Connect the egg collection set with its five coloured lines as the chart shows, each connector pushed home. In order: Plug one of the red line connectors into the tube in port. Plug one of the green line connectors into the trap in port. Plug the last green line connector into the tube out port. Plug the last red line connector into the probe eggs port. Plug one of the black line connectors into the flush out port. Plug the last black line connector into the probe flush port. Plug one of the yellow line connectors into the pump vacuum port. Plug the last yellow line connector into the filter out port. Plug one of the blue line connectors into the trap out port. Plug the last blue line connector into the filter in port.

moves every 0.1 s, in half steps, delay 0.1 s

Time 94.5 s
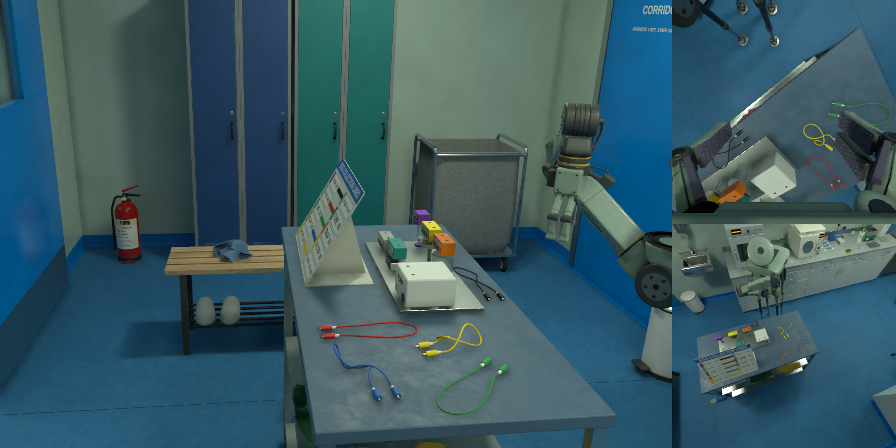C518 R629607581500600499449499414120e654590656

hold
B500501500
B499503500
B498506501
B497510501
B496513501
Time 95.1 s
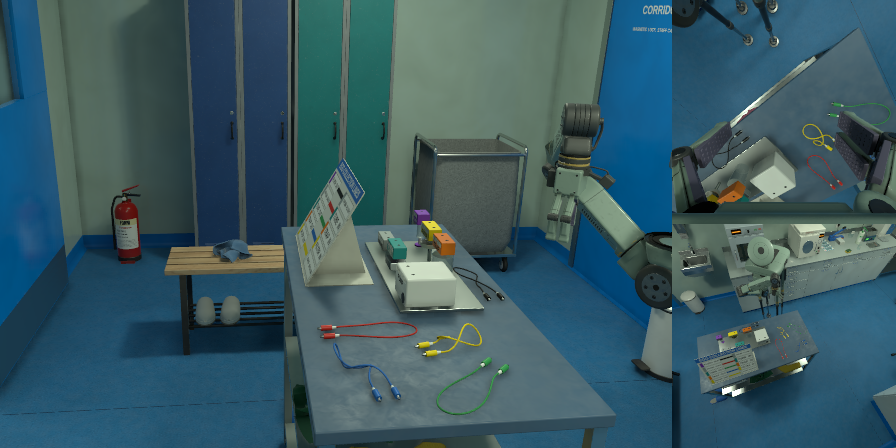C518 R629607580500600499449499414120e653590655

B495516501
B495518502
B494522502
B493525502
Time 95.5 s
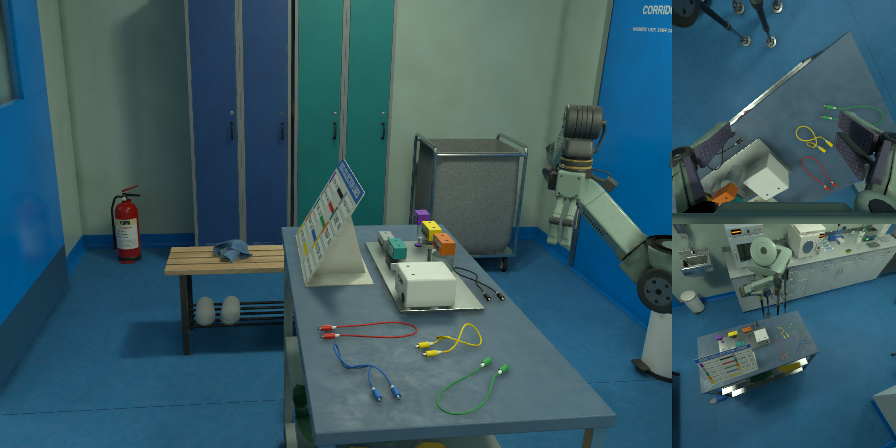C518 R627607572500600499450499414120e651590646

B491527502
B491530503
B490532503
B490534503
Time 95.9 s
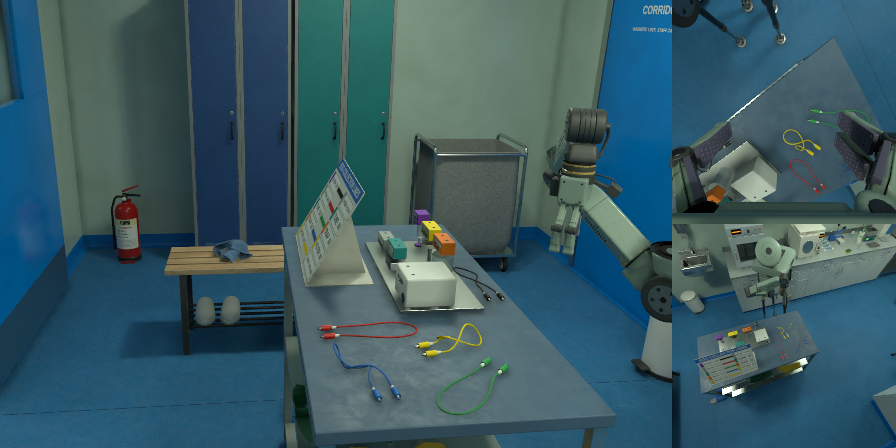C518 R624607559500600499450499413120e647590632

B489536503
B489539503
B488540503
B487541503
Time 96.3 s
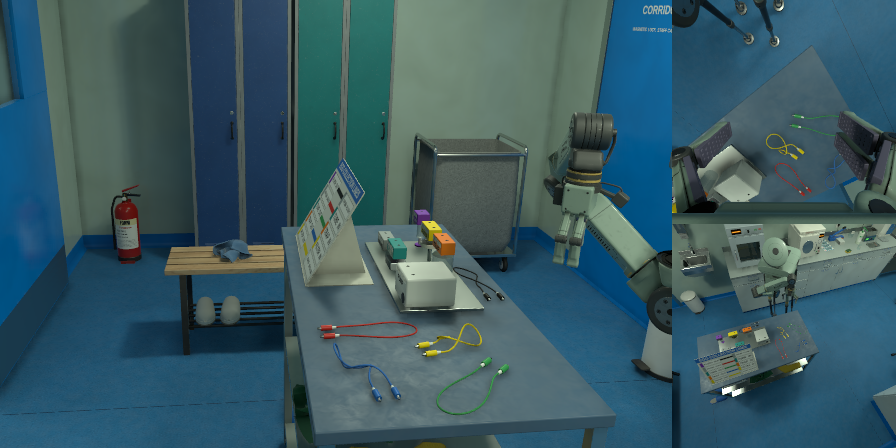C518 R620607542500600499451499413120e642590615

B487543504
B487545504
B487546504
B486545504
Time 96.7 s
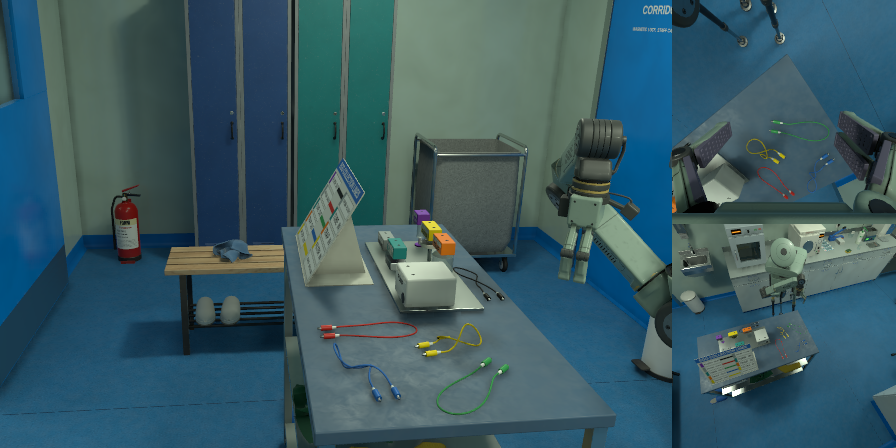C518 R617607524500600499452499412120e639590600

B486546504
B486546504
B486547504
B486547504
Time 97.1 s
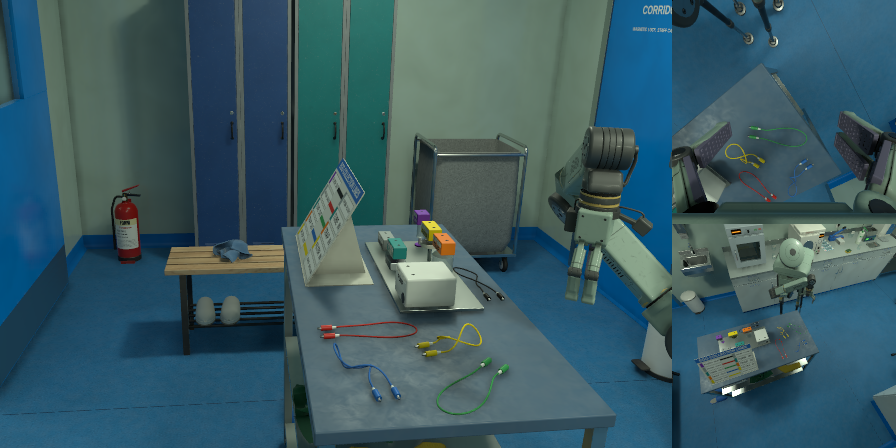C518 R612607503500600499453499412120e634590579

B486546504
B486545504
B486544504
B487545504
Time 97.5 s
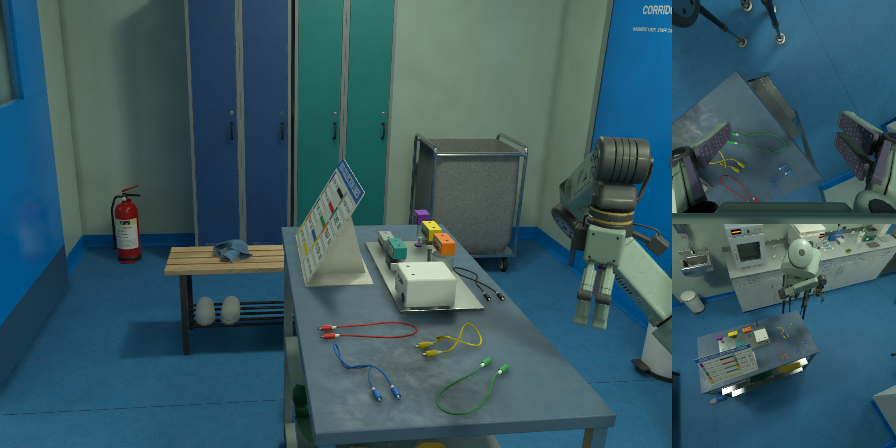C518 R608607481500600499454499411120e629590558

B487543504
B488541503
B488539503
B489538503
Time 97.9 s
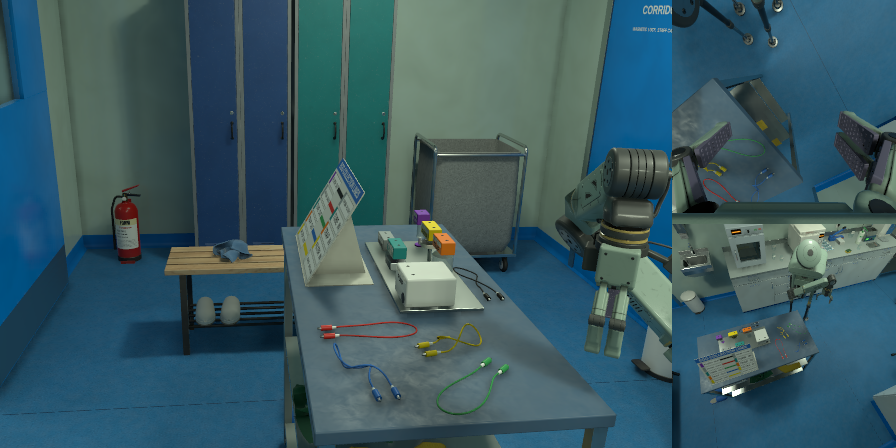C518 R605607459500600499455499411120e624590533

B490535503
B490533503
B490530503
B491528503
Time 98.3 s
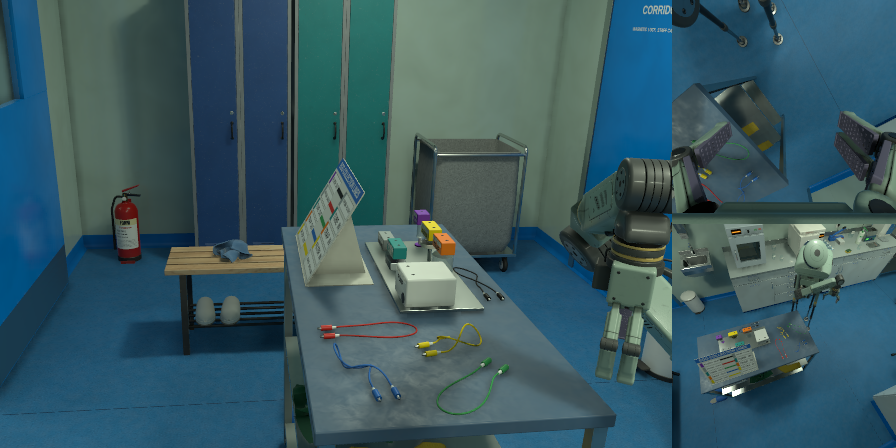C518 R602607443500600499456500410120e621590518

B493526502
B494524502
B494520502
B494517501
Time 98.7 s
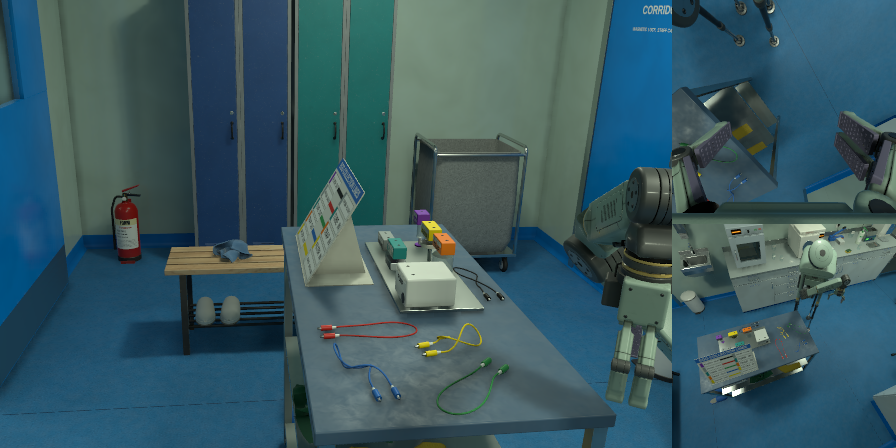C518 R600607432500600499457500410120e619590509

B495514501
B497511501
B498508501
B499505500
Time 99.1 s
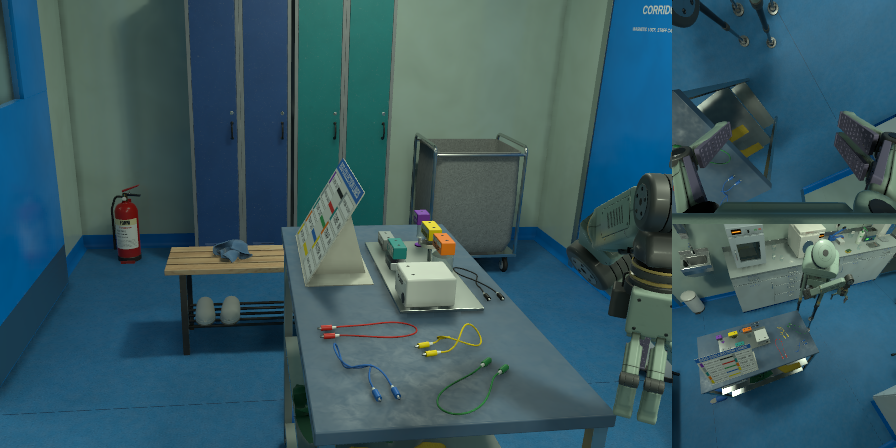C518 R599607425500600500457500410120e617590502

hold
B504503500
B510506499
B517511498
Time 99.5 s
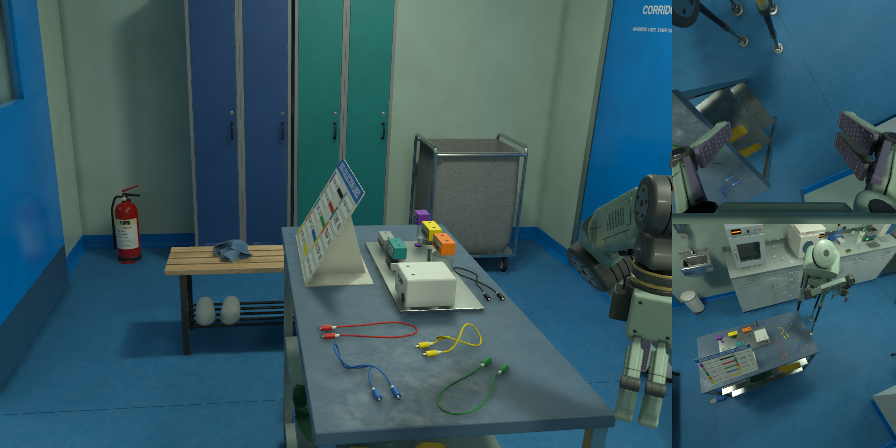C518 R598607424500600499457499410120e615590501

B524515497
B530519497
B535523496
B541526496
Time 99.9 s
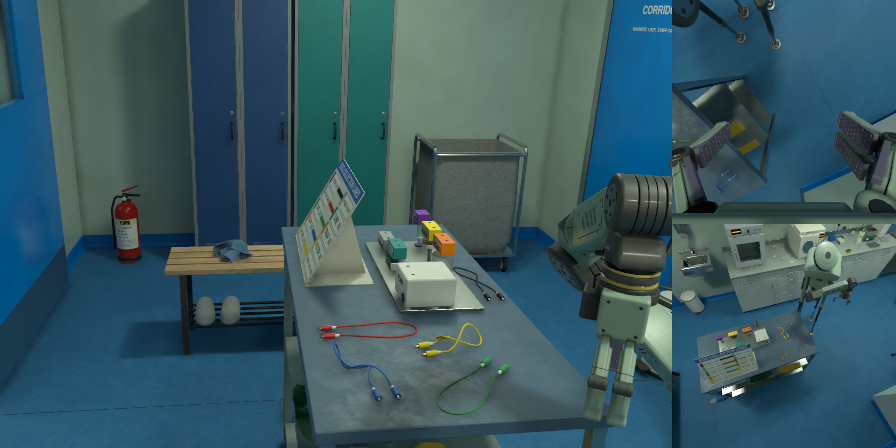C518 R588607424500600499456499410120e607590501

B545529495
B550532495
B553534494
B557536494
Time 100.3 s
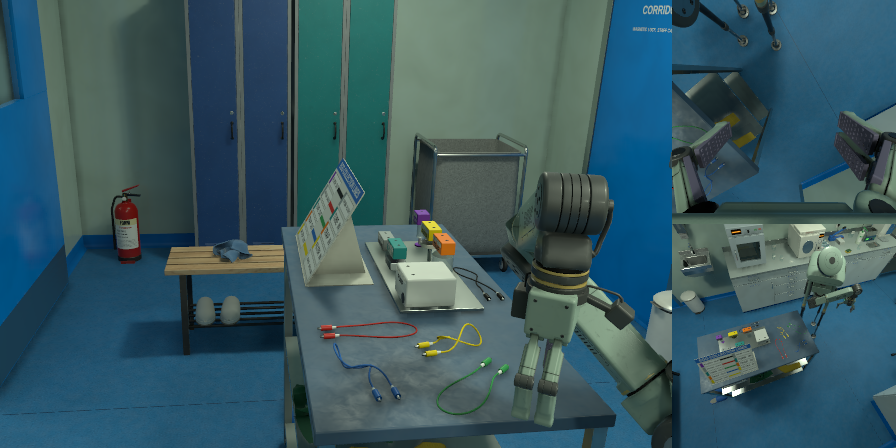C518 R566607423500600499455499411120e586590500

B559538494
B560538494
B563539493
B563539493
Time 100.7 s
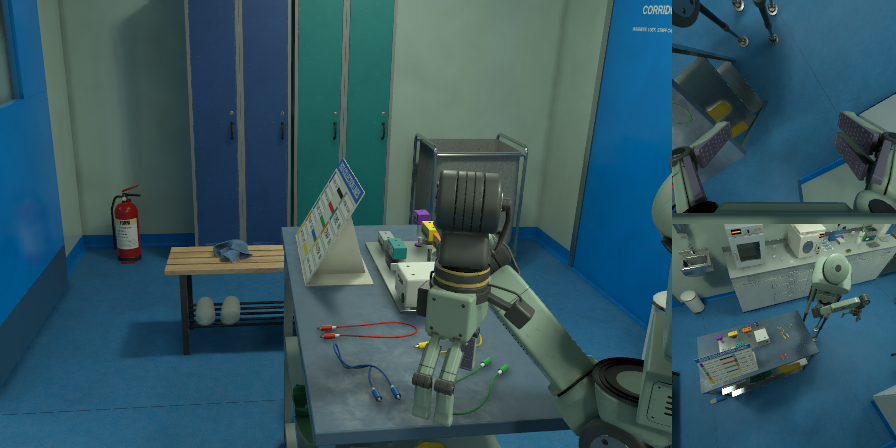C518 R533607422500600499453499412120e551590499

B563540493
B560539494
B558537494
B558537493
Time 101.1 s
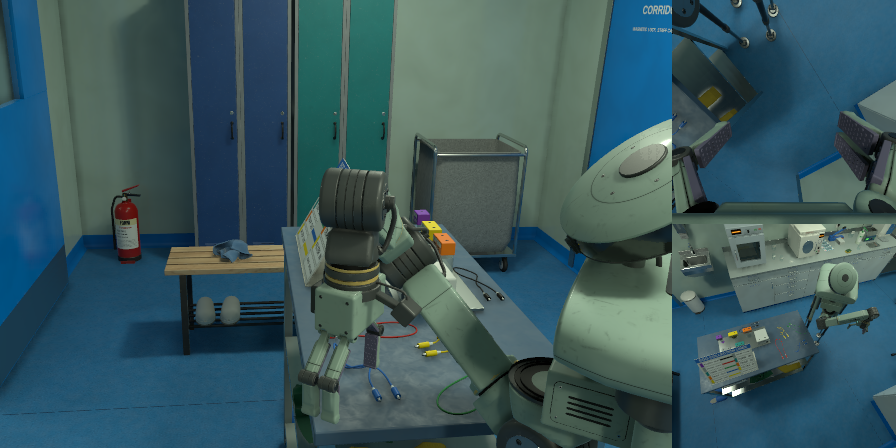C518 R506607423500600499452500412120e528590498

B555535494
B551532495
B547530495
B541526495
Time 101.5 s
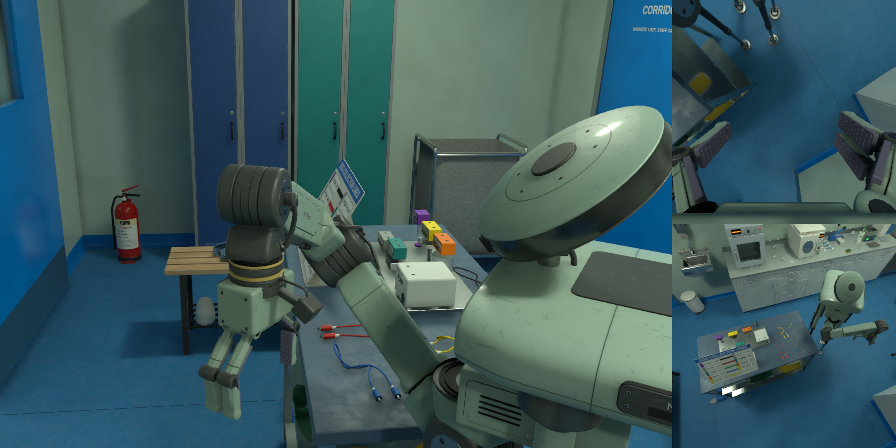C518 R478607423500600499450499413120e502590499

B536523496
B530519497
B524516497
B519512498
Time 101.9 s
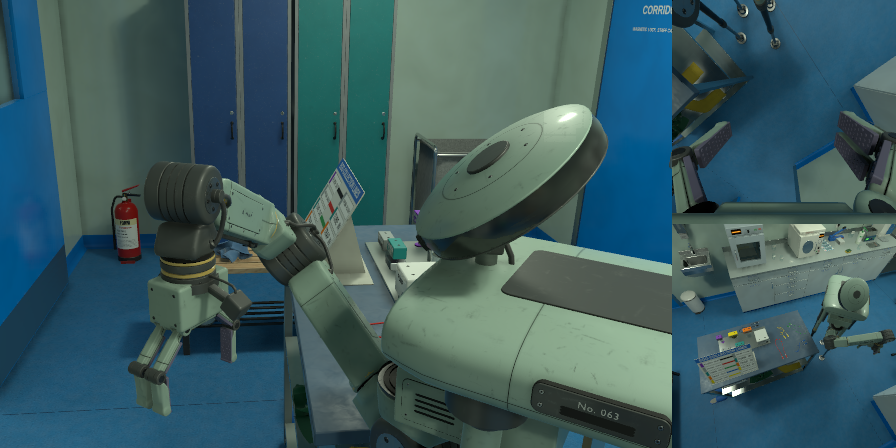C518 R458607424500600499449499414120e482590499

B512508499
hold
hold
hold
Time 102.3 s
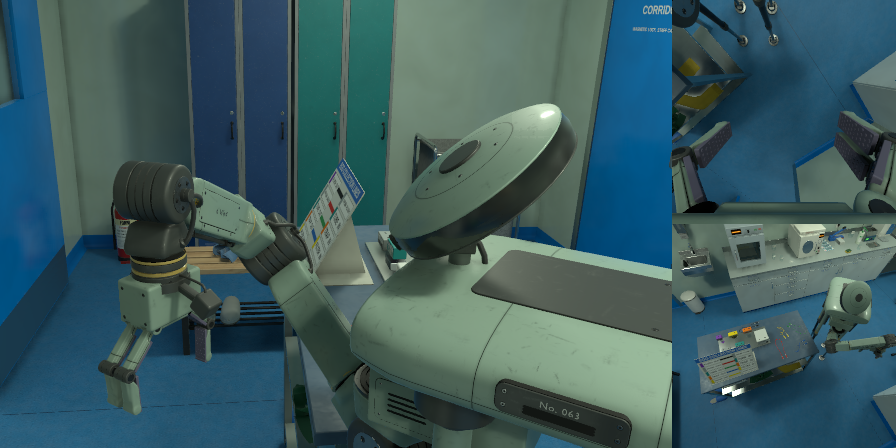C518 R453607424500600499449500414120e478590499

hold
hold
hold
hold
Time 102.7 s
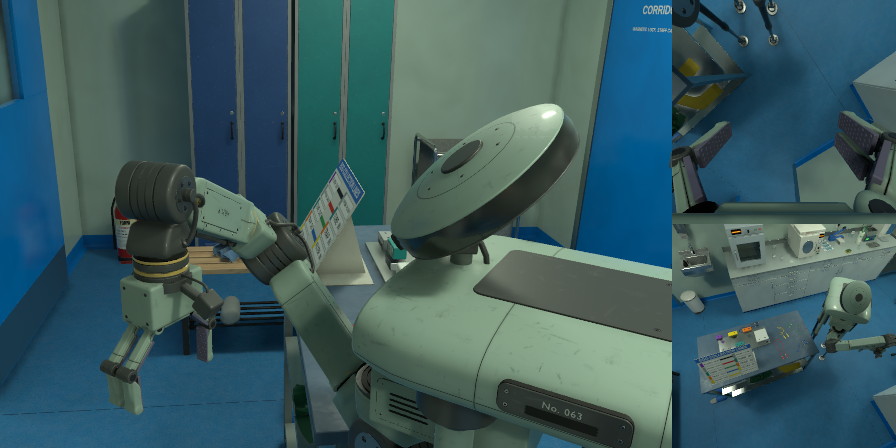C518 R453607424500600499449499414120e478590499

R497502527494514511500
R494502553487528522500
R493502570479536537500
R492502566476538548500
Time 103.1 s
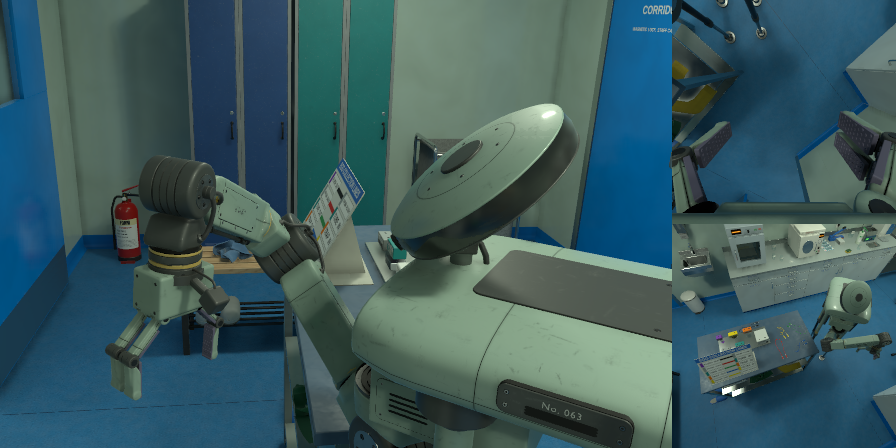C518 R452607433484598492437484424120e487594511

R492502569476542551500
R491500575475546547500
R491500583468552531500
R492502587464556513500
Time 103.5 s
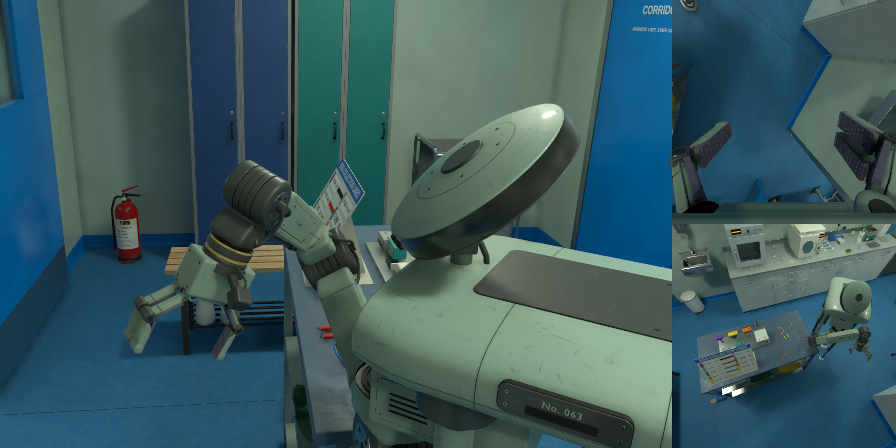C518 R450607446452586486428452450120e501604524

R492504587459558502500
R493504586456558499500
R494502583455558500500
R494502580454556503500
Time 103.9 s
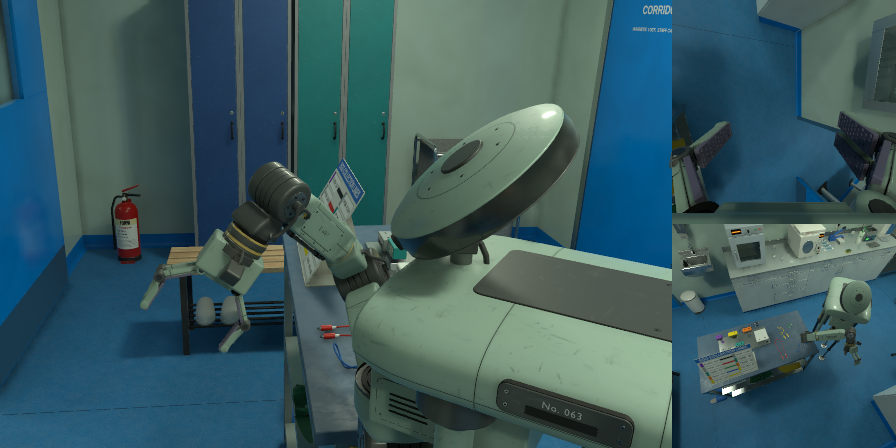C518 R449608465443580482419442500120e517616533

R494502578456556507500
R493502576457556512500
R494502575458558516500
R494502575458558519500
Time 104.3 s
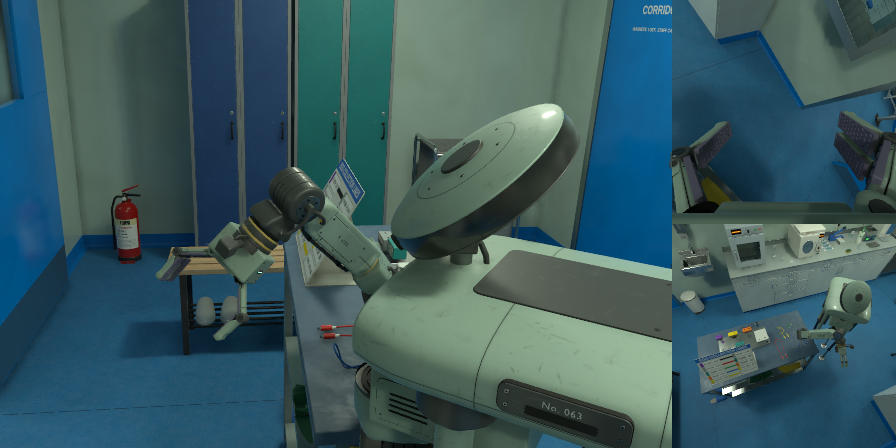C518 R447608483429569484436447555120e536630537

R494500575459558523500
R493500570463556525500e554548495
R494500572466558525500e553542493
R495502576466560528500
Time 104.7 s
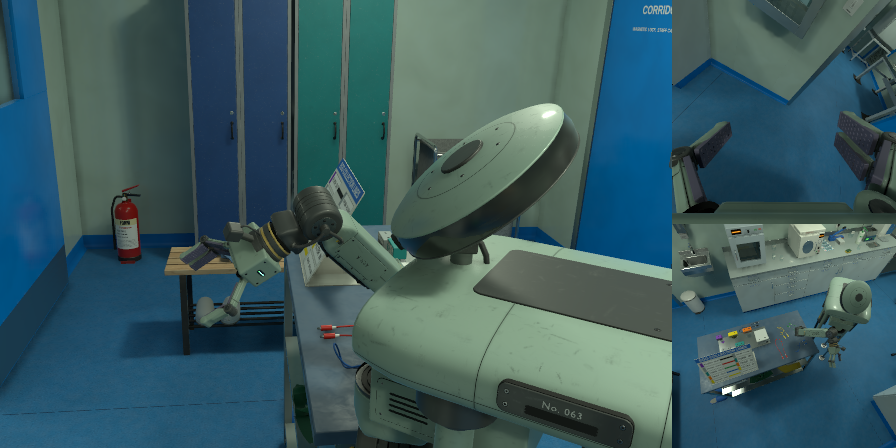C518 R446609499415552500476460588120e549641536

R495502576470562529500
R494502578474562528500
R495500579478562530500e522506494
R497502581481564530500e504498499
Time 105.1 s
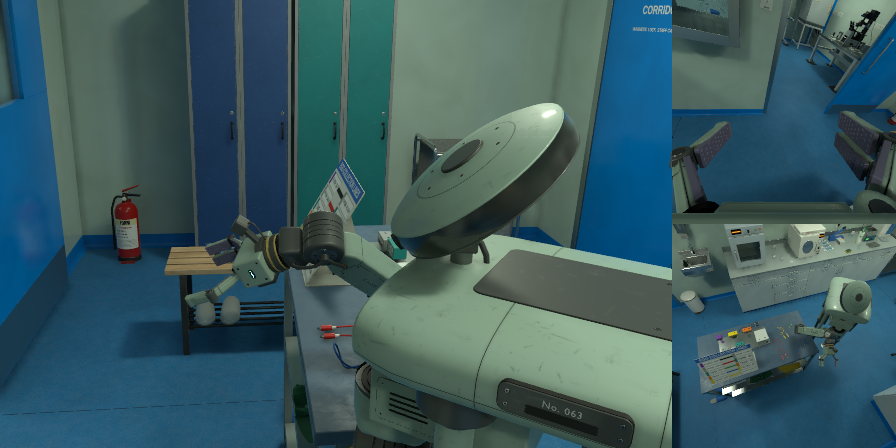C518 R445609515412537531525479595120e557644534

R495504585484566530500
R496504586487566528500
R497504591491568526500
R497504596494572524500
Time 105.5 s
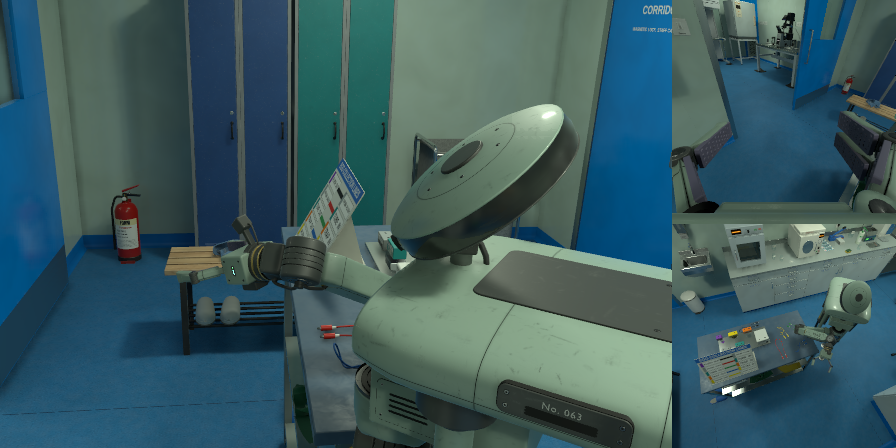C518 R444610531426526562563496577120e555642535

R496506597497572521500e457410500
R497506599502572517500e461374486
R502504605505574512500e445364477
R501504606505574509500e415400482
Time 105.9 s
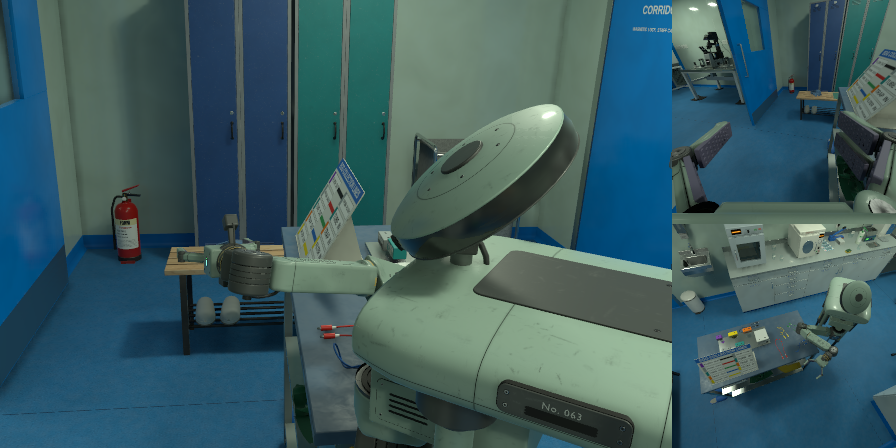C518 R443611555469518593595510530120e543618533

R499506610505574503500e393438488
R498508612509574498500e381450483
R499504610509572492500e377462478
R499504608506570489500e370472471
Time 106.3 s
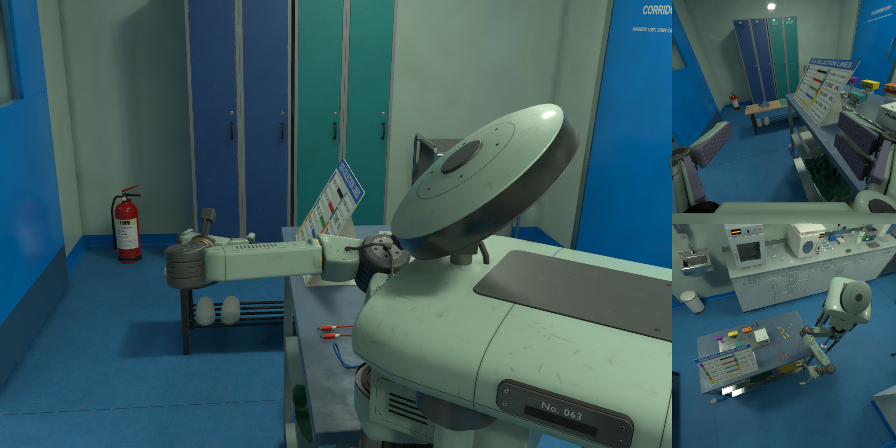C518 R443613576514513598598510485120e527609531

R500504602504562486500e371492470
R497502591502550485500
R498500585504534486500
R497502578506516486500e434522483
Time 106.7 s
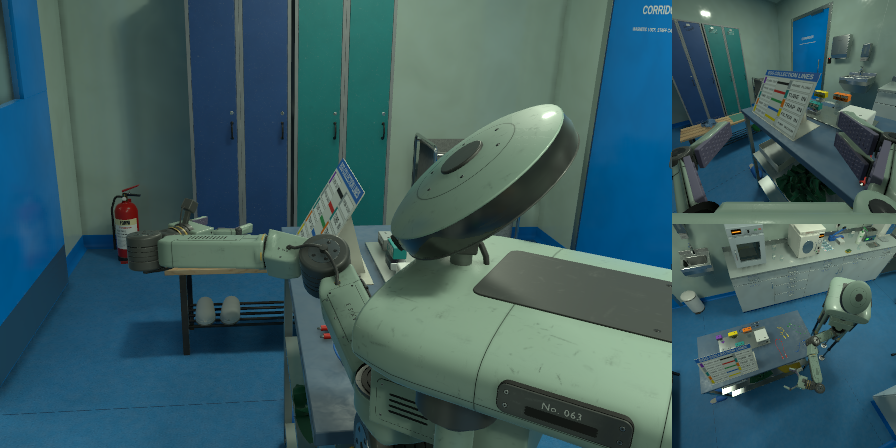C518 R443614599556505583583502444120e496610525

R496502565506504489500e460514488
R494500551506500495500e471514491
R494502529503498497500e485512498
hold
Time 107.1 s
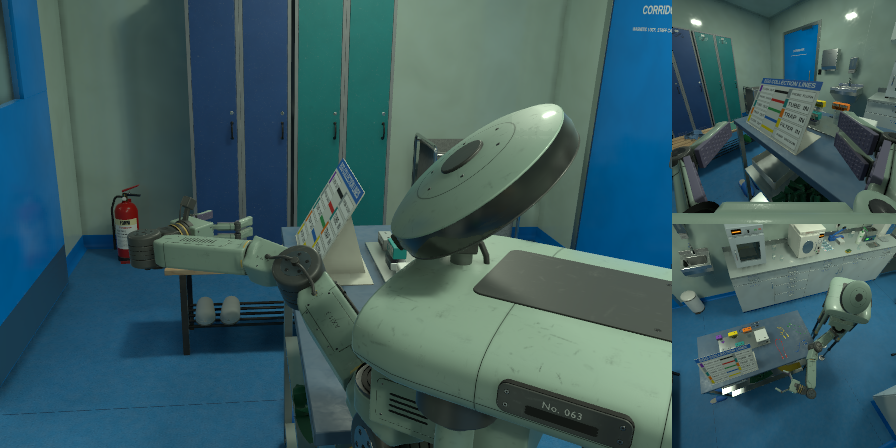C518 R442614611558498581581500442120e488614523

R500498500
hold
hold
hold
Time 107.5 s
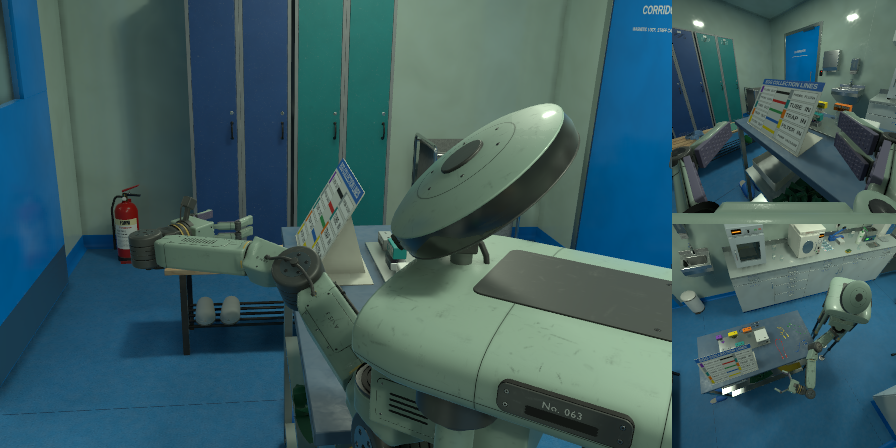C518 R442614611558498582582500442120e489613523

hold
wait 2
R531512510497502503500
R564526524493504507500
R597538534485508516500
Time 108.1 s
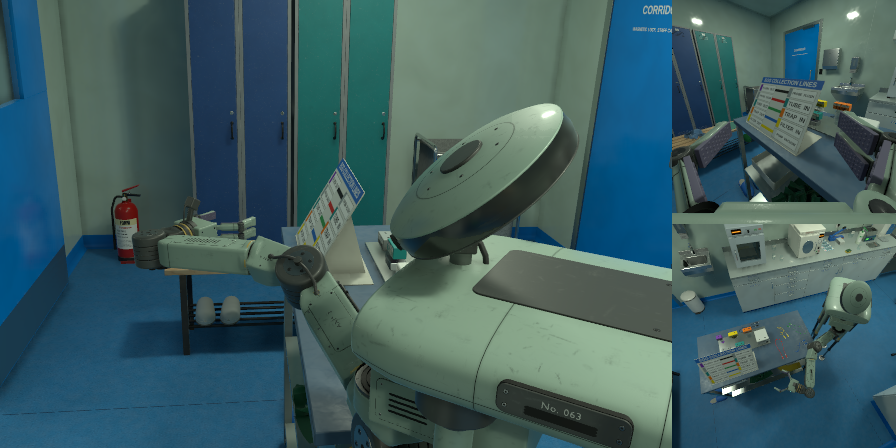C518 R448617613559501581581500441120e494613525

R612544539479510527500
R619548541480510534500
R622550541484510533500
R621554540489512518500
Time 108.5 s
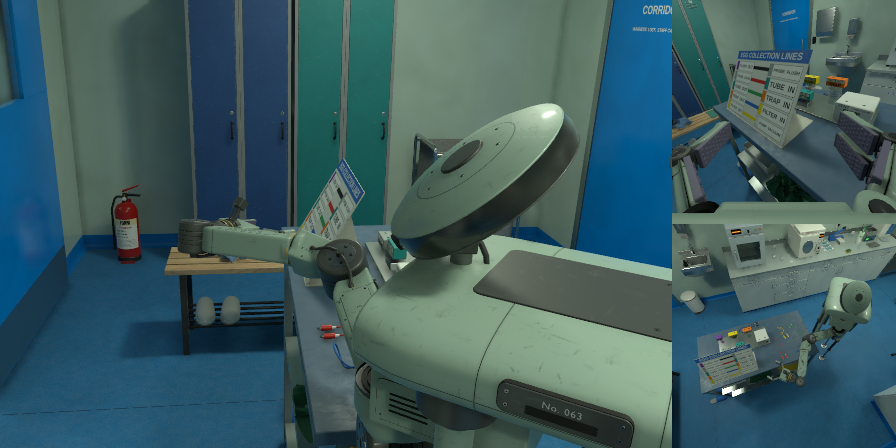C518 R472627621561525575576509435120e514612531

R622558539493514498500
R614564535501514480500
R607568531507514472500
R593564524509512476500
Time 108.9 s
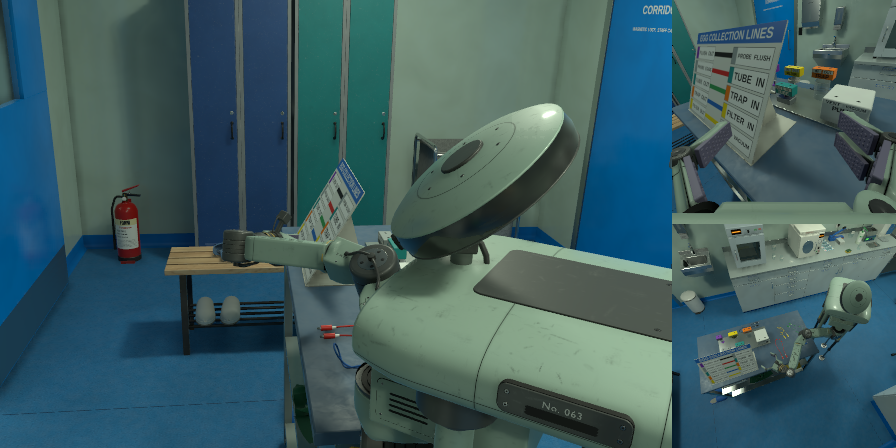C518 R497640629570519569570503428120e527617534

R581556519506508486500e532520506
R561540515505506493500e521504500
R543528510e513498499
R521516506
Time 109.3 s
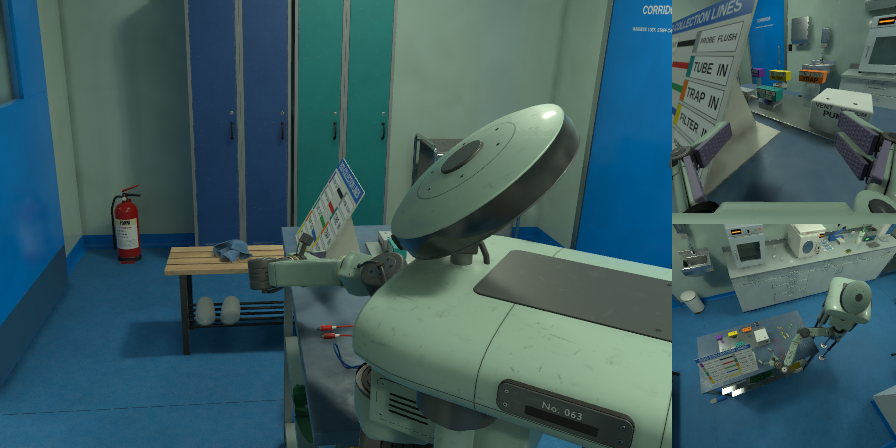C518 R510649632574511566566500425120e532620535

hold
R500500500499500501500
hold
hold
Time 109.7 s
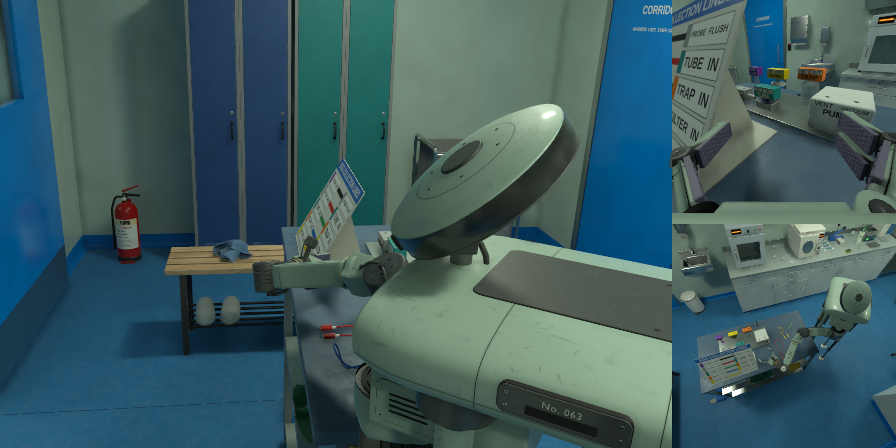C518 R512650632574512566566500425120e533620535

hold
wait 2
R498498480480500523460
R498494459463500546460
R497486449455498561460
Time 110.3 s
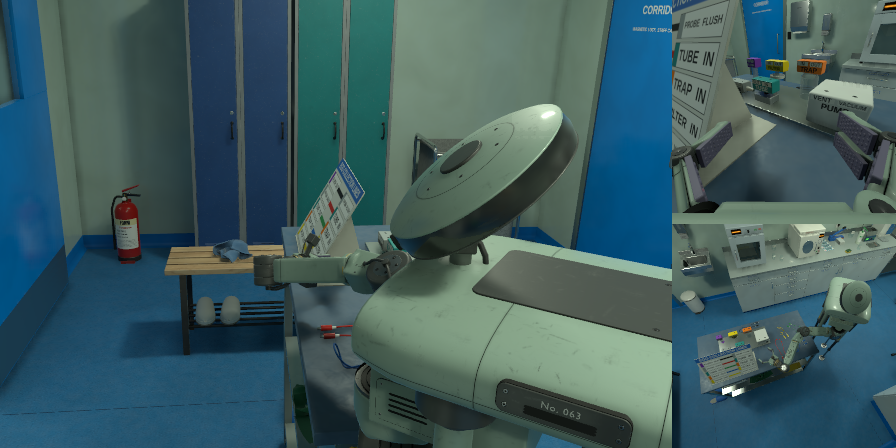C518 R511650630572526564566500425117e534619535

R496494453456498565460
R494496457456496568460
R494494457456494568460
R490494455458490570460
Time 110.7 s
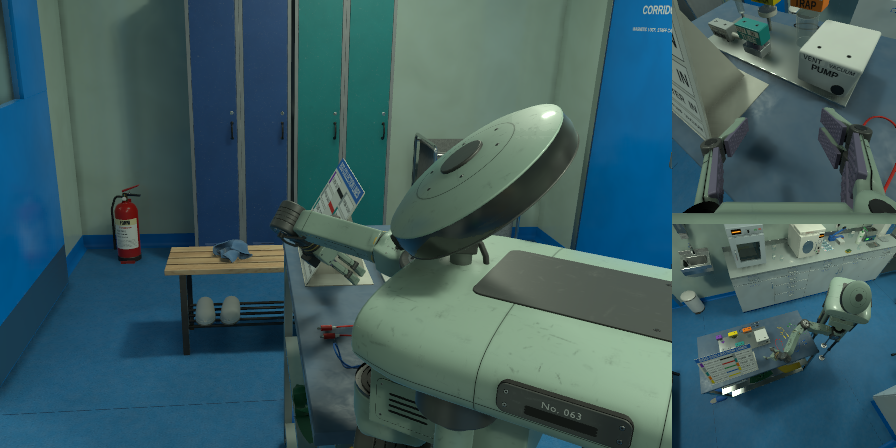C518 R510648619542577547566509426079e551613530

R484496455459490566460
R480498448459498563460
R474496438463512554465
R468496422465536536500
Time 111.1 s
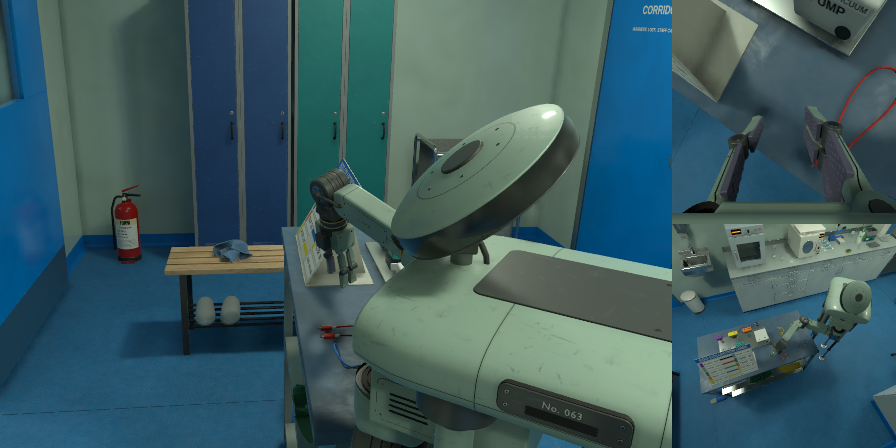C518 R506646607502597523560517422043e560618529

R468500413466556516500e500488494
R482516417470564505500e508482491
R501534429476562500500e523492487
R508546455484544500500e526496487
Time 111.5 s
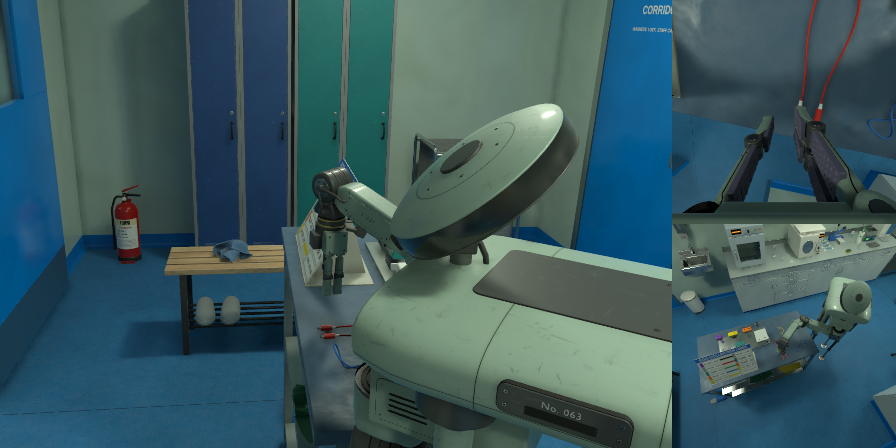C518 R502649591500600503522503403026e562616527

R504546483493520501500e517502493
R502530496
R500512500
hold
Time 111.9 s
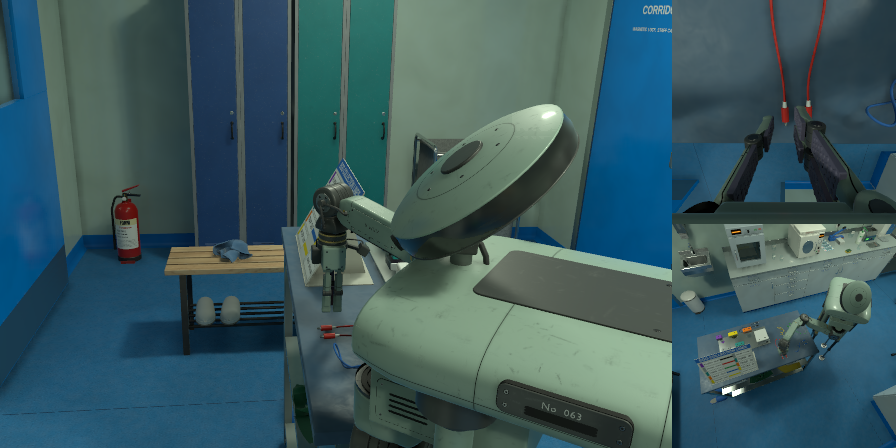C518 R503656589500600500514500401026e565617526

hold
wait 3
R504534499500494500500
R509566498499488499500
R507572499499490499500
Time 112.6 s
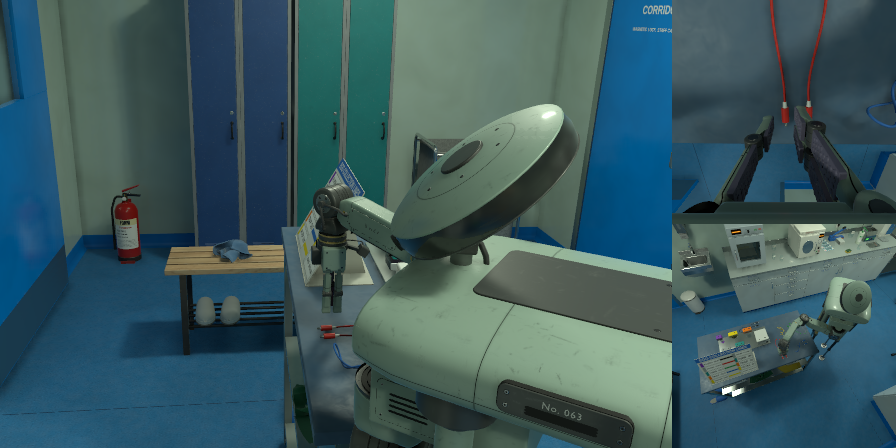C518 R503658588500600500515500401026e565618526

R501554499
R500532500
R500518500
hold
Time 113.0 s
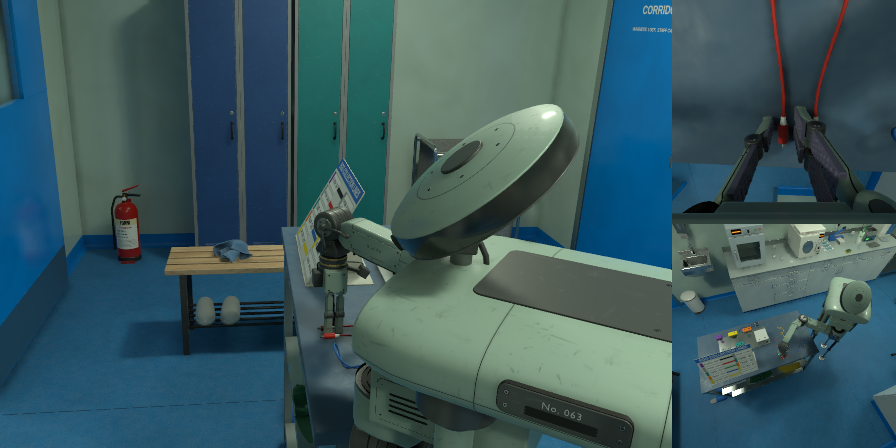C518 R504670588500600500520500402026e568623527

hold
R500508500500500500490
R500506500500500500490
R500504500500500500490
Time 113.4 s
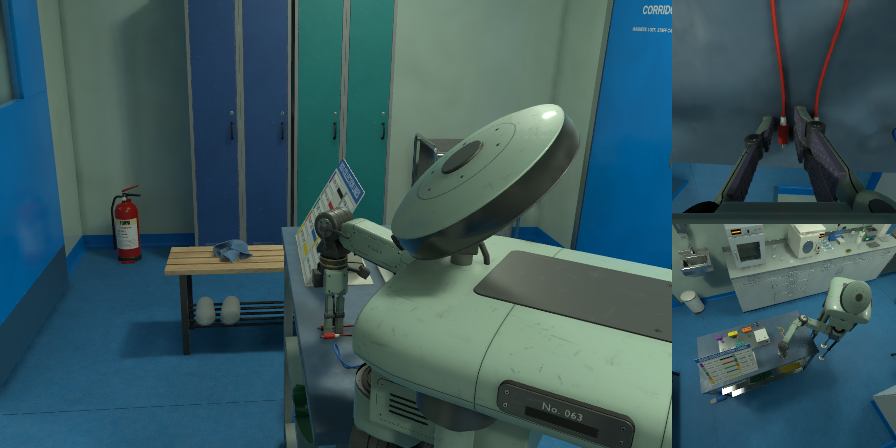C518 R504670588500600500520500402022e568623527

R500502503500500500490
R500502500500500500485
hold
hold
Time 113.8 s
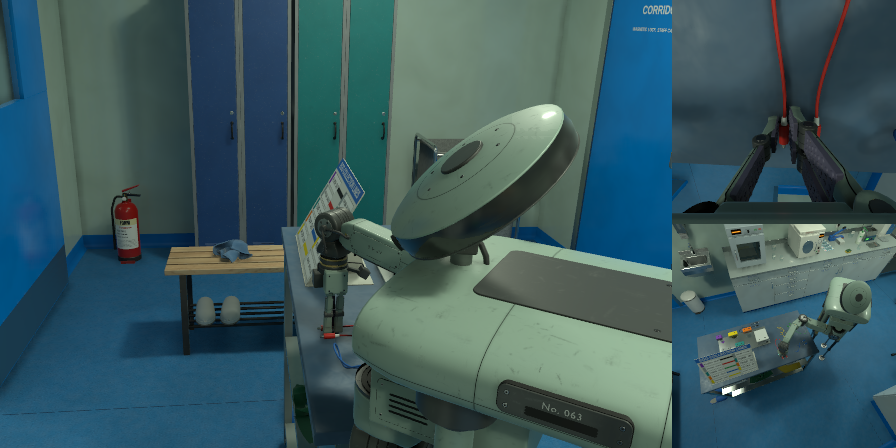C518 R504670588500600500520500402012e568623527

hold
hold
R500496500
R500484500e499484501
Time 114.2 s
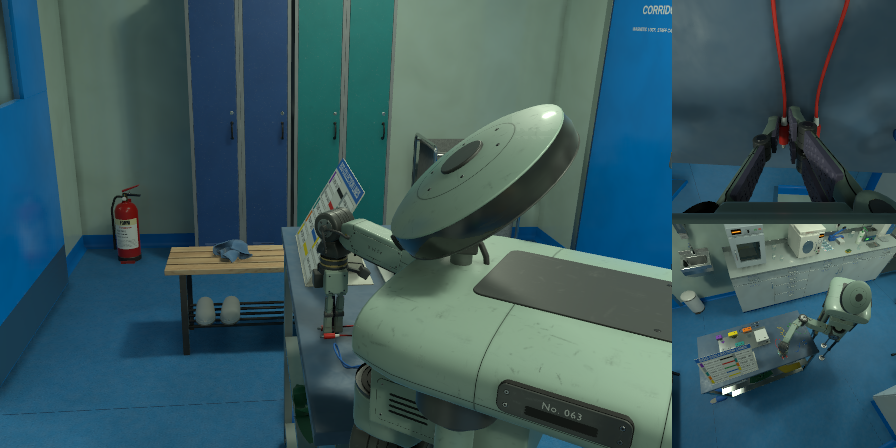C518 R504670588500600500520500402011e568623527

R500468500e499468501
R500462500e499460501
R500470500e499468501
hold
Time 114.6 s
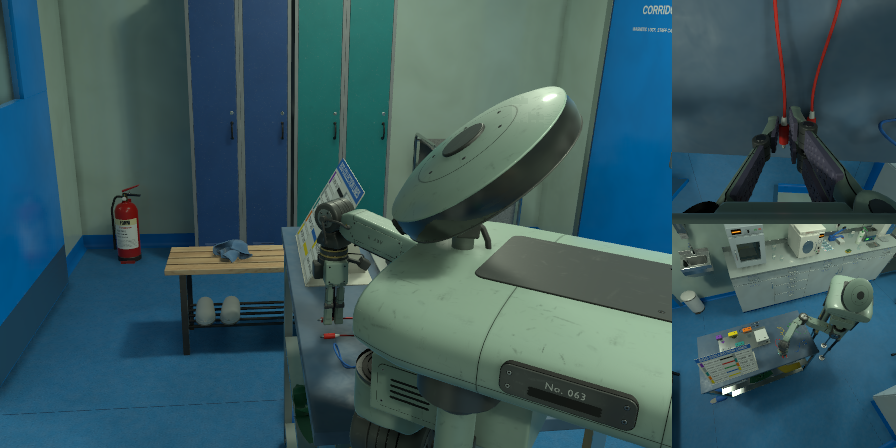C518 R504663588500600500520500402013e568618527

hold
hold
hold
hold
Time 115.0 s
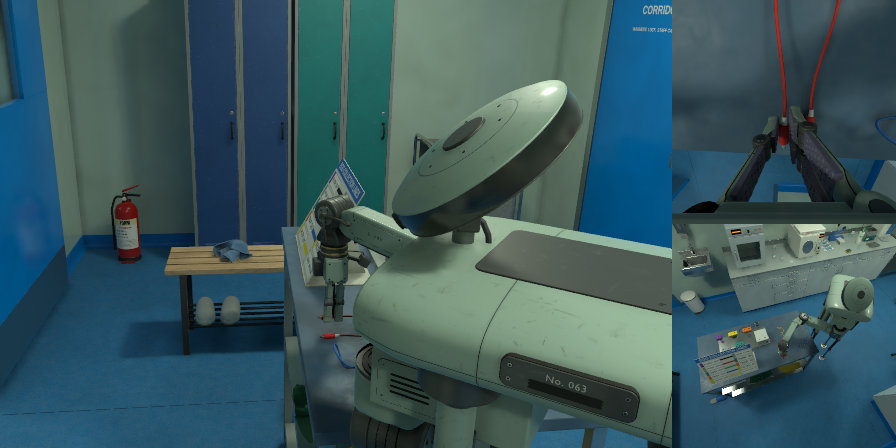C518 R504663588500600500520500402012e568616527

R500464500500498500500
R500428500503494500500
R499400499518480500500
R501396499534466499500
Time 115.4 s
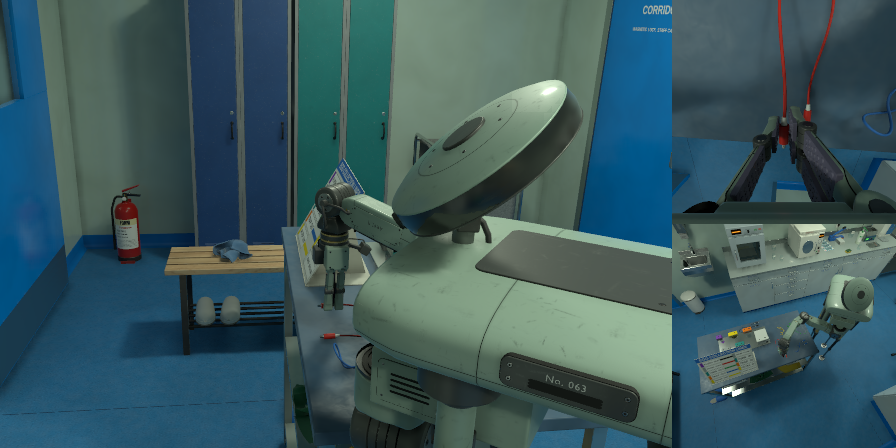C518 R503650588500600505526505404011e568610525

R501390499547458493500
R500388497552454483500e529460466
R499386493546452470500e509476484
R498382489538450461500e492482497
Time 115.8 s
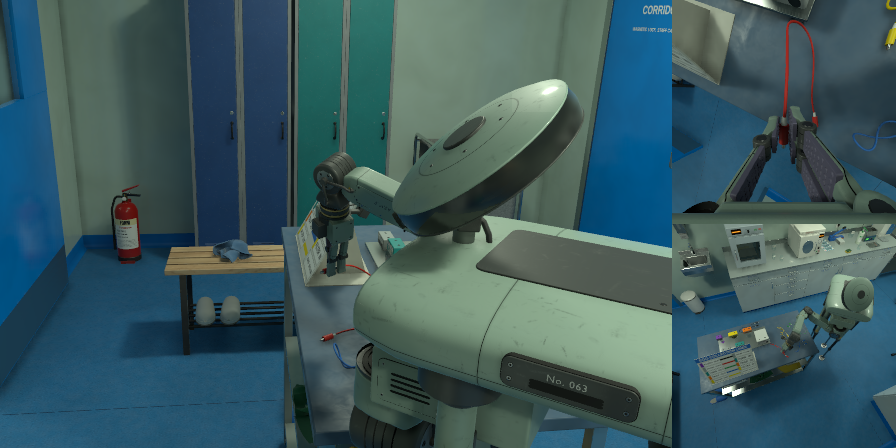C518 R504626587503592539558530424011e573601518

R491384481532448458500e481486506
R485388471531446457500e480496510
R477394462532444458500e487498506
R473406454532444464500e497492497
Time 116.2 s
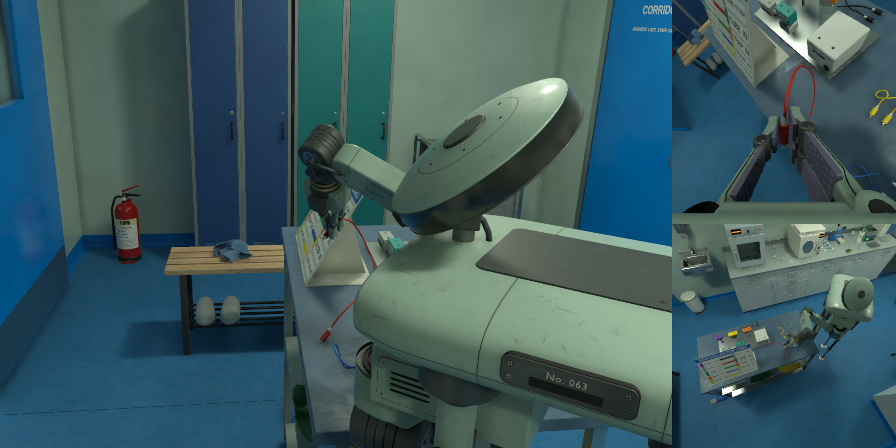C518 R502605583509580559586524455011e571599519

R468406446535438467500e510498494
R464412441534438472500e518500490
R461416441535436479500
R460418439532434485500
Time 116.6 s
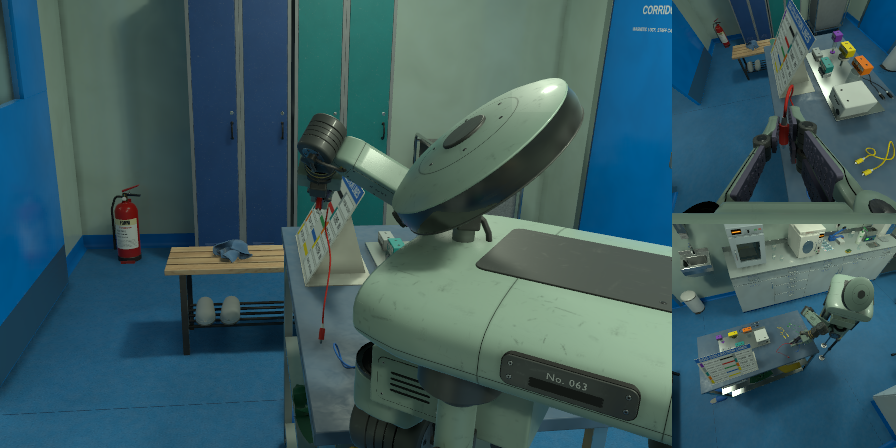C518 R494585571494561579600508501011e572599518

R460418437532432491500
R457416436531430496500
R457420436528428502500
R456424432524426506500
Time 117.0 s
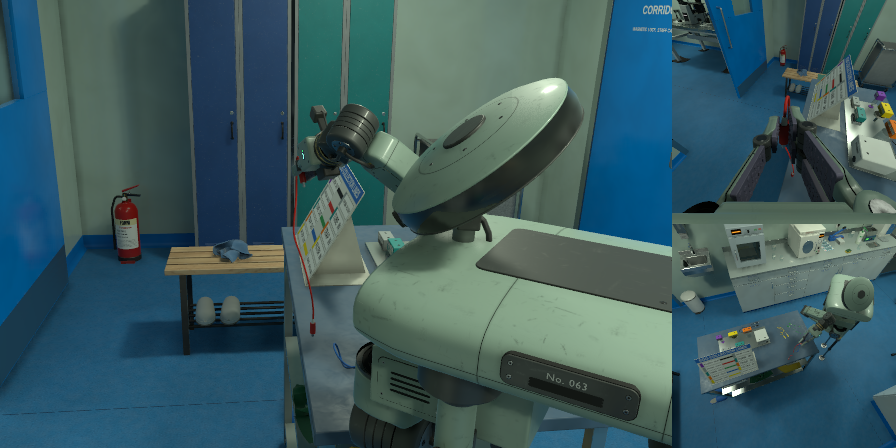C518 R485566556452541578584495554011e577605517

R453428429521426511500
R451432426516424515500
R447440422509424519500e437546550
R444448416506426522500e423546552
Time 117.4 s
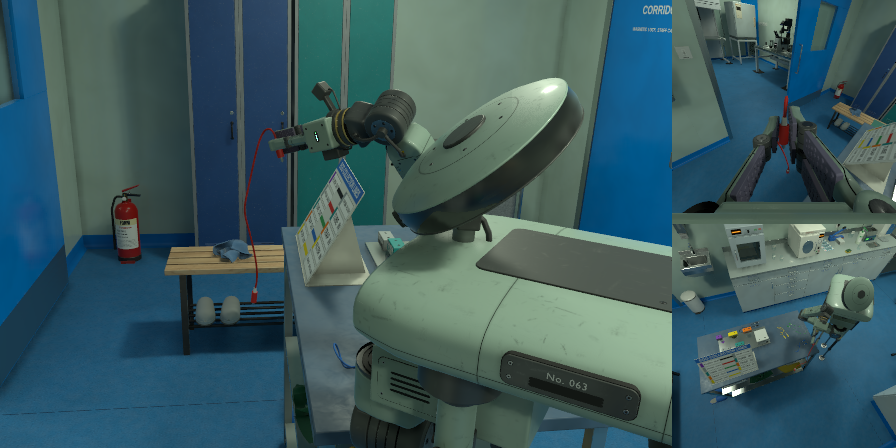C518 R475551540415527546545492589011e569613525

R438456406501424523500
R435462403497426524500
R434466398491426524500
R433468394489428523500
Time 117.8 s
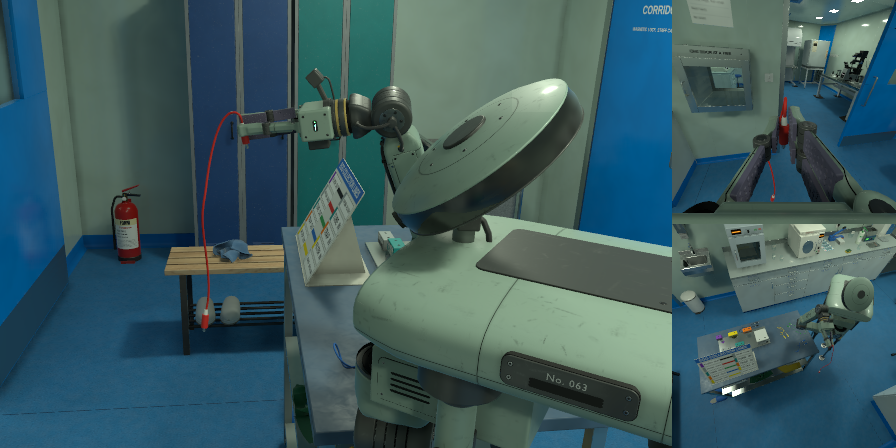C518 R463543519401511496495495600011e550621535

R430470391486430518500e368522523
R432470390489432512500e360508511
R433470394494438505500e367490498
R434470393497444503500
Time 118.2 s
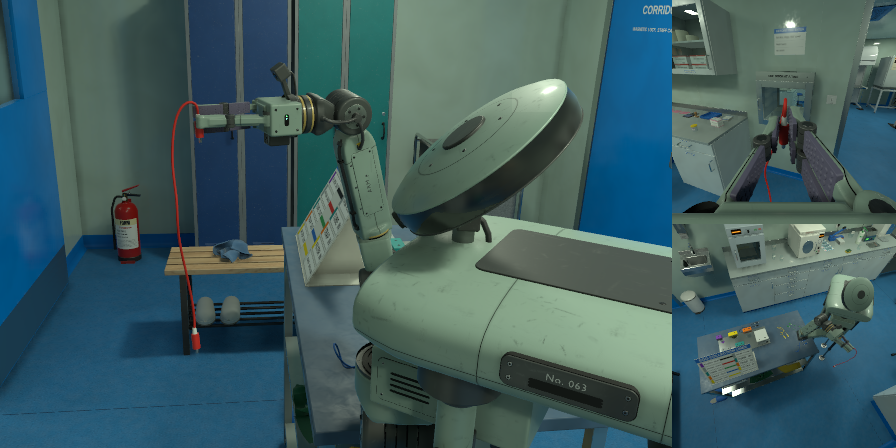C518 R448536497414501449449500586011e523623537

R432470390499456501500
R431472392500470500500
R437472398500486500500
R438474403
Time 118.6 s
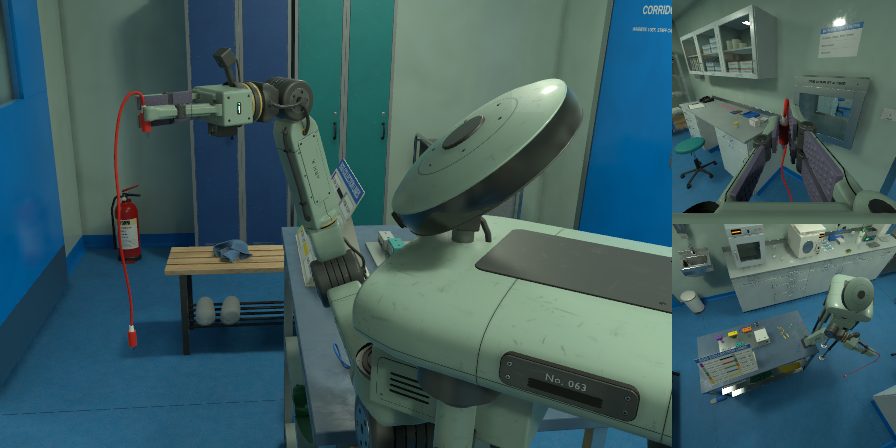C518 R434530474429501430430500571011e503615532

R443476412e459460475
R451480426e462466475
R460484442e459476475
R470488457e469484480
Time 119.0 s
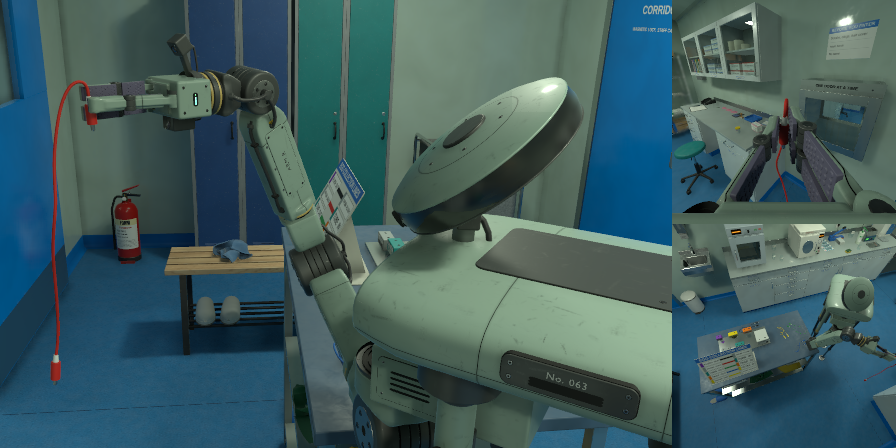C518 R424526459429501430430500571011e497608528

R484492476
R496496493
hold
hold
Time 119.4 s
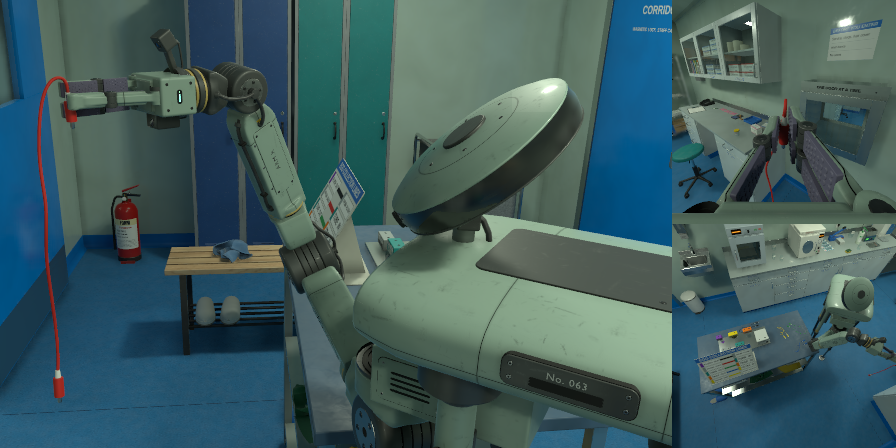C518 R421524454428500430430500572011e493606525

hold
hold
hold
hold
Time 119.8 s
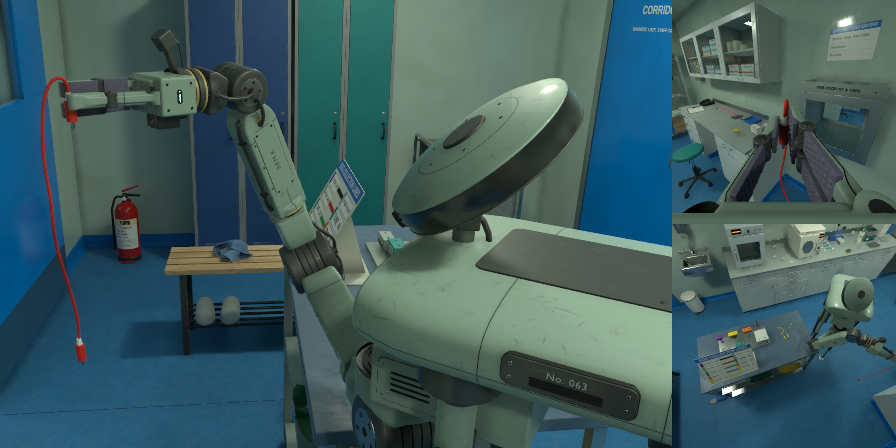C518 R421525454428500430430500572011e493606525

hold
hold
hold
hold
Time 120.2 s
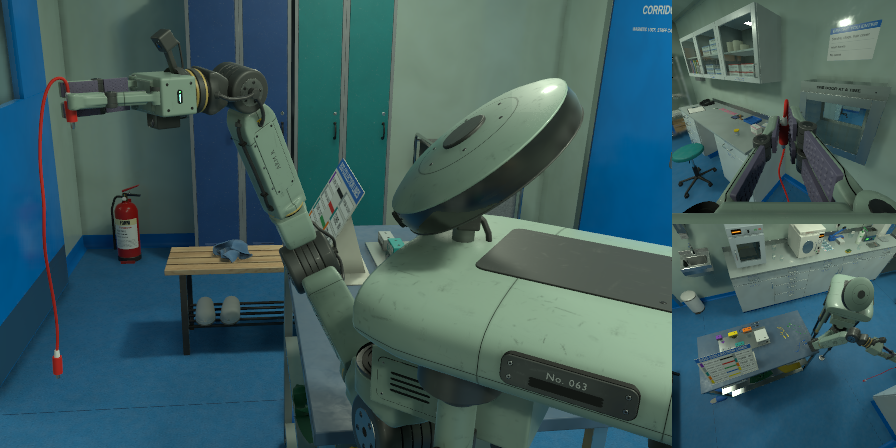C518 R421525454428500430430500572011e493606525

hold
hold
hold
hold
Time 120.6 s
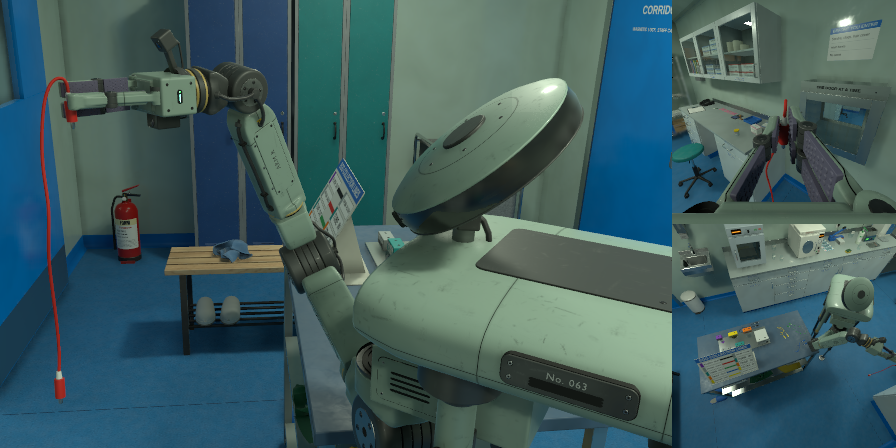C518 R421525454428500430430500572011e493606525

hold
hold
hold
hold
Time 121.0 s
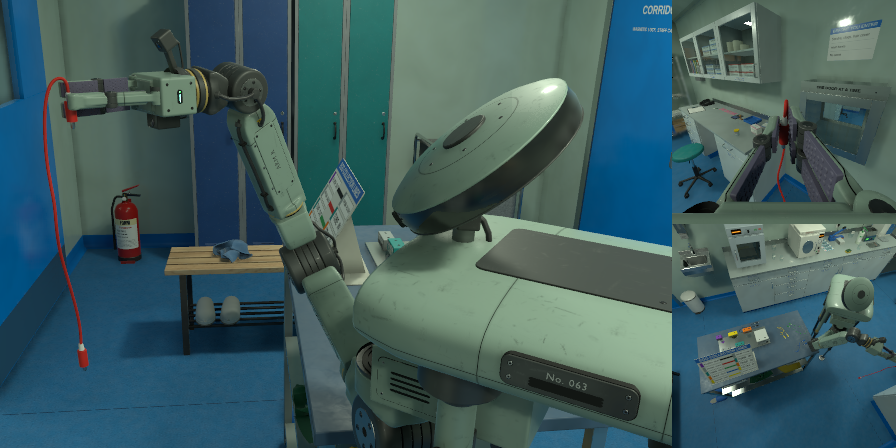C518 R421525454428500430430500572011e493606525

hold
hold
hold
hold
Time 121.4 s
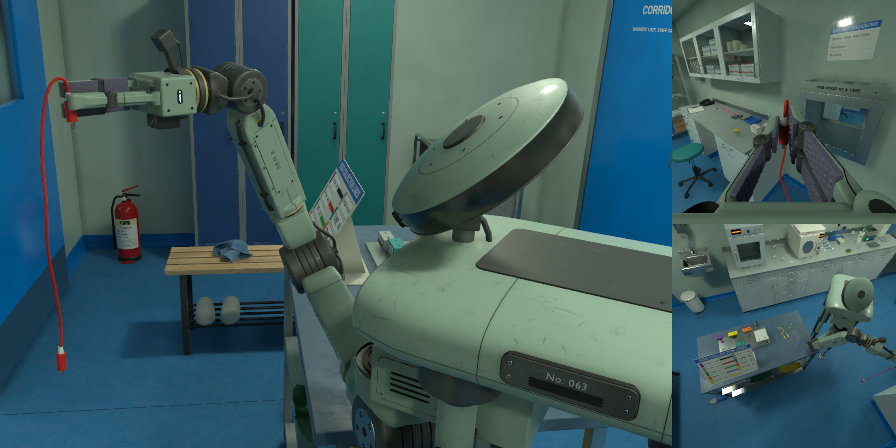C518 R421525454428500430430500572011e493606525

B499499500
B496496498
R500500500 B492492496
B488488493
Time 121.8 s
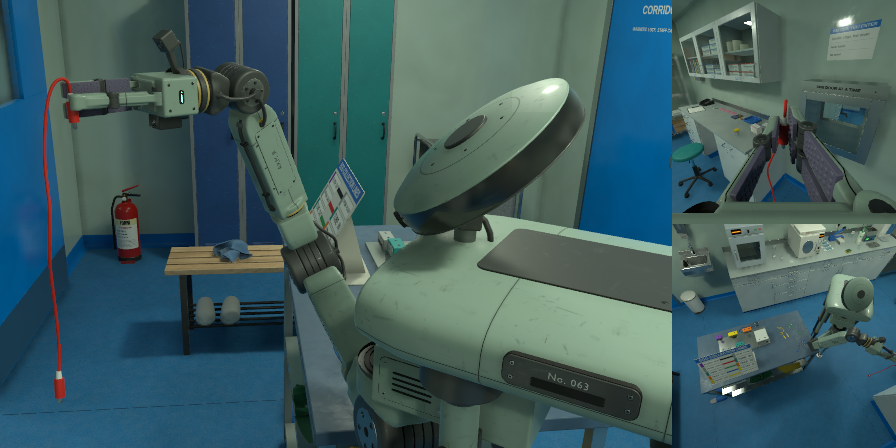C518 R423525456428501431431500572011e495606526

B484485491
B479481488
B475477487
B472473485
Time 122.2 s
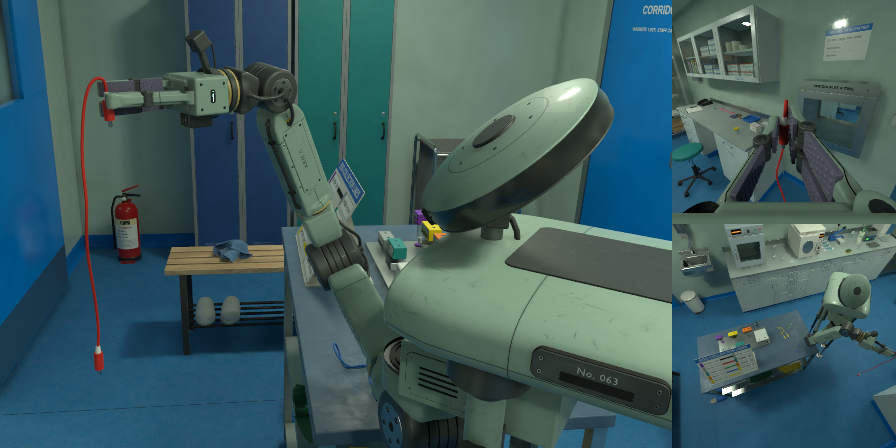C518 R433525462426501433433500574011e505606529

B469470483
B466467481
B463465480
B460462478
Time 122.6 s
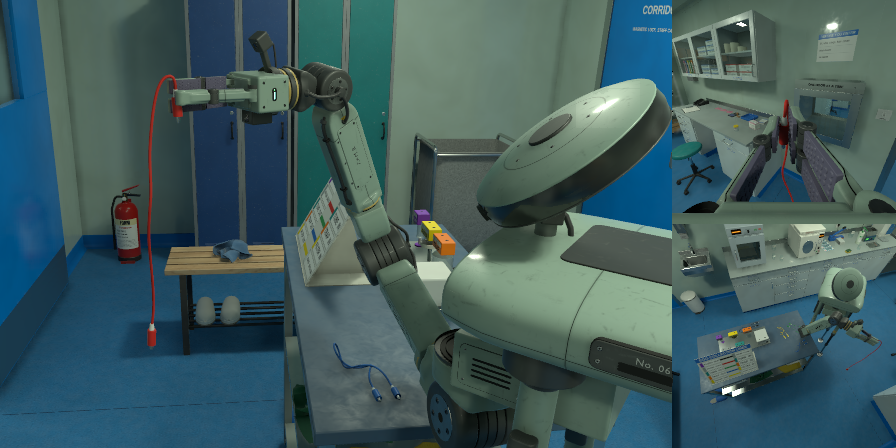C518 R454525473423501436436500577011e528606536

B458461477
B456459476
B454457475
B453456474
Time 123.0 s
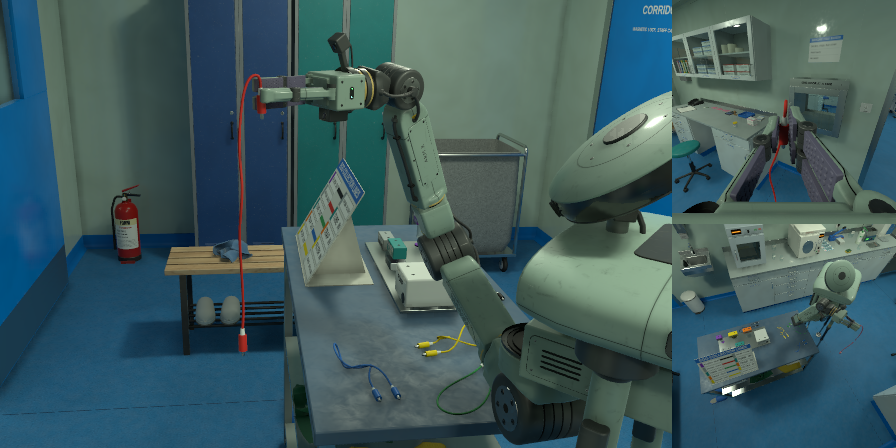C518 R486525488418500442442500582011e568606546

B452455474
B452455474
B452455474
B453456474
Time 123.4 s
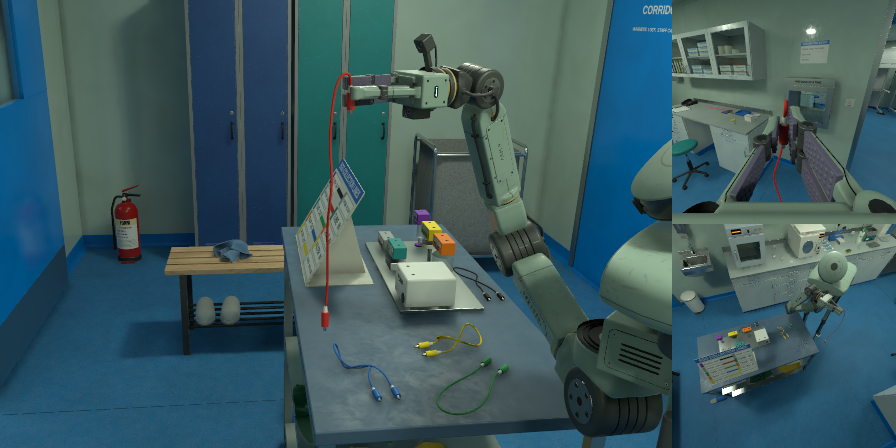C518 R519525500414500449449500586011e605606552

B453456474
B455458475
B456459476
B458460477
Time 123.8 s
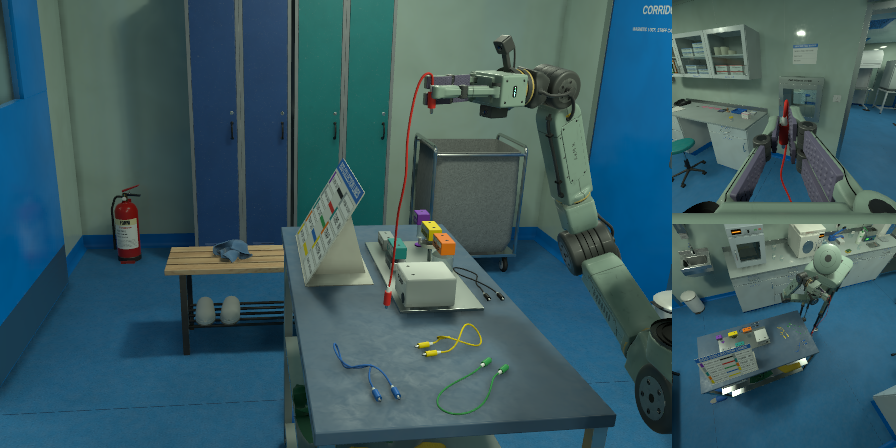C518 R547525508411500455455500589011e632606554

B460463479
B463465480
B466468481
B470471483
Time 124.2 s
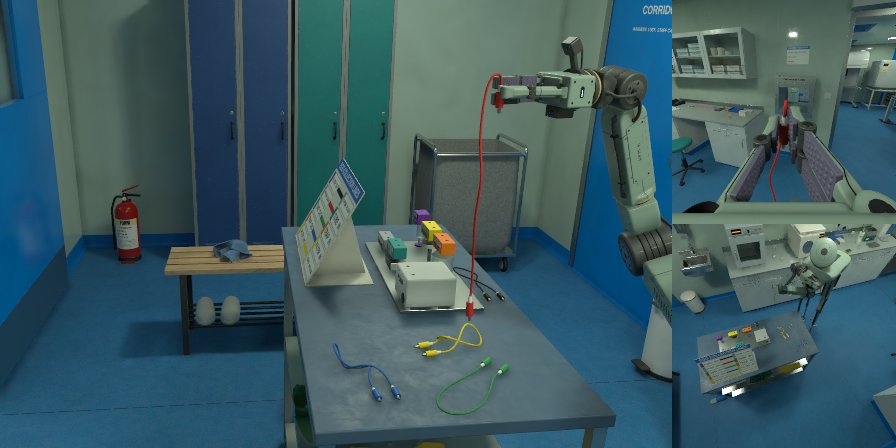C518 R575525514408500460460500592011e663606555

B473474485
B477478488
B480481489
B484485491
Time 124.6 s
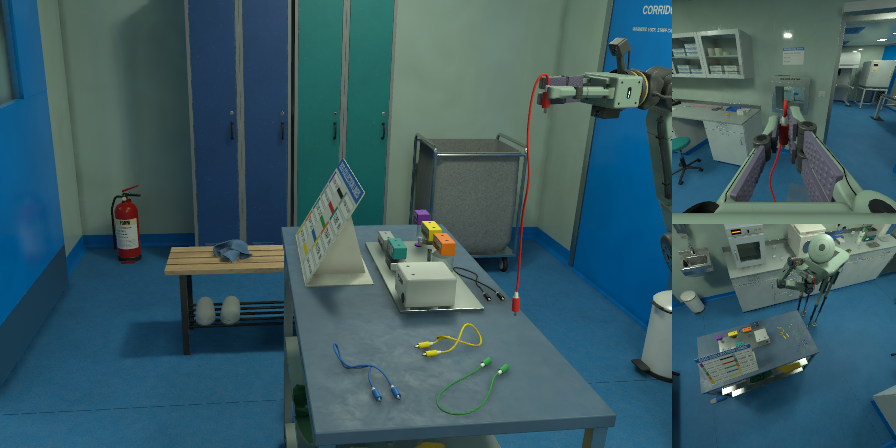C518 R595525518406500465465500594011e689606554

B489489494
B493493496
B497497498
B501498500
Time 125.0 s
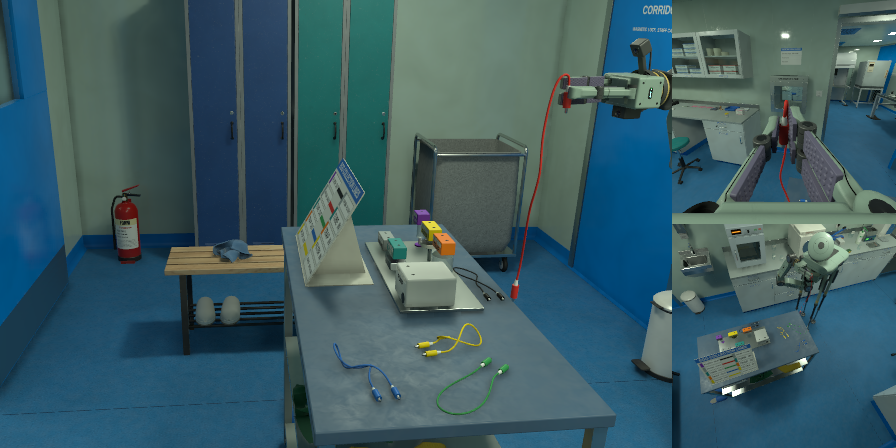C518 R601525519406500466466500594011e695606554

B505496501
B509493502
B513490503
B517487504
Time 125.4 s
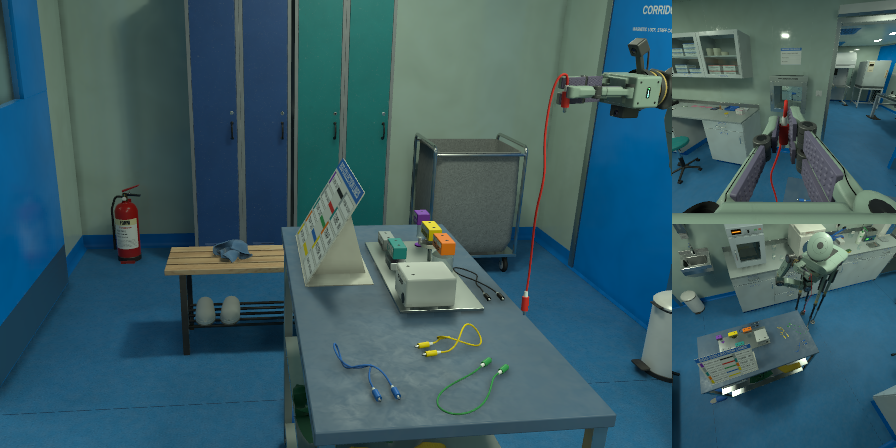C518 R601525522406500466466500594011e695606556

B521484505
B525481505
B529479506
B533476507
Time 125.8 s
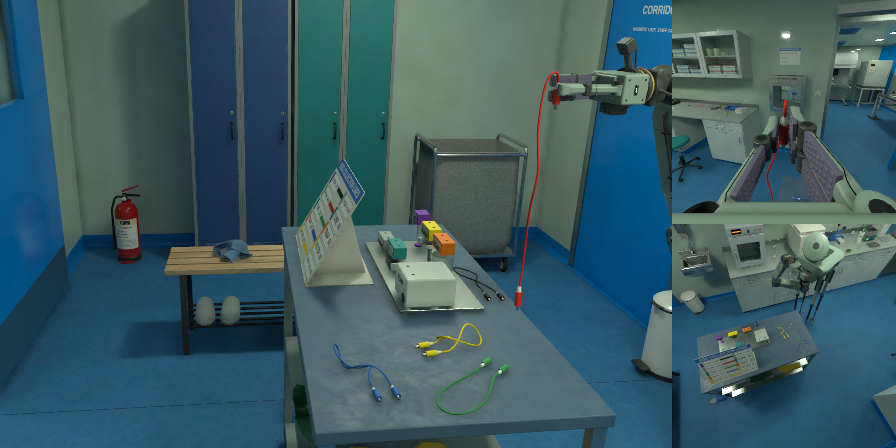C518 R600525531407501464464500593011e694606566

B536474508
B540471509
B542470509
B545468510
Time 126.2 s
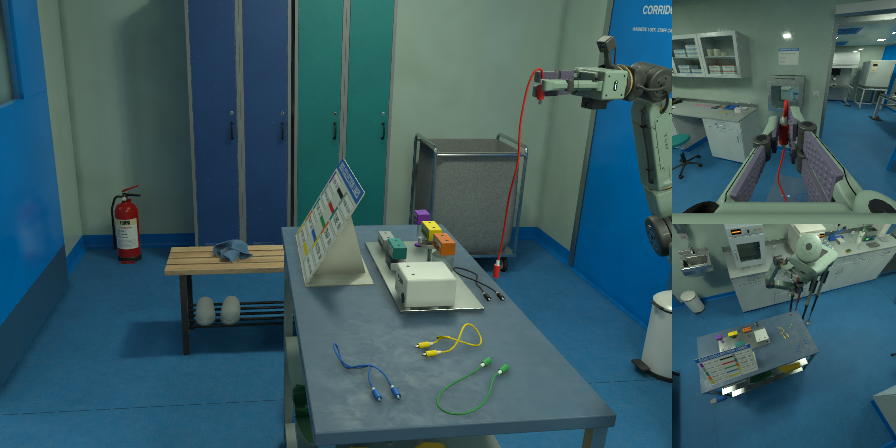C518 R598525548408500462462500592011e690606584

B548465511
B550463511
B554461511
B556460512
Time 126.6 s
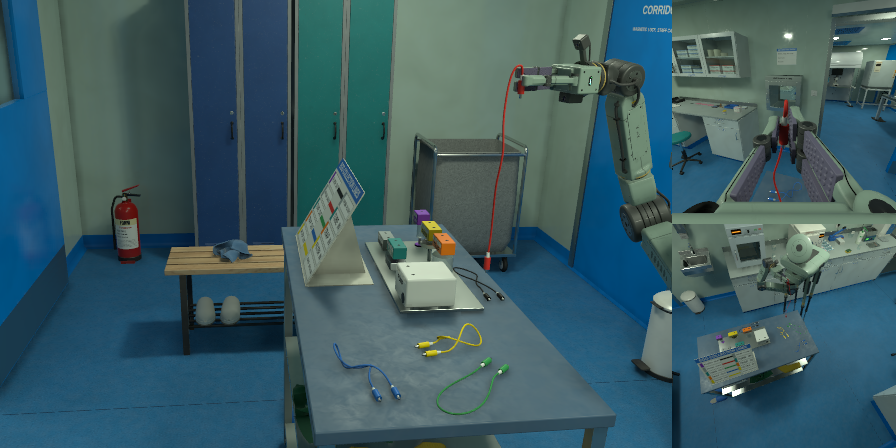C518 R594525569409501459459500591011e686606607

B557459513
B559458513
B560457513
B562455513
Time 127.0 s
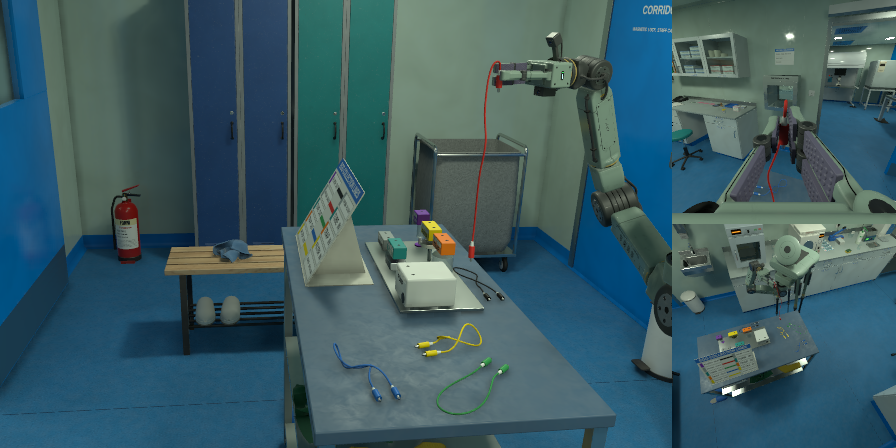C518 R589524594410500456456500590011e679606635

B562455514
B562455514
B562456514
B562456513
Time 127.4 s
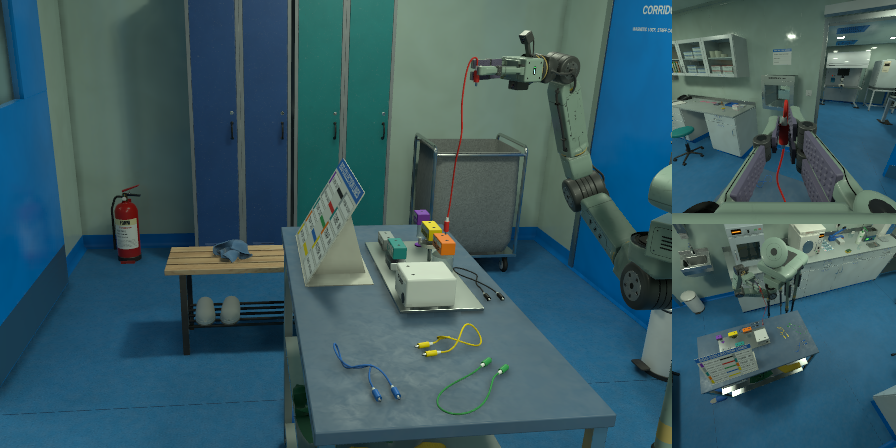C518 R582525624412500452452500588011e669606673

B564454514
B562455513
B560456513
B560457513
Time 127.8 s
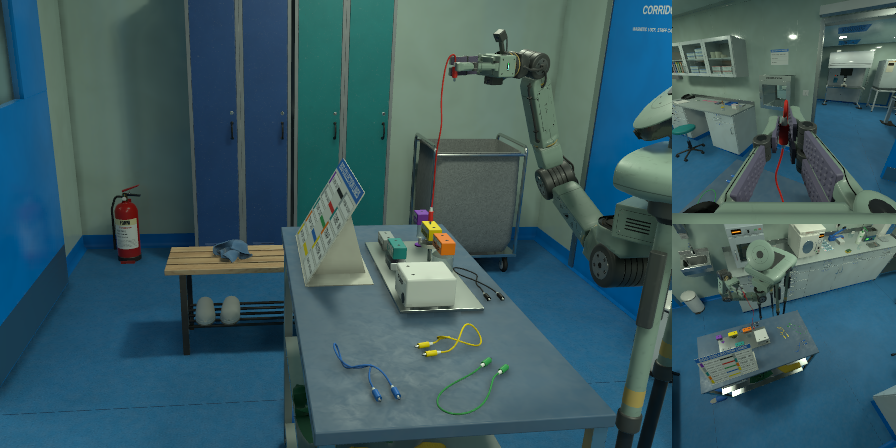C518 R575525648414500449449500586011e662606696

B559458513
B558459513
B555461512
B552462512
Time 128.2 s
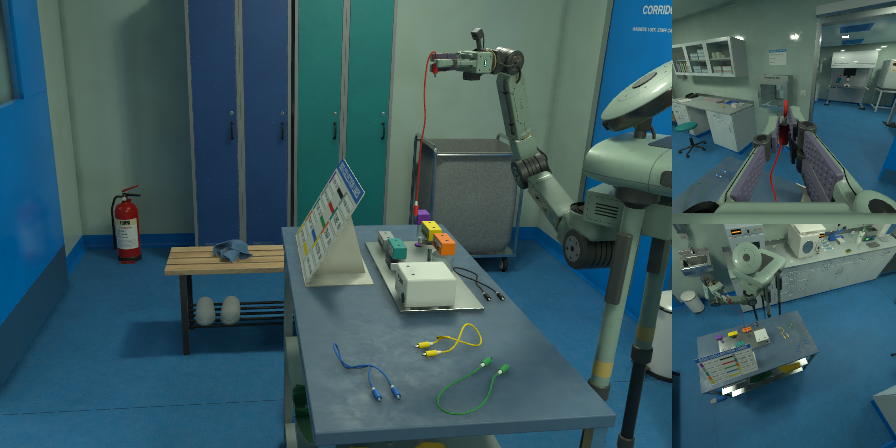C518 R566525674417500445445500583011e649606730

B550463511
B549464511
B547466510
B543469509
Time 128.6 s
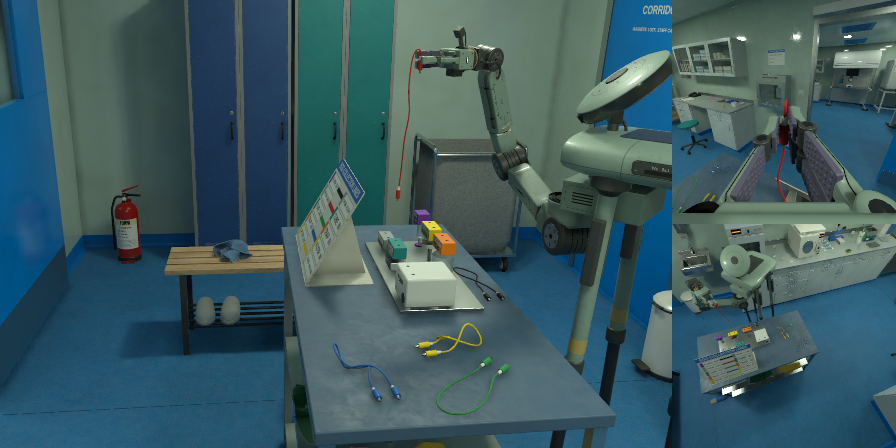C518 R559525692418500443443500582011e642606748

B539472508
B535474508
B532477507
B529479507
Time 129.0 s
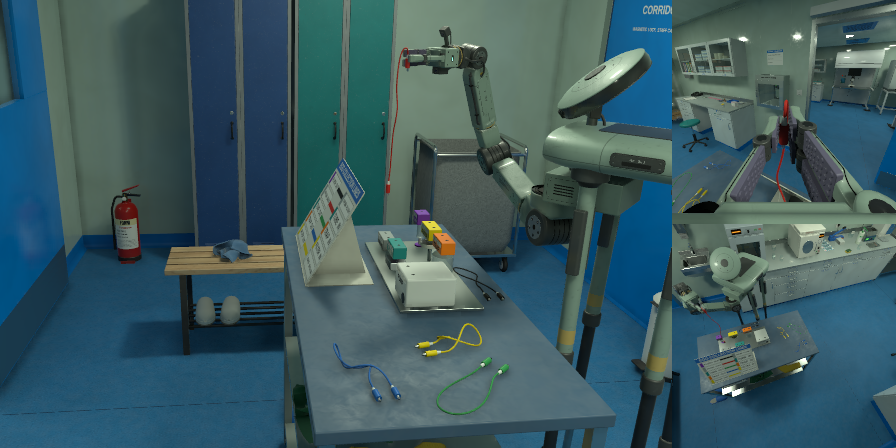C518 R552525709420500440440500580011e632606770

B525482505
B521484505
B517487504
B514490503
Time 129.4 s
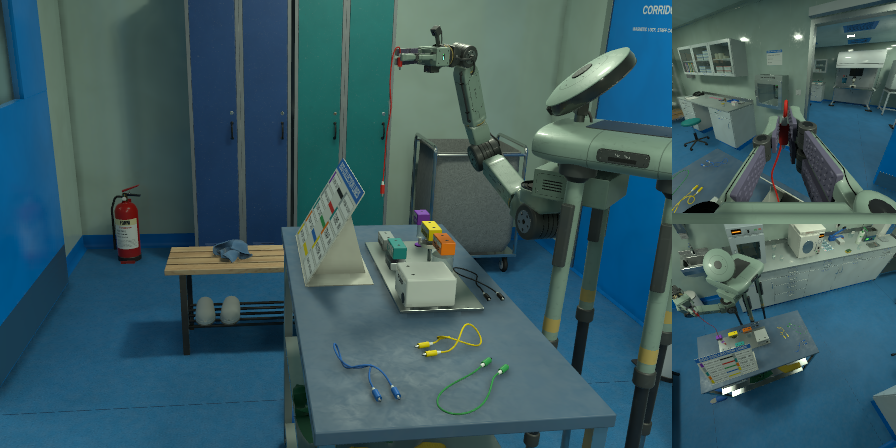C518 R548525719421500439439500579011e628606780

B509494502
B505496501
hold
hold
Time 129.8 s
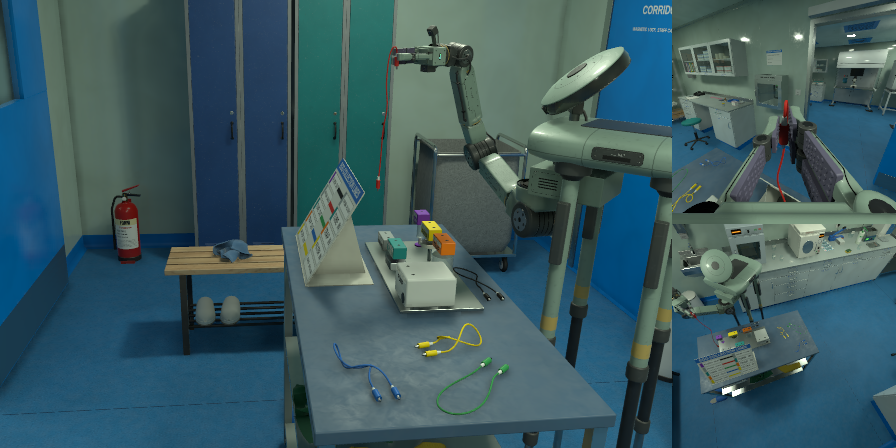C518 R547525721421500439439500579011e626606783

hold
hold
hold
hold
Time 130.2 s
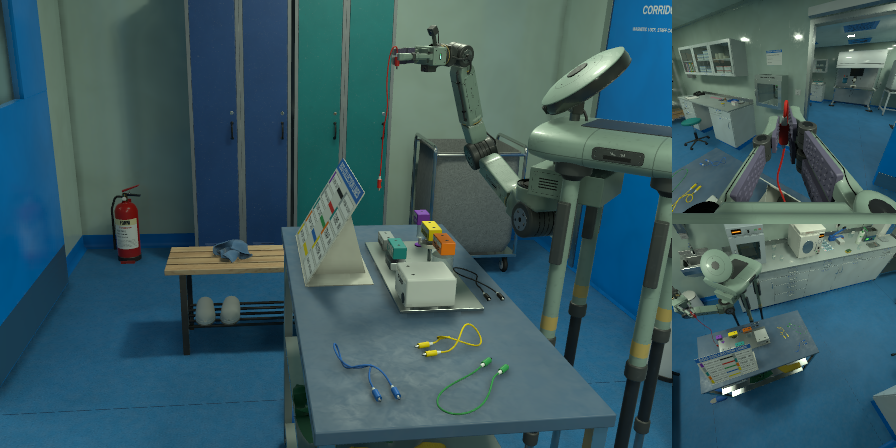C518 R547525721421500439439500579011e626606783

hold
hold
hold
hold
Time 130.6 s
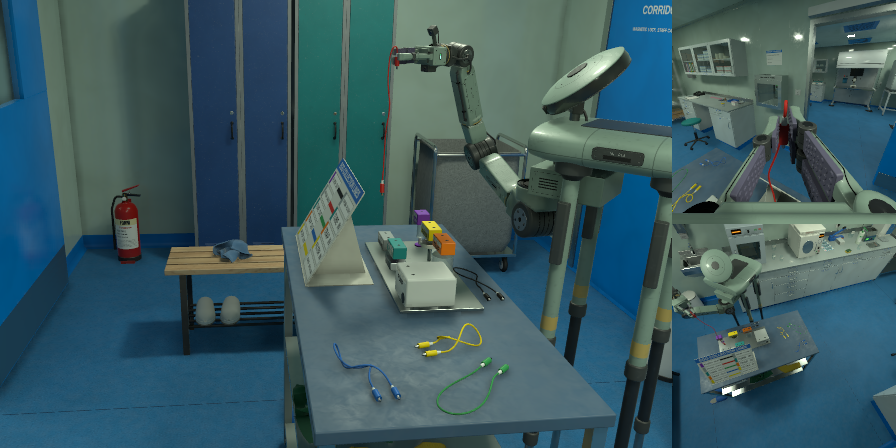C518 R547525721421500439439500579011e626606783

hold
hold
hold
hold
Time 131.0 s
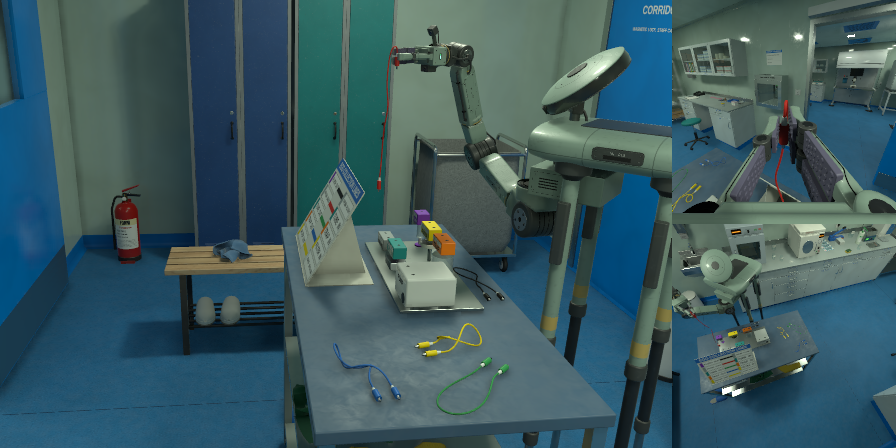C518 R547525721421500439439500579011e626606783

hold
hold
hold
hold
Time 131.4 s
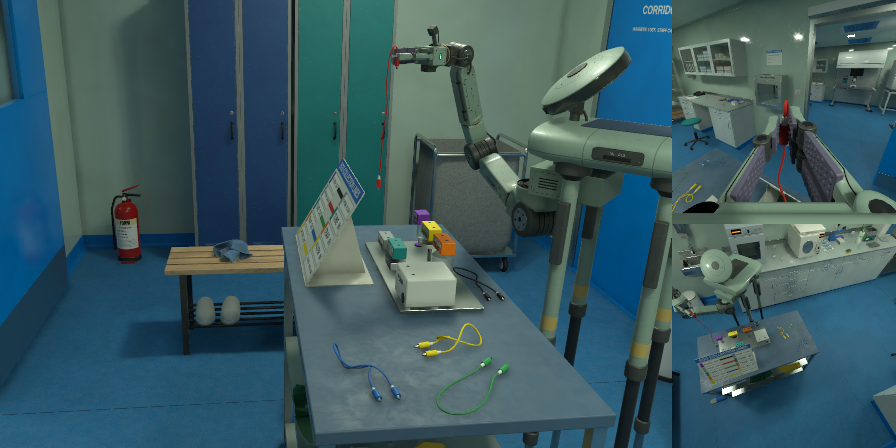C518 R547525721421500439439500579011e626606783

hold
hold
hold
hold
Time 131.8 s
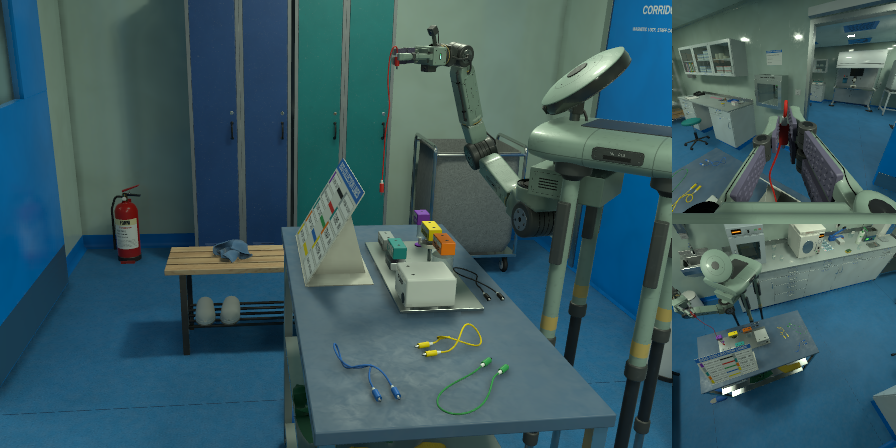C518 R547525721421500439439500579011e626606783

hold
hold
hold
hold
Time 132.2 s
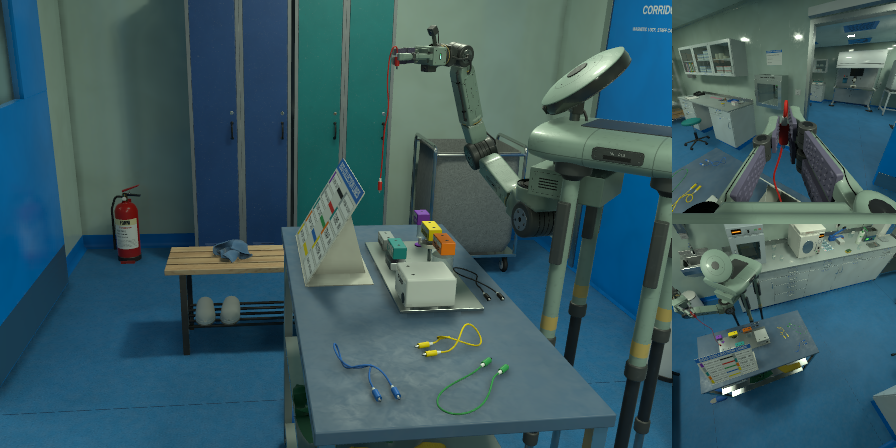C518 R547525721421500439439500579011e626606783

hold
hold
hold
R506500465
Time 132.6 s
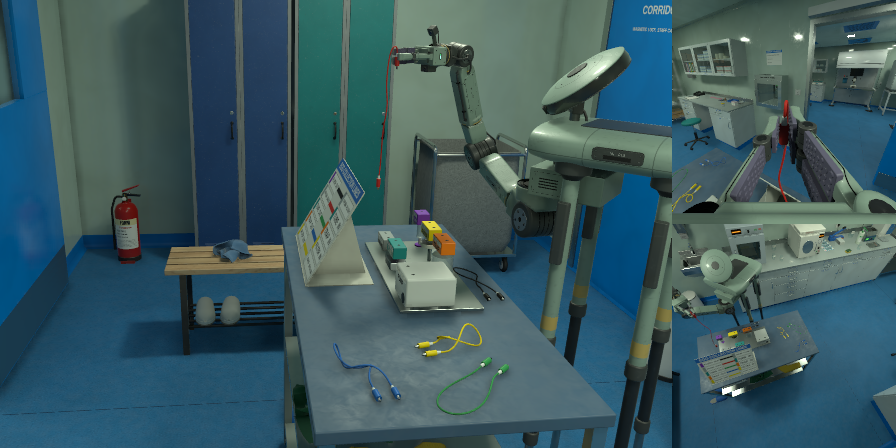C518 R547525721421500439439500579011e626606783

R511504431
R512512402
R506522396
R495538392
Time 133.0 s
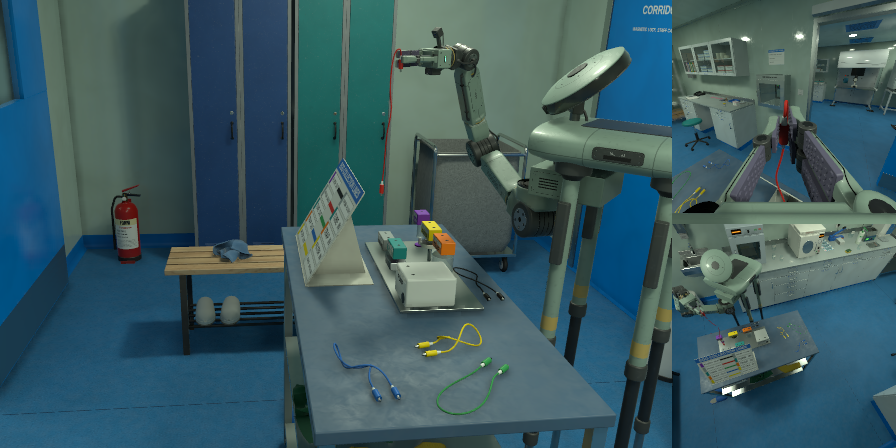C518 R549526706421501439439500579011e628603782

R485554396e493488493
R478562402e489490491
R475566405e489484488
R474566408e488478484
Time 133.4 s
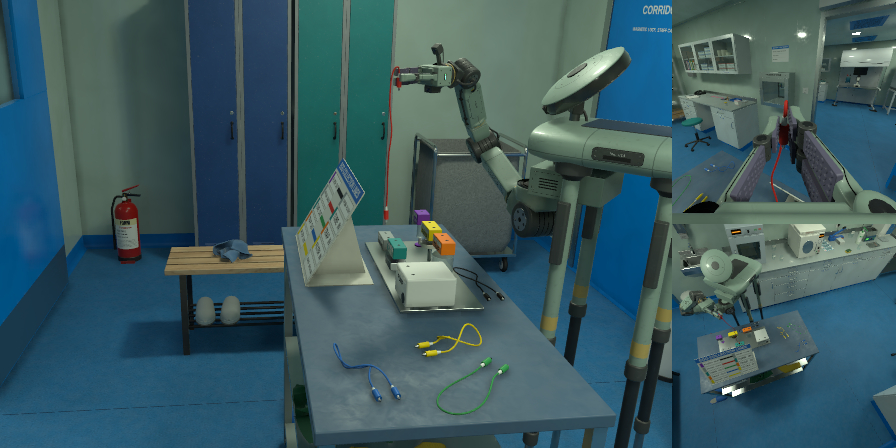C518 R545539682421500439439500579011e627598779

R473568406e457490479
R473568406e419512472
R473568406e407520465
R473566406e402526456
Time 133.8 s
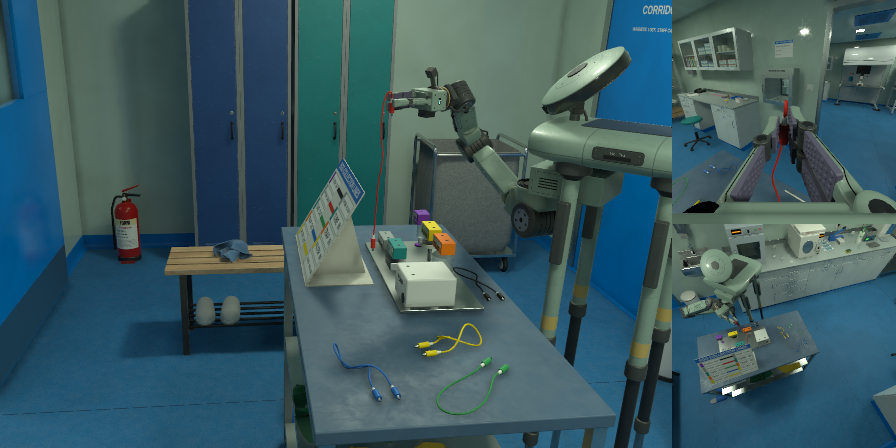C518 R539554662421501439439500579011e613598774

R474566408e412520452
R474568408500496500500
R476568409500490500500
R479570409500482500500
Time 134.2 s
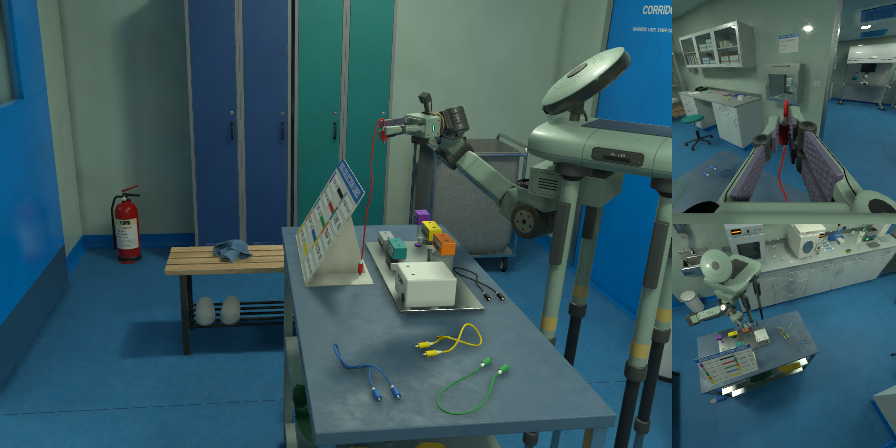C518 R534568642423500436436500577011e596602763

R480576411500476500500
R482582417500470500500e445562471
R487588428500466500500e460562482
R498596464500460500500e495556518
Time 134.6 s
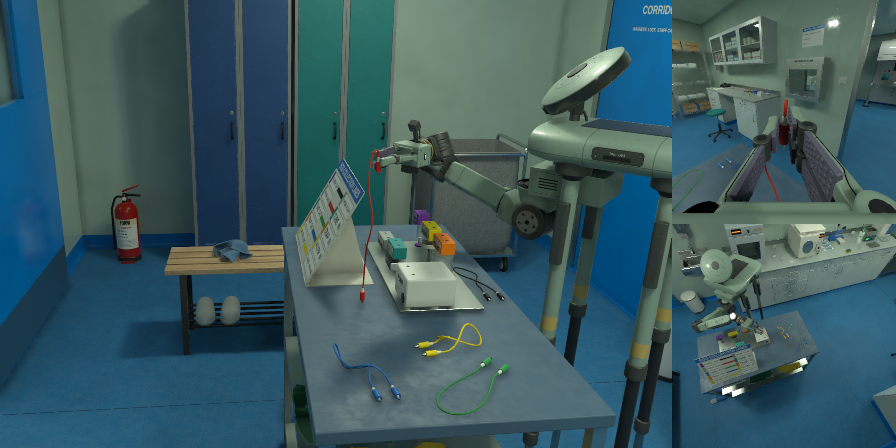C518 R531583626435501424424500565011e587611757

R511592506501456501500e542510554
R520576547500458500500e591436569
R522560574500464500500e623368557
R523550589499470501500e621362531
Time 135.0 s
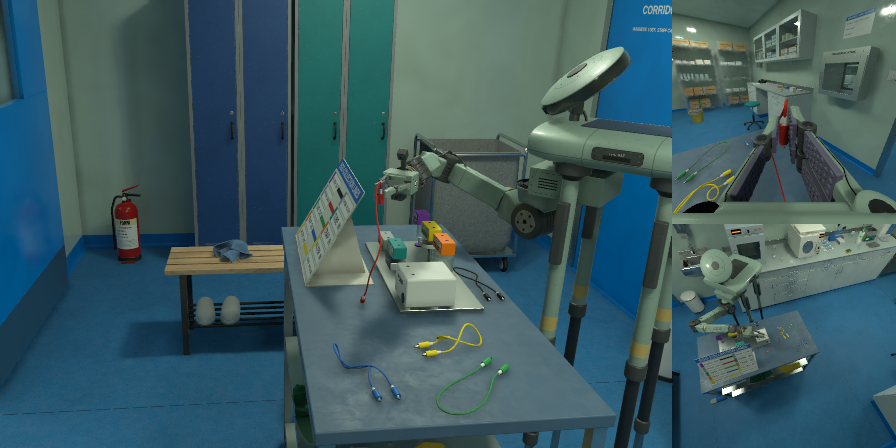C518 R534602630462499408408500538011e598606767

R528556598501468499500e596416524
R528556604501466499500e565480531
R529560608501466499500e548502530
R529556605500468500500e537508526
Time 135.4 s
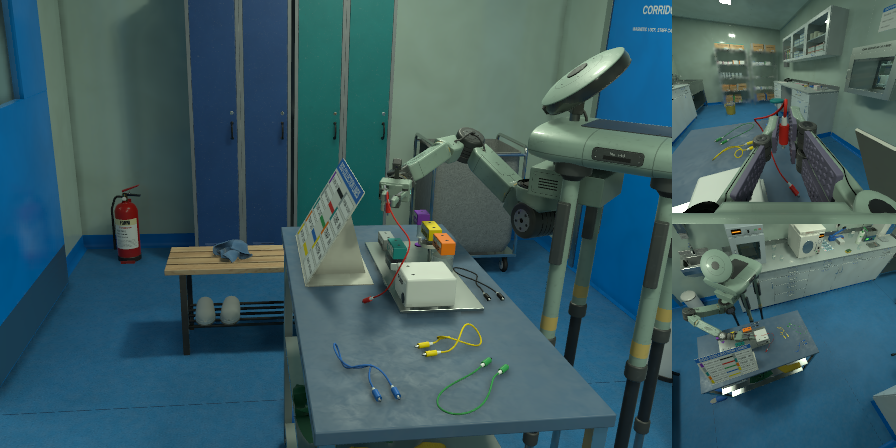C518 R539612648481500402402500519011e612597772

R531554604500470500500e530512522
R529556602500472500500e522516518
R527558599501474501500e514524519
R523562584501478501500e503528516
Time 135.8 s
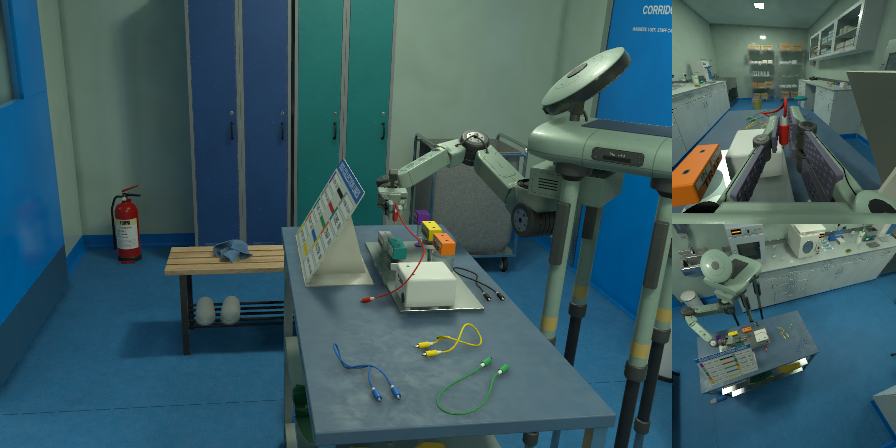C518 R547626672504500400400500496011e619602778

R517568568500482500500e494524508
R512564543500488500500
R504556523
R501536510
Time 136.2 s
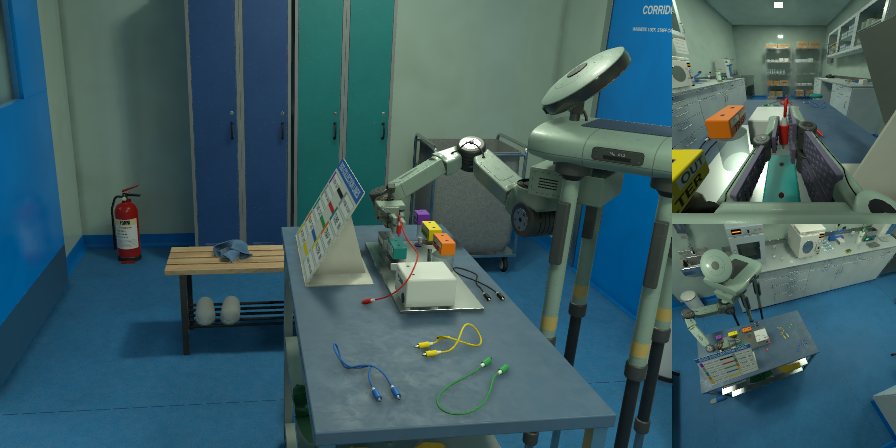C518 R549640681513500401401500487011e617607780

R500516503
hold
hold
hold
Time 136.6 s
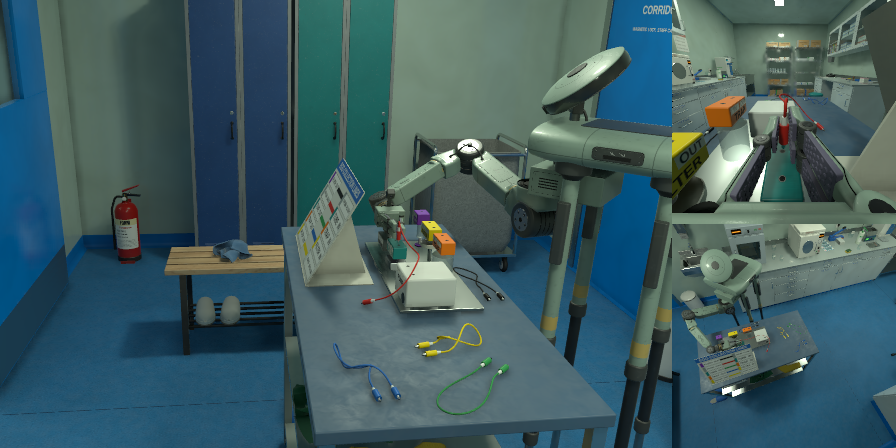C518 R549642682513501401401500487011e617608780

R499500501
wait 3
R503502500497500503500
R504504499496500504500
R504510499
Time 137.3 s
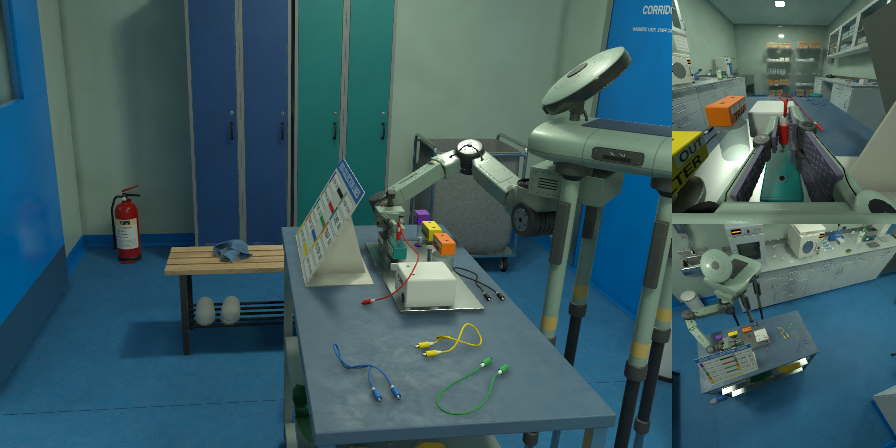C518 R550642682513499401401498487011e617610781

R501514499
R500520500501500501500
R499524501504500502500
R499524501
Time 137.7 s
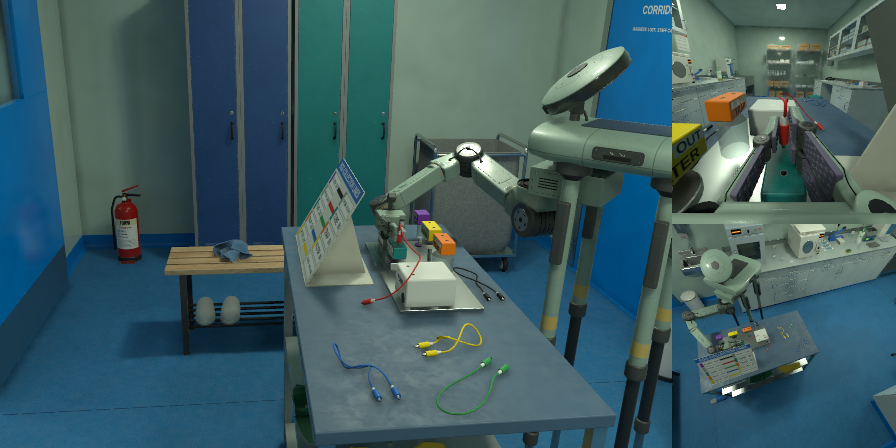C518 R550645681513499401401497487011e616612781

R498522504506500500500
R498524504508500501500
R498526504
R498526504
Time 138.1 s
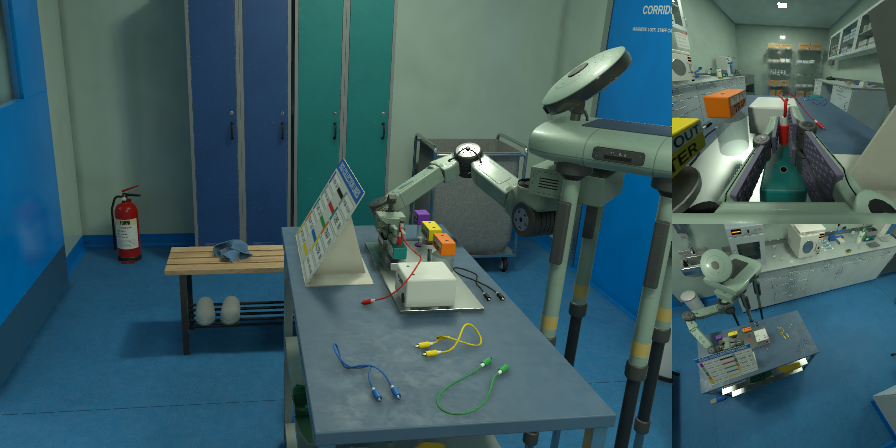C518 R550646681514499401401496486011e616612781

R498524504509502498500
R498524504
R498524504510500499500
hold
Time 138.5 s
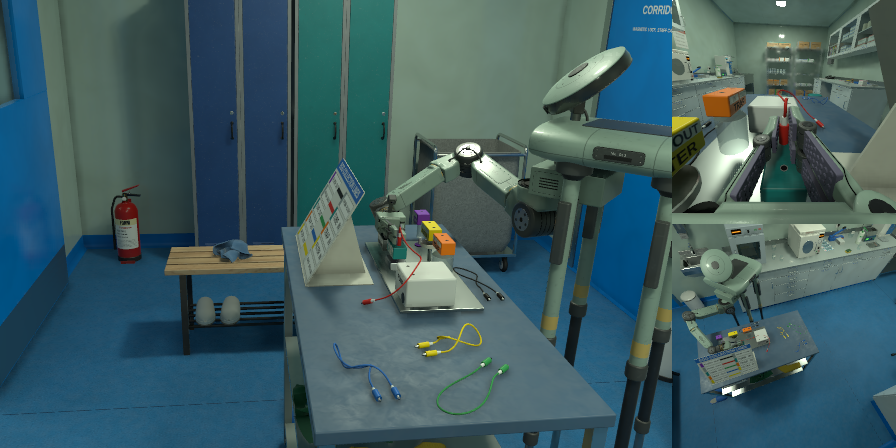C518 R550646681513500401401497487011e616612781

hold
R498516504504500499500
R500508503501500499500
R500504500
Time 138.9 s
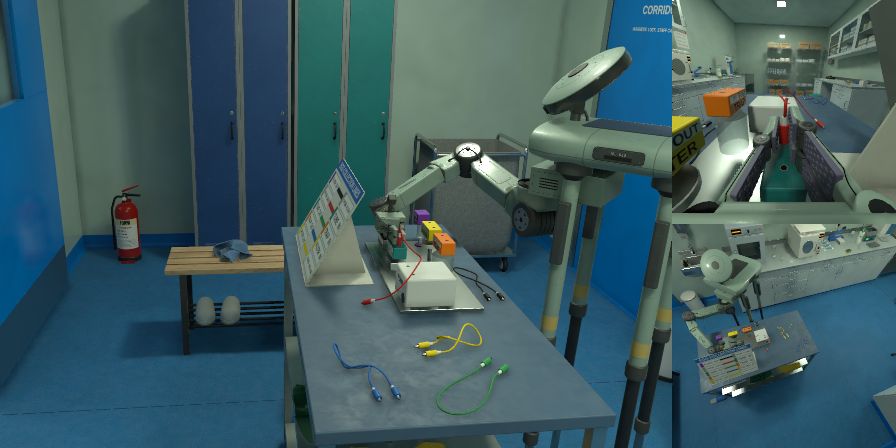C518 R550646681513499401401497487011e616612781

R500500500501500499500
R500498500500500500500
R500496500
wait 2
R500498500500500500515
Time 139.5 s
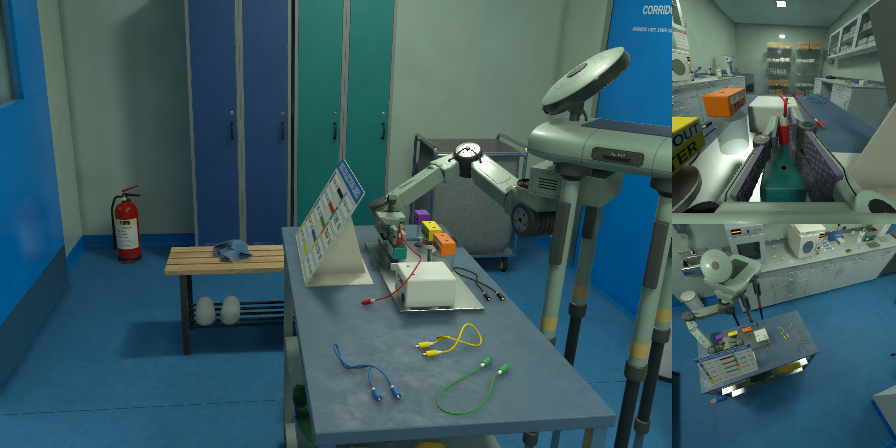C518 R550646681513499401401497487011e616612781

hold
R500500500
hold
hold
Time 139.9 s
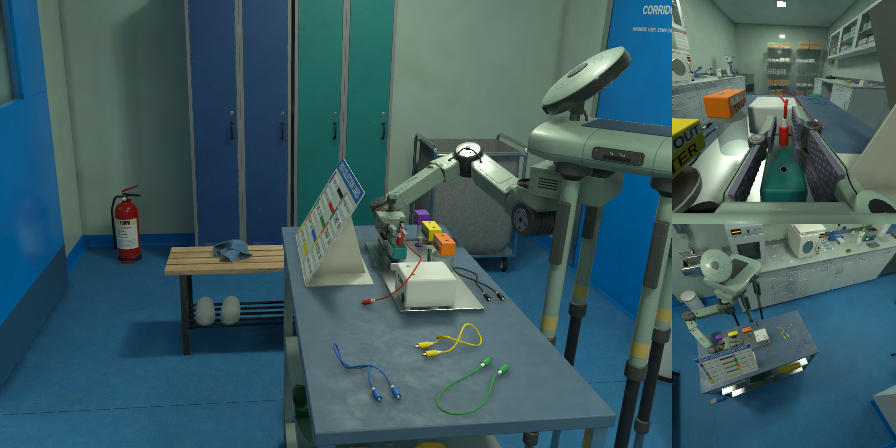C518 R550646681513499401401497487023e616611781

hold
R498494525
R494482545
R494452529
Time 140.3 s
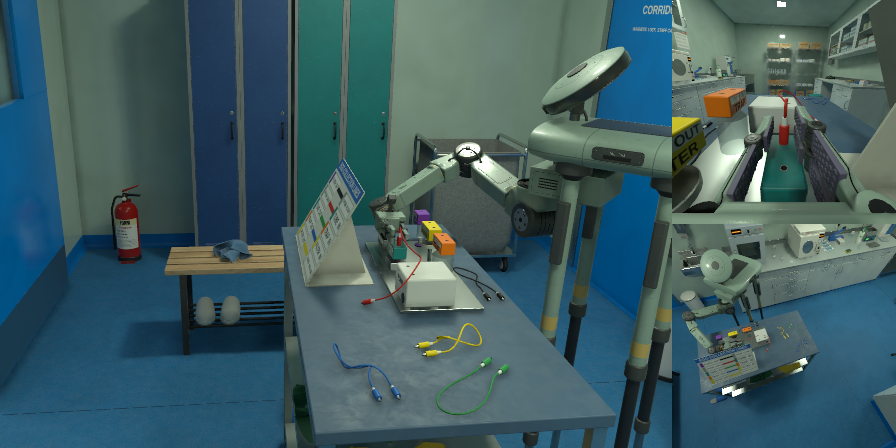C518 R550645685513499401401497487026e618610781

R497426497500500497500
R498418480502500496500
R498428480
R500448484500500497500
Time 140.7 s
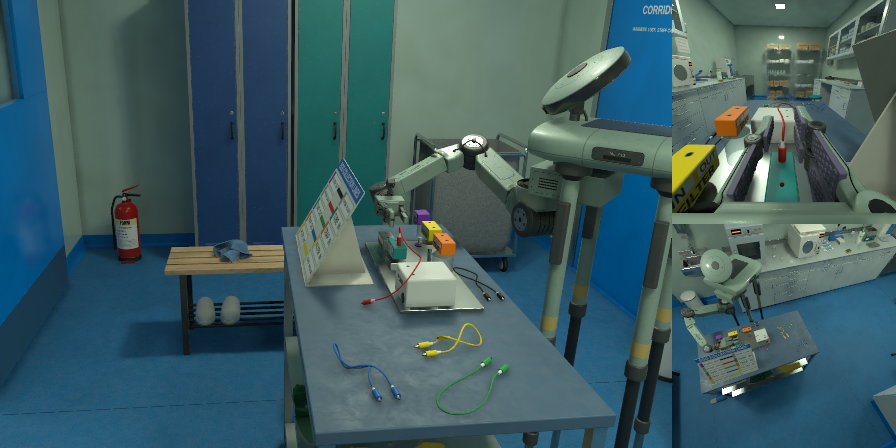C518 R549632685513500401401499487026e620603779

R501462489
R500478494
hold
hold
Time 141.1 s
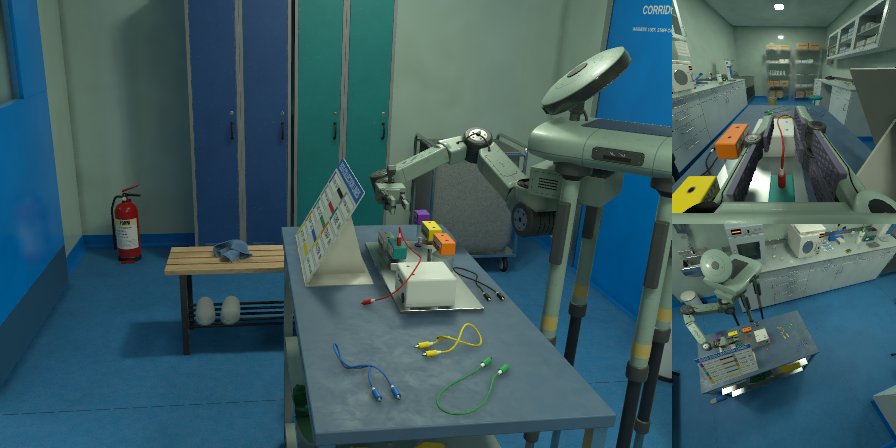C518 R549624683513500401401500487026e621598777

hold
B499500499
B493502494
B483504484
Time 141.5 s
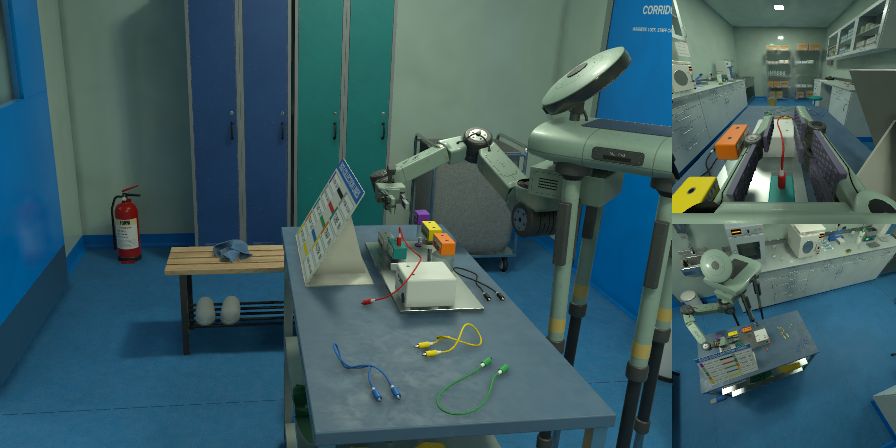C518 R549624683513500401401500487026e622598777

B470507472
B458510460
B449513452
B442515445
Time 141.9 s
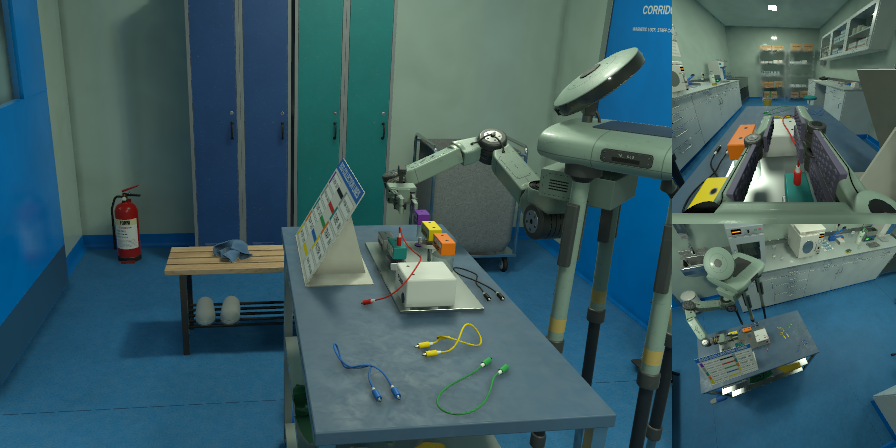C518 R560624685504500400400500496026e644598772

B437517441
B435518439
B438517441
B441516443
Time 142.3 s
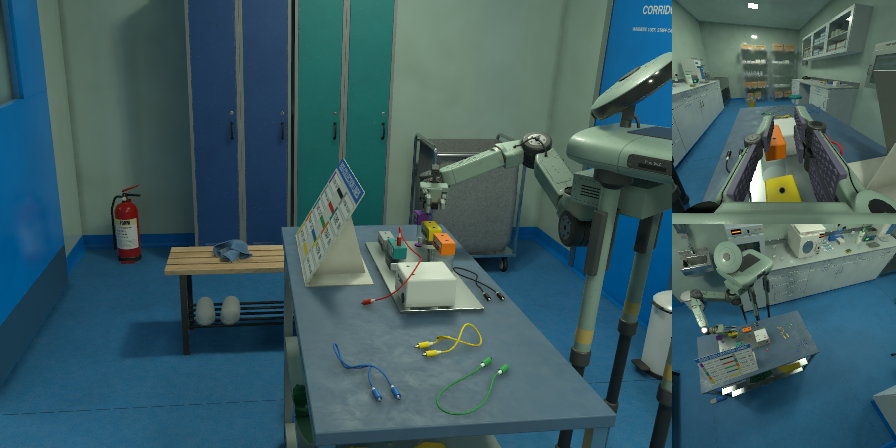C518 R581624686487500401401500513026e679598757

B447514449
B455512456
B466508468
B478505479
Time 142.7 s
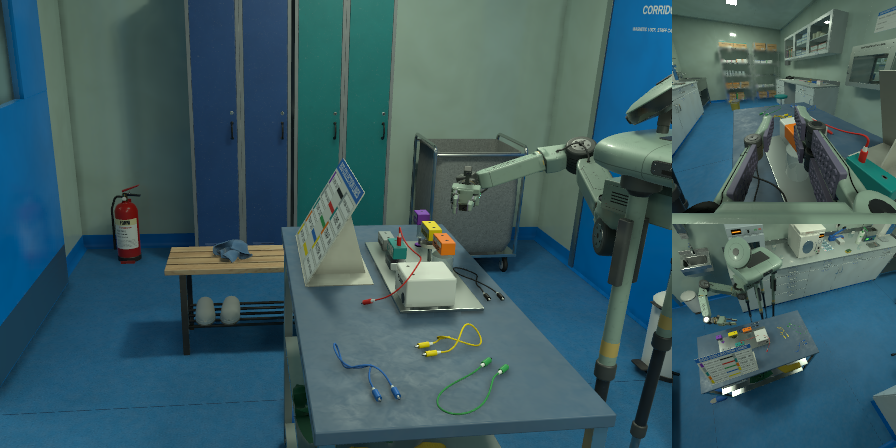C518 R596624685474500404404500526026e699598745

B491502491
hold
hold
hold
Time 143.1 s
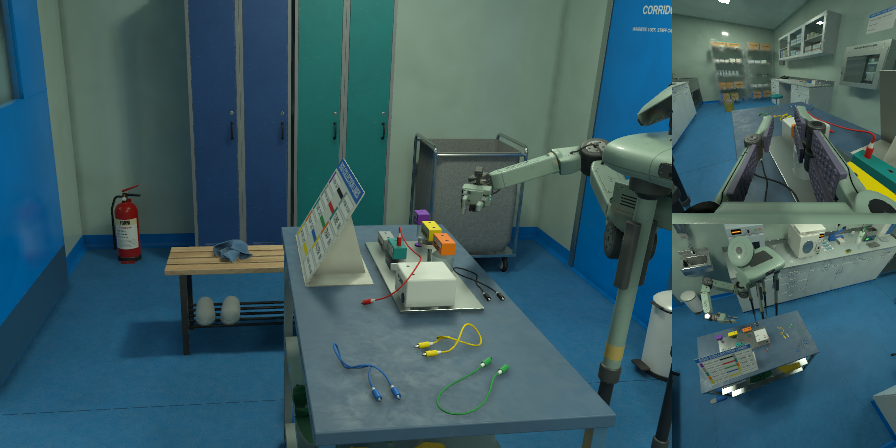C518 R600624685470500405405500530026e706598741

hold
hold
hold
R500516470500504500500
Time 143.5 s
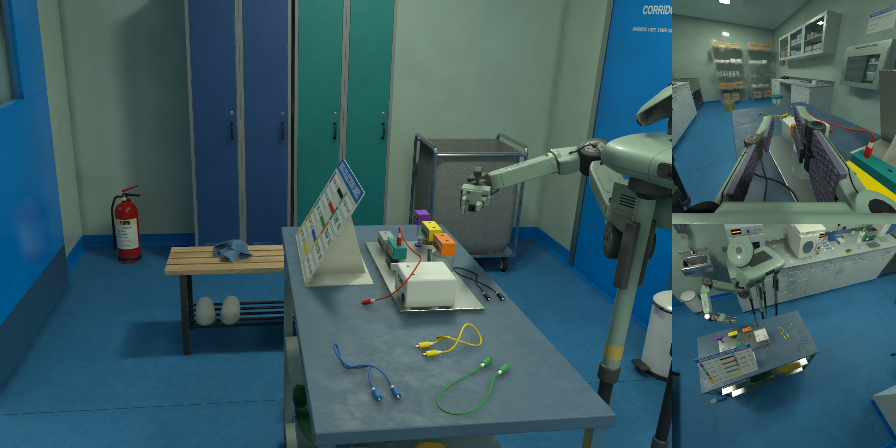C518 R600624685470500405405500530026e706598741

R498534438500506500500
R496552405500510500500
R494560391500516500500
R492562379500520500500
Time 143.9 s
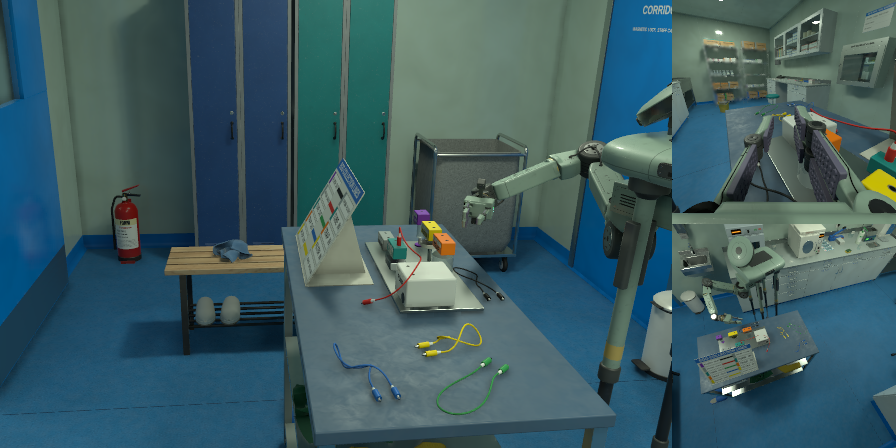C518 R600633667463500407407500537026e705602742

R489554376501520499500
R482538371503522500500e462580526
R478522370507522502500e446604526
R477510381515520502500e428612516
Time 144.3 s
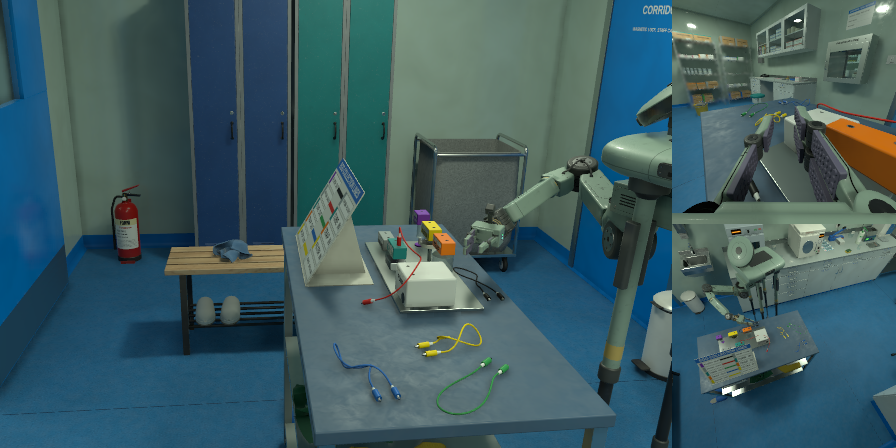C518 R596641641450501413413499550026e696619747

R478506388522520504500e409612500
R477502395524520503500
R475500396523522501500e365604462
R474500389523522499500e341588438
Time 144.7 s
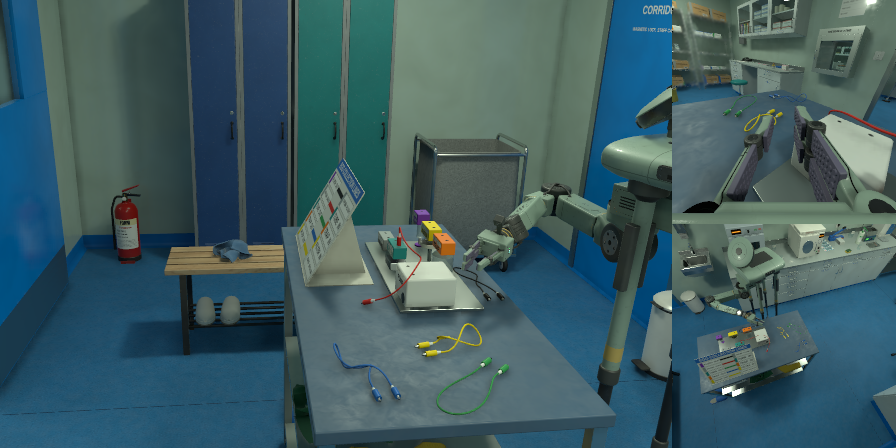C518 R592642621440511421420489559026e681634746

R473504379523522493500e321542407
R469504372522520486500e319476380
R471502371522518480500
R475504378527512470500e370394356
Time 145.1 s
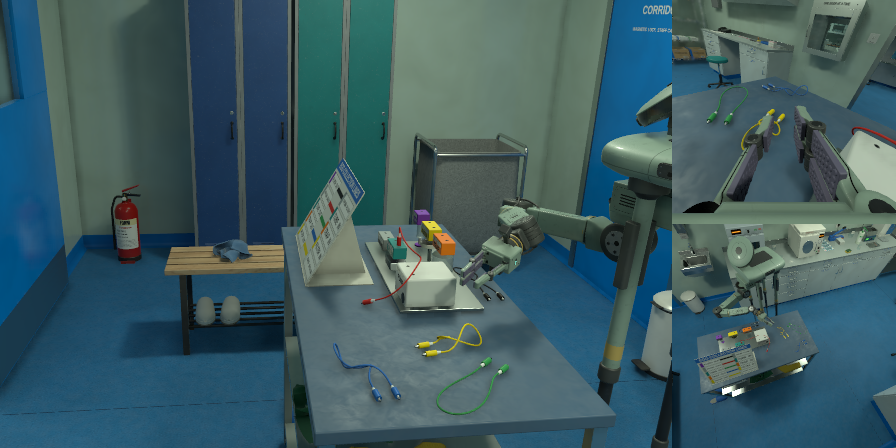C518 R586643596431528433428484568026e646642729

R478502391532508461500e407372358
R484502407537506451500e435374360
R492504422540506446500e453400360
R499502429545504442500e462424349
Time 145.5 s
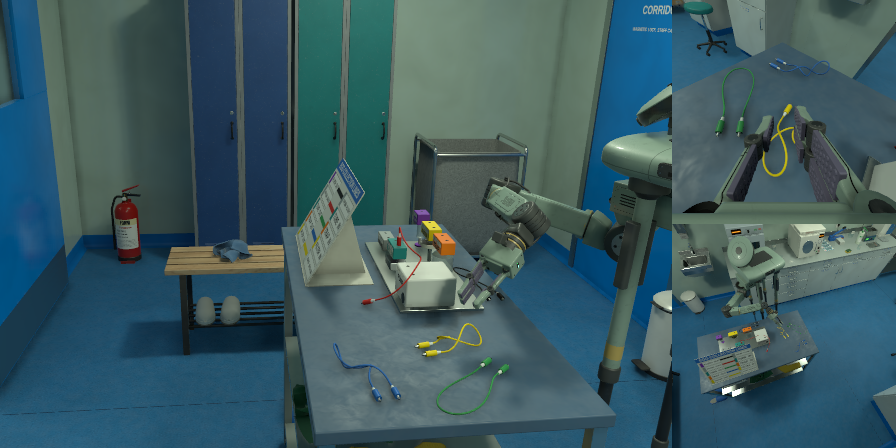C518 R582645574441562448428489569026e625620699

R504504432546502440500e472448338
R510508435547500442500e481468327
R512512438546500446500e494486324
R512518444541502453500
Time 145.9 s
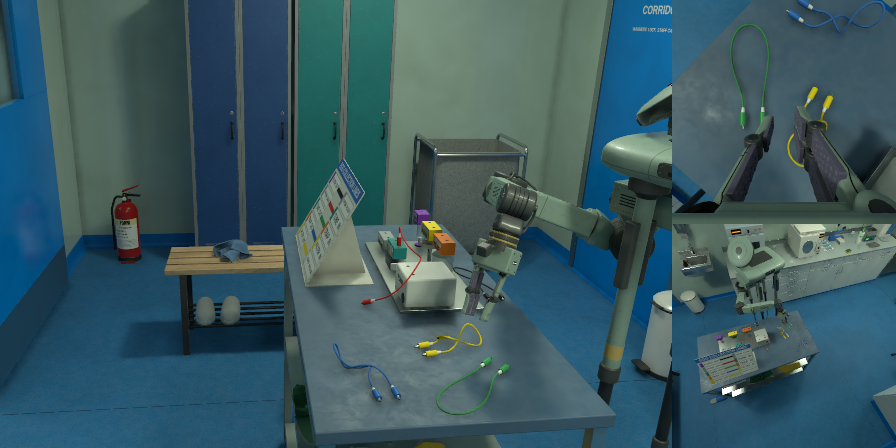C518 R583646560475594476426497567026e618608666

R510524448536502460500
R508534464527502473500
R506540479513502488500
R499530493
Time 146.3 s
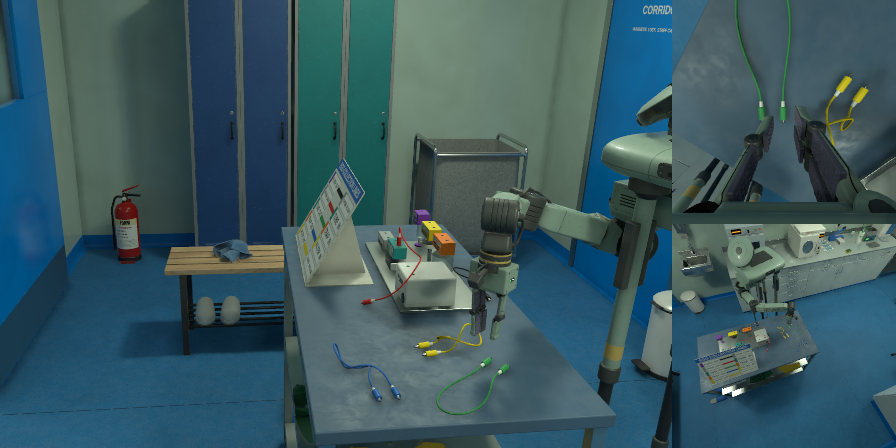C518 R585653551500600500426500567026e622611632

R496512498500500500500
hold
hold
hold
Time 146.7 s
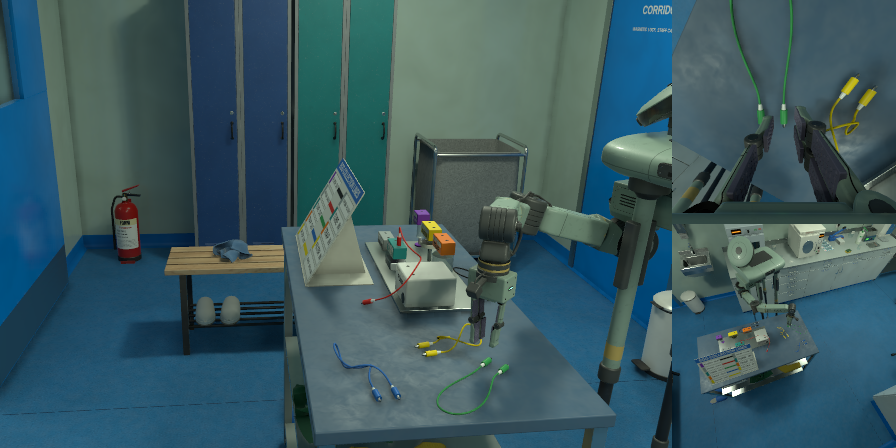C518 R585655551500600500426500567026e621612631

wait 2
R500536500
R503568500499498501500
R501572501
R499552501
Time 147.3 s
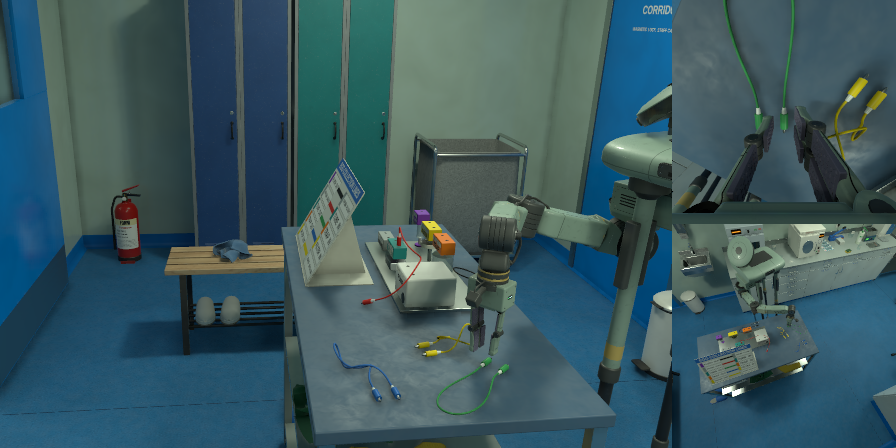C518 R585664551500600500425500566026e619616634

R500532500
R500518500
hold
R500504500
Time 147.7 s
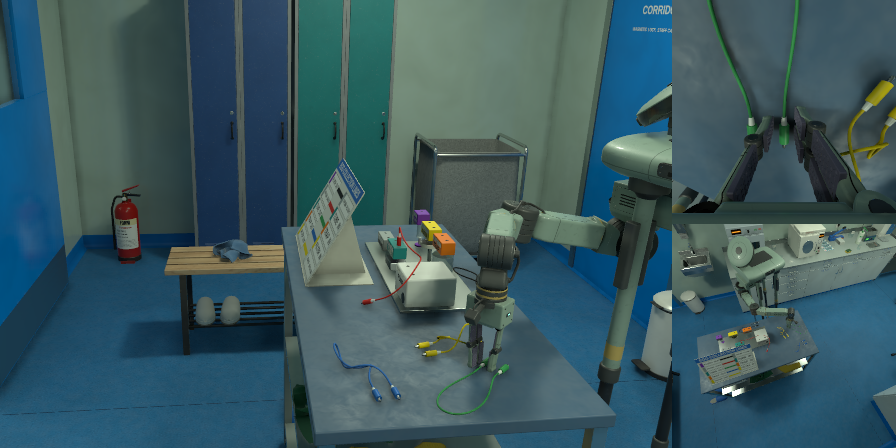C518 R585670551500600499425500566026e619618634

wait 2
R500504500500500500490
R500504500500500500490
R500504500500500500490
R499502501500500500490
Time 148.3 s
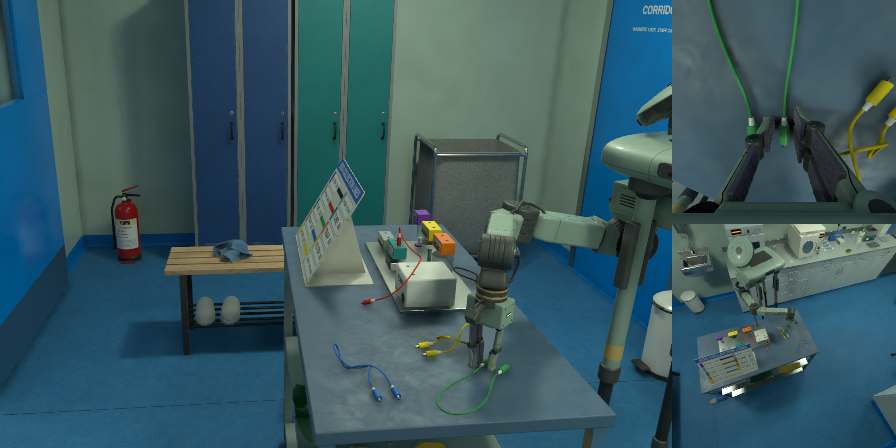C518 R585670550500600500425500566022e619618634

R500502500500500500484
hold
hold
hold
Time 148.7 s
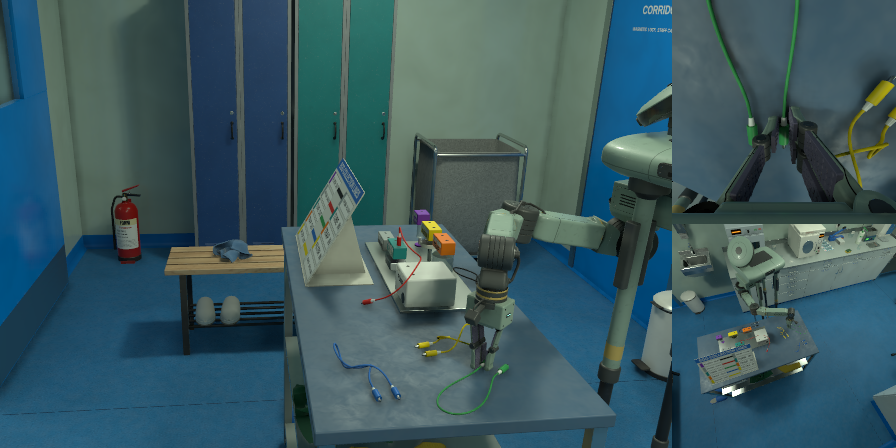C518 R585670551500600500425500566012e619618634

hold
hold
hold
R500500500
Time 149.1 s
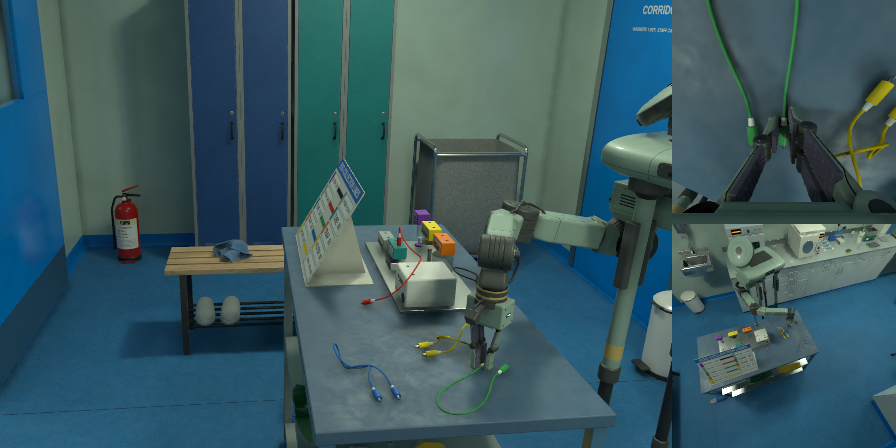C518 R585670551500600500425500566011e619618634

hold
hold
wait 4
R500466503
R501432510499500501500
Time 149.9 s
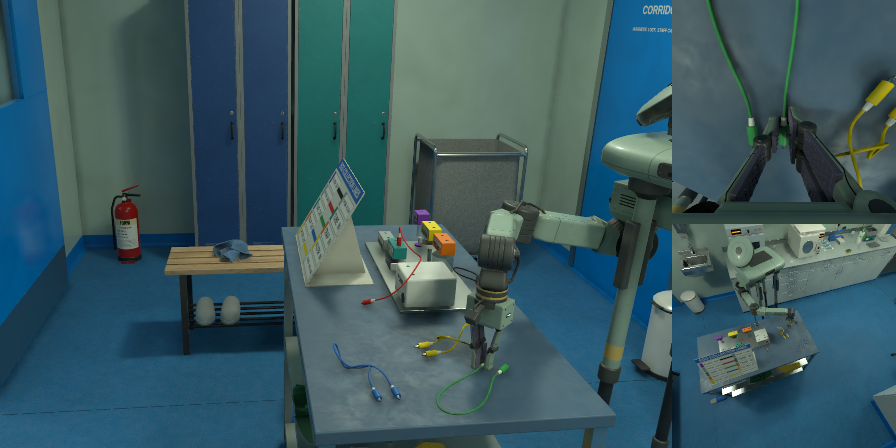C518 R585670551500600500425500566011e619618634

R505408527489498512500
R510408547482496524500
R513408566477492531500
R517412573475486535500e506464642
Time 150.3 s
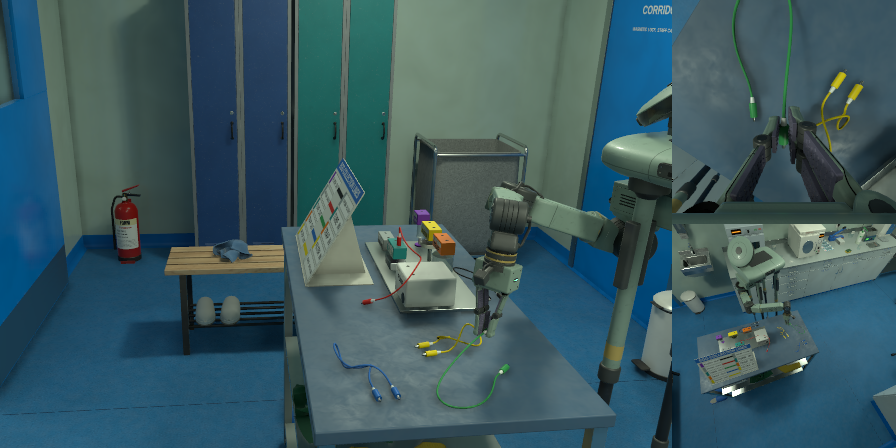C518 R587648560484598488423496564011e619606653

R519414576472480541500e507496646
R520414573472476544500e514510643
R521412572473472542500e526510635
R525408571478468538500e532514624
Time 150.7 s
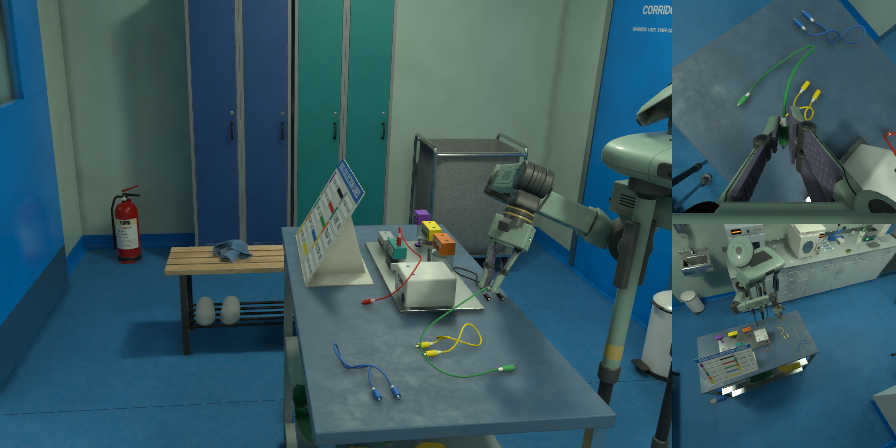C518 R590632573462586467418484555011e621605676

R530410570483464532500e532526605
R533412567484460525500
R540414566482460519500e536538589
R546418567478462514500e536544580
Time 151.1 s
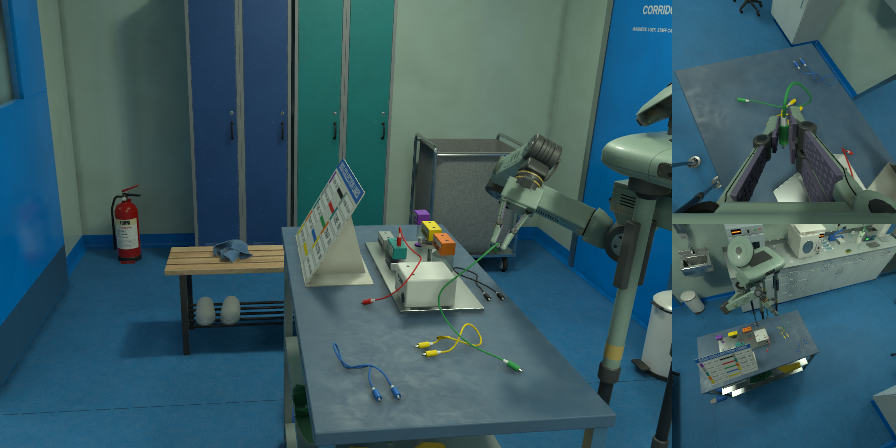C518 R599611590457569443410471532011e629612704

R550424571472466511500e532568576
R545438581467472505500e529590565
R524468594465484499500e534612563
R501492603462496496500
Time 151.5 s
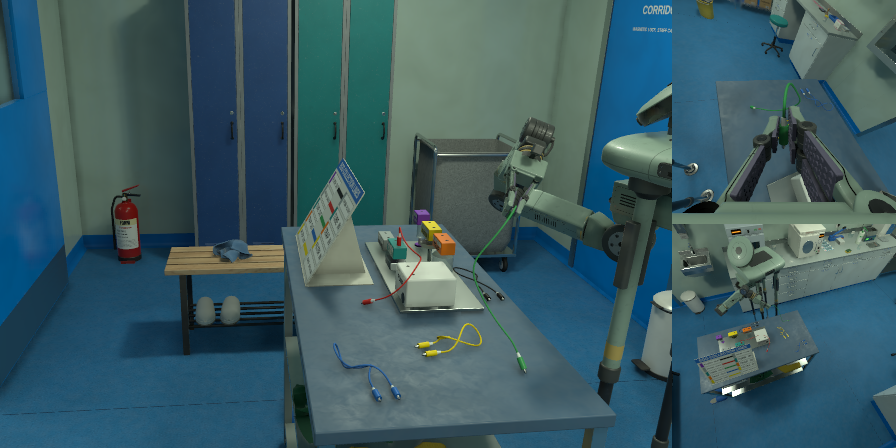C518 R607598607465552422407471522011e637629719

R481514611461506495500
R468526609462514493500e561642539
R464534607465520494500e568634525
R461534607468526494500e571622517
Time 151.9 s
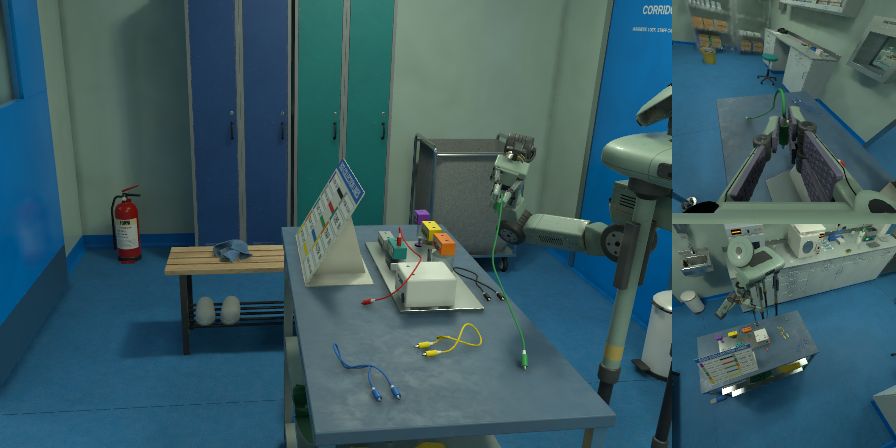C518 R602603630459530414409482537011e650658729

R461534607469528495500
R461536607471526494500
R460536605470522497500
R460536605474520501500
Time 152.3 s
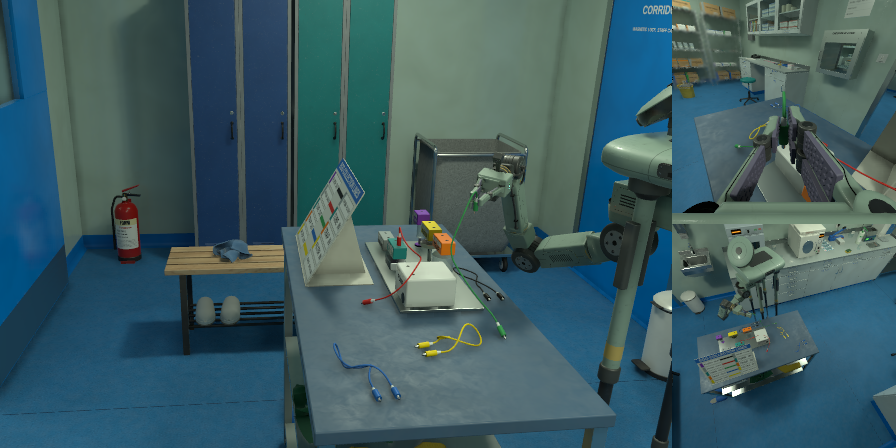C518 R595609650446515417416494554011e662675729

R458540604478518506500
R458546591484514506500e535568461
R458556558
R459564523499504501500
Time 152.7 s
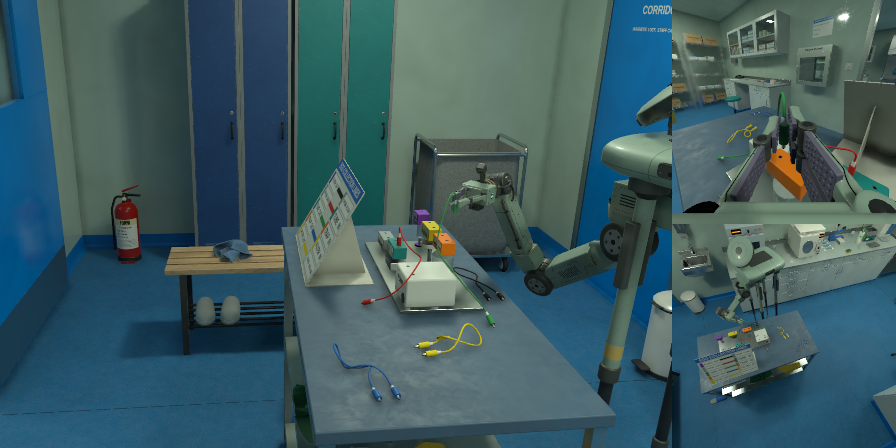C518 R586618670437501423423500563011e672693723

R468556494
R477542483500502500500
R488524487
hold
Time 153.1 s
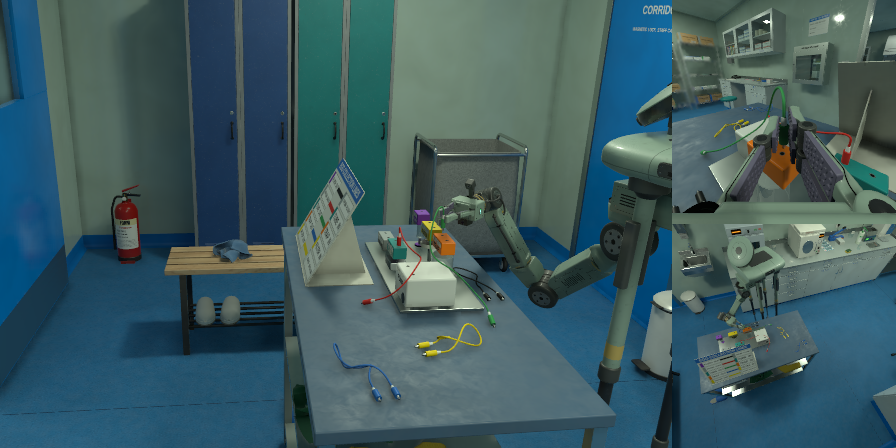C518 R580629669436500423423500564011e674700716

hold
hold
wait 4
R500502500
R501504499
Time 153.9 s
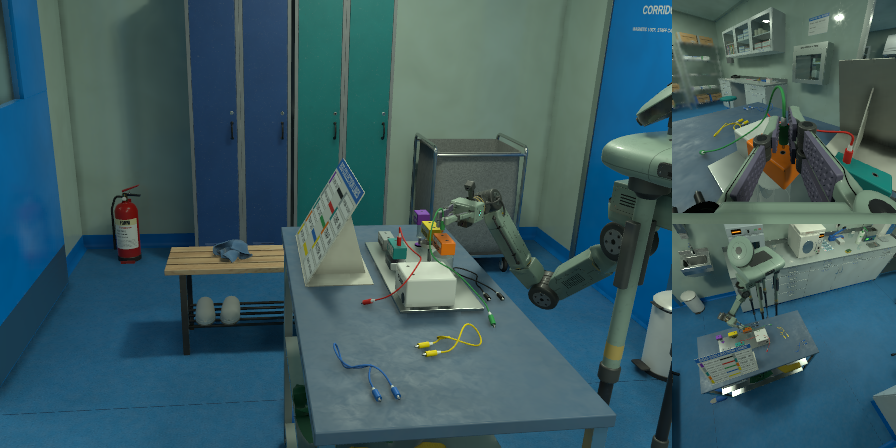C518 R580629669436500423423500564011e674701716

R501510499
R500516500
R499522499501500499500
R499524499503498497500
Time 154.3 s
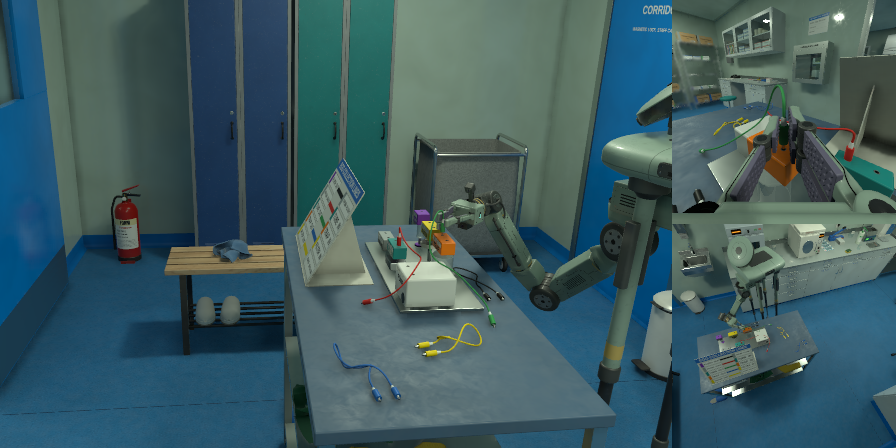C518 R580632669436500424424500564011e675703714

R499524499503498495500
R499524499505498493500
R499522499
R499522499505500493500
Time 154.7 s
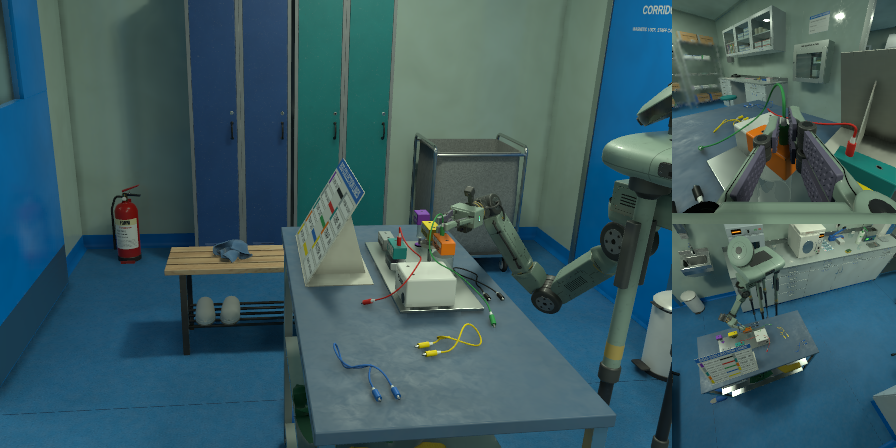C518 R580633669436501423423500564011e676703713

R497524497506500492500
R497526497
hold
hold
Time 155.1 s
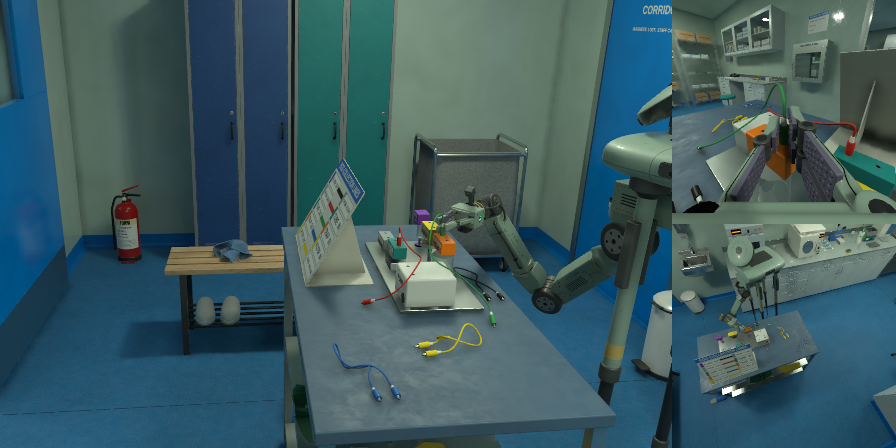C518 R580634669435501424424499565011e676704713

R499518499505498493500
R499510499502498496500
R500504500500498497500
R500500500500500500500
R500498500
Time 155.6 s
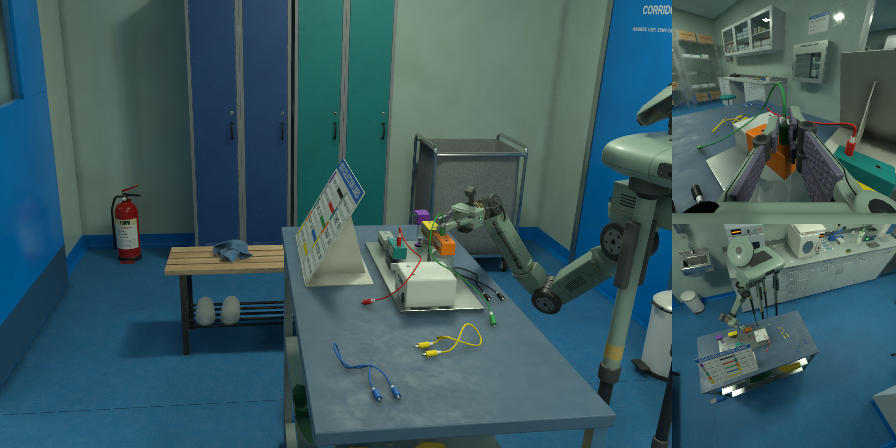C518 R580634669435501424424499565011e676704713

hold
R500496500
hold
hold
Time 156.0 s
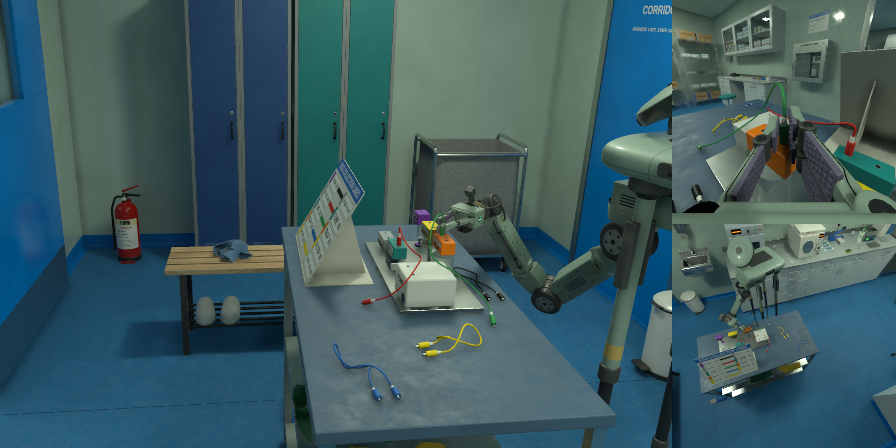C518 R580634669435501424424499565011e676703714

R501498501499500501515
hold
R500502500
hold
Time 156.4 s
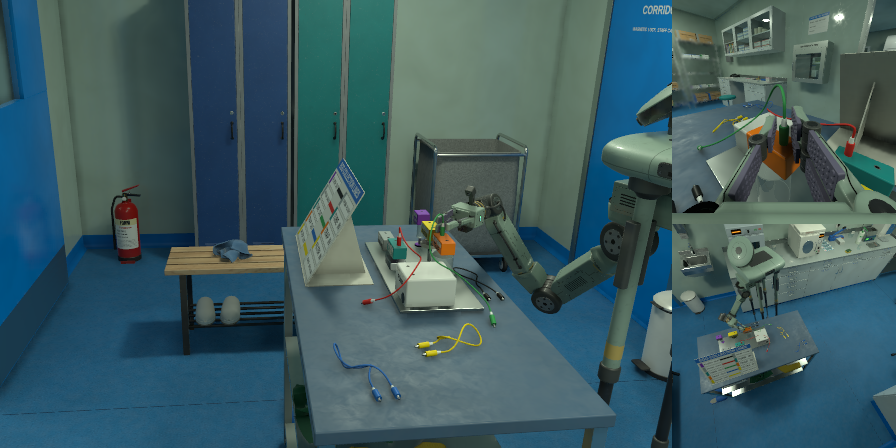C518 R580633669435500424424499565022e676704714

hold
hold
R521496524
R537482545500502500500
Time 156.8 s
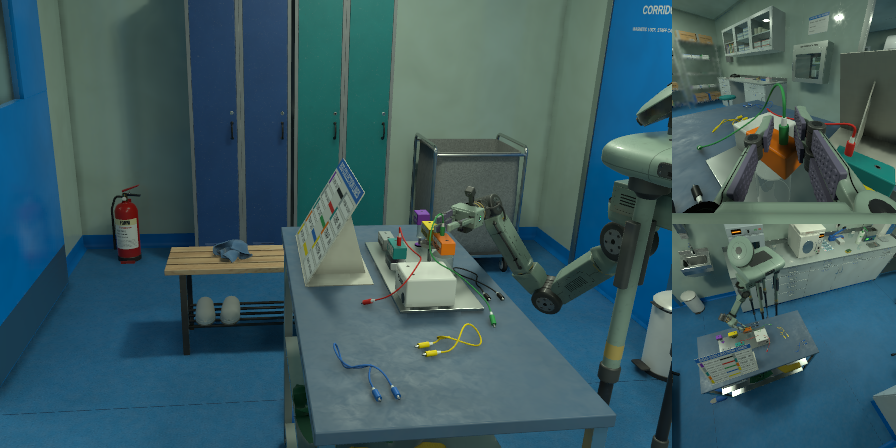C518 R580633669435500424424499565026e676704713

R534444545500510500500
R517408522500520497500
R506386510505528493500e474414574
R501384504509532489500e464386577
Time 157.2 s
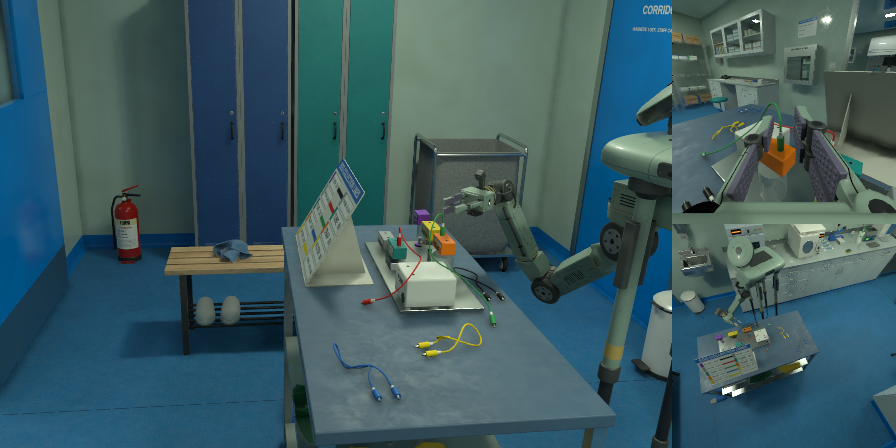C518 R586617677426503433433500574026e676693725

R499386501517534480500e439352570
R499388501520534471500e427328557
R499398501513528478500
R499410501503524492500
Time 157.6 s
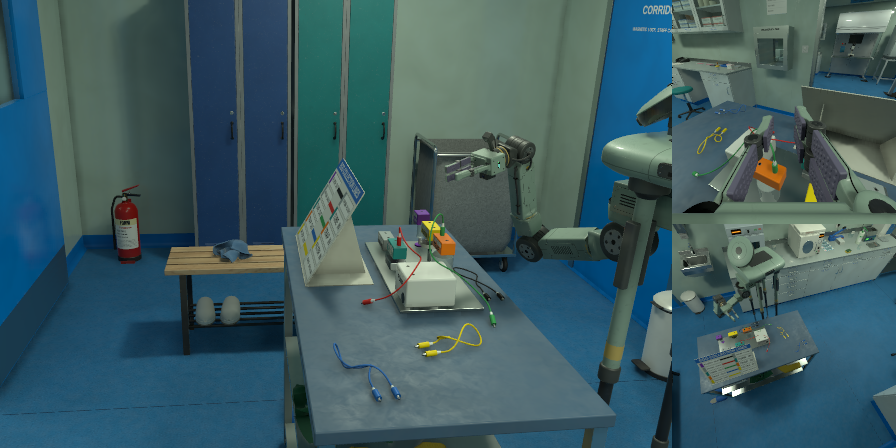C518 R586593677415523452451500587026e664660737

R500432503499516499500
R499450501499510501500
R500476500500506500500
R500492500
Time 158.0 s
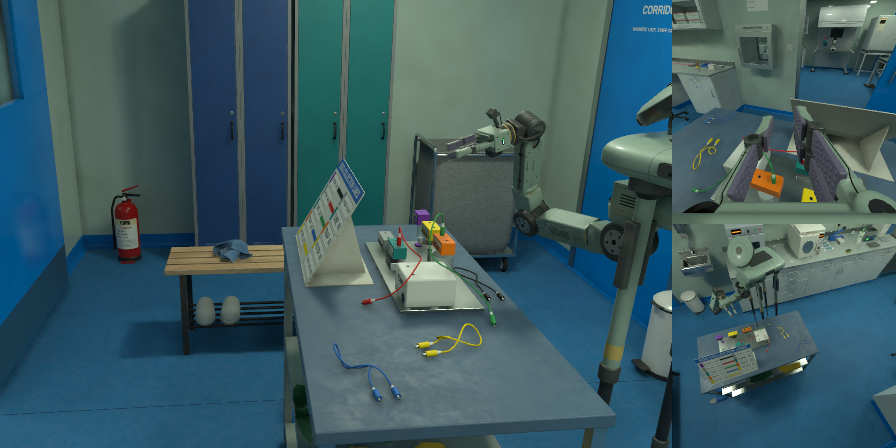C518 R586582677412524460459500591026e663647739

hold
hold
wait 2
R499502501
hold
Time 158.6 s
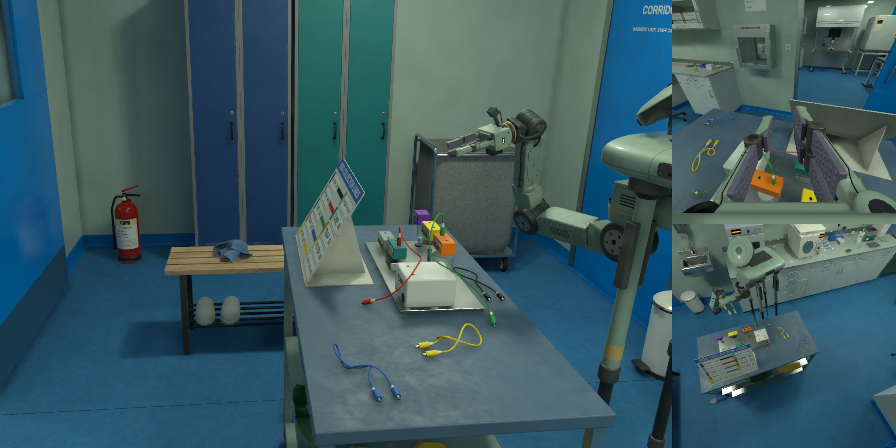C518 R586582677411524460459500591026e663647739

hold
hold
B504501505
B513503517
R499502501 B526507535
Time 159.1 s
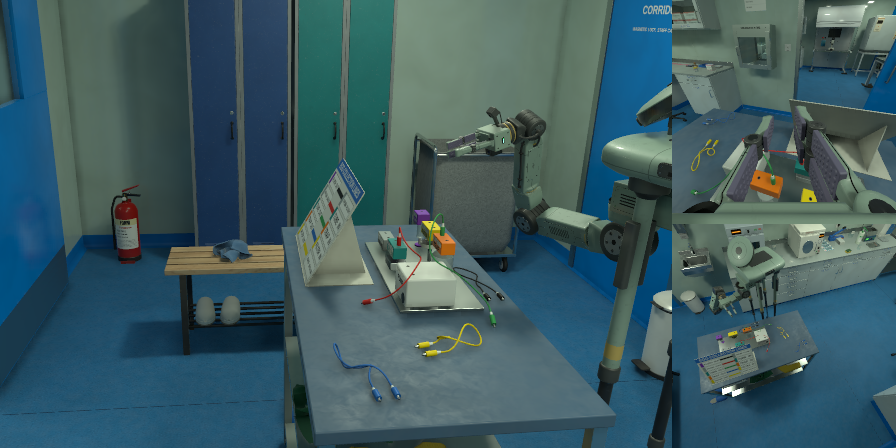C518 R585582677412523460459500591026e662647739

B537510551
B544513560
B545513561
B540512556
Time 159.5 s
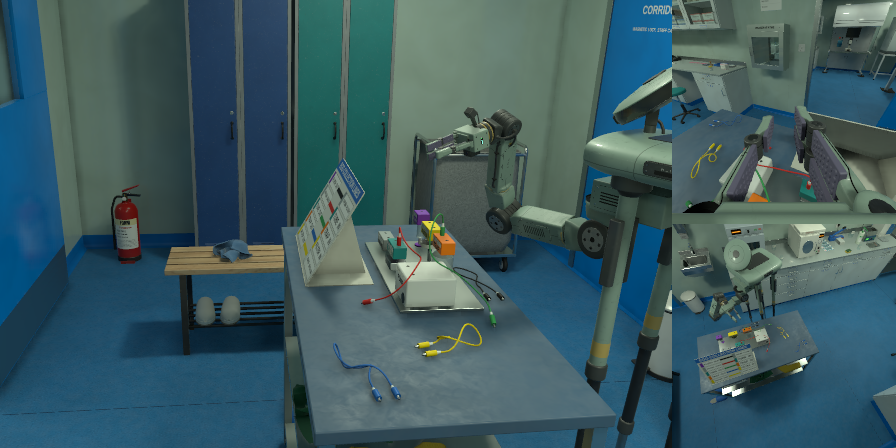C518 R568583668418524449447500585026e636647739

B531509544
B518505526
hold
hold
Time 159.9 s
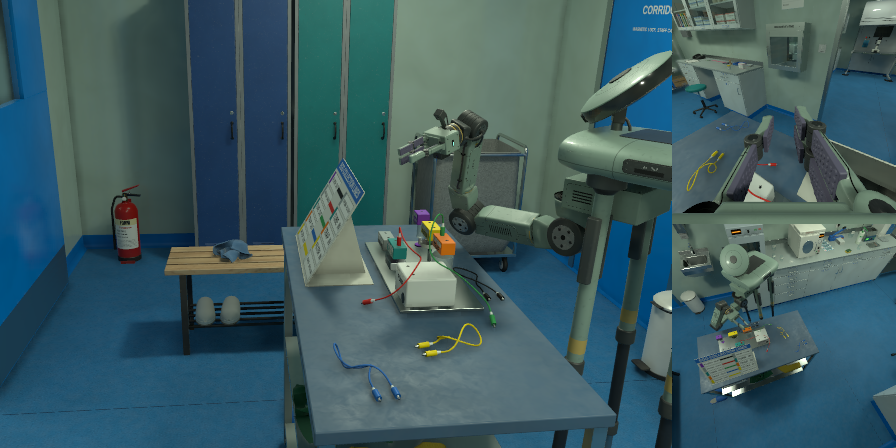C518 R550583656425524438436500577026e609647736

hold
hold
hold
hold
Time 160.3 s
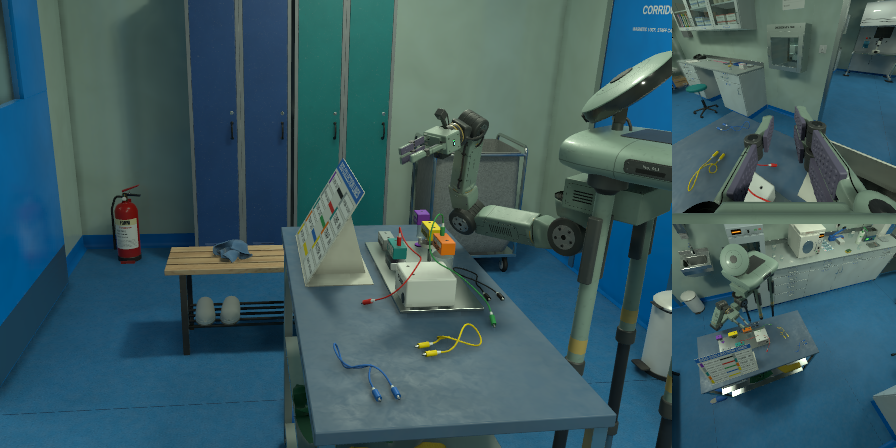C518 R552583656425524438437500577026e610647736

R524514482501500499500
R549530462503502495500
R567546443517506477500
R574558432531510459500e485386489
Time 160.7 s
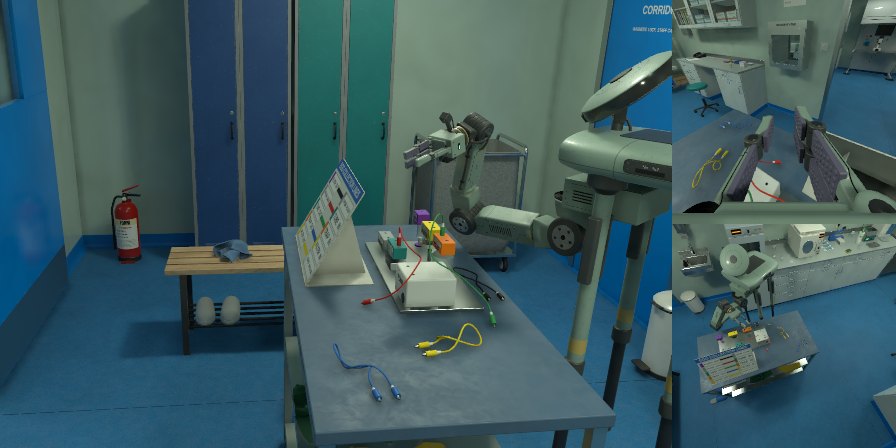C518 R558587651425527440437501578026e611643737

R571566426540514446500e475356472
R557568431540516443500e483346456
R543560440537510448500e495366459
R534552448532496455500e493404456
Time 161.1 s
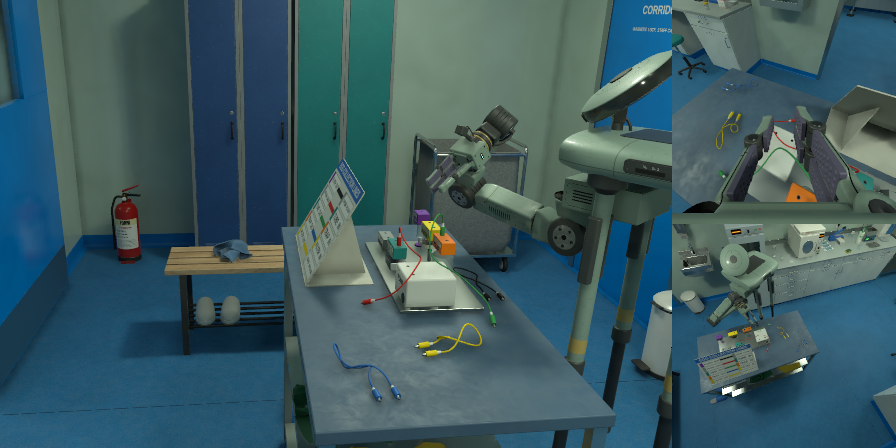C518 R570599638435563457445501583026e607620732

R526538461525470467500e493454471
R522532467520444474500e481498479
R517524474517430483500e470524478
R514520477515426487500e476516479
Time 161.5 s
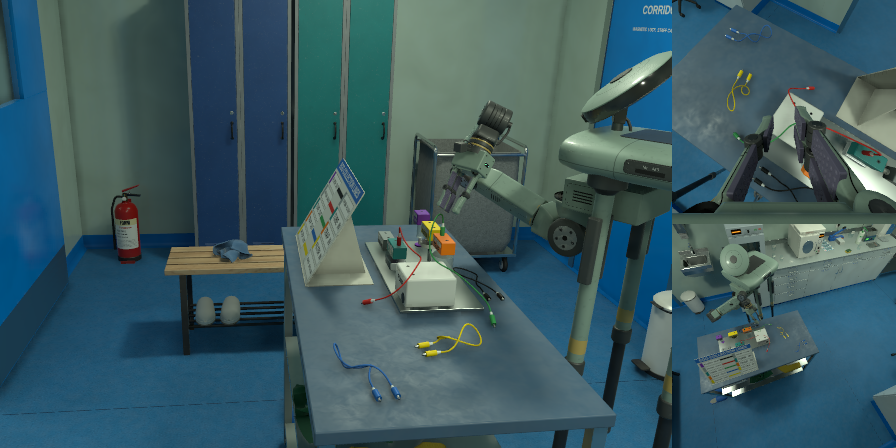C518 R577608628465586462426499567026e604609724

R514520480516426491500e479508476
R515518481516428494500e484494476
R512516481514426495500e479496470
R511516482514426498500e483488469
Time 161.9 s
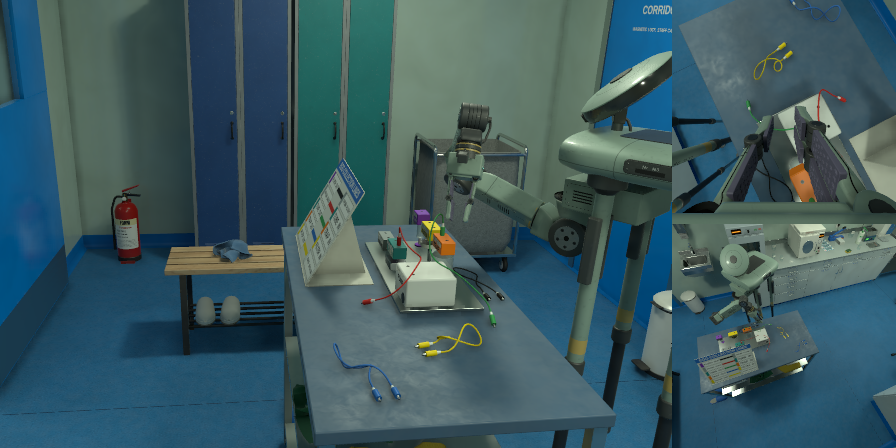C518 R580612625489591461404500527026e601610720

R511516485513428499500e481488463
R511514485513428502500e485482465
R511514485511426504500e483484459
R511516485510426505500e488480462
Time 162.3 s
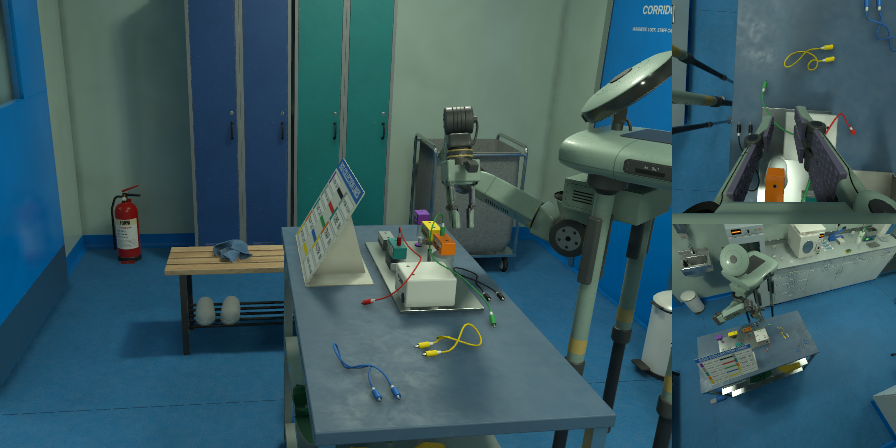C518 R582616621510595471406500467026e596606711

R511516485508426506500e487484461
R509514486508428506500e491480463
R509514486507426507500e485492459
R509514486504426507500e487492464
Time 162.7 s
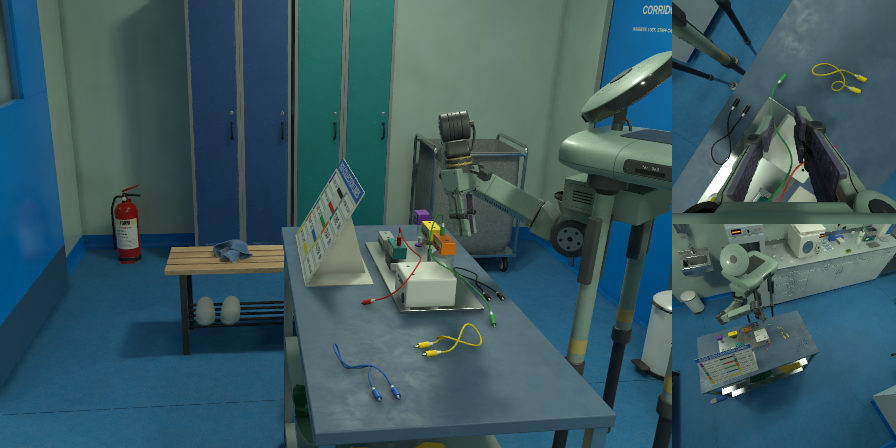C518 R585619618518597485436500423026e593603702

R509514486501426504500e488494465
R508514485501426501500e492488467
R508514485501426501500e492492467
R508514485500428500500e489500464
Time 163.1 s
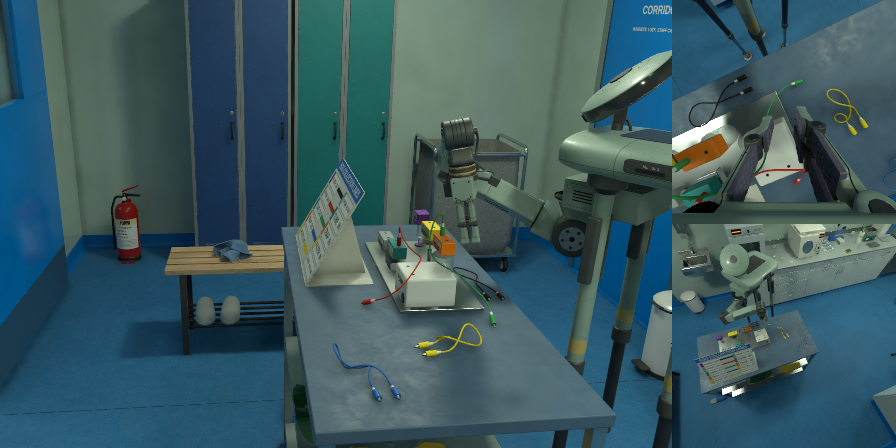C518 R586622615521598497485500401026e591601695

R509514486500428500500e492498467
R508514485500426500500e498486470
R509514486500426500500e503478473
R509516484500424500500e503480473
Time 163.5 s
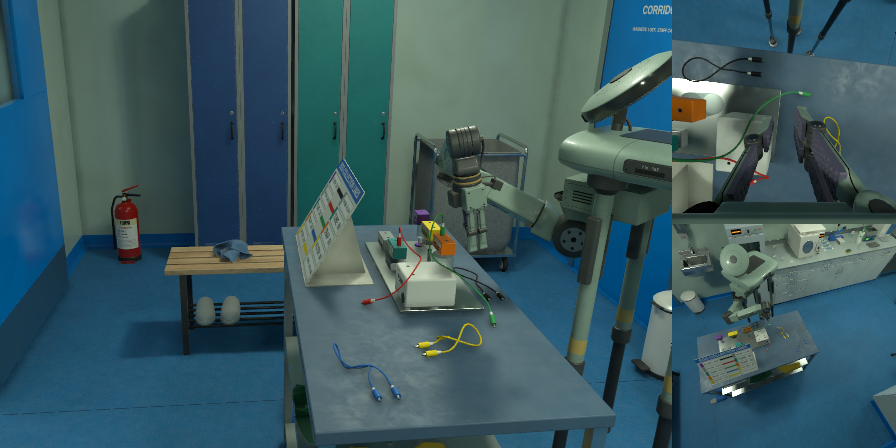C518 R588625612519598508538500407026e590599688

R509516484500424500500e503484473
R509516484500424500500e502488475
R510518481500426500500e499494474
R510518481499428499500e497498476
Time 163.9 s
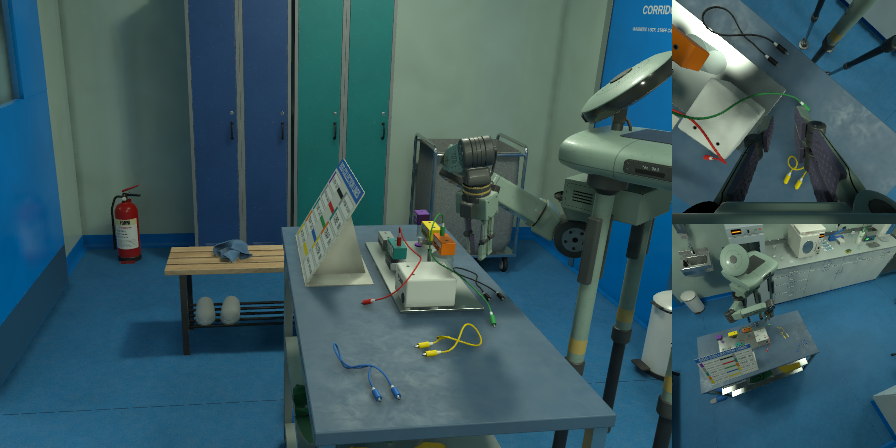C518 R590628608512598517581501441026e591596682

R511520479499426499500e494502476
R514524477500430500500e492508475
R526540469500450500500e489516472
R538560464500472500500
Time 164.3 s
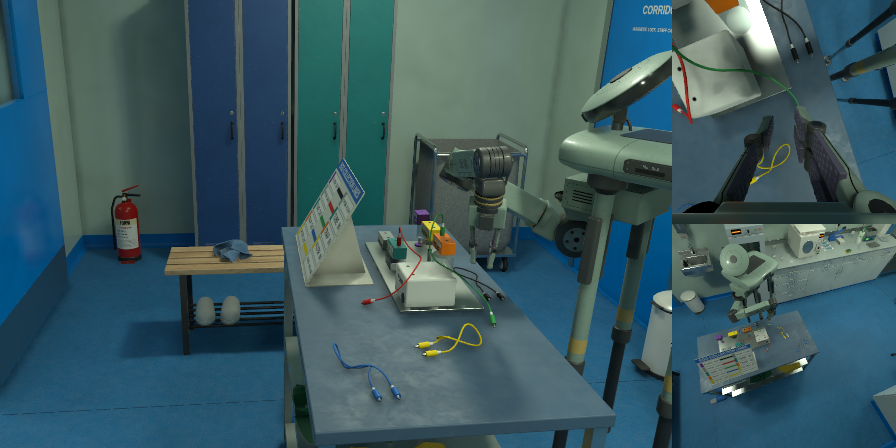C518 R593633603503598521599500488026e589598677

R541572474500486500500
R536574489
R523564501
R508548506
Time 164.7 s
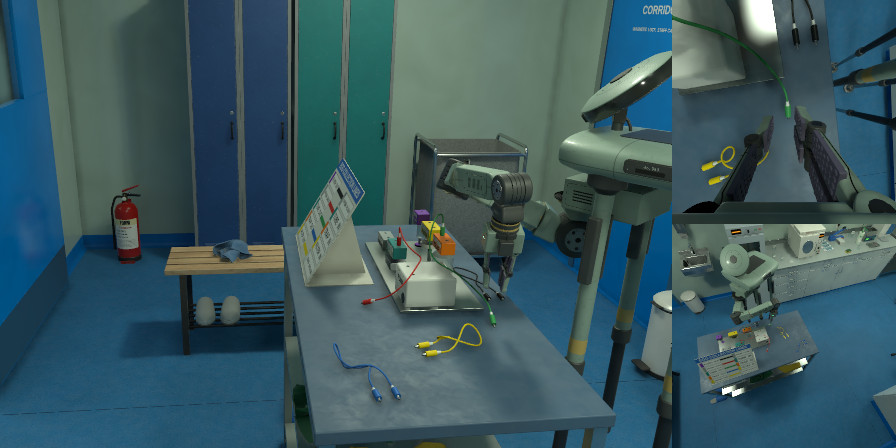C518 R600646599500598522600500497026e587603674

R502526506
R501508501
hold
hold
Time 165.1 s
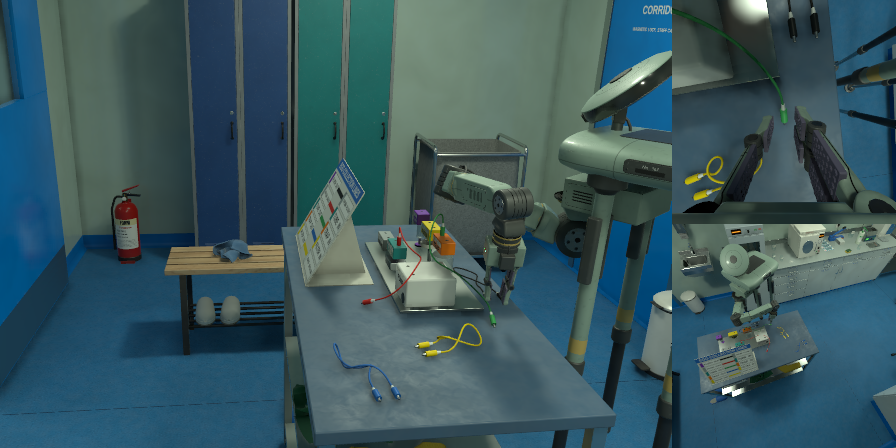C518 R602653600501598521600500497026e586606675

R500500500
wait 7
R501522504503490500500
R501542507504484502500
R499546508503486500500
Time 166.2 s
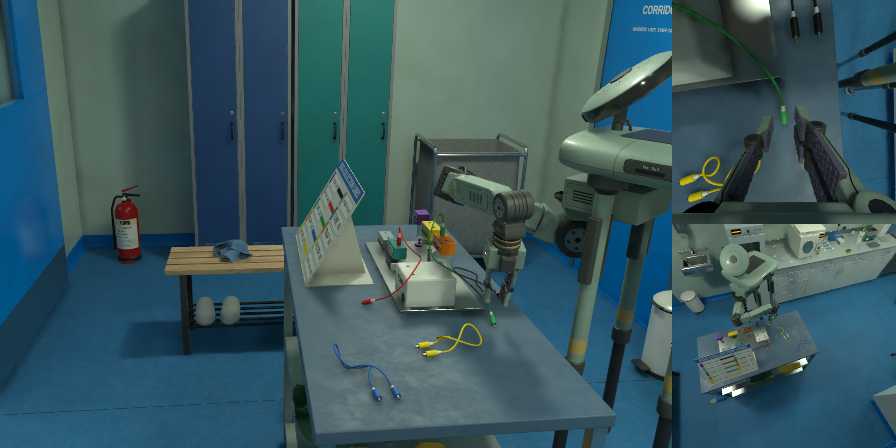C518 R602657601499597523600500503026e585608675

R499538508503492500500
R499532508
R500528506500500500500
R500526506
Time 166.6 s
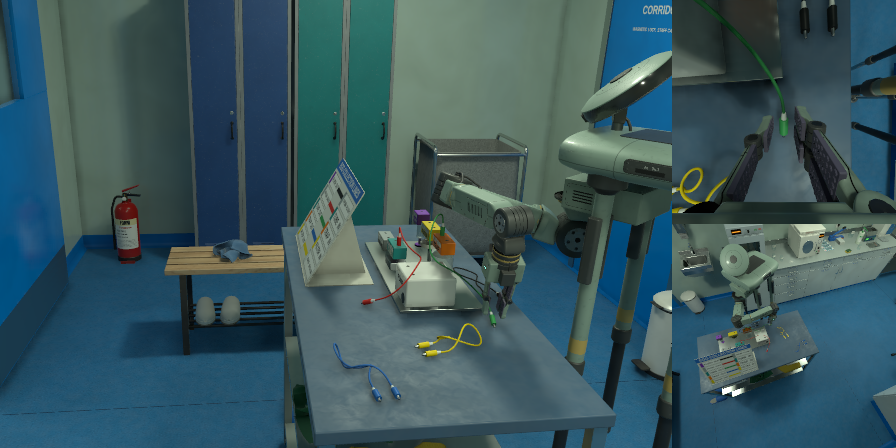C518 R602664602498597524600500506026e584612676

R501524507
R500516506
hold
hold
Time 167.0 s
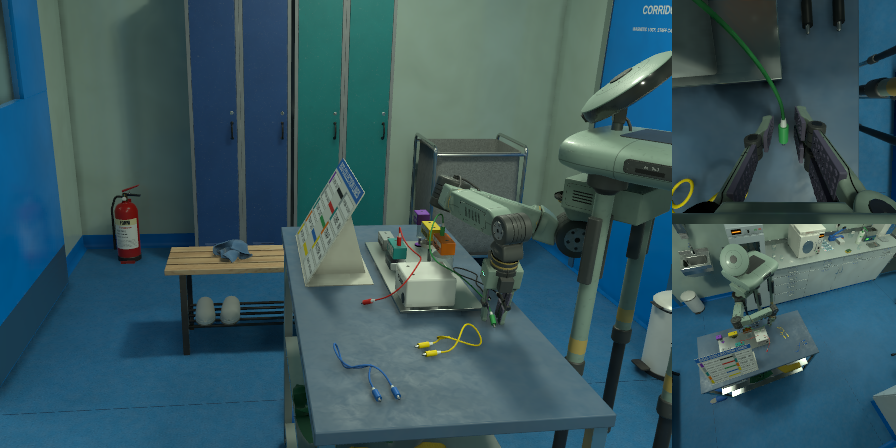C518 R602668603498597524600500506026e583613677

hold
R501500499500500500474
hold
R500500500
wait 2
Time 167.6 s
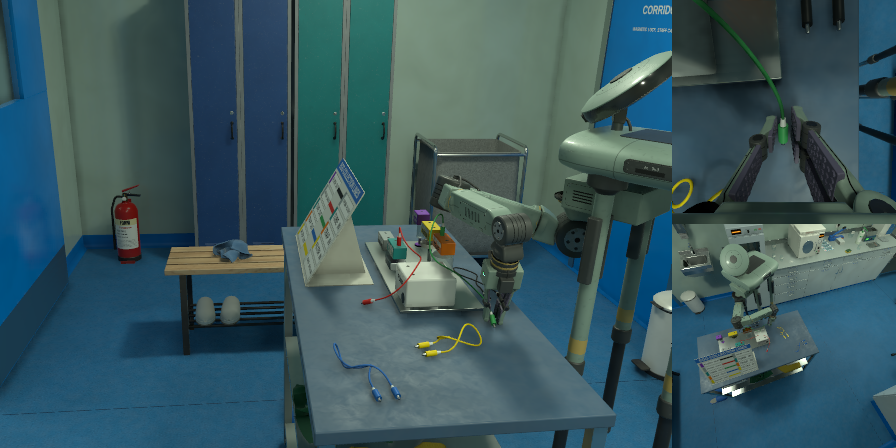C518 R602668603498597524600500506012e583613677

hold
hold
hold
hold
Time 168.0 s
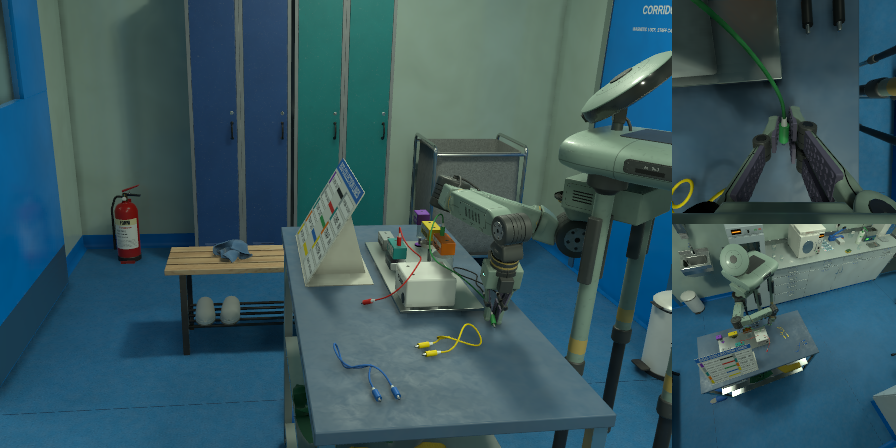C518 R602668603498597524600500506011e583613677

hold
hold
hold
hold
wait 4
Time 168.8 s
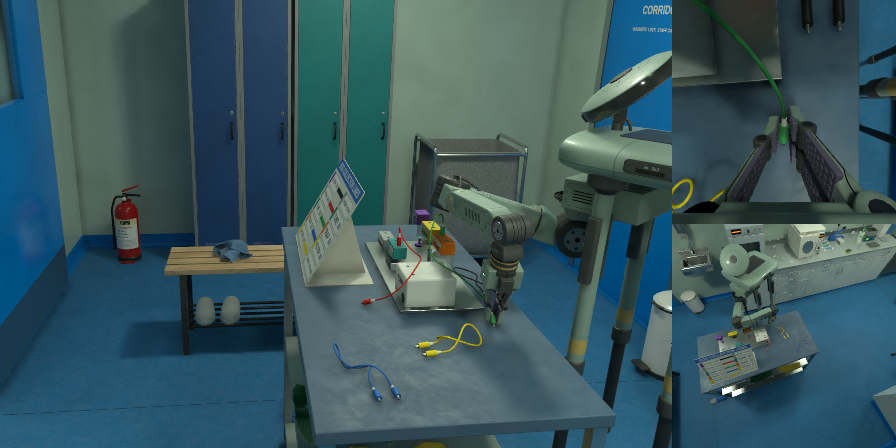C518 R602668603498597524600500506011e583613677

hold
R499468501500502500500e507478502
R497436505499506501500e514460509
R492420515489522515500
R489422523479536527500
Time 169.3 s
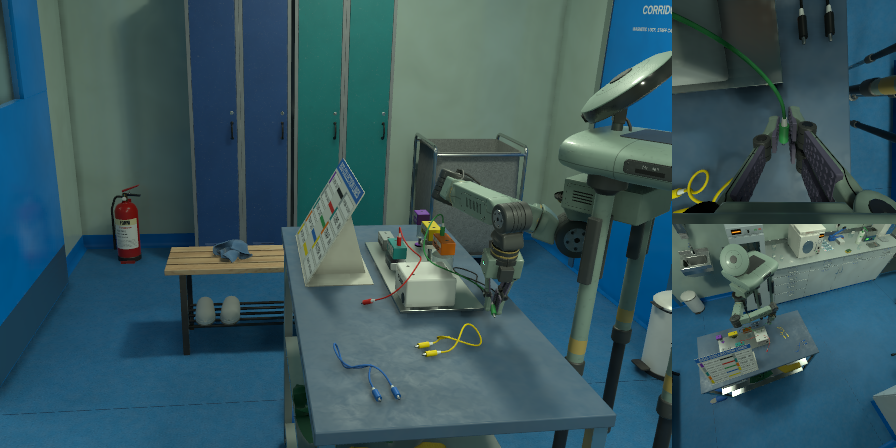C518 R601659604498597522600502502011e585609678

R484426530468546536500
R481432536462550536500
R478434541461554532500
R475430547462558523500
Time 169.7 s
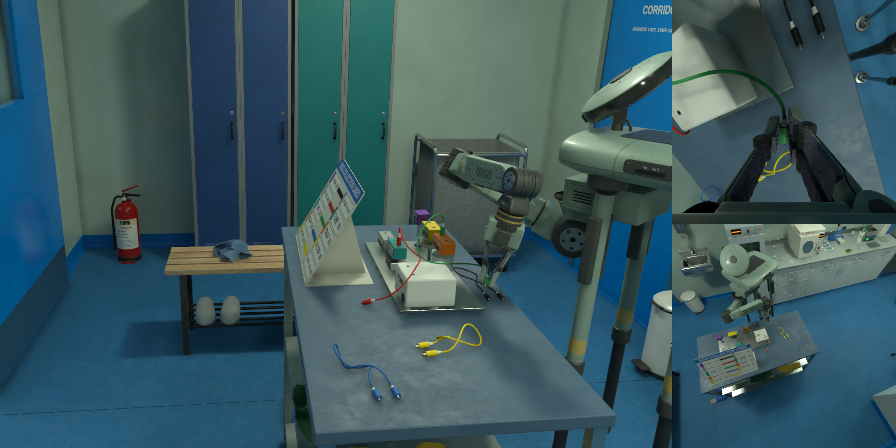C518 R597642612475597500589523460011e595597699

R476428551470560505500
R477426552477564489500
R475426557482566476500
R474428558483566469500
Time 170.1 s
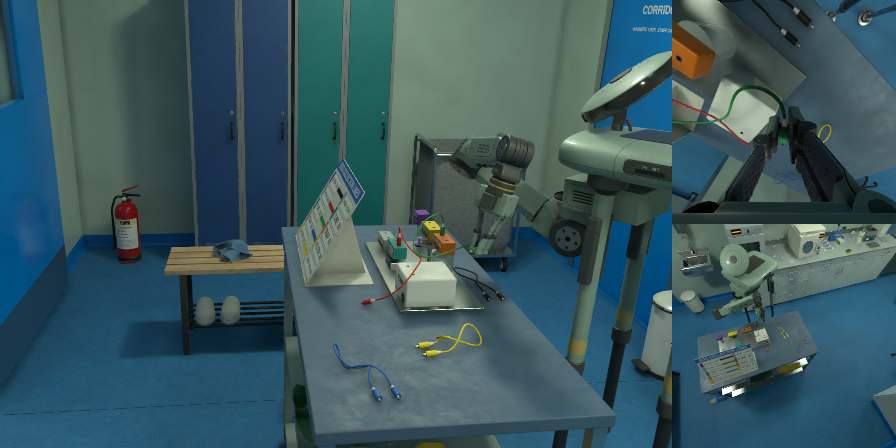C518 R592628622475597494565512425011e602595711

R473436556482564468500
R470442559481564466500
R466450565479564468500
R462454566479564468500
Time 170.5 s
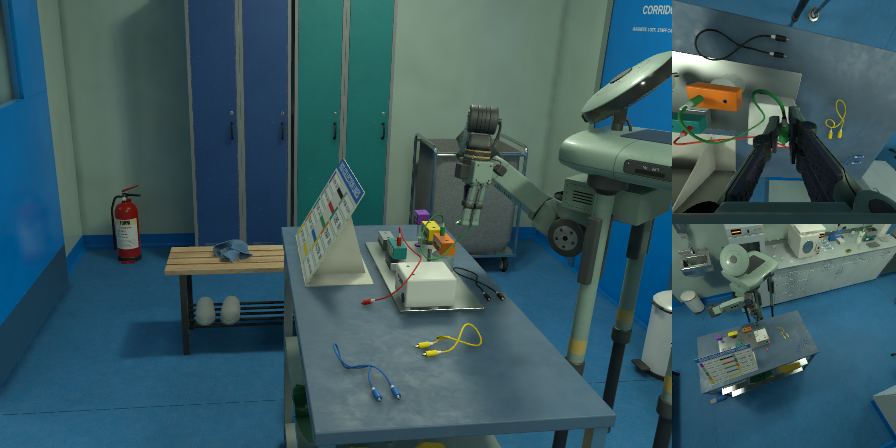C518 R585614636497599485518486403011e610595722

R459458568476564467500
R458462570475562469500
R456464571472560471500
R453464571470560473500
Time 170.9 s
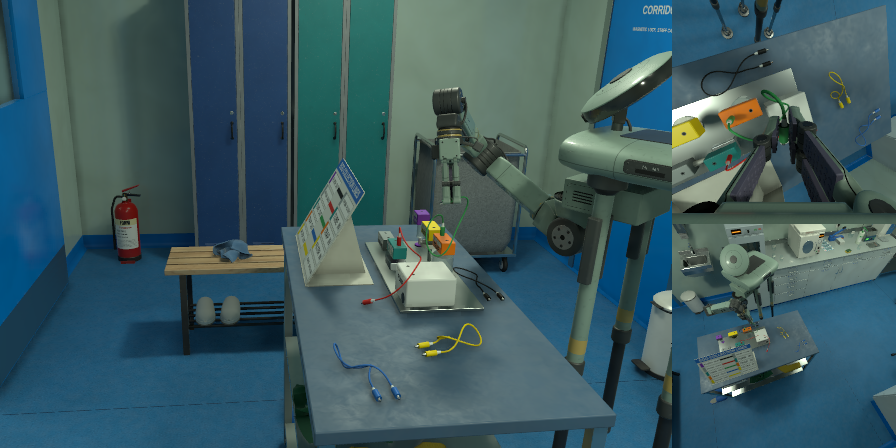C518 R577605650508593465469469410011e617598731

R450464574466562474500
R450464574465562475500e544520544
R450462576463560477500
R448460580461560481500
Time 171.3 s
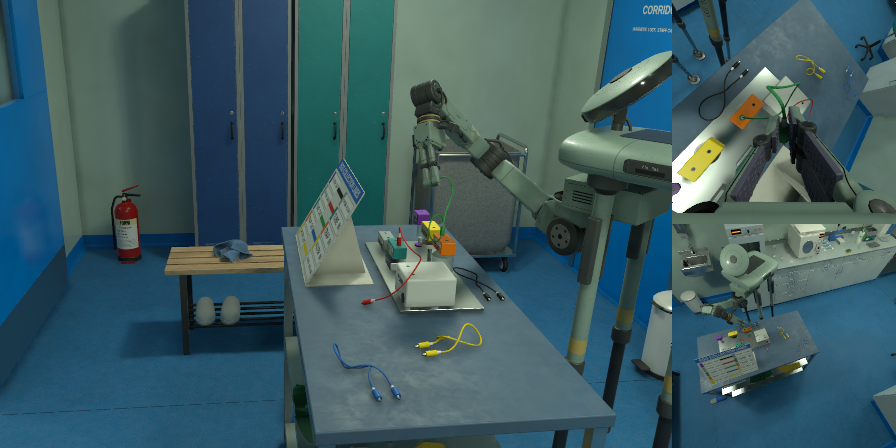C518 R567598664505582442431461439011e624602738

R445462583460560482500
R441460590460558482500
R442468591466538482500
R444482590471520483500
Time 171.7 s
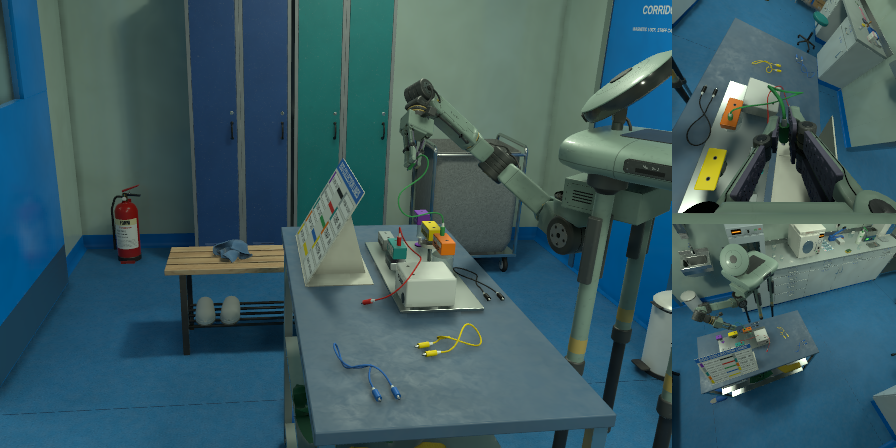C518 R554589685487561422408462486011e632608746

R454520581473508481500
R469560565474502483500e488558511
R484592546473502484500e507582526
R497606530476502482500
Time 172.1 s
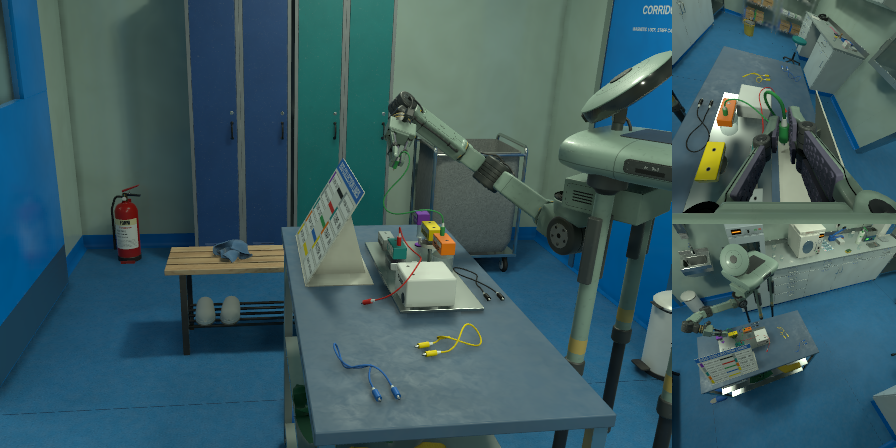C518 R547599699490545411404473497011e629619748

R505614517476502476500
R508612512475500472500
R506610500475500472500
R505610488477500475500e520588504
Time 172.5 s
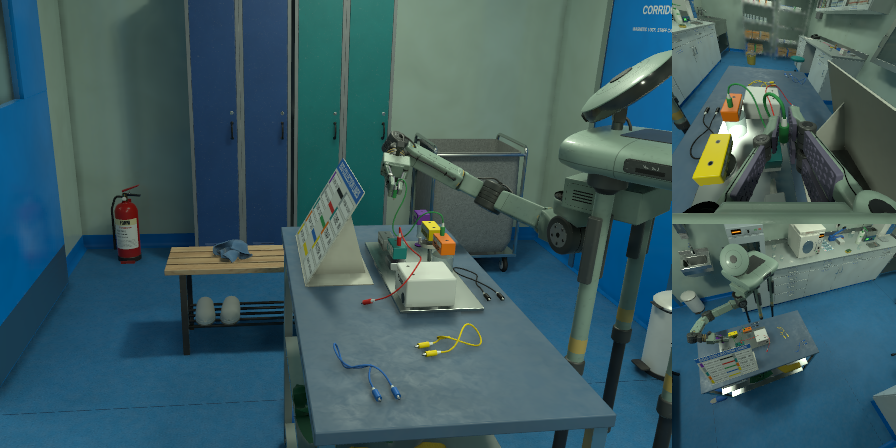C518 R548623702496529404400492501011e633641752

R505592469484500482500
R503570458491500492500
R501552456497500497500
R499538463
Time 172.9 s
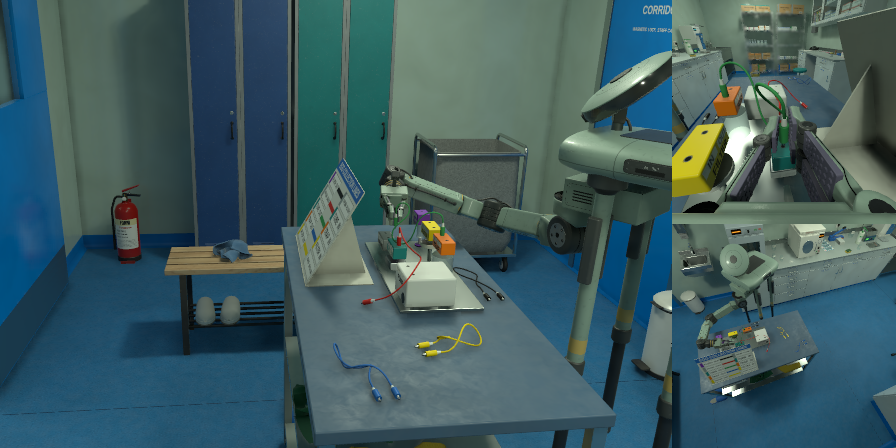C518 R549638695498521402400500502011e635652751

R499520477
hold
hold
hold
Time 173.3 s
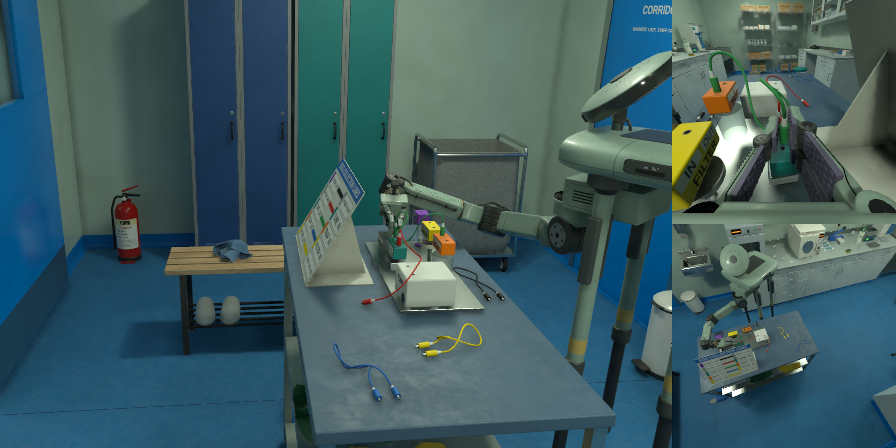C518 R548642691498521402400500502011e636655751

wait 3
R503502500500500503500
R503506500500500506500
R503512500
R500516500
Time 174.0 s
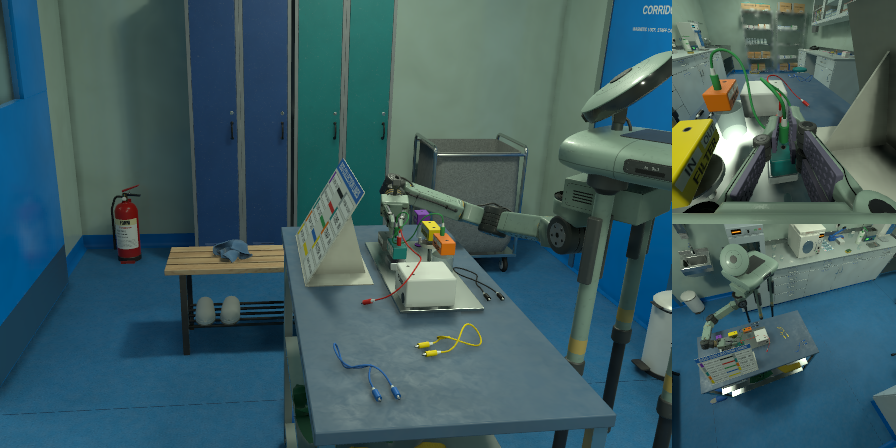C518 R549643691498521402400498502011e636657751

R499524499501500499500
R499526499504500499500
R500524500
R500520500
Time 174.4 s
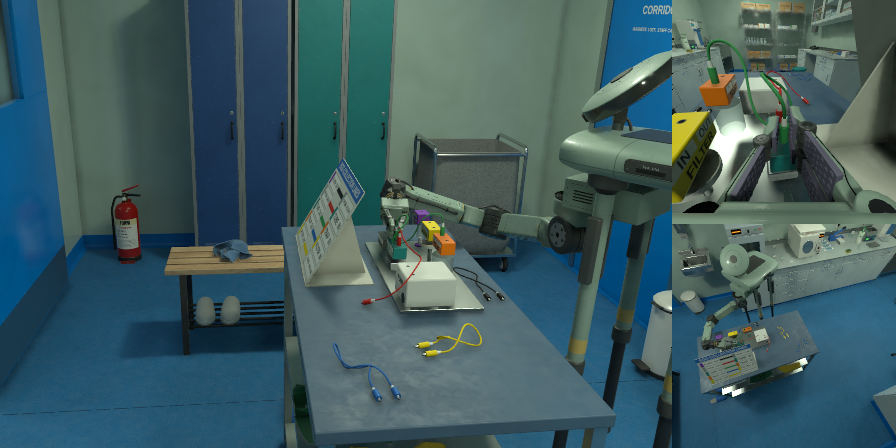C518 R549645691497521402400497502011e637658751

hold
hold
R500514500
R500518500
R500520500506498498500
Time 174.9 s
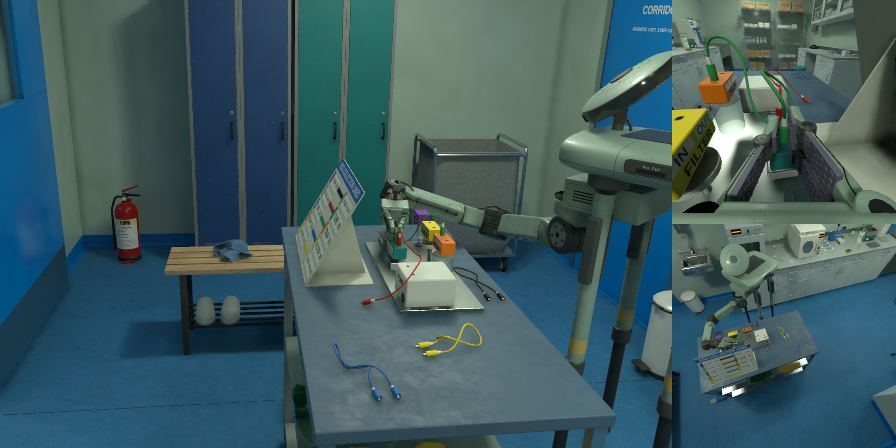C518 R549646691497521402400497502011e637659751

R500522500
R500526500507500496500
R500528500
hold
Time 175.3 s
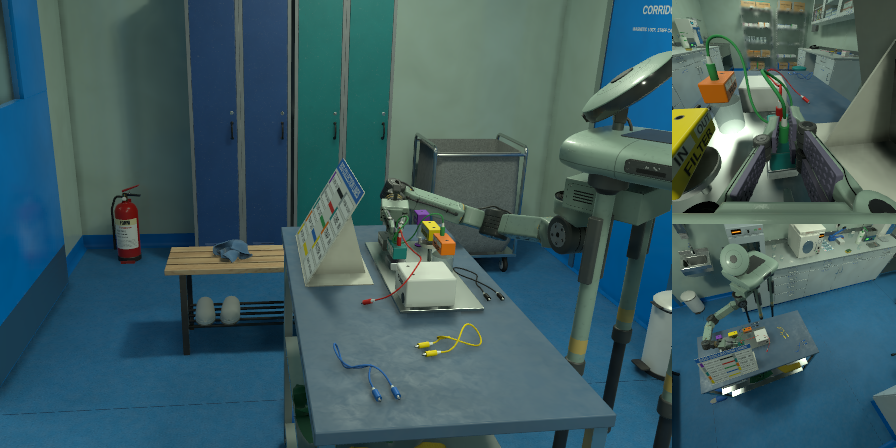C518 R549646691497522402400497502011e637659751

R499530499
R499530499509498495500
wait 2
R500520500504500496500
R500512500501500499500
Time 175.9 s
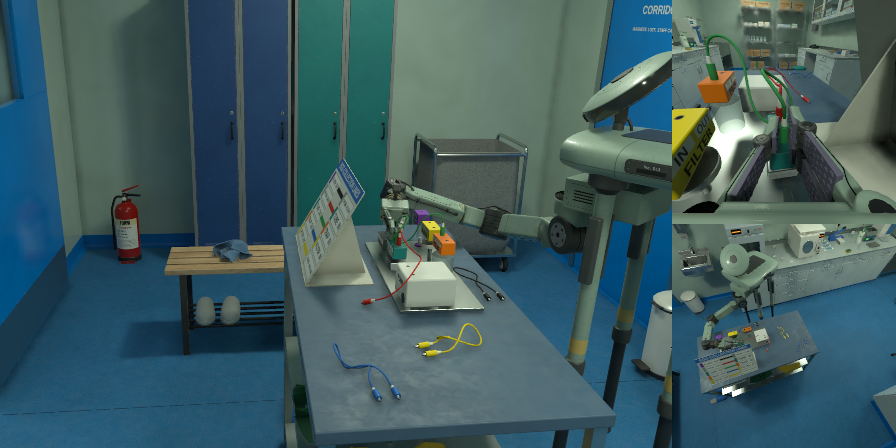C518 R549646691497522403400497502011e637659751

R500506500
R500502500500500500500
R500498500
hold
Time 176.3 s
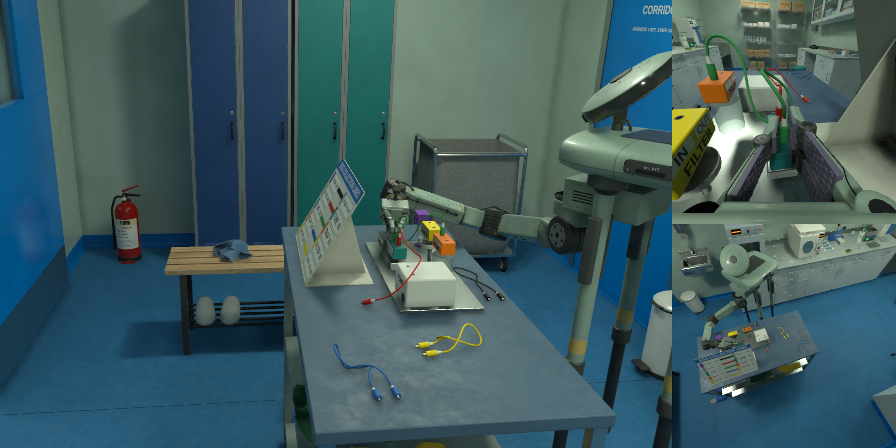C518 R549646691497522402400497502011e637659751

hold
R500498500499500501515
R500500500
R500502500500500500500
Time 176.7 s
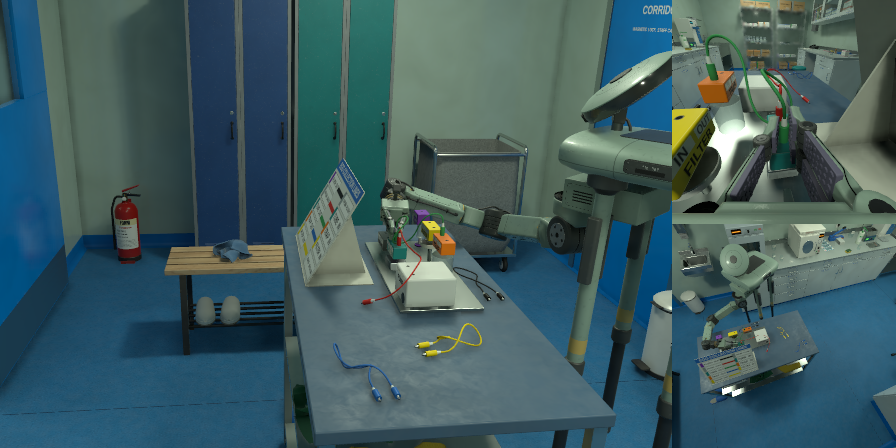C518 R549646691497521402400496502015e637659751

hold
hold
hold
R501484528e502480506
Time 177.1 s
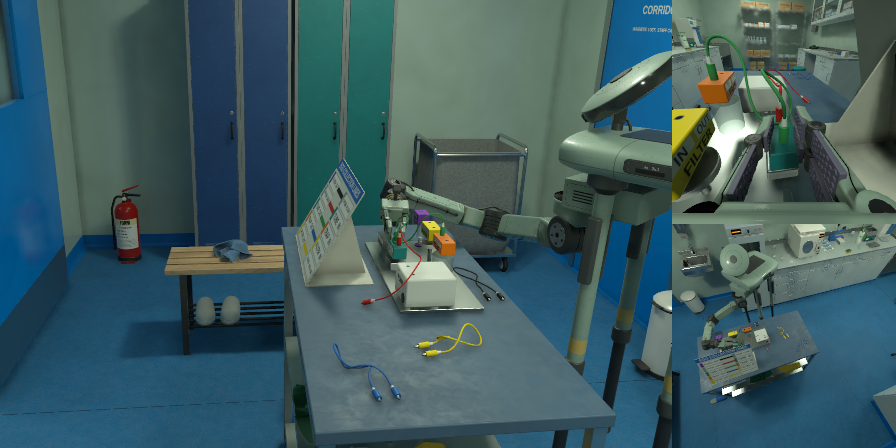C518 R549646691497522402400497502026e637659751

R503464548
R503430521501500501500
R500414470504500504500
R496438418517500507500
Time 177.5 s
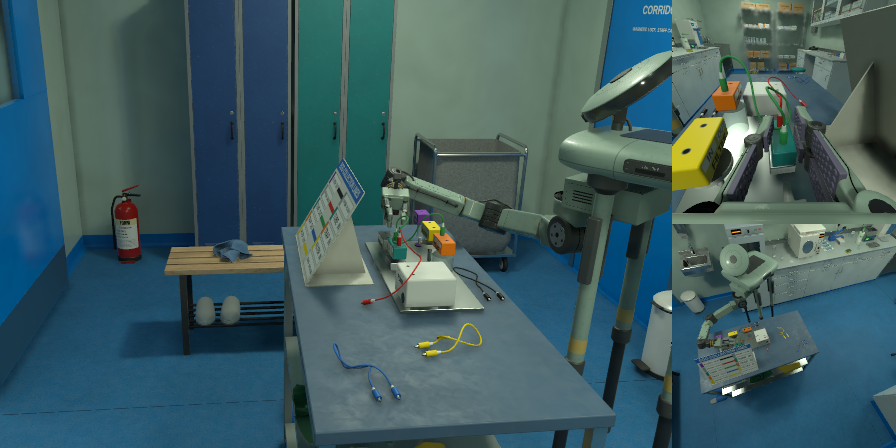C518 R549636696497522403400496502026e637653752

R491482385532500509500
R488514372546502510500e473422494
R488528369556502512500
R490532378563488514500
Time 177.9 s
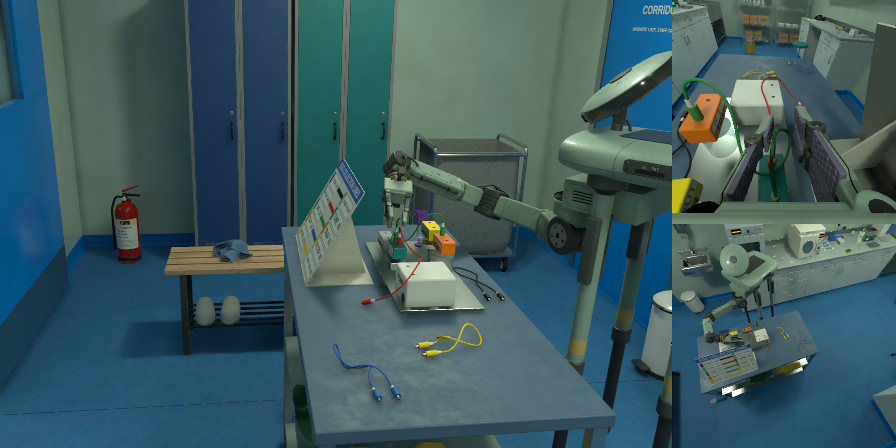C518 R547634668494551414401488500026e630635750

R489530385564474515500
R490528392563466517500
R489526395561460518500
R486524400557456516500
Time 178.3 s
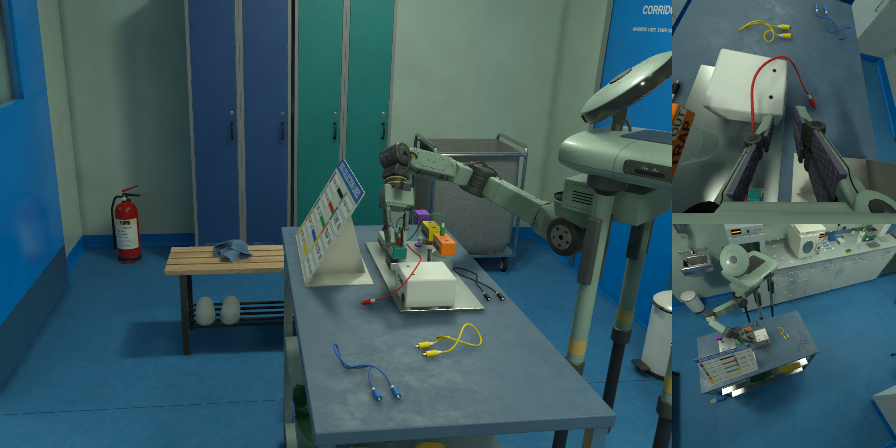C518 R545640645502584445406483470026e611613733

R476524404556452515500
R452524419553450512500
R430520433545450508500
R425524452528454502500
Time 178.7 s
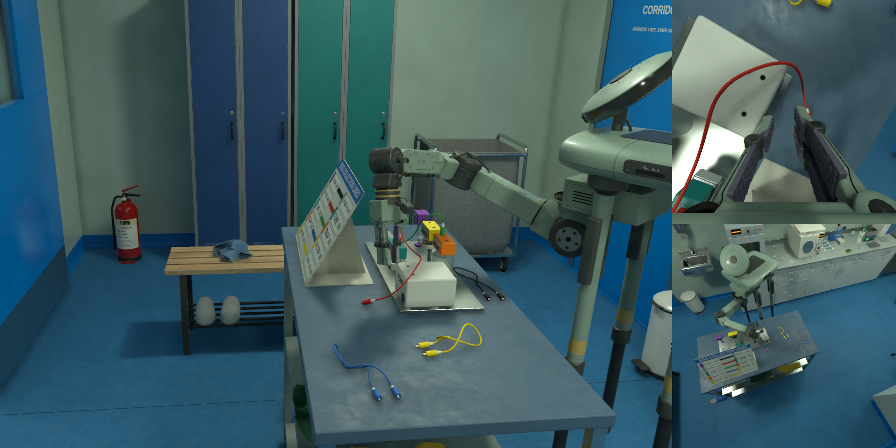C518 R536644627508598482425494434026e593603701

R435534469513462497500
R459544483504474496500
R482544492
R496530498500498500500
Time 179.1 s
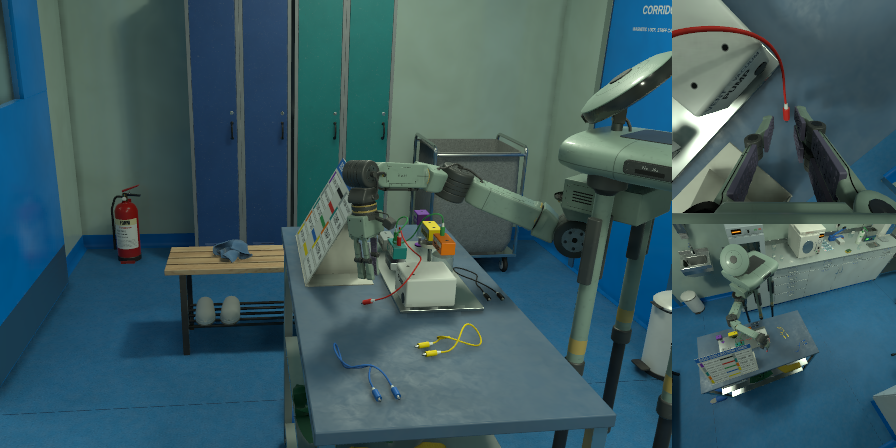C518 R527652623513599491440501420026e586609686

hold
hold
hold
hold
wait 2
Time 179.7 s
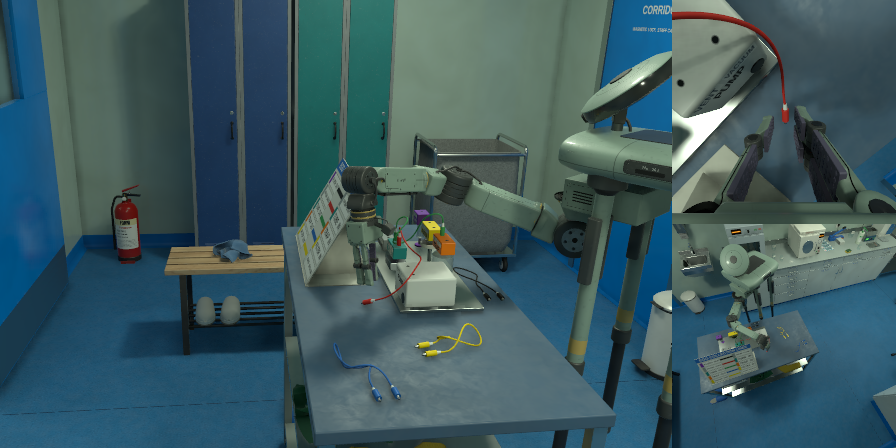C518 R527653623513599491440501420026e586609686

R500522497495496494500
R502542496489494488500
R502548496491496490500
R502536496495498494500
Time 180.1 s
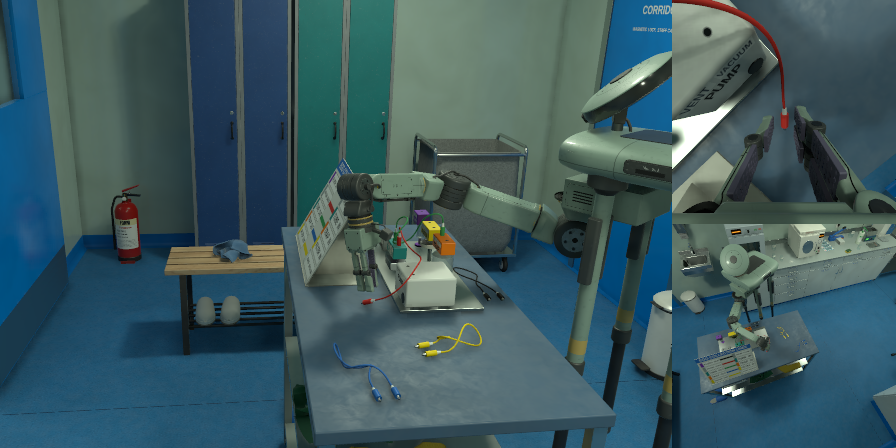C518 R527660622519597486442500419026e584614687

R506530495
R506528495
R506526498
R504524499
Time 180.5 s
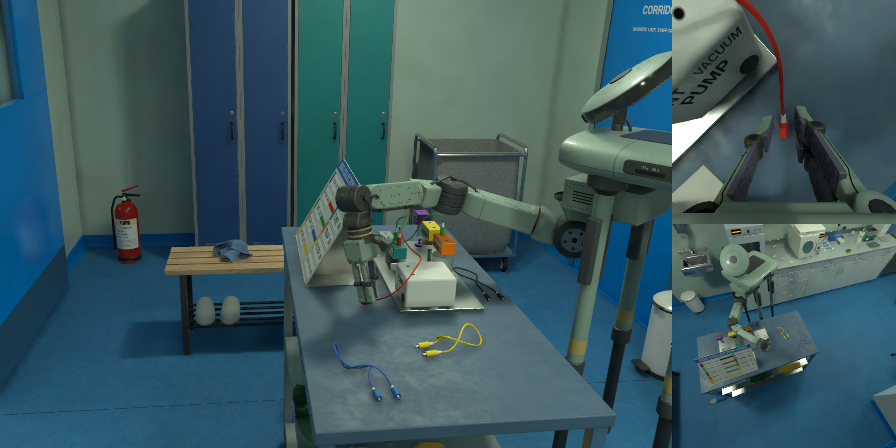C518 R528666621520597485442500418026e584618688

R503516497e502498506
Re501494501
hold
hold
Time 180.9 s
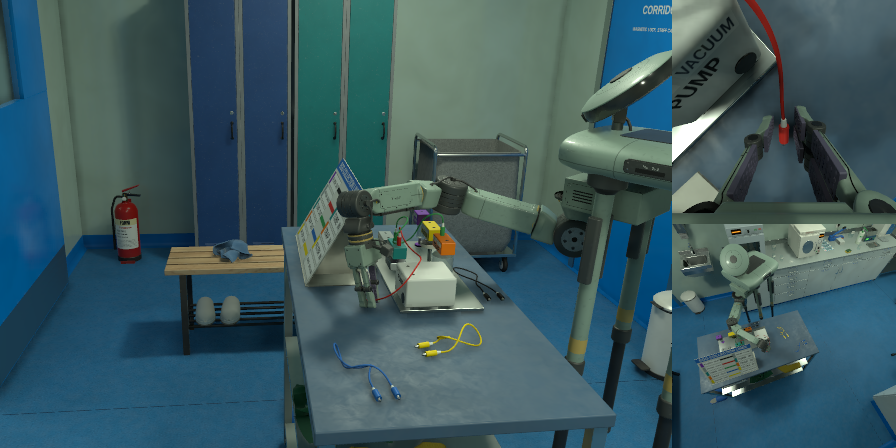C518 R528668621520597485442500418026e584617689

R500502500500500500474
R500500500
hold
hold
hold
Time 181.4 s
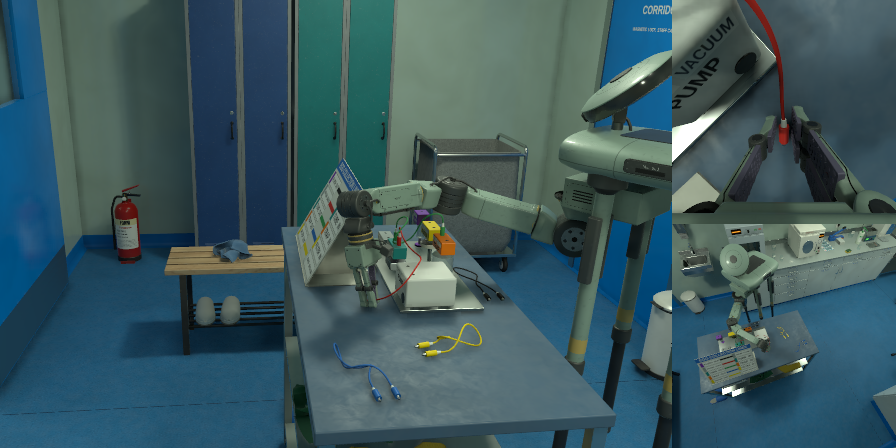C518 R528668621520597485442500418012e584617689

hold
hold
hold
hold
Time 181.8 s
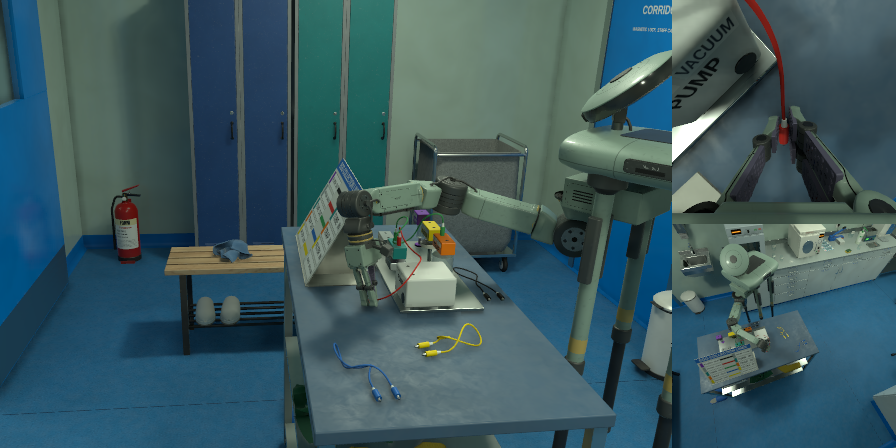C518 R528668621520597485442500418011e584617689

hold
hold
hold
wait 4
R500468500
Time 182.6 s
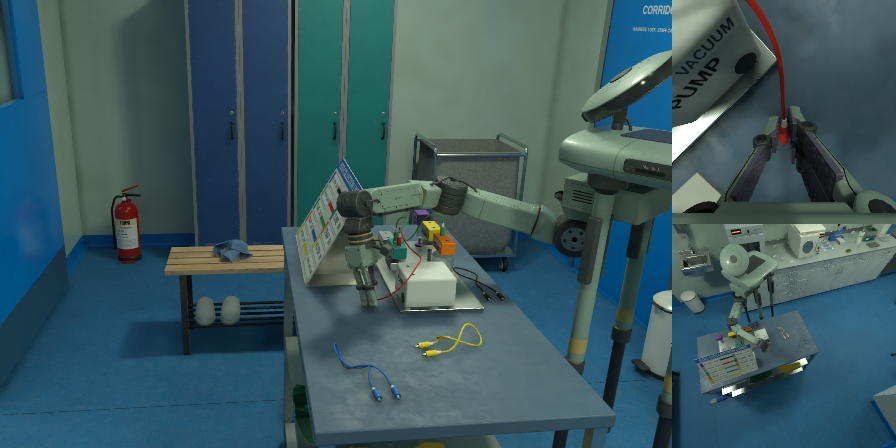C518 R528668621520597485442500418011e584617689

R502432496497502503500
R505404488488506519500
R508396479475510533500
R513390472467512538500
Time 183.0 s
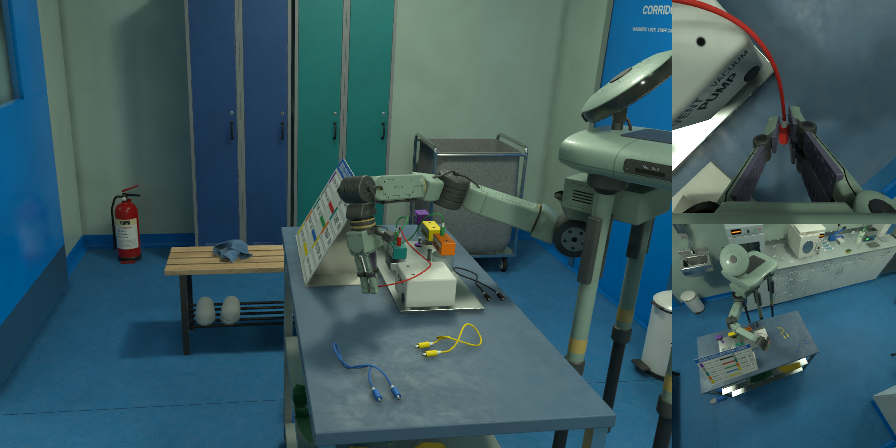C518 R529656619515597482441494420011e586612690

R516390473463514533500
R518390487465514515500
R522392510471514494500
R522396537476514482500
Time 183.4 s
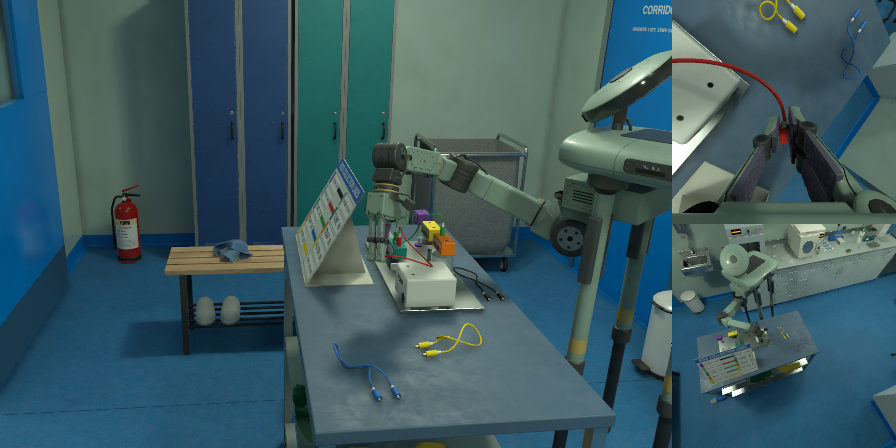C518 R532633615491591459438462431011e594604705

R521406557479514479500
R520412571480514478500
R518420578480514478500
R516430585477514477500
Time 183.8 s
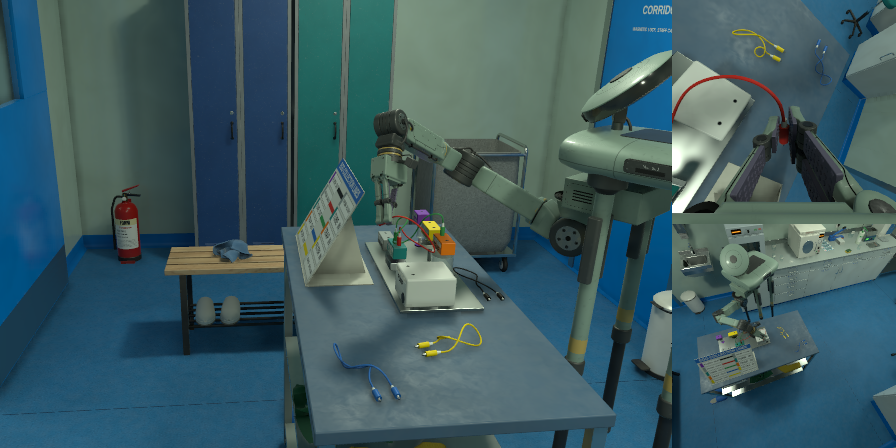C518 R536612625498583445426461445011e599602712

R513440596477516477500
R508462605477516477500
R503480609479516479500e535524555
R499498613477518480500e535534557
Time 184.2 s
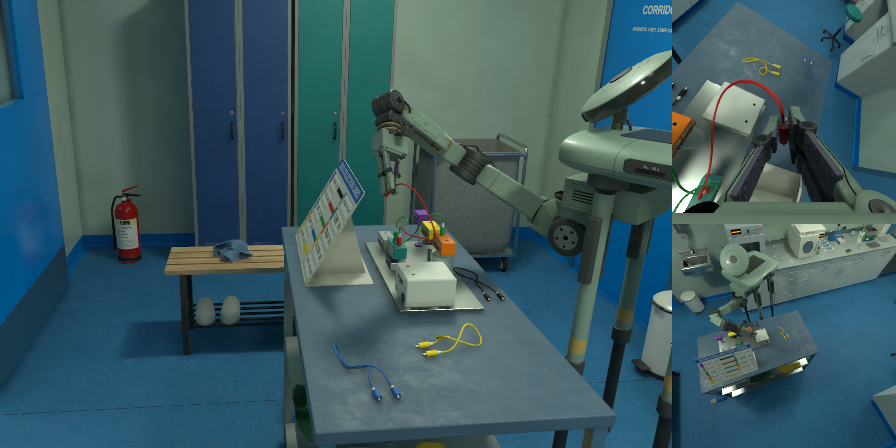C518 R539599648503571430414467462011e607605725

R498510612478518482500e535542555
R498522612477516483500e534550553
R500530609475516484500e536554553
R506542604475516484500
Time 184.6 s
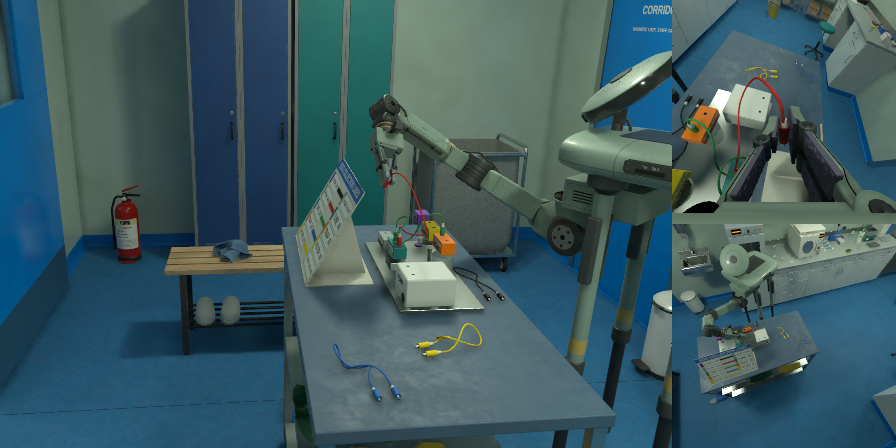C518 R539602672502558419406473479011e615615737

R509554601477516486500
R513564593478514487500
R514570589477514486500
R516572585477512483500
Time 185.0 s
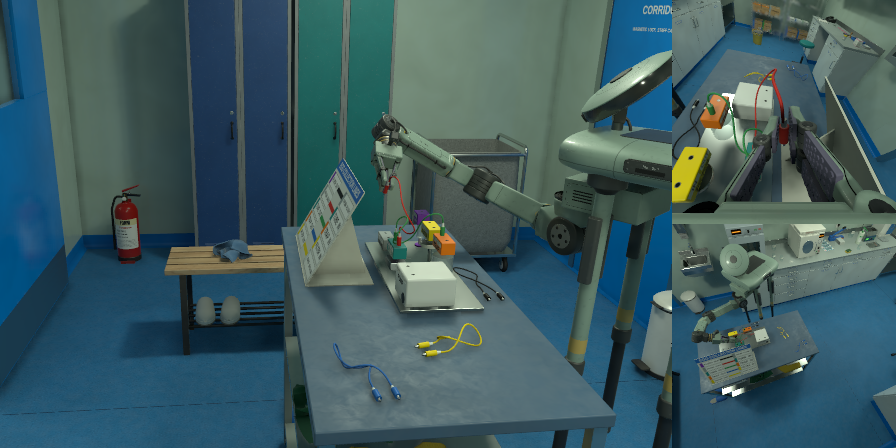C518 R541613692497543410402481494011e624631747

R516576585477510480500
R515582577476504479500
R513586566477500480500
R509586543482498486500
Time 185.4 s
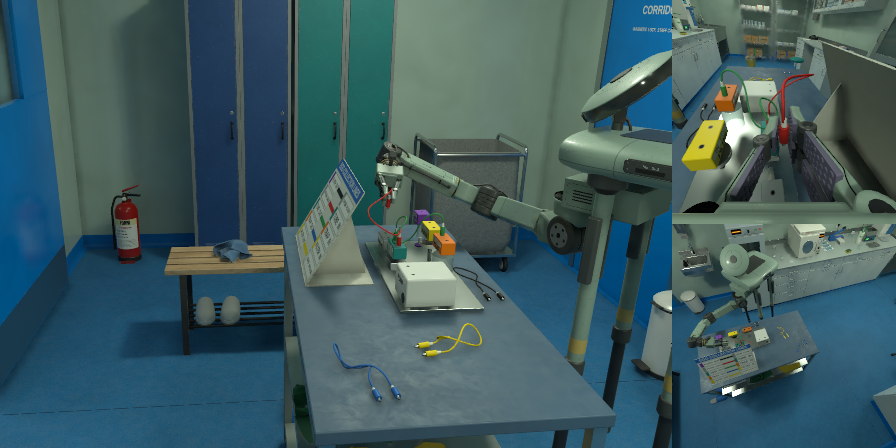C518 R544628708496529404400493502011e629642750

R504582523489500494500e507546499
R501568507
R500550503500500500500
R500528500
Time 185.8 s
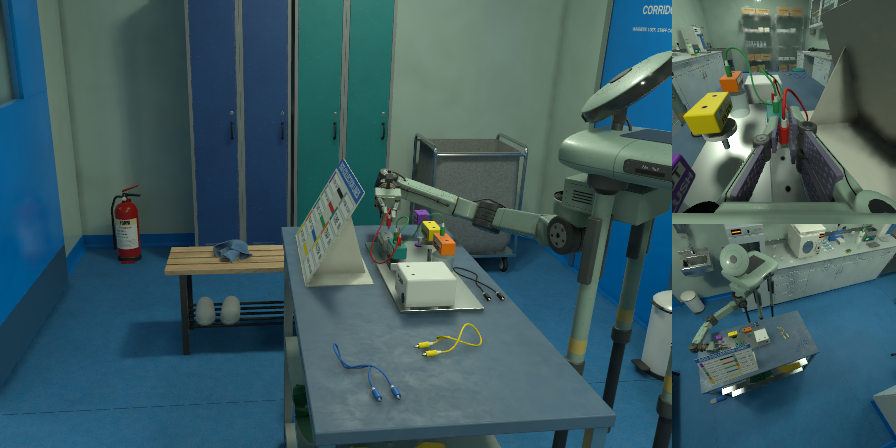C518 R545646714498520402400499502011e631654749

hold
hold
hold
R500500500
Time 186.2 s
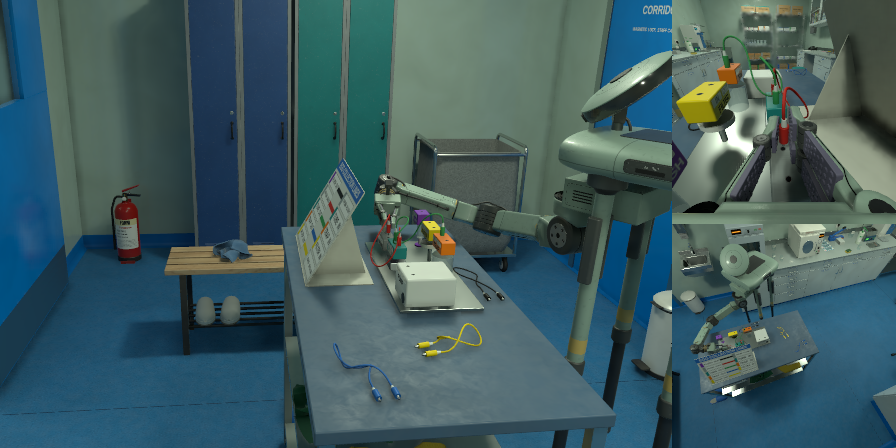C518 R545648714498520402400499502011e631654749

hold
hold
hold
hold
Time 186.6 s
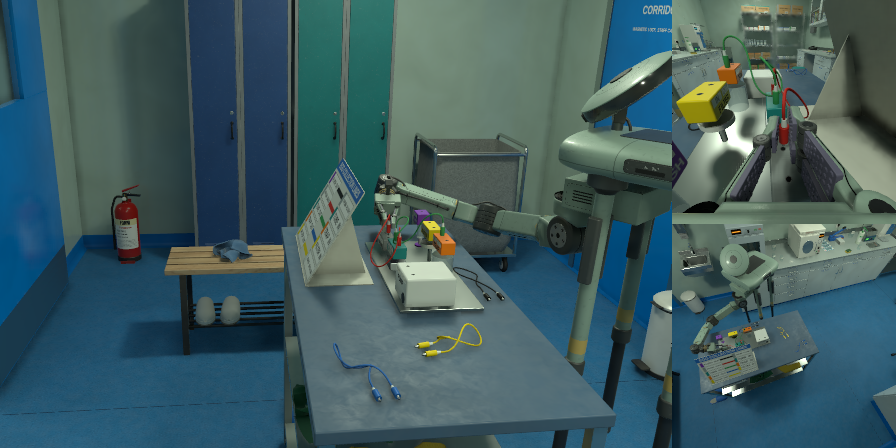C518 R545648714498520402400499502011e631654749

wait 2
R501502499
R501504499
R500510500
R500516500
R500522500501500499500
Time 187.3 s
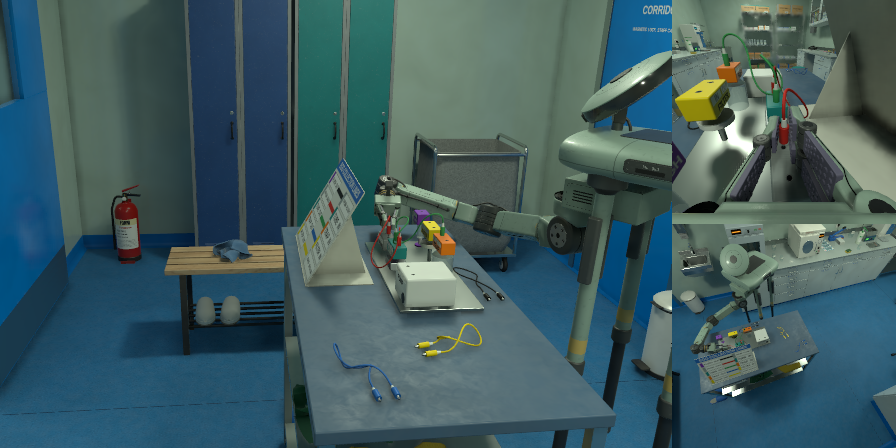C518 R545650714498520402400499502011e632656749

R500526500503500497500
R500524500
hold
hold
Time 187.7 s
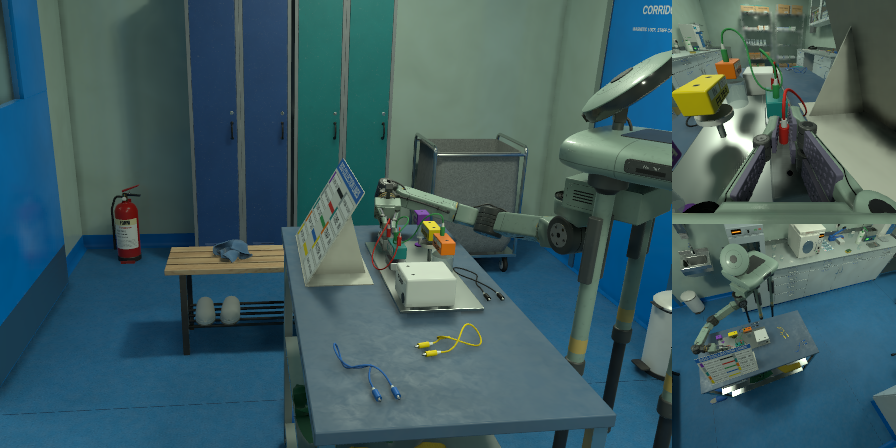C518 R545651714498520402400499502011e632656749

R501518499
R501520499506498498500
R501522499
R500524500
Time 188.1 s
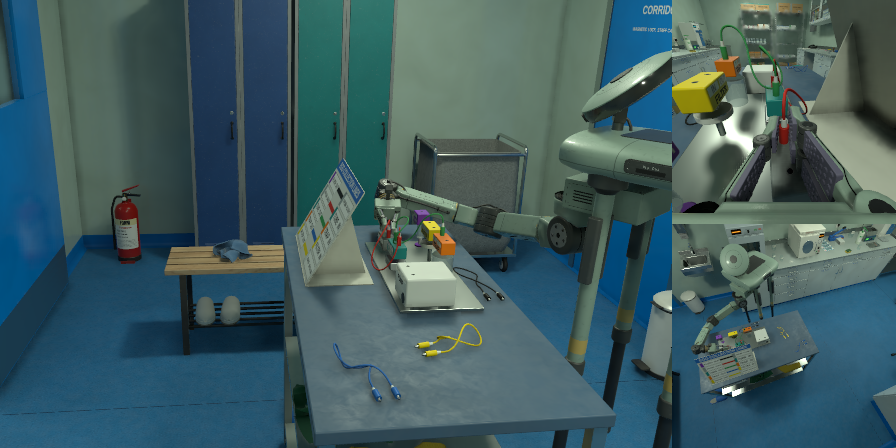C518 R545652714498521402400499502011e632657749

R500528500504500496500
R499530499506500495500
hold
hold
R500520500504500496500
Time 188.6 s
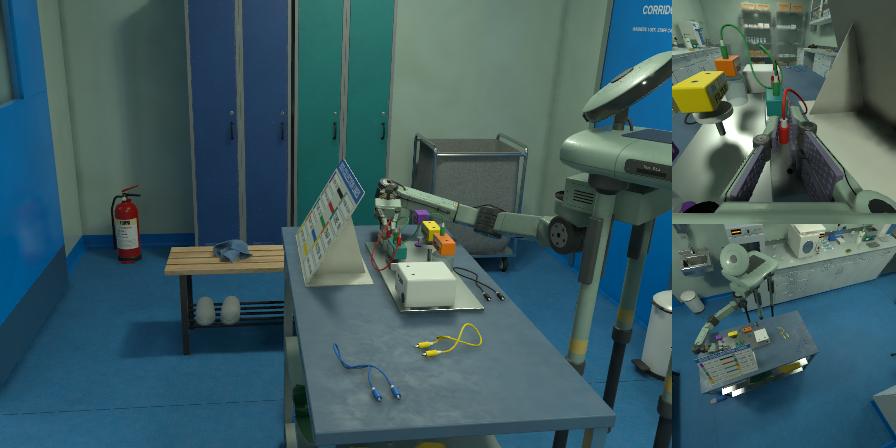C518 R546652714498521402400498502011e632657749

R500512500503500497500
R500506500501500499500
R500500500500500500500
R500498500
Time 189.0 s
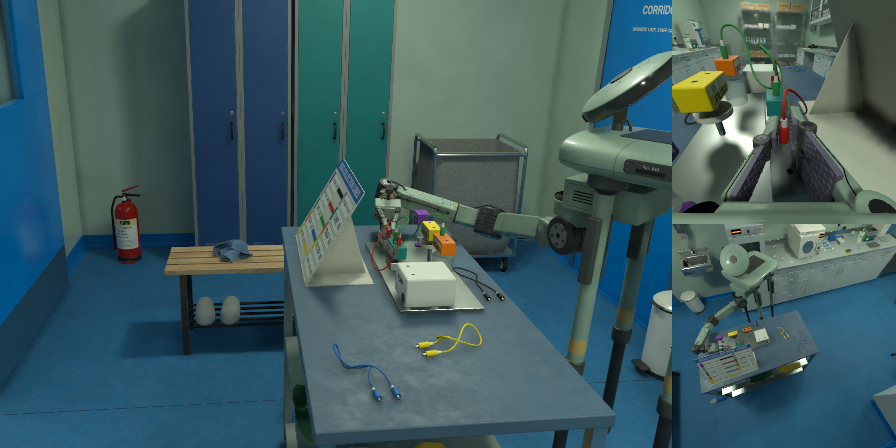C518 R546652714497521402400498502011e632657749

R500496500
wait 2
R500498500499500499515
R500500500
hold
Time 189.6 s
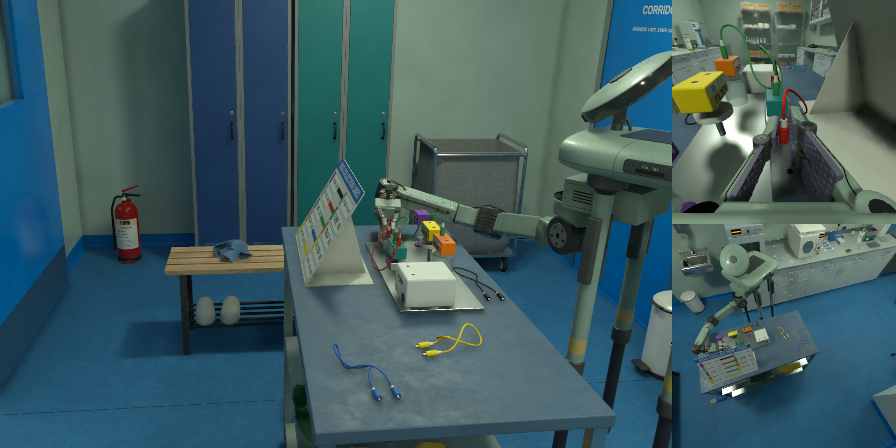C518 R545652714498521402400499502013e632657749

hold
hold
hold
hold
R501488531
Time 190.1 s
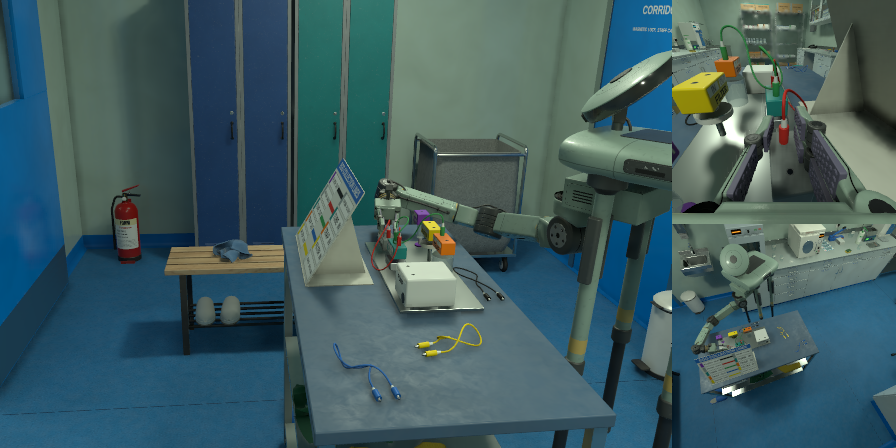C518 R545652714498521402400499502026e632657749

R502470560501504501500
R498434558511522501500
R491404535523542496500e567432537
R489382521530558492500
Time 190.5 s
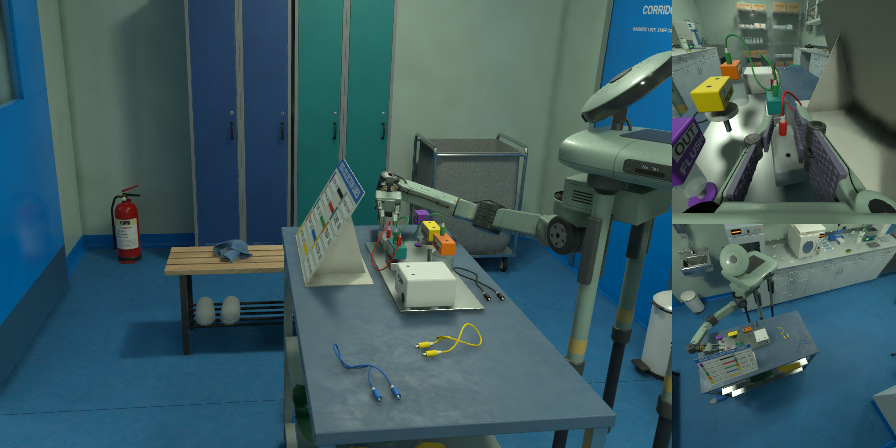C518 R545643723488526404401499513026e637647753

R489386512529562490500
R491396511522556491500
R492408509515546492500
R494426505507528496500
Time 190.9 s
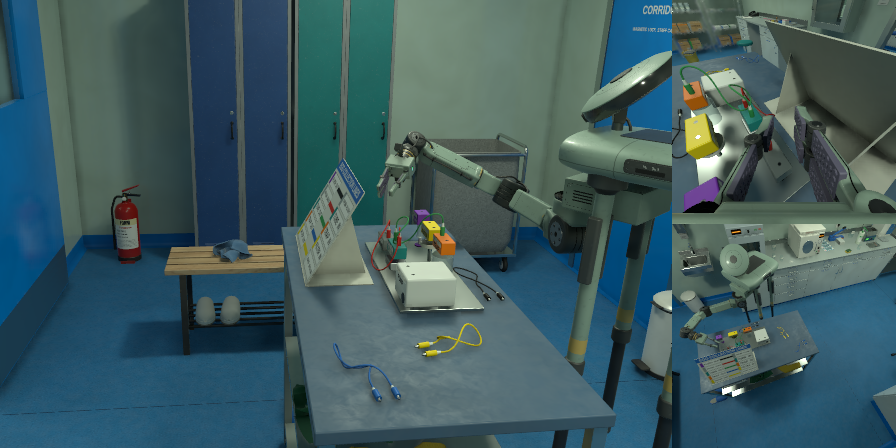C518 R543622726457543421412499547026e650633757

R497448503501512499500
R497476503
R499492501
hold
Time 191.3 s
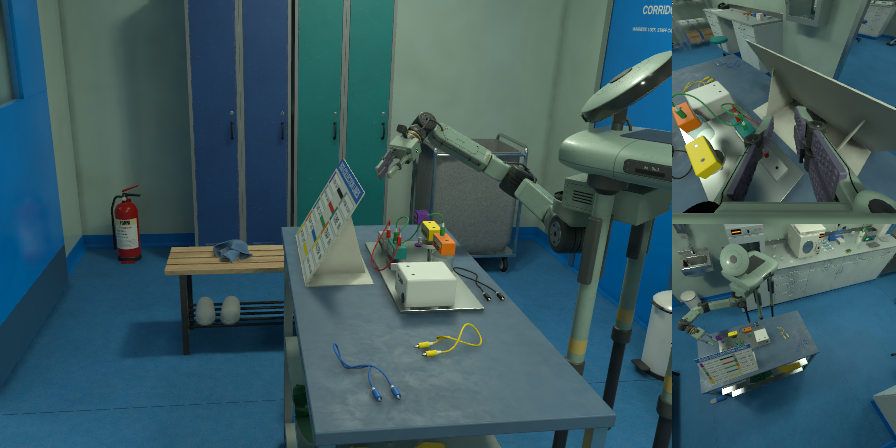C518 R542610727448547428419500558026e653624757

hold
B499499500
B498495498
B496488495
B494480492
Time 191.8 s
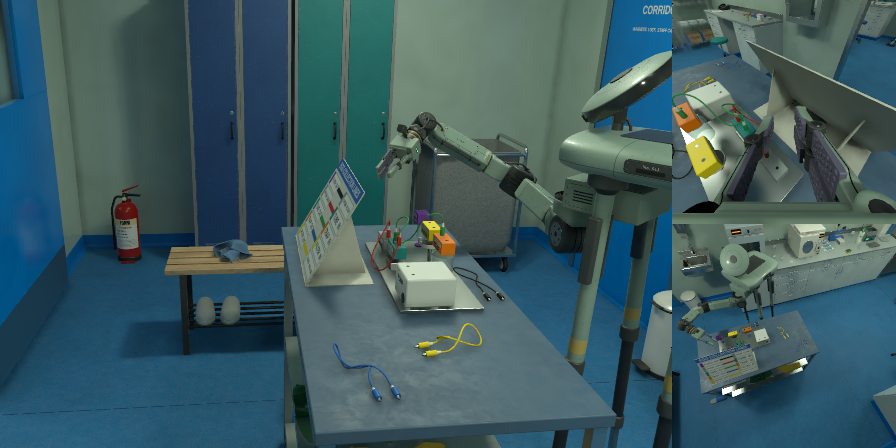C518 R544610728448547428419500558026e656624758

B492472489
B490466487
B489462486
B488462485
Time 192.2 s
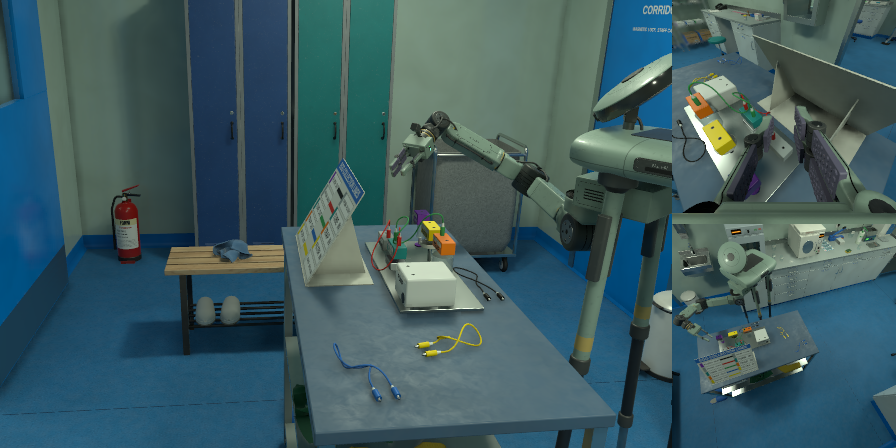C518 R556611737446547430421500561026e668624764

B488463485
B490466487
B492472490
B494479492
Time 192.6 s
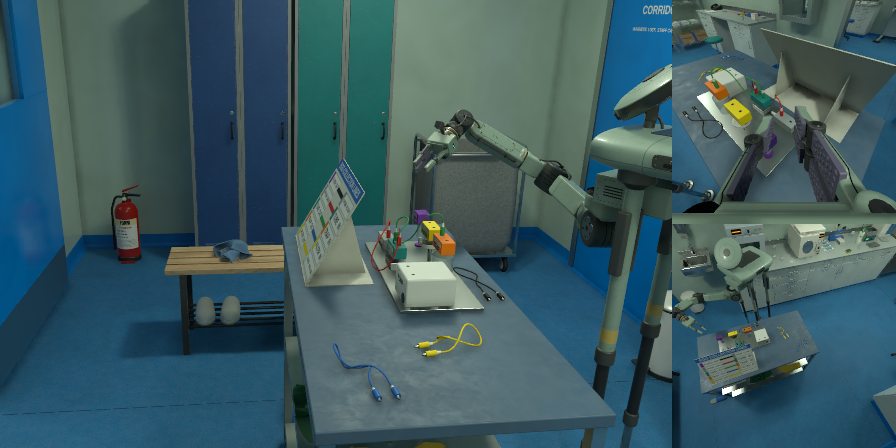C518 R576610750443546432423499564026e688624772

B496488495
hold
hold
hold
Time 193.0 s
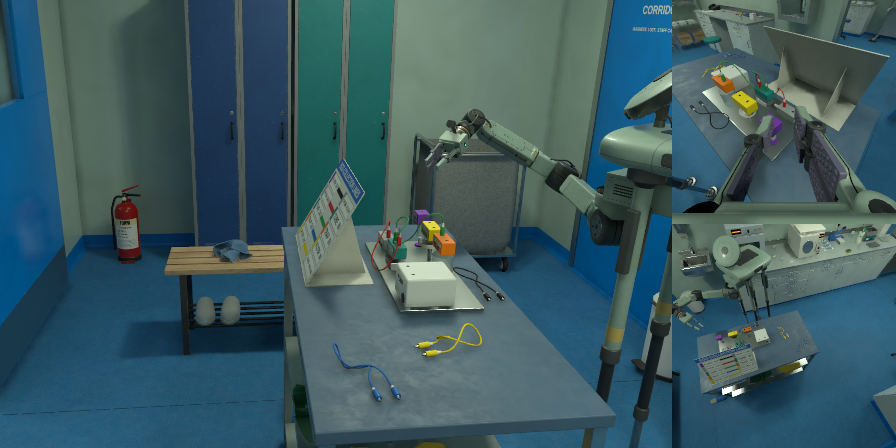C518 R583610755442546433424499565026e696624775

hold
hold
hold
hold
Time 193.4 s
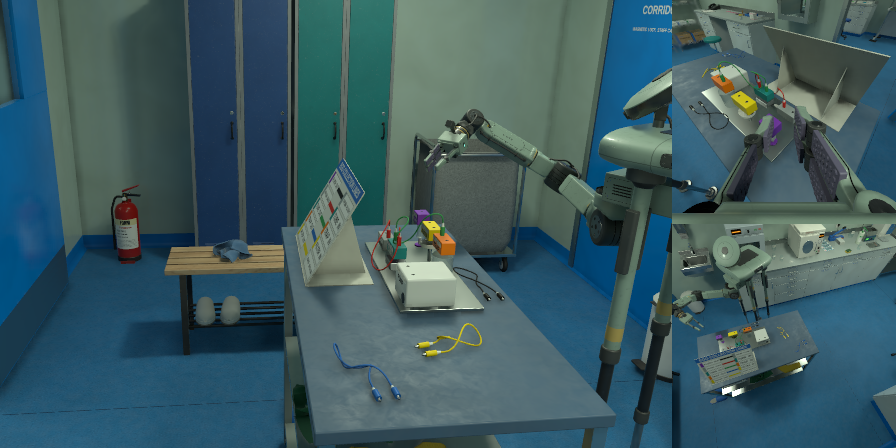C518 R583610755442546433424500565026e696624775

R498500470500512500500
R494500436501524499500
R493500410507538496500
R493500402512548489500
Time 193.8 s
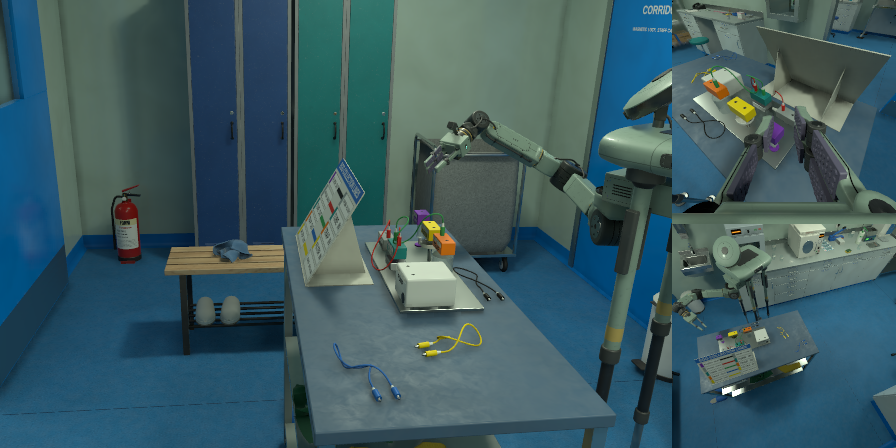C518 R582610744433549444435499576026e704620775

R494502403512554487500
R498502416509550486500e538376453
R499506429505546488500e516400454
R498504443504540489500e497424460
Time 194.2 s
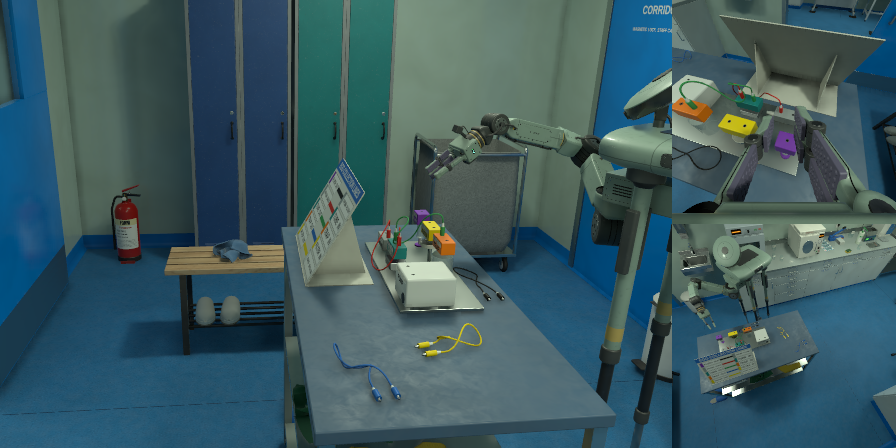C518 R581611726423559474466498594026e713596766

R502506451502538487500e485434462
R504508451501538486500e472444466
R508512445500544484500e449460476
R509516441498548483500e421482487
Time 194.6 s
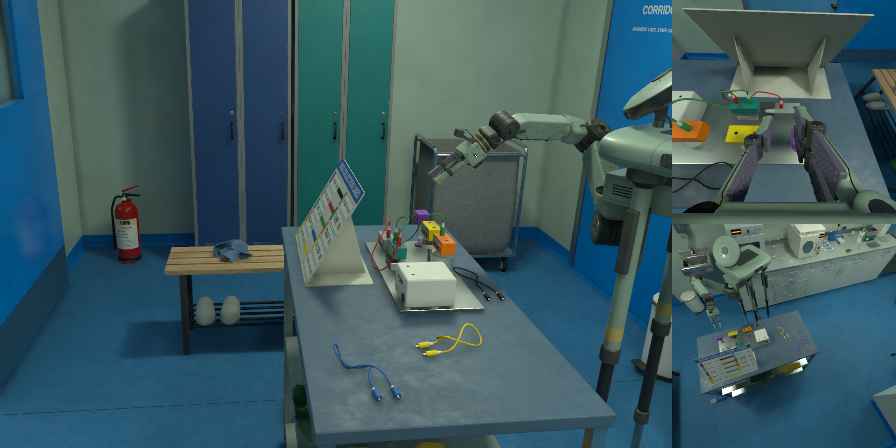C518 R582613715426567497494499600026e707584760

R514522434496554480500e390494488
R521528428493560477500e367500479
R526532421489564475500e355502463
R529536413483566472500e350506446
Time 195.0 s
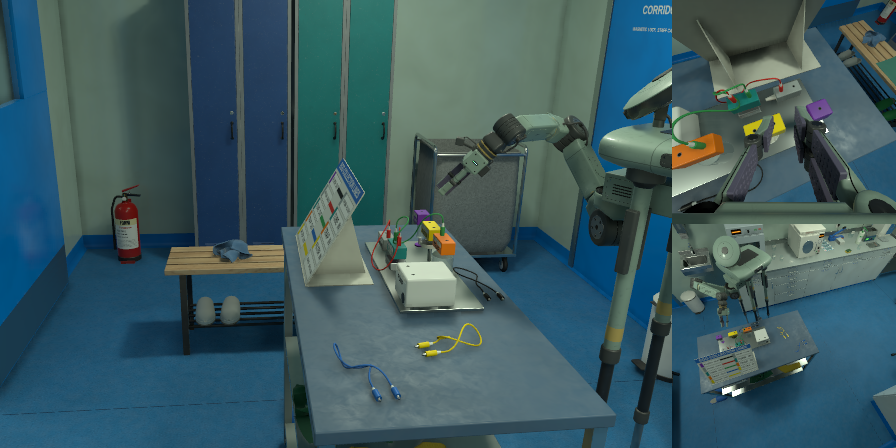C518 R586618700441578521535501594026e681584755

R533540404479564470500e349522438
R538546395475562469500e358530433
R538552389471558470500e389522432
R540556385468554473500e403536439
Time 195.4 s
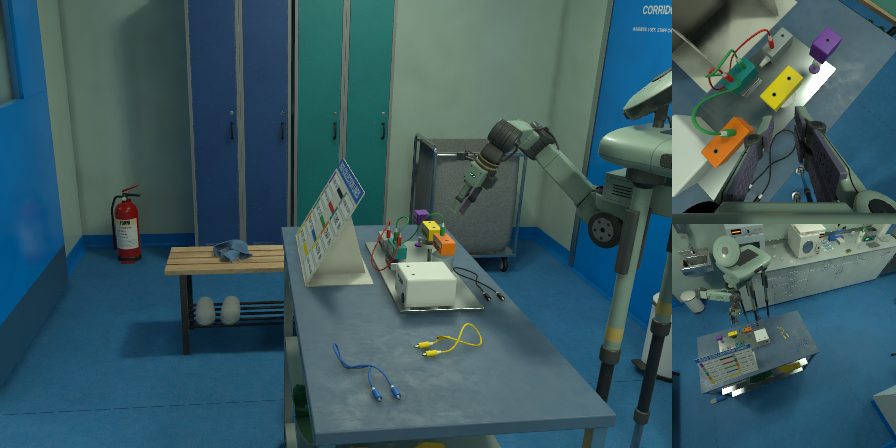C518 R592626682467590527569504572026e658587745

R538558386467550475500e420544448
R537562385466548477500e435540454
R537560387469548480500e450530459
R535558394471546483500
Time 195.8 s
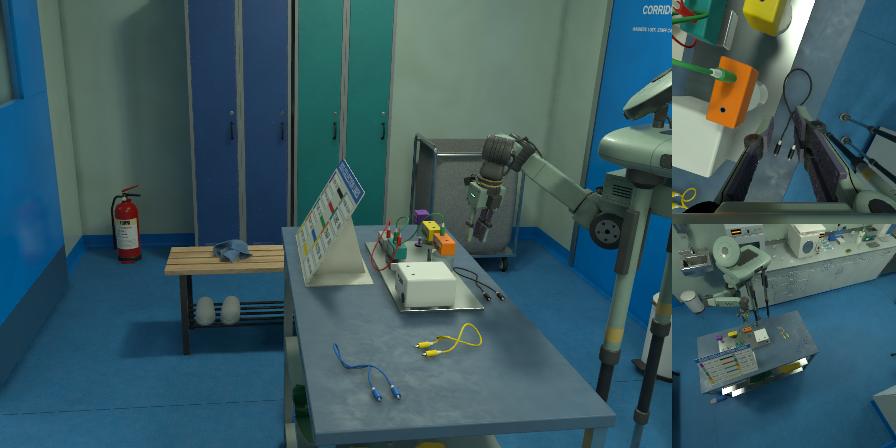C518 R602640655493599511593502538026e638596731

R526558415478540490500
R519558437483534493500
R511552464490520498500
R504542486494508500500
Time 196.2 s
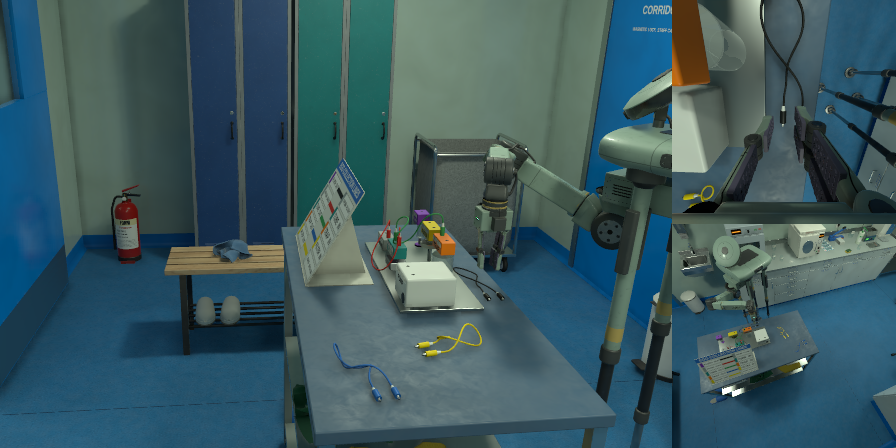C518 R606650642500600501599499516026e634598726

R502526496
hold
hold
R500500500500500500500
hold
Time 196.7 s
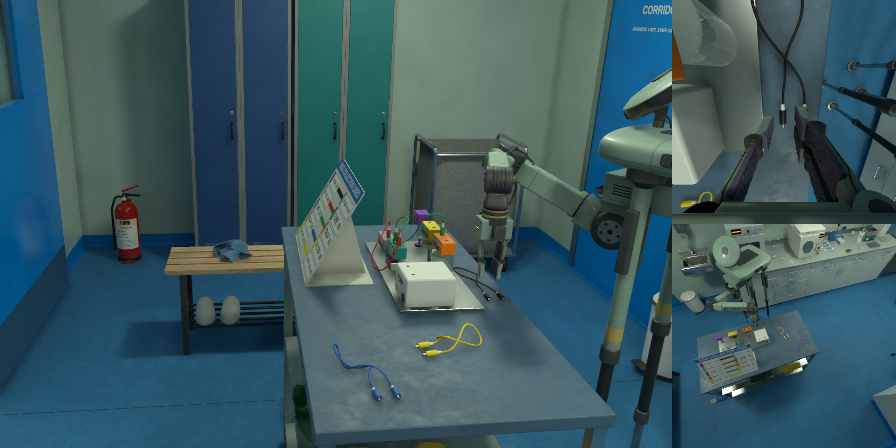C518 R606655640500600500599500514026e633600727

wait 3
R499536499
R497570497500498500500e486534502
R496574498e484538503
R497552500
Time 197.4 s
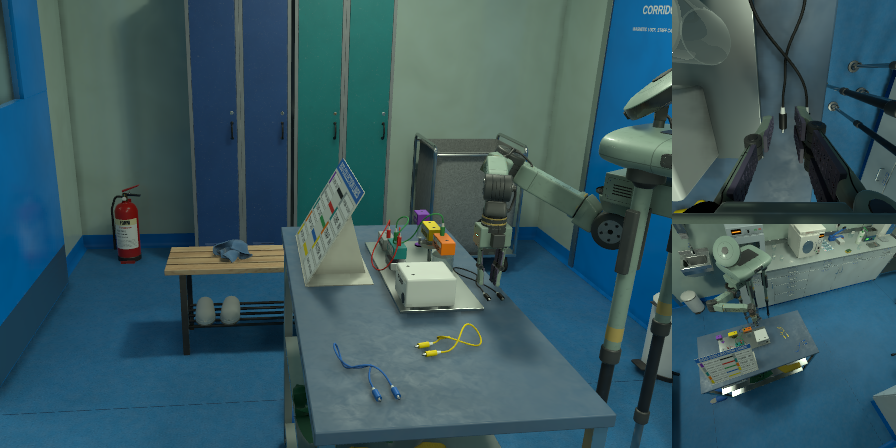C518 R606664640501600500599499515026e631606727

R500532500
R500518500
R500506500
hold
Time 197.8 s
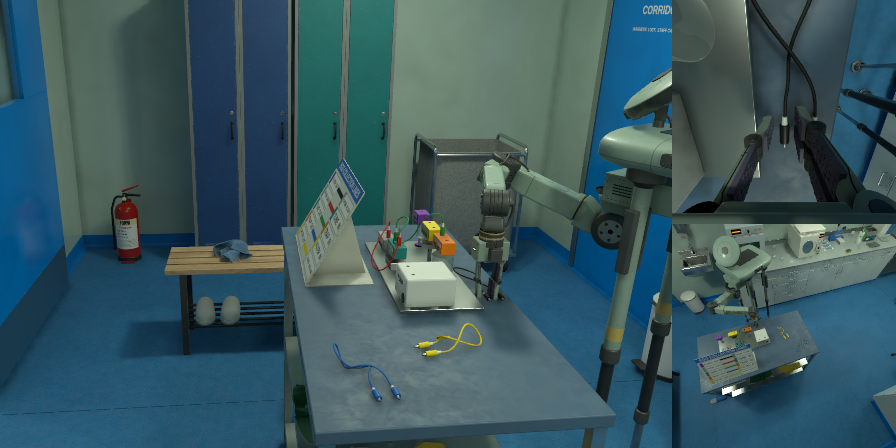C518 R606669640500600500599500515026e630607727

hold
R500506500500500500490
R500504500500500500490
R500504500500500500490
R500504500500500500490
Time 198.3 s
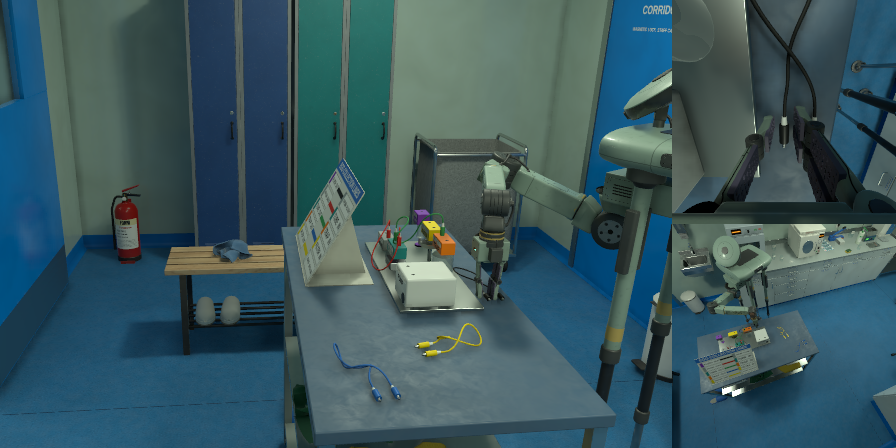C518 R606670640500600500599500515017e630607727

R500502500500500500492
R500502500500500500487
hold
hold
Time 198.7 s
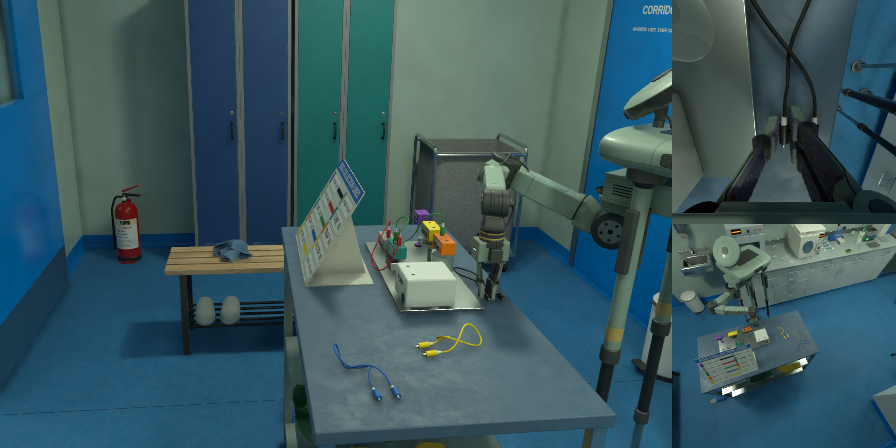C518 R606670640500600500599500515012e630607727

hold
hold
hold
hold
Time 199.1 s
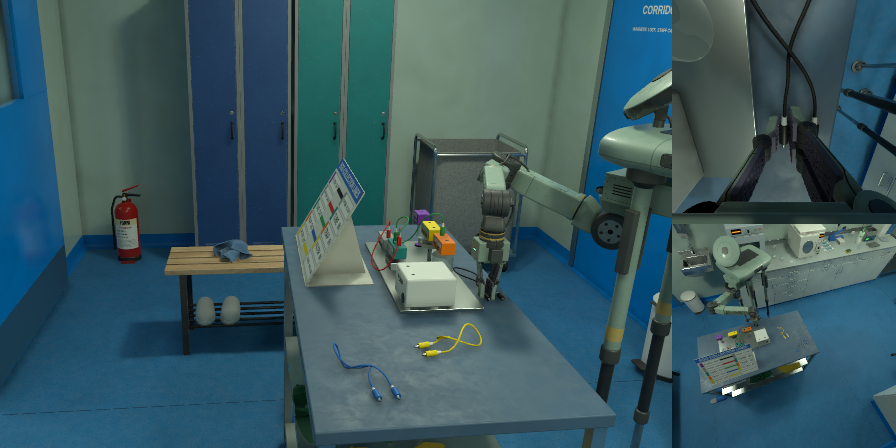C518 R606670640500600500599500515011e630607727

R500500500
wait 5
R500468500501498501500
R499436501503492500500
R498412507510470502500
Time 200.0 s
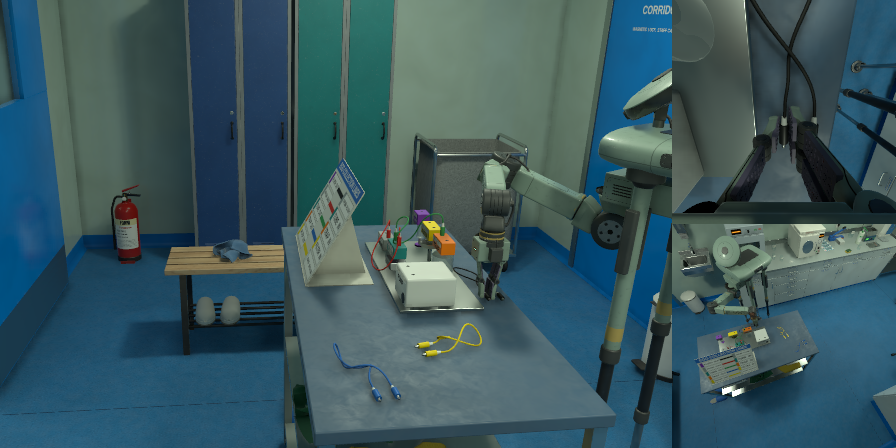C518 R606668640500600500599500516011e631606727

R496406514515448505500
R495408518518434508500e508466482
R496416520519430510500e508472488
R494424521519430512500e512476495
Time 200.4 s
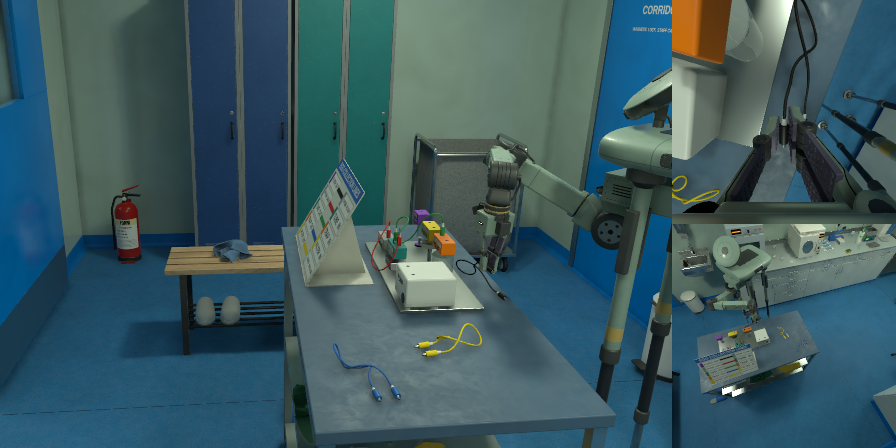C518 R605646643493599509585501552011e633597724

R494428521518430514500e514480504
R494432521515430516500
R495432518512430519500
R493434517509430519500
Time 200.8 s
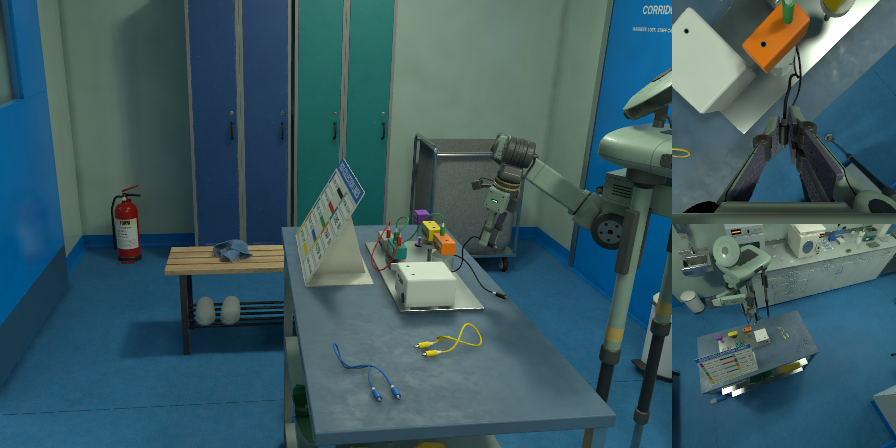C518 R604631647476596512548501588011e637593726

R493434517507430520500
R492436518504430520500e514522543
R495436518503430521500e510534545
R493436519499430523500e510544547
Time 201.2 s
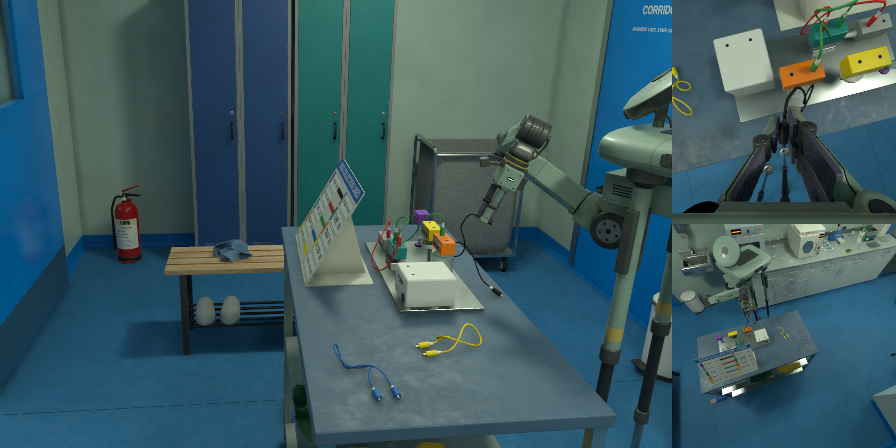C518 R602617651458591499499501600011e640597735

R493434522496430522500e514550552
R493434525491430524500e526544557
R493432525489430523500e524546551
R494428527485430522500e506558534
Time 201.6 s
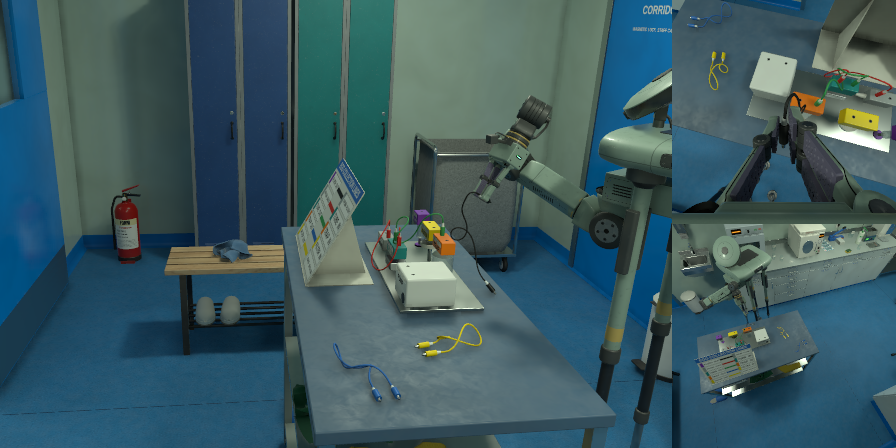C518 R601603656451582472450500587011e645607746

R494424529480432520500e488568516
R492416534476436521500e481560503
R492408536473446521500e482540495
R490396541470466521500e486524494
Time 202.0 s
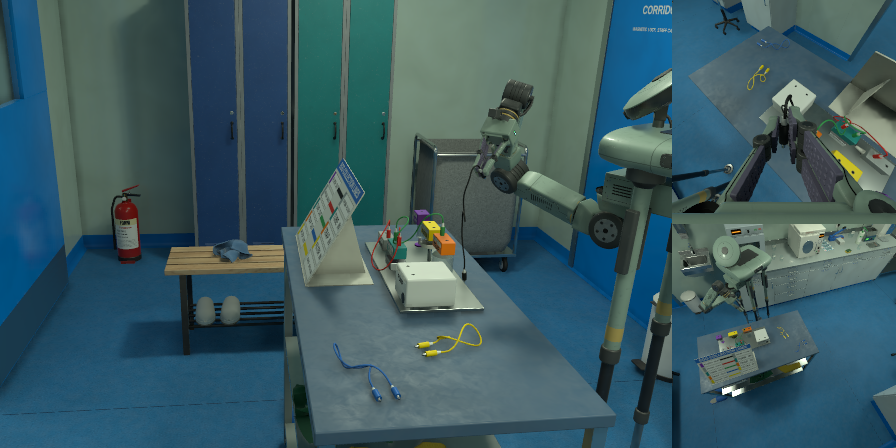C518 R600588661459571442419500558011e643617748

R489390545466488519500
R489388547466498519500
R489386547468500518500
R489386547469502517500e504476496
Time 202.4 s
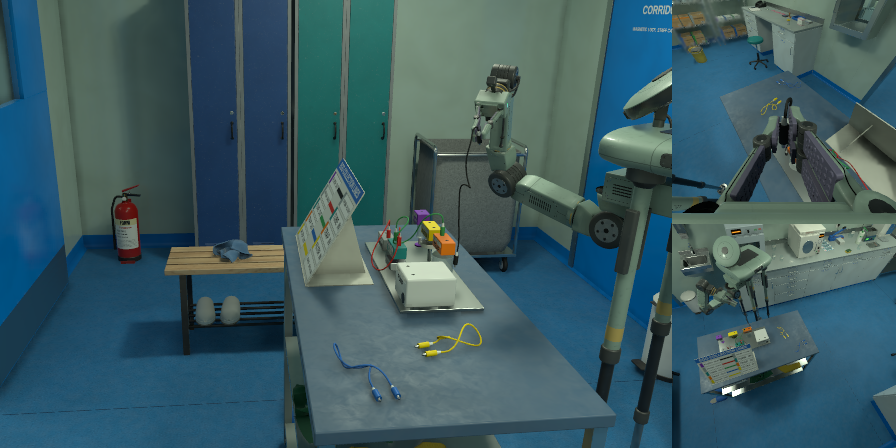C518 R598565671460549422411500545011e642618748

R490390546471502515500e501474492
R489400542474502513500
R491416535480500510500
R494436527485500508500
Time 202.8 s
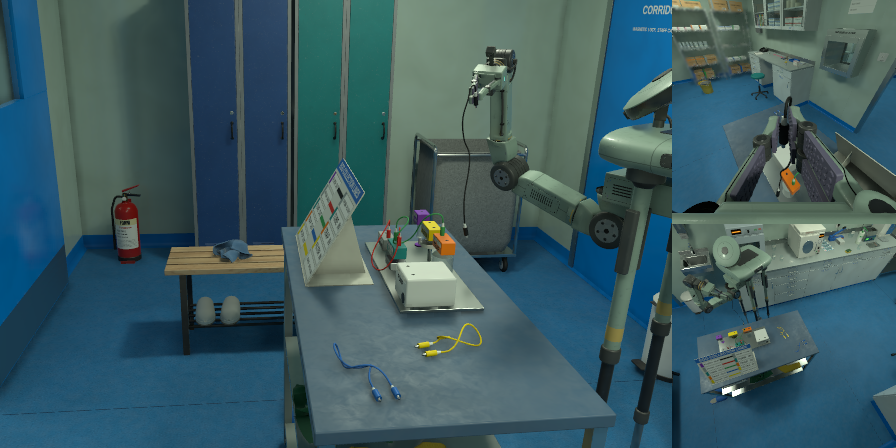C518 R596543681456528415411500546011e643613747

R496454520491500505500
R498474510494502502500
hold
hold
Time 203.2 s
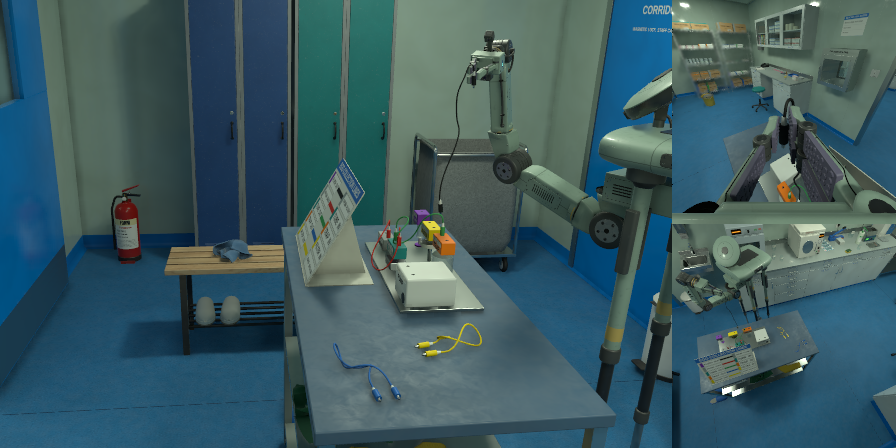C518 R595532685455519413411500546011e644608746

hold
hold
hold
hold
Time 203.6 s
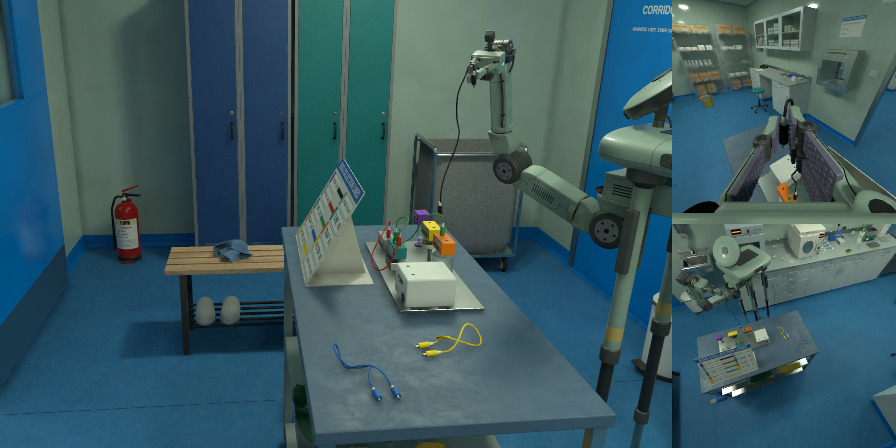C518 R595532685455519413411500546011e644608746

hold
hold
hold
hold
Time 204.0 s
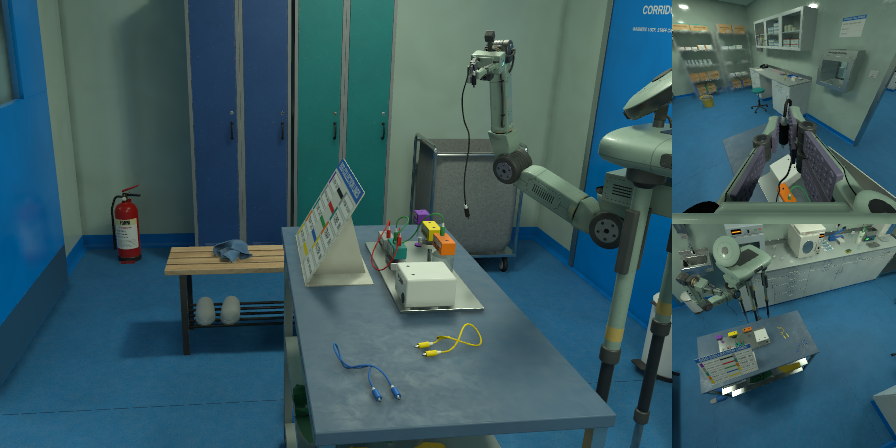C518 R595532685455519413411500546011e644608746

hold
hold
hold
hold
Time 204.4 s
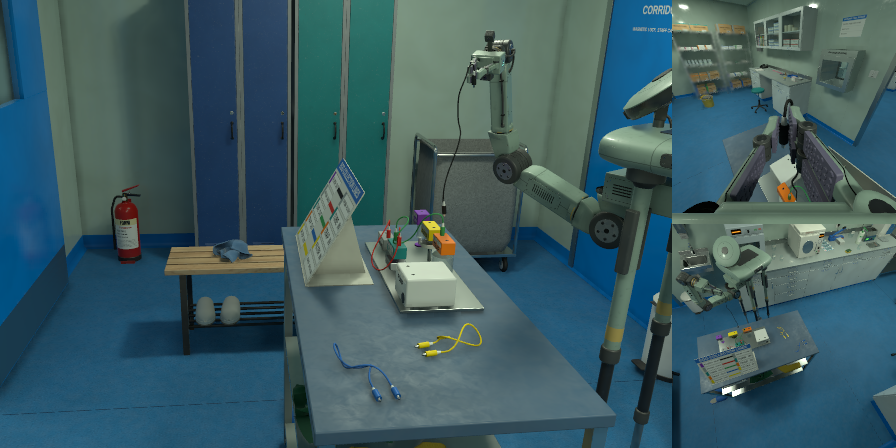C518 R595532685455519413411500546011e644608746

hold
hold
hold
hold
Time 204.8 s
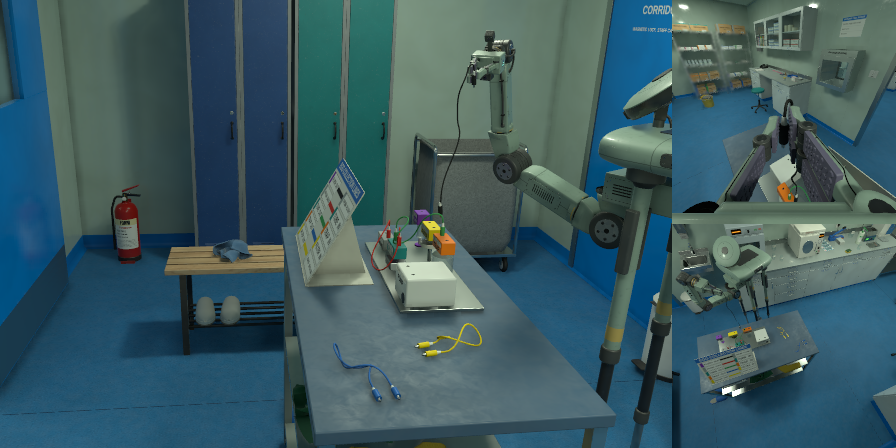C518 R595532685455519413411500546011e644608746

hold
hold
hold
hold
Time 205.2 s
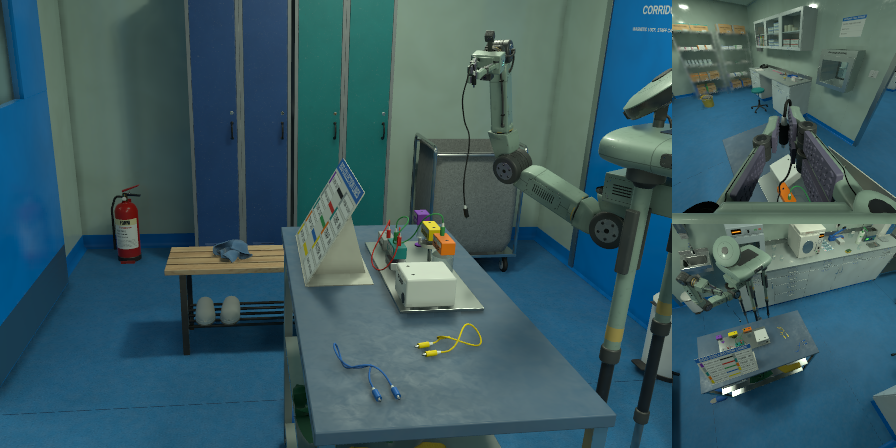C518 R595532685455519413411500546011e644608746

hold
hold
hold
hold
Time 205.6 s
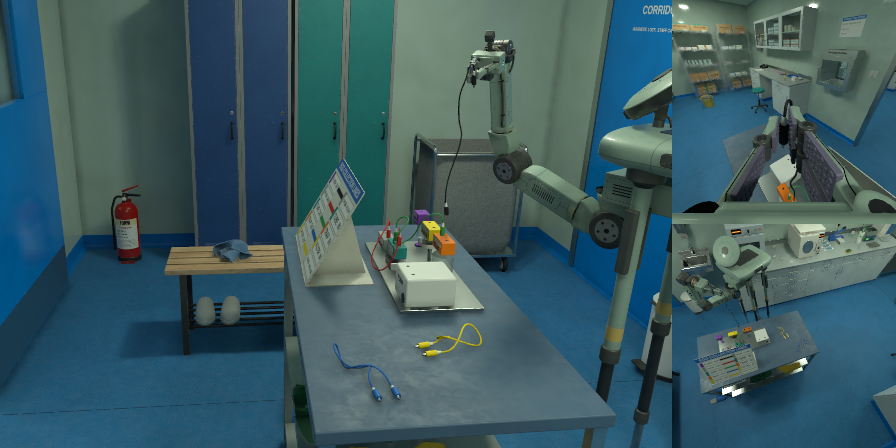C518 R595532685455519413411500546011e644608746

hold
hold
hold
hold
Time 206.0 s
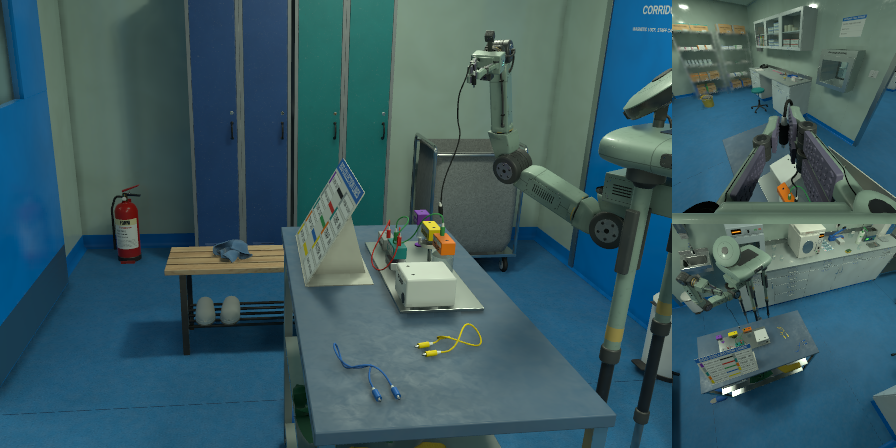C518 R595532685455519413411500546011e644608746

hold
hold
hold
hold
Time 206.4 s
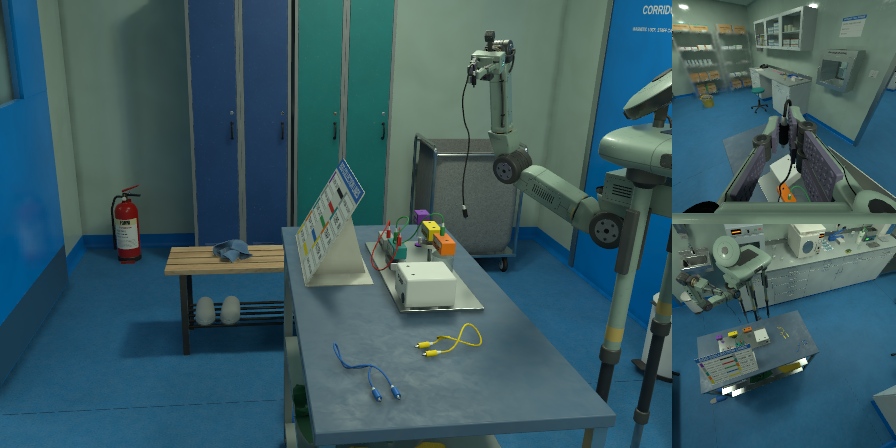C518 R595532685455519413411500546011e644608746

hold
hold
hold
hold
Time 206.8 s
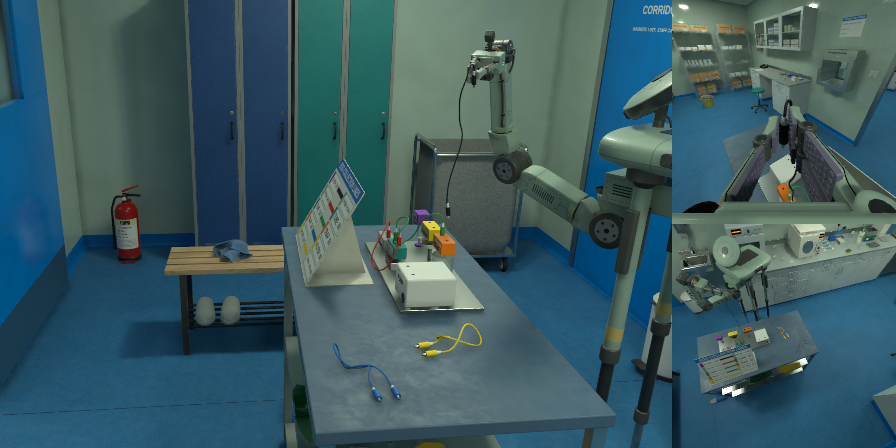C518 R595532685455519413411500546011e644608746

hold
hold
hold
hold
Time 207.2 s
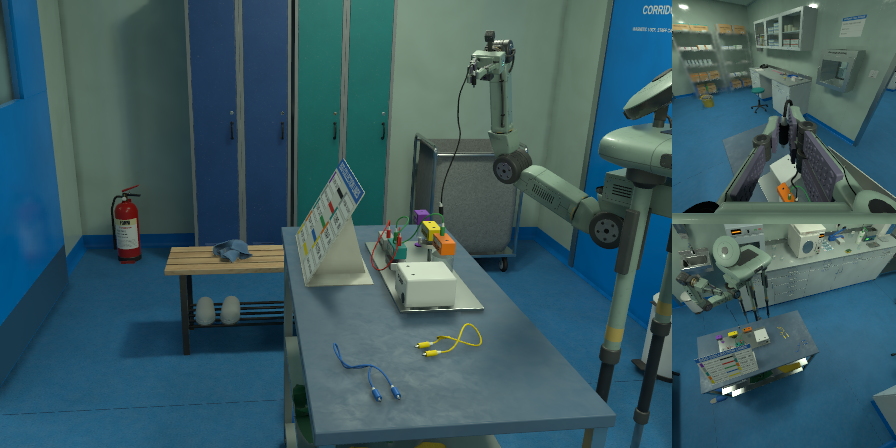C518 R595532685455519413411500546011e644608746

hold
hold
hold
hold
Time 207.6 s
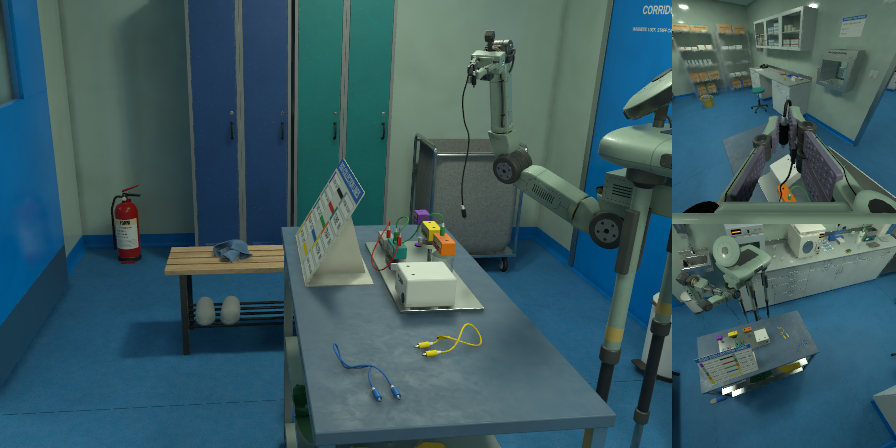C518 R595532685455519413411500546011e644608746

hold
hold
hold
hold
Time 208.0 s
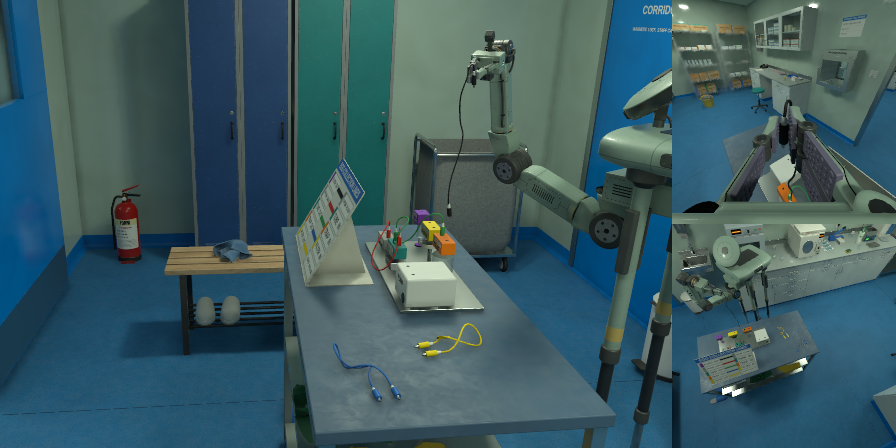C518 R595532685455519413411500546011e644608746

hold
hold
R487502530500502500500
R471506561500506500500e508504509
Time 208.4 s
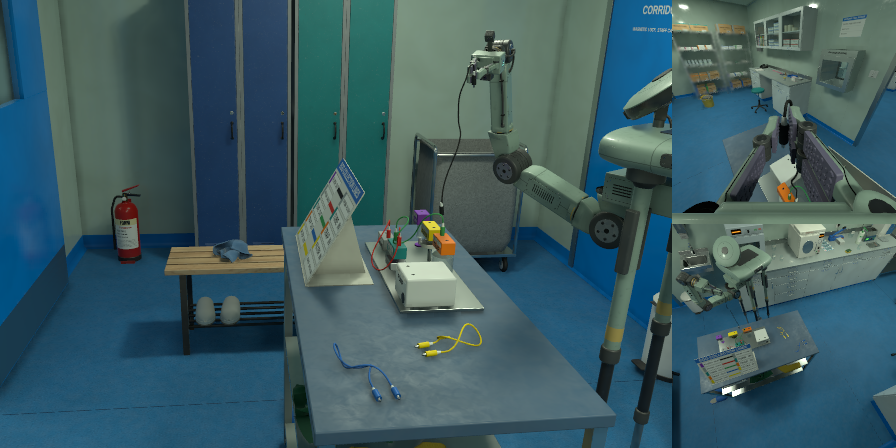C518 R595532686455519413411500546011e644608746

R455510585499512501500e512506513
R444514590499518501500e513506515
R436514594499524501500e519506518
R435516592499528501500e517506519
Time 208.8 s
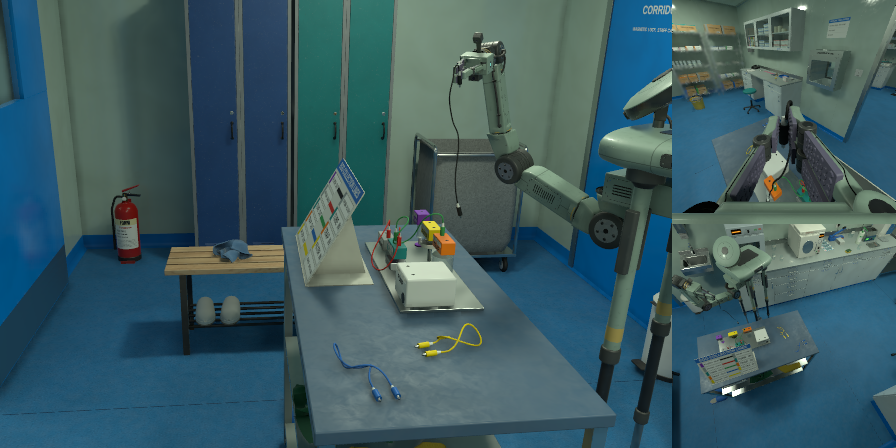C518 R584535703447518417416500554011e647609749

R430516596497532503500e519508521
R432516595497536503500e517510519
R433516594497540503500e516512518
R432516595497542503500
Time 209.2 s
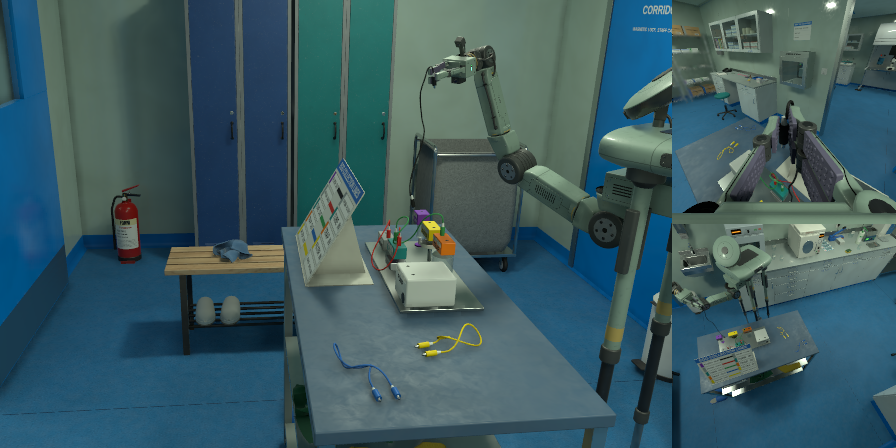C518 R570538723429516432431500572011e650610753

R435522595498544504500
R438532593498544504500
R445550586497542505500
R456568574498538504500e510570526
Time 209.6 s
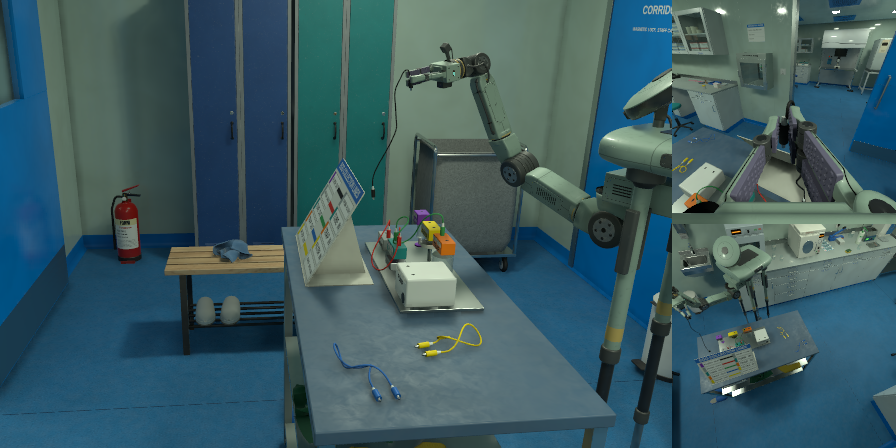C518 R557544743411513456456500590011e654616758

R468586560498530504500
R476600548498522504500
R485606540498512504500
R490608531498504504500
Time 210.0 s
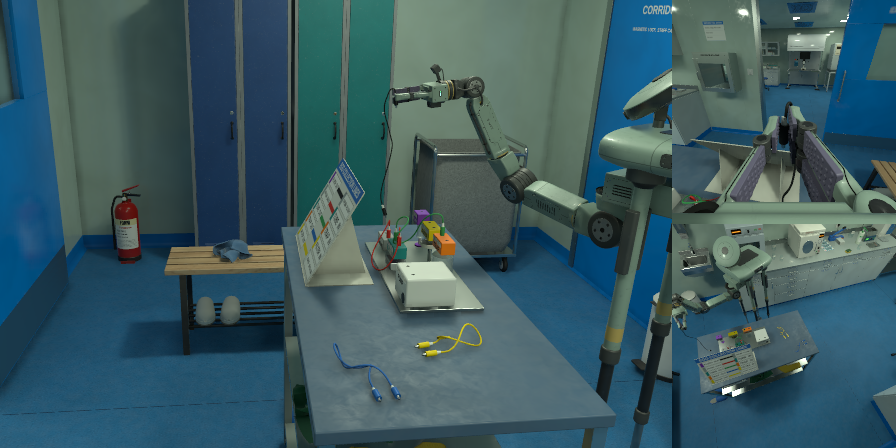C518 R550563755404510475475500597011e657636763

R496610520500498503500e520604504
R505612509500494503500e519606497
R521604487500490503500e523602493
R535596467498488504500e529602488
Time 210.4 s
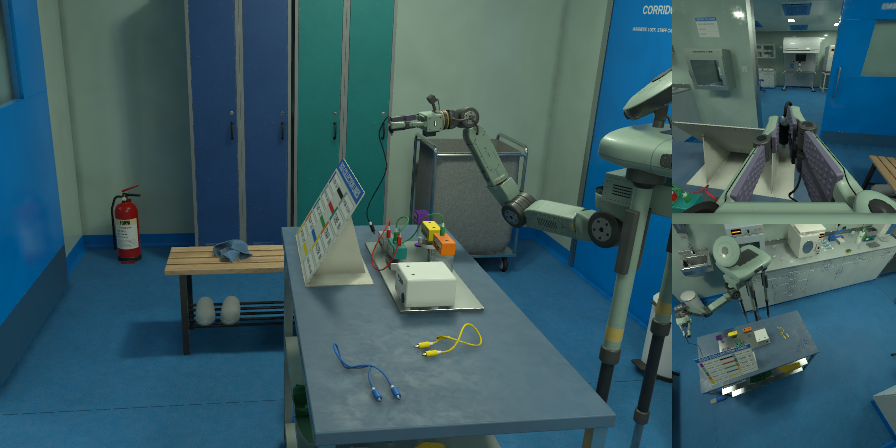C518 R551586758404507473473500596011e662658763

R544584447500488503500e534596484
R551580436499488501500e535592479
R554576431499490501500e537590475
R554574431499490501500e537586470
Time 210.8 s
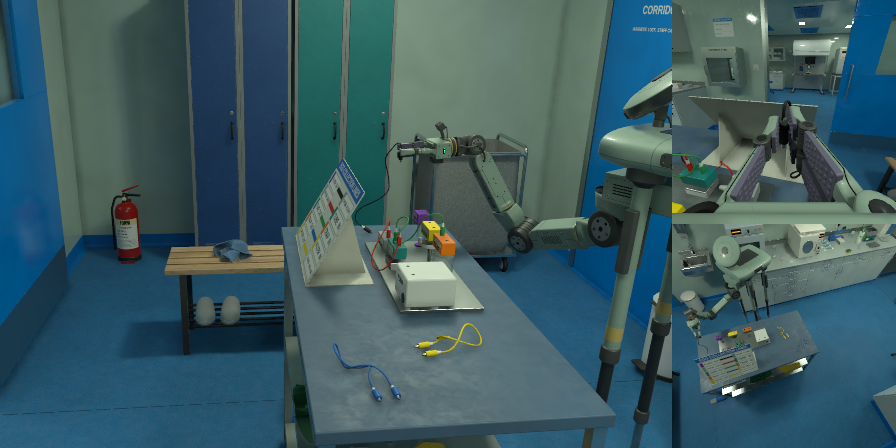C518 R560604747406504467467500594011e669678758

R557574431499490501500e542586463
R552576435500492500500e538582456
R540576449500494500500
R526574463500496500500
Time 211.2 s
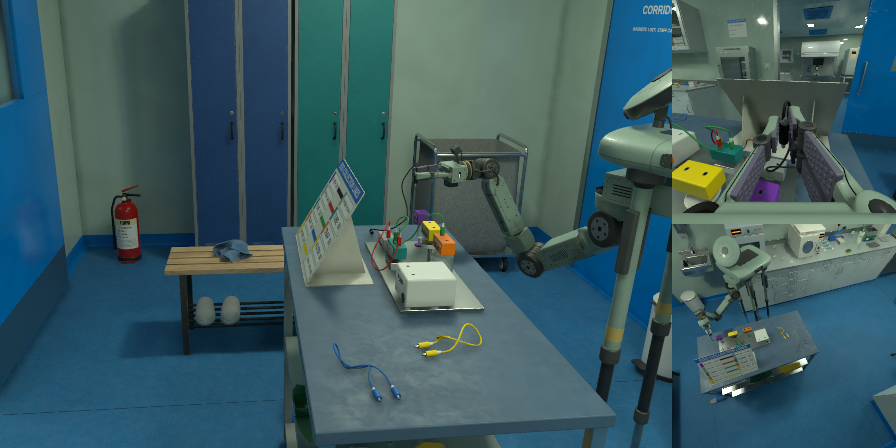C518 R572619734407502462462500593011e677696749

R514564482
R506550492
R502530496
hold
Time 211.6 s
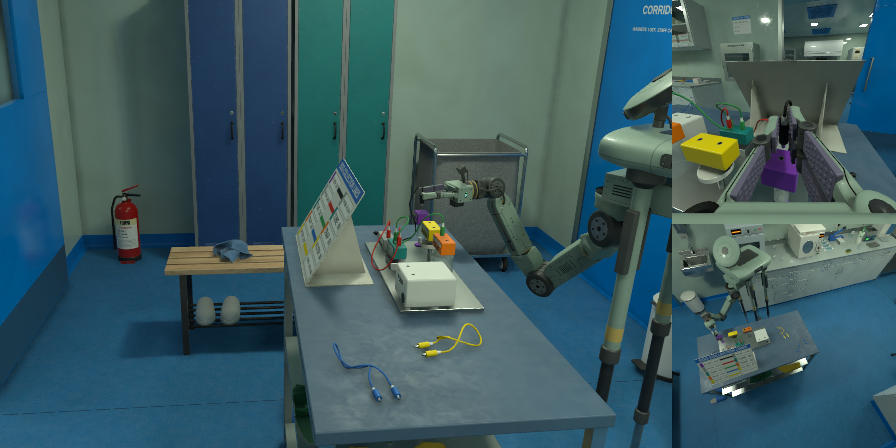C518 R574631730408502461461500592011e682704742

hold
hold
hold
hold
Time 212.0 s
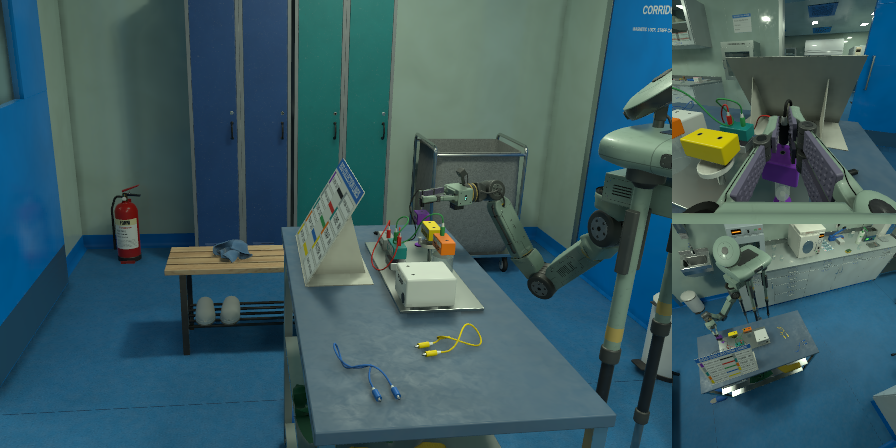C518 R574632730408502461461500592011e682704742

R499500501
hold
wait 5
R501502499503500503500
R503504497505500503500
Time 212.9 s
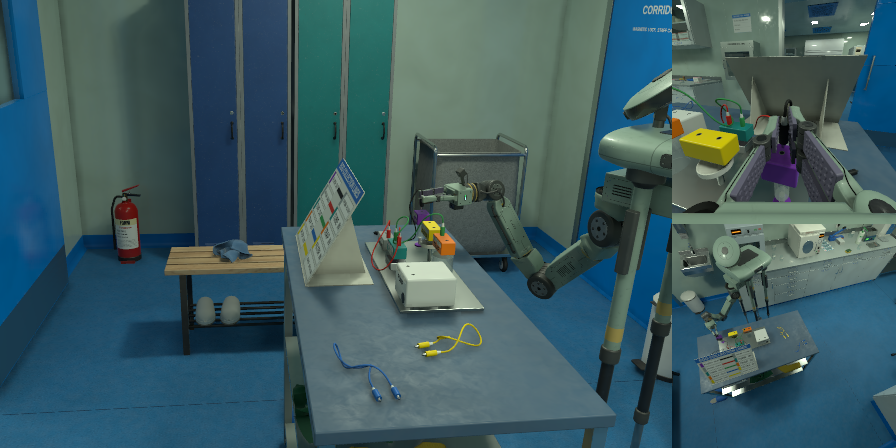C518 R574632730408502461461499592011e682705742

R503510497
R501514499
R500522500501500499500
R499526499502500496500
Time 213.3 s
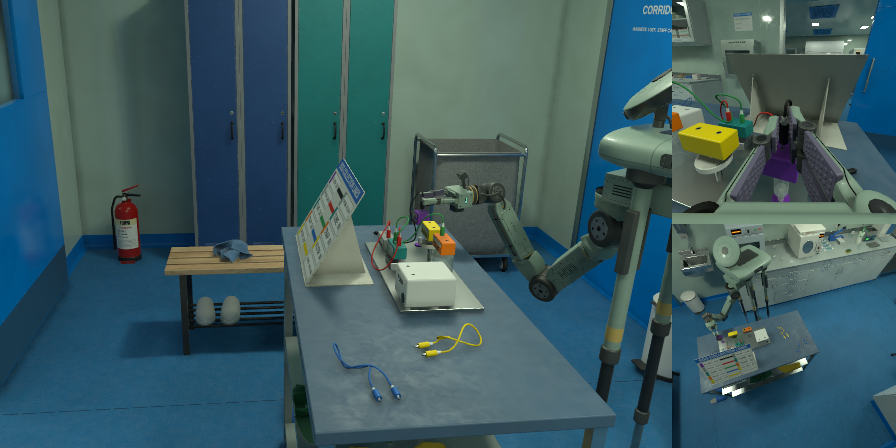C518 R575634730408501461461496592011e683706740

R499526499
R497526500501498492500
R497526500
R497522500
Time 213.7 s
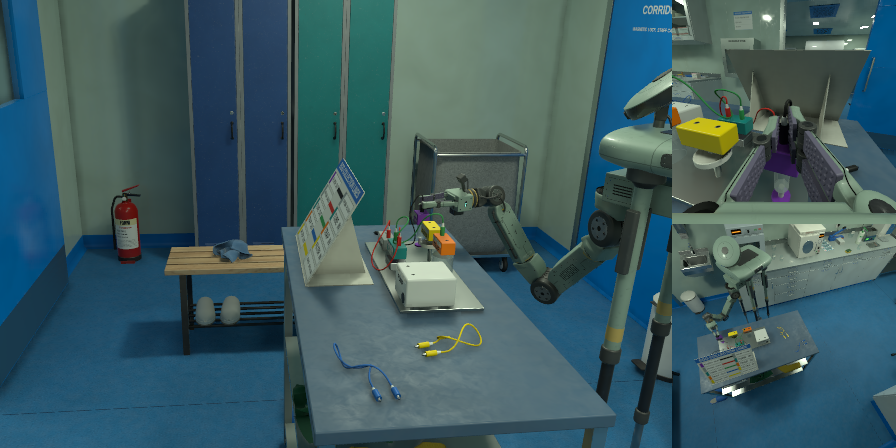C518 R575636730408502461461497592011e683707739

R497524500502498490500
R496528498
hold
hold
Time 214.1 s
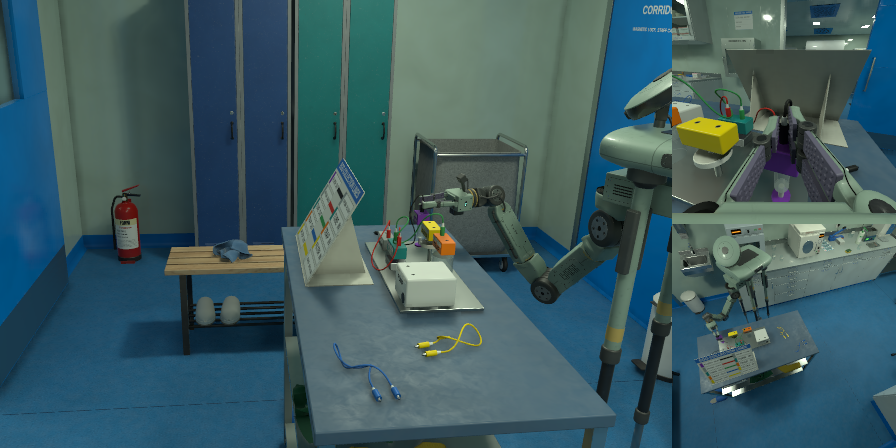C518 R575636730408502461461497592011e684707739

R497518500502500493500
R497510500502500496500
R500504500500500497500
R500500500500500500500
R500498500
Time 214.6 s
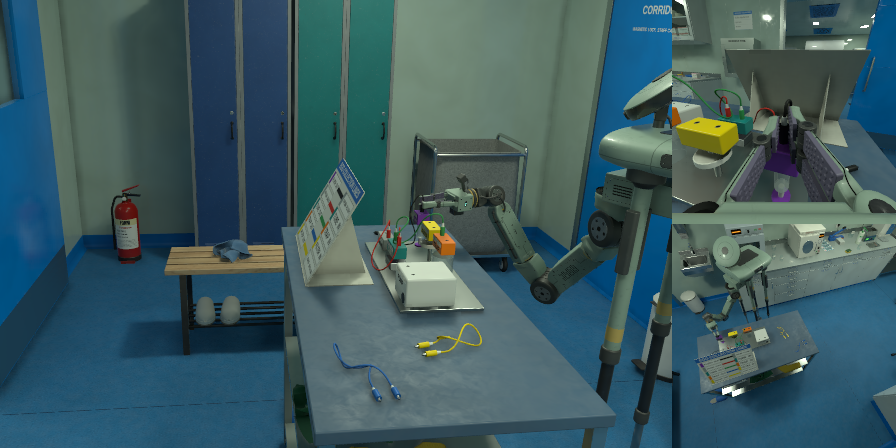C518 R575636730408502461461497592011e683707739

R500496500
hold
hold
R500498500500500503515
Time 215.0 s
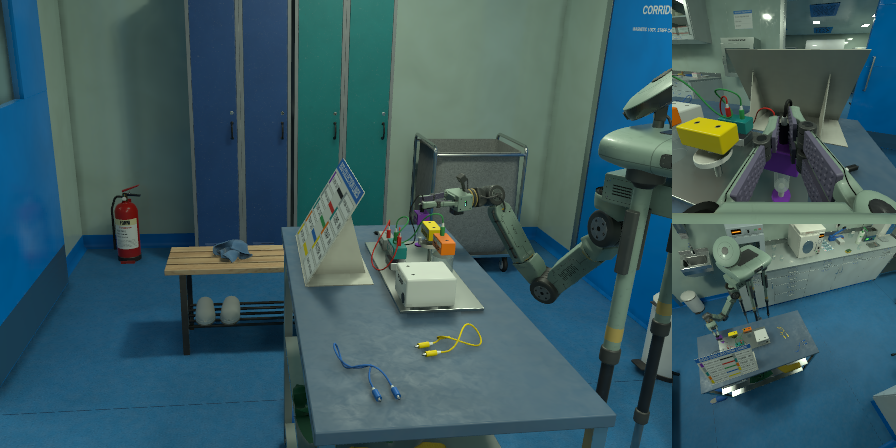C518 R575636730408502461461497592011e683707740

R500500500
R500502500500500500500
hold
hold
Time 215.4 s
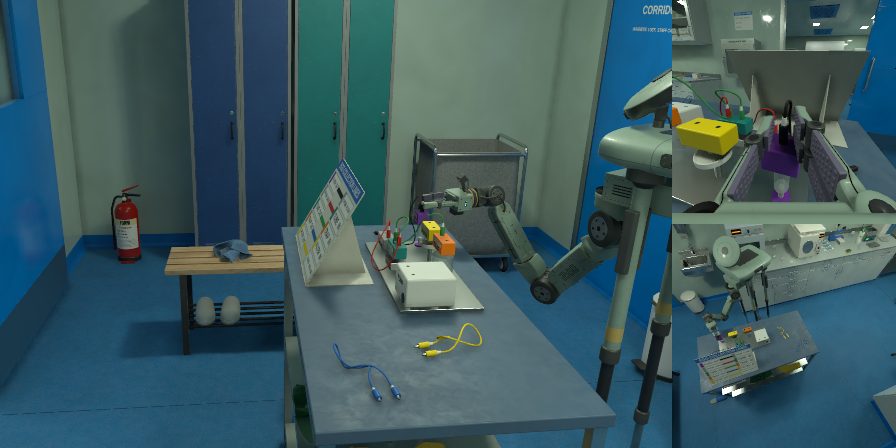C518 R575636730408502461461497592026e683707739

R500500500
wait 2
R526498511
R550490520500496500500
R548462519499480499500
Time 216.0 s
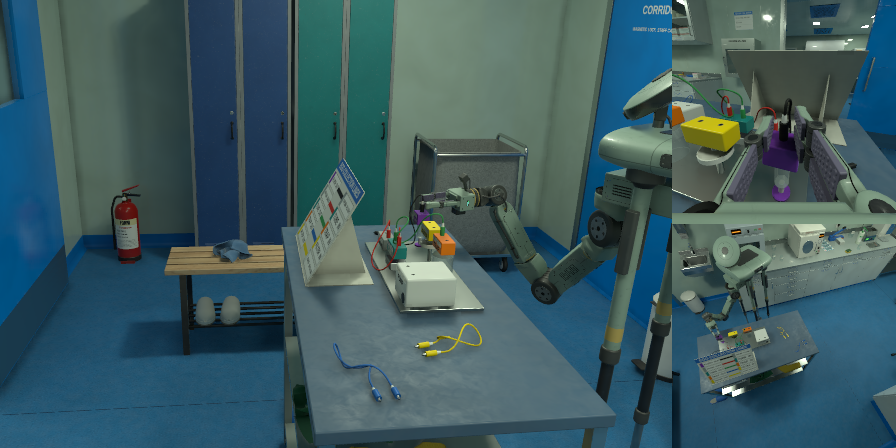C518 R580635732408502460460497592026e686708740

R531436510500462494500
R515424502505450488500
R509426498510450481500
R506438498511460482500
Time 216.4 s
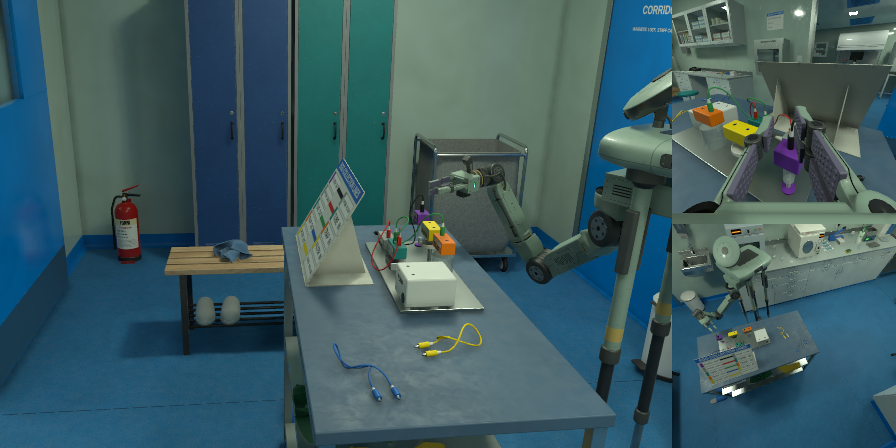C518 R584621733426511434434499575026e680688757

R503456497508474488500
R499478499505486493500
R500492500501496499500
hold
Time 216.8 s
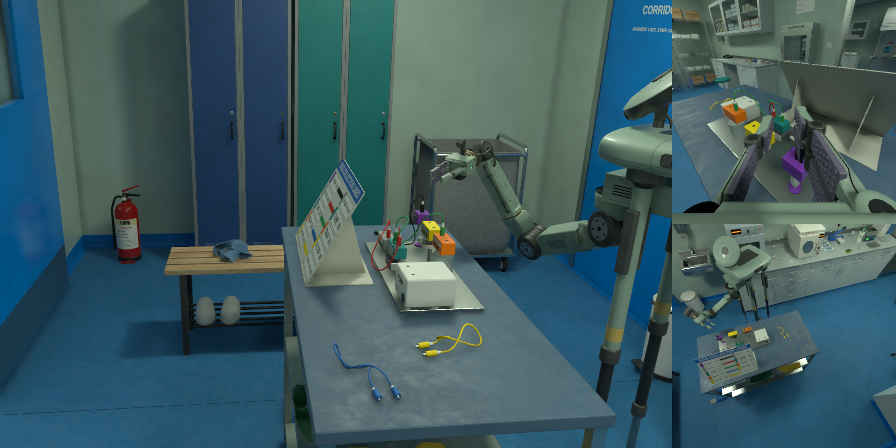C518 R585615733436518426424500565026e675677762

hold
B501500501
B508500511
B519501528
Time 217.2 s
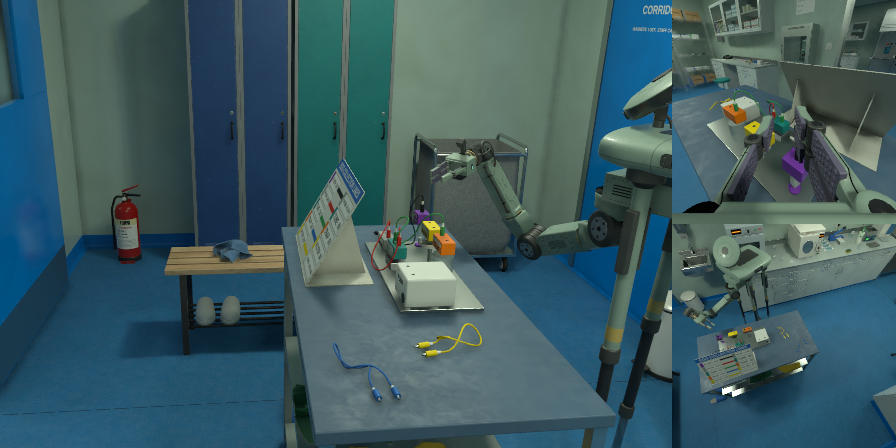C518 R584615732436517425424500565026e674677762

B531501545
B537501553
B537501552
B530501542
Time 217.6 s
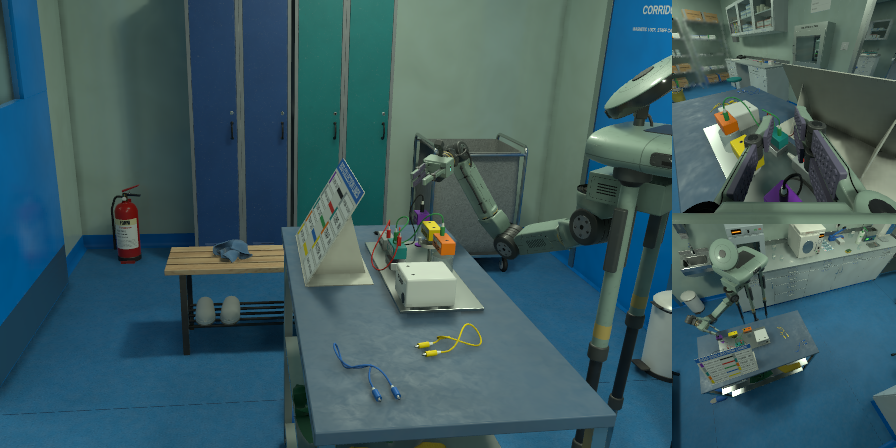C518 R563615720447517417416500554026e648677762

B516500523
hold
hold
hold
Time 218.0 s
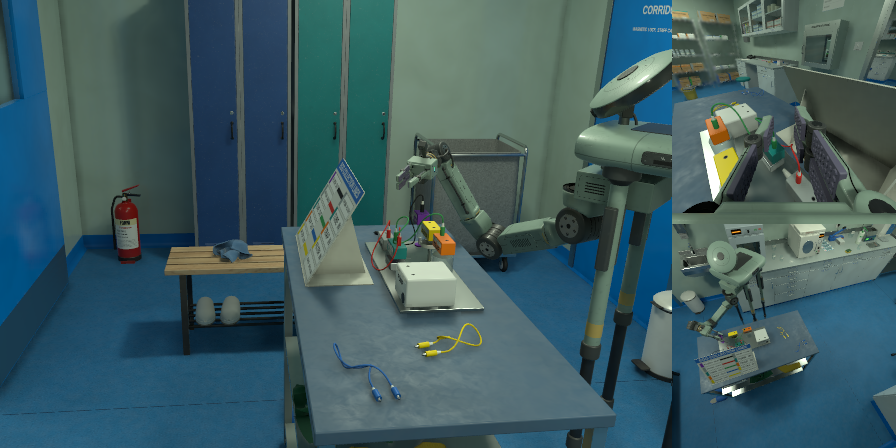C518 R557615716451517415413500550026e640677761

hold
hold
hold
R486524518516486491500
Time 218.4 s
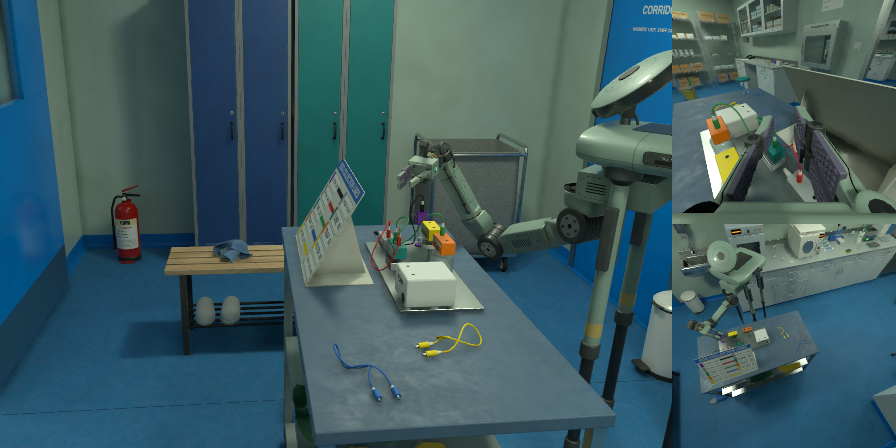C518 R558615716450517415414500550026e641677761

R471548536532470485500
R466558549545458481500
R469558549554452482500e451356514
R478550551557452486500e461340510
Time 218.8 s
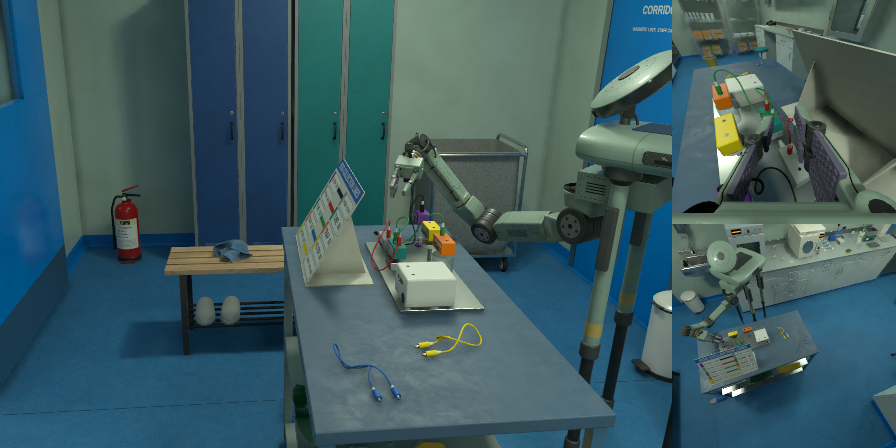C518 R552625723473542413404500529026e635664763

R487544557557454492500e469344498
R491538559555456496500e476354482
R491536553554458500500e483364472
R491538559556456506500e487374464
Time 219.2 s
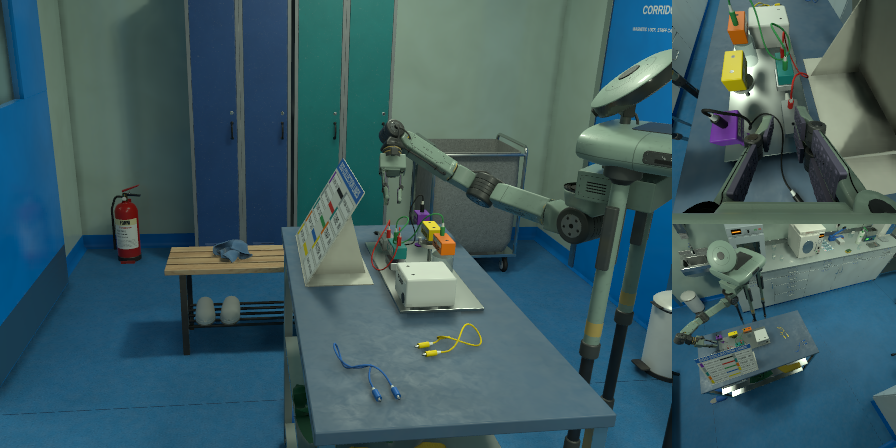C518 R549635736505577436400500492026e626626761

R490536565557454511500e490398461
R487538570557454516500e500426473
R483544571558450521500e513454491
R476550567555450526500e523478511
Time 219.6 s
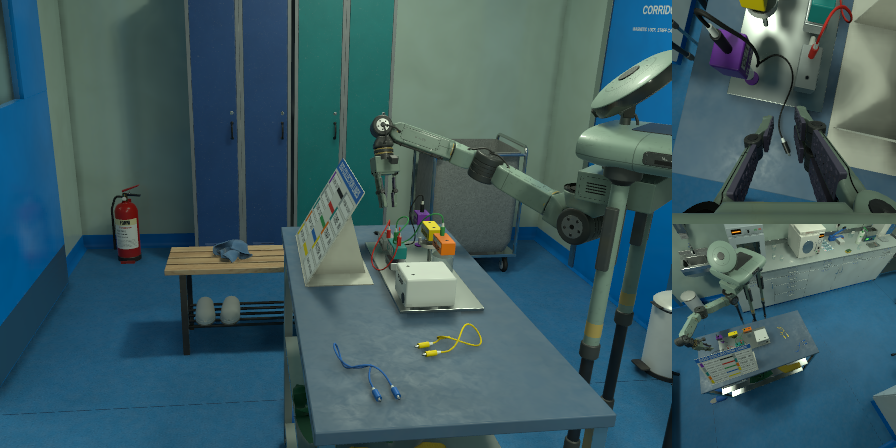C518 R546643750511596475409500458026e626609756

R471552555548456527500
R480552534531470520500
R491546511514486509500
R497530500504496504500
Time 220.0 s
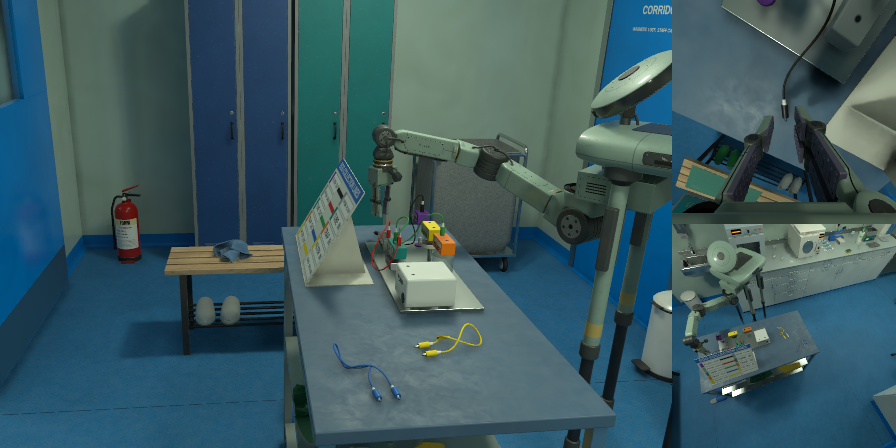C518 R542653758501600500421500439026e630610760

hold
R500500500
hold
hold
hold
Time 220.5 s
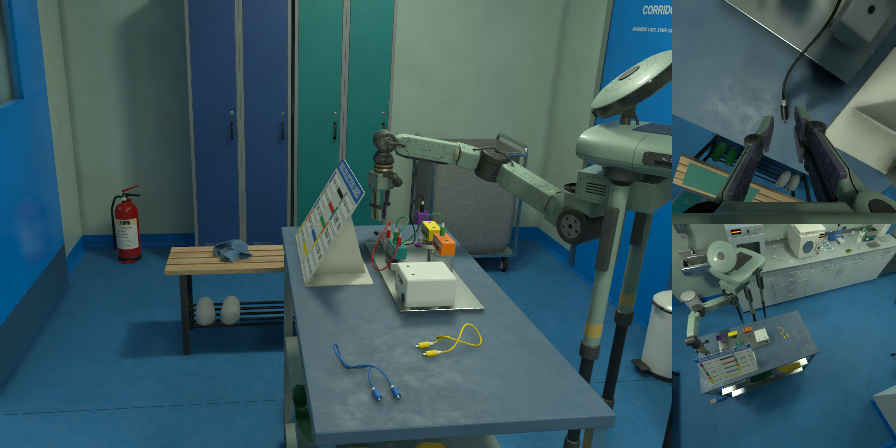C518 R542655758500600500421500439026e631610761

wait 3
R503534495499492499500
R508566491499486499500
R507574493500488500500
R503556497500496500500
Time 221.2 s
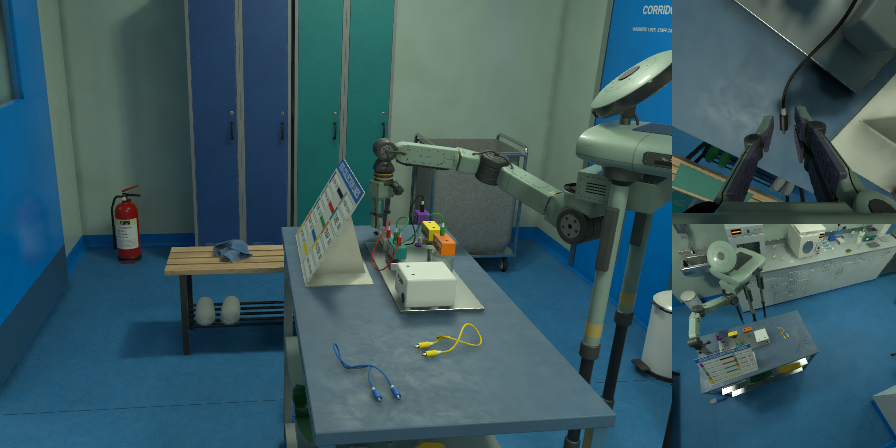C518 R543664756500600500425500434026e632613762

R500534500
R499518499
R500506500
hold
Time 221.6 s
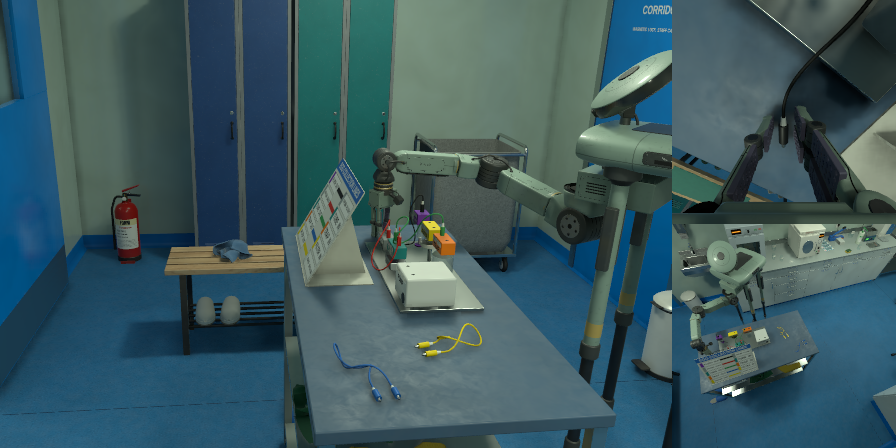C518 R543670756500600500425500433026e633617764

hold
R500504500500500500490
R500504500500500500490
R500504500500500500490
R500502500500500500490
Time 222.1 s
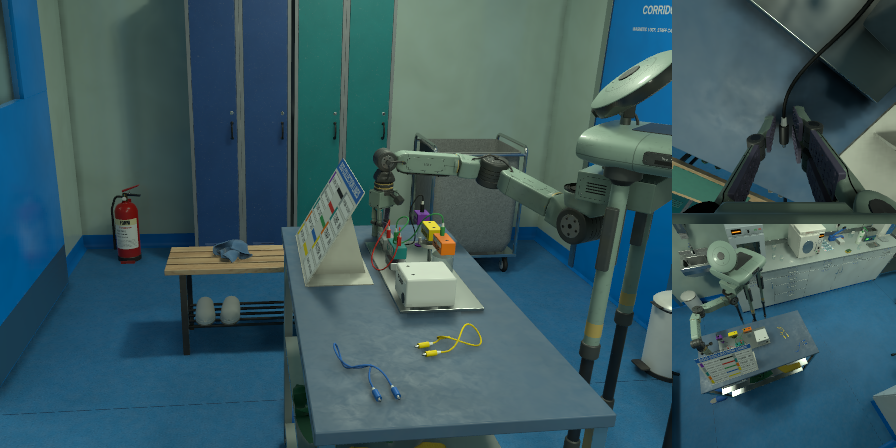C518 R543670756500600500426500433016e633617764

R500502500500500500484
hold
hold
hold
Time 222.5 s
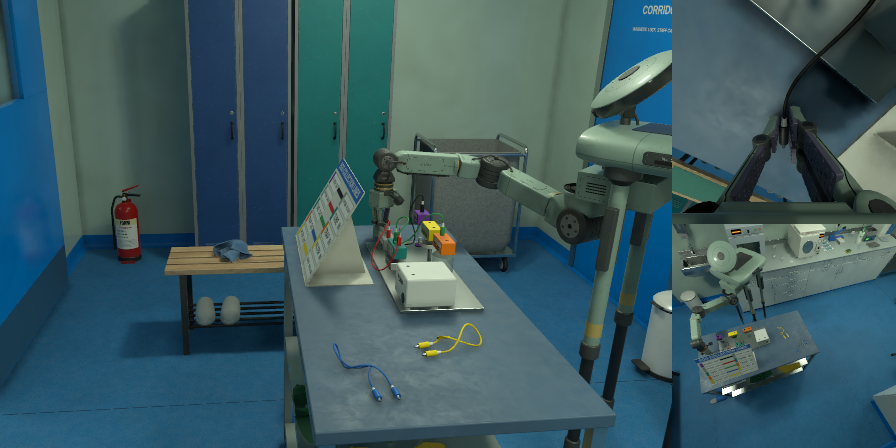C518 R543670756500600500426500433012e633617764

hold
hold
hold
hold
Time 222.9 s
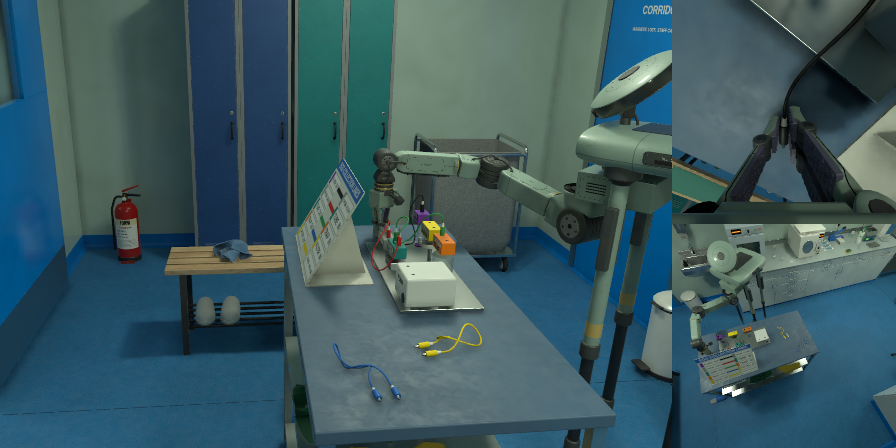C518 R543670756500600500426500433011e633617764

R500500500
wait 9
R501466499499502499500
R502430496495506497500
R505404485482524492500
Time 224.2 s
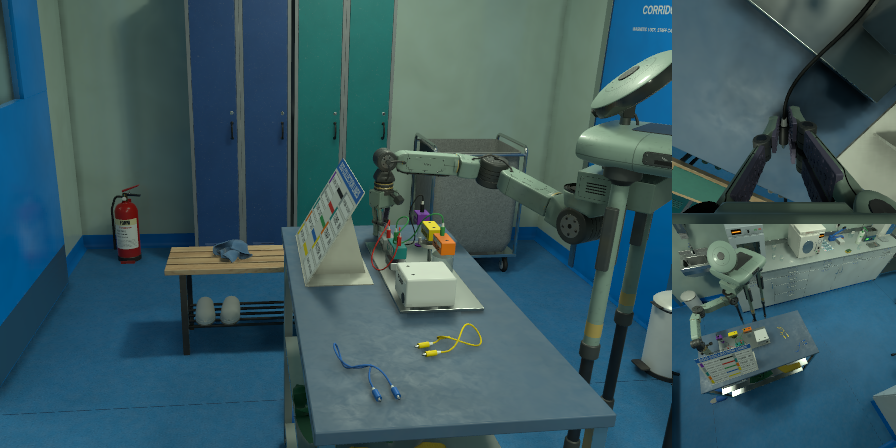C518 R543665756501600499425500434011e632614763

R509398474467542487500
R508404464455552489500
R507412459447554491500
R500422455441550494500
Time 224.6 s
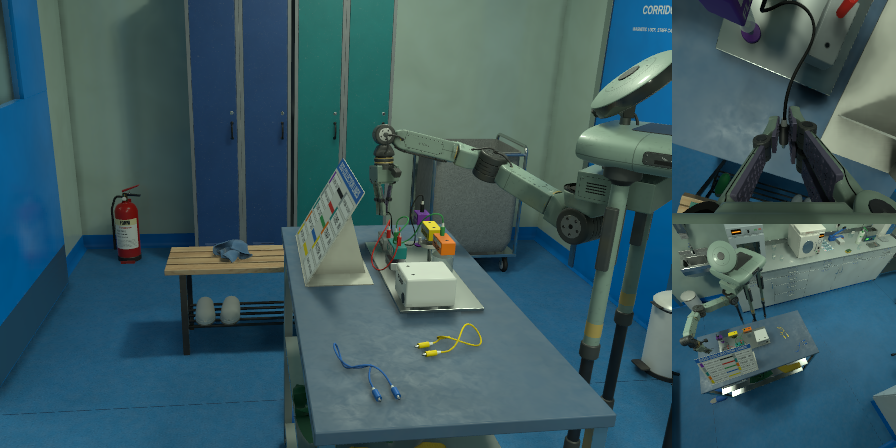C518 R545645750503596474409492460011e629611759

R492426451437546495500
R485432449434538492500
R480438448430530487500
R484456442427514484500
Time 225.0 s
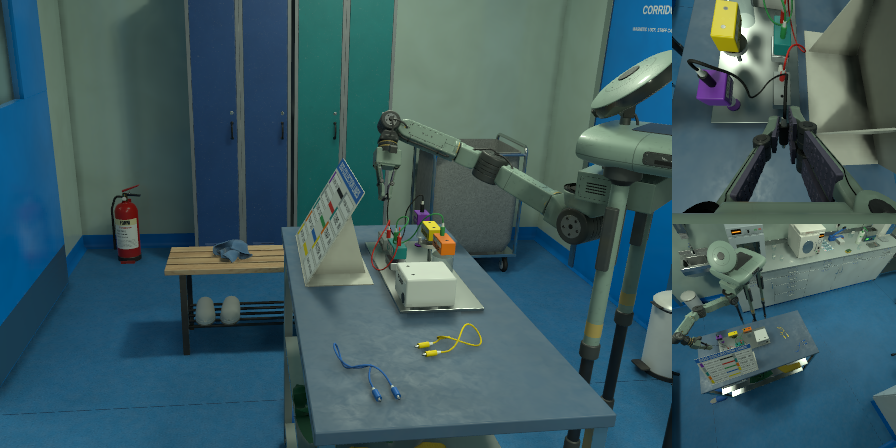C518 R543631742495579439401487492011e629613761

R491480441424500484500
R503528444423492485500
R513568448427490487500
R513588467441494494500
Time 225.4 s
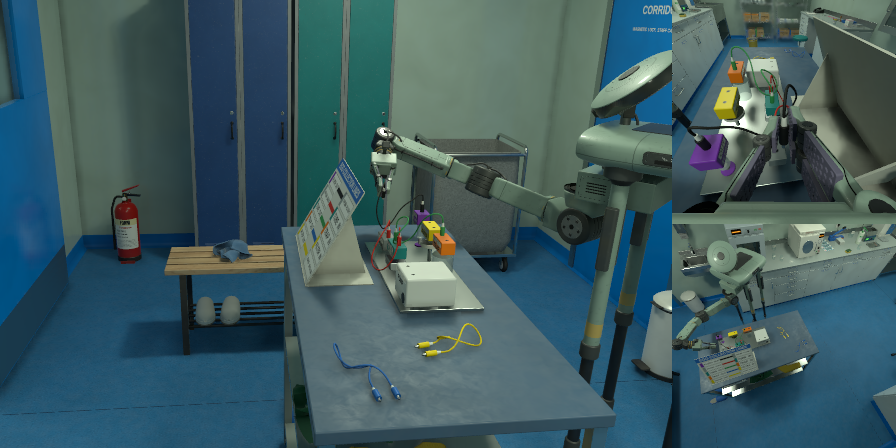C518 R542629728501532405400499499011e626637762

R508588482459498496500e518608505
R505572493480500499500e511564501
R502554496e501530499
R501532499e500512500
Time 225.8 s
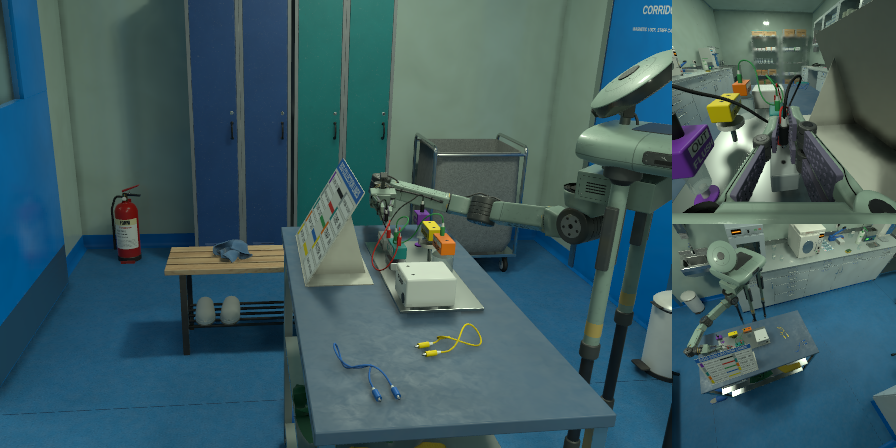C518 R544645725503507400400501497011e629653762

hold
R500502500500500500500
hold
hold
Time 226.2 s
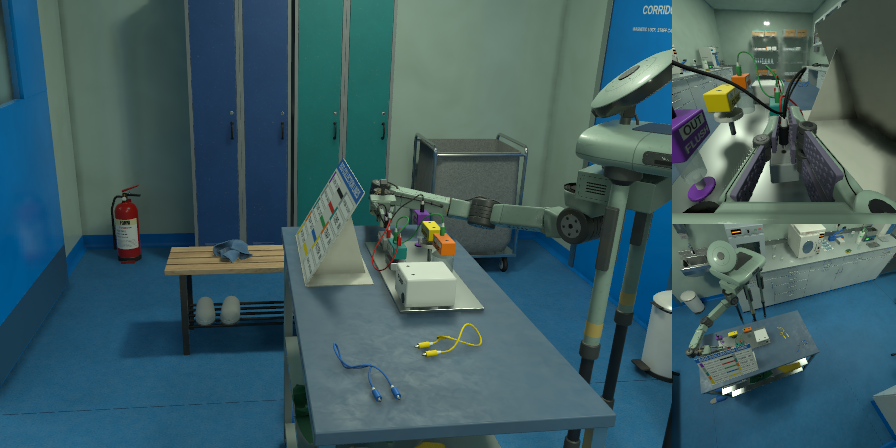C518 R544648725503508400400501497011e629653762

hold
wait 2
R501502501500500503500
R501504501498500504500
R501510501
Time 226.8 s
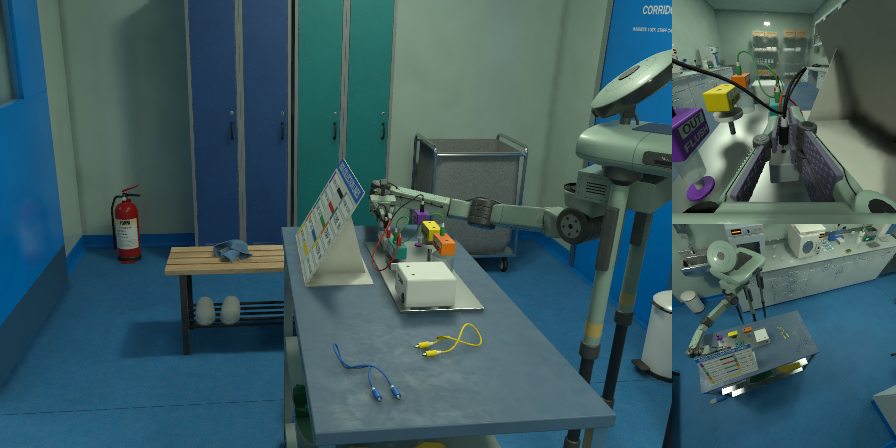C518 R544648725503507400400499497011e629653762

R501514499
R501522499
R500524500503500500500
R500526500504500499500
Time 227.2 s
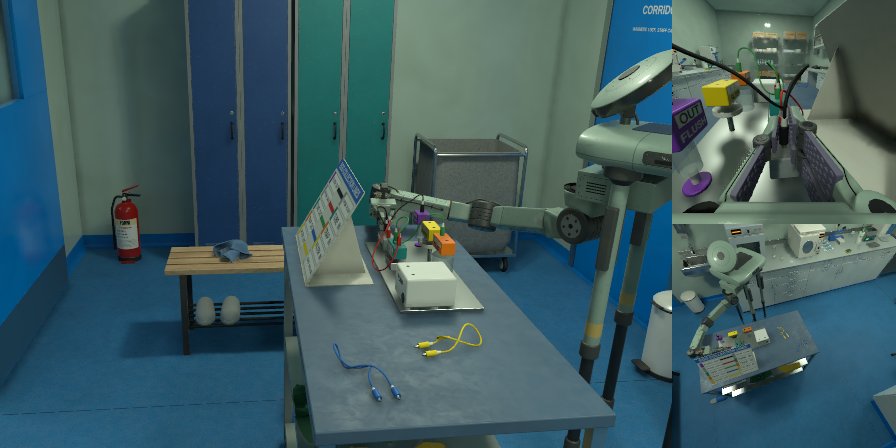C518 R544651725502506400400498498011e629656762

R500524500506498498500
R500522500506498498500
R500524500
R500526500507500496500
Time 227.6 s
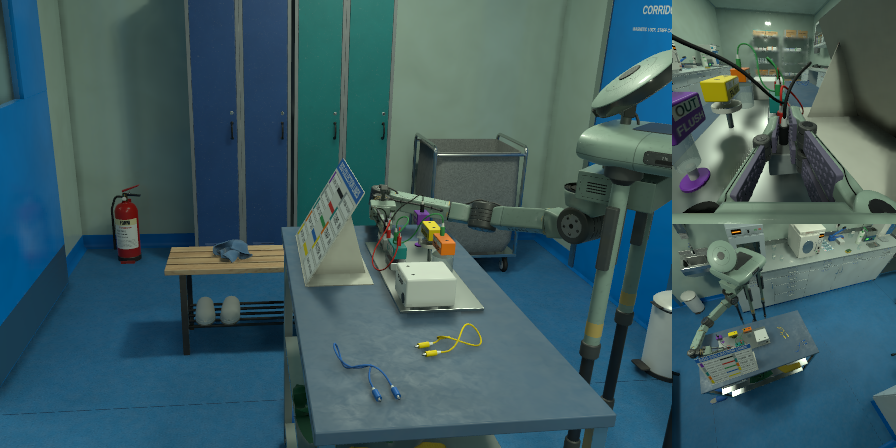C518 R544652725503507400400498497011e629656762

R500530500
hold
hold
R500520500506498498500
R500512500503498497500
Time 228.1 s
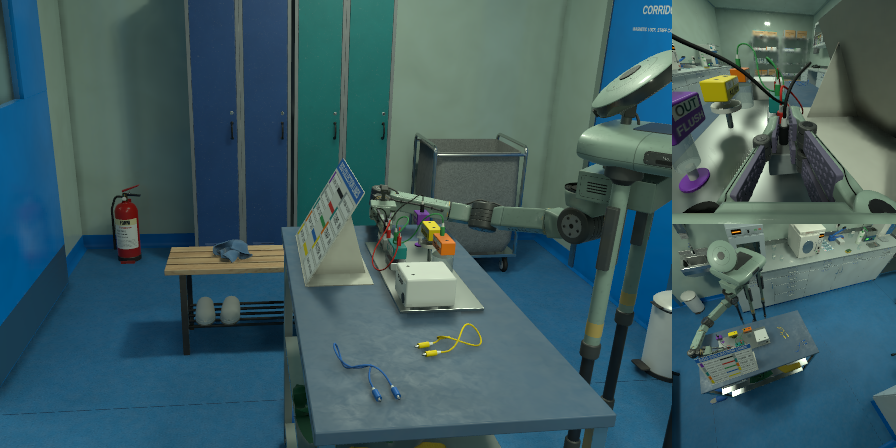C518 R544652725502507400400498497011e629656762

R500506500501500499500
R500500500500500500500
R500498500
R500496500
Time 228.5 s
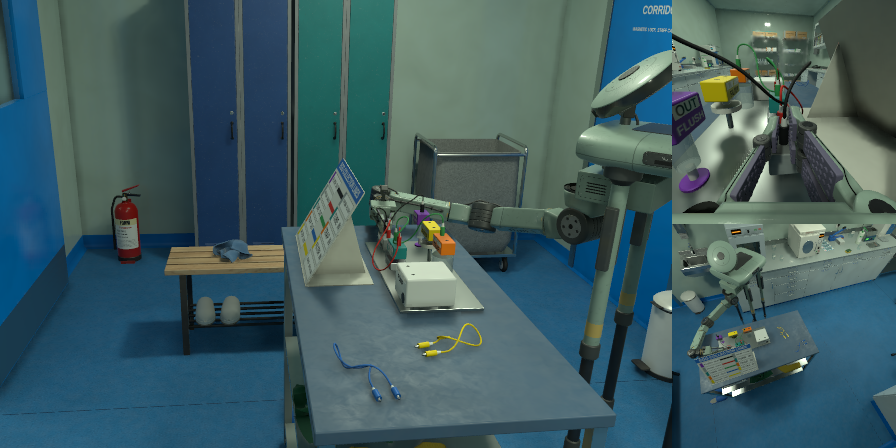C518 R544652725503506400400498497011e629656762

hold
hold
R500498500499500501515
R500500500
R500500500500500500500
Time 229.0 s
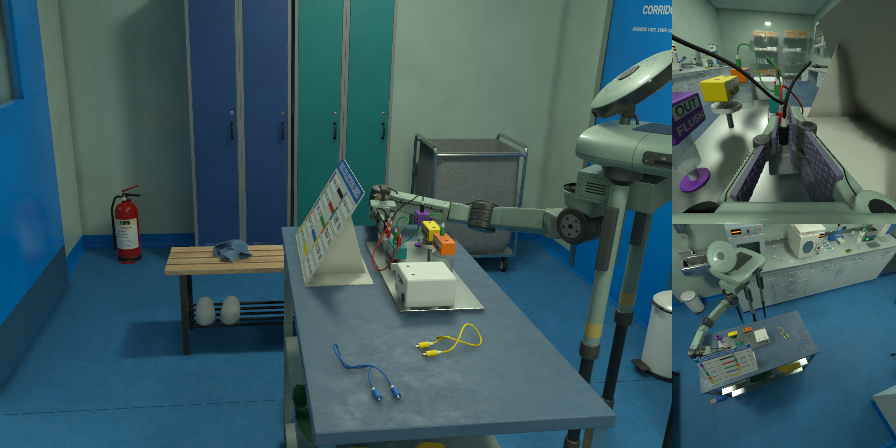C518 R544652725503506400400498497014e629656762

hold
hold
hold
R499494533
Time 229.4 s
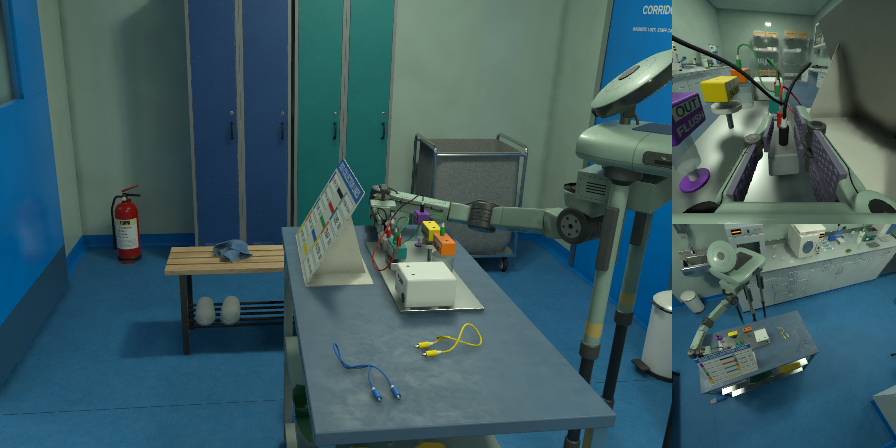C518 R544652725503507400400498497026e629656762

R499480559501500501500
R500442554508500501500
R498406528514504498500
R498392510517518498500
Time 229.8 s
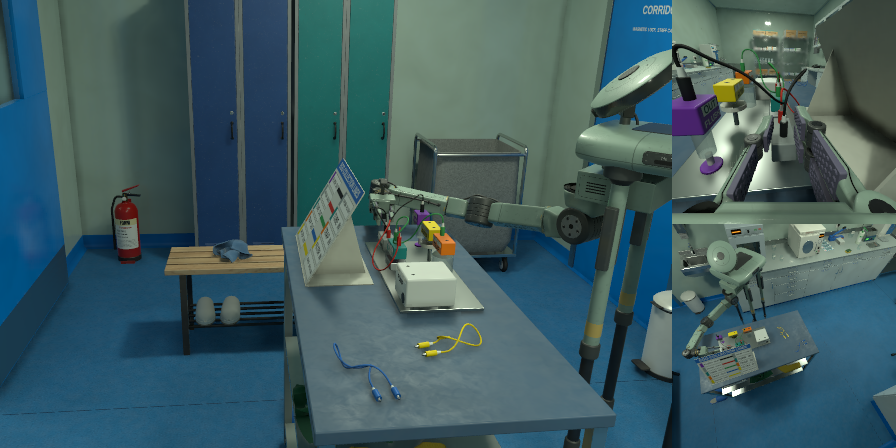C518 R544644734502510401400498497026e625645761

R498400504516536497500e577456563
R498408504514550495500e606466572
R499414501513556497500e611466565
R497430500509546498500
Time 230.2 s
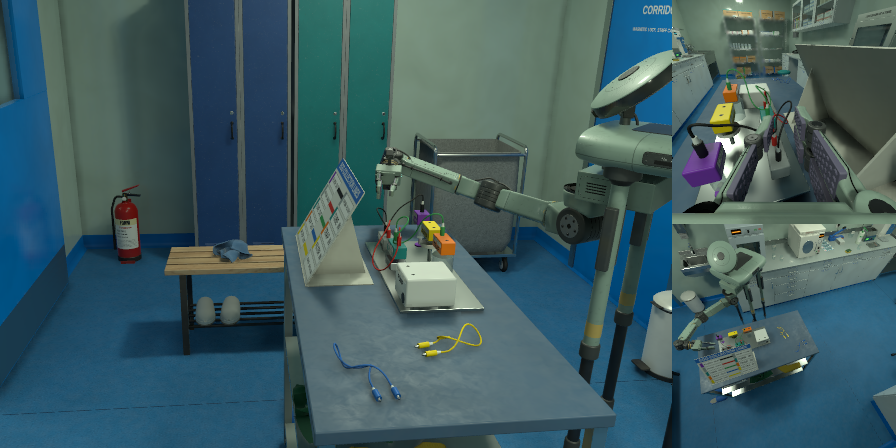C518 R543626735481521404402500519026e638639771

R499450501506530498500
R499474501
hold
hold
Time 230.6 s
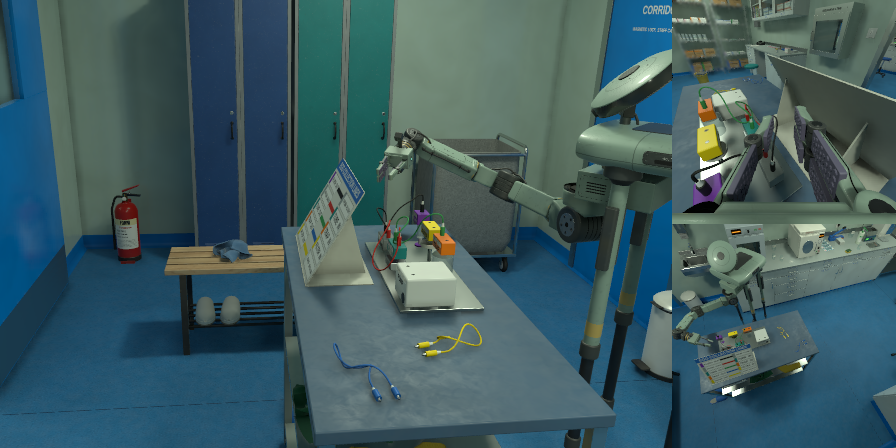C518 R543614735460527412409499541026e650632776

hold
B499501500
B497504500
B493507501
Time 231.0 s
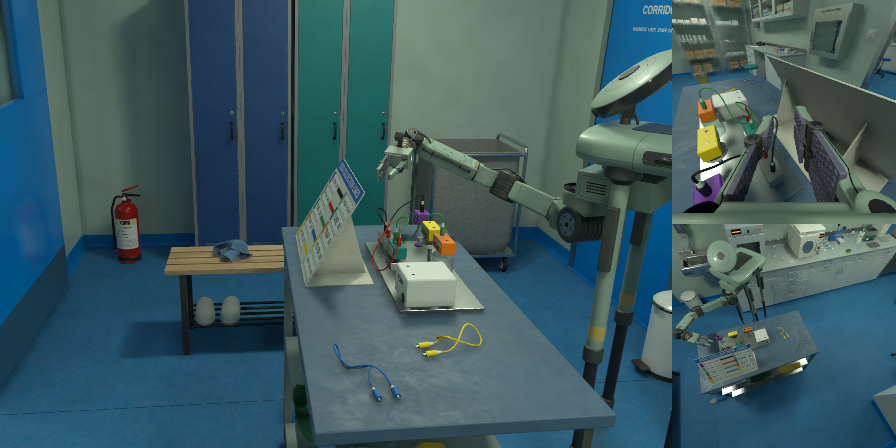C518 R543615735460526412409499541026e650633776

B490512502
B486516503
B484520503
B481523503
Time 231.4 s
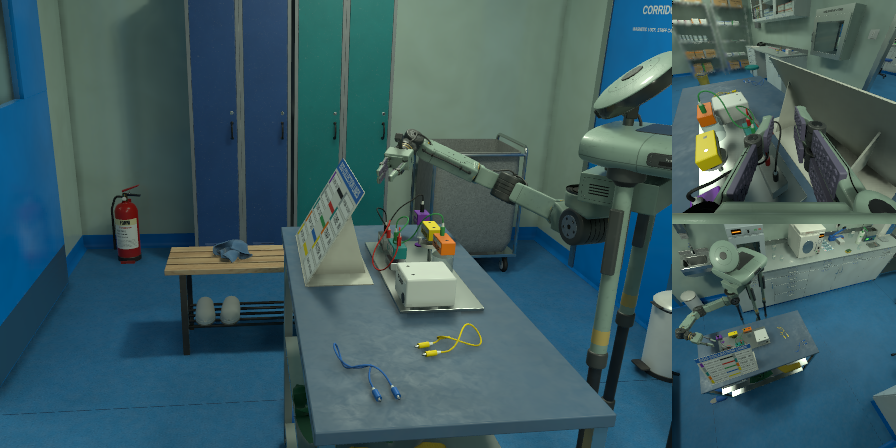C518 R542615726461526412408499540026e649633767

B478526504
B474530505
B472533505
B469536505
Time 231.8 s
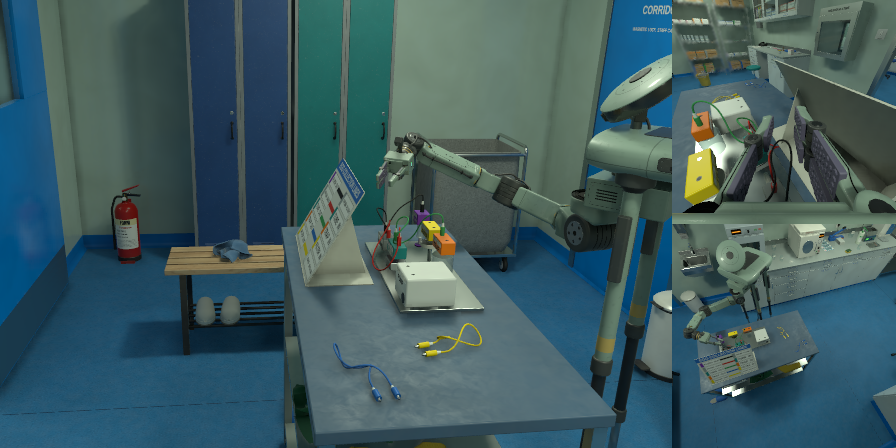C518 R541615712462526411408499539026e648633755

B468538506
B466540507
B464541507
B463543507
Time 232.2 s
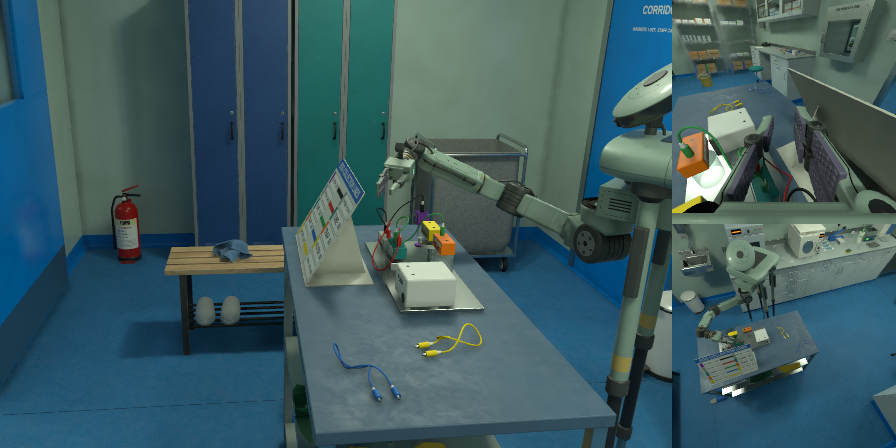C518 R540615684464526411407499537026e645633726

B462545507
B462545507
B461546507
B462545507
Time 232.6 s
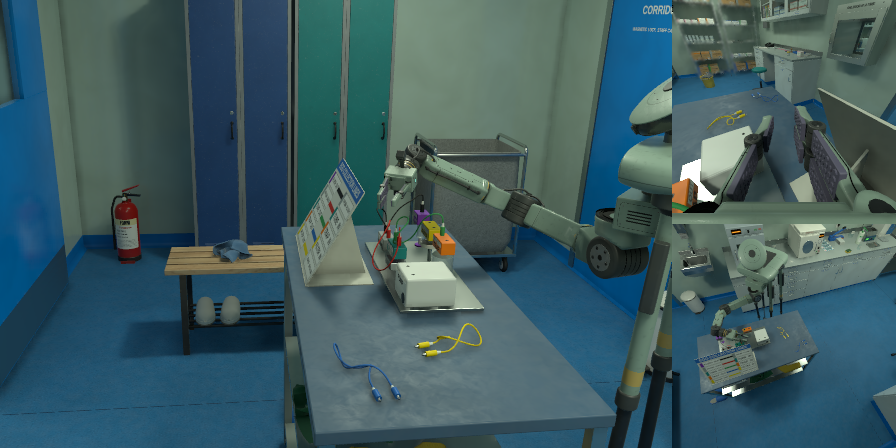C518 R539615659465526410407499536026e644633706

B462545507
B462544507
B463543506
B464542506
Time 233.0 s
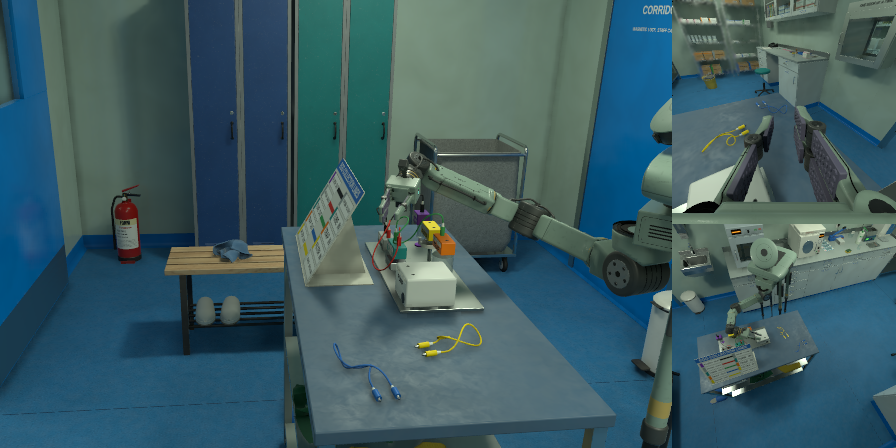C518 R539615627467526409406499534026e642633673

B466540506
B467539507
B469536506
B472533505
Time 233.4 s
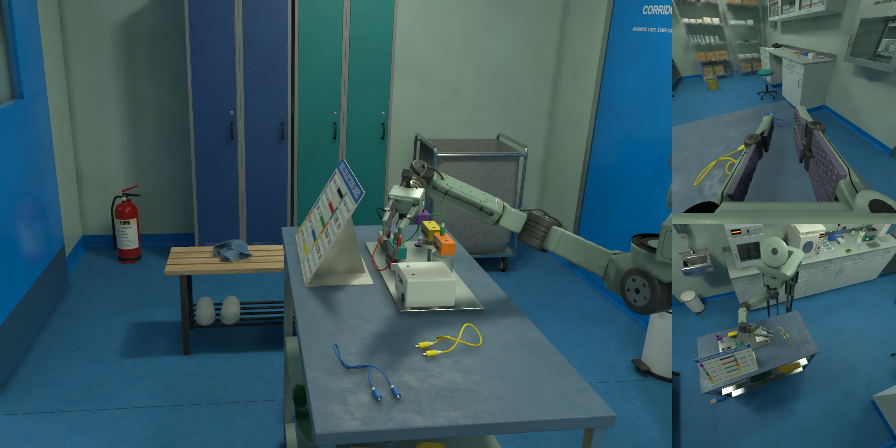C518 R539615604469526409405499532026e642633656

B475530504
B477527504
B480523504
B483520503
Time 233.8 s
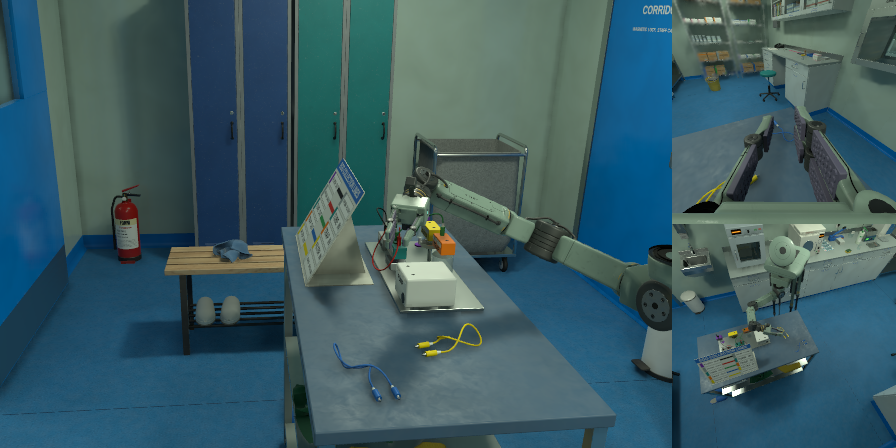C518 R539615585470526408405499531026e641633637

B486516503
B490512502
B494508501
B497504500
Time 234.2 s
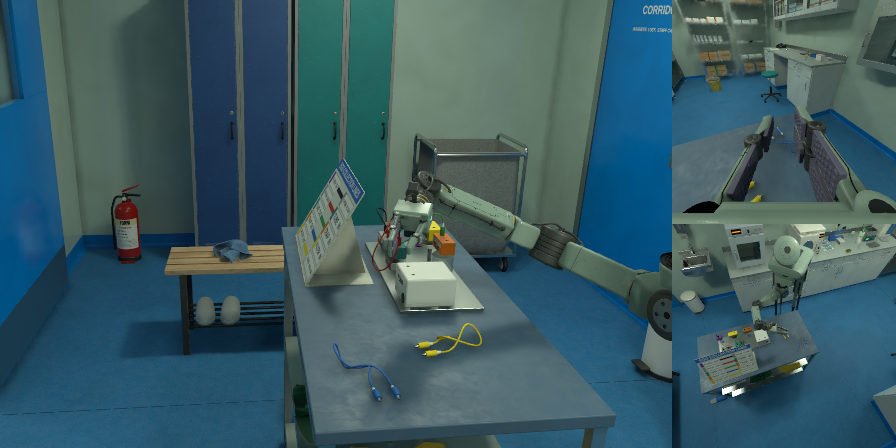C518 R540614573471526408405499530026e641633626

hold
hold
hold
hold
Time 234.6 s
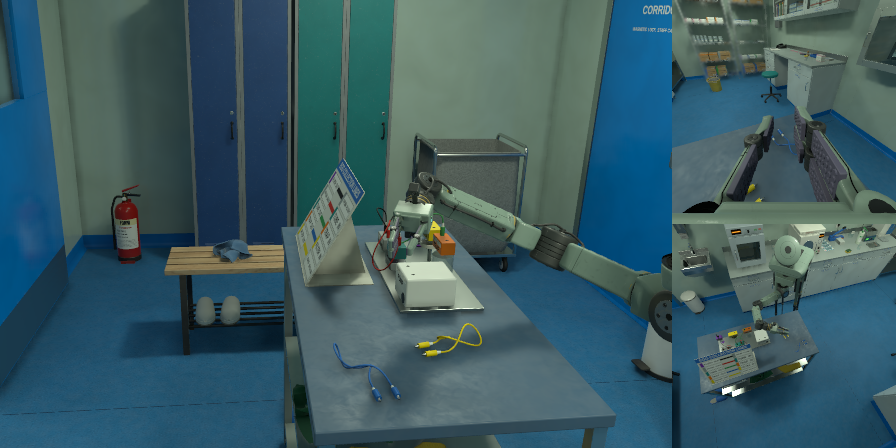C518 R540615573471526408405499530026e641633626

R522516491517476504500
R541530485532454509500
R546534486544444517500
R543534494548444524500
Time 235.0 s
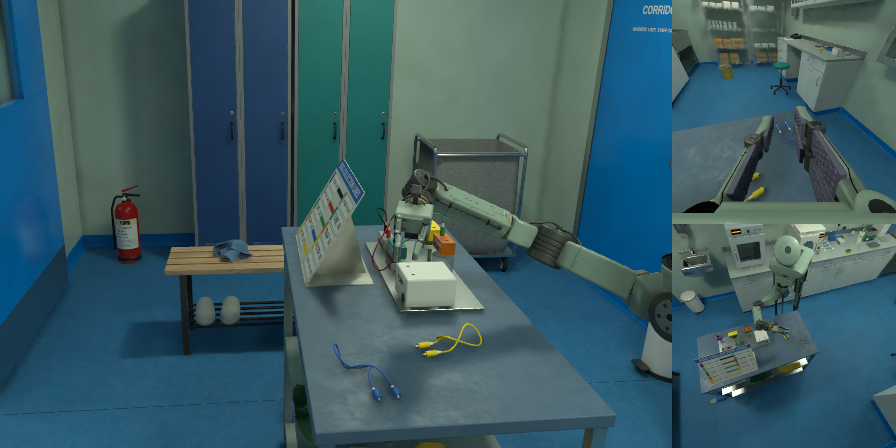C518 R544618571484535408401494514026e637630623

R543530500552446531500
R538528504552450534500
R537526505553454536500
R534526505556454536500
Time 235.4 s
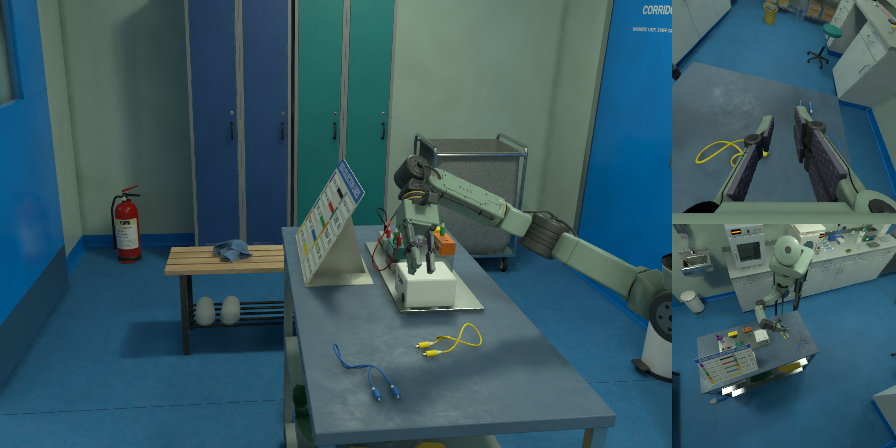C518 R553624571506565424407476472026e632621618

R531526508555456534500e524454503
R529526506556454533500
R525528502555452532500
R520530493552448529500
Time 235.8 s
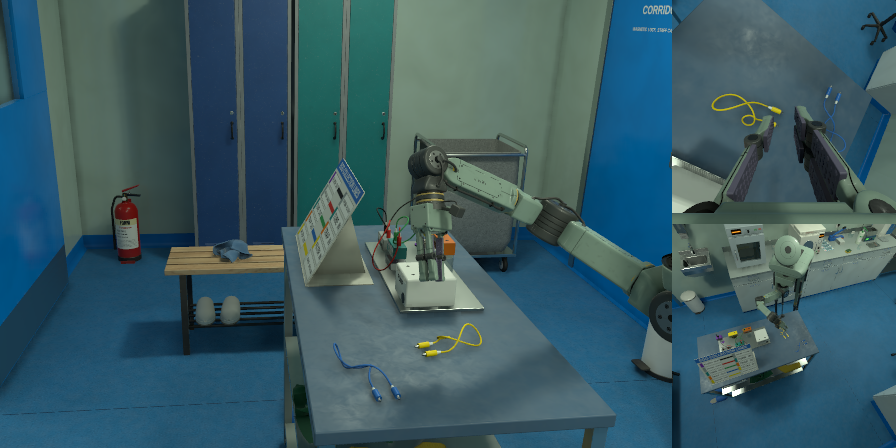C518 R560630572504593463434475430026e637610619

R512536487547444520500
R504540480540438512500
R499544472531430502500e473488476
R496546466520428496500e473484473
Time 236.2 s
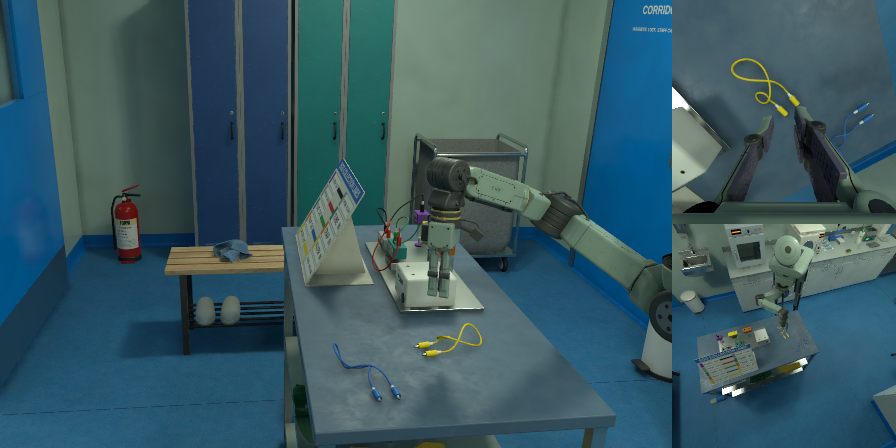C518 R562637569499600493467493406026e636608617

R496552466507426496500e480506486
R498556470499428499500
R498556483496448501500
R499548493496476504500
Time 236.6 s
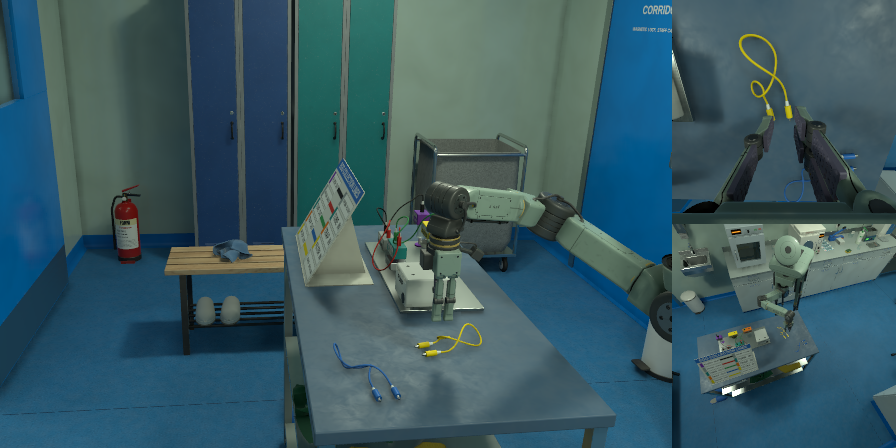C518 R562650562502600501525501403026e631611614

R500528500498494504500
hold
R500500500
hold
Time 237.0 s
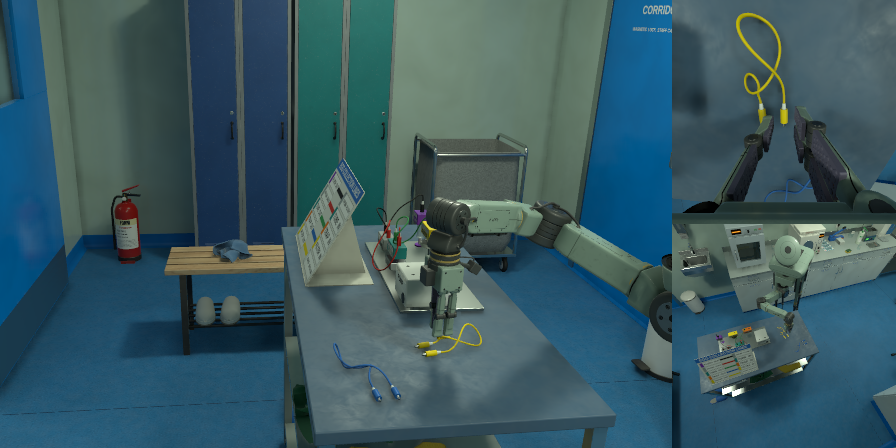C518 R562655562500600500530500405026e631614616

hold
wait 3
R500536500500498500500
R500570500499496499500
R500576500
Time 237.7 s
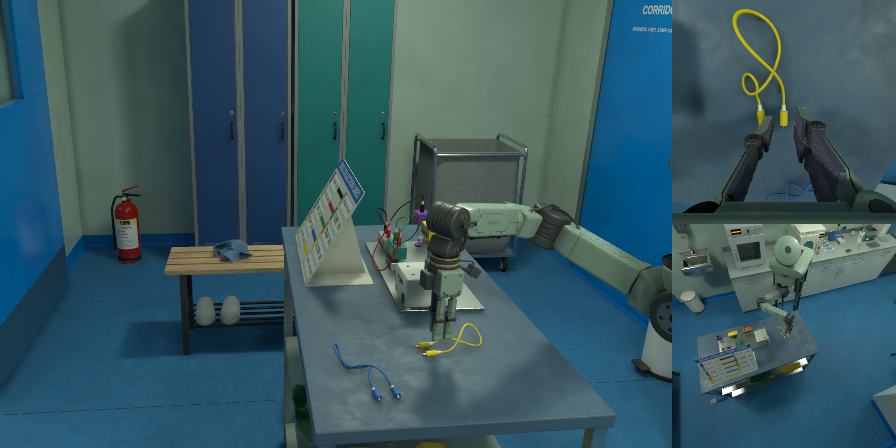C518 R562660562500600500531500405026e631615616

R499554501
R500532500
R500516500
hold
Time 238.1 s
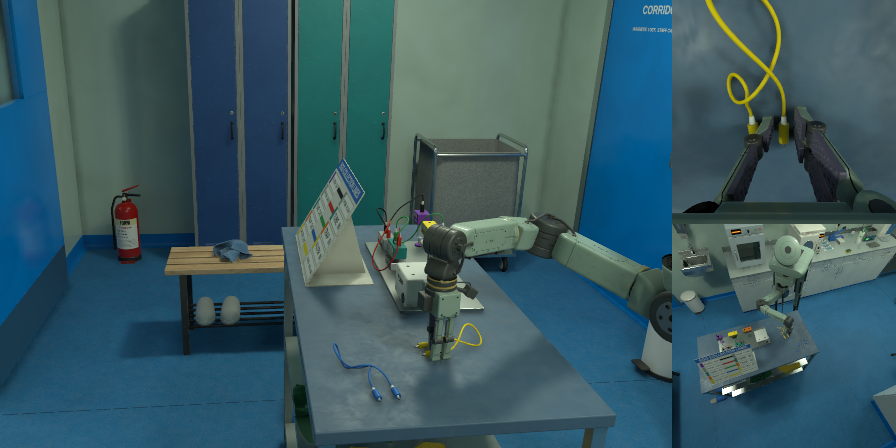C518 R561669562500600500532500405026e631621618

hold
R500506500500500500490
R500504500500500500490
R500504500500500500490
R500504500500500500477
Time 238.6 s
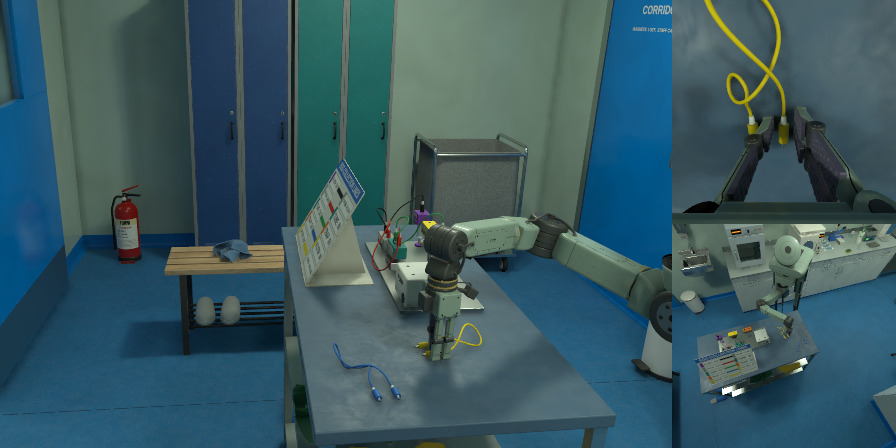C518 R561670562500600500532500405020e631621618

hold
hold
hold
hold
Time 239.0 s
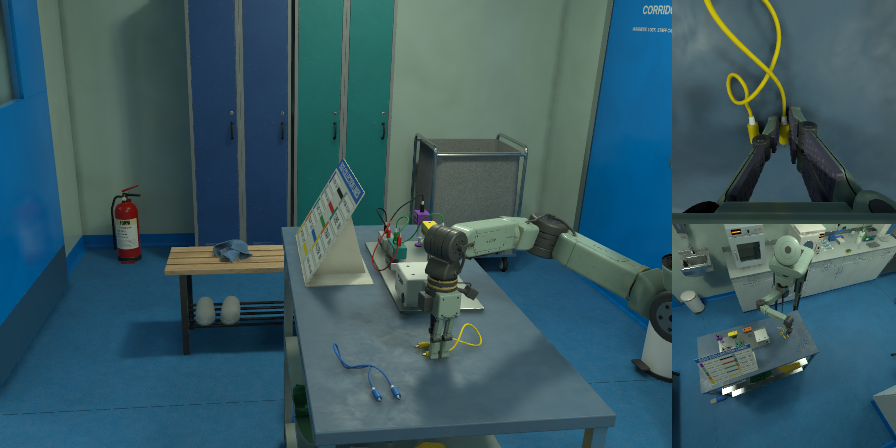C518 R561670562500600500532500405012e631621618

hold
hold
hold
hold
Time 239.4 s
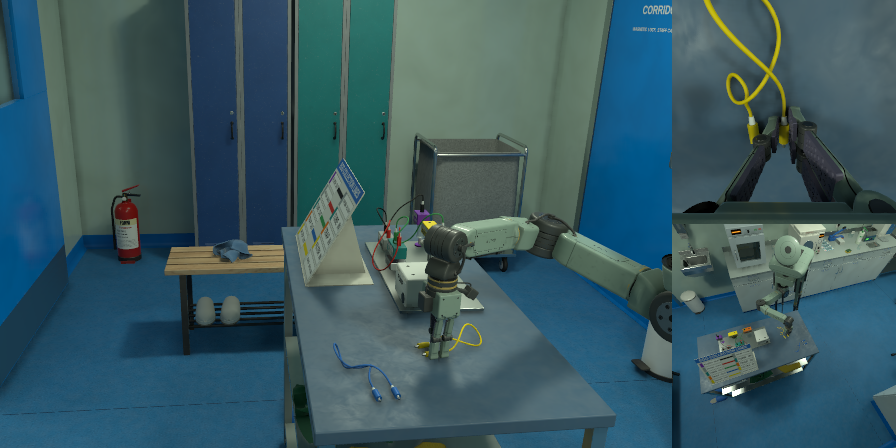C518 R562670562500600500532500405011e631621618

R500500500
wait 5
R500468500500502500500
R500434500501508499500
R501412501503532503500
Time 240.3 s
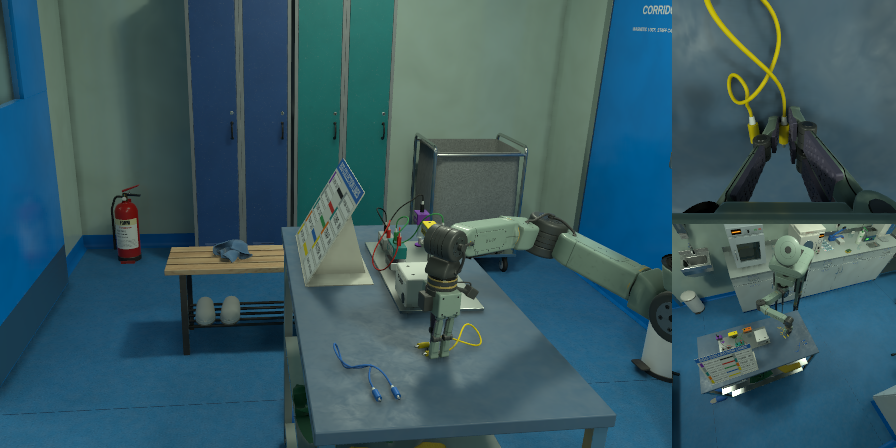C518 R562668562500600500531500405011e631620618

R503410503502558506500
R505412506497572508500
R505420506490574506500
R504426504480572507500
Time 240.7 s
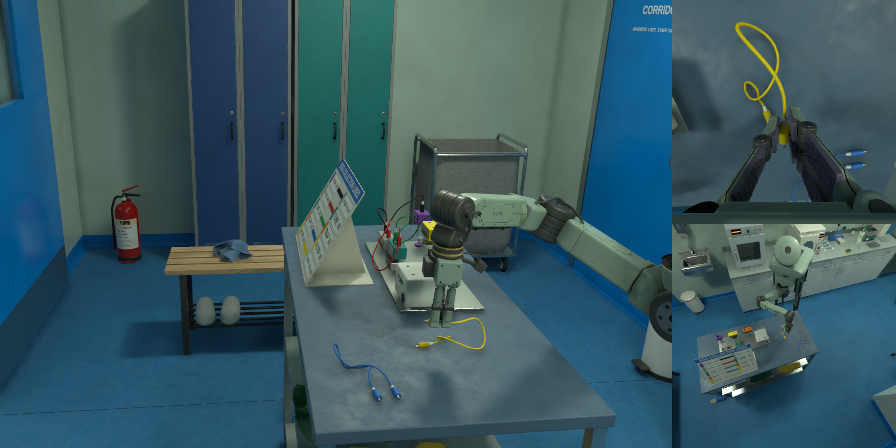C518 R562649562496600501496500400011e634609616

R504428504471570507500
R504430504463566506500
R504432502457562506500
R503436500450558504500
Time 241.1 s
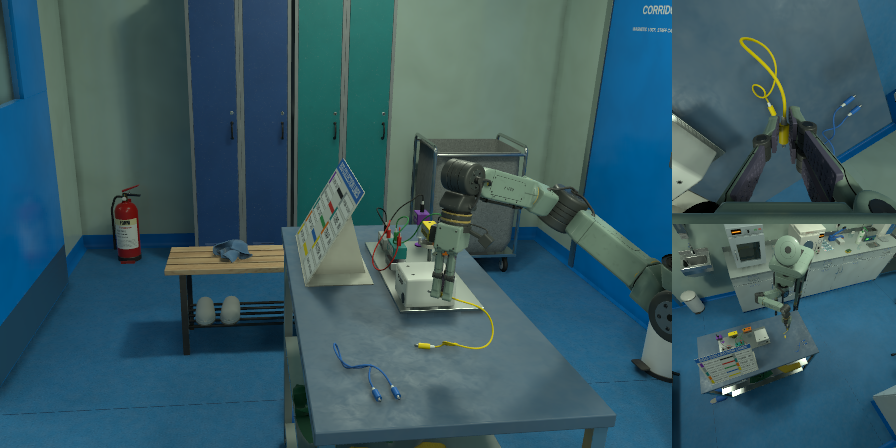C518 R563634563489598485449481416011e641604619

R503438503446554502500
R503438503442550501500
R503440503441546499500
R505442503441544494500e545536530
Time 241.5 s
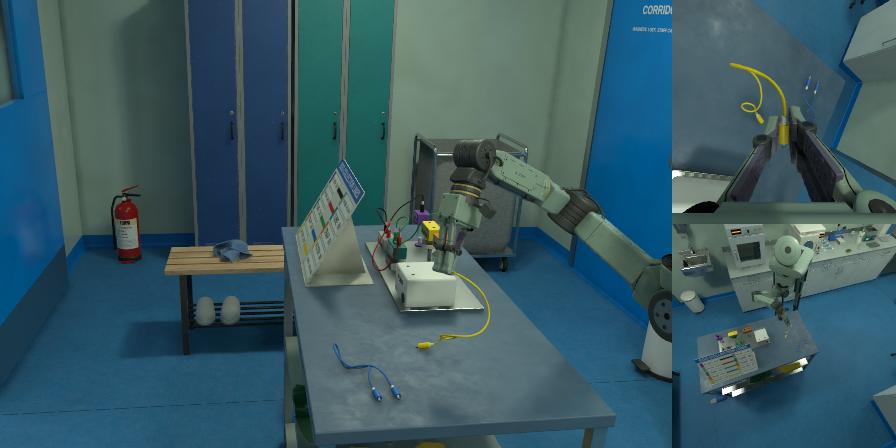C518 R564620564475586456423455456011e651609626

R507440505440544489500e547528525
R507440505440544486500
R507442507440546484500
R506442510442546482500
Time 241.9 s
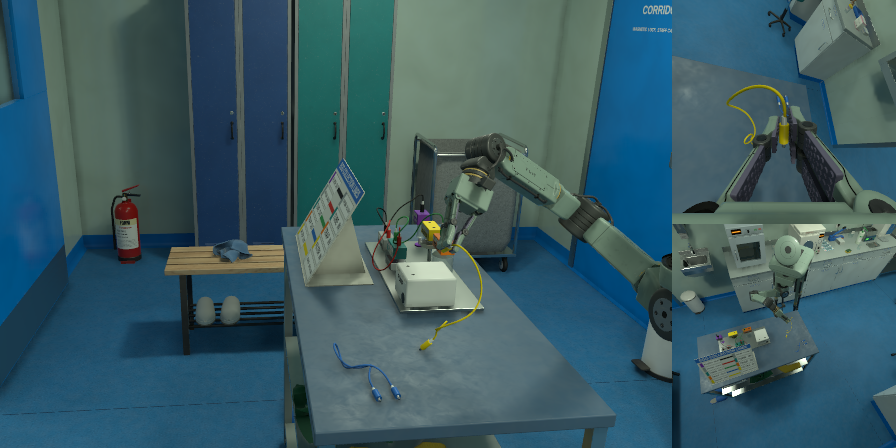C518 R565607565462564434412452504011e661615631

R508440512443550484500
R508436512448552487500
R509432513451556490500
R510428515455560494500
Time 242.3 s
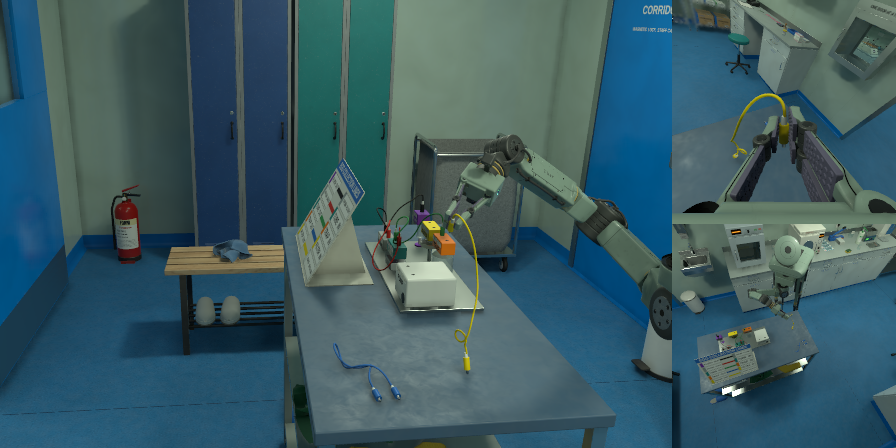C518 R566594567442542430418473551011e674617635

R512422516459562502500e619416472
R514412519465554509500e615406457
R516404521471542515500
R516402521475524520500
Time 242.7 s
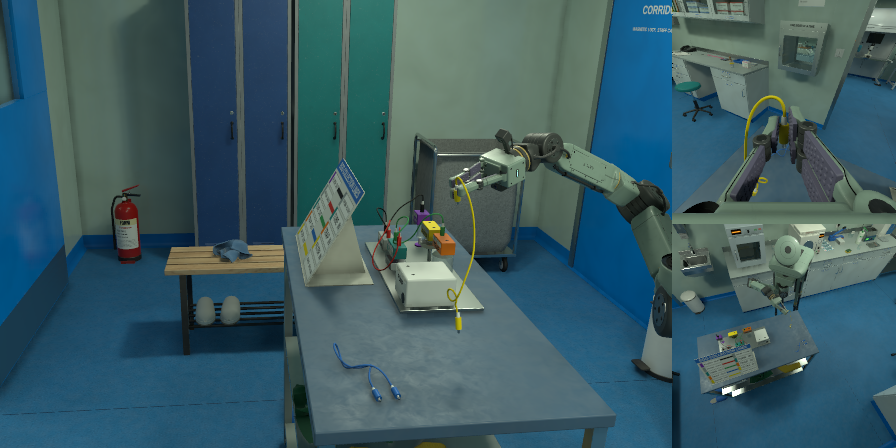C518 R569575571414521453451495587011e702597627

R516410518480508523500
R512428516488500519500
R508446512492500515500
R504470504
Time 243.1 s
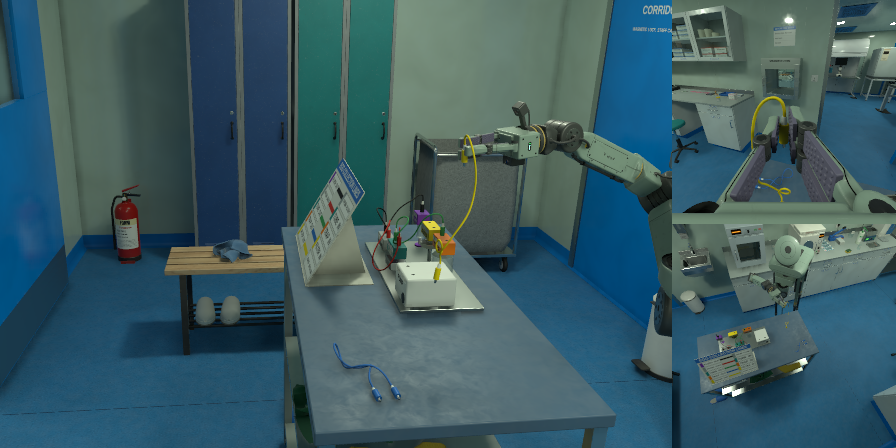C518 R572558575410503457457500590011e704597627

hold
hold
hold
hold
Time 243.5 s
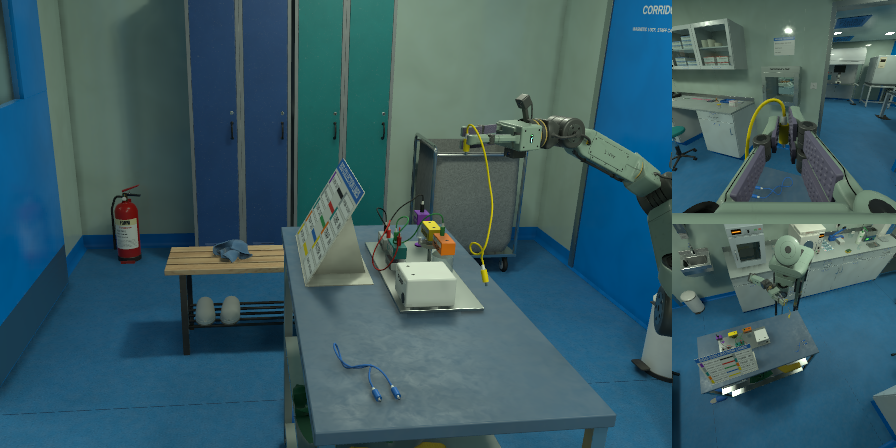C518 R573556575409500458458500591011e704597627

hold
hold
hold
hold
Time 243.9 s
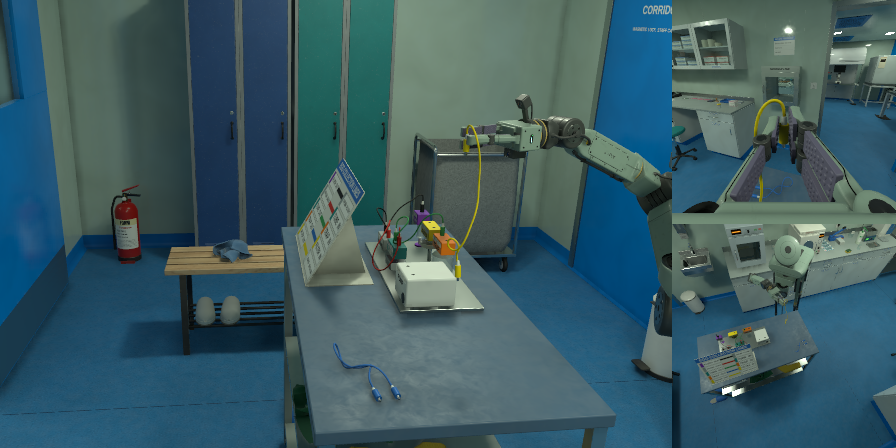C518 R573556575409500458458500591011e704597627

hold
hold
hold
hold
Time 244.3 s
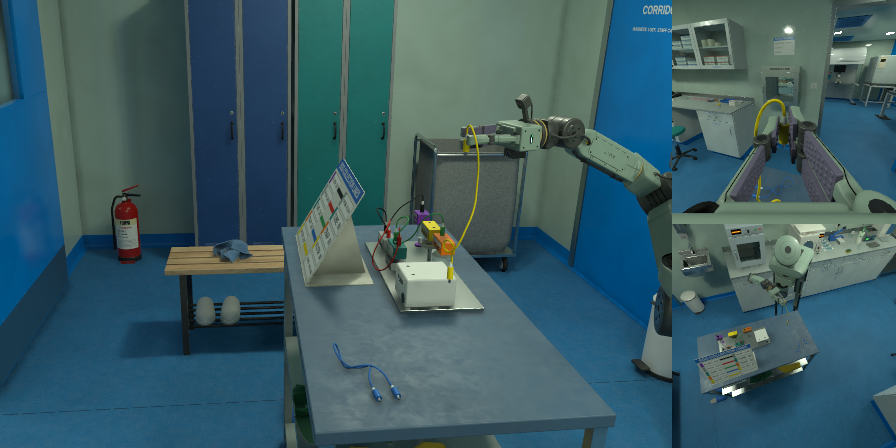C518 R573556575409500458458500591011e704597627

hold
hold
hold
hold
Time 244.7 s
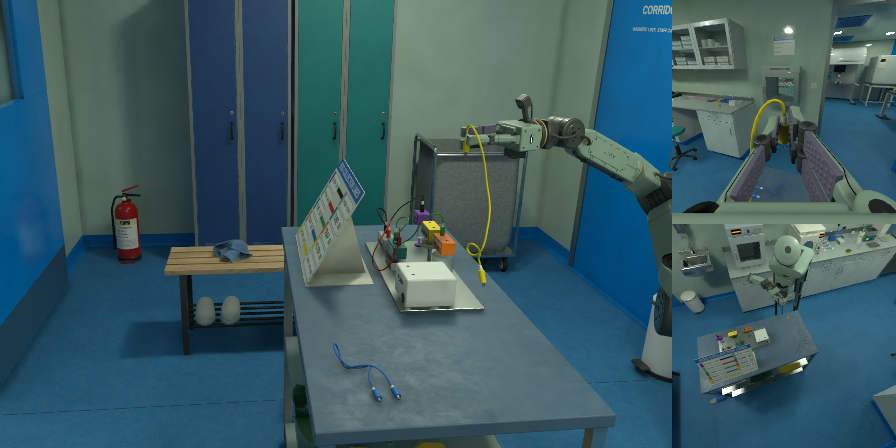C518 R573556575409501458458500591011e704597627

hold
hold
hold
hold
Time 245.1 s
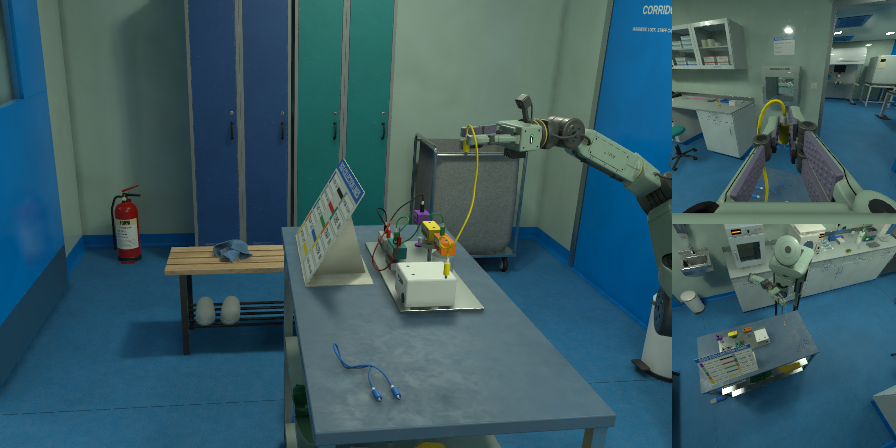C518 R573556575409500458458500591011e704597627

hold
hold
hold
hold
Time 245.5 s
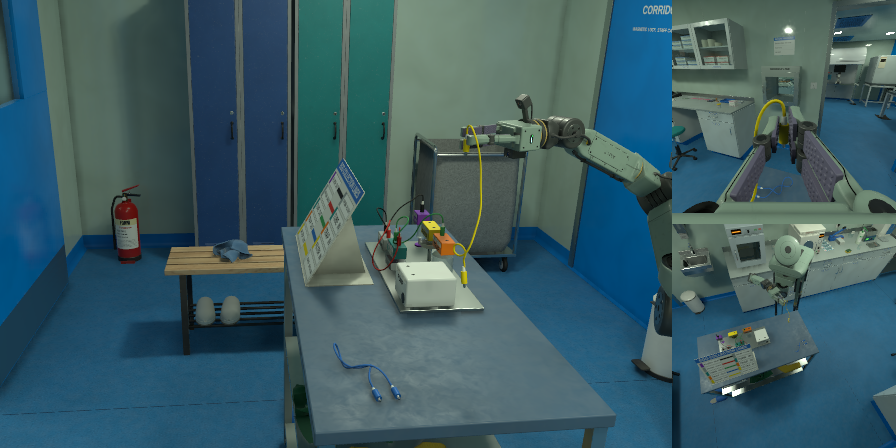C518 R573556575409500458458500591011e704597627

hold
hold
hold
hold
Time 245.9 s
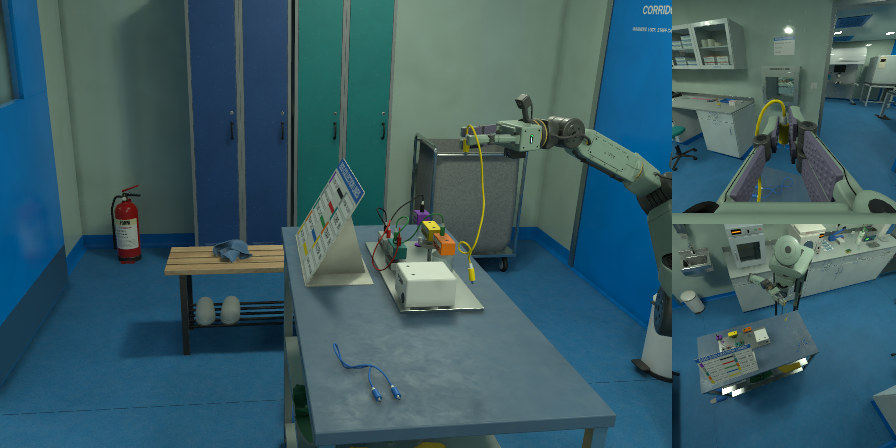C518 R573556575409500458458500591011e704597627

hold
hold
hold
hold
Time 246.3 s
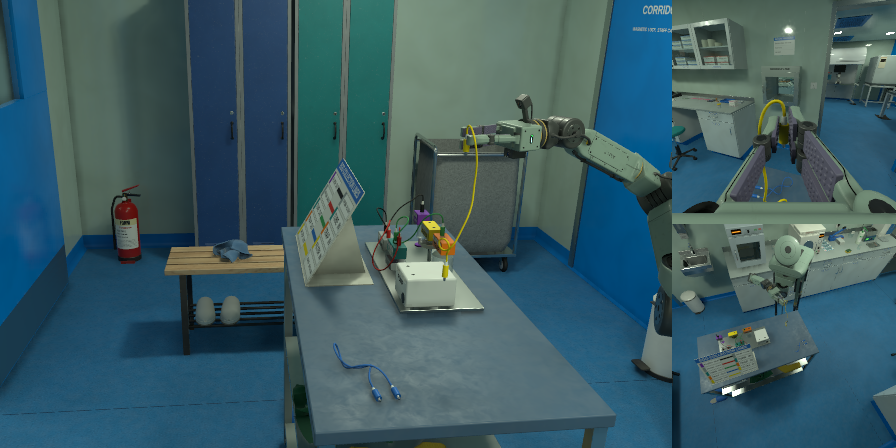C518 R573556575409500458458500591011e704597627

hold
hold
hold
hold
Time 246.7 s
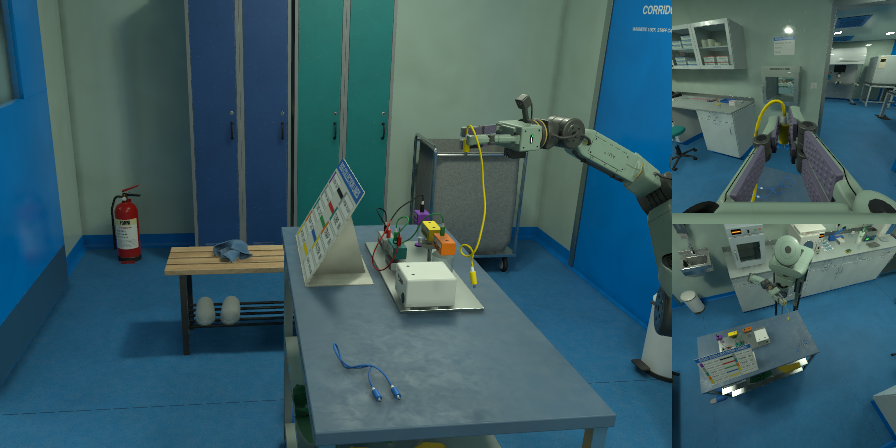C518 R573556575409500458458500591011e704597627

hold
hold
hold
hold
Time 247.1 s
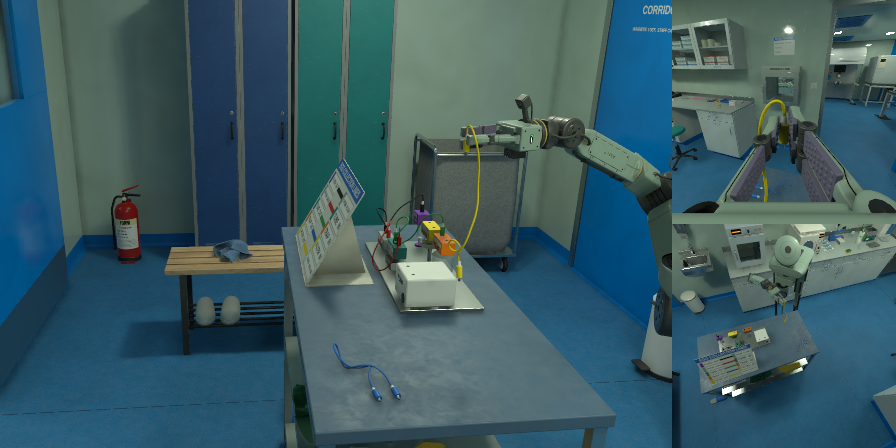C518 R573556575409500458458500591011e704597627

hold
hold
hold
hold
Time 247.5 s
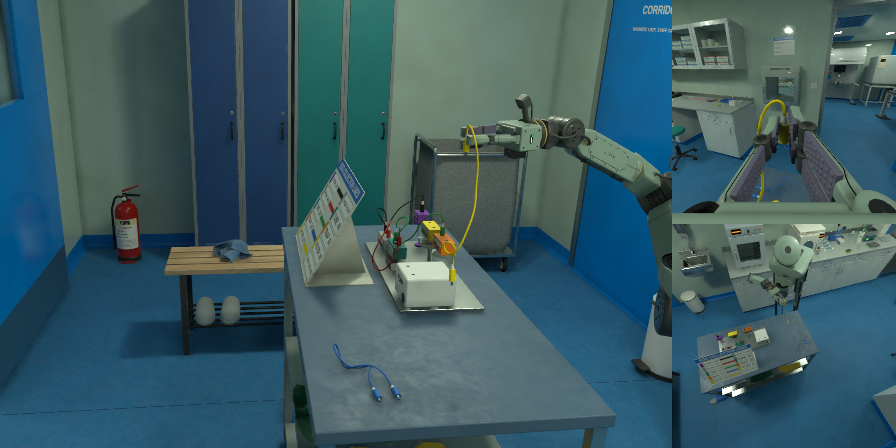C518 R573556575409501458458500591011e704597627

hold
hold
hold
hold
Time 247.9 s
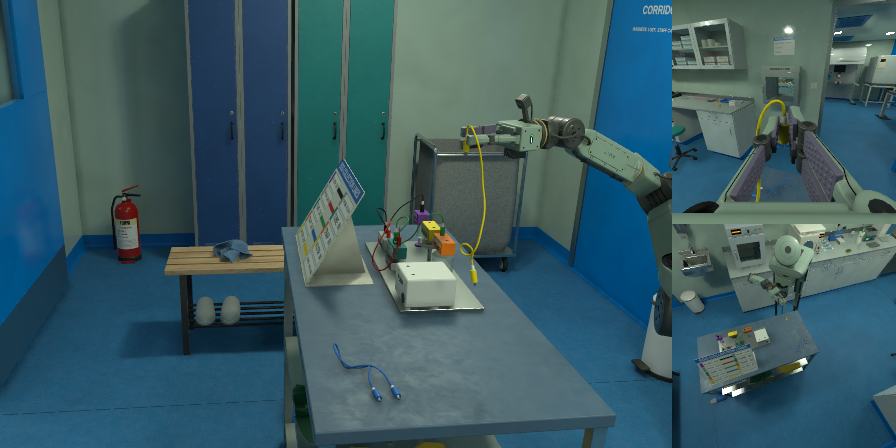C518 R573556575409500458458500591011e704597627

hold
hold
hold
hold
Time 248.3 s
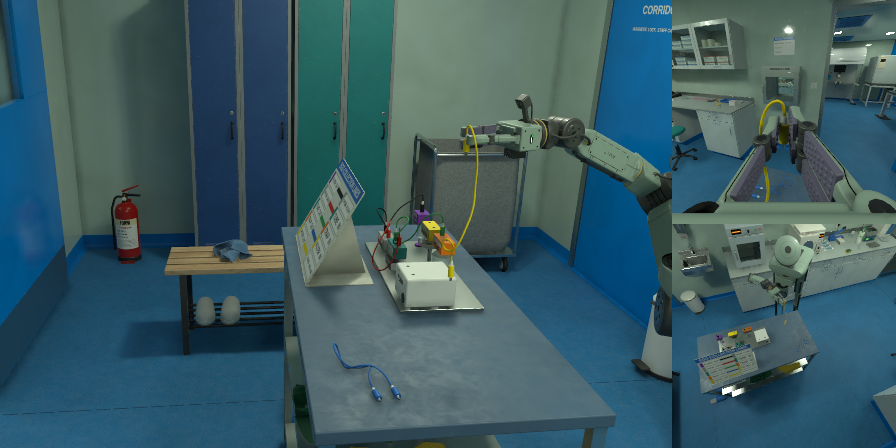C518 R573556575409500458458500591011e704597627

hold
hold
hold
hold
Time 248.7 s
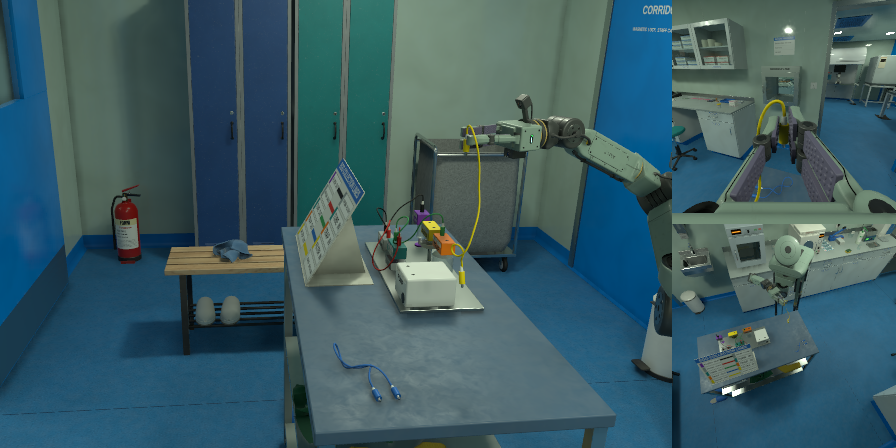C518 R573556575409500458458500591011e704597627

hold
hold
hold
hold
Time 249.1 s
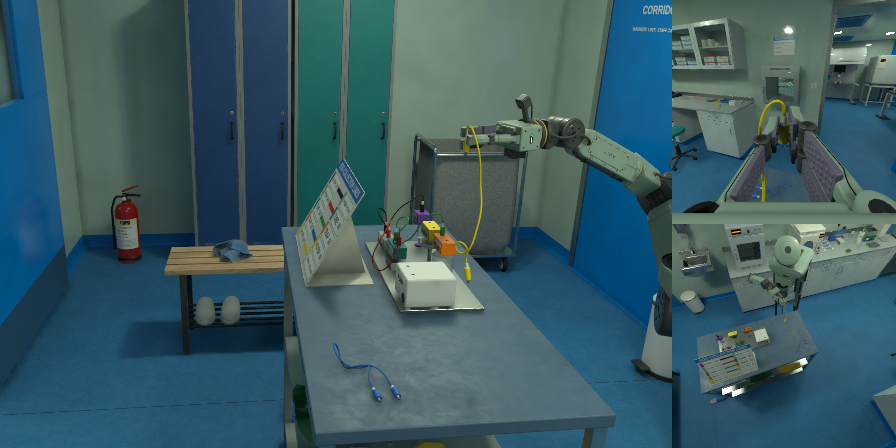C518 R573556575409500458458500591011e704597627

hold
hold
hold
hold
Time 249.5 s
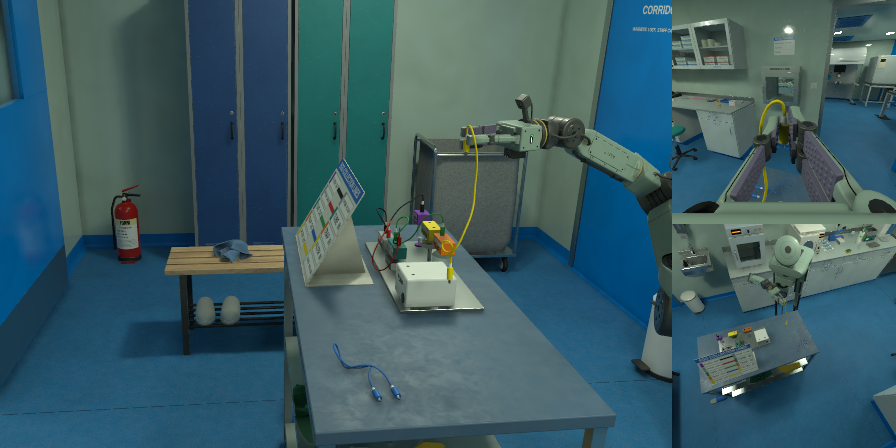C518 R573556575409500458458500591011e704597627

hold
hold
hold
hold
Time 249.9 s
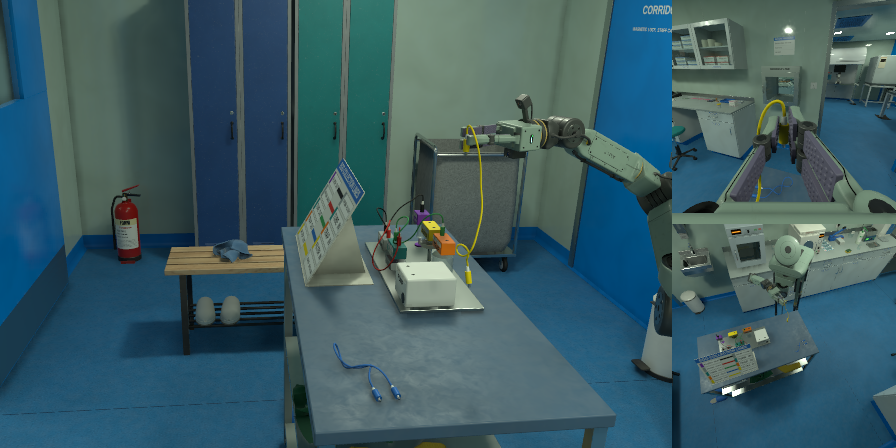C518 R573556575409500458458500591011e704597627

hold
hold
hold
hold
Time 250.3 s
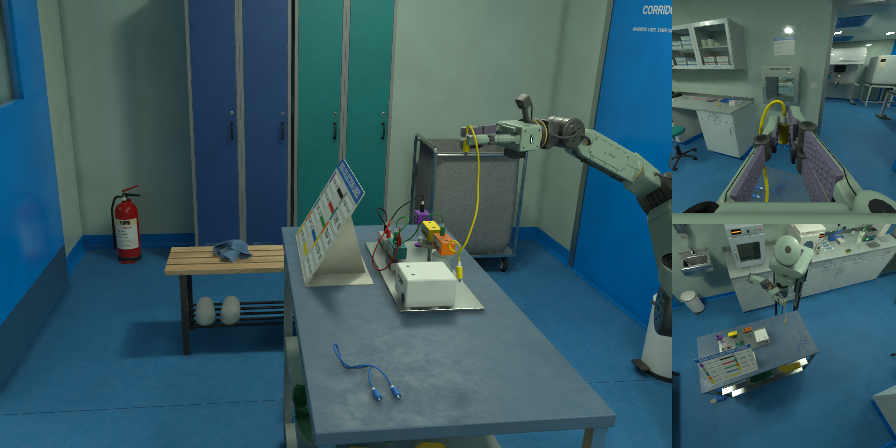C518 R573556575409500458458500591011e704597627

hold
hold
hold
hold
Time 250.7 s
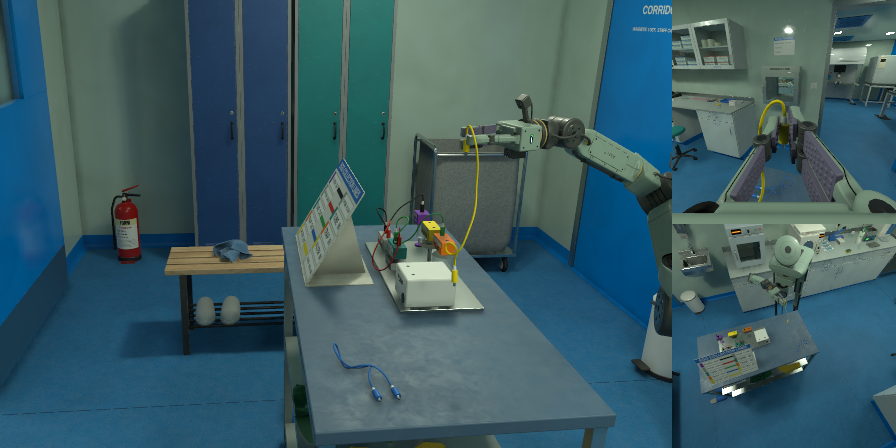C518 R573556575409501458458500591011e704597627

hold
hold
hold
hold
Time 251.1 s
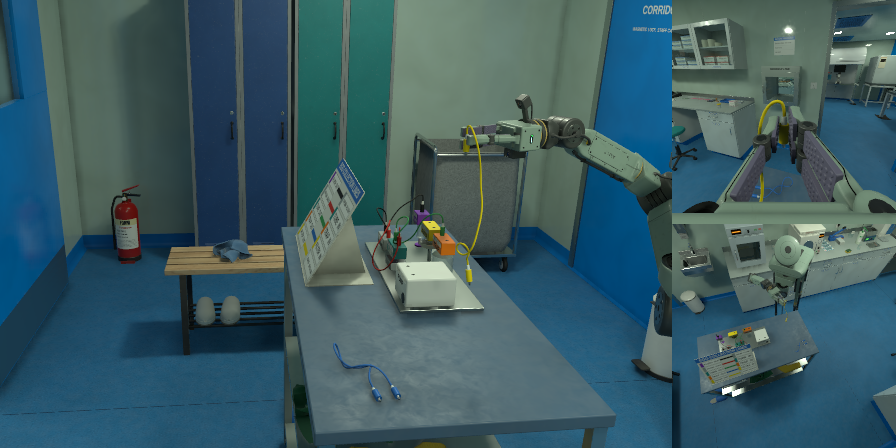C518 R573556575409500458458500591011e704597627

hold
hold
hold
hold
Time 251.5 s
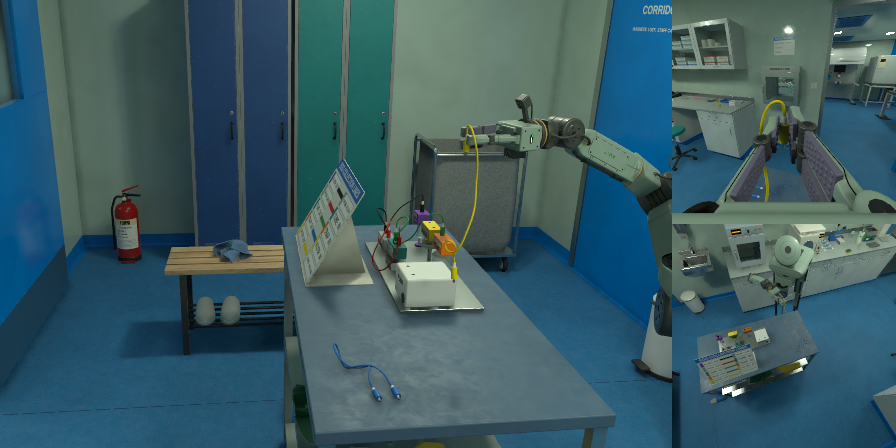C518 R573556575409500458458500591011e704597627

hold
hold
hold
R496502501
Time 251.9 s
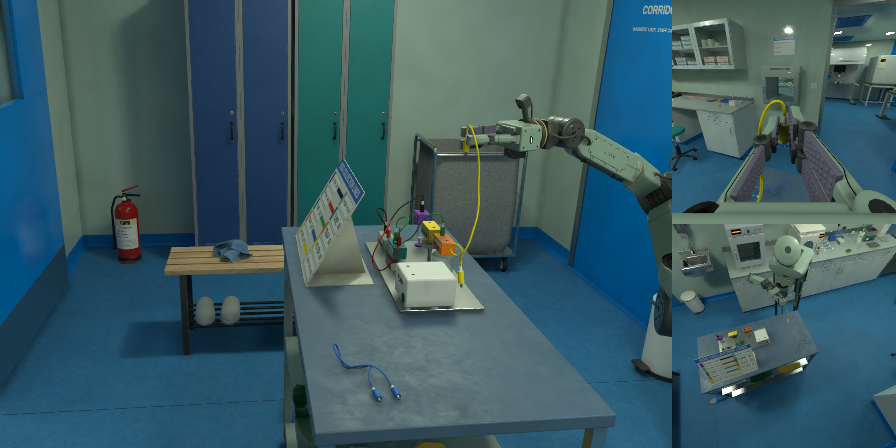C518 R573556575409500458458500591011e704597627

R474518507500506500500
R447536512501510501500
R425550518500512503500
R417558520499512501500
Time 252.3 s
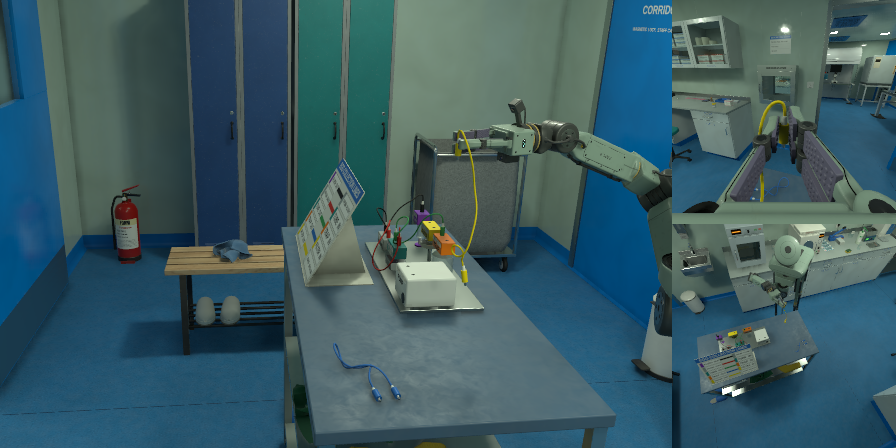C518 R567559576408500461461500592011e703595626

R411568523
R416574523500506500500
R433584524
R453588523
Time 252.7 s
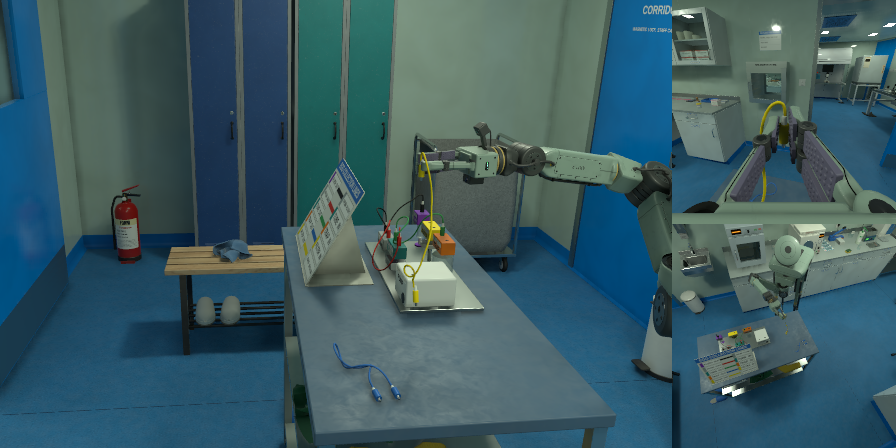C518 R549573581406500466466500594011e693591625

R472582520500504500500
R482568516500508500500
R488552511500510500500
R491540508500510500500e494468478
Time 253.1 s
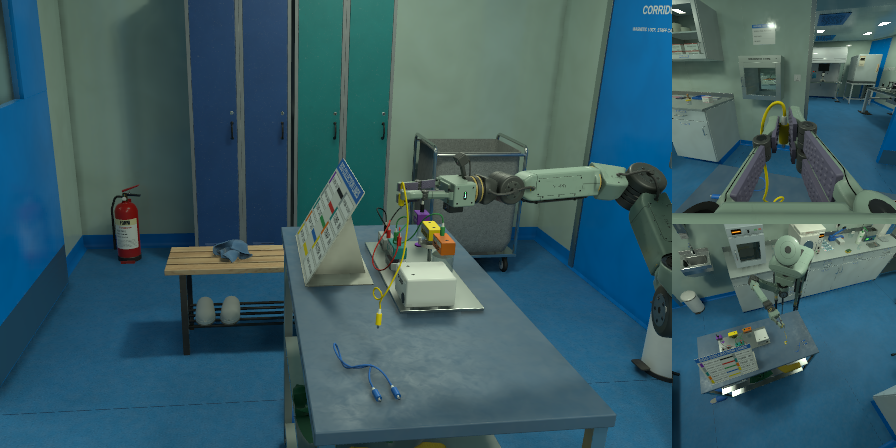C518 R542591585405499469469500595011e688588623

R491540511500512500500e493490493
R491542511500514500500e490500501
R492544512500518500500e487500501
R496550520500528500500e486502502
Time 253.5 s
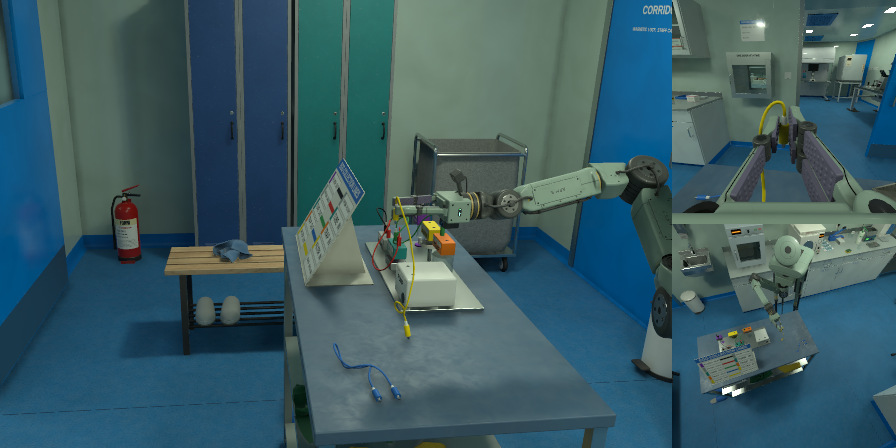C518 R540600587402499478478500598011e686587623

R499558533500538500500e482502500
R511562549500550500500e479498497
R527556567500562500500e476502500
R543550582499570499500e472520511
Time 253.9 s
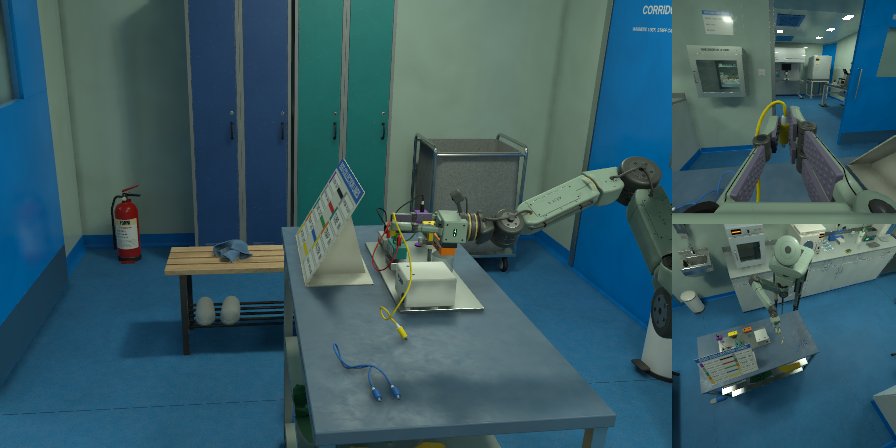C518 R541612595400498508508500600011e682588623

R551546591499570499500e469546525
R554550591500564500500e465580539
R553556587500558500500e463606546
R540566563500546500500e459616541
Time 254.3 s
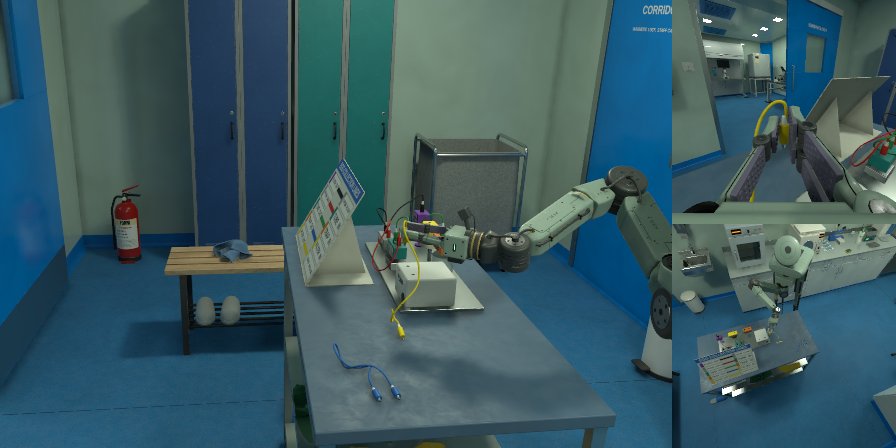C518 R552622613415499553553500585011e676603631

R522578537499530501500e459596526
R506574513500516503500e462564512
R500560503
R500536500
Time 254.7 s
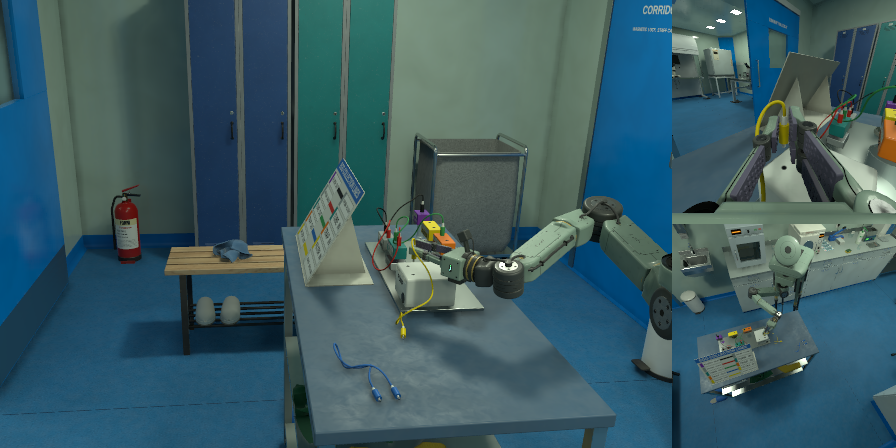C518 R556638620427499568568500573011e669618634

R500516500
hold
hold
hold
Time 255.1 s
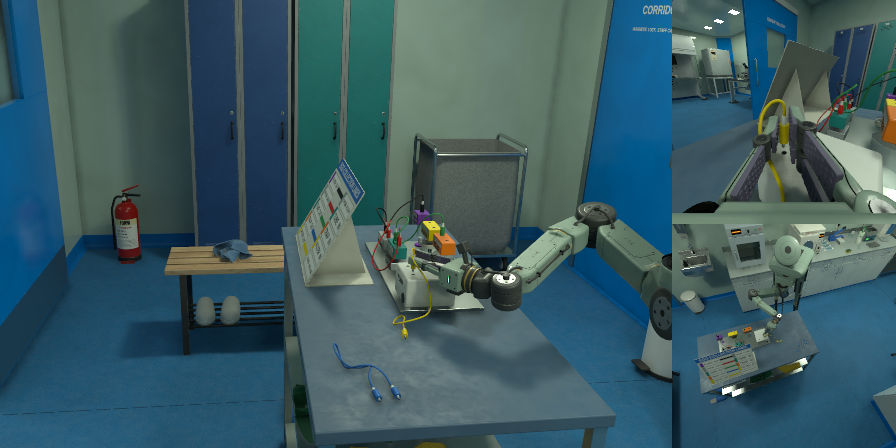C518 R556641620427499568568500573011e668619634

hold
hold
R500498503
hold
hold
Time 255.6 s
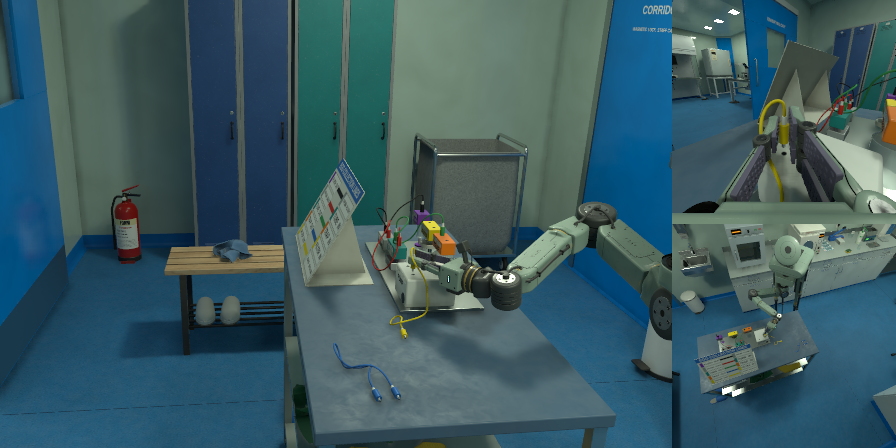C518 R556641620427499568568500573011e669619634

R500500500500502500500
hold
hold
hold
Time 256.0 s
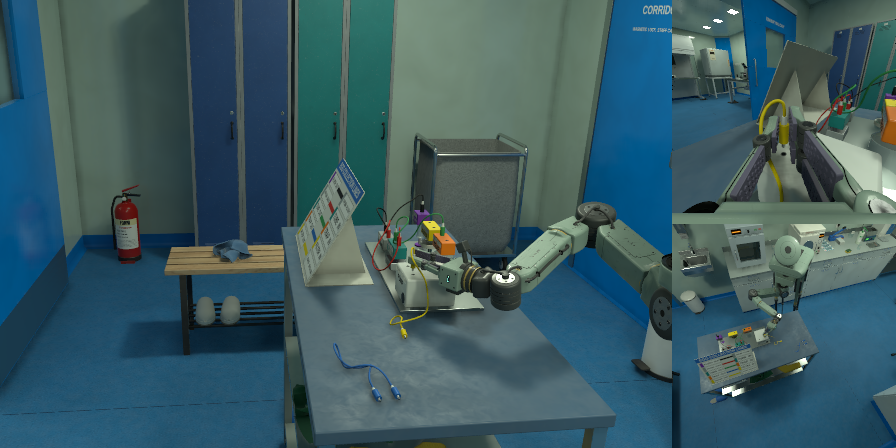C518 R556641621427499569569500573011e668619634

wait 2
R500502497500500497500
R500506497499500493500
R501510499
R500516500
R500524500499500499500
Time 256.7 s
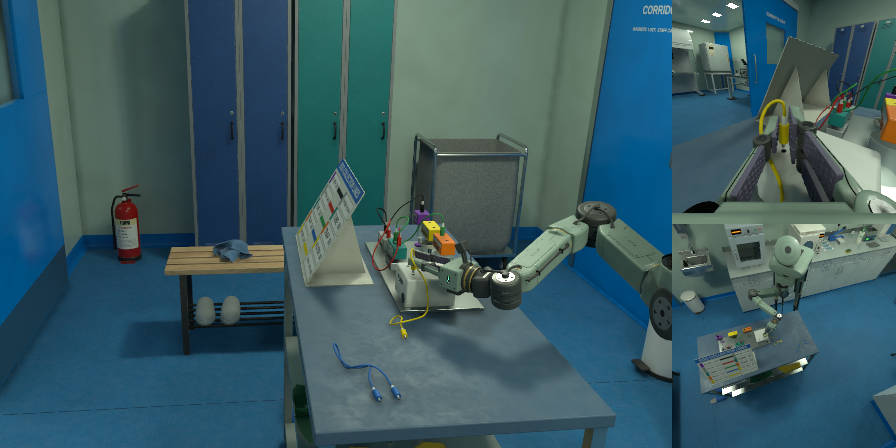C518 R556642620427502569569498573011e668619634

R500526500497500497500
R500528500496500496500
R500526500495500494500
R500524500
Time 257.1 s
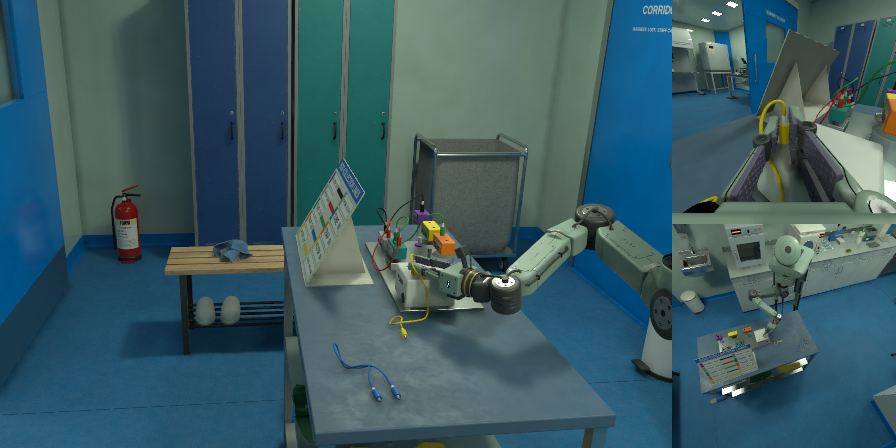C518 R556645620427502569569498573011e667621634

R500526500495500494500
R500530500493500493500
R501534501494500490500
hold
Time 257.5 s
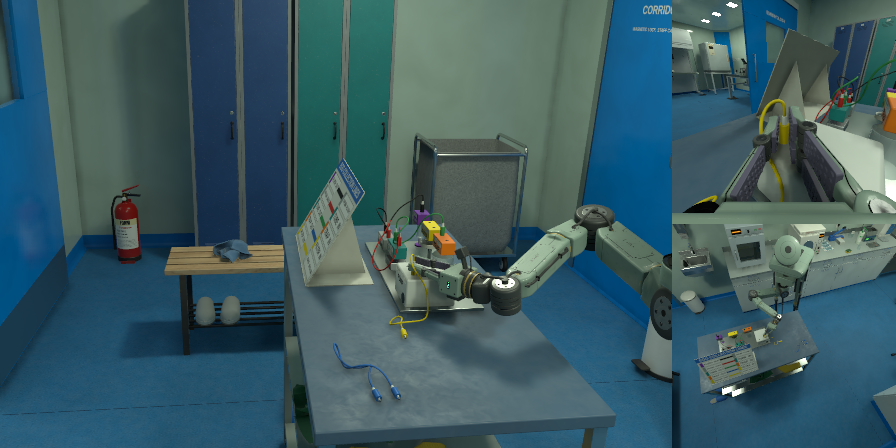C518 R556645620427502569569499573011e667621635

R500534500492500491500
hold
hold
R500522500495500494500
R500512500497500497500
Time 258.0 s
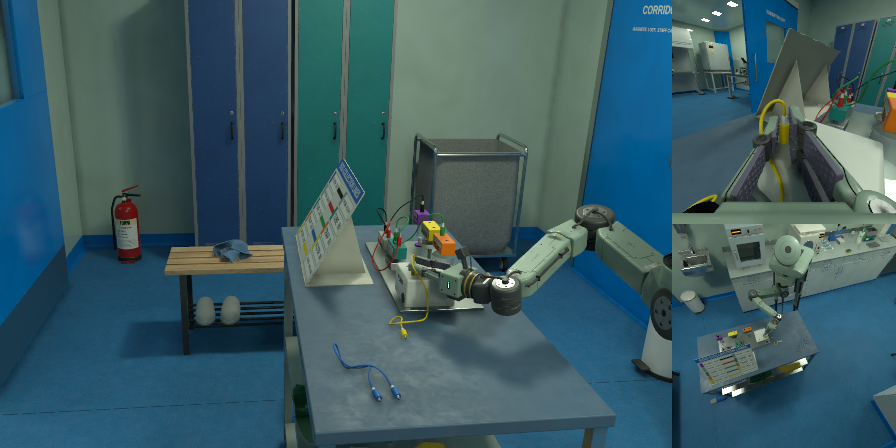C518 R556645620427502569569498573011e667621635

R500506500499498499500
R500500500500498500500
R500498500
R500496500501500501500
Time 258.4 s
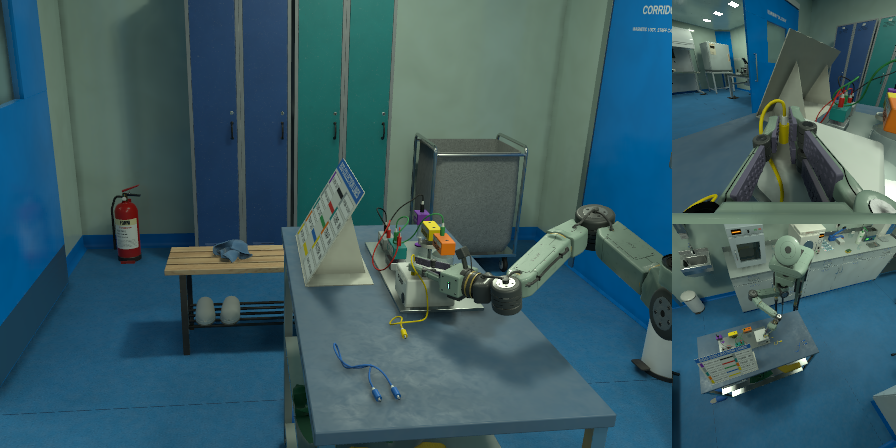C518 R556645620427502568568498573011e668621635

hold
hold
R499498499500500500515
hold
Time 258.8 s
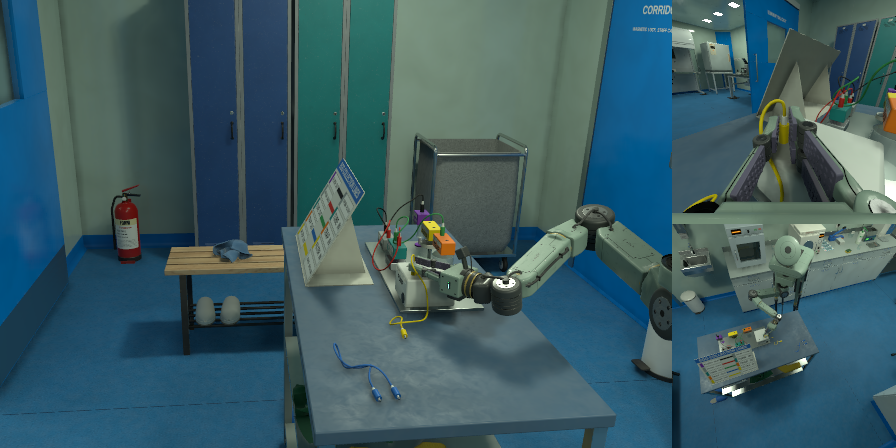C518 R556645620427502568568498573011e668621635

R500502500
hold
hold
hold
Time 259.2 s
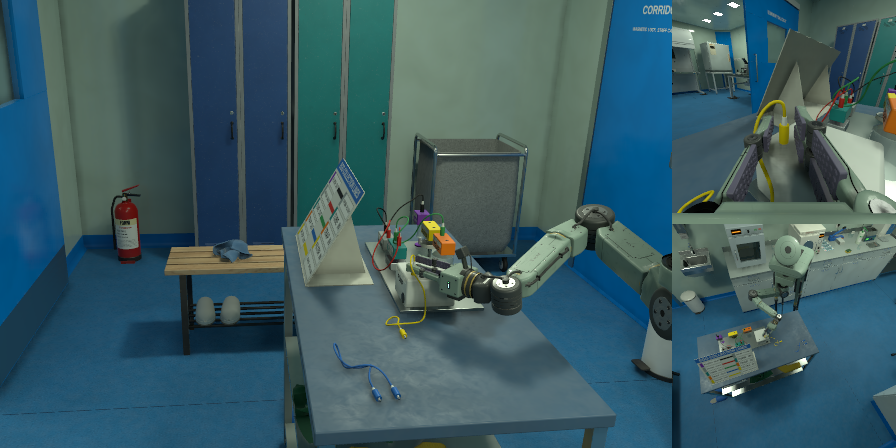C518 R556645620427502568568498573026e668621635

hold
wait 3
R500502500
hold
hold
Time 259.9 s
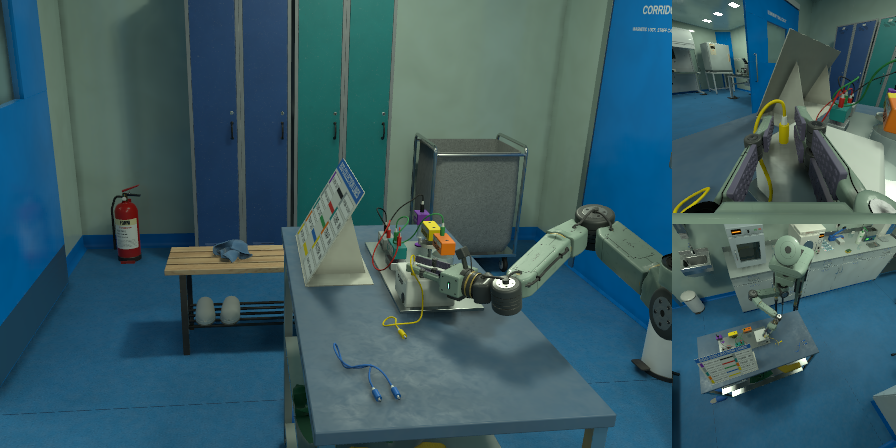C518 R556645620427502568568498573026e668621635

hold
R523492477
R542480460499500499500
R532448469493500495500
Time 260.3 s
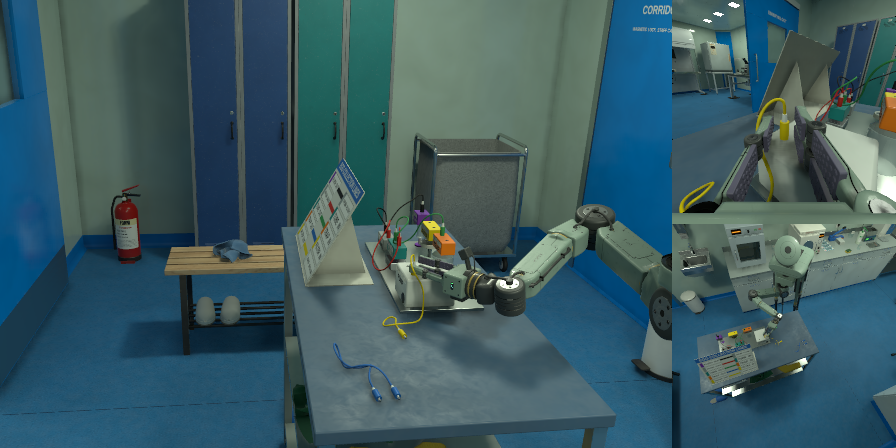C518 R560644616427502568568498574026e669620635

R506420492485502489500
R490412504473500481500e523448490
R483428502463498477500e519456491
R477464483451492472500
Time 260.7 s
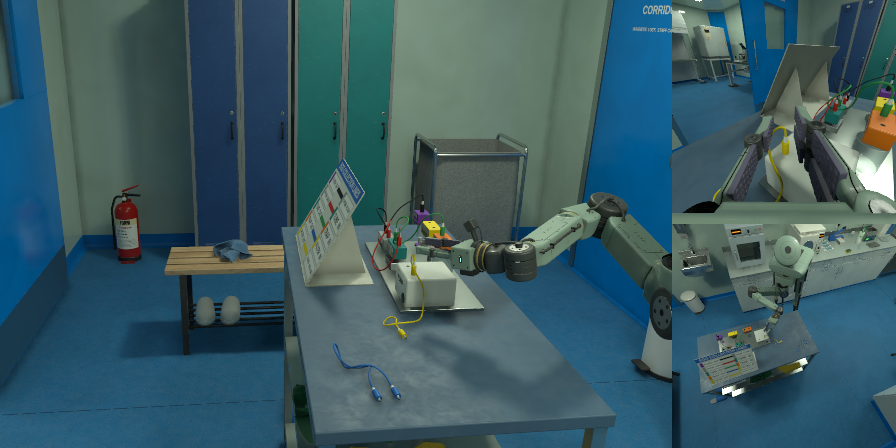C518 R560629615428518567568502573026e673613633

R472500463444490467500
R473530449441490464500
R476542446441494461500
R480544451439500458500
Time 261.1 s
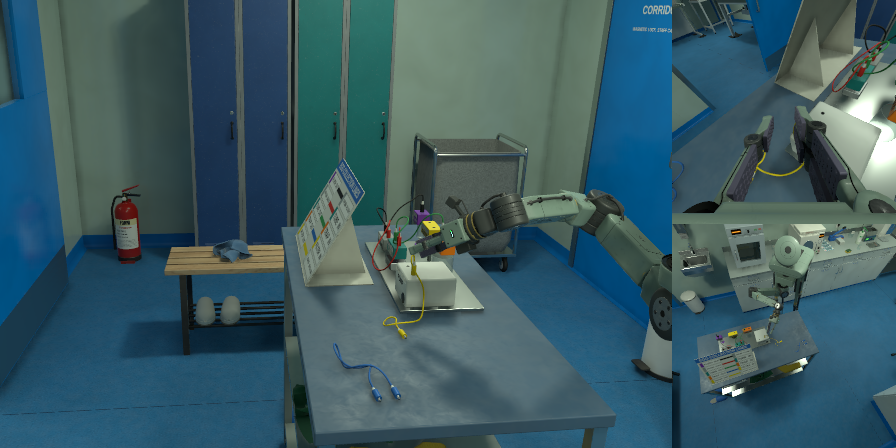C518 R554631606436564543566517573026e665612632

R483540456440506457500
R484538458445514456500e421506474
R486536457450520453500e416500465
R482538452458528452500e405498453
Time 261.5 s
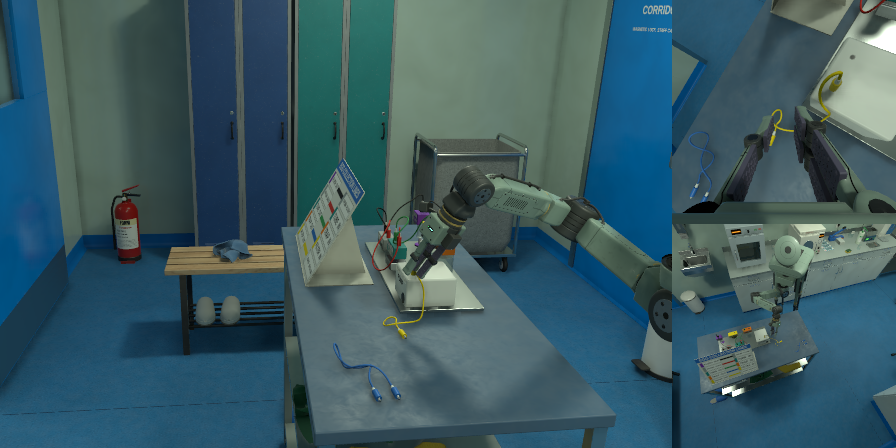C518 R551638598460590519576521561026e653614628

R475544447465538451500e397502441
R470548451477540459500e409500439
R470550460486538467500e430488442
R479548476493526480500e457496463
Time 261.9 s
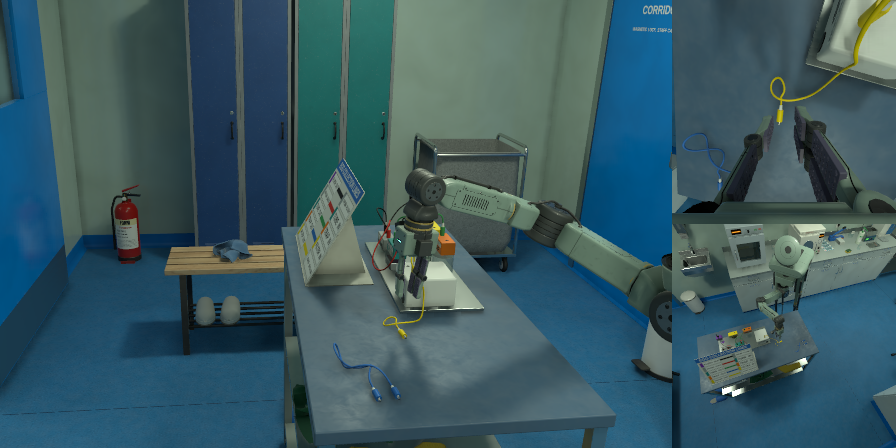C518 R546648588494600502593505535026e633614617

R489542491496512493500e486510491
R499528501
hold
R500500500
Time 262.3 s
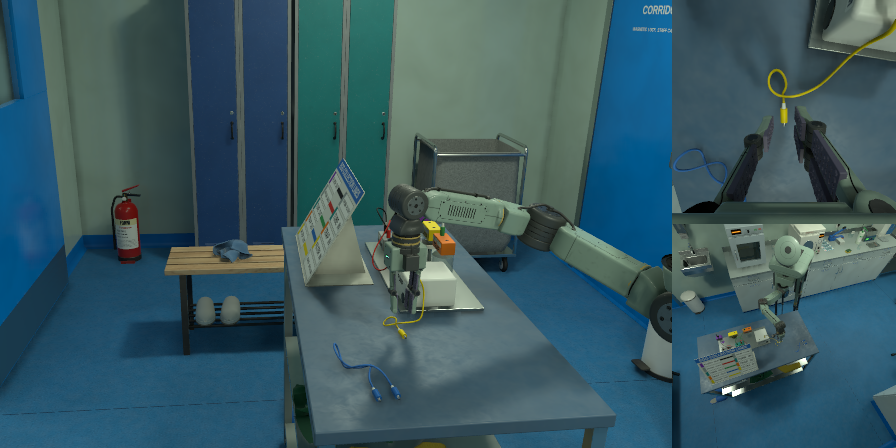C518 R544655586501600500596499527026e627614613

hold
hold
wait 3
R500532500500498500500
R501564501501496501500
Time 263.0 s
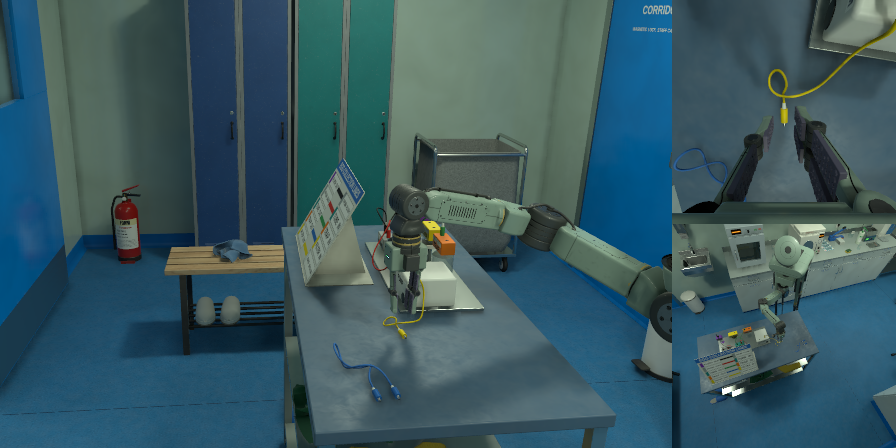C518 R544655586500600500596500527026e628616613

R500568503
R499548501e501518507
R500528500
R500514500
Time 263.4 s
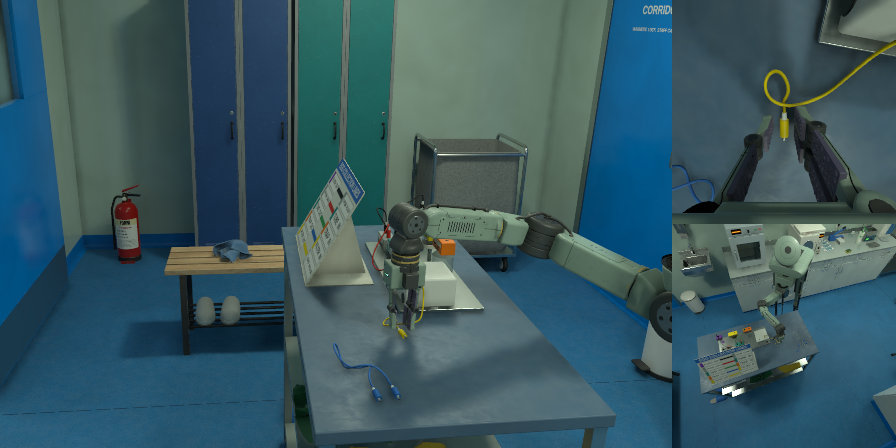C518 R544667586500600500596500529026e628621615

R501506501
hold
hold
hold
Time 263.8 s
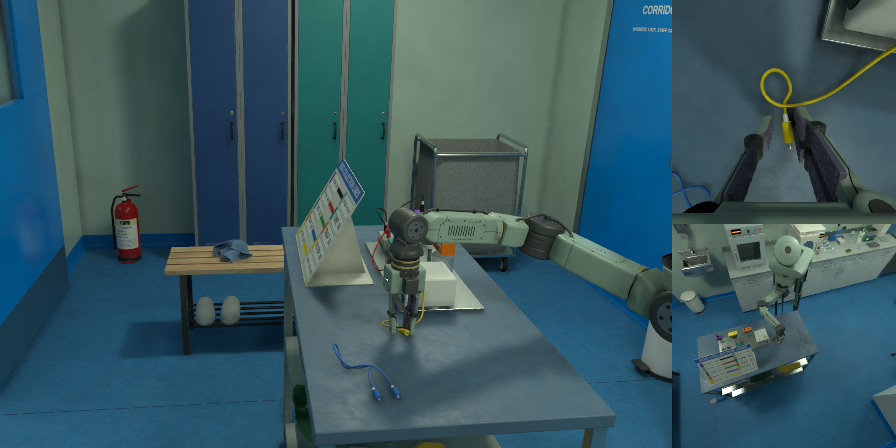C518 R544668586500600500596500529026e629621616

R500500500500500500474
hold
hold
hold
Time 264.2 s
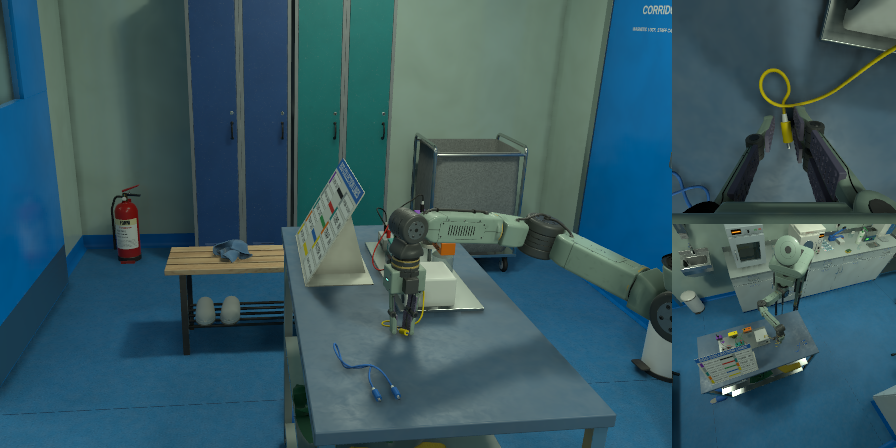C518 R544668586500600500596500529017e629621616

hold
hold
hold
hold
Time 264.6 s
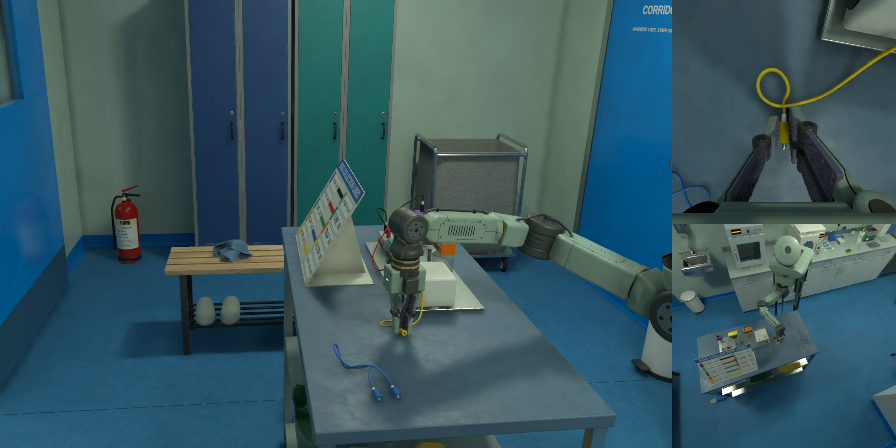C518 R544668586500600500596500529012e629621616

hold
hold
hold
hold
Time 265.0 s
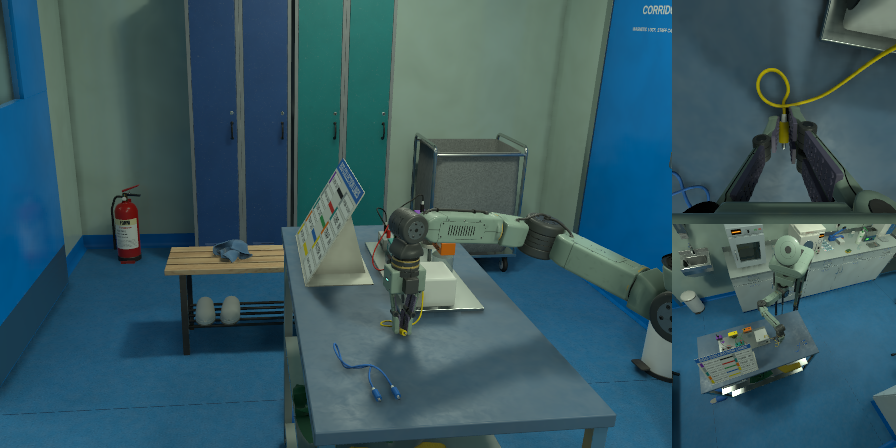C518 R544668586500600500596500529011e629621616

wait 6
R500502500500500500514
hold
R500500500
hold
hold
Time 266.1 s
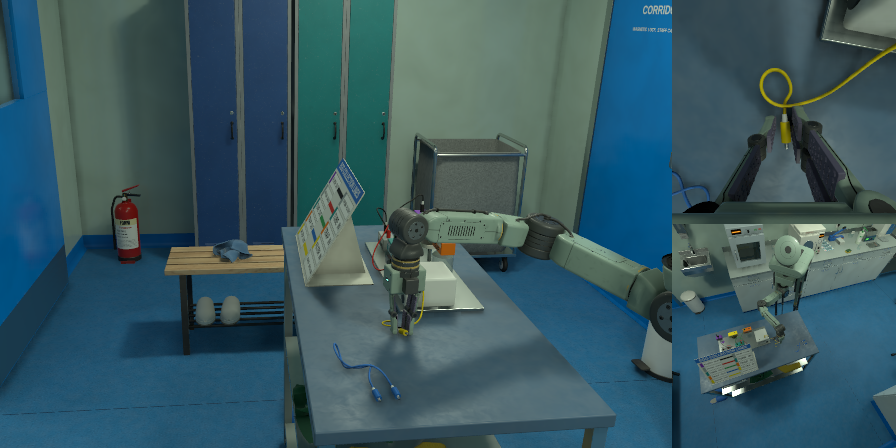C518 R544668586500600500596500529026e629621616

hold
hold
hold
R499496499
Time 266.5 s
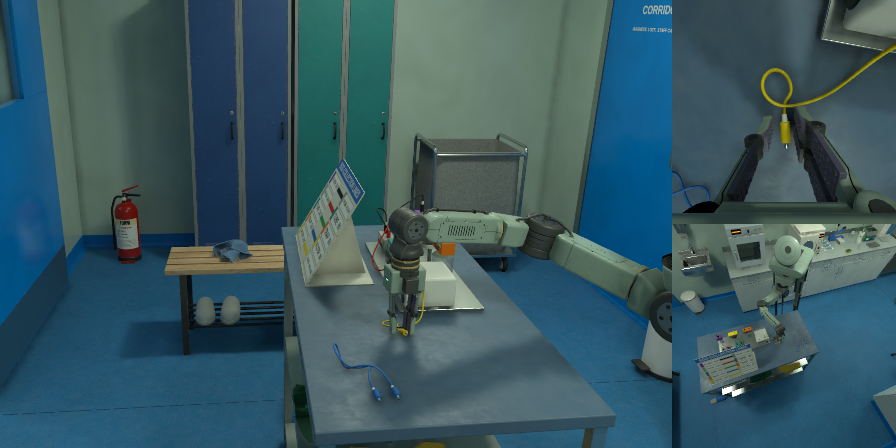C518 R544668586500600500596500529026e629621616

R500490497
R502484493
R504480489
R504484489
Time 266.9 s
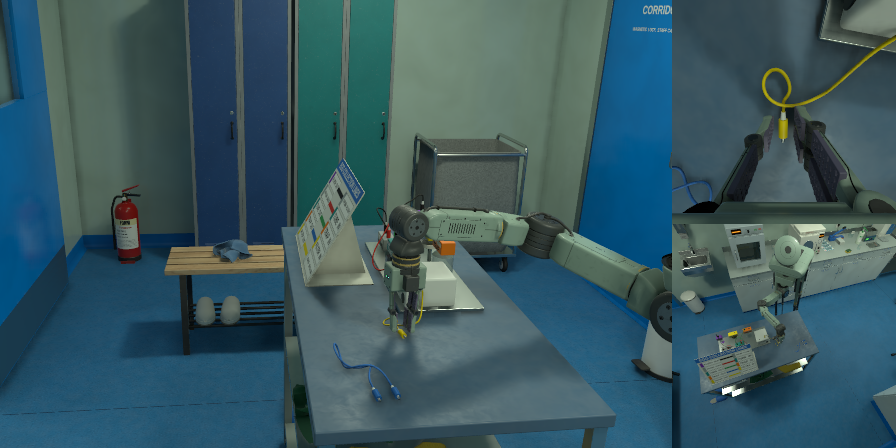C518 R545665585500600500596500529026e628620615

hold
hold
R500500500
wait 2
R497510500499500499500
R495520497499502499500
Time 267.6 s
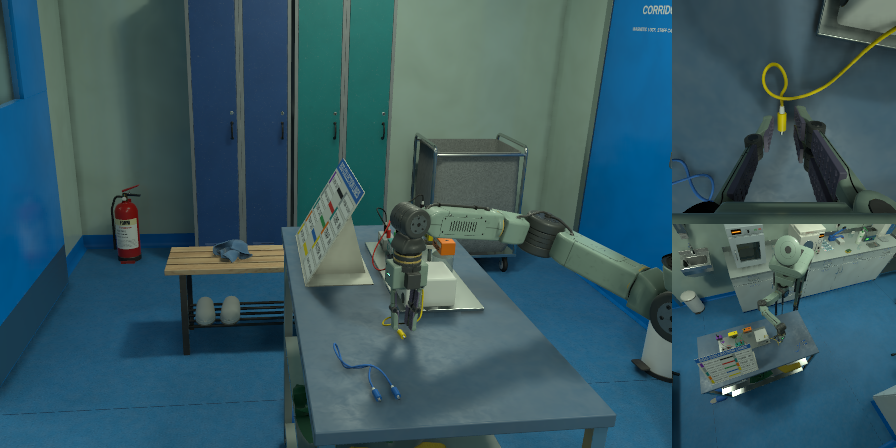C518 R545665584500600500596500529026e628620615

R495524497
R499518499
R500510506
R496506511
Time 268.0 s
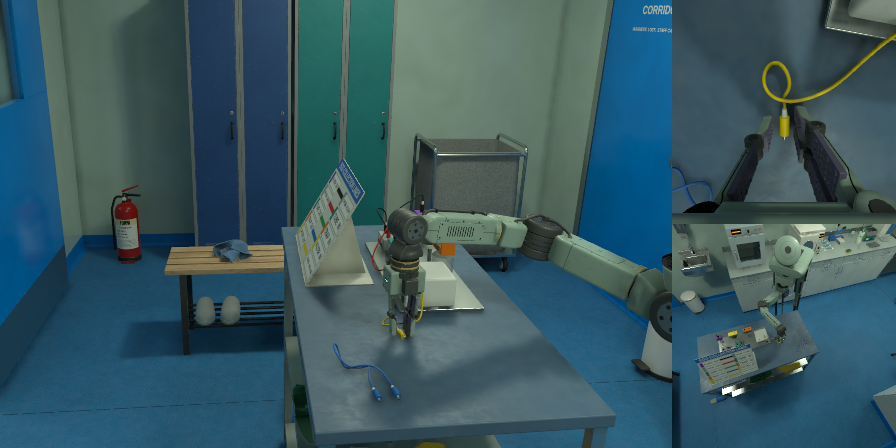C518 R544669583500600500596500528026e628622615

R496506511
R500506506
R500504503
hold
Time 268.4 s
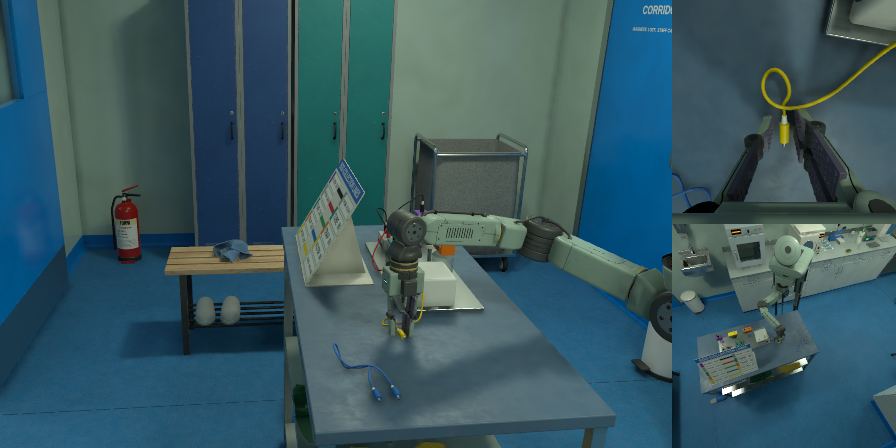C518 R544670585500600500596500528026e628623615

hold
R499504501500500500474
hold
R500502503
hold
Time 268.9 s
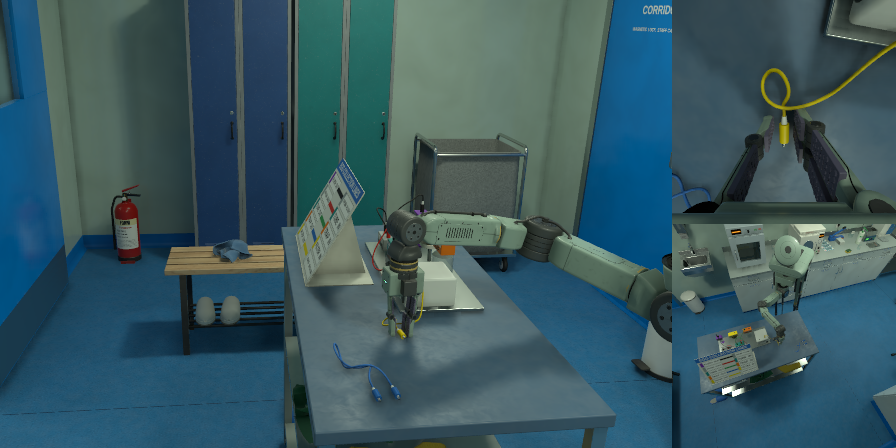C518 R543670585500600500596500528023e627623615

hold
hold
hold
hold
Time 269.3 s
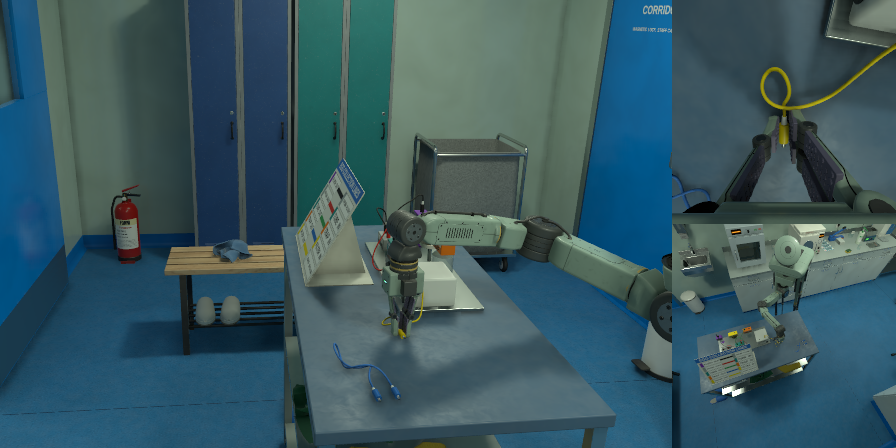C518 R544670585500600500596500528012e628623615

hold
hold
hold
hold
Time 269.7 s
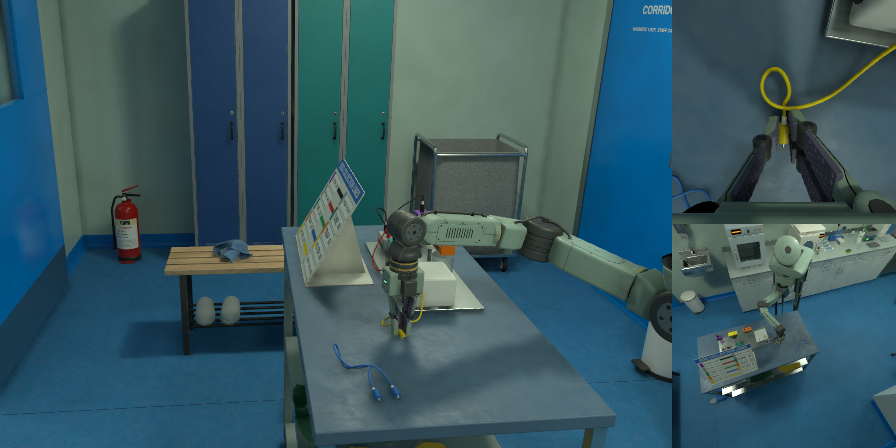C518 R544670585500600500596500528011e628623615

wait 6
R501466499e502478496
R504432502503498503500e506458495
R512406511507492520500e536450516
R521400521512486538500e570454540
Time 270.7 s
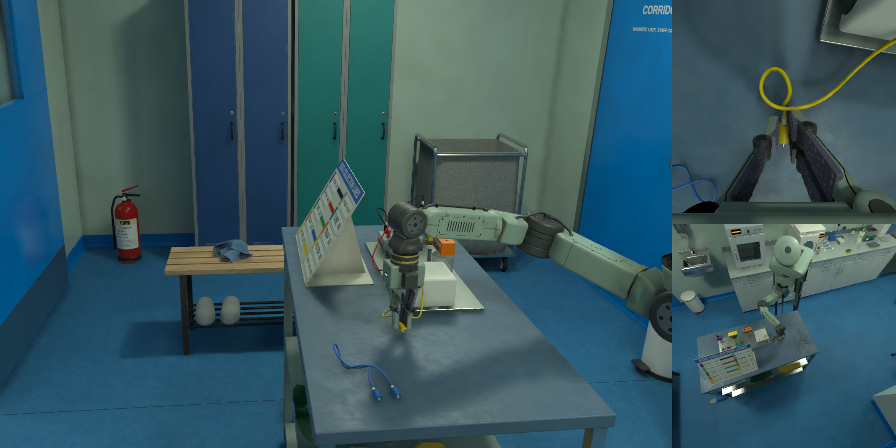C518 R544660586498600501596502529011e631616616

R531396532518484548500e599456551
R536396535525484553500e609464550
R537400539534486550500e608464541
R537406548542490548500e599464527
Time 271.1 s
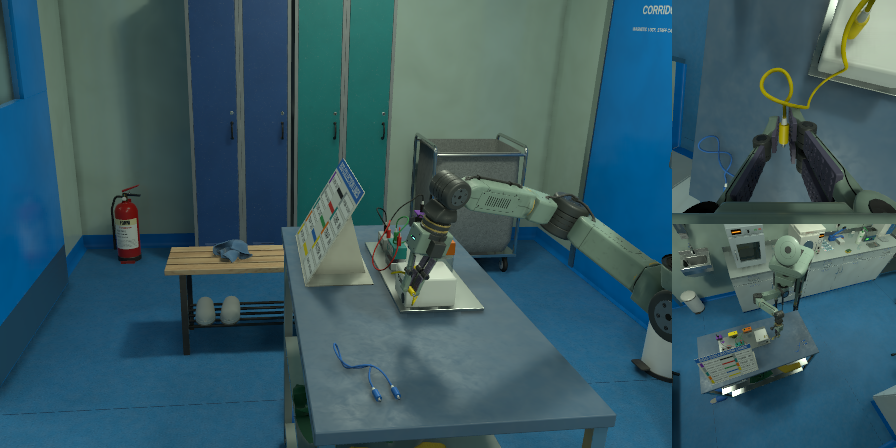C518 R551639592462591514586529542011e653607626

R535416560552498537500e573480519
R532424576559504528500e556486512
R527436591563506519500e545498511
R525446601566504517500e553500512
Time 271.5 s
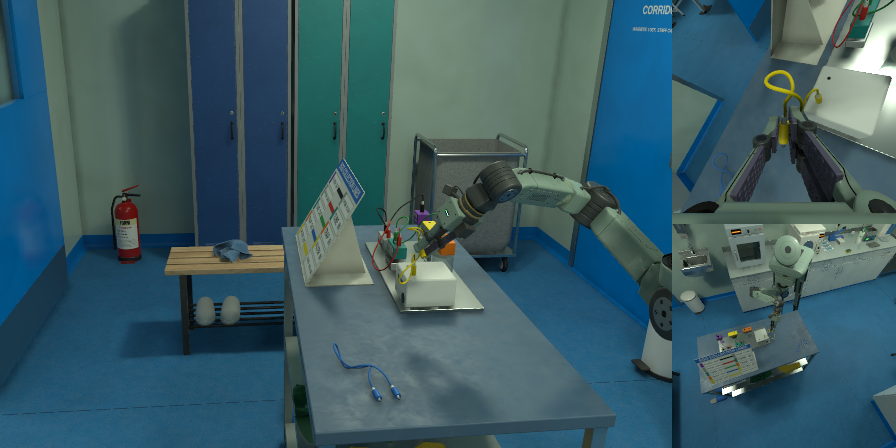C518 R557623604442571540577532554011e664604629

R522454606561498515500e570502513
R522454612560492514500e589504512
R522458609553484512500e600518513
R520460607546478513500e610540515
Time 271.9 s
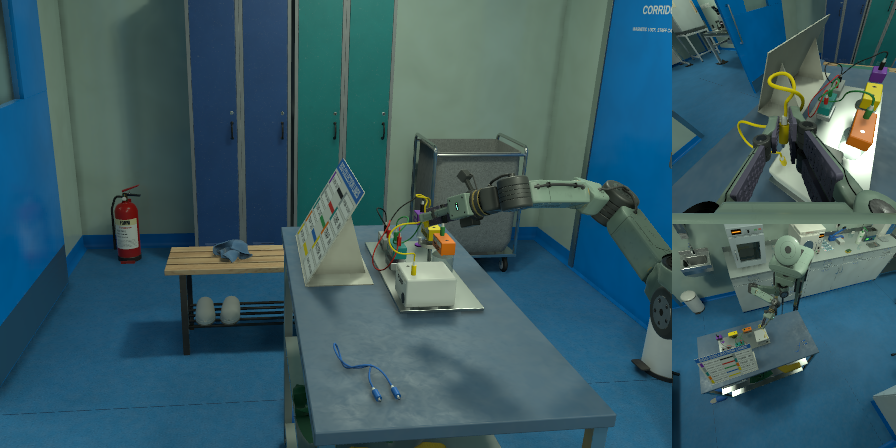C518 R562611629433535566573511568011e684606632

R522468606537470515500e615562513
R525476609530464516500
R528490607522460518500
R528506601512458519500e594564489
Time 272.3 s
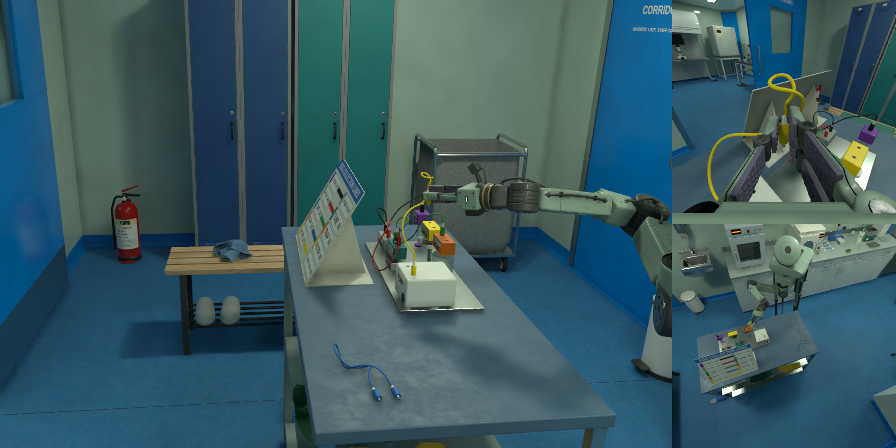C518 R567605651418512555556498583011e707620634

R530520597503460516500e578520479
R532528587499466508500e554464474
R532532587498468504500
R530534588497472503500
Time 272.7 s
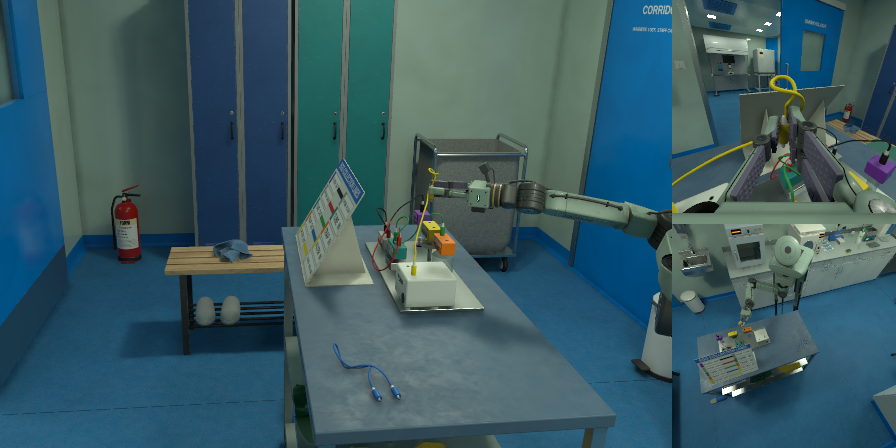C518 R573609670405502531531499595011e719614628

R533538591499474501500
R530548588497476500500e454466503
R518562559499480499500
R505574536499488499500
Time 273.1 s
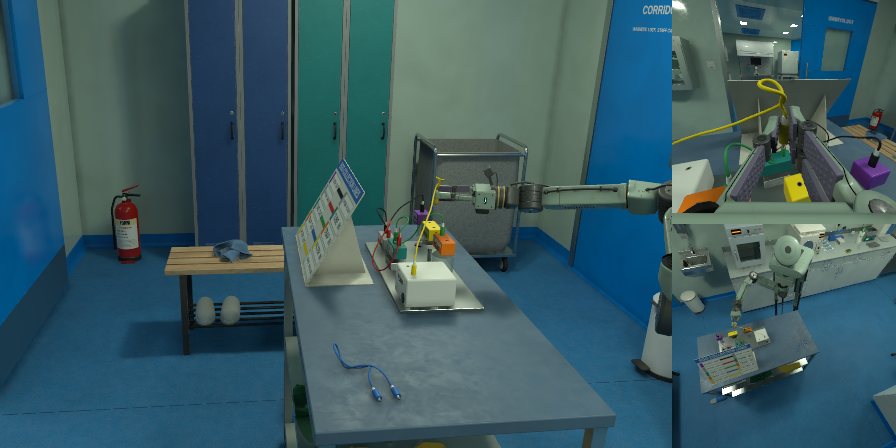C518 R579619688401503512512500599011e711604628

R498566515500494500500
R494550505
R496528501
hold
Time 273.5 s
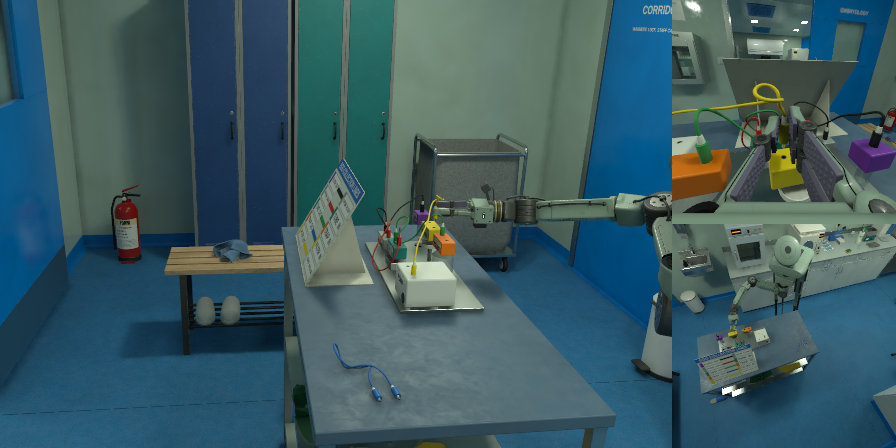C518 R579631691400503508508500600011e709611631

hold
hold
hold
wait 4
R501504501504500502500
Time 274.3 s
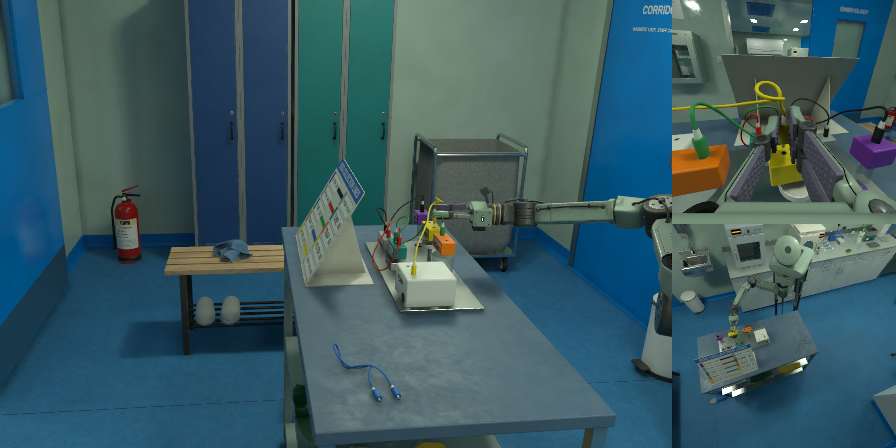C518 R579632691400503508508500600011e709612631

R501508501507500502500
R501514501
R500516500
R500522500e497506503
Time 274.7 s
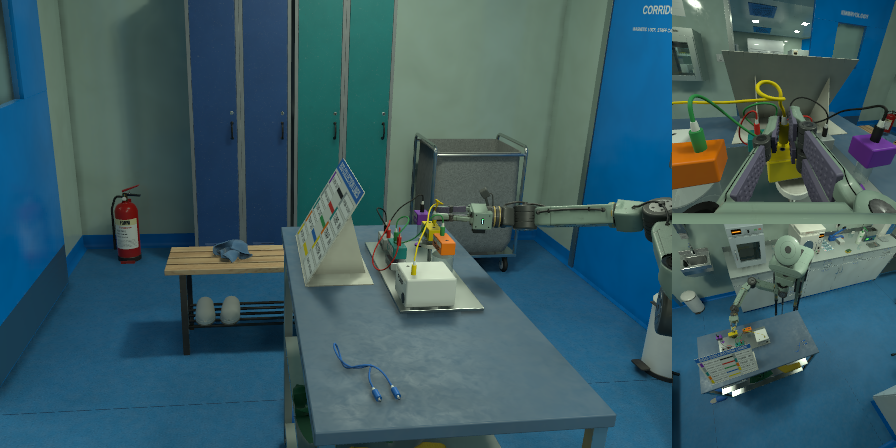C518 R579634691400502508508497600011e710615632

R501526501500500497500e496500501
R501528501e497500500
R503528503499500493500e500502500
R501530504e499496499
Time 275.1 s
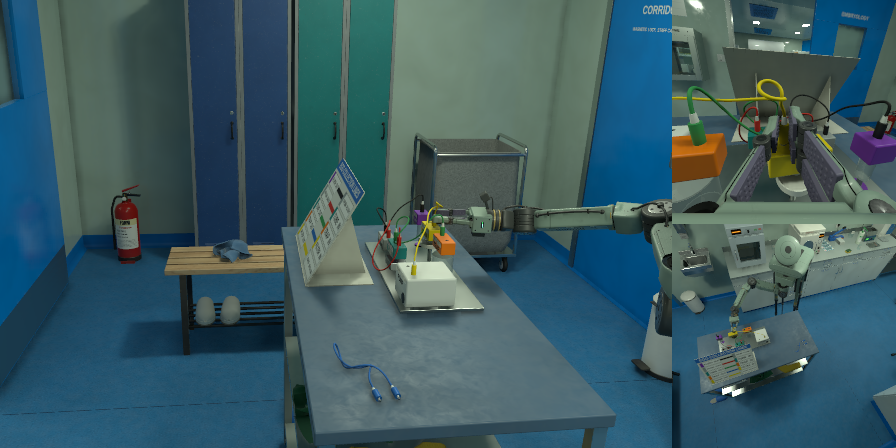C518 R579636691400501508508496600011e709616632

R503528503496502493500e499492499
R503530503498502491500e497494500
R503534503
hold
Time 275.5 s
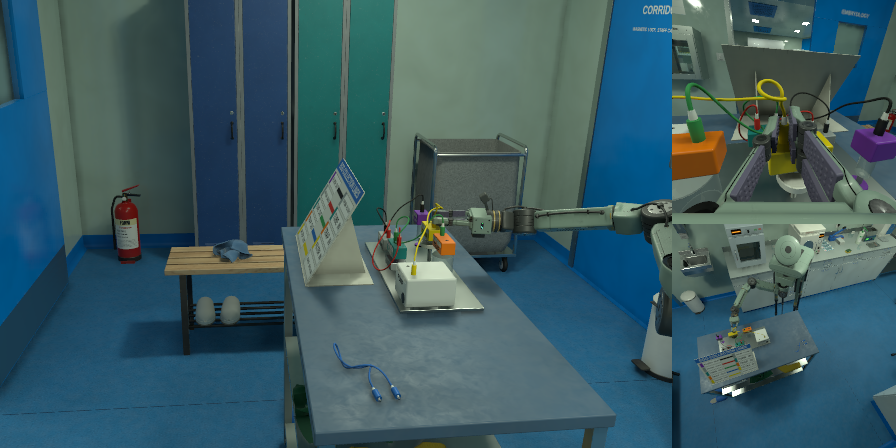C518 R579637691400502508508496600011e709616632

hold
hold
R503524503498500494500
R501514501499500496500
R501506501500500497500
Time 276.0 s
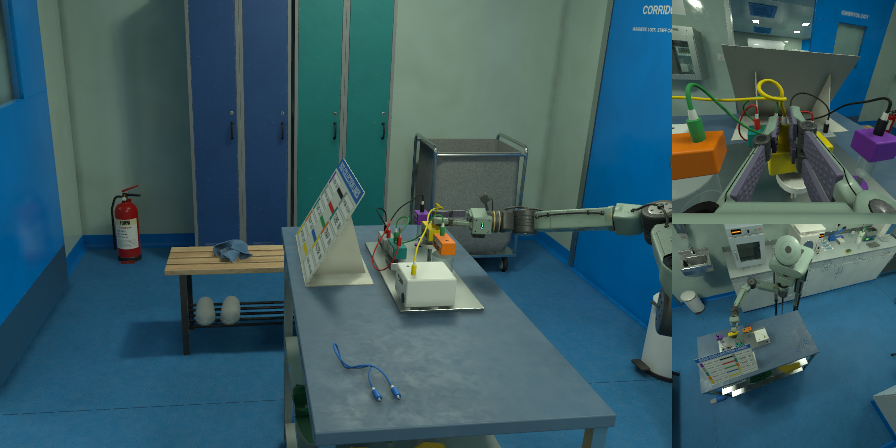C518 R579637691400501508508496600011e710617632

R500502500499500499500
R500500500500500500500
R500498500
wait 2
R500498500500500500515
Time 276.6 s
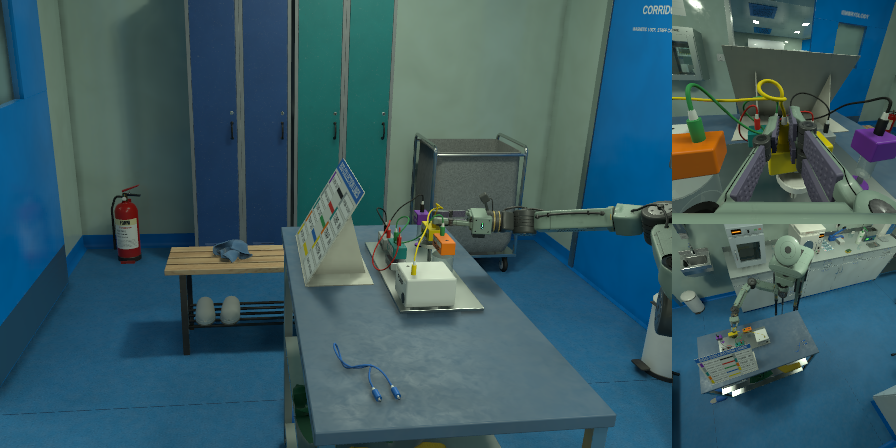C518 R579637691400501508508497600011e710617632

R500500500
hold
hold
R500502500
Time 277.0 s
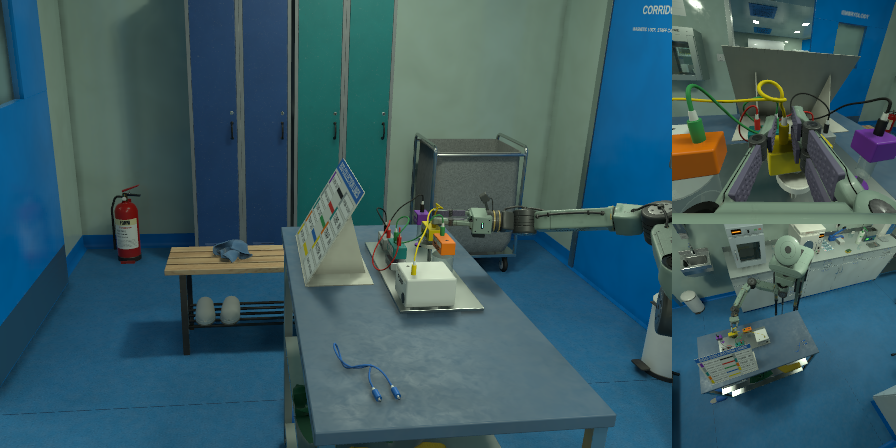C518 R579636691400501508508497600026e710616632

hold
hold
Re503506500
Re508526503
Re514550506
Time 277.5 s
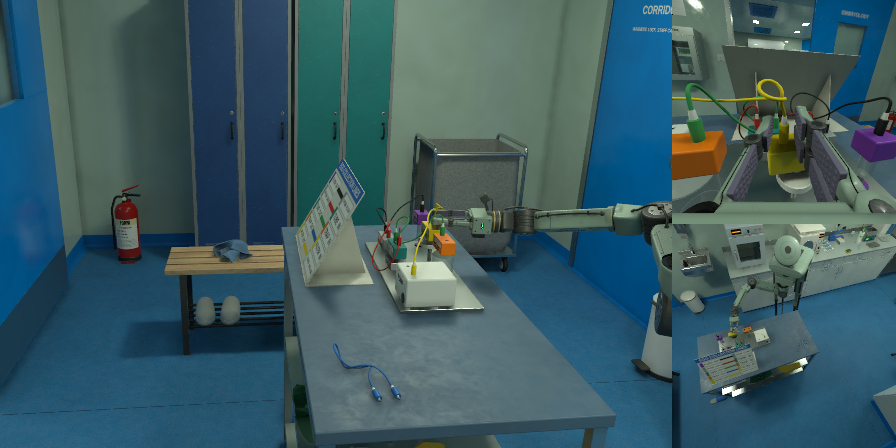C518 R579637691400501508508496600026e710617632

Re515556505
Re510552505
Re510552502
Re507552502
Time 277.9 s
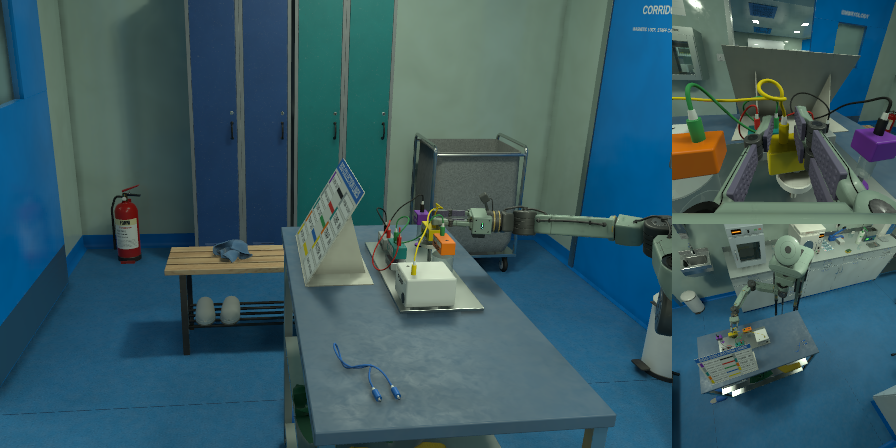C518 R579637691400501508508496600026e713630633

Re501548501
R500502500
hold
hold
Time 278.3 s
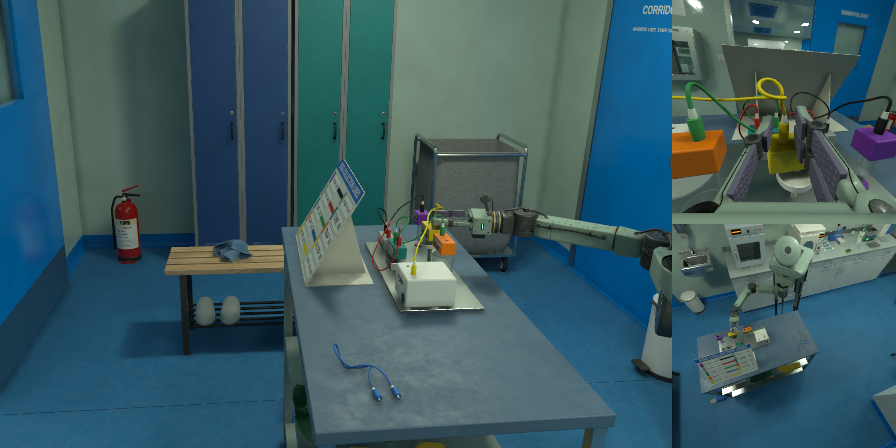C518 R579637691400501508508497600026e714636633

hold
hold
hold
hold
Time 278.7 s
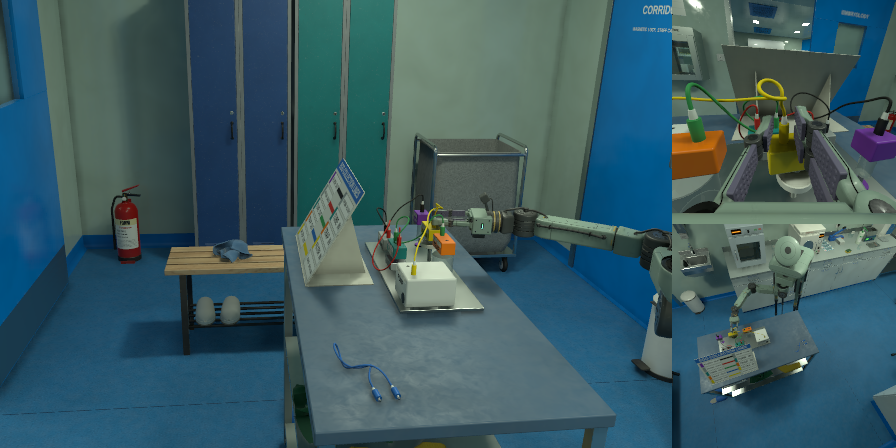C518 R579637691400501508508497600026e714636633

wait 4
R529486496
R550464493500500497500
R542426490499498490500
R508396485500498484500e502450496
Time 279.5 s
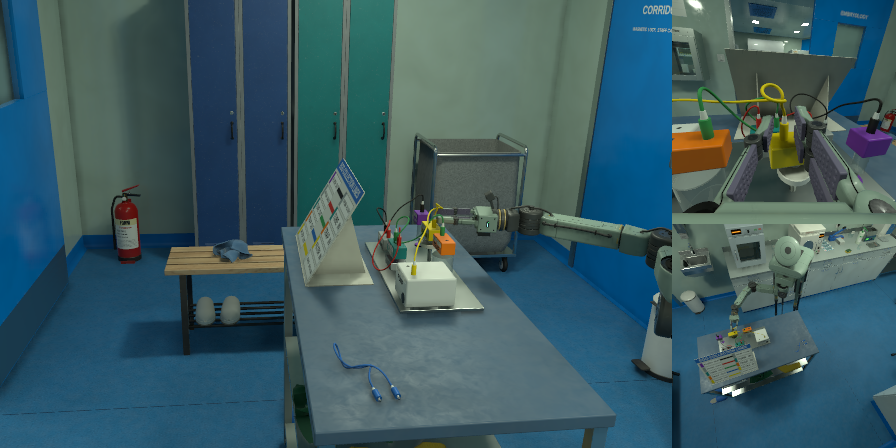C518 R585632690400503508508497600026e719628631

R484384485501498483500
R477382489501498483500e458494516
R471392483503500482500
R471412483501506483500e430538527
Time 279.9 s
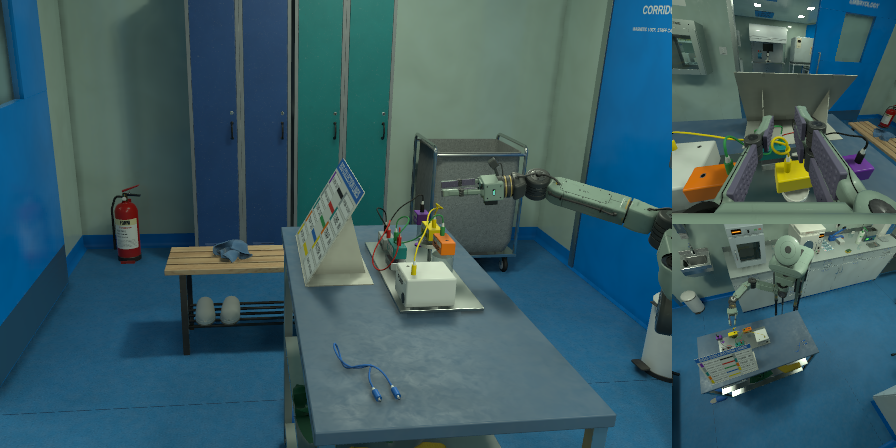C518 R582608686401514505505495600026e713621632

R469424468504506483500e423558528
R471446464501510483500e447520515
R469464444500510482500e485448495
R468488422500508482500
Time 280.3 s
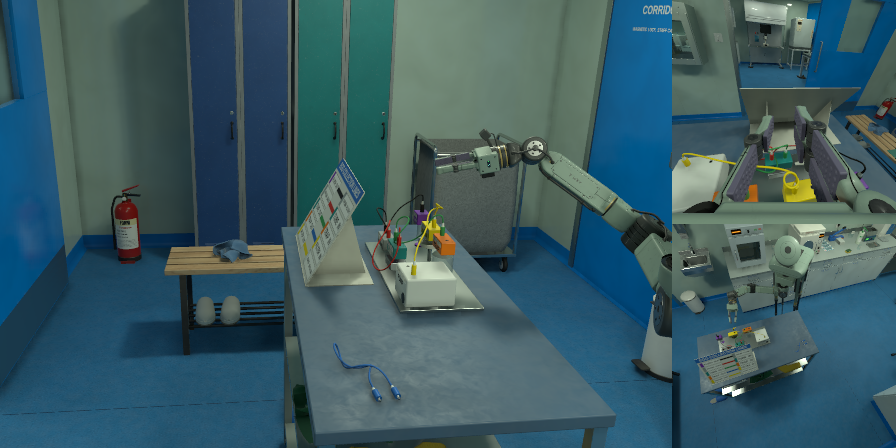C518 R577595681404526509508493599026e703625635

R467510412500508482500e506442486
R466526407498510480500e502444485
R464532399496510480500e498434480
R464534393496512480500e489430478
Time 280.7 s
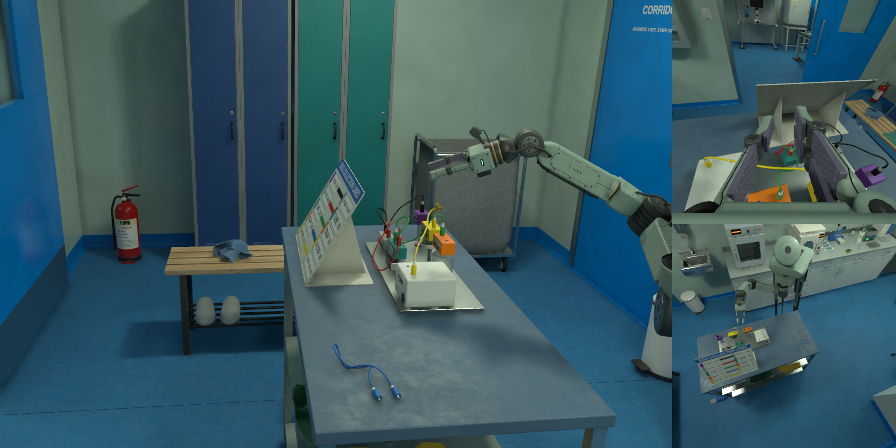C518 R570596663409539516513492599026e704612632

R463538386494514478500e468452488
R462540384491516478500e437488505
R460540383489520478500e410506513
R458542377487524477500e392502508
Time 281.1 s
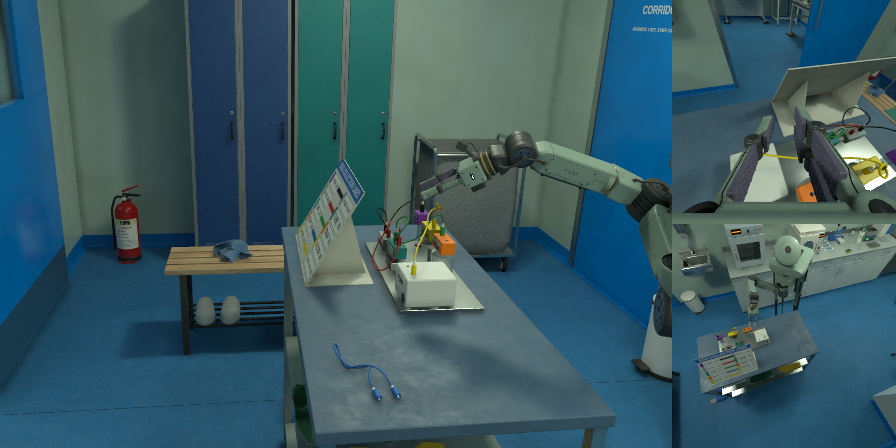C518 R561604637419554523524493597026e692603631

R459542379484528479500e374504499
R460542380483532481500e368496486
R462542379480534480500e360492472
R461542374477536480500e360486456
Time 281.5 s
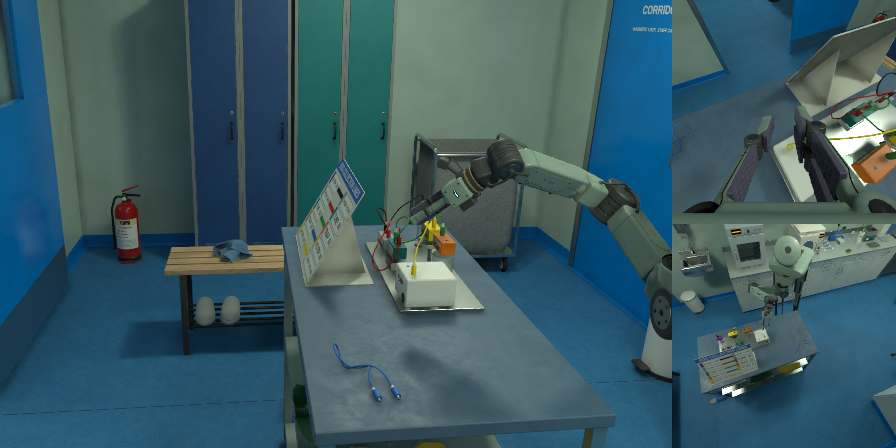C518 R554612614432567531540498592026e673603630

R463542377473538481500e361502449
R464542375470538481500e368504438
R466546375468536483500e384504432
R469548375468536485500e404492428
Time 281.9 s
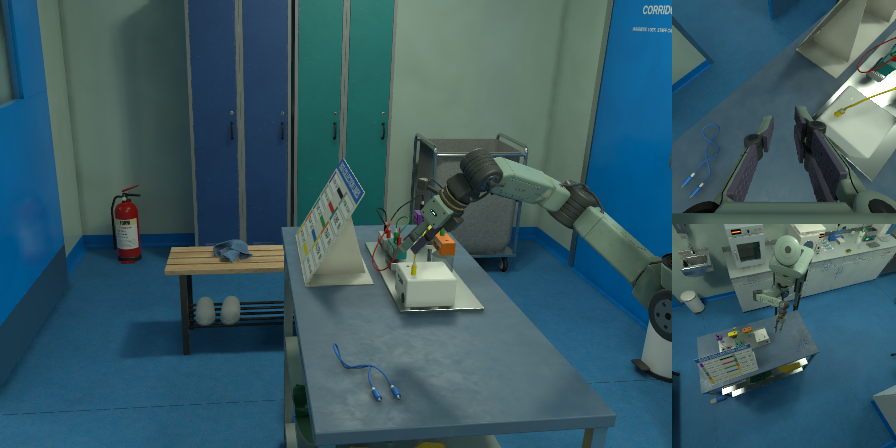C518 R545622585454583532566508575026e638602616

R475548375468534483500e417494427
R478552373466534480500e414510424
R482554374467530475500
R485554377470526473500
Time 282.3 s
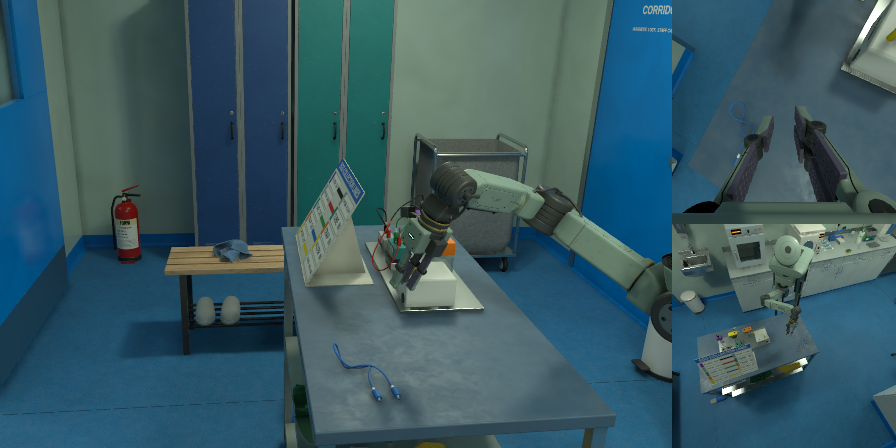C518 R540633558473594520584512553026e620604599

R486554379475524472500
R487556386477522475500
R490556404481518479500
R492556427485514486500e474518456
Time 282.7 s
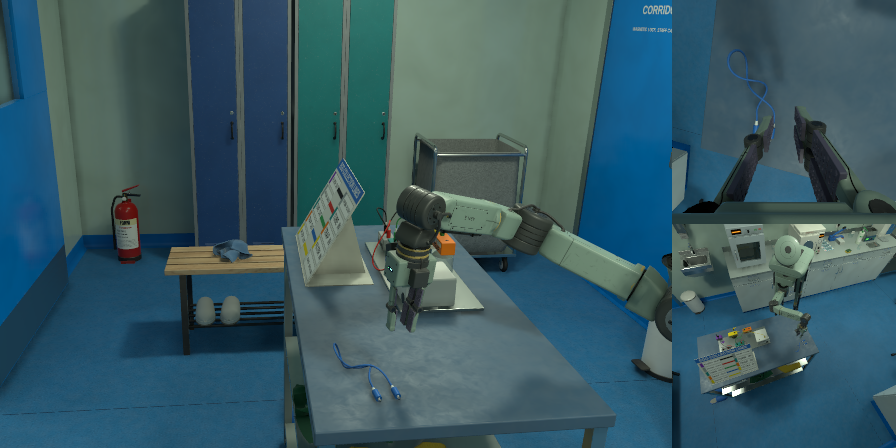C518 R537643536493599507593504538026e609609586

R493550456492508494500e490510480
R496542474496504498500
R498526489
R499510499499500501500
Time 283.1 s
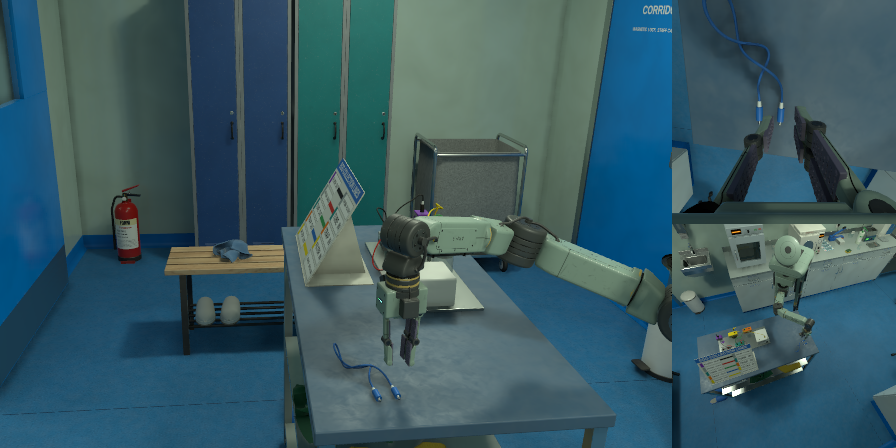C518 R536655524501600501595499531026e604613579

hold
hold
hold
hold
hold
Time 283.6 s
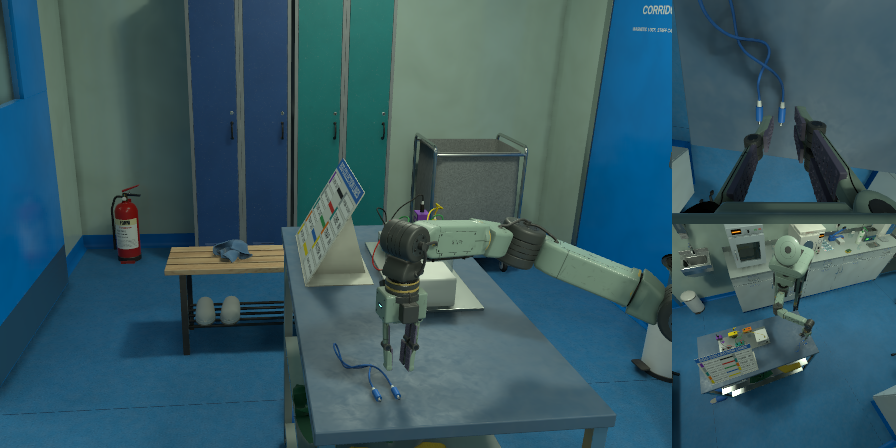C518 R536655524500600500595500531026e605613580

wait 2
R497536500500508500500
R494568502500514500500
R496572504500512500500
R499550501
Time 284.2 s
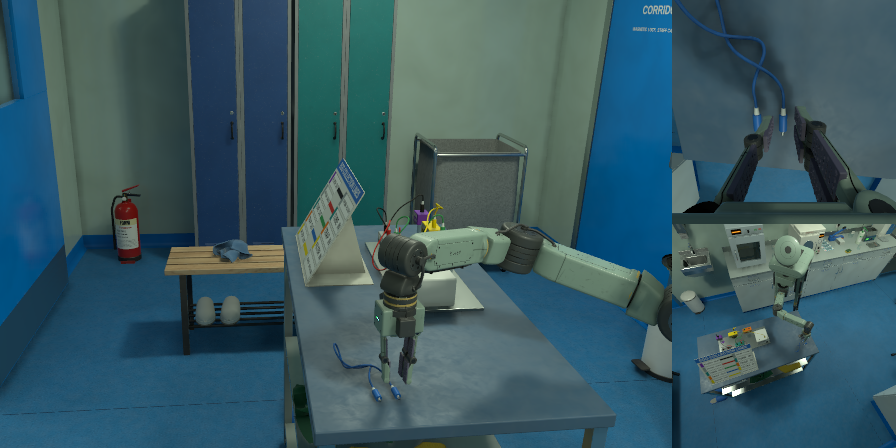C518 R535664525500600500597500525026e604617581

R500530500
R500516500
R500506500
hold
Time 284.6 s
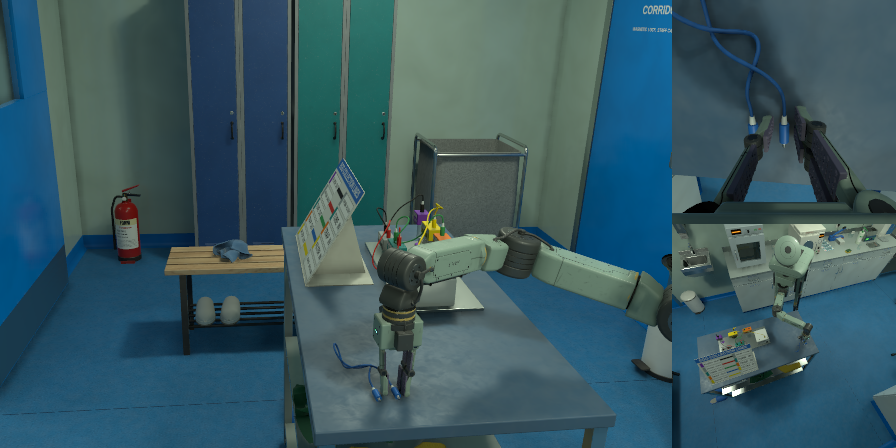C518 R535670525500600500597500524026e604620582

hold
R500504500500500500474
hold
hold
hold
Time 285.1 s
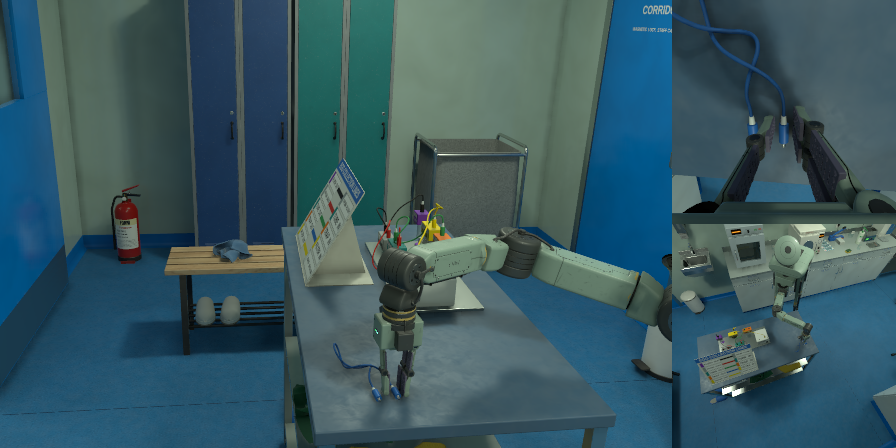C518 R535670525500600500597500524019e604620582

hold
hold
hold
hold
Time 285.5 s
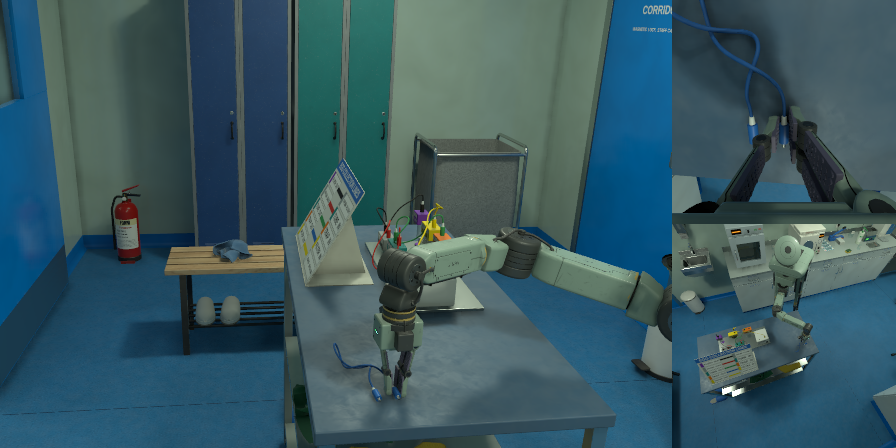C518 R535670525500600500597500524011e604620582

hold
hold
hold
hold
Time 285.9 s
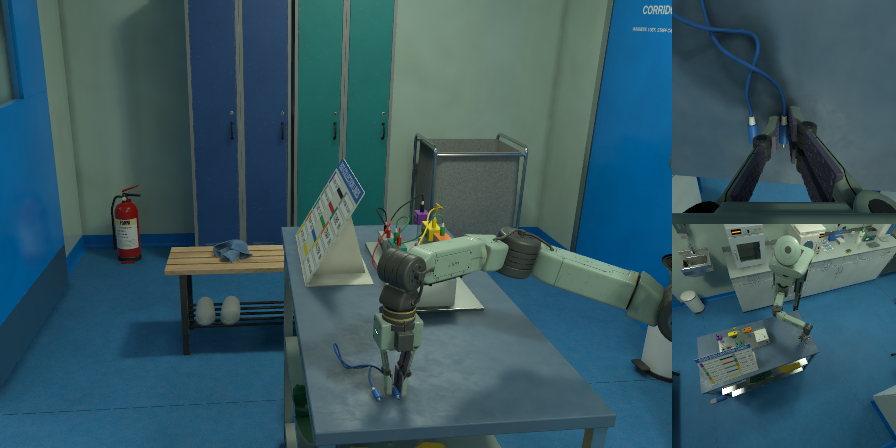C518 R535670525500600500597500524011e604620582

R500500500
hold
hold
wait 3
R500468500
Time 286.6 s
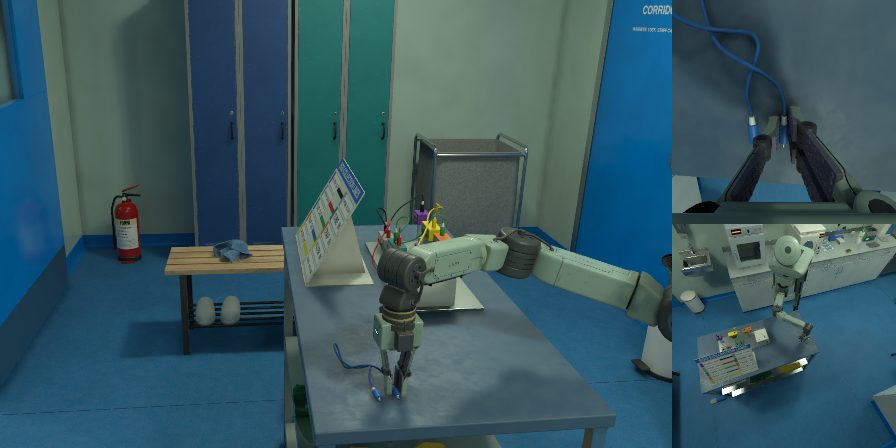C518 R535670525500600500597500524011e604620582

R501434501500496503500
R505404506499478520500
R509398513499458535500
R512400519503446543500
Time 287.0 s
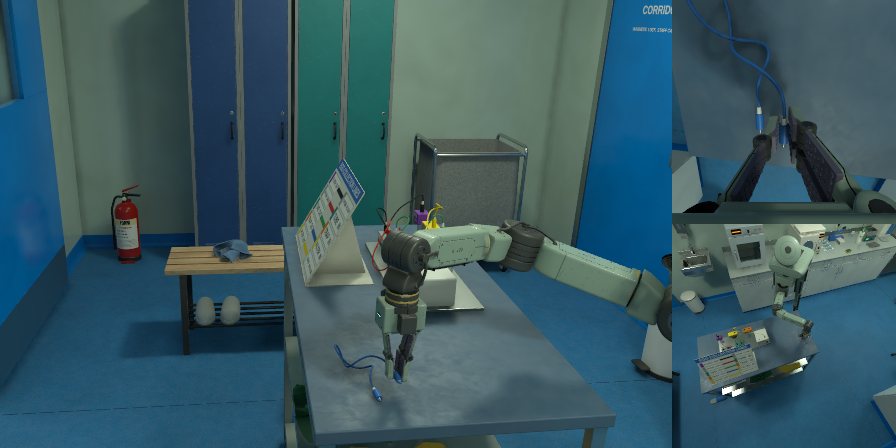C518 R536656525491600499594509533011e609611587

R514410519507444544500e551470567
R512424516516446545500e549476558
R509430516524448545500e548474551
R510436515530452546500e544480544
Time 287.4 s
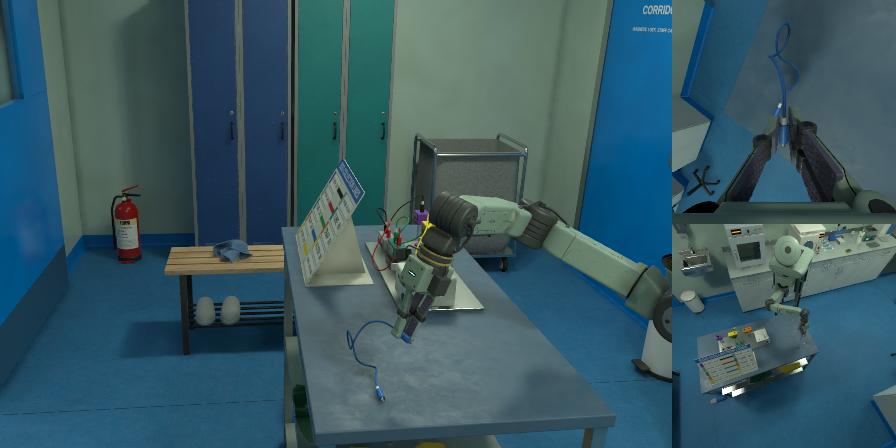C518 R538639529463593497570530565011e617606597

R510438515534454547500e536502543
R510438515538456546500e536506540
R509438516540456545500
R512434516541454541500
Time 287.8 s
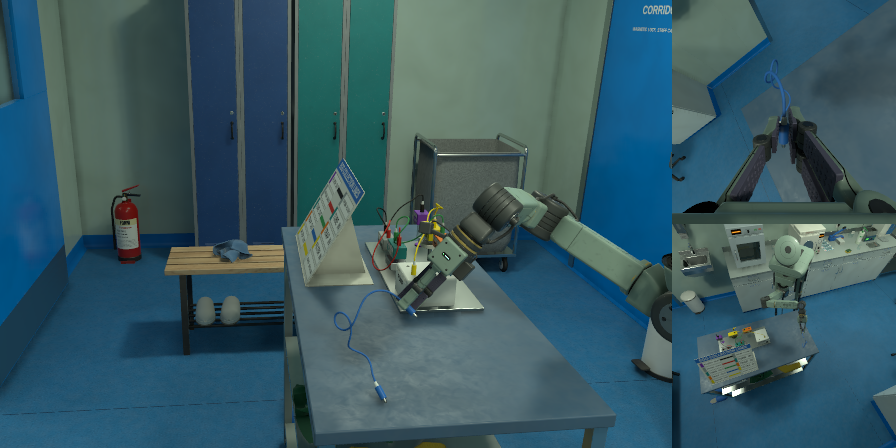C518 R541624533432573500528526592011e628604608

R516432518542454538500
R520430522542452535500
R525426528542448532500
R532418536536448529500
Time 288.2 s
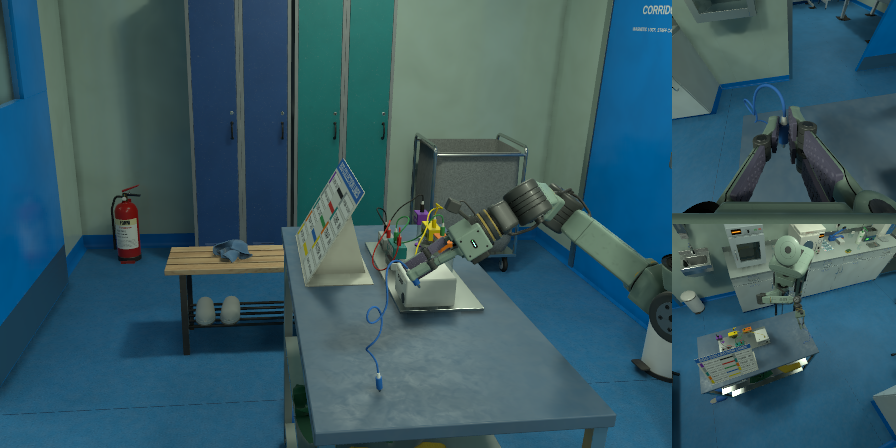C518 R544611536416555494495503600011e637603615

R539414541527450524500
R543410545513454512500
R547402550503460500500
R549400553492468491500
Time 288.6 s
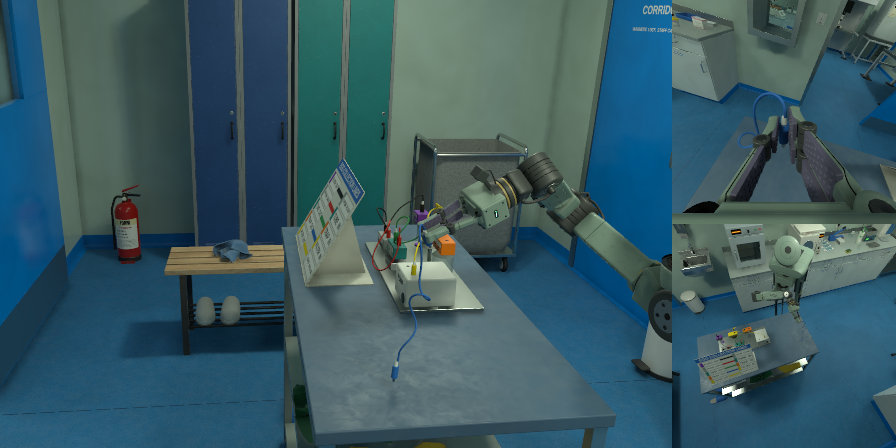C518 R553591546415543470459479589011e652610627

R551400551484476488500e501502501
R551400551478490490500
R548402551475502493500
R543412545479508500500
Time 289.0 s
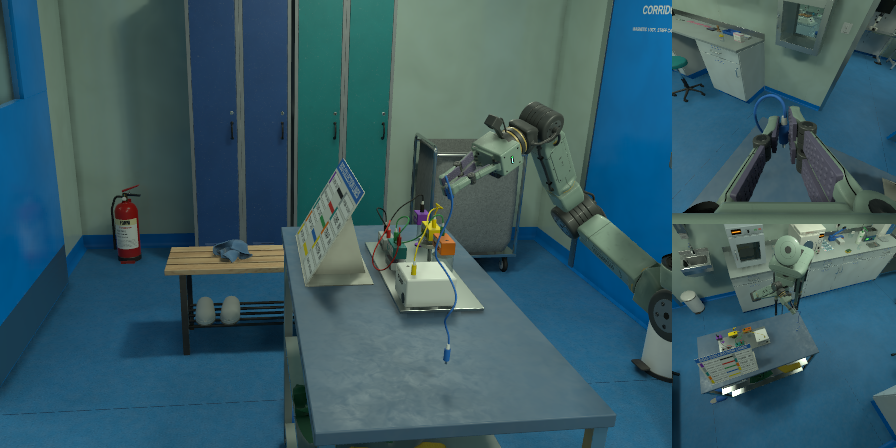C518 R564569557422543455447493584011e655609628

R535426536483508507500
R527442530487506509500
R520456522491502508500
R511476512497500505500
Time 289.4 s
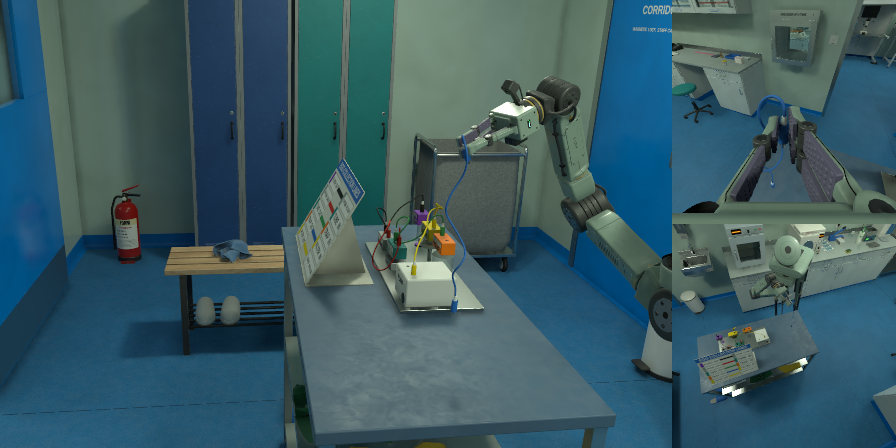C518 R571555564418535454451500587011e660607628

hold
hold
hold
hold
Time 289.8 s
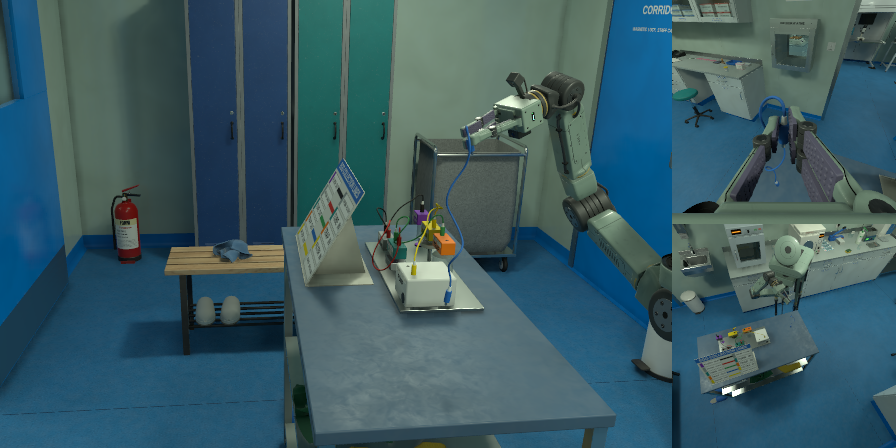C518 R571553565418533454451500587011e660607629

R500500500
hold
hold
hold
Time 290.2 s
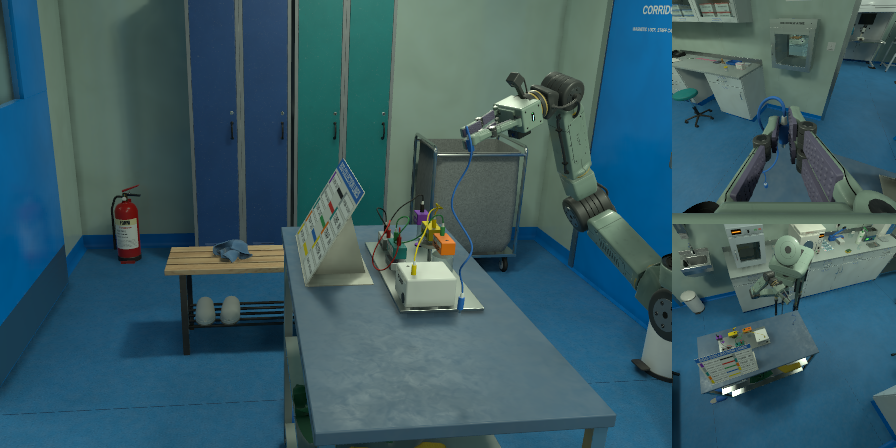C518 R571553565418533454451500587011e660607629

hold
hold
hold
hold
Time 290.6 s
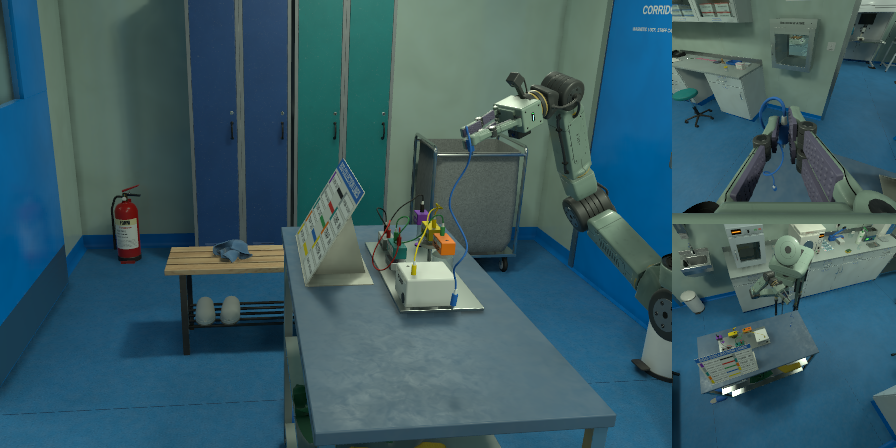C518 R571553565418533454451500587011e660607629

hold
hold
hold
hold
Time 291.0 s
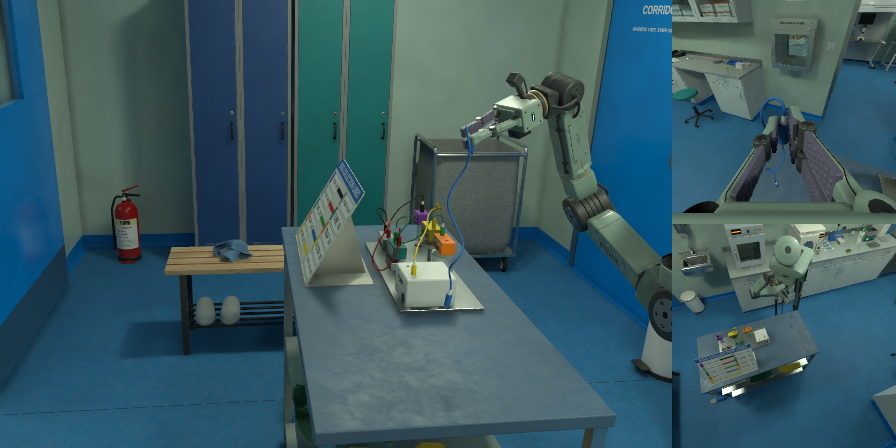C518 R571553565418533454451500587011e660607629

hold
hold
hold
hold
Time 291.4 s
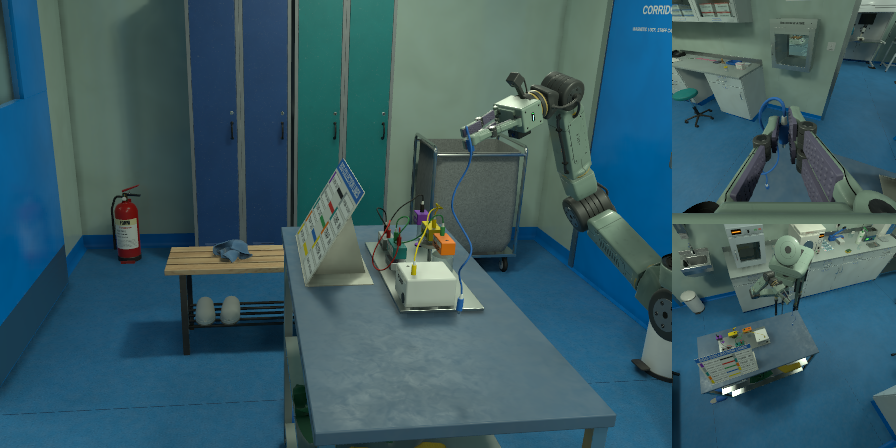C518 R571553565418533454451500587011e660607629

hold
hold
hold
hold
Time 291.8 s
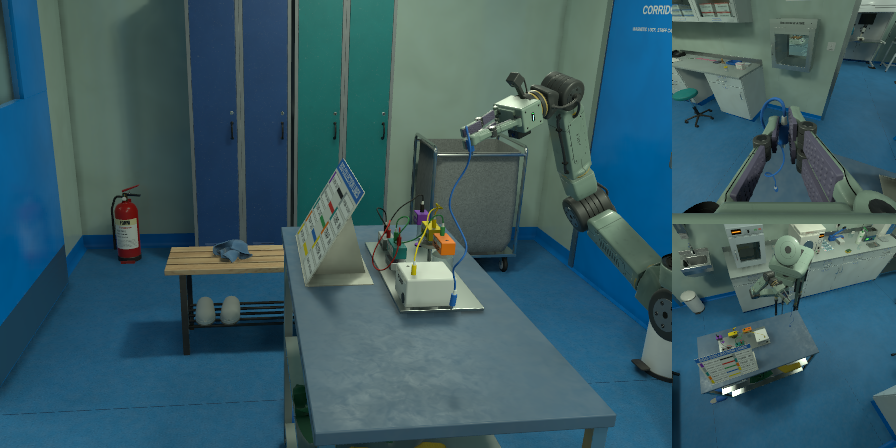C518 R571553565418533454451500587011e660607629

hold
hold
hold
hold
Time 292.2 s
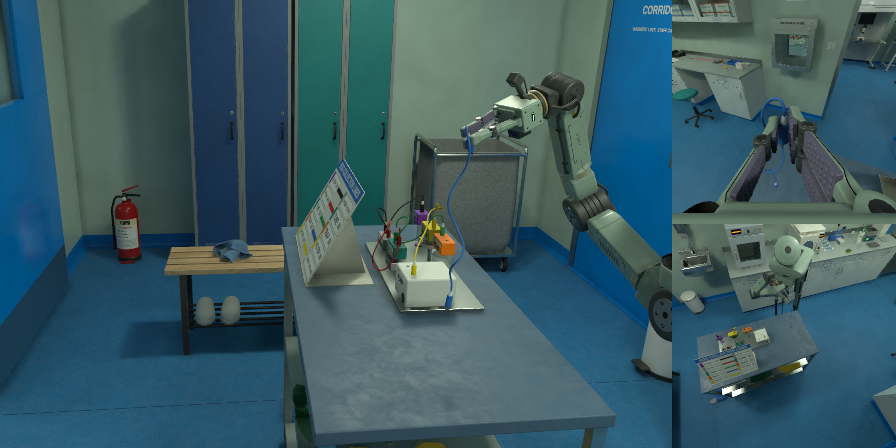C518 R571553565418533454451500587011e660607629

hold
hold
hold
hold
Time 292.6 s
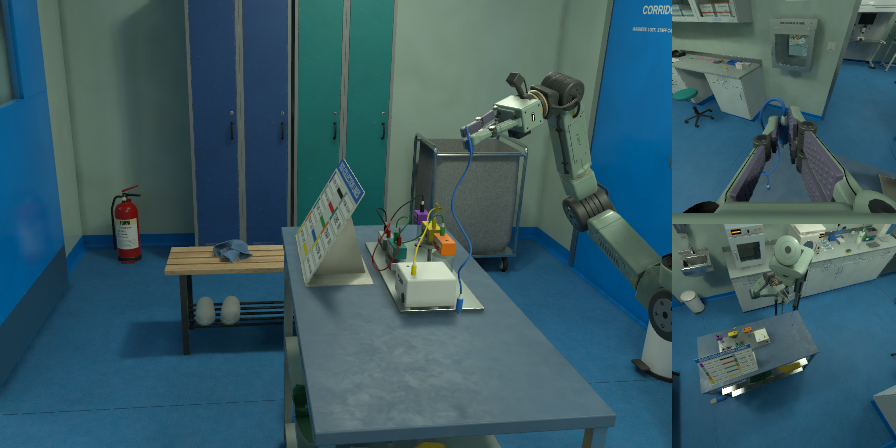C518 R571553565418533454451500587011e660607629

hold
hold
hold
hold
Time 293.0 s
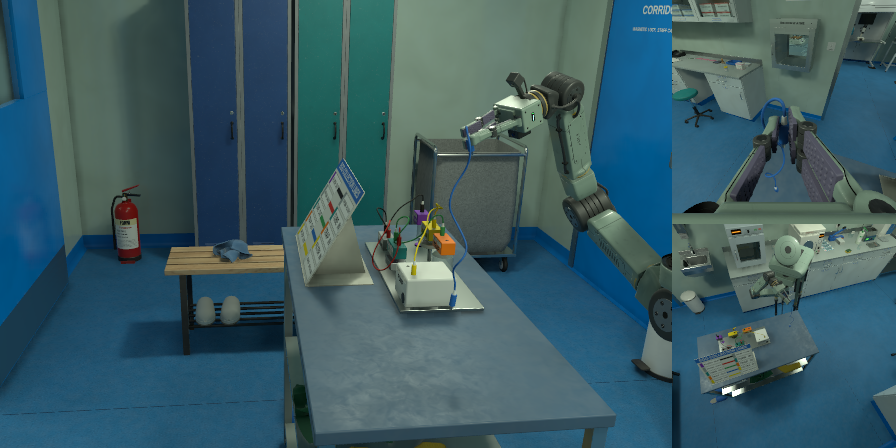C518 R571553565418533454451500587011e660607629

hold
hold
hold
hold
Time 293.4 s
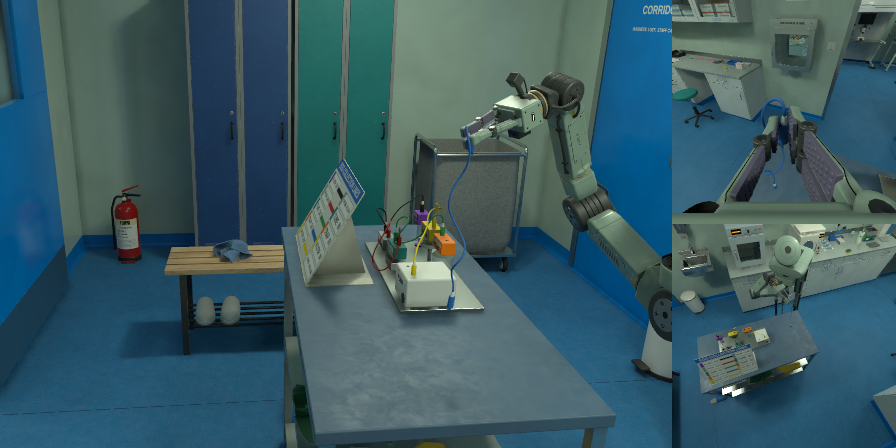C518 R571553565418533454451500587011e660607629

hold
hold
hold
hold
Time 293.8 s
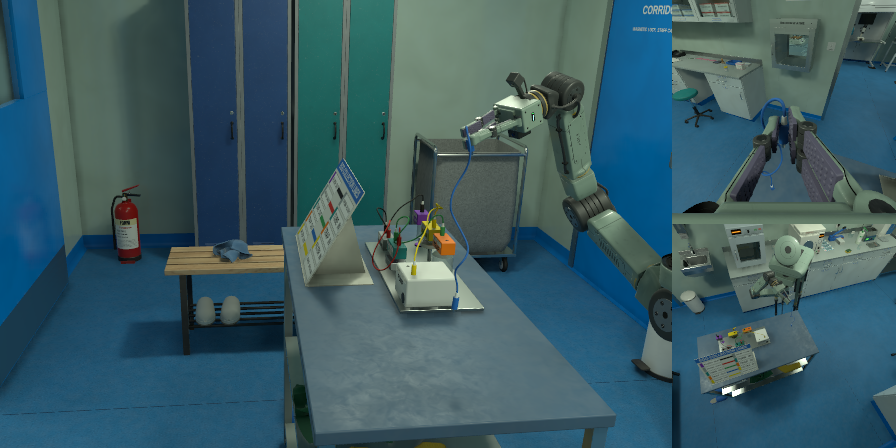C518 R571553565418533454451500587011e660607629

hold
hold
hold
hold
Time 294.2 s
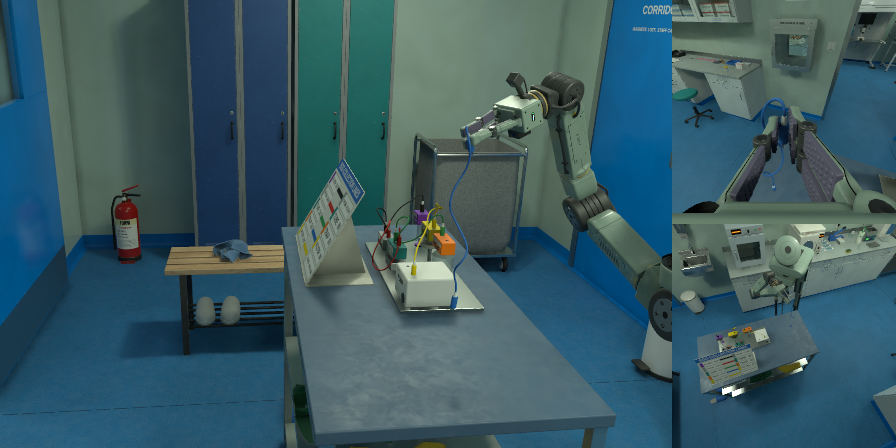C518 R571553565418533454451500587011e660607629

R527512506500500503500
R550526514499500508500
R553550536498496513500e535586533
R542572554498492513500e529618533
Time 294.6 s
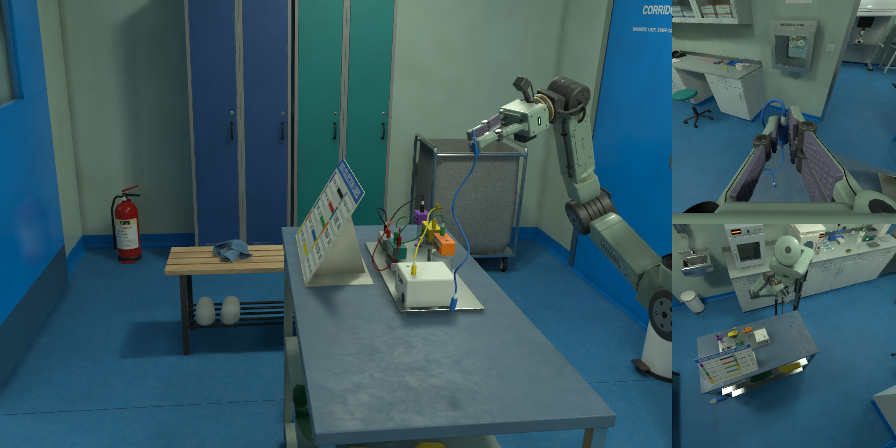C518 R576555567417531454451499587011e664611631

R540582561501488513500e528632526
R550574557501484513500
R572562551499482511500
R583552549499482508500
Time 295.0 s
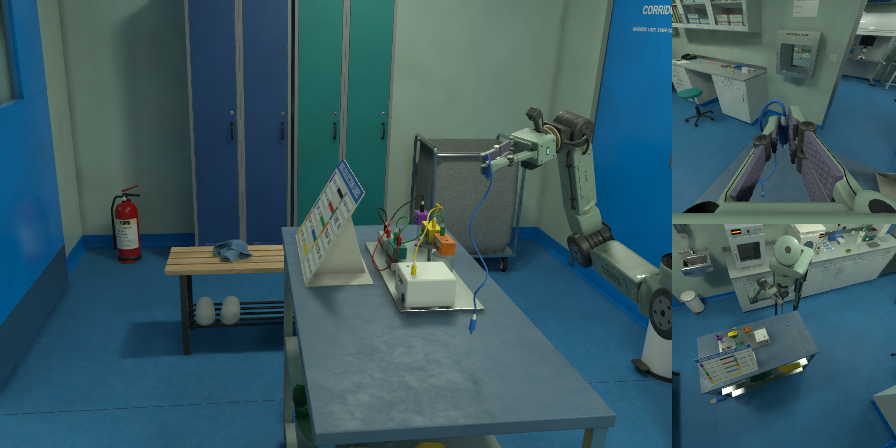C518 R588572580418521446444494583011e672643637

R576548556498484504500
R557550570497486503500
R525554582494498502500
R497556591493512504500
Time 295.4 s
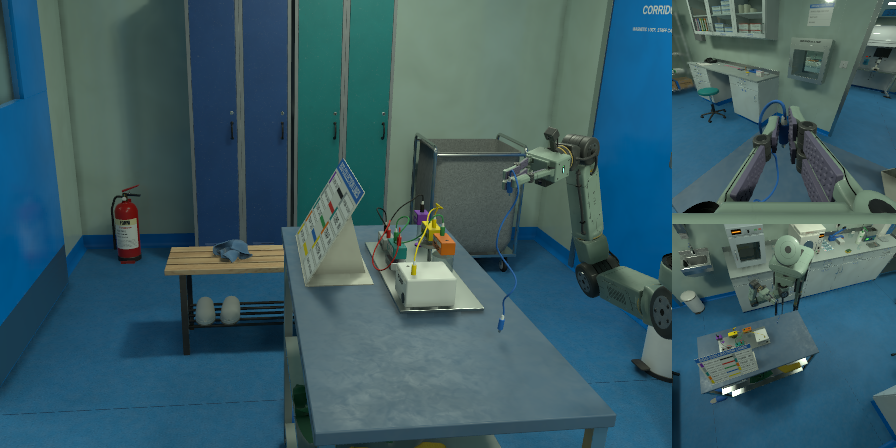C518 R602583593423516438437492577011e679660634

R481558597493524504500
R476556596491532502500e522560480
R474554598491538502500e523558477
R473554599493542504500
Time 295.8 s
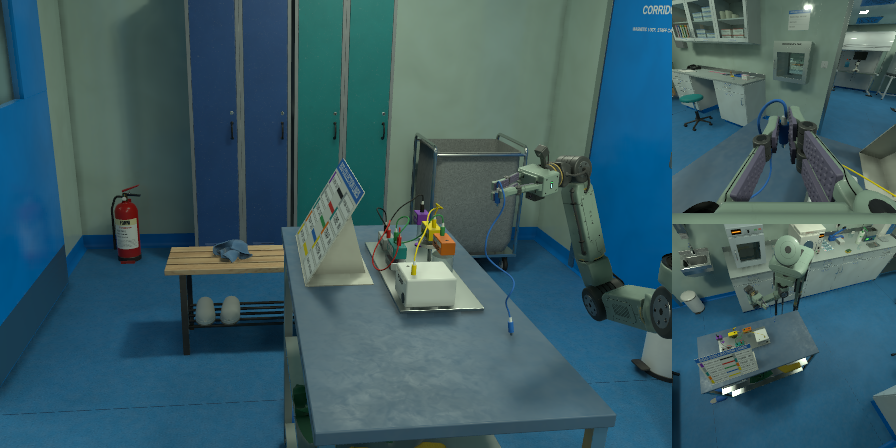C518 R598595613413510452452496588011e684674630

R474554598496544504500
R476554596496544504500
R476554599494540505500
R477554598497538505500
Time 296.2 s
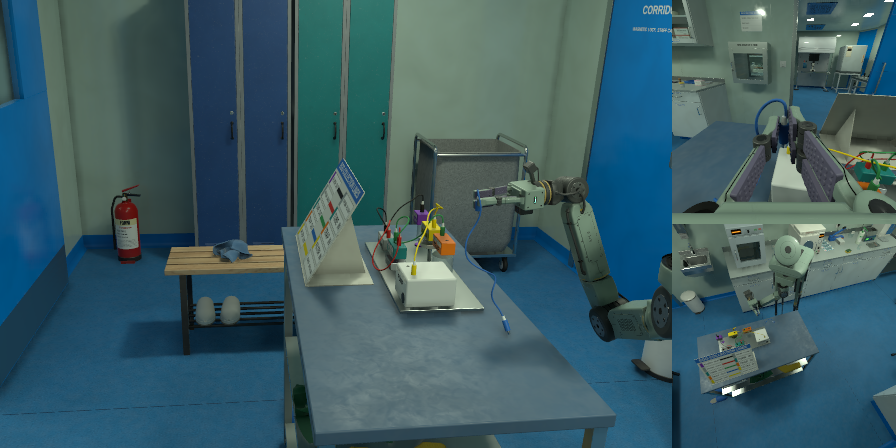C518 R593606633402505481481499598011e688685624

R474556595498534504500
R473560588500530506500
R472564565500522506500
R472564541500514503500
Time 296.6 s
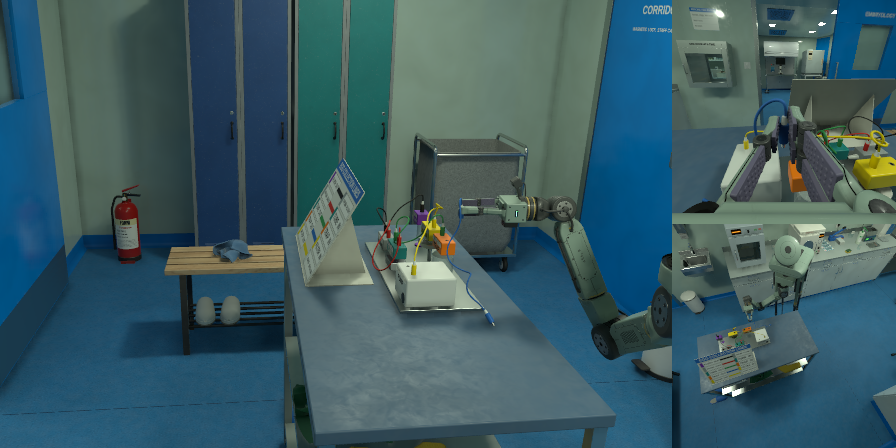C518 R588617651400502501501500600011e688692619

R475556520
R481544509500504500500
R490524501500502500500
R496508498
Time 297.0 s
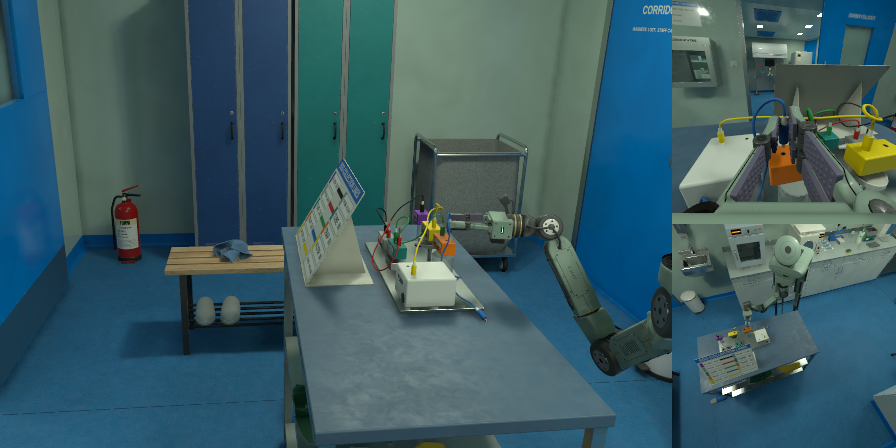C518 R583629656400500508508500600011e686699613

hold
hold
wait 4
R497502500503500500500
R497504500504500499500
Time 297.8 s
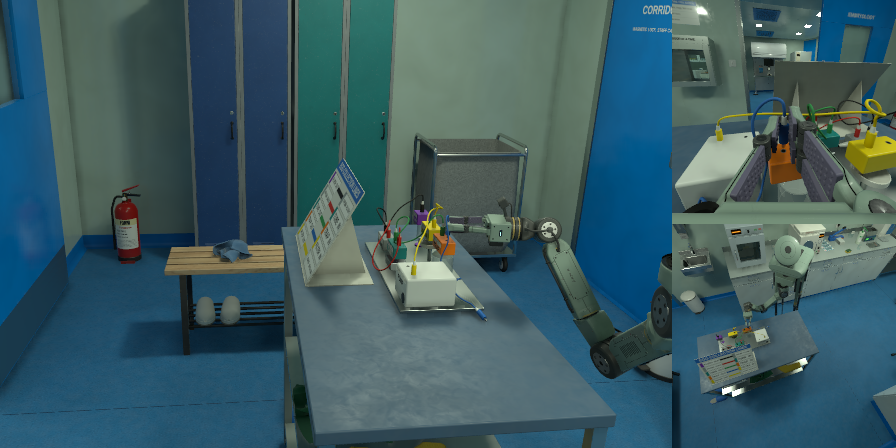C518 R583630656400500508508500600011e686700613

R497510500
R500514500501500499500
R500520500500500497500
R500524500499500496500
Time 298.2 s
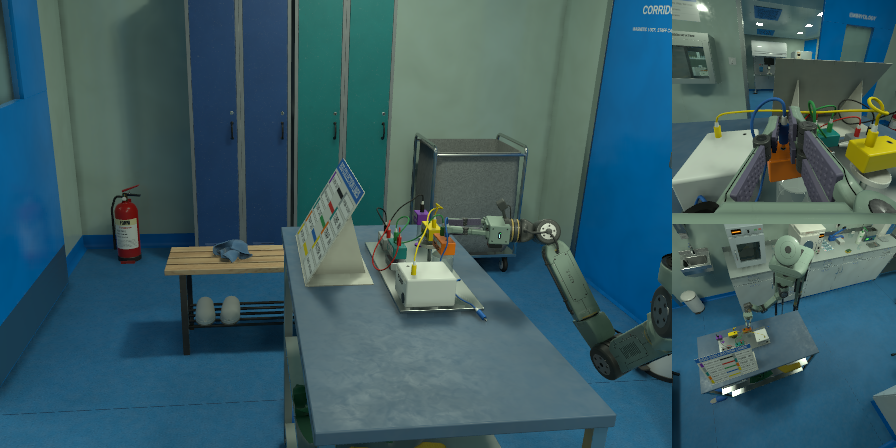C518 R582632656400501508508498600011e686701611

R499524501498500494500
R497524500
R497522500499498493500
R497526500498498491500
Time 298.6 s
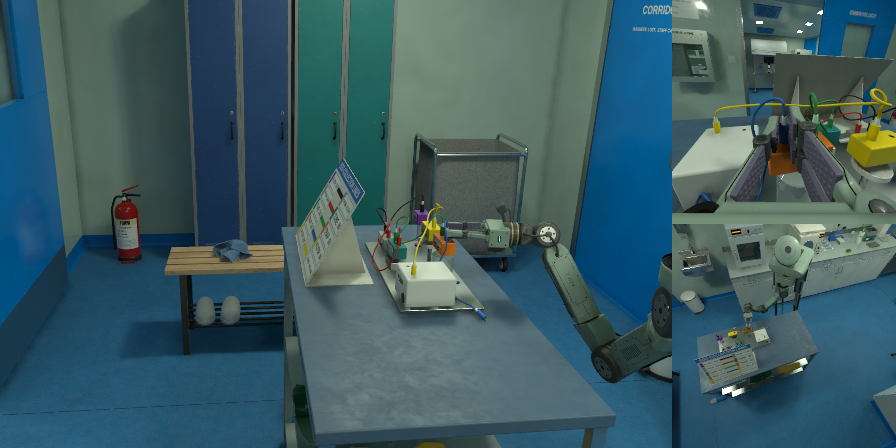C518 R582634656400501508508498600011e686702611

R496528501496498490500
R496532501
hold
hold
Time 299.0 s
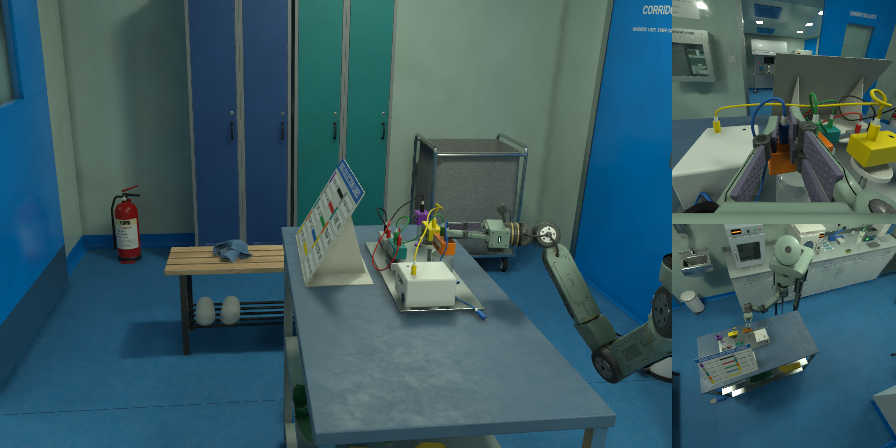C518 R582634656400501508508497600011e686702610

R497522500496498493500
R497512500499500496500
R500506500499500499500
R500502500500500500500
R500498500
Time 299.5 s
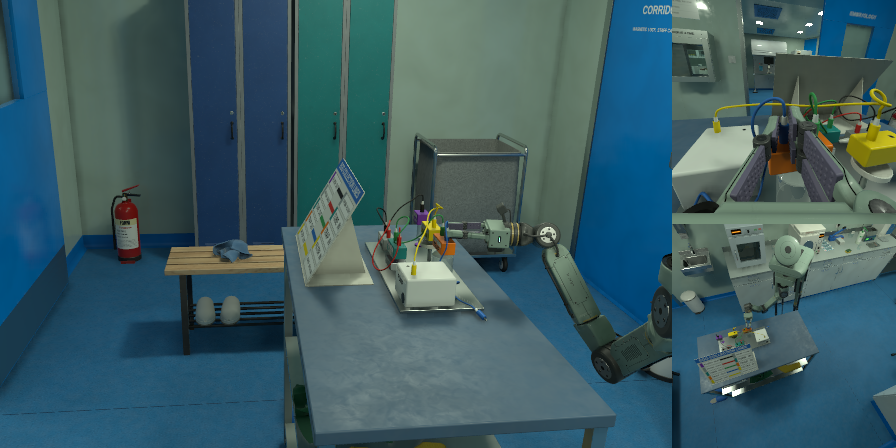C518 R582634656400501508508498600011e686702611

hold
R500496500
hold
hold
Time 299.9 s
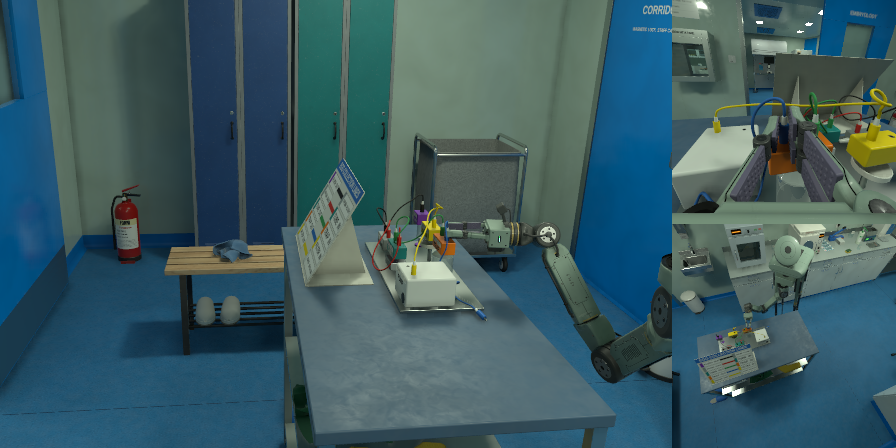C518 R582634656400502508508498600011e686701611

R500498500501500501515
R500500500
hold
hold
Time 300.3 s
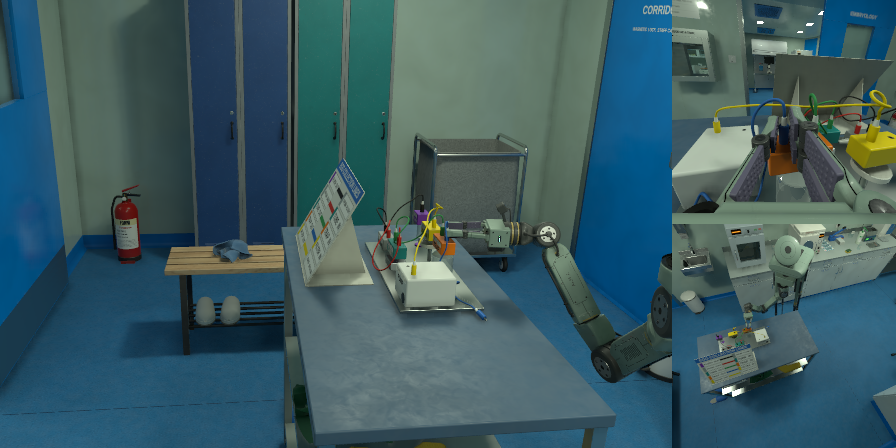C518 R582633656400501508508497600016e686701611

hold
hold
R534496496
R564484491499500499500
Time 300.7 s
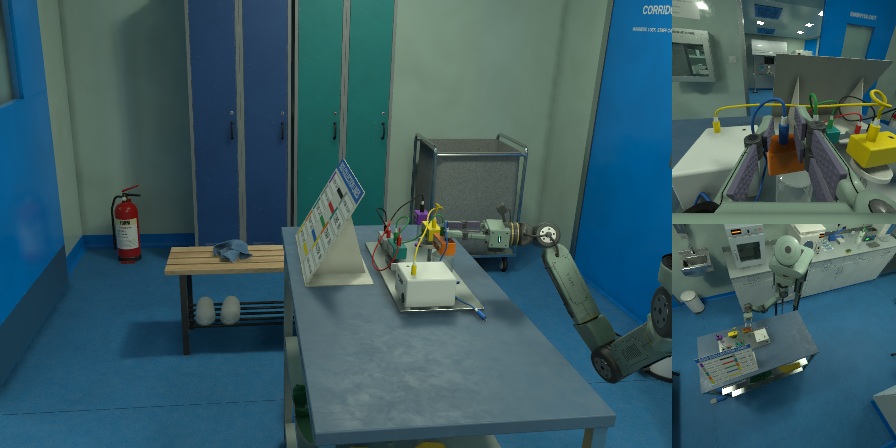C518 R583634656400501507507497600026e687702610

R571448480498496489500
R552412468497492476500
R532390461499484466500
R517384459501474459500e502330605
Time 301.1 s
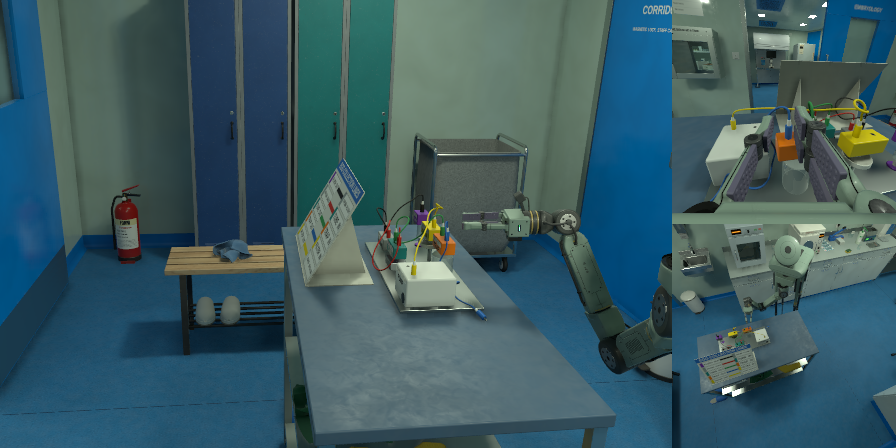C518 R595624652401509505505498600026e692694617

R508382455501468453500e475308592
R506388449504468451500e465302566
R510418430506478447500
R516462406511494440500
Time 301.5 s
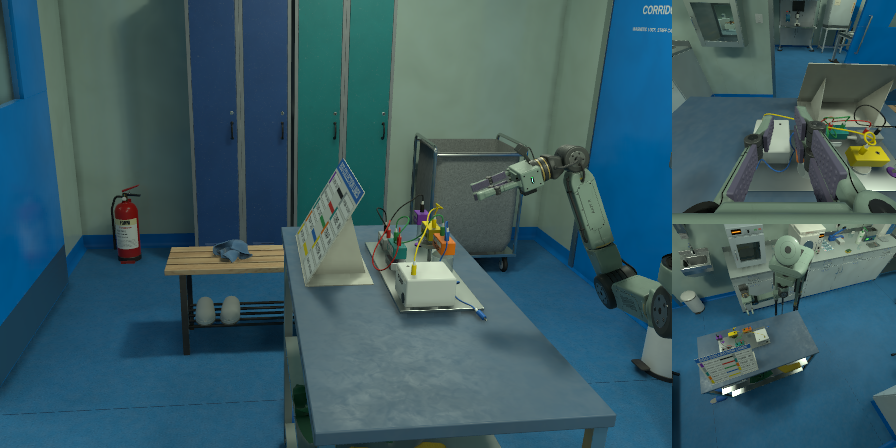C518 R597600643410541486484499599026e689656636

R518510393508516440500e558348496
R516544395505538445500e585352481
R517564410500556452500e568372472
R510566427497564460500e540380464
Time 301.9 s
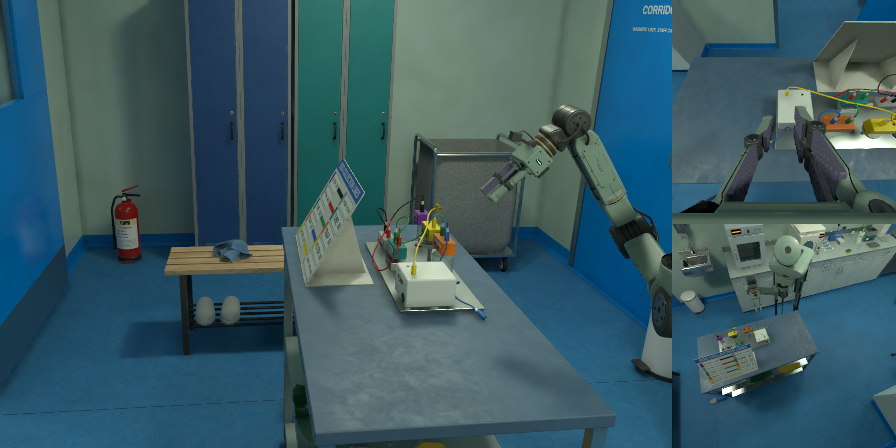C518 R601601620437577499498500600026e700617634

R503572446492568467500e518392463
R501574462488568471500e485422474
R496584471485568474500e460450485
R491592481483568475500e453464489
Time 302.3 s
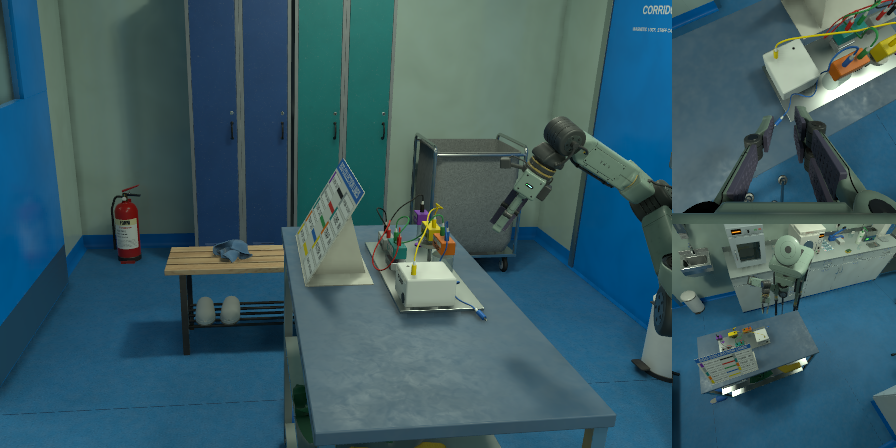C518 R602616609463591519545500589026e698599629

R488602487486568481500e458474492
R487610488489564491500e459496502
R486606491495550497500e458532519
R486596496497536500500e465540521
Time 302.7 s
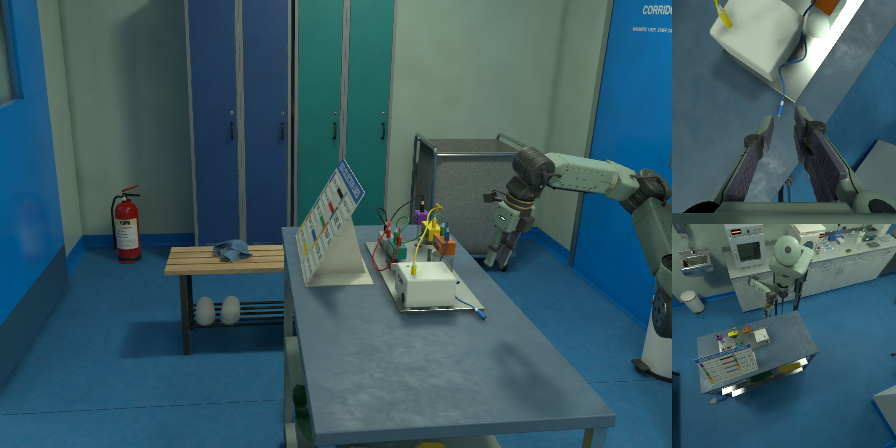C518 R600635606482596522578500562026e691596628

R489576502499522501500e477530513
R494556505500510500500
R496534504
R497514503
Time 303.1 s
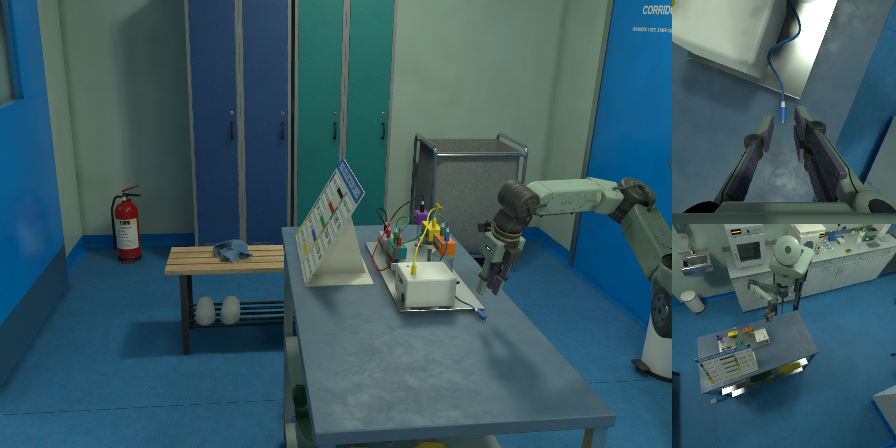C518 R597652606487596524588500547026e686603631

hold
hold
hold
hold
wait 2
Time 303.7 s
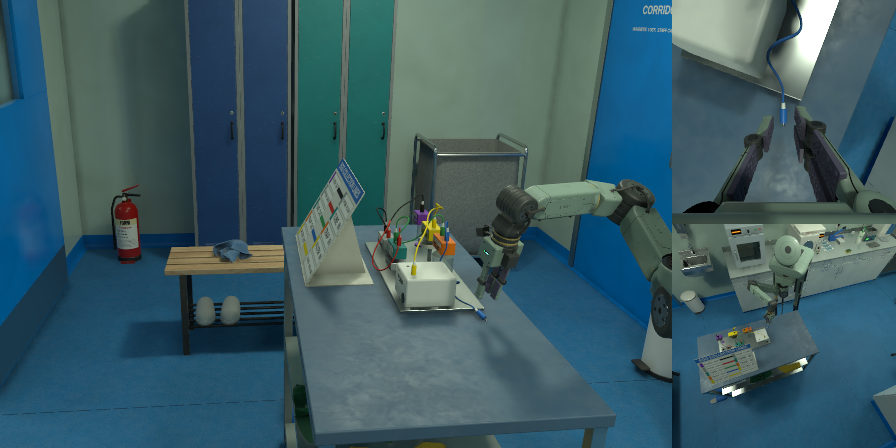C518 R597654607487596524588500547026e686604631

R494530511495498497500
R488560519490496495500
R488566519
R495550512
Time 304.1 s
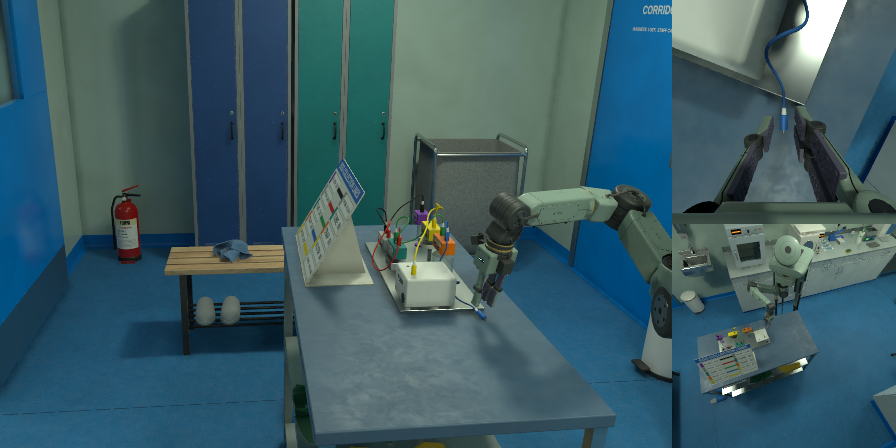C518 R595663610489597520588500548026e685609633

R498530507
R498518504
hold
hold
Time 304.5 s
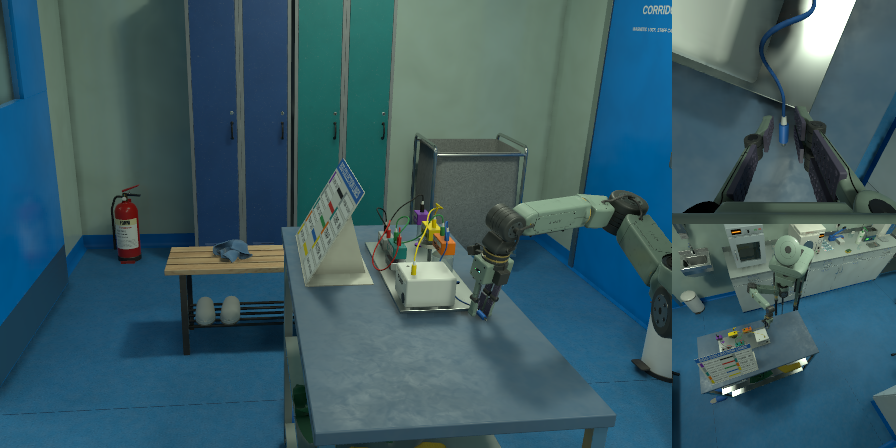C518 R595667610489597520588500548026e685611634

R500504500499500501474
hold
hold
hold
hold
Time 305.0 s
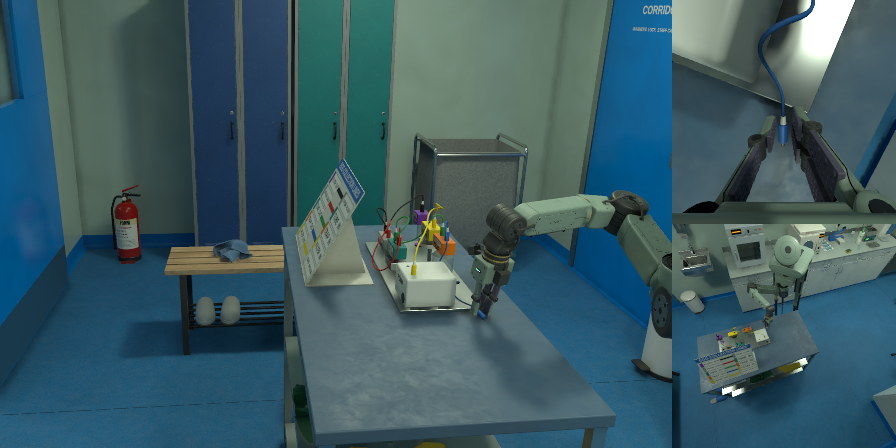C518 R595668611489597520588500548016e685611634

hold
hold
hold
hold
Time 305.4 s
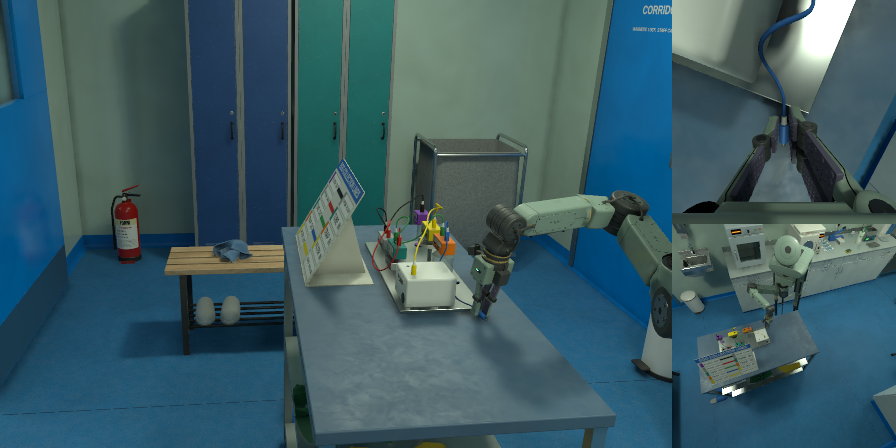C518 R595668611489597520588501548012e685612634

R499500499
hold
hold
hold
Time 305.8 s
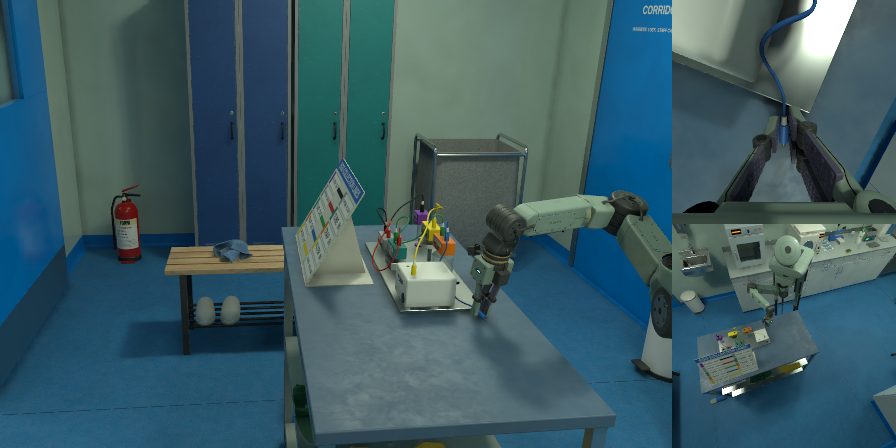C518 R595668610488597519588501548011e685612634

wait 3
R500466503
R499432508500498500500
R497410521500490500500
R495404537501482499500
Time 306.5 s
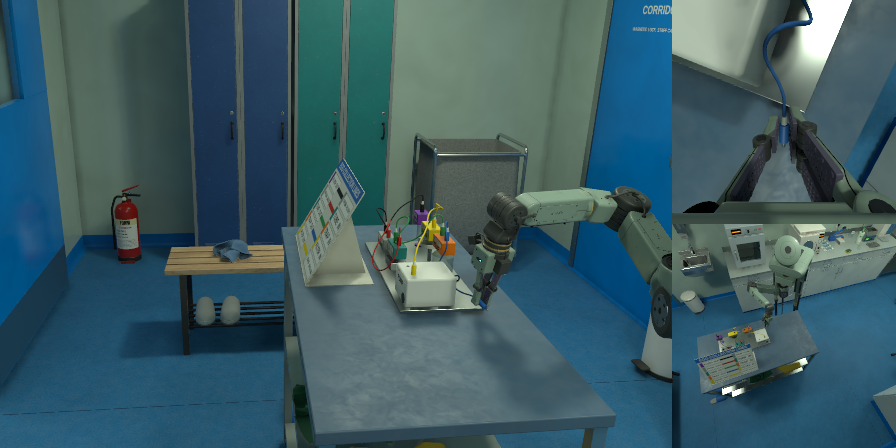C518 R595656612488597519586501551011e686607633

R493404552504474502500
R493406562508468506500e517490495
R493406570519460515500e533500498
R491408572525456526500
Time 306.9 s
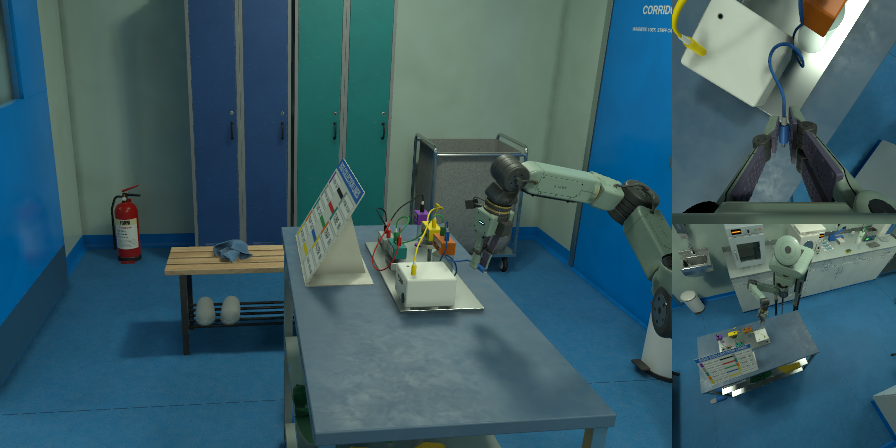C518 R593636625479595521572501569011e690604631

R489408572529452536500
R487410570529452541500
R487414576528450547500
R487420579525450550500
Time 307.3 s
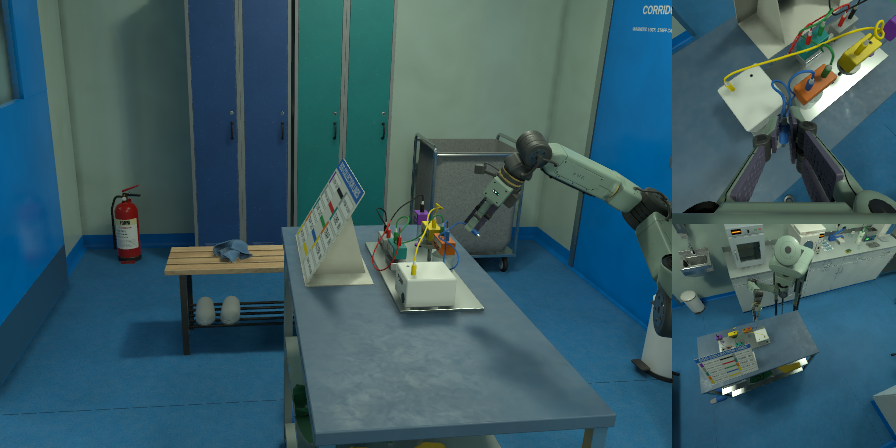C518 R591619638450582526548501588011e699609632

R485430586521452554500
R484438594516454558500
R485446601511460557500
R485452604506466558500
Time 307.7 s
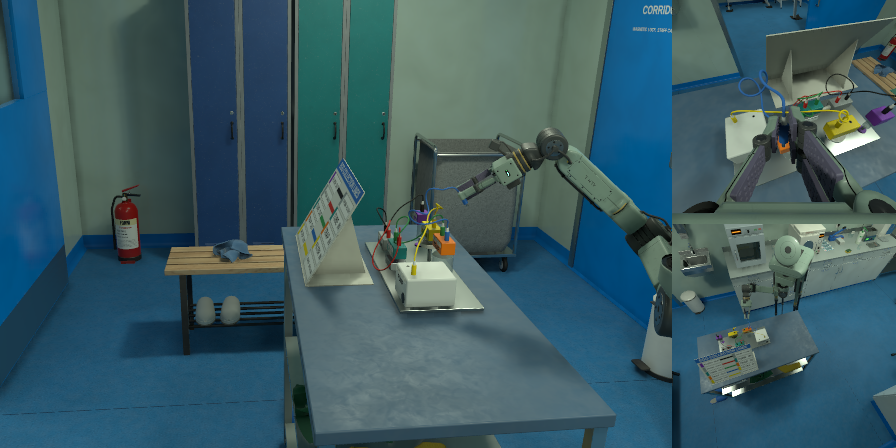C518 R588603659414550510512500599011e705634636

R484456608504474555500
R484460608501480552500
R485460610500486548500
R485468607499490541500
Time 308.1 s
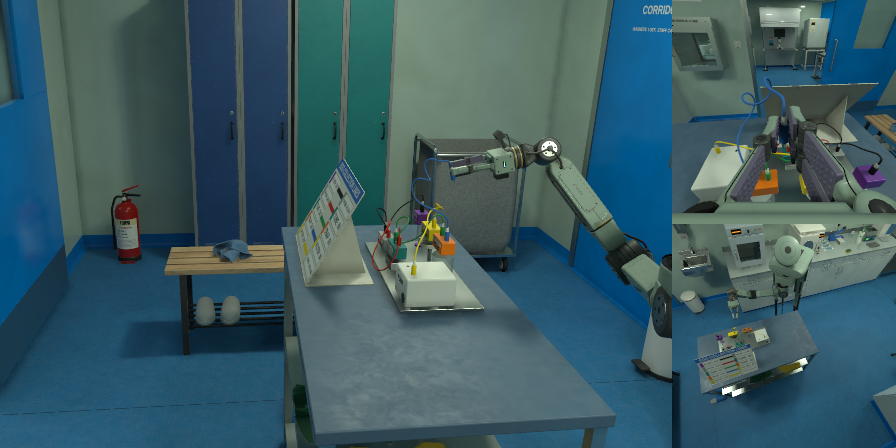C518 R585594681401515495495500600011e692646637

R481490602498492525500
R477520592498492513500
R476562564498490504500
R478594536500490500500
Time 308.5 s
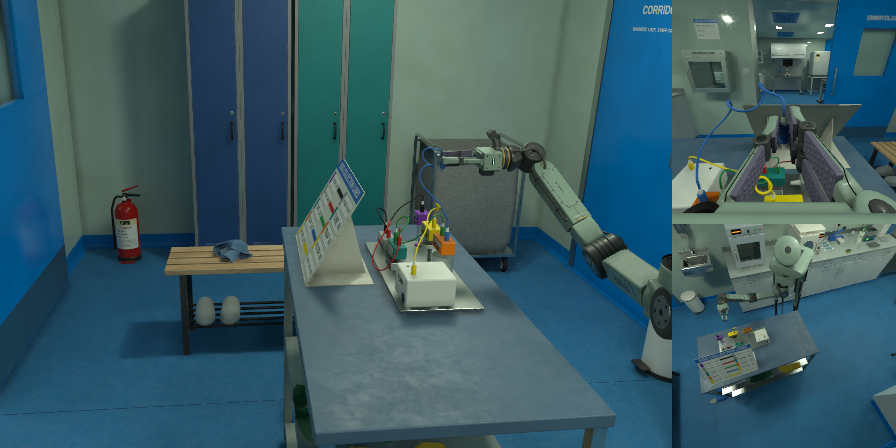C518 R582595699401502488488500599011e681641638

R479614519500488500500
R481612509500486500500
R487602503500488500500
R493590501499490499500
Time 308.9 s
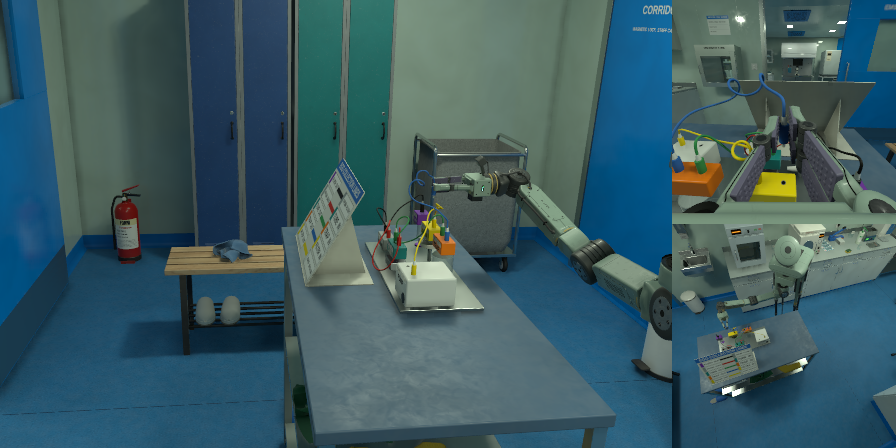C518 R578620702402502479479500598011e672646636

R499570501
R500552500
R500526500501500499500
R500510500
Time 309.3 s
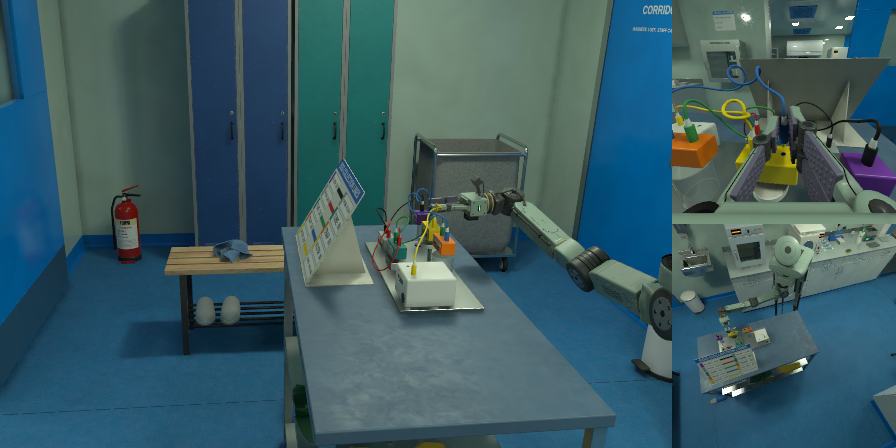C518 R578632703403502476476500597011e671650636

hold
hold
hold
hold
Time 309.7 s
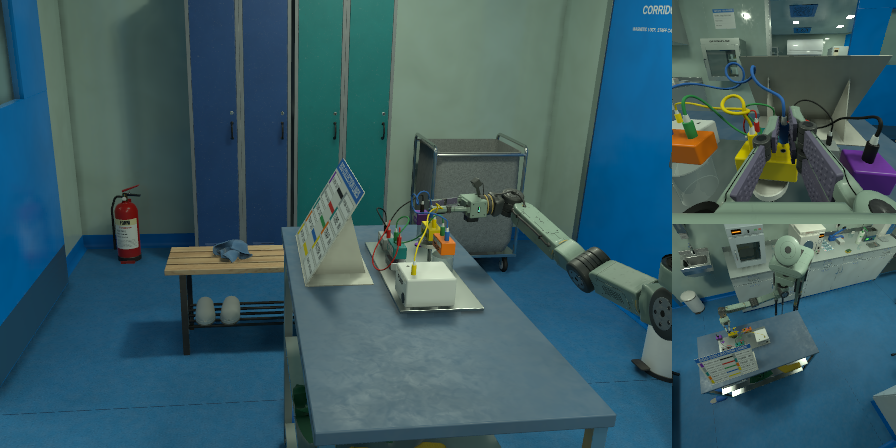C518 R578632703403503476476500597011e671650636

R500498500
hold
R500498500
hold
hold
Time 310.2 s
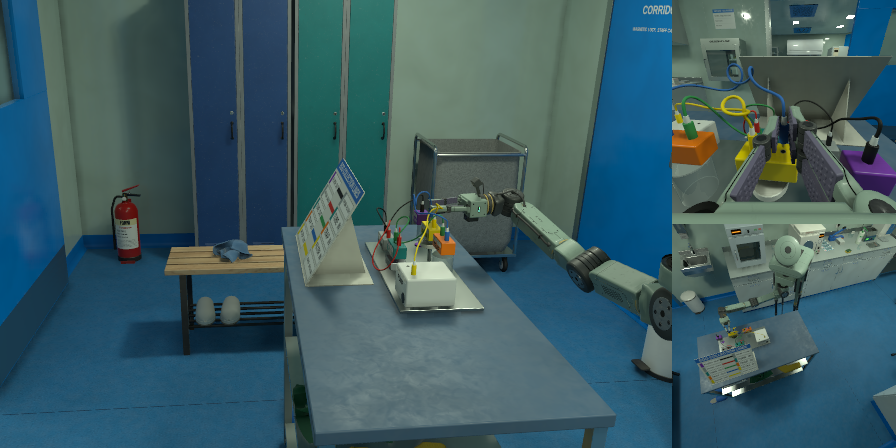C518 R578632703403502476476500597011e671650636

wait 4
R501502499501500501500
R501506499504500502500
R500512500
R500516500
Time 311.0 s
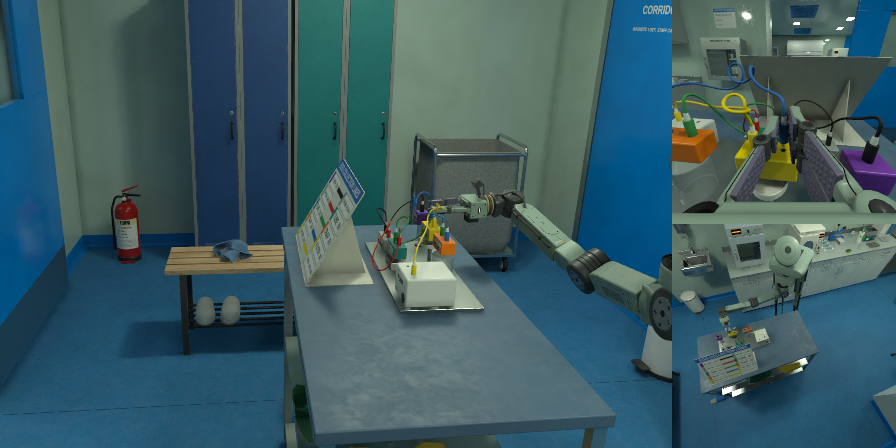C518 R578632702403502476476498597011e671651636

R500520500
R500524500500500497500
R500528500
R500534503499500493500
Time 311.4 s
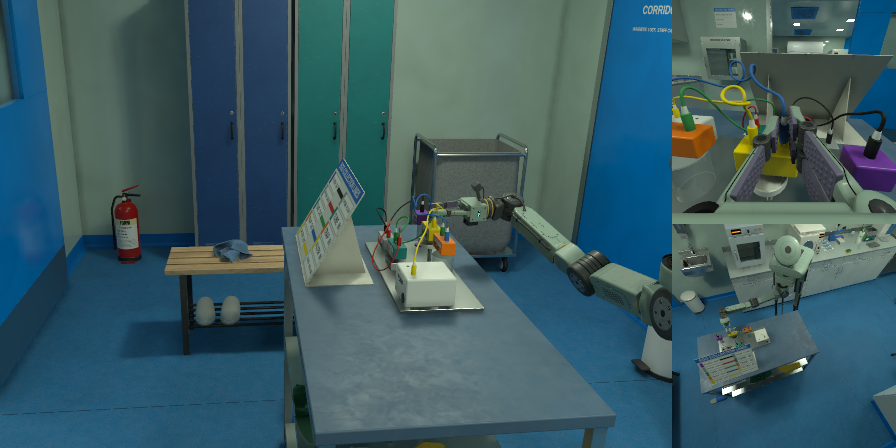C518 R578634702403501477477497597011e671653635

R501534504
hold
hold
R503520503499500493500
hold
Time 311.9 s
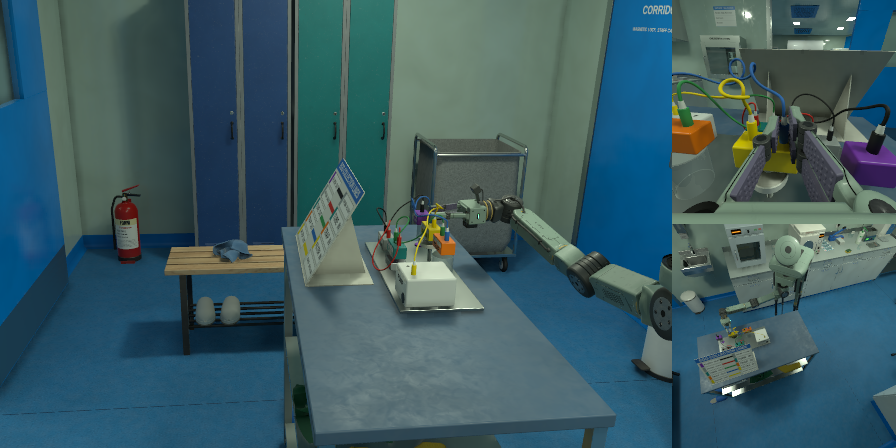C518 R578636702403502477476498597011e671653635

hold
R503524503
R503530503498500491500
R503536503
R501540504498500489500
R501542504
hold
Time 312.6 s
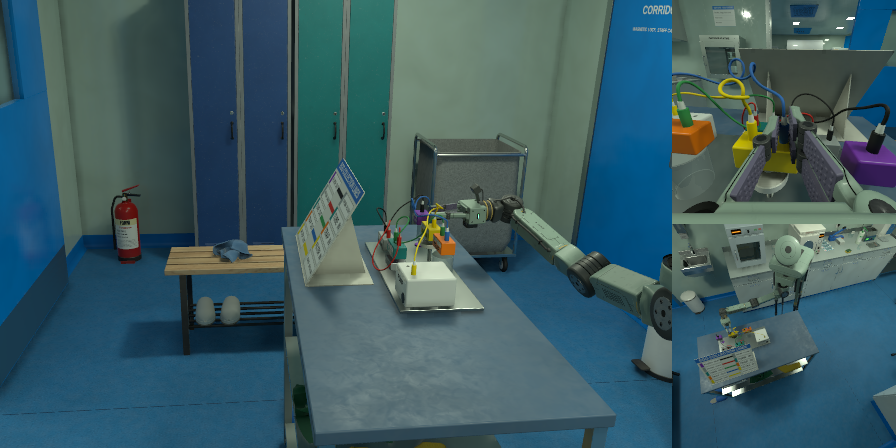C518 R578636702403503477477498597011e671653635

hold
R503528503499500493500
R501516501499500496500
R501508501499500499500
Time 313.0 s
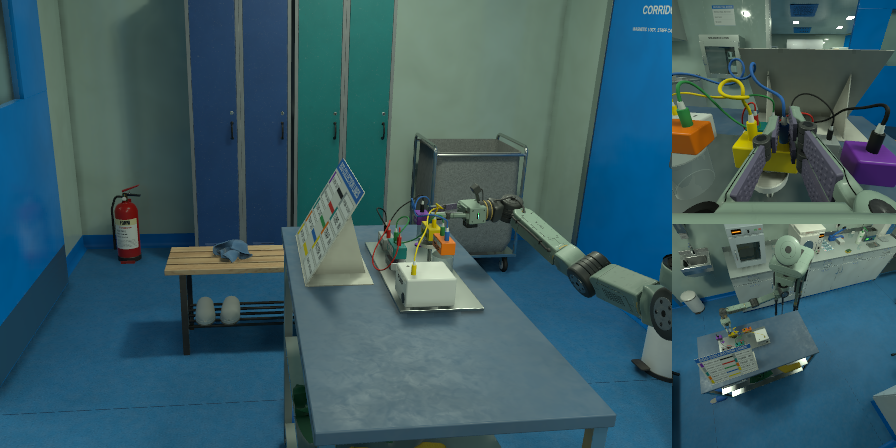C518 R578636702403503477477498597011e672654635

R501502501500500500500
R500498500
R500496500500500500500
hold
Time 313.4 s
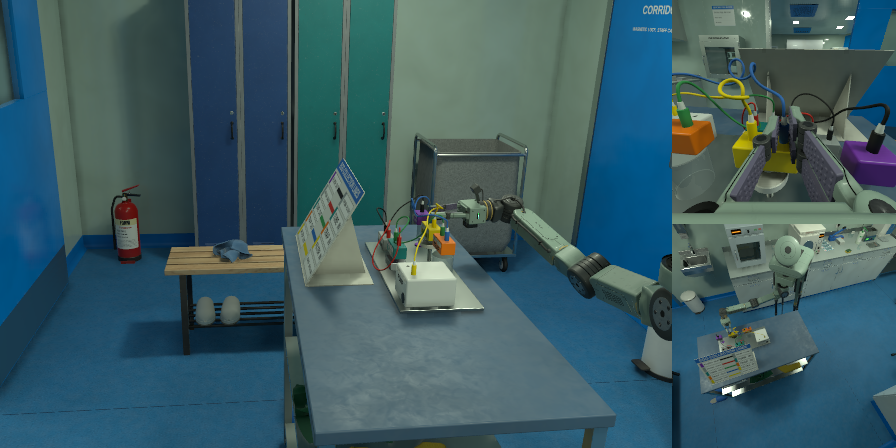C518 R578636702403503477477498597011e672654635

hold
R500498500500500500515
R500500500
hold
R500504500
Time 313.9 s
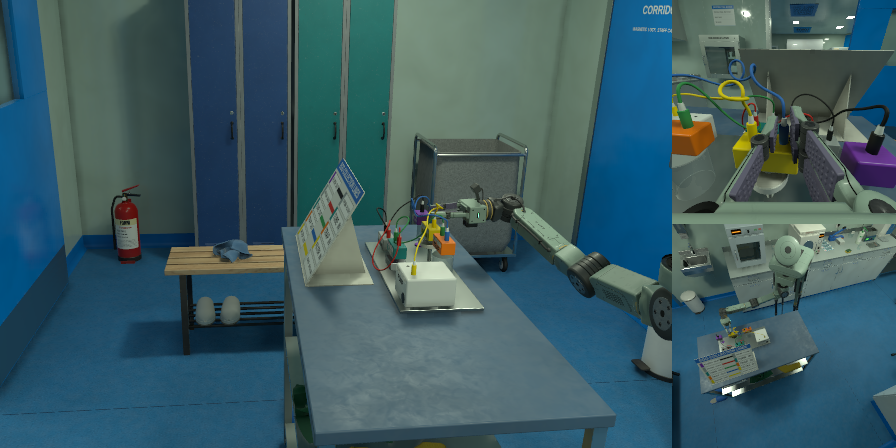C518 R578636702403503477477498597022e672654635

hold
hold
R531496508
R559486512
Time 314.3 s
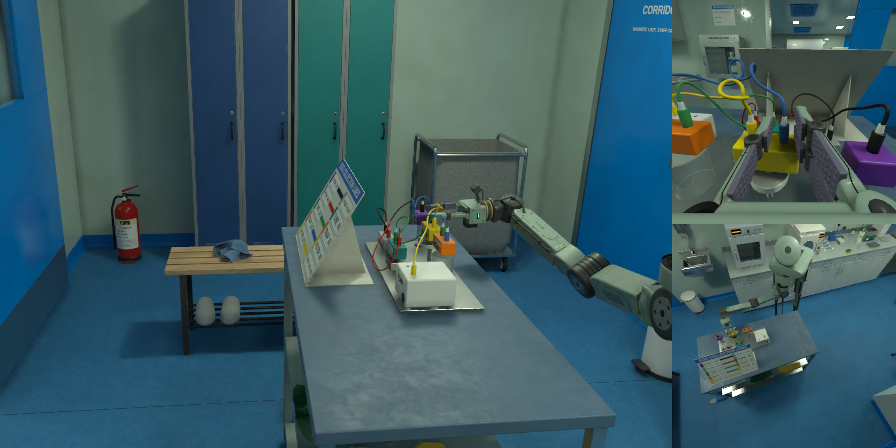C518 R578636702403503477477498597027e673654635

R564452500
R547418480
R529400469
R520398466497500500500
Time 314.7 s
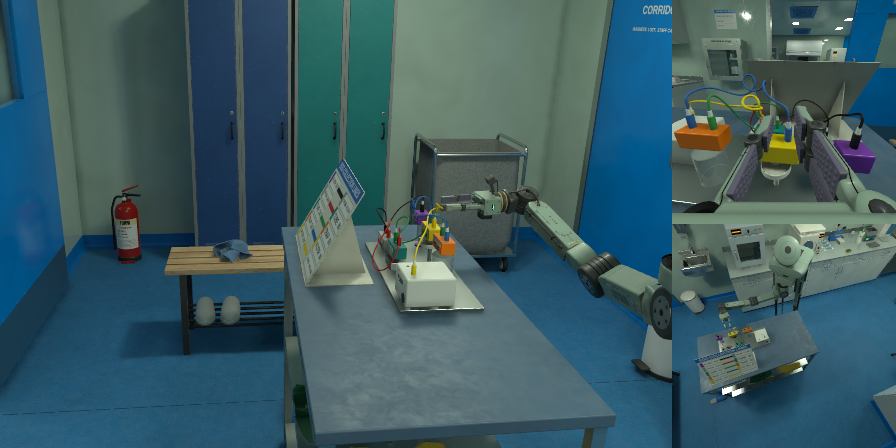C518 R589627702403503477477498597027e680654636

R516404467
R512420471e505476506
R508438479
R505456485
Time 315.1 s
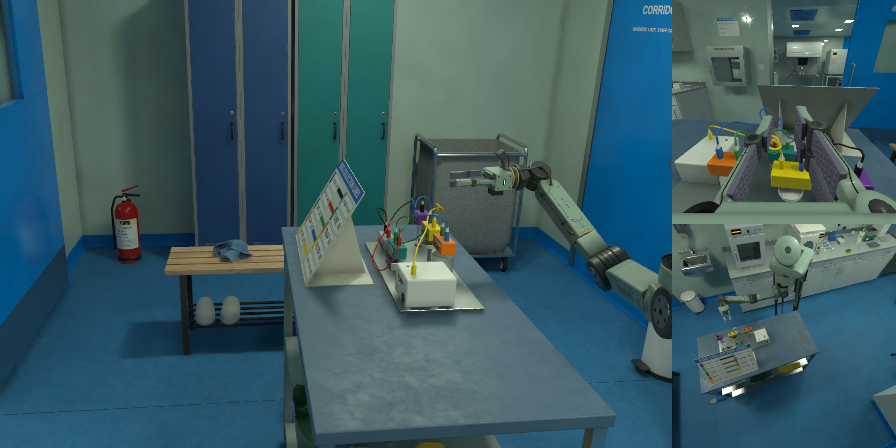C518 R593605695403503477477499597027e684648637

R505478493
hold
R500500500
hold
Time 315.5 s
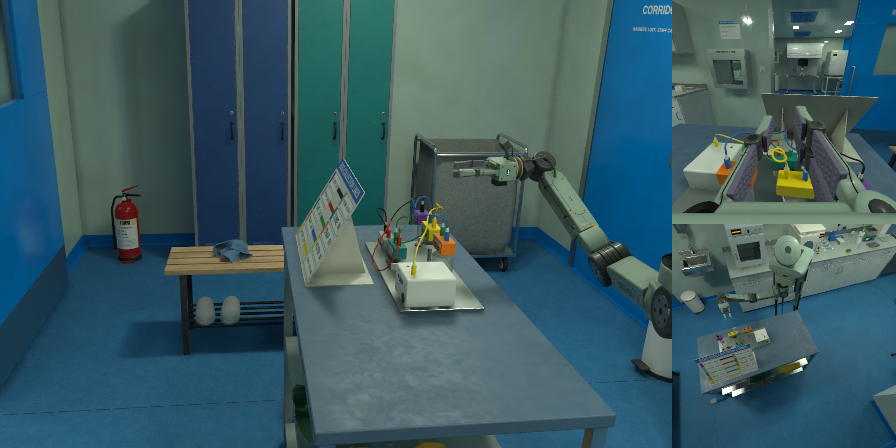C518 R593601693403503477477499597027e685647637

hold
hold
hold
hold
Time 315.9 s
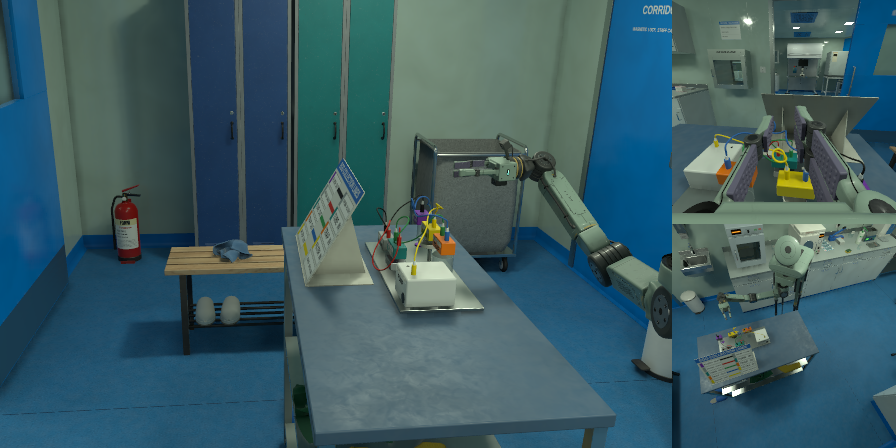C518 R593601693403502477477499597027e685647637

hold
hold
hold
hold
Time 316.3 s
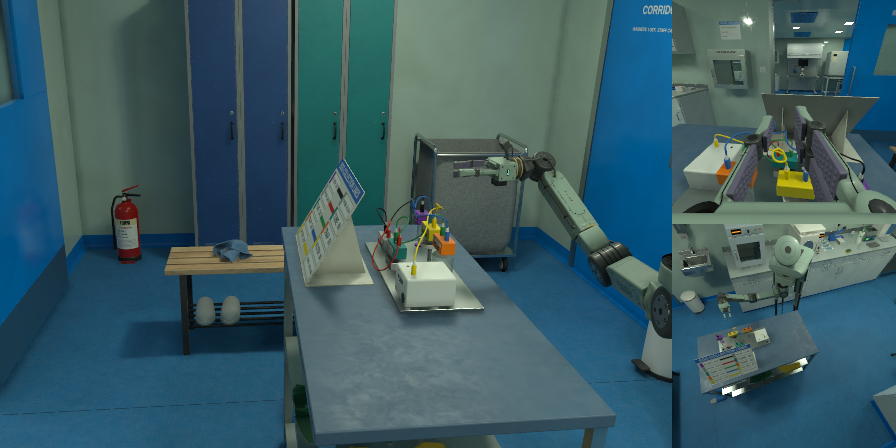C518 R593601693403502477477499597027e685647637

done
